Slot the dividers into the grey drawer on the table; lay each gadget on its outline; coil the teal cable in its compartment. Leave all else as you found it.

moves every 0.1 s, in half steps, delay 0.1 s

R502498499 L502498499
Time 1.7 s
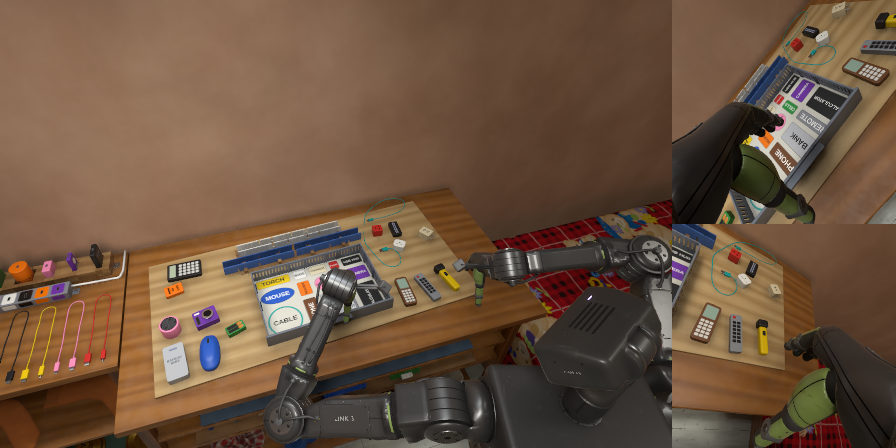C542 R591719434500600500504500600096t515488623i521606624m504606625r487607622l472604602e667669410 L504725425500600501497501400096t515512623i521394624m504394625r487393622l472396602e474720346

B501502503
B505506511
B510513523
B514520534
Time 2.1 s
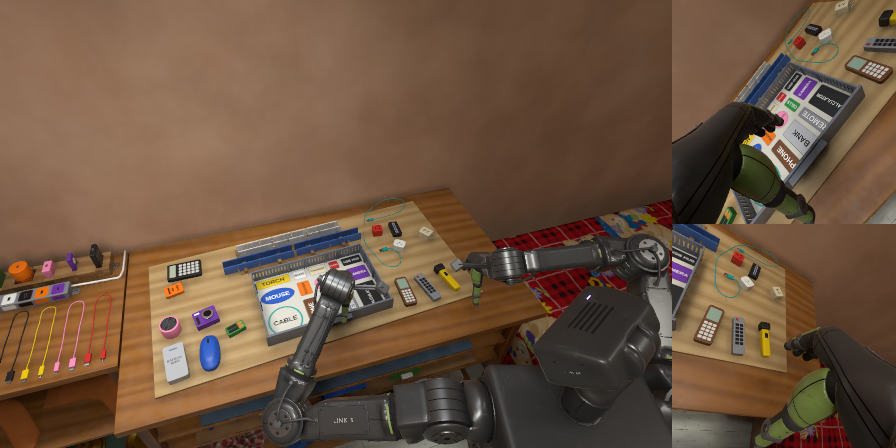C542 R586719435500600500501500600096t515488623i521606624m504606625r487607622l472604602e661669414 L499725423500600501500501400096t515512623i521394624m504394625r487393622l472396602e471720344

B518527544
L496500501 B522532553
B525537562
B527541568
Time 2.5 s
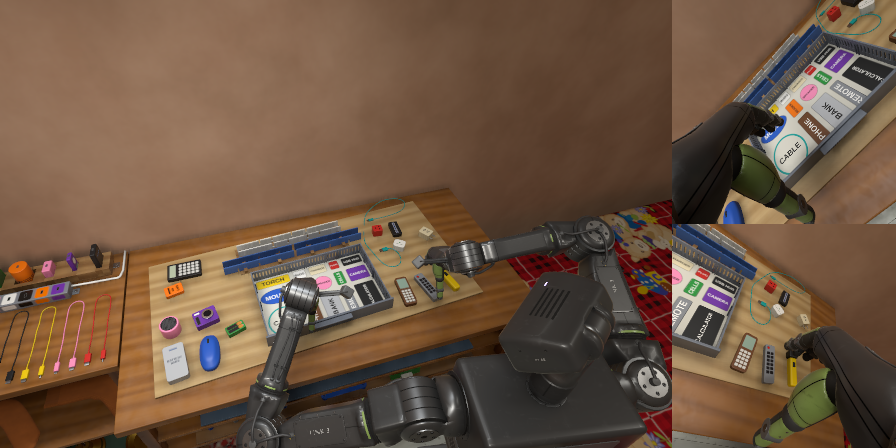C542 R555719440500600500485500599096t515488623i521606624m504606625r487607622l472604602e634669431 L472725416500600501516501401096t515512623i521394624m504394625r487393622l472396602e457720332

B529544574
B531546577
B531548579
B531548579
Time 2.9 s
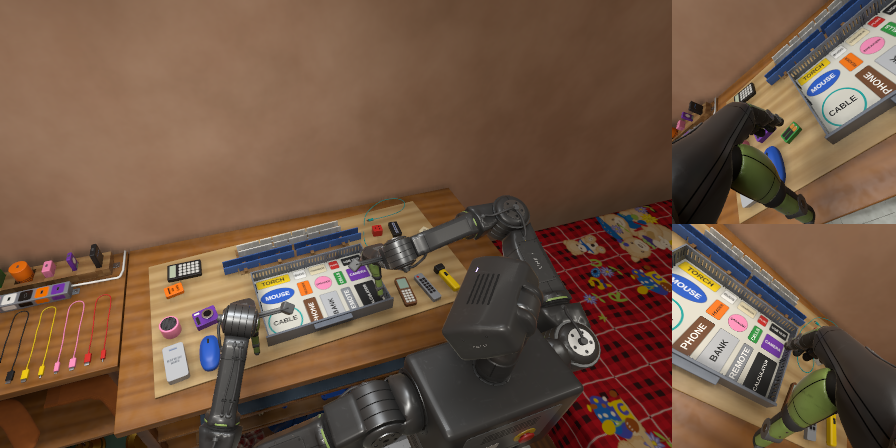C542 R511719440501600500463501593096t515488623i521606624m504606625r487607622l472604602e590669448 L435725396500600500538500407096t515512623i521394624m504394625r487393622l472396602e440720311

B530547577
B529544574
B527541569
B525538563
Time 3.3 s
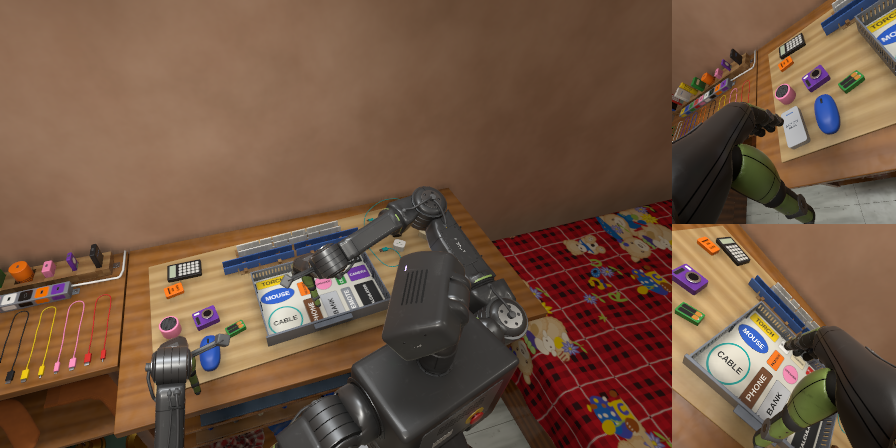C542 R469719428501600500443501582096t515488623i521606624m504606625r487607622l472604602e544669454 L404725369500600501557501418096t515512623i521394624m504394625r487393622l472396602e428720288

B522533555
B519527546
B515521536
B511515526
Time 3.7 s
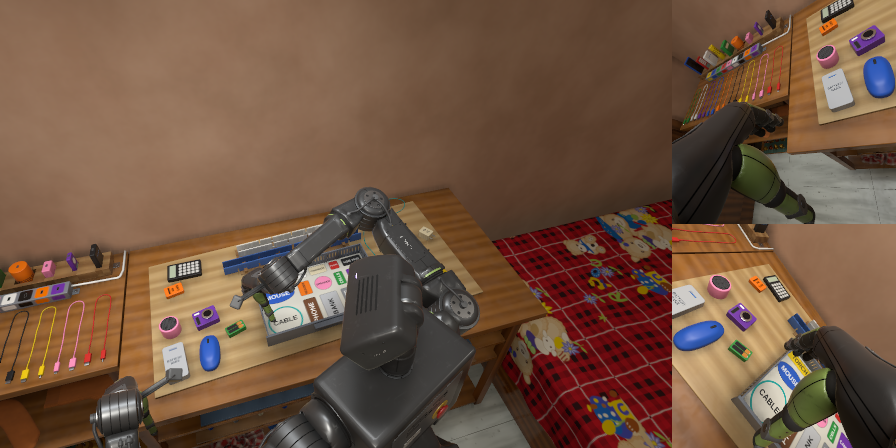C542 R443719416501600500432500573096t515488623i521606624m504606625r487607622l472604602e515669453 L388725349500600501569501427096t515512623i521394624m504394625r487393622l472396602e423720271

B506508514
hold
hold
hold
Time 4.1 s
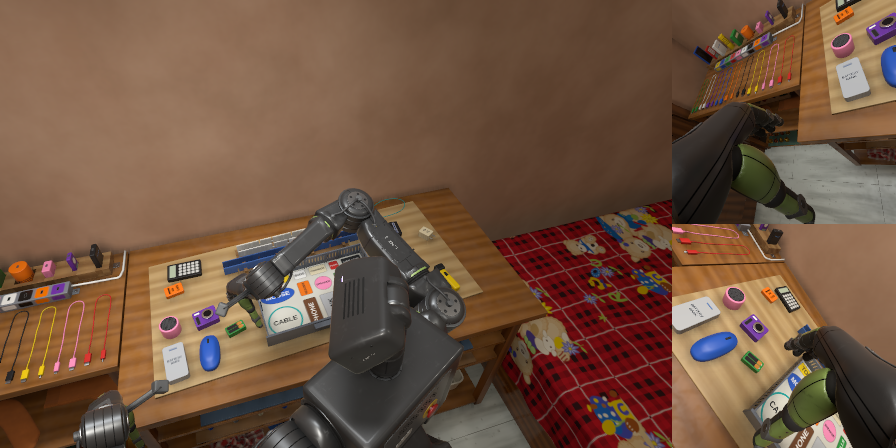C542 R440719414501600500430500572096t515488623i521606624m504606625r487607622l472604602e510669452 L386725345500600500570501429096t515512623i521394624m504394625r487393622l472396602e423720268

hold
hold
hold
hold
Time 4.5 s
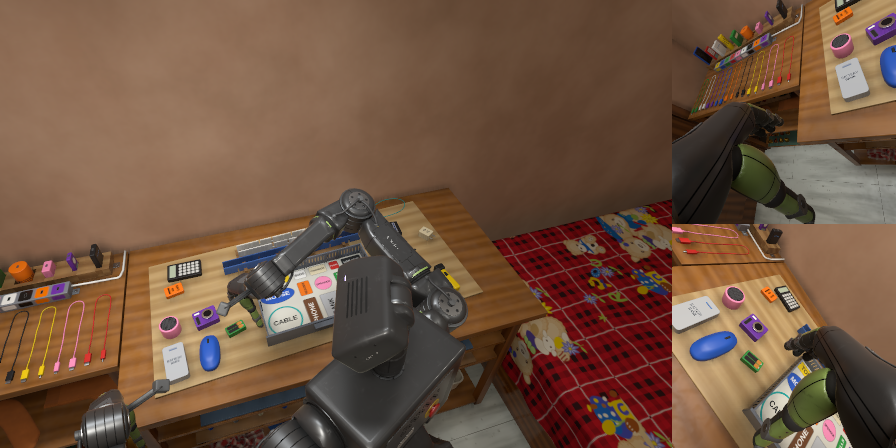C542 R440719414501600500430500572096t515488623i521606624m504606625r487607622l472604602e509669452 L386725345500600500570501429096t515512623i521394624m504394625r487393622l472396602e423720268

hold
hold
hold
R504502499496502499500
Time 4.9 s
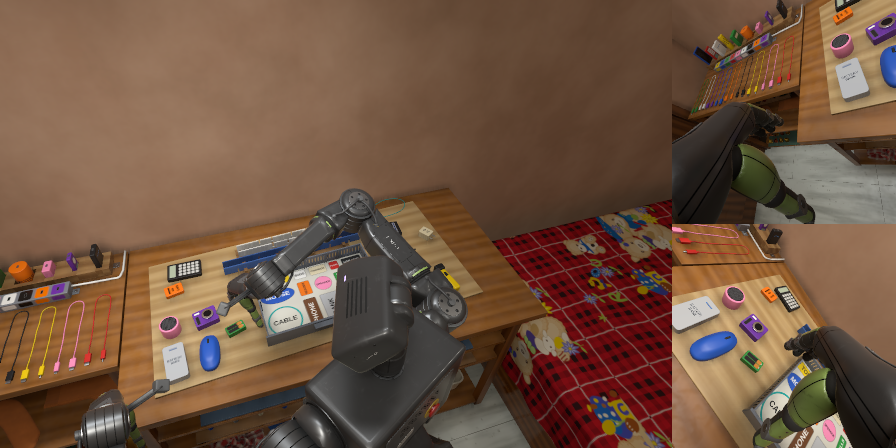C542 R440719414501600500430500572096t515488623i521606624m504606625r487607622l472604602e510669452 L386725345500600500570501429096t515512623i521394624m504394625r487393622l472396602e423720268

R509508498490506499500e505502506
R515514498482510497500e510502509
R520516497476512495500e513502512
R522520496473516494500e516506515
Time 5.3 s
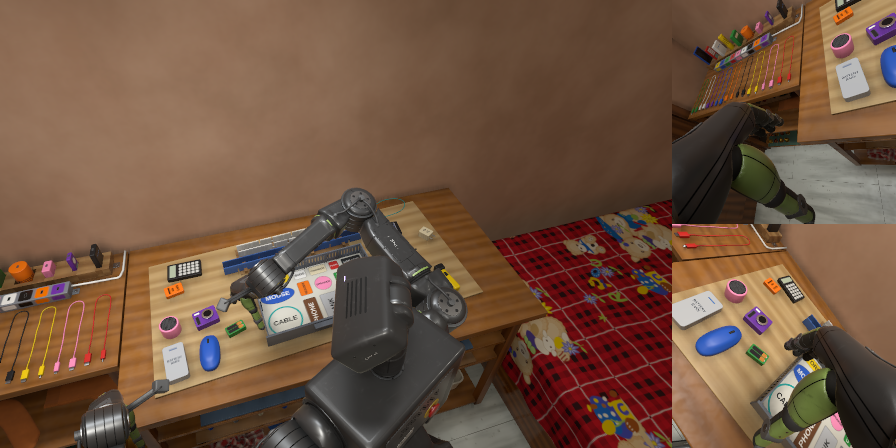C542 R442722413503599488435511575096t515488623i521606624m504606625r487607622l472604602e512669454 L386725345500600500570501429096t515512623i521394624m504394625r487393622l472396602e423720268

R527522493466520494500e520504516
R532524491460526493500e527508522
R535520487455530489500e529510523
R536520485450536487500e532514526
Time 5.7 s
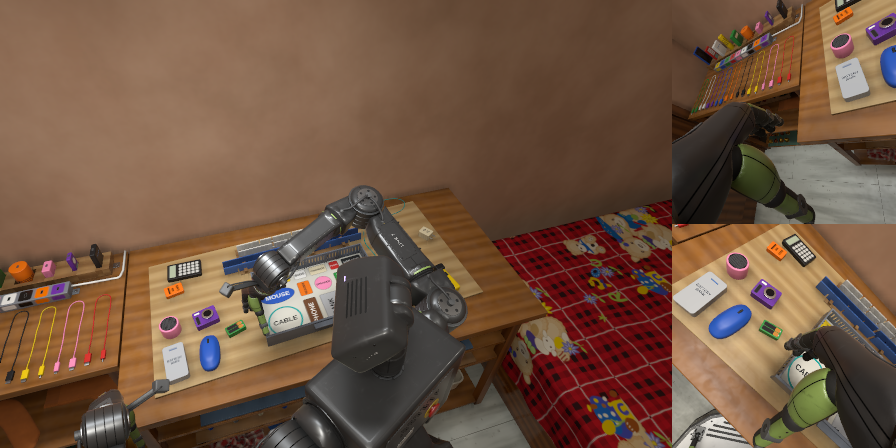C542 R448727410503592460451536579096t515488623i521606624m504606625r487607622l472604602e517671459 L386725345500600500570501429096t515512623i521394624m504394625r487393622l472396602e423720268

R536516483446542486500e538514528
R537510482442548483500e540514526
R535502479439554480500e544518527
R533494480434560477500e550516527
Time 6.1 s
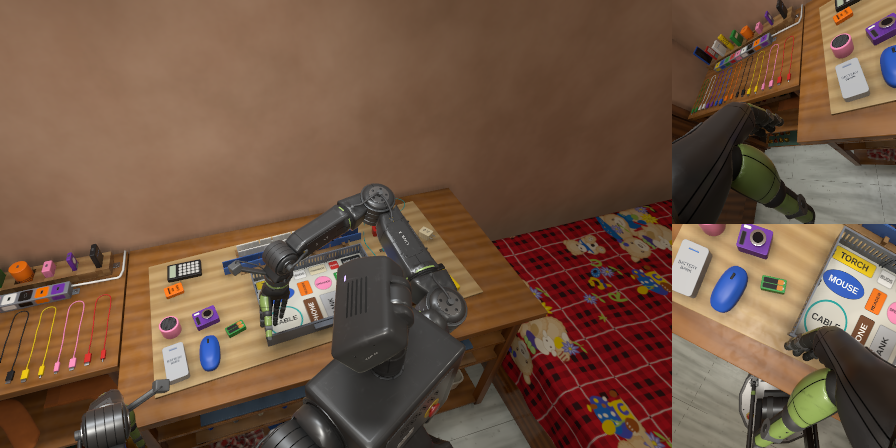C542 R455729404492567426485572567096t515488623i521606624m504606625r487607622l472604602e526675465 L386725345500600500570501429096t515512623i521394624m504394625r487393622l472396602e423720268

R527486485429566471500e555516526
R521478492428572469500e559520526
R515470498425576464500e562524524
R509464511422580459500e567524522
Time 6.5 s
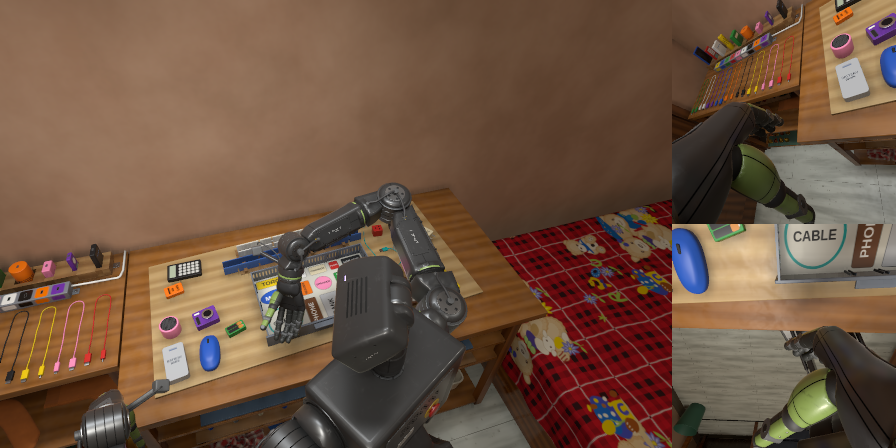C542 R458723401457527414529594516096t515488623i521606624m504606625r487607622l472604602e539679471 L386725345500600500570501429096t515512623i521394624m504394625r487393622l472396602e423720268

R501462525419582456500e570524518
R496462543414582452500e575526516
R491460560411584449500e576528512
R489464582408584450500e579528507
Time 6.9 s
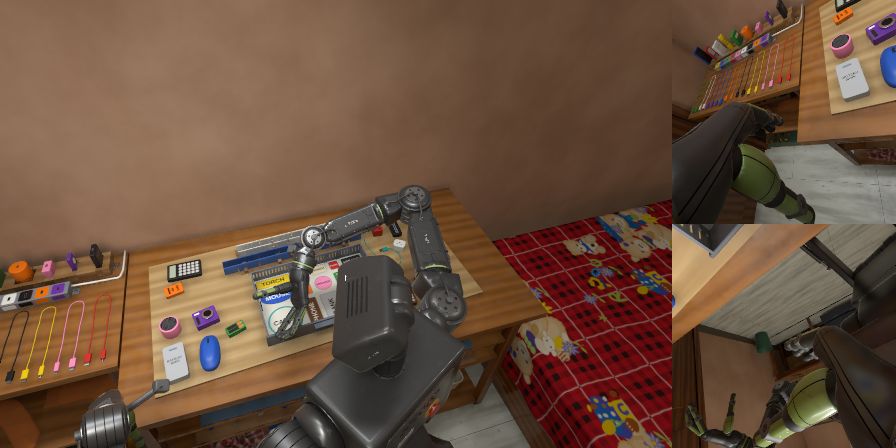C542 R455714411416505447543565437096t515488623i521606624m504606625r487607622l472604602e555684474 L386725345500600500570501429096t515512623i521394624m504394625r487393622l472396602e423720268

R491468604407584454500e581528501
R494474627407586460500e585528496
R506482652410586467500e593528490
R521494677412590472500e597528482
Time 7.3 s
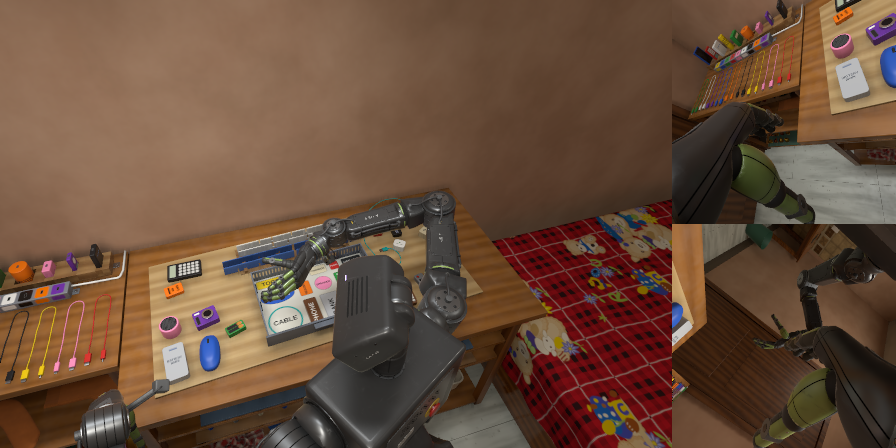C542 R453710440401516503497496400096t515488623i521606624m504606625r487607622l472604602e573689473 L386725345500600500570501429096t515512623i521394624m504394625r487393622l472396602e423720268

R543504694419592478500e597522474 L502498501
R571516700424592482500e597524468
R602530699430592484500e597524460
R630544684434590485500e593518452
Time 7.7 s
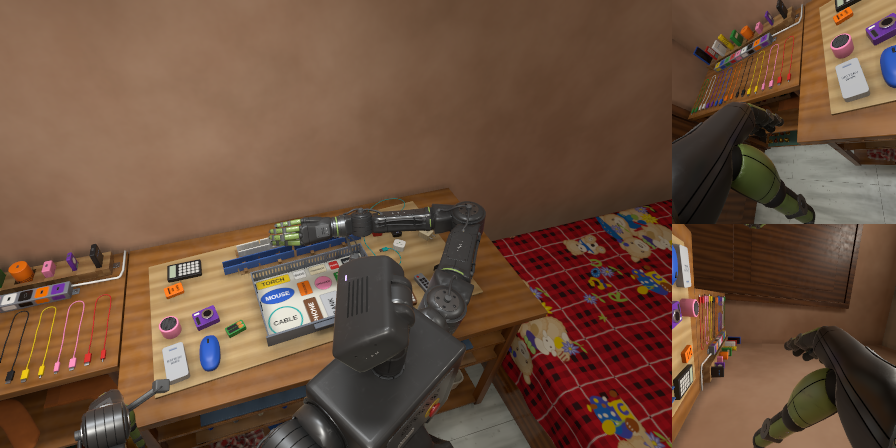C542 R469715484425546548434452442096t515488623i521606624m504606625r487607622l472604602e594694466 L386725345500600500570501429096t515512623i521394624m504394625r487393622l472396602e423720268

R650554656438584484500e586514448
R665560627439578482500
R672562596440572485500
R673560565444564486500
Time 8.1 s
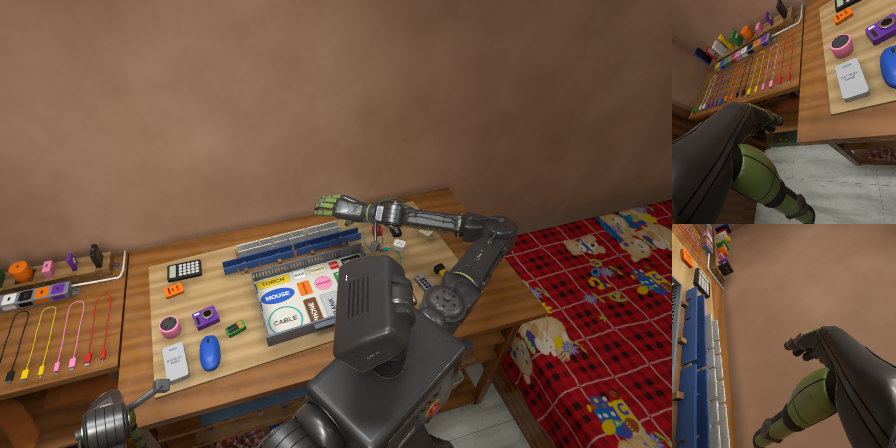C542 R505730512463577552414450513096t515488623i521606624m504606625r487607622l472604602e611697454 L386725345500600500570501429096t515512623i521394624m504394625r487393622l472396602e423720268

R670556539446558486500
R661546518450550487500
R649536502456544487500
R634524489462536489500e540488443 Le499500502
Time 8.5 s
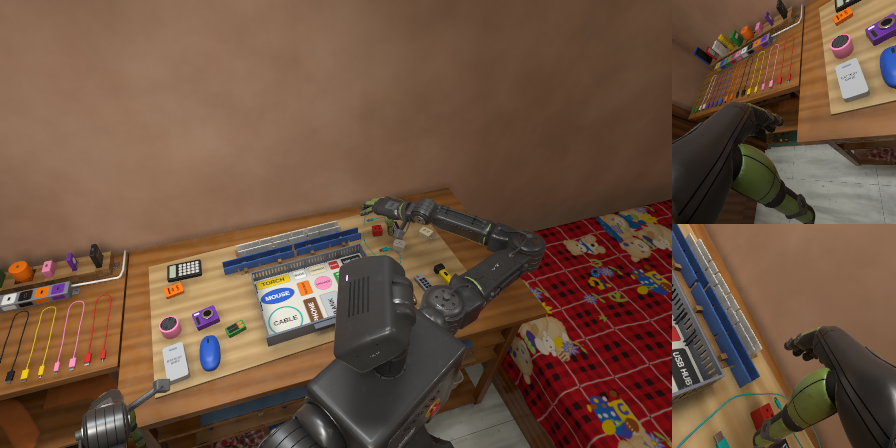C542 R541741515487595528426472561096t515488623i521606624m504606625r487607622l472604602e623697440 L386725345499600500570501429096t515512623i521394624m504394625r487393622l472396602e423720268

R618514480467528490500
R605506476474522490500
R588502476478518491500
R574498476481514494500
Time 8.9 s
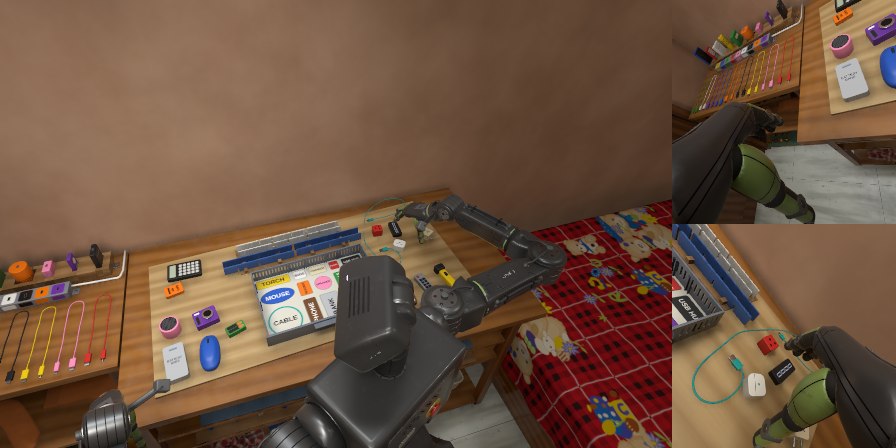C542 R565743509497600509437491577096t515488623i521606624m504606625r487607622l472604602e629694429 L387725345499600500570501429096t515512623i521394624m504394625r487393622l472396602e423720269

R559496478485510496500
R543494481488506497500
R529496486490504497500
R517498492
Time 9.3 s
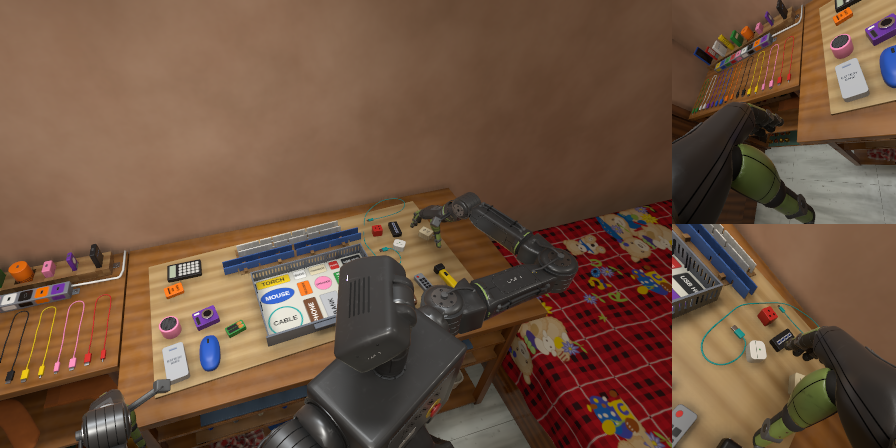C542 R575742504499600500442500581096t515488623i521606624m504606625r487607622l472604602e632693424 L387725345499600500570501429096t515512623i521394624m504394625r487393622l472396602e423720269

R507498498
R500498500
hold
hold
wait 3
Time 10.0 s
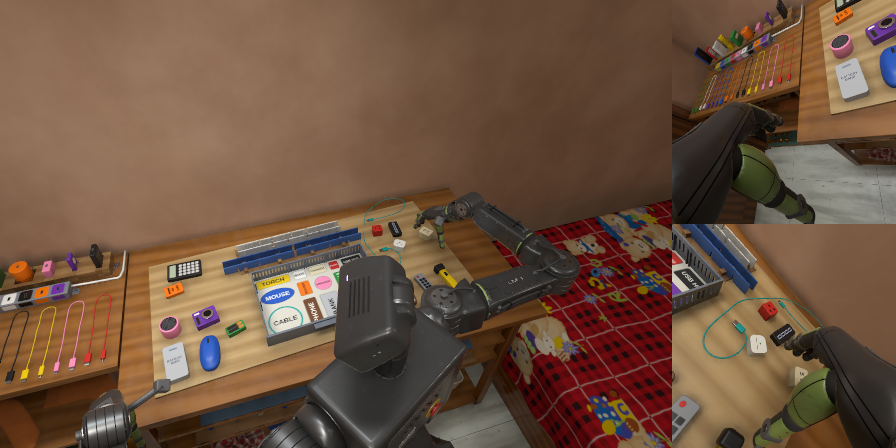C542 R576742504499600499442500581096t515488623i521606624m504606625r487607622l472604602e632693423 L387725345499600500570501429096t515512623i521394624m504394625r487393622l472396602e423720269

R498498501
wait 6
L499502504501500498500
L498506508503502497500
L496508513504504495500e495508509
L494512519504506493500e494512513
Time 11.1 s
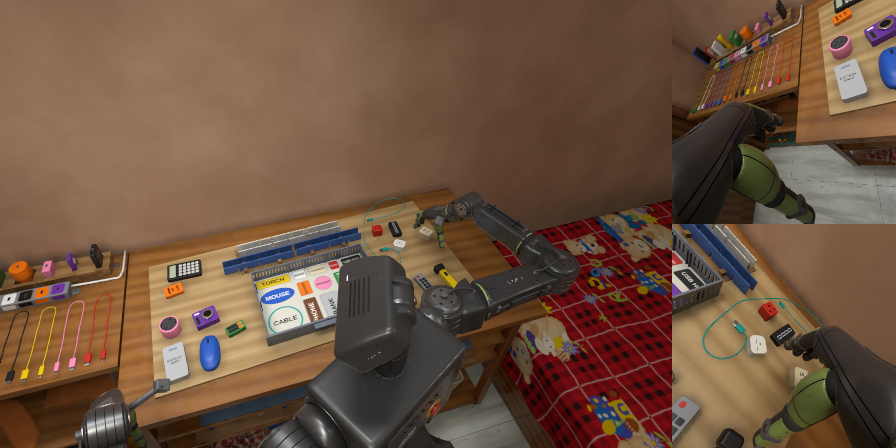C542 R576742504499600499442500581096t515488623i521606624m504606625r487607622l472604602e632693423 L387726346501600502570501428096t515512623i521394624m504394625r487393622l472396602e422721269

L495516526507506492500e494514515
L495518532509508490500e492516519
L495522540509510490500e491520524
L495522546510510488500e487520530
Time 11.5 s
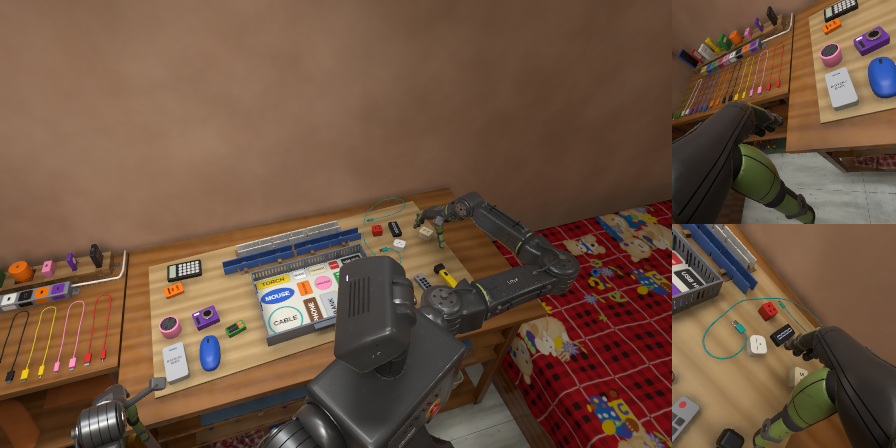C542 R576742504499600499442500581096t515488623i521606624m504606625r487607622l472604602e632693423 L386729352508599506566500424096t515512623i521394624m504394625r487393622l472396602e421724273

L496524555510512488500e486522533
L500524563512514487500e482518539
L502522571512516487500e481516542
L505524576512518489500e480514548
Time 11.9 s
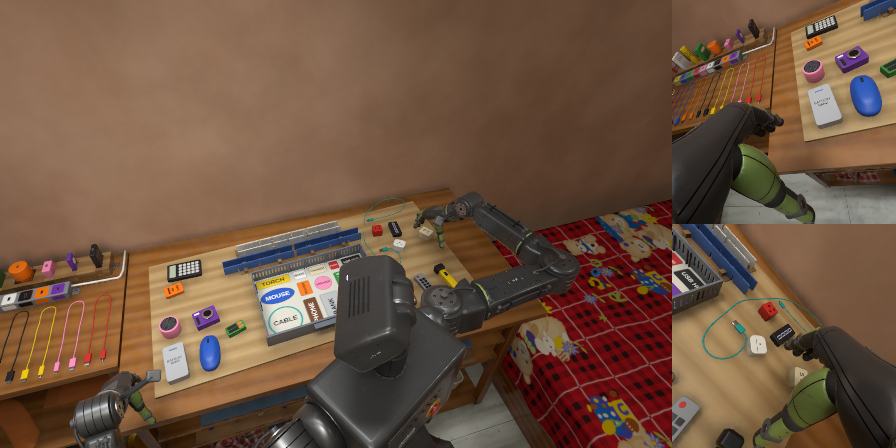C542 R576742504499600499442500581096t515488623i521606624m504606625r487607622l472604602e632693423 L386734365518598512558500418096t515512623i521394624m504394625r487393622l472396602e417728282

R498498499 L507522583511518491500e479510552
L512520587511520491500e477508556
L515516592509520492500e474500559
L517512592507520496500e474492561
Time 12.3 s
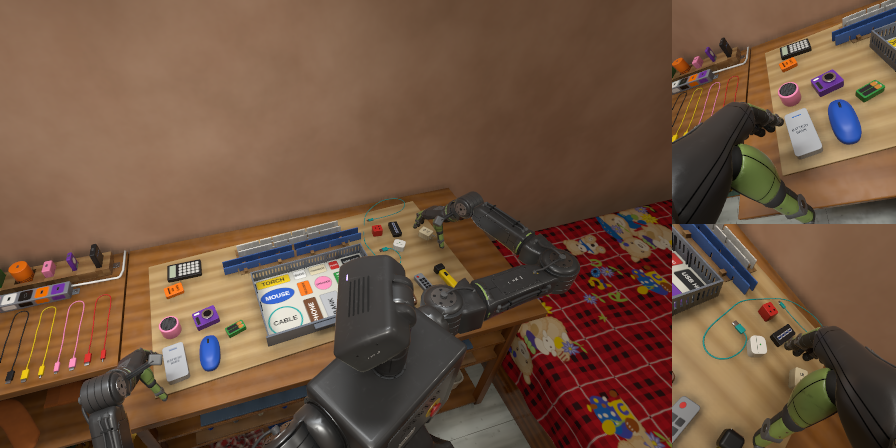C542 R576742504500600499442500581096t515488623i521606624m504606625r487607622l472604602e632693423 L389739383528595516545502411096t515512623i521394624m504394625r487393622l472396602e411729294

L519510591507520498500e476486562
L522510590504520499500e476478562
L520508587501518502500e477474564
L518504582500518506500e480468563
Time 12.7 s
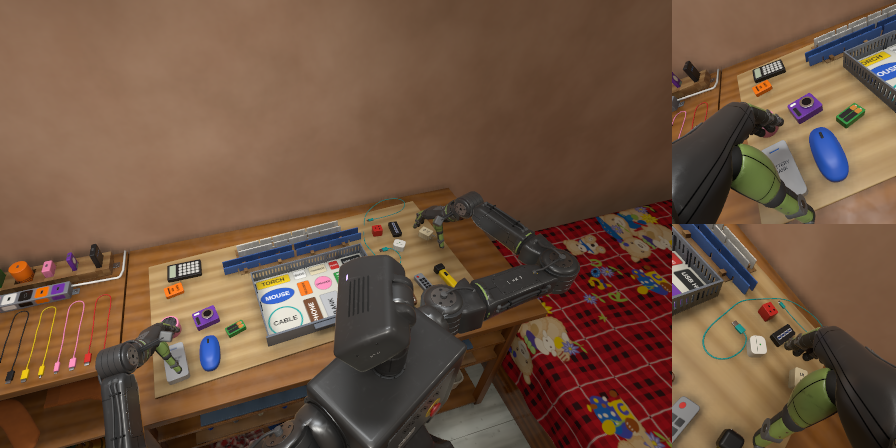C542 R576742504500600499442500581096t515488623i521606624m504606625r487607622l472604602e632693423 L393741403531594514531504405096t515512623i521394624m504394625r487393622l472396602e406725309

L514502575500516508500e481462559
L509500567499514510500e484458556
L506500558498512514500e487456550
L501496552497510516500e488448547
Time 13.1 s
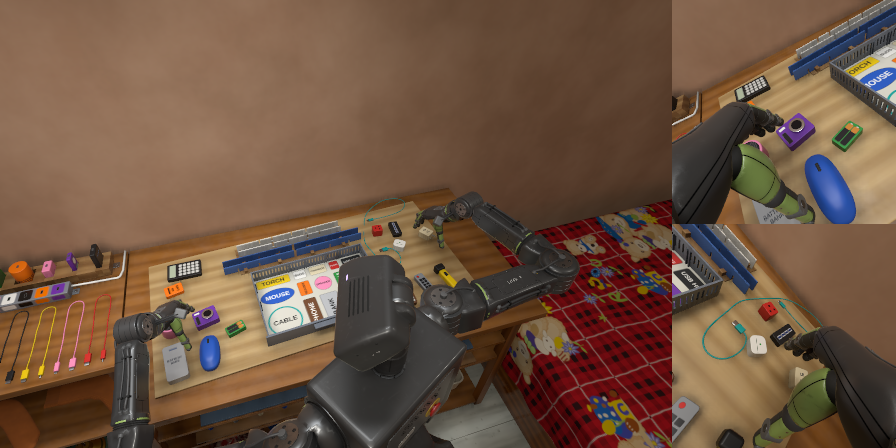C542 R576742504500600499442500581096t515488623i521606624m504606625r487607622l472604602e632693423 L396742419527596509519504402096t515512623i521394624m504394625r487393622l472396602e403716321

L495496544496510515500e492450543
L491494539496508515500e495452538
L487492532497506518500e498456537
L482488526497504518500e500458529
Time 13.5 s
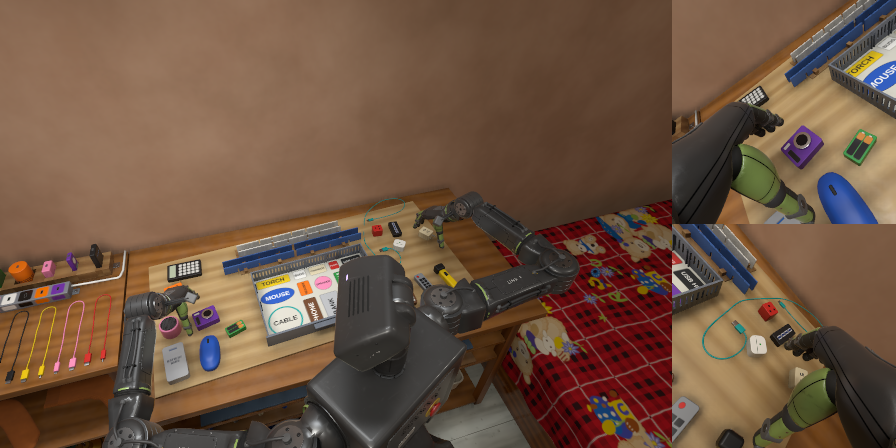C542 R576742504499600499442500581096t515488623i521606624m504606625r487607622l472604602e632693423 L395741429516599504512502401096t515512623i521394624m504394625r487393622l472396602e402706330

L480488519497502516500e500458521
L481490515498502514500e501466517
L482488511499500512500e501470517
L485488508499500510500e500474513
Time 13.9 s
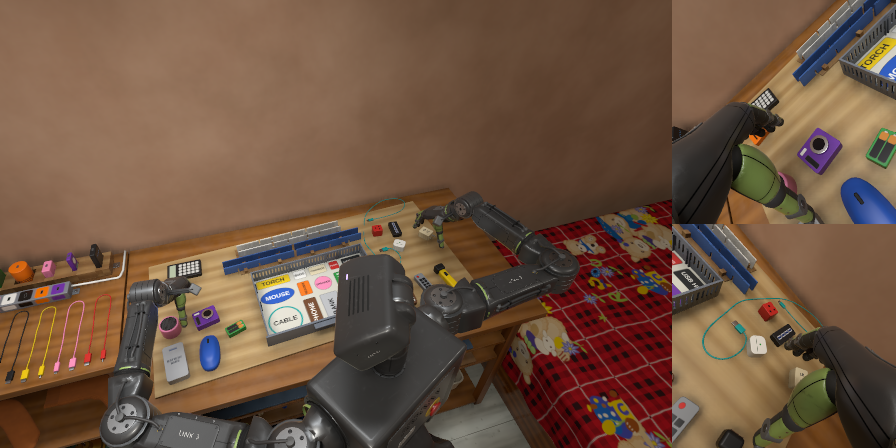C542 R576742504500600499442500581096t515488623i521606624m504606625r487607622l472604602e632693423 L390739433504600502510501400096t515512623i521394624m504394625r487393622l472396602e402698335

L489490503500500508500
L494494500
L496498499499500502500
hold
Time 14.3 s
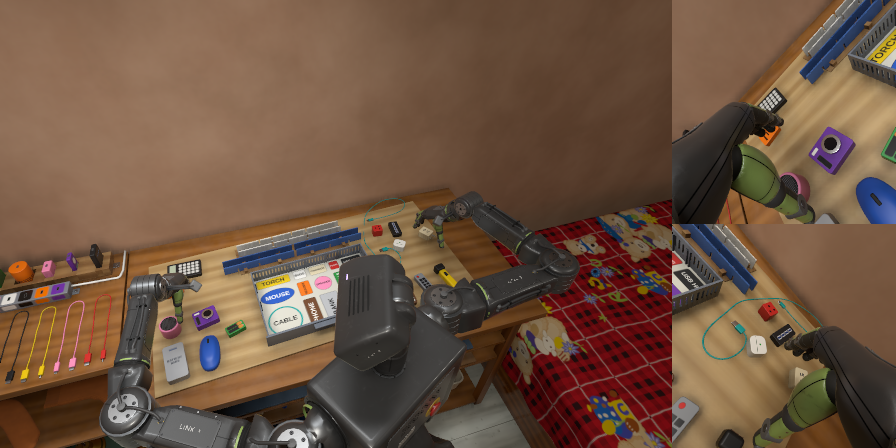C542 R576742504499600499442500581096t515488623i521606624m504606625r487607622l472604602e632693423 L388738434499600501510501400096t515512623i521394624m504394625r487393622l472396602e402696336

L501498498
hold
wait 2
L499496496
hold
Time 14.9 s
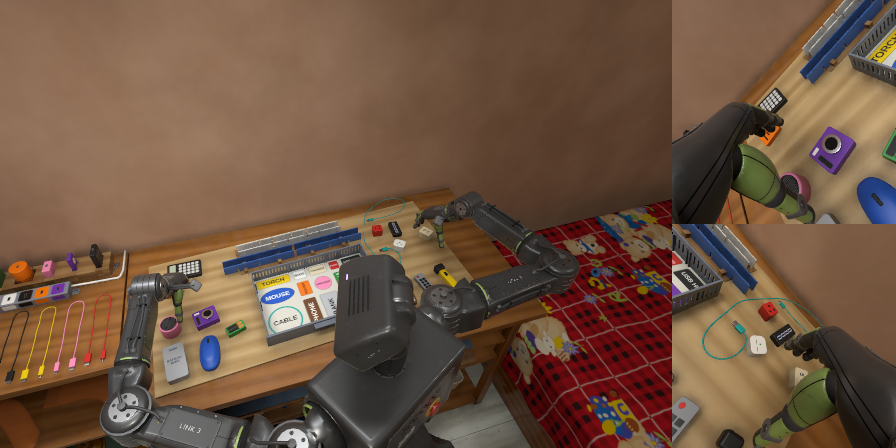C542 R576742504499600499442500581096t515488623i521606624m504606625r487607622l472604602e632693423 L388738434499600501510501400096t515512623i521394624m504394625r487393622l472396602e402696336

hold
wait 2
Ri501500500r500495501
Rm501500500r500472499l501485506
Ri502500500m502500500r501441477l505454502
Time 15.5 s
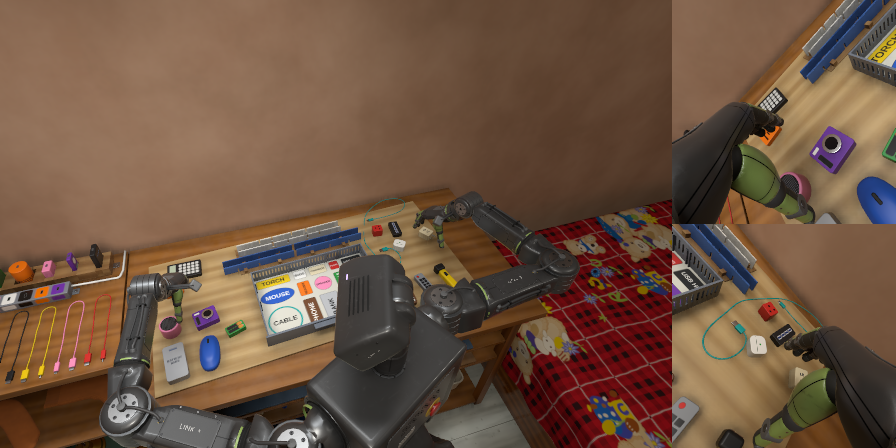C542 R576742504499600499442500581096t515488623i522606624m504606625r487596623l472600604e632693423 L388738434499600501510501400096t515512623i521394624m504394625r487393622l472396602e402696336

Rr502443452l507438477
Rr504470449l505456453
Rl502485461
Rl501500480
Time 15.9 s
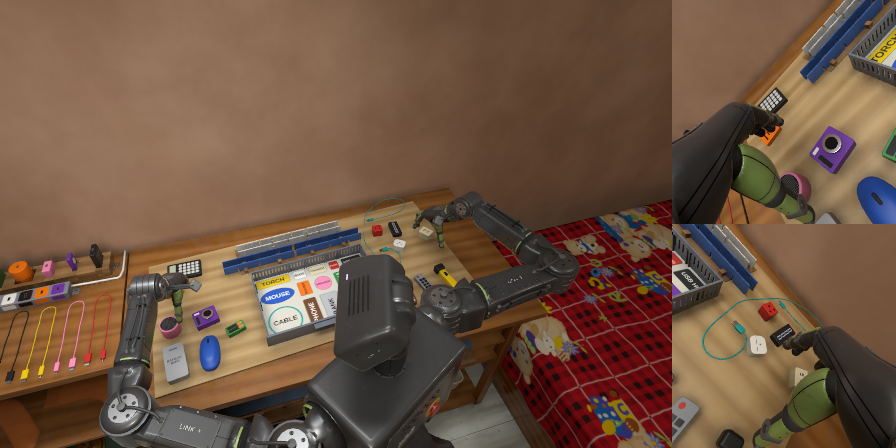C542 R576742504499600499442500581096t515488623i523606624m506606625r490540569l478538566e632693423 L388738434499600501510501400096t515512623i521394624m504394625r487393622l472396602e402696336

hold
R490498499500502500500t500509501i500488501m500490500r500500499l501500497
R468500503t500512501i500485501m500488500
R439502509500504500500t500514501i501487500m500488500
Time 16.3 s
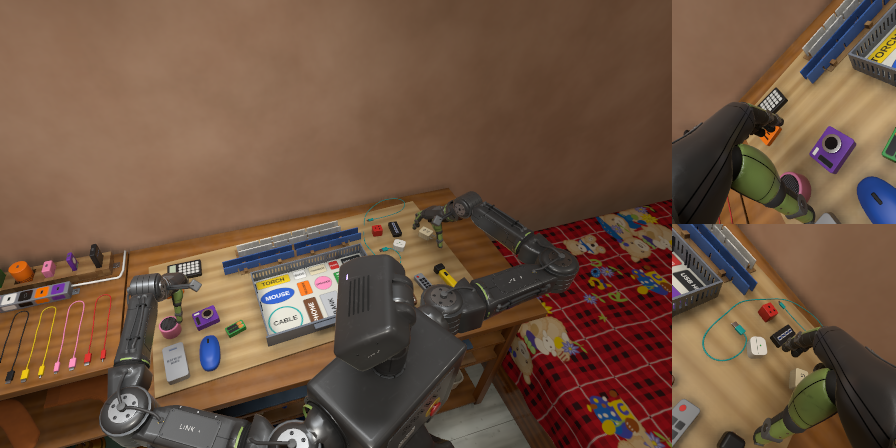C542 R573743505499600499443500582085t515496624i523594626m506598625r490540566l479539560e631693425 L388738434499600501510501400096t515512623i521394624m504394625r487393622l472396602e402696336

R408504515500506500500t500512500i501489500m500488500
R388504519502506501500t500512500i500488500m500488500
R379504523502508501500t500512500i500488500m500488500
R377506522502508501500t500511500i500488500m501488500
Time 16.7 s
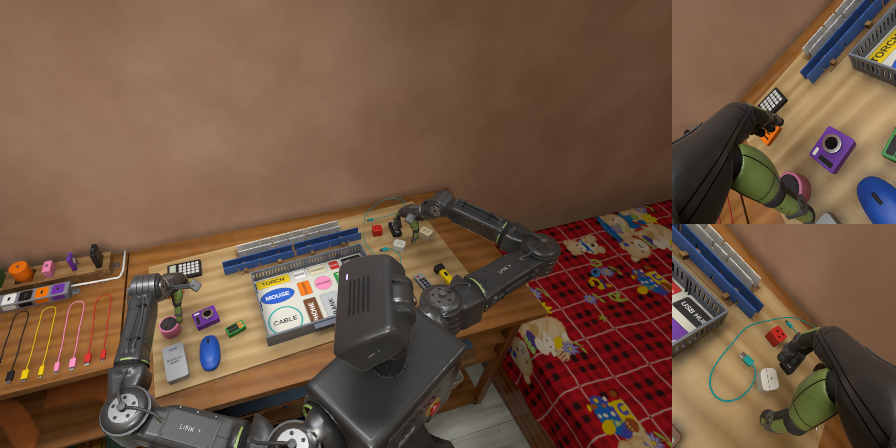C542 R551744510499600499446500584055t515511624i524579625m506583625r490540566l479539560e623693441 L388738434499600501510501400096t515512623i521394624m504394625r487393622l472396602e402696336

R379506521502508501500t500510500i500488500m501488500
R379506521501508502500t500509500i500488500m500488500
R377504520503508503500t500510500m500488500
R375504520504508501500t500510500i500494500m500494500
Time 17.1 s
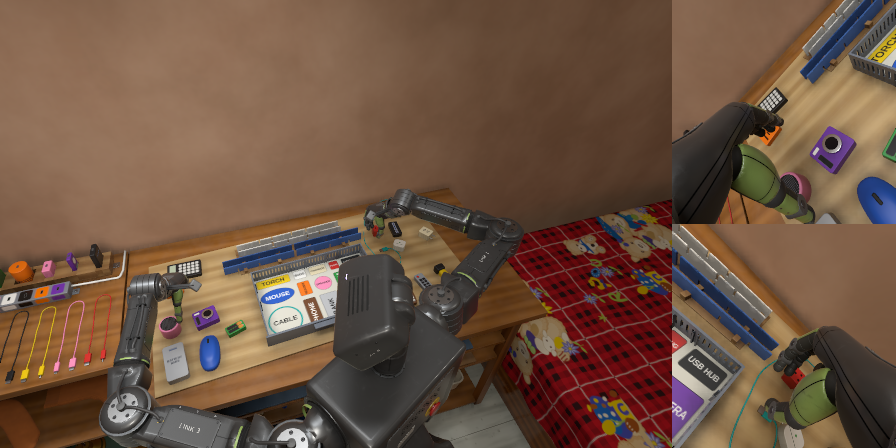C542 R524746515498600501451499587027t515524625i524565626m506567626r490540566l479539560e605697459 L388738434499600501510501400096t515512623i521394624m504394625r487393622l472396602e402695335

R379506521504508501500t500509500i500496500m500494500e396508563
R379506521504508501500t500505499i499495499m500496499e393506552 L501498496
R379502521504506501500t500501500i500499500m500497500
R378506519502506501500t500506498i500497499m500497499
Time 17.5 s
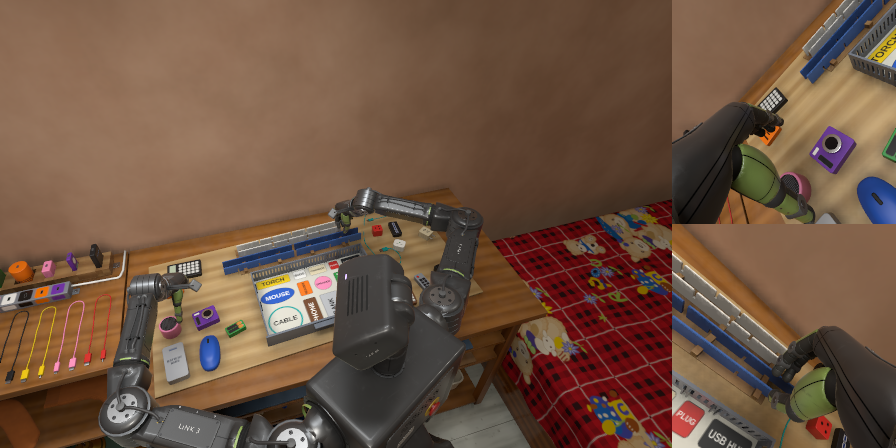C542 R498748521498600502456497590014t515532624i523560625m506561625r490540566l479539560e582700471 L388738434499600501510501400096t515512623i521394624m504394625r487393622l472396602e402696335

R377504520502508501500t500501500i500501500m499500500
R377506520504508501500m500501500
R379506521504508501500
R381506522504508501500e364504489
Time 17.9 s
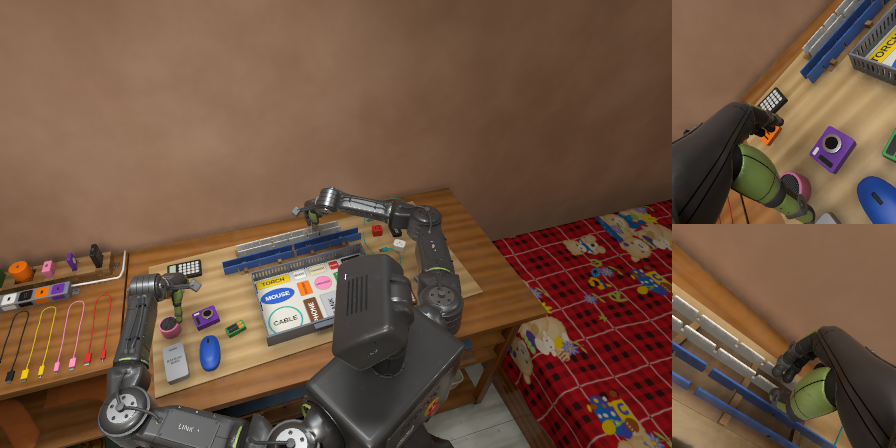C542 R471750526498600504462496592013t515533624i523560625m506561625r490540566l479539560e554702474 L388738434499600501510501400096t515512623i521394624m504394625r487393622l472396602e402695335

R384508520504508501500e364500475
R406516516504506501500e378506469
R445530509e422518473
R480532505e463516485
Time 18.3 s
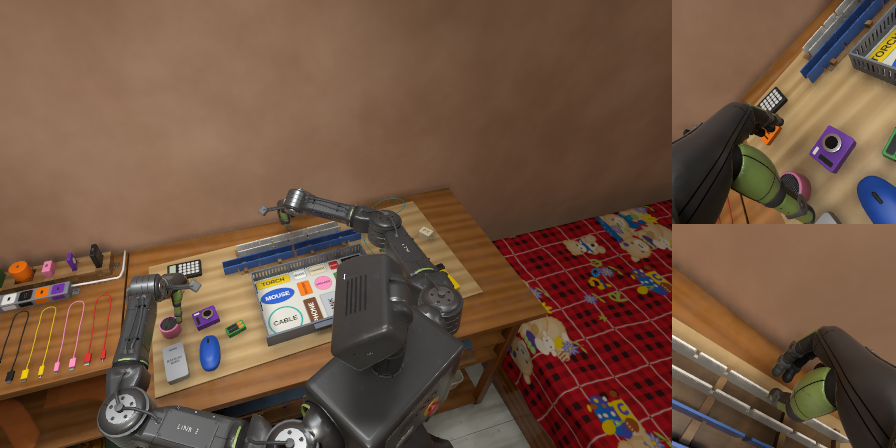C542 R451754530498600505465494594013t515533624i523561625m506561625r490540566l479539560e530703469 L388738434499600501510501400096t515512623i521394624m504394625r487393622l472396602e402695335

R499520502
R504504499501500502500
hold
hold
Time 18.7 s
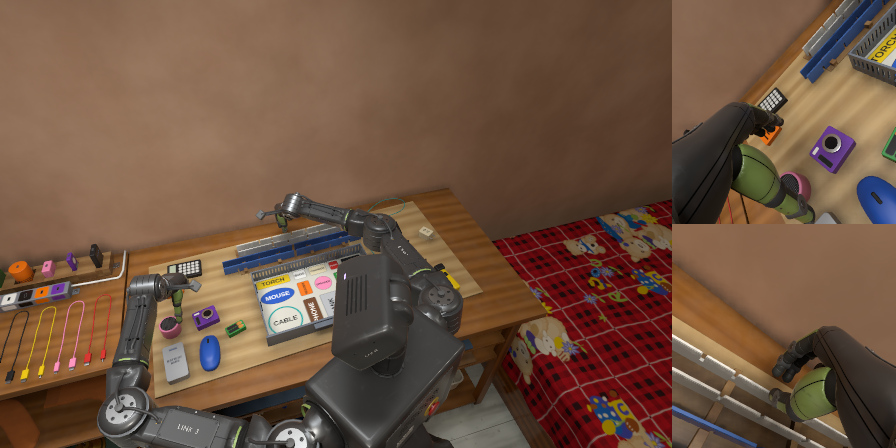C542 R451757530497600506466493594013t515533624i523561625m506561625r490540566l479539560e529704469 L388738434499600501510501400096t515512623i521394624m504394625r487393622l472396602e402695335

R501498498
hold
R506508500
R513520500501500498500
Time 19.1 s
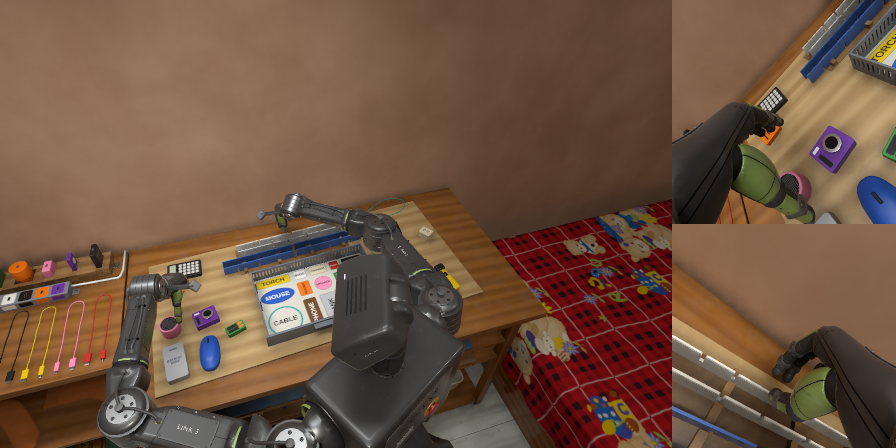C542 R451758530497600506465493594013t515533624i523561625m506561625r490540566l479539560e529705469 L388738434499600501510501400096t515512623i521394624m504394625r487393622l472396602e402695335

R515528500
R509528498501500498500
R504526499
R502522499
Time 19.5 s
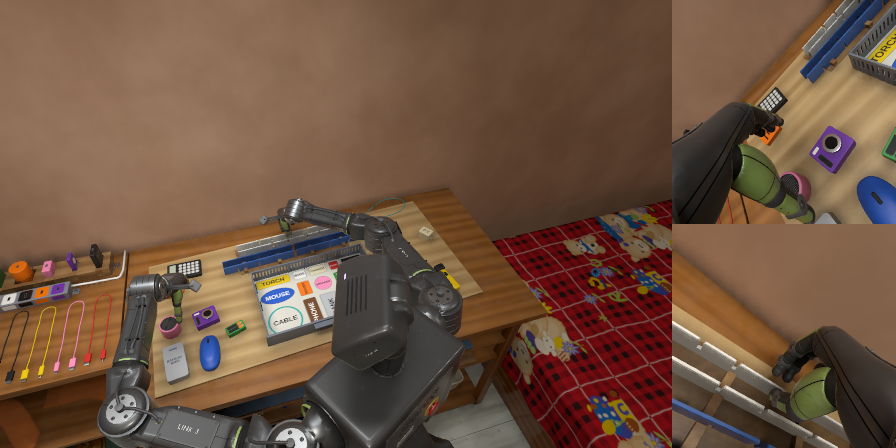C542 R453764531499600506465494594013t515533624i523561625m506561625r490540566l479539560e530708469 L388738434499600501510501400096t515512623i521394624m504394625r487393622l472396602e402695335

R502512499
hold
R501498496
hold
hold
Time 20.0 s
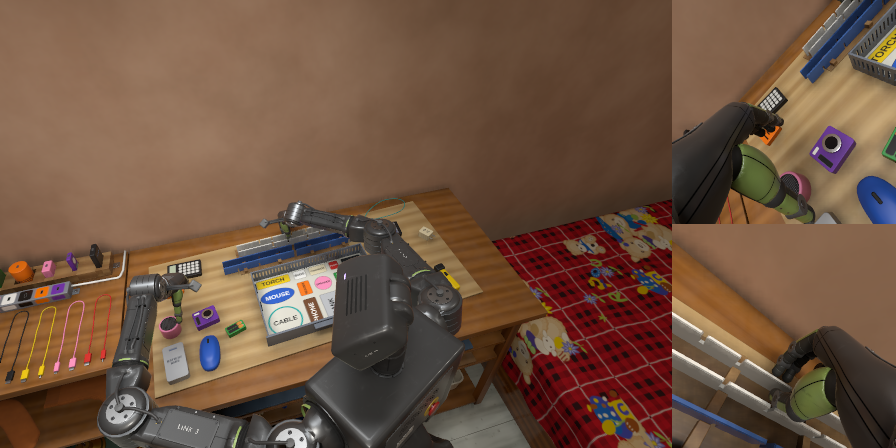C542 R453766531499600506465494594013t515533624i523561625m506561625r490540566l479539560e530709468 L388738434499600501510501400096t515512623i521394624m504394625r487393622l472396602e402695335

hold
R503496497
R505496497
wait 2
R503496497
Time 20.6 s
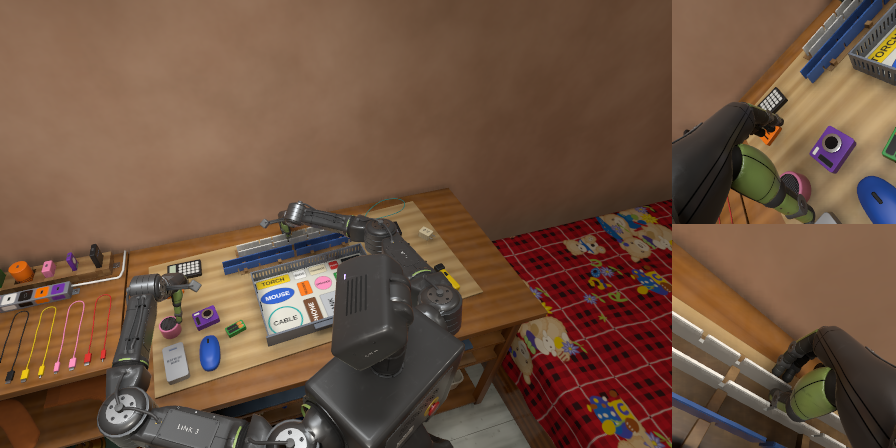C542 R453766530499600506465494594013t515533624i523561625m506561625r490540566l479539560e530709469 L388738434499600501510501400096t515512623i521394624m504394625r487393622l472396602e402695335

hold
Rt500504500i500496500m500495500
hold
Rt500504500i500496500m500495500
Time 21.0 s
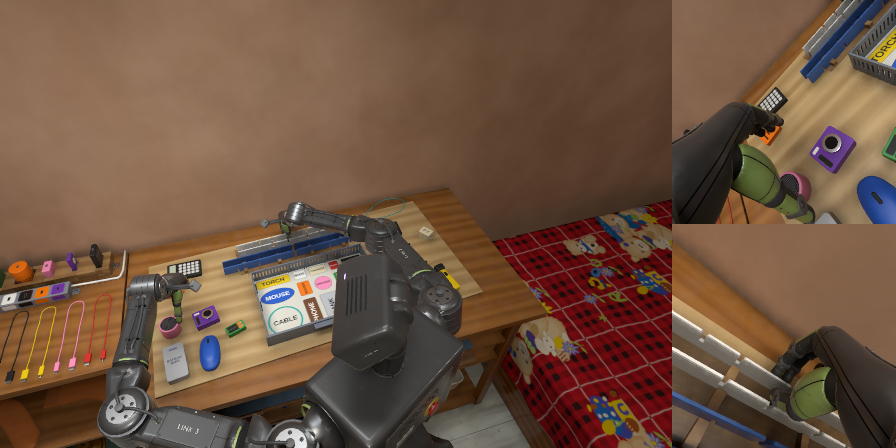C542 R453766530499600506465494594007t515536624i523558625m506558625r490540566l479539560e530709469 L388738434499600501510501400096t515512623i521394624m504394625r487393622l472396602e402695335

Rt500504500i500496500m500495500
Ri500496500m500495500
Ri500495500m500498500
Ri500499500m500499499
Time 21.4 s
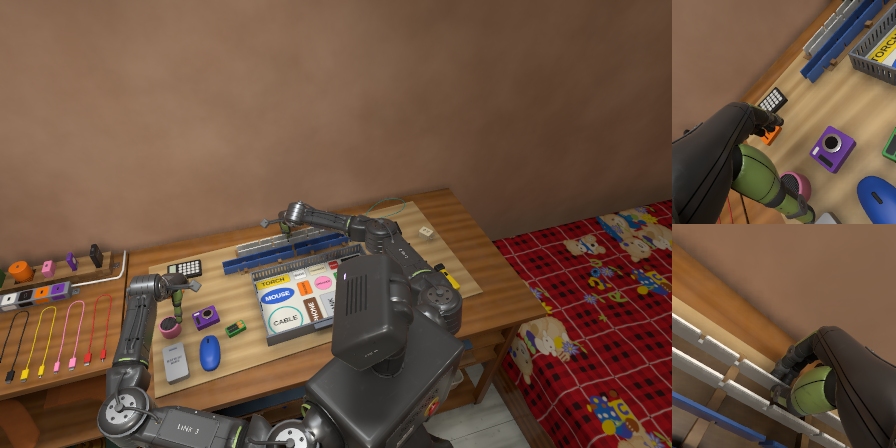C542 R453766530499600506465494594002t515537625i524554626m507554626r490540566l479539560e530709469 L388738434499600501510501400096t515512623i521394624m504394625r487393622l472396602e402695335

Rt501506498i499499499m499497498r500500498l500500498
Rr500500497l500500497
Rt500507498i500497499m500496499r500500497
Ri500497499r500500497l501500497
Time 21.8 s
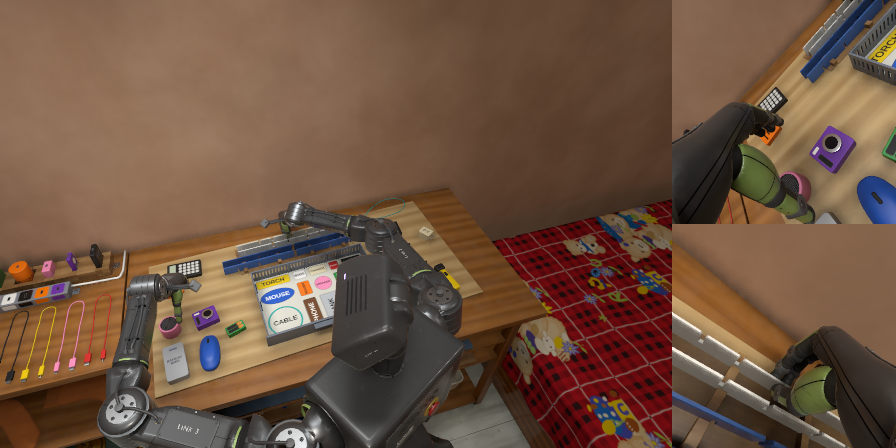C542 R453766530499600506465494594001t515538624i523554625m506554626r490540563l479539557e530709469 L388738434499600501510501400096t515512623i521394624m504394625r487393622l472396602e402695335

Rr500500497
Rl500501498
R501492498
R502470499r500501499l500501499
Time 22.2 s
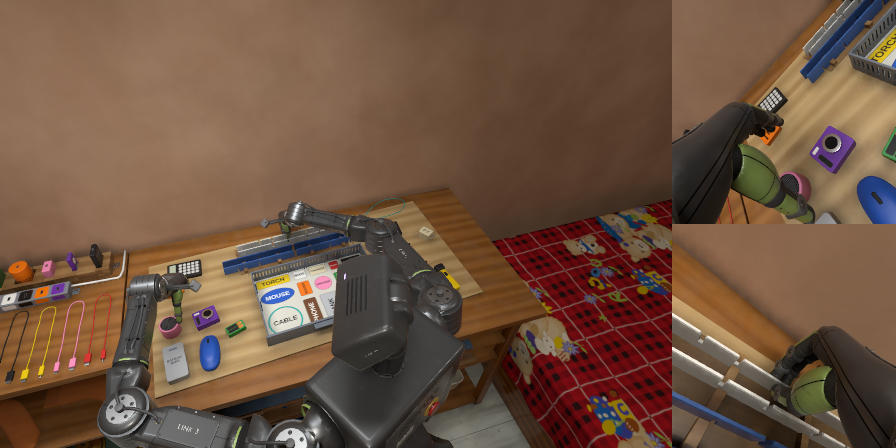C542 R453766530499600506465494594000t515538624i524554625m507553626r490540560l479540554e530709469 L388738434499600501510501400096t515512623i521394624m504394625r487393622l472396602e402695335

R502440499
R505410497
R507404492500492500500e516456509
R512432481500472500500e540468514
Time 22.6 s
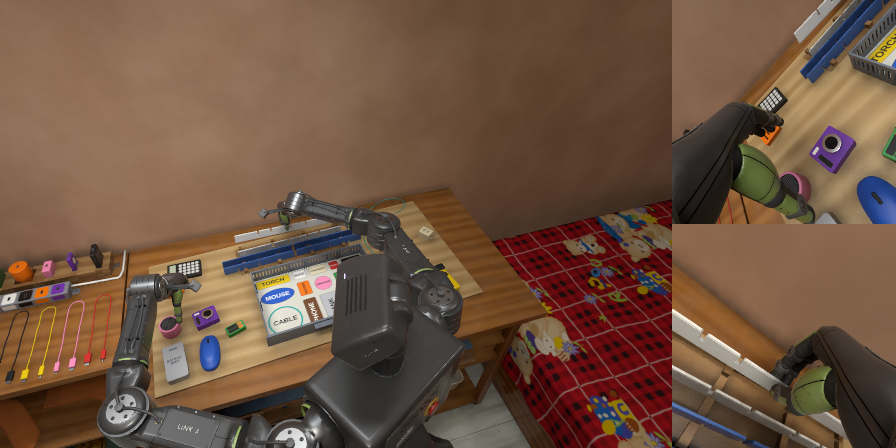C542 R454750530498600506463494593000t515538624i524554625m507553626r490541560l479540554e533701471 L388738434499600501510501400096t515512623i521394624m504394625r487393622l472396602e402695335

R519466470500456500500
R522488467500450500500
R520496466500448500500
R520498466500448500500
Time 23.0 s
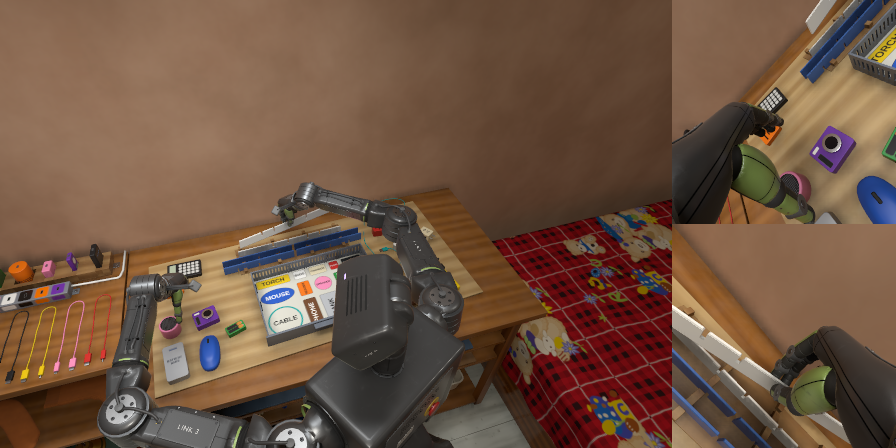C542 R457746523497600505434494575000t515538624i524554625m507553626r490541560l479540554e546701474 L388738434499600501510501400096t515512623i521394624m504394625r487393622l472396602e402695335

R519498464498448499500
R519498464498448499500
R519496464499448502500
R521498464499448502500
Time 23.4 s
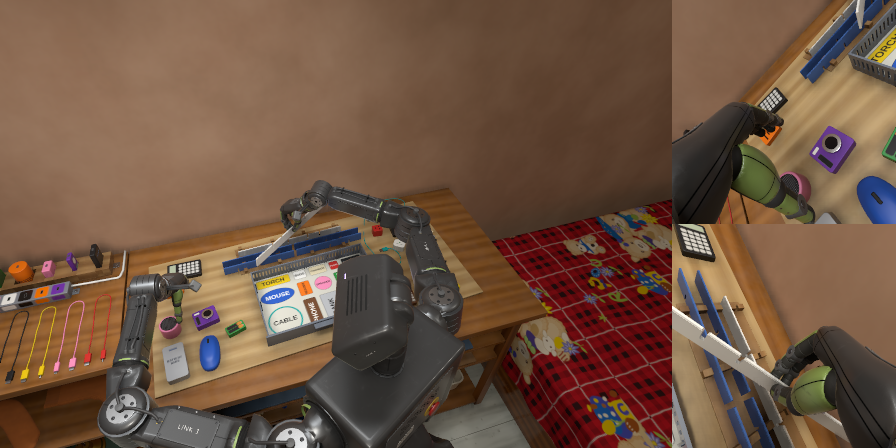C542 R461746516495600503410494544000t515538624i524554625m507553626r490541560l479540554e555703474 L388738434499600501510501400096t515512623i521394624m504394625r487393622l472396602e402695335

R519498464500448500500e515506500
R519498464502448501500e513504500
R519496464502448501500
R521498464500448500500
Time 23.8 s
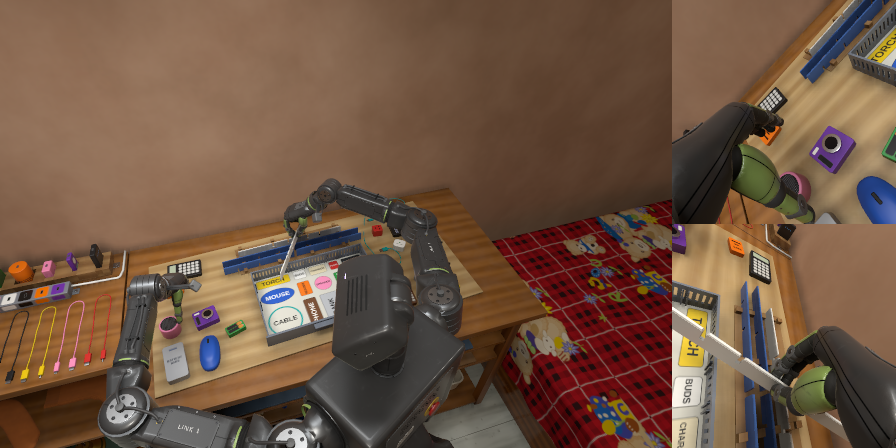C542 R465746508494600501400494507000t515538624i524554625m507553626r490541560l479540554e558705474 L388738434499600501510501400096t515512623i521394624m504394625r487393622l472396602e402695335

R521498464500448500500
R519498464500448500500t501506498m499496498r499501499
R519496464500448500500
R519496462500448500500
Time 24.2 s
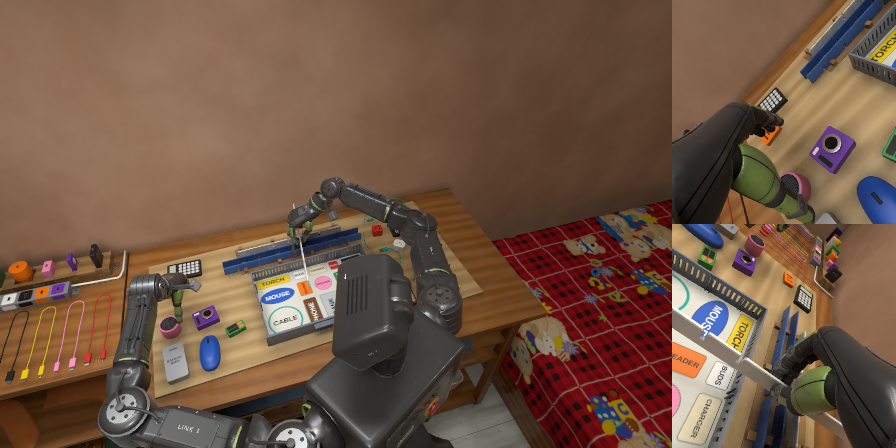C542 R469746501494600498405494469000t515538624i524554625m506553626r490542559l479541554e557707474 L388738434499600501510501400096t515512623i521394624m504394625r487393622l472396602e402695335

R519498462502448501500
R517498463502448501500
R519498464500448500500e475494499
R519496464500450500500
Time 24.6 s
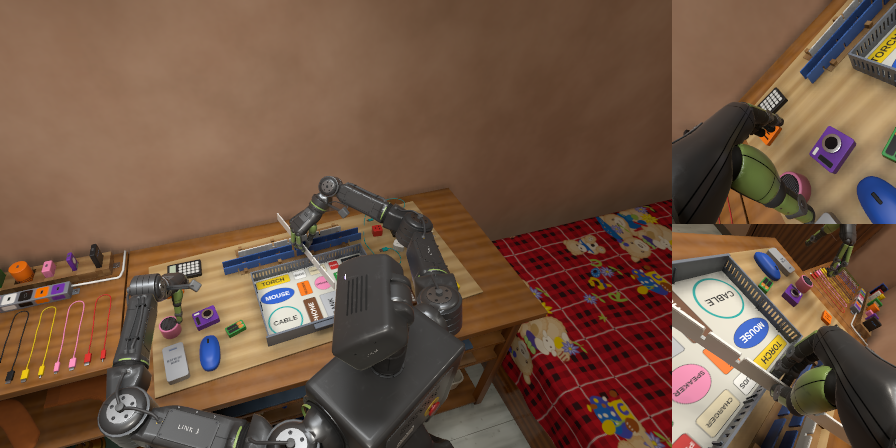C542 R473746493494600496424493435000t515538624i524554625m506553626r490542559l479541554e554707474 L388738434499600501510501400096t515512623i521394624m504394625r487393622l472396602e402695335

R519496464500450500500
R519496464500448500500
R519496464500448500500
R519498464500448500500
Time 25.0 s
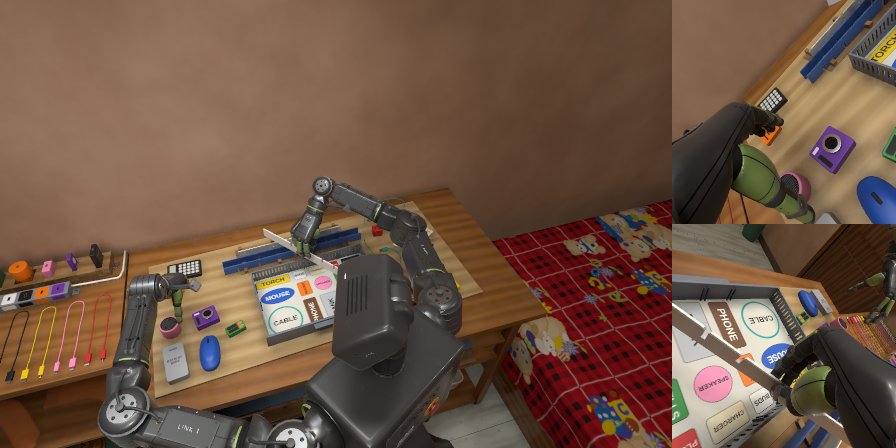C542 R477746486496600494454493412000t515538624i524554625m506553626r490542559l479541554e549707473 L388738434499600501510501400096t515512623i521394624m504394625r487393622l472396602e402695335

R517498463499448502500
R519496464500450500500
R519496462500450500500e478494498
R519498464502448501500e482484499
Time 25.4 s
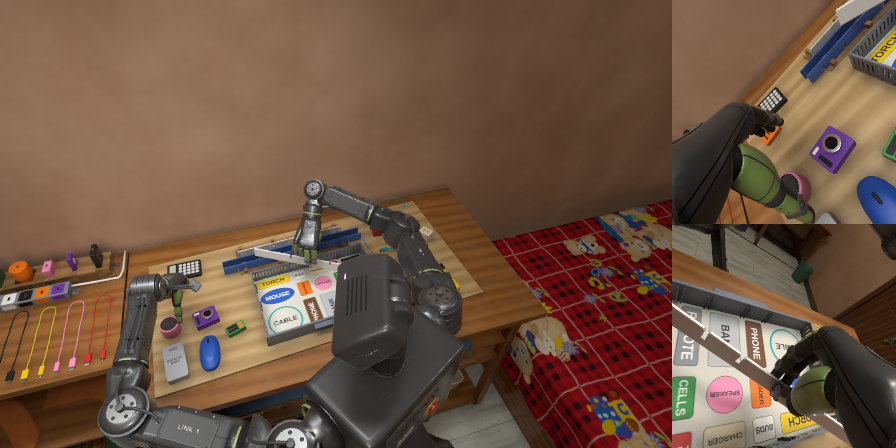C542 R480745478498600492490492401000t515538624i524554625m506553626r490542559l479541554e545707473 L388738434499600501510501400096t515512623i521394624m504394625r487393622l472396602e402695335

R519498464502448501500e484480499
R519498464500450500500e485472500
R516502467500454500500e488476499
R511518476500468500500e488486499
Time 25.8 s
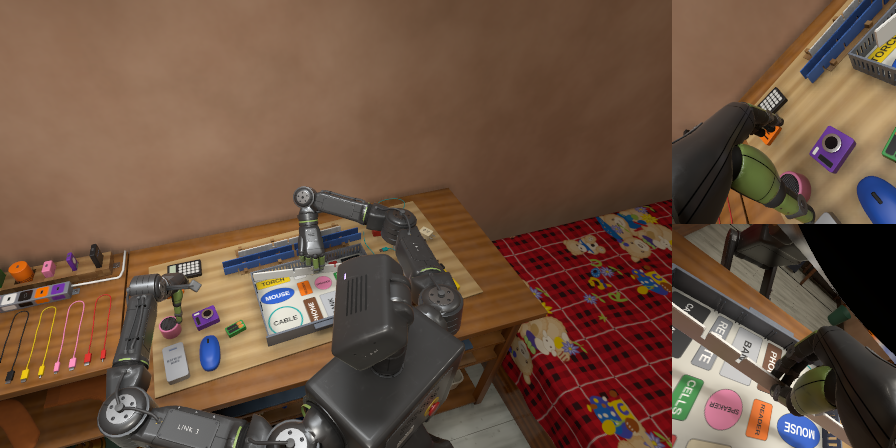C542 R484746471500600492527493404000t515538624i524554625m506553626r490542559l479541554e542701473 L388738434499600501510501400096t515512623i521394624m504394625r487393622l472396602e402695335

R506530485500484500500e494496498
R504520493498494499500e496494499
Re496498499
hold
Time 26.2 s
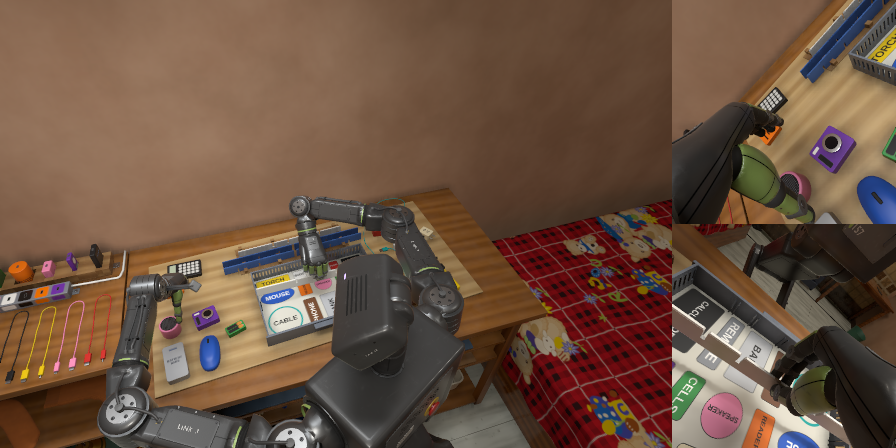C542 R485750469501600491535492407000t515538624i524554625m506553626r490542559l479541554e542700473 L388738434499600501510501400096t515512623i521394624m504394625r487393622l472396602e402695335

hold
R504500499503494505500
R507500498504490507500
R507500498
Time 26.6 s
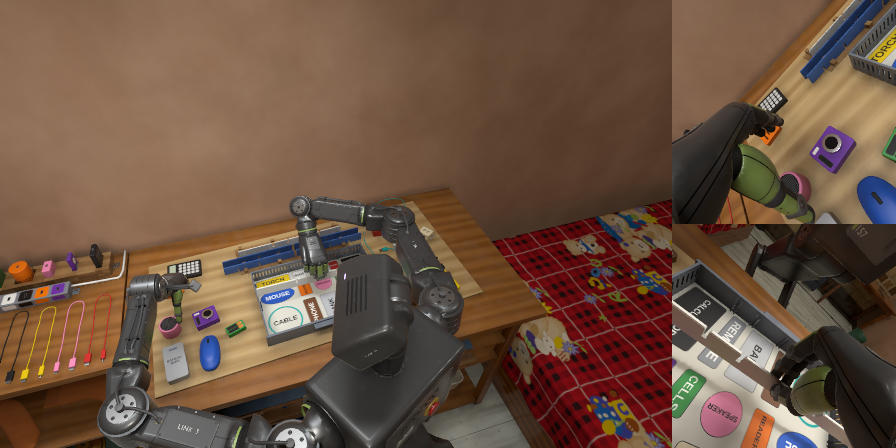C542 R485750469498600493538494408000t515538624i524554625m506553626r490542559l479541554e543700473 L388738434499600501510501400096t515512623i521394624m504394625r487393622l472396602e402695335

R502502499499498502500
R501506498
R501512498499500502500
R502516499
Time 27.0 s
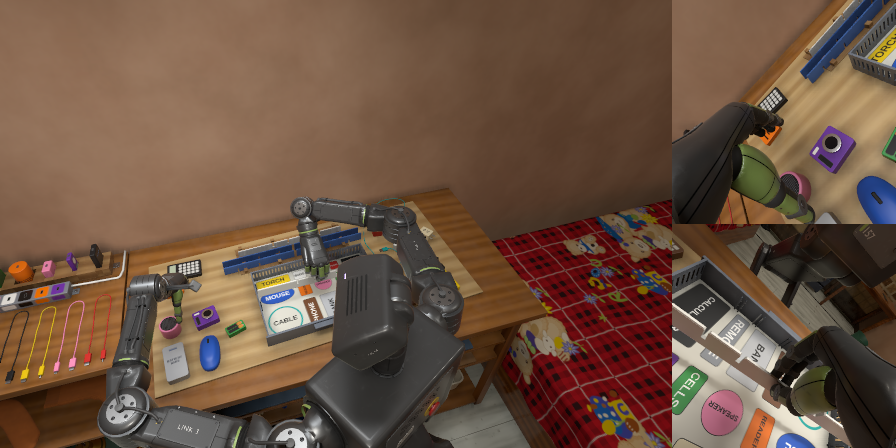C542 R485752469497600493539494408000t515538624i524554625m506553626r490542559l479541554e543701473 L388738434499600501510501400096t515512623i521394624m504394625r487393622l472396602e402695335

R504516499
R504512499
R504508499
R502506499
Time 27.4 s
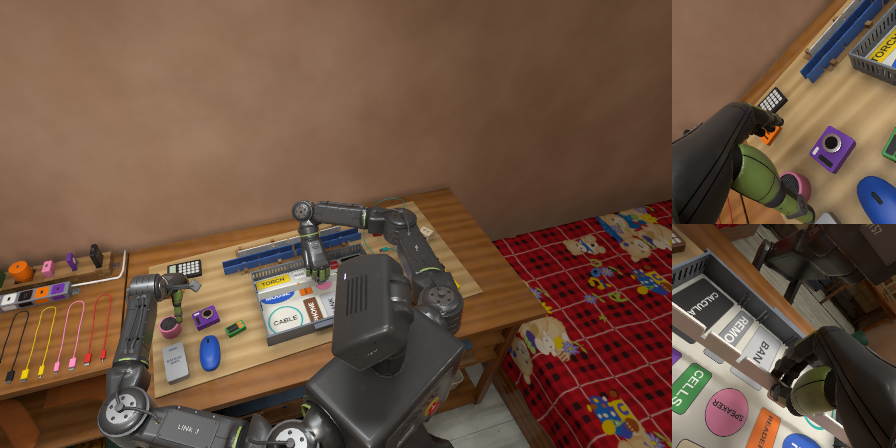C542 R486755469497600493539494408000t515538624i524554625m506553626r490542559l479541554e544703473 L388738434499600501510501400096t515512623i521394624m504394625r487393622l472396602e402695335

R501508498501500498500
R499512498501500496500
R499514496
R501508498502500499500
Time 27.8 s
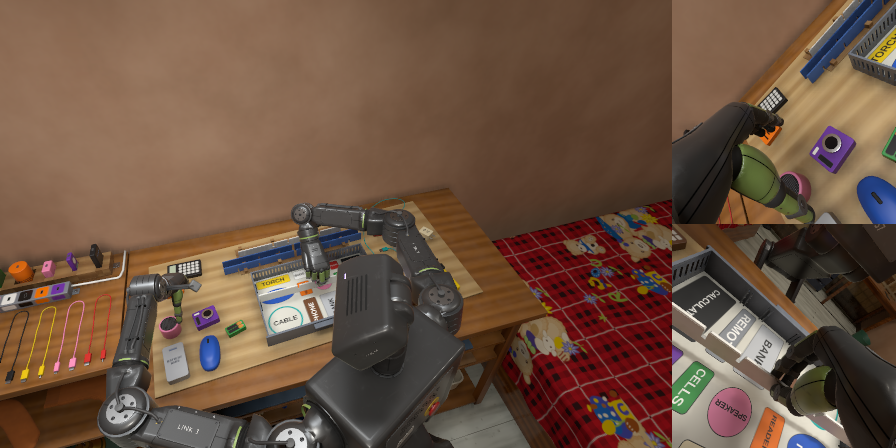C542 R486758469499600493539494408000t515538624i524554625m506553626r490542559l479541554e543704473 L388738434499600501510501400096t515512623i521394624m504394625r487393622l472396602e402695335

hold
R501496498500500500500
hold
R501500498t500509498i499496499m500495498
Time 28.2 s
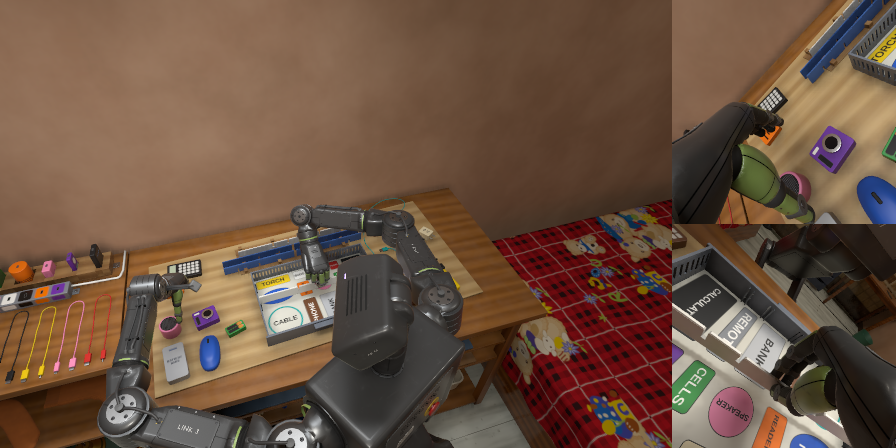C542 R486759469499600493539494408000t515538624i524554625m506553626r490542559l479541554e542704473 L388738434499600501510501400096t515512623i521394624m504394625r487393622l472396602e402695335

R502508499t501515495i498493498m500493496
R501518498502500501500t501520492i498490496m499490494r500500499l500501499
R501524496i498490496r500501498l500501498
R501524496502500499500t501520492m499490495r500501498
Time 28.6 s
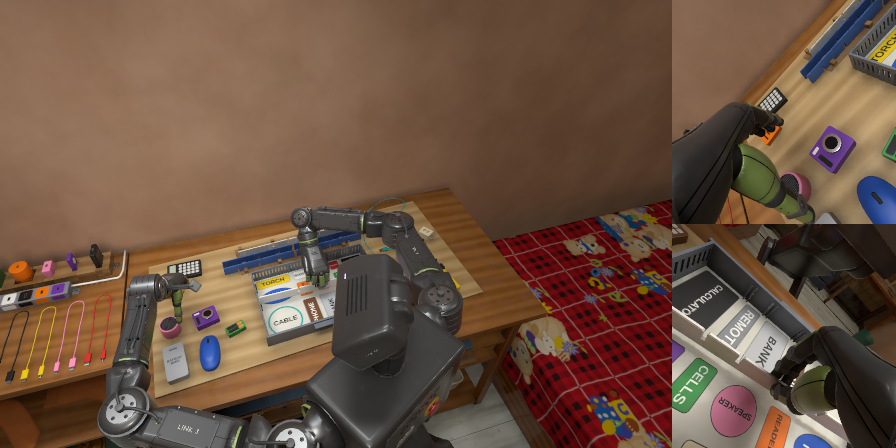C542 R486762469499600494539495408000t515539624i524553625m506552625r490542558l478541553e542706472 L388738434499600501510501400096t515512623i521394624m504394625r487393622l472396602e402695335

R501522496i497490496r500501498l500500498
R501520498
R501512498
hold
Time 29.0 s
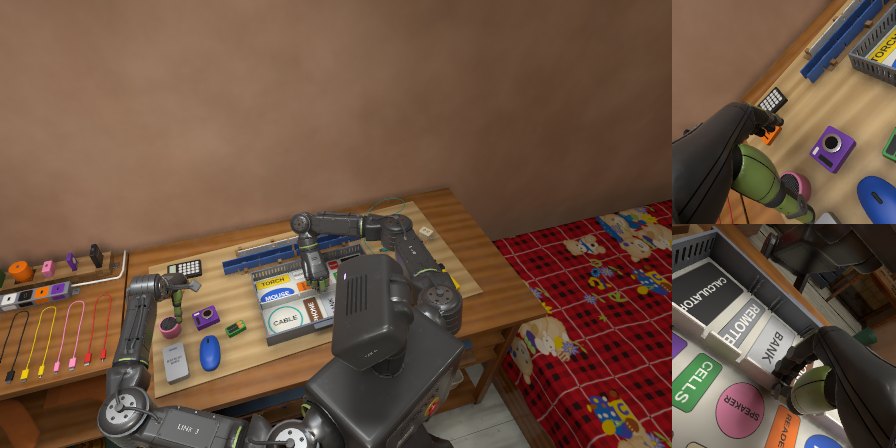C542 R486766469500600495539495408000t515539624i523553625m507552625r490543556l478541551e542708472 L388738434499600501510501400096t515512623i521394624m504394625r487393622l472396602e402695335

hold
hold
R500498500
hold
hold
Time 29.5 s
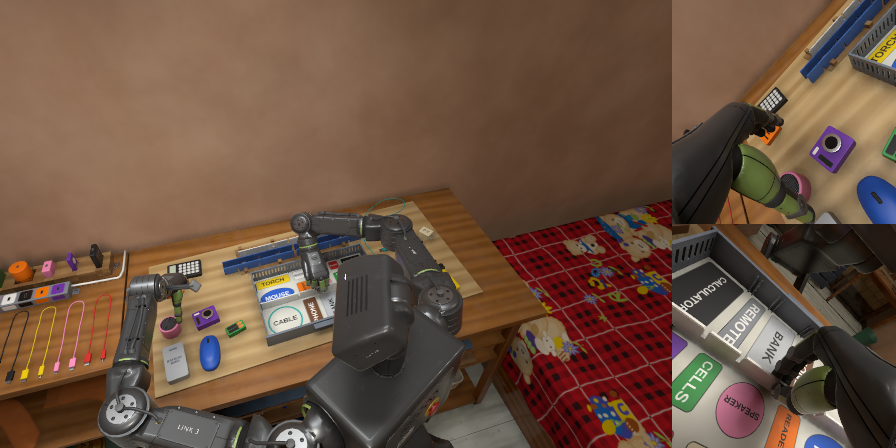C542 R486766469500600495539495408000t515539624i523553625m507552625r490543556l478541551e541708472 L388738434499600501510501400096t515512623i521394624m504394625r487393622l472396602e402695335

hold
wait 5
Rt501510496i499495498m499495497
Rt501500500i500499500m500499500
Rt500498500i500502500m500502500
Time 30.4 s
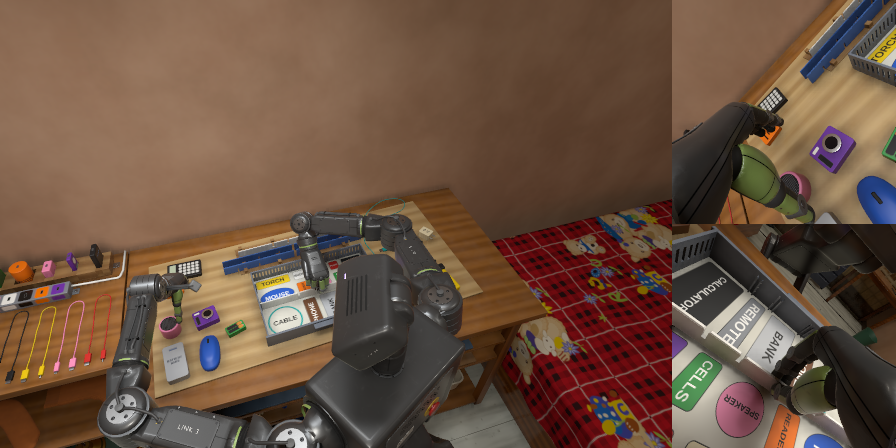C542 R486766469500600495539495408000t515539624i523553625m507553625r490543556l478541551e542708472 L388738434499600501510501400096t515512623i521394624m504394625r487393622l472396602e402695335

Rt500496500i500504500m500504500
Rt499494500i500507500m500509500r500499502l500499501
Ri500506500m499507500r500498504l501497503
Rt500498500i500503500m499504500r500499503l501498505
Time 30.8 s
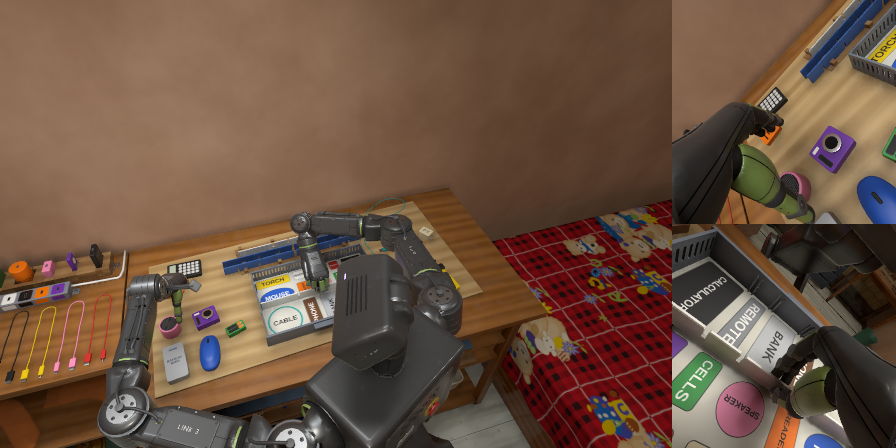C542 R486766469500600495539495408011t515533624i523559626m507560626r490542557l478541552e542708472 L388738434499600501510501400096t515512623i521394624m504394625r487393622l472396602e402695335

Rm499500500r500499507
Rt500501500r500499505
Rr500499504l500500502
Rr500500502
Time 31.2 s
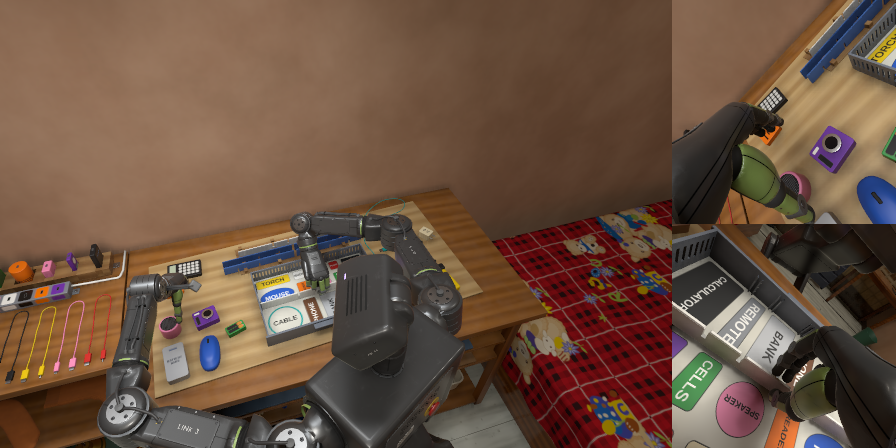C542 R486766469500600495539495408013t515533625i523561626m506561626r490540565l478539557e542708472 L388738434499600501510501400096t515512623i521394624m504394625r487393622l472396602e402695335

Rl501500502
Rl501500502
R502486499
R503466497l500500501
R501448502500510500500
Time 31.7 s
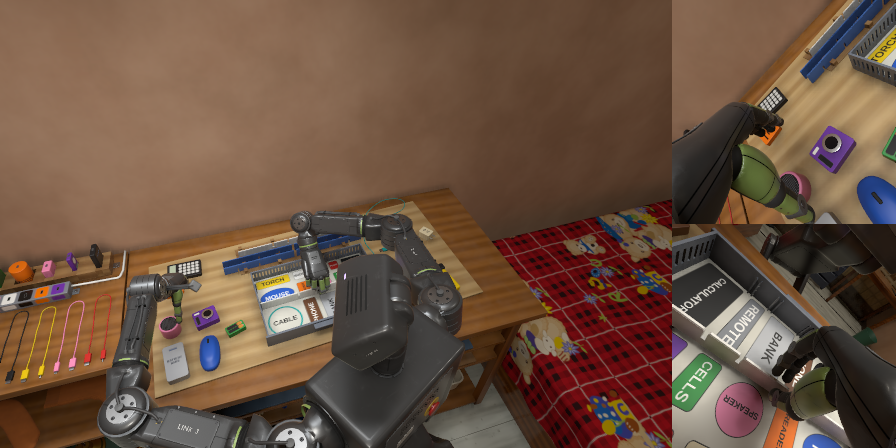C542 R486763469499600495539495408013t515533625i523561626m506561626r490540566l479539559e542707472 L388738434499600501510501400096t515512623i521394624m504394625r487393622l472396602e402695335

R496434513500526500500
R491442524500542500500
R484468533500554500500
R481490536498560499500e512494503
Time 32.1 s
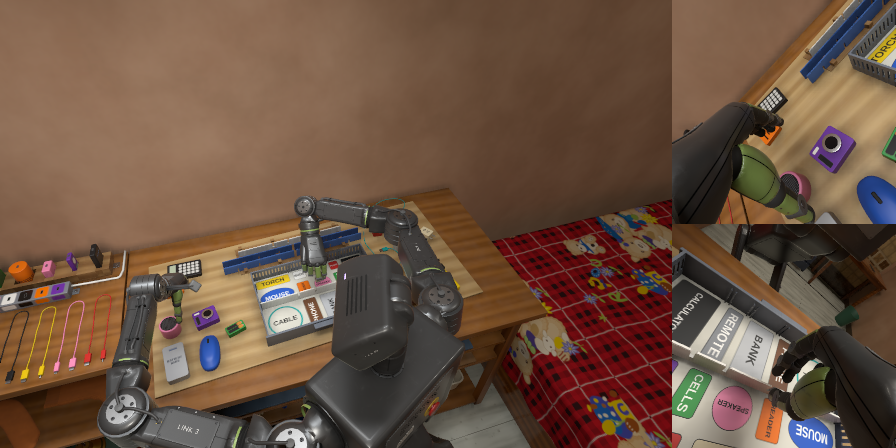C542 R483752473498600496512496401013t515533625i523561626m506561626r490540566l479539559e545703473 L388738434499600501510501400096t515512623i521394624m504394625r487393622l472396602e402695335

R482496539498562499500
R483494537498562499500
R483496537498562499500
R484496535500562500500
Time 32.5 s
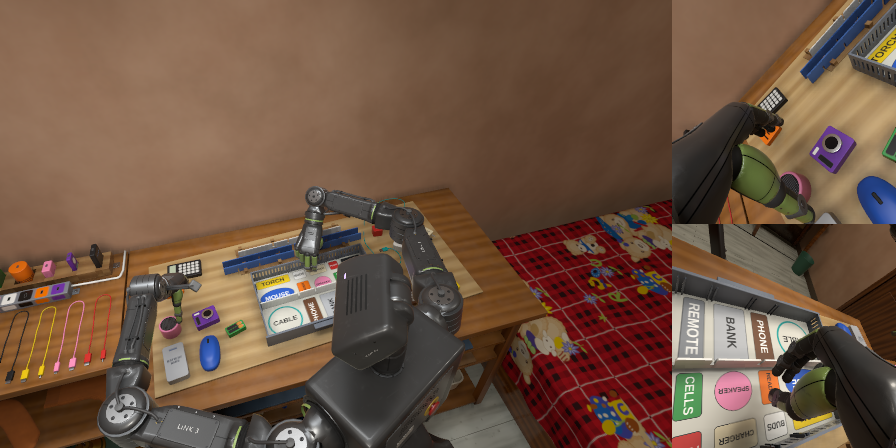C542 R479752482497600495466494406013t515533625i523561626m506561626r490540566l479539559e550703474 L388738434499600501510501400096t515512623i521394624m504394625r487393622l472396602e402695335

R484498535500562500500e530496503
R484498535500562500500
R483498537500562500500
R484498535500562500500
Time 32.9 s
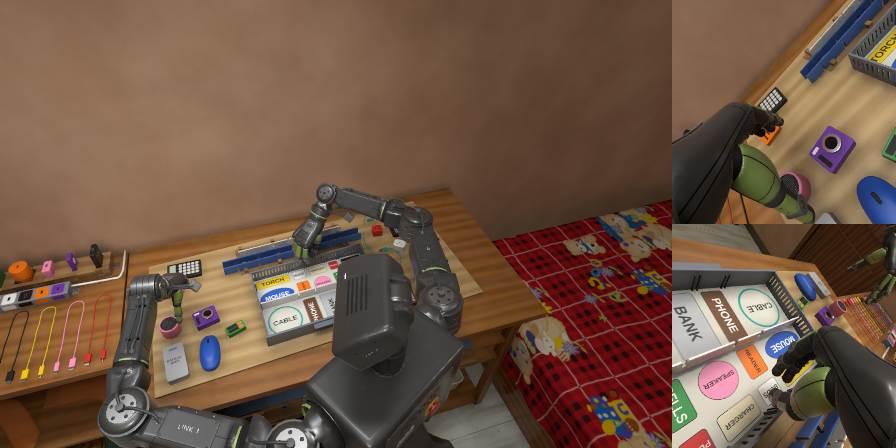C542 R475752490496600497427495432013t515533625i523561626m506561626r490540566l479539559e557703474 L388738434499600501510501400096t515512623i521394624m504394625r487393622l472396602e402695335

R484498535500562500500
R484498535500562500500
R482498534500562500500e516488501
R482496534500562500500e515482500
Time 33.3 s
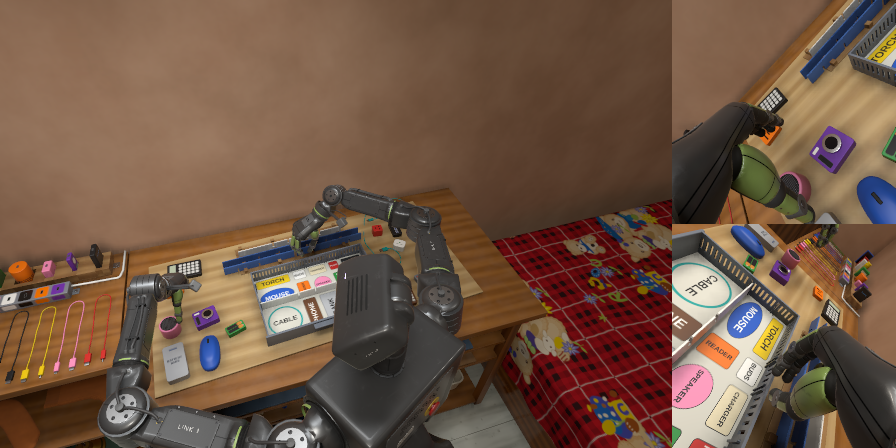C542 R472752498496600499404495471013t515533625i523561626m506561626r490540566l479539559e562702474 L388738434499600501510501400096t515512623i521394624m504394625r487393622l472396602e402695335

R484496535500562500500e506482502
R484498535500562500500
R482496534500562500500
R482498532500562500500
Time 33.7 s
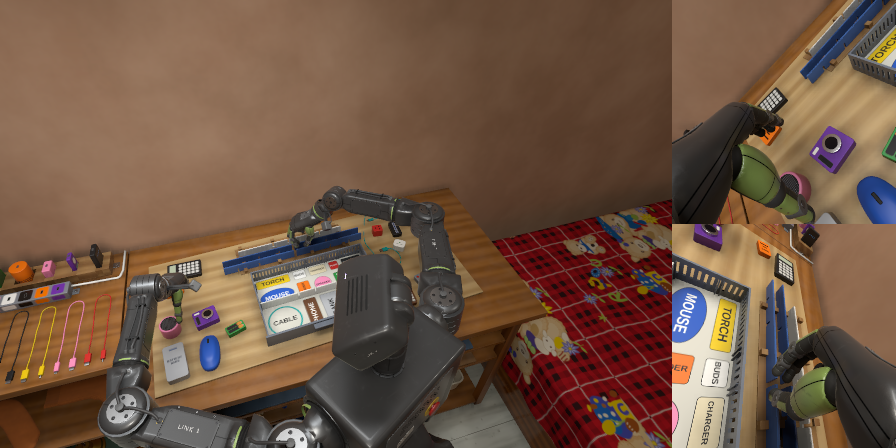C542 R468752507496600501401496516013t515533625i523561626m506561626r490540566l479539559e563698475 L388738434499600501510501400096t515512623i521394624m504394625r487393622l472396602e402695335

R482496534502564501500
R482498534502564501500
R482498534499562502500
R483496537499562502500e452484499
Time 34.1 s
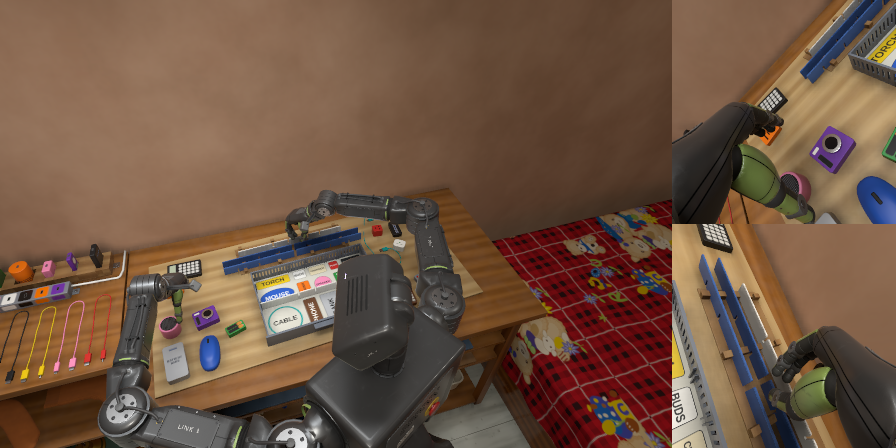C542 R464752515496600503419495559013t515533625i523561626m506561626r490540566l479539559e557694475 L388738434499600501510501400096t515512623i521394624m504394625r487393622l472396602e402695335

R481496536500564500500
R482496534502564501500
R482502532502562501500
R486514525500550500500
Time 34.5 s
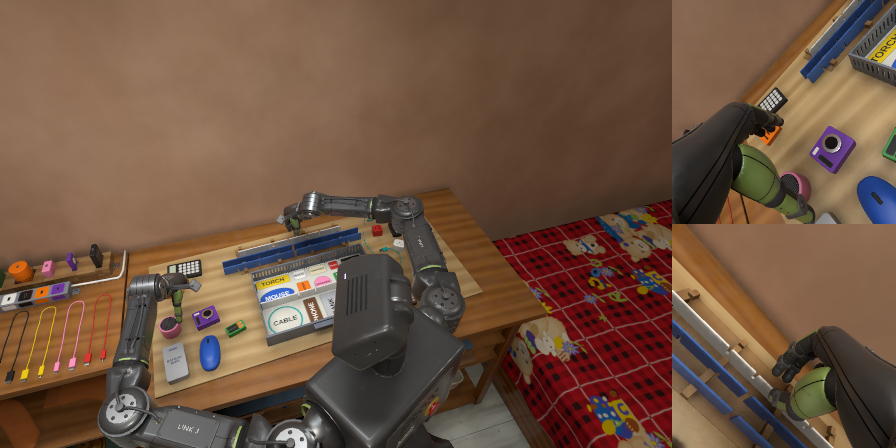C542 R460752523498600506454494589013t515533625i523561626m506561626r490540566l479539559e545693474 L388738434499600501510501400096t515512623i521394624m504394625r487393622l472396602e402695335

R494530515500528500500
R498532506500512500500
R502518501
R502502499502502501500
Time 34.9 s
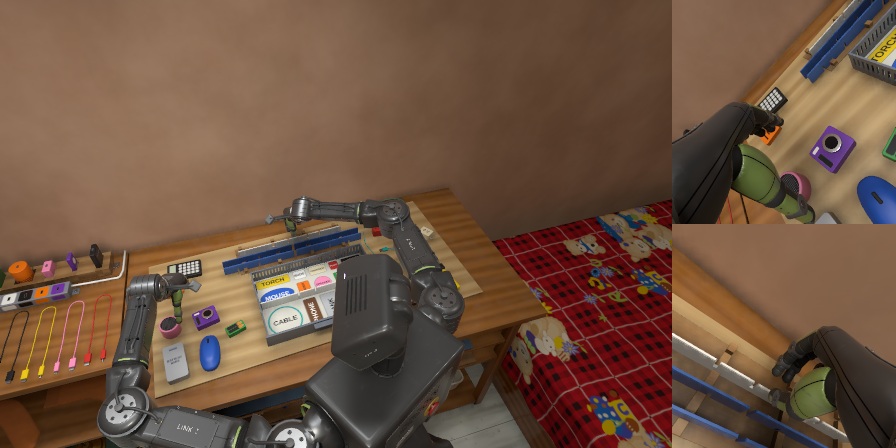C542 R459758525499600505466495594013t515533625i523561626m506561626r490540566l479539559e539696472 L388738434499600501510501400096t515512623i521394624m504394625r487393622l472396602e402695335

hold
hold
hold
R499516496500498500500
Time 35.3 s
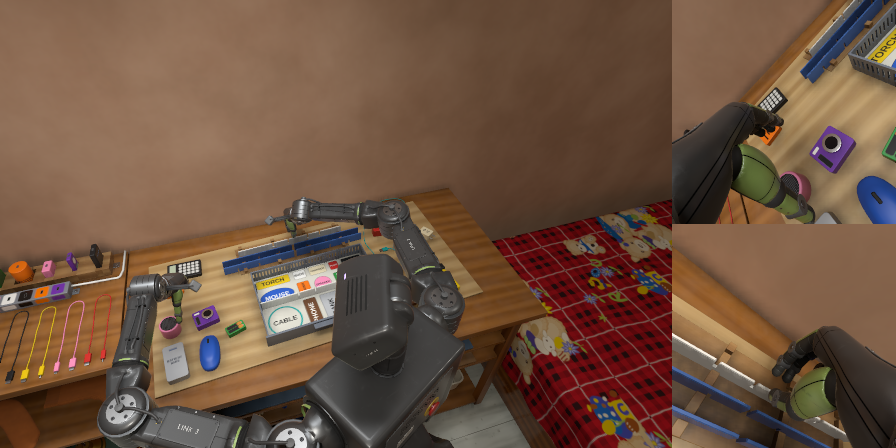C542 R459758525499600506467494594013t515533625i523561626m506561626r490540566l479539559e539696472 L388738434499600501510501400096t515512623i521394624m504394625r487393622l472396602e402695335

R498532493501496498500
R500536494
R501528496
R501516498
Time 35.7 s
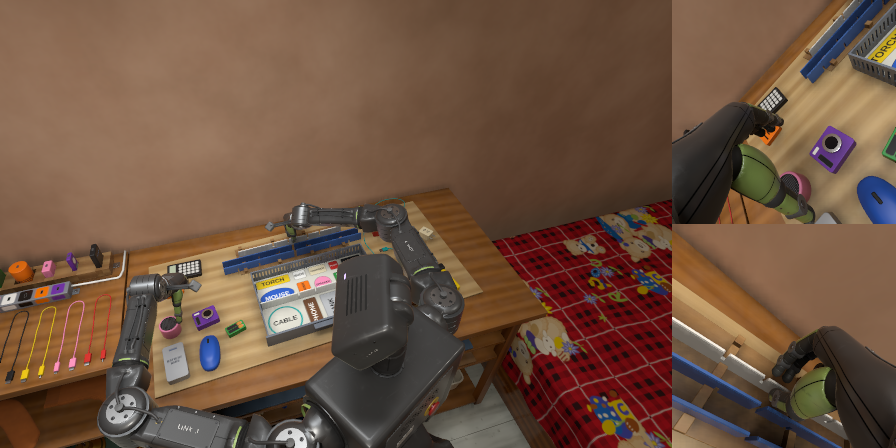C542 R459765524500600506465494594013t515533625i523561626m506561626r490540566l479539559e538699472 L388738434499600501510501400096t515512623i521394624m504394625r487393622l472396602e402695335

hold
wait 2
Rt500505500i500495500m500494500
hold
Rt500505500i500494500m500494500
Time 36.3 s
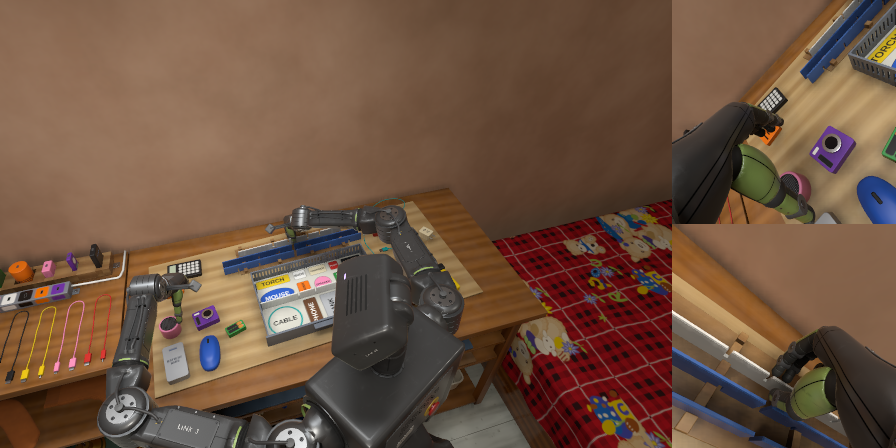C542 R459766524500600506465494594008t515535625i524558626m506558626r490540566l479539559e538700472 L388738434499600501510501400096t515512623i521394624m504394625r487393622l472396602e402695335

Rt500505500i500494500m500494500
Rt500505500i500494500
Rt500504498i500498498m500498498
Rt501507497m500498497r500500497l501501498
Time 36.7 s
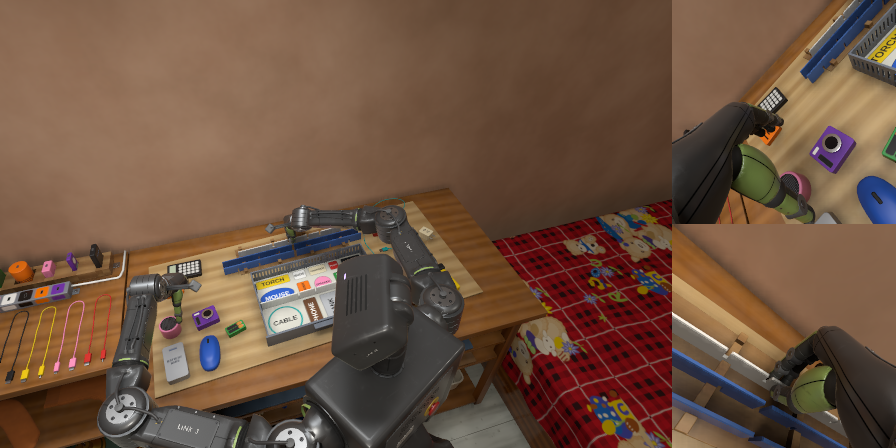C542 R459766524500600507465494594001t515537626i524553626m506553627r490540566l479539559e538700472 L388738434499600501510501400096t515512623i521394624m504394625r487393622l472396602e402695335

hold
Ri499498499r500500497l501500497
Rt500505498r500500497l500500498
hold
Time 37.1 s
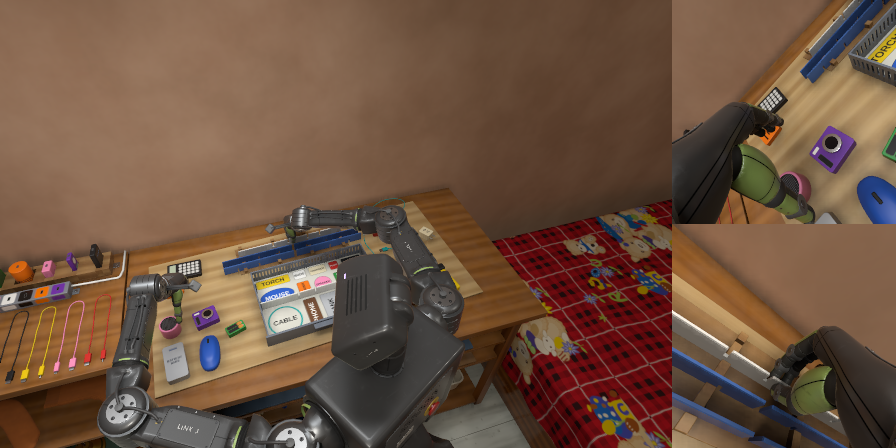C542 R459766524500600506465494594001t515539624i524555625m507554625r490540563l479539556e538700472 L388738434499600501510501400096t515512623i521394624m504394625r487393622l472396602e402695335

Rr500501498l500501498
hold
R502486499
R502466499r500501498e502480501
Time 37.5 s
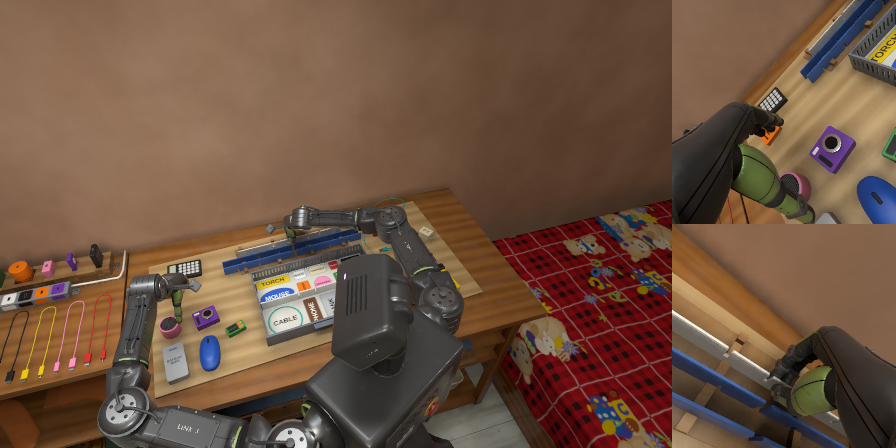C542 R459766524500600506465494594001t515539624i524554625m507554625r490541560l479540554e538699472 L388738434499600501510501400096t515512623i521394624m504394625r487393622l472396602e402695335

R503438497e506468502
R503414497e506462502
R512416481e518458503
R528438454
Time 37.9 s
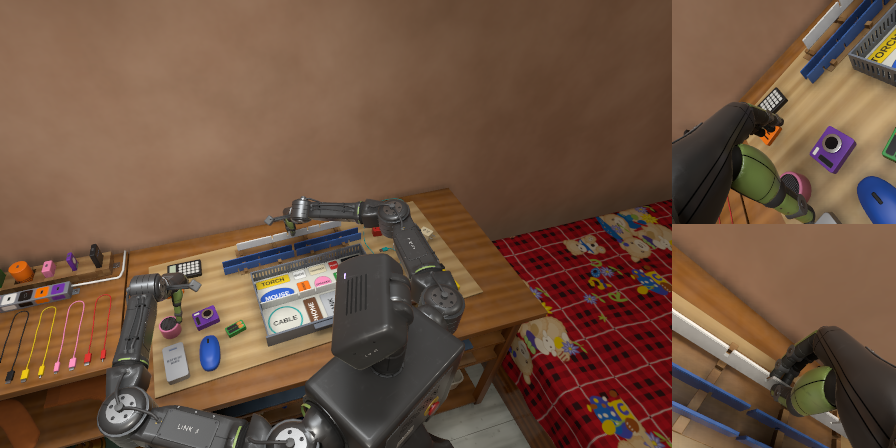C542 R459752524499600507465494594001t515539624i524554625m507554625r490542559l479540554e541691473 L388738434499600501510501400096t515512623i521394624m504394625r487393622l472396602e402695335

R544464429499500502500
R547482418
R549496412498500501500
R549498410e549494502
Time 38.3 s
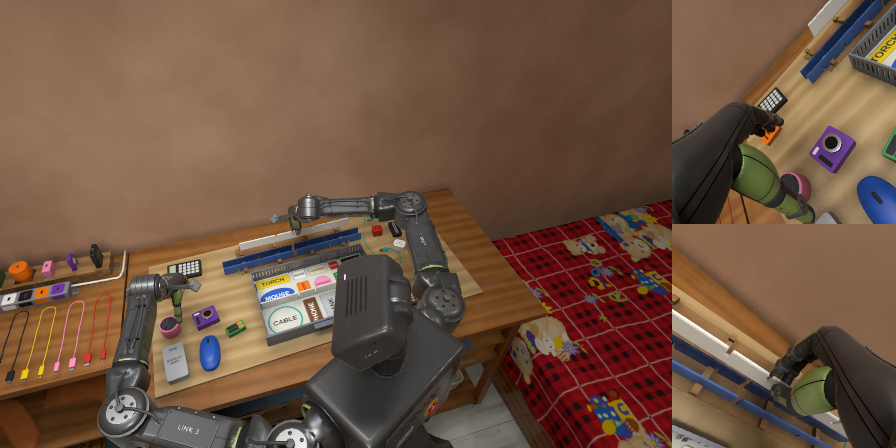C542 R468745507498600506465493594001t515539624i524554625m507554625r490542559l479540554e554688474 L388738434499600501510501400096t515512623i521394624m504394625r487393622l472396602e402695335

R549500412e544494500
R547500412498502501500e540494499 L501498498
R538510426
R524526453498500499500
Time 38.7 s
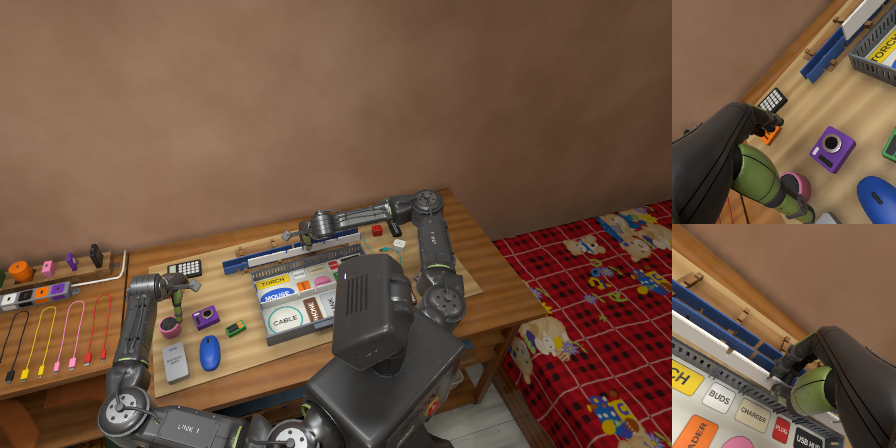C542 R477745491496600506466494594001t515538624i524554625m507554625r490542559l479540554e563687474 L388738434499600501510501400096t515512623i521394624m504394625r487393622l472396602e402695335

R512530479
hold
hold
hold
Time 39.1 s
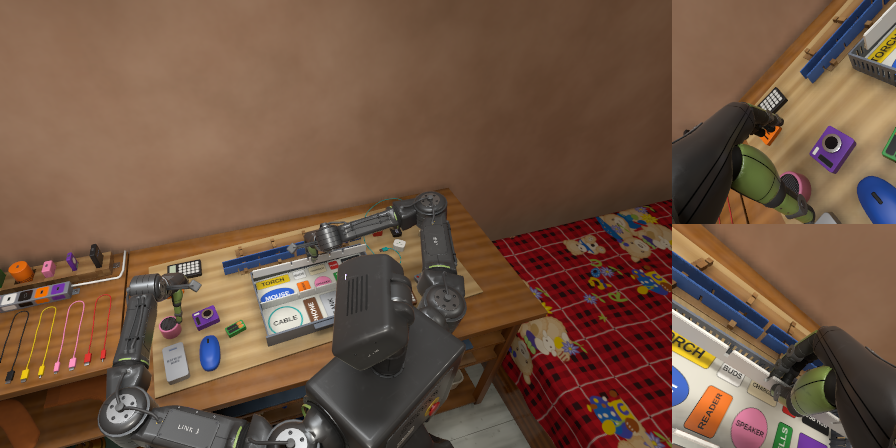C542 R479750487497600505466494594001t515539624i524554625m507554625r490542559l479540554e564689474 L388738434499600501510501400096t515512623i521394624m504394625r487393622l472396602e402695335

hold
R501498498
hold
R499500498
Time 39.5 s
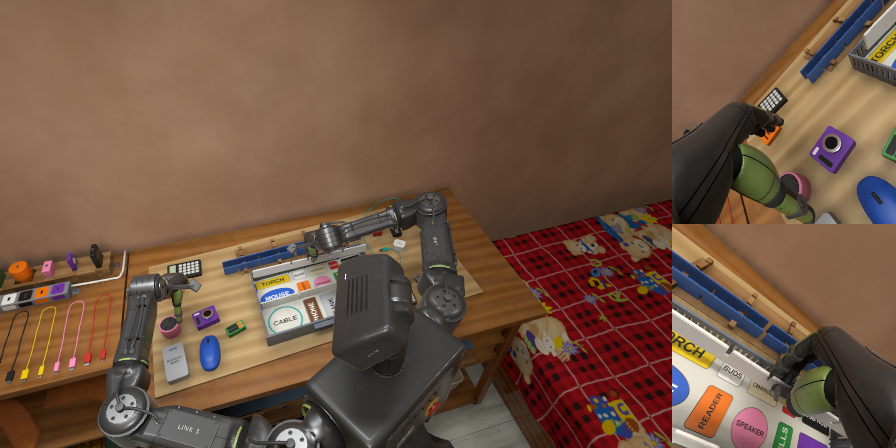C542 R479750487497600505466495594001t515539624i524554625m507554625r490542559l479540554e564689474 L388738434499600501510501400096t515512623i521394624m504394625r487393622l472396602e402695335

hold
hold
Rt501506498
hold
R501498498
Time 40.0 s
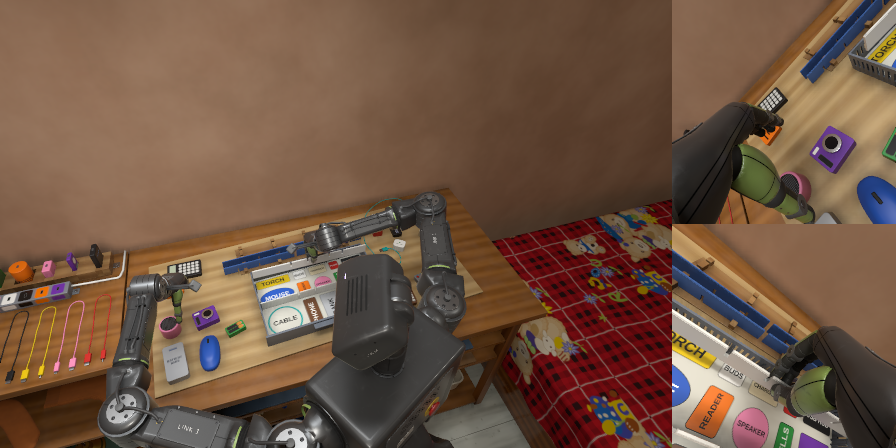C542 R479750486497600505466495594001t515539624i524554625m507554625r490542559l479540554e563689474 L388738434499600501510501400096t515512623i521394624m504394625r487393622l472396602e402695335

R501502498498498499500
R501506496498496499500
R501510498
R501514498499500502500
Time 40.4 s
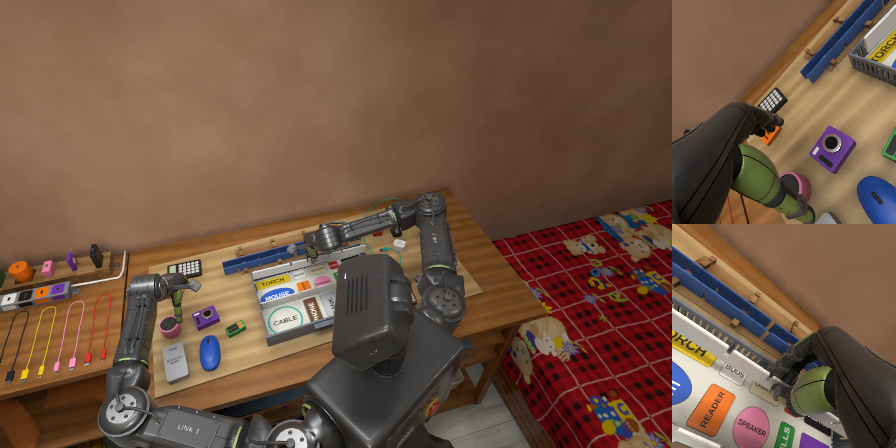C542 R479752486497600504464496593001t515539624i524554625m507554625r490542559l479540554e563690474 L388738434499600501510501400096t515512623i521394624m504394625r487393622l472396602e402695335

R502516499
R504514499
R504510499
R502506499
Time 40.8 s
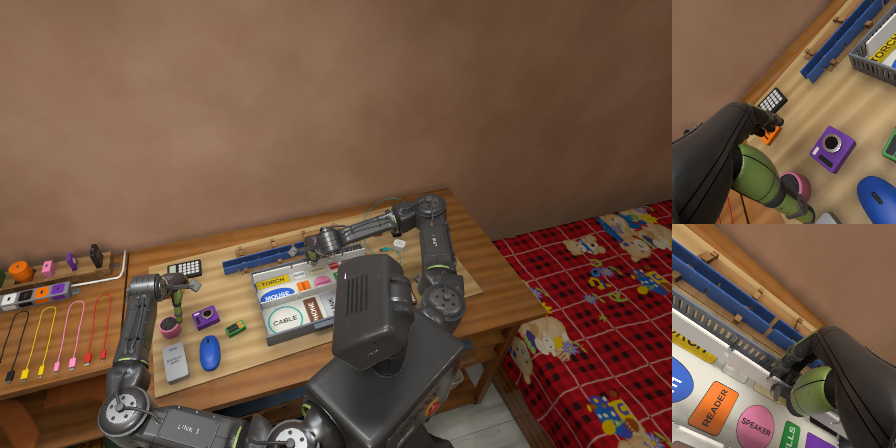C542 R479755486497600503465496593001t515539624i524554625m507554625r490542559l479540554e564692474 L388738434499600501510501400096t515512623i521394624m504394625r487393622l472396602e402695335

R502506499
R501510498501500498500
R499516498501500496500
R499514498501500496500
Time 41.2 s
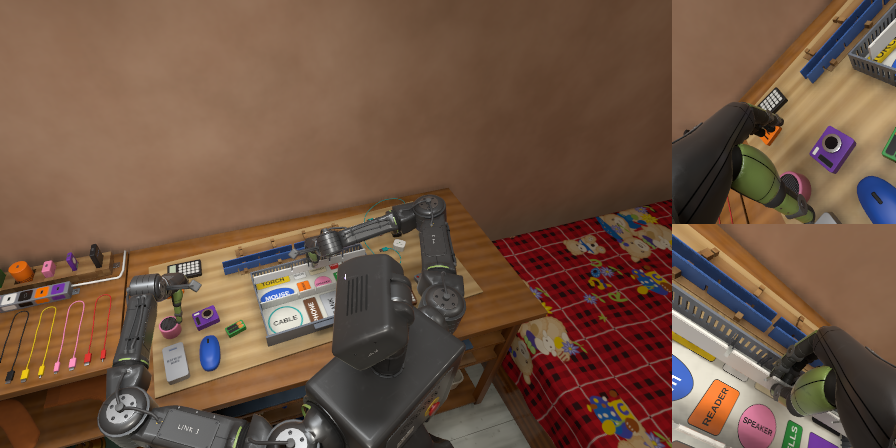C542 R479757486497600504465496593000t515539624i524554625m507554625r490542559l479540554e563693474 L388738434499600501510501400096t515512623i521394624m504394625r487393622l472396602e402695335

hold
R501504498
hold
hold
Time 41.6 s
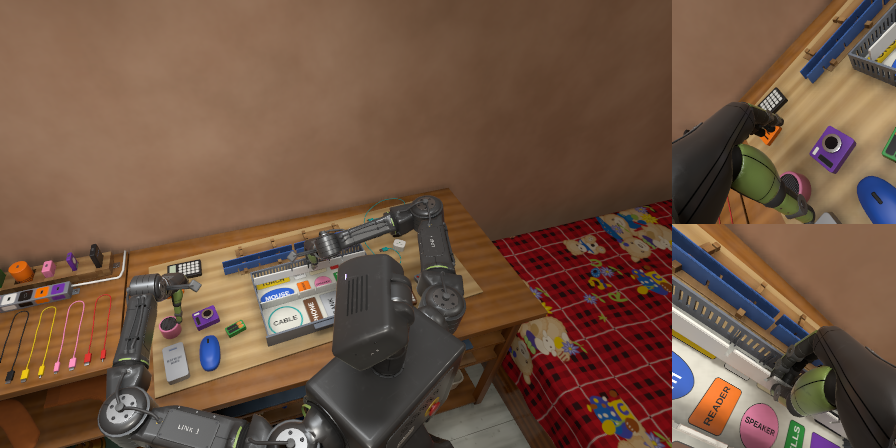C542 R479759486499600504464496593000t515539624i524554625m507554625r490542559l479540554e562693475 L388738434499600501510501400096t515512623i521394624m504394625r487393622l472396602e402695335

R501510498t502510497i499495498m499495498
R501520498502500499500t503516494i498492497m499492496l500500499
R501528496t503519493i498491497m499491496r499501499l500501498
R499530496r499501498e487510500
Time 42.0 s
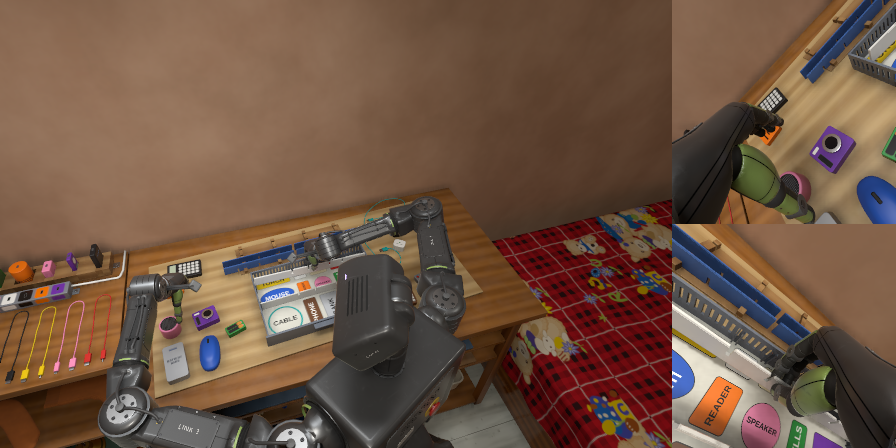C542 R479761486499600505464495593000t515539624i523553625m506553625r490542559l479540553e561695475 L388738434499600501510501400096t515512623i521394624m504394625r487393622l472396602e402695335

R499530496l500501498e489508501
R501530498r500500498e489510501
R501522498501500498500
R501512498
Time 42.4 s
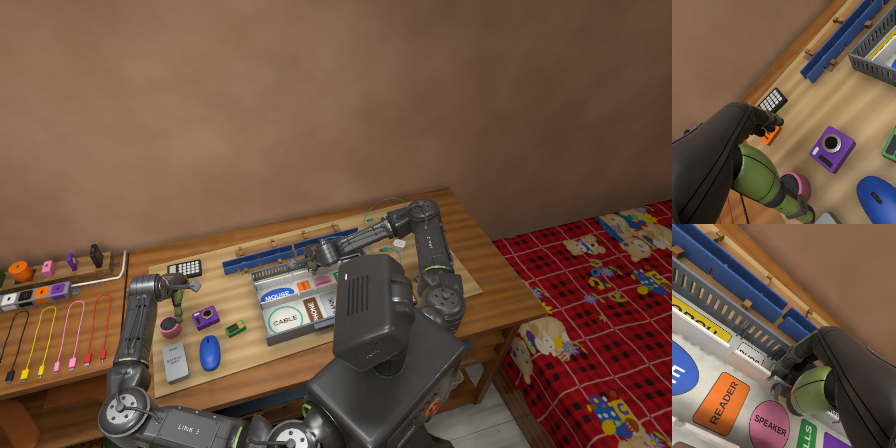C542 R479766486499600506464495593000t515540624i524553625m506553625r490543556l478542551e560696475 L388738434499600501510501400096t515512623i521394624m504394625r487393622l472396602e402696335

hold
hold
R500498500500500500500
hold
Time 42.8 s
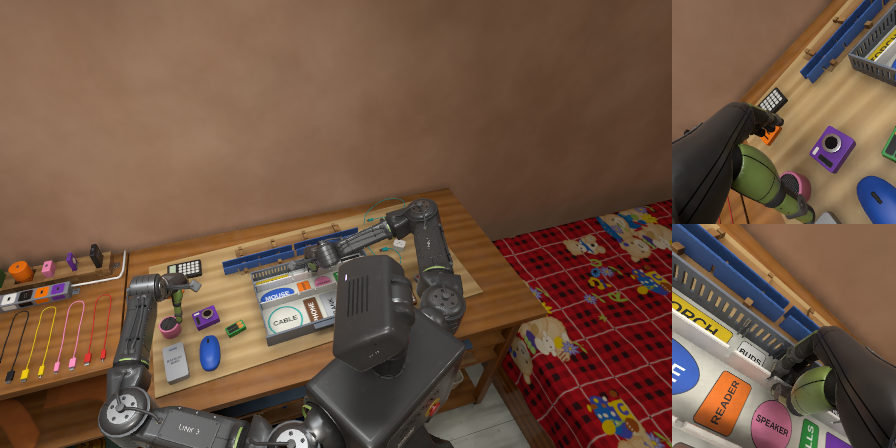C542 R479766486500600506464494593000t515539624i524553625m506553625r490543556l478542551e559696475 L388738434499600501510501400096t515512623i521394624m504394625r487393622l472396602e402695335

hold
hold
hold
R501498498
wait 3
Rt502514495i498493497m499494497
R502498499t501505498i499498499m500498499
Rt500499500i500501500m500501500
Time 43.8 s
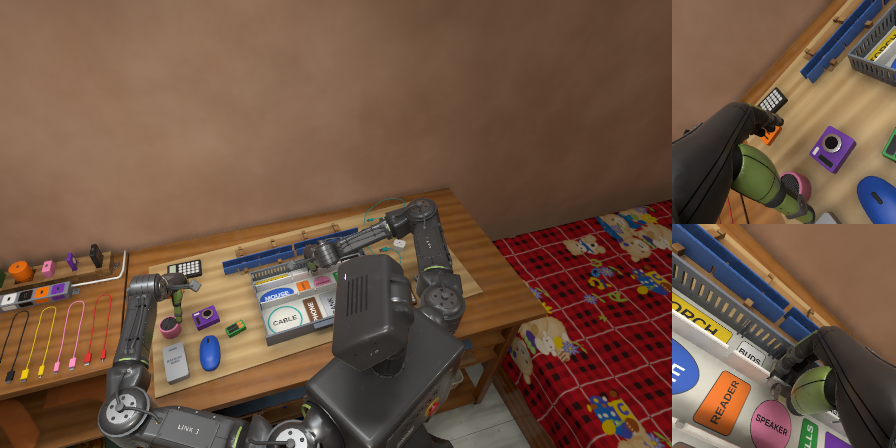C542 R478766486500600506464494593000t515539624i523554625m506554625r490543556l478542551e559695475 L388738434499600501510501400096t515512623i521394624m504394625r487393622l472396602e402695335

Rt500497500i500503500m500503500
Rt500495500i500505500m500505500
Rt500494500i500506500m500506500r500500503l500498504
Rt500497500r500499504l500499503
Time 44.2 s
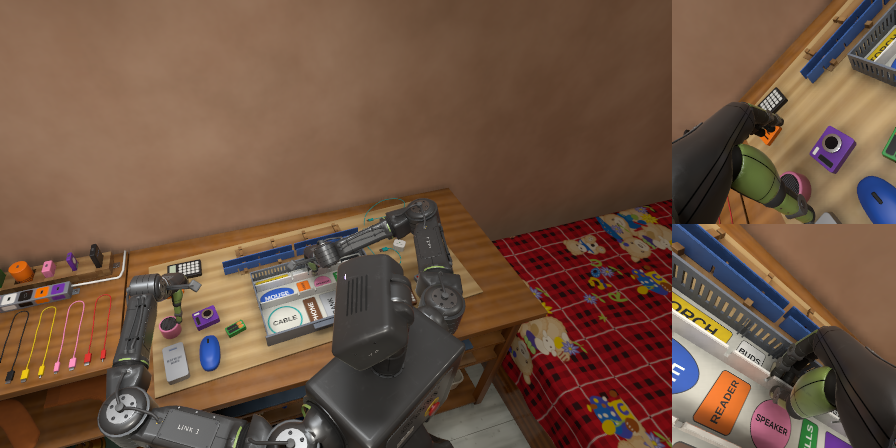C542 R479766486500600506464494593010t515534624i523559625m506559625r490542557l478541552e559695475 L388738434499600501510501400096t515512623i521394624m504394625r487393622l472396602e402695335

Ri500502500m500502500r500498507l501498506
Rl501499504
Rr500501503l500500503
Rr500500502l500500502
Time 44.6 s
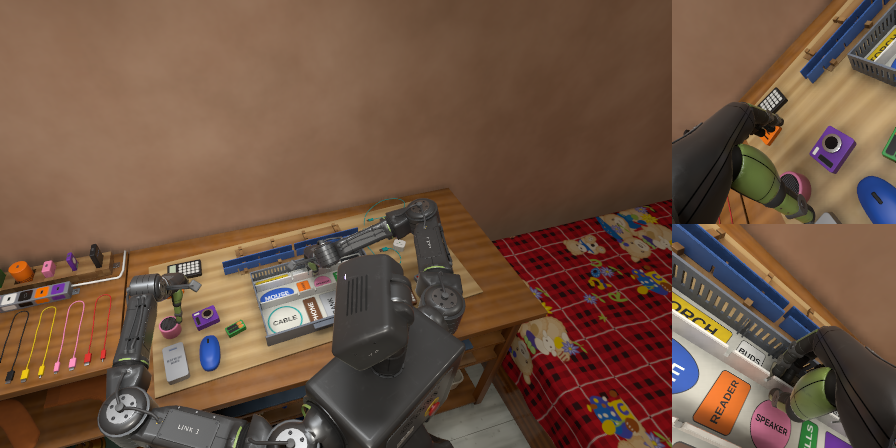C542 R479766486500600506464494593013t515533624i523561625m506561625r490541564l478539558e560696475 L388738434499600501510501400096t515512623i521394624m504394625r487393622l472396602e402695335

Rr500500502
hold
R501494498r500499501l501500501
R502478499
R503460503
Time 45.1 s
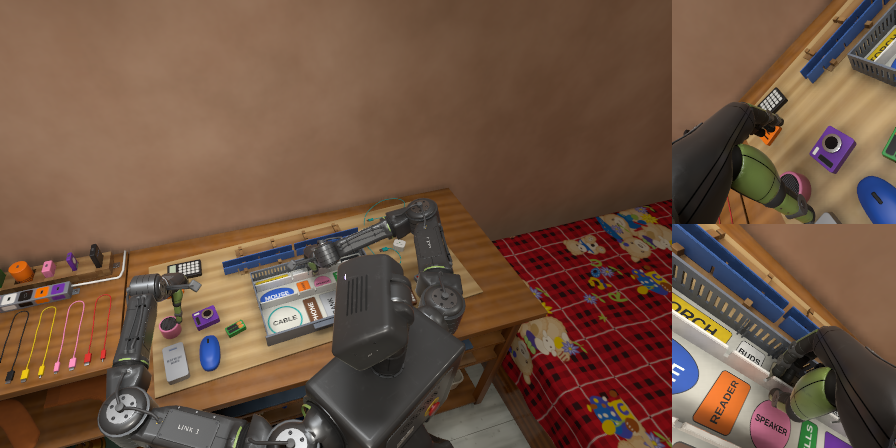C542 R479764486500600506464494593013t515533624i523561625m506561625r490540566l479539560e560695475 L388738434499600501510501400096t515512623i521394624m504394625r487393622l472396602e402695335

R506442531
R508434565
R510452601
R514478625499502502500e515492498
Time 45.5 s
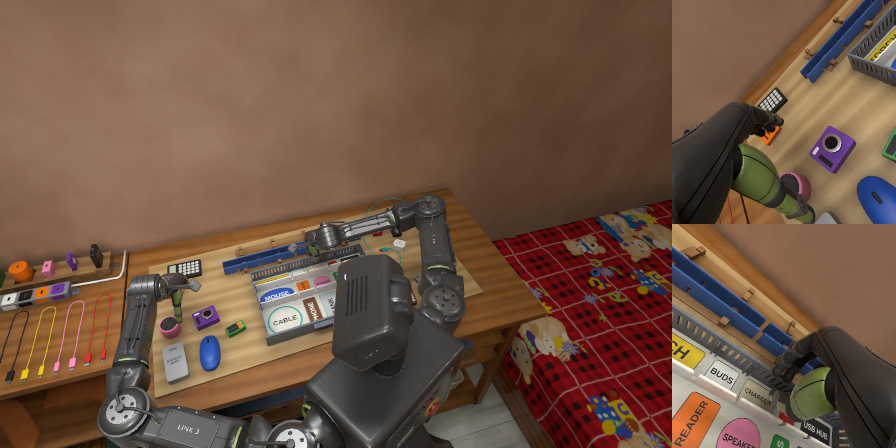C542 R480753499500600506465494593013t515533624i523561625m506561625r490540566l479539560e565691474 L388738434499600501510501400096t515512623i521394624m504394625r487393622l472396602e402695335

R514494631e500498500
R515502621501502502500e489502501
R509520582502502501500e485516502
R505534539e485518502
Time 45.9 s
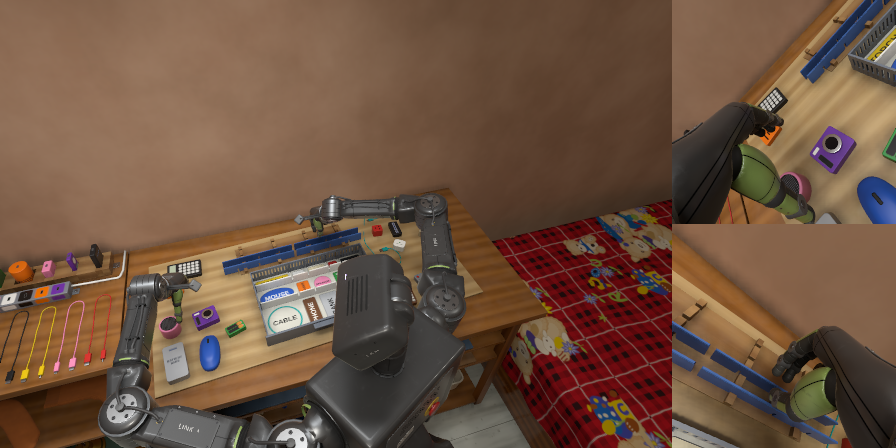C542 R483755524499600505466495594013t515533624i523561625m506561625r490540566l479539560e564692474 L388738434499600501510501400096t515512623i521394624m504394625r487393622l472396602e402696335

R501526511e494512500
hold
hold
hold
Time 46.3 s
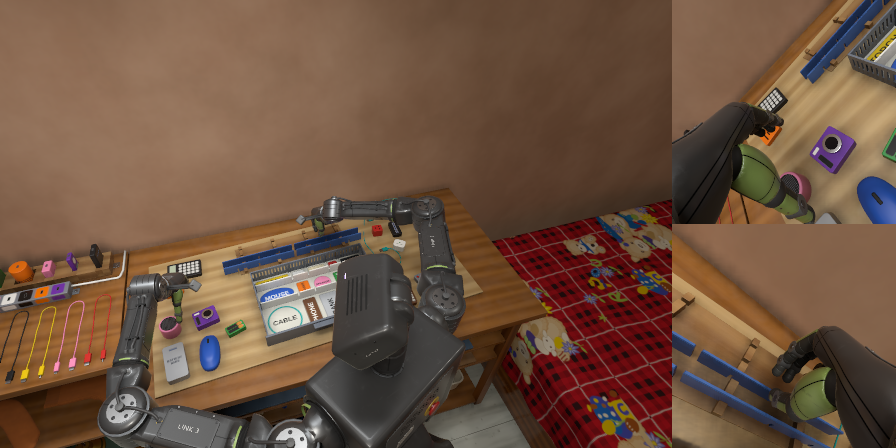C542 R483758525499600506466494594013t515533624i523561625m506561625r490540566l479539560e563693474 L388738434499600501510501400096t515512623i521394624m504394625r487393622l472396602e402695335

R501516498
R499534498502500501500
R499538498
R499530498
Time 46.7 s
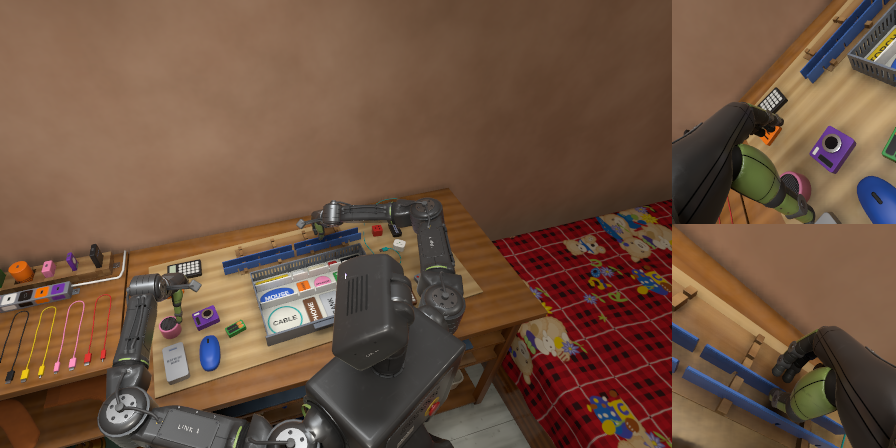C542 R483764525499600507466493594013t515533624i523561625m506561625r490540566l479539560e562696475 L388738434499600501510501400096t515512623i521394624m504394625r487393622l472396602e402695335

R501516496
hold
hold
hold
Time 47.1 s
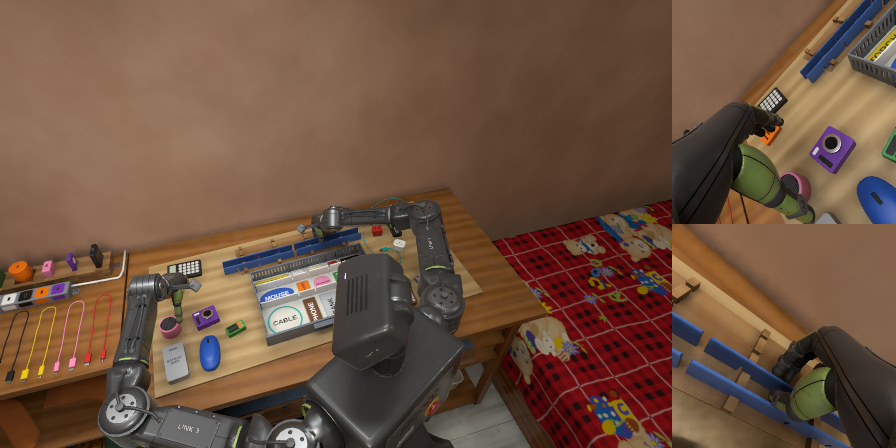C542 R483766525499600507466493594013t515533624i523561625m506561625r490540566l479539560e562697475 L388738434499600501510501400096t515512623i521394624m504394625r487393622l472396602e402695335

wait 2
Rt500504500i500495500m500495500
hold
Ri500495500m500495500
Rt500503500i500495500m500495500
Rt500503500i500495500m500495500
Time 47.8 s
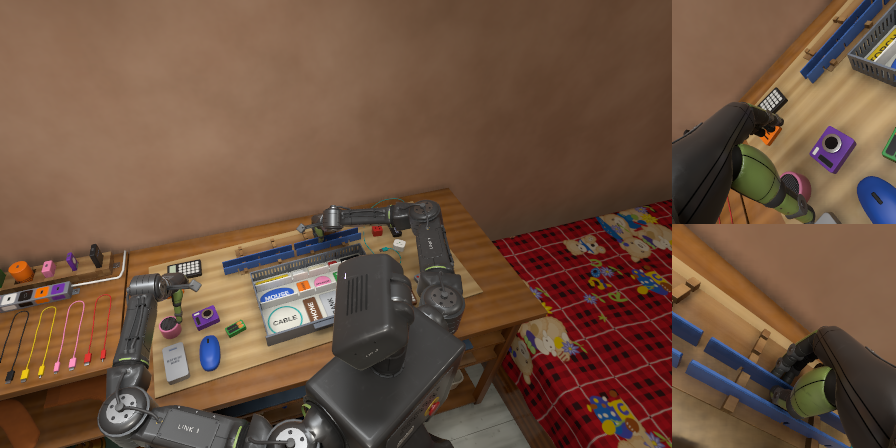C542 R483766525499600507466493594004t515537624i523556625m506555625r490540566l479539560e562697475 L388738434499600501510501400096t515512623i521394624m504394625r487393622l472396602e402695335

Rt500501501i500495500m500496500
Rt500503499i500499499m500499499l500500499
Rt501506497i499499498m500499498r500500497l500500497
Rt501508497i499498498m500497498
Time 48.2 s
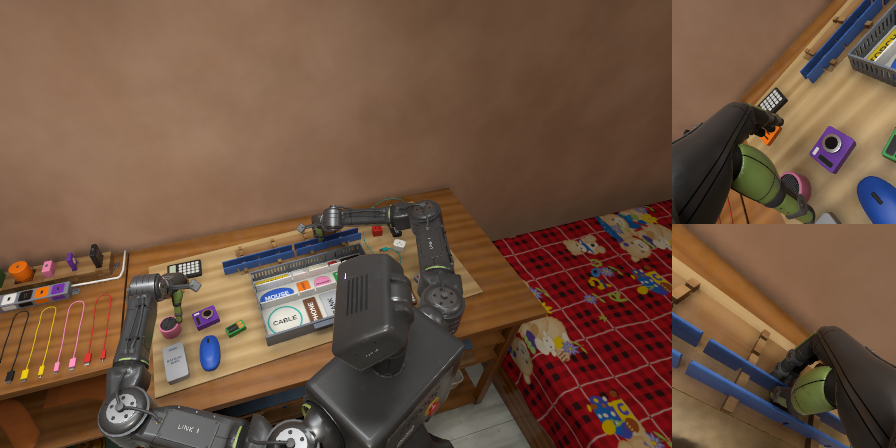C542 R483766525499600507466493594001t515537625i524553626m506553626r490540566l479539559e562697475 L388738434499600501510501400096t515512623i521394624m504394625r487393622l472396602e402695335

Ri499495499m500495499r500500497l501500497
Rr500500497
Rt500507499l500501498
R501498498
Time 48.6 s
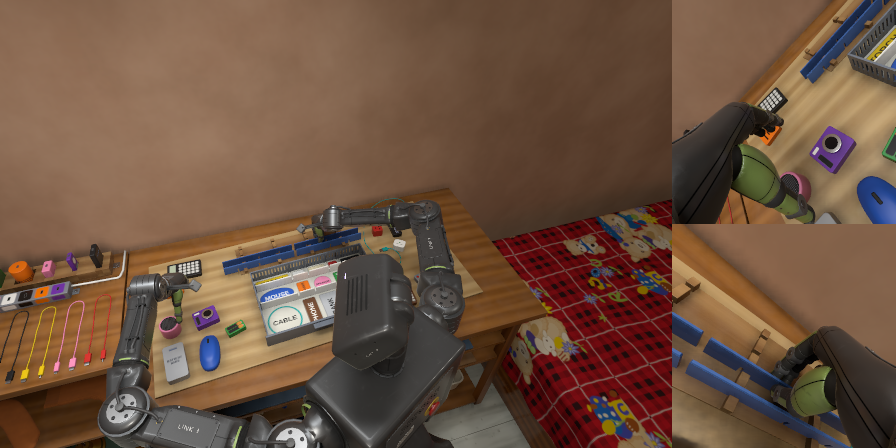C542 R483766525499600507466493594000t515537624i524553626m507553626r490540561l479539556e562697475 L388738434499600501510501400096t515512623i521394624m504394625r487393622l472396602e402695335

R501486498r500501498l500501499
R501464498
R502434499
R505406497e513462498
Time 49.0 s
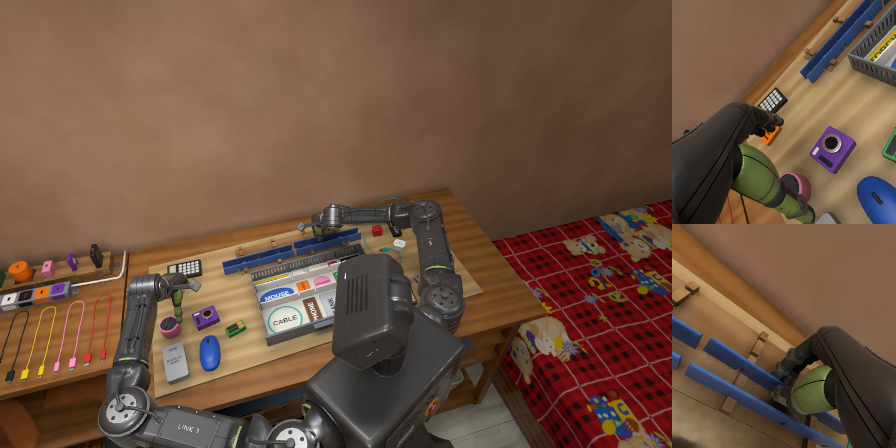C542 R483762525499600507466493594000t515537625i524552626m507553626r490541559l479540554e563694474 L388738434499600501510501400096t515512623i521394624m504394625r487393622l472396602e402695335

R510410486500512500500e507460498
R518442468500532500500e501474498
R526474455501546498500e490482499
R528490454499552498500
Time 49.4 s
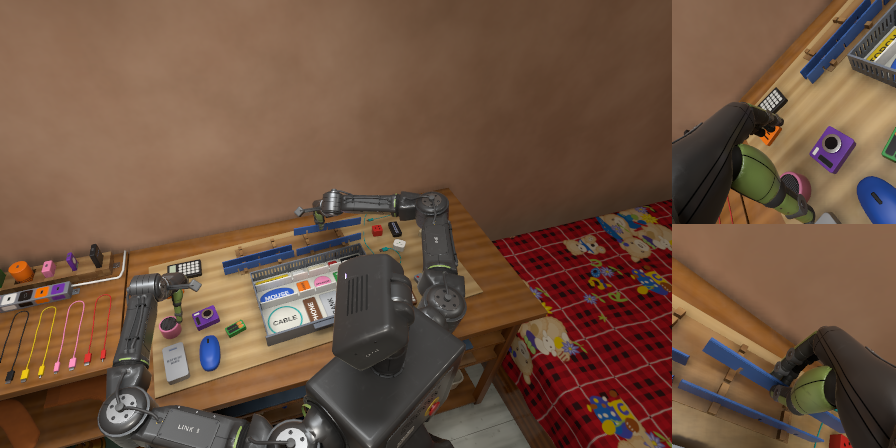C542 R486747521499600507481493598000t515537625i524552626m507553626r490541559l479540554e564688474 L388738434499600501510501400096t515512623i521394624m504394625r487393622l472396602e402695335

R526496453499552498500
R527498452499552498500
R527498452499552498500
R527498452499552498500
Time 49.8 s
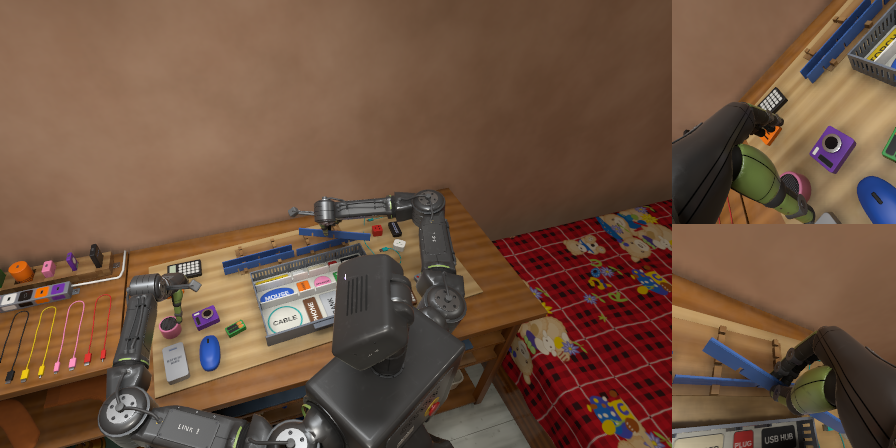C542 R492746511503600506519493598000t515537625i524552626m507553626r490541559l479540554e560687474 L388738434499600501510501400096t515512623i521394624m504394625r487393622l472396602e402695335

R527500452499552498500
R527500452499552498500e469496499
R529500450499552498500e470484497
R529498450499552498500t501508497i500497499r500501499l500500499e468472495
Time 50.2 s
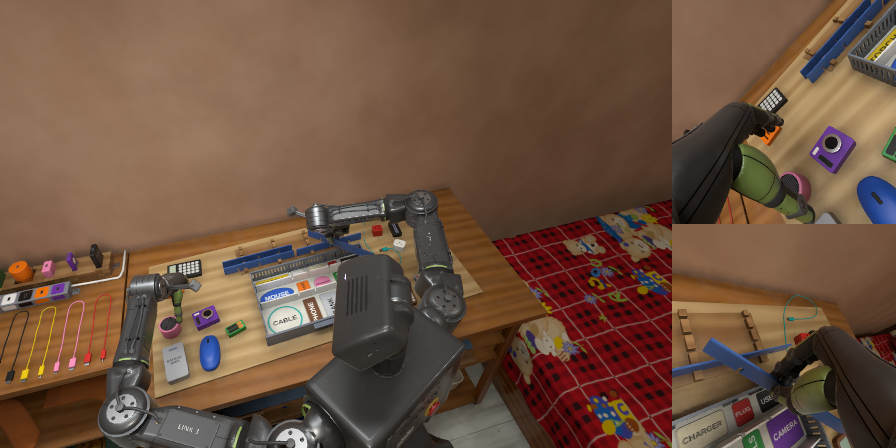C542 R497746501506600504554493584000t515537625i524552626m507553626r490541559l479540554e555686474 L388738434499600501510501400096t515512623i521394624m504394625r487393622l472396602e402695335

R529498452499552498500e473472494
R529498452499552498500e475470493
R529498452499552498500e479468492
R529498452498552499500e481472492
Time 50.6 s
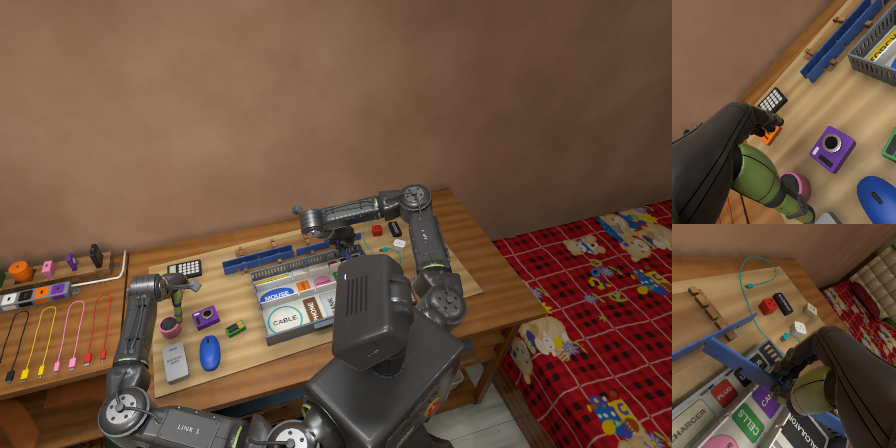C542 R503746491508600501581492558000t516538624i525552626m507553626r490541559l478540553e551679473 L388738434499600501510501400096t515512623i521394624m504394625r487393622l472396602e402695335

R524510461498542499500e485478494
R516528473498528499500e483486495
R508528486498514499500e482496497
R504514495e490502499
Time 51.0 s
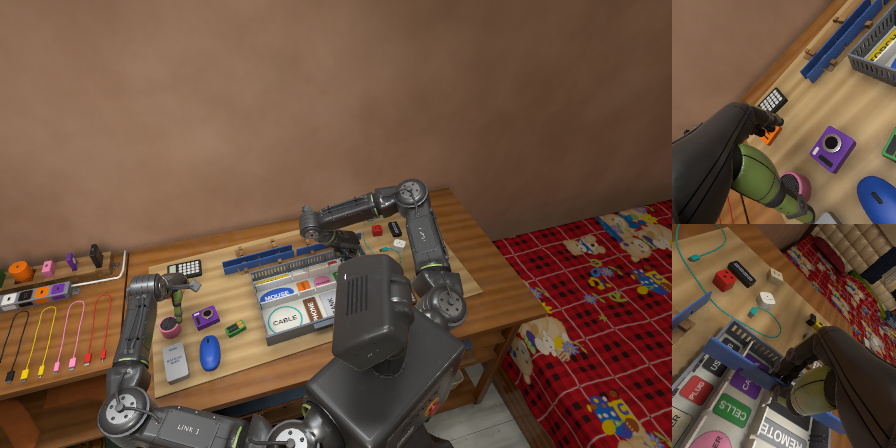C542 R507749484509600498594492535000t516538624i525552626m507553626r490541559l478540553e548676472 L388738434499600501510501400096t515512623i521394624m504394625r487393622l472396602e402695335

R501502498e496500499
hold
Rt502508498m499495497
R502498499498502499500
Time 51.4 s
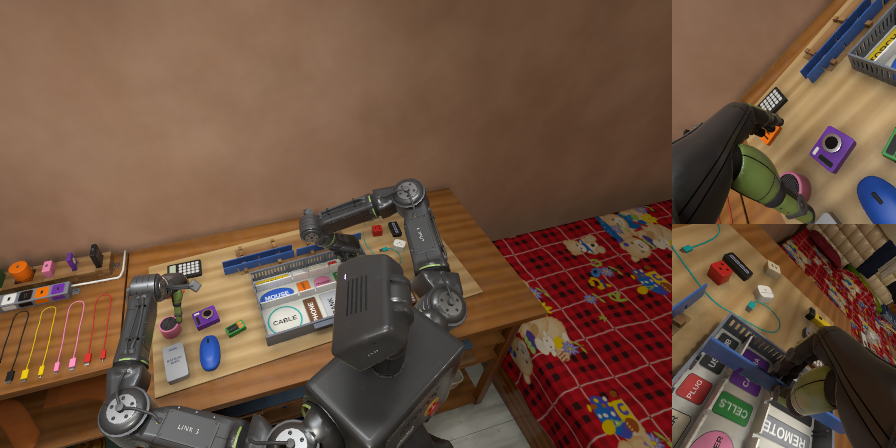C542 R507750484509600498594492534000t516538624i525552626m507553626r490541559l478540553e548676471 L388738434499600501510501400096t515512623i521394624m504394625r487393622l472396602e402695335

R501502498495502496500
R500508500493500496500
R500512500495500496500
R502514501
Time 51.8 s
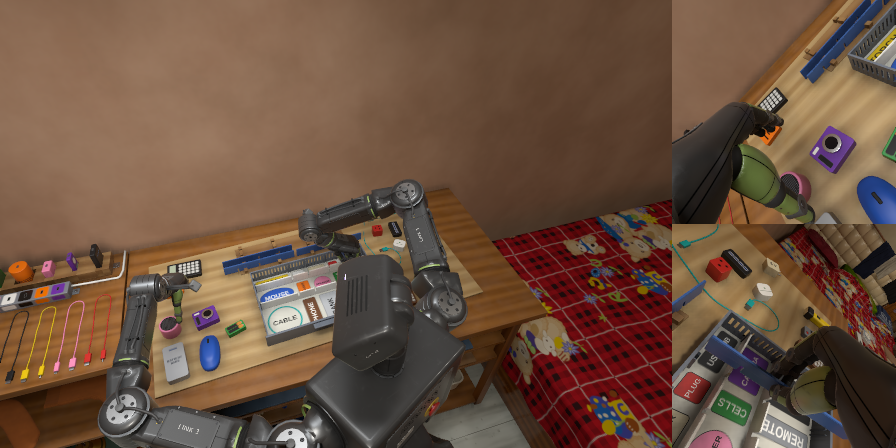C542 R507752484511599494594492534000t516537625i525553626m506552626r490541559l478540553e547677472 L388738434499600501510501400096t515512623i521394624m504394625r487393622l472396602e402695335

R501516498498500499500
R500514500
R499510502
R499508502502500501500
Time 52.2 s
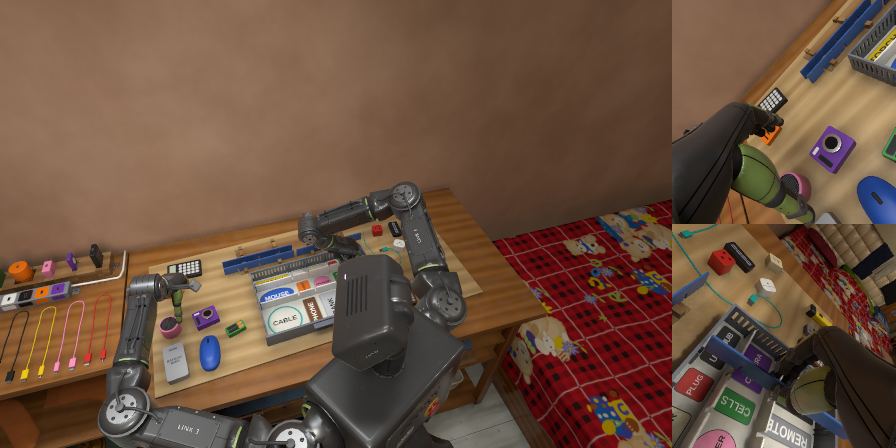C542 R507755484512599493594491534000t516537625i525553626m506552626r490541559l478540553e546679472 L388738434499600501510501400096t515512623i521394624m504394625r487393622l472396602e402695335

R500508500
R502510499503500503500
R503516497505500504500
R503516497506500502500
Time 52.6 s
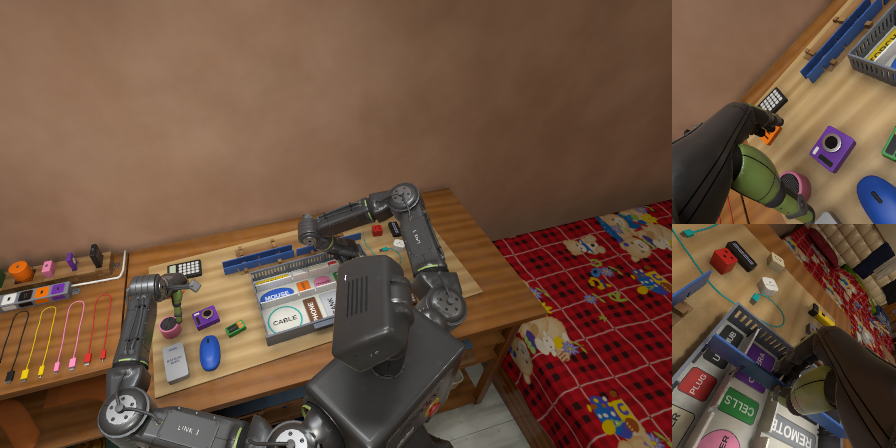C542 R507757484511599495594492533000t516537625i525553626m506552625r490541559l478540553e546680472 L388738434499600501510501400096t515512623i521394624m504394625r487393622l472396602e402695335

Ri498496499m500497499
hold
hold
R502502499500496500500
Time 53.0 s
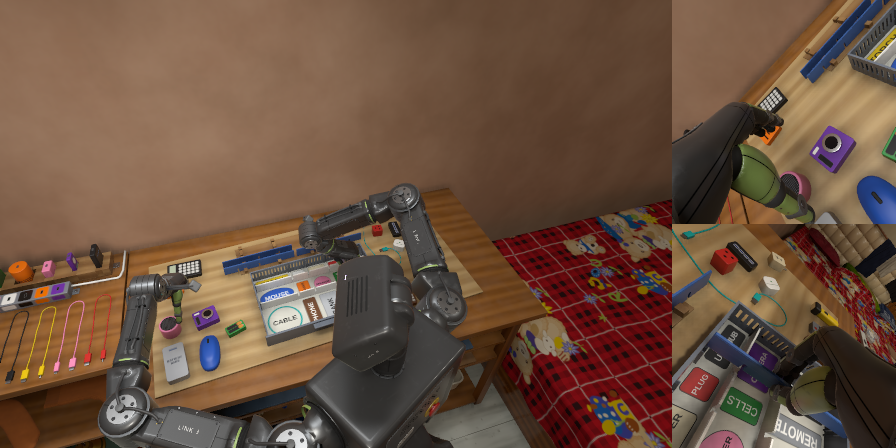C542 R507758484510599497594491533000t516538625i524553626m507552625r490541559l478540553e546680472 L388738434499600501510501400096t515512623i521394624m504394625r487393622l472396602e402695335

R504498499500490500500
R504498499
hold
R502498499
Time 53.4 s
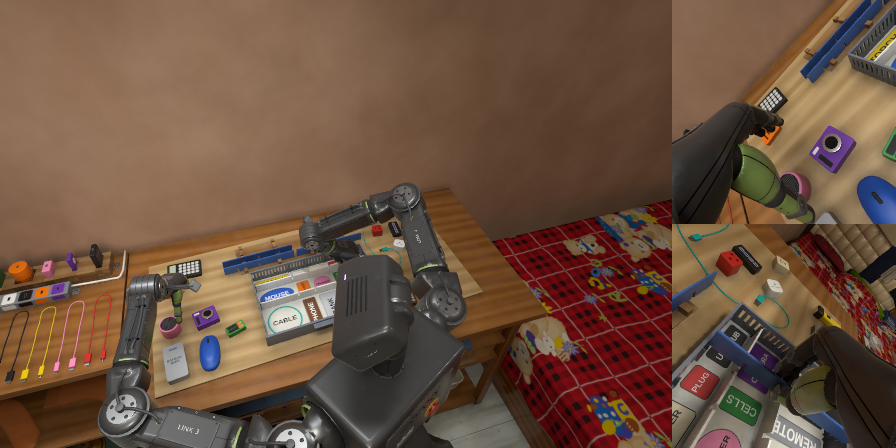C542 R507758484510599497592491537000t516537625i524553626m507552625r490541559l478540553e546680472 L388738434499600501510501400096t515512623i521394624m504394625r487393622l472396602e402695335

hold
hold
R504496499500494500500
R504494499500490500500t500508497
hold
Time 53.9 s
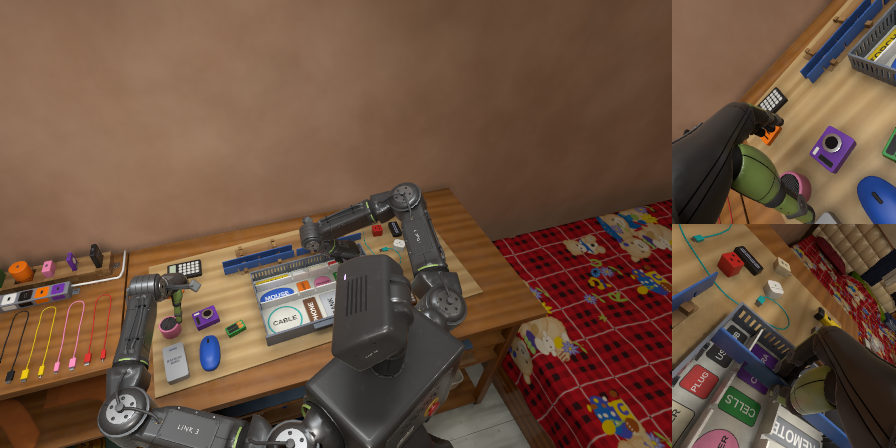C542 R508757484511599498591491541000t517537625i524553626m506551625r490541559l478540553e547679472 L388738434499600501510501400096t515512623i521394624m504394625r487393622l472396602e402695335

hold
Rm500499500
hold
R502496499
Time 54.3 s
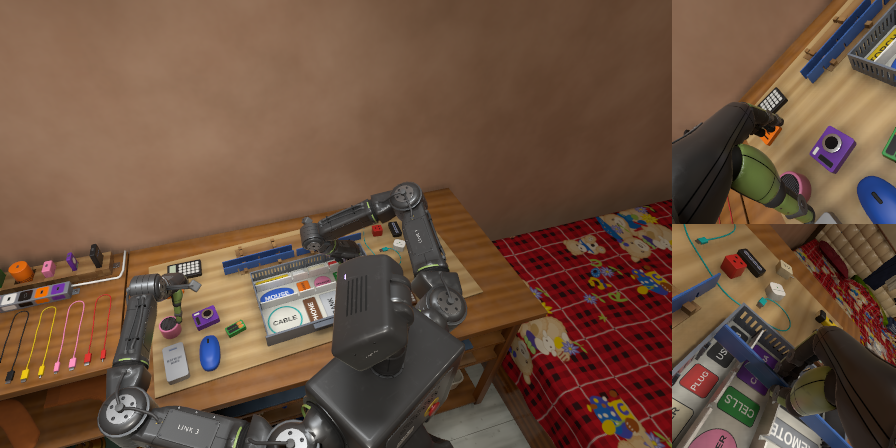C542 R508757484511599498591491541000t516537624i524553626m507551626r490541559l478540553e547679472 L388738434499600501510501400096t515512623i521394624m504394625r487393622l472396602e402695335

R502488499
R502478499
R501474498500498500500
R501476498
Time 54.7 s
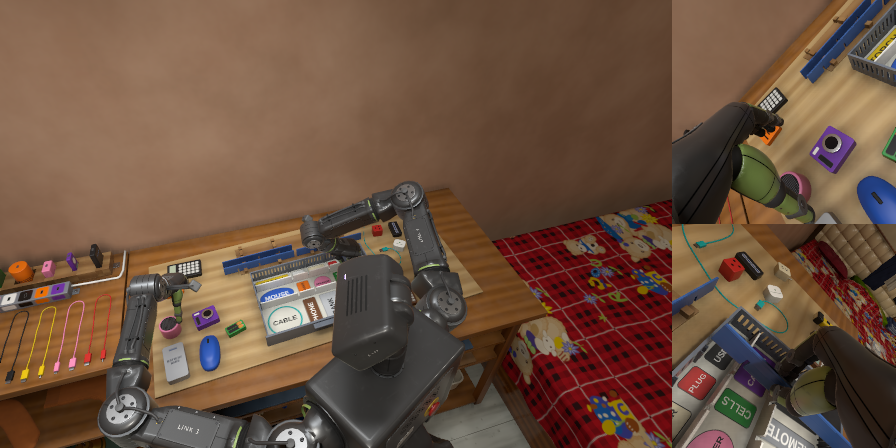C542 R508754484511599498591491542000t516538624i524553626m507552626r490541559l478540553e548678472 L388738434499600501510501400096t515512623i521394624m504394625r487393622l472396602e402695335

R501484498t499508498m499497498
hold
hold
R500496500498502493500
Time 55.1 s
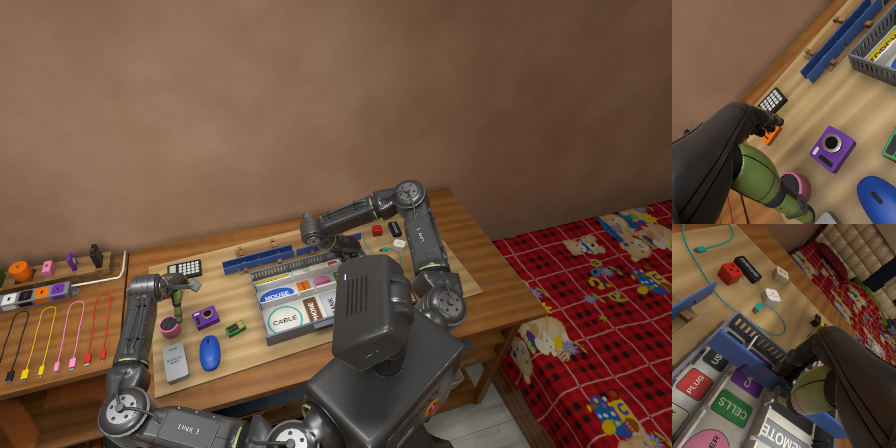C542 R508752484511599498590491542000t515538625i524553626m506553626r490541559l478540553e549677472 L388738434499600501510501400096t515512623i521394624m504394625r487393622l472396602e402695335

R498494499498502487500
R494496498497504482500
R494500498495504480500e452506492
R494502498495504480500
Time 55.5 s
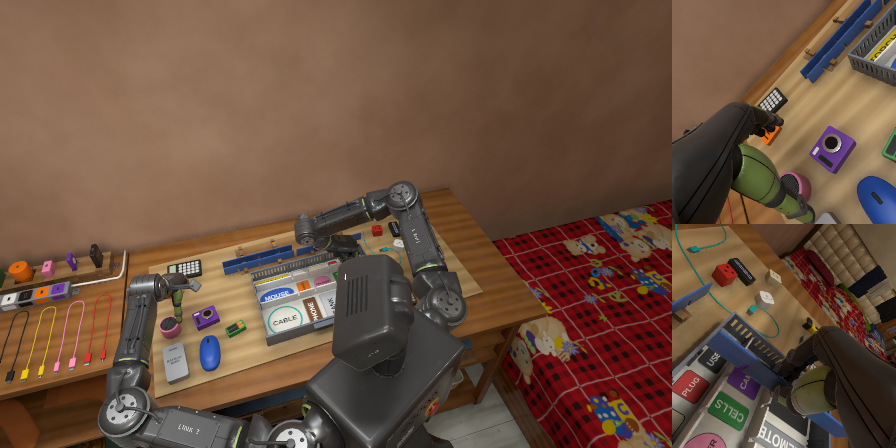C542 R507752484523597495590481540000t515538625i524553626m506553626r490541559l478540553e541678471 L388738434499600501510501400096t515512623i521394624m504394625r487393622l472396602e402695335

R497502497494504484500
R499500498496502491500
hold
hold
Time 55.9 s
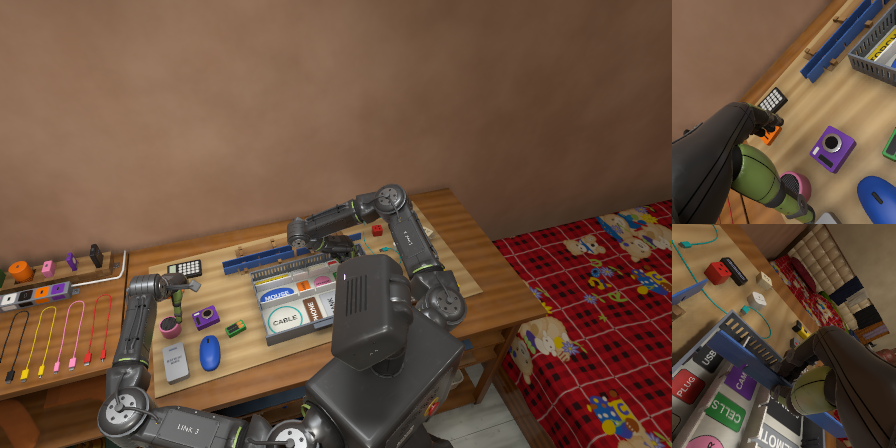C542 R507752484530595492589475539000t515538625i524553626m506553626r490541559l478540553e537679470 L388738434499600501510501400096t515512623i521394624m504394625r487393622l472396602e402695335

hold
hold
R506500502497504512500
R508502502494506521500
R508506500495504517500
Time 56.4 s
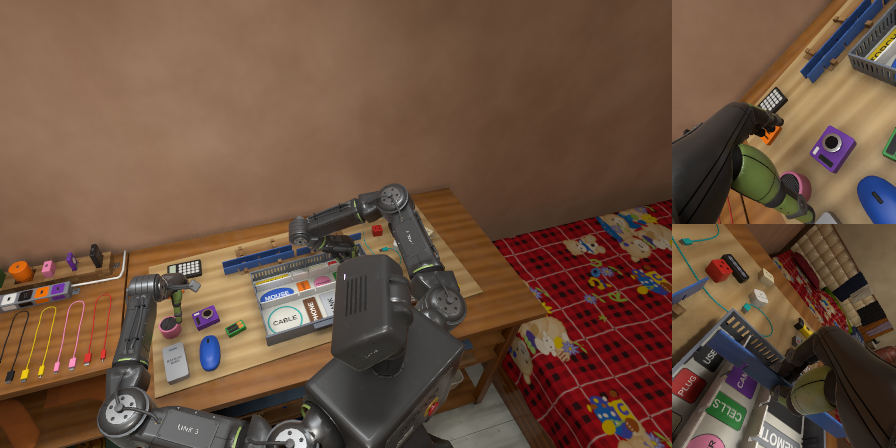C542 R507753484523597489591483537000t515538625i524553626m506553626r490541559l478540553e541679471 L388738434499600501510501400096t515512623i521394624m504394625r487393622l472396602e402695335

R504510499
R500514500
R499514502
R499512502
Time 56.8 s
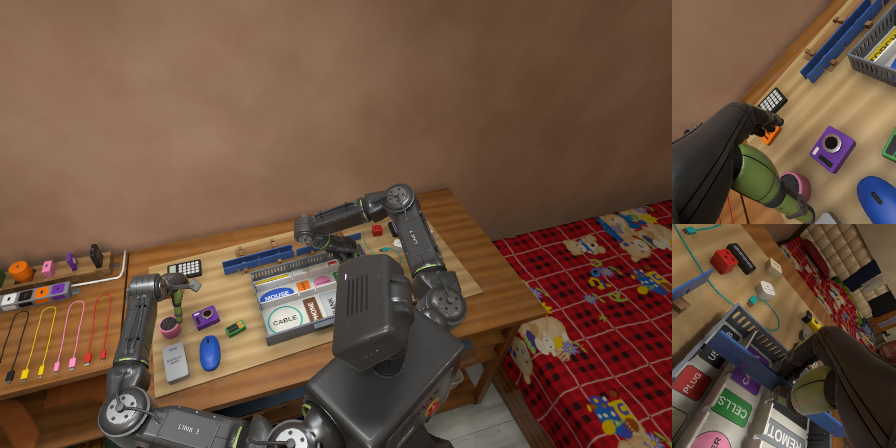C542 R507756484520597488592486537000t515538625i524553626m506553626r490541559l478540553e542680472 L388738434499600501510501400096t515512623i521394624m504394625r487393622l472396602e402695335

R500508500
R500506500502500501500
R501508498504500501500
R503510497506500502500
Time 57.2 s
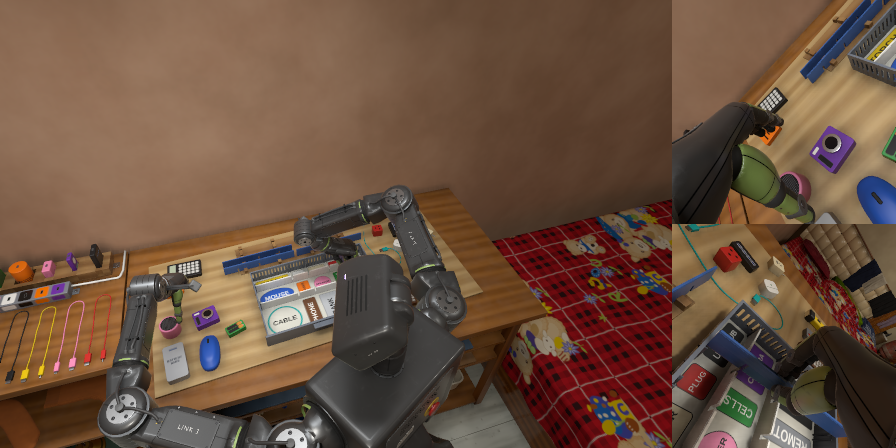C542 R507758485519597489592486537000t515538625i524553626m506553626r490541559l478540553e541682472 L388738434499600501510501400096t515512623i521394624m504394625r487393622l472396602e402695335

R503512497506500502500
R503508497
R501502496
hold
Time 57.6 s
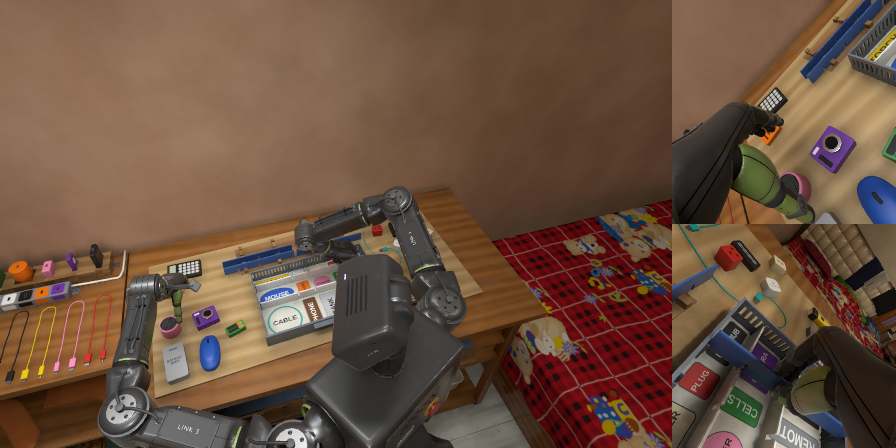C542 R507760484519598492592485537000t515538625i524553626m506553626r490541559l478540553e541682472 L388738434499600501510501400096t515512623i521394624m504394625r487393622l472396602e402695335

hold
R501508498t501510497i499495498m500495498
R501518498499500502500t502516494i498492496m500492496
R502524499t503521491i498489495m499489494
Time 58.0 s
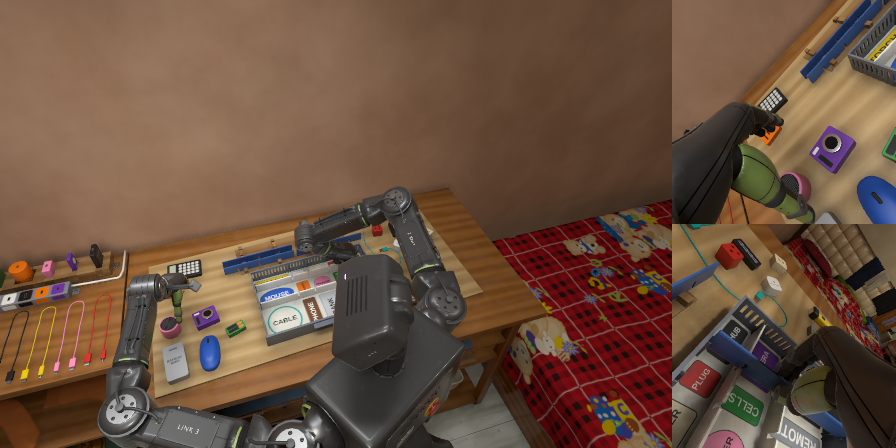C542 R507762484518598491592486537000t515538624i524552626m506553626r490541559l478540553e541684472 L388738434499600501510501400096t515512623i521394624m504394625r487393622l472396602e402695335

R502524499t502521491r499501498l500501499e490508499
R501524498i497489496l500501498
R500520500
R502512499501500502500r500501499
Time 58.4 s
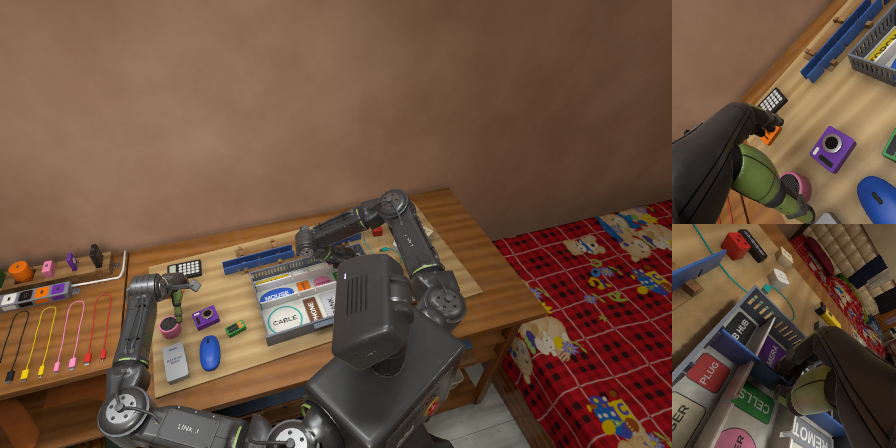C542 R507767484518598491592486537000t515539624i524552626m505552626r490542557l478541552e539686472 L388738434499600501510501400096t515512623i521394624m504394625r487393622l472396602e402695335

hold
hold
hold
R502498501
hold
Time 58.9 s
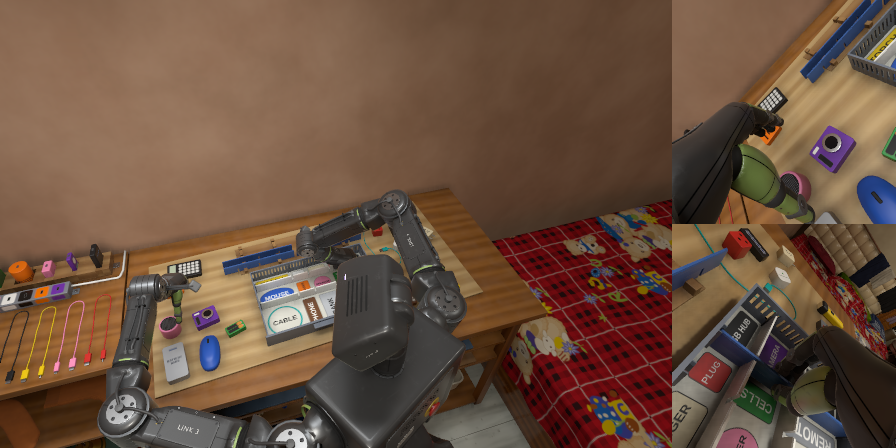C542 R507767484517598492592487537000t515539624i523552626m505552625r490543556l478541551e540685472 L388738434499600501510501400096t515512623i521394624m504394625r487393622l472396602e402695335

hold
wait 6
Rt501510497i499494498m500495498
Rt499500500i500499500m500499500
Rt500498500i500502500m500502500
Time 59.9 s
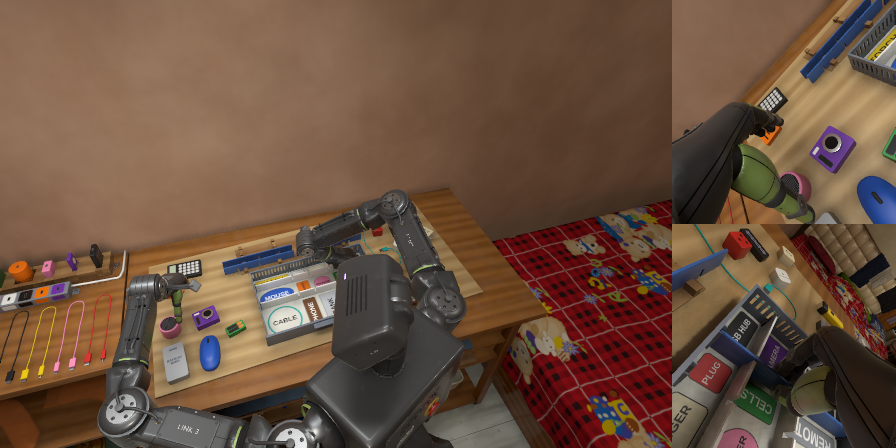C542 R507767484517598492592487537000t515538624i524553626m505553626r490543556l478541551e540685472 L388738434499600501510501400096t515512623i521394624m504394625r487393622l472396602e402695335

Rt500496500i500505500m500504500
Rt500494499i500510500m500508499r500499502l500500501
Rt500494500i500508500r500500504l500499504
R501496498t500499500i500504499r500499504l500499503
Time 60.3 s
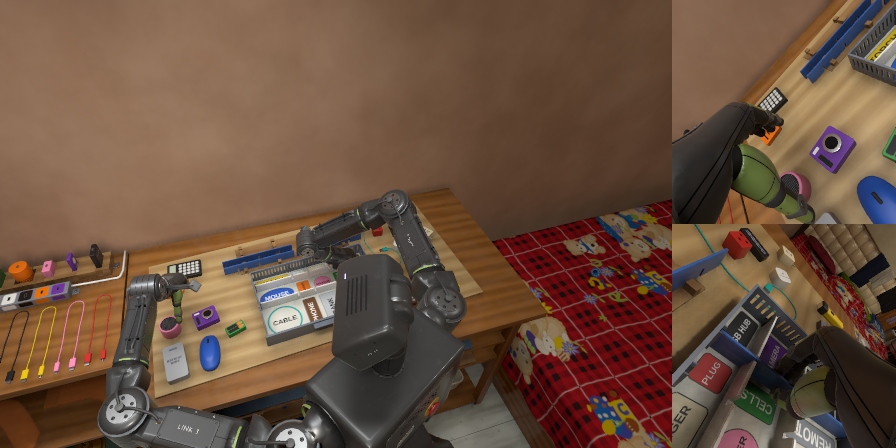C542 R507767484517598492592487537011t515533624i524560626m505559625r490542557l478541552e540685472 L388738434499600501510501400096t515512623i521394624m504394625r487393622l472396602e402695335

Ri500500499m501501500l501498505
Rr500497504
Rr500498504l501500502
Rl500500502
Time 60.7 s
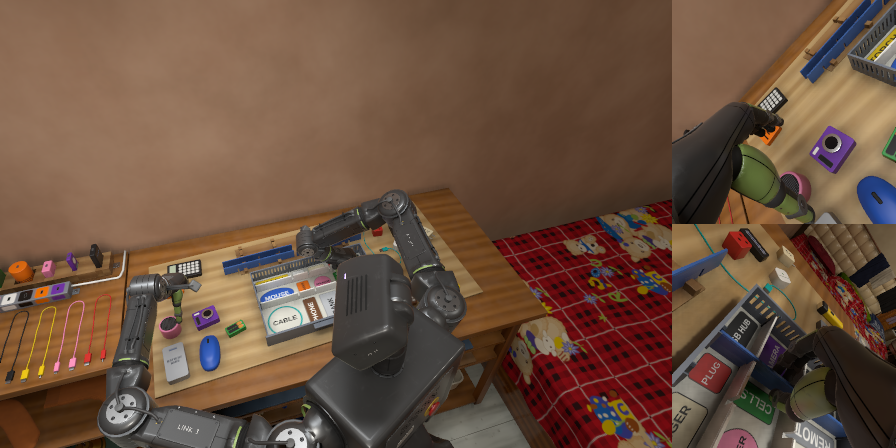C542 R507767484517598492592487537013t515533624i524561625m506561625r490540563l478539557e540685472 L388738434499600501510501400096t515512623i521394624m504394625r487393622l472396602e402695335

Rr500500502
hold
R502488499r500500501l501500501
R502468499
R489444501500494500500
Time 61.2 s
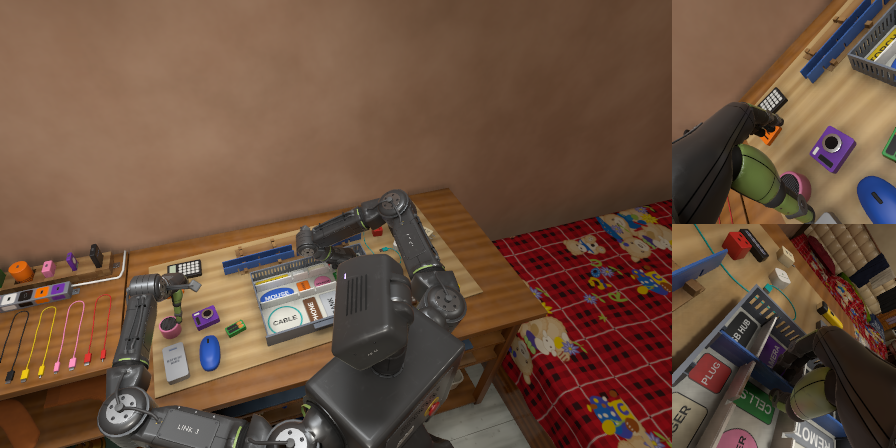C542 R507766484517598492592487537013t515533624i524561625m506561625r490540565l479539559e541684472 L388738434499600501510501400096t515512623i521394624m504394625r487393622l472396602e402695335

R469424508502480501500
R441432516501462502500
R416462523503448505500e453476482
R404484530503440505500e445486480
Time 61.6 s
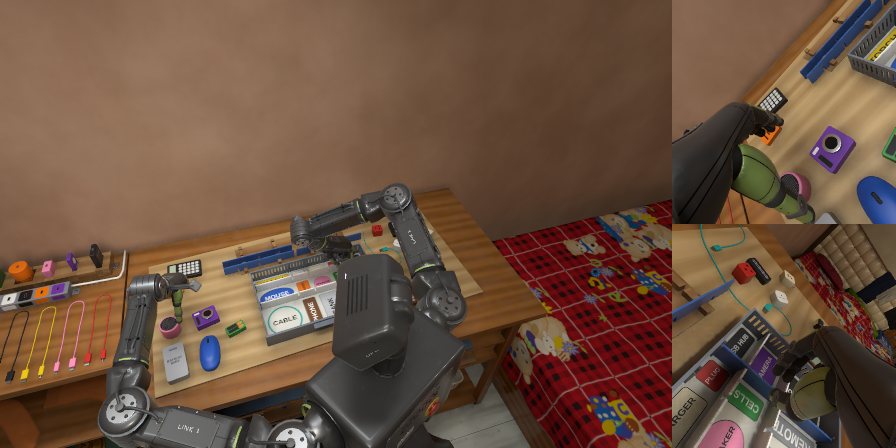C542 R498753487517598496583488554013t515533624i524561625m506561625r490540566l479539560e536677469 L388738434499600501510501400096t515512623i521394624m504394625r487393622l472396602e402695335

R401492532502438507500e453494482
R401494532502436507500e461500484
R404496530502436507500e467500486
R404498530502436509500
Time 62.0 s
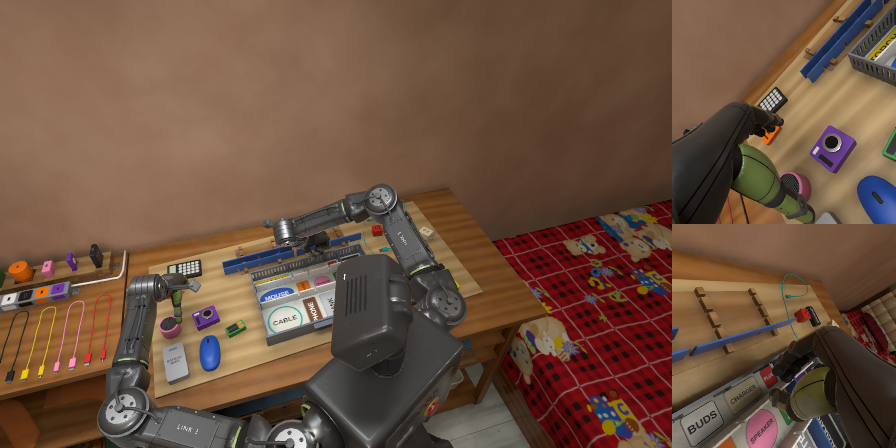C542 R476751495513599504551490585013t515533624i524561625m506561625r490540566l479539560e527676466 L388738434499600501510501400096t515512623i521394624m504394625r487393622l472396602e402695335

R403500532502438509500
R405500533500438508500
R403500532498436508500
R405500533498436508500e475522493
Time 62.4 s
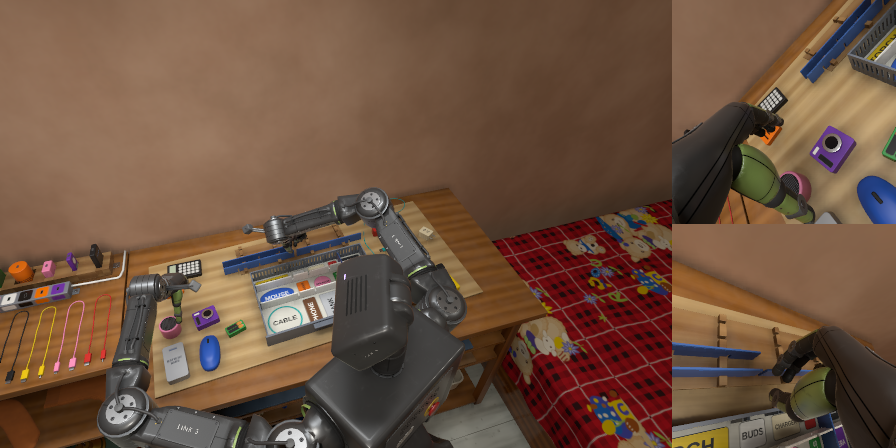C542 R455751502506600507508493599013t515533624i524561625m506561625r490540566l479539560e522680465 L388738434499600501510501400096t515512623i521394624m504394625r487393622l472396602e402695335

R409504532498440508500
R426512526500452506500
R458532515501470504500
R482534505499486504500
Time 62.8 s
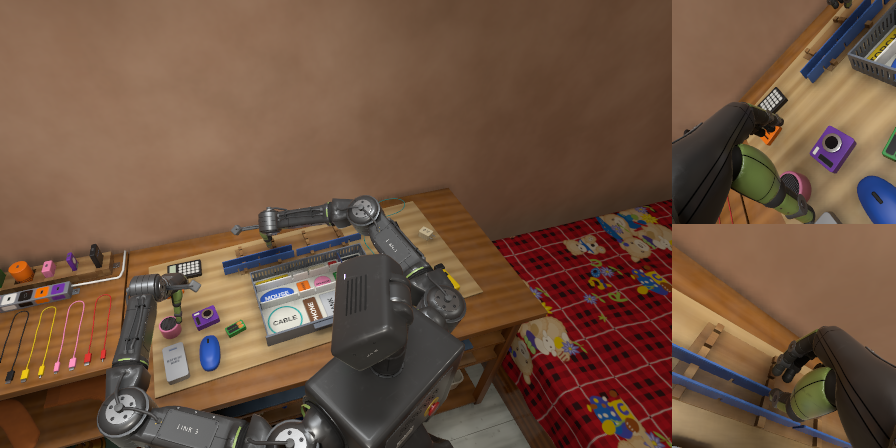C542 R437754508500600507470494595013t515533624i524561625m506561625r490540566l479539560e517686463 L388738434499600501510501400096t515512623i521394624m504394625r487393622l472396602e402695335

R498520501
hold
hold
R502498499
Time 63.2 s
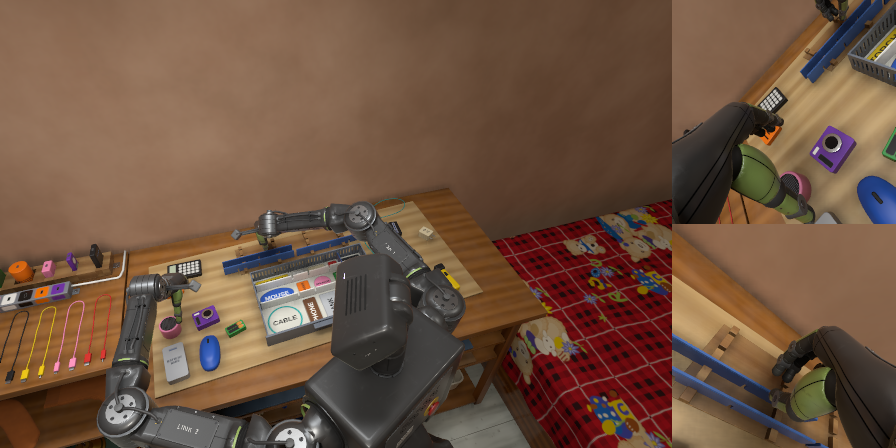C542 R436757509499600506466494594013t515533624i524561625m506561625r490540566l479539560e517688463 L388738434499600501510501400096t515512623i521394624m504394625r487393622l472396602e402695335

hold
R502502499
R501518496502498501500
R502532494
R501536496
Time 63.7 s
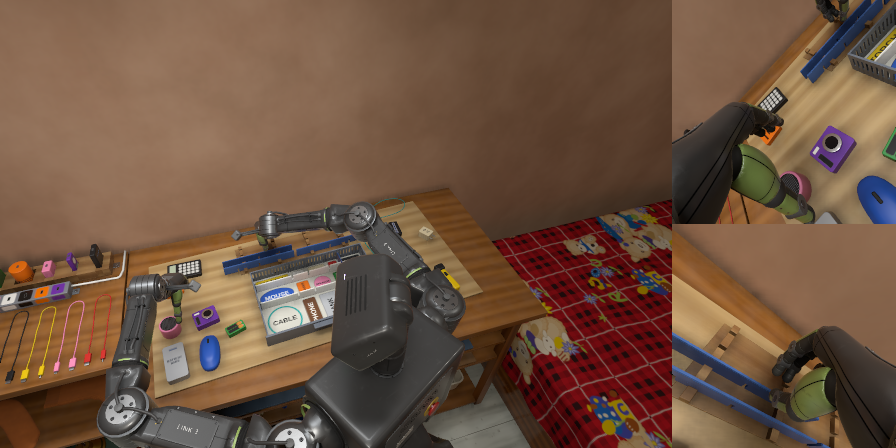C542 R436760508499600507466493594013t515533624i524561625m506561625r490540566l479539560e516690463 L388738434499600501510501400096t515512623i521394624m504394625r487393622l472396602e402695335

R502528499
R502516499
hold
hold
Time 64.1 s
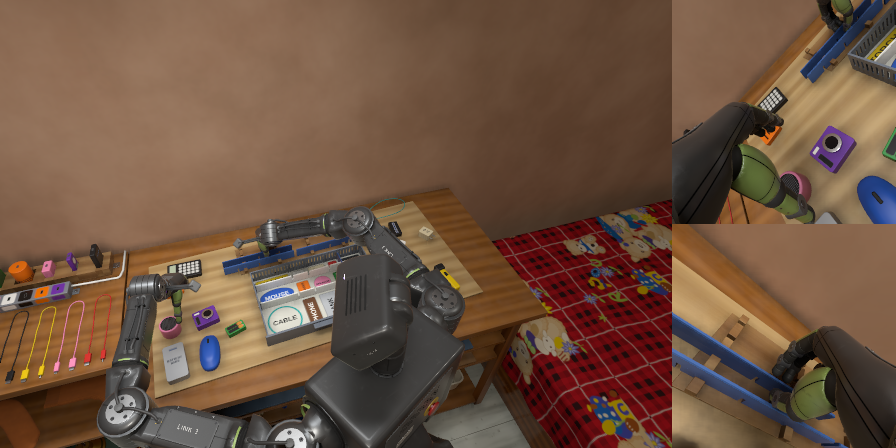C542 R436766508499600507466493594013t515533624i524561625m506561625r490540566l479539560e516693463 L388738434499600501510501400096t515512623i521394624m504394625r487393622l472396602e402695335

hold
hold
hold
R504496499
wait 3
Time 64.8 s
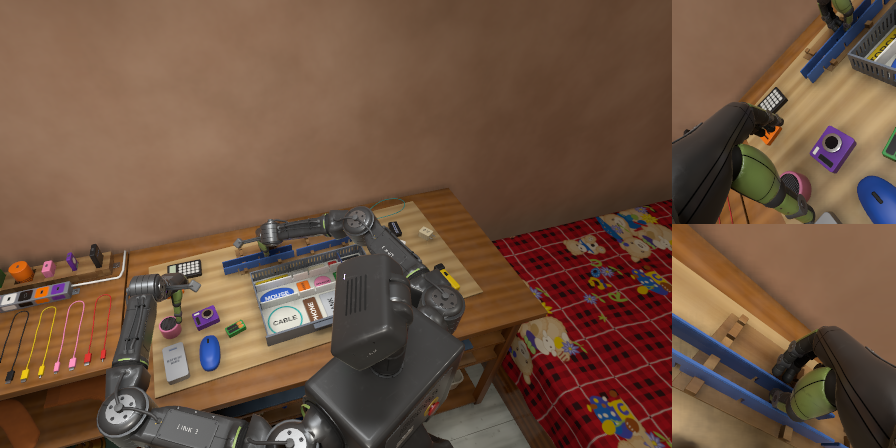C542 R436765508499600507466493594013t515533624i524561625m506561625r490540566l479539560e516693463 L388738434499600501510501400096t515512623i521394624m504394625r487393622l472396602e402695335

Rt500504500i500496500m500496500
hold
Rt500504500i500495500m500495500
Rt500504500i500495500m500495500
Rt500504500i500495500m500495500
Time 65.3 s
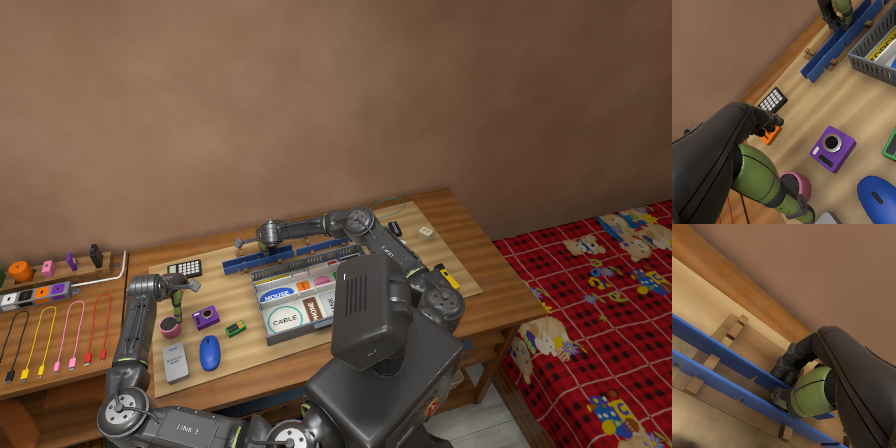C542 R436765508499600507466493594003t515537624i524556625m506555625r490540566l479539560e516693463 L388738434499600501510501400096t515512623i521394624m504394625r487393622l472396602e402695335

Rt500502500i500495500m500495500
Rt500503499i499499499m500499499
Rt501506497i499499498m499499498r500501498l500500498
Ri499499499r500500497
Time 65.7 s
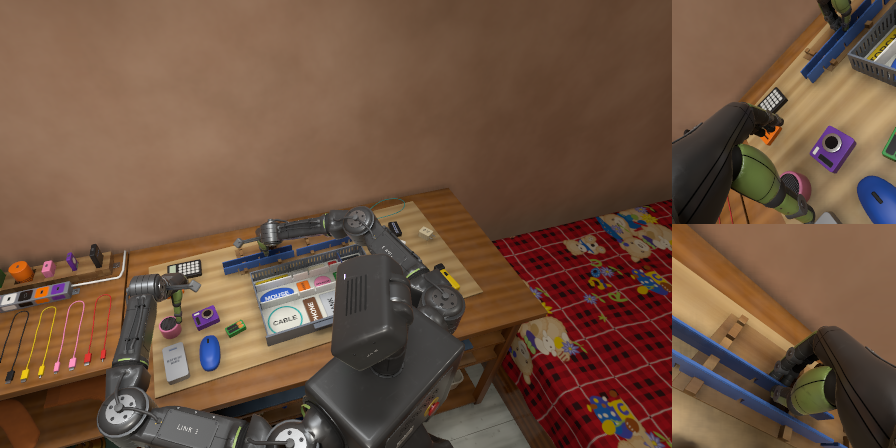C542 R436765508499600507466493594001t515537625i524554625m507554625r490540566l479539560e516693463 L388738434499600501510501400096t515512623i521394624m504394625r487393622l472396602e402695335

Rt501507498i500497499m500496499r500500497l501500497
Ri500496499r500500497
Rr500500497l500500498
hold
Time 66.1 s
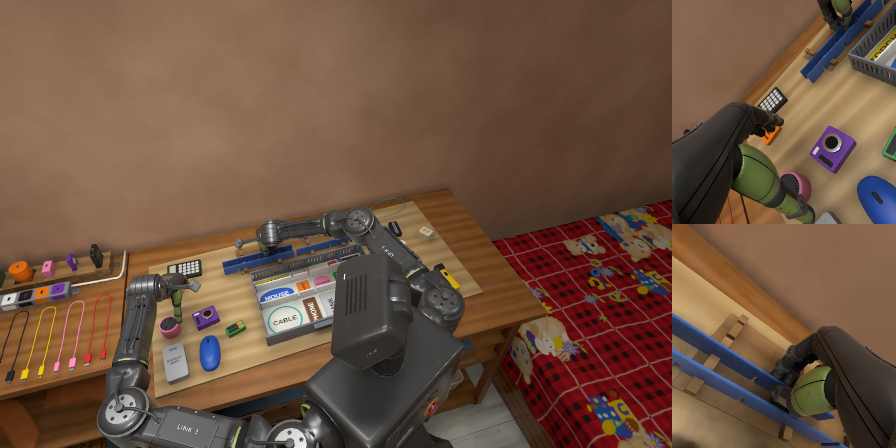C542 R436766508499600507466493594000t515538624i524554625m507554626r490540562l479539556e516693463 L388738434499600501510501400096t515512623i521394624m504394625r487393622l472396602e402695335

R502486499r500501498l500501498e499492498
R504462499e502474499
R504432499
R505408497500498500500
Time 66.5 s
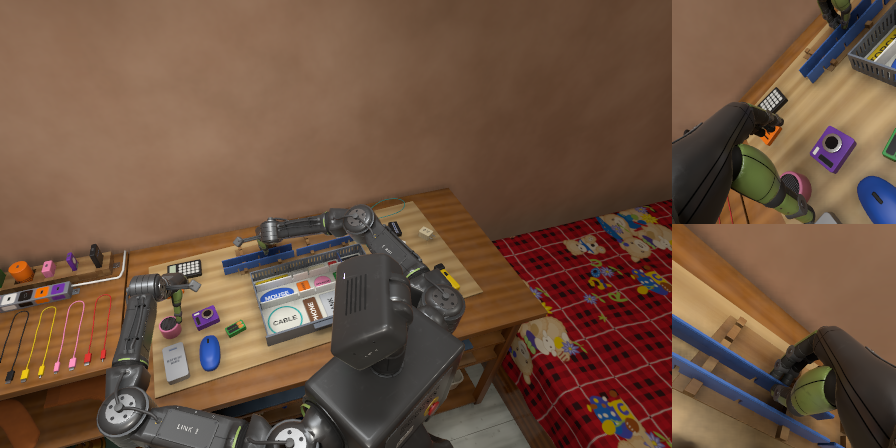C542 R436761508499600507466493594000t515538624i524554625m507554626r490541560l479540554e517688463 L388738434499600501510501400096t515512623i521394624m504394625r487393622l472396602e402695335

R512412489500486500500
R526444474500468500500
R536474463500456500500e573472528
R537490459498450501500e572482525
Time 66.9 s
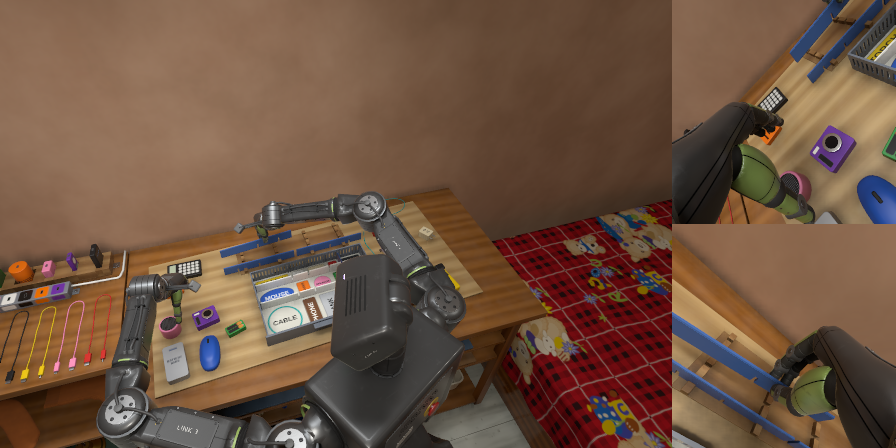C542 R439746505498600507451493587000t515538624i524554625m507553626r490541559l479540554e529679467 L388738434499600501510501400096t515512623i521394624m504394625r487393622l472396602e402695335

R537496459498450501500
R538500457498450501500
R536498456498450501500
R536498456498450501500
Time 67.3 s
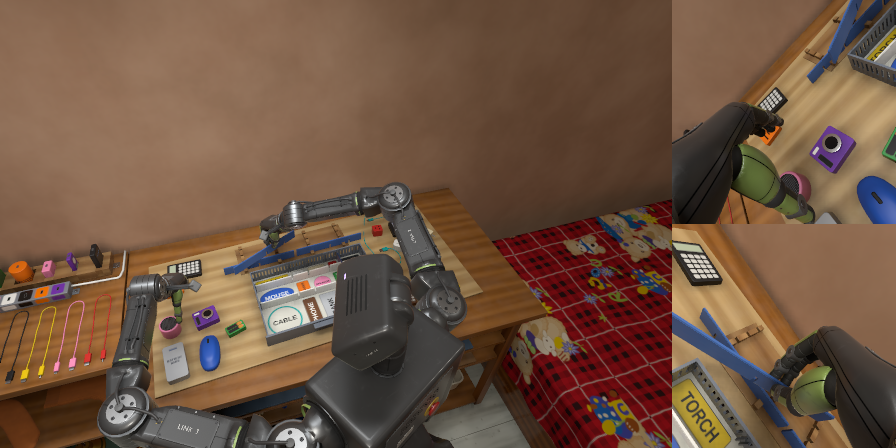C542 R447746495495600504423493563000t515538624i524554625m507553626r490541559l479540554e544679472 L388738434499600501510501400096t515512623i521394624m504394625r487393622l472396602e402695335

R536498456498450501500
R536500456498448501500e546510507
R536498456498448499500
R536498456498448499500
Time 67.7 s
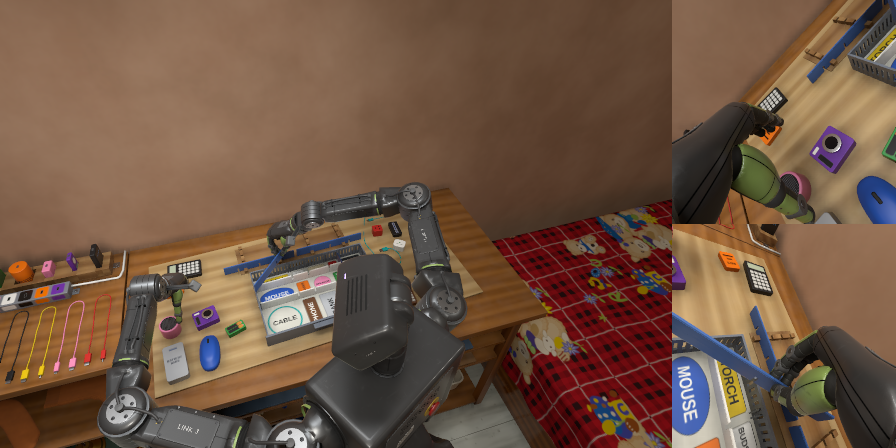C542 R454746486493600500405493530000t515538624i524554625m507553626r490541559l479540554e555681473 L388738434499600501510501400096t515512623i521394624m504394625r487393622l472396602e402695335

R534498454498448499500
R536498454498448499500
R536500454498450499500
R536500456498448499500
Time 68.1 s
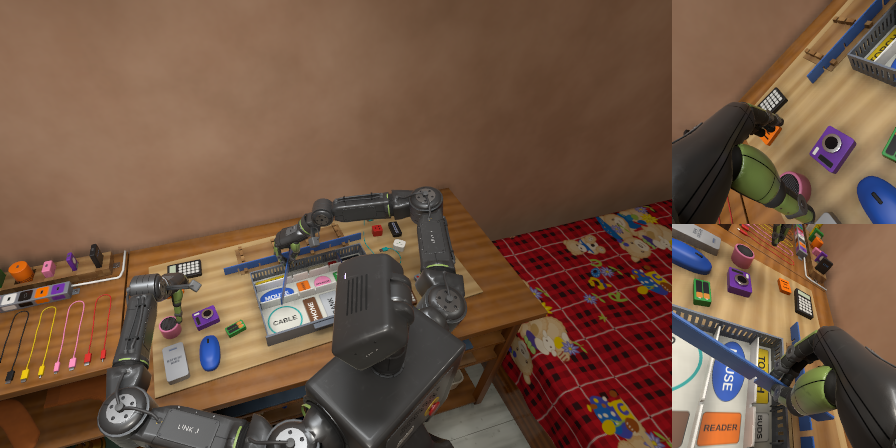C542 R461745476494600496400494493000t515538624i524554625m507553626r490541559l479540554e562687474 L388738434499600501510501400096t515512623i521394624m504394625r487393622l472396602e402695335

R528510462500456500500
R517526476500472500500e504518501
R510528486500486500500e496510501
R504514495
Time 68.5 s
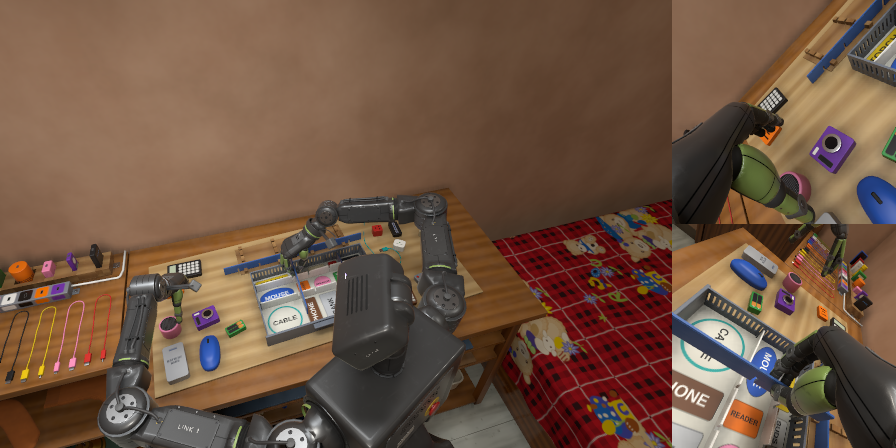C542 R466749470495600494406494467000t515538624i524554625m507553626r490541559l479540554e564691474 L388738434499600501510501400096t515512623i521394624m504394625r487393622l472396602e402695335

hold
hold
hold
Rm499496498r500501499
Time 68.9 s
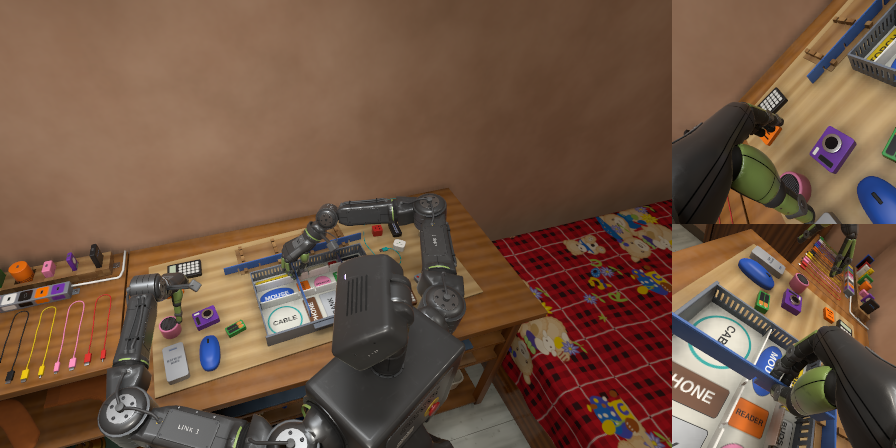C542 R466750469495600494406493466000t515538624i524554625m507553626r490541559l479540554e564691474 L388738434499600501510501400096t515512623i521394624m504394625r487393622l472396602e402695335

hold
R501498498
hold
hold
R497500495500498500500
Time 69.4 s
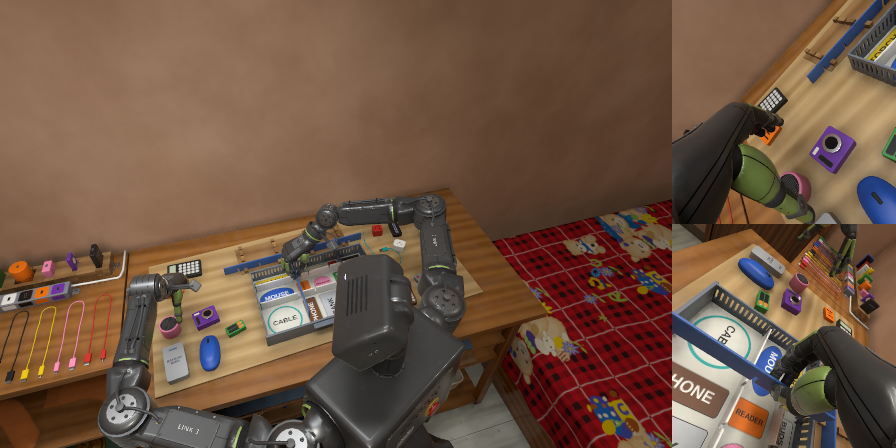C542 R466750469495600494406494466000t515538624i524554625m506553625r490542559l479540554e564691474 L388738434499600501510501400096t515512623i521394624m504394625r487393622l472396602e402695335

R496504491500496500500
R498508493500496500500
R499510498498498499500
R500514500
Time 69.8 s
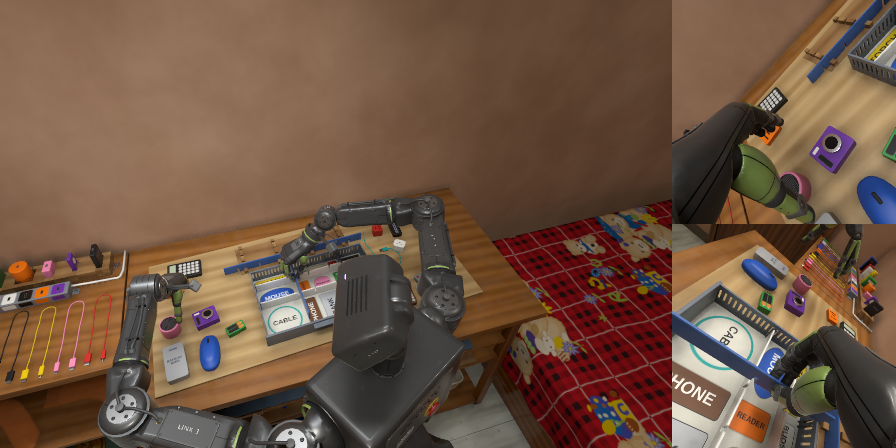C542 R466752469496600493407494464000t515538624i524554625m506553625r490542559l479540554e562692474 L388738434499600501510501400096t515512623i521394624m504394625r487393622l472396602e402695335

R500514500
R500512500
R499508502
R500508500502500501500
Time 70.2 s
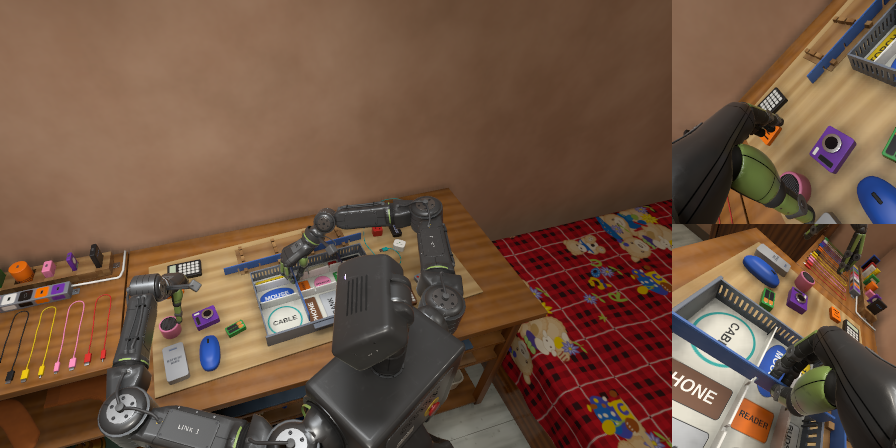C542 R465755469496600493407494464000t515538624i524554625m506553625r490542559l479540554e561694475 L388738434499600501510501400096t515512623i521394624m504394625r487393622l472396602e402695335

R501508498
R504510495504500501500
R504514495506500502500
R503512497506500502500
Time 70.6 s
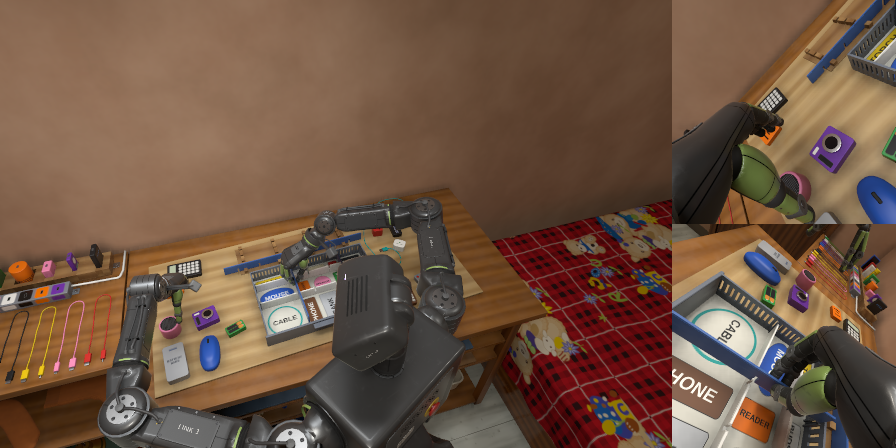C542 R465757469495600496407494464000t515538624i524554625m506553625r490542559l479540554e562694475 L388738434499600501510501400096t515512623i521394624m504394625r487393622l472396602e402695335

R503506497
hold
hold
R505498497
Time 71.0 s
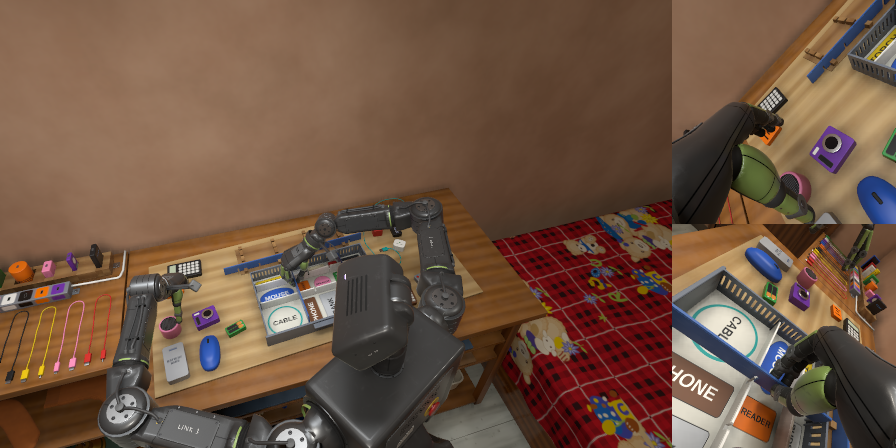C542 R465758469494600497407494464000t515538624i524554625m506553625r490542559l479540554e562694475 L388738434499600501510501400096t515512623i521394624m504394625r487393622l472396602e402695335

R504496499
R504496499500498500500
hold
hold
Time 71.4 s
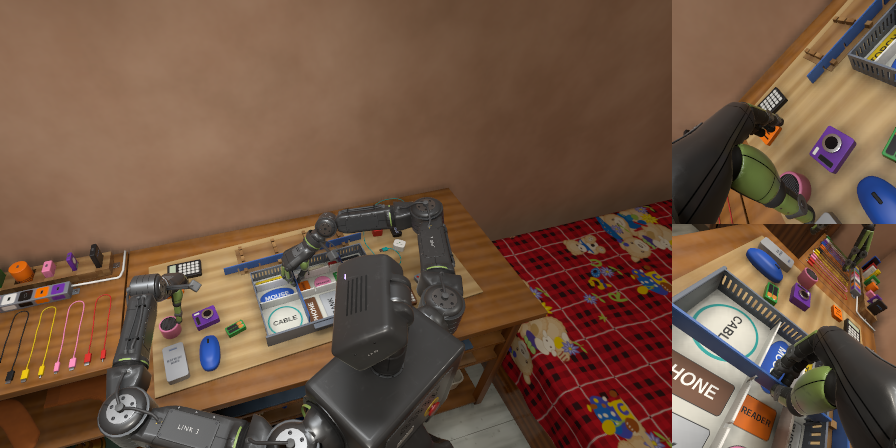C542 R466758469495600497407494463000t515538624i524554625m506553625r490542559l479540554e562695475 L388738434499600501510501400096t515512623i521394624m504394625r487393622l472396602e402695335

R504494499
R506492500
hold
hold
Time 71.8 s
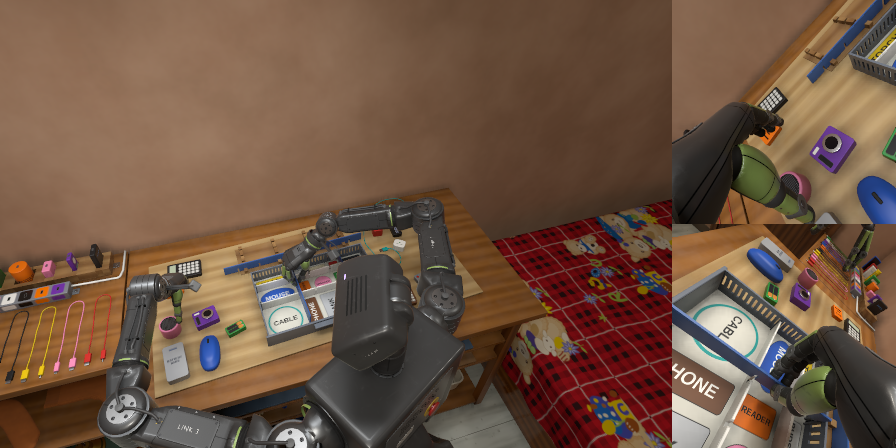C542 R467758469495600497407494463000t515538624i524554625m506553625r490542559l479540554e563694474 L388738434499600501510501400096t515512623i521394624m504394625r487393622l472396602e402695335

hold
R501482498
R501470498
R501464498
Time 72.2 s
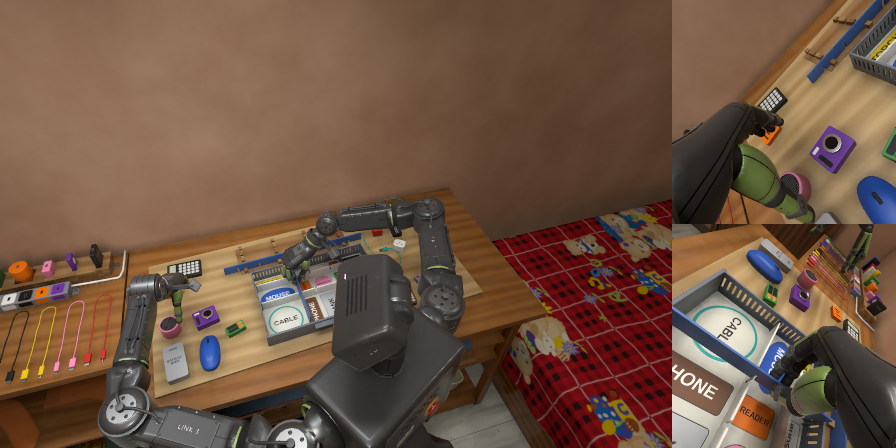C542 R467755469495600497407494463001t515538624i524554625m506553625r490542559l479540554e563694474 L388738434499600501510501400096t515512623i521394624m504394625r487393622l472396602e402695335

R501468498
R502480499
hold
R501498498
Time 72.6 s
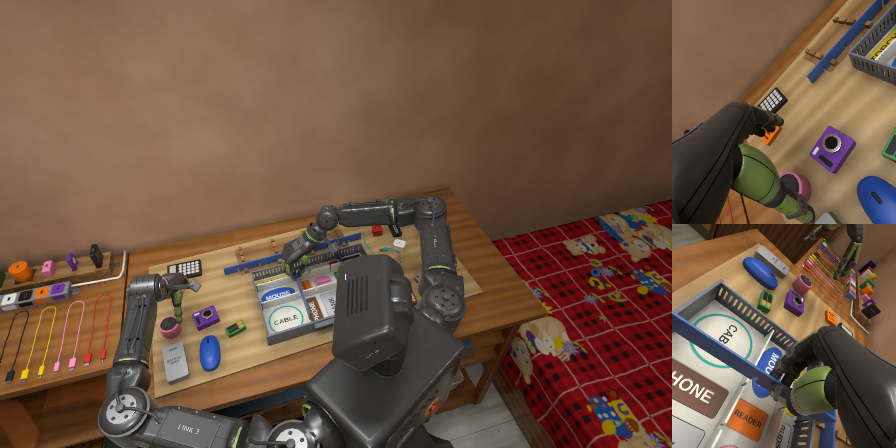C542 R467751469494600497407494463000t515538624i524554625m506553625r490542559l479540554e564692474 L388738434499600501510501400096t515512623i521394624m504394625r487393622l472396602e402695335

hold
hold
hold
R501496498494498492500
R499496498489496486500
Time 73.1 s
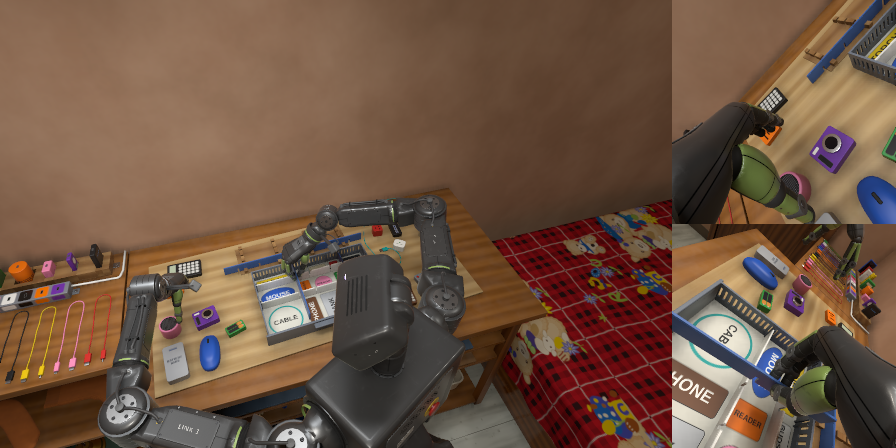C542 R467751469497600495407495463000t515538624i524554625m506553625r490542559l479540554e563692474 L388738434499600501510501400096t515512623i521394624m504394625r487393622l472396602e402695335

R497504497493496490500e475498501
R498512499495498494500
R500516500
R502516501
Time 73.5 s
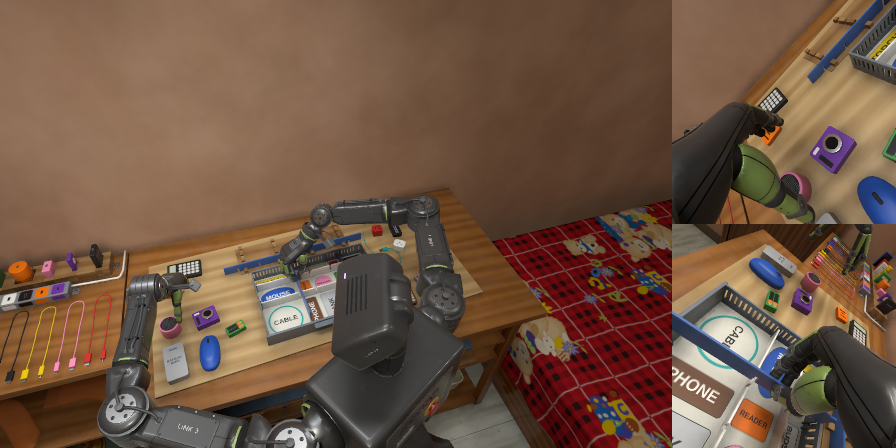C542 R466753469502600490408498461000t515538624i524554625m506553625r490542559l479540554e559693475 L388738434499600501510501400096t515512623i521394624m504394625r487393622l472396602e402695335

R499510502t499507498
R499508502
R500506500
R501508498504500501500
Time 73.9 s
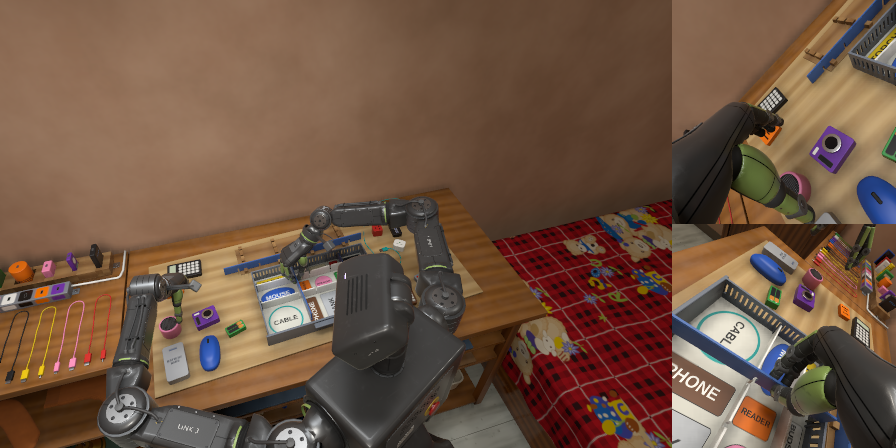C542 R466756469502600490408498461000t515538624i524554625m506553625r490542559l479540554e559694475 L388738434499600501510501400096t515512623i521394624m504394625r487393622l472396602e402695335

R501510496505500504500
R504516495505500504500
R504514495504500501500
hold
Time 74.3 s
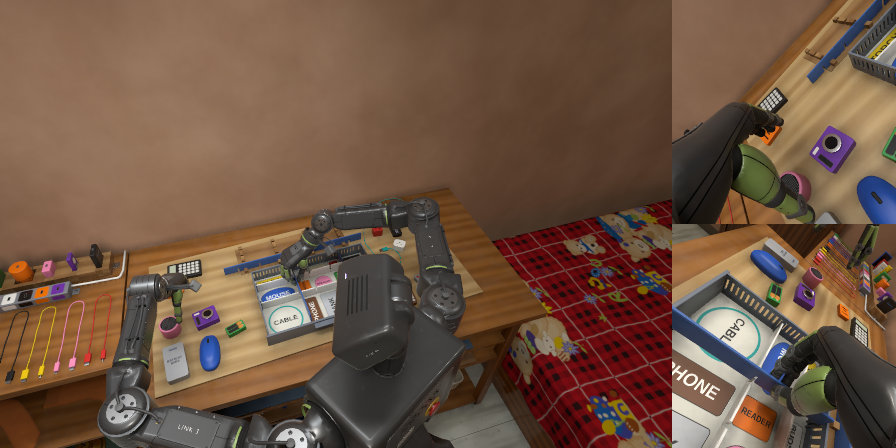C542 R466758469500600494408498461000t514538624i524553625m506553625r490542559l479540554e560695475 L388738434499600501510501400096t515512623i521394624m504394625r487393622l472396602e402695335

hold
hold
R502490499
R500484500
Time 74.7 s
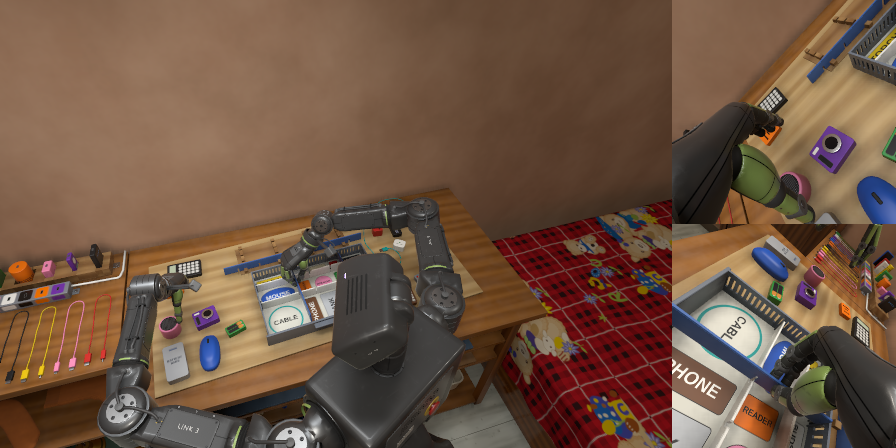C542 R466758469501600494408498461000t514538624i524554625m506553625r490542559l479540554e560695475 L388738434499600501510501400096t515512623i521394624m504394625r487393622l472396602e402695335

R500486500
hold
hold
hold
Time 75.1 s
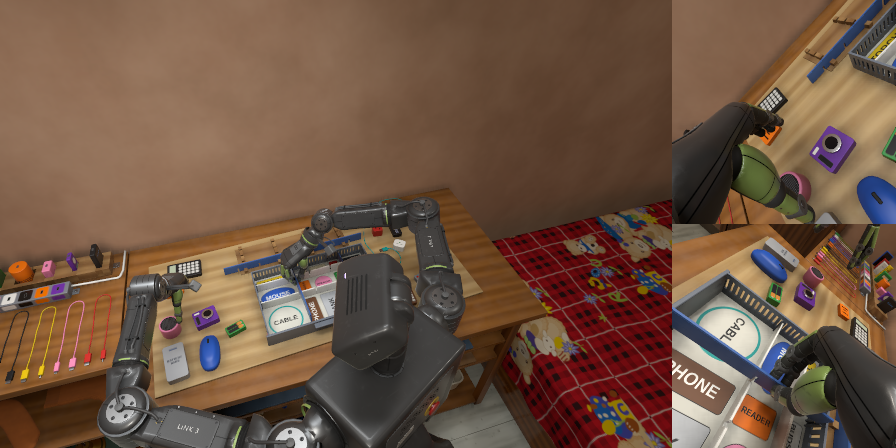C542 R466757469500600494408498461000t514538624i524554625m506553625r490542559l479540554e560694475 L388738434499600501510501400096t515512623i521394624m504394625r487393622l472396602e402695335

R501506498t501512496i498494498m500495497
R501518498502500501500t502519493i497491497m500492496l500501499e496502499
R501528498504500501500t503521491i497490496m499491495r499501499l500501498
R501534496504500501500r499501498
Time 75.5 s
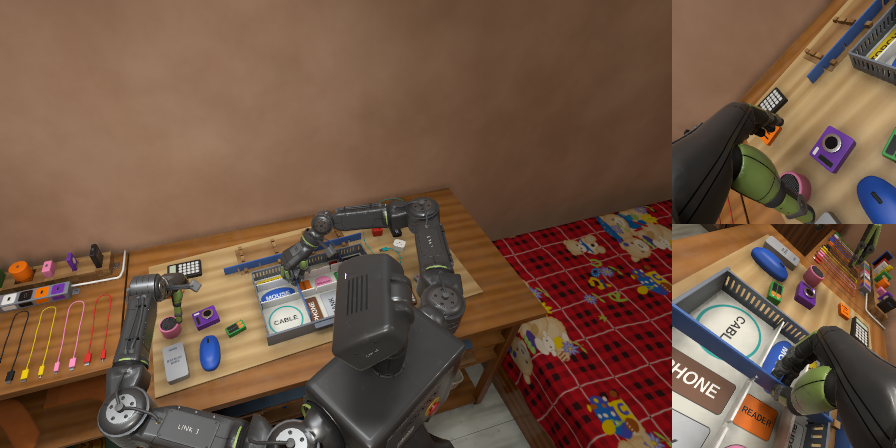C542 R466760469500600495408498461000t515539624i523553625m507552625r490542558l478541553e559695475 L388738434499600501510501400096t515512623i521394624m504394625r487393622l472396602e402695335

R501534496504500501500t502520492
R503540497r500501498l500500499
R505538497502500499500
hold
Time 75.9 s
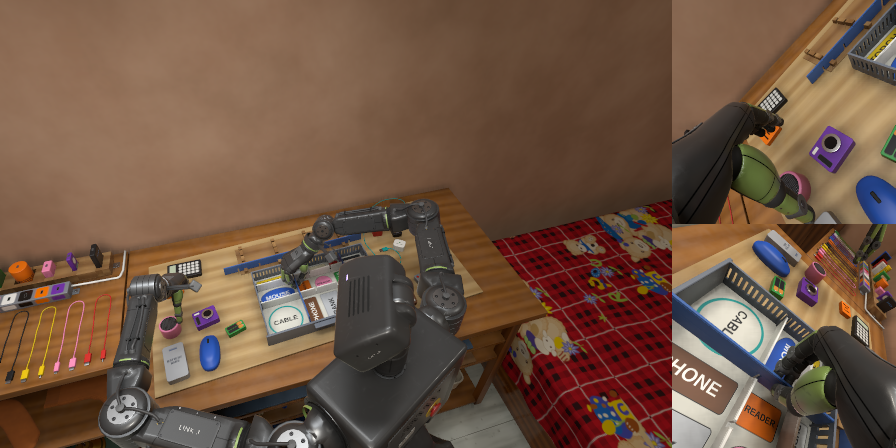C542 R466763469498600498408497462000t515539624i523552625m505552624r490543556l478541551e559696475 L388738434499600501510501400096t515512623i521394624m504394625r487393622l472396602e402695335

hold
hold
R498492499500500500500
hold
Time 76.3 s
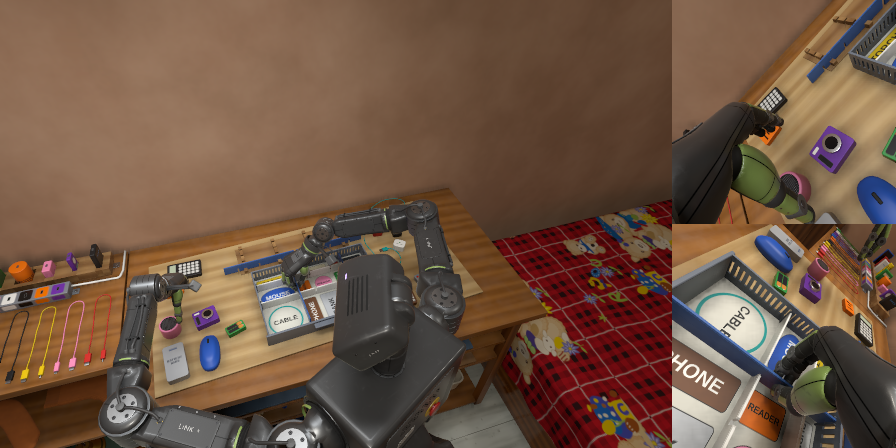C542 R466764469499600498408498462000t515539624i523553625m505552624r490543556l478541551e559696475 L388738434499600501510501400096t515512623i521394624m504394625r487393622l472396602e402695335

hold
hold
hold
R501498498
hold
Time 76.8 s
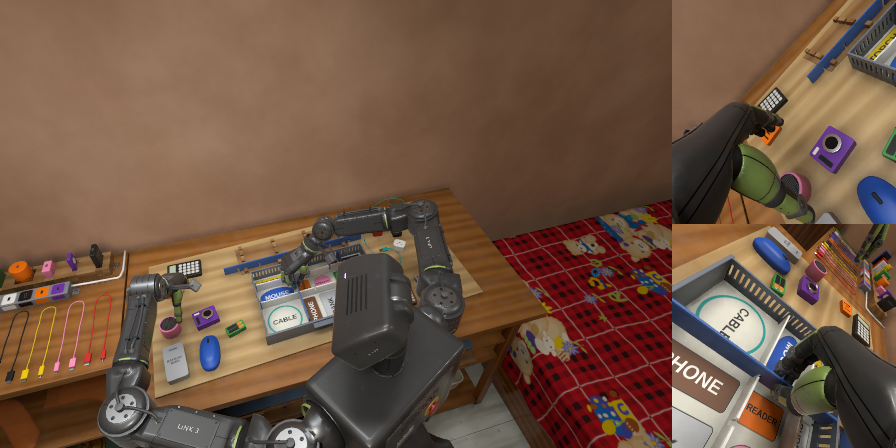C542 R466763469498600498408497462000t515539624i523553625m505552624r490543556l478541551e559696475 L388738434499600501510501400096t515512623i521394624m504394625r487393622l472396602e402695335

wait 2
Rt501513496i499494498m500495498
Rt500502500i500499500m500499500
Rt500498500i500502500m500502500
Rt500497500i500504500m500504500
Rt500495499i500507500m500506500r500499501l500499501
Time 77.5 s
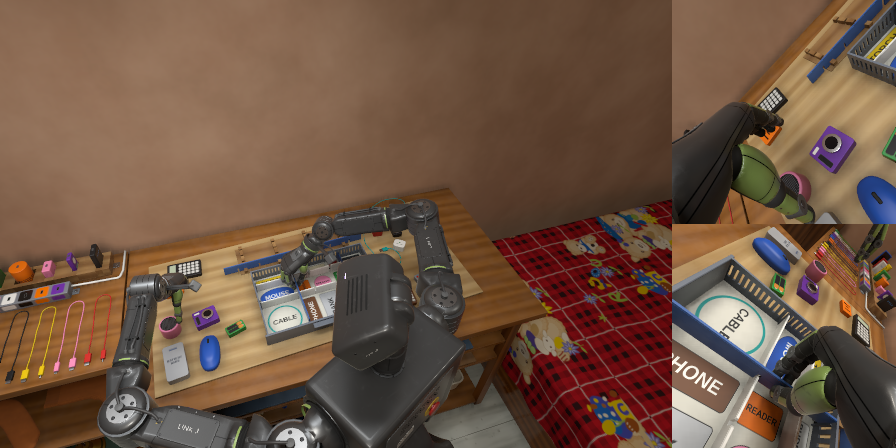C542 R465763469498600498408498462004t515536625i523555625m506554624r490543556l478541551e559696475 L388738434499600501510501400096t515512623i521394624m504394625r487393622l472396602e402695335

Rm500506500r500500503l500499504
Rt500498500r500499504l500499503
Rm501502501r500497504l501499506
Rr500498505l501499504
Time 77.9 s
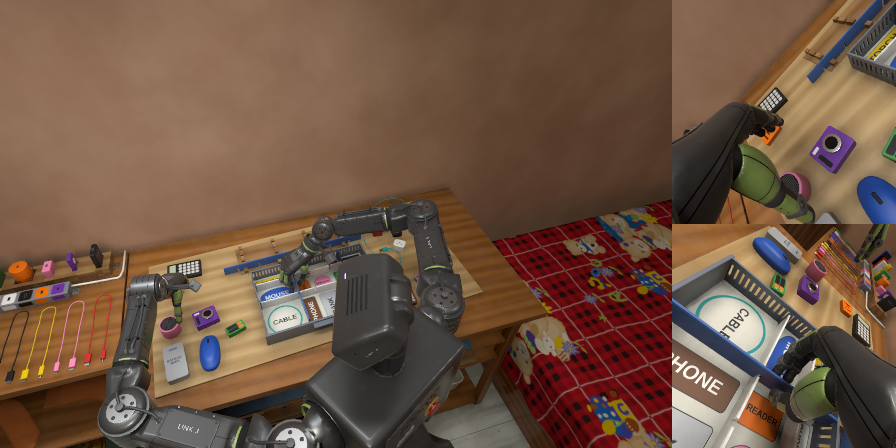C542 R465763469498600498408498462013t515532624i523561626m506560625r490541560l478540556e559696475 L388738434499600501510501400096t515512623i521394624m504394625r487393622l472396602e402695335

Rr500499505l501499504
Rr500501503
Rr500500502
hold
R503494497r500500501
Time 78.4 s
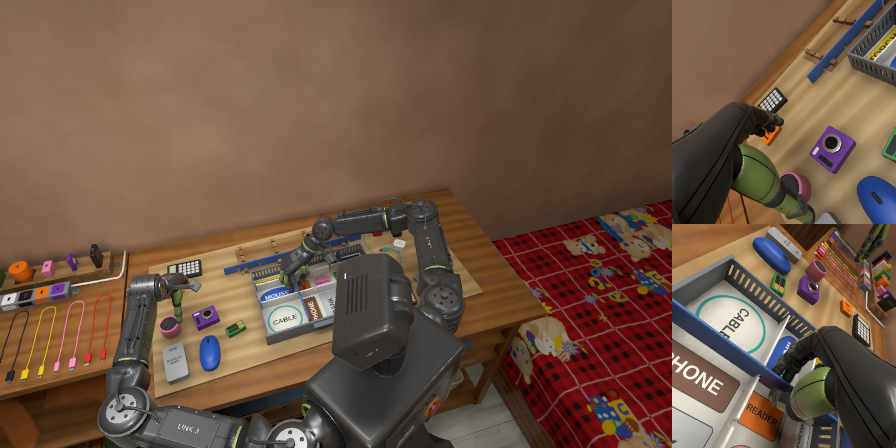C542 R465763469498600498408498462013t515533624i523561626m507561626r490540565l479539560e559696475 L388738434499600501510501400096t515512623i521394624m504394625r487393622l472396602e402695335

R505488497
R506478495498500499500
R505466497
R502464499
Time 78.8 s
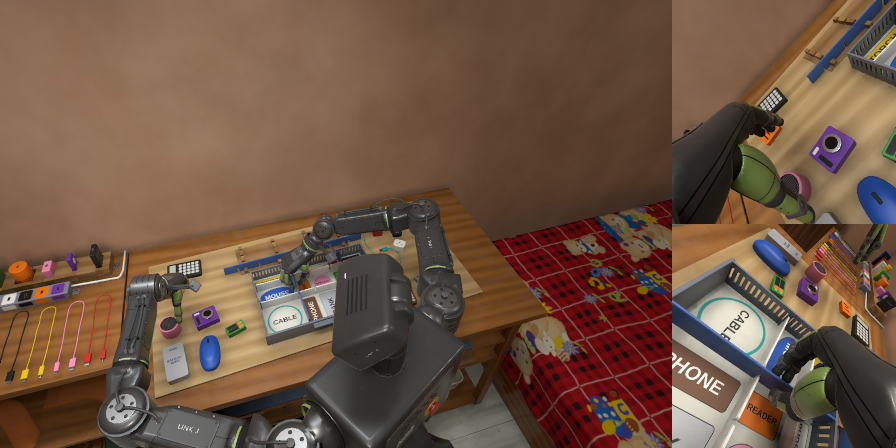C542 R466760469499600497408497462013t515533624i523561626m507561626r490540566l479539560e561695475 L388738434499600501510501400096t515512623i521394624m504394625r487393622l472396602e402695335

hold
R501494498
R501498498
hold
R502496492502500499500t500505500i501495500m500494500
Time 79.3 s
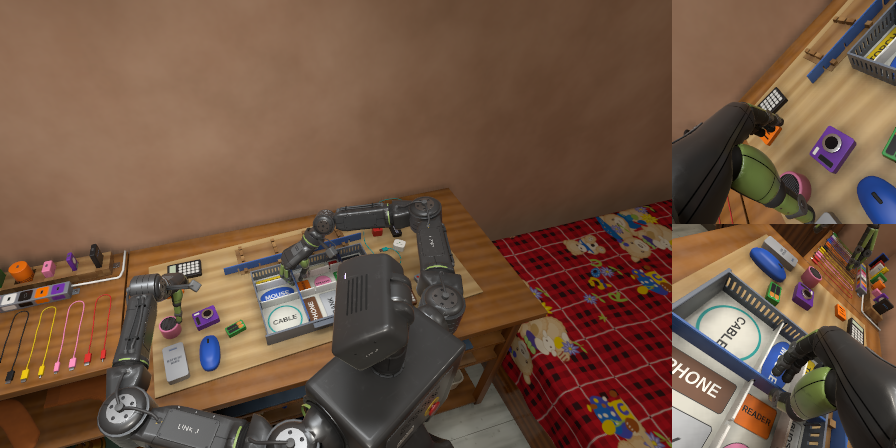C542 R466757469499600497408497462013t515533624i523561626m507561626r490540566l479539560e561694475 L388738434499600501510501400096t515512623i521394624m504394625r487393622l472396602e402695335

R509494482
R515492471502502499500t500505500i500494500m500494500
R516492465t500505500i500494500m500494500
R516492465502504501500t500504500i500494500
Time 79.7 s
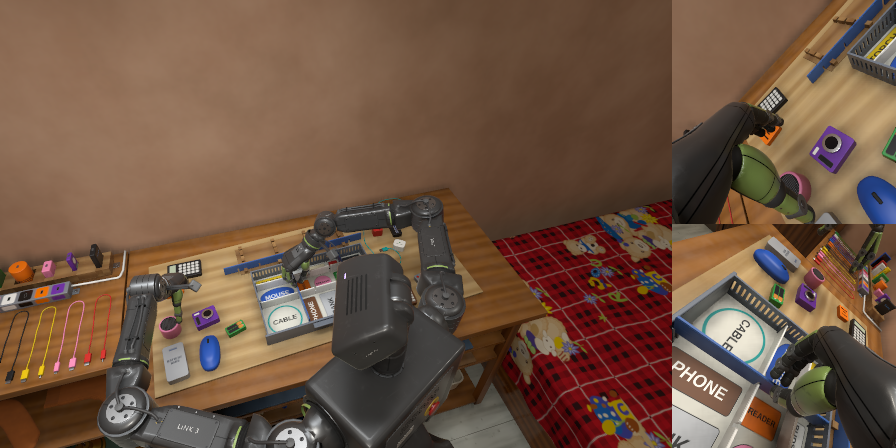C542 R468756465499600498407499463002t515538624i524555626m507554626r490540566l479539560e563692474 L388738434499600501510501400096t515512623i521394624m504394625r487393622l472396602e402695335

R518492466t500505500e513482498
R516490465501502498500t500505498i499496498m499497498e509484498
R516490467501502496500t501509497i498495498m499496497r500500498l500501498e511488499
R515494469502504499500t500506498i499497499m500497498r500500497l501500497
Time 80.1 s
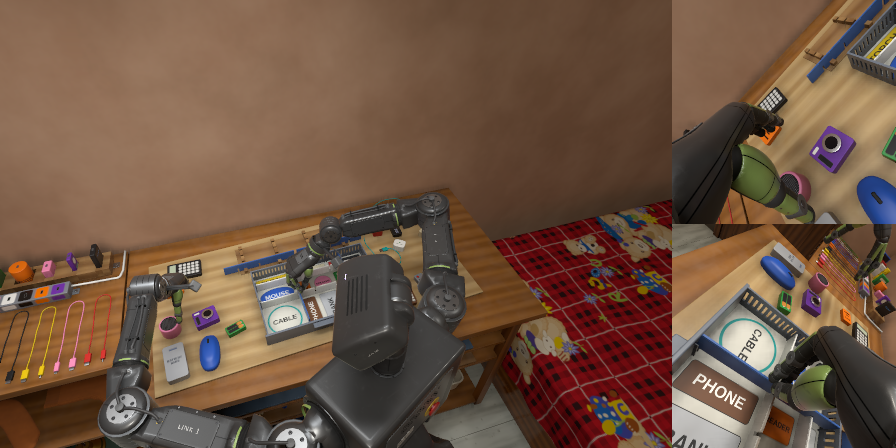C542 R471754458500600499407500464000t515541624i524550625m506550625r490540566l479539559e566689474 L388738434499600501510501400096t515512623i521394624m504394625r487393622l472396602e402695335

R514504473t500504499i499498499m500498499r500500497l501500497
R511512478r500500497l500500498
R505524489r500501498
R501532496l500501499
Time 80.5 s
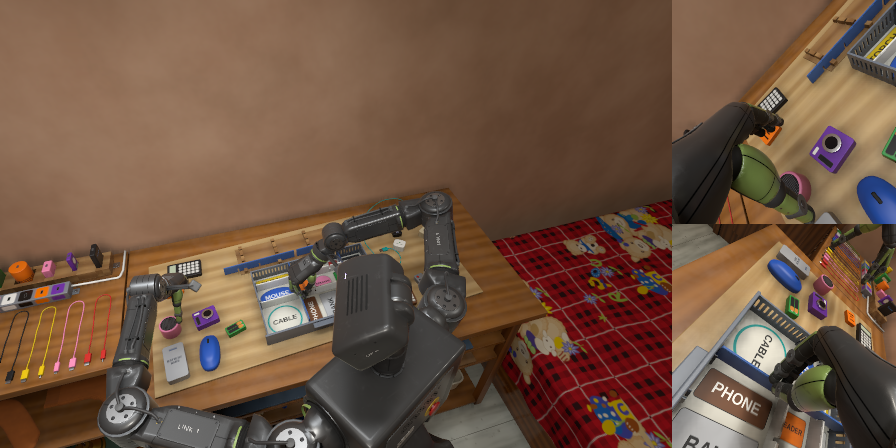C542 R474756453500600500406500466000t515542624i523550625m506550625r490540562l479539556e567689474 L388738434499600501510501400096t515512623i521394624m504394625r487393622l472396602e402695335

R500534500r500501499
R501530498
R501520498
hold
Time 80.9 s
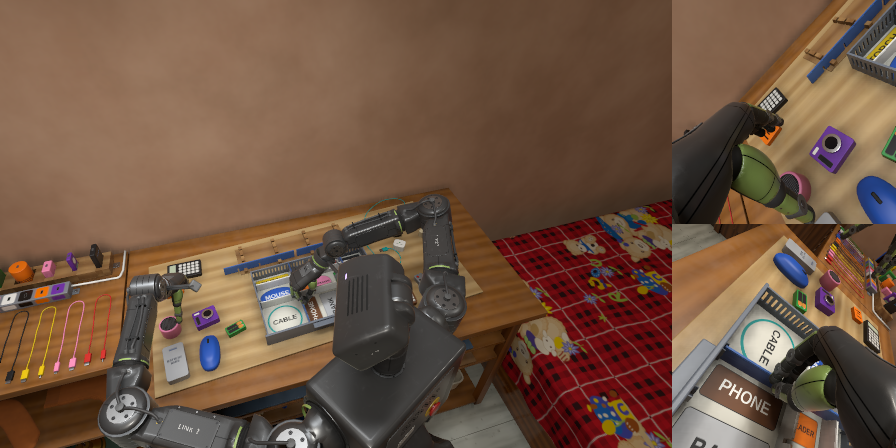C542 R474762453500600500406500466000t515541624i523549625m506549624r490541561l479540555e566692474 L388738434499600501510501400096t515512623i521394624m504394625r487393622l472396602e402695335

Ri500499500
hold
R501492498
R501470498t501500499i500504500m500504500r500499502l500500501
R503450511500508500500t500494499i501510501m500508500r500498503l500500502e511476497
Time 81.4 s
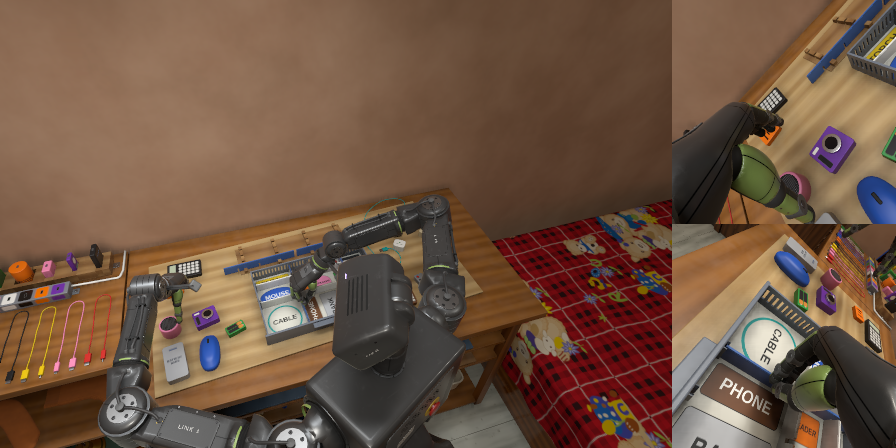C542 R474760453500600500406500466000t515541624i524551625m506551625r490541561l478540556e567691474 L388738434499600501510501400096t515512623i521394624m504394625r487393622l472396602e402695335

R515446542500528500500t500491500i501510501m500510500r500499505l500500503e535472494
R527458570499546502500i500507500r500500502l500500502e551480490
R533476587499556504500r500500502
R533490593499560502500r500500501l500499501
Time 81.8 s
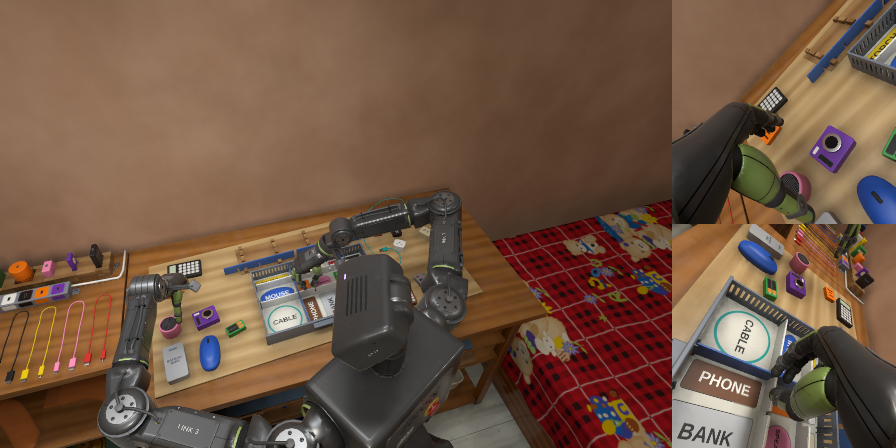C542 R478752466499600500400499495012t515533624i524560625m506561625r490540565l478540558e576687472 L388738434499600501510501400096t515512623i521394624m504394625r487393622l472396602e402695335

R532498597499560502500
R533498595499560502500
R534498591501560502500l501500501
R534498591503562503500
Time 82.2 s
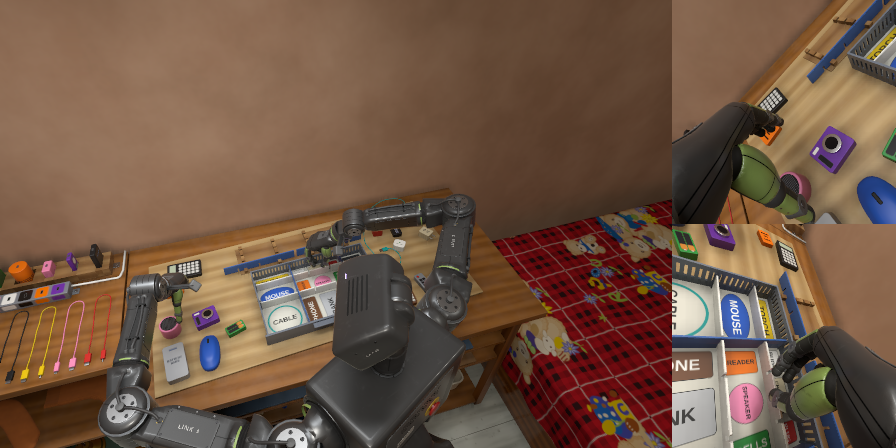C542 R486752487497600500408498538013t515533624i524561625m506561625r490540566l478539559e583689470 L388738434499600501510501400096t515512623i521394624m504394625r487393622l472396602e402695335

R533500593502562501500e502496499
R531498592502562501500
R532496591504560501500
R531500588504560501500
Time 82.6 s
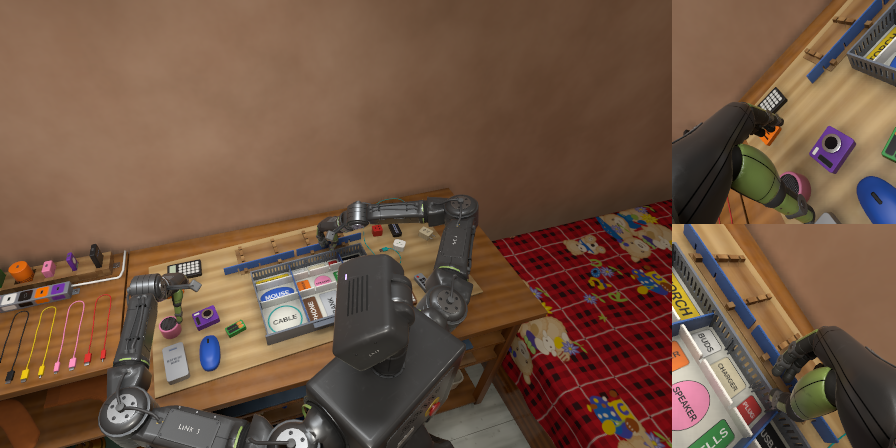C542 R493752507497600503434496575013t515533624i524561625m506561625r490540566l479539560e584689470 L388738434499600501510501400096t515512623i521394624m504394625r487393622l472396602e402695335

R531502588502558501500
R526510574502550501500
R516526544502532501500
R506532516502514499500
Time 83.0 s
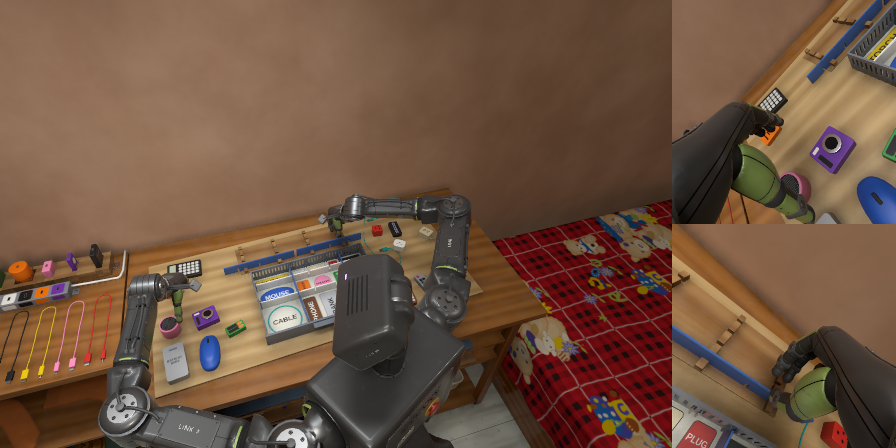C542 R499756523498600505465495593013t515533624i524561625m506561625r490540566l479539560e579690472 L388738434499600501510501400096t515512623i521394624m504394625r487393622l472396602e402695335

R501518502
R501504498
hold
hold
hold
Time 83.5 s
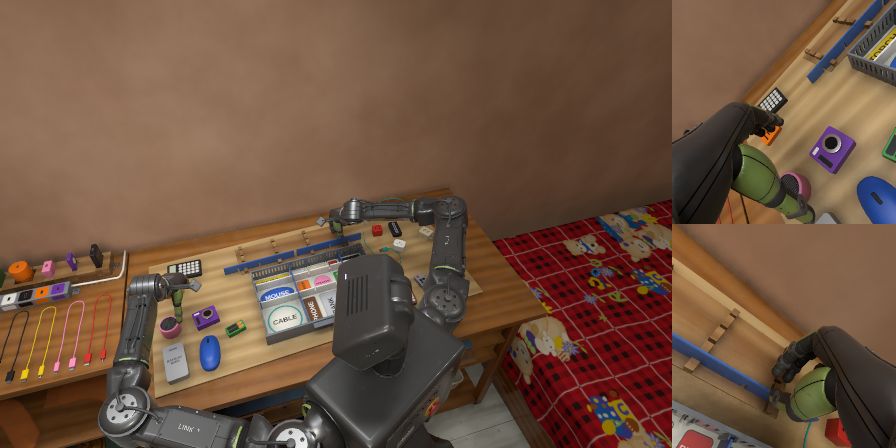C542 R499758523499600506466494594013t515533624i524561625m506561625r490540566l479539560e578691472 L388738434499600501510501400096t515512623i521394624m504394625r487393622l472396602e402695335

hold
R499496496
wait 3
R499516498e496500501
R497534495501500502500e493506502
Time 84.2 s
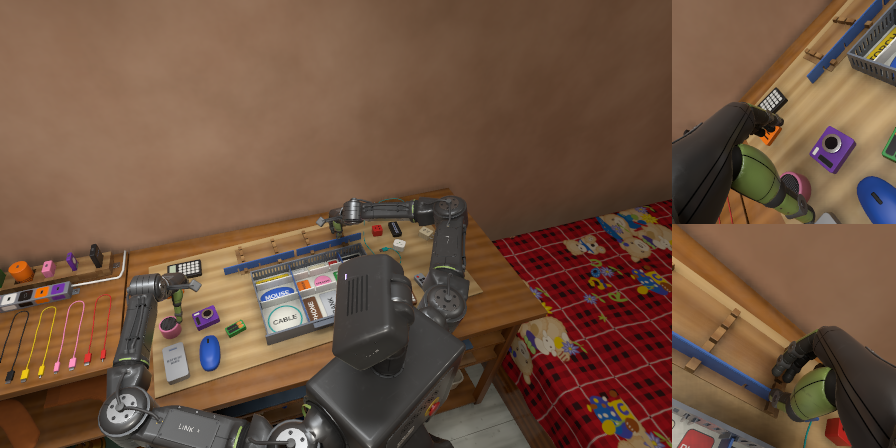C542 R499760523499600506466494594013t515533624i524561625m506561625r490540566l479539560e577691472 L388738434499600501510501400096t515512623i521394624m504394625r487393622l472396602e402695335

R499538496
R499530498
R501516498
hold
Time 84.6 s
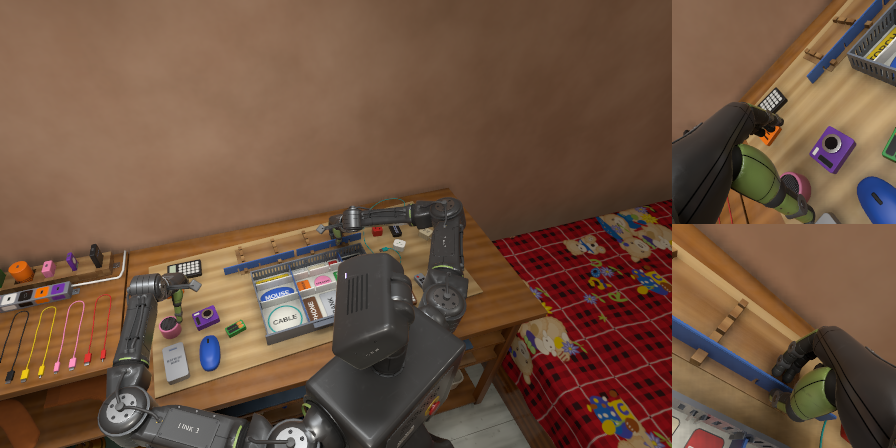C542 R498766523498600506466494594013t515533624i524561625m506561625r490540566l479539560e576693473 L388738434499600501510501400096t515512623i521394624m504394625r487393622l472396602e402695335

hold
hold
Rt500505500i500495500m500496500
hold
Ri500495500m500496500
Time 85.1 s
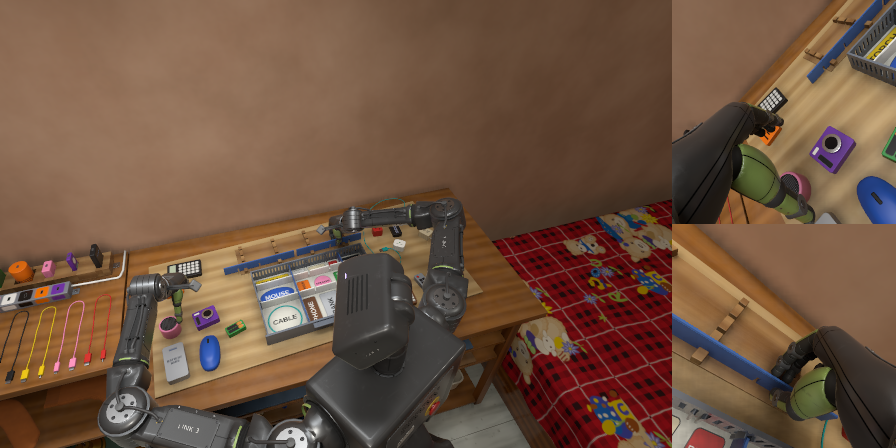C542 R498766523498600506466494594006t515536624i524557626m506558625r490540566l479539560e576693472 L388738434499600501510501400096t515512623i521394624m504394625r487393622l472396602e402695335

Rt500504500i500495500m500496500
Rt500504500i500495500m500496500
Rt500499500i500498500m500496500
Rt500502499i499497499m500500499
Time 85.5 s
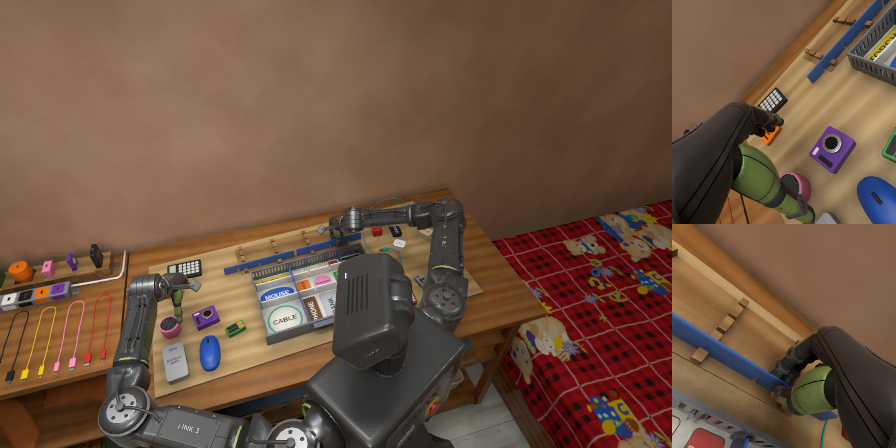C542 R498766523498600506466493594002t515537625i524554626m506554625r490540566l479539560e576693472 L388738434499600501510501400096t515512623i521394624m504394625r487393622l472396602e402695335

Rt501507498i499496499m500499499r500501498l500500498
Ri499497499r500500497
Rr500500497l500500497
Rm500498499r500500497
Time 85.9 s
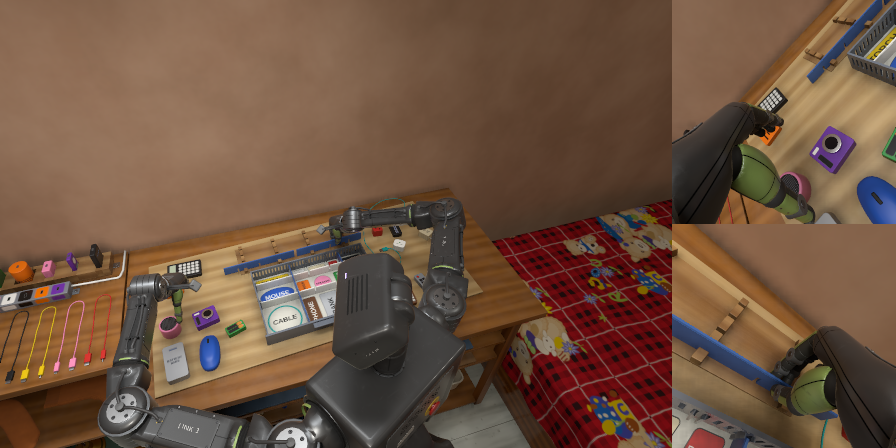C542 R498766523498600506466493594001t515538625i524553626m506554625r490540563l479539558e576693472 L388738434499600501510501400096t515512623i521394624m504394625r487393622l472396602e402695335

Rl500500498
Rr500501498l500501498
R499494498
R501474498
R501448498
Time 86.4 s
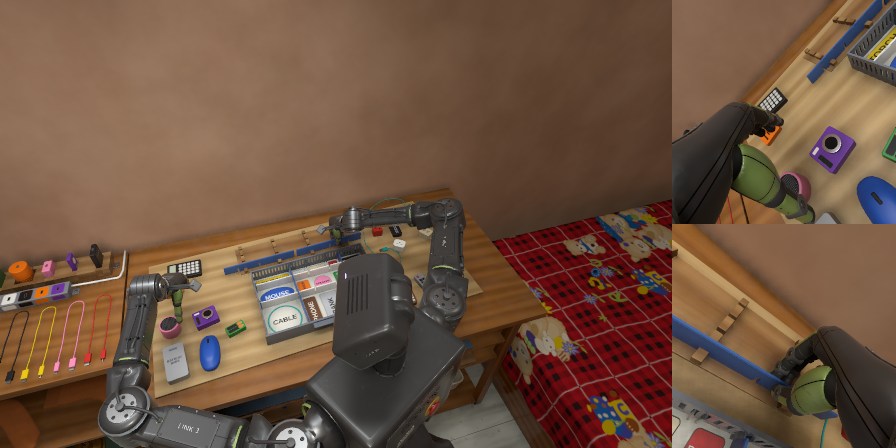C542 R498765523498600506466494594001t515538625i524553626m506554625r490541561l479540555e576693472 L388738434499600501510501400096t515512623i521394624m504394625r487393622l472396602e402695335

R501418496500498500500
R502404492500494500500e514468494
R502424478500478500500
R501458461500462500500
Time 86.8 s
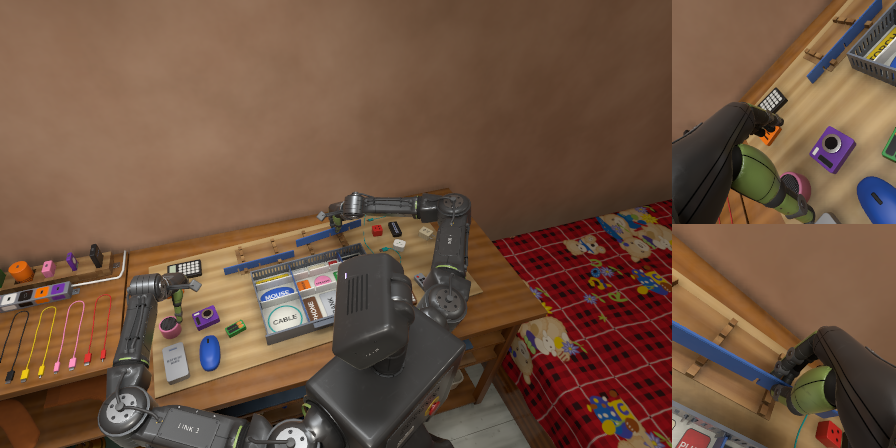C542 R498748521498600506459493591001t515538625i524553626m506554625r490541561l479540555e581687471 L388738434499600501510501400096t515512623i521394624m504394625r487393622l472396602e402695335

R501482452498452501500
R499494452498450501500
R499498452499450502500
R499498452499450502500
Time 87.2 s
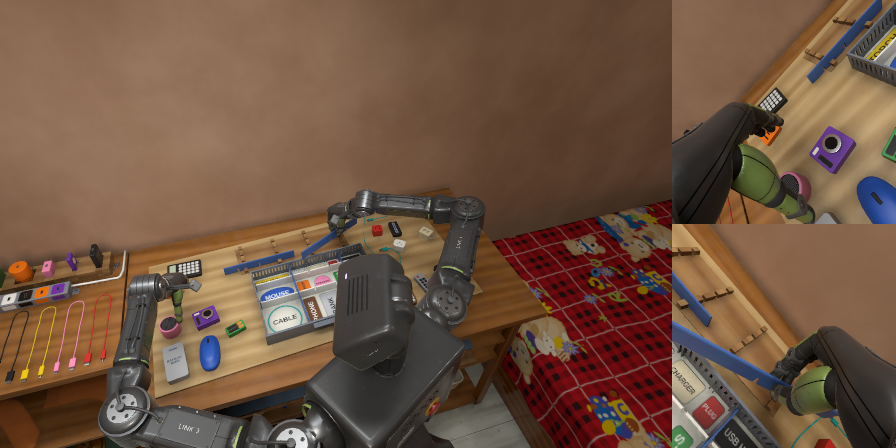C542 R498746511495600504430494571001t515538625i524553626m506554625r490541561l479540555e589689468 L388738434499600501510501400096t515512623i521394624m504394625r487393622l472396602e402695335

R499496452498450501500
R498496451498450501500
R498498449498448501500
R500498450499448502500e507498496
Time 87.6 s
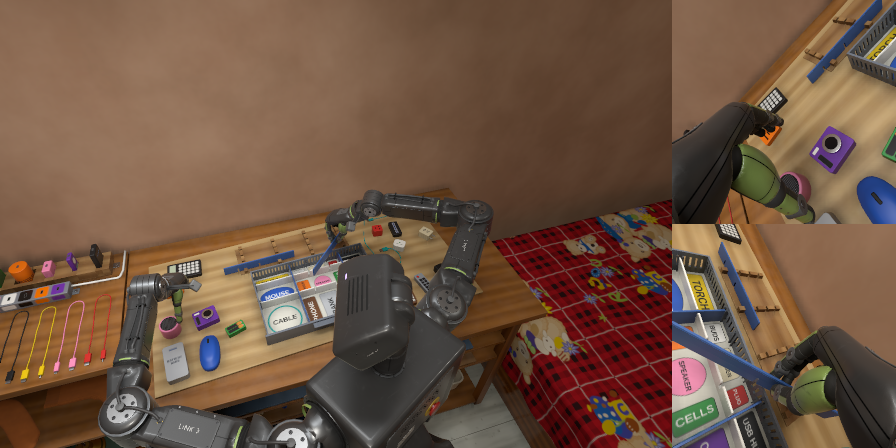C542 R497746501493600499409494540001t515538625i524553626m506554625r490541561l479540555e593691466 L388738434499600501510501400096t515512623i521394624m504394625r487393622l472396602e402695335

R500496450499448502500
R498496449500450500500
R498500449498450499500
R498498449498448499500
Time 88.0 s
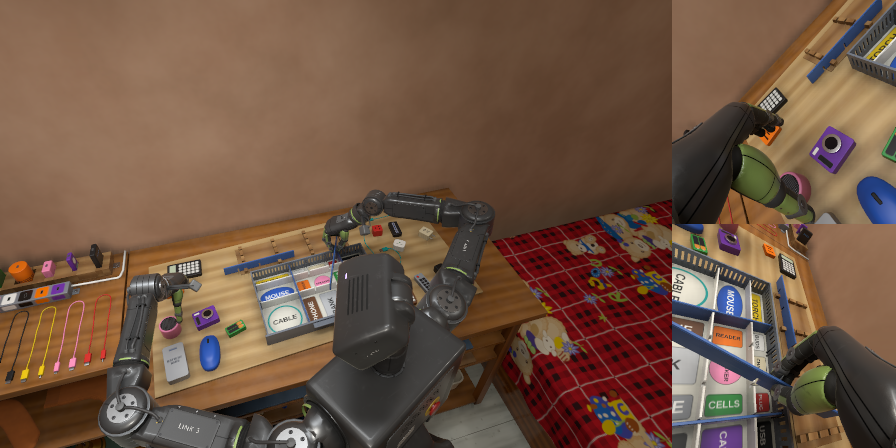C542 R497746490494600496400494504001t515538625i524553626m506554625r490541561l479540555e593691466 L388738434499600501510501400096t515512623i521394624m504394625r487393622l472396602e402695335

R499498452498448499500
R499500454500452500500
R500516465499466502500
R500530479498480499500
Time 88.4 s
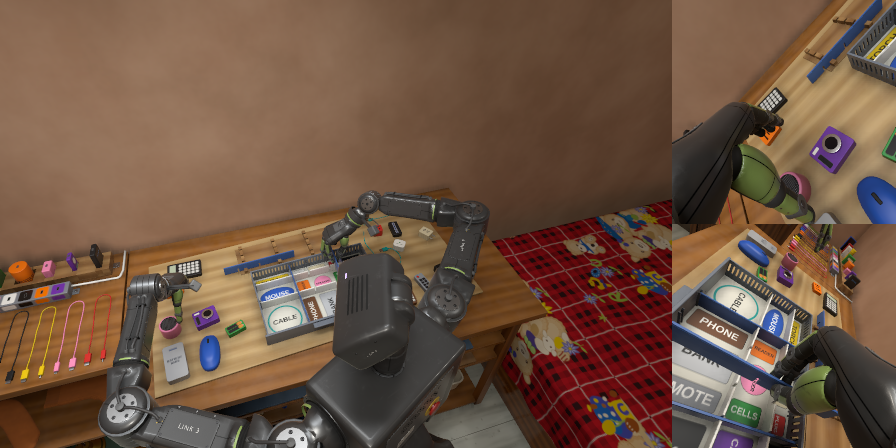C542 R497748481495600493404493471001t515538625i524553626m506554625r490541561l479540555e590692468 L388738434499600501510501400096t515512623i521394624m504394625r487393622l472396602e402695335

R501522490
R499506496500498500500
hold
hold
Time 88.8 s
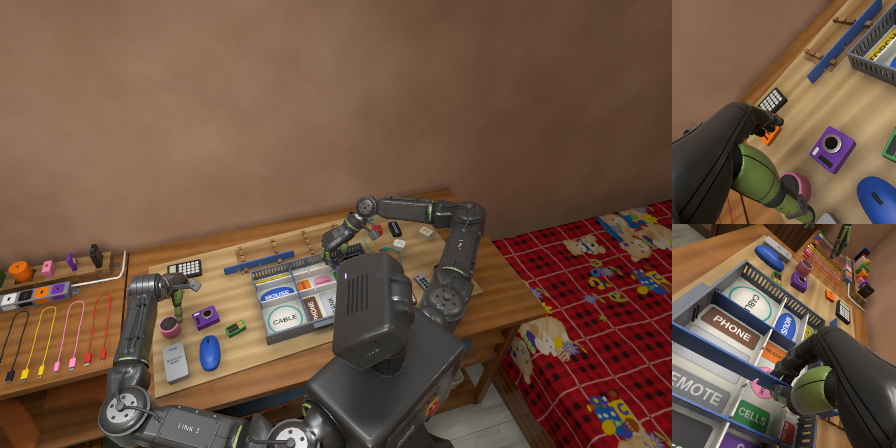C542 R497751480496600492406493468001t515538625i524553626m506554625r490541561l479540555e589693468 L388738434499600501510501400096t515512623i521394624m504394625r487393622l472396602e402695335

R501498496499504498500
R500502494495506496500
R499508496495504496500
R501514498
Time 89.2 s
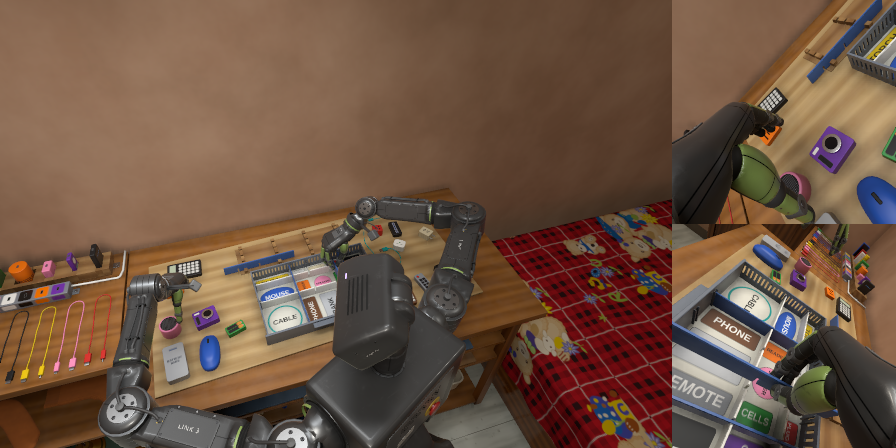C542 R497752480497599490405494470001t515538625i524553626m506554625r490541561l479540555e589693468 L388738434499600501510501400096t515512623i521394624m504394625r487393622l472396602e402695335

R500516500498500499500
R500516500t500505498i500497499r499501499l500500499
R498512501e493498502
R498506501e493494502
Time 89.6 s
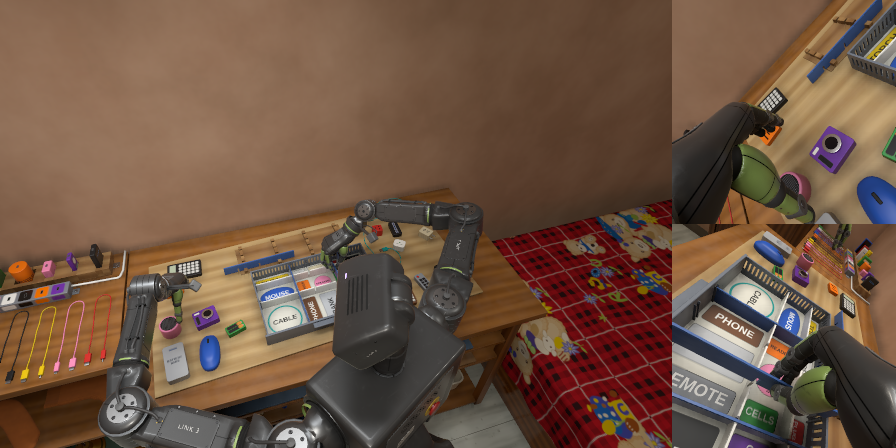C542 R497756480498599489405494471001t515538624i524553626m506554625r490542560l478540554e588694469 L388738434499600501510501400096t515512623i521394624m504394625r487393622l472396602e402695335

R498504499
R501508496504500501500
R501510496506500502500
R502514494506500502500
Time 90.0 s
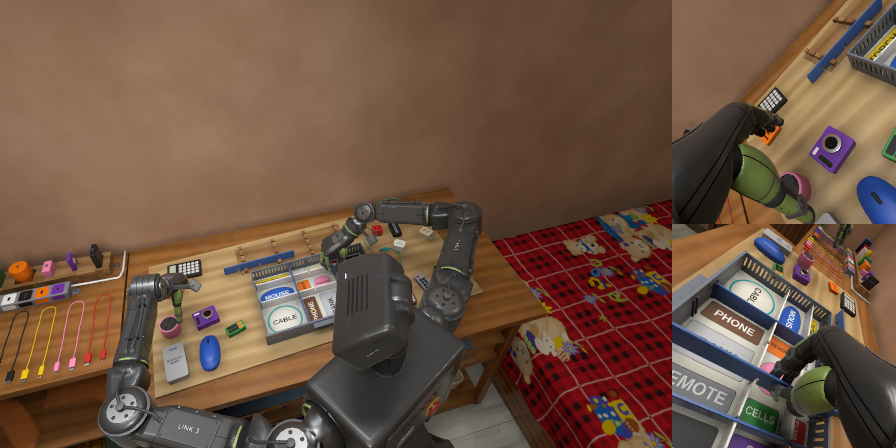C542 R496757480497600491405494470000t515538624i524553626m506554625r490542560l478540554e588694469 L388738434499600501510501400096t515512623i521394624m504394625r487393622l472396602e402695335

R501512496504500501500
hold
R501502496
hold
R501504496t501507499i499497499m500497499
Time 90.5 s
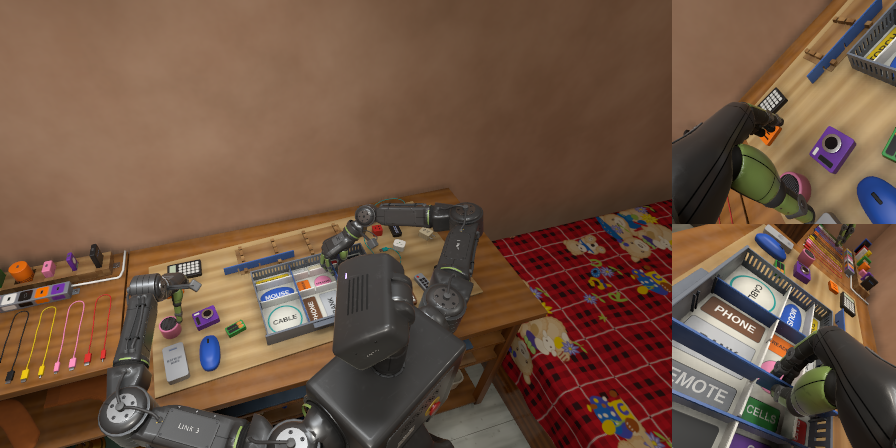C542 R496759480496600493405494470000t515538624i524553626m506554625r490542560l478540554e588694469 L388738434499600501510501400096t515512623i521394624m504394625r487393622l472396602e402695335

R501512496502500501500t501513496i498494497m499494497
R503522497t502520493i497490496m499491496r500500498l501501499
R503528497502500501500t502520492m499491495r500501497l501501498
R503530497502502501500
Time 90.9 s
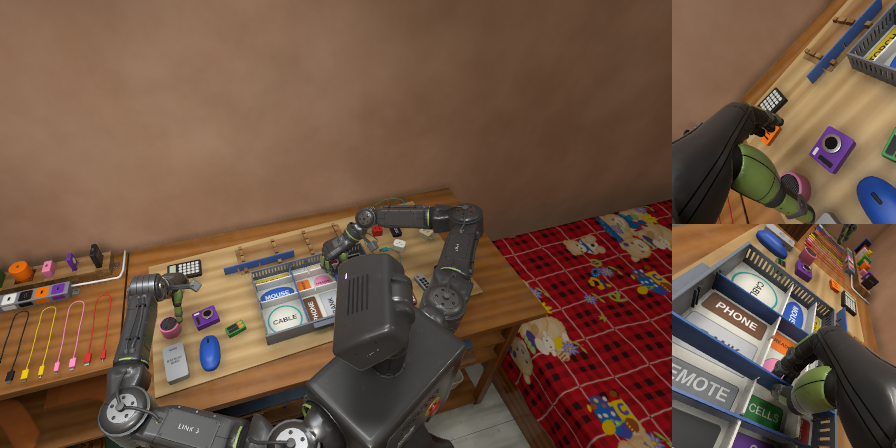C542 R497762480495600494405494470000t515540624i524553626m506554625r490542558l479541553e588695469 L388738434499600501510501400096t515512623i521394624m504394625r487393622l472396602e402695335

R501532496504502501500r500501498l500500498
R503532497
R503522497
R503512497500500500500
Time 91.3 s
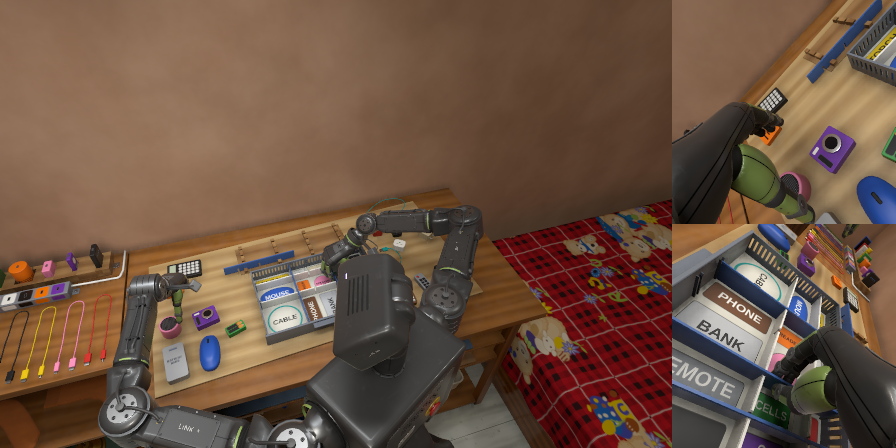C542 R497767480494600496404493471000t515540624i524553626m506554624r490543556l478541551e588697469 L388738434499600501510501400096t515512623i521394624m504394625r487393622l472396602e402695335

hold
hold
R501498498500500500500
hold
hold
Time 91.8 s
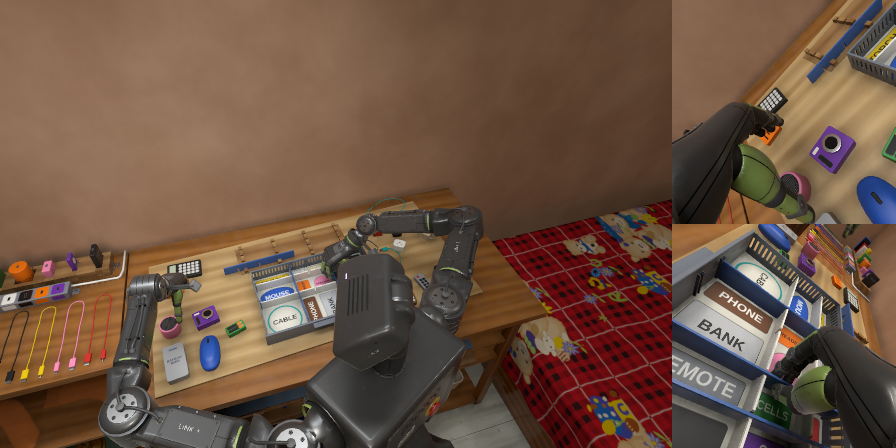C542 R497767480494600496405493471000t515540624i524553626m506554624r490543556l478541551e589697468 L388738434499600501510501400096t515512623i521394624m504394625r487393622l472396602e402695335

hold
R501498498
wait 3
Rt503517493l500501500
Rt501508497i499495498m500496498
Rt500499500i500501500m500501500l500499500
Rt500498500i500503500m500502500l500499500
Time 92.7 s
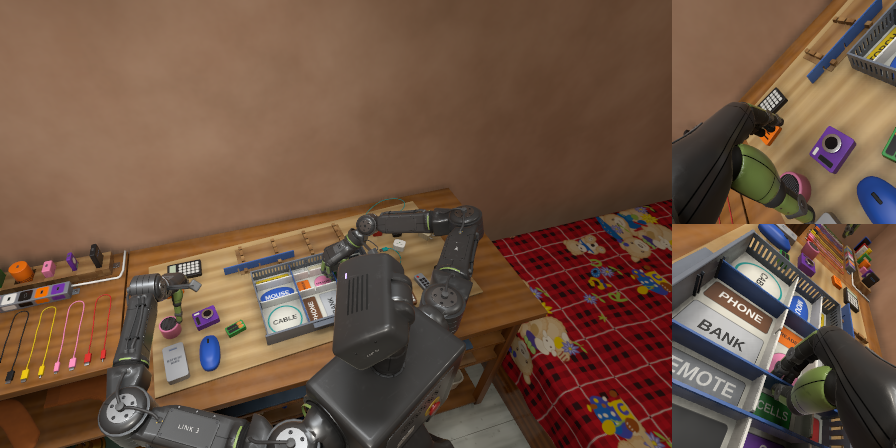C542 R497767480494600496405493471000t515539624i524553626m506554624r490543556l478542551e589697468 L388738434499600501510501400096t515512623i521394624m504394625r487393622l472396602e402695335

Rt500496500i500504500m500504500
Rt500495500i501510500m500506500r500499502l501500501
Ri500506500r500498504l501499503
Rm500502501r500497504l501499506
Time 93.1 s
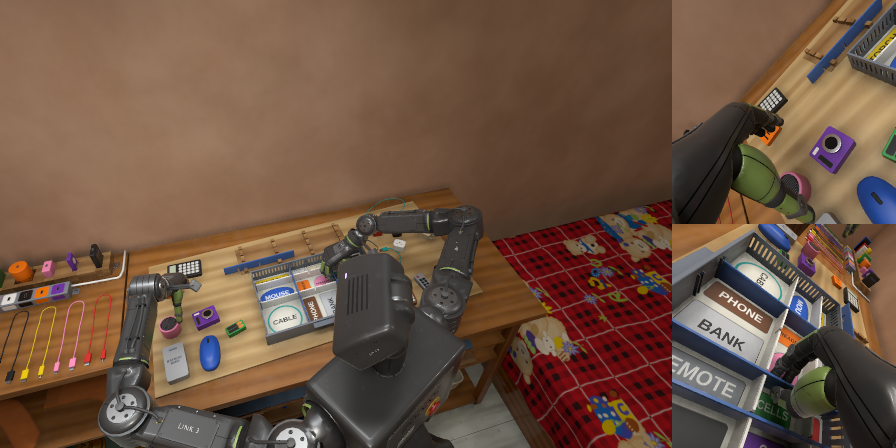C542 R497767480494600496405493471011t514534624i524561626m506560624r490542557l478541552e589697468 L388738434499600501510501400096t515512623i521394624m504394625r487393622l472396602e402695335

Ri499499500r500499505l501499505
Rr500500504
Rr500500504l500500502
Rr500500502l500500502
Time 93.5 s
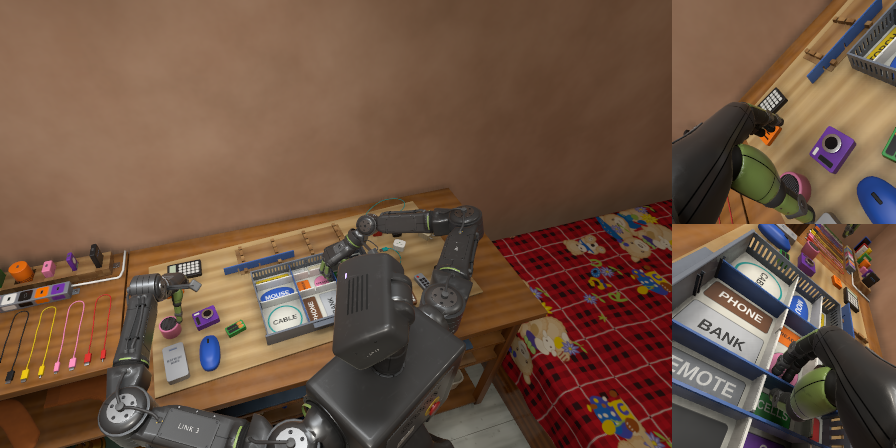C542 R497767480494600496405493471013t514533624i524561626m506561625r490540563l479539557e589697468 L388738434499600501510501400096t515512623i521394624m504394625r487393622l472396602e402695335

Rr500500502
hold
R501486498
R501468498
R485446500500508500500
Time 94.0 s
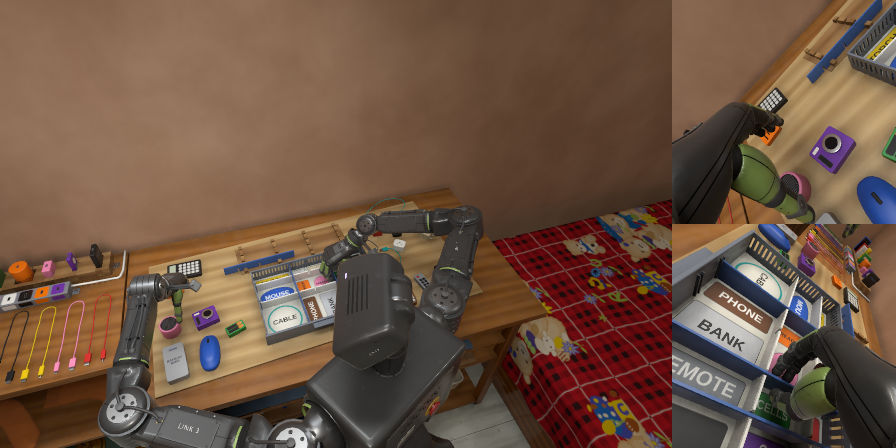C542 R497765480494600496405493471013t514533624i523561626m506561625r490540566l479539559e589696468 L388738434499600501510501400096t515512623i521394624m504394625r487393622l472396602e402695335

R462430503500522500500
R435440510501538498500
R410466517501554498500
R396486520500560500500e414462523
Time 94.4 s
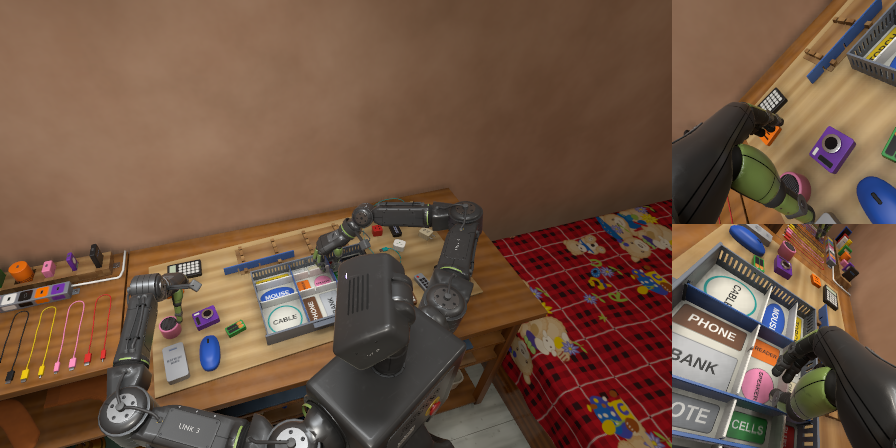C542 R487753482494600497401494491013t514533624i523561626m506561625r490540566l479539559e582691471 L388738434499600501510501400096t515512623i521394624m504394625r487393622l472396602e402695335

R394490519502560501500e403462519
R396490520502560501500e392470514
R395494517502562501500e383480508
R394496519502564501500e375488499
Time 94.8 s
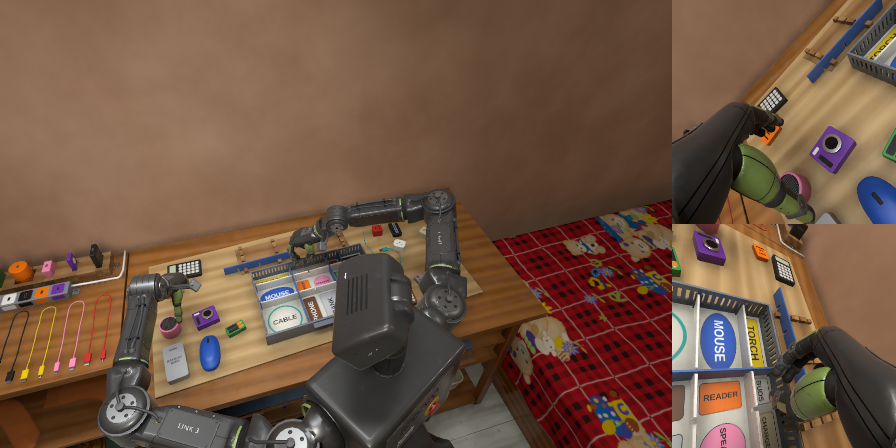C542 R464752487494600500406494535013t514533624i523561626m506561625r490540566l479539559e560684474 L388738434499600501510501400096t515512623i521394624m504394625r487393622l472396602e402695335

R392498519502562501500e366494488
R394498519502562499500
R394500519502562499500
R401500517502558499500
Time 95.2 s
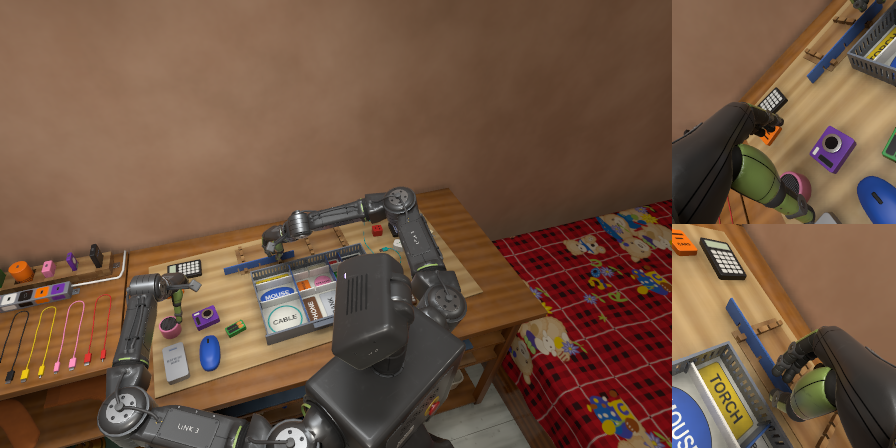C542 R441751492496600504431494573013t514533624i523561626m506561625r490540566l479539559e531684469 L388738434499600501510501400096t515512623i521394624m504394625r487393622l472396602e402695335

R413502514502552501500
R426508512502546501500
R450524506500532500500
R477536502501518498500
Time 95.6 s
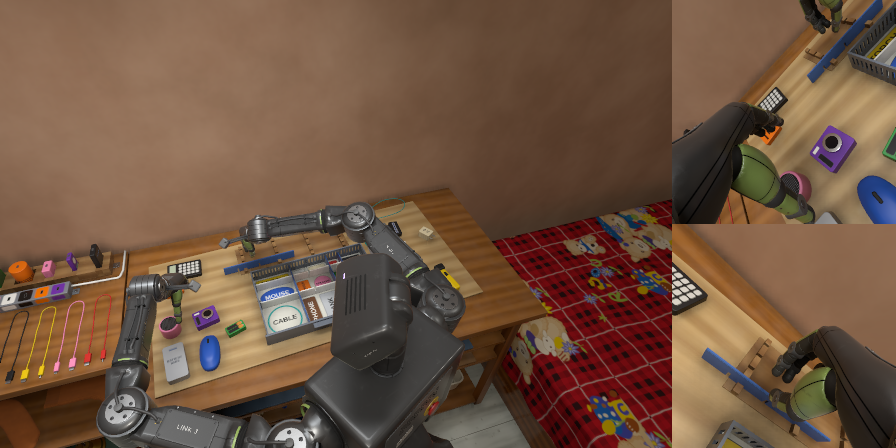C542 R423752496498600506461493592013t514533624i523561626m506561625r490540566l479539559e508691457 L388738434499600501510501400096t515512623i521394624m504394625r487393622l472396602e402695335

R495528503
hold
hold
hold
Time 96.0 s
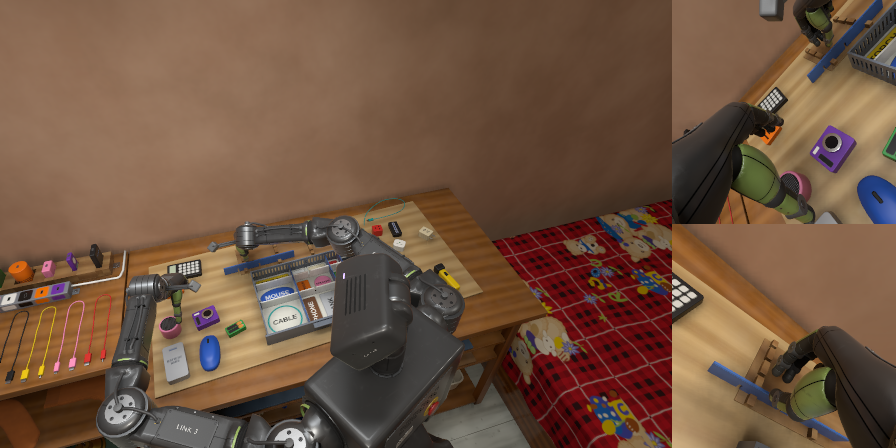C542 R421757496499600506466494594013t514533624i523561626m506561625r490540566l479539559e505694454 L388738434499600501510501400096t515512623i521394624m504394625r487393622l472396602e402695335

hold
hold
R506498500
hold
R506498502
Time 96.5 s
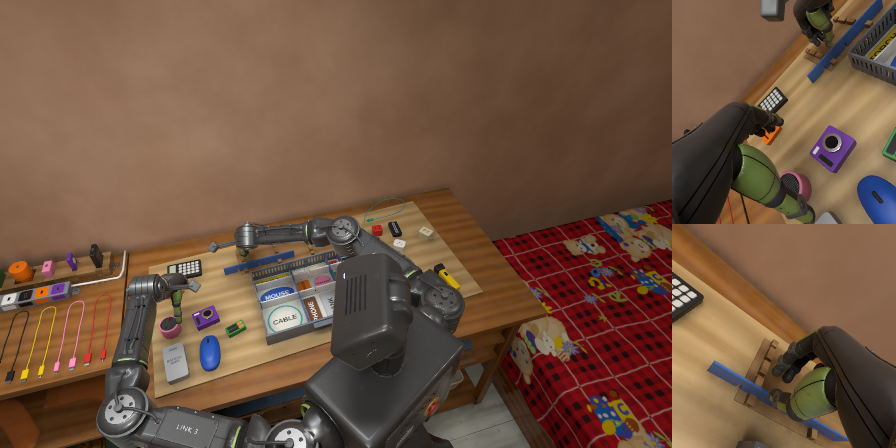C542 R421757496499600507466493594013t514533624i523561626m506561625r490540566l479539559e505694455 L388738434499600501510501400096t515512623i521394624m504394625r487393622l472396602e402695335

hold
hold
hold
R504518493499500502500
R507536490e498514499
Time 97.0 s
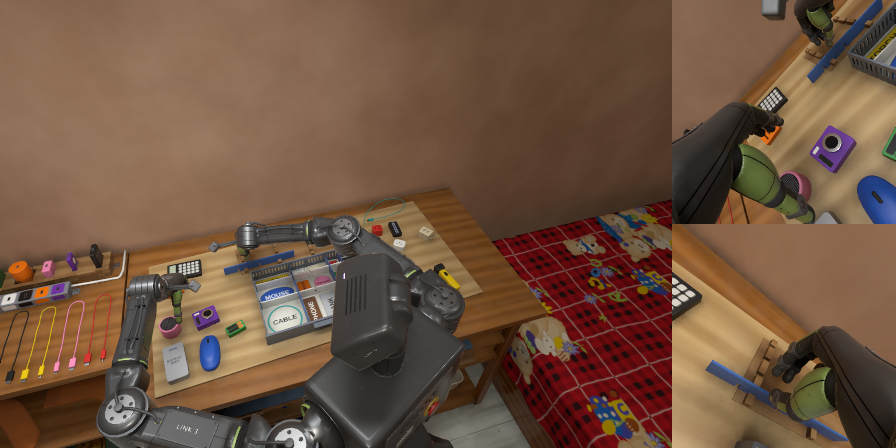C542 R422758496499600507466493594013t514533624i523561626m506561625r490540566l479539559e505694455 L388738434499600501510501400096t515512623i521394624m504394625r487393622l472396602e402695335

R507540492
R503528497
R502514499
hold
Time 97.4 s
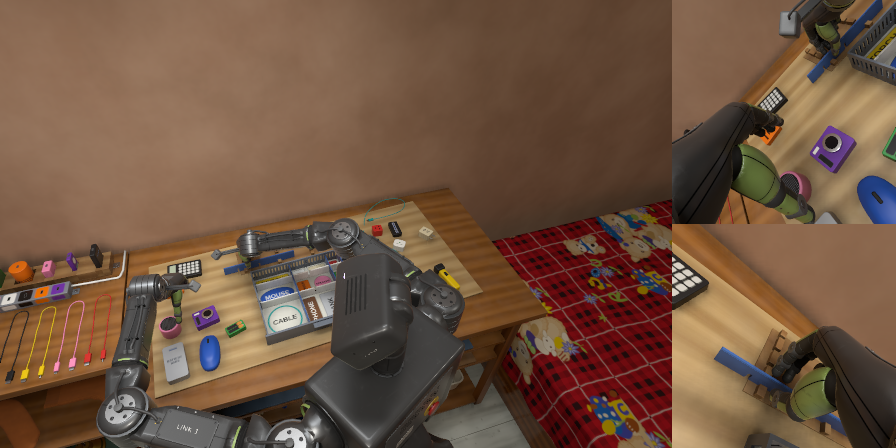C542 R422766495498600506466494594013t514533624i523561626m506561625r490540566l479539559e505697455 L388738434499600501510501400096t515512623i521394624m504394625r487393622l472396602e402695335

R502498499
hold
Rt501505500i500494500m500495500
hold
Rt500505500i500493499m500495500
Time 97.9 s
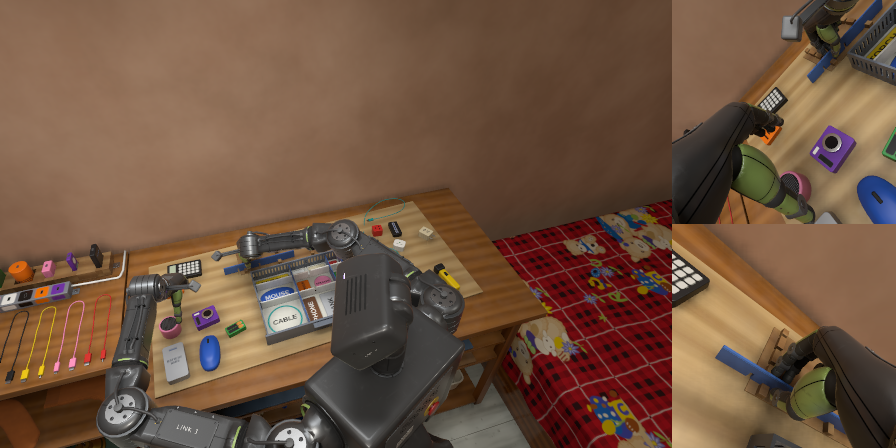C542 R422766495498600506466493594005t515536624i524556626m506557626r490540566l479539559e505697454 L388738434499600501510501400096t515512623i521394624m504394625r487393622l472396602e402695335

Rt500504500i500494499m500495500
Rt500502500i500498500m500495500
Rt500504499i499498499m500499499r500500499
Rt501505498r500500497l500500498
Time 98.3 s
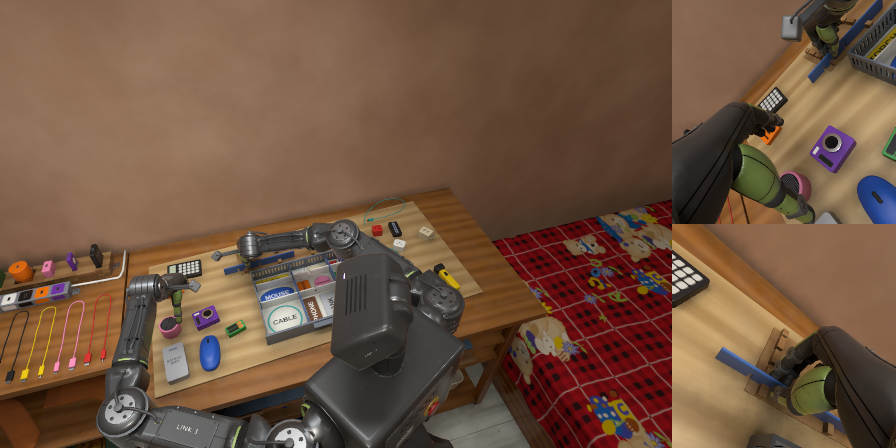C542 R422766495498600506466493594001t515537625i524554626m506554626r490540566l479539559e505697454 L388738434499600501510501400096t515512623i521394624m504394625r487393622l472396602e402695335

Rt501508498i499496499m500497498
Rt501506498r500500497l501500497
R504492499r500500497
R504474499
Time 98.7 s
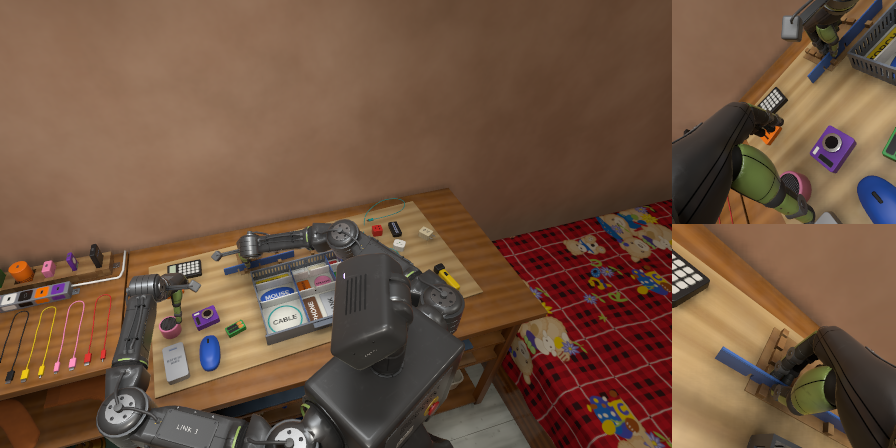C542 R422765495498600506466493594001t515538624i524553626m506554625r490540562l479539556e505697455 L388738434499600501510501400096t515512623i521394624m504394625r487393622l472396602e402695335

R504448499r500501498l500501498
R506418500
R511404497500504500500e507446504
R531426492500522500500
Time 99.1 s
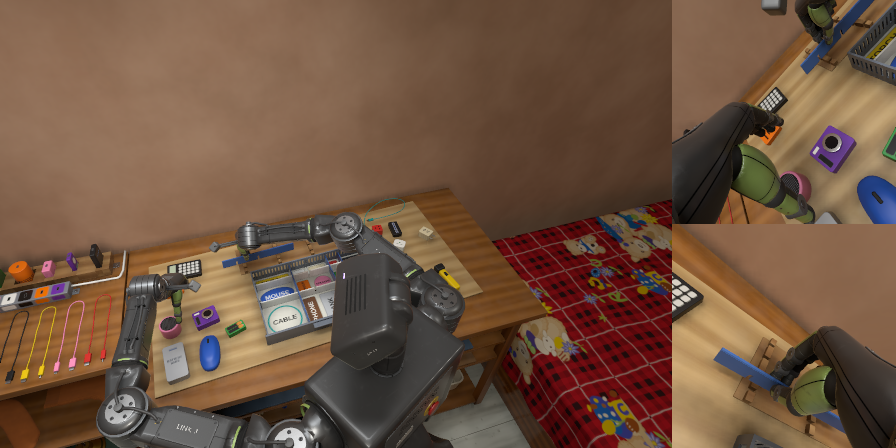C542 R423750495498600506467493594000t515538624i524553626m506554625r490541560l479541554e507688456 L388738434499600501510501400096t515512623i521394624m504394625r487393622l472396602e402695335

R552462486501540498500
R563486483501550498500
R563494483499552498500
R565498484499554498500
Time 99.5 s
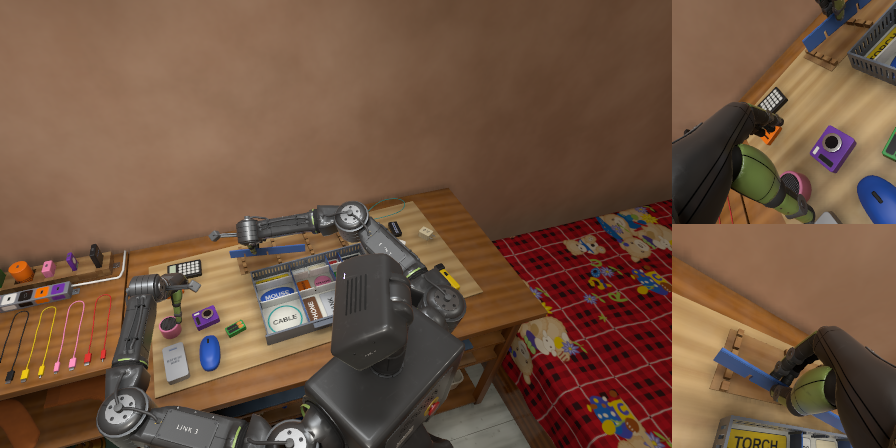C542 R434745492501600507500493600000t515538624i524553626m506554625r490541560l479541554e510683458 L388738434499600501510501400096t515512623i521394624m504394625r487393622l472396602e402695335

R563498483499554498500e501496498
R564500481498552499500e502494501
R566500482499552498500
R566500482499552498500
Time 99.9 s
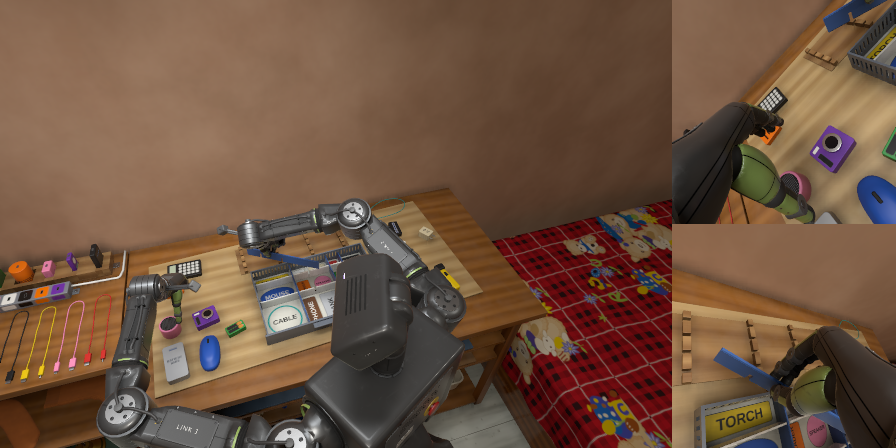C542 R448745488504600506537493593000t515538624i524553626m506554625r490541560l479541554e512681458 L388738434499600501510501400096t515512623i521394624m504394625r487393622l472396602e402695335

R566500480499552498500
R566500480499552498500e512502508
R566500480497552497500e510486503
R566500482497552497500e512478501
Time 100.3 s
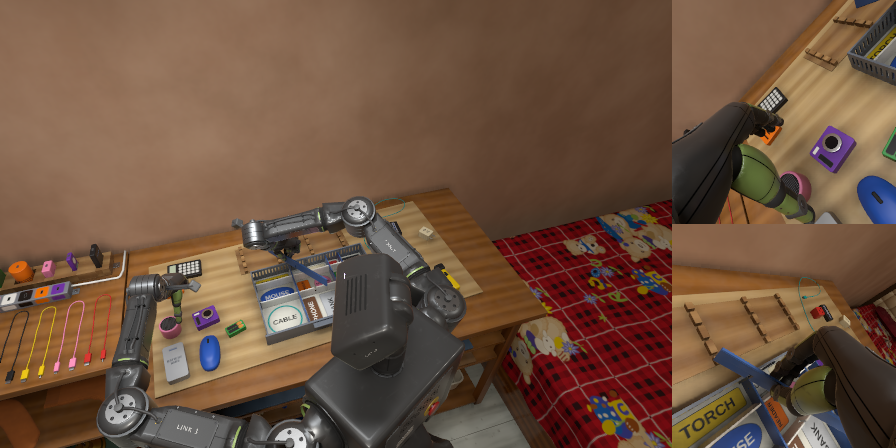C542 R461745483506600503569493572000t515538624i524553626m506554625r490541560l479541554e515680460 L388738434499600501510501400096t515512623i521394624m504394625r487393622l472396602e402695335

R566500482498552499500e512472501
R566502482498552499500e517478505
R563504483498550499500e519484508
R546518486499536498500e512494503
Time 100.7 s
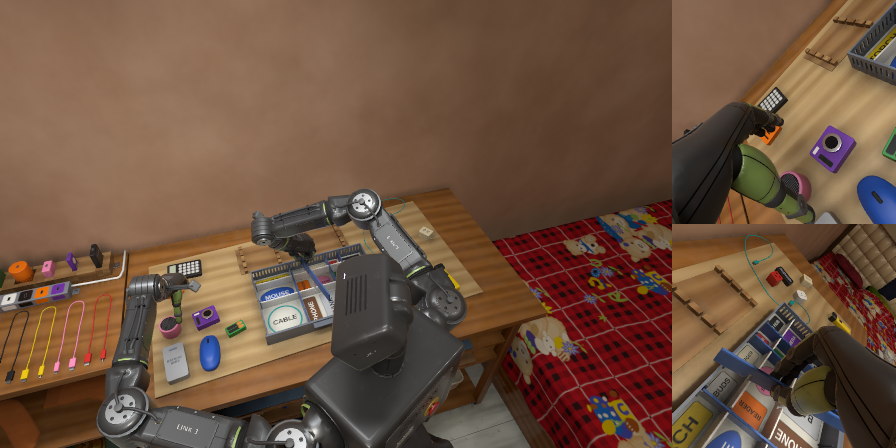C542 R475746479507600500590494542000t515538624i524553626m506554625r490541560l479541554e519675462 L388738434499600501510501400096t515512623i521394624m504394625r487393622l472396602e402695335

R528530491498522499500e501506502
R512524495
R504508499
hold
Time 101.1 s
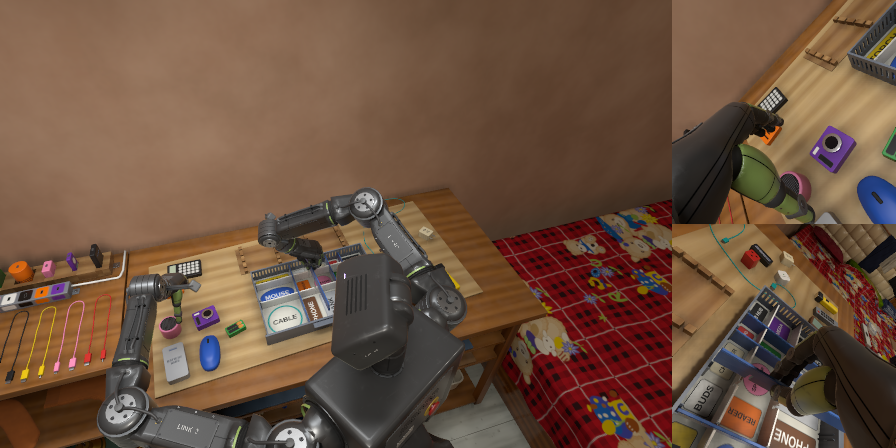C542 R478750478507600498594494533000t515538624i524553626m506554625r490541560l479541554e520676462 L388738434499600501510501400096t515512623i521394624m504394625r487393622l472396602e402695335

hold
R503500497500504500500
R504502495498506501500
R501506496
R502512499
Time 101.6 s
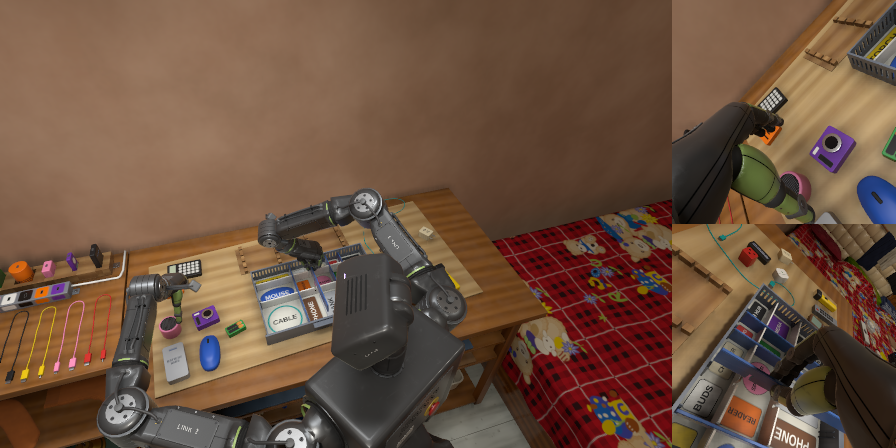C542 R478751478507600497595494531000t515538624i524553626m506554625r490541560l479541554e520676462 L388738434499600501510501400096t515512623i521394624m504394625r487393622l472396602e402695335

R502516501498500499500
R502516501
R499512502
R501508504
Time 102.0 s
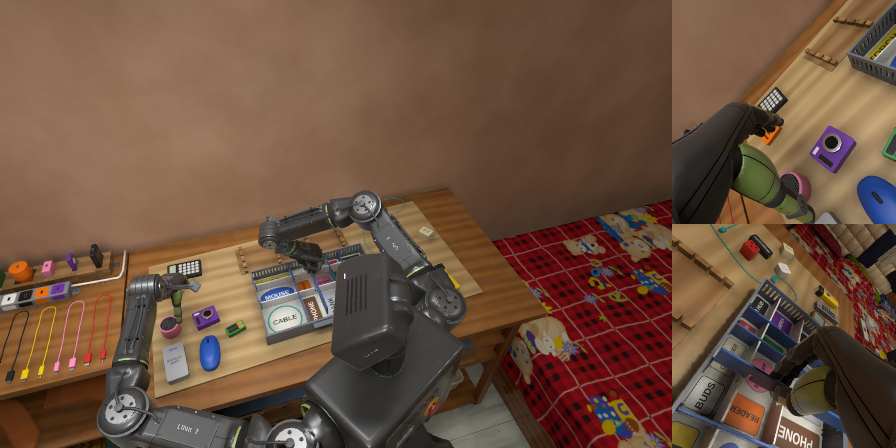C542 R478755478507600496595494531000t515538624i524553626m506554625r490541560l479541554e519679463 L388738434499600501510501400096t515512623i521394624m504394625r487393622l472396602e402695335

R501506502
R502508499504500501500
R503510497506500502500
R504512495505500504500
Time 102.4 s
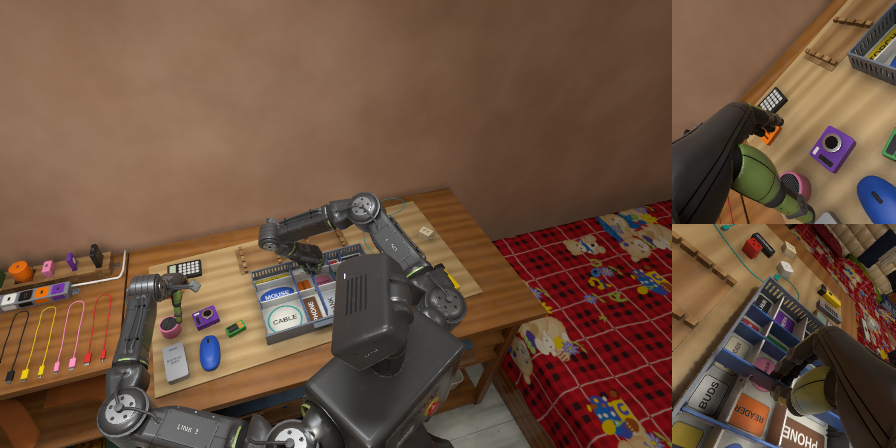C542 R478757478507600498595494531000t515538624i523553626m506554625r490541560l479541554e519680463 L388738434499600501510501400096t515512623i521394624m504394625r487393622l472396602e402695335

R503510497503500503500
hold
hold
hold
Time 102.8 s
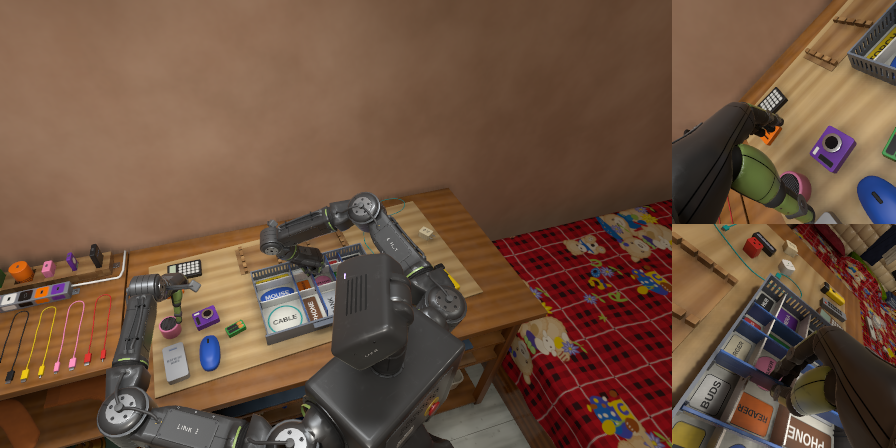C542 R478758478506600500595495531000t515538624i524553626m506554625r490541560l479541554e519680463 L388738434499600501510501400096t515512623i521394624m504394625r487393622l472396602e402695335

R502510499502500501500t501509498i499496499
R503522497t502515495i499493497m499494497
R503528497502500501500t503521492i498489496m499491496r500501498l500500499
R503526497503500503500l500501498
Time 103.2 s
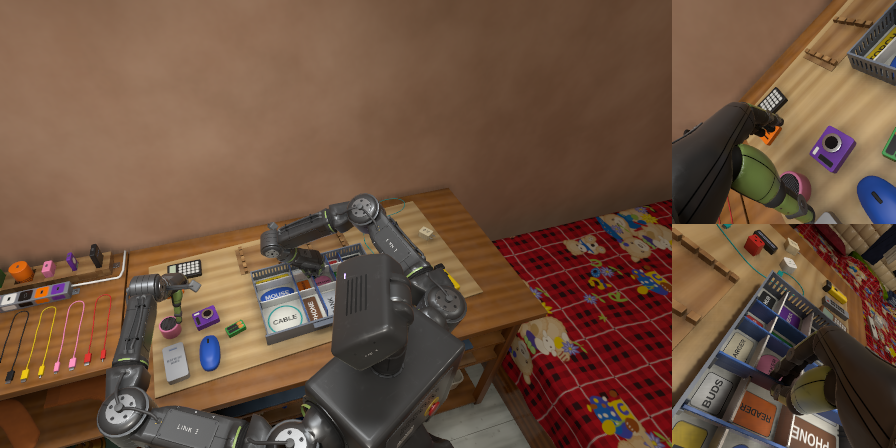C542 R478761478505600501595495531000t515539624i524552626m506553625r490541559l479541554e518682463 L388738434499600501510501400096t515512623i521394624m504394625r487393622l472396602e402695335

R503534497i497489496r500501498
R503542497t502520492m499490495r499501498l500501498
R502534499500500500500
hold
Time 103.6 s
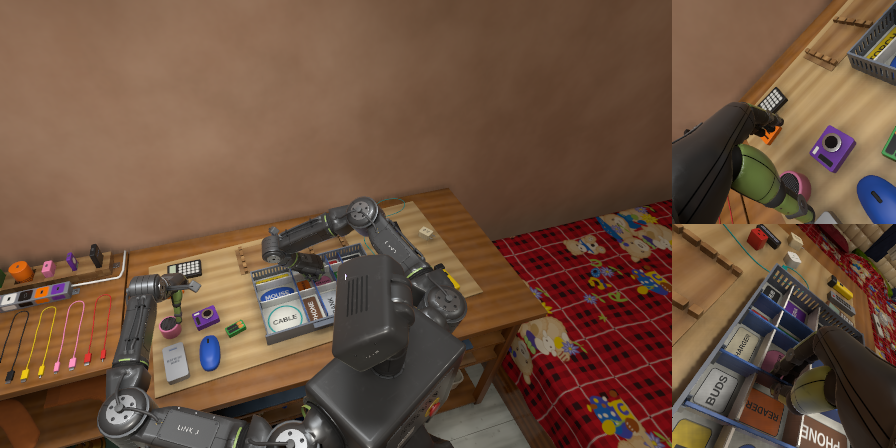C542 R478766478504600503595495530000t515540624i525553626m506554625r490543557l478542551e518684463 L388738434499600501510501400096t515512623i521394624m504394625r487393622l472396602e402695335

hold
hold
R502498499
hold
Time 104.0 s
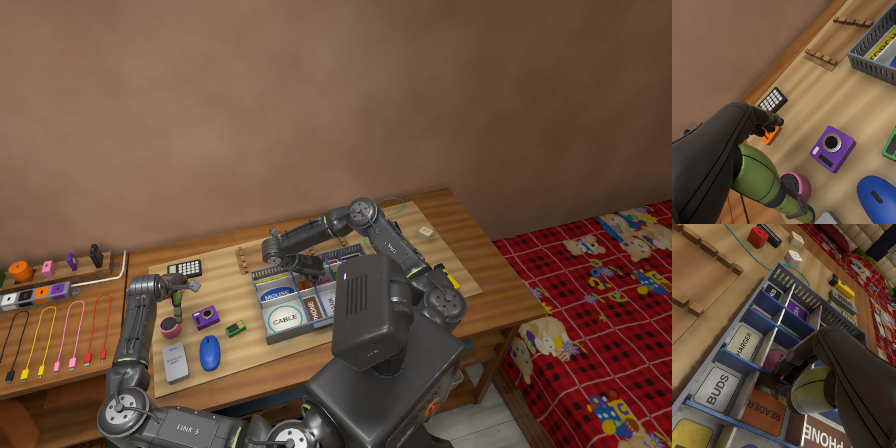C542 R478766477504600503595495531000t515540624i525553626m506554625r489543557l478542551e518684463 L388738434499600501510501400096t515512623i521394624m504394625r487393622l472396602e402695335

hold
hold
R502498499
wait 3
Rt502519492i497490495m500490495r500501499
Rt501509497i498495498m500495498
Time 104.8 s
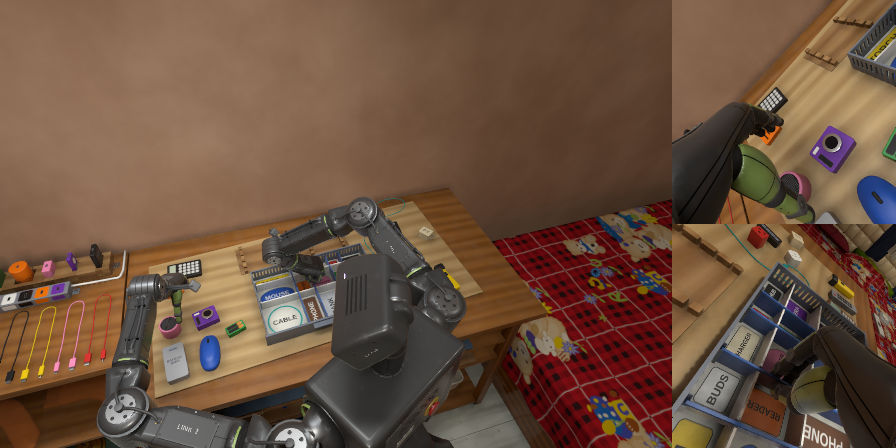C542 R478766477504600503595495531000t515539624i525553626m506554625r489543556l478542551e518684463 L388738434499600501510501400096t515512623i521394624m504394625r487393622l472396602e402695335

Rt500499500i500501500m499500500r500499500
Rt500498500i500502500m499502500r500499500
Rt500496500i500504500m500504500
Rt500494500i500509500m500507500r500499502l500499502
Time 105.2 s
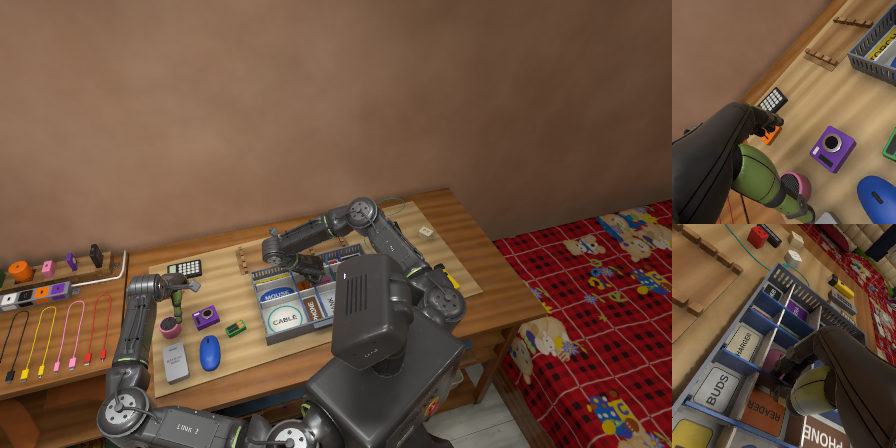C542 R478766477504600503595495531004t515537624i524555626m505556626r490542556l478542551e518684463 L388738434499600501510501400096t515512623i521394624m504394625r487393622l472396602e402695335

Ri500507500m501505500r500499506l500499503
Rt500498500i499503500r500499506l501498506
Rr500499503l501499504
Rr500500502l500500503
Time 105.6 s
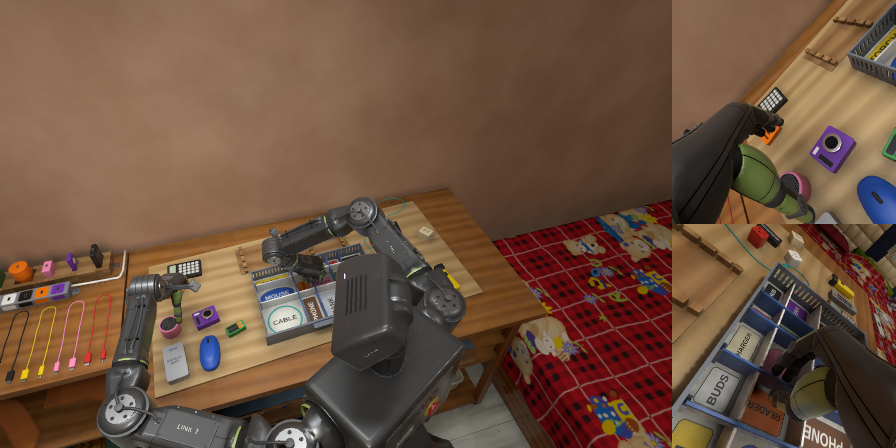C542 R478766477504600503595495531014t515532624i524561626m506561626r490541562l478540556e518684463 L388738434499600501510501400096t515512623i521394624m504394625r487393622l472396602e402695335

Rr500500502l500500502
hold
Rr500500502
Rr500500502l501500501
R502490501
R502476501l500499501
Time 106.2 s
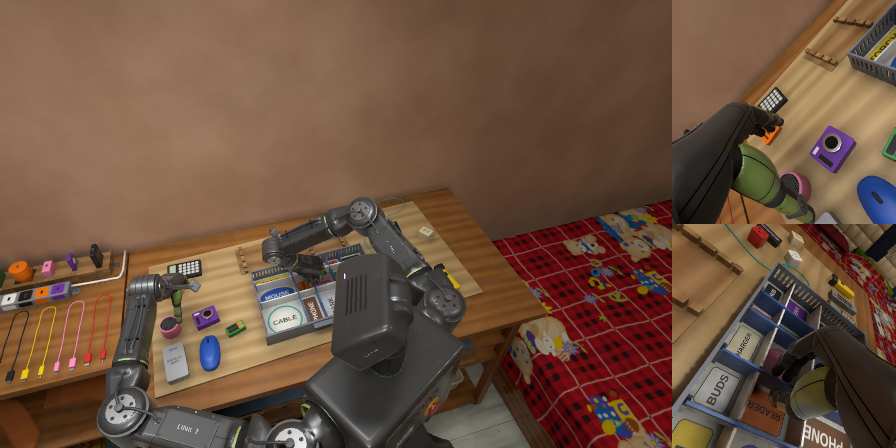C542 R478765477504600503595495531013t515533624i523561626m506561626r490541566l479540559e518684463 L388738434499600501510501400096t515512623i521394624m504394625r487393622l472396602e402695335

R502466499
R504462499
R502470499
R502484499l501500500
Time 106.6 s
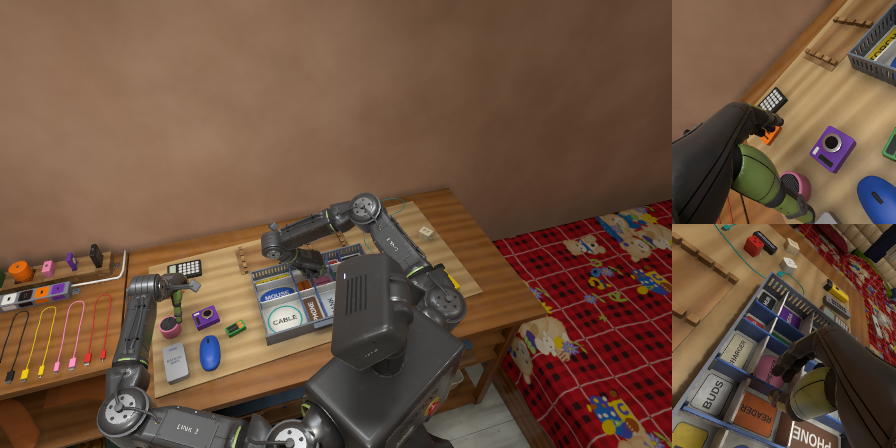C542 R478759477504600503595495530013t515533624i523561626m506561626r490541566l478539560e520680463 L388738434499600501510501400096t515512623i521394624m504394625r487393622l472396602e402695335

hold
hold
R503500497t500501500i500498499m500498499
R506498485t500505500i500493499m500494499
R510496474499498502500i500494500m500495500
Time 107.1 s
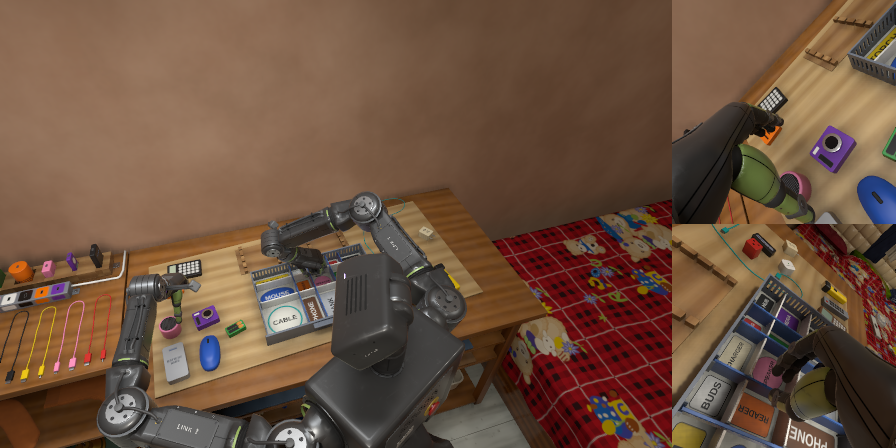C542 R478758477504600503595495531011t515533624i523560625m506560625r490541566l479539560e520680463 L388738434499600501510501400096t515512623i521394624m504394625r487393622l472396602e402695335

R512494466t500505500i500495500m500495500
R513496464498498501500t500504500i500495500m500495500e501482496
R513498464498498501500t500504500m500495500e486450477
R513496464498498501500t500504500i500497500e475434464
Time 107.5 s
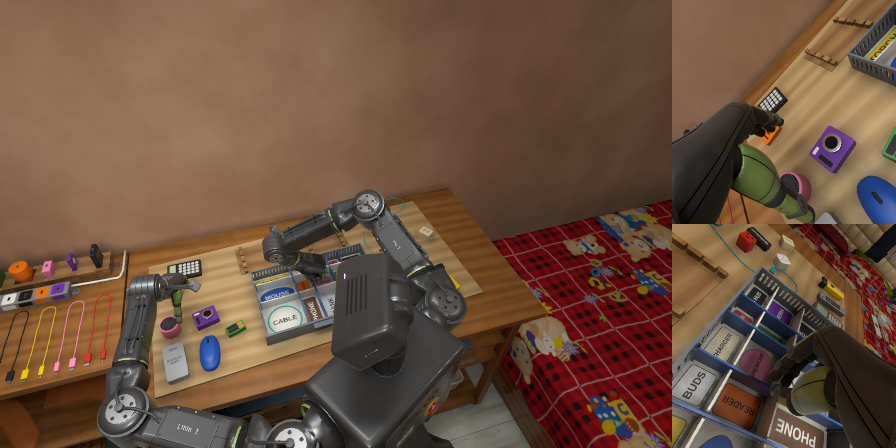C542 R480758470503600502595497532000t515539624i524552626m506553625r490541566l479539560e520674462 L388738434499600501510501400096t515512623i521394624m504394625r487393622l472396602e402695335

R512494466t500504499i500497499m500498499e476436460
R512494466498500501500t501510497i499494498m499495498r500500498l500501498e478446460
R512494466497498503500t501511496r500500497l501500497e482454463
R512496466t500504498i499498499m500498499r500500497l501500497e483462466
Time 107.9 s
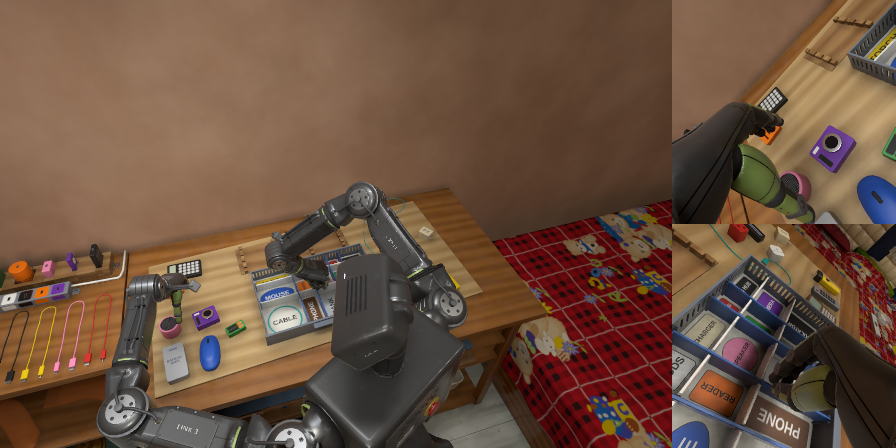C542 R482757462501600501594499533000t515542624i524550625m506550625r490541565l479539558e516661453 L388738434499600501510501400096t515512623i521394624m504394625r487393622l472396602e402695335

R511504470t500503499r500500497l500500498e482476470
R509512478498500499500r500500497l500501498e481490478
R503520488r500501498e484506491
R501524498498498501500
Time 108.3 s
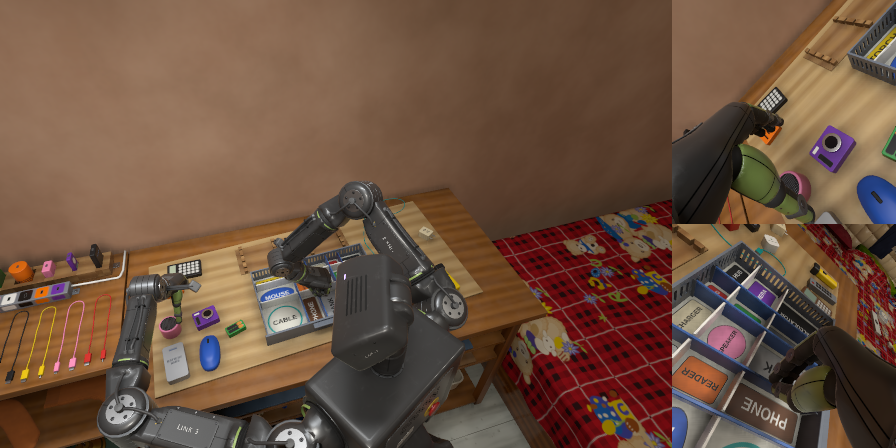C542 R484759457500600500594500534000t515541624i524550625m506550625r490541561l479540555e512658449 L388738434499600501510501400096t515512623i521394624m504394625r487393622l472396602e402695335

R501518502
R502506501498500499500
R502504501
hold
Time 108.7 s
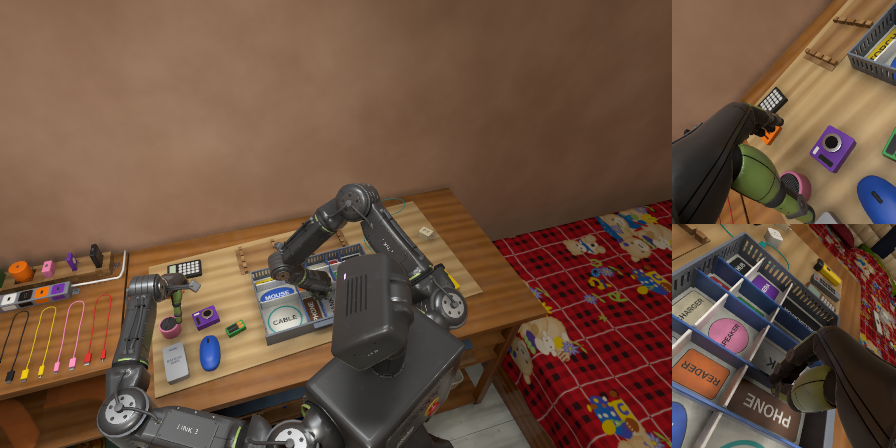C542 R483761457501600499594500534000t515541624i523549625m506550625r490541561l479540555e512660449 L388738434499600501510501400096t515512623i521394624m504394625r487393622l472396602e402695335

R502500501
R504478499501500502500t500497500i501506502m500506501r500500501l500500501
R513454506t500484501i502518502m501519502r500500502l500499502
R536450540500502500500t500476501i501525500m501522501l500498503e564490539
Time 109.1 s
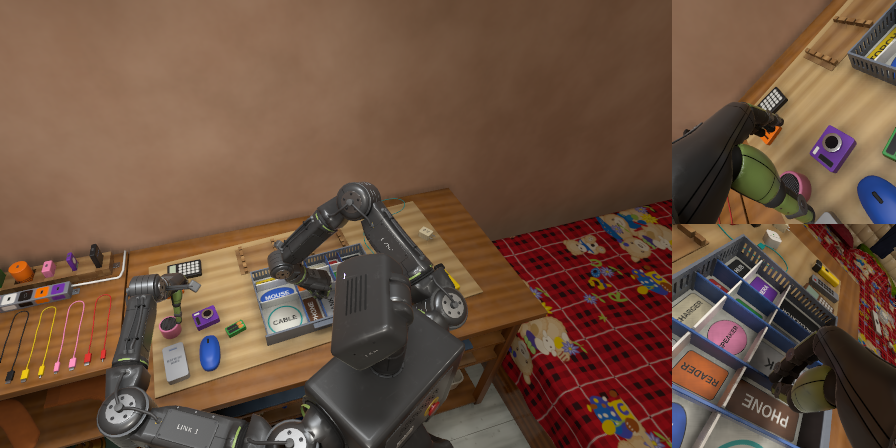C542 R484757457500600499594500534006t515536625i524557627m507558626r490541562l479540556e514656449 L388738434499600501510501400096t515512623i521394624m504394625r487393622l472396602e402695335

R562462574500504500500t500478499i500518499m500520499r500500502e598522577
R577482600498504499500t500487499i499513499m499512499r500500502l500500502e618546589
R583492610500504500500t500495499r500500502e619558577
R585498608500506500500r500500502e612560558
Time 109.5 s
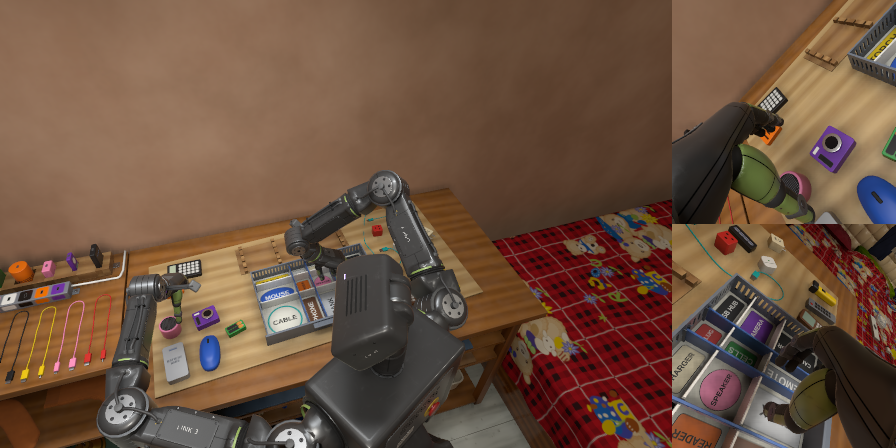C542 R499752476500600498595501532048t515515624i524578626m506578625r490541564l478539559e538664465 L388738434499600501510501400096t515512623i521394624m504394625r487393622l472396602e402695335

R586498604500506500500e601550538
R585498602501504498500r500499501l501500501e588546526
R585500602502504499500e577538516
R584500604502504499500e568536509
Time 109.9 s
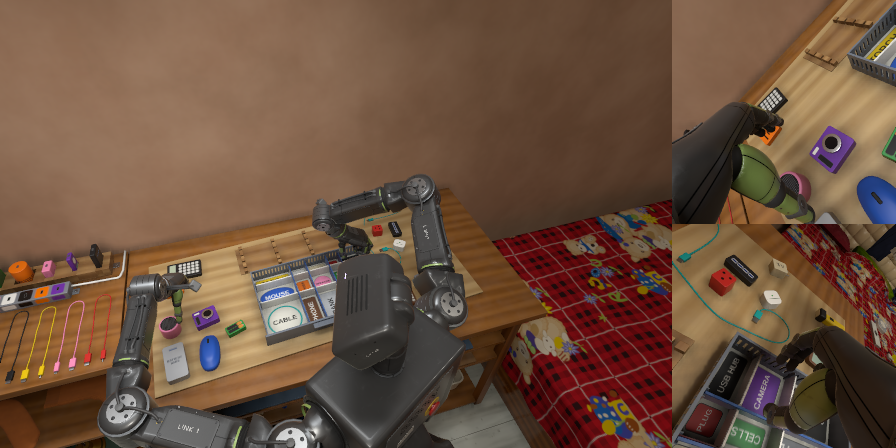C542 R518752498500600498596500528049t515515624i524579626m506579625r490540566l479539560e559674472 L388738434499600501510501400096t515512623i521394624m504394625r487393622l472396602e402695335

R584500604502504501500e557534506
R584498604502504501500e544536505
R582498603502504499500e530532503
R582498603502504499500e516530503
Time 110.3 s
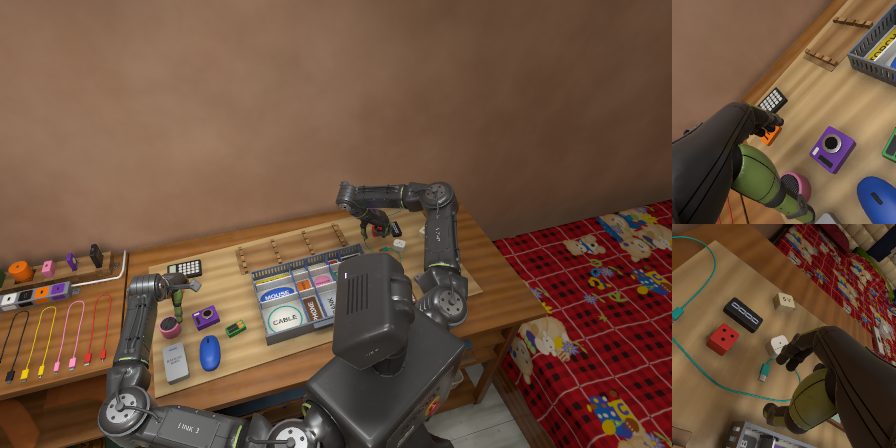C542 R537753521501600498597500524049t515515624i524579626m506579625r490540566l479539560e570681472 L388738434499600501510501400096t515512623i521394624m504394625r487393622l472396602e402695335

R579500600502504501500e503532505
R575516593502504501500e486532506
R562534579e470538510
R534546547502502499500e474548505
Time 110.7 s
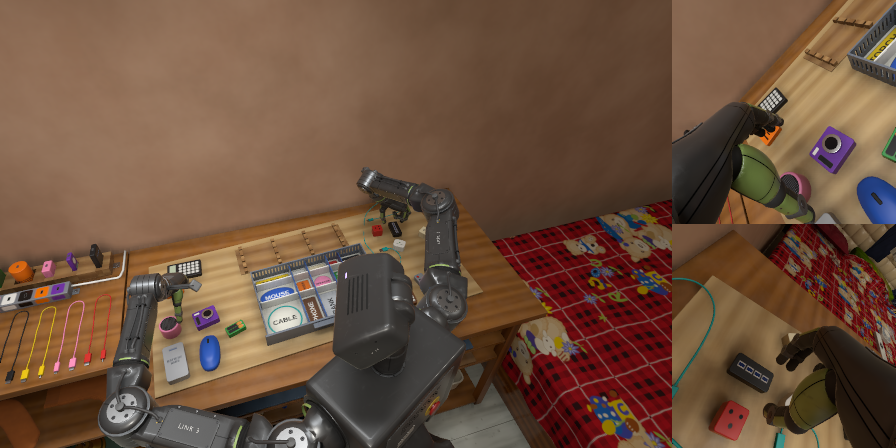C542 R554757541501600497598500521049t515515624i524579626m506579625r490540566l479539560e568688474 L388738434499600501510501400096t515512623i521394624m504394625r487393622l472396602e402695335

R508548515e480540503
R494532500
hold
hold
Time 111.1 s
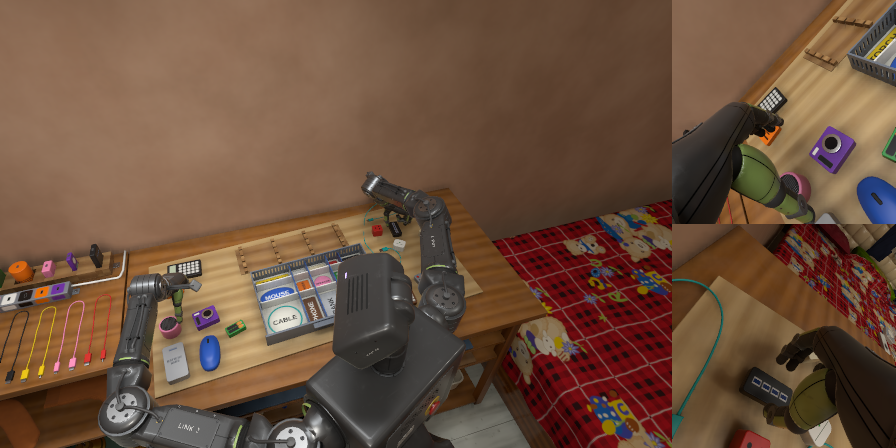C542 R555764543502600498598499521049t515515624i524579626m506579625r490540566l479539560e566694474 L388738434499600501510501400096t515512623i521394624m504394625r487393622l472396602e402695335

hold
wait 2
R499496496
R497496495
R497496495
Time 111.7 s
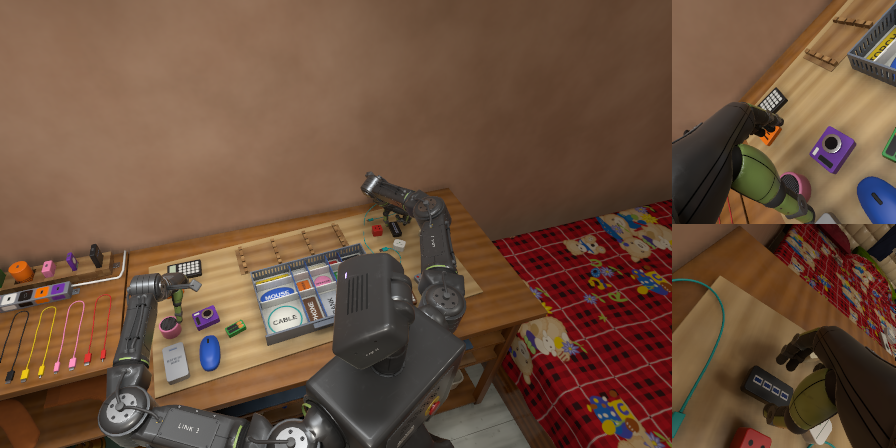C542 R555764543502600498598499521049t515515624i524579626m506579625r490540566l479539560e566693474 L388738434499600501510501400096t515512623i521394624m504394625r487393622l472396602e402695335

hold
hold
hold
R501510496502498501500
R501522496
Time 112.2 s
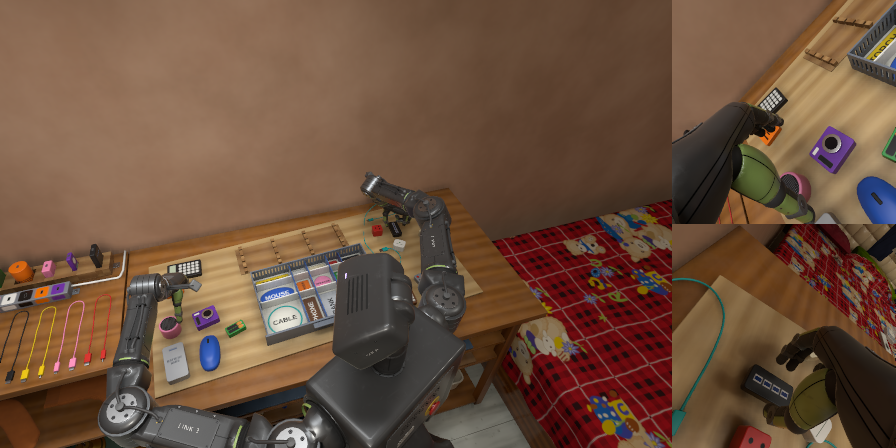C542 R554764543502600499598499521049t515515624i524579626m506579625r490540566l479539560e566694474 L388738434499600501510501400096t515512623i521394624m504394625r487393622l472396602e402695335

R501526496
R499522496
R499512496
hold
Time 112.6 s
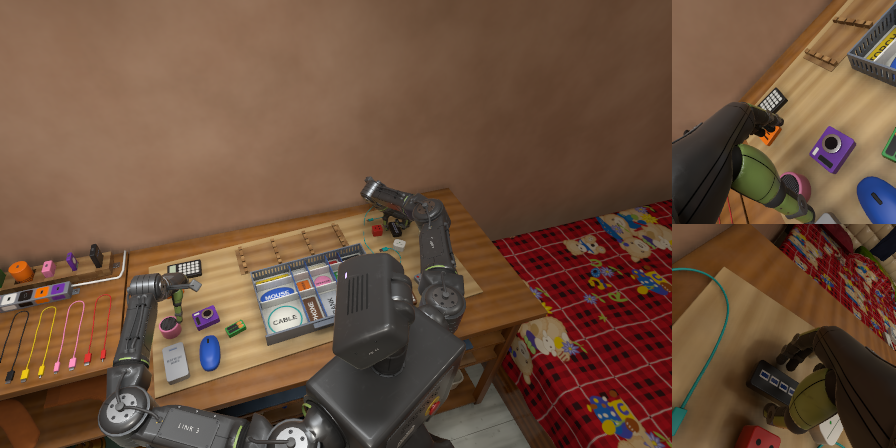C542 R554770543502600499598499522049t515515624i524579626m506579625r490540566l479539560e565696474 L388738434499600501510501400096t515512623i521394624m504394625r487393622l472396602e402695335

hold
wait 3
R502496499
hold
hold
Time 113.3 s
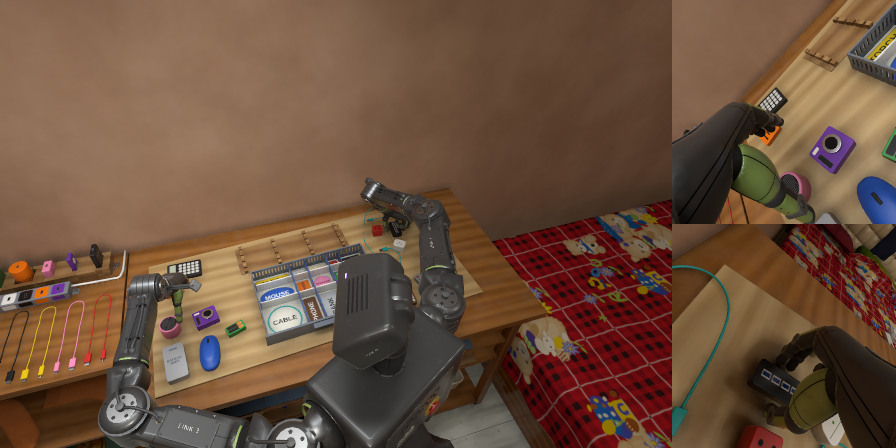C542 R555770543501600499598499522049t515515624i524579626m506579625r490540566l479539560e565696474 L388738434499600501510501400096t515512623i521394624m504394625r487393622l472396602e402695335

R501498496
hold
Rt500506500i500494500m500494500
Rt500512500i500488500m500488500
Rt500511500i500489500m500489500
Rt500503499i499498499m500498499l500500499
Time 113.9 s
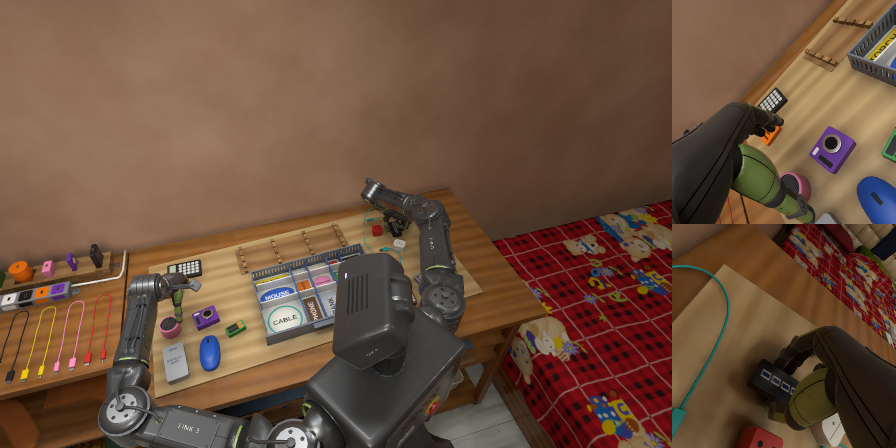C542 R555770543502600499598499522032t515523624i524570626m506570626r490540566l479539560e565696474 L388738434499600501510501400096t515512623i521394624m504394625r487393622l472396602e402695335

Rt501509498i499497499m500497498r500500498l500500498
Rt502516496i499494498m500494497r500500497l500500497
Ri499492499r500500497l501500497
Rt501515497i499491498m499492498r500500497
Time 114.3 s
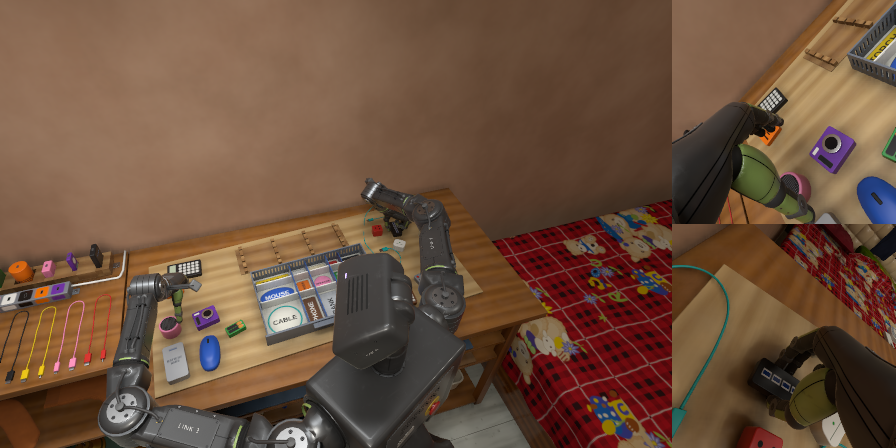C542 R555770543501600499598499522030t515525624i524570625m507570625r490540563l479539557e565696474 L388738434499600501510501400096t515512623i521394624m504394625r487393622l472396602e402695335

Rr500500497l501501497
Rr500500497
Rt501516496r500500497l500500498
Rr500501497l500500498
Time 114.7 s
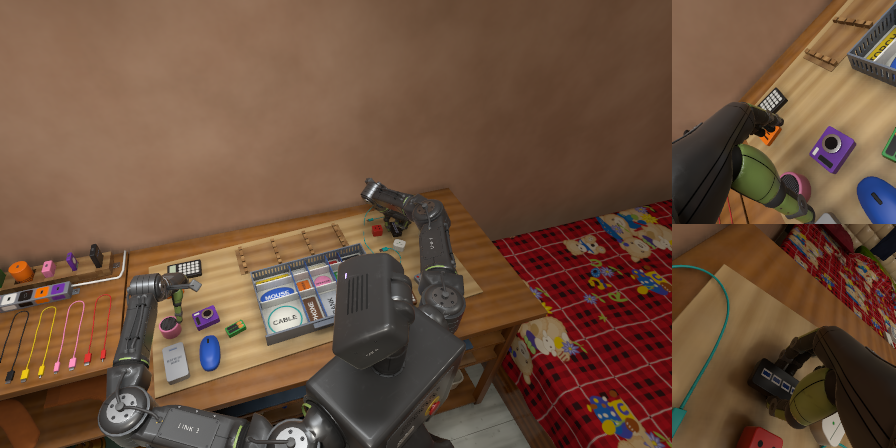C542 R555770543502600499598499522030t515524624i523569625m506569625r490540559l479540554e565696474 L388738434499600501510501400096t515512623i521394624m504394625r487393622l472396602e402695335

Lr500502500
Li501500500m501500500r500520501l501508504
Rr499501499l500501499 Li502500500m502500500r501551487l503537506
Li502500500r502561457l507560486
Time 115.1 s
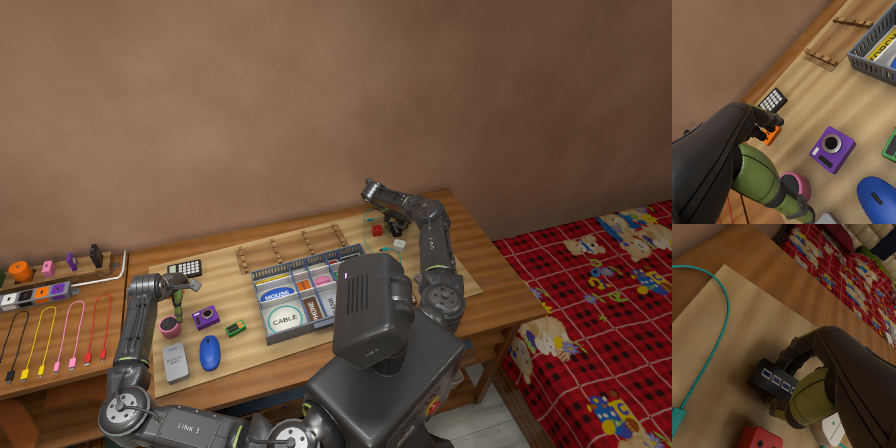C542 R555770543502600499598499522030t515524624i523569625m506569625r490541557l479540552e565696474 L388738434499600501510501400096t515512623i522395624m505394625r488421621l473411608e402695335

Lr502539448l506551460
Rt500516496r500501499l500501499 Lr502513465l507523456
Lr501501486l501504476
Lr500500495l500500492
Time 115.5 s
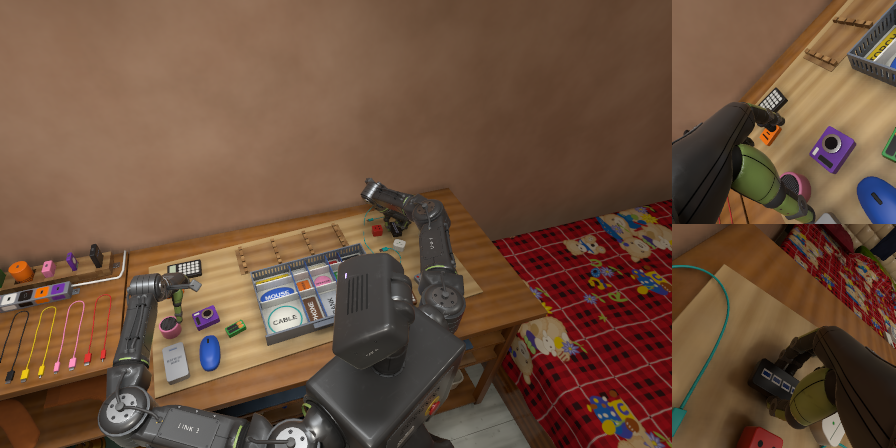C542 R555770543501600499598499522030t514524624i523569625m506569625r490542556l478541551e565696474 L388738434499600501510501400096t515512623i523394624m506394625r490461569l479462565e402695335

R499492496 L499498496500502500500t500495501i500507501m500506500l500499495
R501474496 L501502484500512500500t500488501i500515501m500512500
R501450496 L501506469500526500500t500486501m500512500
R496420493502494501500 L499512452500542500500t500494500i501504500m500505500
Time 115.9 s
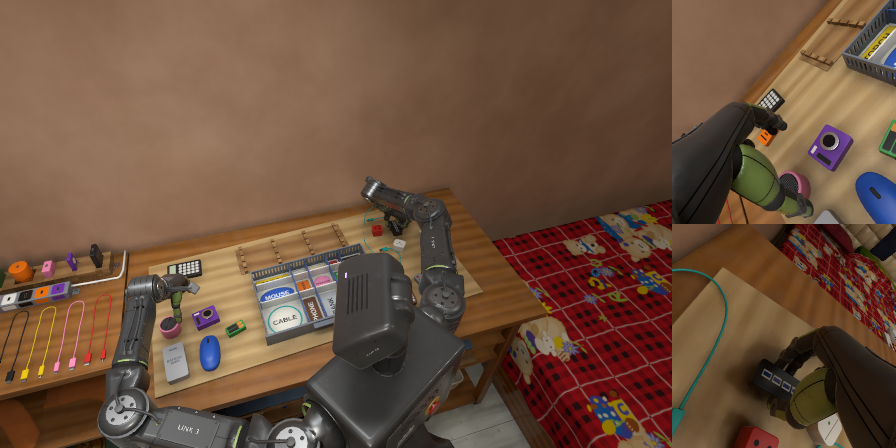C542 R555765543501600499598499522030t514524624i523569625m506569625r490542556l478541551e567694474 L388739431499600500500500400079t515501624i523408625m506405625r490460566l479461560e401696333

R489404486501486498500e527452493 L499516439500554500500t500499500i501500500
R476430474501470496500e534460491 L497520432500560500500t500495500i500503500m500503500r500500499l500500499
R461468462501454496500e543478490 L497520430500562500500t500498500i500501500l500501500
R455494456501448496500e541488489 L499520431500564500500t500493500i500502500m500503500l500500499
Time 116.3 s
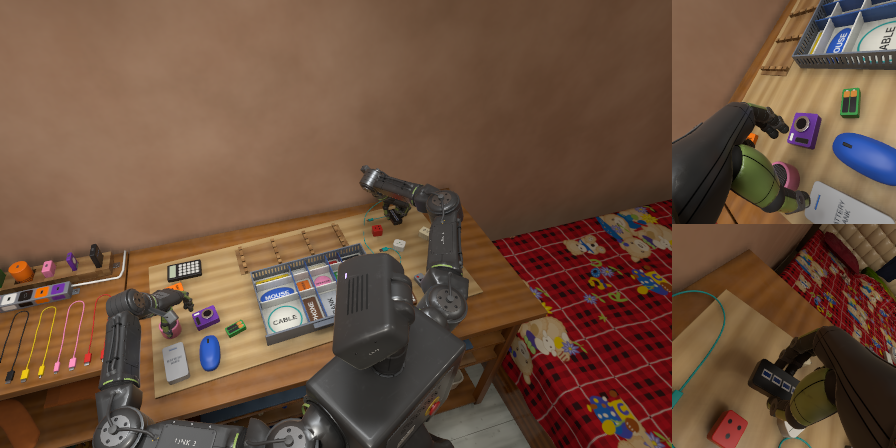C542 R550752538503600500591497542030t514524624i523569625m506569625r490542556l478541551e576686472 L388743418499600500459500409072t515496624i524410625m506408625r490460566l479461559e401701327

R452498457501446496500 L497518430500562500500t500501500i500499500l500500501
R451500454504446495500 L499522431498562499500r500500501
R451498454503446497500 L499522433498562499500
R451498454503446497500 L500532435500562500500
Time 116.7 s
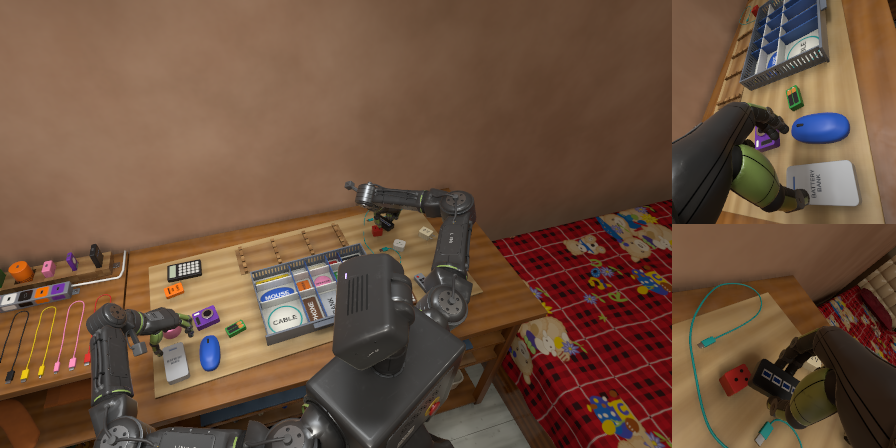C542 R539752529506600504567493574030t514524624i523569625m506569625r490542556l478541551e583685470 L387748403499600500423500437073t515497624i524409625m506409625r490460566l478461560e401705325

R455496456503446497500e529514492 L500542442500554500500l500500499e501510504
R455496456504446499500e528514491 L500552463498534501500
R455498456504446499500 L498550485499514502500
R453498455506446500500 L501534496
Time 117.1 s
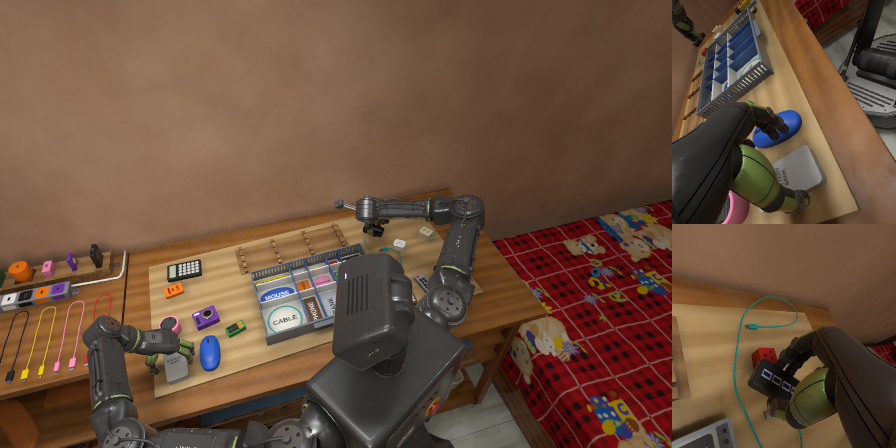C542 R528752520505599509532490594030t514524624i523569625m506569625r490542556l478541551e589687468 L387758395499600500409499459073t515497624i524409625m506409625r490460566l478461559e401708326

R455498454506446500500 Ll501500500
R457498454504446501500
R457498456504446501500
R456498458506448502500
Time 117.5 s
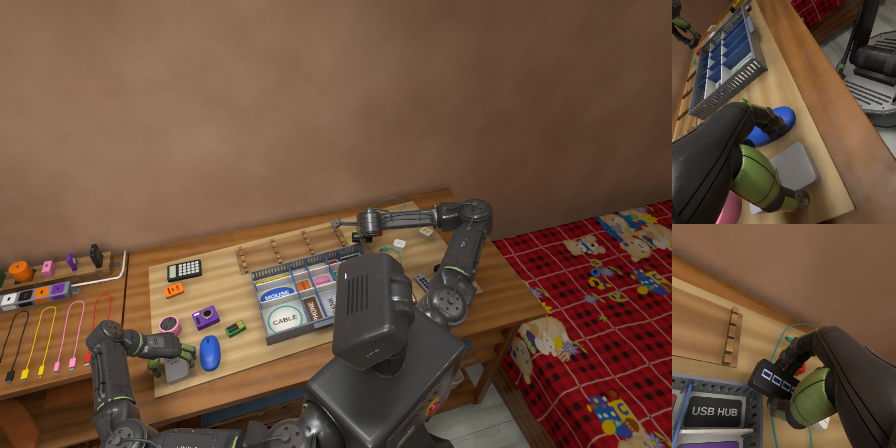C542 R518752511500599514492487599030t514524624i523569625m506569625r490542556l478541551e594689466 L387760395499600500409499459073t515497624i524409625m506409625r490460566l479461559e401708326

R460504459506452502500
R473518471503466503500
R488530484501482502500e500502500
R496524493
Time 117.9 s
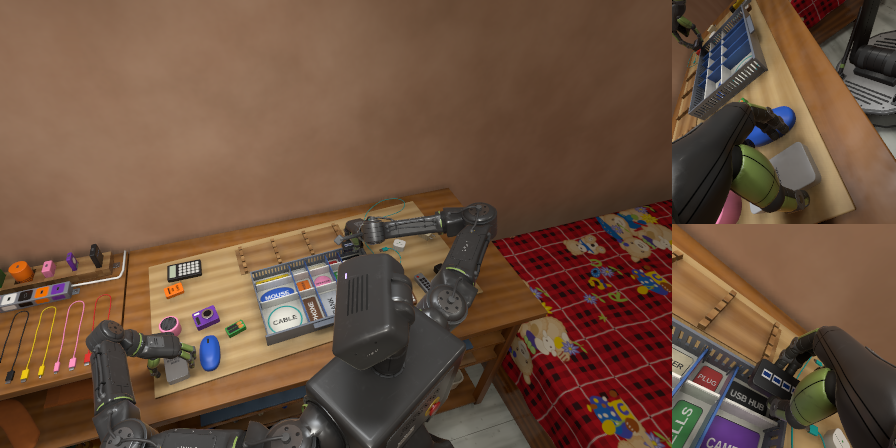C542 R512756505495599516467484593030t514524624i523569625m506569625r490542556l478541551e596691465 L387760395499600500409499459073t515497624i524409625m506409625r490460566l479461559e401708326

R499508498500498500500
hold
hold
R501506496 L499512502500498500500
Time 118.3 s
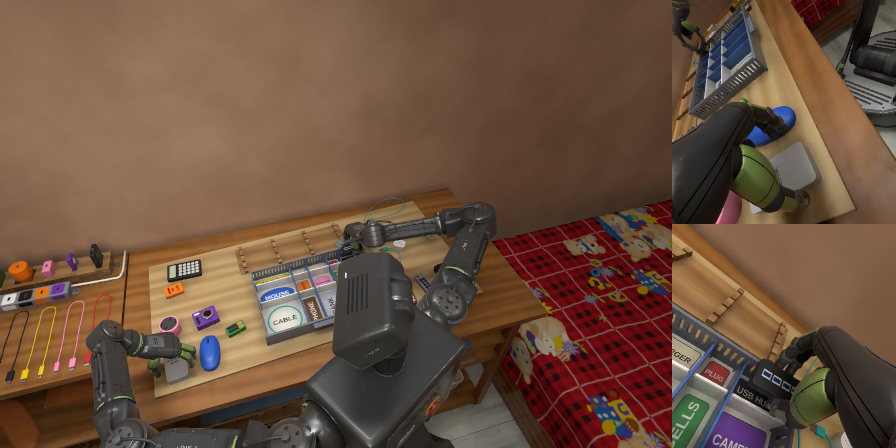C542 R511757505495599516466484593030t514524624i523569625m506569625r490542556l478541551e595691465 L387760395499600500409499459073t515497624i524409625m506409625r490460566l479461559e402708326

R500514494502502501500 L497528503498496499500
R499510496 L497532503
R499502498 L499526502
L502514499
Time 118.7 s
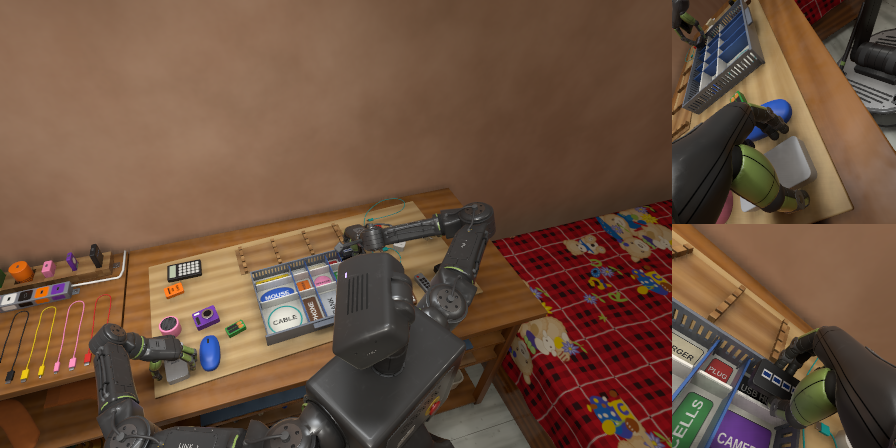C542 R511760504495599516467483593030t514524624i523569625m506569625r490542556l478541551e594691466 L386766396499600499409499458073t515497624i524409625m506409625r490460566l479461559e402711328

L501504496
hold
Rt502516496r500501499
hold
hold
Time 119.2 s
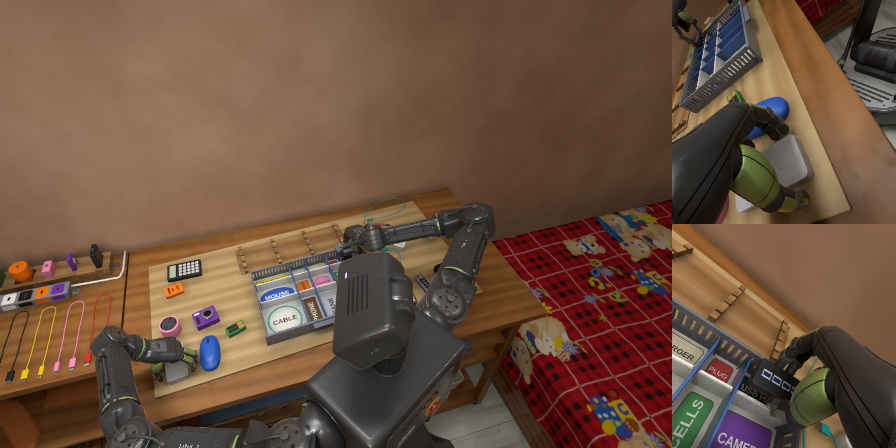C542 R511760504495599516467483593030t514524624i523569625m506569625r490543556l478541551e594691466 L386767396499600499409499458073t515497624i524409625m506409625r490460566l479461559e402711328

R502498501
hold
hold
hold
Rt501508498i500496499m500496499 Lt500488500i500511500m500512500
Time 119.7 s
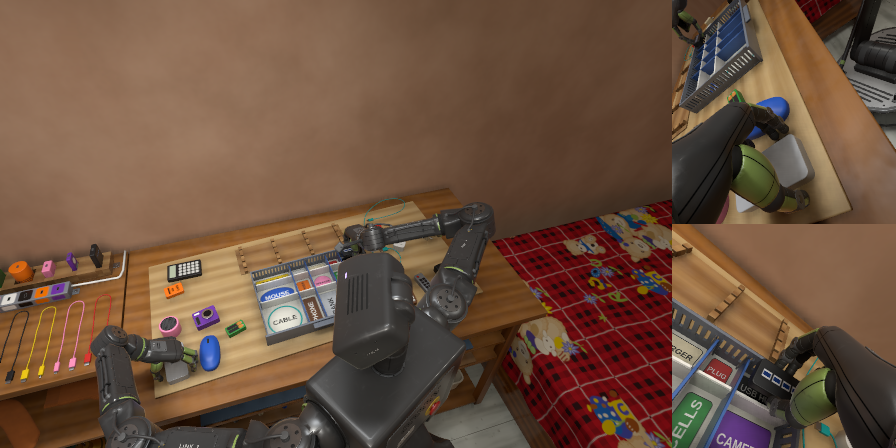C542 R511760504495599516467483593030t514524624i523569625m506569625r490543556l478541551e595691466 L386767396499600499409499458073t515497624i524409625m506409625r490460566l479461559e402711328

Rt501500500i500499500m500499500 Li500512500
Rt500498500i500502500m500502500 Lt500494500i500505500m501506500
Rt500497500i500504500m500504500 Lt500496500r500499499
Rt500497500i500505500m500505500 Lt501487499i499503500m500504499r500500497l500500498
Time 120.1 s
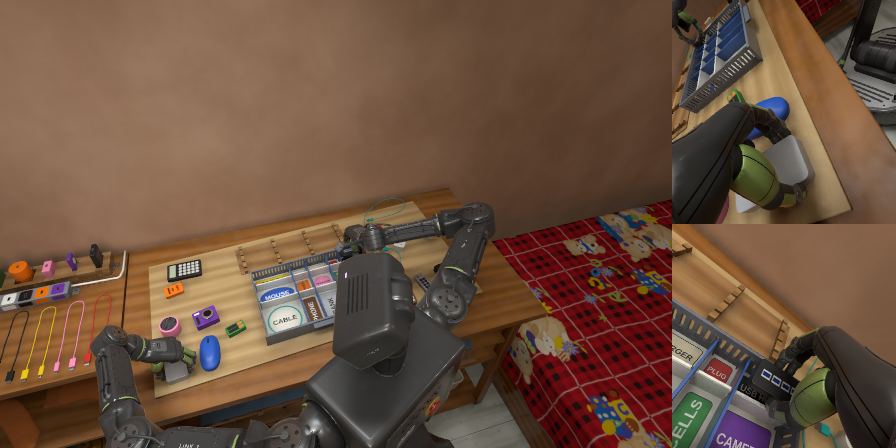C542 R511760504495599516467483593035t515521624i524572625m506571625r490543556l478541551e595691466 L386767396499600499409499458057t515490625i524417626m507418626r490460566l479461559e402711328

Rr500499501l500500501 Lt501479497i499508499m499509498
Rm500502500r500498504l500499503 Lt501481497r500500497l501500497
Rt500499500r500497505l501497504 Lt501479496i499513498m500513497r500500497
Rr500499506l501498505 Lr500500497l501499498
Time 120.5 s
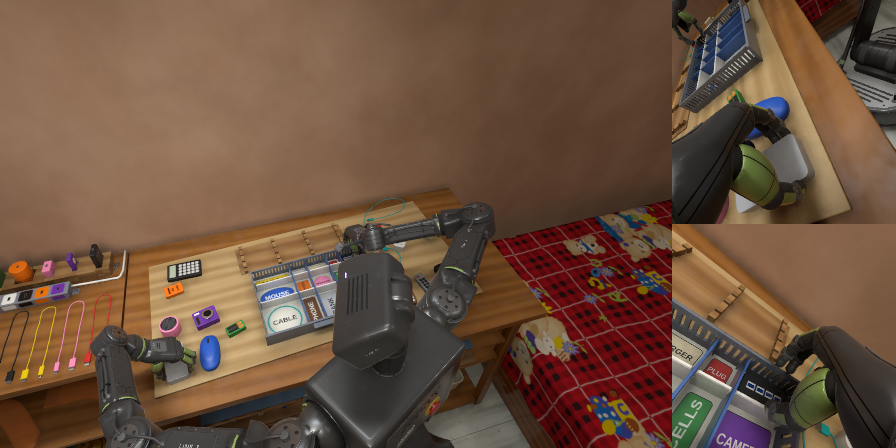C542 R511760504495599516467483593041t515519624i524575625m506575625r490541559l478540554e595691466 L386767396499600499409499458054t516487624i523418625m506418625r490460562l479461556e402711328

Lr500500497l500500498
Rr500500502l500499502 Lt500478497i500511499r500500497l500500498
Rr500500502l500500502
Rr500500502 Lr500499497l500499498
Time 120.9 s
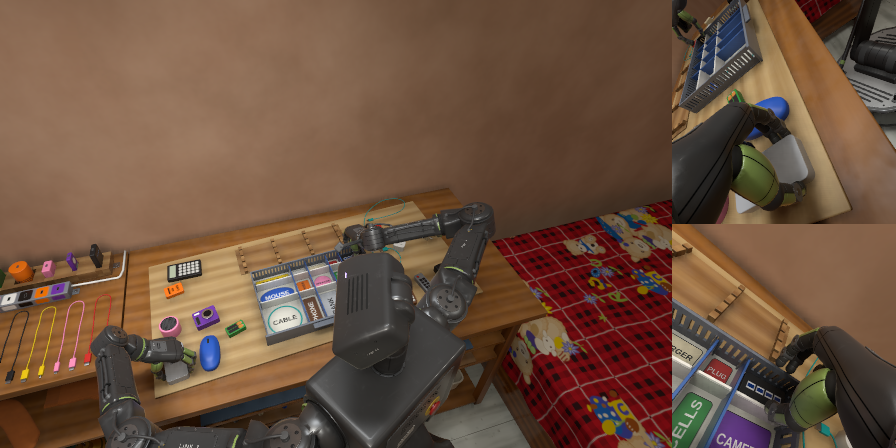C542 R511760504495599516467483593041t515519624i524575625m506575625r490540563l478538557e595691465 L386767396499600499409499458054t515487624i524419625m506419625r490460559l479460554e402711328

Rr500500502
R501494498t500494500i500506500m501506500r500500502l500500501 L501494498
R503478497500498500500t500493500i500507500m501507500 L501474498t502478497r499499499l500499499
R510460495500492500500 L502448499
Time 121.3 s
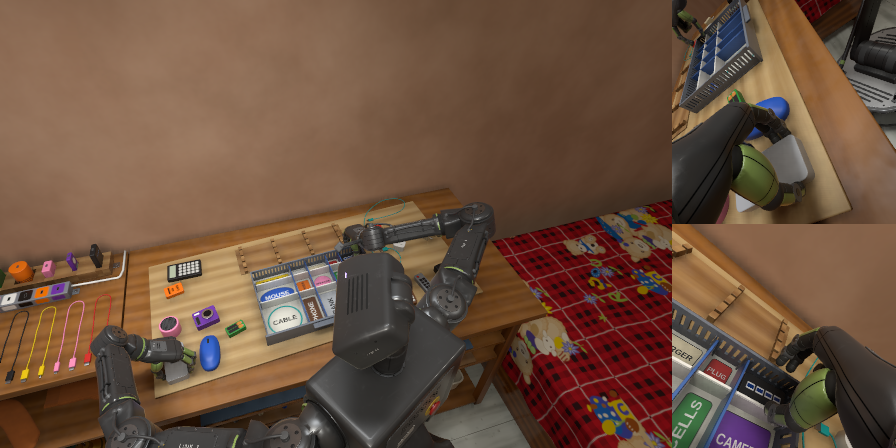C542 R511758504495599516466483593051t514514624i524580625m507580625r490540566l478539559e595691465 L386765396499600499409499458054t515488624i524419625m507419625r490459557l478459552e402711327

R528464483498474499500m500502500 L508416502
R548478472494456498500 L519396508r500498499
R558490467493446496500 L553418524497502497500e495466509
R558494467495444496500 L588454540493502496500
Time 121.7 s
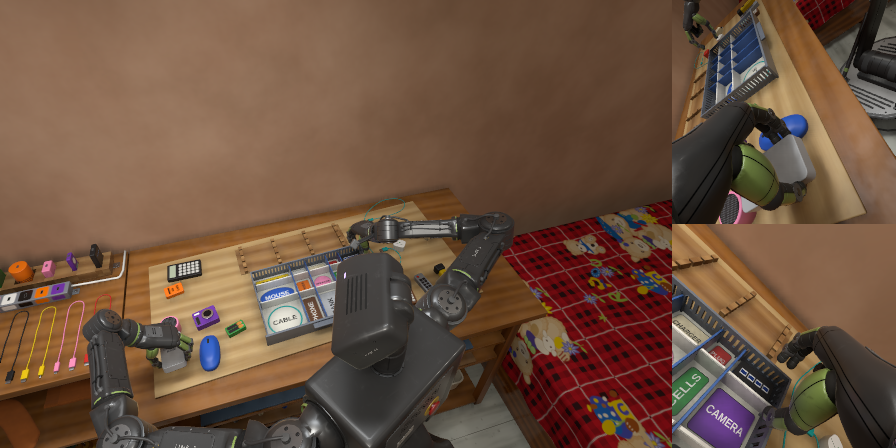C542 R520753499493599511442487580055t514512624i524582625m507582625r490540566l478539559e611696454 L391748399500600499409499458054t516488624i524419625m506419625r490457556l478459551e401704327

R558498467495442496500 L606480550491502495500
R558496467495440494500 L608486552493502496500
R556498464496440493500 L610492553493502496500
R557496462496440493500 L612492553493502496500e512500553
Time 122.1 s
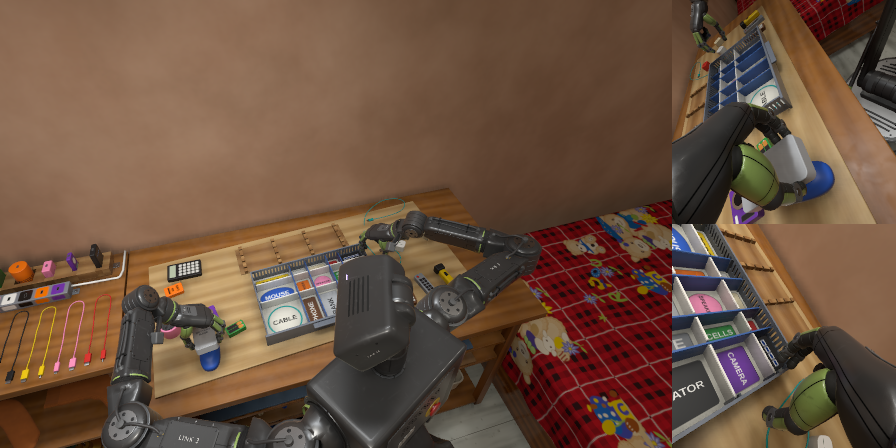C542 R532753492493600504413492549055t514512624i524582625m507582625r490540566l478539559e622702442 L415745410502600492408499460054t516488624i524419625m506419625r490457556l478459551e402704335

R557496461495440494500e520518466 L612492551493502496500e514496558
R555496460497440495500e514520475 L610492551493502496500e519498562
R555498460498440493500e509514482 L608492550493500496500e523500569
R555502460498440491500e505508489 L610490551493502496500e529498571
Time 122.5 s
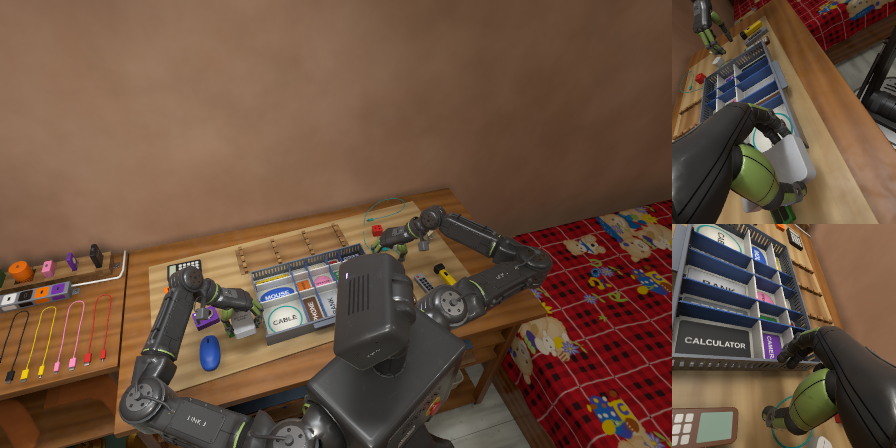C542 R544753484496600499400496508055t514512624i524582625m507582625r490540566l478539559e625706436 L439744421505599485408499461054t516488624i524419625m506419625r490457556l478459551e406704348

R550520463500446492500 L610492551493502496500e536500575
R541540468500454494500 L610492551493502496500e543498579
R525550480499472496500 L610492551493502496500e549498575
R509548490 L610490551493502496500e558494579
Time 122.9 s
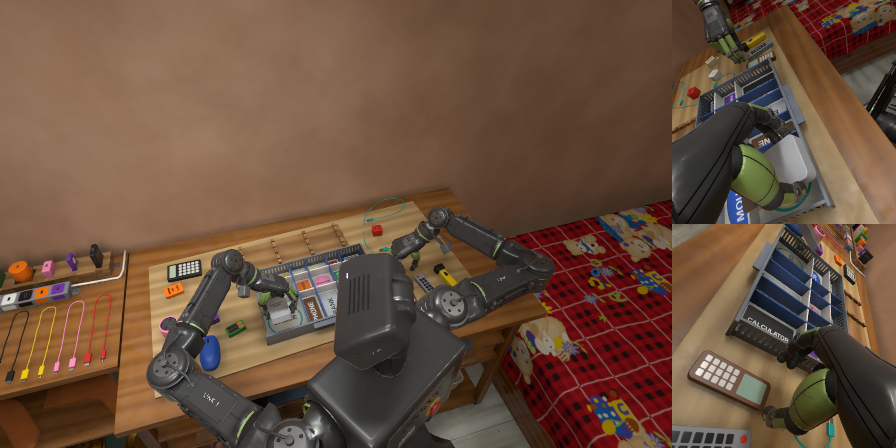C542 R553760478500600499403500477055t514512624i524582625m507582625r490540566l478539559e626707434 L463743432508597479407499463054t516488624i524419625m506419625r490457556l478459551e416703365

R501528496 L610492551493502496500e566492580
R501508498 L608492550493502496500e574490576
L608492550493500496500e581482572
R499496496 L601496546495500496500e581480563
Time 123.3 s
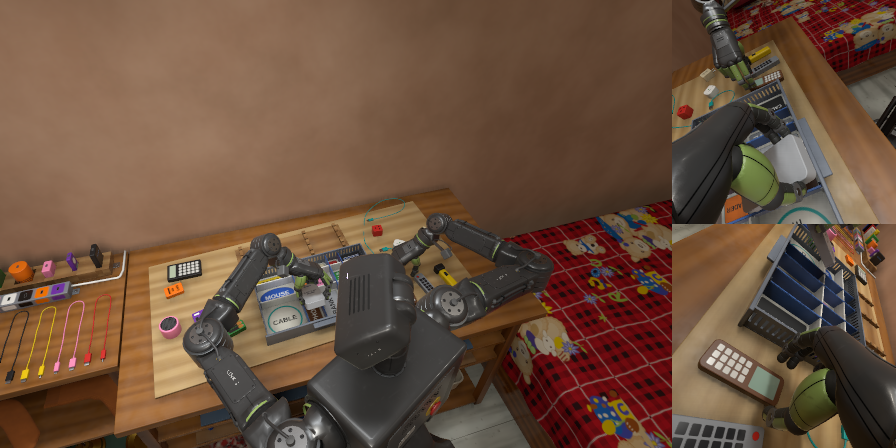C542 R553764478501600498403500476055t514512624i524582625m507582625r490540566l478539559e626706434 L487741444510595472407499464054t516488624i524419625m506419625r490457556l478459551e431701381

L568516530
L533530514500500500500
L510520503500500500500
L501506498
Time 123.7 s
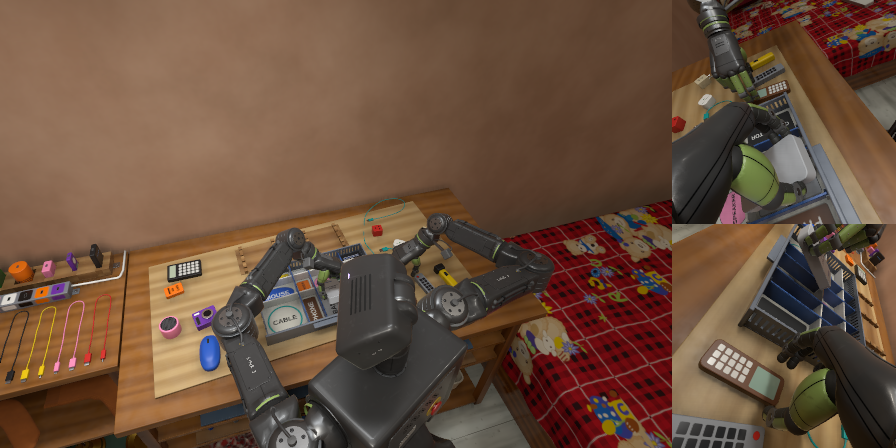C542 R553764477501600499403500476055t514512624i524582625m507582625r490540566l478539559e626707434 L497746448511595470407499464054t516488624i524419625m506419625r490457556l478459551e440702387

hold
hold
R501514498502500501500 L501510496510502501500
R499528496 L500526494520502504500
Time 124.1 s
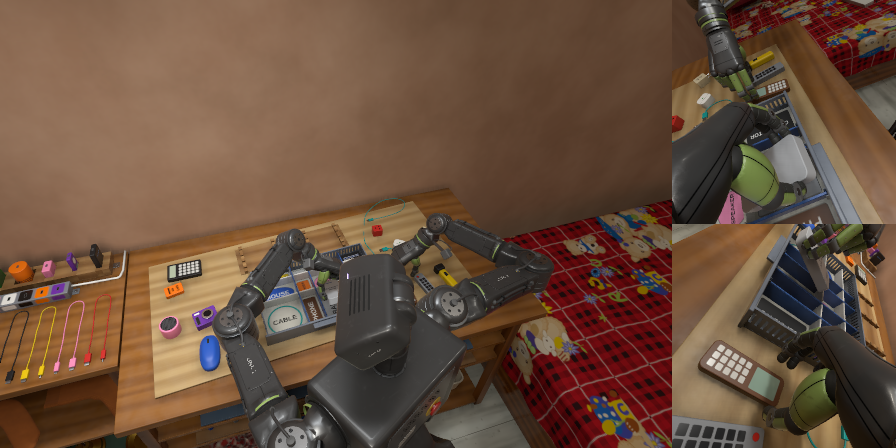C542 R553765477501600499403500476055t514512624i524582625m507582625r490540566l478539559e626707434 L497747448510596472406500465054t516488624i524419625m506419625r490457556l478459551e440703387

R499530496 L498544493518502503500
R499524498 L499550496512500501500
R499514498 L501546498506500502500
R501504498 L499532498e506512502
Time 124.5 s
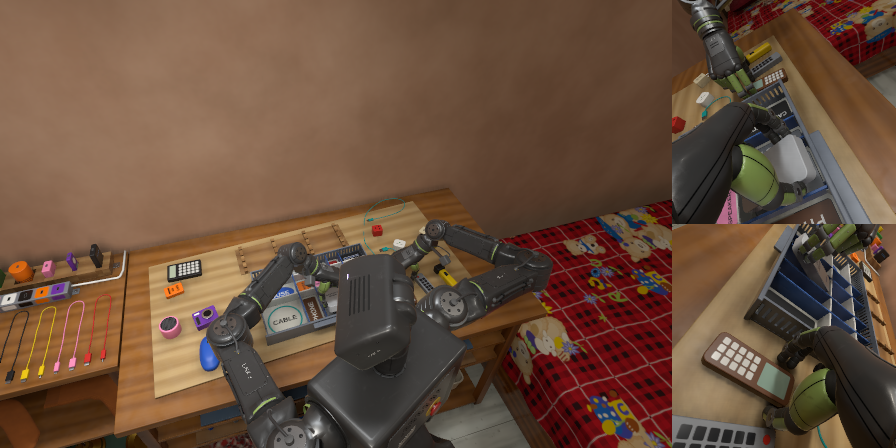C542 R553771477501600499403501476055t514512624i524582625m507582625r490540566l478539559e626707435 L497758448508598481406501465054t516488624i524419625m506419625r490457556l478459551e437708384

L501514498e506504502
Le503496503
R499498498
hold
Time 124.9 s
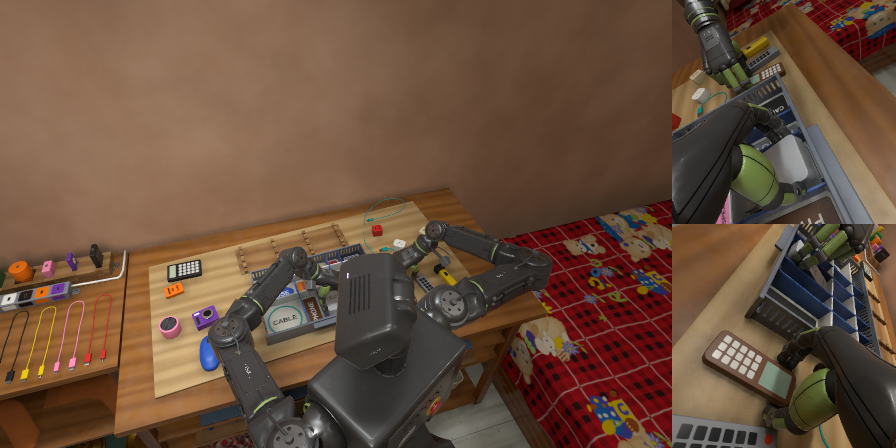C542 R553771477501600499403501476055t514512624i524582625m507582625r490540566l478539559e626706435 L497760448508598481406501466054t516488624i524419625m507419625r490457556l478459551e437708384

hold
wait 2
R499496496
hold
hold
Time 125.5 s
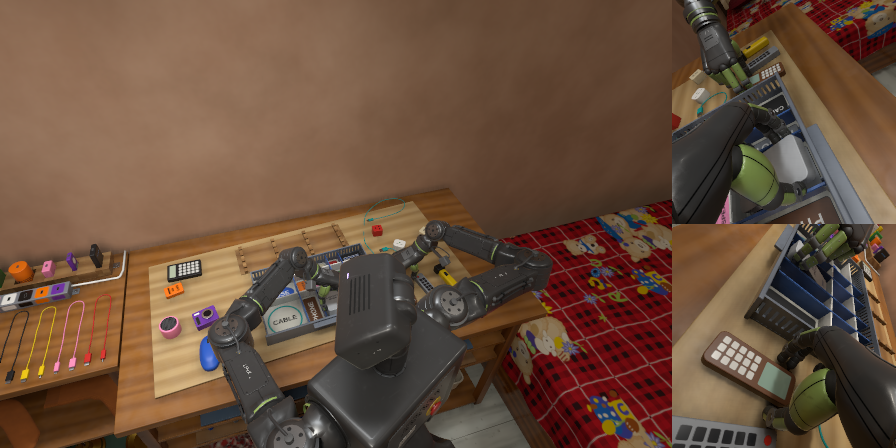C542 R553771477501600499403500476055t514512624i524582625m507582625r490540566l478539559e626706435 L497760448508598481406501465054t516488624i524419625m507419625r490457556l478459551e437708384

hold
Rt501512500i500488500m500488500 L499498498t501489499i500505500m499506499
Lt499500500i500501500m500501500
Rt500502500i500499500m500499500 Lt500502500i500498500m500498500
Rt500506499i500500499m500499499r500500499 Lt500503500i500496500m500496500
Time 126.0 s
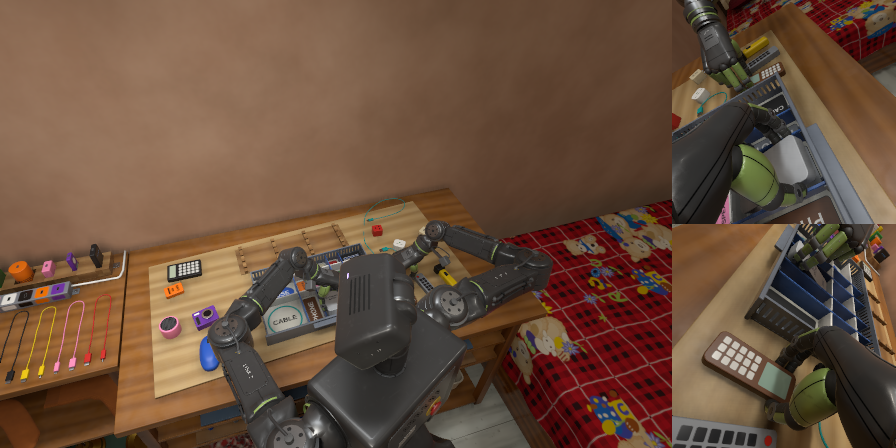C542 R553771477501600499403500476040t515519624i524574626m507574626r490540566l478539559e626706435 L497760448508598481406501465057t515490625i524418625m506418625r490457556l478459551e437708384

Rt501513498i499496499m499496498r500500497l501501498 Lt500505500i500493500m500493500r500501502l500501502
Rt501518496i499491498m499491497l501501497 Lt500504500i500496500m500492500r500503503l500501504
Rt501516497r500500497 Lt500502500m500492500r500502506l500501503
Ri499491499m500491498r500500497l501500498 Lm500492501r500501504l501502503
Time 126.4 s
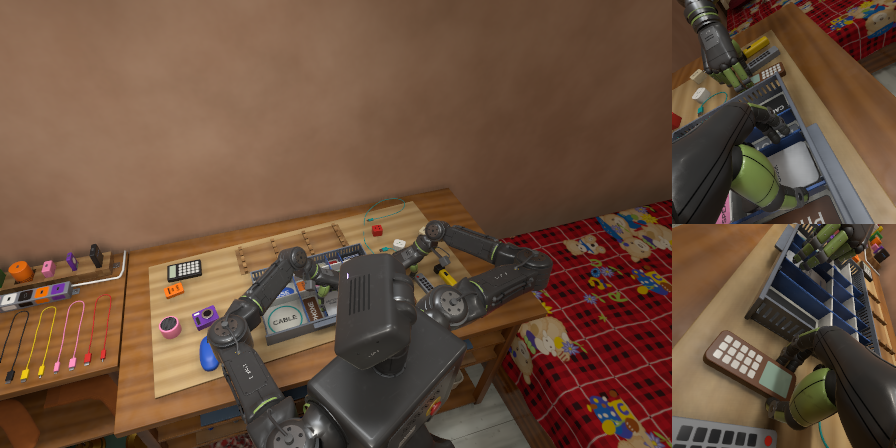C542 R553771477501600499403501476037t515522624i523574625m506574625r490540563l479540556e626706435 L496760448508598481406501465065t515494625i524413625m506415624r490460560l478460555e437708384

Rr500500497l500500498 Lm500492501l501502503
Rr500500497l500500498 Lm500498500r500500502l501501503
Rr500500497l500500498 Lm500503500r500500502
R499498498 Lm500504500r500500502l500500502
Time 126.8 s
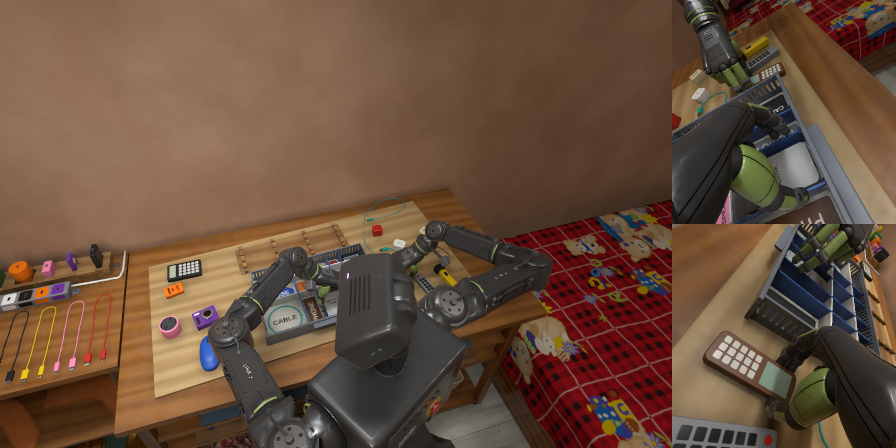C542 R553771477501600499403500476037t515521624i523573625m506574625r490540559l479540554e626706435 L497760448508598481406501466068t515494625i524413625m506410625r490460563l479461558e437708384

Rr500501498l500501498 Lr500500502
R501486498 L499486498t500502500i499497500m500499500r500500502
R501464498 L497464497
R499434496t501517496r499501499l500501499 L473454486502502501500
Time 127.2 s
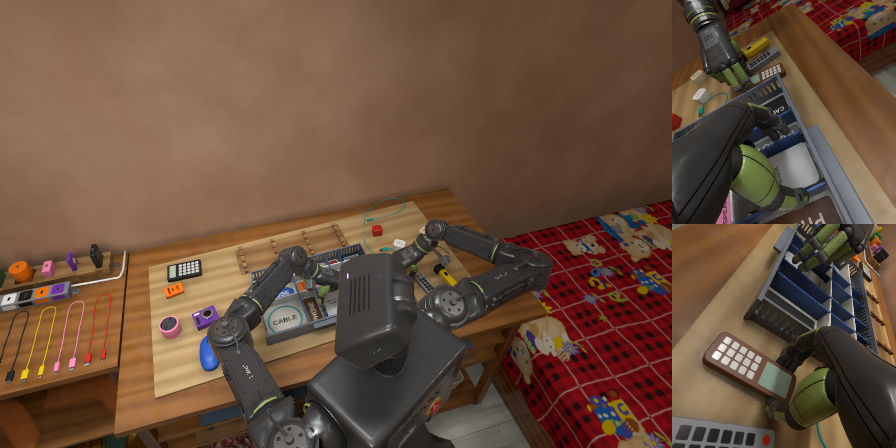C542 R553768477501600499403500476037t515521624i523573625m506574625r491541557l479541552e626706435 L496757448508598481406501465070t515496625i524411625m506411625r490460566l478462559e436707384

R495406494502498501500 L432462468504502501500
R470406487504498501500 L396474455506502502500e430484446
R430430475508498502500r500501499e484496527 L379486450508502502500
R398460470512498501500 L377494450507504504500
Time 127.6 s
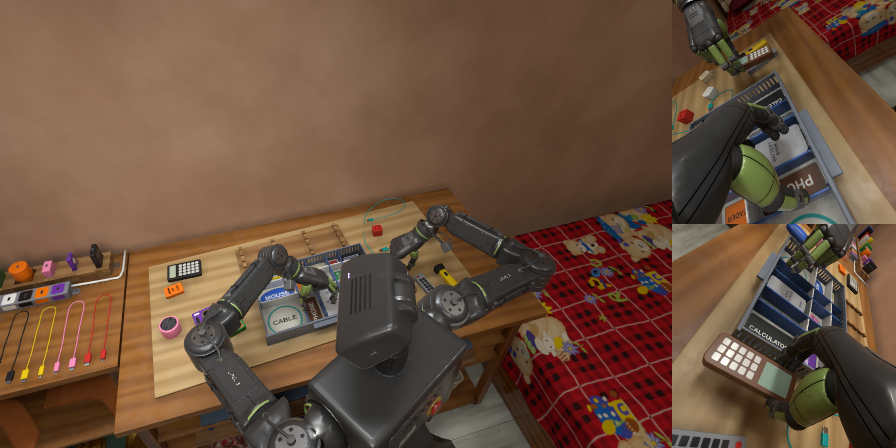C542 R546750475500600503403500475037t515522624i523573625m506574625r490542557l478542551e625706436 L477751441506599486406501467071t515496625i523410625m506410625r490460566l478462559e422704373

R386476469515498504500 L377498450507504504500
R387484467515496504500 L379498450507504504500
R387486465515496506500 L380498448507504504500e456494431
R385488464515496506500 L380498448507504504500
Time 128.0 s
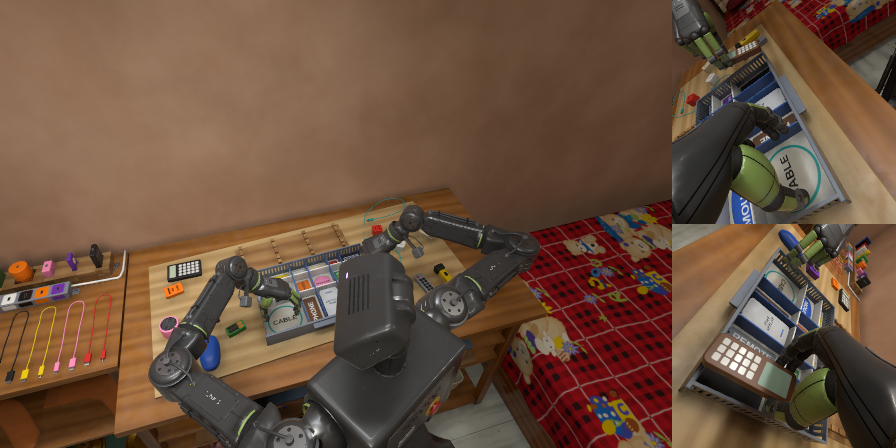C542 R521747469497599514404501473037t515522624i523573625m506574625r490543556l478542551e616698450 L451751430503600491405500470071t515496625i523410625m506410625r490460566l478462559e411704357

R385488464515496506500 L377498450507504504500
R385488464515496506500 L377498450508502502500
R383486464517496507500e396450563 L377498450506502502500e481494451
R387488465517496507500e386450554 L382502449505504504500e485490458
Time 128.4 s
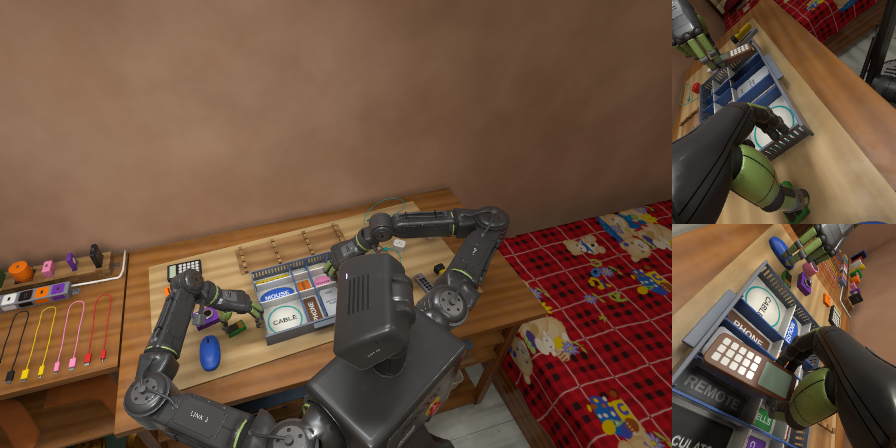C542 R496744463493597525405501470037t515522624i523573625m506574625r490543556l478542551e596689464 L424751420501600497404500472071t515496625i523410625m506410625r490460566l478462559e405704344

R389490466515496506500 L387508452507504504500
R410504472511496505500 L413522462505502504500
R447522480507498504500 L456538479
R479526492t500516496i500492498m500492498 L488538492
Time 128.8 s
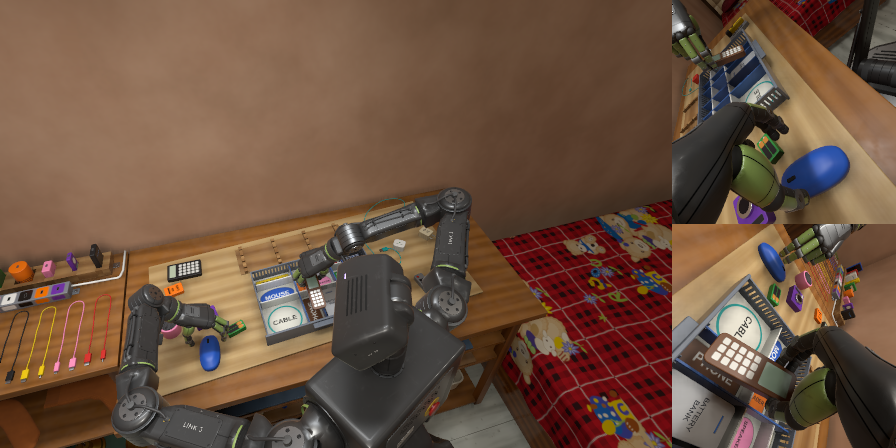C542 R477746458489594533406501467037t515522624i523574625m506574625r490543556l478542551e576683472 L405756413500600501404500473071t515496625i523410625m506410625r490460566l478462559e403705339

R496514499501500502500 L502518499
R502502501
hold
L501498498
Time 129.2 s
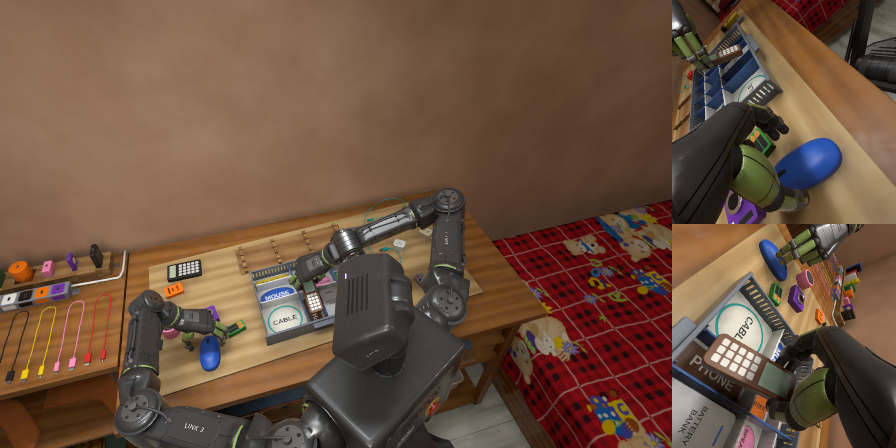C542 R477748458488594533406500467037t514521624i524573625m506574625r490543556l478542551e575684472 L405758413499600500404499473071t515496625i523410625m506410625r490460566l478462559e404707339

hold
hold
R502498501
hold
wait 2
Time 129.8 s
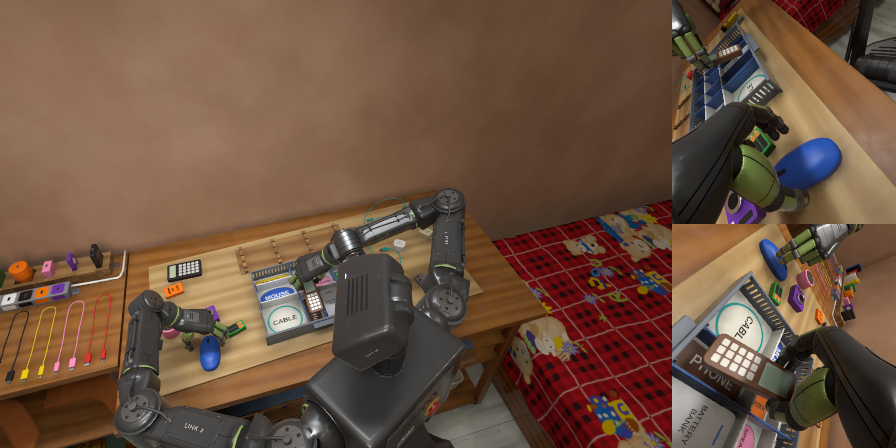C542 R477748458488594533406500467037t514521624i524573625m506574625r490543556l478542551e575684472 L405758413499600500404499473071t515496625i523410625m506410625r490460566l478462559e404707339

R506516495497502503500 L500518500
R508534494493504504500 L498538499
R506546495494502505500 L500544500
R502546499t502517497 L500534500502500501500
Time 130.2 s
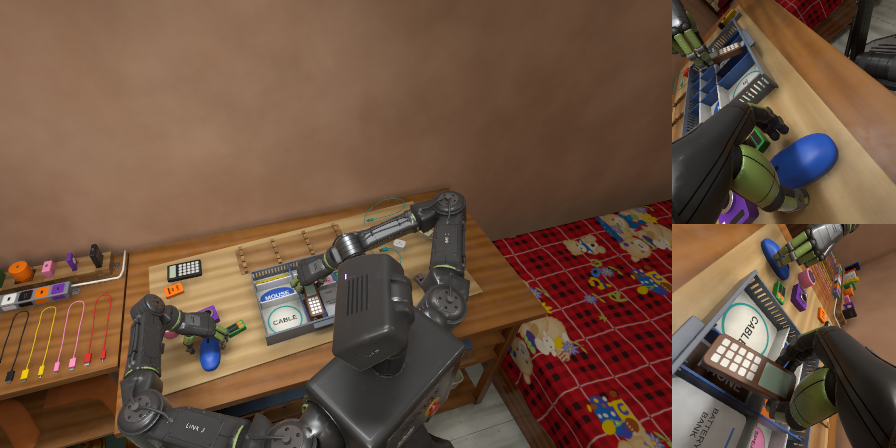C542 R477754457486594530405496469037t514521624i524573625m506574625r490543556l478542551e576688472 L405765413499600500404499473071t515496625i523410625m506410625r490460566l478462559e405710340

R501540496 L502518499
R501528496 L501504498
R501514496
R501502498
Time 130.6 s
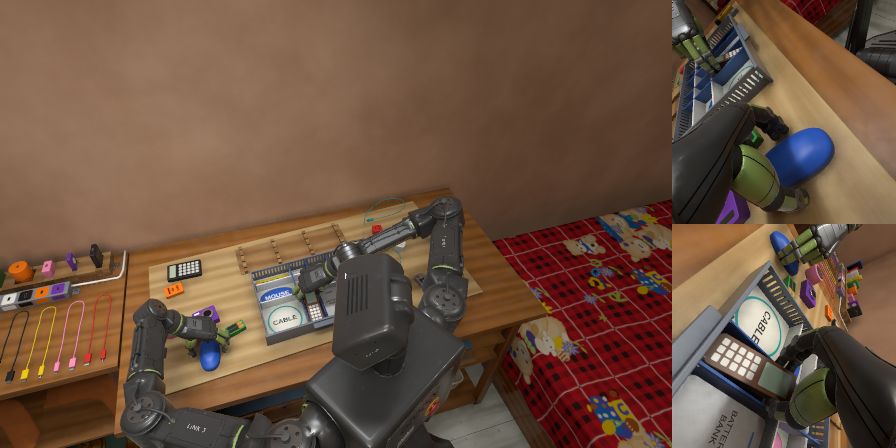C542 R478761457486594530405496469037t515521624i524573625m507574625r490543556l478542551e575692473 L405767413499600501404499473071t515496625i523410625m506410625r490460566l478462559e405711340

hold
hold
Rt501509498i499496499m500496499 Lt500489500i500513500m500512500
Rt500501500i499500500m500499500
Rt500498500i500502500m500502500 Lt500490500i500506500m500506500
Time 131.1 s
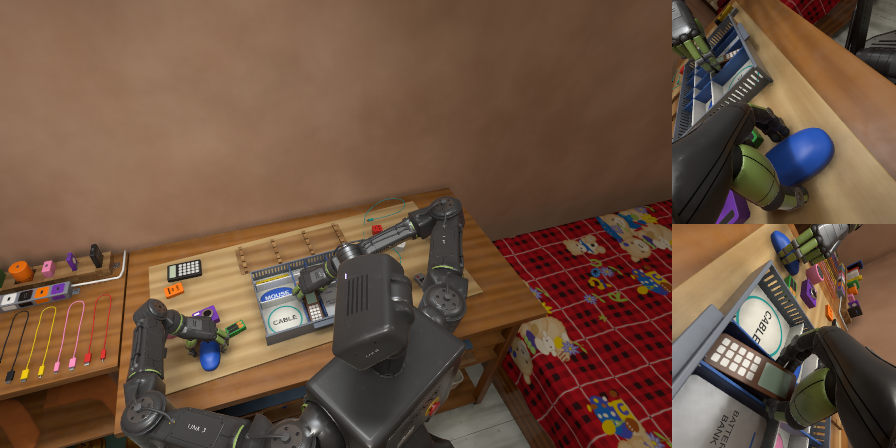C542 R478761457486594530405496469038t515520624i523573625m507574625r490543556l478542551e575692473 L405767413499600501404499473054t515489625i523420625m506419626r490460566l478462559e405711340

Rt500496500i501504500m500505500 Lt500498500l501499500
Rt500495500i501507500m500506500r500499502l500499501 Lt500491499i500502500m500502499r500499498l501499498
Ri500507501m500503500r500497503l500499504 Lt501485498i500507499m500507498r500500497
Ri500502501r500498506l500499503 Lr500500497l501500497
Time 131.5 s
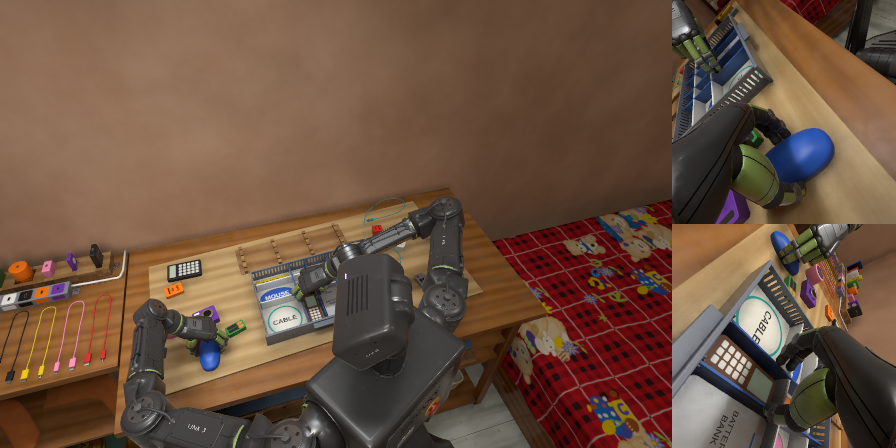C542 R478761457486594530405496469050t514515625i524580625m507579625r490541558l478541553e575692473 L405768413499600501404499473052t515486624i524419625m507419625r490459564l479461558e405711340

Rt501500500r500499504l501499505 Lt501484498i499511499m499511498r500500497
Ri500498500l500500503 Lt501483498i499511499r500500497l500500498
Rr500500502l500500503 Lr500500497l500500498
Rr500500502 Lm500509498r500500497l500500498
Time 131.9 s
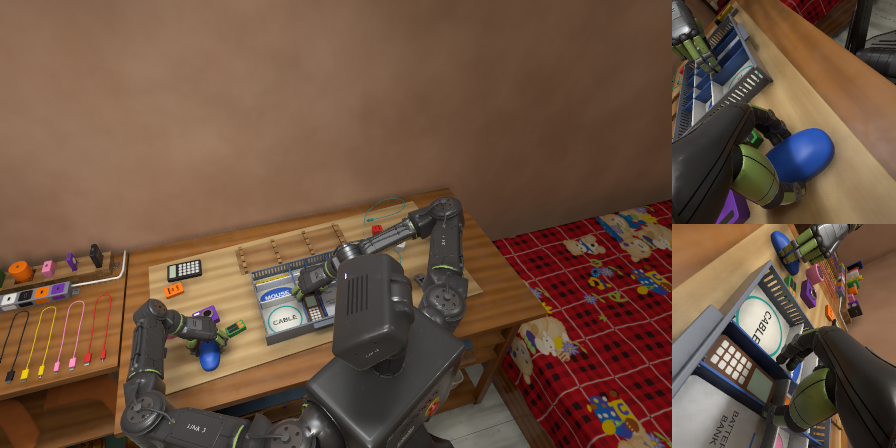C542 R478761457486594530405496469049t515515625i524579626m507579625r490540562l478540557e575692473 L405767413499600501404499473051t515487625i523421625m506421625r490460560l479461555e405711340

Rr500500502
Rr500500502l501500501 Lt501482497r500499497l500499498
R502486501t500503500i500498500m500498500l501499501e498486499 L501484498e498486501
R502466501500502500500t500508499i499495499m500496499r500501499l501499499 L501460498
R515456519496514499500t500503500i500498500m500499500r500500501l500499501 L505432504500496500500r499499499l500499499
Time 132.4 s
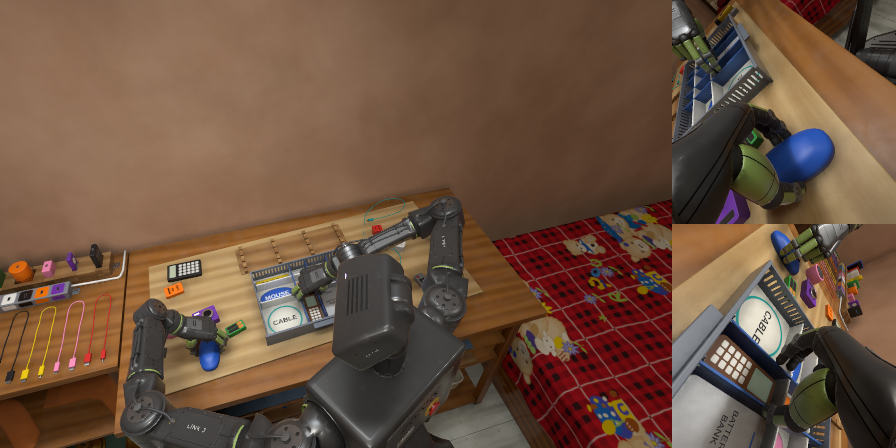C542 R478759457486594530405496469046t515516625i524577626m507578625r490540565l479539559e576690472 L405765413499600501404499473051t515487624i524421625m506421625r490459557l479460552e404709340

R537460552492532498500t500498500i500501500l500500501 L516408511500488500500
R556474581490546497500 L527418529500472500500
R564486596490554497500 L542454548500454500500r500498499l500499499e497480497
R565494600488558497500 L551488561500444500500e499492502
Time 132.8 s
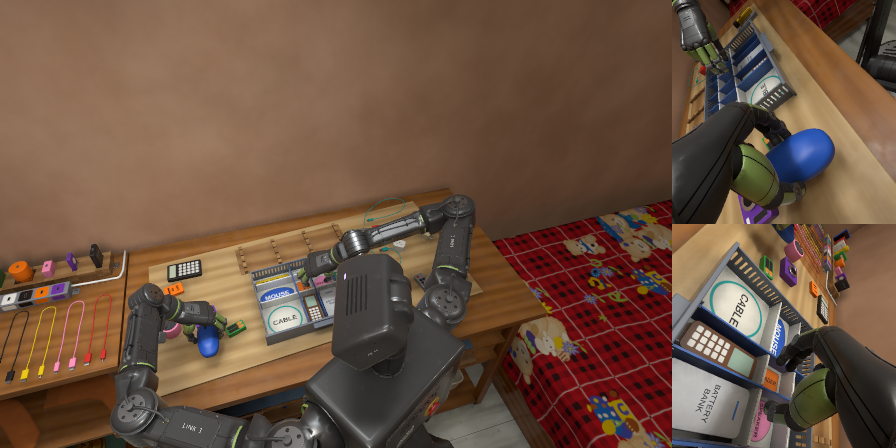C542 R487753470495596527400496494045t515517624i524577625m507577625r490540566l479539560e587690469 L409750418499600501409499459051t515487624i524421625m506421625r490458556l478459551e403703339

R566498601488558499500 L552498563502442501500e500494506
R567498599489558501500 L554498566502442499500e502490513
R569498597489558501500 L554498564502440499500
R569496597491558502500 L554498564502440501500
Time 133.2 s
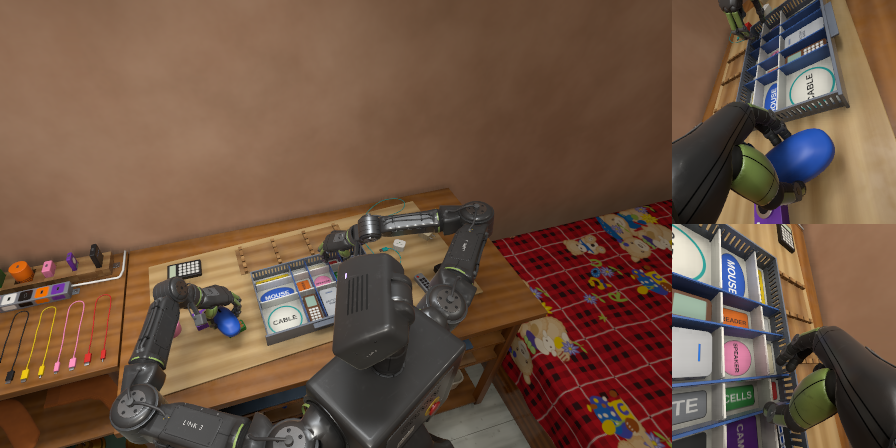C542 R501753491505598518407498537046t515516624i524577625m507577625r490540566l479539560e597692464 L420749432499600500434499425051t515487624i524421625m506421625r490457556l478458551e404700341

R568498595491558504500 L554498564502442501500
R568498597490558505500 L554498566502440501500
R569498597492558506500e506498495 L554498564502440501500
R569498597494558507500e500494500 L554498564502440499500
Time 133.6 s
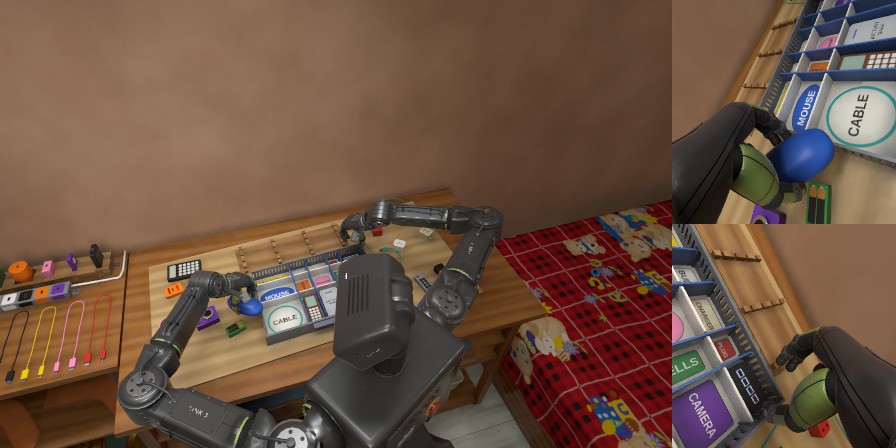C542 R517753512508599507432500573046t515516624i524577625m507577625r490540566l479539560e600693463 L432749446498600500472500404051t515487624i524421625m506421625r490457556l478458551e407694351

R570496595494558507500 L554496564502440499500
R569502593496556507500 L554498564502440501500
R565508590497554510500 L553502561502442501500e562488587
R549522566498542508500 L540516547500452500500
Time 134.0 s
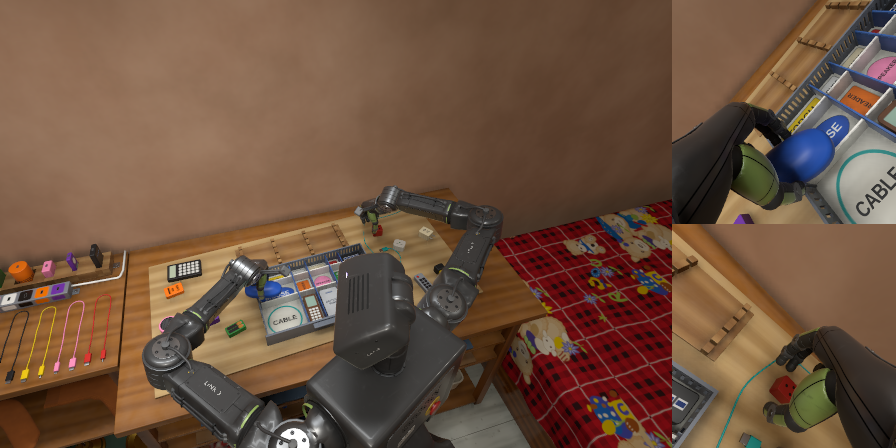C542 R532754533504600500468501595046t515516624i524577625m507577625r490540566l479539560e598692464 L443749460498600501515501401051t515487624i524421625m506421625r490457556l478458551e418690368

R524536532499522502500 L524532526500472500500
R505532506 L508534509501488498500
R499514498 L501518498
L499502496502500501500
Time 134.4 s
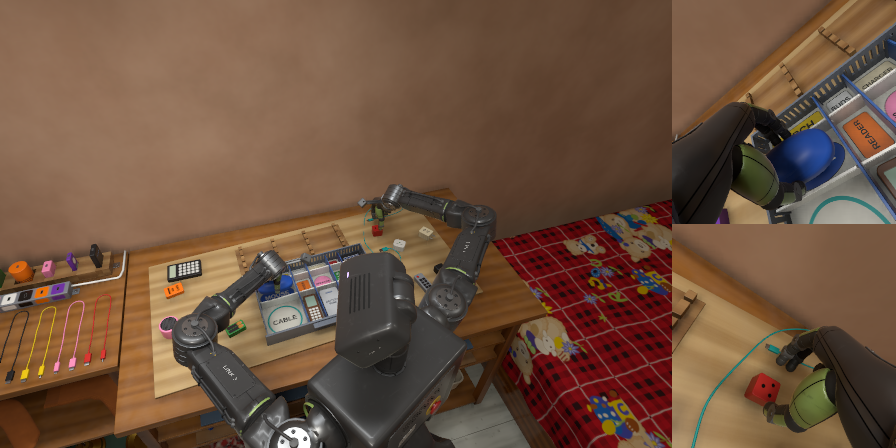C542 R537761540502600499482502598046t515516624i524577625m507577625r490540566l479539560e596694465 L448756466499600500533501406051t515487624i524421625m506421625r490457556l478458551e423693374

hold
R501498496
R499504496 L502502499500498500500
R500518494501498502500 L502508501
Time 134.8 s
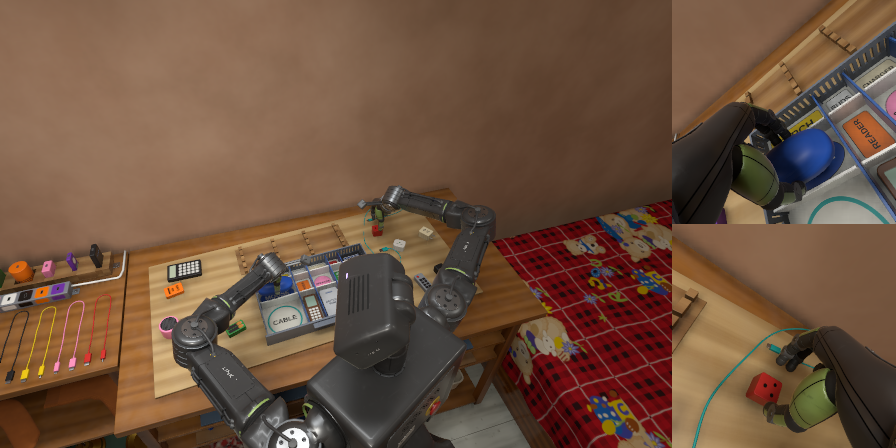C542 R537761539502600499482501598046t515516624i524577625m507577625r490540566l479539560e596694465 L448756466499600501533501406051t515487624i524421625m506421625r490457556l478458551e423694374

R500526494501496502500e496500501 L502514501502498501500
R502526494 L500516500502498501500
R499516498 L501512498
R499508496
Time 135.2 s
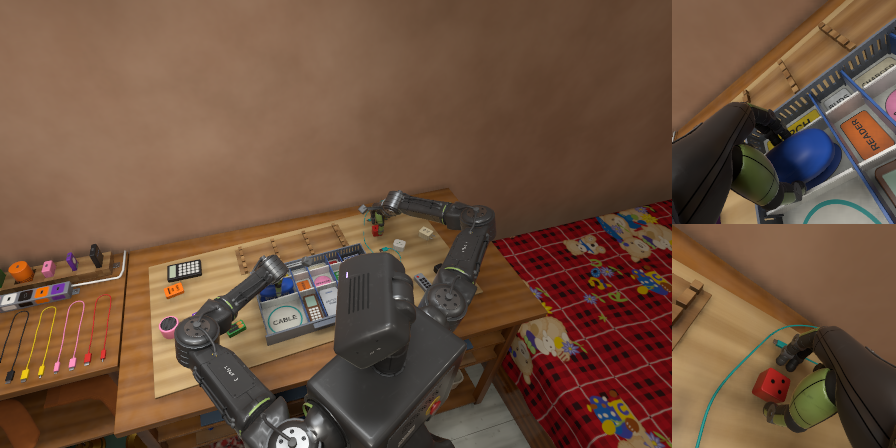C542 R537767539501600499481501598046t515516624i524577625m507577625r490540566l479539560e595694465 L448759466498600501535502406051t515487624i524421625m506421625r490457556l478458551e423696375

hold
hold
R501496498
Rt500512500i500488500m500488500 Lt500491499i500505499m500504499
Lt500499500i500501500m500501500
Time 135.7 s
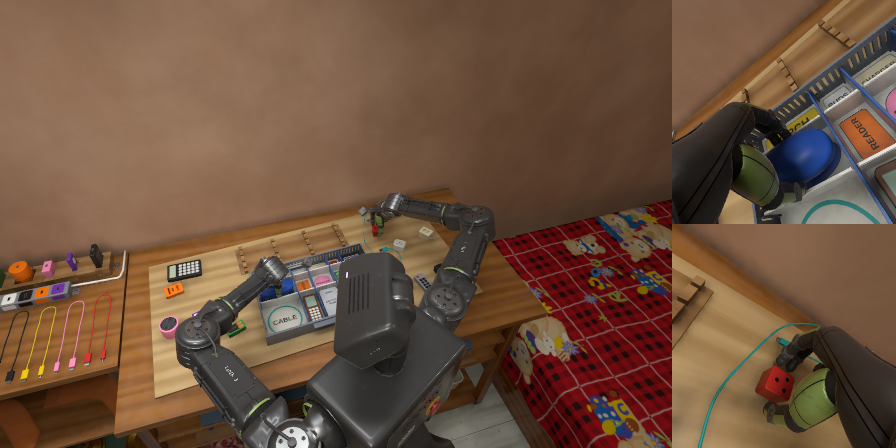C542 R537767539501600499481501598045t515517624i524577625m507577625r490540566l479539560e595694465 L448760466498600501535502406051t515487624i524421625m506421625r490457556l478458551e423696375

Rt500505500i500495500m500495500 Lt500502500i500498500m500498500
Rt500505499i499498499m500499499r500500499l500500499 Lt500504500i500496500m500496500
Rt501512497i499495498m499496498r500500497l500500497 Lt500505500i500493500m500493500r500501502l500501501
Rt501517495i499492498m499493497l501500497 Li500495500m500495500r500504504l501503503
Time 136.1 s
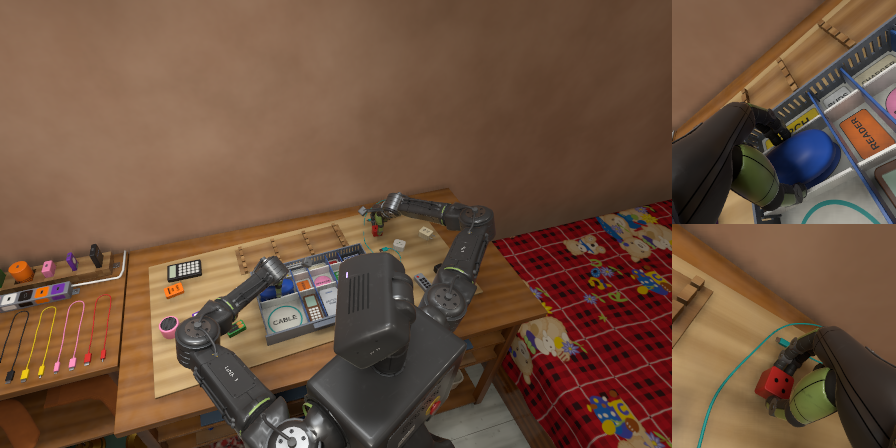C542 R537767539501600499481501598029t515525624i524569625m507569625r490540565l479539559e595694465 L448760466498600501535502406058t515490624i524418625m506417625r490457556l478458551e423696375

Rr500500497 Lt500502500r500501505l500501504
Rt501516496i499491498m500491497r500500497l501501498 Lr500501503l500500504
Rr500500497l501500498 Lr500499504l501501504
Rr500500497l500500498 Ll501501504
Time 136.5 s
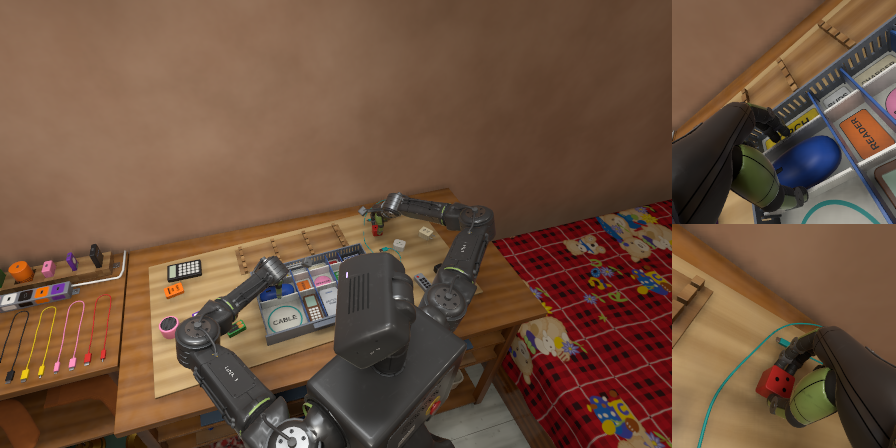C542 R537767539501600499481501598027t515526624i523568625m506568625r490540561l479540556e595694465 L448760466498600501535502406065t515493624i524414625m506413625r490459561l478460555e423696375

Rm500492498r500500497l500500498 Lt500499500r500500503l501501503
Lr500500502
Rr500501498l500501498 Ll500500501
Lr500501501
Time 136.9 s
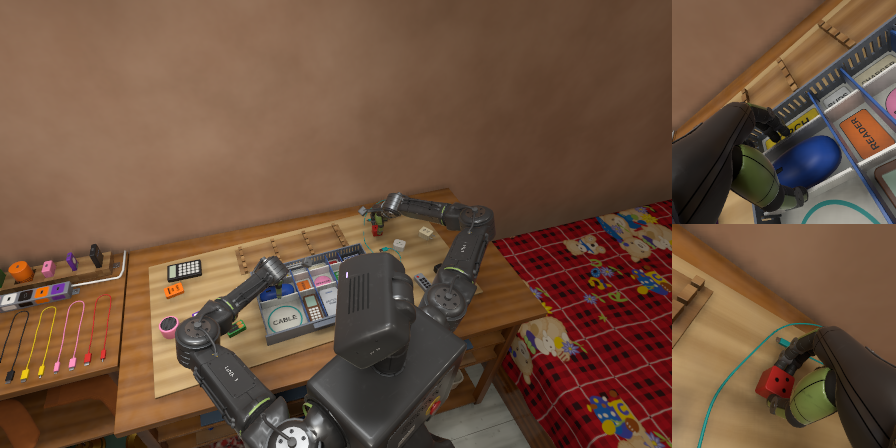C542 R537767539501600499481501598027t515526624i523568625m507568625r490540558l479540553e595694465 L448760466498600501535502406064t515493624i524414625m506413625r490459565l479461559e423696375

Lr500501501
R499496496m499492497r499501499l500501499
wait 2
Rr500502499
hold
R501492498 L499494498t500504500i500496500m500497500
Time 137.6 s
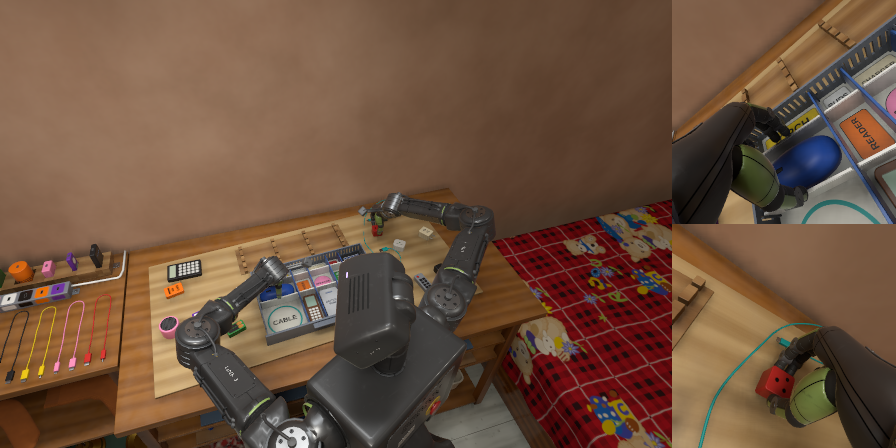C542 R537767539501600499481501598027t515526624i523568625m506568625r490542556l478541551e595694465 L448760466498600501535502406064t515493624i524414625m506413625r490460566l478461559e423696375

R501474496 L499474496
R499450496 L496454493500504500500t500503500
R496420493500494500500 L482454476501524496500m500499500
R490406485500486500500e509494496 L467466457503546490500e448490437
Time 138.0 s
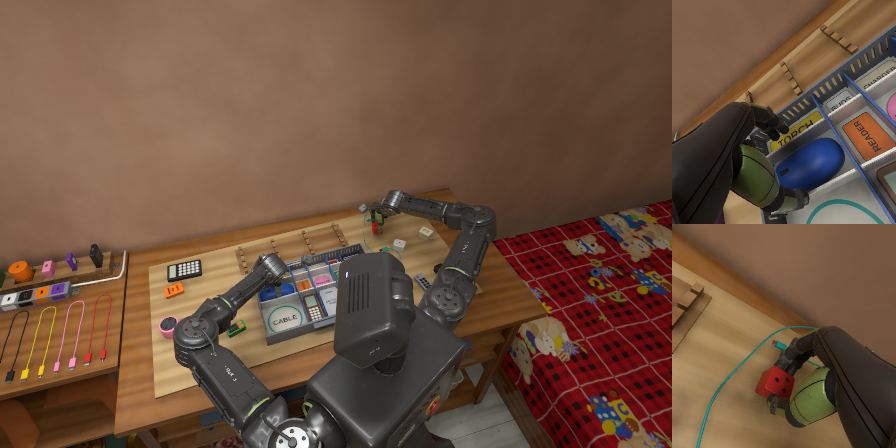C542 R537761539501600499480501598027t515526624i523568625m506568625r490543556l478541551e597693464 L448754466499600501532502405071t515496624i524410625m506411625r490460566l478461559e420693371

R474430469500468500500e513490491 L454482445502556486500e445504425
R462468458500454500500 L452492444500560485500
R457490456500446500500 L453496447498560485500
R457500456500444500500 L452498449498562487500
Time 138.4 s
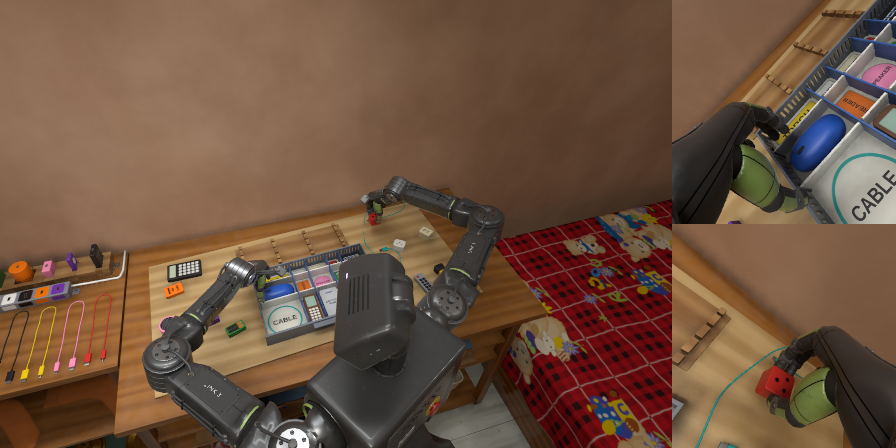C542 R531749532501600499456501590027t515526624i523568625m506568625r490543556l478541551e600692462 L439751455508600500491501400071t515496624i524410625m506410625r490460566l478461559e410696357

R455500456500444500500 L452498449497562489500
R455498454499446502500 L455498447495562488500
R453496453499446502500 L456498445493562488500
R455496454500444500500 L457502448491562489500
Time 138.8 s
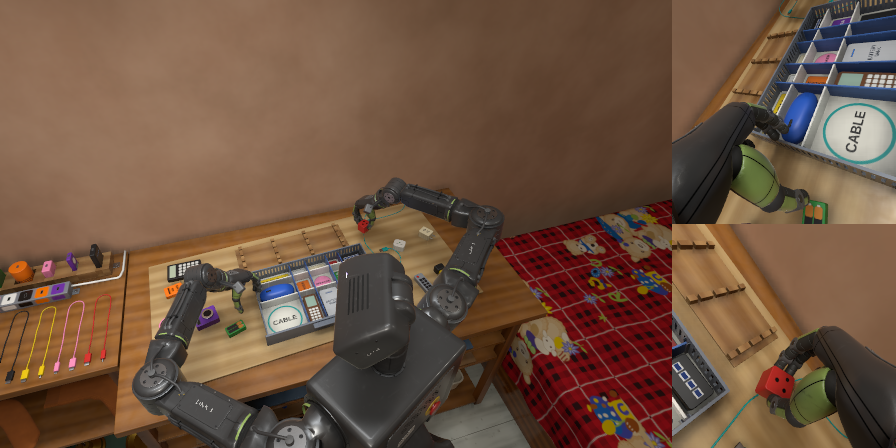C542 R521749523500600499424501565027t515526624i523568625m506568625r490543556l478541551e599692463 L429751444515598491449500414071t515496624i524410625m506410625r490460566l478461559e409704354

R455496454500444500500 L460516451490558491500
R456498452500444500500 L467532457492552493500
R454496451500444500500e466494517 L481546474495532496500
R454496451500444500500e461492518 L493550488
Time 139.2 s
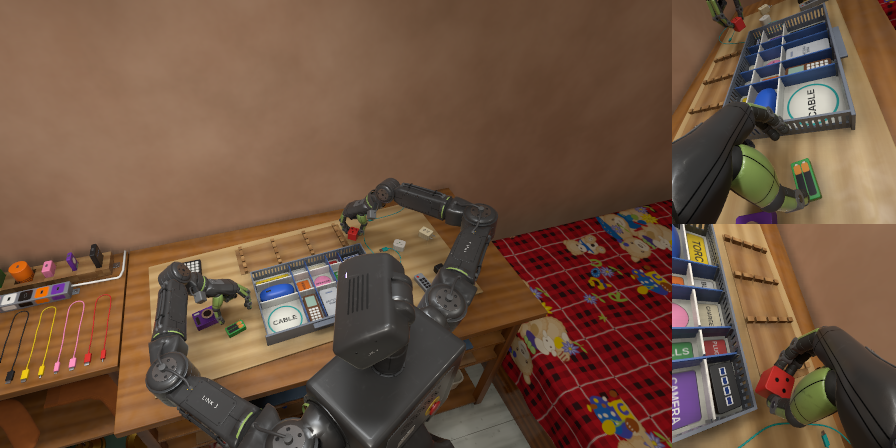C542 R511749514501600499404501528027t515526624i523568625m506568625r490543556l478541551e593692466 L421755434516596479420500440071t515496624i524410625m506410625r490460566l478461559e414708362

R455496454499444502500e457494519 L500532494
R458498452499446502500 L501510496
R455498454500446500500
R458508457500450500500
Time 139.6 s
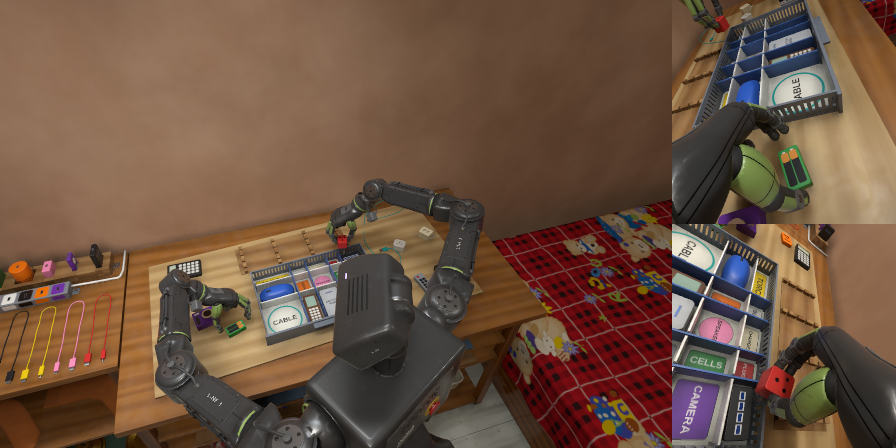C542 R501749504501600498401501488027t515526624i523568625m506568625r490543556l478541551e584691470 L420761433516596478419500442071t515496624i524410625m506410625r490460566l478461559e415710362

R474524469500466500500
R490538485500484500500
R500526494
R501508498
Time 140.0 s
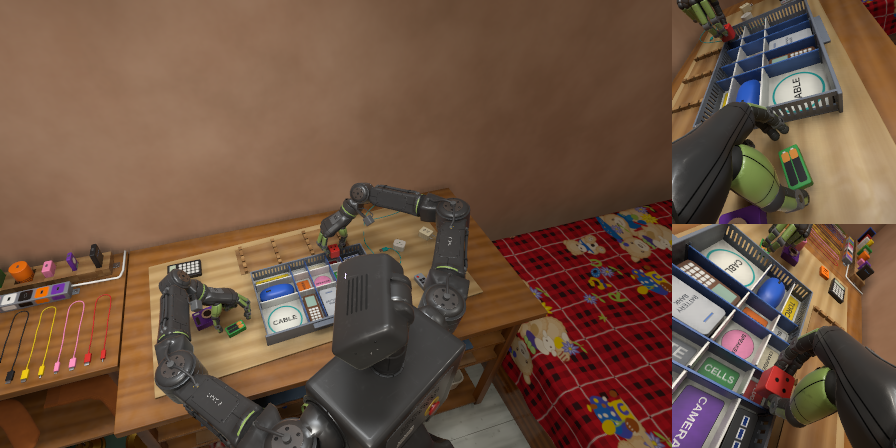C542 R496755499502600498406501467027t515526624i523568625m506568625r490543556l478541551e579694472 L420761433515596478419500442071t515496624i524410625m506410625r490460566l478461559e415710362

hold
hold
R497510497502500501500 L497512497
R497522495504500501500 L497526497500502500500
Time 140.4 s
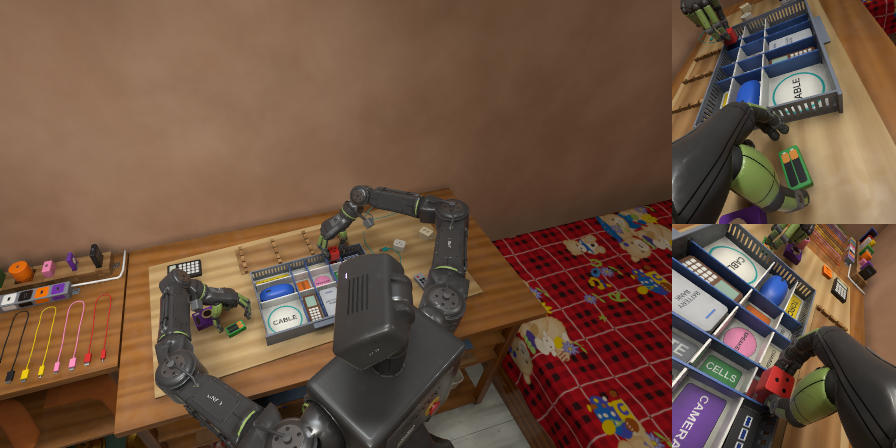C542 R496756499501600499406501467027t515526624i523568625m506568625r490543556l478541551e579694472 L420761433515596478419500442071t515496624i524410625m506410625r490460566l478461559e415710363

R499528496 L499530498
R501524498 L499524498e510504509
R499512498 L501514496
hold
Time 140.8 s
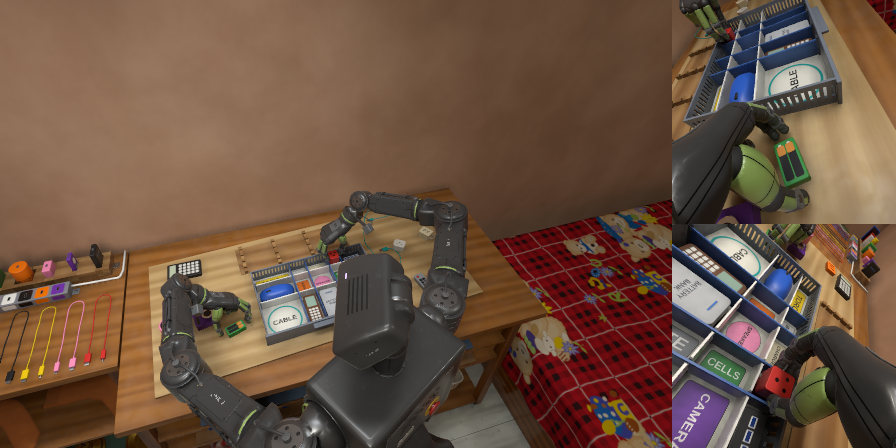C542 R496762499501600500406501467027t515526624i523568625m506568625r490543556l478541551e578696472 L420768433515596477418499442071t515496624i524410625m506410625r490460566l478461559e417712364

hold
L499498498
hold
hold
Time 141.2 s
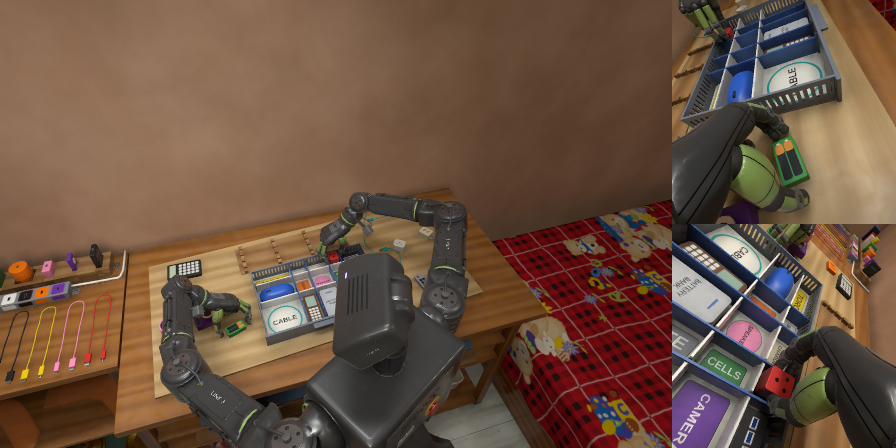C542 R496762499501600500406501467027t515526624i523568625m506568625r490543556l478541551e578696472 L419768433515596478418499442071t515496624i524410625m506410625r490460566l478461559e417712364

Rt501512497i499494499m500494498 Lt500494500i500507500m500506500
Rt500504499i500498499m500498499 Lt500488500i500513500m500512500
Rt500499500i500501500m500501500 Lt500489500m500511500
Rt500497500i500503500m500503500 Lt500497500i500501500m500501500
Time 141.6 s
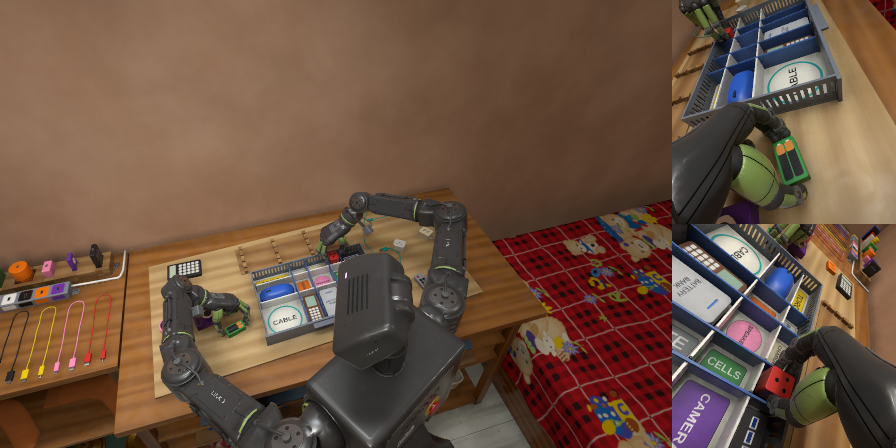C542 R496762499501600500406501467029t515525624i523569625m506569625r490543556l478541551e578696472 L419768434515596478418499442054t515489625i524420625m506420625r490460566l478461559e417712364

Rt500496500i500505500m500505500 Lt500492499i499502500m500502499r500500498l501500498
Lt501485498i499506499m500505498r500500497
Rt500497500i500502500m500502500r500499504l500499502 Lt501484498i499508499m500507498r500500497l501500497
Rl501498505 Lt501483498i500511499m500510499r500500497
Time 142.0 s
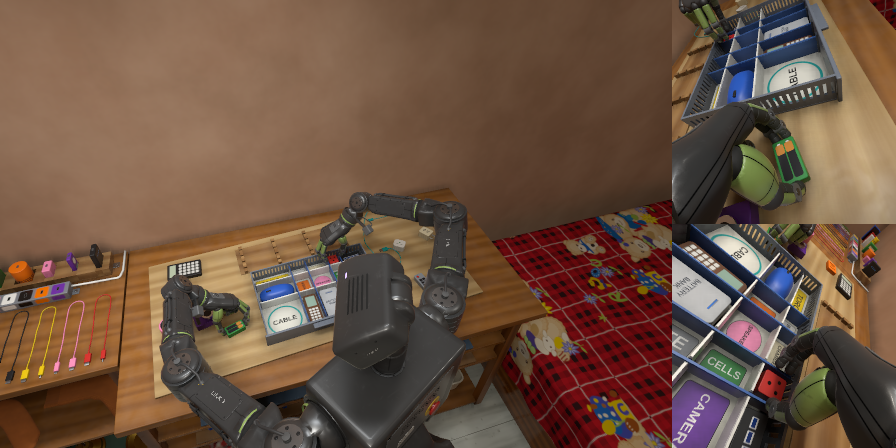C542 R496762499501600500406501467038t515521624i523573625m506574625r490542557l478541552e578696472 L419768434515596478418499442052t515487624i523419625m507419625r490460563l479461557e417712364

Rr500497504l500499504 Lr500500497l501500498
Rr500499505 Lr500500497l500500498
Rr500499505l500500502 Lm499509498r500500497l500500498
Rr500501503
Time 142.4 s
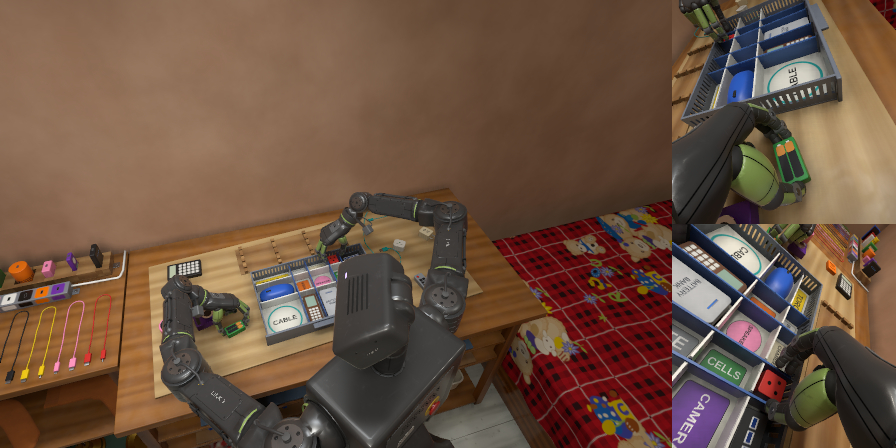C542 R496762499501600500406501467039t514520624i523574625m506574625r490540564l478540556e578696472 L419768434515596478418499442052t515487624i524420625m507420625r490460560l479461554e417712364

Rr500500502l500500502 Li499509499r500499498l500499498
R501494496t501494500i500506500m500506500 L501494496
R503474497l501500501 L501474496
R510454501502504501500t500496500r500500501l501500501 L502450499500498500500t501482497r499499499l500499499
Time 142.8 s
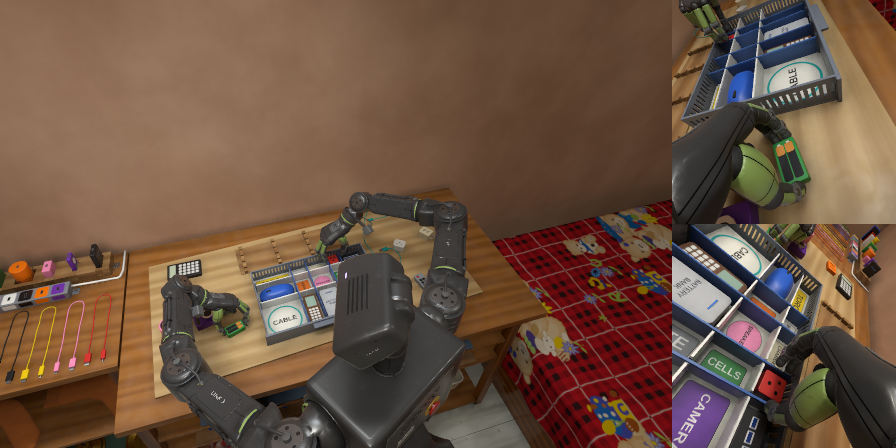C542 R496760499501600500406501467047t515516624i523578625m506578625r490540565l478540558e579695472 L420766433515596478418499442052t515487624i524420625m506420625r490459558l479460552e416711364

R547456518502516501500 L512422503500494500500
R588468534500530500500l500499501e568488474 L524408511500490500500
R612482545498538499500 L556432531500476500500t501482498r500499499l500499499
R619492549498542499500 L585470550500460500500e493488494
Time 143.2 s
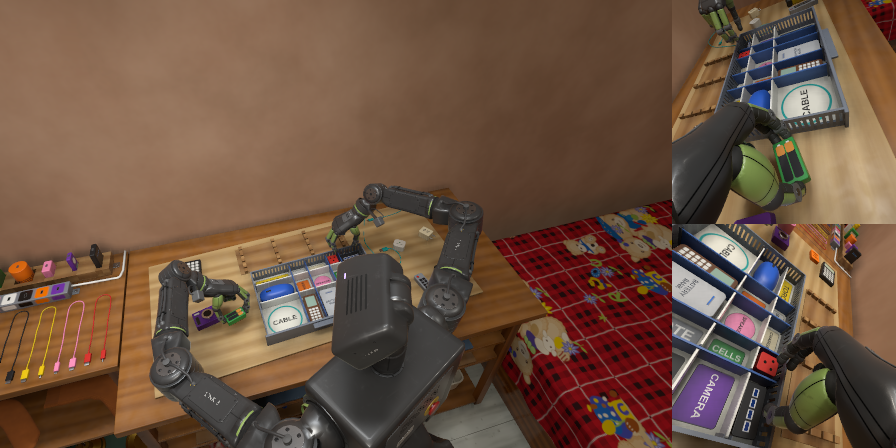C542 R512753506501600500401501485050t515514624i523579625m506580625r490540566l478539559e592693467 L426750437517596479424499435052t515487624i524420625m506420625r490458557l478459552e413705361

R619498549498542499500 L597492560501452498500e498492499
R619498549498542499500 L599496562502452499500
R620498547501542498500 L599498560502452501500
R620498545501542498500 L601498561502452501500
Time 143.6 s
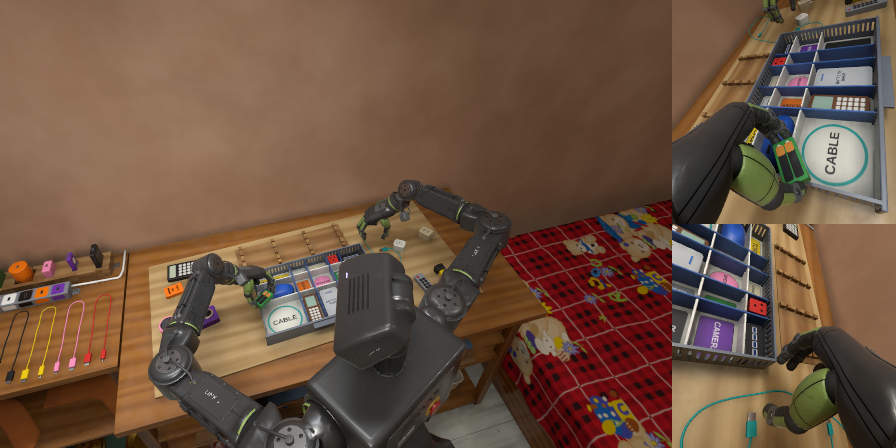C542 R538753516501600499401501517050t515514624i523579625m506580625r490540566l478539559e607695457 L447750451523596487451499413052t515487624i524420625m506420625r490458556l478458551e414703363

R620498545500542500500 L601498561502450499500e526470539
R620498547500540500500 L603498561502450499500e537458550
R619496549501540498500 L602498563502452501500e554452564
R620500547501542498500 L603500561500452500500e569456570
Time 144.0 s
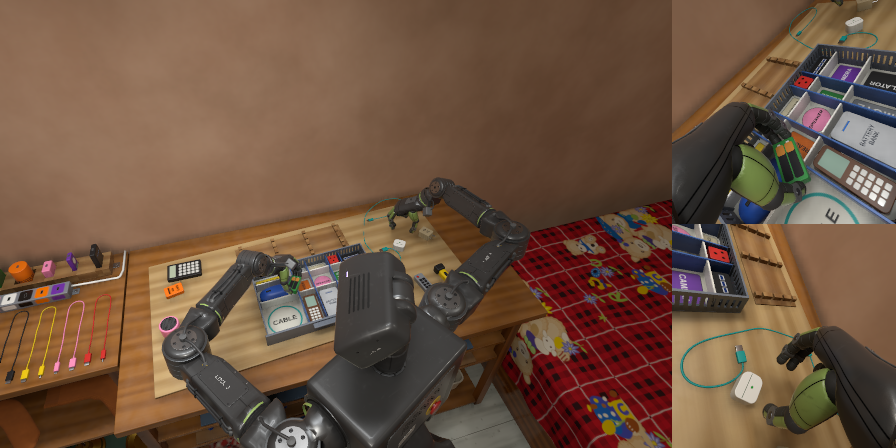C542 R564753527501600498411501546050t515514624i523579625m506580625r490540566l478539559e615696451 L469750465527596496485500401052t515487624i524420625m506420625r490458556l478458551e422695373

R612508543501540498500 L601498561500452500500e577492571
R600518537501534498500e503502497 L601498561502452501500e587528567
R560532522501522498500e499502502 L597502560502452499500e599550567
R523542507e494506507 L591510554501454498500e608548557
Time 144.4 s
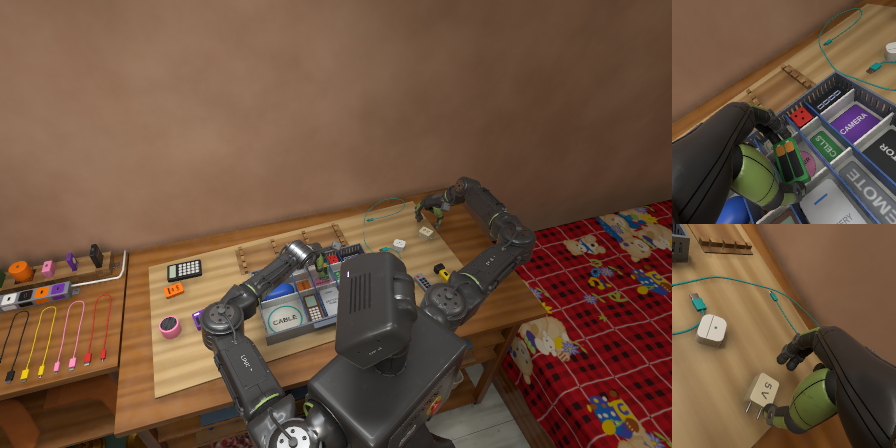C542 R585758535501600498425502567050t515514624i523579625m506580625r490540566l478539559e616697449 L491750479527596506519501402052t515487624i524420625m506420625r490458556l478458551e440698387

R502526501 L559522534500468500500e583546537
L525538514e547546516
L501528502502496501500e518530503
L499510498502498501500e508512500
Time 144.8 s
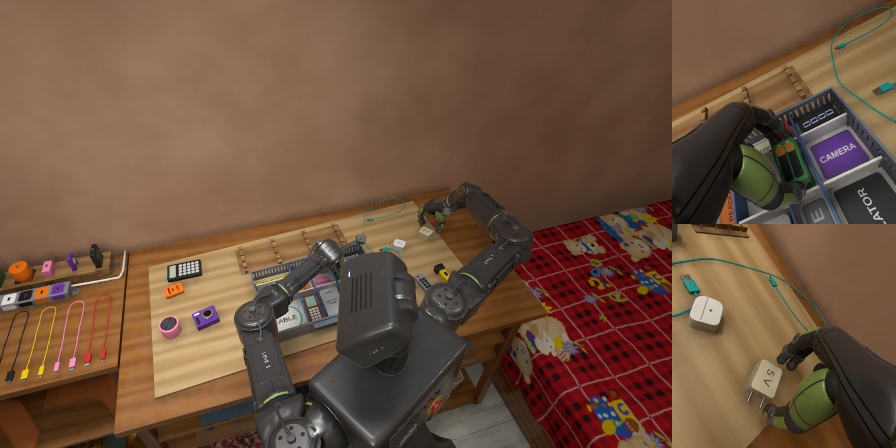C542 R585762535502600498426502567050t515514624i523579625m506580625r490540566l478539559e616697449 L499756484526596510533501406052t515487624i524420625m506420625r490458556l478458551e451706392

L499498496
hold
R501496496500502500500
R497488495500508500500 L499500498
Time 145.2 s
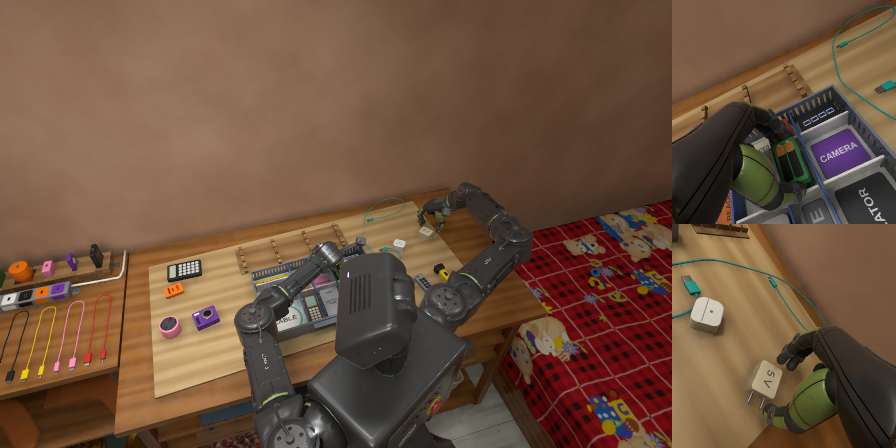C542 R585762535502600498426502567050t515514624i523579625m506580625r490540566l478539559e616697449 L499756484526596510533501406052t515487624i524420625m506420625r490458556l478458551e451706392

R497480495502520501500 L498500499
R497484497502536501500
R497492497500552500500
R495494496500560500500
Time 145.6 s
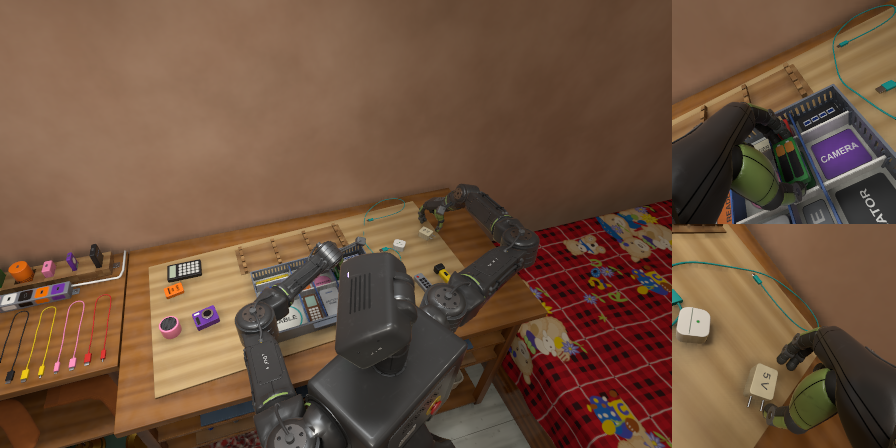C542 R585759535501600499445502583050t515514624i523579625m506580625r490540566l478539559e619697446 L499757484526596510533501406052t515487624i524420625m506420625r490458556l478458551e451707392

R497494497500564500500
R496494499500564500500
R496496499500564500500
R496496499500564500500
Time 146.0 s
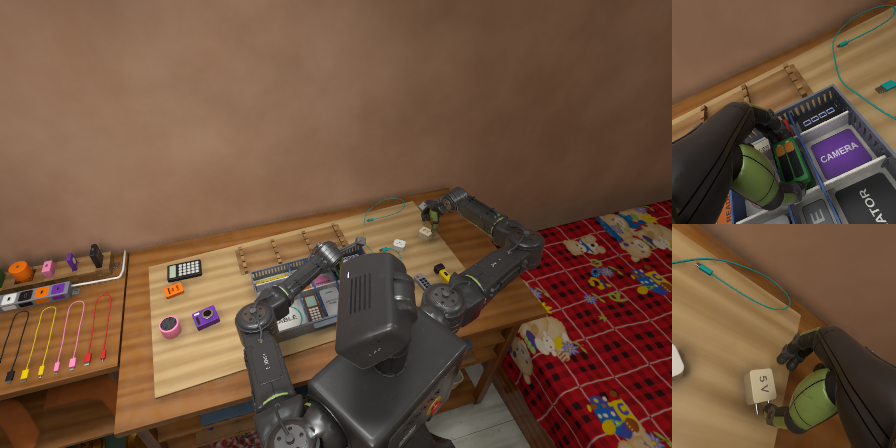C542 R584759535501600498488502599050t515514624i523579625m506580625r490540566l478539559e620696445 L499757484526596510533501406052t515487624i524420625m506420625r490458556l478458551e451707392

R496496499500564500500
R494496498501564498500
R494496498501564498500
R496496499500562500500
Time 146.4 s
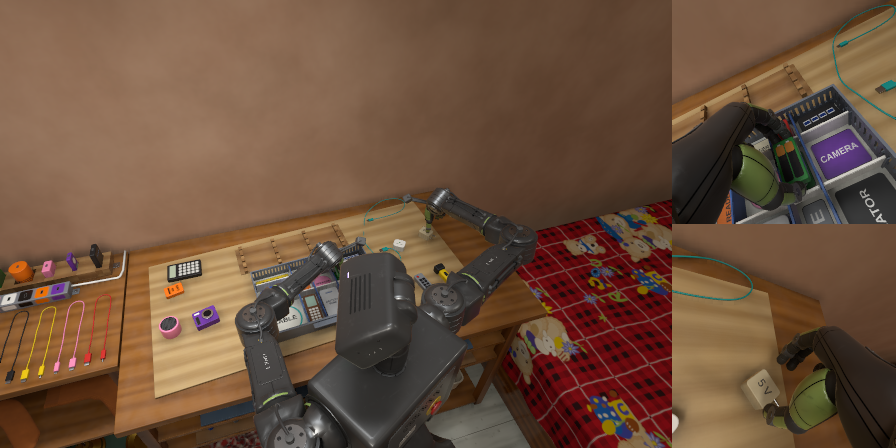C542 R583758535502600499535501594050t515514624i523579625m506580625r490540566l478539559e616696450 L499757484526596510533501406052t515487624i524420625m506420625r490458556l478458551e451707392

R496500499500558500500
R497508497500544500500
R499514498500528500500
R501510496
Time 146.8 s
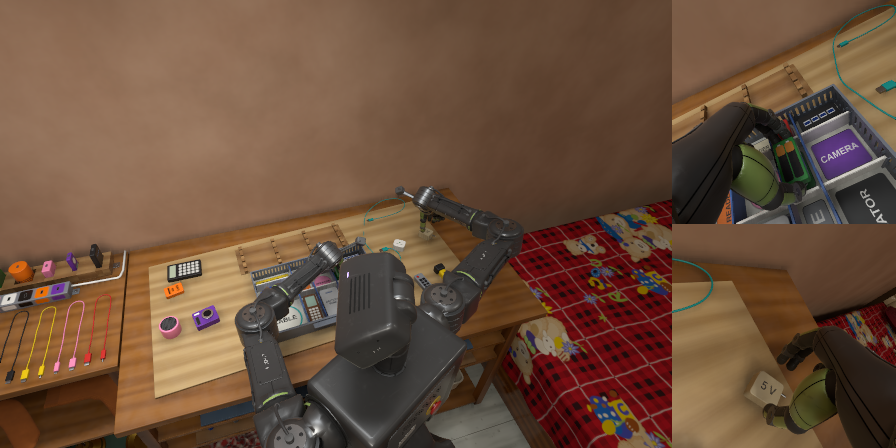C542 R582760536501600499564500577050t515514624i523579625m506580625r490540566l478539559e610696455 L499757484526596510533501406052t515487624i524420625m506420625r490458556l478458551e451707392

hold
R499498496500500500500
hold
R499500498 L499500498
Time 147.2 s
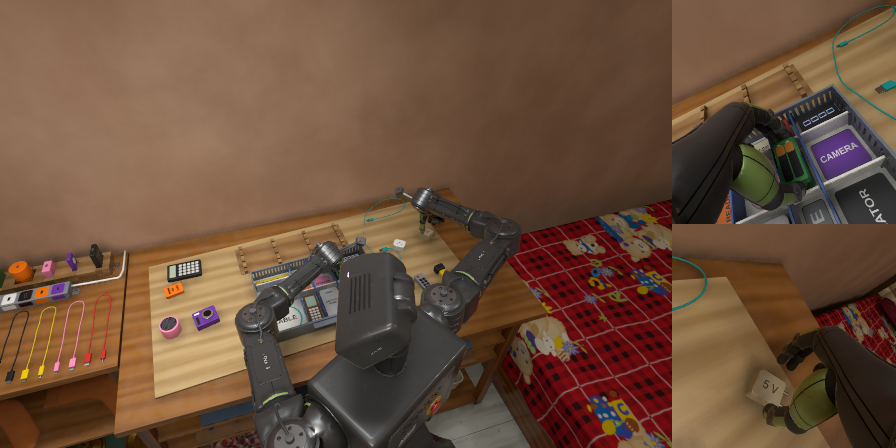C542 R582761535501600499565500576050t515514624i523579625m506580625r490540566l478539559e610697455 L499757484526596510533501406052t515487624i524420625m506420625r490458556l478458551e451706392

R501512498 L497508497501498498500
R501524498502502499500 L496516499503498497500
R499528498 L498512499503498497500
R499524498
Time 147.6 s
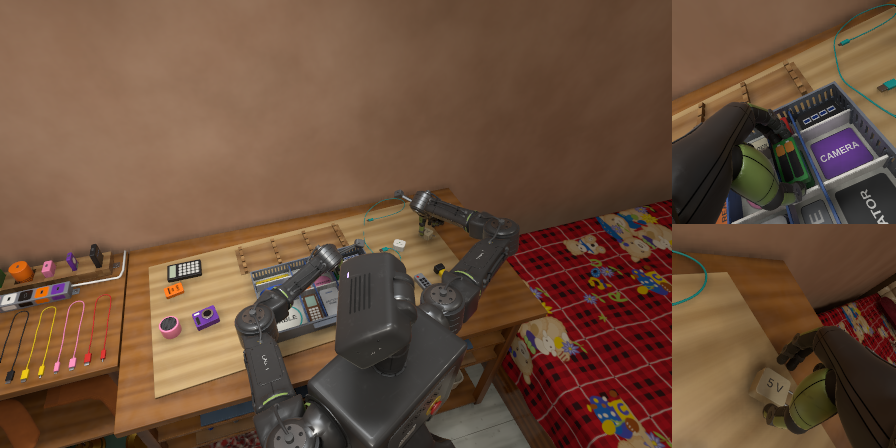C542 R582766535502600500565499576050t515514624i523579625m506580625r490540566l478539559e609697456 L499759485527596511534501406052t515487624i524420625m506420625r490458556l478458551e451709391

R499512496
hold
hold
hold
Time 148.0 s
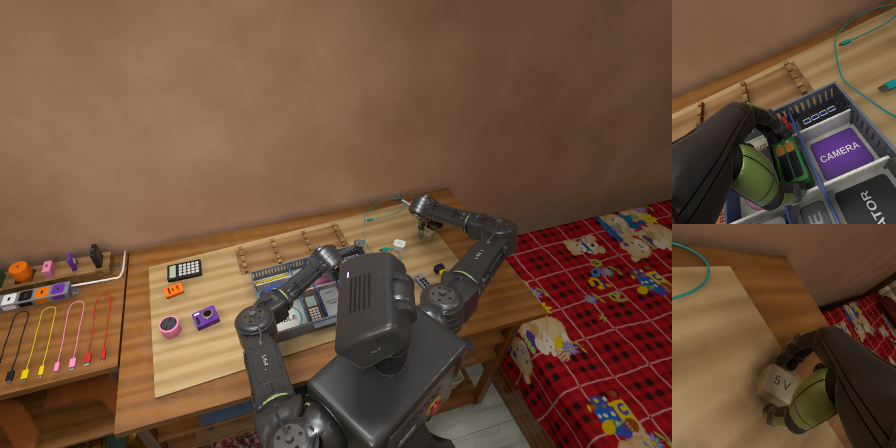C542 R582768535502600500565499576050t515514624i523579625m506580625r490540566l478539559e608697456 L499759485527596512535502406052t515487624i524420625m506420625r490458556l478458551e451709391

Rt500506500i500494500m500494500 Lt500486499i499507500m500506499r500499500
R501498498t500512500i500488500m500488500 Lt500495500i500502500m500502500
Rt500512500i500488500m500488500 Lt500501500i500499500m500499500r500501500
Rt500504500i500499500m500499500r500500499 Lt500503500i500497500m500497500r500501500
Rt501509498i500498499m500498498r500500497l501501498 Lt500505500i500495500m500495500
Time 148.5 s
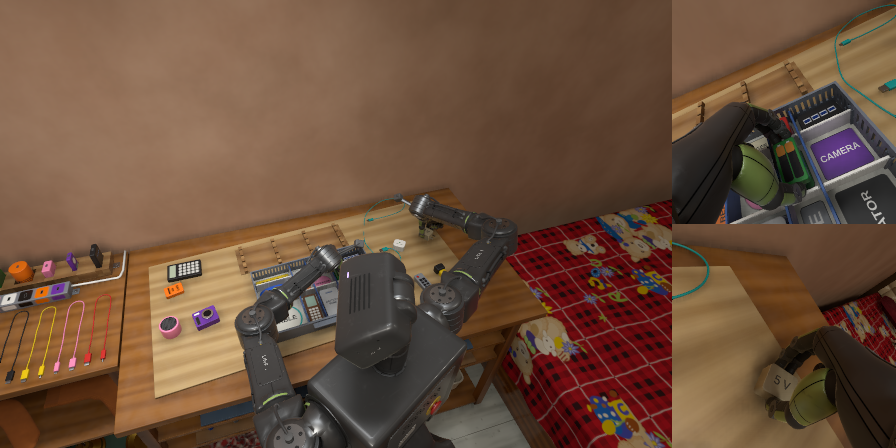C542 R582768535502600500565499576033t515522625i524570626m506570626r490540566l478539559e608697456 L499759485527596512535501406055t515489625i524419625m506419625r490458556l478458551e451709391

Rt502516496i499495498m500495497 Lt500505500i500495500m500494500r500501504l501502502
Rt501515496i499493498m500493497r500500497l501500497 Lt500502500m500494500l500501503
Rt501515496i499490498m499491498r500500497l500500498 Lr500501507l500502506
Rr500500497l500500498 Ll500500504
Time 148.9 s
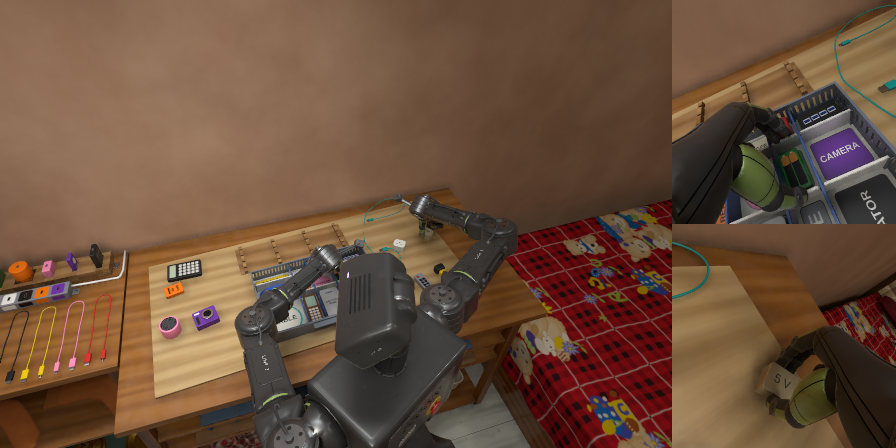C542 R582768535502600500565499576031t515525624i523571625m507571625r490540563l479539557e608697456 L499759485527596512535502406065t515493625i524414626m506413625r490459560l478460554e451709391

Rr500500497l500500498 Lm500501500r500500504
Rr500500497l501501498 Lr500500502l501500502
Lr500500502
Rt501516496i499492498r500501497l500501498 Lm500501500
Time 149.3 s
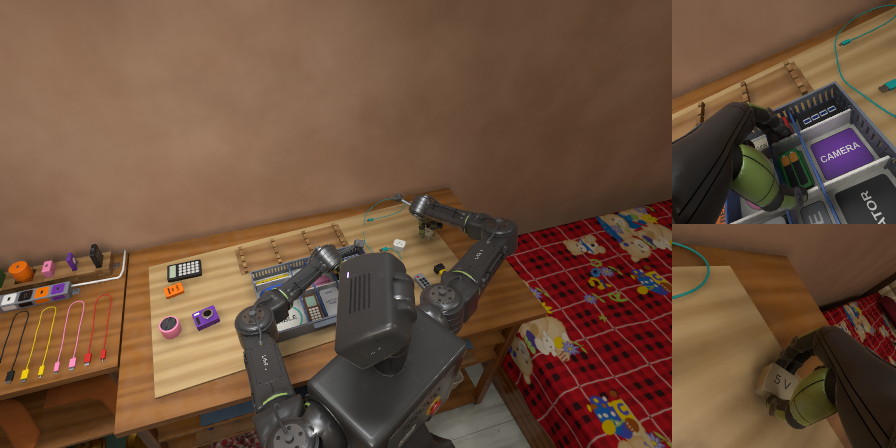C542 R582768535502600500565499576031t515524624i524570625m506570625r490540559l479540554e608697456 L499759485527596512535501406065t515493625i524414626m506413625r490460565l479460558e451709391

R501492498 L499494496t500502500i500497500m500498500l500501501
R501472498 L499476496
R497446495r499501499l500501499 L490456493i500498500
R488420490500496500500 L454456478499500502500
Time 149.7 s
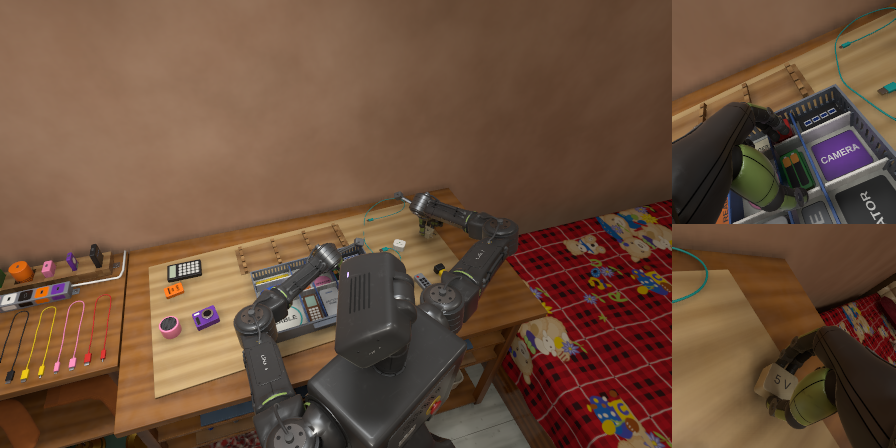C542 R582763535502600500566499576031t515524624i523570625m506570625r490541557l478541552e609697456 L498755484527596512535501406068t515495625i524411626m506411625r490460566l478461559e449707391

R470406483500490500500 L418468461498500506500
R434432468502480499500r500502499l500500499 L391482452498500508500e421482458
R403470455503472497500 L384490449498500508500e419482449
R389494451503468497500 L384496449496500507500e426490445
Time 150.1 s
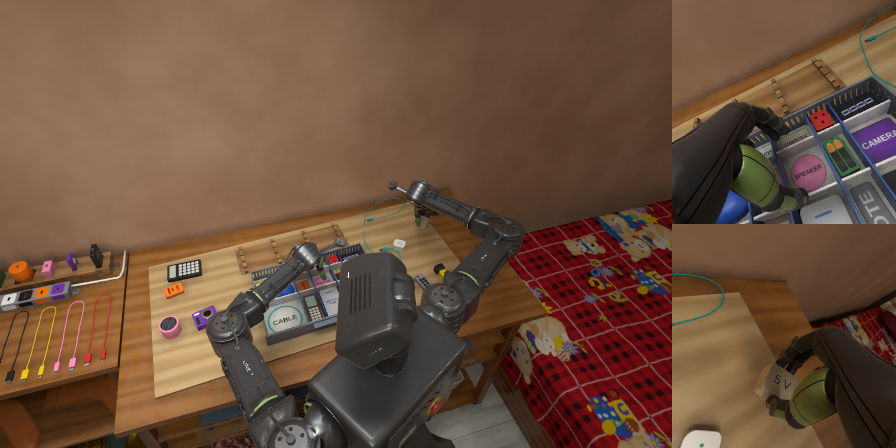C542 R569750530503600501555498584031t515524624i523570625m506570625r490543556l478542551e610696455 L477751475522597511535502406069t515495625i524411626m506411625r490460566l478461559e432703382

R387498450505468497500 L384498449496500507500e432494441
R387498450505466497500 L384496449496500507500e437490438
R388498449504466499500 L386498448496500507500e445490440
R388496449504466499500 L386498448496500507500
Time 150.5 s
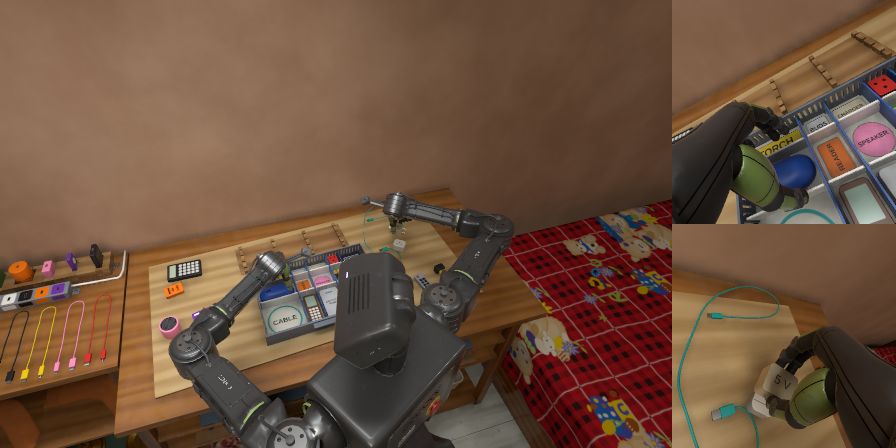C542 R545750520504600505532494595031t515524624i523570625m506570625r490543556l478542551e604697460 L451751465517598508535501406069t515495625i524411626m506411625r490460566l478461559e418701368

R388494449506468500500e454500530 L385494450498500508500
R388496449506466500500e447500530 L383496451498500508500
R387498450506466500500e443500531 L382498449496500507500
R388500449504466501500t500516496 L384500449496500507500
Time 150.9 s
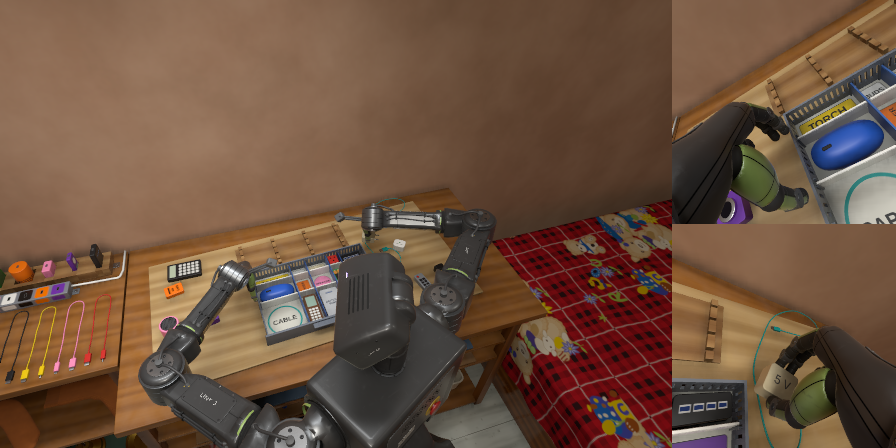C542 R520750510503599510508489599031t515524624i523570625m506570625r490543556l478542551e592697467 L426750454512599505535501406069t515495625i524411626m506411625r490460566l478461559e409700354

R388494449506466502500 L384496449497500510500
R390496449506466502500 L384498449497500510500
R390498449506468502500e427504522 L384498449496500507500
R392500450506468502500e422502519 L384498449496500507500
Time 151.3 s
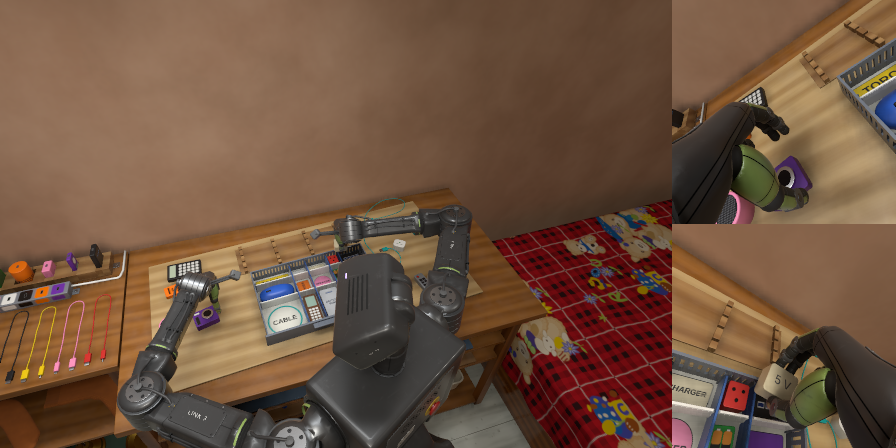C542 R496750500499599514483486598031t514524624i523570625m506570625r490543556l478542551e577698472 L400750444506600503535501406069t515495625i524411626m506411625r490460566l478461559e404700343

R399504454506470502500e423502513 L384496449498500508500e490496464
R432520468502478501500e448512508 L388500449498500508500e493500473
R469532485501490502500 L398506456498500508500e497502482
R493526494 L436526471e501516496
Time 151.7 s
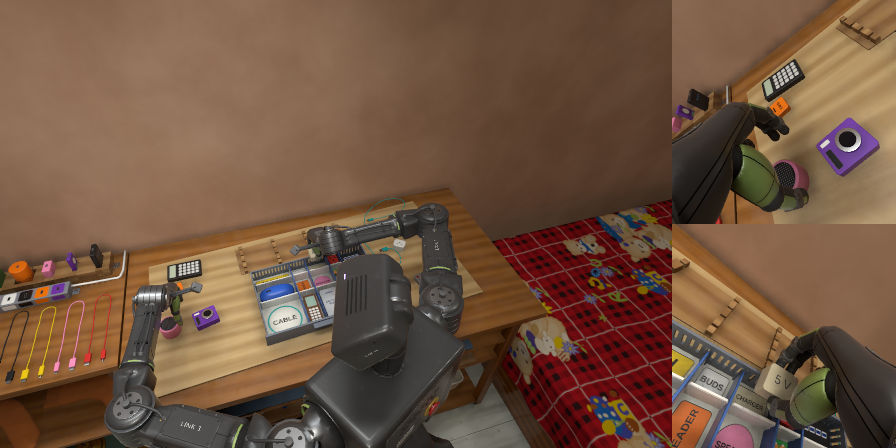C542 R480754493496599516468483593031t514524624i523570625m506570625r490543556l478542551e566701474 L376751434501600501535501406069t515495625i524411626m506411625r490460566l478461559e402700337

R501508498 L473534486499500504500
L495522496
R502502499
L501498498
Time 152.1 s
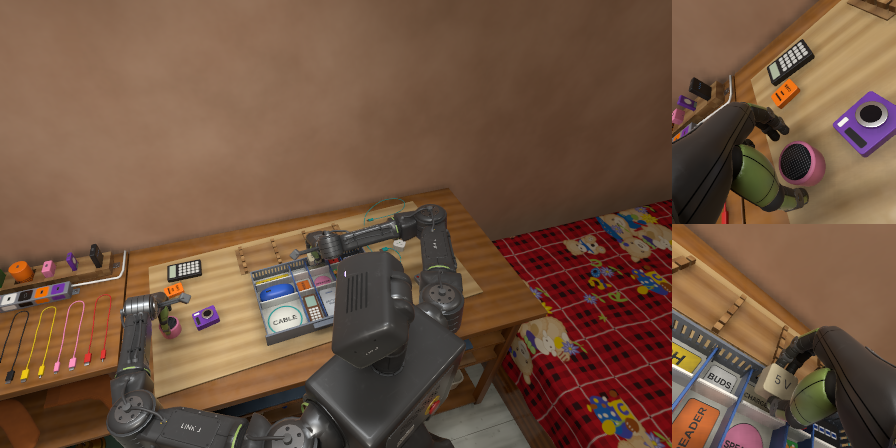C542 R480756493495599516468483593031t514524624i523570625m506570625r490543556l478542551e566700474 L372756432499600500535501406069t515495625i524411626m506411625r490460566l478461559e403703337

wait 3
L502496501
R502498501 L504496501
hold
hold
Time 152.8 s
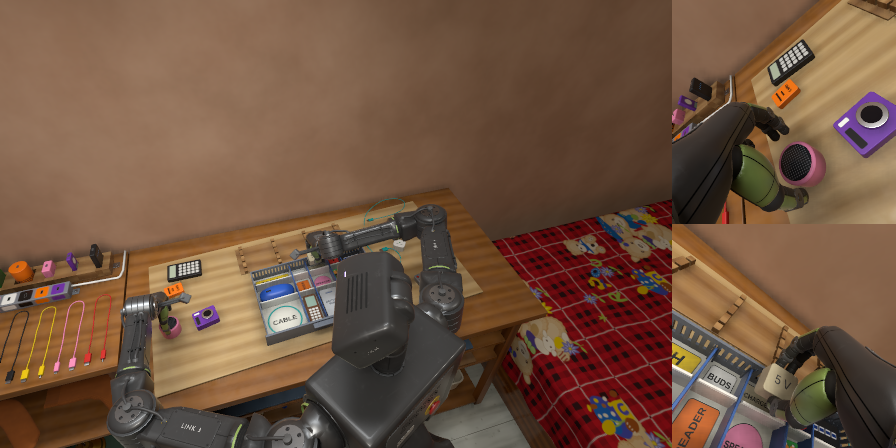C542 R480756493495599516468483593031t514524624i523570625m506570625r490543556l478542551e566700474 L372756432499600500535501406069t515495625i524411626m506411625r490460566l478461559e403703337

hold
R501504496 L501512498
R502512494498498499500 L498526499500498500500
R501516496 L498530499
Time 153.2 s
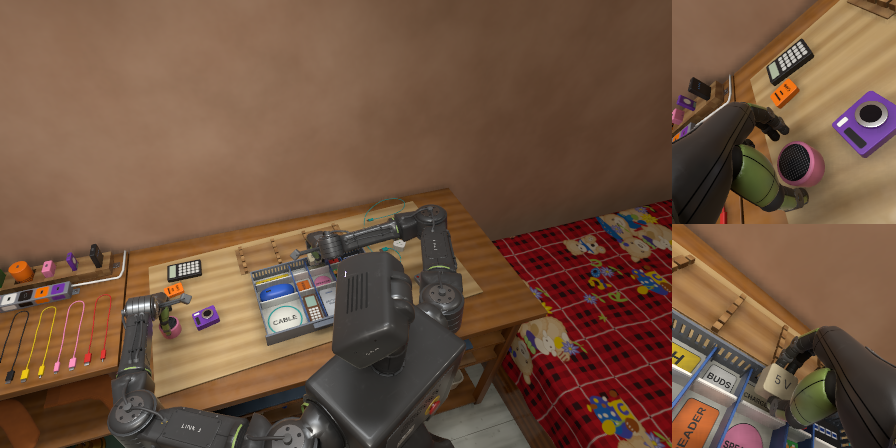C542 R480757493495599516467483593031t514524624i523570625m506570625r490543556l478542551e566701474 L372759432499600500535500406069t515495625i524411626m506411625r490460566l478461559e403704337

R502514499500500500500 L501524498
R501508498 L503514497
hold
L501498498
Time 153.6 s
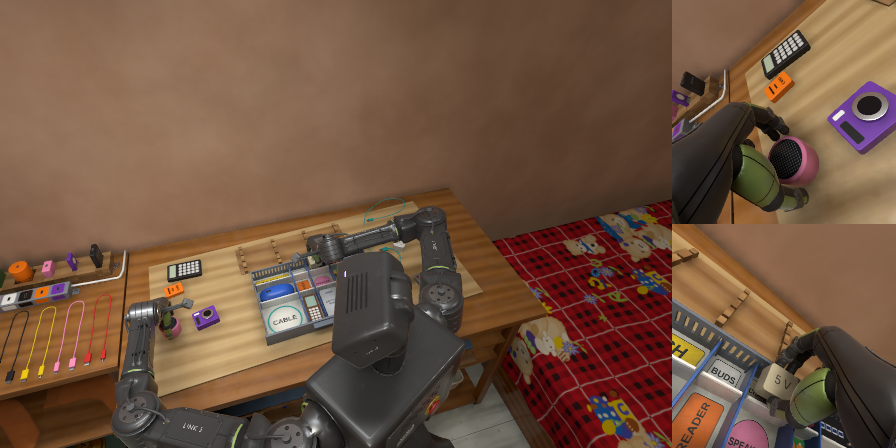C542 R480759493495599516467484593031t514524624i523570625m506570625r490543556l478542551e566702474 L371763432499600500536500407069t515495625i524411626m506411625r490460566l478461559e403706337

hold
Rt501512497i499494499m500494498 Lt500495500i500505500m500506500
Rt500504500i500498500m500498500 Lt500489500i500511500m500512500
Rt500499500i500501500m500501500 Lt500489500i500511500m500512500
Rt500497500i500503500m500503500 Lt500499500i500500499m500501500
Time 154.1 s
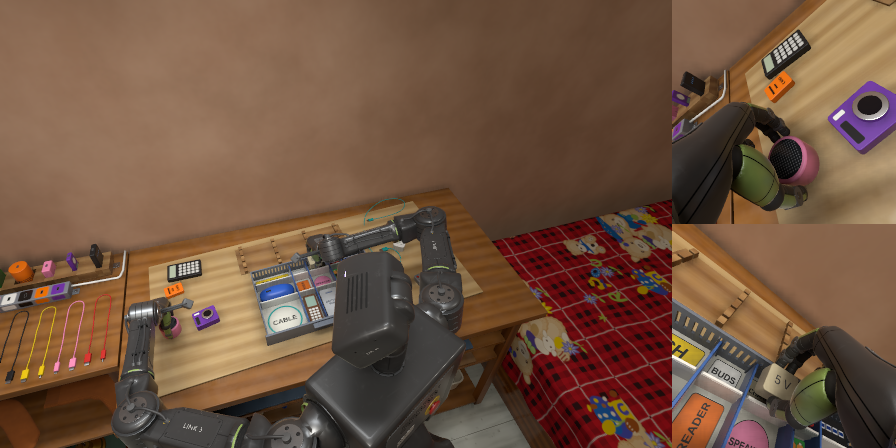C542 R480759493495599516467484593033t514523624i523571625m506571625r490543556l478542551e566702474 L371763432499600500536500407054t515488625i524419626m506419626r490460566l478461559e403706338

Rt500496500i500504500m500504500 Lt501494499i500499500m500500499r500500498l501500499
Lt501487499i499503500m500504499r500500497l501500497
Rm500502500r500498504l500499503 Lt501485498i499506500m500507498r500500497
Rt501499500i500501500r500499503 Lt500484498i499511499m500511498r500500497l501500497
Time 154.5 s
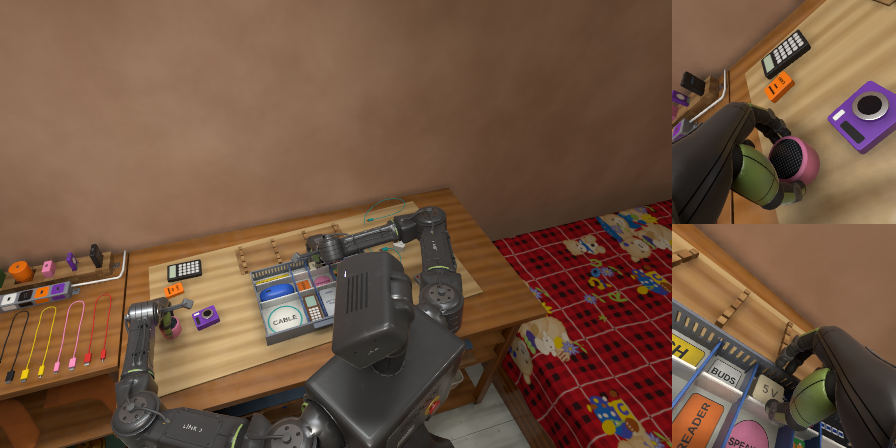C542 R480759493495599516467483593040t514519624i523574625m506575625r490543556l478542551e566702474 L371763432499600500536500407052t515485624i524419626m506419625r490460564l479461557e403706338

Rt501499500r500498507l501498506 Lm500512498r500500497
Rr500499504 Lt500484498r500500497l500499498
Rr500500504l500500503 Lt501483497r500500497l500500498
Rr500500502l500500502 Lt501482497m500510498l500500498
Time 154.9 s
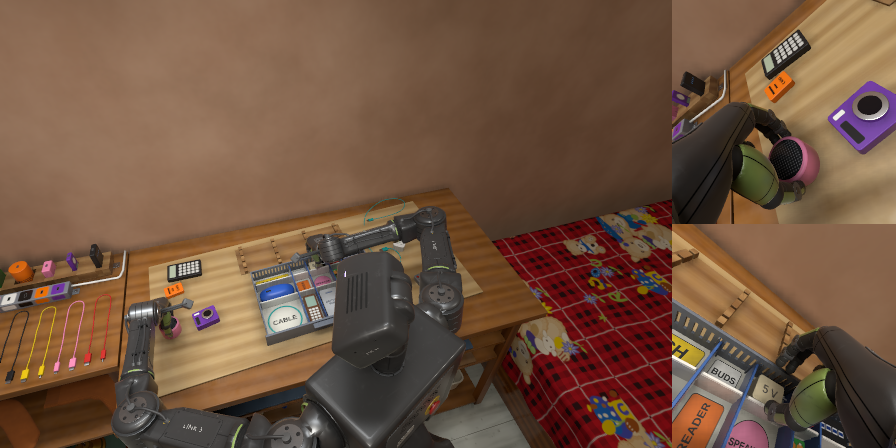C542 R480759493495599516467483593042t515518624i523575625m506575625r490541563l478539557e566702474 L371763432499600500536501407051t515486625i524420625m506420625r490460560l479461554e403706338

Rr500500502 Lr500499497l500499498
R503494497t500498500i500502500m500502500 L502492499
R507478498500498500500r500500501l501500501 L502474499
R518460497500492500500r500499501 L502448499i500508499r499499499l500499499
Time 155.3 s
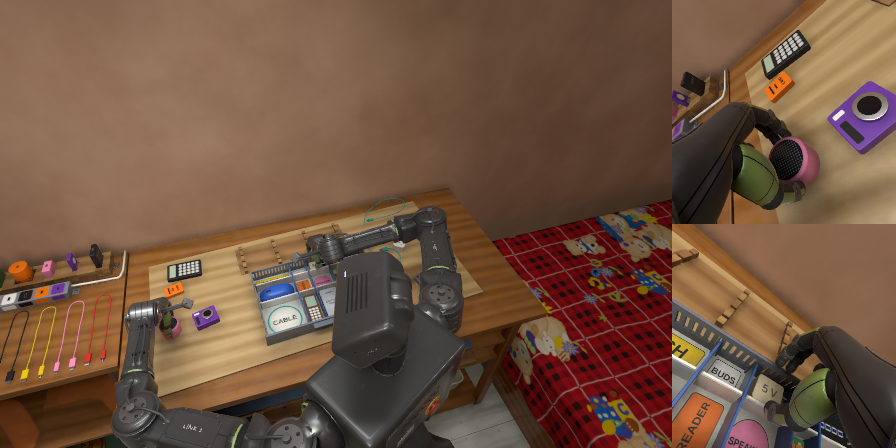C542 R480758493495599516467484593045t515517624i523577625m506577625r490541565l478539559e566701474 L371761432499600500536500407051t515486624i524421625m507420625r490459557l479460552e403705337

R549464496498474499500 L513418504502502501500
R584480491495456496500 L532406511500506500500
R605490491495446496500 L567432526500514500500i499508499r500499499l500499500
R607494490494442498500 L599470539500520500500e505484520
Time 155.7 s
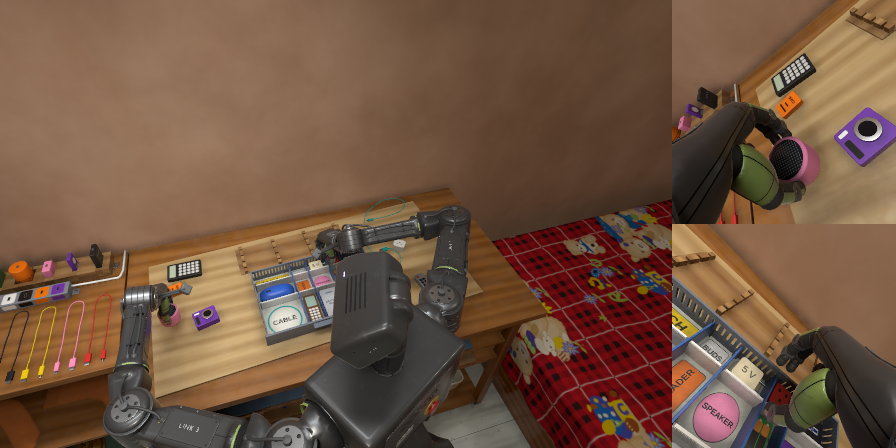C542 R495753491493599511442487581046t515517624i523577625m506577625r490540566l479539559e589698468 L379745435499600501531501405051t515486624i524421625m507420625r490458556l478458551e402699337

R603498489495442496500e625484428 L608494544500522500500e506492529
R598498487495444496500 L602496542500520500500e510494538
R591494489497448497500 L597496539500520500500
R588500490497450495500 L594500536499520498500
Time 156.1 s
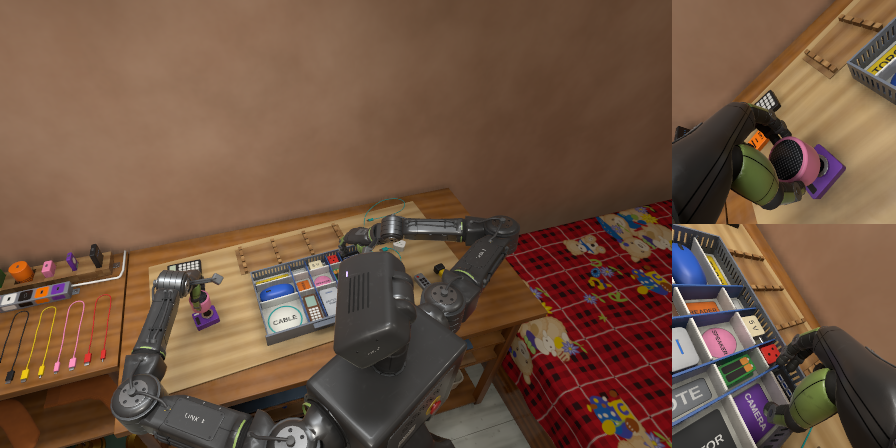C542 R517753488492600504415491551046t515516624i523577625m506577625r490540566l479539559e613695452 L401745445499600500516501401051t515486624i524421625m507420625r490458556l478458551e404697344

R586498490497450495500 L592496535501518498500
R589498488497450495500 L593498538501518498500
R592498485499448496500 L599498539500520500500
R596498484500442494500 L605498541500522500500e529496558
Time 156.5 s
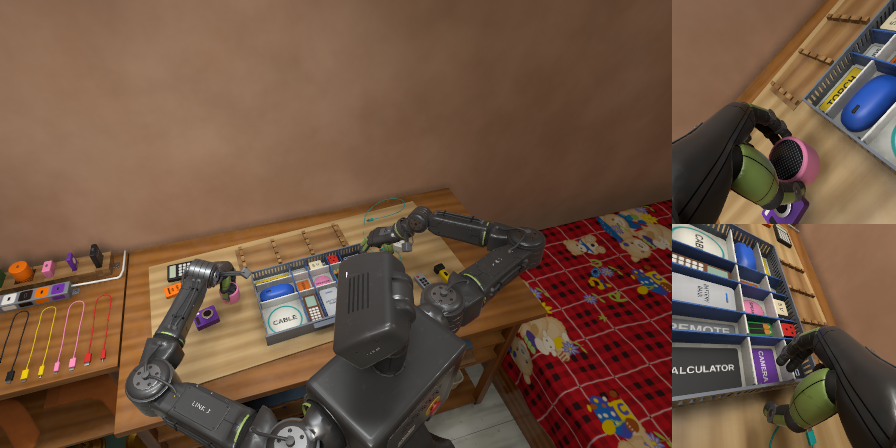C542 R536753486495600500402495518046t515516624i523577625m506577625r490540566l479539559e622694441 L421745453499600500502500400051t515486624i524421625m507420625r490458556l478458551e408698354

R603498484500438494500e519508470 L610498543502522501500e534496562
R605496483500438494500e516512475 L612498545502522501500e538498561
R603500482500440494500 L612498543501522498500e545504565
R597516482500444494500 L612494543501524498500e553498570
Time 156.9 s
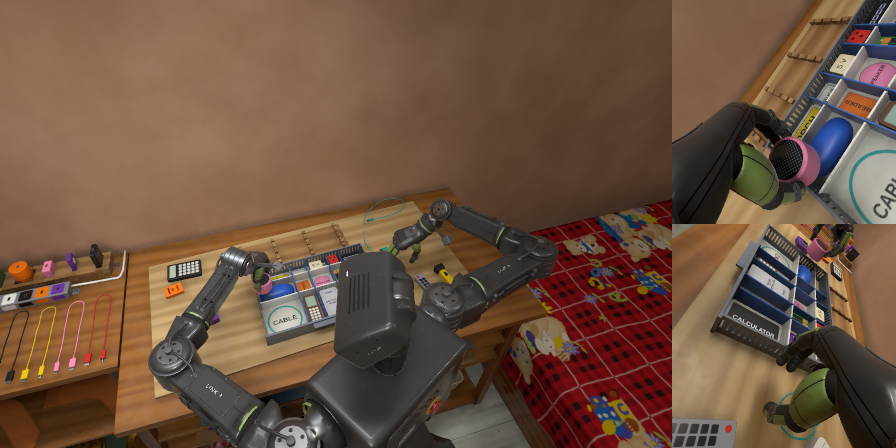C542 R558752483498600499403498474046t515516624i523577625m506577625r490540566l479539559e626695435 L446745463500600500485500401051t515486624i524421625m507420625r490458556l478458551e417698367

R582536484502452494500 L612498543500524500500
R549548489499470496500 L612498545500522500500
R516546494 L612496545502522501500
R501530496 L609502542502522501500
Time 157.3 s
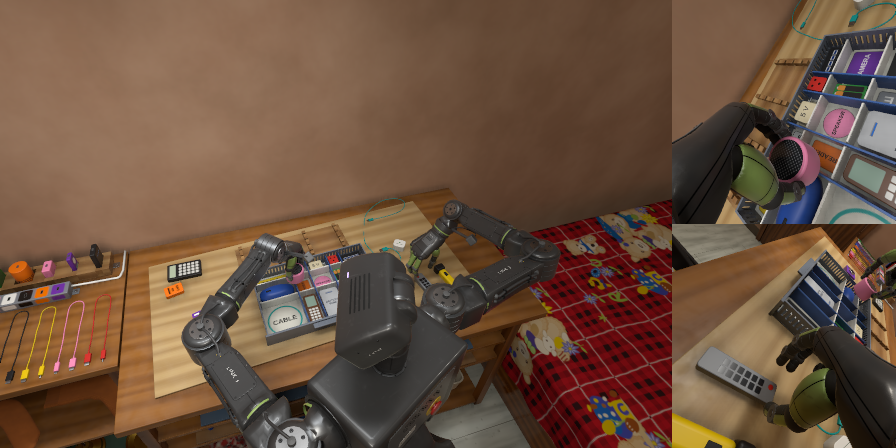C542 R570762481500600499412500453046t515516624i523577625m506577625r490540566l479539559e626696435 L470745473499600500468500405051t515486624i524421625m507420625r490458556l478458551e431699381

L601508538501520498500
L566524523501514498500
L529536508e529514515
L504526499e511510505
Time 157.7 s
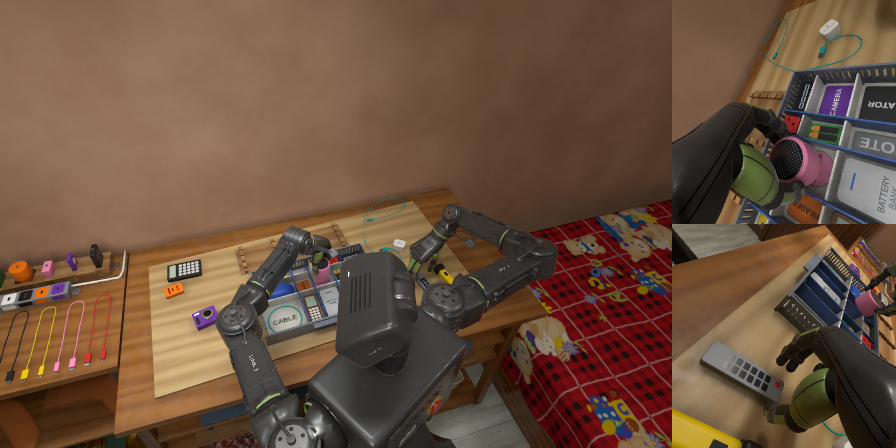C542 R570763481501600498412500453046t515516624i523577625m506577625r490540566l479539559e626696436 L485751479500600500458500409051t515486624i524421625m507420625r490458556l478458551e443702388

Le504502501
L499498498
R501498498
R501500498502500501500 L501498498
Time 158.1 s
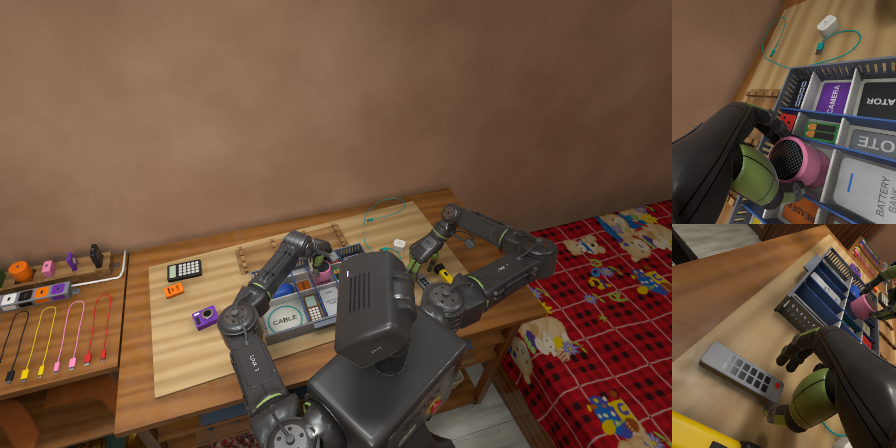C542 R570763481501600498412500453046t515516624i523577625m506577625r490540566l479539559e626696436 L485752479500600500458500409051t515486624i524421625m507420625r490458556l478458551e443702388

R499512498 L501514498
R497526495502498501500 L501530498499500502500
R497530497 L499534498
R499526498 L499528498
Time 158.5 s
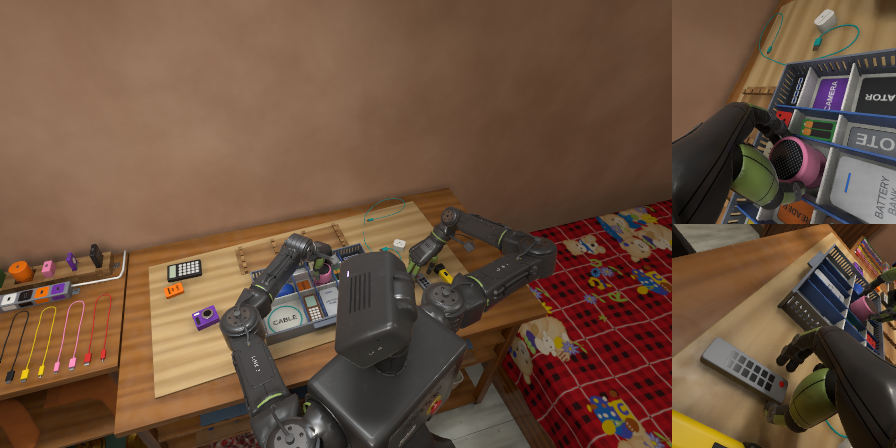C542 R569768481501600499412500452046t515516624i523577625m506577625r490540566l479539559e625696437 L485757479499600500458499409051t515486624i524421625m507420625r490458556l478458551e444705389

R501514498 L501514498
L501504498
hold
hold
hold
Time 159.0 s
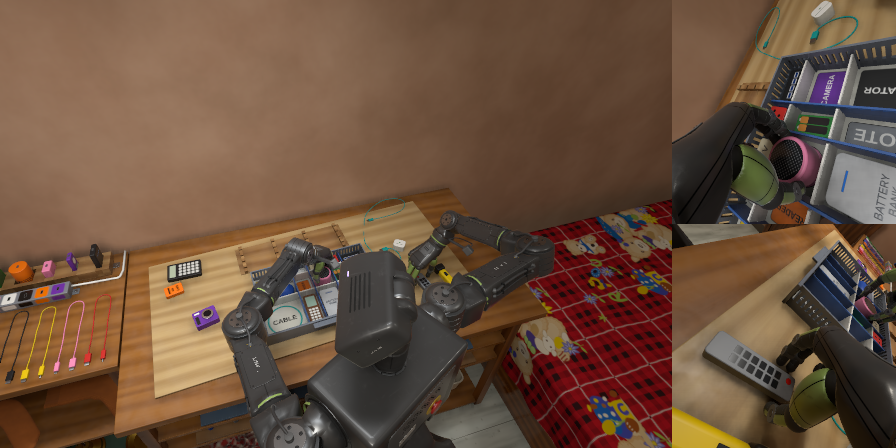C542 R569770481501600500412500452046t515516624i523577625m506577625r490540566l479539559e625696437 L485760480499600500458499409051t515486624i524421625m507420625r490458556l478458551e444707389

hold
R499498496 L499496496
hold
hold
R499496498
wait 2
Rt500512500i500488500m500488500 Lt501491499i500504499m499505499
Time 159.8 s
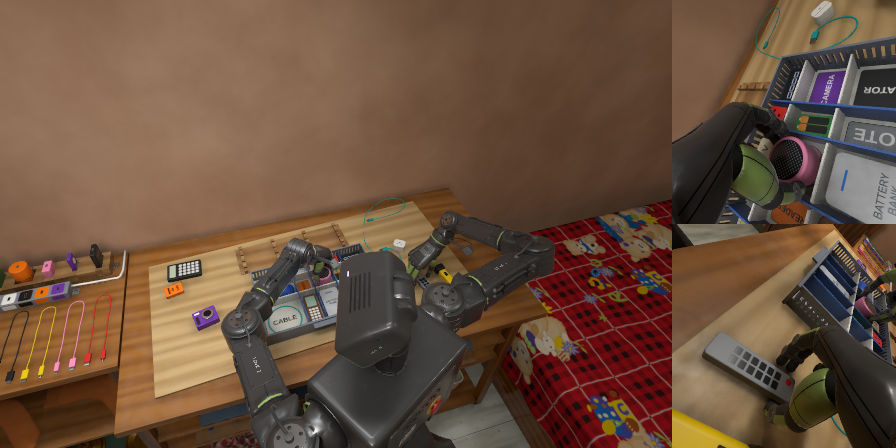C542 R569770481501600500412500452046t515516624i523577625m506577625r490540566l479539559e625695437 L485760479499600500458499409051t515486624i524421625m507420625r490458556l478458551e444707388

Lt500501500i500501500m500501500
Rt500502500i500498500m500498500 Lt500502500i500498500m500498500
Rt501506498i500499499m500499498 Lt500503500i500496500m500495500
Rt501513497i499495499m500495498r500500497l500500497 Lt500504500i500494500m500494500r500501502l500501501
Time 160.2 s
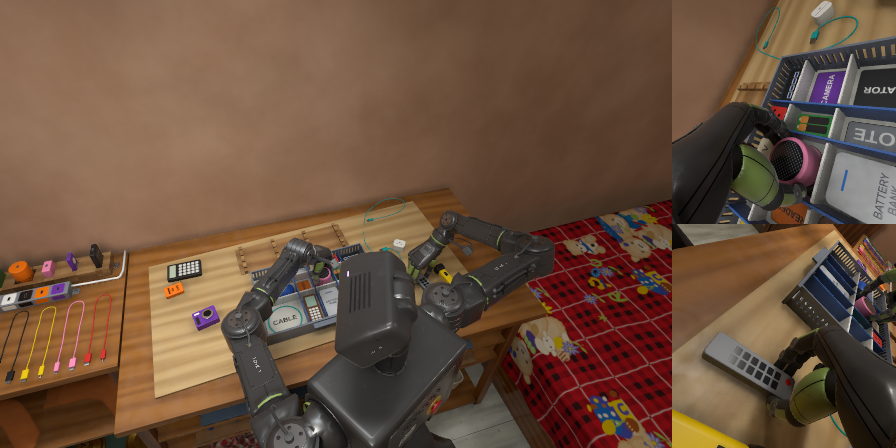C542 R569770481501600500412500452031t515524624i524570625m506570625r490540566l479539559e625695437 L485760479499600500458499409056t515489624i524418625m506418625r490458556l478458551e444707388

Rt502518495i499491498m500491497 Li500496500m500496500r500503503l501502505
Rt501516496r500500497 Lt500502500m500499500r500501506l500501503
Rr500500497l501501498 Lr500501504l501502503
Rl501501498 Ll501502503
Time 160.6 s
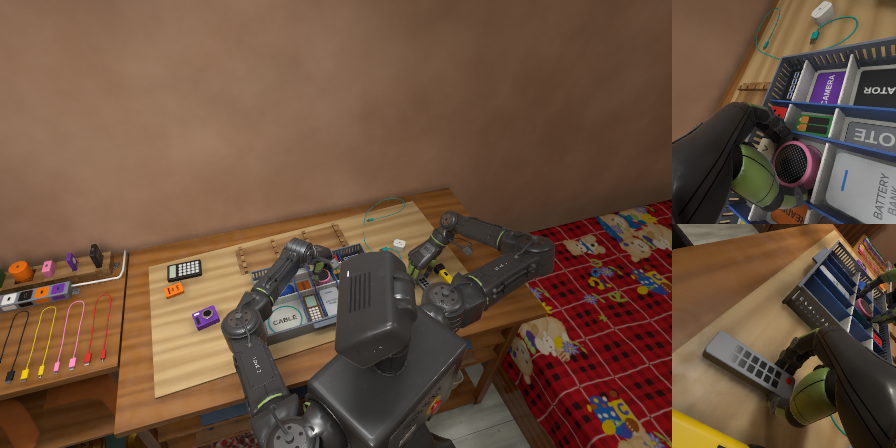C542 R569770481501600500412500452027t515526624i523569625m506569625r490540562l479540556e625695437 L485760479499600500458499409063t515492624i524415625m506414625r490460562l478460555e444706388

Rr500500497l501501498 Lt500499500r500500502
Rl500500498 Lr500500502
Rr500501497l500500498 Lr500500502l500500502
Lr500500502
R501486496l500501498 L499484498r500500502
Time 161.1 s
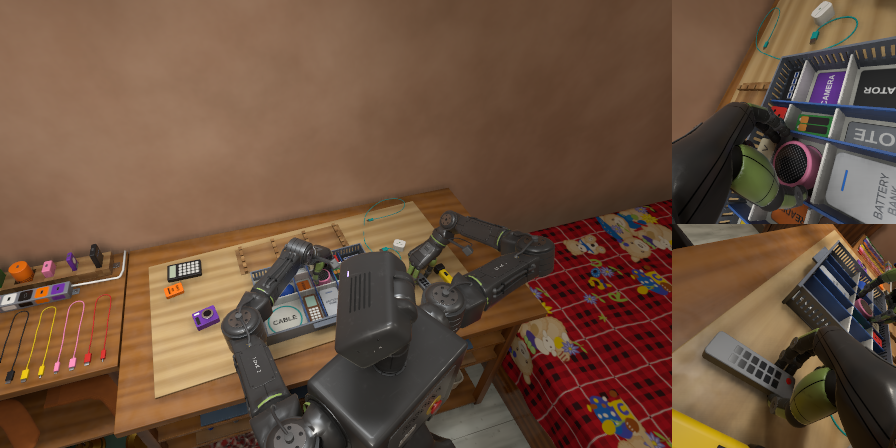C542 R569770481501600500412500452027t515526624i523568625m506569625r490541558l479540553e625695437 L485760479499600500458499409062t515492624i524415625m506415625r490460564l479462558e444706388

R501464496 L497462495500498500500l500499501
R499436498r499501499 L472448483500494500500
R495408494 L429452465500490500500
R472406490504502501500 L394464448500484500500e418478447
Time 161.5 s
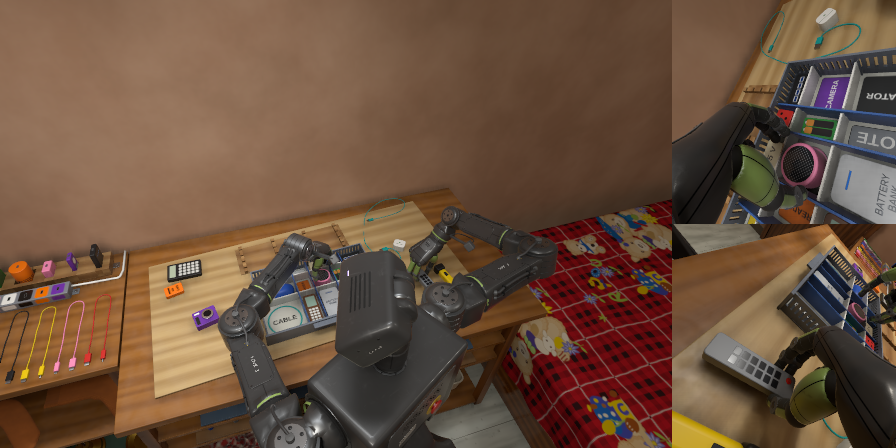C542 R569761481500600500412500452027t515526624i523568625m506569625r490541557l478541551e627695434 L481752478499600500461499408062t515492624i524415625m506415625r490460566l478461560e437702385

R433428480511506505500r500502499e501506496 L382474441500482500500e415480435
R403456476515508506500e496510507 L378480439501482498500e422482433
R391474474514508508500e488506519 L379484442501482498500
R387482473516508509500e483500528 L379480444500482500500
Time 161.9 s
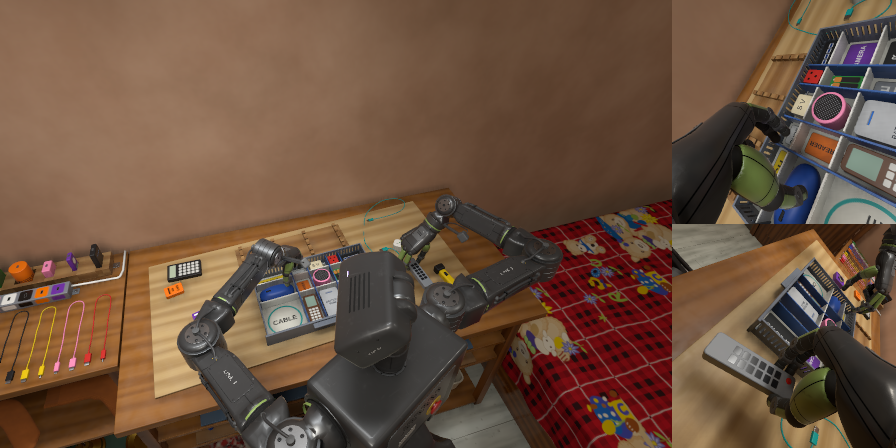C542 R553748477498600508410501456027t515526624i523568625m506569625r490543556l478541551e626696436 L455747465500600500474500404062t515492624i524415625m506415625r490460566l478461560e419698369

R385486473518508509500 L379484442500482500500
R386486471518508509500 L380484440500482500500
R386484471518508509500 L378482439500480500500
R388486469518508509500 L378484441498480499500
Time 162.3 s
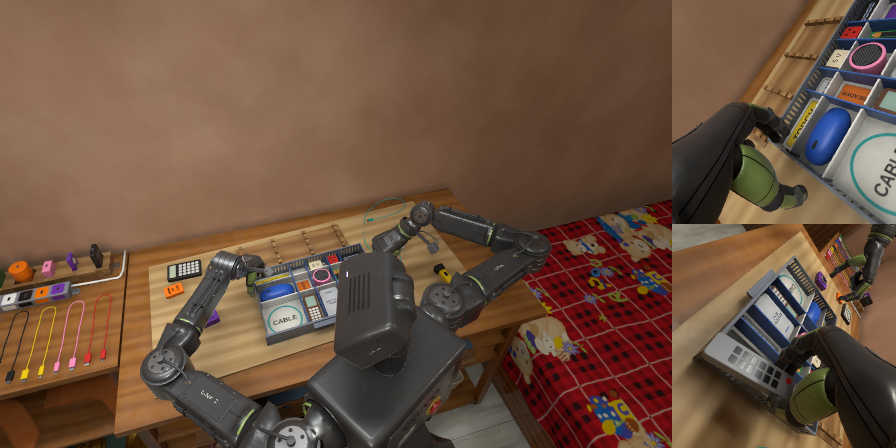C542 R529745473492597521408501462027t515526624i523568625m506569625r490543556l478541551e619695445 L429743454500600501487501401062t515492624i524415625m506415625r490460566l478461560e408698353

R390490470518508509500 L378486441498482499500e474492438
R411502476514506508500e465498534 L379484442500482500500e479490442
R446522484 L383482443499480502500e484492449
R478528491504502501500 L398484449499482502500e488494461
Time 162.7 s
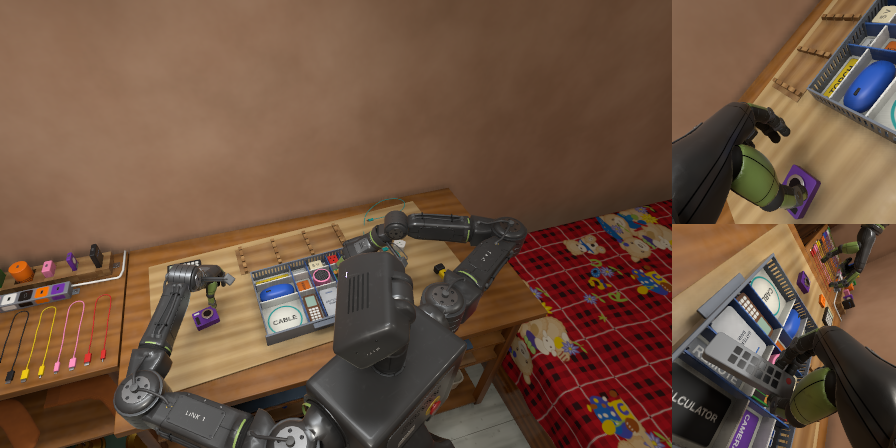C542 R508744469488594532406500466027t515526624i523568625m506569625r490543556l478541551e609694456 L403741441500600501501501400062t515492624i524415625m506415625r490460566l478461560e403697340

L422488461500488500500
L451492475500494500500
L479494488
hold
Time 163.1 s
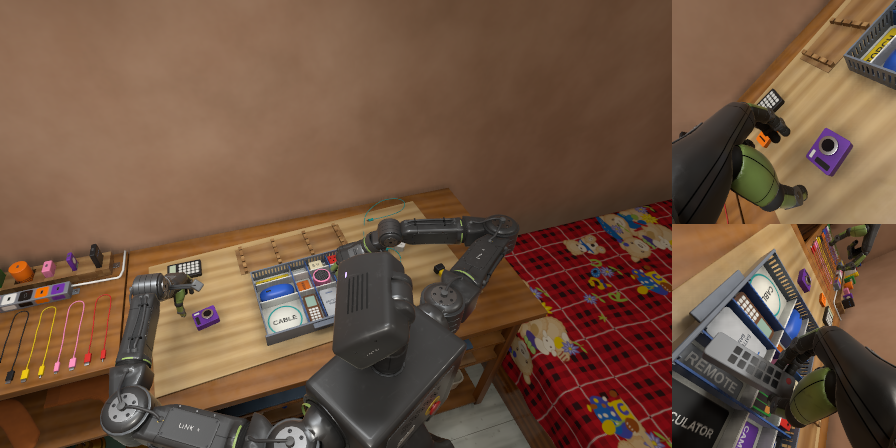C542 R506747468488593534406500467027t515526624i523568625m506569625r490543556l478541551e608695457 L388739434500600500509500400062t515492624i524415625m506415625r490460566l478461560e402696336

hold
hold
L501498498
R501502498e498512501
R502516499499500498500
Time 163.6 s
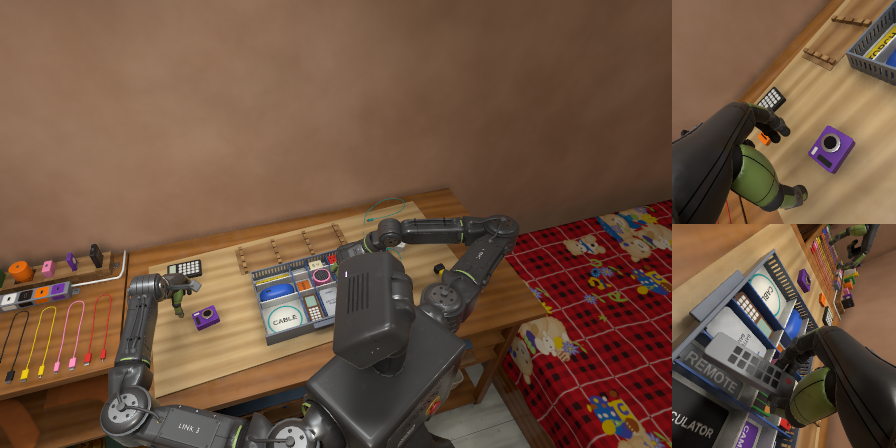C542 R506747468488593533406500467027t515526624i523568625m506569625r490543556l478541551e608696457 L388739434499600500509500400062t515492624i524415625m506415625r490460566l478461560e402697336

R504532499497502495500 L501498498500498500500
R502544499
R501550498
R499542498
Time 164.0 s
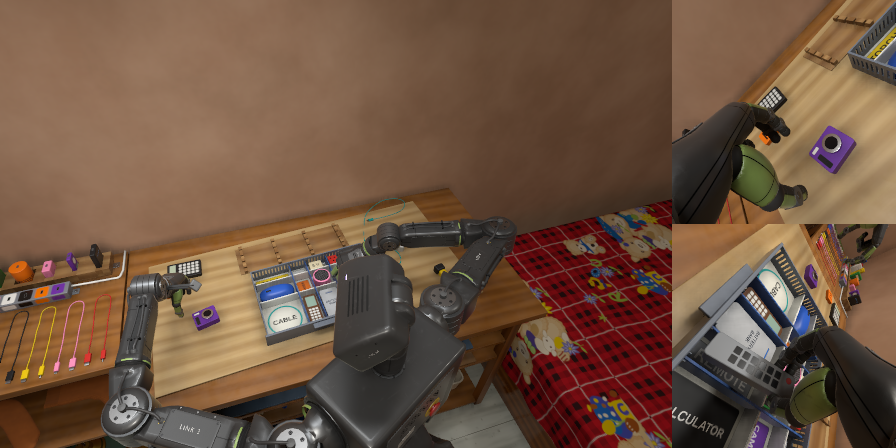C542 R507755468491594532405502468027t515526624i523568625m506569625r490543556l478541551e607698458 L388739434499600500510500401062t515492624i524415625m506415625r490460566l478461560e402697336

R499528498
R501512496
hold
R502502499
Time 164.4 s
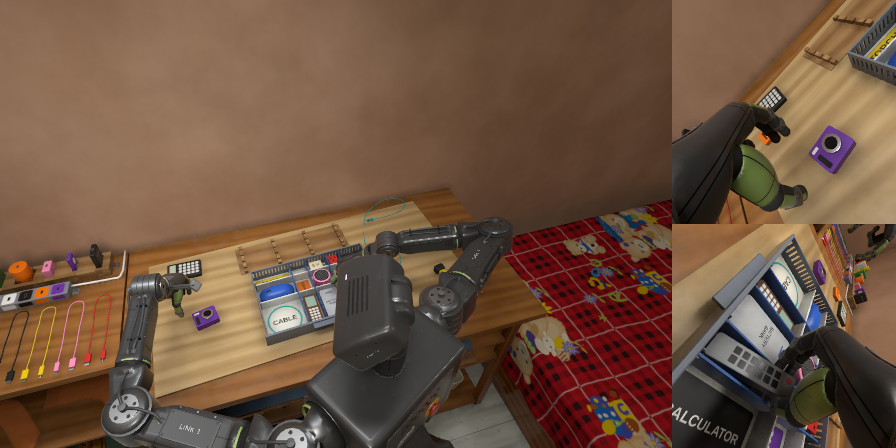C542 R507761468490594533405501467027t515526624i523568625m506568625r490543556l478541551e606698458 L388739434499600500510500401062t515492624i524415625m506415625r490460566l478461560e402697336

hold
Rt501512498i500494499m500494499
Rt500504500i500498500m500498500
Rt500499500i500501500m500501500
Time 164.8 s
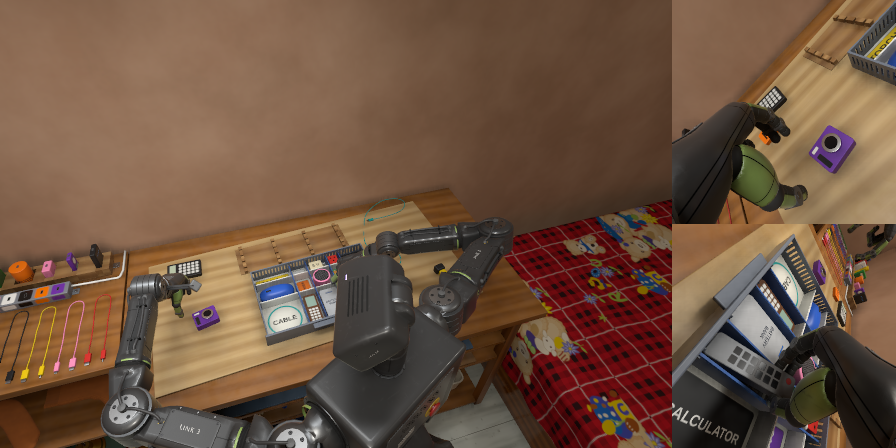C542 R507761468490594532405501467028t515525625i523568625m506568625r490543556l478541551e606698458 L388739434499600500510500401062t515492624i524415625m506415625r490460566l478461560e402697336

Rt500497500i500504500m500503500
Rt500497499i500505500m500504500
R501500498
hold
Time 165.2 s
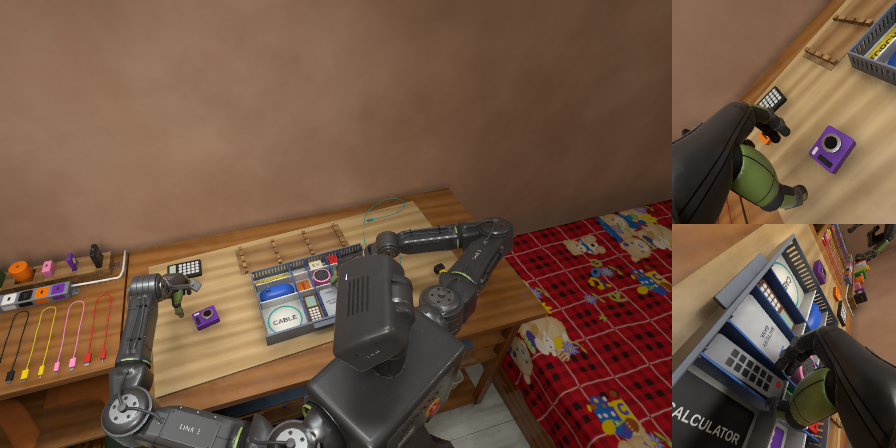C542 R507761468490594532405501468034t514522624i523570625m506572625r490543556l478541551e606698458 L388739434499600500510500401062t515492624i524415625m506415625r490460566l478461560e402697336

Ri500504501
hold
Ri500504501
Ri501504500
Rt500499501i501500500r500498503l500500502
Rm500501500r500499503l500499503
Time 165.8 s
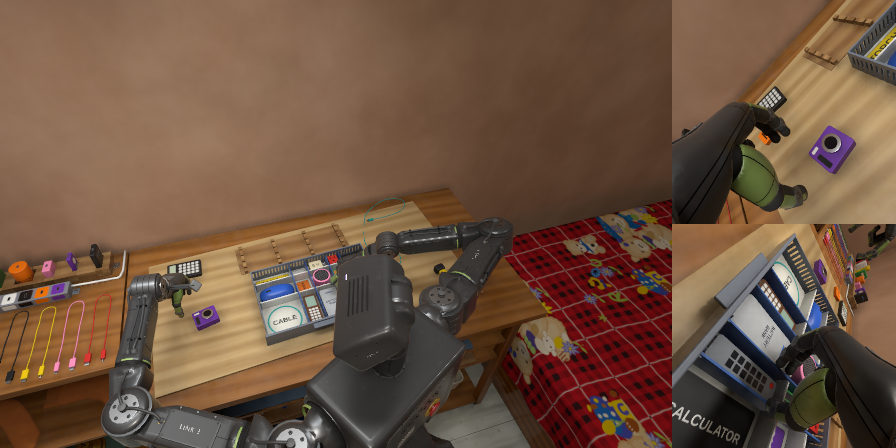C542 R507761468490594532405502467037t514521624i523575625m506573625r490543556l478541551e606698458 L388739434499600500510500401062t515492624i524415625m506415625r490460566l478461560e402697336

R501492498t501493500i500505500m500507500r500498506l501498506
R502472501t501491500i500508500m500509500r500499504
R510454509498504499500l500500503
R536456540492516498500t500496500r500500502l500500502
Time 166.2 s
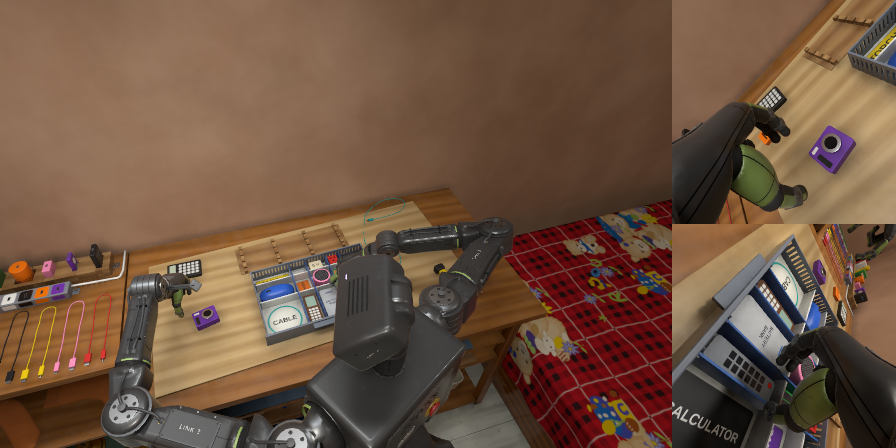C542 R507758469491594532405502468051t515514624i524580625m506580625r490541562l479539557e608697457 L388739434499600500510500401062t515492624i524415625m506415625r490460566l478461560e402697336

R566470573487528496500r500500502l500500502
R582484597482534497500r500500502
R587492601480536498500r500500502
R589496601482538499500
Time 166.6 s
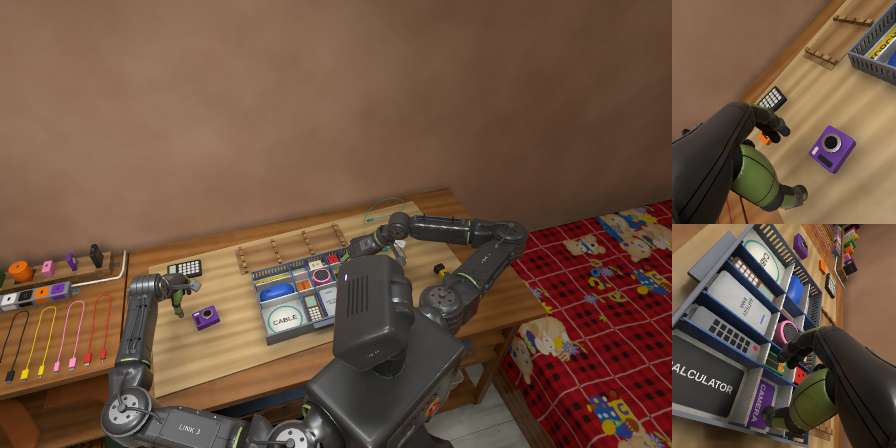C542 R522752485498597523401501488055t515512624i524582625m506582625r490541564l478539559e615696450 L388739434499600500510500401062t515492624i524415625m506415625r490460566l478461560e402697336

R591496604482538499500r500499501
R593498602481538501500
R592502600483538501500
R589510595485536502500
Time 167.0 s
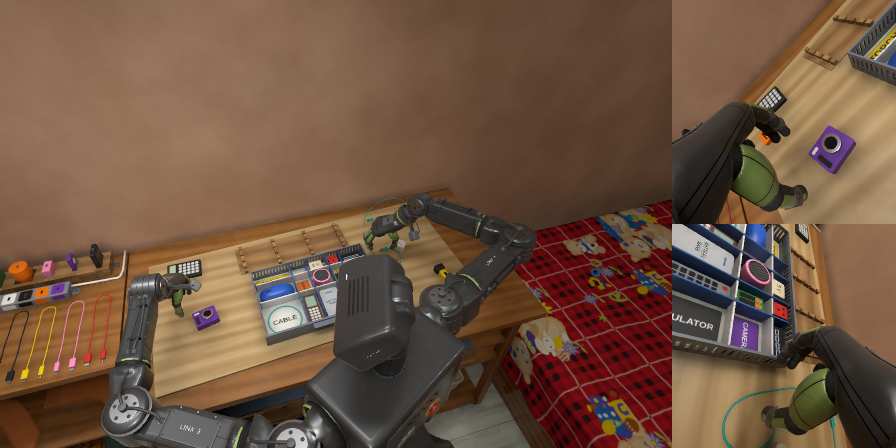C542 R542753506502600508401501516055t515512624i524582625m506582625r490540566l478539559e616695449 L388739434499600500510500401062t515492624i524415625m506415625r490460566l478461560e402697336

R578520583486532504500
R548536551491520502500
R518546518498508499500
R502532501
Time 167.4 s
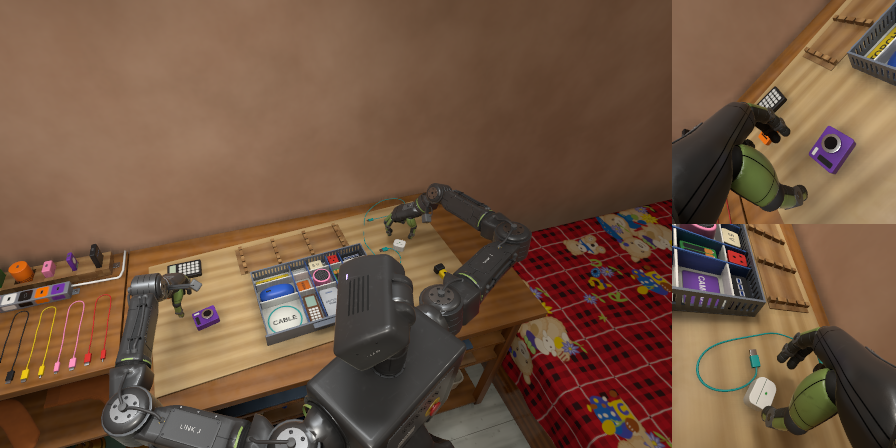C542 R556759521501600499406501534055t515512624i524582625m506582625r490540566l478539559e614696452 L388739435499600500510500401062t515492624i524415625m506415625r490460566l478461560e402697336

hold
hold
hold
R501512496
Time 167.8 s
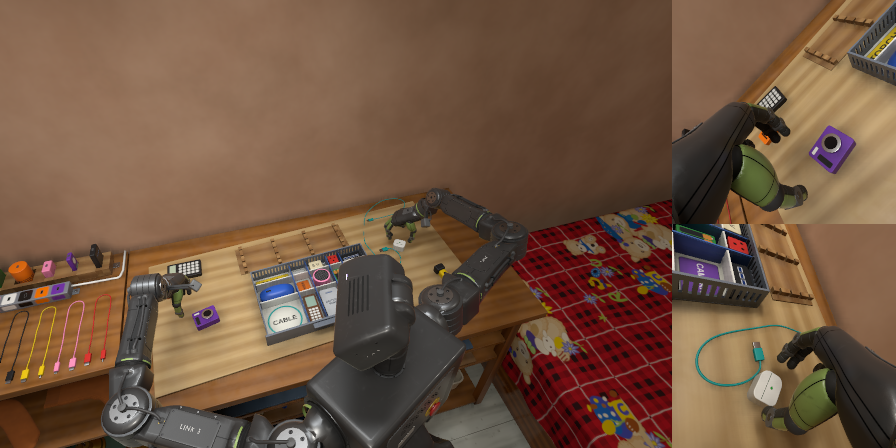C542 R556762521501600499406502535055t515512624i524582625m506582625r490540566l478539559e613696452 L388739434499600500510500401062t515492624i524415625m506415625r490460566l478461560e402697336

R499526496
R499530496
R499524496
R501512496
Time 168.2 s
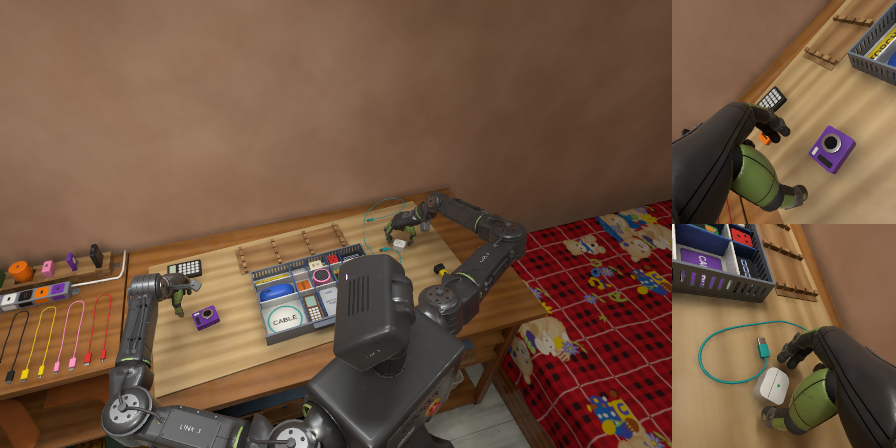C542 R556767520502600499406502535055t515512624i524582625m506582625r490540566l478539559e613697453 L388739435499600500510500401062t515492624i524415625m506415625r490460566l478461560e402697336

hold
R499496498
hold
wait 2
Rt500512500i500488500m500488500
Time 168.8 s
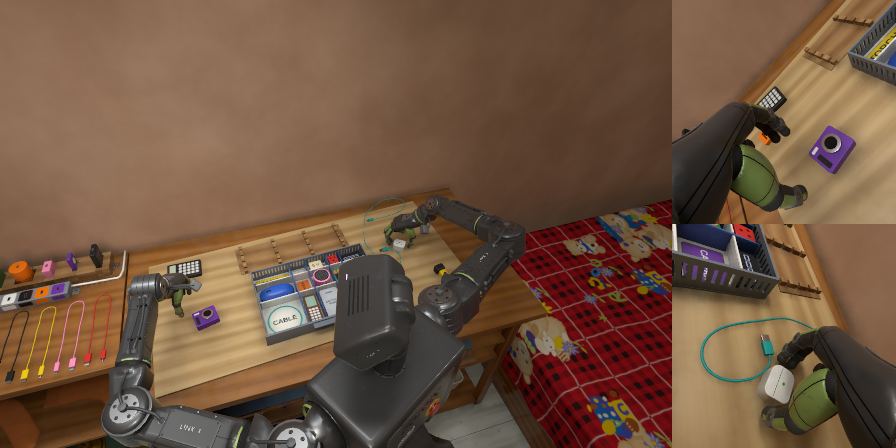C542 R556769520502600499406502535055t515512624i524582625m506582625r490540566l478539559e613697453 L388739434499600500510500401062t515492624i524415625m506415625r490460566l478461560e402697336

hold
Rt500501500i500499500m500499500
Rt500506499i500499499m500499499r500500499
Rt501513498i499495499m500495498r500500497l501500498
Rt501518497i499491499m500491498
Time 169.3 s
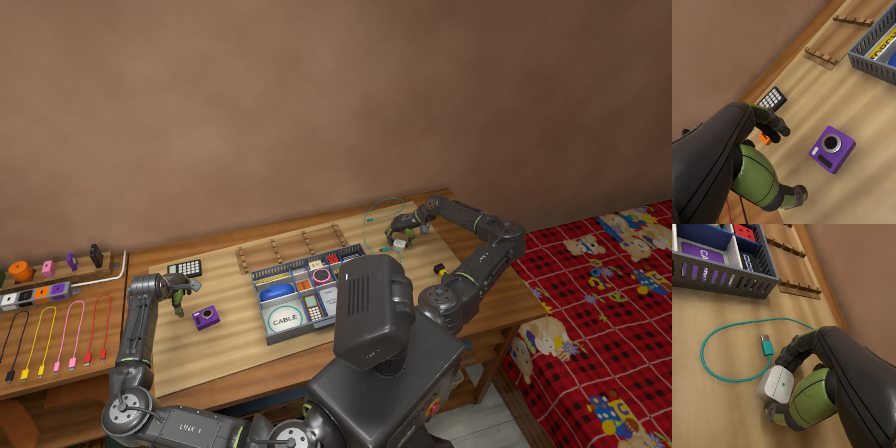C542 R556768520502600499406502535039t515520624i524574625m506574625r490540565l478539559e613697453 L388739434499600500510500401062t515492624i524415625m506415625r490460566l478461560e402697336

Rr500500497l501500497
Rt501517496i499490498m500491498r500500497
Rr500500497l500500498
Rr500500497l500500498
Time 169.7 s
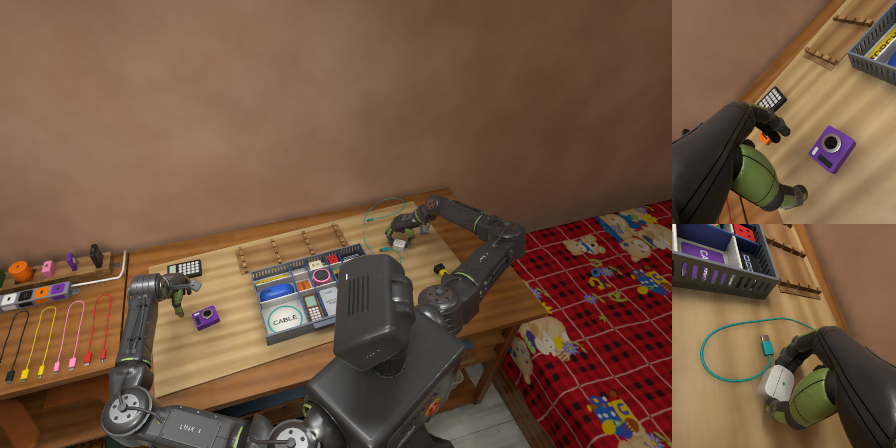C542 R556768520501600499406502535037t515521624i524573625m507573625r490540561l479540556e613697453 L388739434499600500510500401062t515492624i524415625m506415625r490460566l478461560e402697336

Rl500501498
Rr500501497l500501498
hold
R501484498l500501498
R501462498
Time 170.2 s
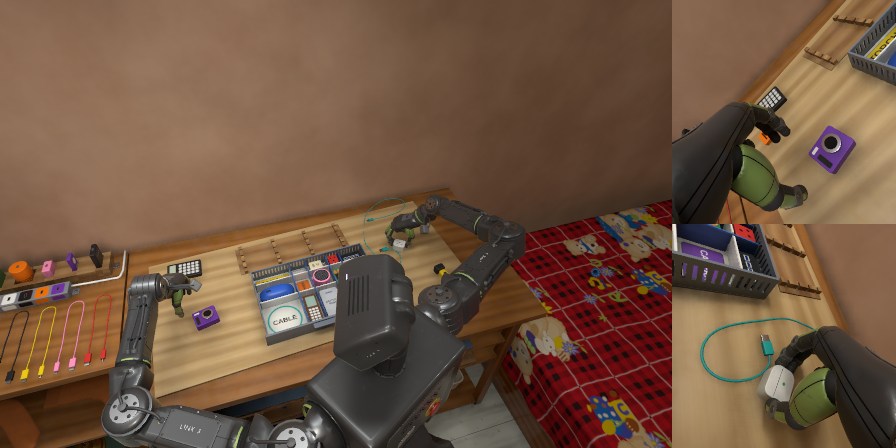C542 R556768520502600499406502535037t515521624i524573625m507573625r490541557l478541552e613697452 L388739435499600500510500401062t515492624i524415625m506415625r490460566l478461560e402697336

R493434494502498501500r499501499
R484410489500494500500
R458416481500490500500
R420452468500482500500t502517496r500502499l500500499
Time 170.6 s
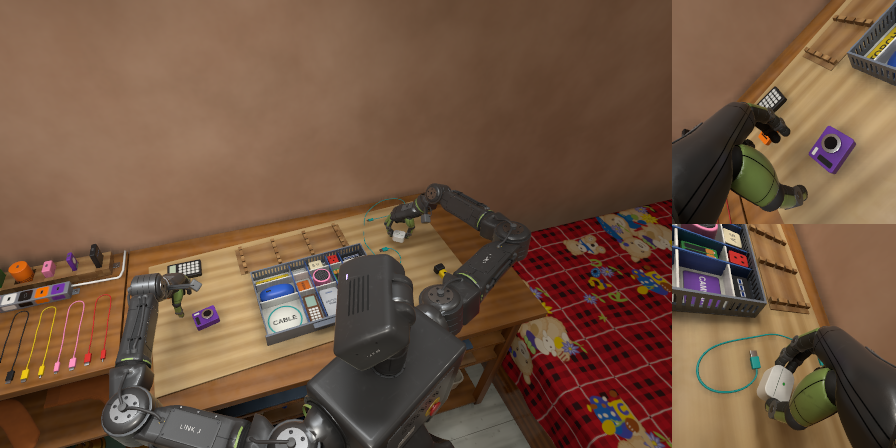C542 R552752519501600500405501531037t515521624i524573625m507573625r490541557l478541552e614696451 L388739434499600500510500401062t515492624i524415625m506415625r490460566l478461560e402697336

R393484460498478499500
R385494458498476499500
R383496458500474500500
R386496456500476500500
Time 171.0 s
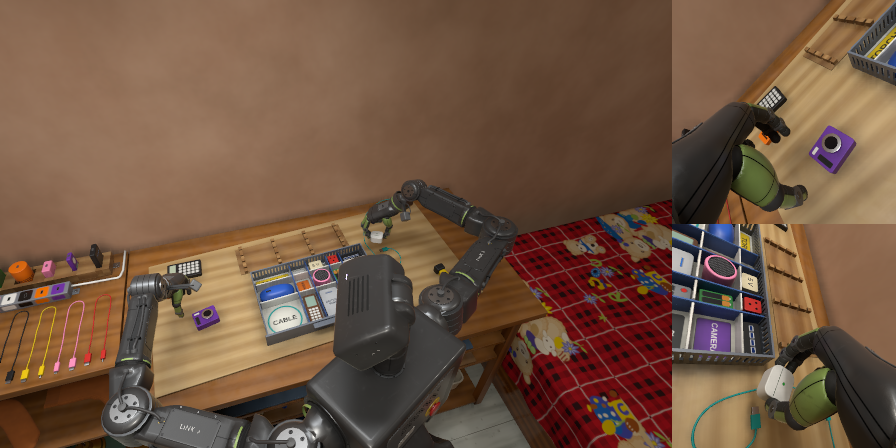C542 R528750511502600499401502514037t515521624i524573625m507573625r490543556l478541551e605698459 L388739435500600500510500401062t515492624i524415625m506415625r490460566l478461560e402697336

R386496454499476502500e436508542
R388496457499474502500e428502541
R386496456500474500500
R386496456500476500500
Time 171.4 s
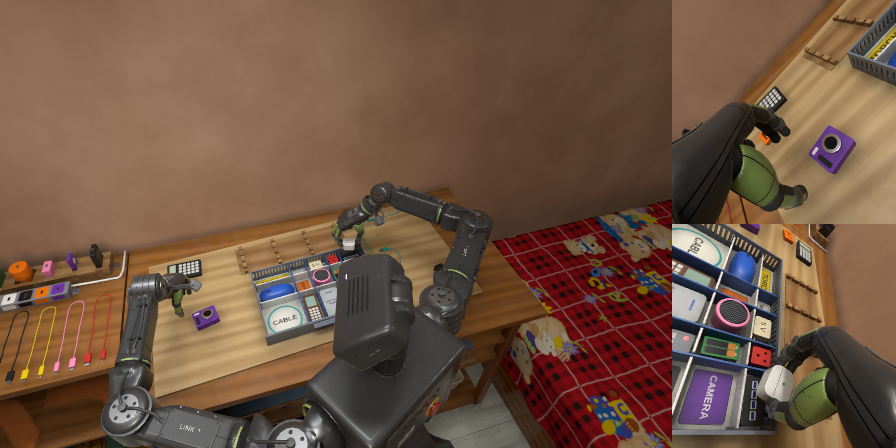C542 R503750502502600499400502495037t515521624i524573625m507573625r490543556l478541551e589699468 L388739434499600500510500401062t515492624i524415625m506415625r490460566l478461560e402697336

R386496454501476502500
R386496454501474502500
R391498458502474501500
R391504458500476500500e394502513
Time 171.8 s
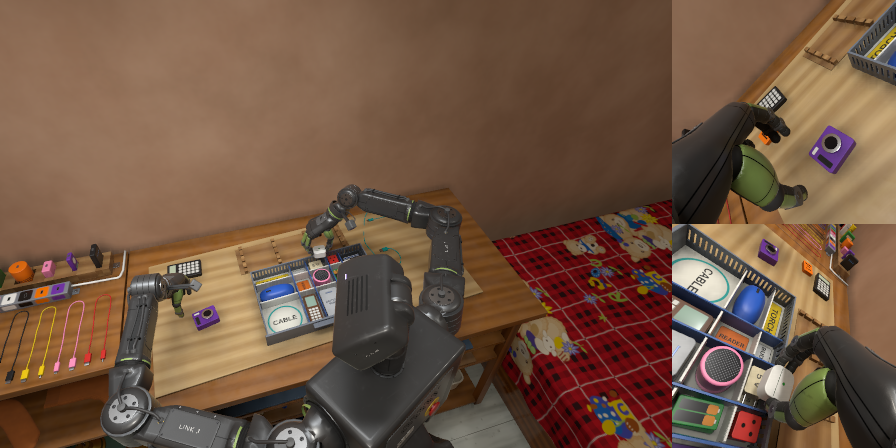C542 R478750494501600499403501476037t515521624i524573625m507573625r490543556l478541551e569701474 L388739434499600500510500401062t515492624i524415625m506415625r490460566l478461560e402697336

R414516465500482500500
R454532480502490501500
R488534492
R501516498499500502500
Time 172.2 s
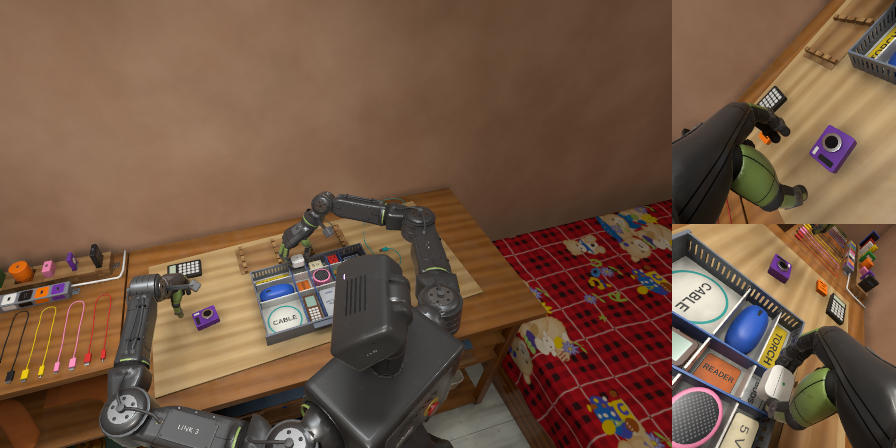C542 R466756489502600500406502467037t515521624i524573625m507573625r490543556l478541551e557703474 L387739434500600500510500401062t515492624i524415625m506415625r490460566l478461560e402697336

hold
hold
hold
R501508496500496500500
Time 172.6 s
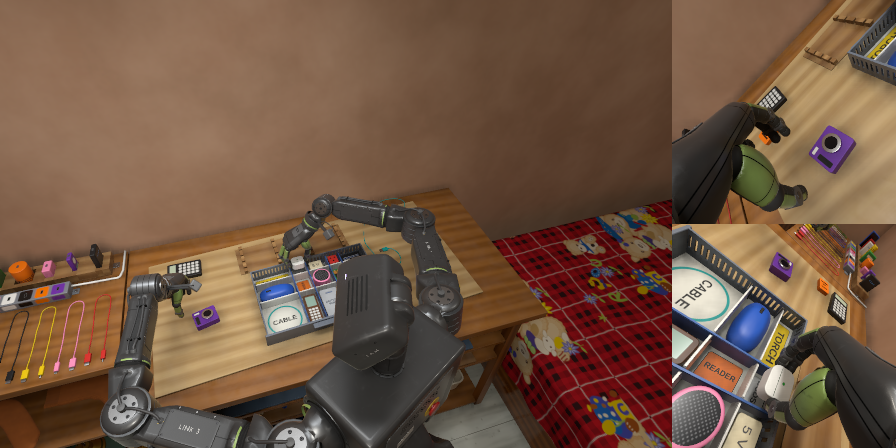C542 R466757489501600499405501467037t515521624i524573625m507573625r490543556l478541551e557704474 L388739434499600500510500401062t515492624i524415625m506415625r490460566l478461560e402697336

R503518497500494500500
R503522497
R501518498
hold
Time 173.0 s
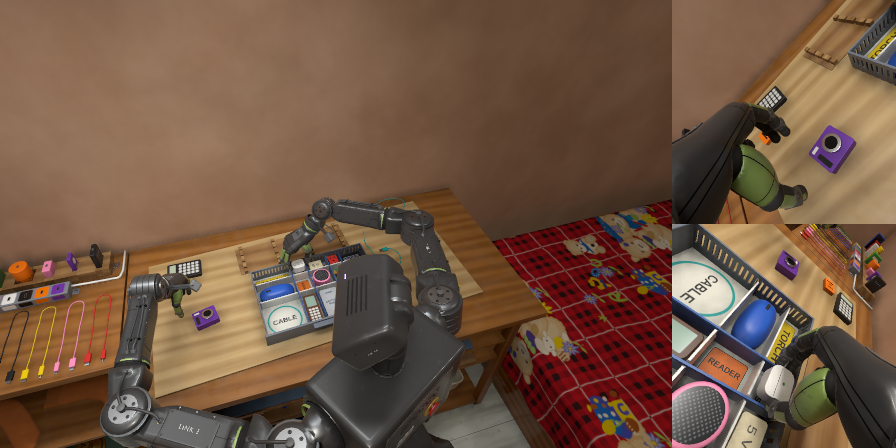C542 R466761489501600499406501465037t515521624i524573625m507573625r490543556l478541551e556706474 L388739434499600500510500401062t515492624i524415625m506415625r490460566l478461560e402697336

R501500498
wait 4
R502498499
hold
hold
hold
Rt500509498i500496499m500496499
Rt500499500i500499500m500499500
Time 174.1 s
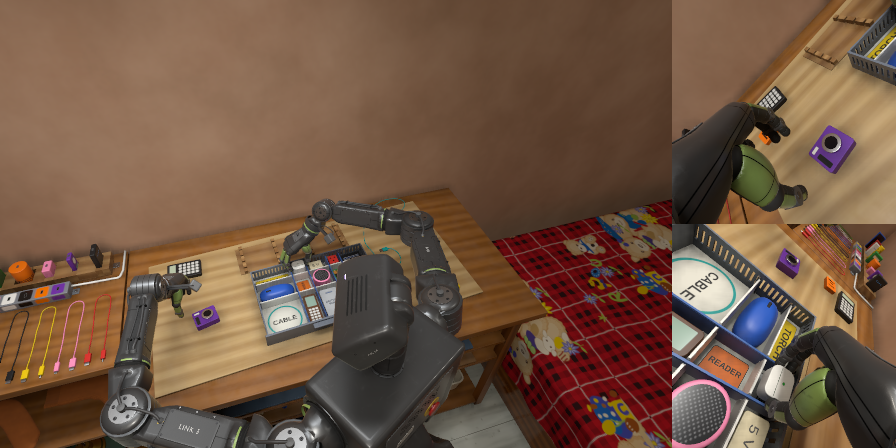C542 R466762489501600499406501465037t515521624i524573625m507573625r490543556l478541551e556706474 L388739434499600500510500401062t515492624i524415625m506415625r490460566l478461560e402697336

Rt500498500i500502500m500502500
Rt500497500i500504500m500504500
Rt500496500i500506500m500506500r500499502l500499501
Rt500496500i500504500m500504500r500497503l501498505
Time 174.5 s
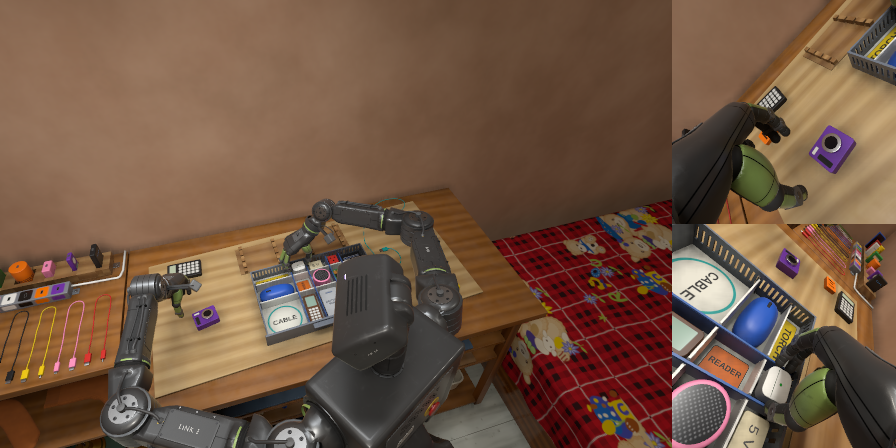C542 R466762489501600499406501465045t515517624i524577625m507577625r490543556l478541551e556706474 L388739434499600500510500401062t515492624i524415625m506415625r490460566l478461560e402697336

Rr500498506l501499504
Rt500499500r500499504
Rl500499504
Rr500500502l500499504
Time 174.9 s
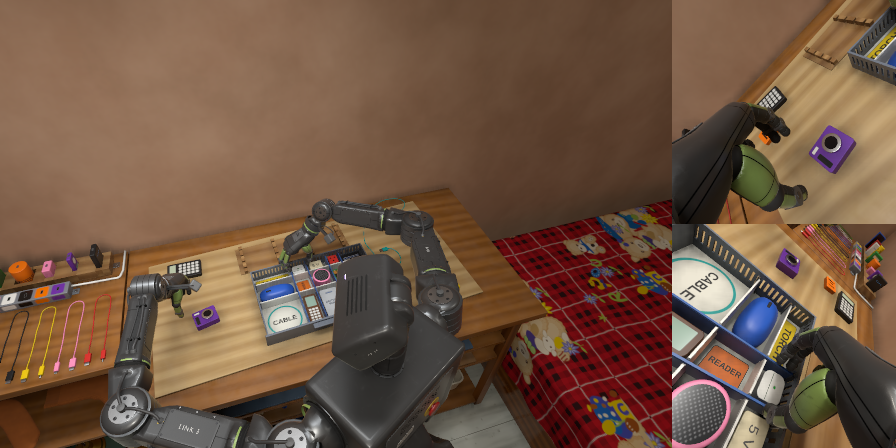C542 R466762489501600499406501465049t515515624i524579625m507579625r490540562l478540556e556706474 L388739434499600500510500401062t515492624i524415625m506415625r490460566l478461560e402697336

Rr500500502
Rr500500502l501500502
Rr500500502
R503486497t500502500i500499500m500499500r500500502
R507462498t501508500i499496500m499496500r500500501l500500499
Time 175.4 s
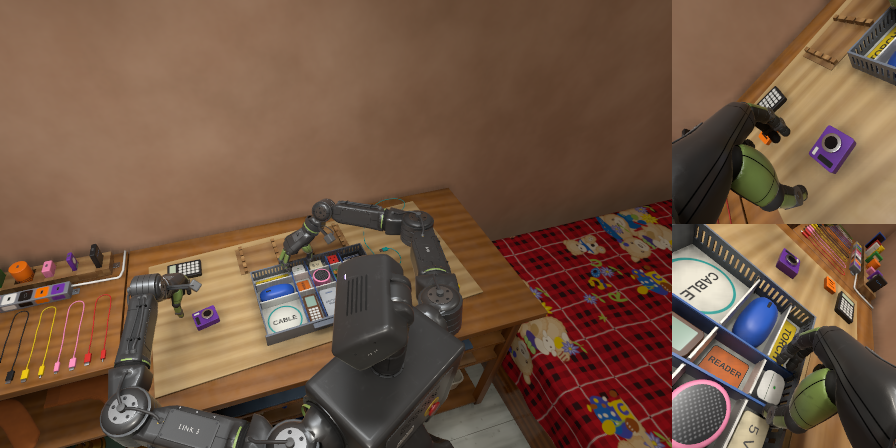C542 R466762489501600499406501465049t515515624i524579625m507579625r490540565l479539560e557706474 L388739434499600500510500401062t515492624i524415625m506415625r490460566l478461560e402697336

R535452496502498501500t500502500i500499500m500499500r500500501l500501500
R581462493t500508499i500496500m500496499r500500499l500500499
R620478489500498500500t500501500m500497500r500500501l500500501e609482490
R634488489498498499500t500505500m500497500r499500500l501500500
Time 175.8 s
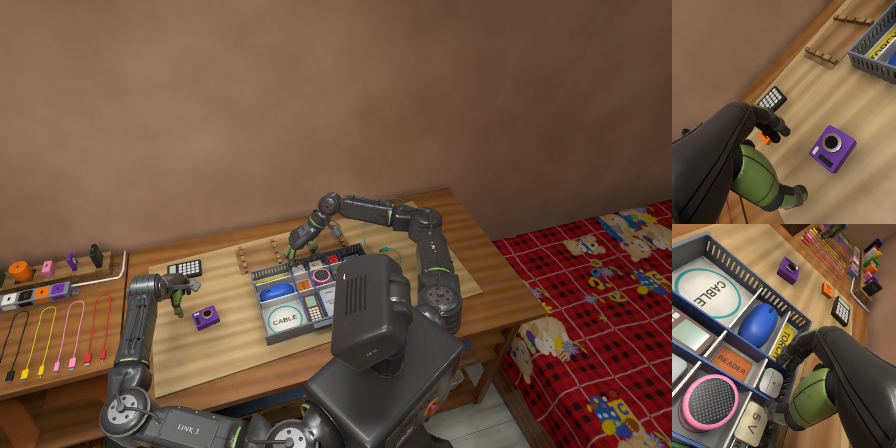C542 R478754488501600500407501464039t515521624i524575625m506575625r490540565l479539559e572702473 L387739434500600500510500401062t515492624i524415625m506415625r490460566l478461560e402697336

R639494488498496499500t500498500r500500501
R637496486t500498500
R636498485498496499500
R636498485
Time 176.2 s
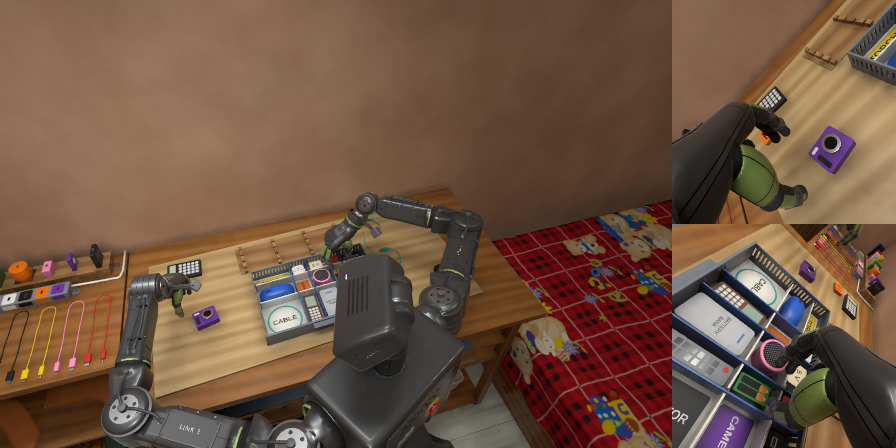C542 R507752485501600500407501462038t515521624i524574625m506573625r490540566l479539559e597700464 L388739434499600500510500401062t515492624i524415625m506415625r490460566l478461560e402697336

R638498484499496498500
R638498484501496498500
R636498485500496500500
R636498485498496499500
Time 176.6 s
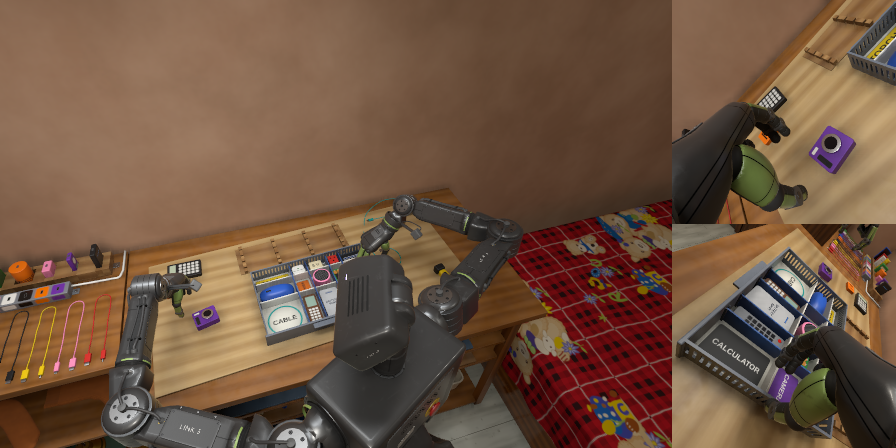C542 R537752482501600500408501460038t515520624i524574625m506573625r490540566l479539559e617694448 L388739434499600500510500401062t515492624i524415625m506415625r490460566l478461560e402697336

R637498486498496499500e560482422
R637498486501496498500e549488427
R636498485501496498500e542486427
R636498483500496500500e534490433
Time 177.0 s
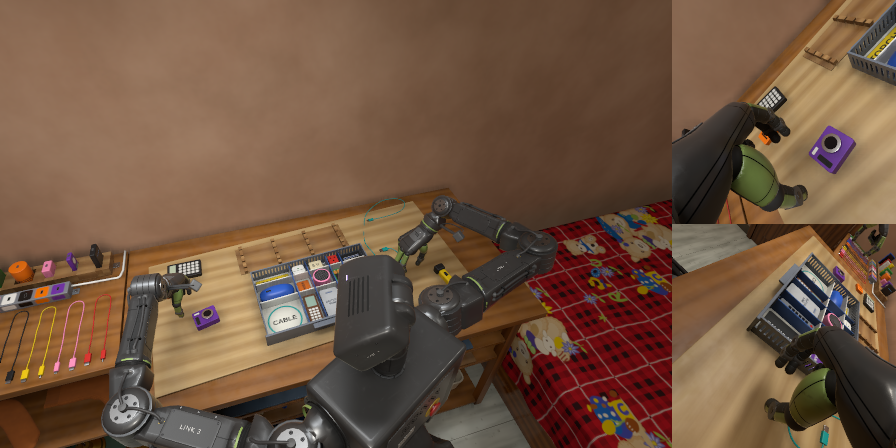C542 R566752479501600499410501457038t515520624i524574625m506573625r490540566l479539559e628691431 L388739434499600500510500401062t515492624i524415625m506415625r490460566l478461560e402697336

R634504485500496500500
R627516487501496498500
R595530488499496498500m500501500
R548544493
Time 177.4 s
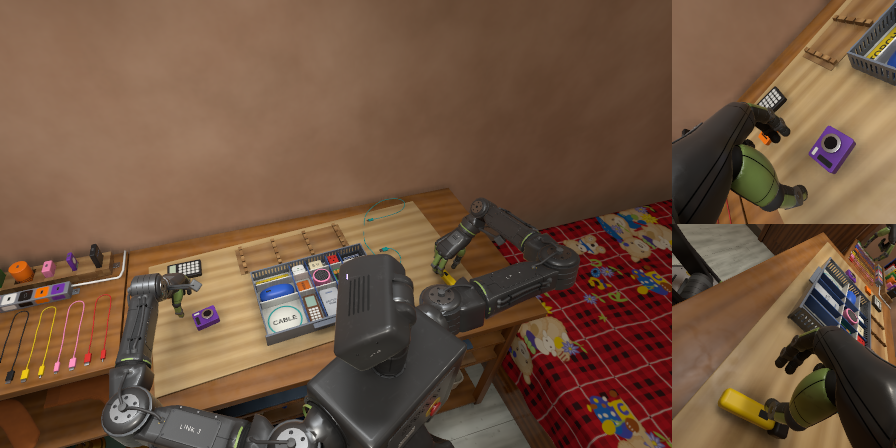C542 R594754475501600500411500455038t515520624i524574625m506573625r490540566l479539559e633690421 L388739434499600500510500401062t515492624i524415625m506415625r490460566l478461560e402697336

R511542499
R500522500
hold
hold
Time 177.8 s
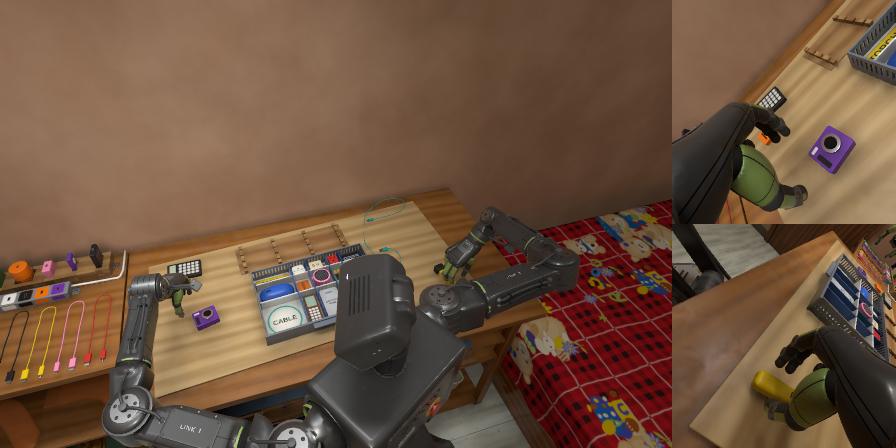C542 R597761475501600499411500454039t515520624i524574625m506574625r490540566l479539559e632690422 L388739434499600500510500401062t515492624i524415625m506415625r490460566l478461560e402697336

hold
hold
R498498499
R496498499
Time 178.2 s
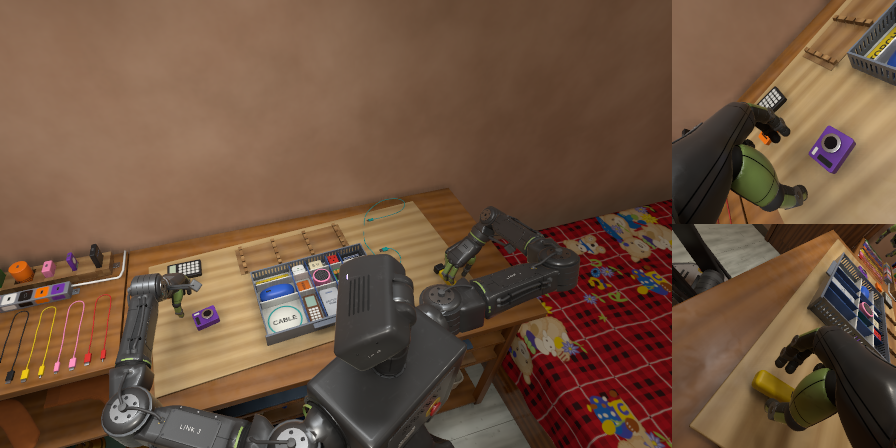C542 R597761475501600499411501454039t515520624i524574625m506574625r490540566l479539559e632690422 L388739434499600500510500401062t515492624i524415625m506415625r490460566l478461560e402697336

hold
hold
hold
R495514494
R490530491502500501500
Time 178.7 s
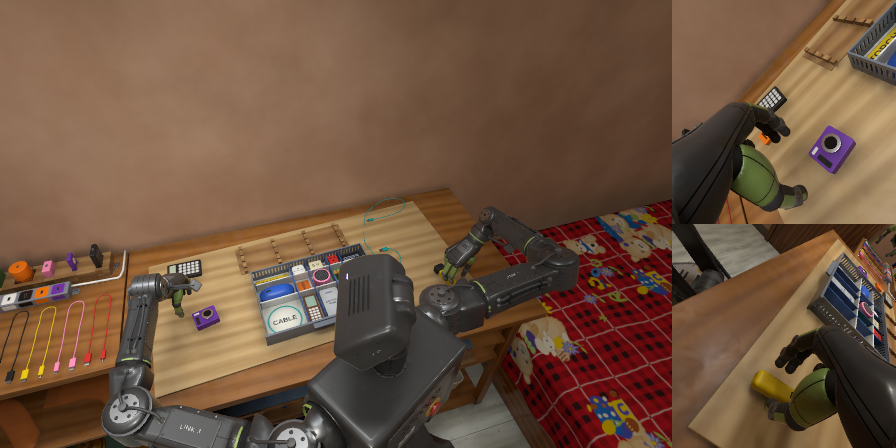C542 R597761475501600499411501454039t515520624i524574625m506574625r490540566l479539559e632690423 L388739434499600500510500401062t515492624i524415625m506415625r490460566l478461560e402697336

R492534493
R497528495
R499516498
hold
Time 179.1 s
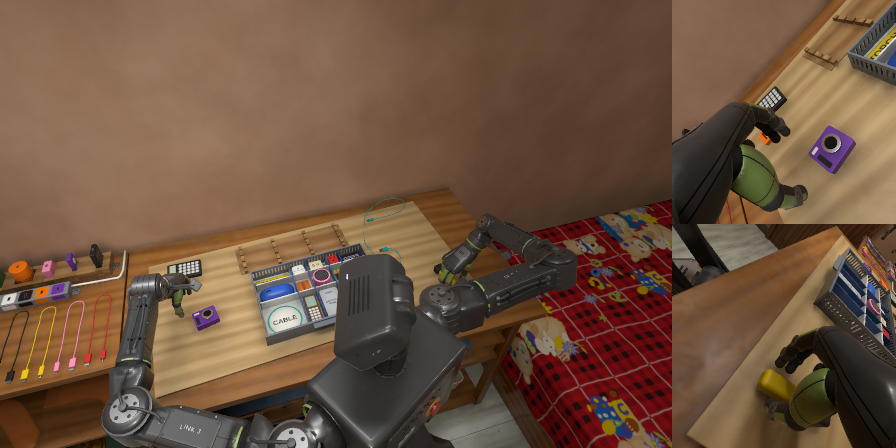C542 R596769474501600499411501454039t515520624i524574625m506574625r490540566l479539559e632691424 L388739434499600500510500401062t515492624i524415625m506415625r490460566l478461560e402697336

hold
hold
Rt500511500i500488500m500488500
hold
Rt500508500i500495500m500492500
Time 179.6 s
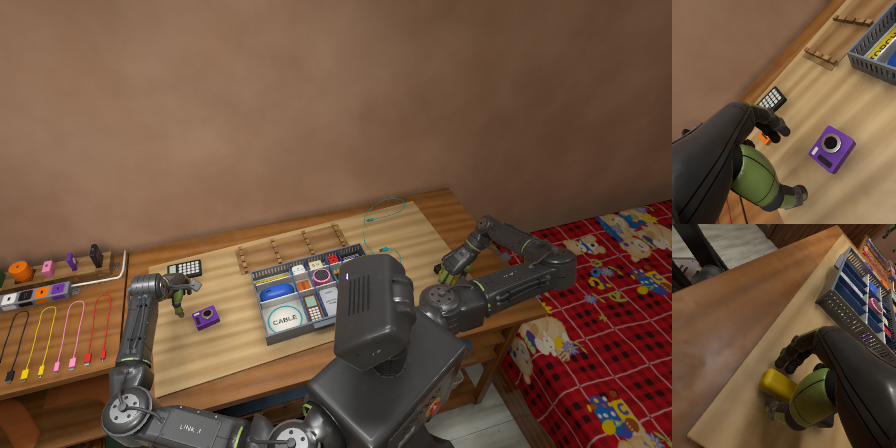C542 R595769474501600499411501454027t515526624i524567626m507568625r490540566l479539559e632691424 L388739434499600500510500401062t515492624i524415625m506415625r490460566l478461560e402697336

Rt500504499i499499499m500500499
Rt501511497i499496498m500498498r500500497l500500498
Rt502516495i499492497m499494497
Rr500500497l501500497
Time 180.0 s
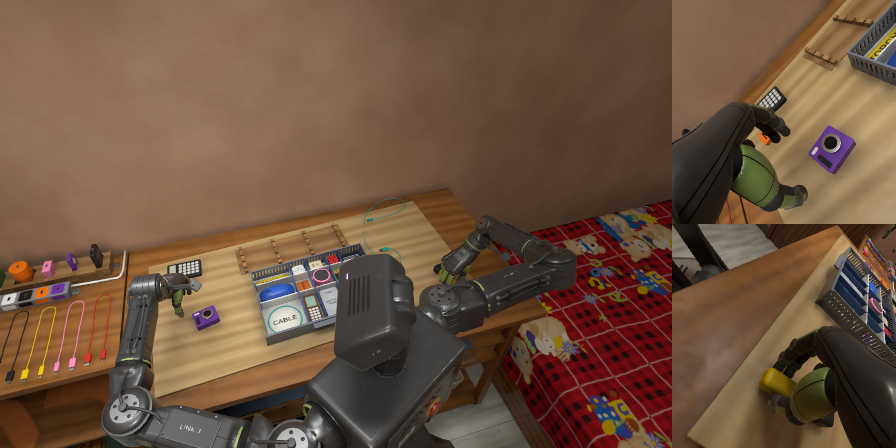C542 R595769474501600499411501454022t515529624i524566625m507566625r490540564l479539558e632691424 L388739434499600500510500401062t515492624i524415625m506415625r490460566l478461560e402697336

Rt501515496i499490498m499492498r500500497
Rr500500497l501500498
Rr500500497l500500498
Rm500493497r500500497l500500498
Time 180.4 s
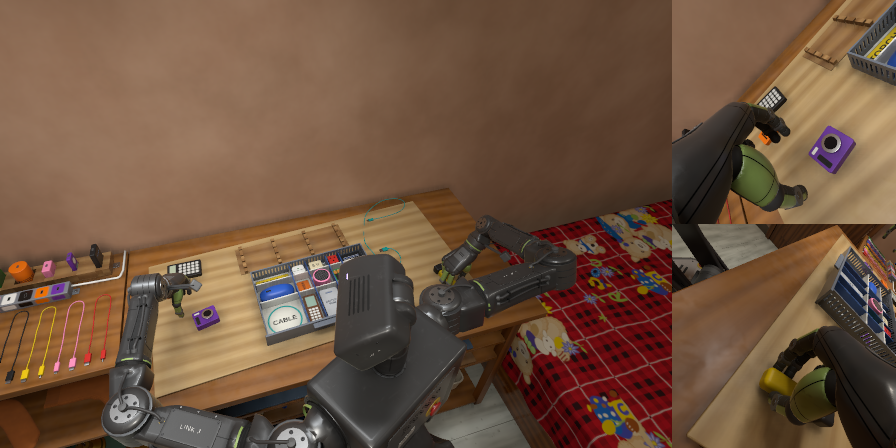C542 R595769474501600499411501454021t515529624i524565625m506565625r490540561l479539555e632691424 L388739434499600500510500401062t515492624i524415625m506415625r490460566l478461560e402697336

R501486498
R501464498r500501498l500501498
R497434497500502500500
R493404496
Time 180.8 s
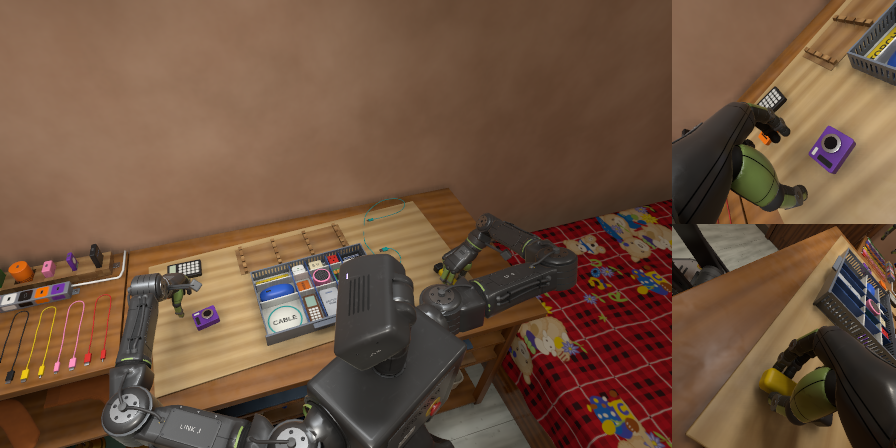C542 R595764474501600499411501454021t515529624i524565625m506565625r491540558l479540553e632690422 L388739434499600500510500401062t515492624i524415625m506415625r490460566l478461560e402697336

R468406497498510499500t502516495r499501499l500501499
R427436500494524500500
R393466504491534502500
R378484504489538501500r500501499l500501499
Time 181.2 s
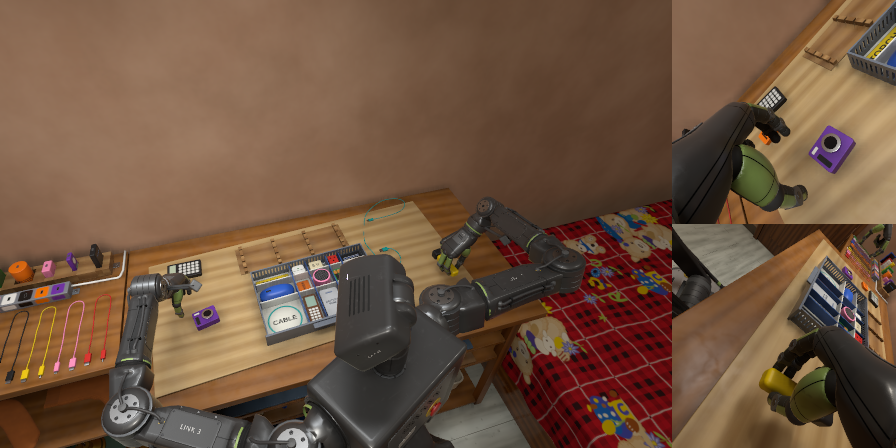C542 R585748474501600497406500465021t515529624i524565625m506565625r490541557l478541552e632688421 L388739434499600500510500401062t515492624i524415625m506415625r490460566l478461560e402697336

R376490503491540502500
R378492504493540502500
R379492502493540504500
R379492500493540504500
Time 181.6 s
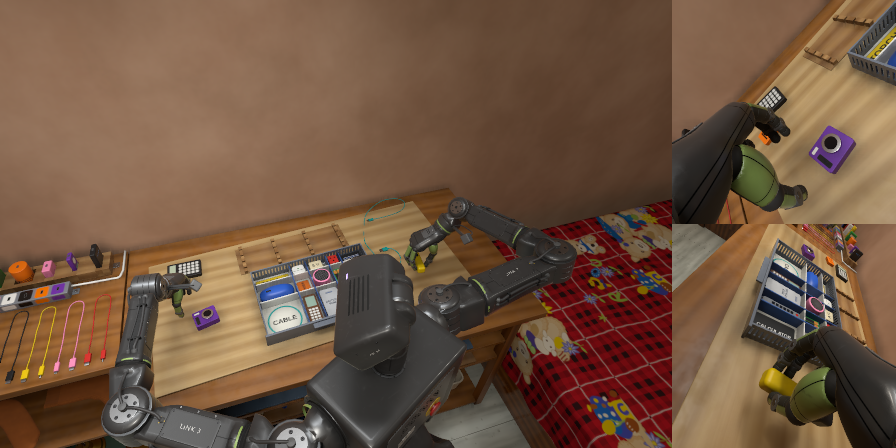C542 R558746476499600490400498493021t515529624i524565625m506565625r490542556l478542551e629687430 L388739434499600500510500401062t515492624i524415625m506415625r490460566l478461560e402697336

R381494501493540504500
R380494503494538507500
R380492503494538507500
R381492501496540507500
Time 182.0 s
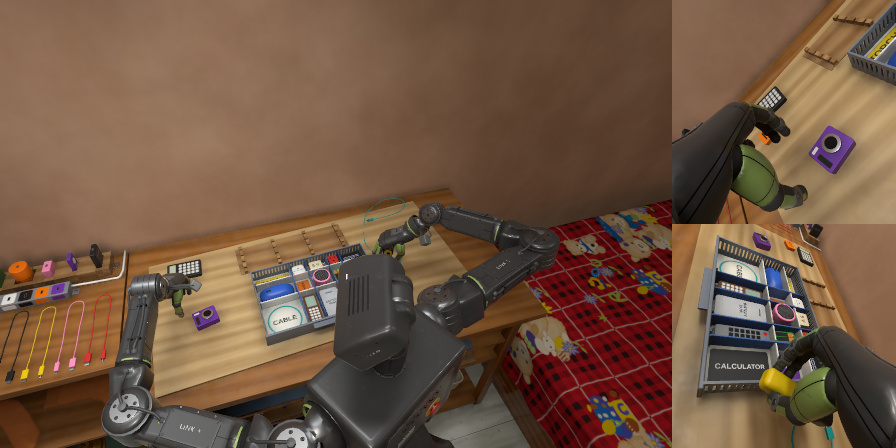C542 R532745476492599486403495522021t515529624i524565625m506565625r490542556l478542551e621690442 L388739435499600500510500401062t515492624i524415625m506415625r490460566l478461560e402697336

R379494500496540507500
R379492500496540507500
R379492500496540507500
R381492501498538508500
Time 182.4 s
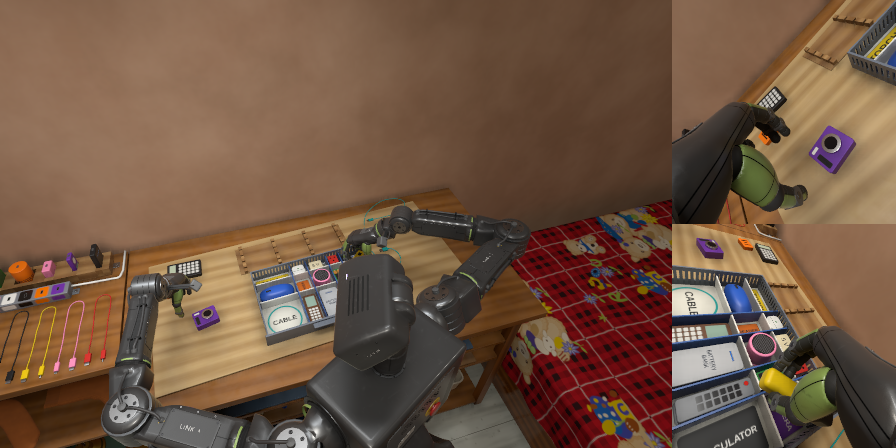C542 R507744477484598485413493549021t515529624i524565625m506565625r490542556l478542551e607698458 L388739434499600500510500401062t515492624i524415625m506415625r490460566l478461560e402697336

R379494500497540510500
R379492500499540510500e381540557
R381492501500540508500
R381492501500540508500
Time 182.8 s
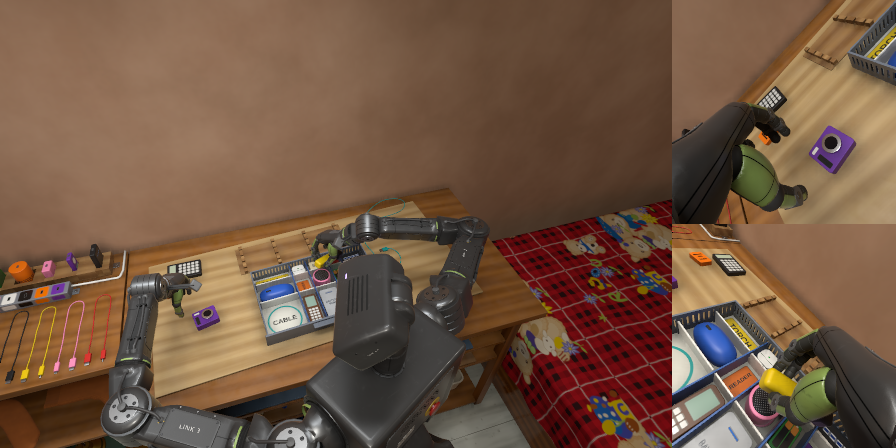C542 R480744478474596489431489572021t515529624i524565625m506565625r490542556l478542551e583707470 L388739435499600500510500401062t515492624i524415625m506415625r490460566l478461560e402697336

R382492499500538508500
R380492498500538508500
R384496499502538509500
R384498499502538509500
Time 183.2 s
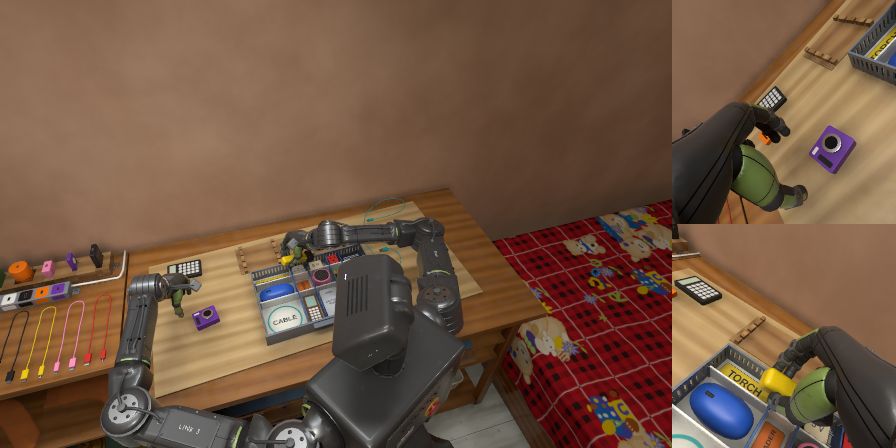C542 R454742479466594496455487588021t515529624i524565626m506565625r490542556l478542551e553714473 L388739434499600500510500401062t515492624i524415625m506415625r490460566l478461560e402697336

R407508498502532507500e385510479
R446524499503520503500
R479528500
hold
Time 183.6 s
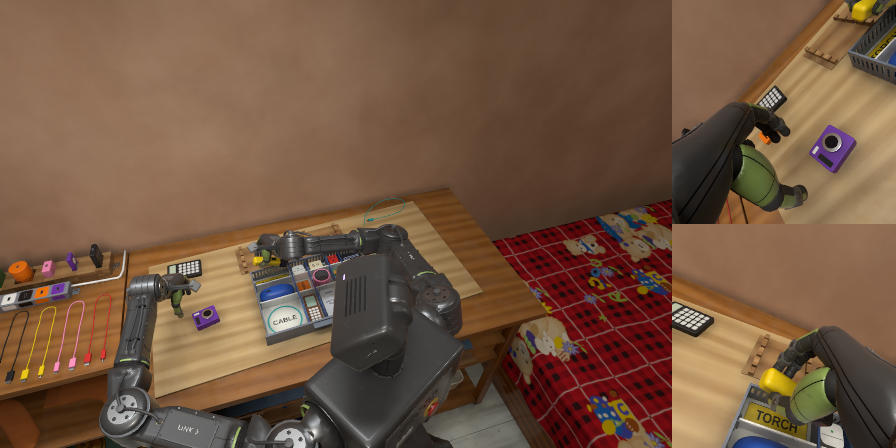C542 R437746479462593504473484595021t515529624i524565626m506565625r490542556l478542551e537716469 L387739434500600500510500401062t515492624i524415625m506415625r490460566l478461560e402697336

R502502501
hold
R502500499
R503508497
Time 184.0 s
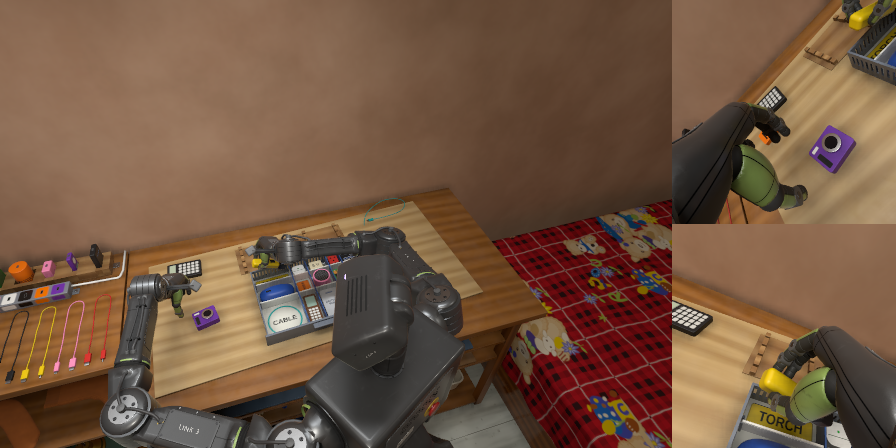C542 R437747479462592505473484595021t515529624i524565625m506565625r490542556l478542551e536717469 L388739434499600500510500401062t515492624i524415625m506415625r490460566l478461560e402697336

R506522495
R506534495499498502500
R503540497
R502538499
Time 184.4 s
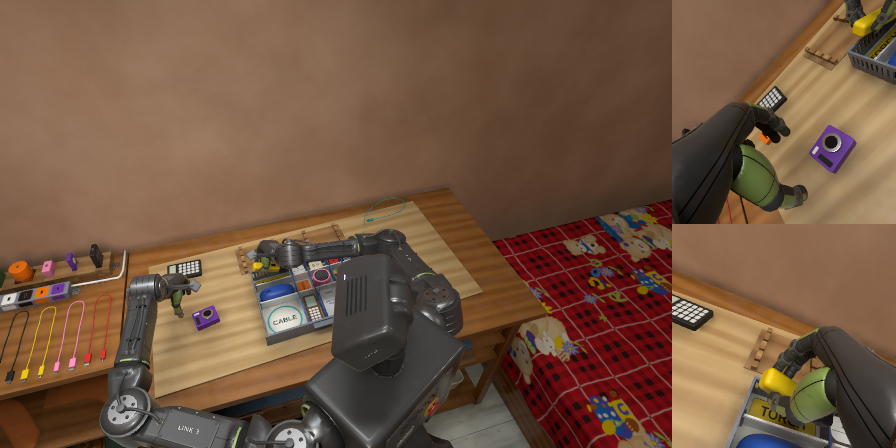C542 R437753478462592504472484595021t515529624i524565626m506565625r490542556l478542551e538721468 L388739434500600500510500401062t515492624i524415625m506415625r490460566l478461560e402697336

R501530498
R502518499
R502508499
hold
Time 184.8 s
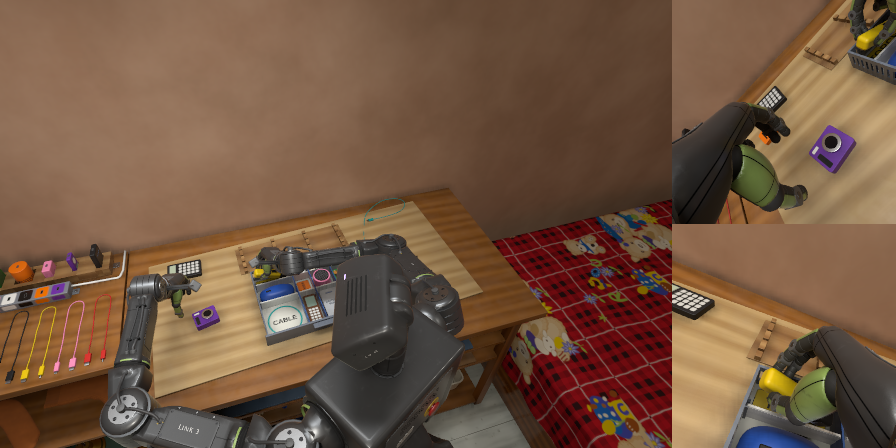C542 R438759478462592504472484595021t515529624i524565626m506565625r490542556l478542551e538723467 L388739434500600500510500401062t515492624i524415625m506415625r490460566l478461560e402697336

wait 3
R502496499
hold
hold
Rt501512497i499493498m500495498r500501500
Rt500504499i500498499m500498499
Rt500499500i500501500m500501500r500499500
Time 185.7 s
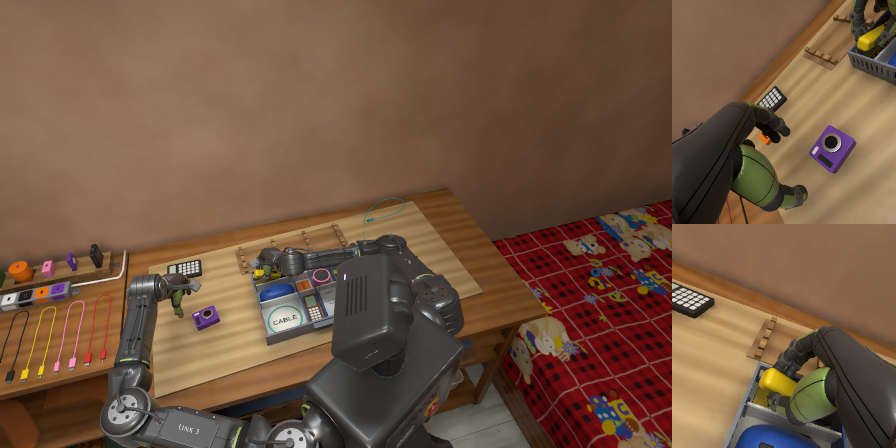C542 R438759478462592504472484595022t515528624i524565625m506565625r490543556l478542551e538723467 L388739434500600500510500401062t515492624i524415625m506415625r490460566l478461560e402697336

Rt500497500i500503500m500503500r500499500
Rt500496500i500505500m500504500
hold
Ri500503500r500500501l500500501
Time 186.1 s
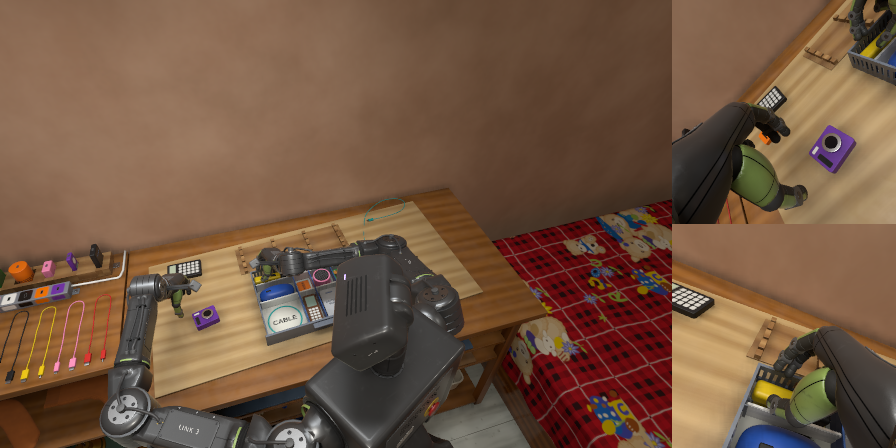C542 R438759478462592504472484595030t515524624i524570625m506569625r490542556l478542551e538723467 L388739434500600500510500401062t515492624i524415625m506415625r490460566l478461560e402697336

hold
hold
Rm500501500
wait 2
R502484499e499488504
R502470499m499501500e496482505
R504462501m500501500r500500502l501498502e496482505
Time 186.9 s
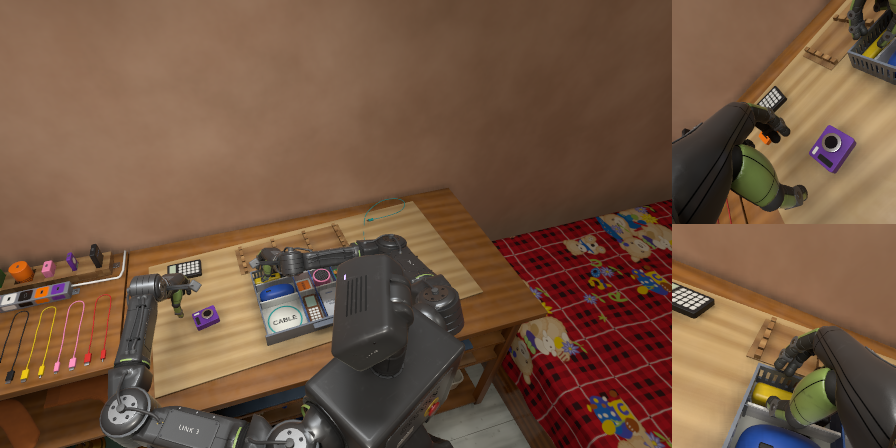C542 R438757478462592504472484595032t514523624i524571625m506570625r490542557l478542552e538721468 L388739434500600500510500401062t515492624i524415625m506415625r490460566l478461560e402697336

R504466501l500499503e496482505
R502478499r500499506l501498505e497488503
Rr500499504l500500503e496500499
Rr500500503l500500502
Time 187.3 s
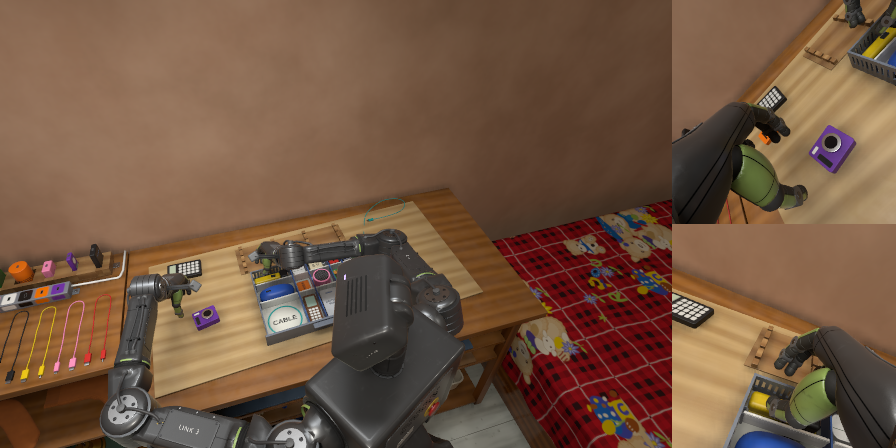C542 R438752478462592504472484595032t514523624i524571625m506571625r490541562l478540556e538719469 L388739434500600500510500401062t515492624i524415625m506415625r490460566l478461560e402697336

Ri500499500r500500502l500500502
hold
Rr500500502 B500502495
Rr500500502l501500501 B500504486
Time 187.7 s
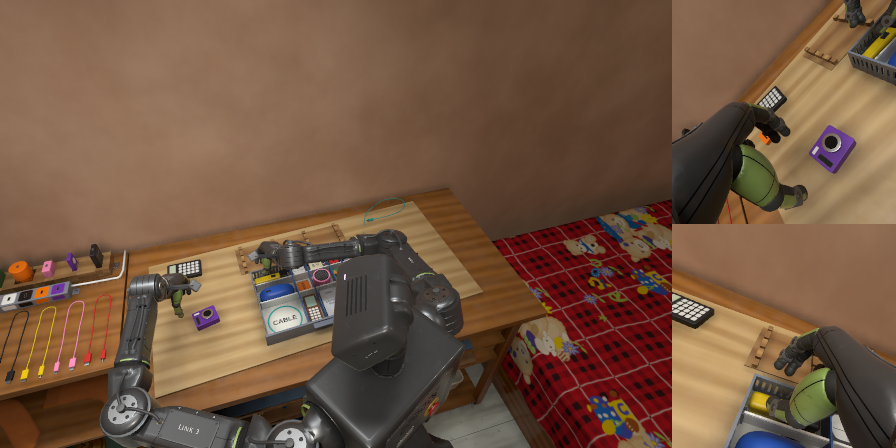C542 R438752478462592504472484595032t515523624i524570625m506571625r490541564l478540558e538719468 L388739434500600500510500401062t515492624i524415625m506415625r490460566l478461560e402697336

Rr500499501 B500507475
Rr500499501l500499501 B500510465
B501514455
B501516447
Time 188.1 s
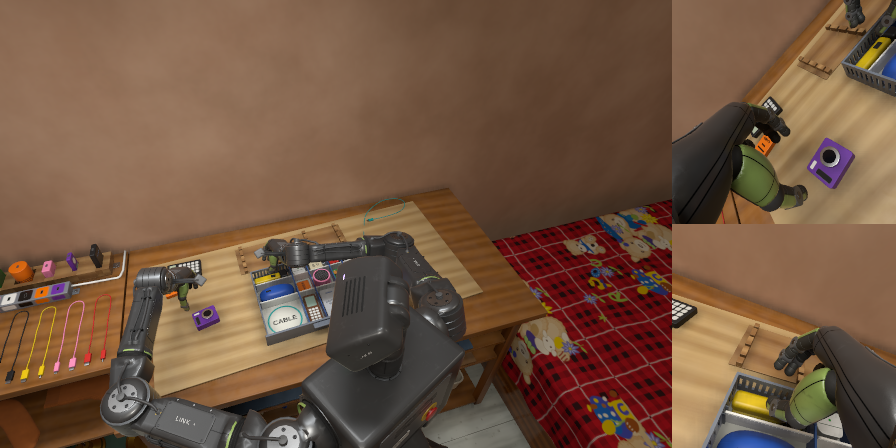C542 R447752483462592507480484597032t515523624i524570625m506571625r490540566l479539559e547719464 L393739443500600500502500400062t515492624i524415625m506415625r490460566l478461560e398697346

B501518439
B501520433
B501521428
Rl501500500 B501522424
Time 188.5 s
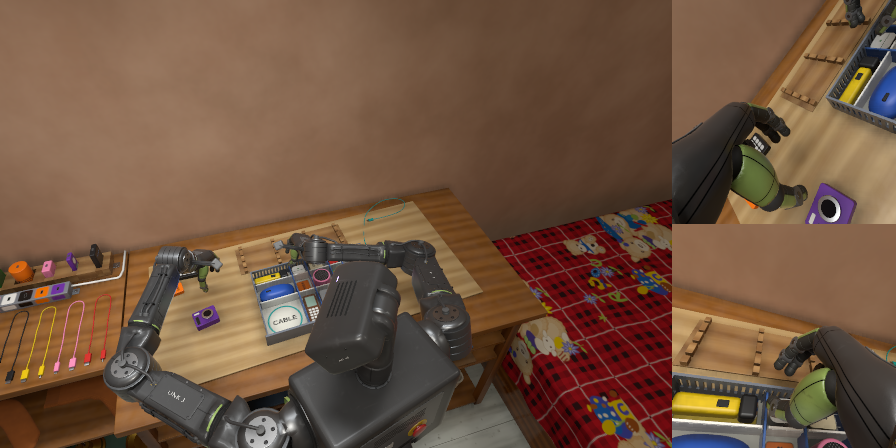C542 R466752490464592514499484599032t515523624i524570625m506571625r490540566l478539560e562719452 L406739461500600500483500401062t515492624i524415625m506415625r490460566l478461560e393697366

B502523420
B502524419
B502524419
B502524420
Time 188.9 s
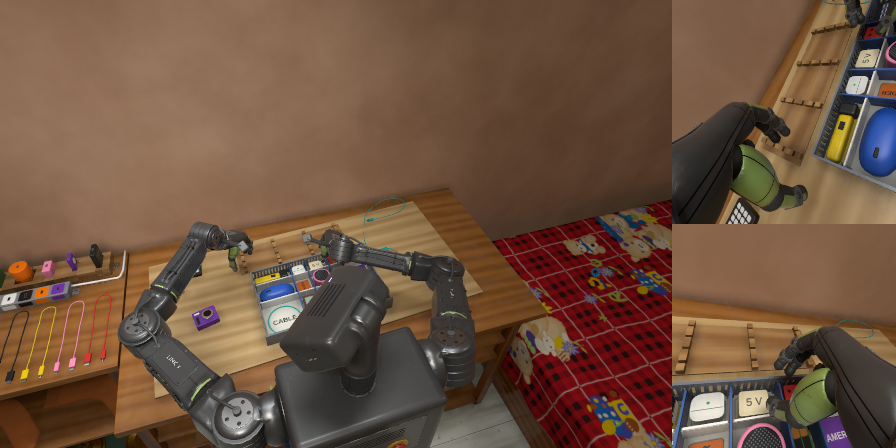C542 R493752494469592522522484596032t515523624i524570625m506571625r490540566l479539560e578719434 L428739480500600500460500408062t515492624i524415625m506415625r490460566l478461560e393697391

B502523422
B501522427
B501520433
B501518439
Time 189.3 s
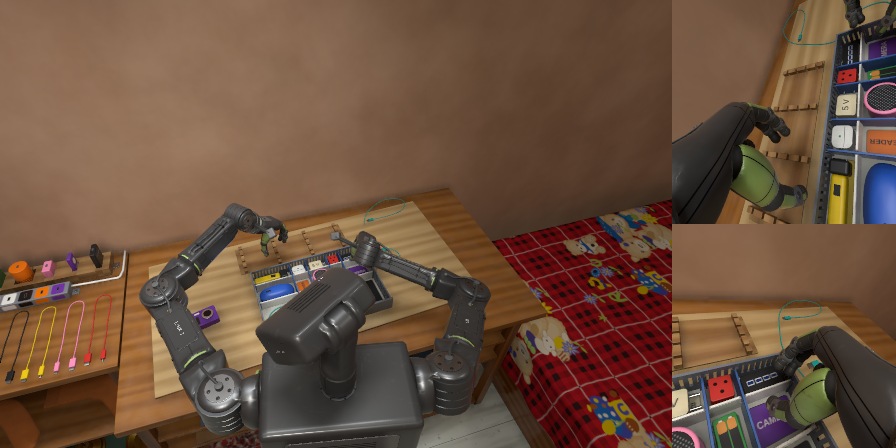C542 R519752492474592529543484589032t515523624i524570625m506571625r490540566l479539560e588719415 L452739493500600500440500420062t515492624i524415625m506415625r490460566l478461560e398697413

B501516447
B500513455
B500510464
B500507474
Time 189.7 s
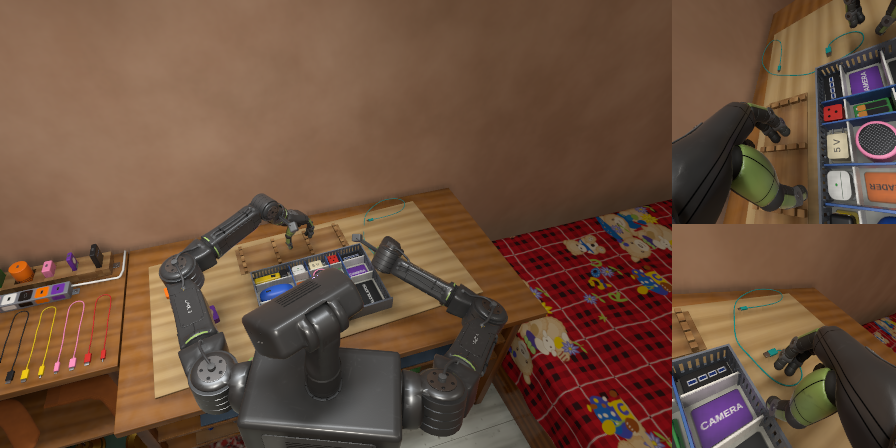C542 R536752487479592532556484581032t515523624i524570625m506571625r490540566l479539560e592719401 L470739498500600500429500430062t515492624i524415625m506415625r490460566l478461560e403697426

B500505484
hold
hold
R502496499500498500500 L497498497t500501500i499499500m500499500 B500500500
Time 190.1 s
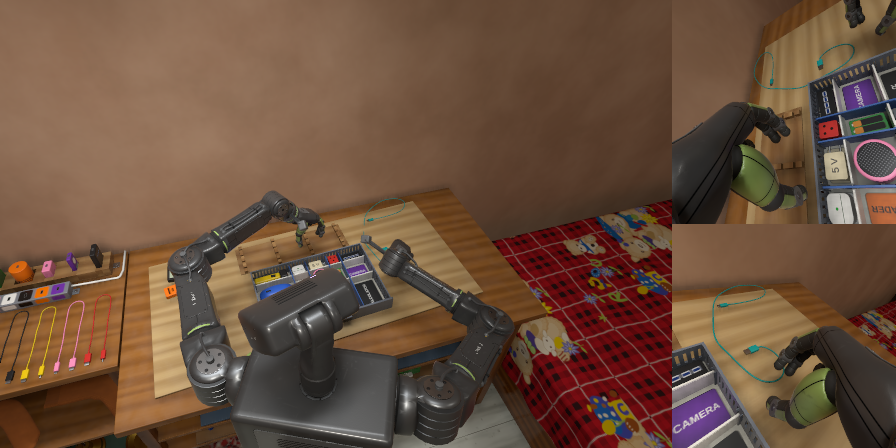C542 R540752485481592533560484579032t515523624i524570625m506571625r490540566l479539560e592719399 L475739499500600500426500433062t515492624i524415625m506415625r490460566l478461560e405697429

R517494499497490497500 L474500495500492500500t500511500i499490500m500490500
R535490502493478496500 L444502492500484500500i500490500
R553484503488464492500 L408506488500474500500
R566480503485452487500 L384508485500468500500
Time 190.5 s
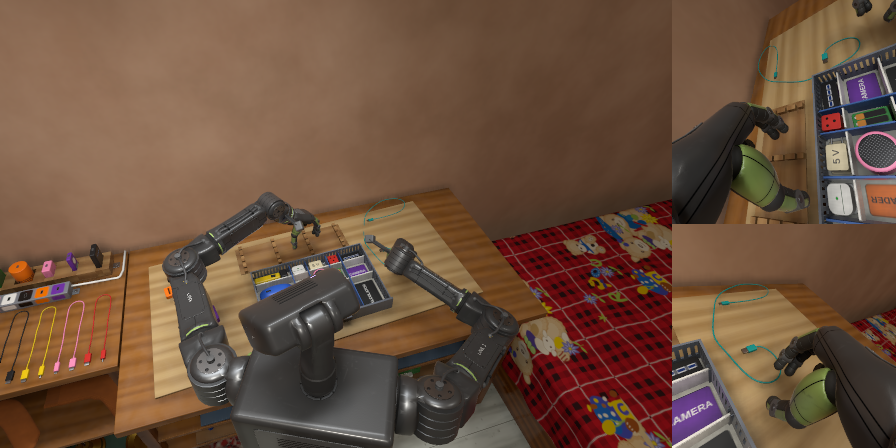C542 R545751485479594527550486586032t515523624i524570625m506571625r490540566l479539560e598716395 L467739498500600500432500427081t515501625i524405625m507406626r490460566l478461560e396698425

R576478503486446483500 L369508485500464500500m500499500e422496446
R578478504488444484500 L367508484500462500500
R578478504489444482500 L368508487502462501500
R578478504491442481500 L369512485499462502500
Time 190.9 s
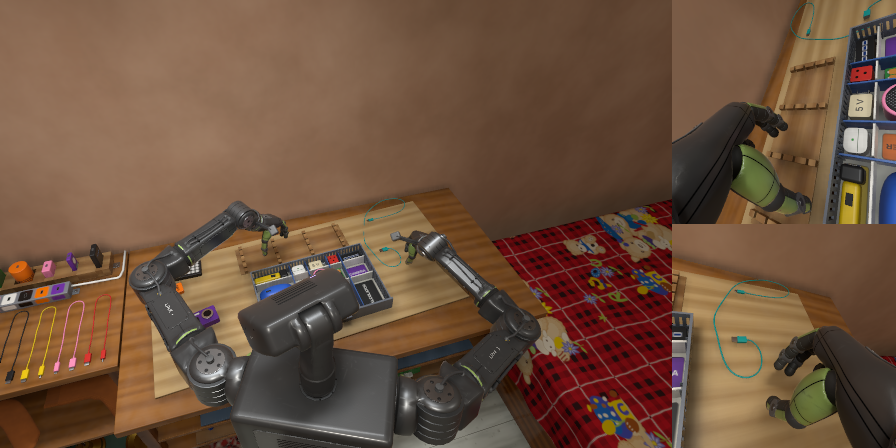C542 R562747486483598509512493599032t515523624i524570625m506571625r490540566l479539560e605708390 L439742495500600501454501411083t515503624i524405625m507404625r490460566l478461560e380698412

R574480503494442479500 L369510485499464502500
R571482500496446478500 L367510484499464502500
R554484499499456483500 L369510485500464500500
R540488499500468487500 L369510485500462500500e468496451
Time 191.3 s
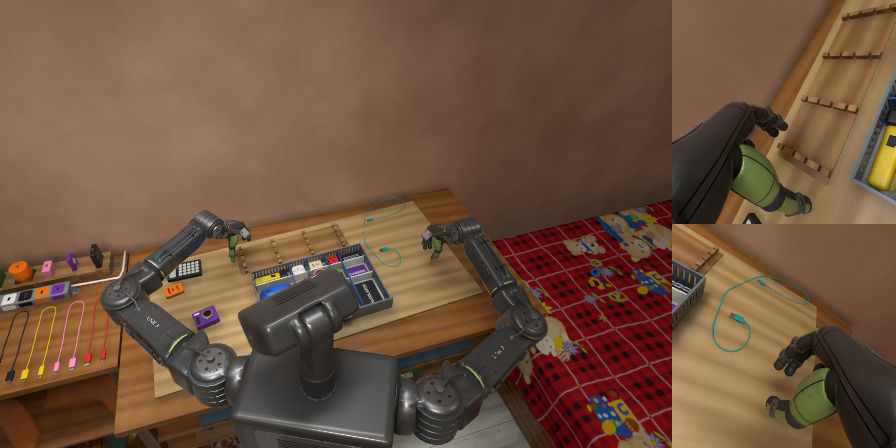C542 R578743486496600499472500596032t515523624i524570625m506571625r490540566l479539560e604705391 L410745493499600501480501402083t515503624i524405625m507404625r490460566l478461560e370698399

R521494498500482492500 L367510486500462500500e475494457
L367508486499462502500e480496463
L369510485499464502500
R502498499500500500500 L373512484502464501500
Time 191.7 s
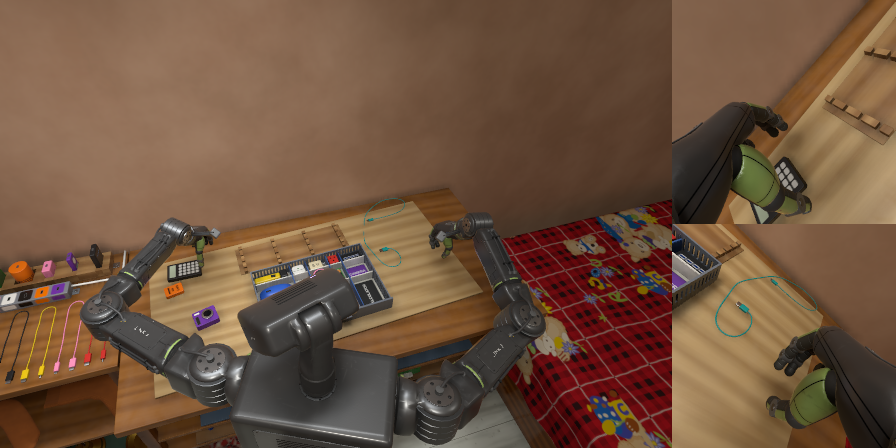C542 R582743486500600499461501592032t515523624i524570625m506571625r490540566l479539560e604704392 L381747490499600500508500400083t515503624i524405625m507404625r490460566l478461560e365698390

L384528485502466501500
L401544488499472502500
L442554493499484502500
L482550497
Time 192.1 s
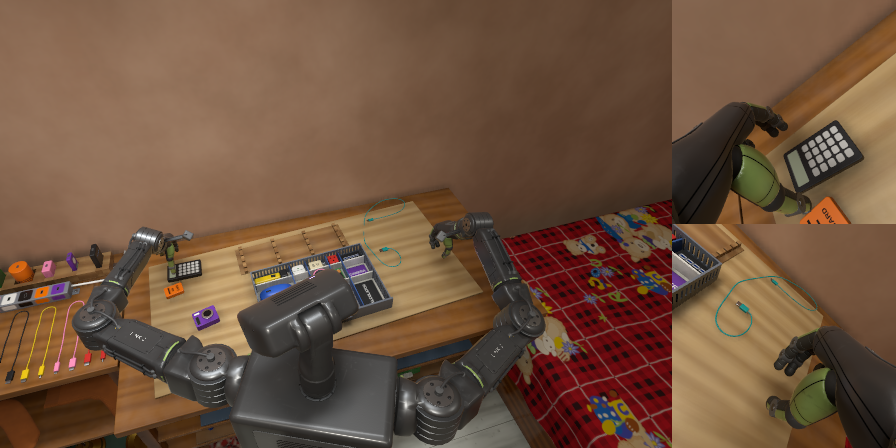C542 R582742486500600499461501592032t515523624i524570625m506571625r490540566l479539560e604704392 L358755488500600500530500405083t515503624i524405625m507404625r490460566l478461560e364699388

L502530499
hold
R501498496
L501496496
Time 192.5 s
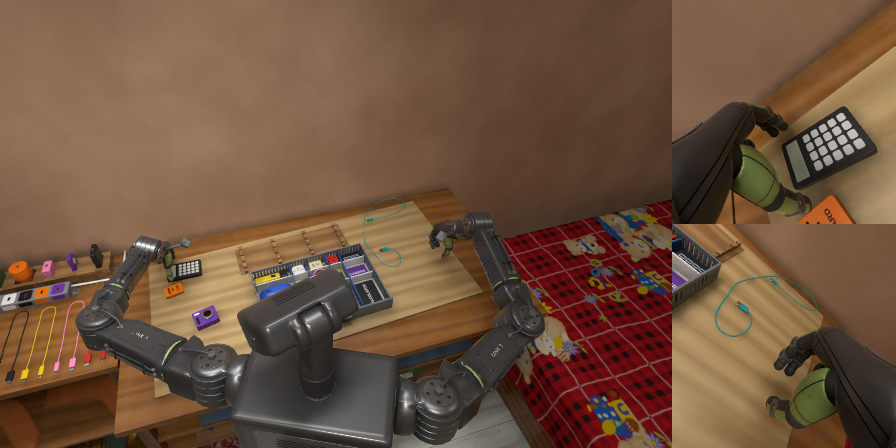C542 R582742486500600499461501592032t515523624i524570625m506571625r490540566l479539560e604704392 L357761488499600500531501405083t515503624i524405625m507404625r490460566l478461560e364700389

L501500498
L499512502500502500500
L500522506500504500500
L499528504
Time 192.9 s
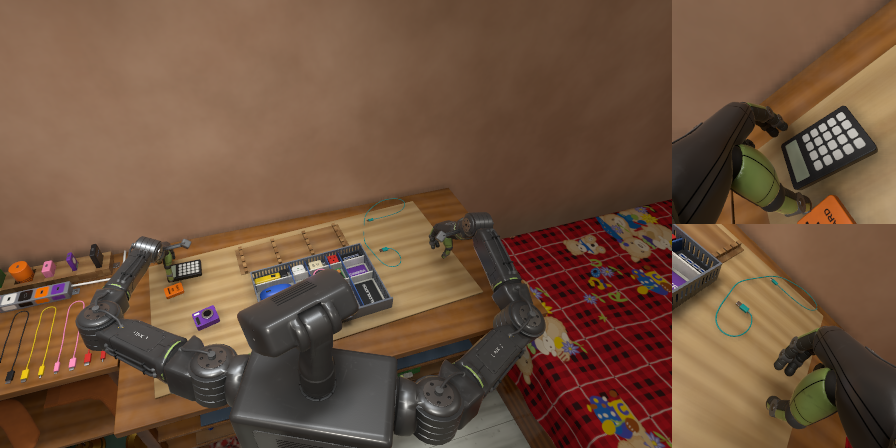C542 R582742486500600499461501592032t515523624i524570625m506571625r490540566l479539560e604704392 L357763488499600500530501405083t515503624i524405625m507404625r490460566l478461560e365701390

L501524502
L501514498
hold
hold
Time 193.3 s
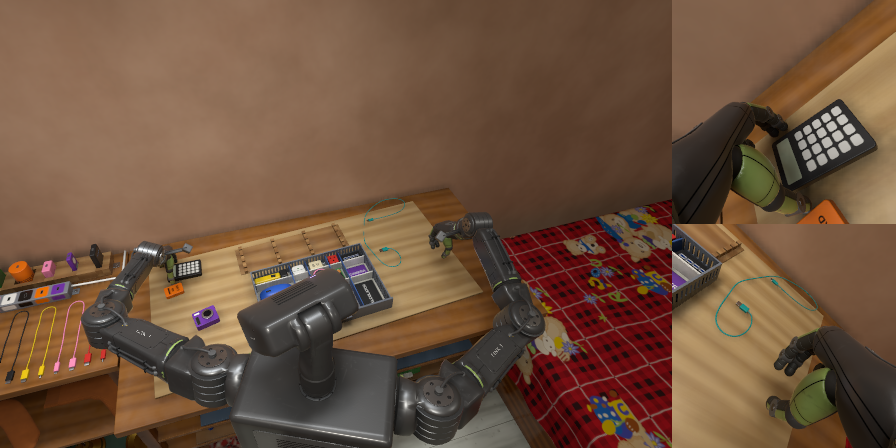C542 R582742486500600499461501592032t515523624i524570625m506571625r490540566l479539560e604704392 L357768489499600500529501404083t515503624i524405625m507404625r490460566l478461560e365702391

hold
hold
L502496499
L504496499
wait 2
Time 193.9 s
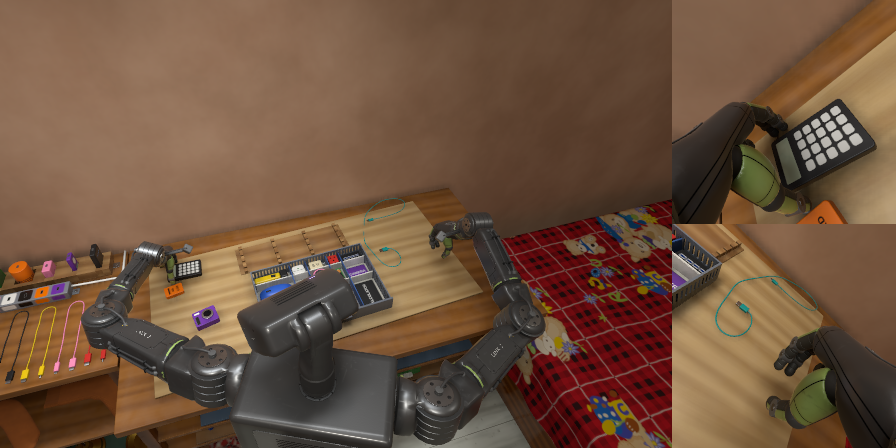C542 R582742486500600499461501592032t515523624i524570625m506571625r490540566l479539560e604704392 L357768489499600500529501404083t515503624i524405625m507404625r490460566l478461560e365702391

L503496497
hold
Lt500497500i500504500m500503500
Lt500488500i500512500m500512500
Li500512500
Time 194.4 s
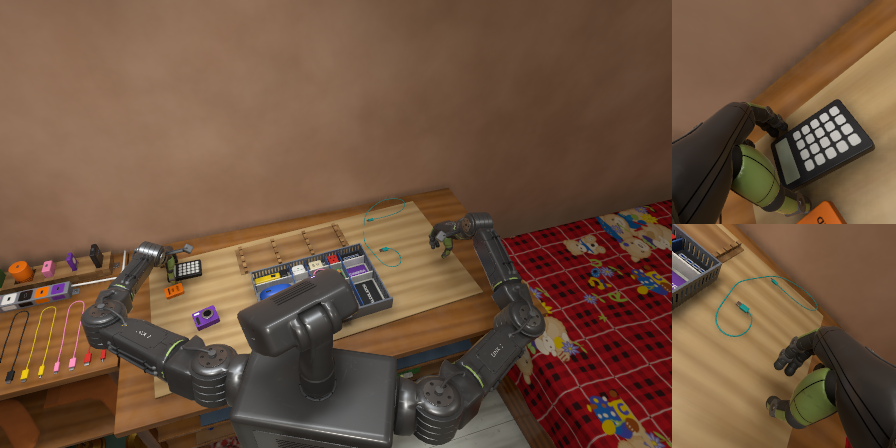C542 R582742486500600499461501592032t515523624i524570625m506571625r490540566l479539560e604704392 L357768489499600500529501404079t515500625i524407625m507406625r490460566l478461560e365702391

Lt500491500i500505500m500505500
Lt500499500
Lt501492500i499504500m500503499r500499499l500500499
Lt501485500i499508500m500507499r500500497l501500497
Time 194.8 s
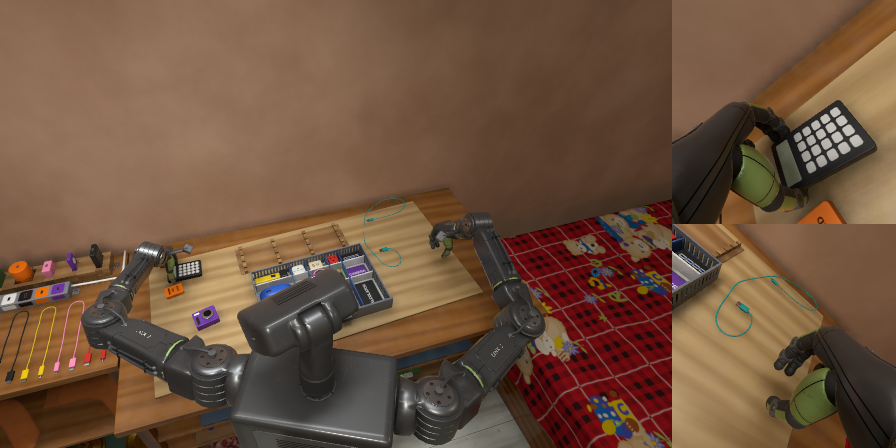C542 R582742486500600499461501592032t515523624i524570625m506571625r490540566l479539560e604704392 L357768489499600500529501404066t515495624i524414625m507414625r490460566l478461559e365702391

Lt501482499i499509500m500508499
Lt501482499i499510500m500509499r500500497l501499497
Lr500500497
Lm499509499r500500497l500500498
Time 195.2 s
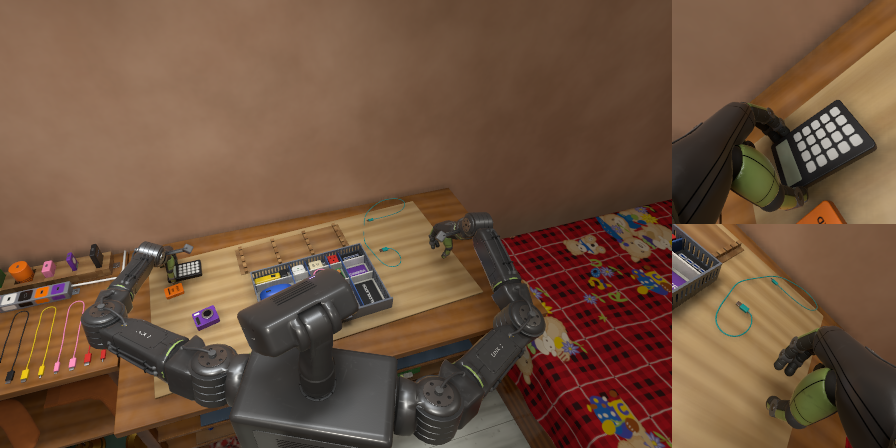C542 R582742486500600499461501592032t515523624i524570625m506571625r490540566l479539560e604704392 L357768489499600500529501404064t515493625i523414626m507414625r490460562l479460556e365702391

Lr500500497l500500498
hold
L501494498t500482499r500499497l500499498
L501476498
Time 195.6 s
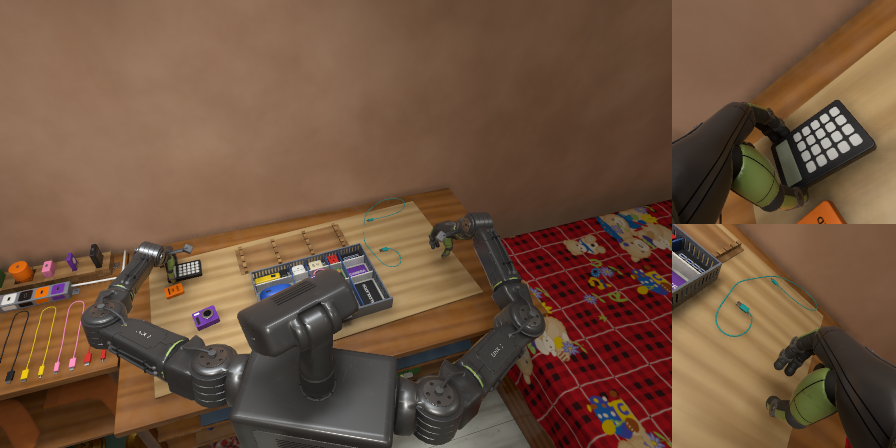C542 R582742486500600499461501592032t515523624i524570625m506571625r490540566l479539560e604704392 L357768489499600500529501404064t515493625i523414626m506414625r490460559l479460553e365702391

L502452499
L509420498500502500500m500509499r499499499l500499498
L518396497500506500500
L554412493501514504500e493478490
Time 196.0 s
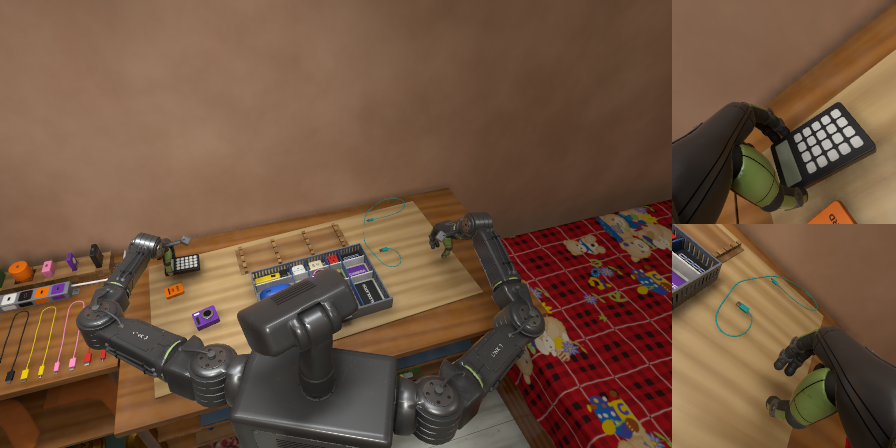C542 R582742486500600499461501592032t515523624i524570625m506571625r490540566l479539560e604704392 L359753489499600501527501404064t515493625i523414626m506414625r490459557l478458551e364699389

L595450488502524507500r500498499e496484493
L622478490502532507500
L629488488502534509500
L627492485502534509500
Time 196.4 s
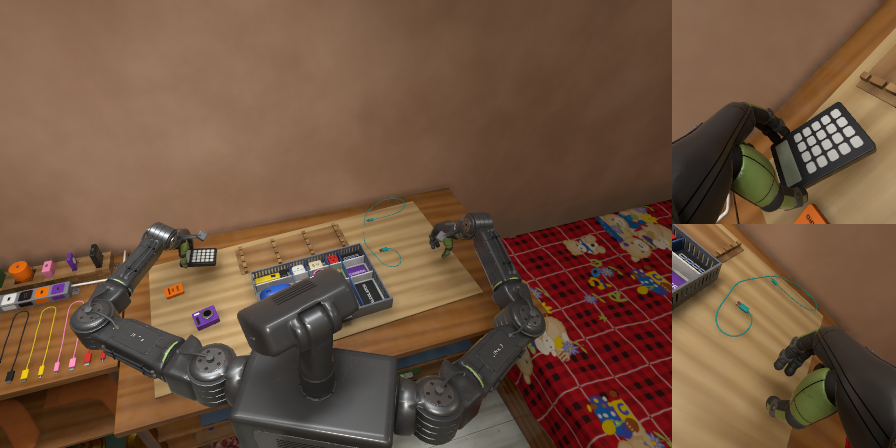C542 R582742486500600499461501592032t515523624i524570625m506571625r490540566l479539560e604704392 L382746487493600503507503400064t514493625i523414626m506414625r490457556l478458551e364697388

L627492485502534507500
L627492487503534505500
L627492487505534506500
L625492486505534506500e520498539
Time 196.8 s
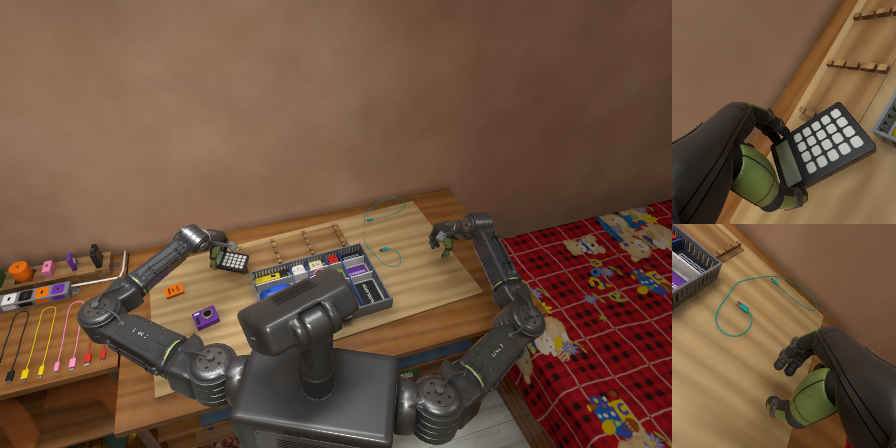C542 R582742486500600499461501592032t515523624i524570625m506571625r490540566l479539560e604704392 L409745484489599508481506402064t514493625i523414626m506414625r490457556l478458551e366698393

L625492485505534506500e524496545
L625492485507534506500e530498548
L625494485507534506500e538504555
L625492486507534504500e540500555
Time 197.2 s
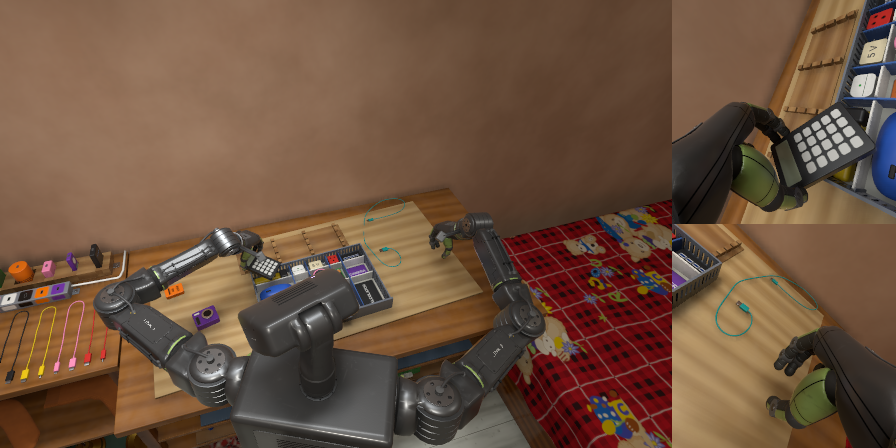C542 R582742486500600499461501592032t515523624i524570625m506571625r490540566l479539560e604704392 L435744482487598515457508410064t514493625i523414626m506415625r490457556l478458551e372698403

L625494485507534504500
L623492484507532504500
L623492486507532504500
L623492484508534502500
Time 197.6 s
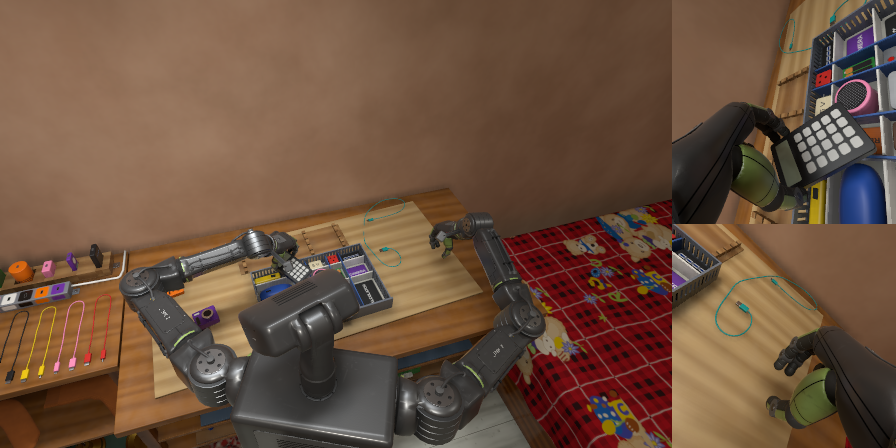C542 R582742486500600499461501592032t515523624i524570625m506571625r490540566l479539560e604704392 L462743479488596523436510424064t514493625i523414626m506415625r490457556l478458551e384698416

L623492484508534502500e566502553
L621492485508534500500e575498551
L620494487508534500500e578496548
Re499494502 L621494485508534500500
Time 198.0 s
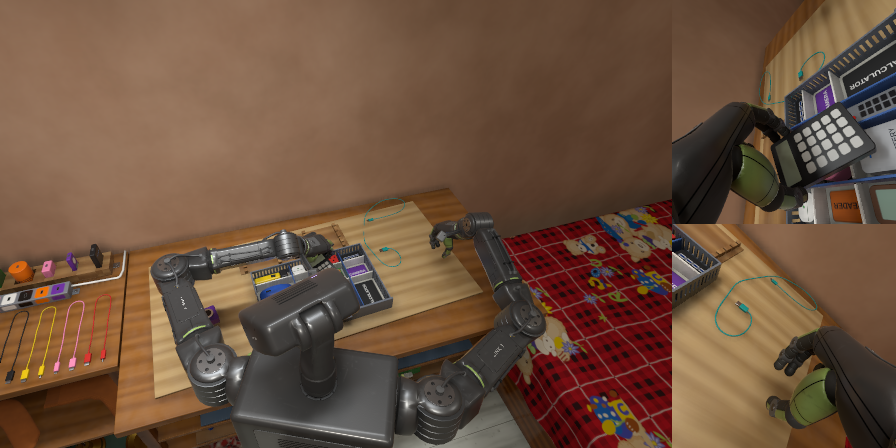C542 R582743486500600499461501592032t515523624i524570625m506571625r490540566l479539560e604705392 L489742477493595531419513443064t514493625i523414626m506415625r490457556l478458551e399698426

L622492483510532501500
L619490485511532499500
L613502485509532498500
L582512489505524497500
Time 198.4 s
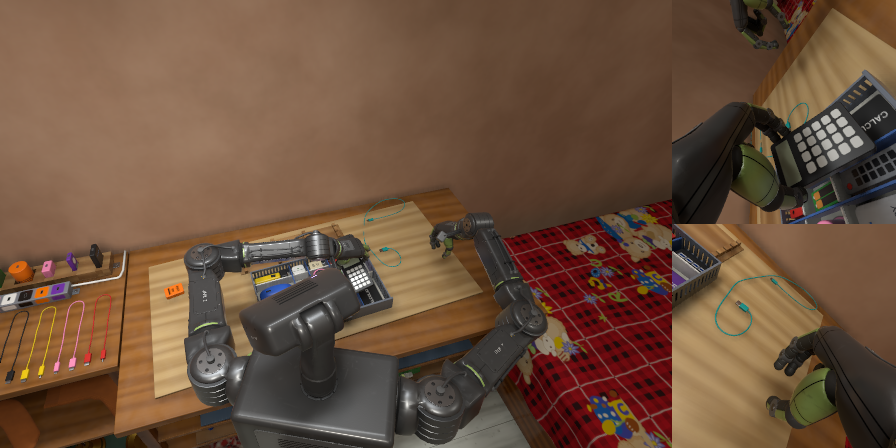C542 R582743486500600499461501592032t515523624i524570625m506571625r490540566l479539560e604703392 L515741474501592538407515466064t514493625i523414626m506415625r490457556l478458551e417698433

L544528492502512499500
L513526498502504499500
hold
hold
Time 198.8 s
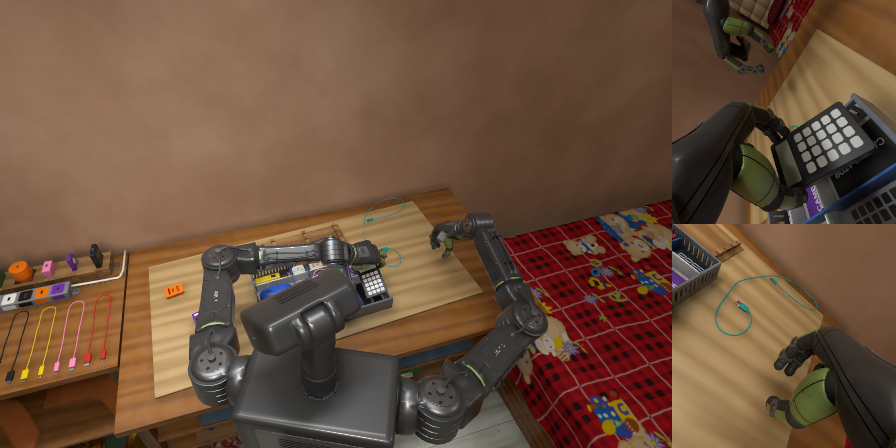C542 R582743486500600499461501592032t515523624i524570625m506571625r490540566l479539560e604703392 L522746473503592540406516471064t514493625i523415626m506415625r490457556l478458551e422701434

hold
hold
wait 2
L494498498
hold
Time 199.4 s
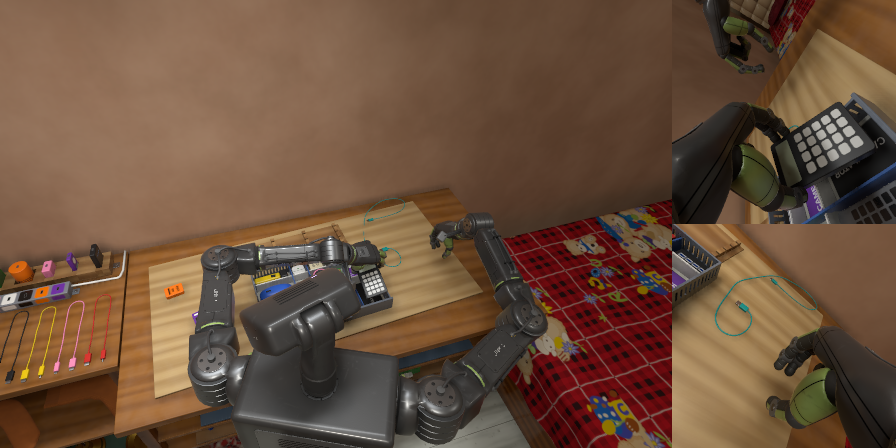C542 R582743486500600499461501592032t515523624i524570625m506571625r490540566l479539560e604703392 L522746473504592540406516471064t514493625i523414626m506415625r490457556l478458551e422701434

hold
hold
L499512498496502501500
L499528496491504502500
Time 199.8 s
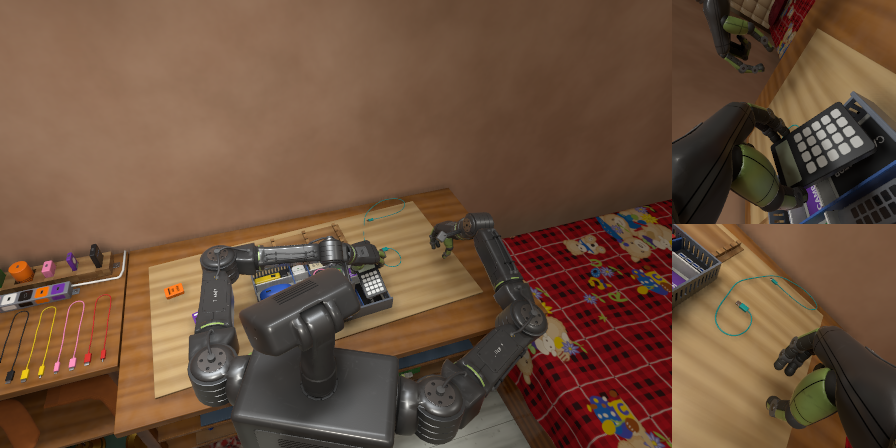C542 R582743486500600499461501592032t515523624i524570625m506571625r490540566l479539560e604703392 L521746473504592539406516471064t514493625i523414626m506415625r490457556l478458551e422702434

L499540496493502502500
L499540498
L496534499
L497524497t499482499i500510499
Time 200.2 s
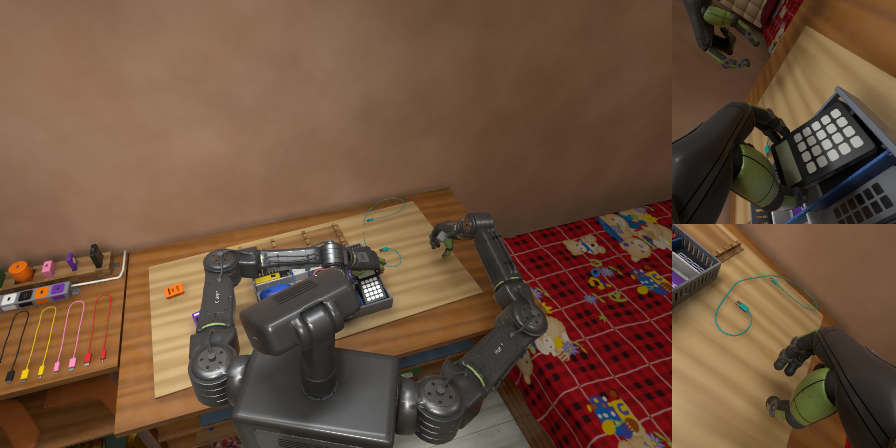C542 R582743486500600499461501592032t515523624i524570625m506571625r490540566l479539560e604703392 L521755473503593536405514472064t514493625i523414626m506415625r490457556l478458551e423706434

L497512497
hold
hold
Lt502482499i500509500
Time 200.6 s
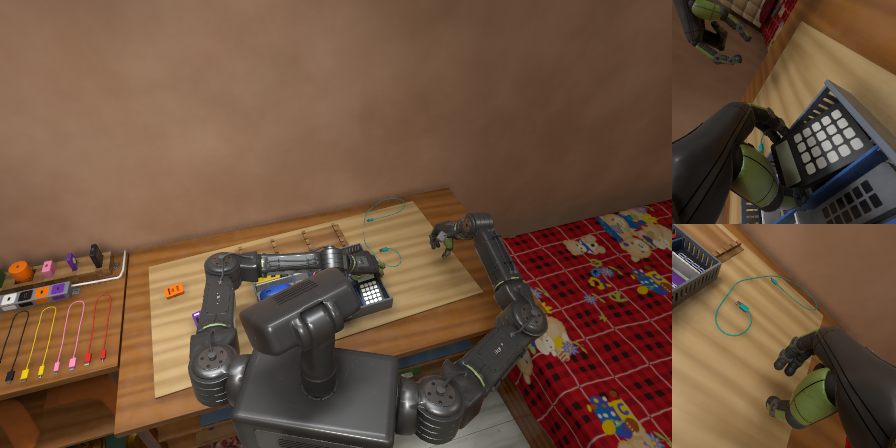C542 R582743486500600499461501592032t515523624i524570625m506571625r490540566l479539560e604703392 L521757473503593536405514472064t513494625i524415625m506415625r490457556l478458551e423708434

Lt502486500i500507500m500507500
Lt500495500i500502500m500502500
Lt499501500i500499500m500499500
Lt499503500i500497500m500497500
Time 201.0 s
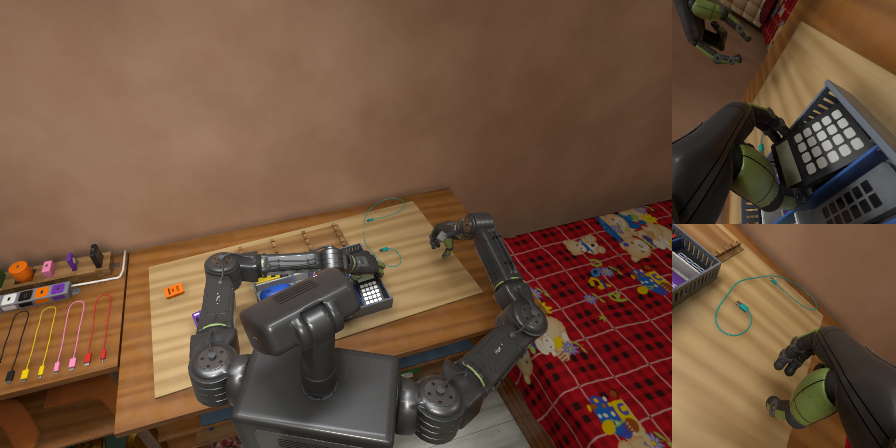C542 R582743486500600499461501592032t515523624i524570625m506571625r490540566l479539560e604703392 L521757473503593536405514472066t513495624i524414625m507414626r490457556l478458551e423708434

Lt500505500i500495500m500495500
Lt501504500i499492500m500495500r500502503l500502504
Lt502501500i499495500r500503504l500501503
Li500499500r500501504l501502506
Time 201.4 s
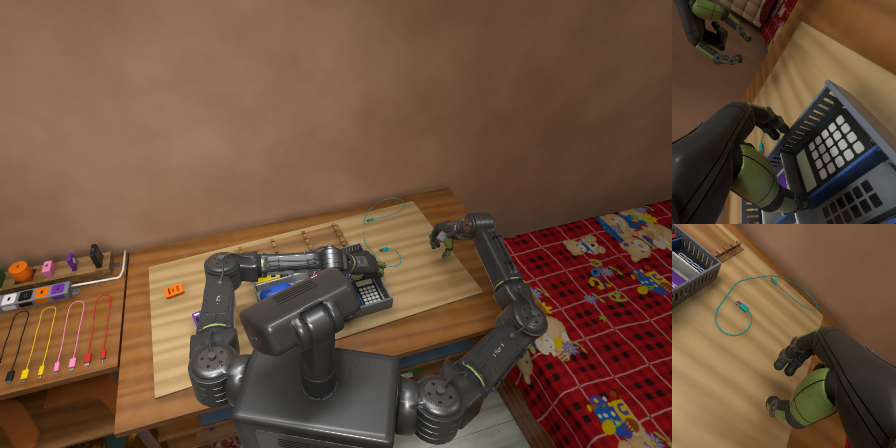C542 R582743486500600499461501592032t515523624i524570625m506571625r490540566l479539560e604703392 L521757473503593536405514472077t514499625i523407625m507408626r490459559l478460553e423707434

Lr500501506l501501504
Ll500500503
Lr500500504l500500502
Lr500500502
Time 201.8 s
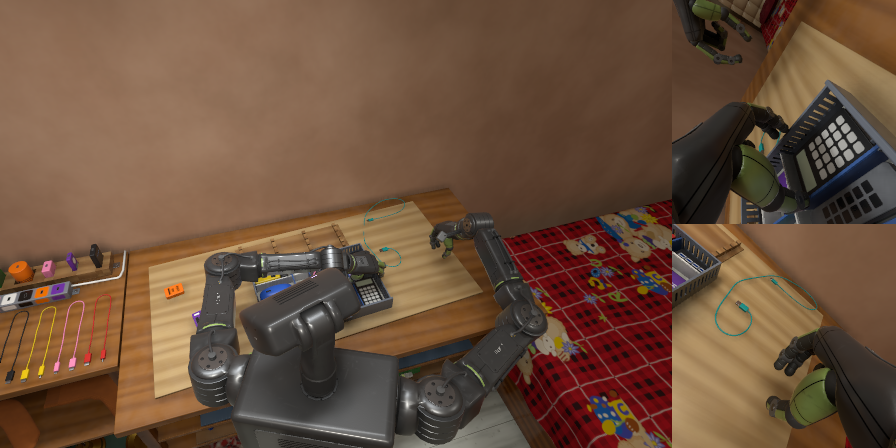C542 R582743486500600499461501592032t515523624i524570625m506571625r490540566l479539560e604703392 L521757473503593536405514472076t515499625i524408625m507408626r490460565l478461558e423707434

Ll501500501
L496496499r500500501l501500501
L492478500t501495500i500502500m500503499r500499500
L478460498498500499500t500498500m500502500r500500501
L437462496496498499500t500494500i500503500m500503500r500500499e445470490
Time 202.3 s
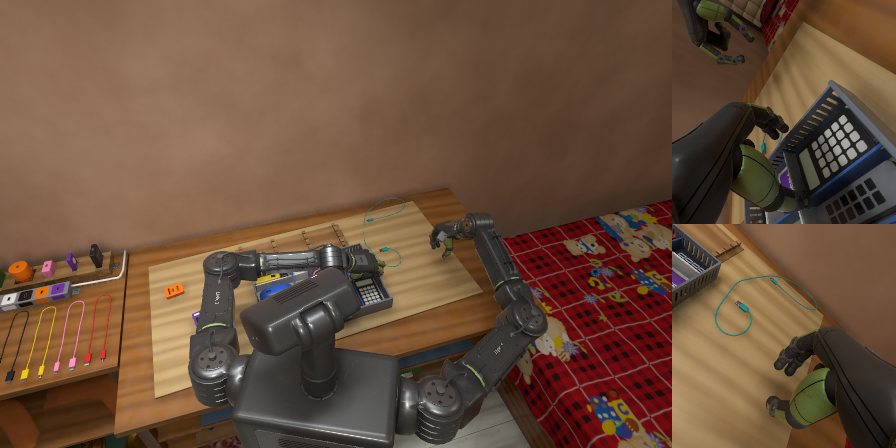C542 R582743486500600499461501592032t515523624i524570625m506571625r490540566l479539560e604703392 L519753473503594535405514472071t515496625i524409625m507410625r490459566l479461559e421705434

L393478496494496500500t500501500i500501500m500499500r500501500
L370490495491496502500m500499500
L364496496489496501500i500499500
L364496496489494501500
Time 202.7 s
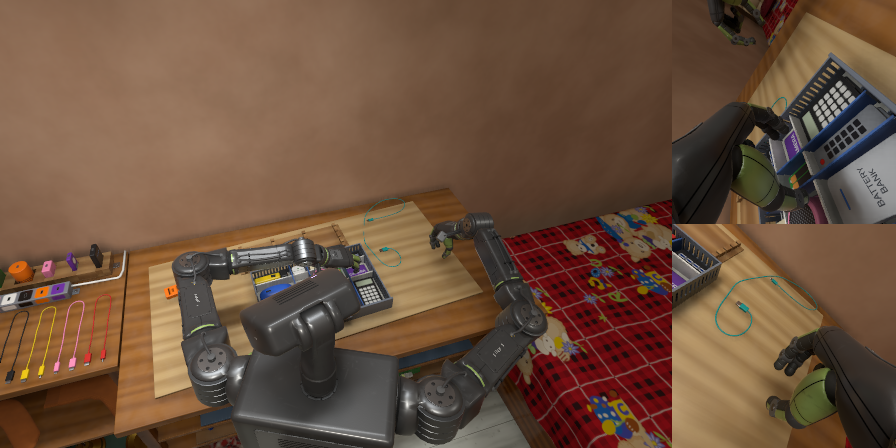C542 R582742486500600499461501592032t515523624i524570625m506571625r490540566l479539560e604703392 L494751472502595530406512468071t515496625i524410625m507410625r490460566l479461559e399701426

L366498494491494502500e404488437
L366496496491496502500e413484433
L366496496491496502500e423490429
L364498496489494501500e428494425
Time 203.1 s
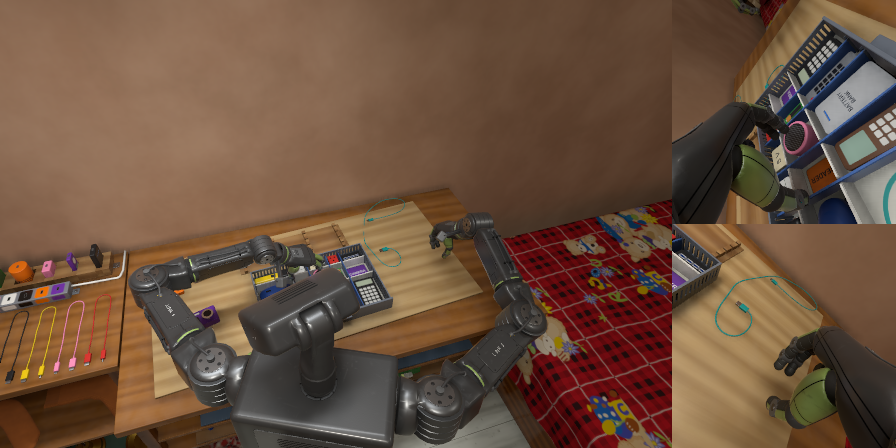C542 R582742486500600499461501592032t515523624i524570625m506571625r490540566l479539560e604703392 L465750471500597524407509464072t515496625i524410625m507409625r490460566l479461559e379699411

L364498496489494501500e438494426
L366496496491496502500
L366496496492496500500
L366498496490494499500
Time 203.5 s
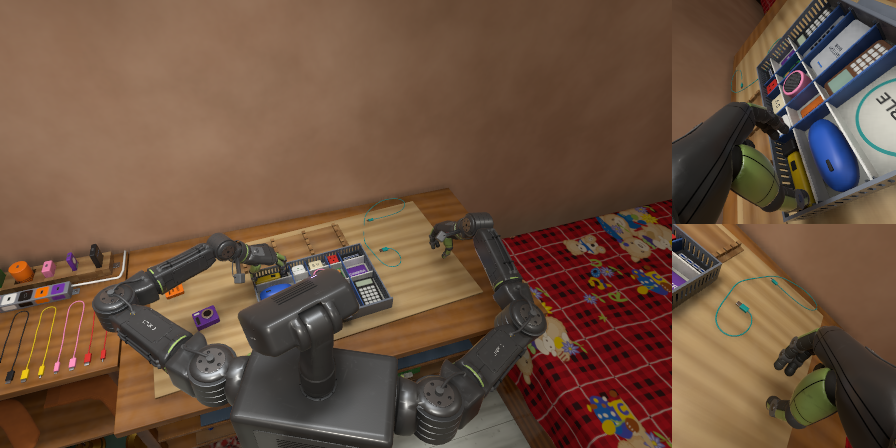C542 R582742486500600499461501592032t515523624i524570625m506571625r490540566l479539560e604703392 L436750471499598517409506460072t515496625i524410625m507409625r490460566l479461559e368698396

L366498496489494501500
L368496497491496502500
L370496495491496502500
L368498495491494502500
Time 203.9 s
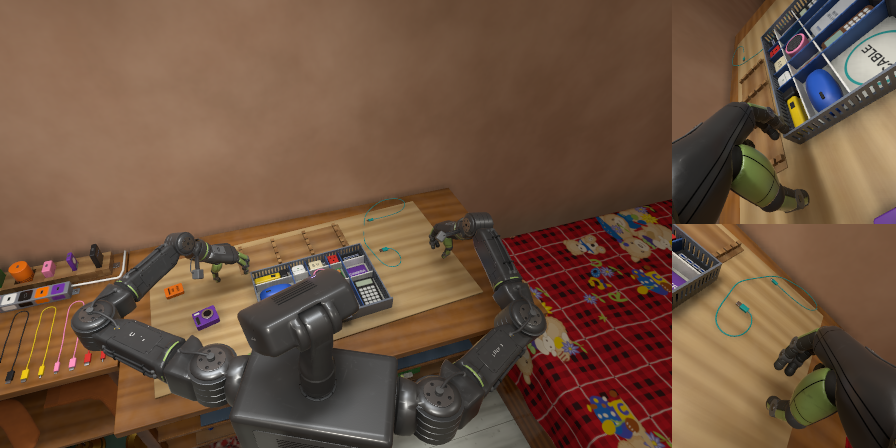C542 R582742486500600499461501592032t515523624i524570625m506571625r490540566l479539560e604703392 L407750470499599510410503456072t515496625i524410625m507409625r490460566l479461559e363698386

L368496497492494500500
L366498496492494500500
L368500495492494500500
L383518495491496502500e509502528
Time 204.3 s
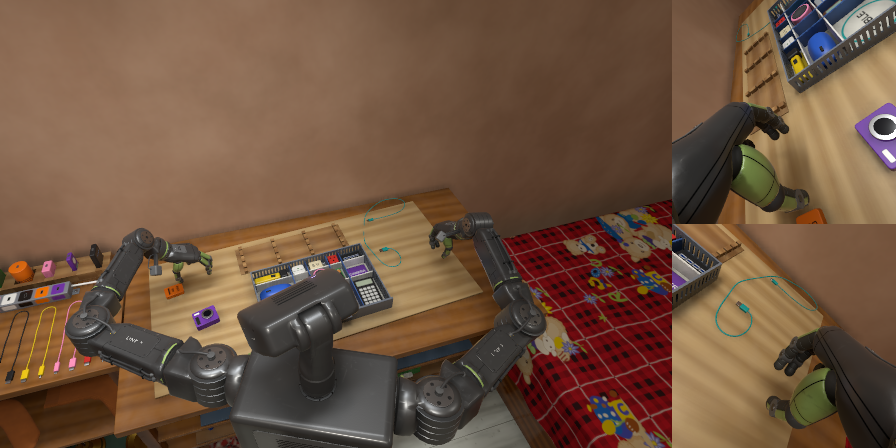C542 R582742486500600499461501592032t515523624i524570625m506571625r490540566l479539560e604703392 L378750469500600504413502451072t515496625i524410625m507409625r490460566l479461559e362698384

L401536496491496502500e515506540
L442548498e514510531
L480550498
L499530498
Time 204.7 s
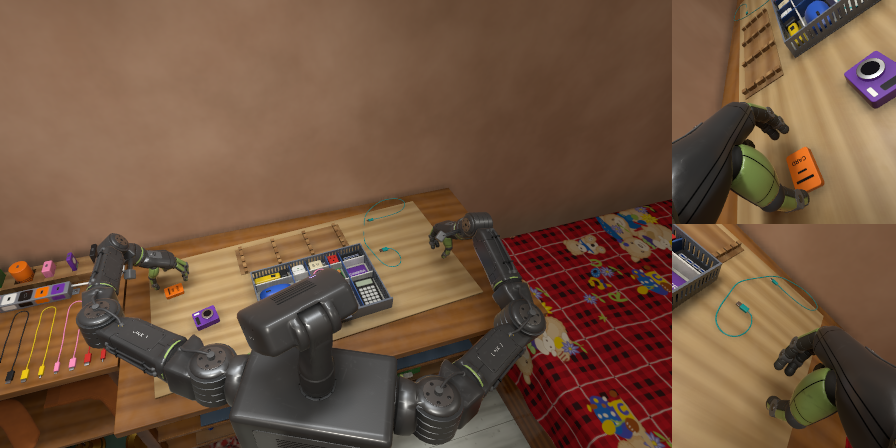C542 R582742486500600499461501592032t515523624i524570625m506571625r490540566l479539560e604703392 L364760469500600500413500450072t515496625i524410625m507409625r490460566l479461559e365700390

hold
L501498496
hold
hold
hold
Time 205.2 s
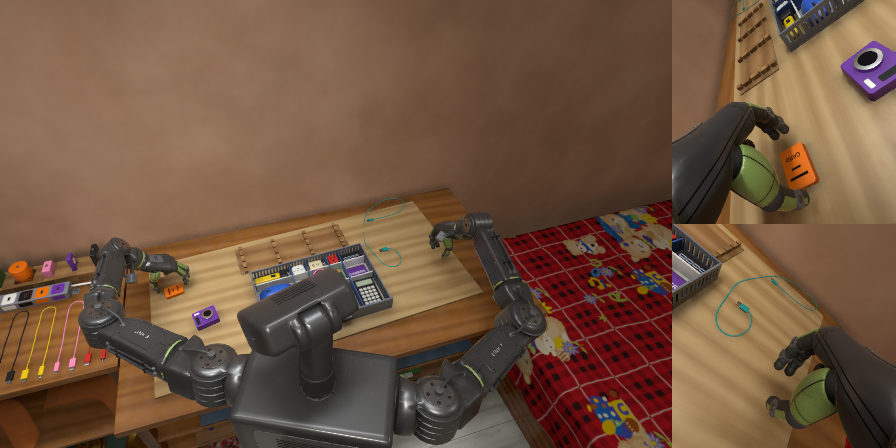C542 R582742486500600499461501592032t515523624i524570625m506571625r490540566l479539560e604703392 L364762468499600500413499450072t515496625i524410625m507409625r490460566l479461559e365701390

L504496499
L506496500
hold
hold
hold
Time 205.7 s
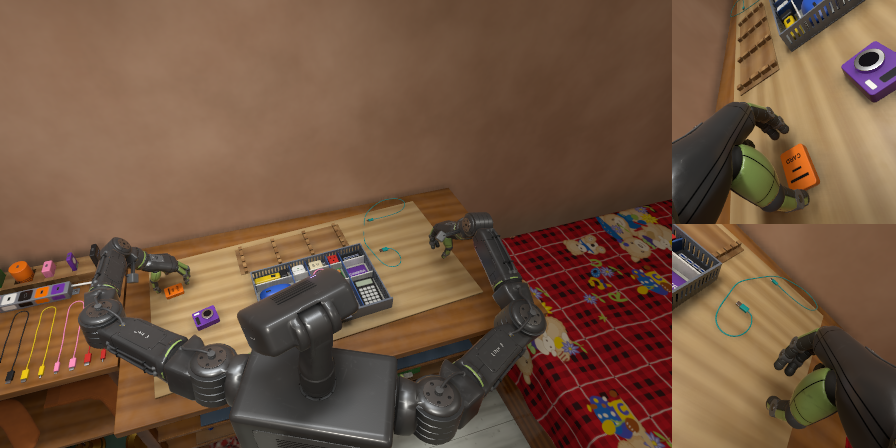C542 R582742486500600499461501592032t515523624i524570625m506571625r490540566l479539560e604703392 L364761469499600500413499450072t515496625i524410625m507409625r490460566l479461559e365700390

L496510499500504500500
L492524500502506501500
L492528500502504501500
L496524499500502500500
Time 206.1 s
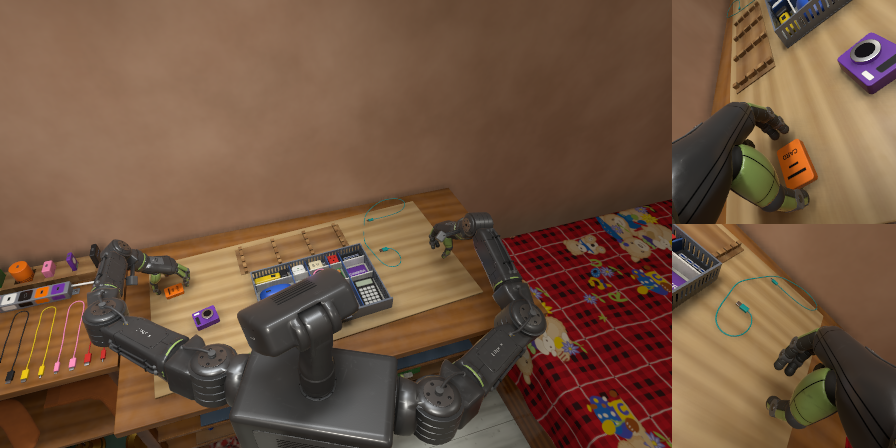C542 R582742486500600499461501592032t515523624i524570625m506571625r490540566l479539560e604703392 L363766469499600501412499452072t515496625i524410625m507409625r490460566l479461559e366702393

L501514498
hold
hold
hold
Lt500495500i500506500m500506500
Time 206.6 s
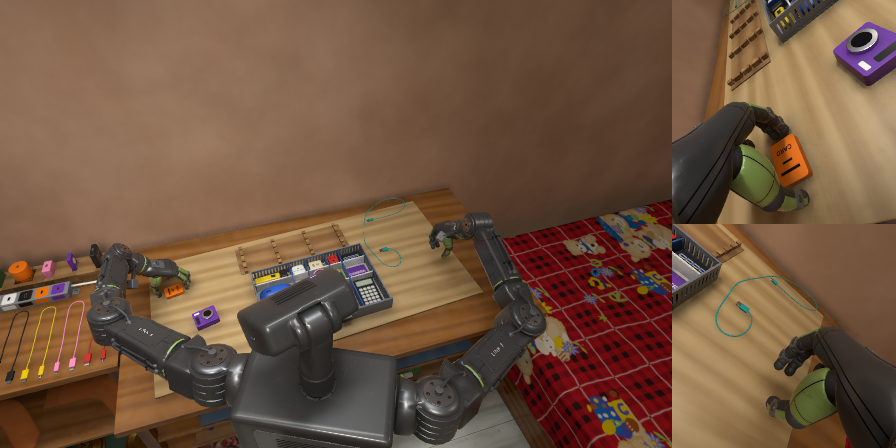C542 R582742486500600499461501592032t515523624i524570625m506571625r490540566l479539560e604703392 L363768469499600500412499453072t515496625i524410625m507409625r490460566l479461559e367703393

Lt500489500i500512500m500512500
Lt500489500i500512500m500512500
Lt500499500i500501500m500501500r500499500
Lt501493499i499501499m500501499r500499498l500500499
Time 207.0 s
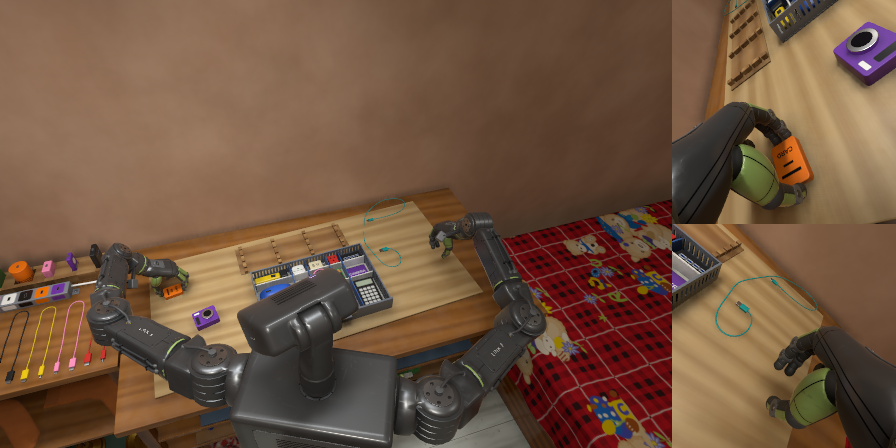C542 R582742486500600499461501592032t515523624i524570625m506571625r490540566l479539560e604703392 L363768469499600500412499453056t515490625i524419626m507419626r490460566l479461559e367703393

Lt501486499i499504500m500504499r500500497l500500497
Lt501484498i499507499m499507498r500500497
Li500508500m499508499r500500497l501500497
Lt500483498i500511499m500511498r500500497
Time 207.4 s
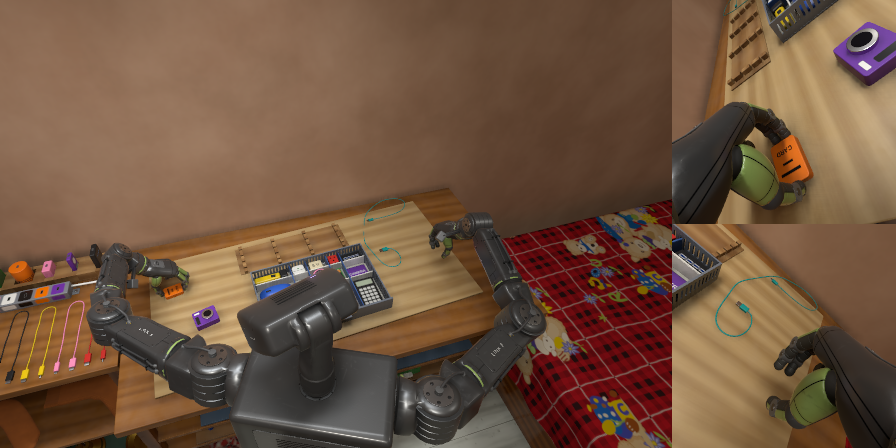C542 R582742486500600499461501592032t515523624i524570625m506571625r490540566l479539560e604703392 L363768469499600500412499453053t515487624i523419625m506418625r490460562l479461556e367703393

Lr500500497l501499498
Lr500500497l500500498
L501492498
L501474498i499509499r500499497l500500498
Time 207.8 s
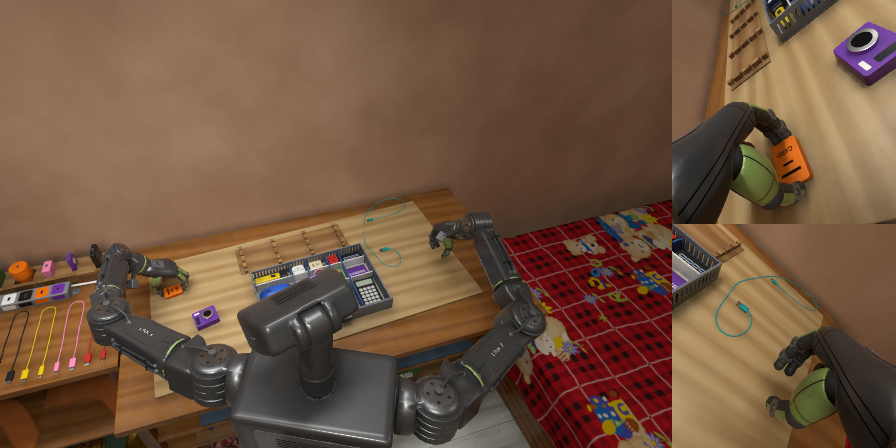C542 R582742486500600499461501592032t515523624i524570625m506571625r490540566l479539560e604703392 L363768469499600500412499453053t515488625i524420625m507419625r491460559l479460554e367703393

L505450497
L515422498500496500500
L530408498500488500500r499499499l500499499
L566432501500476500500
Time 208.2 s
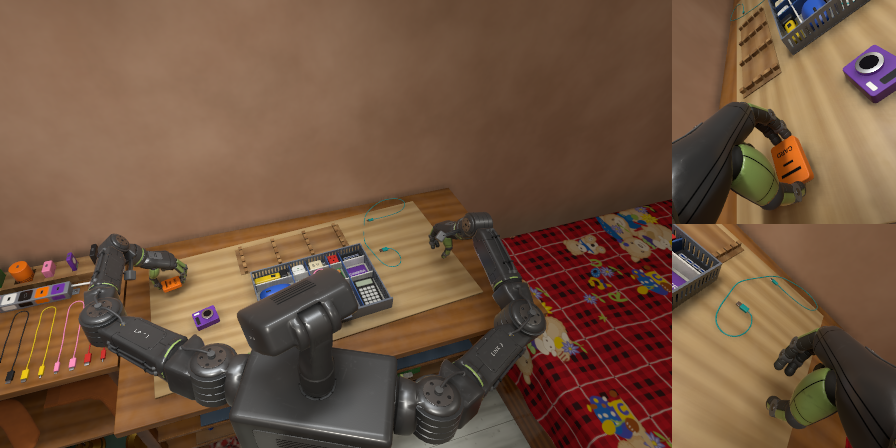C542 R582742486500600499461501592032t515523624i524570625m506571625r490540566l479539560e604703392 L366754469499600500414499449053t515488625i524420625m507419625r490459557l479460552e364699389

L599470502500464500500
L620492504500456500500r500498499l500499499
L624498505501452498500
L626498503501452498500
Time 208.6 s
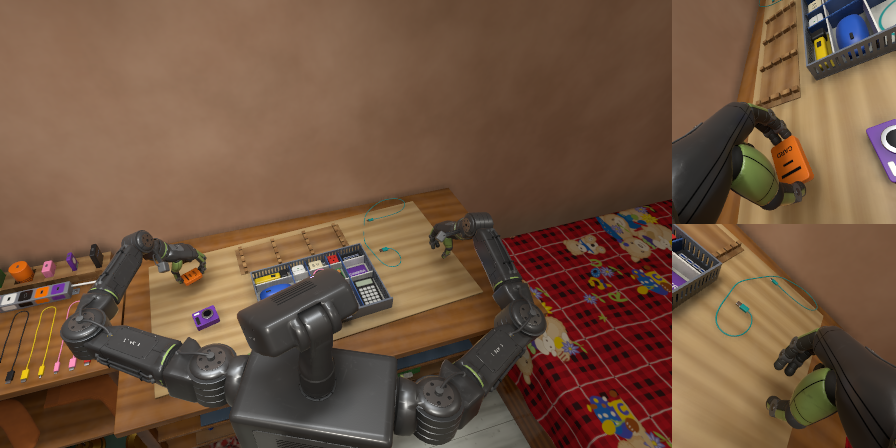C542 R582742486500600499461501592032t515523624i524570625m506571625r490540566l479539560e604703392 L388750470498600500433499426053t515488625i524420625m507419625r490457556l478458551e361697380

L624498503501454498500
L622498502502454499500
Re499500504 L620498504501454498500e517498549
L618496503501454498500e528496567
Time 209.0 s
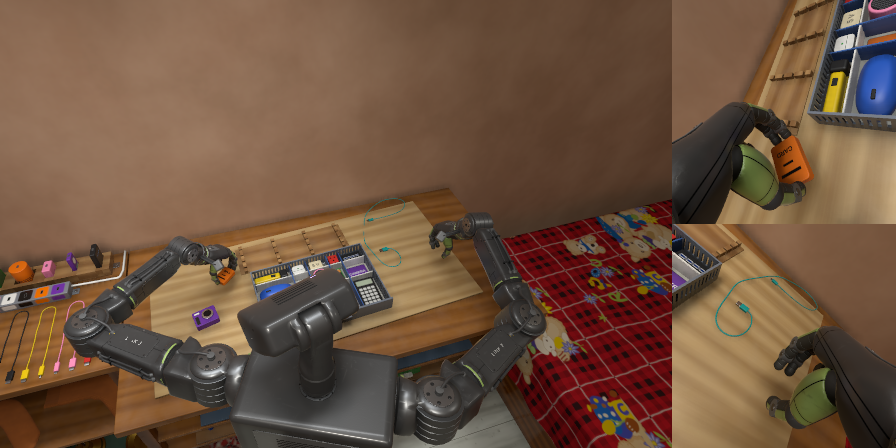C542 R582742486500600499461501592032t515523624i524570625m506571625r490540566l479539560e604703392 L415751471499600500461500408053t515488625i524420625m507419625r490457556l478458551e363697386

L620496504502454501500e540502583
L620500504500452500500e555504597
L622498504500452500500
L622496504502452501500
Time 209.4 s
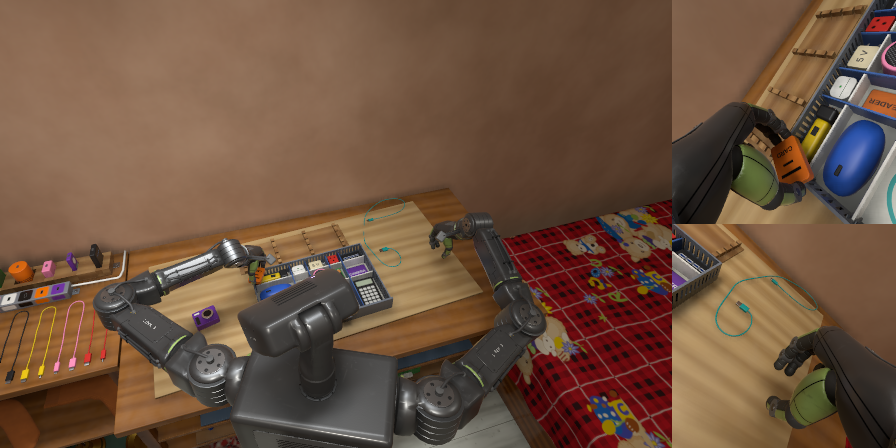C542 R582742486500600499461501592032t515523624i524570625m506571625r490540566l479539560e604703392 L440750472499600500494500400053t515488625i524420625m507419625r490457556l478458551e374698406

L622498504502452499500
L620502504501452498500
L612508501500456500500e630510584
L579524500500470500500e595510553
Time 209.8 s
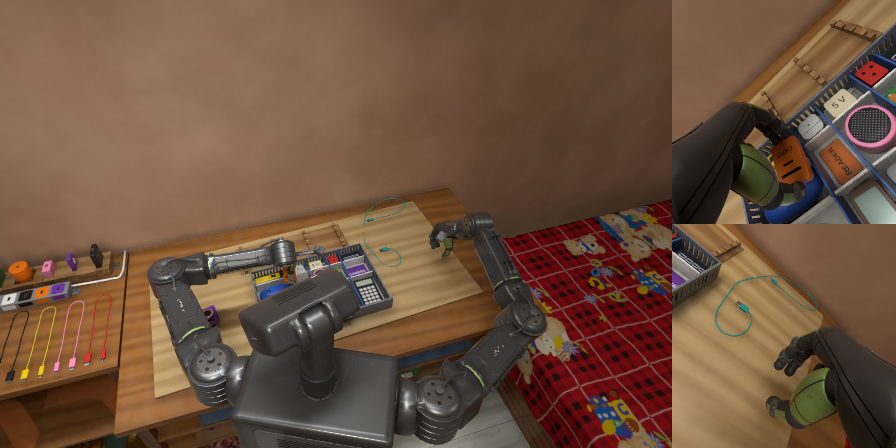C542 R582742486500600499461501592032t515523624i524570625m506571625r490540566l479539560e604703392 L466751474499600501528501404053t515488625i524420625m507419625r490457556l478458551e399700426

L538538499500484500500
L507532498
L499510498
hold
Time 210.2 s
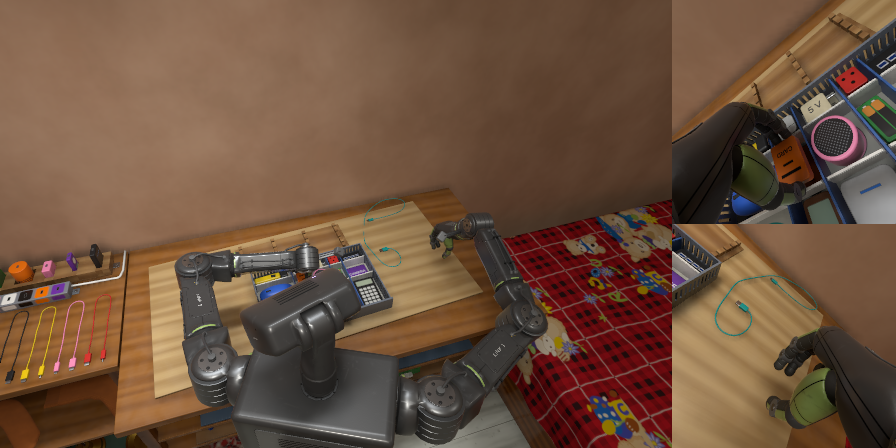C542 R582742486500600499461501592032t515523624i524570625m506571625r490540566l479539560e604703392 L471757474499600500535501406053t515488625i524420625m507419625r490457556l478458551e406703429

Lt502482497
hold
hold
L496498499
L494498498
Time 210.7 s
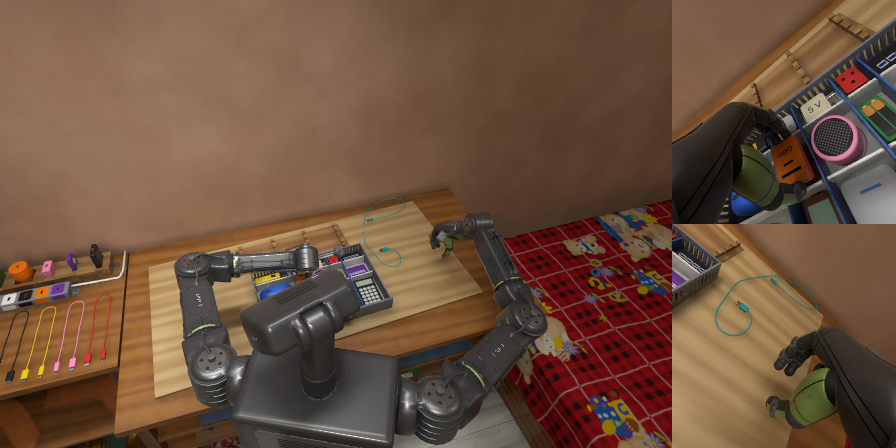C542 R582743486500600499461501592032t515523624i524570625m506571625r490540566l479539560e604703392 L471757474499600500535501406053t515488624i524420625m507420625r490457556l478458551e406703429

hold
hold
hold
L499508502501500496500
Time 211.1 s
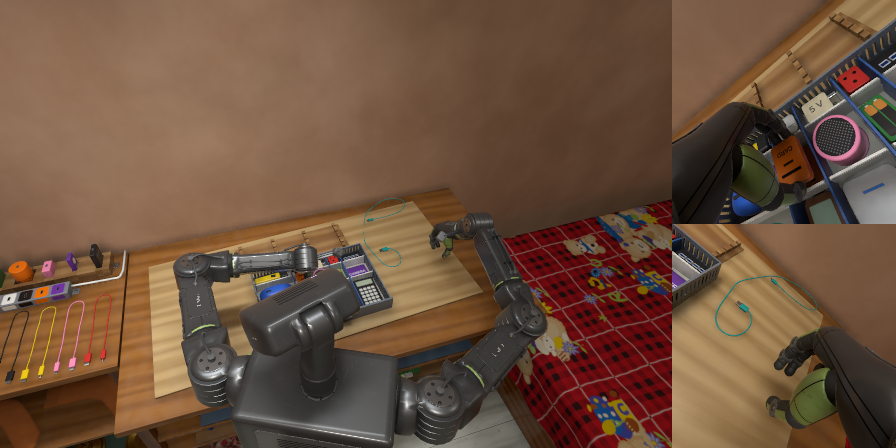C542 R582742486500600499461501592032t515523624i524570625m506571625r490540566l479539560e604703392 L471757474499600500535501406053t515488624i524420625m507420625r490457556l478458551e405703429

L498514506502500494500
L497510503
hold
hold
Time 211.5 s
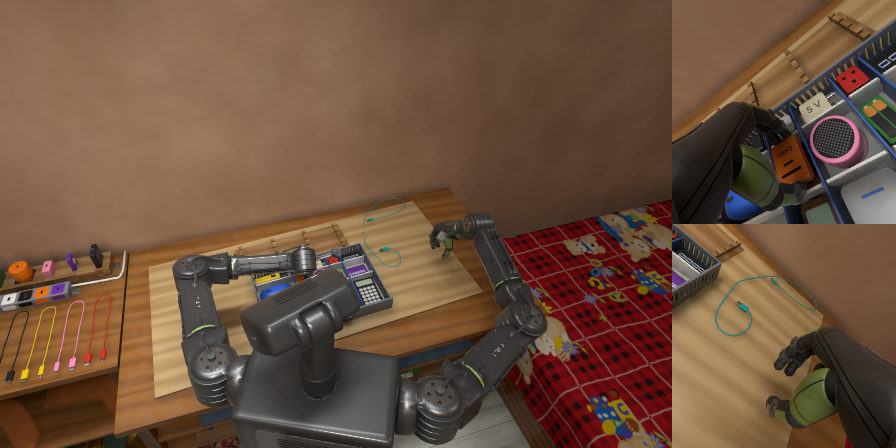C542 R582742486500600499461501592032t515523624i524570625m506571625r490540566l479539560e604703392 L471759475502600501535500406053t515488624i524420625m507420625r490457556l478458551e405704429

L501498498
Lt500486498i499507499m499507499
Lt500495500i500502500m500502500
Lt500501500i500499500m500499500
Lt500503500i500497500m500497500
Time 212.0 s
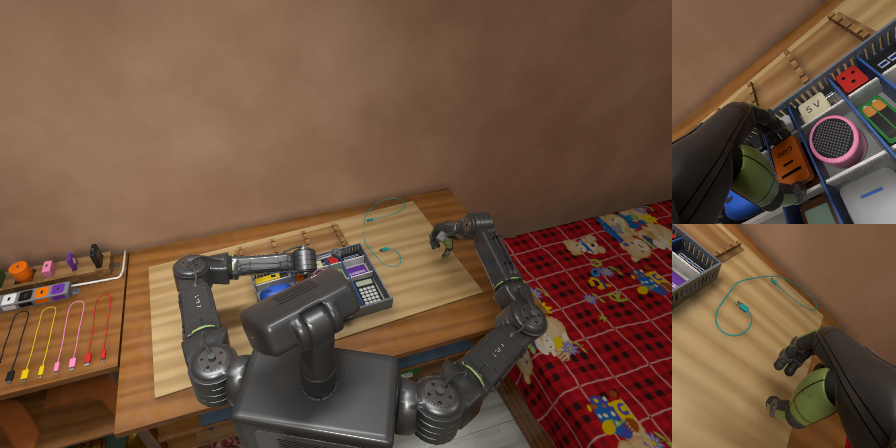C542 R582743486500600499461501592032t515523624i524570625m506571625r490540566l479539560e604703392 L471759475502600501535500406055t515489624i524419625m507419625r490457556l478458551e405704429

Lt500504500i500495500m500495500
Lt500505500i500495500m500495500r500502504l500502504
Lt500503500m500497500l500501503
Lt500501500r500502506l501502505
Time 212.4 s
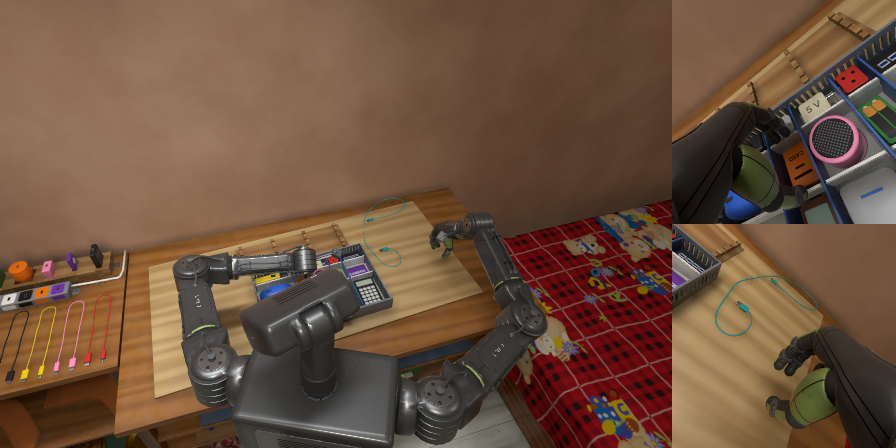C542 R582742486500600499461501592032t515523624i524570625m506571625r490540566l479539560e604703392 L471759475502600501535500406065t515493624i524414625m507414625r490458558l478460553e405704429

Ll501501503
Lr500500504
Lr500500502l500500502
Lr500500502
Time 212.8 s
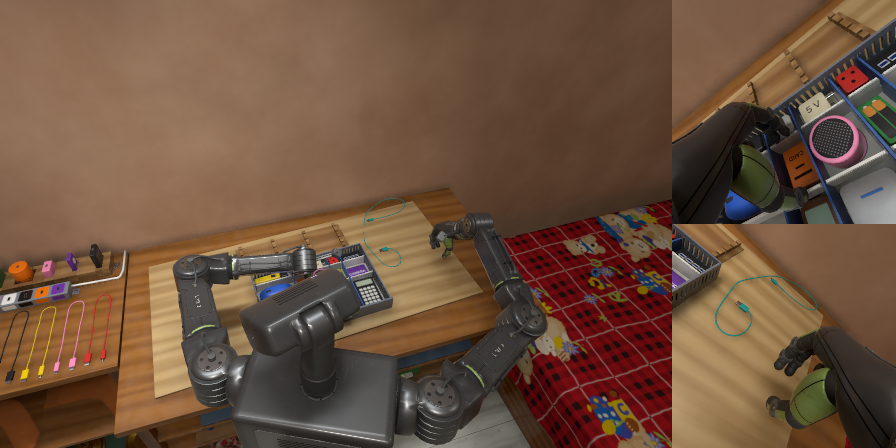C542 R582742486500600499461501592032t515523624i524570625m506571625r490540566l479539560e604703392 L471759475502600501535500406066t515494624i524413625m507413625r490459564l478461557e405704429

Lr500500502l500500502
L498494499t500502500i500497500m500497500
L497476497l501500502
L489456495t500502500
L454456478500498500500
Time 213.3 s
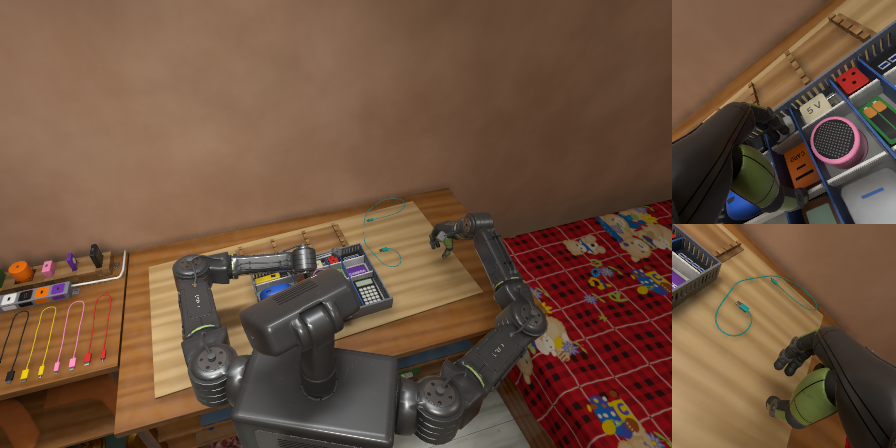C542 R582743486500600499461501592032t515523624i524570625m506571625r490540566l479539560e604703392 L470756474502600501535500406070t515495624i524411625m507411625r490459566l479461559e404703428

L416466461500494500500e422482459
L390482449500492500500e407486441
L383492445499492502500e400490427
L381500442498492501500e406494416
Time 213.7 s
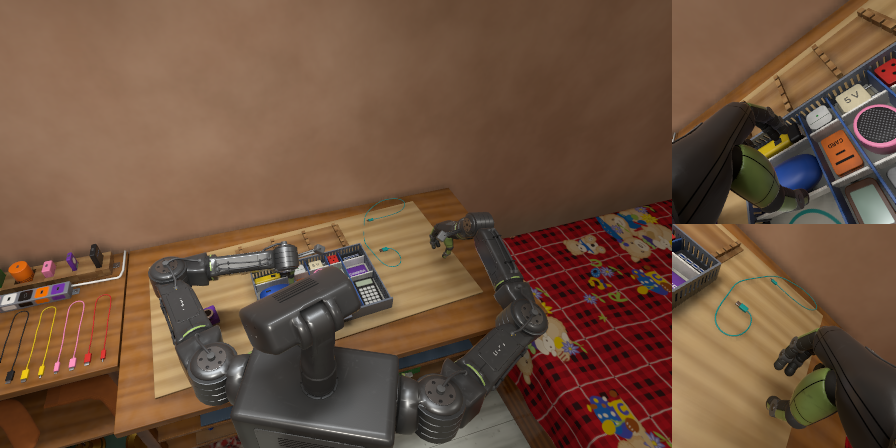C542 R582743486500600499461501592032t515523624i524570625m506571625r490540566l479539560e604703392 L452751466502600502539501408070t515496624i524410625m507411625r490459566l479461560e385700417

L382494447499492502500
L383498445499494502500
L380494446499492502500
L380498446498492501500
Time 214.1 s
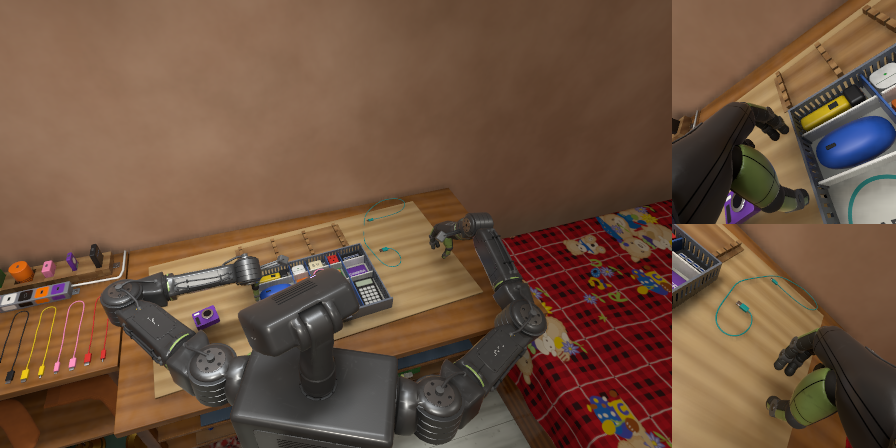C542 R582742486500600499461501592032t515523624i524570625m506571625r490540566l479539560e604703392 L427750455501600502544501410070t515496624i524410625m507411625r490459566l479461560e366698393

L382500447499492502500
L388510449499492502500
L401522454499494502500
L440538470
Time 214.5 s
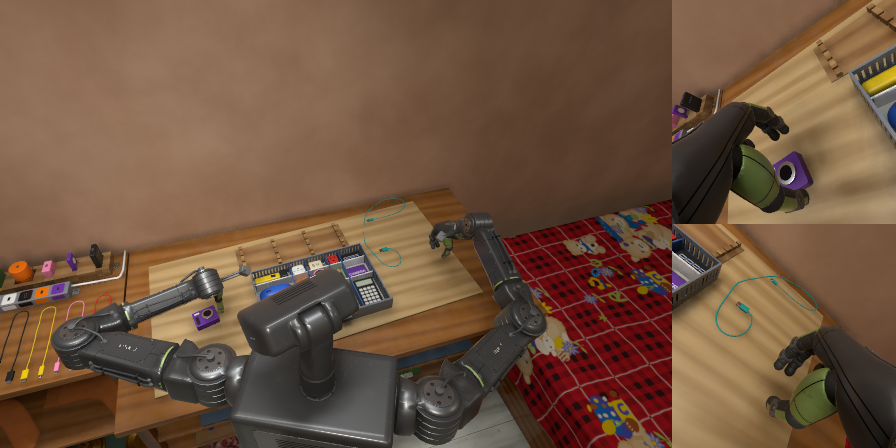C542 R582742486500600499461501592032t515523624i524570625m506571625r490540566l479539560e604703392 L402752444500600501549501413070t515496624i524410625m507411625r490459566l479461560e358695366

L479544488
L498530499
hold
hold
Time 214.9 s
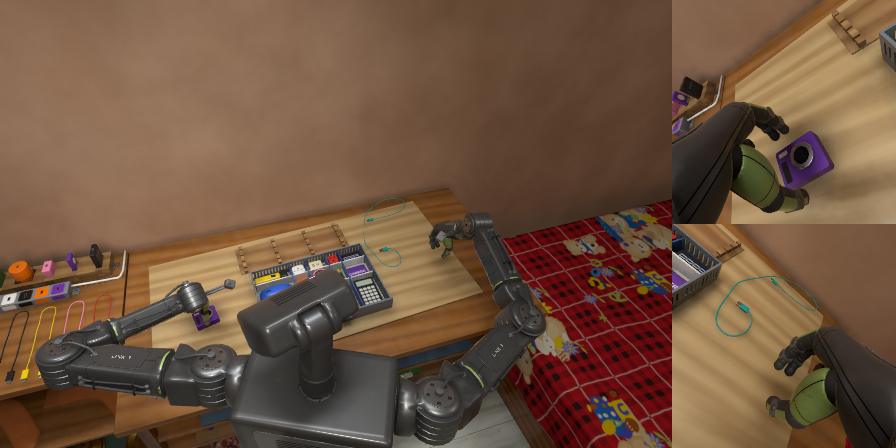C542 R582743486500600499461501592032t515523624i524570625m506571625r490540566l479539560e604703392 L396760442499600501549501413070t515496624i524410625m507411625r490459566l479461560e358695364

hold
hold
hold
L502498499
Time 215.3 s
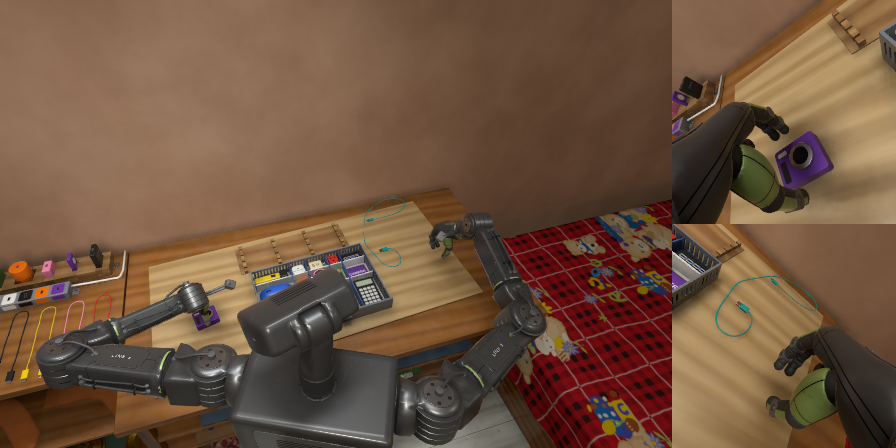C542 R582742486500600499461501592032t515523624i524570625m506571625r490540566l479539560e604703392 L396759442499600501549501413070t515496624i524410625m507411625r490459566l479461560e358695364

hold
L502498499
hold
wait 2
L498512501500494500500
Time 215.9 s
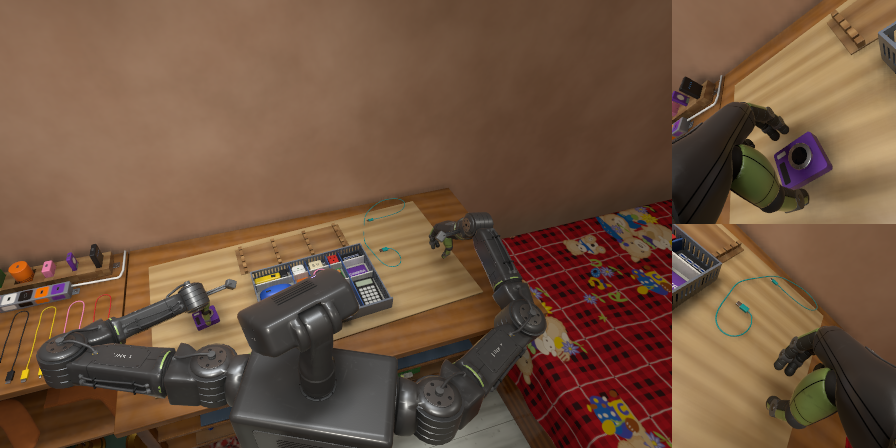C542 R582742486500600499461501592032t515523624i524570625m506571625r490540566l479539560e604703392 L397760442499600501549501413070t515496624i524410625m507411625r490459566l479461560e358695364

L496526505500492500500
L497530503500494500500
L500524500
L501514498
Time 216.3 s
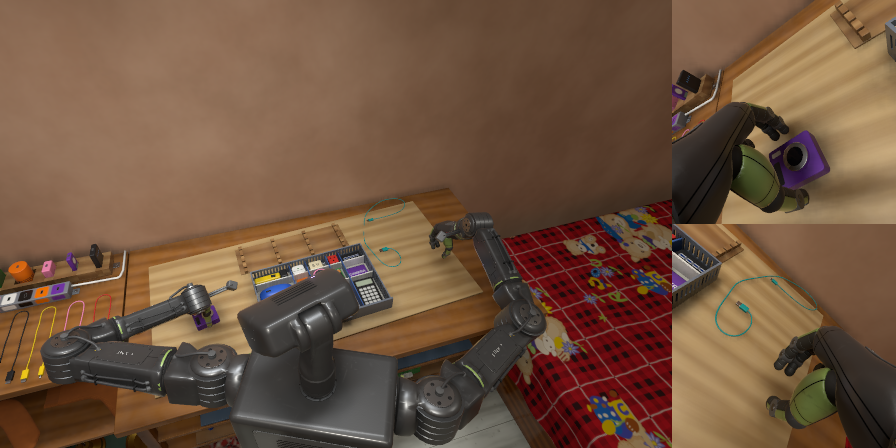C542 R582743486500600499461501592032t515523624i524570625m506571625r490540566l479539560e604703392 L396765443499600500553501415070t515496624i524410625m507411625r490459566l479461560e358696368

hold
hold
hold
Lt500488500i500512500m500512500
hold
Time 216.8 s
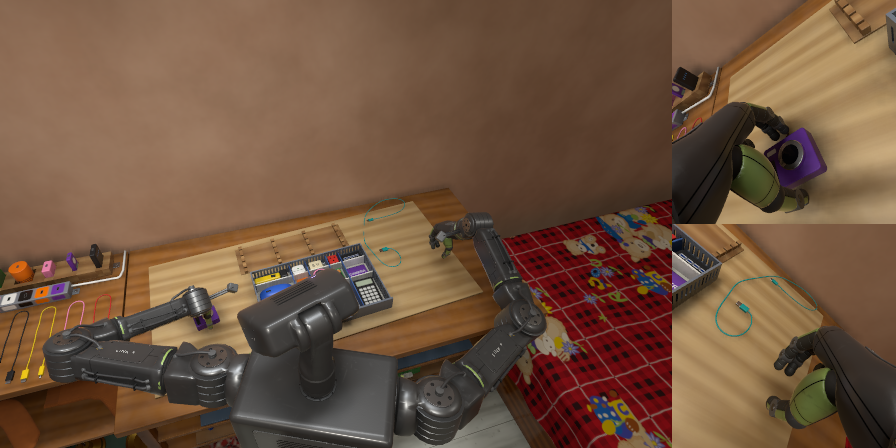C542 R582742486500600499461501592032t515523624i524570625m506571625r490540566l479539560e604703392 L396766443499600501553501415069t515495624i524411625m507411625r490459566l479461560e358696368

Lt500499500i499500500m500501500
Lt500496500i500498500m500499500r500500499l500500499
Lt501489499i500503500m500503499r500500497l500500497
Lt501481498i500510499m499509498
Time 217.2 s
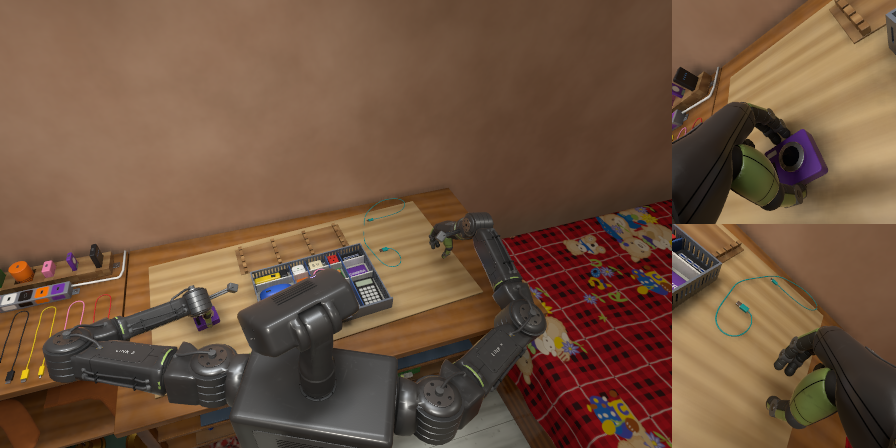C542 R582742486500600499461501592032t515523624i524570625m506571625r490540566l479539560e604703392 L396766443499600501553501415056t515488625i524417626m507417625r490459565l479461559e358696368

Lt501484498r500500497l501500497
Lt500483497i499510499m500511498r500500497
Ll501499498
Lr500500497l500500498
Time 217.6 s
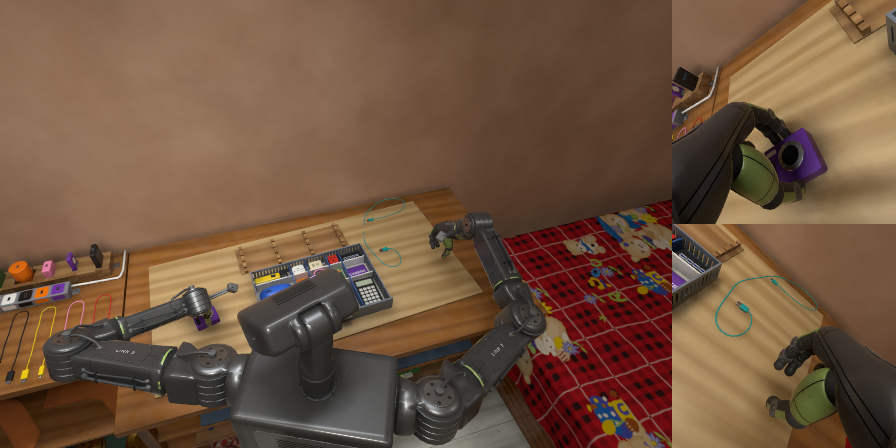C542 R582742486500600499461501592032t515523624i524570625m506571625r490540566l479539560e604703392 L396766443499600501553501415052t515486624i524419625m507419625r490459561l479460555e358696368

Ll500500498
Lr500499497l500500498
hold
L501484498l500499498
L501460498r499499498
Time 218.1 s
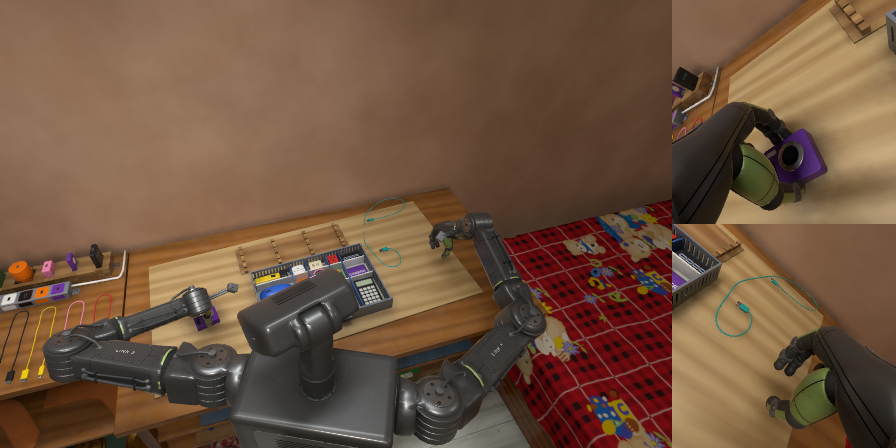C542 R582742486500600499461501592032t515523624i524570625m506571625r490540566l479539560e604703392 L396765443499600501553501415052t515486624i524419625m507419625r490459558l479460552e358696368

L510432501
L525408507
L555418520500502500500t502482497r500499499l500499499
L590456535498506499500
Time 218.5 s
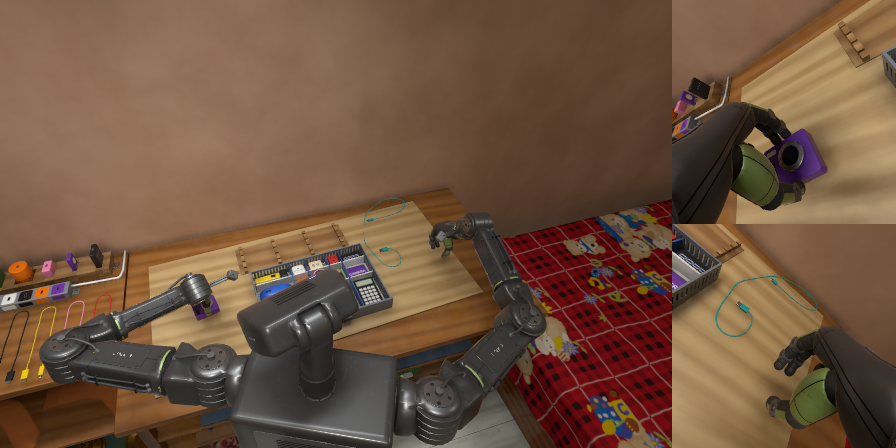C542 R582742486500600499461501592032t515523624i524570625m506571625r490540566l479539560e604703392 L402750445499600501553501415052t515486624i524419625m507419625r490458556l478459551e358696371

L614488546498506499500e538512634
L621498548500506500500e555504641
L620498545502506501500
L619498543502506501500
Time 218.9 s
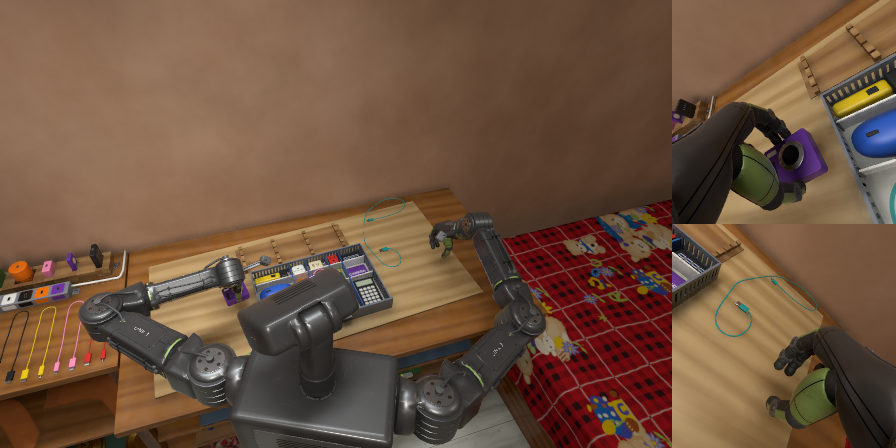C542 R582743486500600499461501592032t515523624i524570625m506571625r490540566l479539560e604704392 L426749455499600500548501413052t516486624i524419625m507419625r490457556l478458551e370697399

L619498543500506500500
L618498545500506500500
L620498545501506498500e603500589
L620498545501506498500
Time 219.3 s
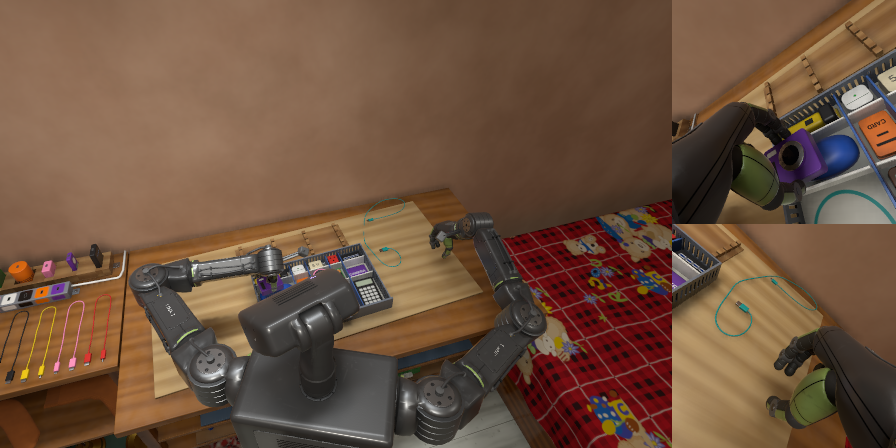C542 R582743486500600499461501592032t515523624i524570625m506571625r490540566l479539560e604704392 L452749465500600500545500411052t516486624i524419625m507419625r490457556l478458551e390699421

L616498544502506499500
L618498545502506499500
L616498544500506500500
L616498544500506500500e617500534
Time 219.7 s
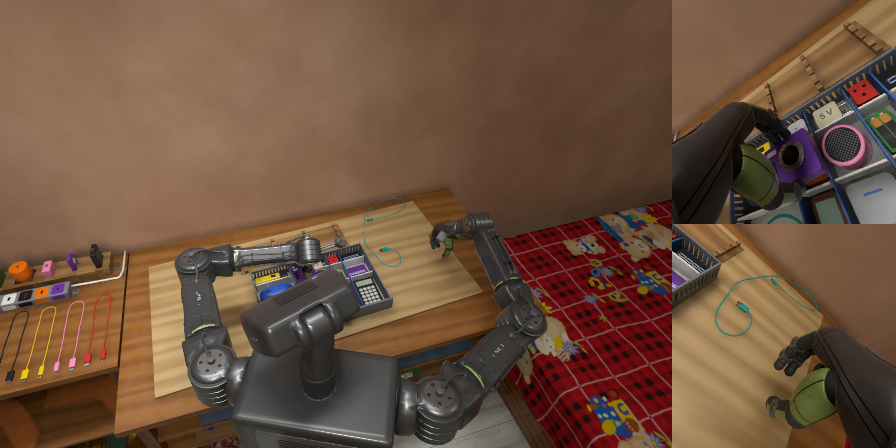C542 R582742486500600499461501592032t515523624i524570625m506571625r490540566l479539560e604704392 L478749475499600500541500409052t516486624i524419625m507419625r490457556l478458551e414700432

L616498544502506499500e616498523
L614498546502506499500e618496516
L612502545502506499500t500482498m499509499e622500504
L612504545502506499500
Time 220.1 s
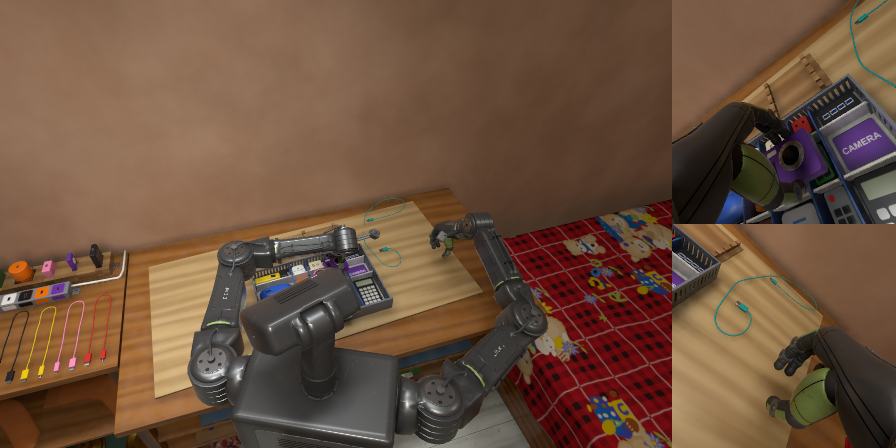C542 R582743486500600498461502592032t515523624i524570625m506571625r490540566l479539560e604704392 L503750485499600500537500407052t515486624i524419625m506419625r490457556l478458551e439699436

L589510537502506499500
L547538518
L512536508
L498518501
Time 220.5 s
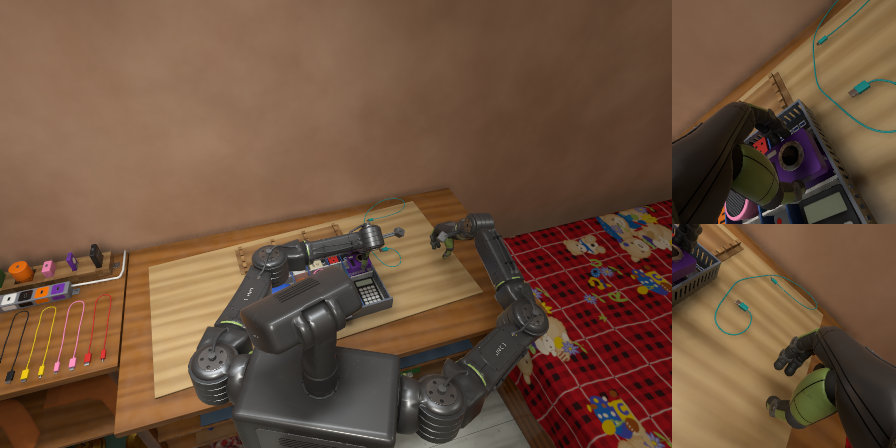C542 R582743486500600499461501592032t515523624i524570625m506571625r490540566l479539560e604703391 L516755490499600500535500406052t515486624i524419625m506419625r490457556l478458551e455702433

hold
hold
hold
hold
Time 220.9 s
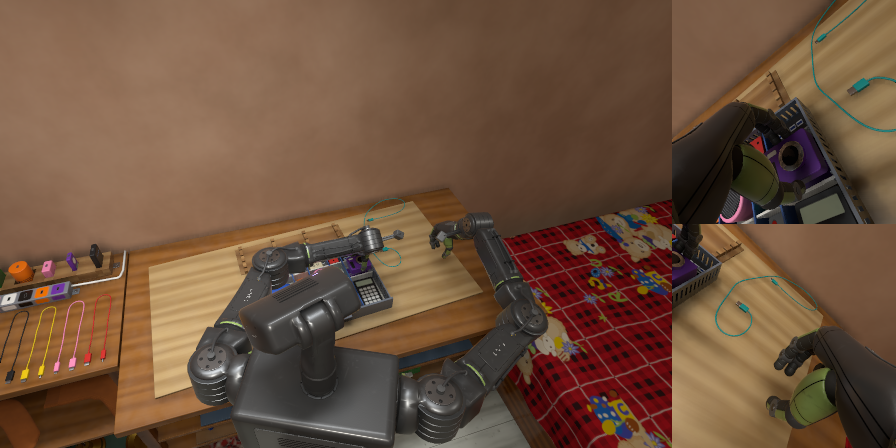C542 R582742486500600499461501592032t515523624i524570625m506571625r490540566l479539560e604703392 L516756490500600501535501406052t515486624i523419625m506419625r490457556l478458551e454703433

hold
L494496500
hold
hold
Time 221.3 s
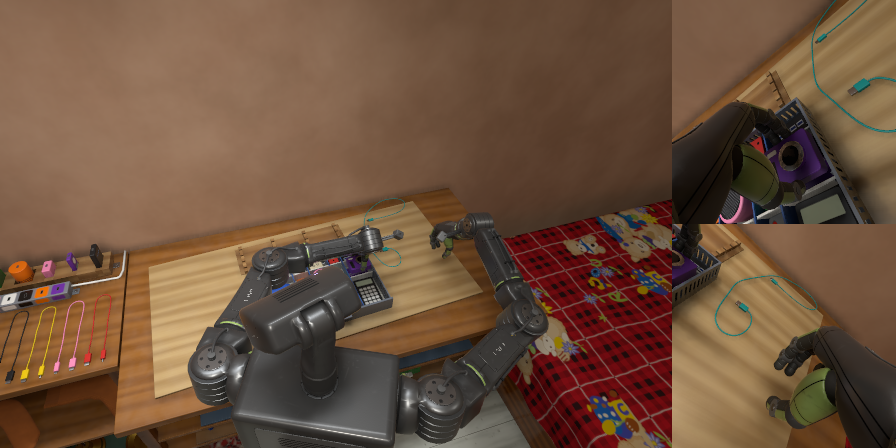C542 R582743486500600499461501592032t515523624i524570625m506571625r490540566l479539560e604703392 L516756490500600501535501406052t515486624i523419625m506419625r490457556l478458551e454703434

L497498497
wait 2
L497502497502500501500
L497510497505500504500
L497516497
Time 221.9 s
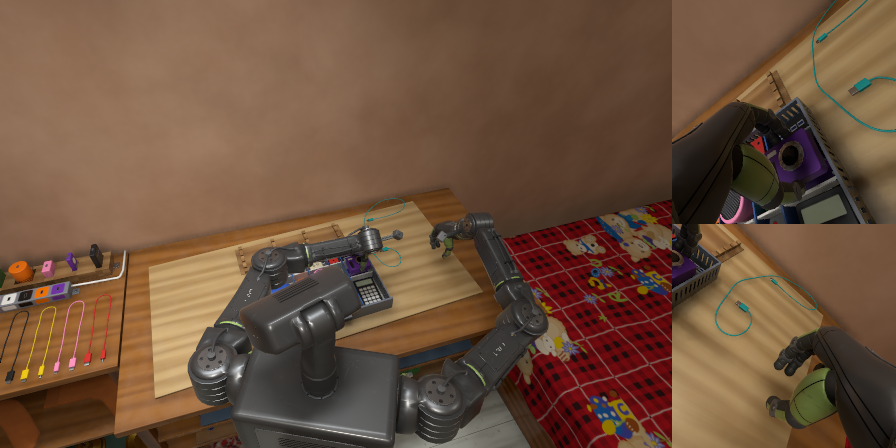C542 R582743486500600499461501592032t515523624i524570625m506571625r490540566l479539560e604703392 L515757490499600502535502406052t515486624i523419625m506419625r490457556l478458551e454704434

L499516498
L498510499
hold
hold
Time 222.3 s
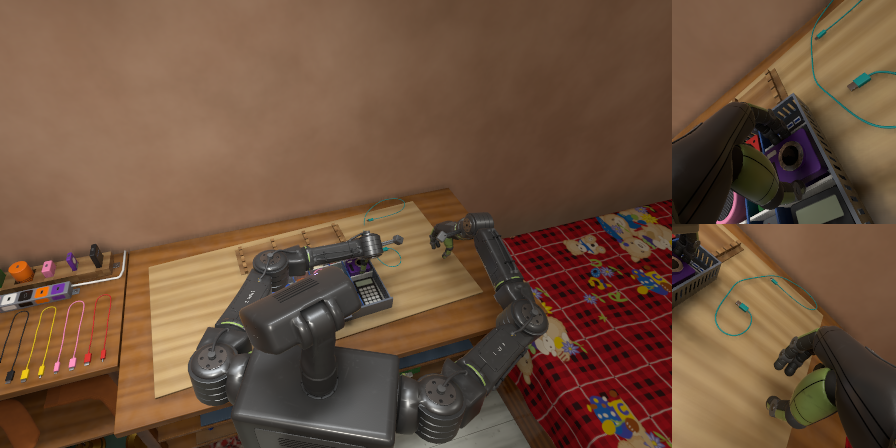C542 R582743486500600499461501592032t515523624i524570625m506571625r490540566l479539560e604703392 L515759490498600503535503406052t515486624i523419625m506419626r490457556l478458551e454705433

L497500497t500491499i500504500m500505499
Lt499500500i500501500m500501500
Lt500502500i500498500m500498500
Lt500504500i500496500m500496500
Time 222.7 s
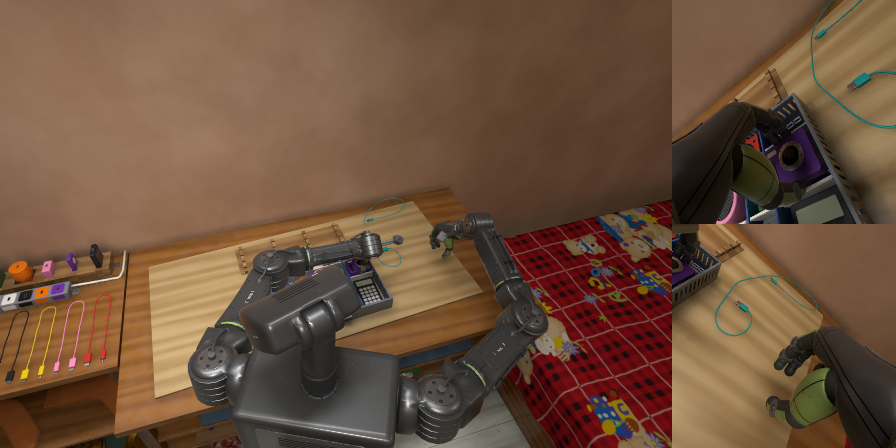C542 R582743486500600499461501592032t515523624i524570625m506571625r490540566l479539560e604703392 L515760490498600503535503406054t515487624i524418625m506418626r490457556l478458551e454705433

Lt500506500i500494500m500494500r500501502l500501501
Li500496500m500497500r500502506l501502505
Lt501505500i500499500r500501504l500501504
Lt501501500r500501503l501502504
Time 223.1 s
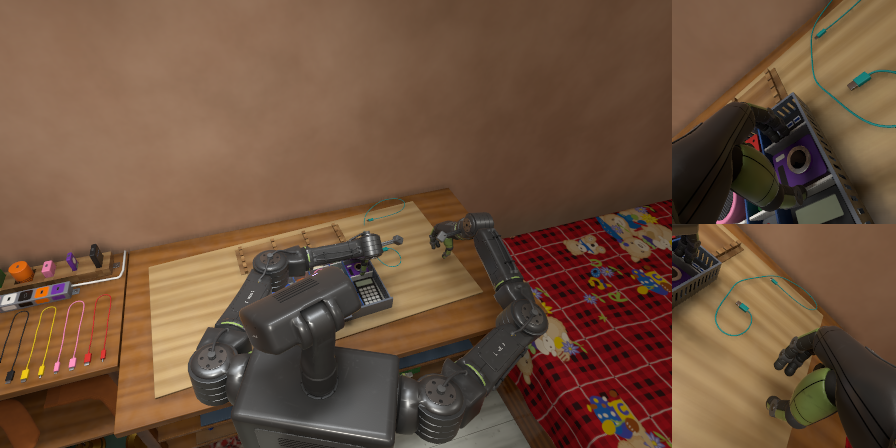C542 R582743486500600499461501592032t515523624i524570625m506571625r490540566l479539560e604703392 L515760490498600503535503406065t514493625i524413625m506413626r490459559l478460554e454705433

Lr500501505l501501504
Lt500499500l501500504
Lt500499500r500499503
Lr500500502
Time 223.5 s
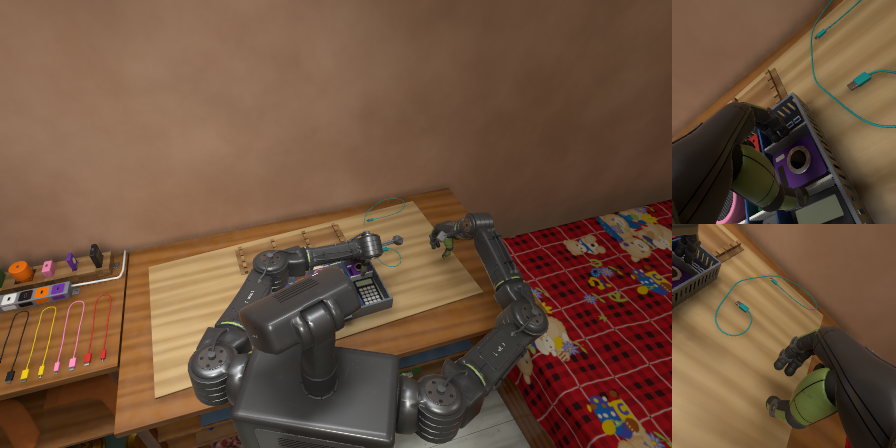C542 R582743486500600499461501592032t515523624i524570625m506571625r490540566l479539560e604703392 L515760490498600503535503406065t515494625i524413626m506413626r490460565l479461559e454705433

Ll500500501
L498488499
L498468499
L499454498
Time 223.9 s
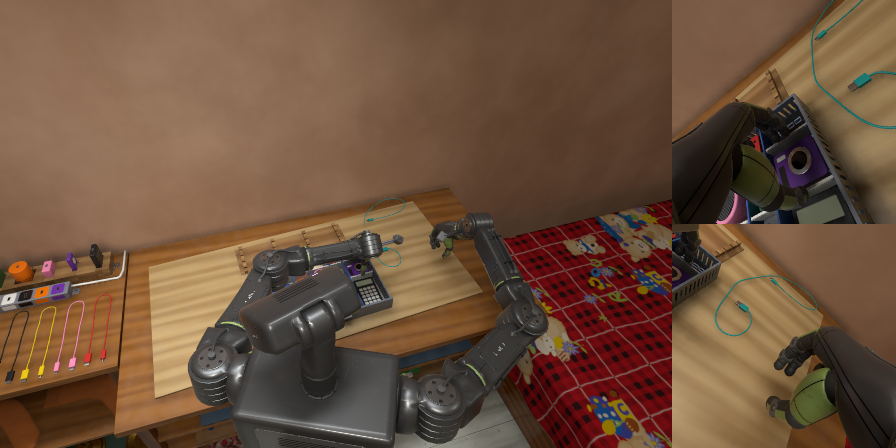C542 R582743486500600499461501592032t515523624i524570625m506571625r490540566l479539560e604703392 L515757490498600503535503406065t515493624i524413626m506413626r490460566l479461560e454704433

L499450498
L499462498
L497482497
hold
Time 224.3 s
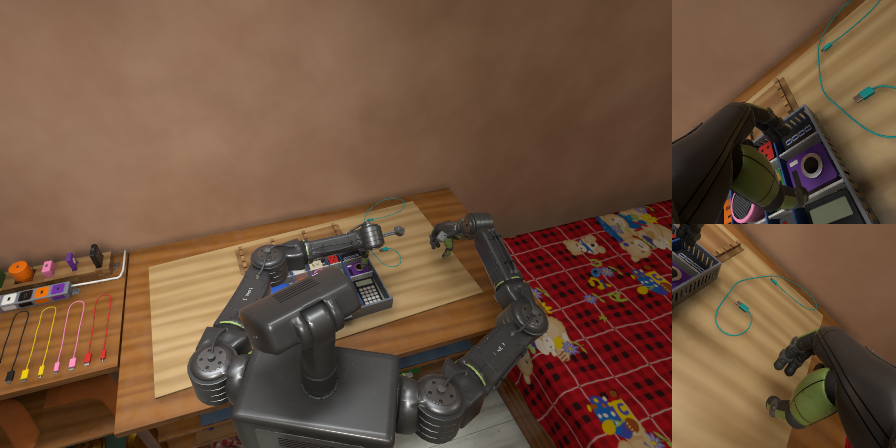C542 R582742486500600499461501592032t515523624i524570625m506571625r490540566l479539560e604703392 L515750490498600503535503406065t515493624i524413626m506413626r490460566l479461560e454700434

L498496499
hold
hold
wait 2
B501496504
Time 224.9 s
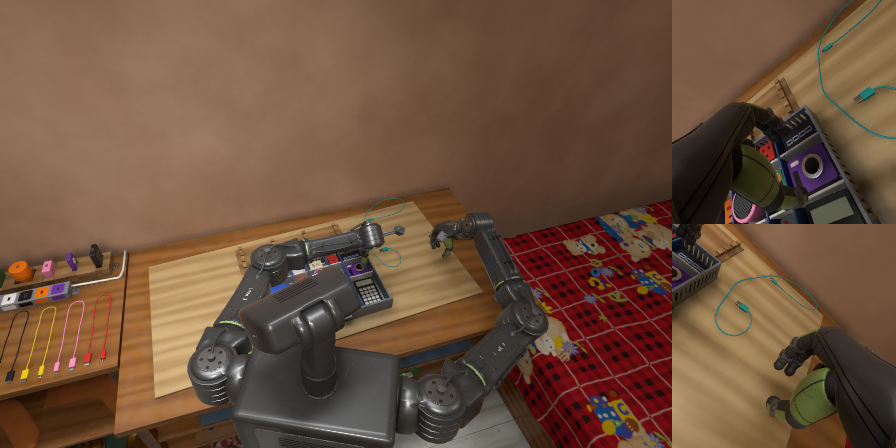C542 R582743486500600499461501592032t515523624i524570625m506571625r490540566l479539560e604703392 L515750490498600503535503406065t515493624i524413626m506413626r490460566l479461560e454700434

B503488510
B505479518
B506470524
B508463530
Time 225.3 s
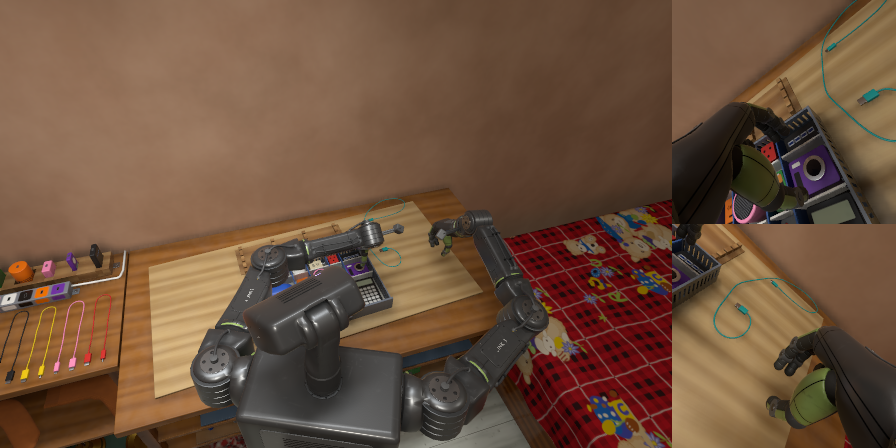C542 R582742490501600499458501591032t515523624i524570625m506571625r490540566l479539560e609703398 L515750492498600503538503408065t515493624i524413626m506413626r490460566l479461560e458700433

B510456536
B512450541
B513446545
B514443548
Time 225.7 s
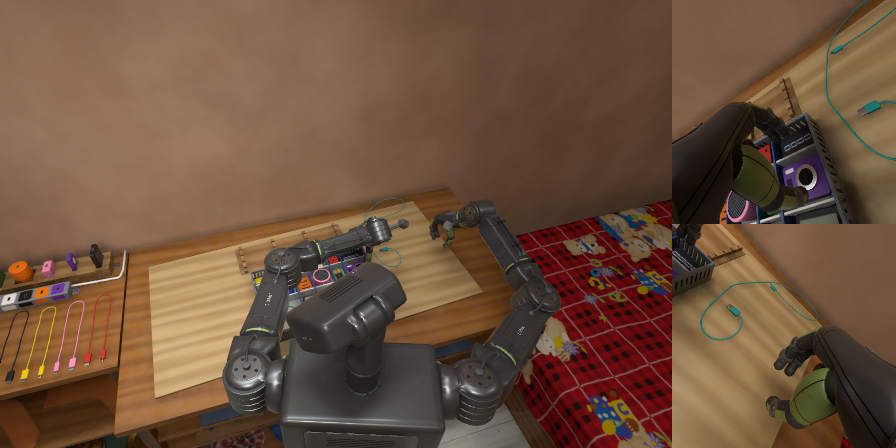C542 R585742501501600499448501585032t515523624i524570625m506571625r490540566l479539560e623703414 L518750495498600503548503413065t515493624i524413626m506413626r490460566l479461560e468700430

B515442550
B516440551
B515440550
B514442548
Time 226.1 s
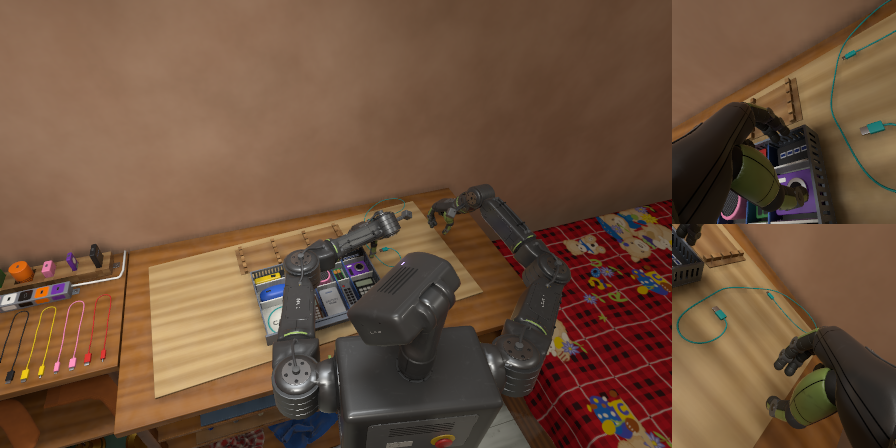C542 R586743517501600499436501577032t515523624i524570625m506571625r490540566l479539560e636703436 L521750501497600502561503421065t515493624i524413626m506413626r490460566l479461560e480700429

B514444547
B513448544
B511454539
L497498497 B509460533
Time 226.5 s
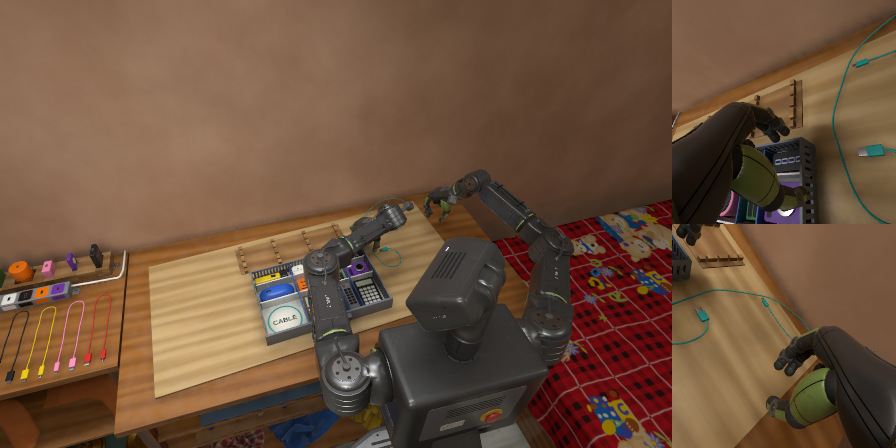C542 R585743531501600499426501567032t515523624i524570625m506571625r490540566l479539560e645703457 L522750507497600502571503430065t515493624i524413626m506413626r490460566l479461560e491700429

B508467527
B506475521
B504483514
B501492507
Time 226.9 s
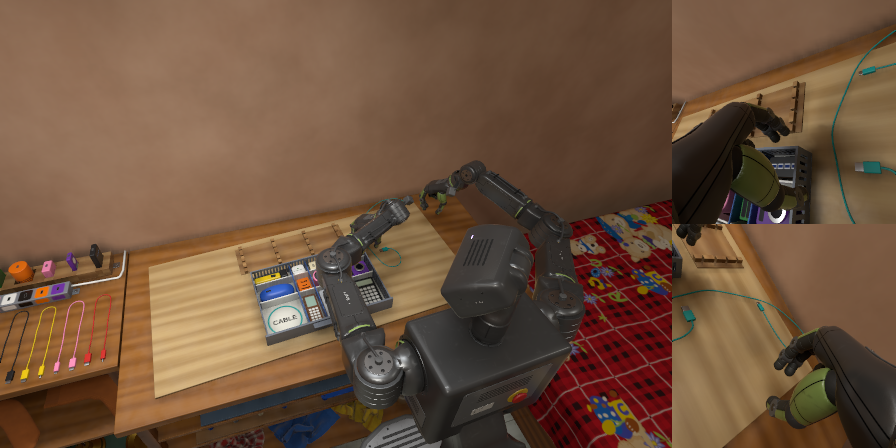C542 R583743539501600499421501561032t515523624i524570625m506571625r490540566l479539560e648703468 L523750510497600501576503435065t515493624i524413626m506413626r490460566l479461560e497700430

hold
hold
hold
hold
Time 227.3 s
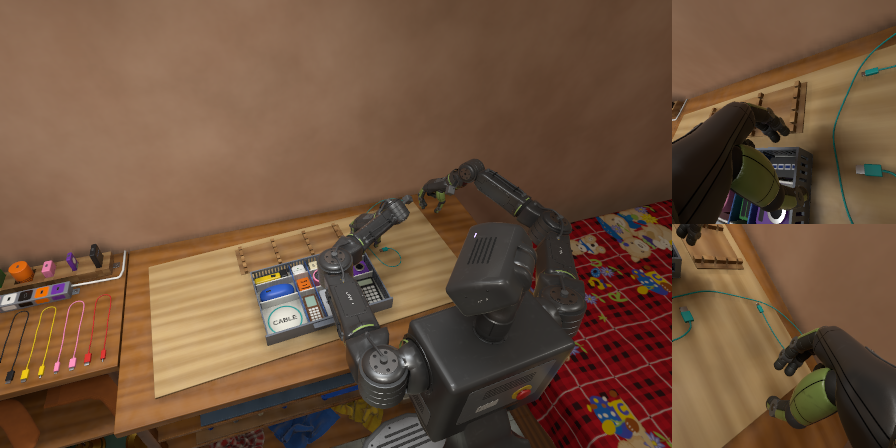C542 R582742539501600499420501561032t515523624i524570625m506571625r490540566l479539560e649703468 L522749509497600502577503436065t515493624i524413626m506413626r490460566l479461560e497700430

hold
hold
hold
hold
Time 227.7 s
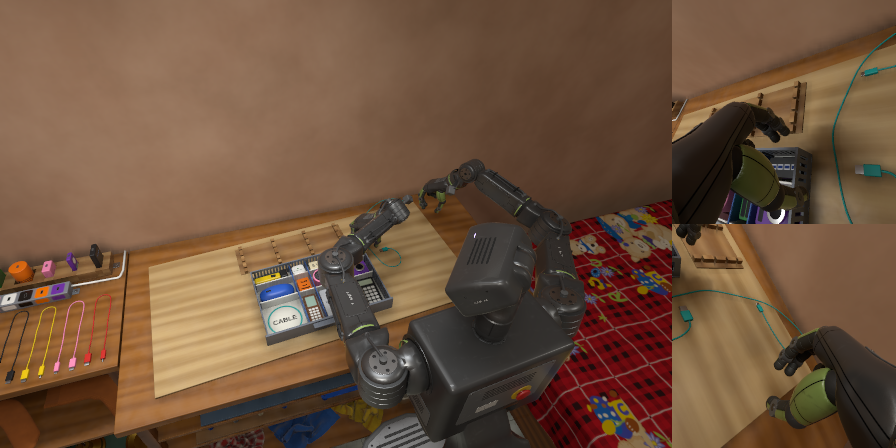C542 R583743539501600499421501561032t515523624i524570625m506571625r490540566l479539560e649703468 L523750510497600501577503436065t515493624i524413626m506413626r490460566l479461560e497700430

Ri500501500
Rt500494501i499508501m499494497
Rt500483502i496520502m499482484
Rt501474501i495525501m499473464
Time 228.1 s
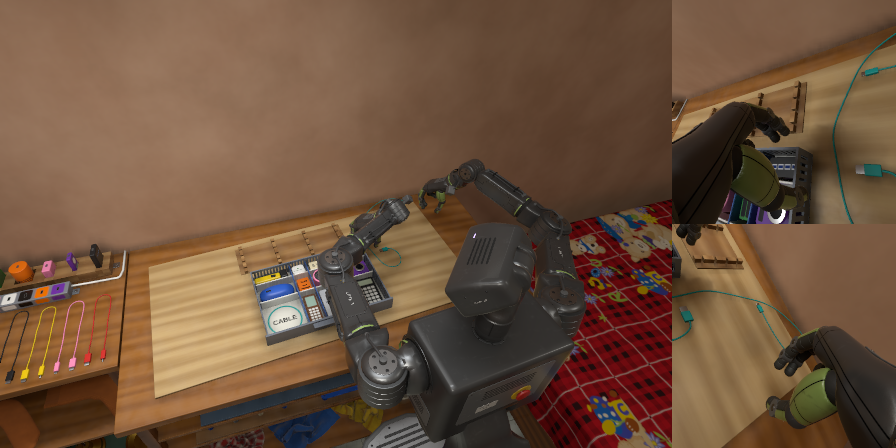C542 R583743539501600499421501561036t514520625i523576626m506566622r490540566l479539560e649703468 L523750510497600501577503436065t515493624i524413626m506413626r490460566l479461560e497700430

Rt501472498i495525497m500483462
Ri495515496m501494471
Rt500491497
Rm501499493
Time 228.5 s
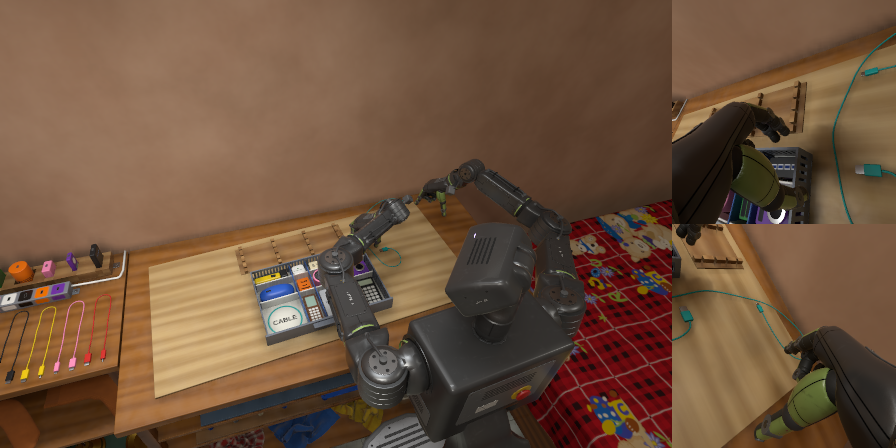C542 R583743539501600499421501561068t515490624i517602625m506544579r490540566l479539560e649703468 L523750510497600501577503436065t515493624i524413626m506413626r490460566l479461560e497700430

Ri499503499
Rt500499500
Lt500502500i499497500m500506498
Lt500507501i497491501m499522490
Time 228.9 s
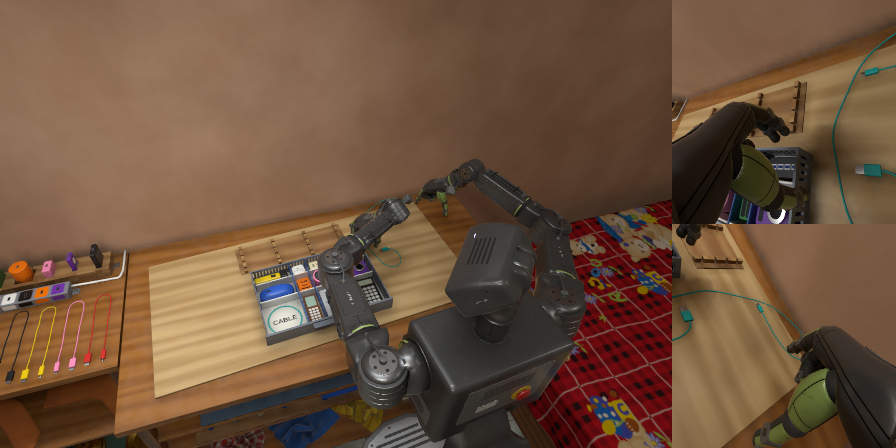C542 R583743539501600499421501561071t515488623i515605624m506543574r490540566l479539560e649703468 L523750510497600501577503436065t515493624i524413626m506414626r490460566l479461560e497700430

Lt500514500i494488500m499535472
Lt500516498i494486498m500533461
Li495491498m501518463
Li497495498
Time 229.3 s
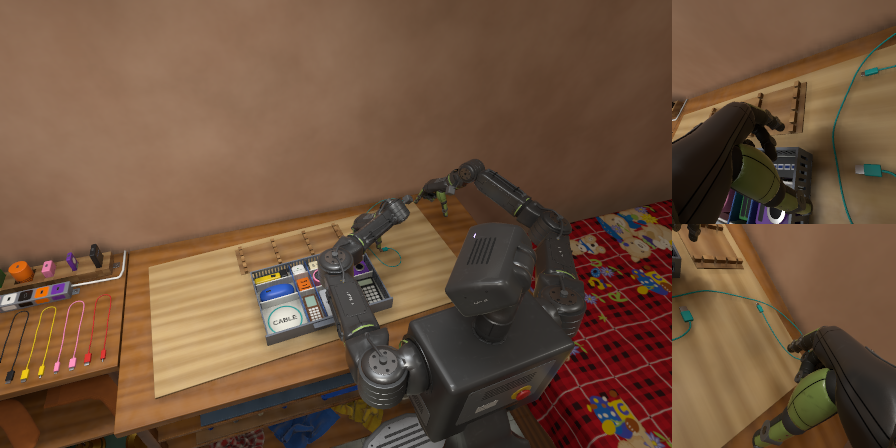C542 R583743539501600499421501561072t515488623i515605624m506543574r490540566l479539560e649703468 L523750510497600501577503436069t515509624i517397625m505454589r490460566l479461560e497700430

hold
Lm500501497
hold
R503498490500502500500 L502498499500502500500t500487501i500515502
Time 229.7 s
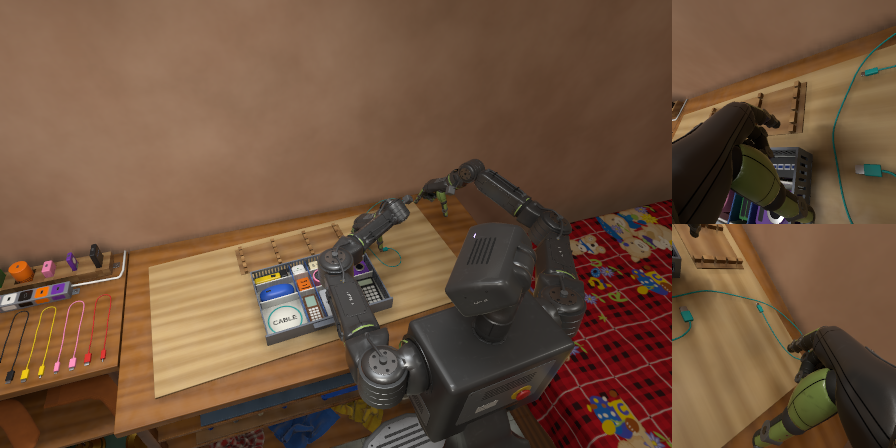C542 R583743539501600499421501561072t515488623i515605624m506543574r490540566l479539560e649703468 L523750510497600501577503436072t515512623i515394623m506457574r490460566l479461560e497700430

R514498473500506500500 L510500503500508500500t500484500i500518498
R532498449500512500500 L515502504500514500500t500485497i500515495
R550496421500520500500 L519502506501518498500t500489491i501514483
R560496401500526500500 L522502504501520498500t500488484i501511486
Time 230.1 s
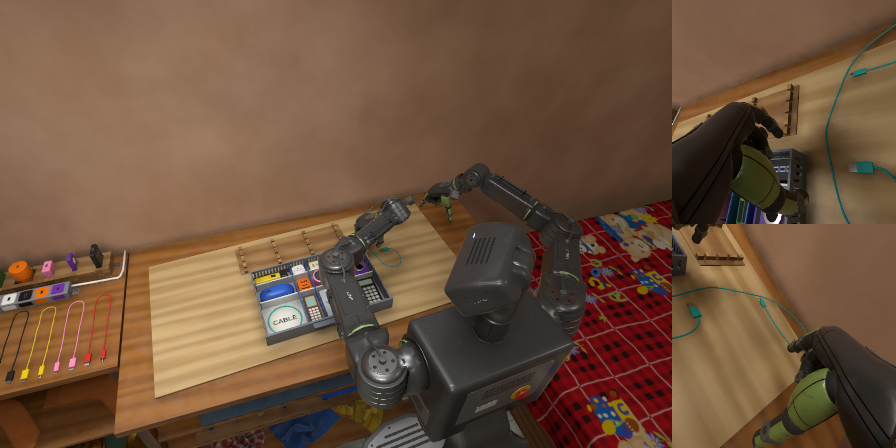C542 R589742529501600499426501568072t515488623i515605624m506543574r490540566l479539560e661703462 L526751511497600501571503429040t515492620i515418617m506457574r490460566l479461560e498701430

R562496393501528498500 L519502506501520498500t501490487i501509491
R559496398501526498500 L519502508500518500500t501489492i501509498
R546496420498520499500 L517502507500518500500t501490497i501506499
R530496446498514499500 L519504508501520498500t501496499i501505500
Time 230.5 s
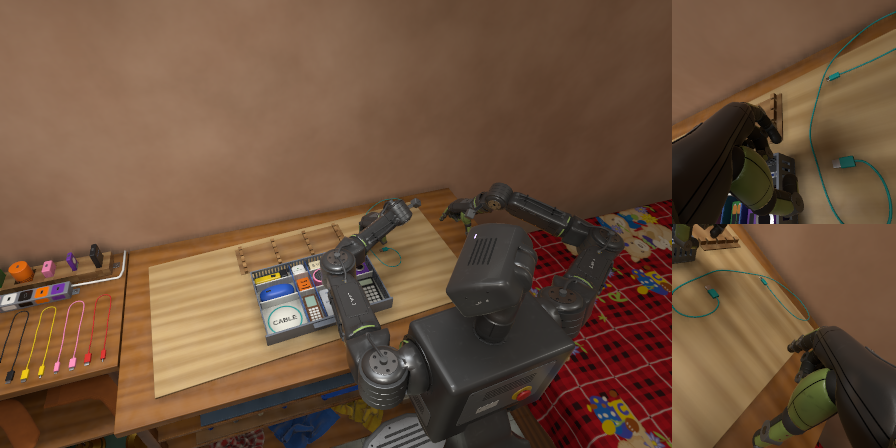C542 R601742509501600500440500580072t515488623i515605624m507543574r490540566l479539560e679701449 L530751513497600501560503420020t517478607i517430608m506457574r490460566l479461560e499701431

R512498472 L519504508499520498500
L519502508499518498500t500501500
L519502508501518498500t500499500
L519504508500518500500t500497500
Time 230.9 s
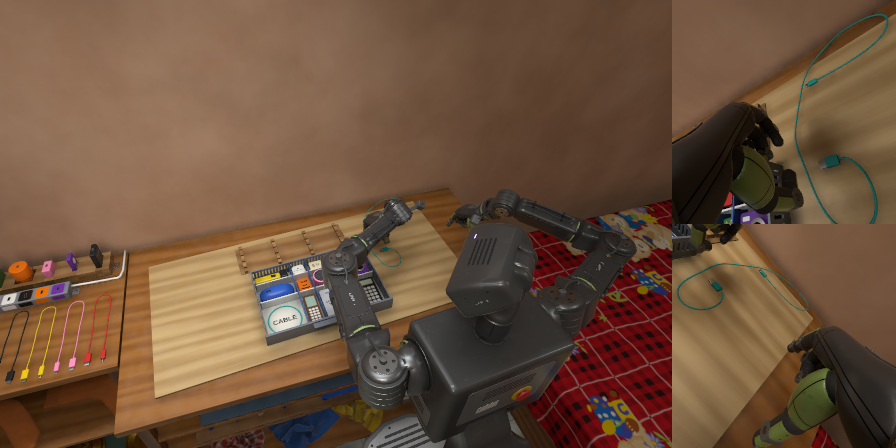C542 R603742506501600500442501582072t515488623i515605624m507543574r490540566l479539560e681701447 L535752515499600501548501412018t517477607i517432608m506457574r490460566l479461560e500702431

L521504506500518500500t500499499i500502499
L521508506501518498500t499500500i500500499
L517518505501518498500t500498500
L512528503500514500500t500498500i500499500
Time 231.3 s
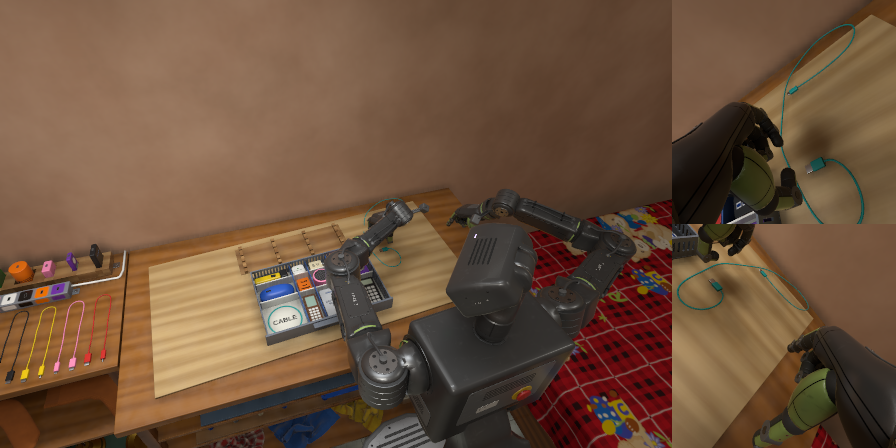C542 R603742506501600500442501582072t515488623i515605624m507543574r490540566l479539560e681701447 L539755517500600501536501407016t517475606i517432607m506457574r490460566l479461560e502704431

L506534502500508500500
L502536499e510514501
L501536496
L499530498
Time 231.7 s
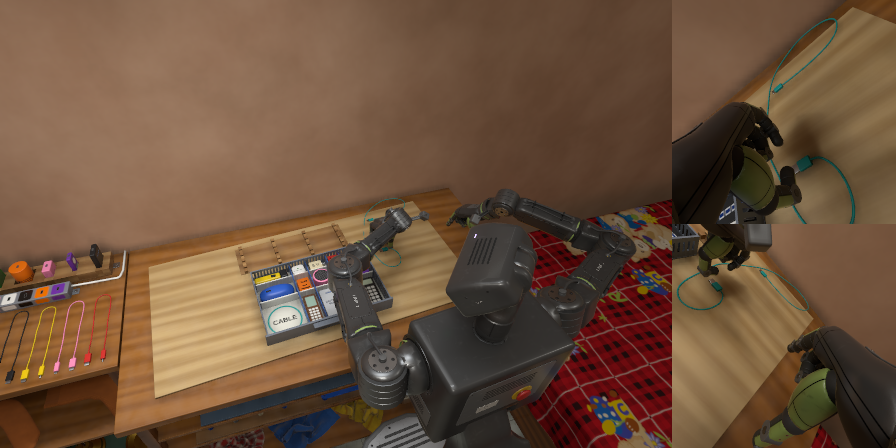C542 R603742506501600500442501582072t515488623i515605624m507543574r490540566l479539560e681701447 L540763518499600500532500405014t517474606i518432607m506457574r490460566l479461560e503708431

L499516498
L499502498
hold
hold
hold
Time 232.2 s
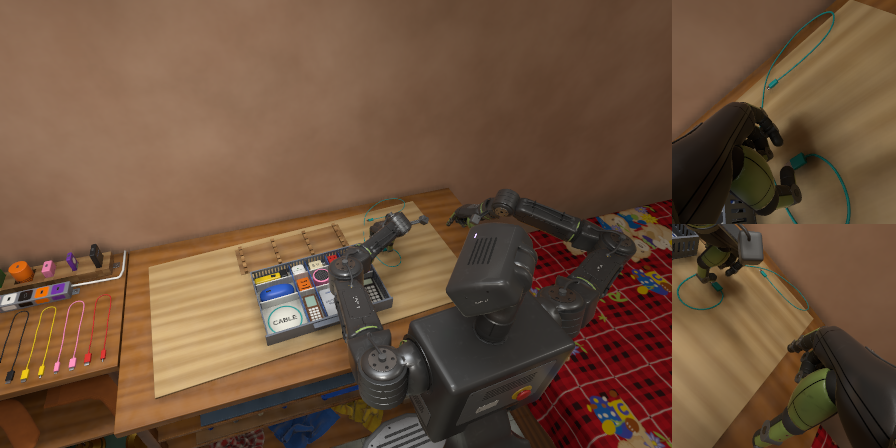C542 R603742506501600500442501582072t515488623i515605624m507543574r490540566l479539560e681701447 L540766518500600500532501405014t517474606i518432607m506457574r490460566l479461560e504709431

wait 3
L499508498500492500500
L499518498500486500500
L501526498500488500500
L501526498500492500500
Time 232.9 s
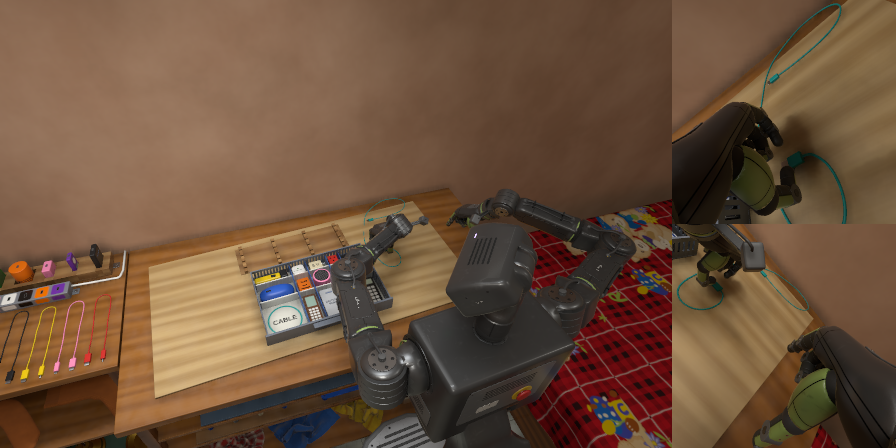C542 R603742506501600500442501582072t515488623i515605624m507543574r490540566l479539560e681701447 L540769518500600500539500408014t517474606i518432607m506457574r490460566l479461560e506711431

L499524498
L499520498502498501500
hold
hold
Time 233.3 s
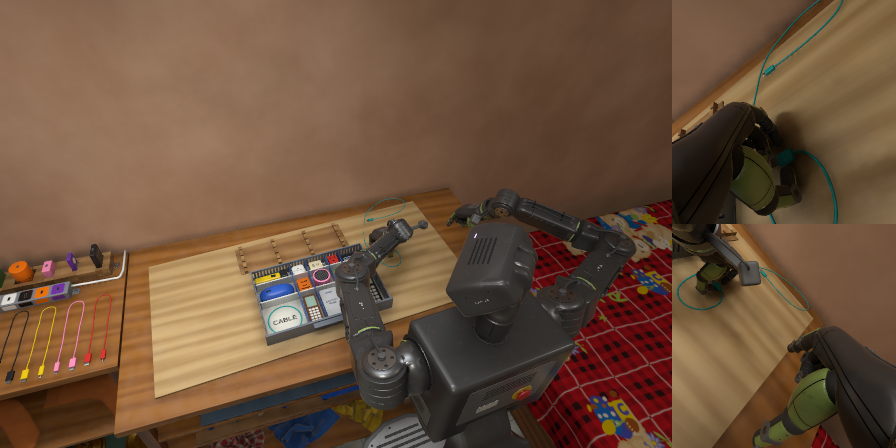C542 R603742506501600500442501582072t515488623i515605624m507543574r490540566l479539560e681701447 L540774518499600501541501409014t517474606i518432607m506457574r490460566l479461560e508713431

hold
L499498498
hold
L499500496
L499500496
L499502498
hold
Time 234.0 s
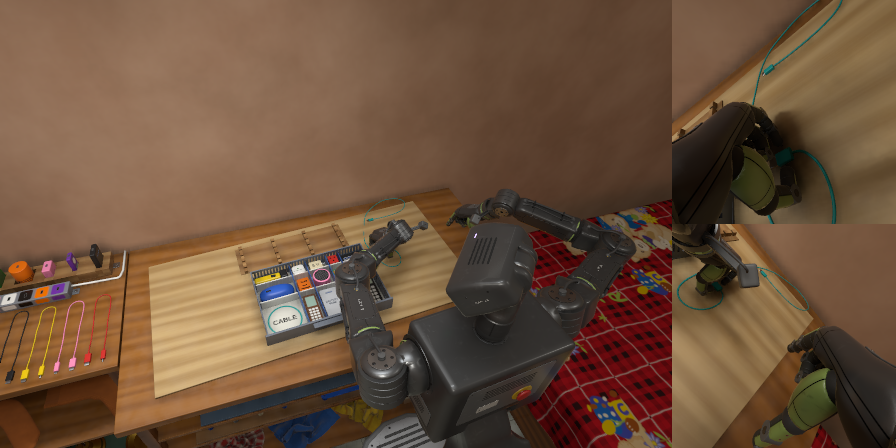C542 R603742506501600500442501582072t515488623i515605624m506543574r490540566l479539560e681701447 L540774518499600501541501409014t517474606i518432607m506457574r490460566l479461560e508714431

Li499500501
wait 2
L499500496t501495500i501504501
L499498496
Li500505500
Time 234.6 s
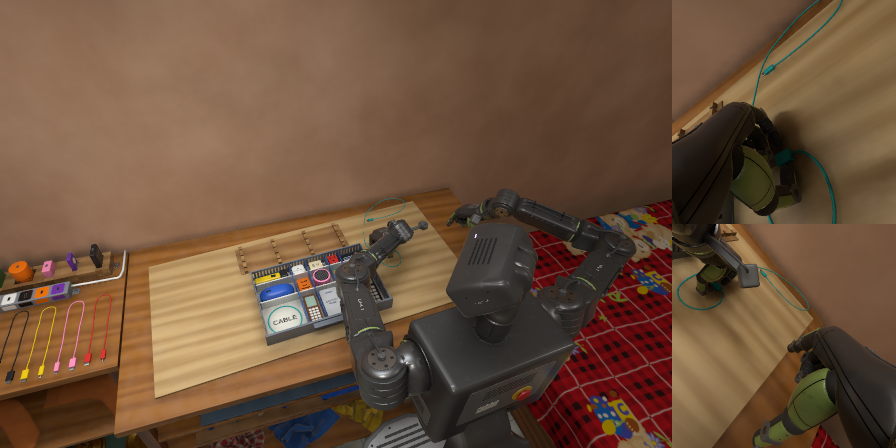C542 R603742506501600500442501582072t515488623i515605624m507543574r490540566l479539560e681701447 L540774518499600501541501409011t517471606i518434607m506457574r490460566l479461560e508714431

Li500505500
Lt500499500i500505500
Lt500498500i501504500
Lt500497500i501504500
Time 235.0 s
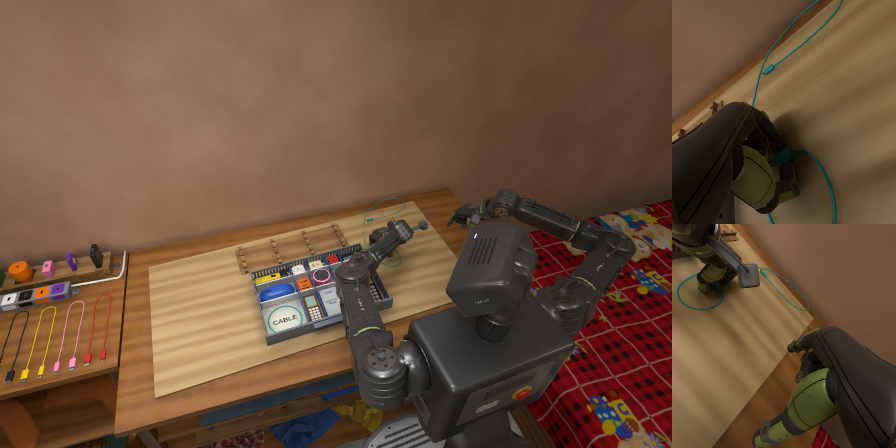C542 R603742506501600500442501582072t515488623i515605624m507543574r490540566l479539560e681701447 L540774518499600501541501409005t518468606i518440607m506457574r490460566l479461560e508714431

L499500498t499500500i499500500
Lt500499499i500502499m500499499r500500499l500500499
Lt500498498i500503498m500500497r500500497l500500497
Ll501500497
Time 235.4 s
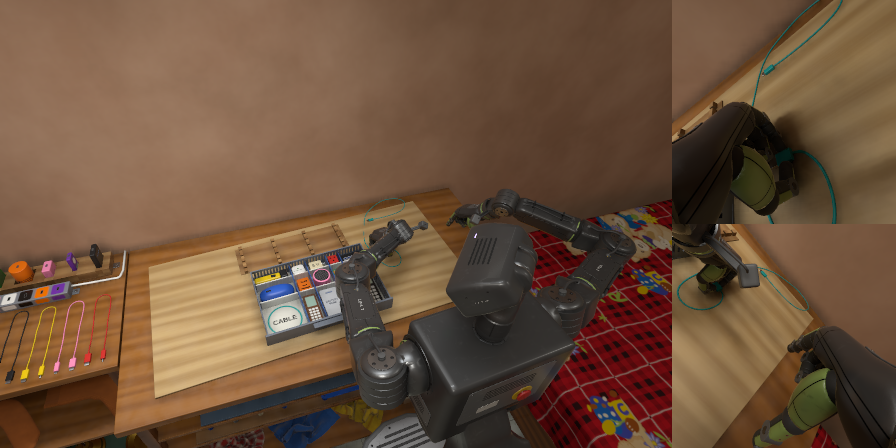C542 R603742506501600500442501582072t515488623i515605624m506543574r490540566l479539560e681701447 L540774518499600501541501409004t517467606i518441607m506457573r490460566l479461559e508714431

Lt500497499i500504499m500500497r500500497
Lm500500497r500500497l501499498
R497494497e502492499 L499496498m500500497r500500497l500500498
R497484497e499478502 L499486498i501504499m500500497r500500497l500500498
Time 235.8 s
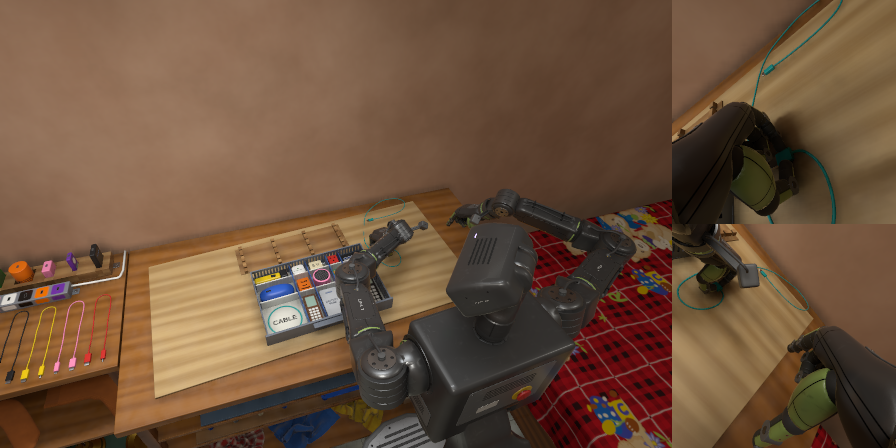C542 R603742506501600500442501582072t515488623i515605624m507543574r490540566l479539560e681700447 L540774518499600501541501409003t518467606i518441608m506457569r490460562l479460556e508713431

R499468498e500470500 L499470498i501504498m500500497l500500498e502474501
R501454498e500464500 L499452498e502460501
R499446498e500456500 L499442498m500499498r500499499l500499498e502452501
R499450496e500456500 L499448498e502454501
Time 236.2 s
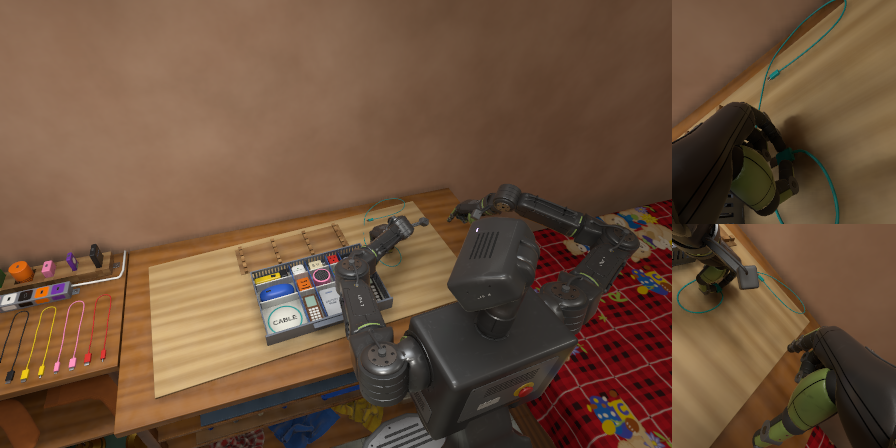C542 R603734506501600500442501582072t515488623i515605624m507543574r490540566l479539560e681692447 L540767518499600501541501409003t518467606i518441608m506457566r490460559l479460553e508706431

R499456498e500462500 L499456498e504460501
R499458498e500462500 L499458498r499499499l500499500e504462501
R499462498e500464500 L501462498e506464500
R499460498e500462500 L499460498e506462500
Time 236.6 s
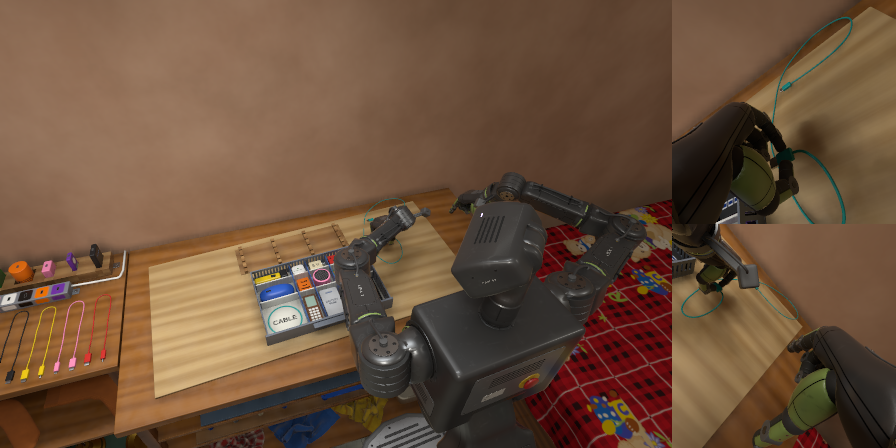C542 R603725506501600500442501582072t515488623i515605624m507543574r490540566l479539560e681684447 L540757518499600501541501409003t518467606i518441608m506456565r490459558l478459552e508697431

R499456498e500458500 L499456496e504458499
R499452498e500456500 L499452496e504456501
R499458496e500458500 L499458498e506460502
R499472496e501466498 L499472498e508468500
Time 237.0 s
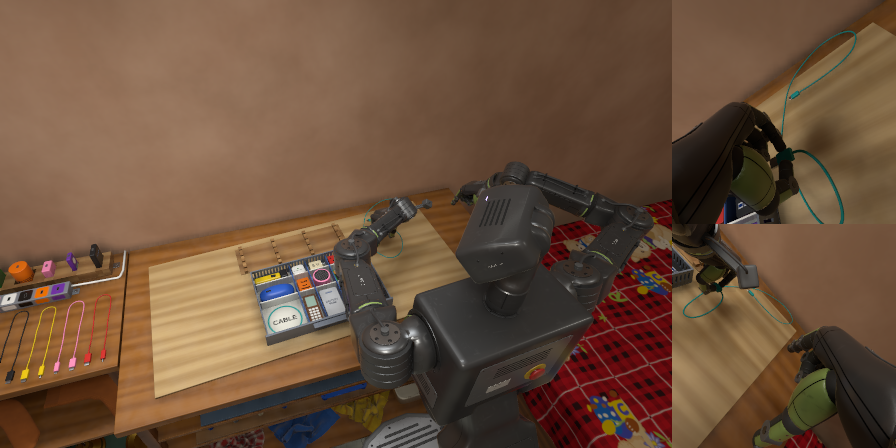C542 R603716506501600500442501582072t515488623i515605624m507543574r490540566l479539560e681675447 L540748518499600501541501409003t518467606i518441608m506456565r490459558l478459552e508688431

R499486498e500480500 L499486496e508482500
hold
hold
L499496498
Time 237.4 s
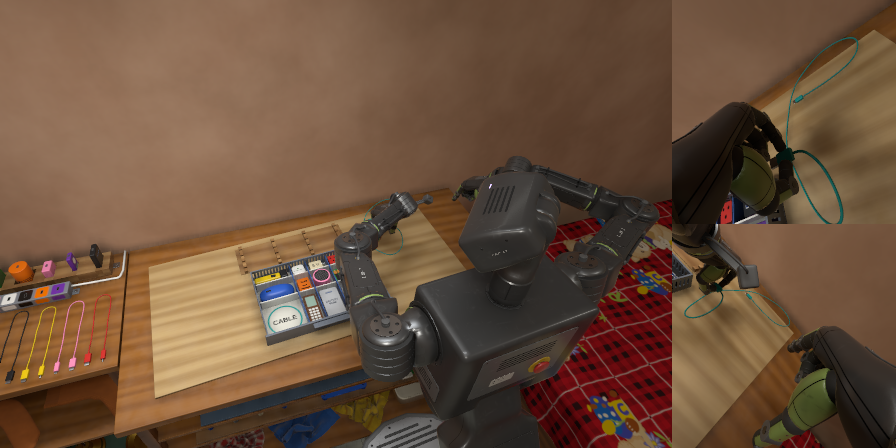C542 R603714506501600500442501582072t515488623i515605624m507543574r490540566l479539560e681672447 L540747518499600501541501409003t518467606i518441608m506456565r490459558l478459552e508686431

L499494498
R499498496t500511502i500495502 L499492498501500498500i501505497r500499499
R504510499500492500500t500516500i500489501 L498482501501496496500t501496498m500499499l500500499
R510528503500482500500t500515498i500489501 L494466507502490492500t501495498i501506497r500499498
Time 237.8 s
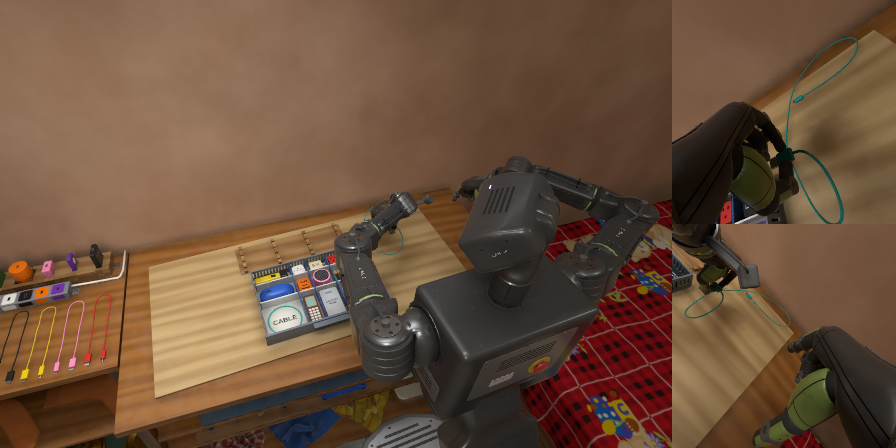C542 R603714506501600500442501581063t515494624i515602625m507543574r490540566l479539560e682672447 L540746518500600501541501409003t518467606i519441608m506456565r490458558l478459552e508685431

R517548507500468500500t500511492i500488495 L494444513506484487500m500500499
R523564507500458500500t500512485i500488488 L491426518507478483500t500495498r500499499
R526574510501452502500t500510486i500487483 L490406520508474479500
R528580510501450502500t501511491i501490488 L492390521509470476500e502446509
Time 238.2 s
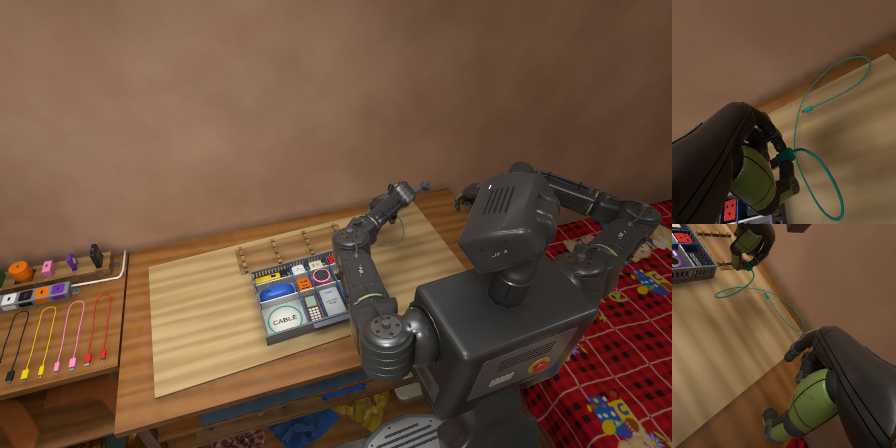C542 R607726507501600499423502564035t516513613i515583616m507543574r490540566l479539560e683675445 L539733522510599505553499415004t518467606i519441608m506455563r490457556l478459551e507679432

R529580508502450501500t501510496i501490494 L492382519510470474500e498432506
R527570508502454501500t501510498i501490499 L494382513510470474500e502432507
R519554506502464501500t500502499i500499499 L498382508510472474500e503434503
R514536502501474498500t500500499i500499499m500500498r500501498l500500499 L501382504510472474500e506438500
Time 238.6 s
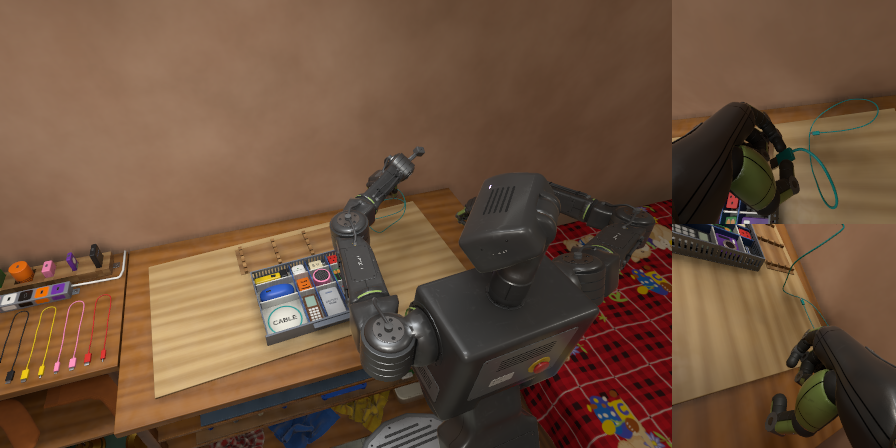C542 R614743510500600499406500534016t517525606i517570608m507543574r490540566l479539560e681681446 L539708527527595517570493429004t518467606i519441608m506455563r490457556l478459551e505665432

R507518498501486498500t501503500i501495500m499500500r500501500l499500500 L502380499508474473500e507434496
Rt500502501i500496501m500500501l500500501 L506380493508476473500e508436494
Rt500503501i500496501m500500501r500500501l500500501 L507384490508476473500e509436490
Rt500499500i500499500l501500500 L511382484508478473500e508432486
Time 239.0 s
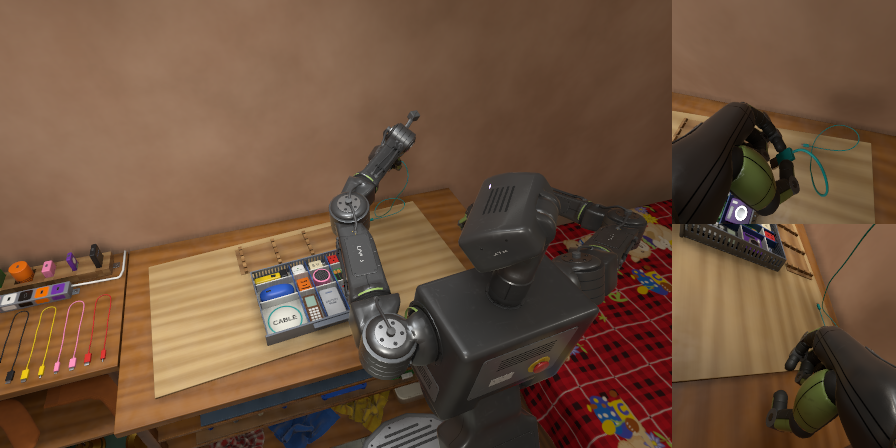C542 R615747510501600499403501526014t517526607i517567608m506543574r490541566l479539560e680682447 L541683527541587529580482443004t518467606i519441608m506455563r490457556l478459551e505651431

Rt500502499i500497499m500500498r500500498l500500498 L512386481508480473500e508438486
Rt500499499i500499499m500501500r500499500l500500499 L515386477508480473500e509440482
Rt500502499i500496499m500500499r500500499l500500499 L517386472506480473500e512446481
Rt501500500i500499500m500500501r500500501l500500501 L518388466506482473500e513440477
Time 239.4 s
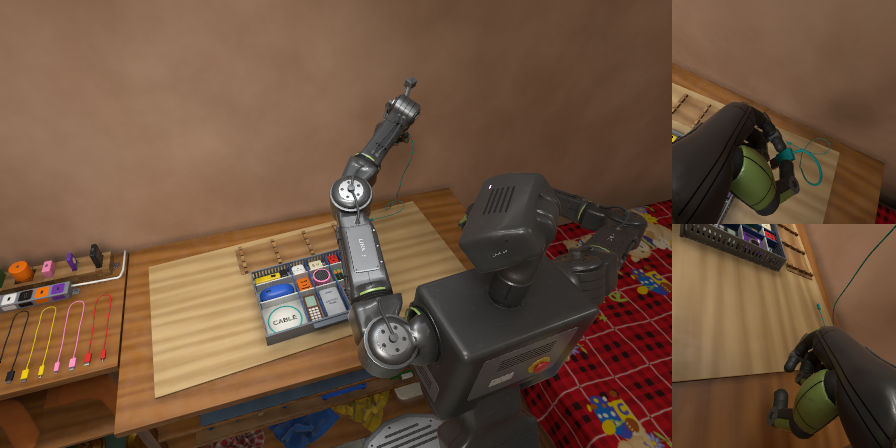C542 R615747510501600499403501526012t517527606i518565607m506544573r490540565l479539559e680682447 L544658524552575541583468454004t518467606i519441608m506455563r490457556l478459551e506637427

Rt500503499i500497499m500500499r500500499l500500499 L521392462504484472500e514444475
Rt500501501i500502501m500500501r500500501l500500501 L521390458504486472500e514444473
Rt500500501 L524392453504486472500e513446470
R499498498 L523398448503488474500e513450470
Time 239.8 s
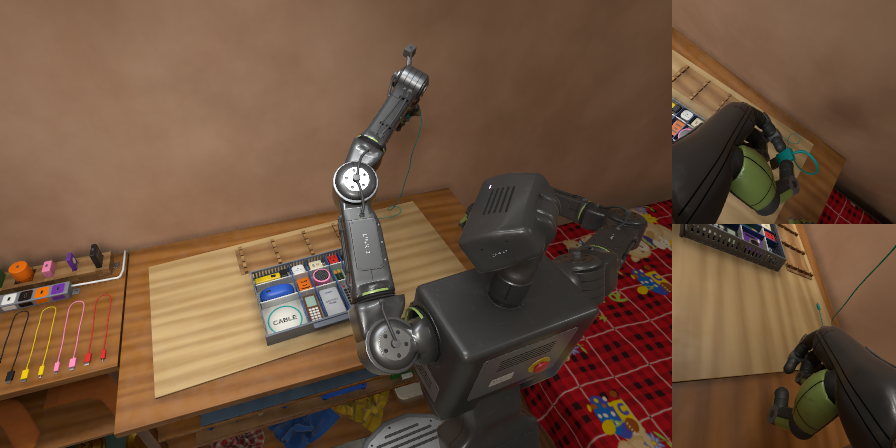C542 R615747510501600499403501526009t517529606i518564607m506543573r490540566l478539559e680682447 L550634517561562550580452463004t518467606i519441608m506455563r490457556l478459551e508625421

L526400445503488474500e514450467
L528400441503490474500e516452465
L529404436503490476500e516454465
L530408432501492475500e518456461
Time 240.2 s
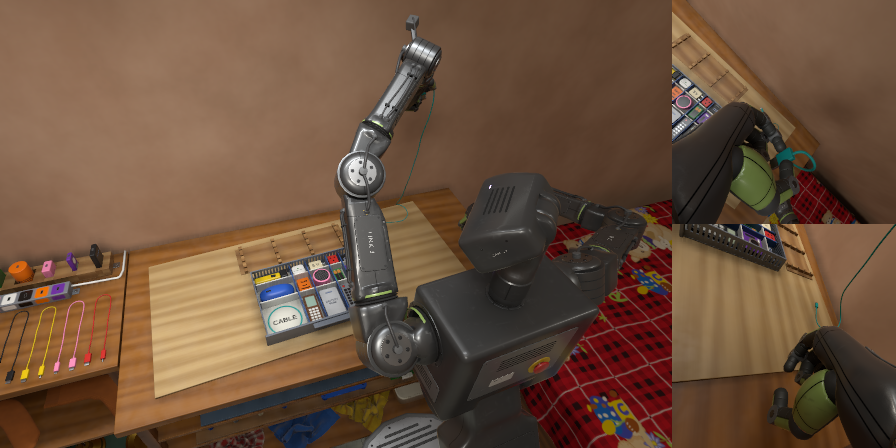C542 R615747510501600499403501526010t517529607i518565608m506543574r490540566l478539560e680682447 L556613505567548557572438468004t518467606i519441608m506455563r490457556l478459551e510614413

L533412428501494475500e517458463
L533414424500494477500e518460459
L534418420498494477500e519460458
L535422416498494477500e518466459
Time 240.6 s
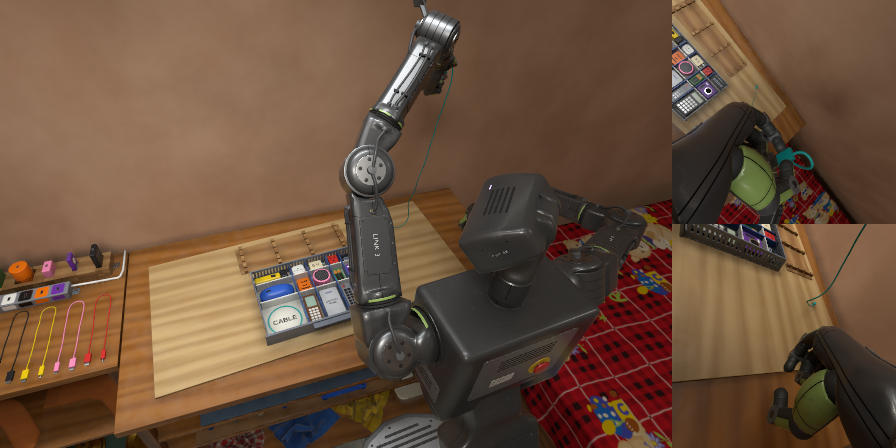C542 R615747510501600499403501526010t517529607i518565608m506543574r490540566l478539560e680682447 L564593490571536561562427472004t518467606i519441608m506455563r490457556l478459551e513604403

L534430412498496479500e515466454
L531440409495500482500e512468451
L513476406484504491500
L490514405471508500500
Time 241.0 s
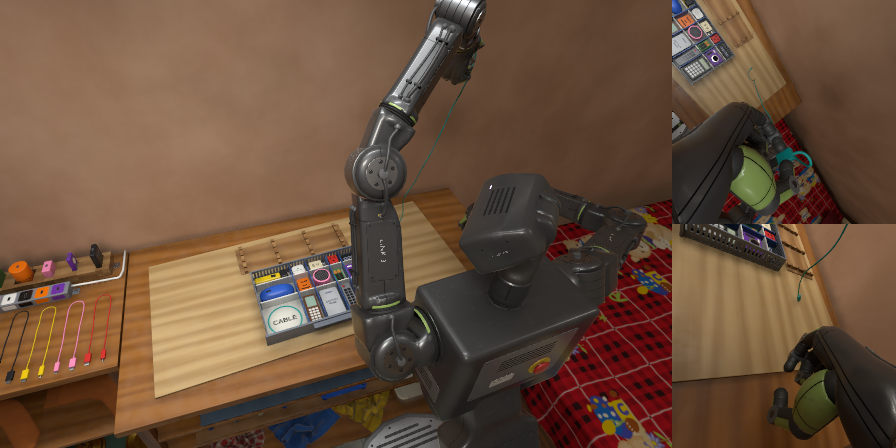C542 R615747510501600499403501526010t517529607i518565608m506543574r490540566l478539560e680682447 L571580472574528561551417476004t518467606i519441608m506455563r490457556l478459551e513598393

L474538424469510508500
L469544443472510511500
L474538459479508508500
L480526469485506508500
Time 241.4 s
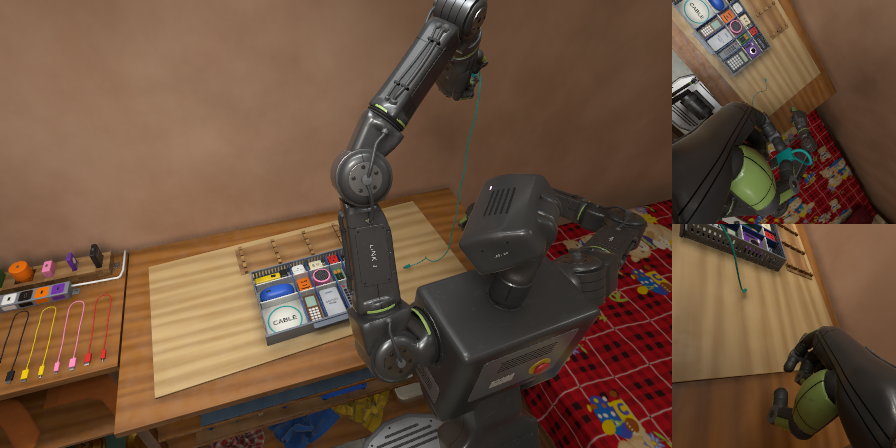C542 R615747510501600499403501526010t517529607i518565608m506543574r490540566l478539560e679682447 L566588457576543549554416490004t518467606i519441608m506455563r490457556l478459551e505598392

L489512480492504506500
hold
L499500496
hold
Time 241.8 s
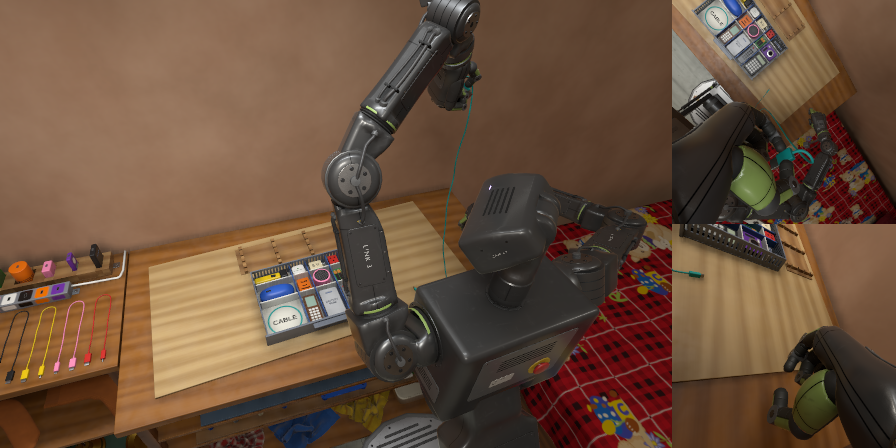C542 R615747510501600499403501526010t517529607i518565608m506543574r490540566l478539560e680682447 L565591454575548545556418493004t518467606i519441608m506455563r490457556l478459551e504599392

hold
hold
hold
hold
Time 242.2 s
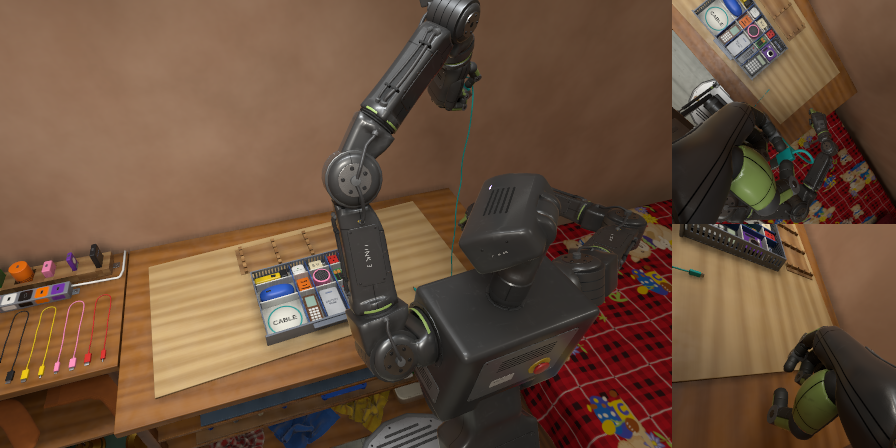C542 R615747510501600499403501526010t517529607i518565608m506543574r490540566l478539560e680682447 L565591454575548545556418493004t518467606i519441608m506455563r490457556l478459551e504599392

hold
hold
hold
hold
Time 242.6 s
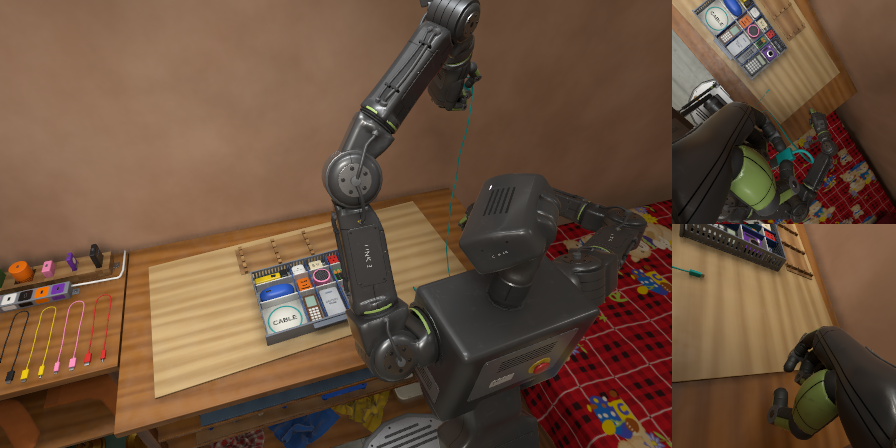C542 R615747510501600499403501526010t517529607i518565608m506543574r490540566l478539560e680682447 L565591454575548545556418493004t518467606i519441608m506455563r490457556l478459551e504599392

R482500484502494501500
R463504468504490499500
R443506452505486497500
R429508442507484498500
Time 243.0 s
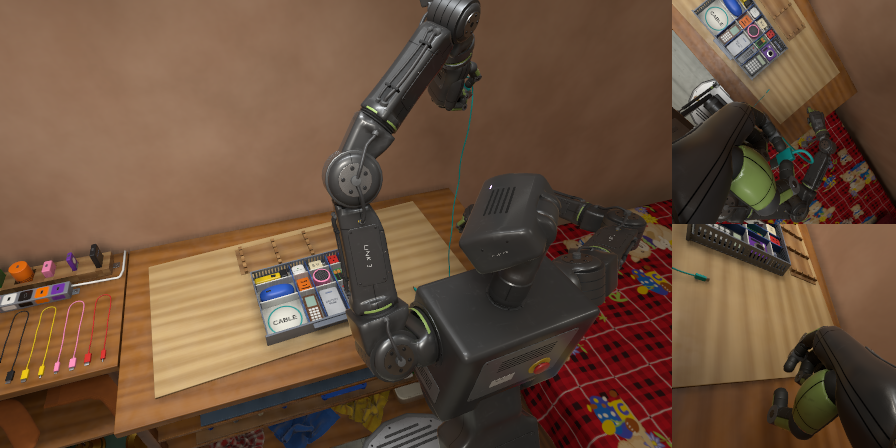C542 R610748506501600501402501521010t517529607i518565608m506543574r490540566l478539560e679683448 L565591454575548545556418493004t518467606i519441608m506455563r490457556l478459551e504599392

R423510436506482500500
R423510436506482500500e483508514
R421508435506482500500e478508519
R421508435508482500500
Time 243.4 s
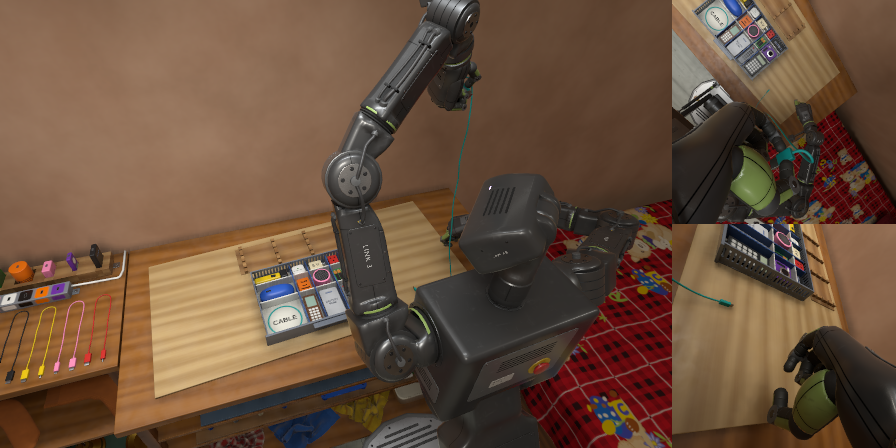C542 R594750493502600506400501508010t517529607i518565608m506543574r490540566l478539560e676685450 L565591454575548545556418493004t518467606i519441608m506455563r490457556l478459551e504599392

R423510436508482500500
R421512435506482500500
R423512436506482502500
R425516436506482502500
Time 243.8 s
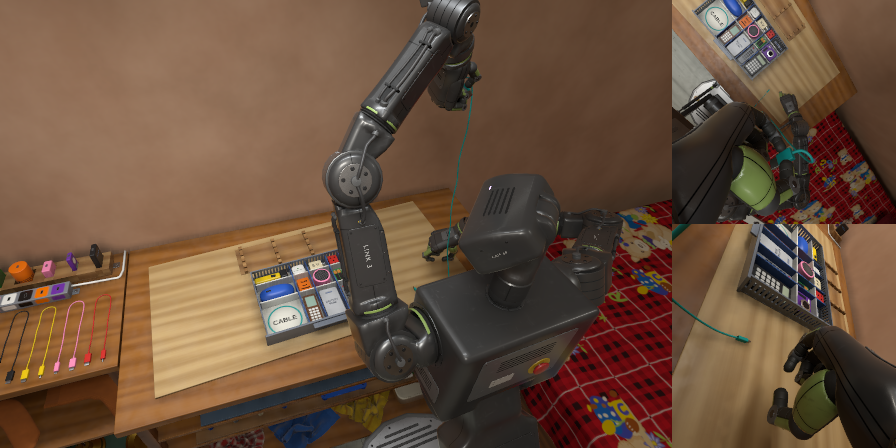C542 R577753481500599512400501494010t517529607i518565608m506543574r490540566l478539560e668690455 L565591454575548545556418493004t518467606i519441608m506455563r490457556l478459551e504599392

R437534446506484502500
R451552461506488502500
R473556478 L499498496
R492548491e485518500
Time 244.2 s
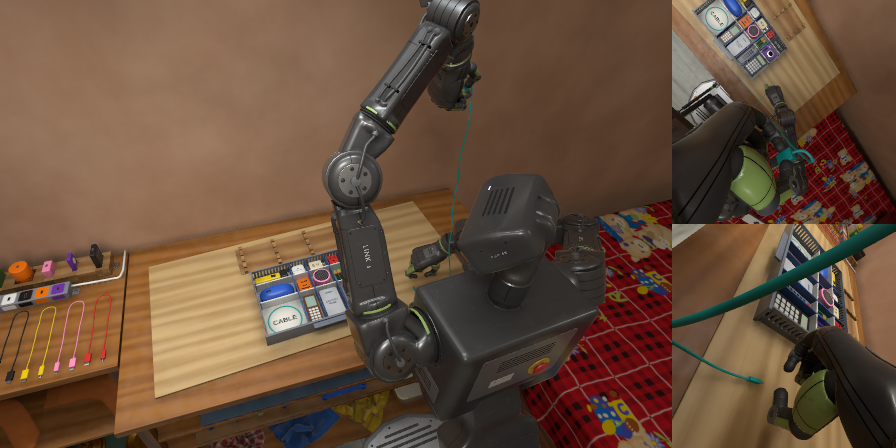C542 R564762471498599515401500484010t517529607i518565608m506543574r490540566l478539560e660697457 L564591454575548545556418493004t518467606i519441608m506455563r490457556l478459551e504599392

R501526498500500500500
hold
R499498498
hold
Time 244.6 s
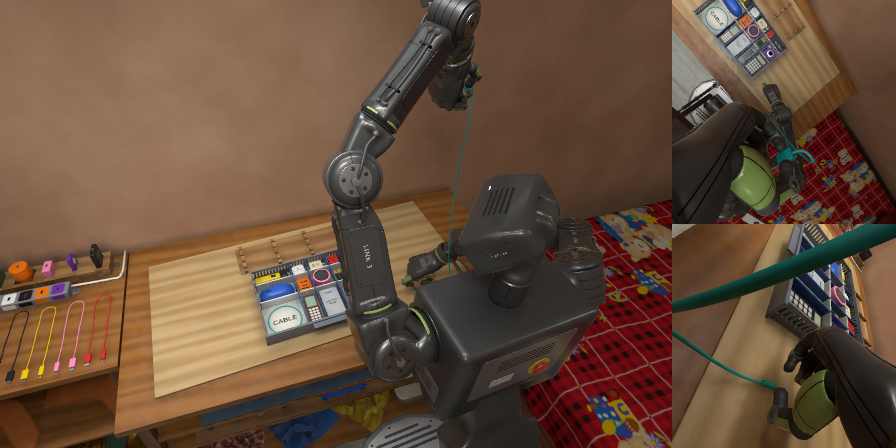C542 R564767470498599515401500484010t517529607i518565608m506543574r490540566l478539560e659698457 L565591454575548545556418493004t518467606i519441608m506455563r490457556l478459551e504599392

hold
R498502499496492499500
R498508499490484497500
R498512501485474494500
R498516501483470493500
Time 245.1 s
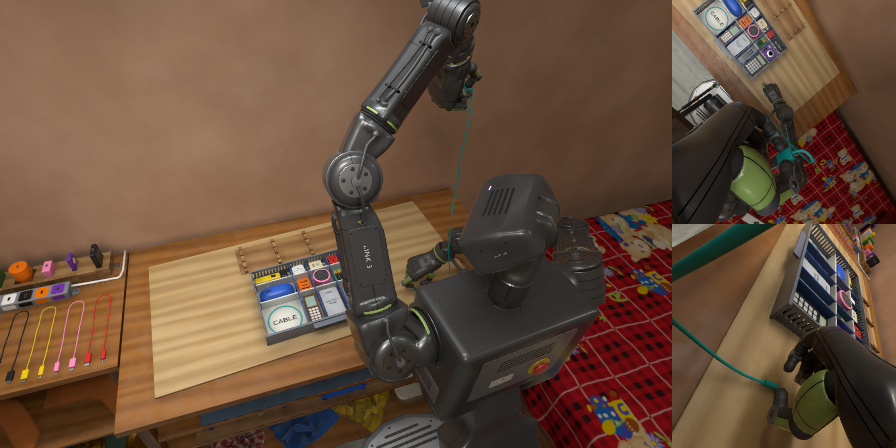C542 R564769471499600508404501473010t517529607i518565608m506543574r490540566l478539560e656698459 L565591454575548545556418493004t518467606i519441608m506455563r490457556l478459551e504599392

R496520501485474496500
R496522499490482497500
R497522497
R499518498498498499500
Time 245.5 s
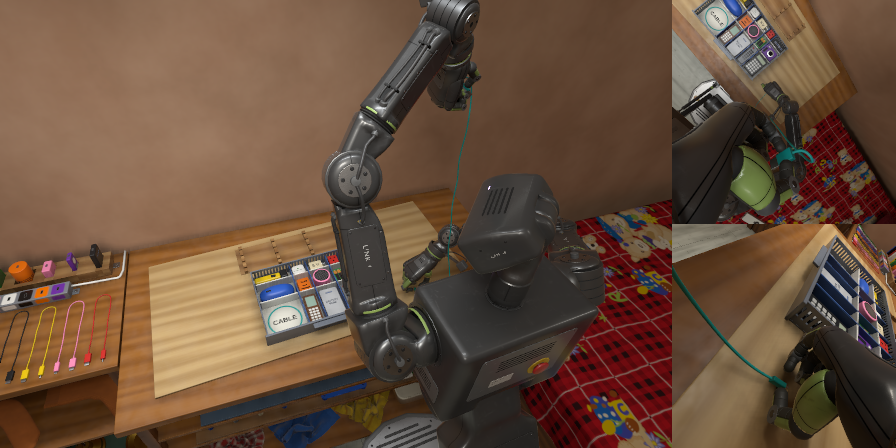C542 R563774471501600500408501460010t517529607i518565608m506543574r490540566l478539560e650701460 L564591454575548545556418493004t518467606i519441608m506455563r490457556l478459551e504599392

R499512498
hold
R501498498
hold
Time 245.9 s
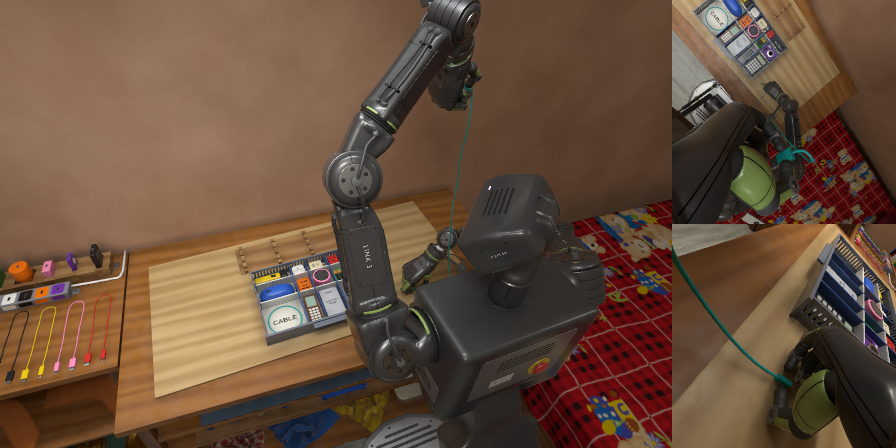C542 R563776471501600500409500460010t517529607i518565608m506543574r490540566l478539560e649702460 L565591454575548545556418493004t518467606i519441608m506455563r490457556l478459551e504599392

hold
hold
R499500498
Ri499500500
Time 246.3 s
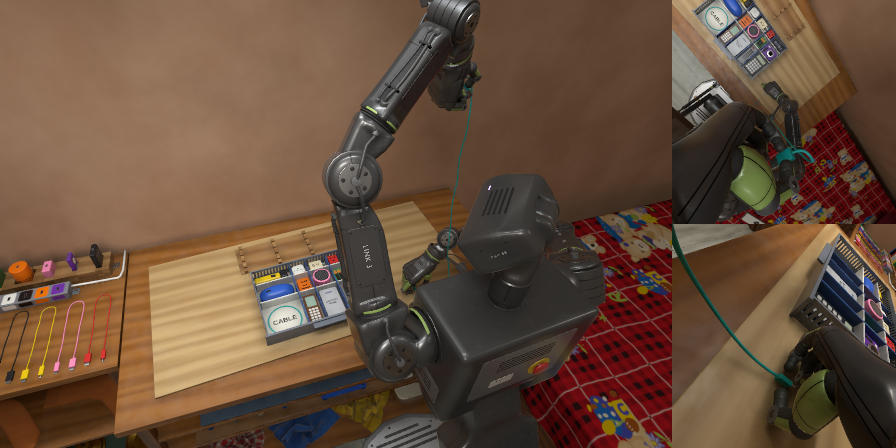C542 R564776471501600500408501460010t517529607i518565608m506543574r490540566l478539560e649702460 L565591454575548545556418493004t518467606i519441608m506455563r490457556l478459551e504599392

hold
hold
Rt500505500i500495500
hold
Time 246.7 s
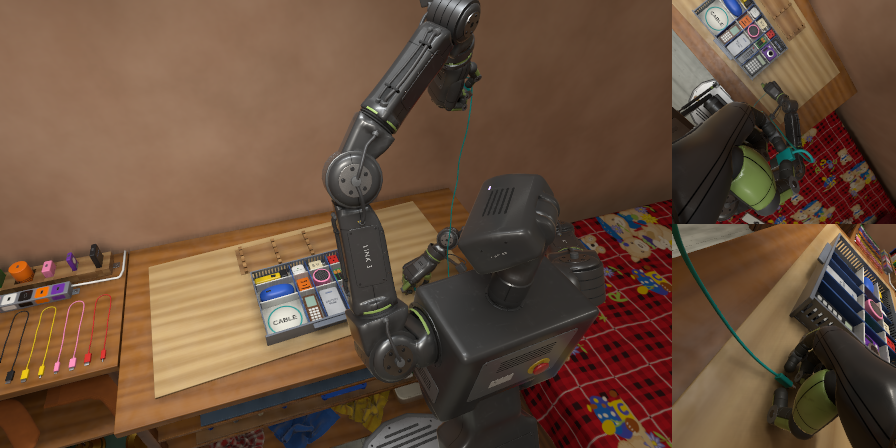C542 R563776470501600500408500460009t517530607i518564608m506543574r490540566l478539560e649702460 L565591454575548545556418493004t518467606i519441608m506455563r490457556l478459551e504599392

Ri501495500 Lt499495498i501507496m500500499
Rt500502500i501495500
R501500498
Rt500502500i500495501
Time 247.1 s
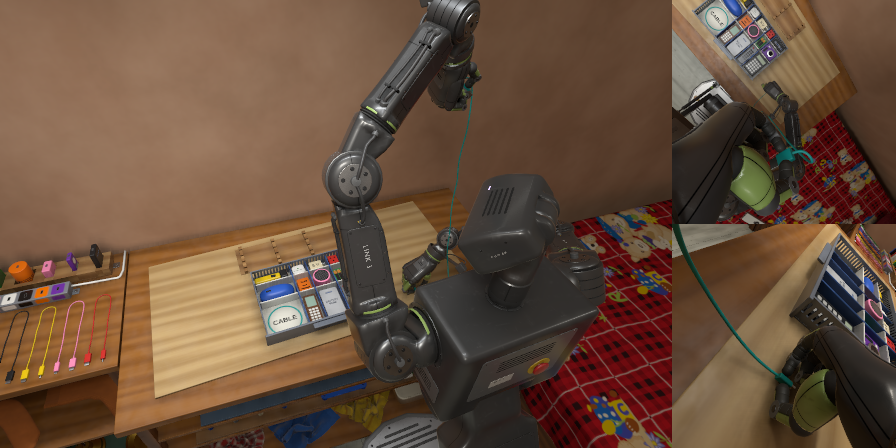C542 R563776471501600500408501460001t517534607i519557607m506543574r490540566l478539560e649702460 L565591454575548545556418493004t518467606i518441608m506455563r490457556l478459551e504599392

Rt500503500i500496501
Ri500495500
Rt500499499i500499499
Rt501501498i501498498m500500499r500500498l501500498
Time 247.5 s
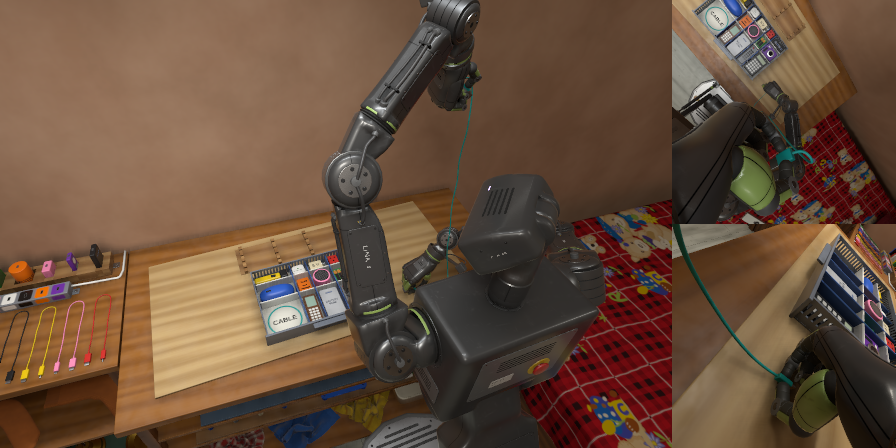C542 R563776470501600500408500460000t517535607i519554608m506543574r490540566l478539560e649702460 L564591454575548545556418493004t518467606i518441608m506455563r490457556l478459551e504599392

Rt501503498i501497498m500500497r500500497
Rl501500497
R499498498m500500497r500500497
Rt500503499i500497499m500500497r500500497l500500497
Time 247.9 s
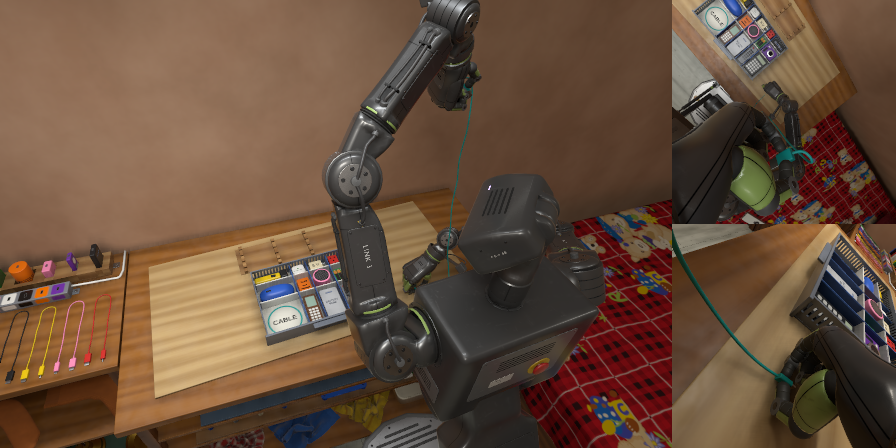C542 R564776471501600500408501460000t518536606i519554607m506543571r491540563l479539557e649702460 L565591454575548545556418493004t518467606i518441608m506455563r490457556l478459551e504599392

R499500498m500500497r500500497
Rm500500497r500500497l500501498
hold
Rm500500497r499501498l500501498
hold
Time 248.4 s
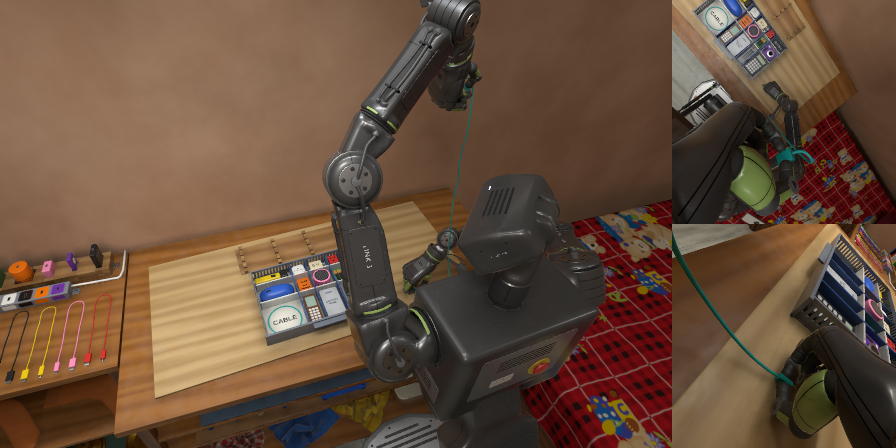C542 R563776470501600500408501460000t518536606i519553607m507543567r491540559l479540554e649702460 L565591454575548545556418493004t518467606i518441608m506455563r490457556l478459551e504599392

hold
R495486509502506501500m500501499r500501499l500501499 L480490496503496497500
R491472522502514501500t501505498i501496499m500501499 L458478494507494492500
R483452537500522500500m500501499r500501499l500501499 L433466493510490486500e451500475
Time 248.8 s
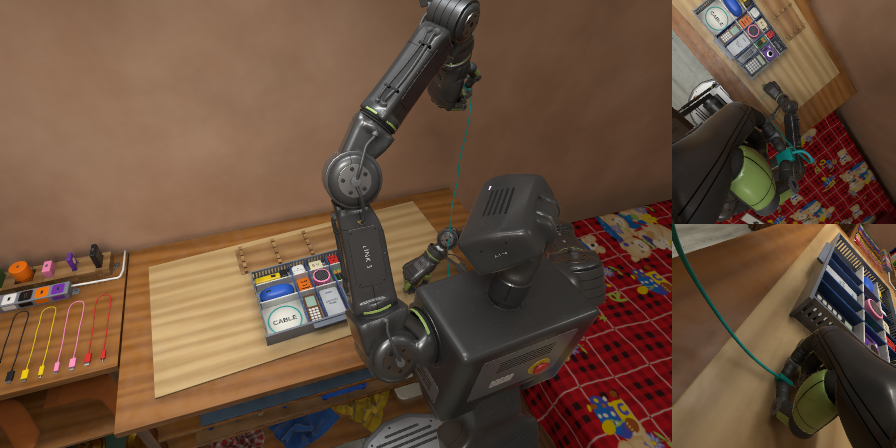C542 R563775472501600500407501463000t518536606i519554607m507544565r490541558l478541552e650701460 L562590454575546547555417493004t518467606i518441608m506455563r490457556l478459551e501599390

R478440548500528500500i501495498m500501499r500501499 L412456493511484482500e444502469
R471430562500536500500t500505498r500501499 L388442492514480479500e439506466
R470428573500542500500 L373434492517478476500e442510464
R469434578500546500500 L365430492520476473500e446512463
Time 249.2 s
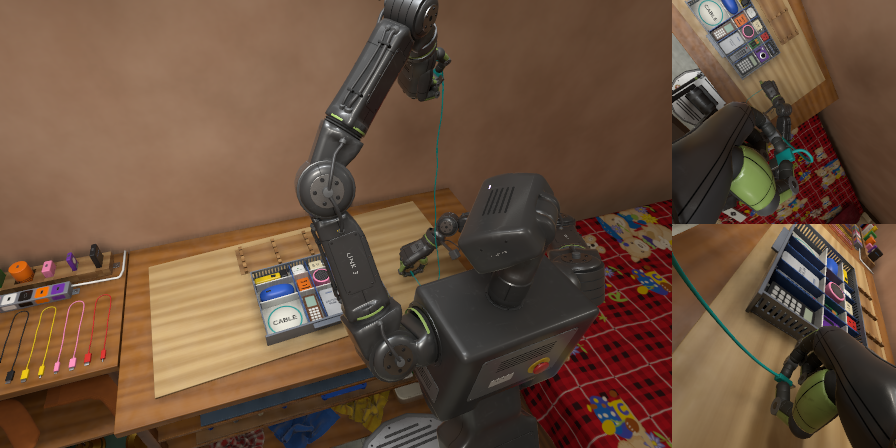C542 R558762484501600500401500485000t518536606i519553608m507545563r490542557l478542552e647694464 L542579454574530560544411491004t518467606i518441608m506455563r490457556l478459551e488600383

R469444578502546499500 L369432491520476475500e457512469
R472450567502540501500 L388442492517480478500e469508476
R479452556500532500500 L410452495514484481500
R486460542500524500500 L435462495510486486500
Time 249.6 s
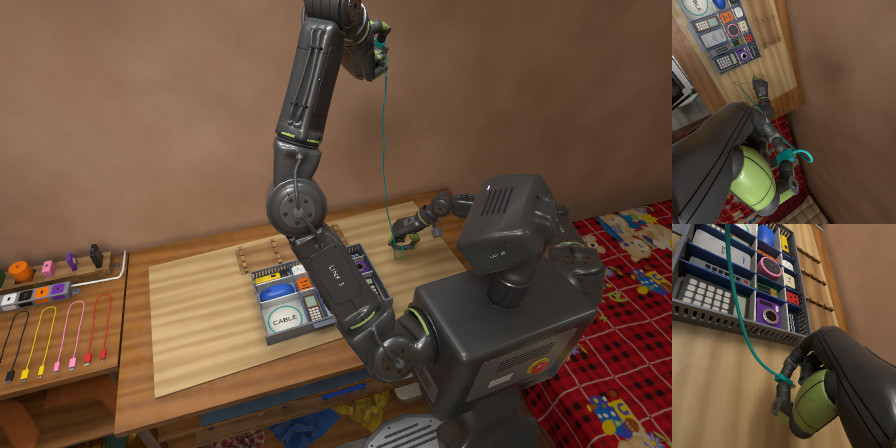C542 R552751500501600500401501516000t517536606i519553608m507545563r490543557l478542551e642689467 L515565453567508573529406484004t518467606i518441608m506455563r490457556l478459551e481602377

R490470528502518501500 L456472495507490490500
R496484513 L480486496506494495500
L494494498
R501498498500500500500
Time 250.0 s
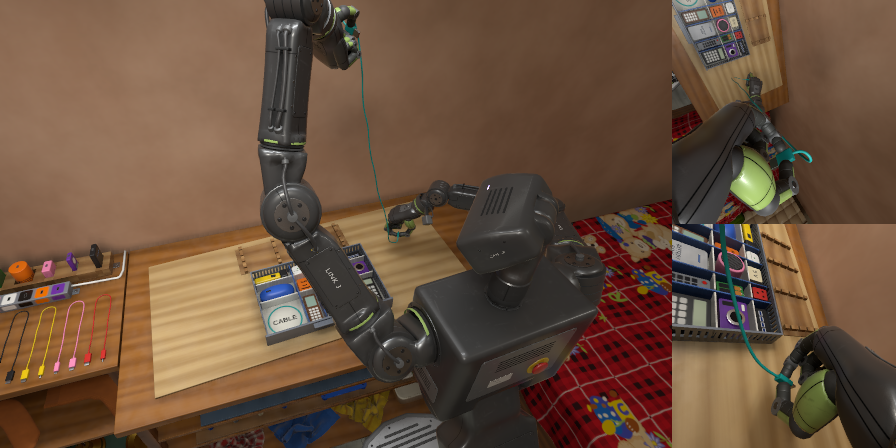C542 R550746506501600501404501527000t517536606i519553608m507545563r490543557l478542551e640687468 L506560453563501578524405481004t518467606i518441608m506455563r490457556l478459551e480602376

hold
hold
hold
R503500497 L504500495
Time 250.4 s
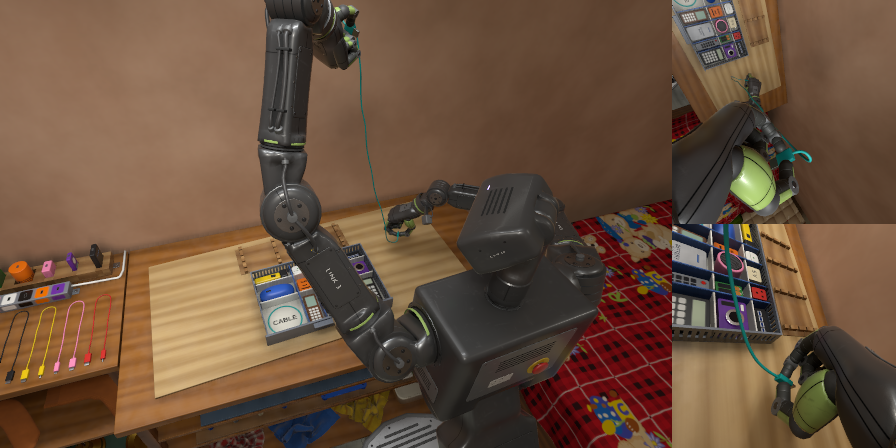C542 R550746506501600500404501527000t517536606i519553608m507545563r490543557l478542551e640687468 L506560453563501578524405481004t518467606i518441608m506455563r490457556l478459551e481602376

L506500495
hold
R502498499
hold
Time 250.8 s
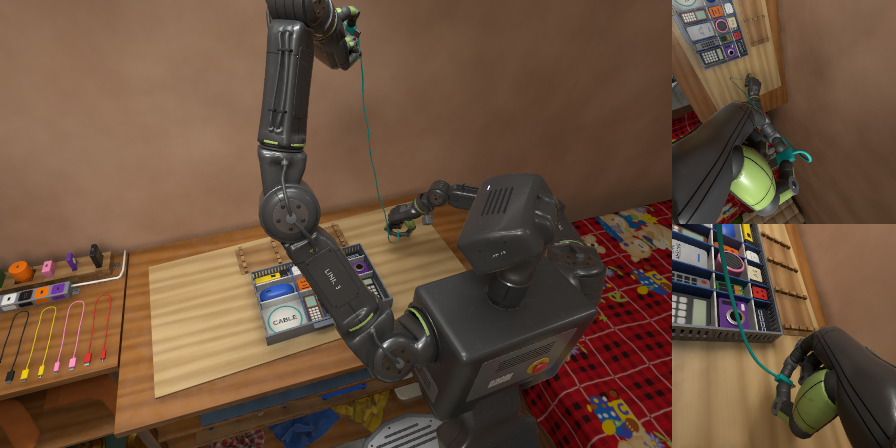C542 R550746506501600500404501527000t517536606i519553608m507545563r490543557l478542551e640687468 L507560453563501578524405481004t518467606i518441608m506455563r490457556l478459551e480602376

hold
hold
B499506501
B498517504
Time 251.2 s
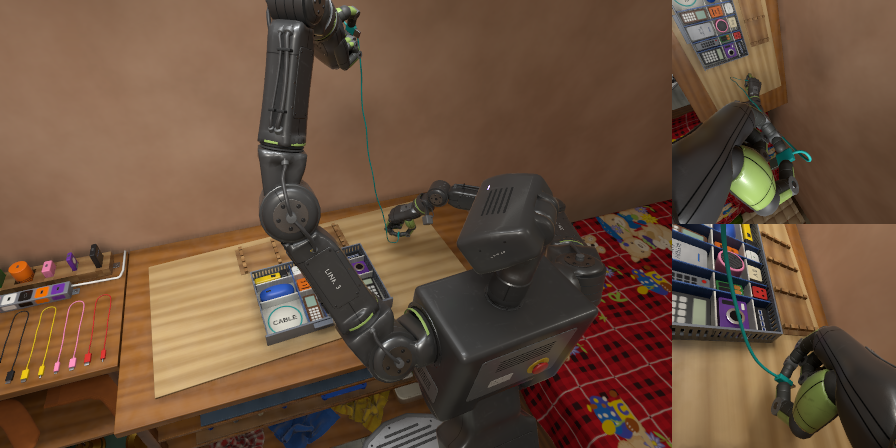C542 R550746506501600500404501527000t517536606i519553608m507545563r490543557l478542551e639687468 L507560453563501578524405481004t518467606i518441608m506455563r490457556l478459551e480602376

B496530507
Rt502505498i501494496m500500499r500501499l500500499 L483498487501500498500 B495541510
B494549512
B493554513
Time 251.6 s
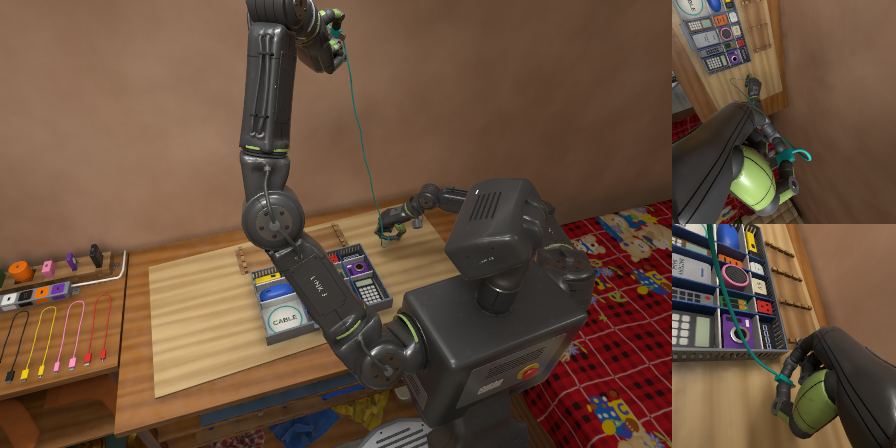C542 R535746499501600500403501525000t518536606i520553608m507545563r490543556l478542551e622687462 L493560445561501579525405482004t518467606i518441608m506455563r490457556l478459551e465602365

L504500499 B492556513
B493554513
B494549512
B494542510
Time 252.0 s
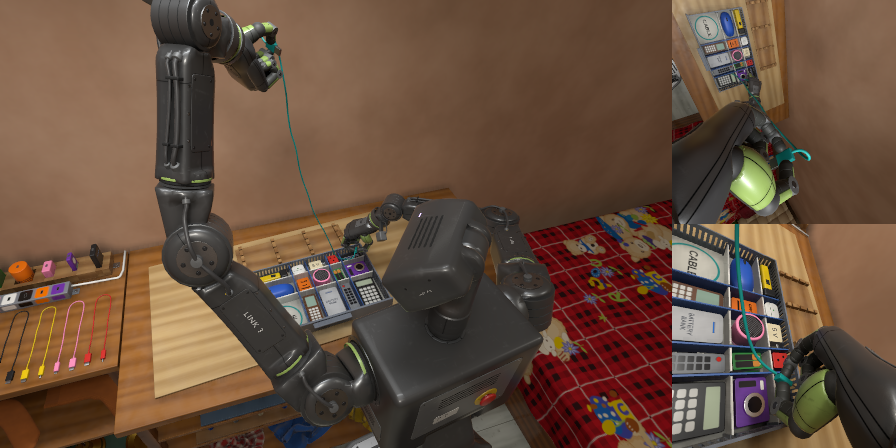C542 R508746485501600501402501521000t518536606i520553608m507545563r490543556l478542551e598687453 L468560430558500582525405483004t518467606i518441608m506455563r490457556l478459551e444602350

B495531508
B497520505
hold
hold
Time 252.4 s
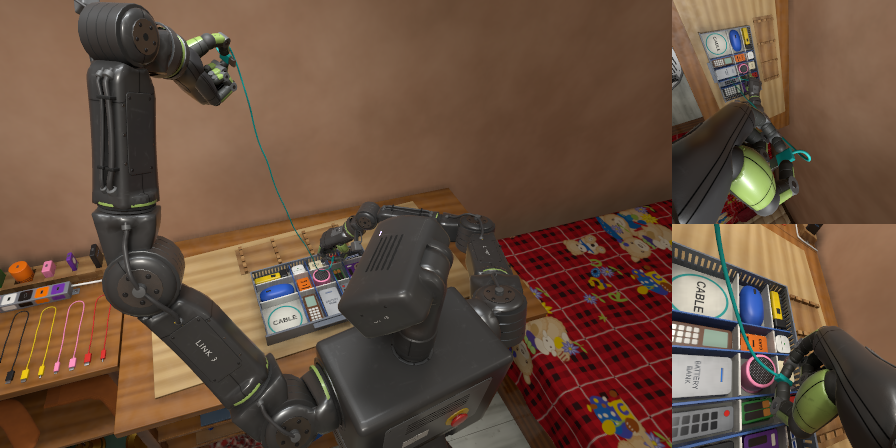C542 R495746478501600501402501519000t518536606i520553608m507545563r490543556l478542551e588687448 L455560421556500583525405483004t518467606i518441608m506455563r490457556l478459551e437602344

hold
hold
hold
hold
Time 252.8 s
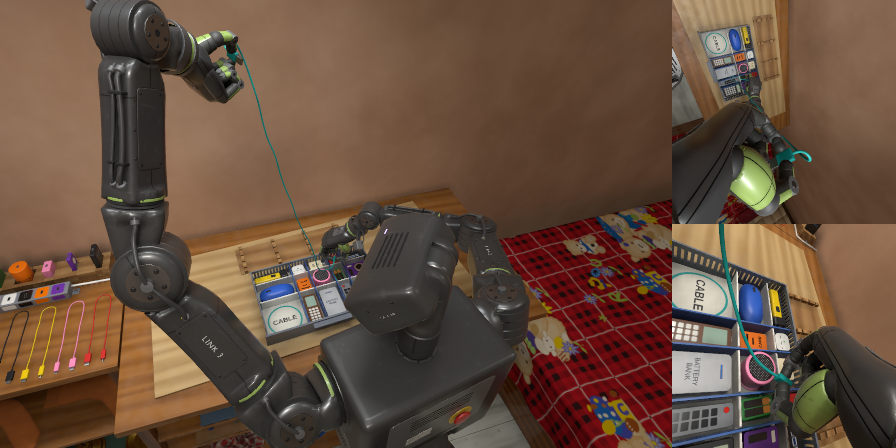C542 R497746479501600500402501519000t518536606i520553608m507545563r490543556l478542551e589687448 L458560424556501583526405484004t518467606i518441608m506455563r490457556l478459551e437602344

hold
hold
hold
hold
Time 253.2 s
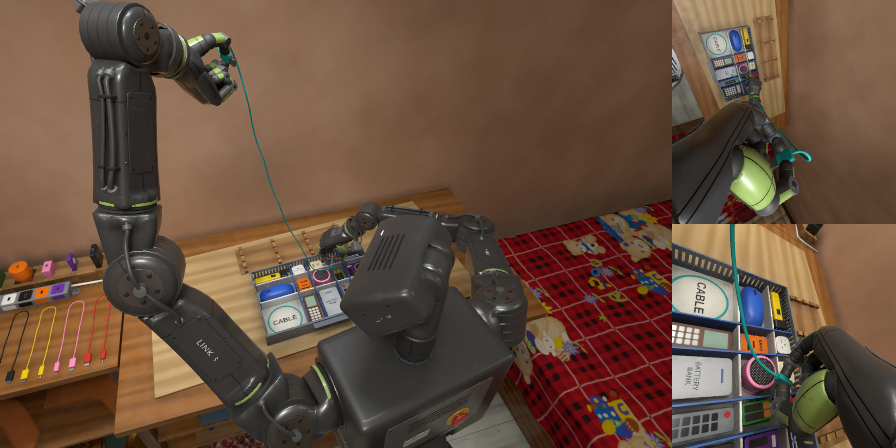C542 R496746478501600501402501519000t518536606i520553608m507545563r490543556l478542551e588687448 L456560422556501583525405483004t518467606i518441608m506455563r490457556l478459551e436602344

hold
R494504498506496500500 L494506484499498502500
R488510499513492498500 L484514470498496501500
R484520499522488496500 L460524459495494503500
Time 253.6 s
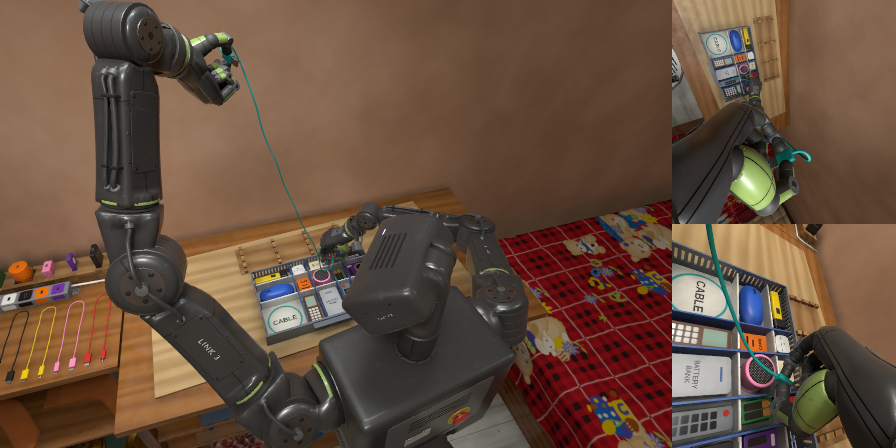C542 R495747479501600503401501517000t518536606i520553608m507545563r490543556l478542551e587687448 L456561421555502583526405484004t518467606i518441608m506455563r490457556l478459551e434603341

R484524499530486496500 L439532459493494502500
R486530498534486497500 L422540469489496503500
R487530500534486499500 L417546484486496504500
R489530501531484501500 L427550501486496506500
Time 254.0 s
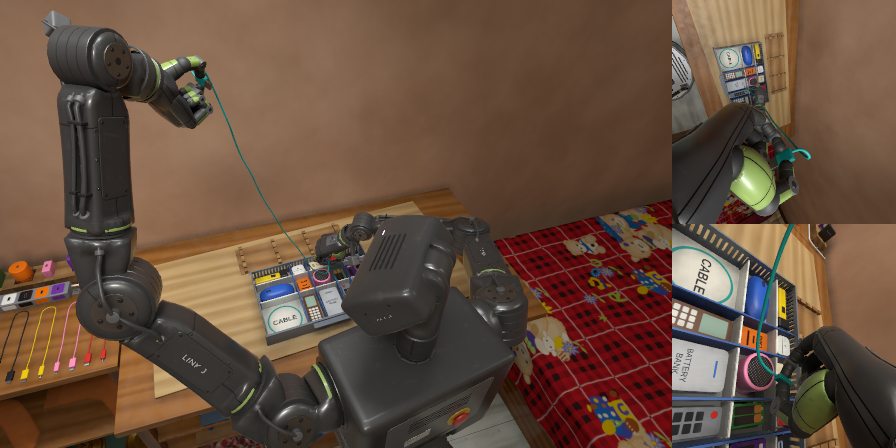C542 R492753480502597525400501507000t518536606i520553608m507545563r490543556l478542551e585690448 L441569414552508585529405491004t518467606i518441608m506455563r490457556l478459551e426609337

R494526500526484503500 L442554512485498508500
R495520496520486504500 L459556519485498510500e486514504
R494514492514484502500 L471558521485498510500
R487506482513480498500 L479562523482496511500
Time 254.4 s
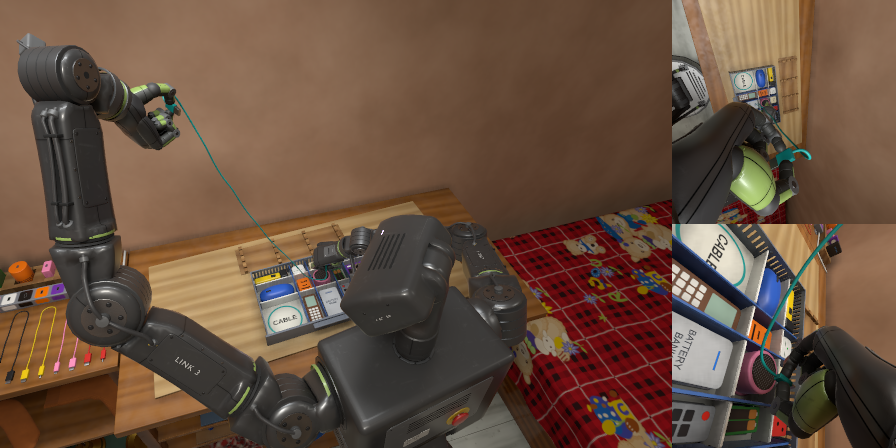C542 R489758480497591541400499495000t518536606i520553608m507545563r490543556l478542551e585693447 L429582418550520584534406502004t518467606i518441608m506455563r490457556l478459551e422612338

R479500471514476489500 L480568527480494511500
R469494456516470480500 L476574533481492509500
R459490446519464472500 L468578537479488506500
R452488436522458467500e422466509 L465580542479484506500
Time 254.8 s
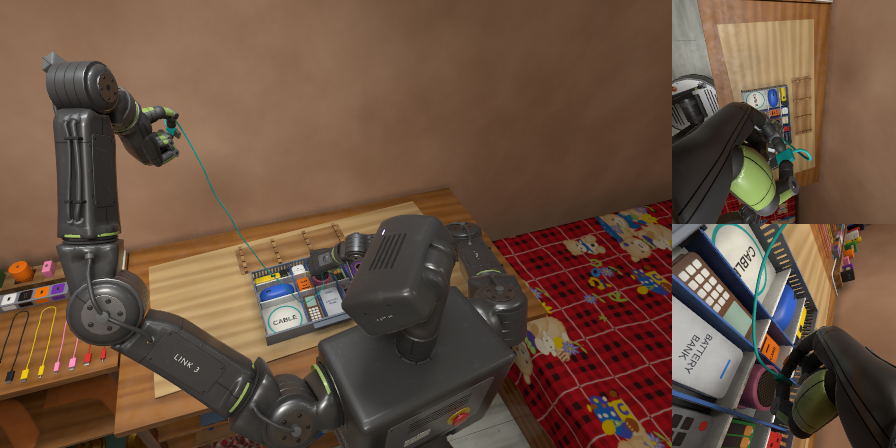C542 R484758474497586550404511476000t518536606i520553608m507545563r490543556l478542551e577691448 L423598424543535583540410517004t518467606i518441608m506455563r490457556l478459551e419617341

R449490433524454467500e416466503 L467578549479484508500
R448500435521454471500e416476494 L469570556481484507500
R448510441515456477500e420488487 L474562559486484506500
R453526453504462487500 L484552562490486507500
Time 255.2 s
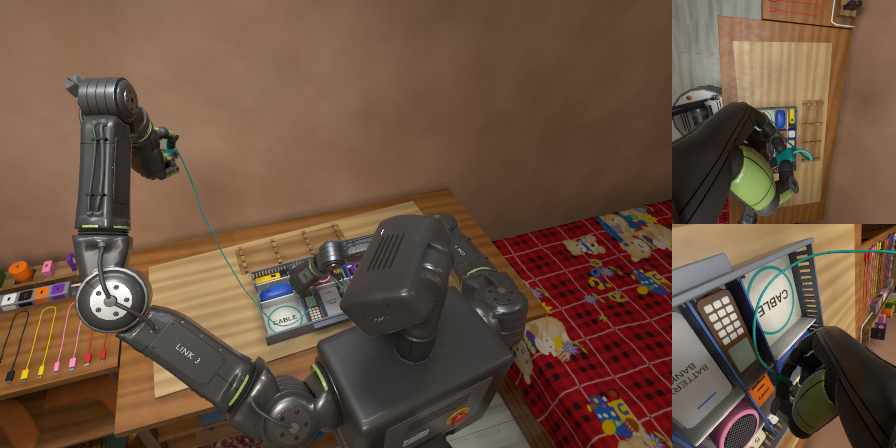C542 R472757461497578563422537450000t518536606i520553608m507545563r490543556l478542551e559685447 L415615435532549581541416535004t518467606i518441608m506455563r490457556l478459551e420619350

R458538465493470494500 L491538560494488507500
R465548477484476497500 L496528557498488506500
R472546488479482500500 L496522555505490506500e520502537
R481536494480488503500 L496522555507492504500
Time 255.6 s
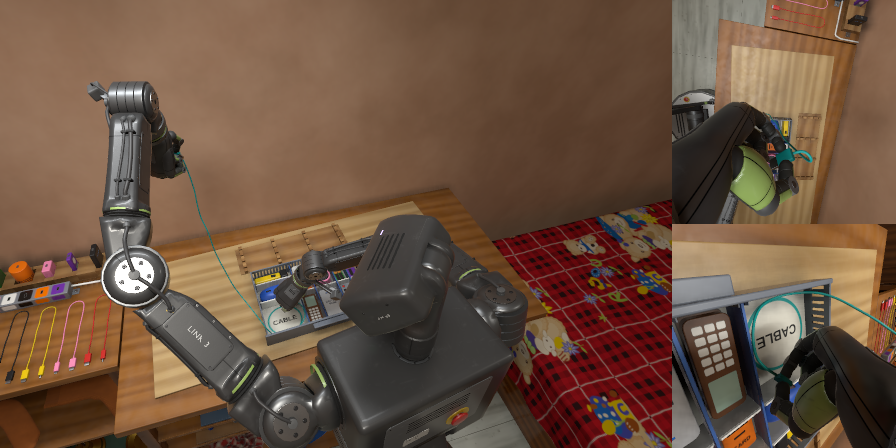C542 R462766454488582556437537432000t518536606i520553608m507545563r490543556l478542551e550691443 L411624449522553582541419542004t518467606i518441608m506455563r490457556l478459551e424620359

R488526497485492502500 L496520549510494503500
R497512497491496502500 L499512531
L502502509504500501500
hold
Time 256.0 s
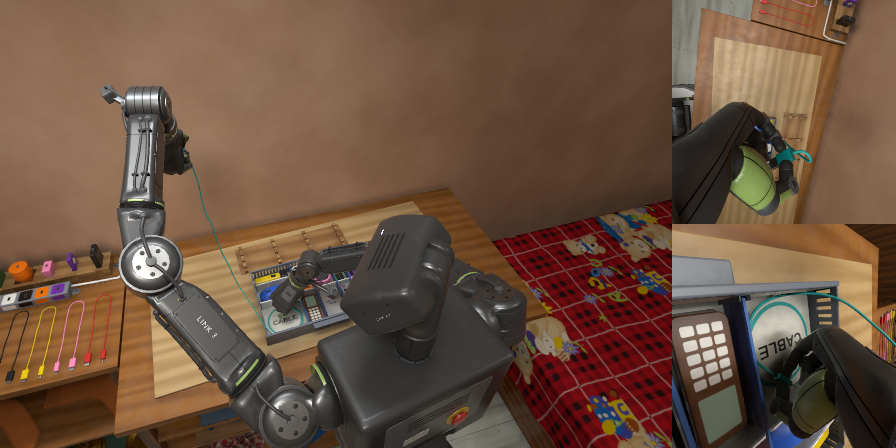C542 R460772453485587547440529426000t518536606i520553608m507545563r490543556l478542551e548695440 L410628458519550585541418539004t518467606i518441608m506455563r490457556l478459551e426622363

hold
hold
hold
R503498503 L504498501
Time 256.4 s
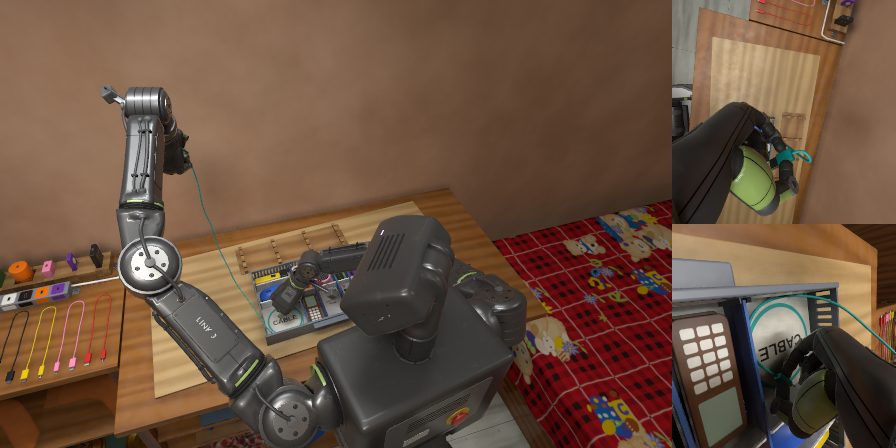C542 R460772453485587547440530426000t518536606i520553608m507545563r490543556l478542551e548695441 L410628458519549585541418538004t518467606i518441608m506455563r490457556l478459551e425622363

hold
hold
hold
L505496497
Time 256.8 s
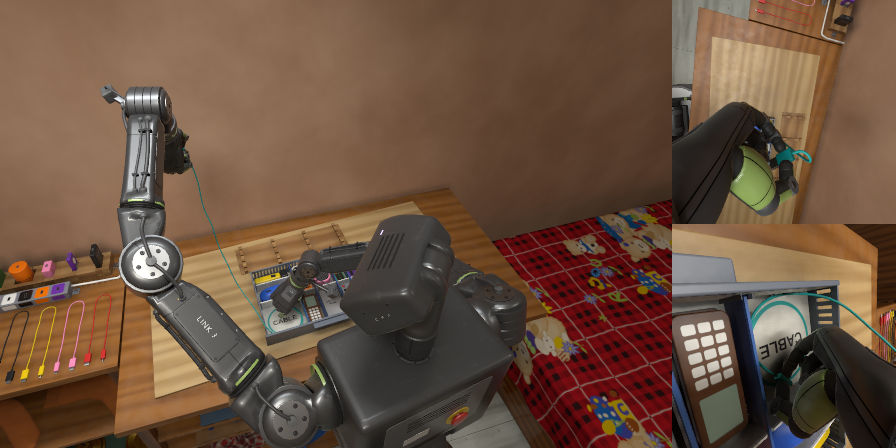C542 R460772454485587547440530426000t518536606i520553608m507545563r490543556l478542551e549695441 L410628458519549585541418539004t518467606i518441608m506455563r490457556l478459551e425622363

Rt501504499
Rt500502500i500498499 L505498497
Rt500499500i500501500
R502480499t500498500i500503500 L503498497
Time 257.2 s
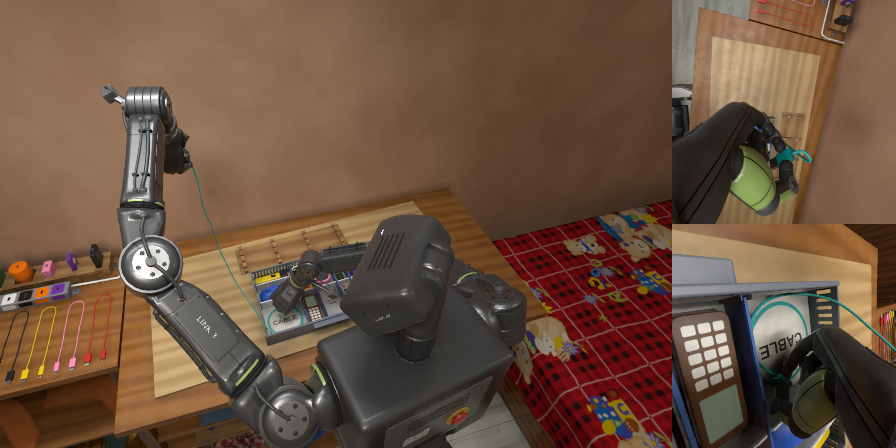C542 R460772454485587547440530426000t518535607i519554608m507545563r490543556l478542551e549695441 L410628458519549585541418539004t518467606i518441608m506455563r490457556l478459551e425622363

R504454499t500495501i500504500 L503498497
R522428502498504501500t500493499i499510500m500499504r500499502l500499501e530458525 L501510517504498499500
R546416505493510502500t500495501m500499506r500498506l501498505e556448535 L497526547511498499500
R581430515488518505500t500499500i499505500m500500506r500499504l501499504e589462537 L498540570515498498500
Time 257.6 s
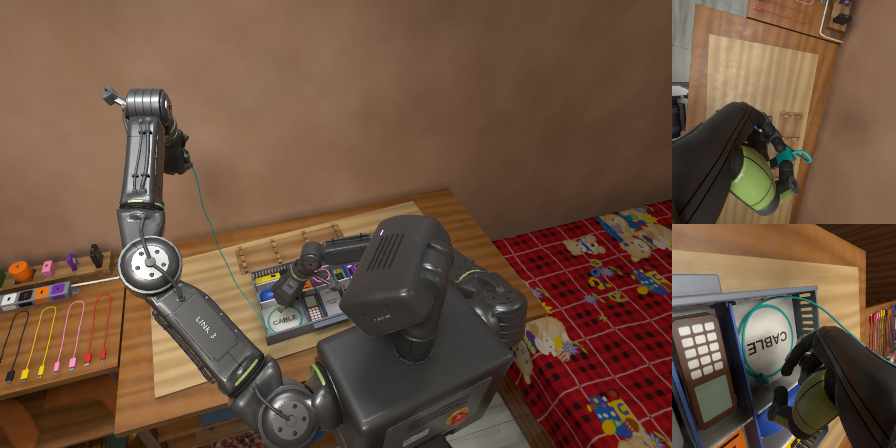C542 R464759454485588546437528427010t518529606i519563608m507544566r490542558l478540552e555687446 L409630462519546587541416536004t518467606i518441608m506455563r490457556l478459551e425624365

R612458522481526507500i499501500m500500506r500497504l500500504e621482529 L501546582519498499500
R630476525476530510500m500499505r500498504l500499504e639496516 L513546583520498497500
R633478524478530512500m500499504l501499504e643496502 L524546582518500497500
R633480522478530510500r500500502e641496487 L538546578515504498500
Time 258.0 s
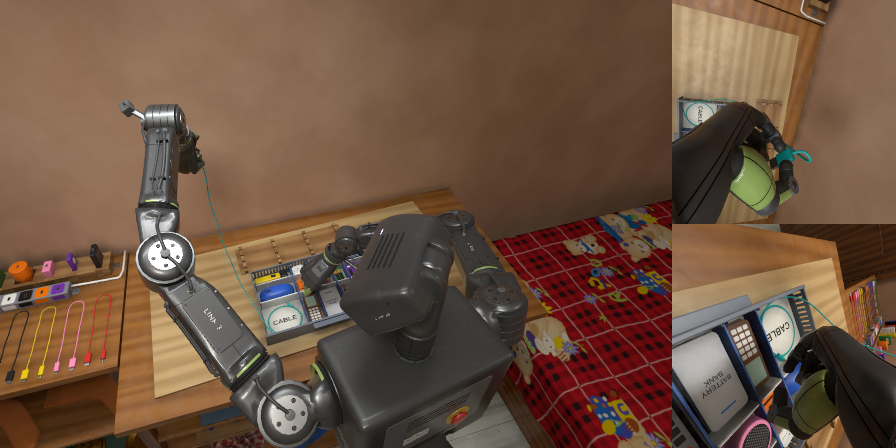C542 R490752459487593536422512439009t518530607i518564608m507543573r490540564l478539558e585684449 L411640481519534592539411525004t518467606i518441608m506455563r490457556l478459551e428631375

R631482522480528511500r500500502e637496473 L550544573515506498500
R633482522482528513500l500500501e635494460 L562540566513506498500
R634482520481528515500r500501501e630490448 L571540556509508496500
R632480520481528515500 L576534541505510497500
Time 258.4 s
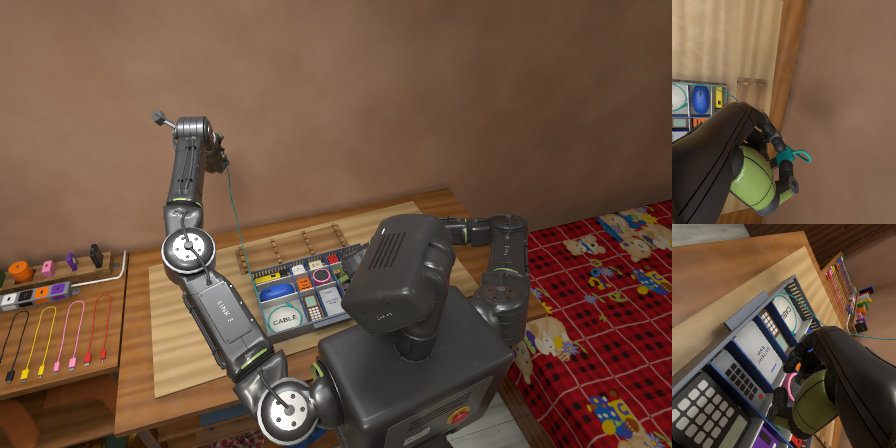C542 R518748463484595525410496457009t518530607i518564608m507543574r490540566l479539560e614682441 L424649496524526594538409515004t518467606i518441608m506455563r490457556l478459551e433637383

R632480520483528516500 L575534528502510499500
R632482520485526516500 L570532516498508499500
R632482520485526516500 L560530507494508500500
R630482519487526517500 L556526502489510501500
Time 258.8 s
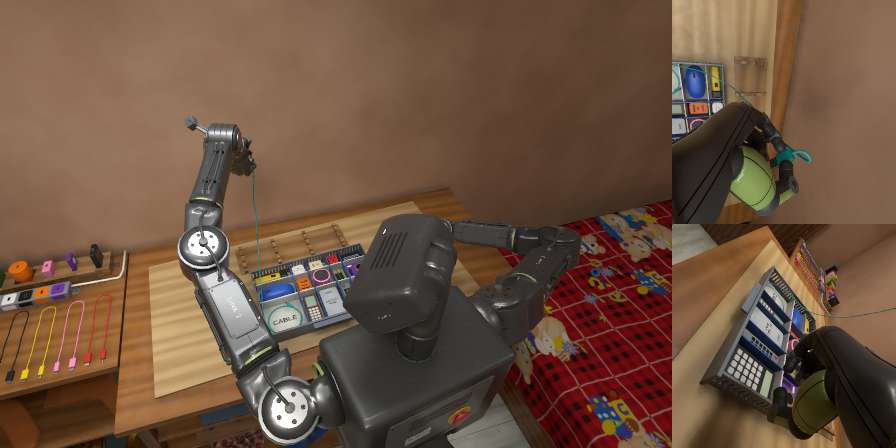C542 R546744467476595518405481477009t518530607i518564608m507543574r490540566l479539560e636678424 L439656501531527591539409514004t518467606i518441608m506455563r490457556l478459551e437640387

R626482518488526519500 L555526497486512504500
R608484515491522518500 L561520491484516506500
R582486511492516512500 L567516486481520507500
R546490505496508507500 L575512480481526509500
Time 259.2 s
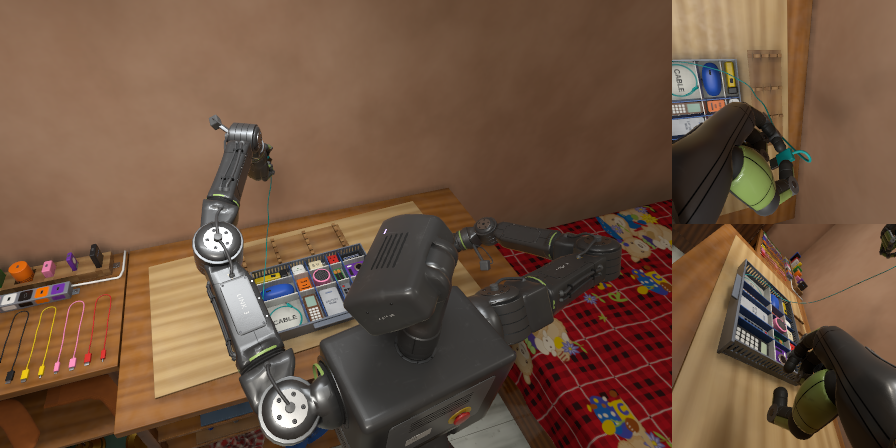C542 R570741470467593516405468494009t518530607i518564608m507543574r490540566l479539560e646671412 L453662500539539583544413520004t518467606i518441608m506455563r490457556l478459551e444641392

R516496501 L587510473480534511500e543488517
L594506463481546515500
L598502458486556521500
L600498456491566531500
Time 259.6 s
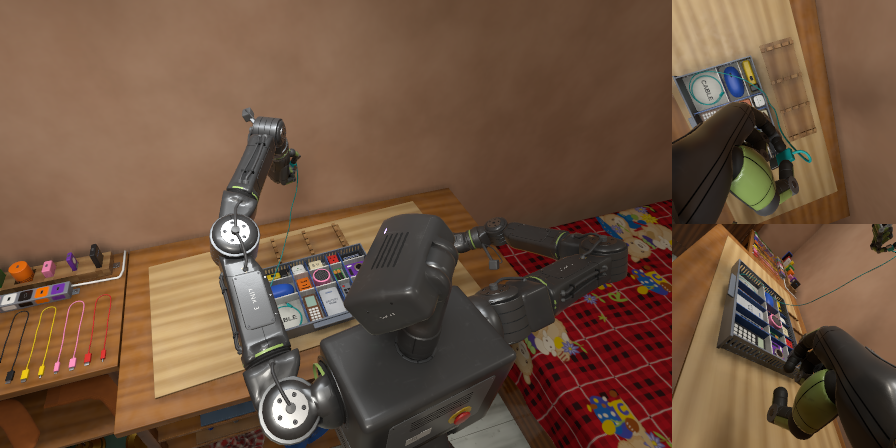C542 R572741471466593515406467496009t518530607i518564608m507543574r490540566l479539560e647670412 L474665493557555561560421514004t518467606i518441608m506455563r490457556l478459551e450638394

L600496458499574539500
L596498465509578546500e527480500
L584498475519578549500e523478500
L578498481522578552500e520494504
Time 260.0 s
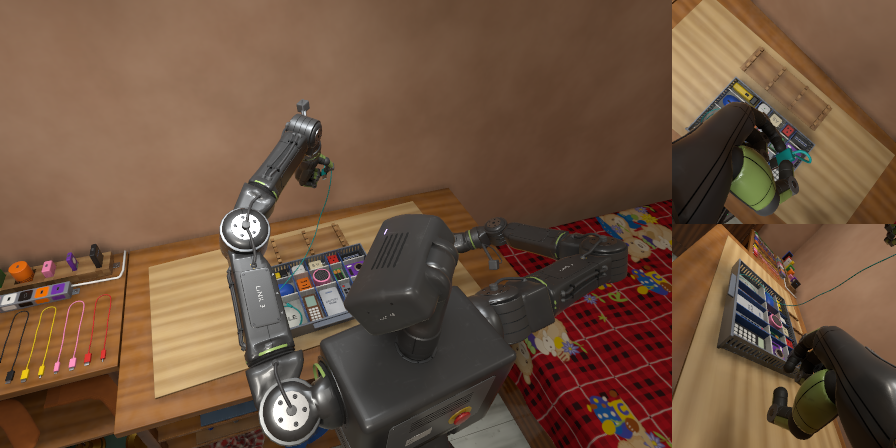C542 R572741471467593515406467496009t518530607i518564608m507543574r490540566l479539560e647671412 L495665485561573530579447470004t518467606i518441608m506455563r490457556l478459551e455634393

L576496483527576552500
L574498482531576551500
L572498481534576549500
L569502478536576548500
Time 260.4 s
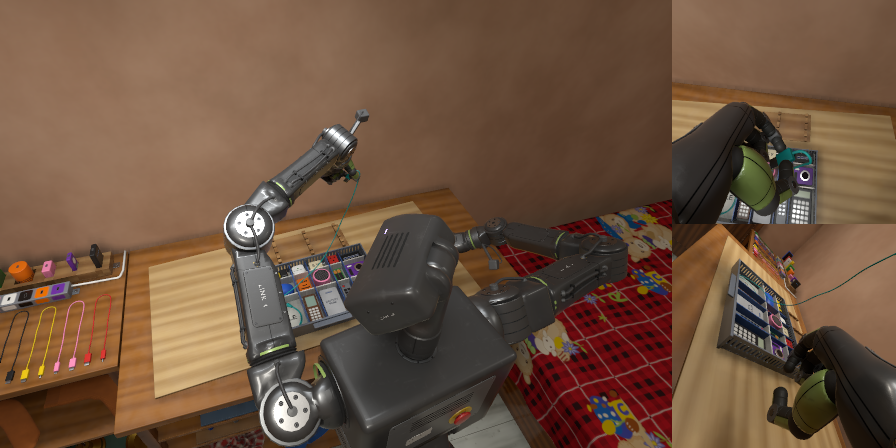C542 R572741471467593515406467496009t518530607i518564608m507543574r490540566l479539560e647670412 L510666482542589518561488421004t518467606i518441608m506455563r490457556l478459551e457632393

L566502475539576545500e484510499
L554504472544576536500
L543510467547578526500
L526516462549574512500
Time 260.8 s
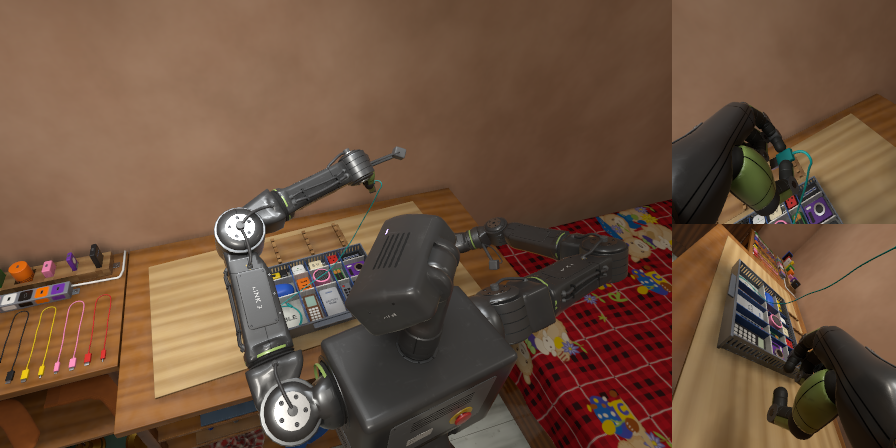C542 R572741471466593515406467496009t518530607i518564608m507543574r490540566l479539560e647670412 L522668477528592528506528404004t518467606i518441608m506455563r490457556l478459551e449635392

L508518457549568498500
L488522449549562489500
L473524442549554483500
L457526433547548482500
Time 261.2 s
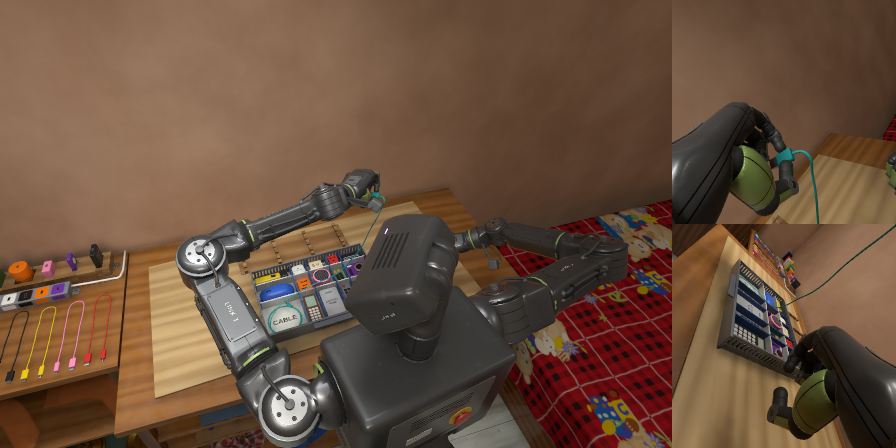C542 R572741471467593515406467496009t518530607i518564608m507543574r490540566l479539560e647670412 L522672467548577543467560427004t518467606i518441608m506455563r490457556l478459551e428653385

L444526427548542485500
L432526420550538492500
L425526415552536501500
L423526413554536509500e448528414
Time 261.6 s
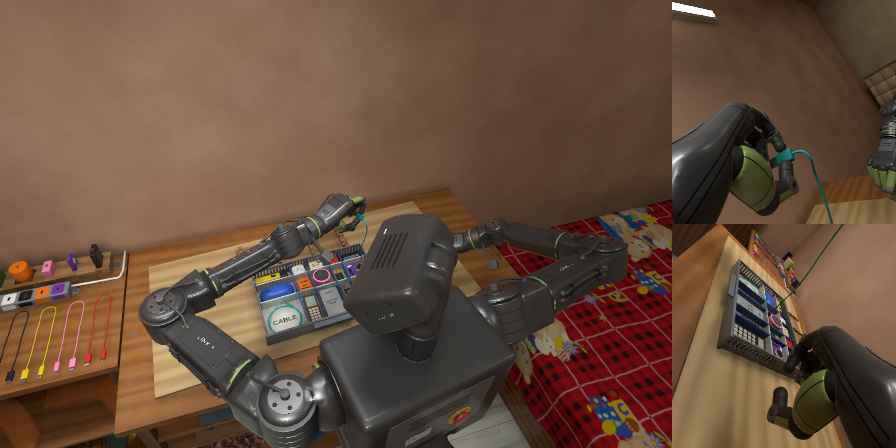C542 R572741471467593515406467496009t518530607i518564608m507543574r490540566l479539560e647670412 L510677451565557551454582467004t518467606i518441608m506455563r490457556l478459551e412671368

L423526415555536518500e457508419
L445518440539526516500e473500444
L472506475517512507500
R500498500 L492502498
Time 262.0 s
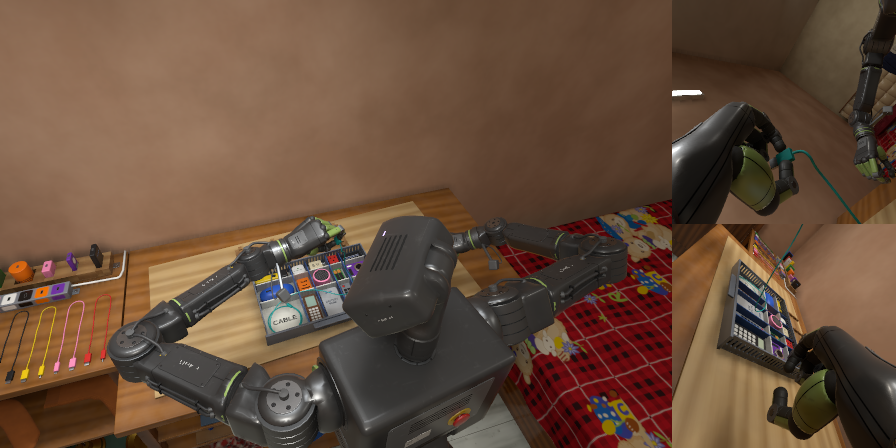C542 R572741470467593516406467496009t518530607i518564608m507543574r490540566l479539560e647671412 L499680438569548554443582501004t518467606i518441608m506455563r490457556l478459551e406673356

hold
hold
hold
hold
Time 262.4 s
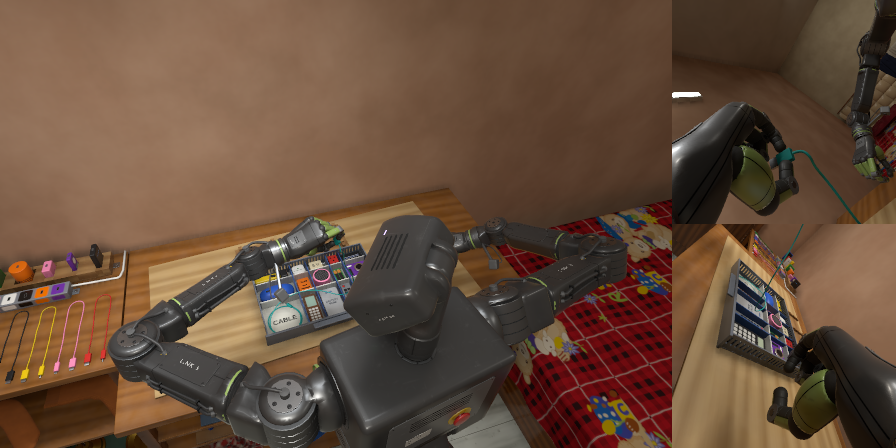C542 R572741471467593515406467496009t518530607i518564608m507543574r490540566l479539560e647671412 L499680439569548554443582500004t518467606i518441608m506455563r490457556l478459551e406672356

R496498493 L493498494
R496498493 L493498496
R497498495
hold
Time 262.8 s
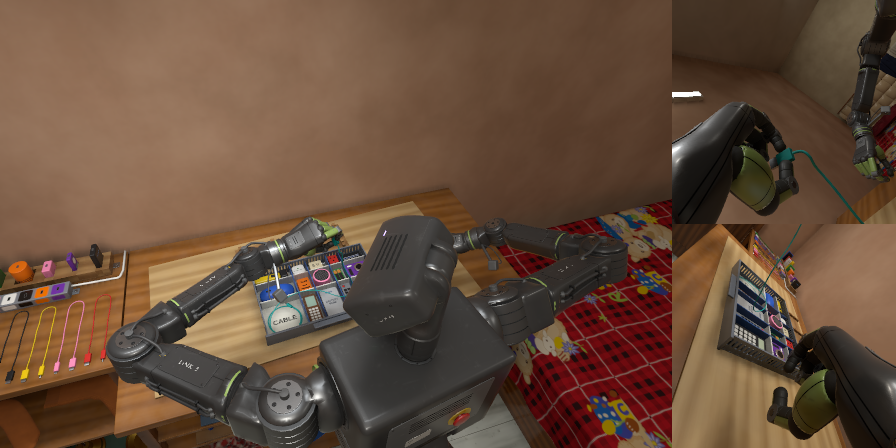C542 R571741470467593516406467496009t518530607i518564608m507543574r490540566l479539560e647671411 L498680439569548554443582500004t518467606i518441608m506455563r490457556l478459551e405672355

hold
L473504463528514517500
L448512429557530533500
L438514413569540543500
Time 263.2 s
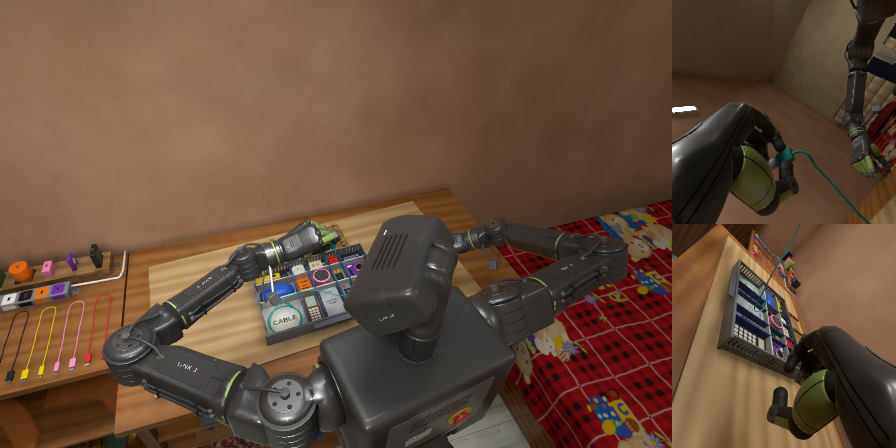C542 R571741470466593515406467496009t518530607i518564608m507543574r490540566l479539560e647671412 L493682432569545556435573522004t518467606i518441608m506455563r490457556l478459551e403671350

L440512414570544547500
L444510421568546551500
L446510428568548553500
L444508434566552553500e497466476
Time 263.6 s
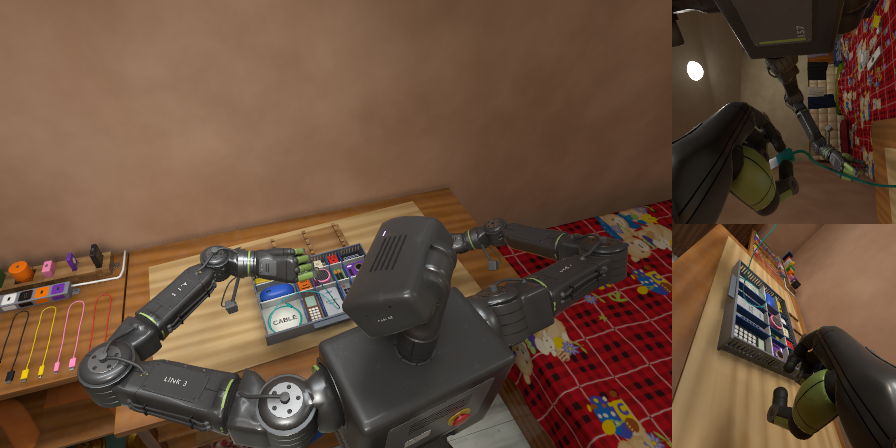C542 R571741470467593516406467496009t518530607i518564608m507543574r490540566l479539560e647671412 L481684415572542555433523570004t518467606i518441608m506455563r490457556l478459551e401666340

L441506437562556551500e498464479
L440504443560558551500
L437504444556560550500
L432502447553560547500
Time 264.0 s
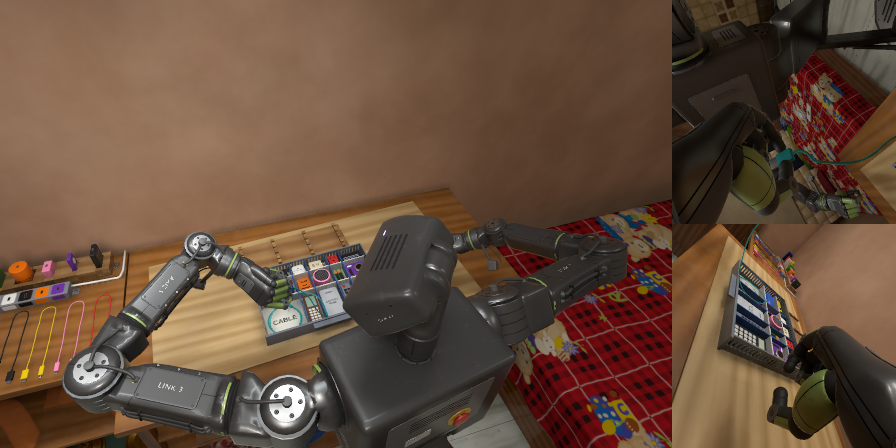C542 R571741470467593515406467496009t518530607i518564608m507543574r490540566l479539560e647671412 L468686403576547544469467589004t518467606i518441608m506455563r490457556l478459551e400660335

L425502451549556546500
L417502455545550544500
L409504461542542543500
L397506468538536540500e500498442
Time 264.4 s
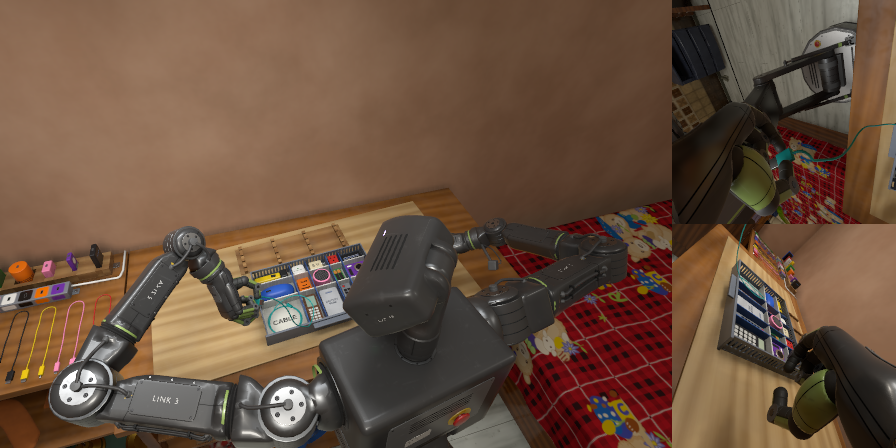C542 R571741470467593515406467496009t518530607i518564608m507543574r490540566l479539560e647671412 L451688393574558534516436575004t518467606i518441608m506455563r490457556l478459551e400658326

L392506479532532539500e501500446
L388510492526530539500
L388514505522528540500
L391520516513528541500
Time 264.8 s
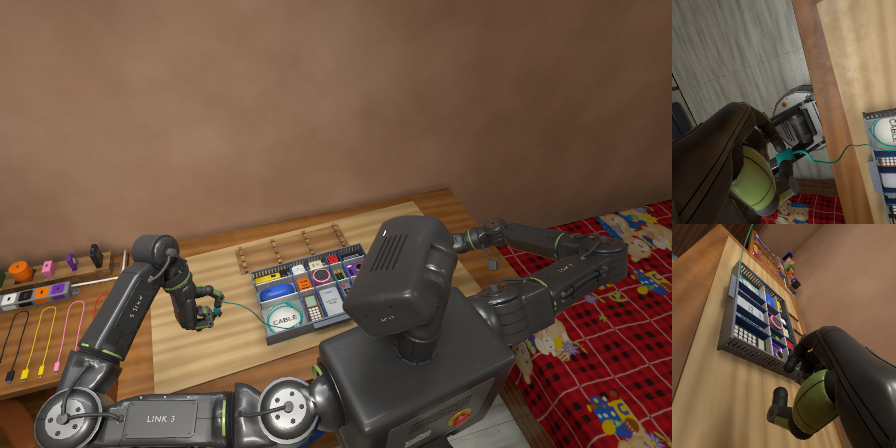C542 R571741470467593516406467496009t518530607i518564608m507543574r490540566l479539560e646671412 L427691391563571532549432554004t518467606i518441608m506455563r490457556l478459551e400659318

L397524526505530541500
L408530538498536541500
L417532549494540542500
L430534561490544541500e502488571
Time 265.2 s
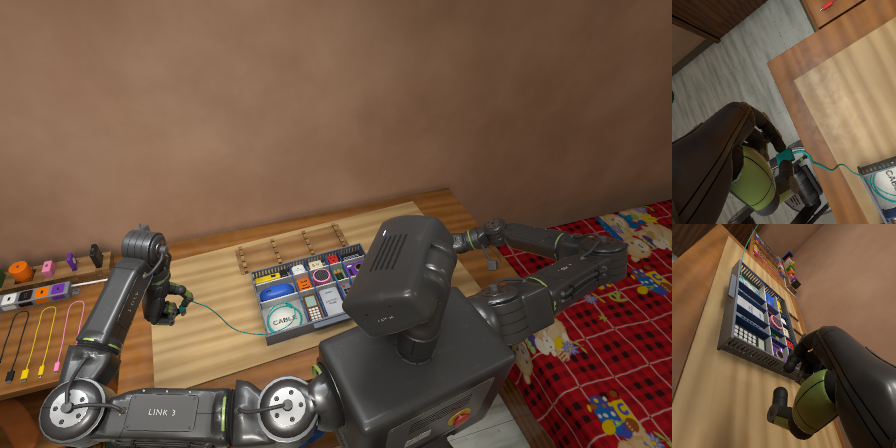C542 R571741470467593516406467496009t518530607i518564608m507543574r490540566l479539560e646671412 L406697399547587517579450537004t518467606i518441608m506455563r490457556l478459551e400659325

L441534574486550540500e506486579
L458530588484558539500
L475528599484564539500
L494526607485570537500
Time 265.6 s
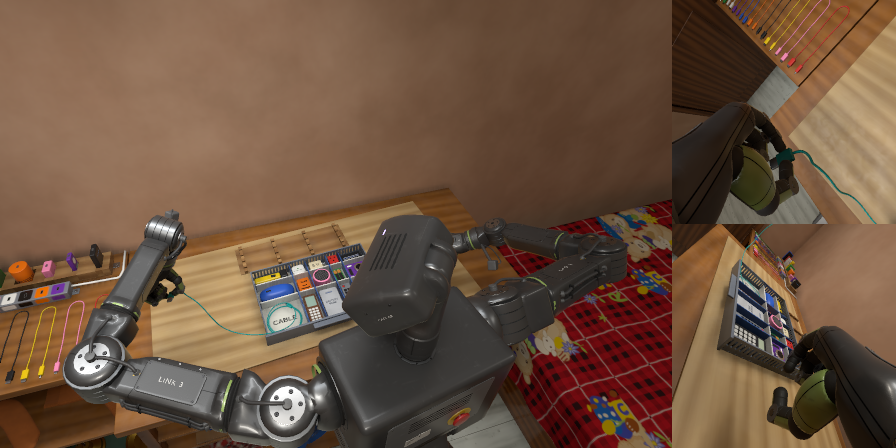C542 R571741470467593516406467496009t518530607i518564608m507543574r490540566l479539560e647670412 L395705416523597492597477504004t518467606i518441608m506455563r490457556l478459551e402657344

L511528612483574537500
L528532610482578534500
L539536607482580532500
L549542602481582530500
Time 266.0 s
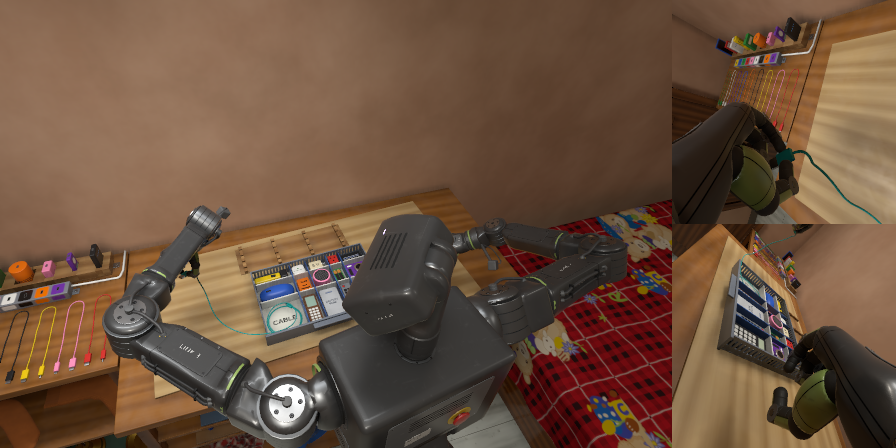C542 R571741470467593515406467496009t518530607i518564608m507543574r490540566l479539560e647670412 L399711439489596475588498452004t518467606i518441608m506455563r490457556l478459551e410657364

L558550594479582529500
L565556586479582529500
L569560578480582527500
L569556570483576524500i501506497
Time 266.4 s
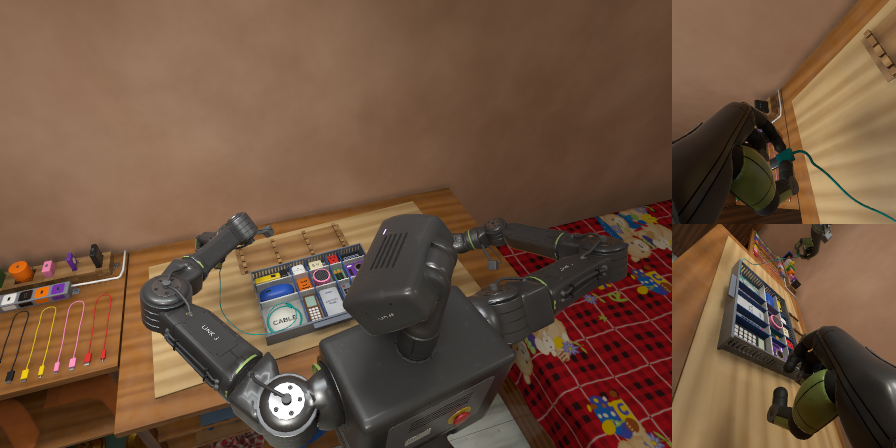C542 R571741470467593515406467496009t518530607i518564608m507543574r490540566l479539560e647670412 L411722458454585477546500411004t518467606i518441608m506455563r490457556l478459551e419661377

L572554561488570521500
L572546554494564515500
L573538549497558512500
L571526544502550507500
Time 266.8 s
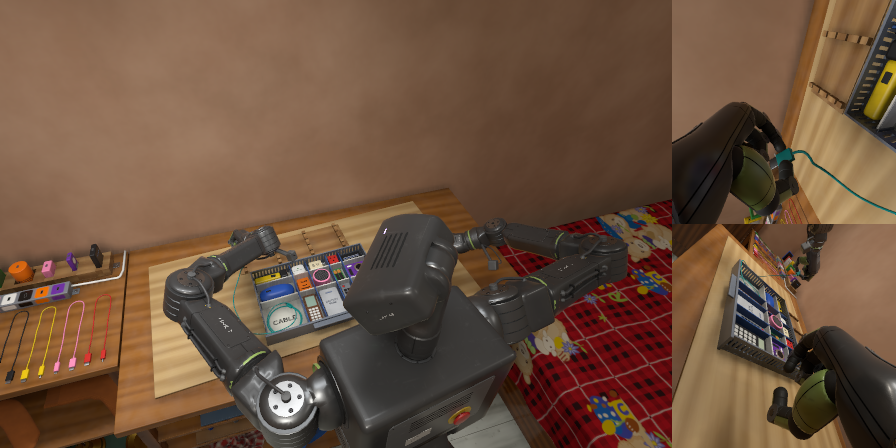C542 R571741470467593515406467496009t518530607i518564608m507543574r490540566l479539560e647670412 L425732471436577497501496400004t518467606i518441608m506455563r490457556l478459551e425666384

L572520538506544502500
L573514534507538496500
L576508531508534494500
L580504527509530490500
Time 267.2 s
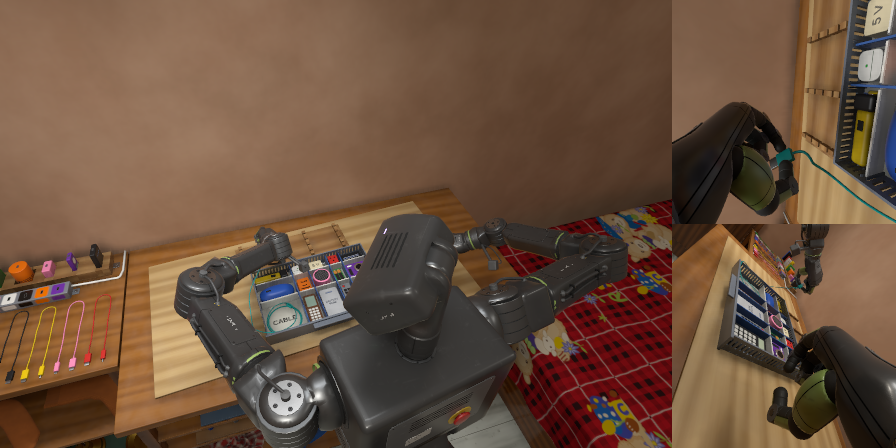C542 R571741470467593515406467496009t518530607i518564608m507543574r490540566l479539560e647670411 L441736480439577518472501404004t518467606i518441608m506455563r490457556l478459551e428669387

L583502524510526488500
L584500518508522488500
L586500513506520487500
L586504504504520485500
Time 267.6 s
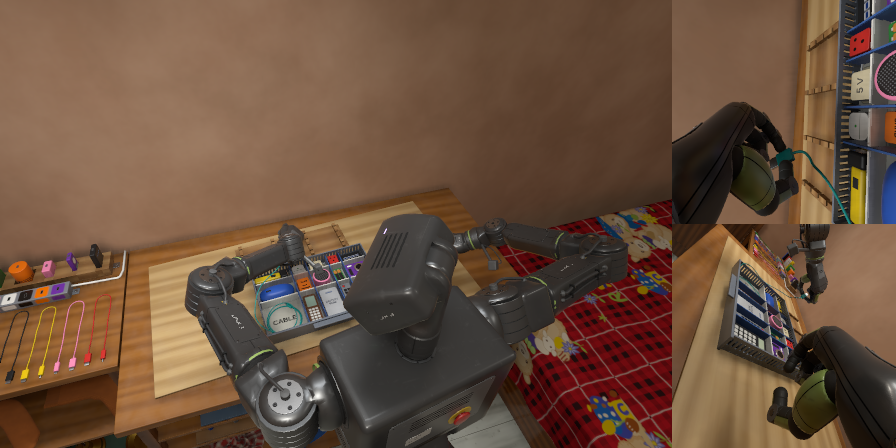C542 R571741470467593515406467496009t518530607i518564608m507543574r490540566l479539560e647670412 L460737486450580532456509411004t518467606i518441608m506455563r490457556l478459551e433671390

L580504498504516487500
L551500496502510492500
L518498495501504496500
hold
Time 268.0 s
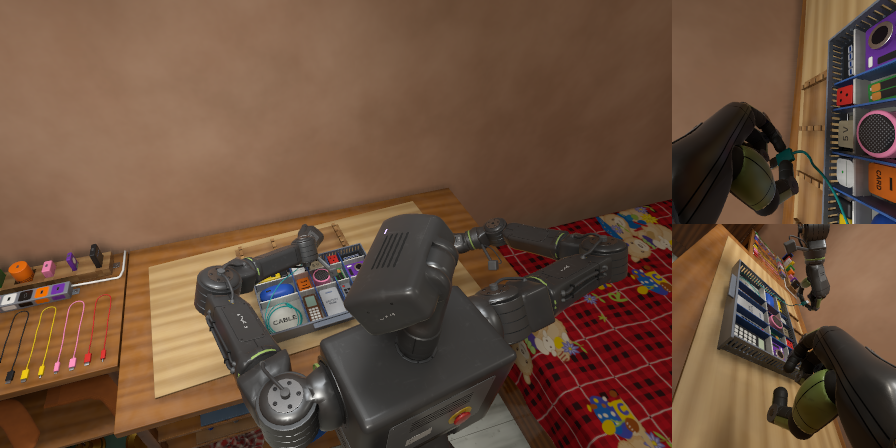C542 R572741470467593515406467496009t518530607i518564608m507543574r490540566l479539560e647670412 L472738486458583537449513415004t518467606i518441608m506455563r490457556l478459551e435673391

hold
L529504492502506494500
L563508485501514490500
L575510478499516489500
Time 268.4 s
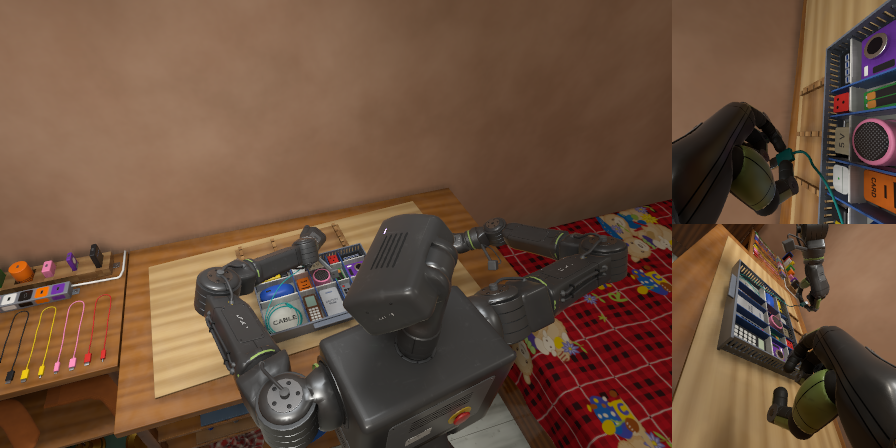C542 R571741470467593515406467496009t518530607i518564608m507543574r490540566l479539560e647670412 L478739485463584540446515417004t518467606i518441608m506455563r490457556l478459551e435675391

L568512474499516489500
L558516467496514491500
L544516463496512493500
L533518458493510494500
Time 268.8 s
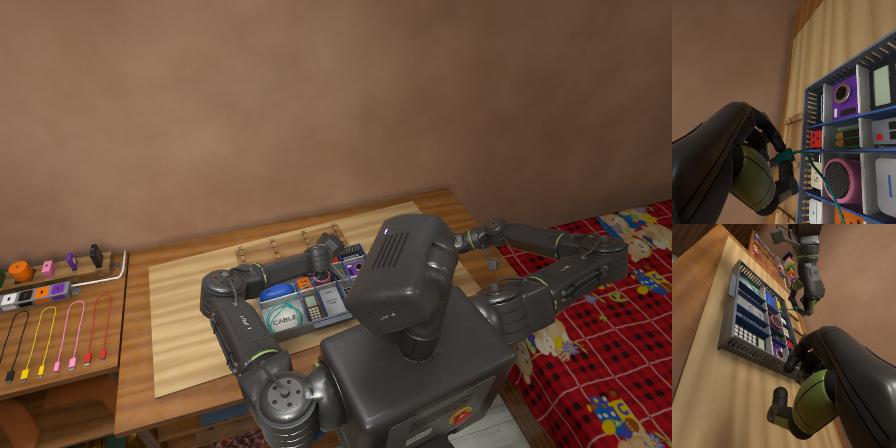C542 R571741470467593515406467496009t518530607i518564608m507543574r490540566l479539560e647670412 L492742479473587541439517423004t518467606i518441608m506455563r490457556l478459551e436677392

L524520453491508495500
L515520450490504497500
L502518449492502498500
L490516449492502500500
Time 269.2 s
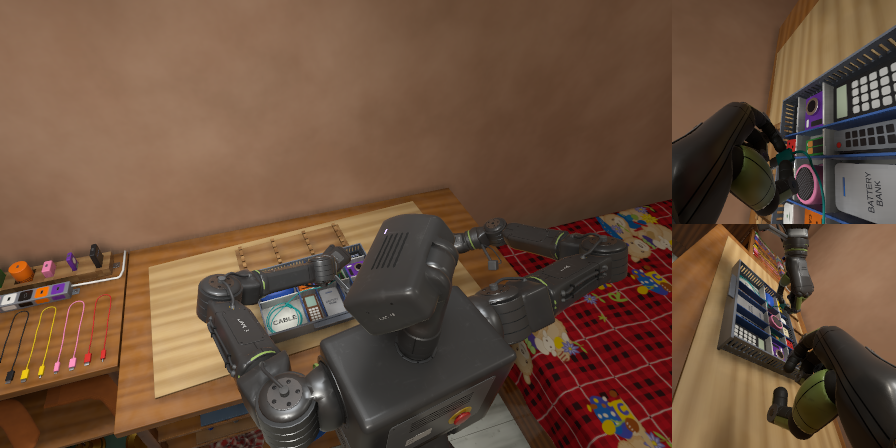C542 R571741470467593515406467496009t518530607i518564608m507543574r490540566l479539560e647670412 L495747468477590536436514424004t518467606i518441608m506455563r490457556l478459551e433679389

L482516449490502499500
L473514450491500502500
L468514451493498502500
L465510450493498502500
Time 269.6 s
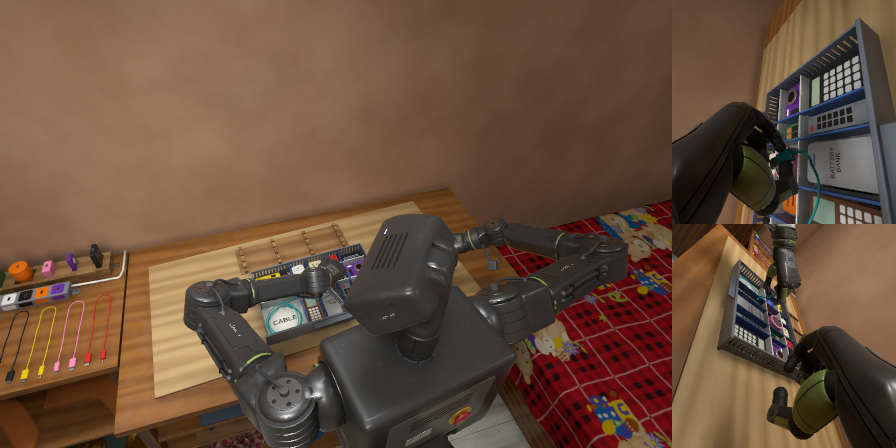C542 R571741470467593515406467496009t518530607i518564608m507543574r490540566l479539560e647670412 L490751458476592531436509424004t518467606i518441608m506455563r490457556l478459551e427679385

L463508450493498504500
L458506450494496505500
L456506450496496505500
L457506448496496505500
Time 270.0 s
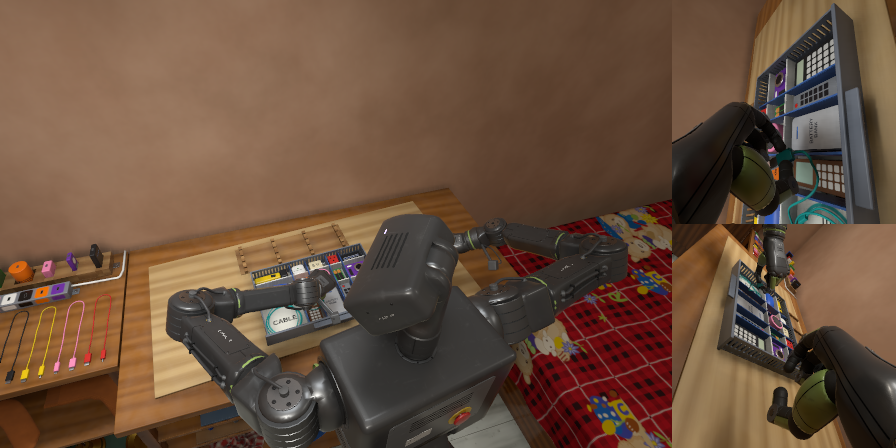C542 R571741470467593515406467496009t518530607i518564608m507543574r490540566l479539560e647670412 L481753447473592527438504422004t518467606i518441608m506455563r490457556l478459551e420678378

L458504450496496505500
L459502455494496505500
L460500459494496505500
L465498463496496505500
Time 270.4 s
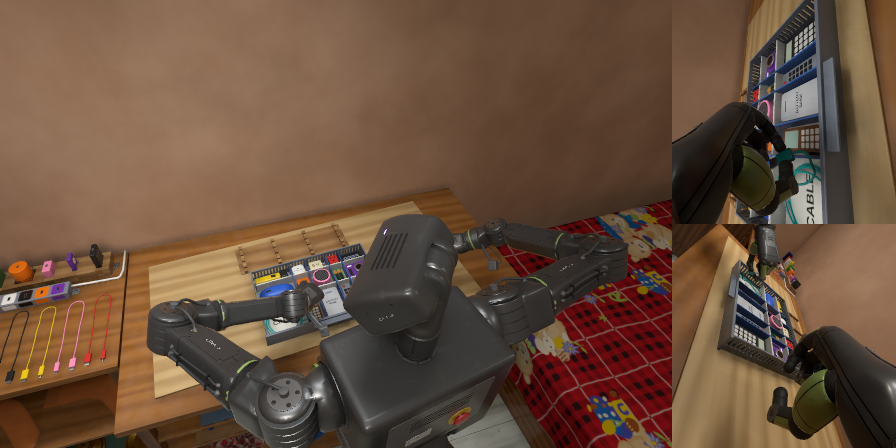C542 R571741470467593515406467496009t518530607i518564608m507543574r490540566l479539560e647670412 L472754438469592523440499420004t518467606i518441608m506455563r490457556l478459551e414677370

L469496464496498505500
L475494464497498503500
L480492463496498501500
L483488458496498501500
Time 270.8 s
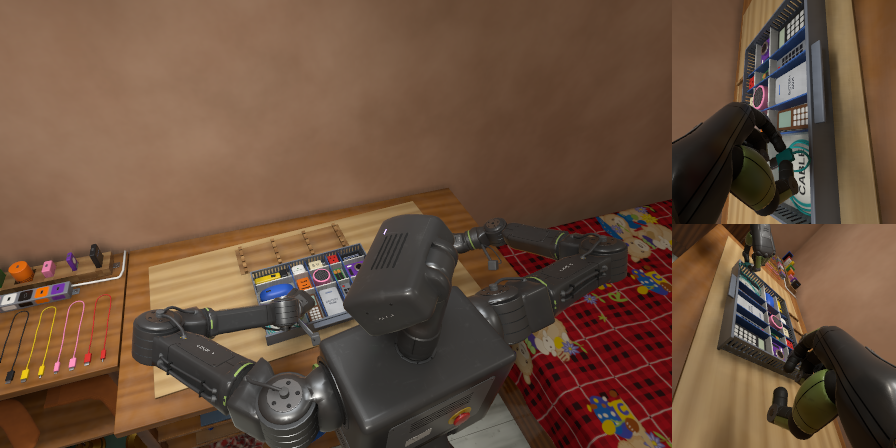C542 R571741470467593515406467496009t518530607i518564608m507543574r490540566l479539560e647670412 L467753430466592520441496419004t518467606i518441608m506455563r490457556l478459551e410675364

L483484451496498501500
L480482446496498501500
L477478443496498501500
L473472444494496498500
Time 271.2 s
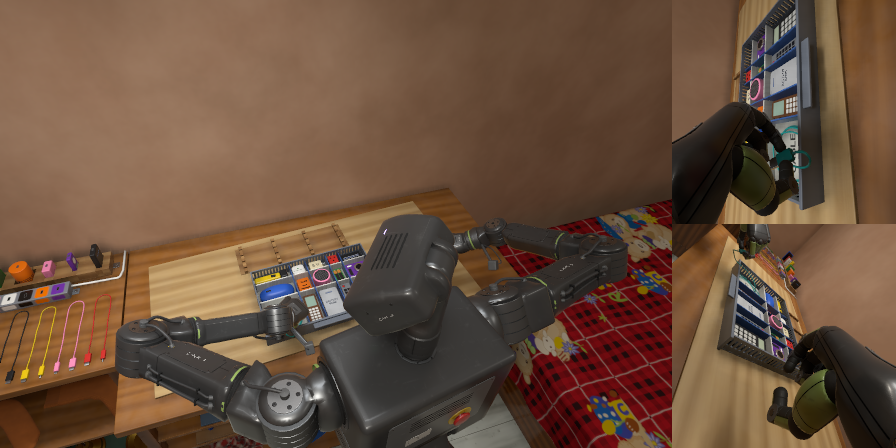C542 R571741470467593515406467496009t518530607i518564608m507543574r490540566l479539560e647670412 L463749419465592517442493419004t518467606i518441608m506455563r490457556l478459551e405672355

L471470448494494498500
L471472456495492496500
L472474467493490496500
L472484488492488491500e493474473
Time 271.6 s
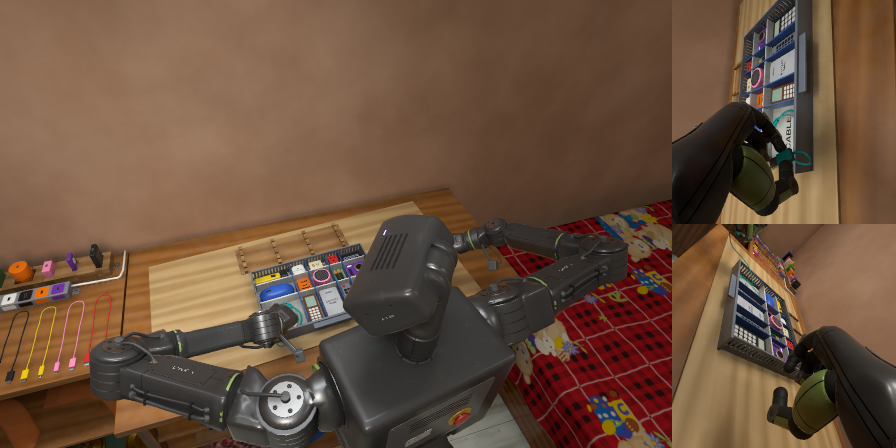C542 R571741470467593515406467496009t518530607i518564608m507543574r490540566l479539560e646670412 L457744410467594511447491416004t518467606i518441608m506455563r490457556l478459551e401667343

L477496508493488488500
L481512536494486484500
L485526558496486478500
L491540574497484476500
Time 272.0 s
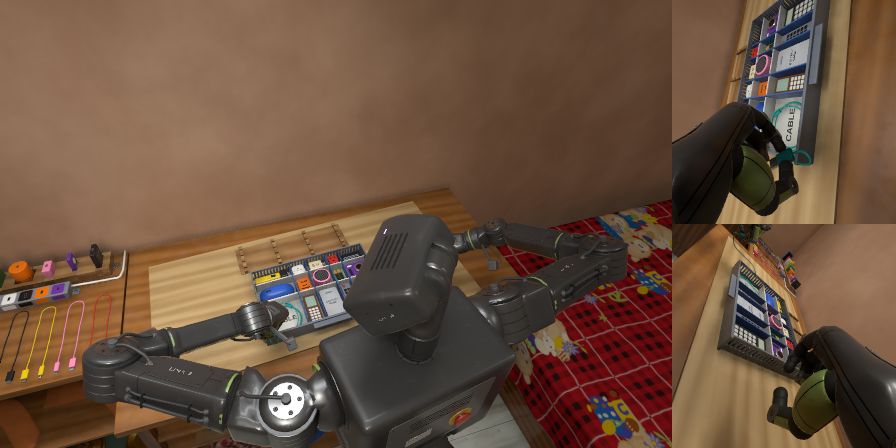C542 R571741470467593515406467496009t518530607i518564608m507543574r490540566l479539560e646670412 L453746417478598504454493411004t518467606i518441608m506455563r490457556l478459551e402666345

L492550583497484474500
L495556582499484475500
L497558574502482480500
L498556556502484486500
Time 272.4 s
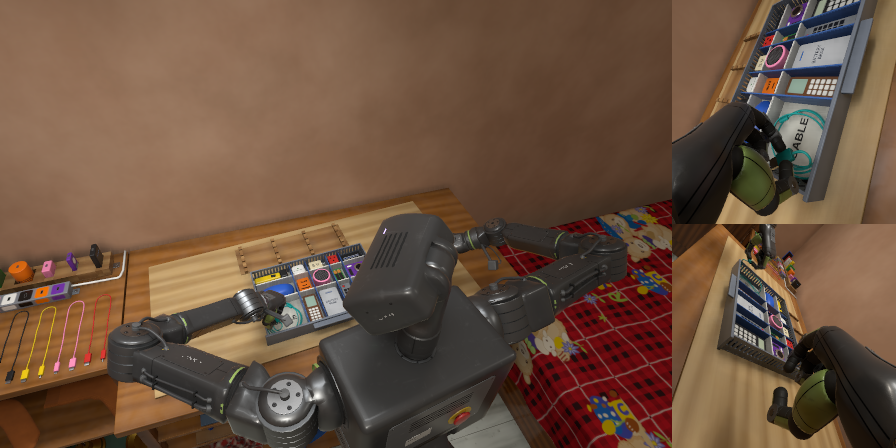C542 R571741470467593515406467496009t518530607i518564608m507543574r490540566l479539560e646670412 L452758434495600500465498406004t518467606i518441608m506455563r490457556l478459551e406673358

L496548536503488490500
L492540521504492495500
L488532511502494499500
L488522507501496502500
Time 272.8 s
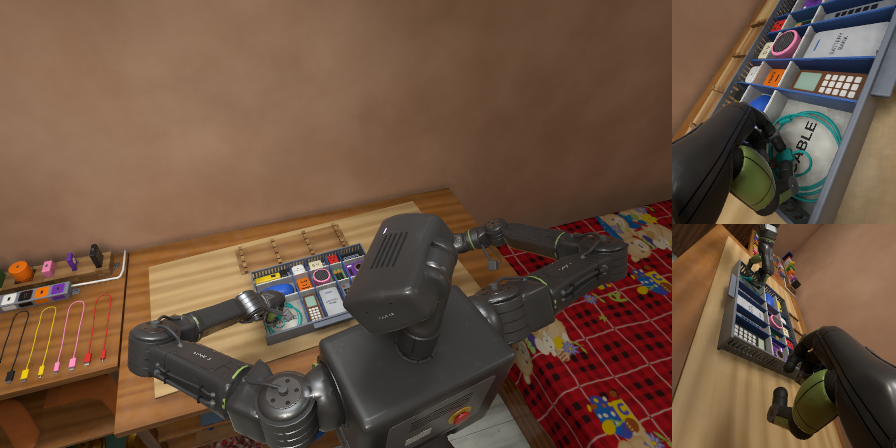C542 R571741470467593516406467496009t518530607i518564608m507543574r490540566l479539560e647670412 L451768440500600501472501404004t518467606i518441608m506455562r490457556l478459551e409680362

L488512507
L493506502
hold
hold
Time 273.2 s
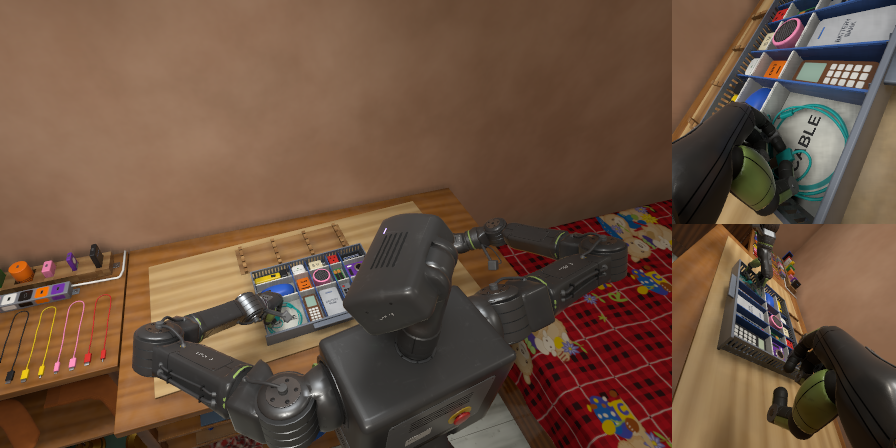C542 R571741470467593515406467496009t518530607i518564608m507543574r490540566l479539560e646670412 L450770441499600501472501404004t518467606i518441608m506455563r490457556l478459551e410681362

hold
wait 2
R500498500 L501498498
hold
hold
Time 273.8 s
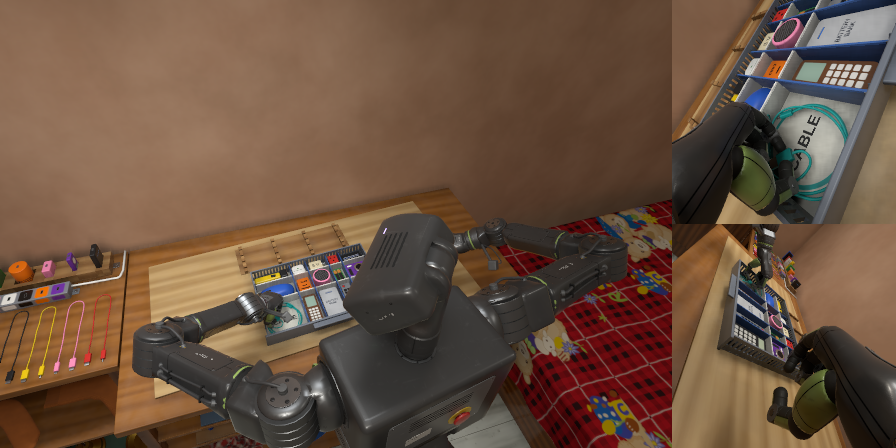C542 R572741470467593515406467496009t518530607i518564608m507543574r490540566l479539560e646670412 L450770441499600501472501404004t518467606i518441608m506455562r490457556l478459551e410681362

L501498498
hold
Lt500495497i501506497
Lt500497498i500503498m500500503r500501502l501501501
Lt500502500i500498499m500501506r500504504l501502503
Lt500505501i499494500m500499508r500502508l500502504
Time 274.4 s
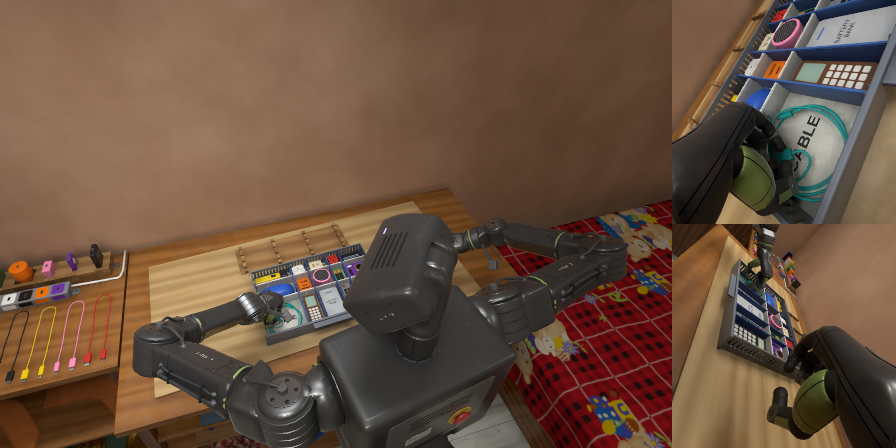C542 R572741470467593515406467496009t518530607i518564608m507543574r490540566l479539560e646670412 L450770441499600501472501404003t518467606i518441608m506456564r490458557l478459552e410681362

Lt500505501i499494500m500502506r500501507l500501506
Lm500502504
L499494498m500501503r500500502l501500504
L499472498m500499503r500500501
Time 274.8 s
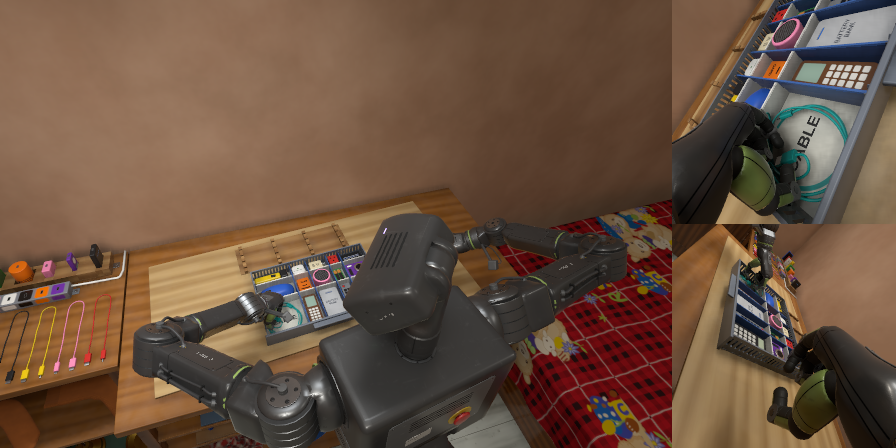C542 R572741470467593515406467496009t518530607i518564608m507543574r490540566l479539560e646670412 L450770441499600501472501404011t517472607i517434608m506458572r490460565l478461558e410681362

L499446498500498500500m500499502
L498416499498496499500e489442495
L494398498496494501500e490424497
L481388501487482502500e496420499
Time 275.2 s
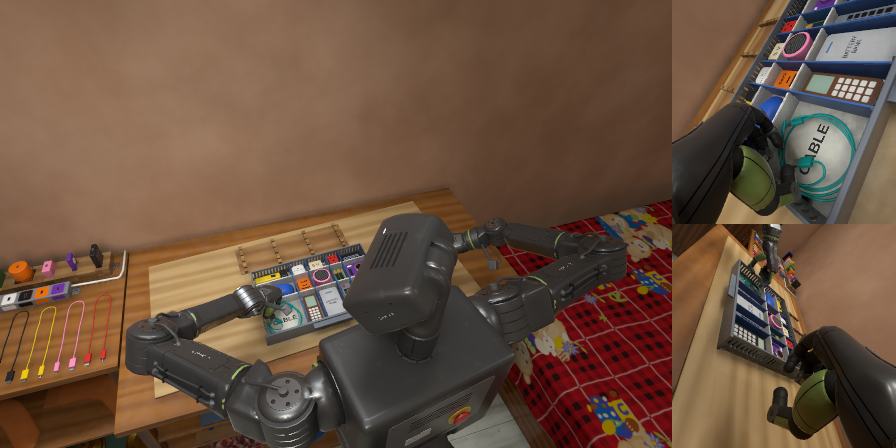C542 R571741470467593515406467496009t518530607i518564608m507543574r490540566l479539560e646671412 L450756442499600501474500403012t518472607i517434608m506457574r490460566l479461560e408670361

L468392501478468504500e503426503
L461388505474460503500
L460398501473458500500
L466410501477464500500
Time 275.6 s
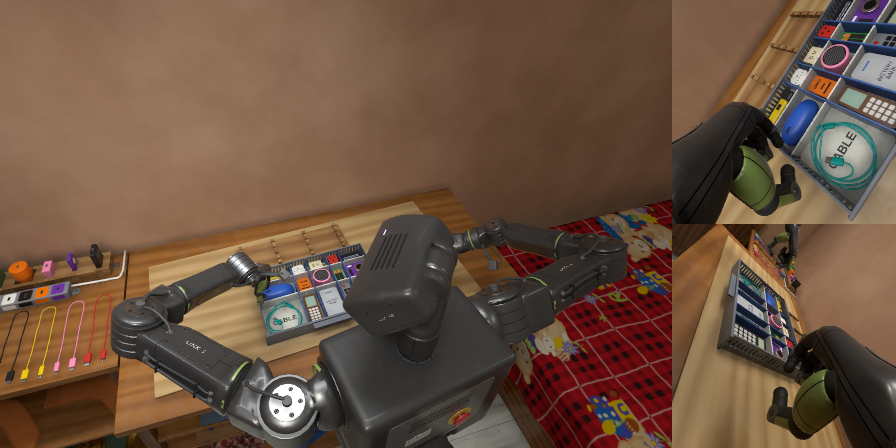C542 R571741470467593515406467496009t518530607i518564608m507543574r490540566l479539560e646671412 L443733442499599485498485401012t518472607i517434608m506457574r490460566l479461560e409655361

L473434498482474499500
L485464500490486499500
hold
hold
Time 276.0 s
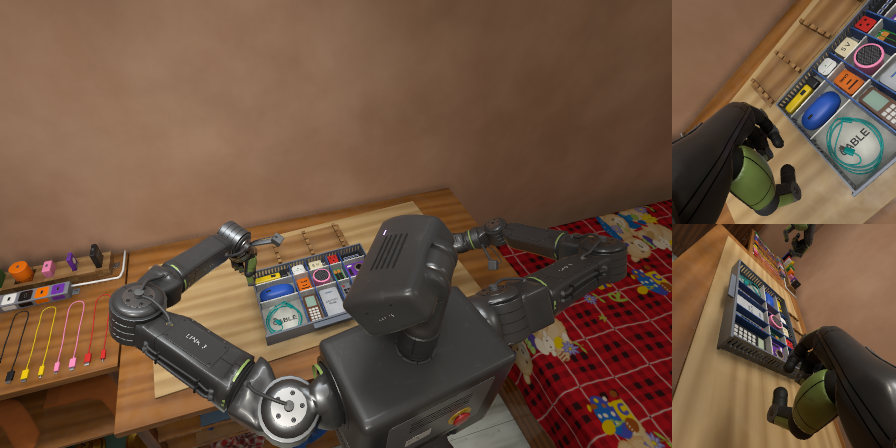C542 R572741470467593515406467496009t518530607i518564608m507543574r490540566l479539560e647671412 L439722442503597475514474404012t518472607i517434608m506457574r490460566l479461560e410651362

L499498498
hold
hold
hold
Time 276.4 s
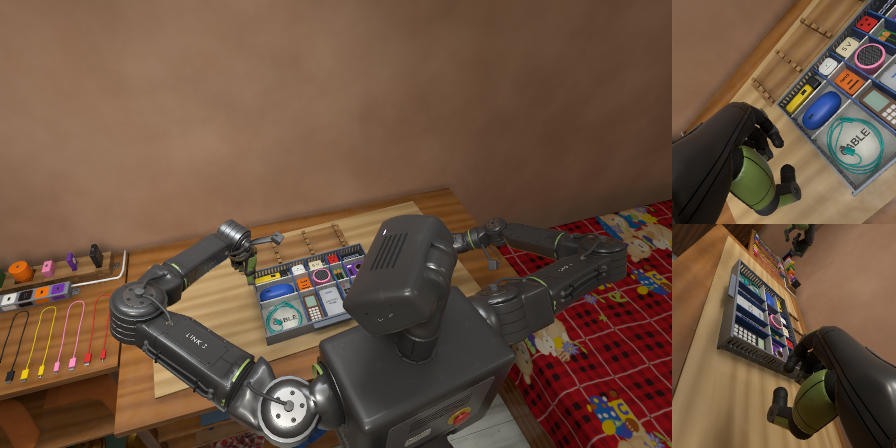C542 R572741470467593515406467496009t518530607i518564608m507543574r490540566l479539560e647671412 L439722442503597474514474404012t518472607i517434608m506457574r490460566l479461560e410651362

hold
hold
hold
hold
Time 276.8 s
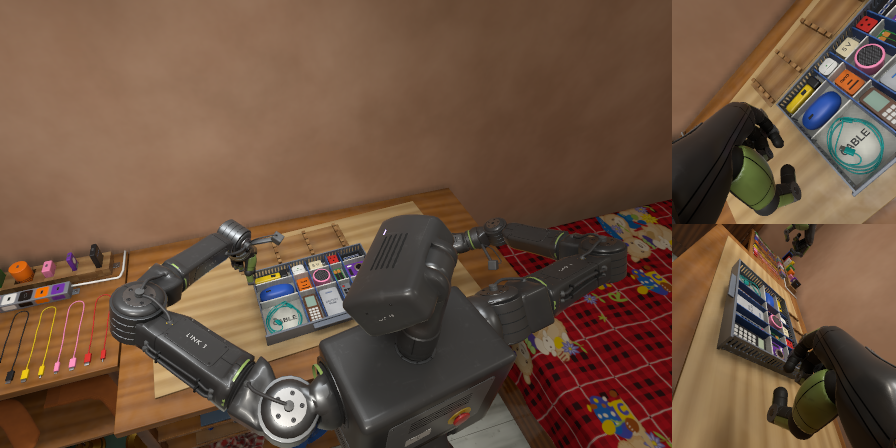C542 R572741470467593515406467496009t518530607i518564608m507543574r490540566l479539560e647671412 L439722442503597475514474404012t518472607i517434608m506457574r490460566l479461560e410651362

done
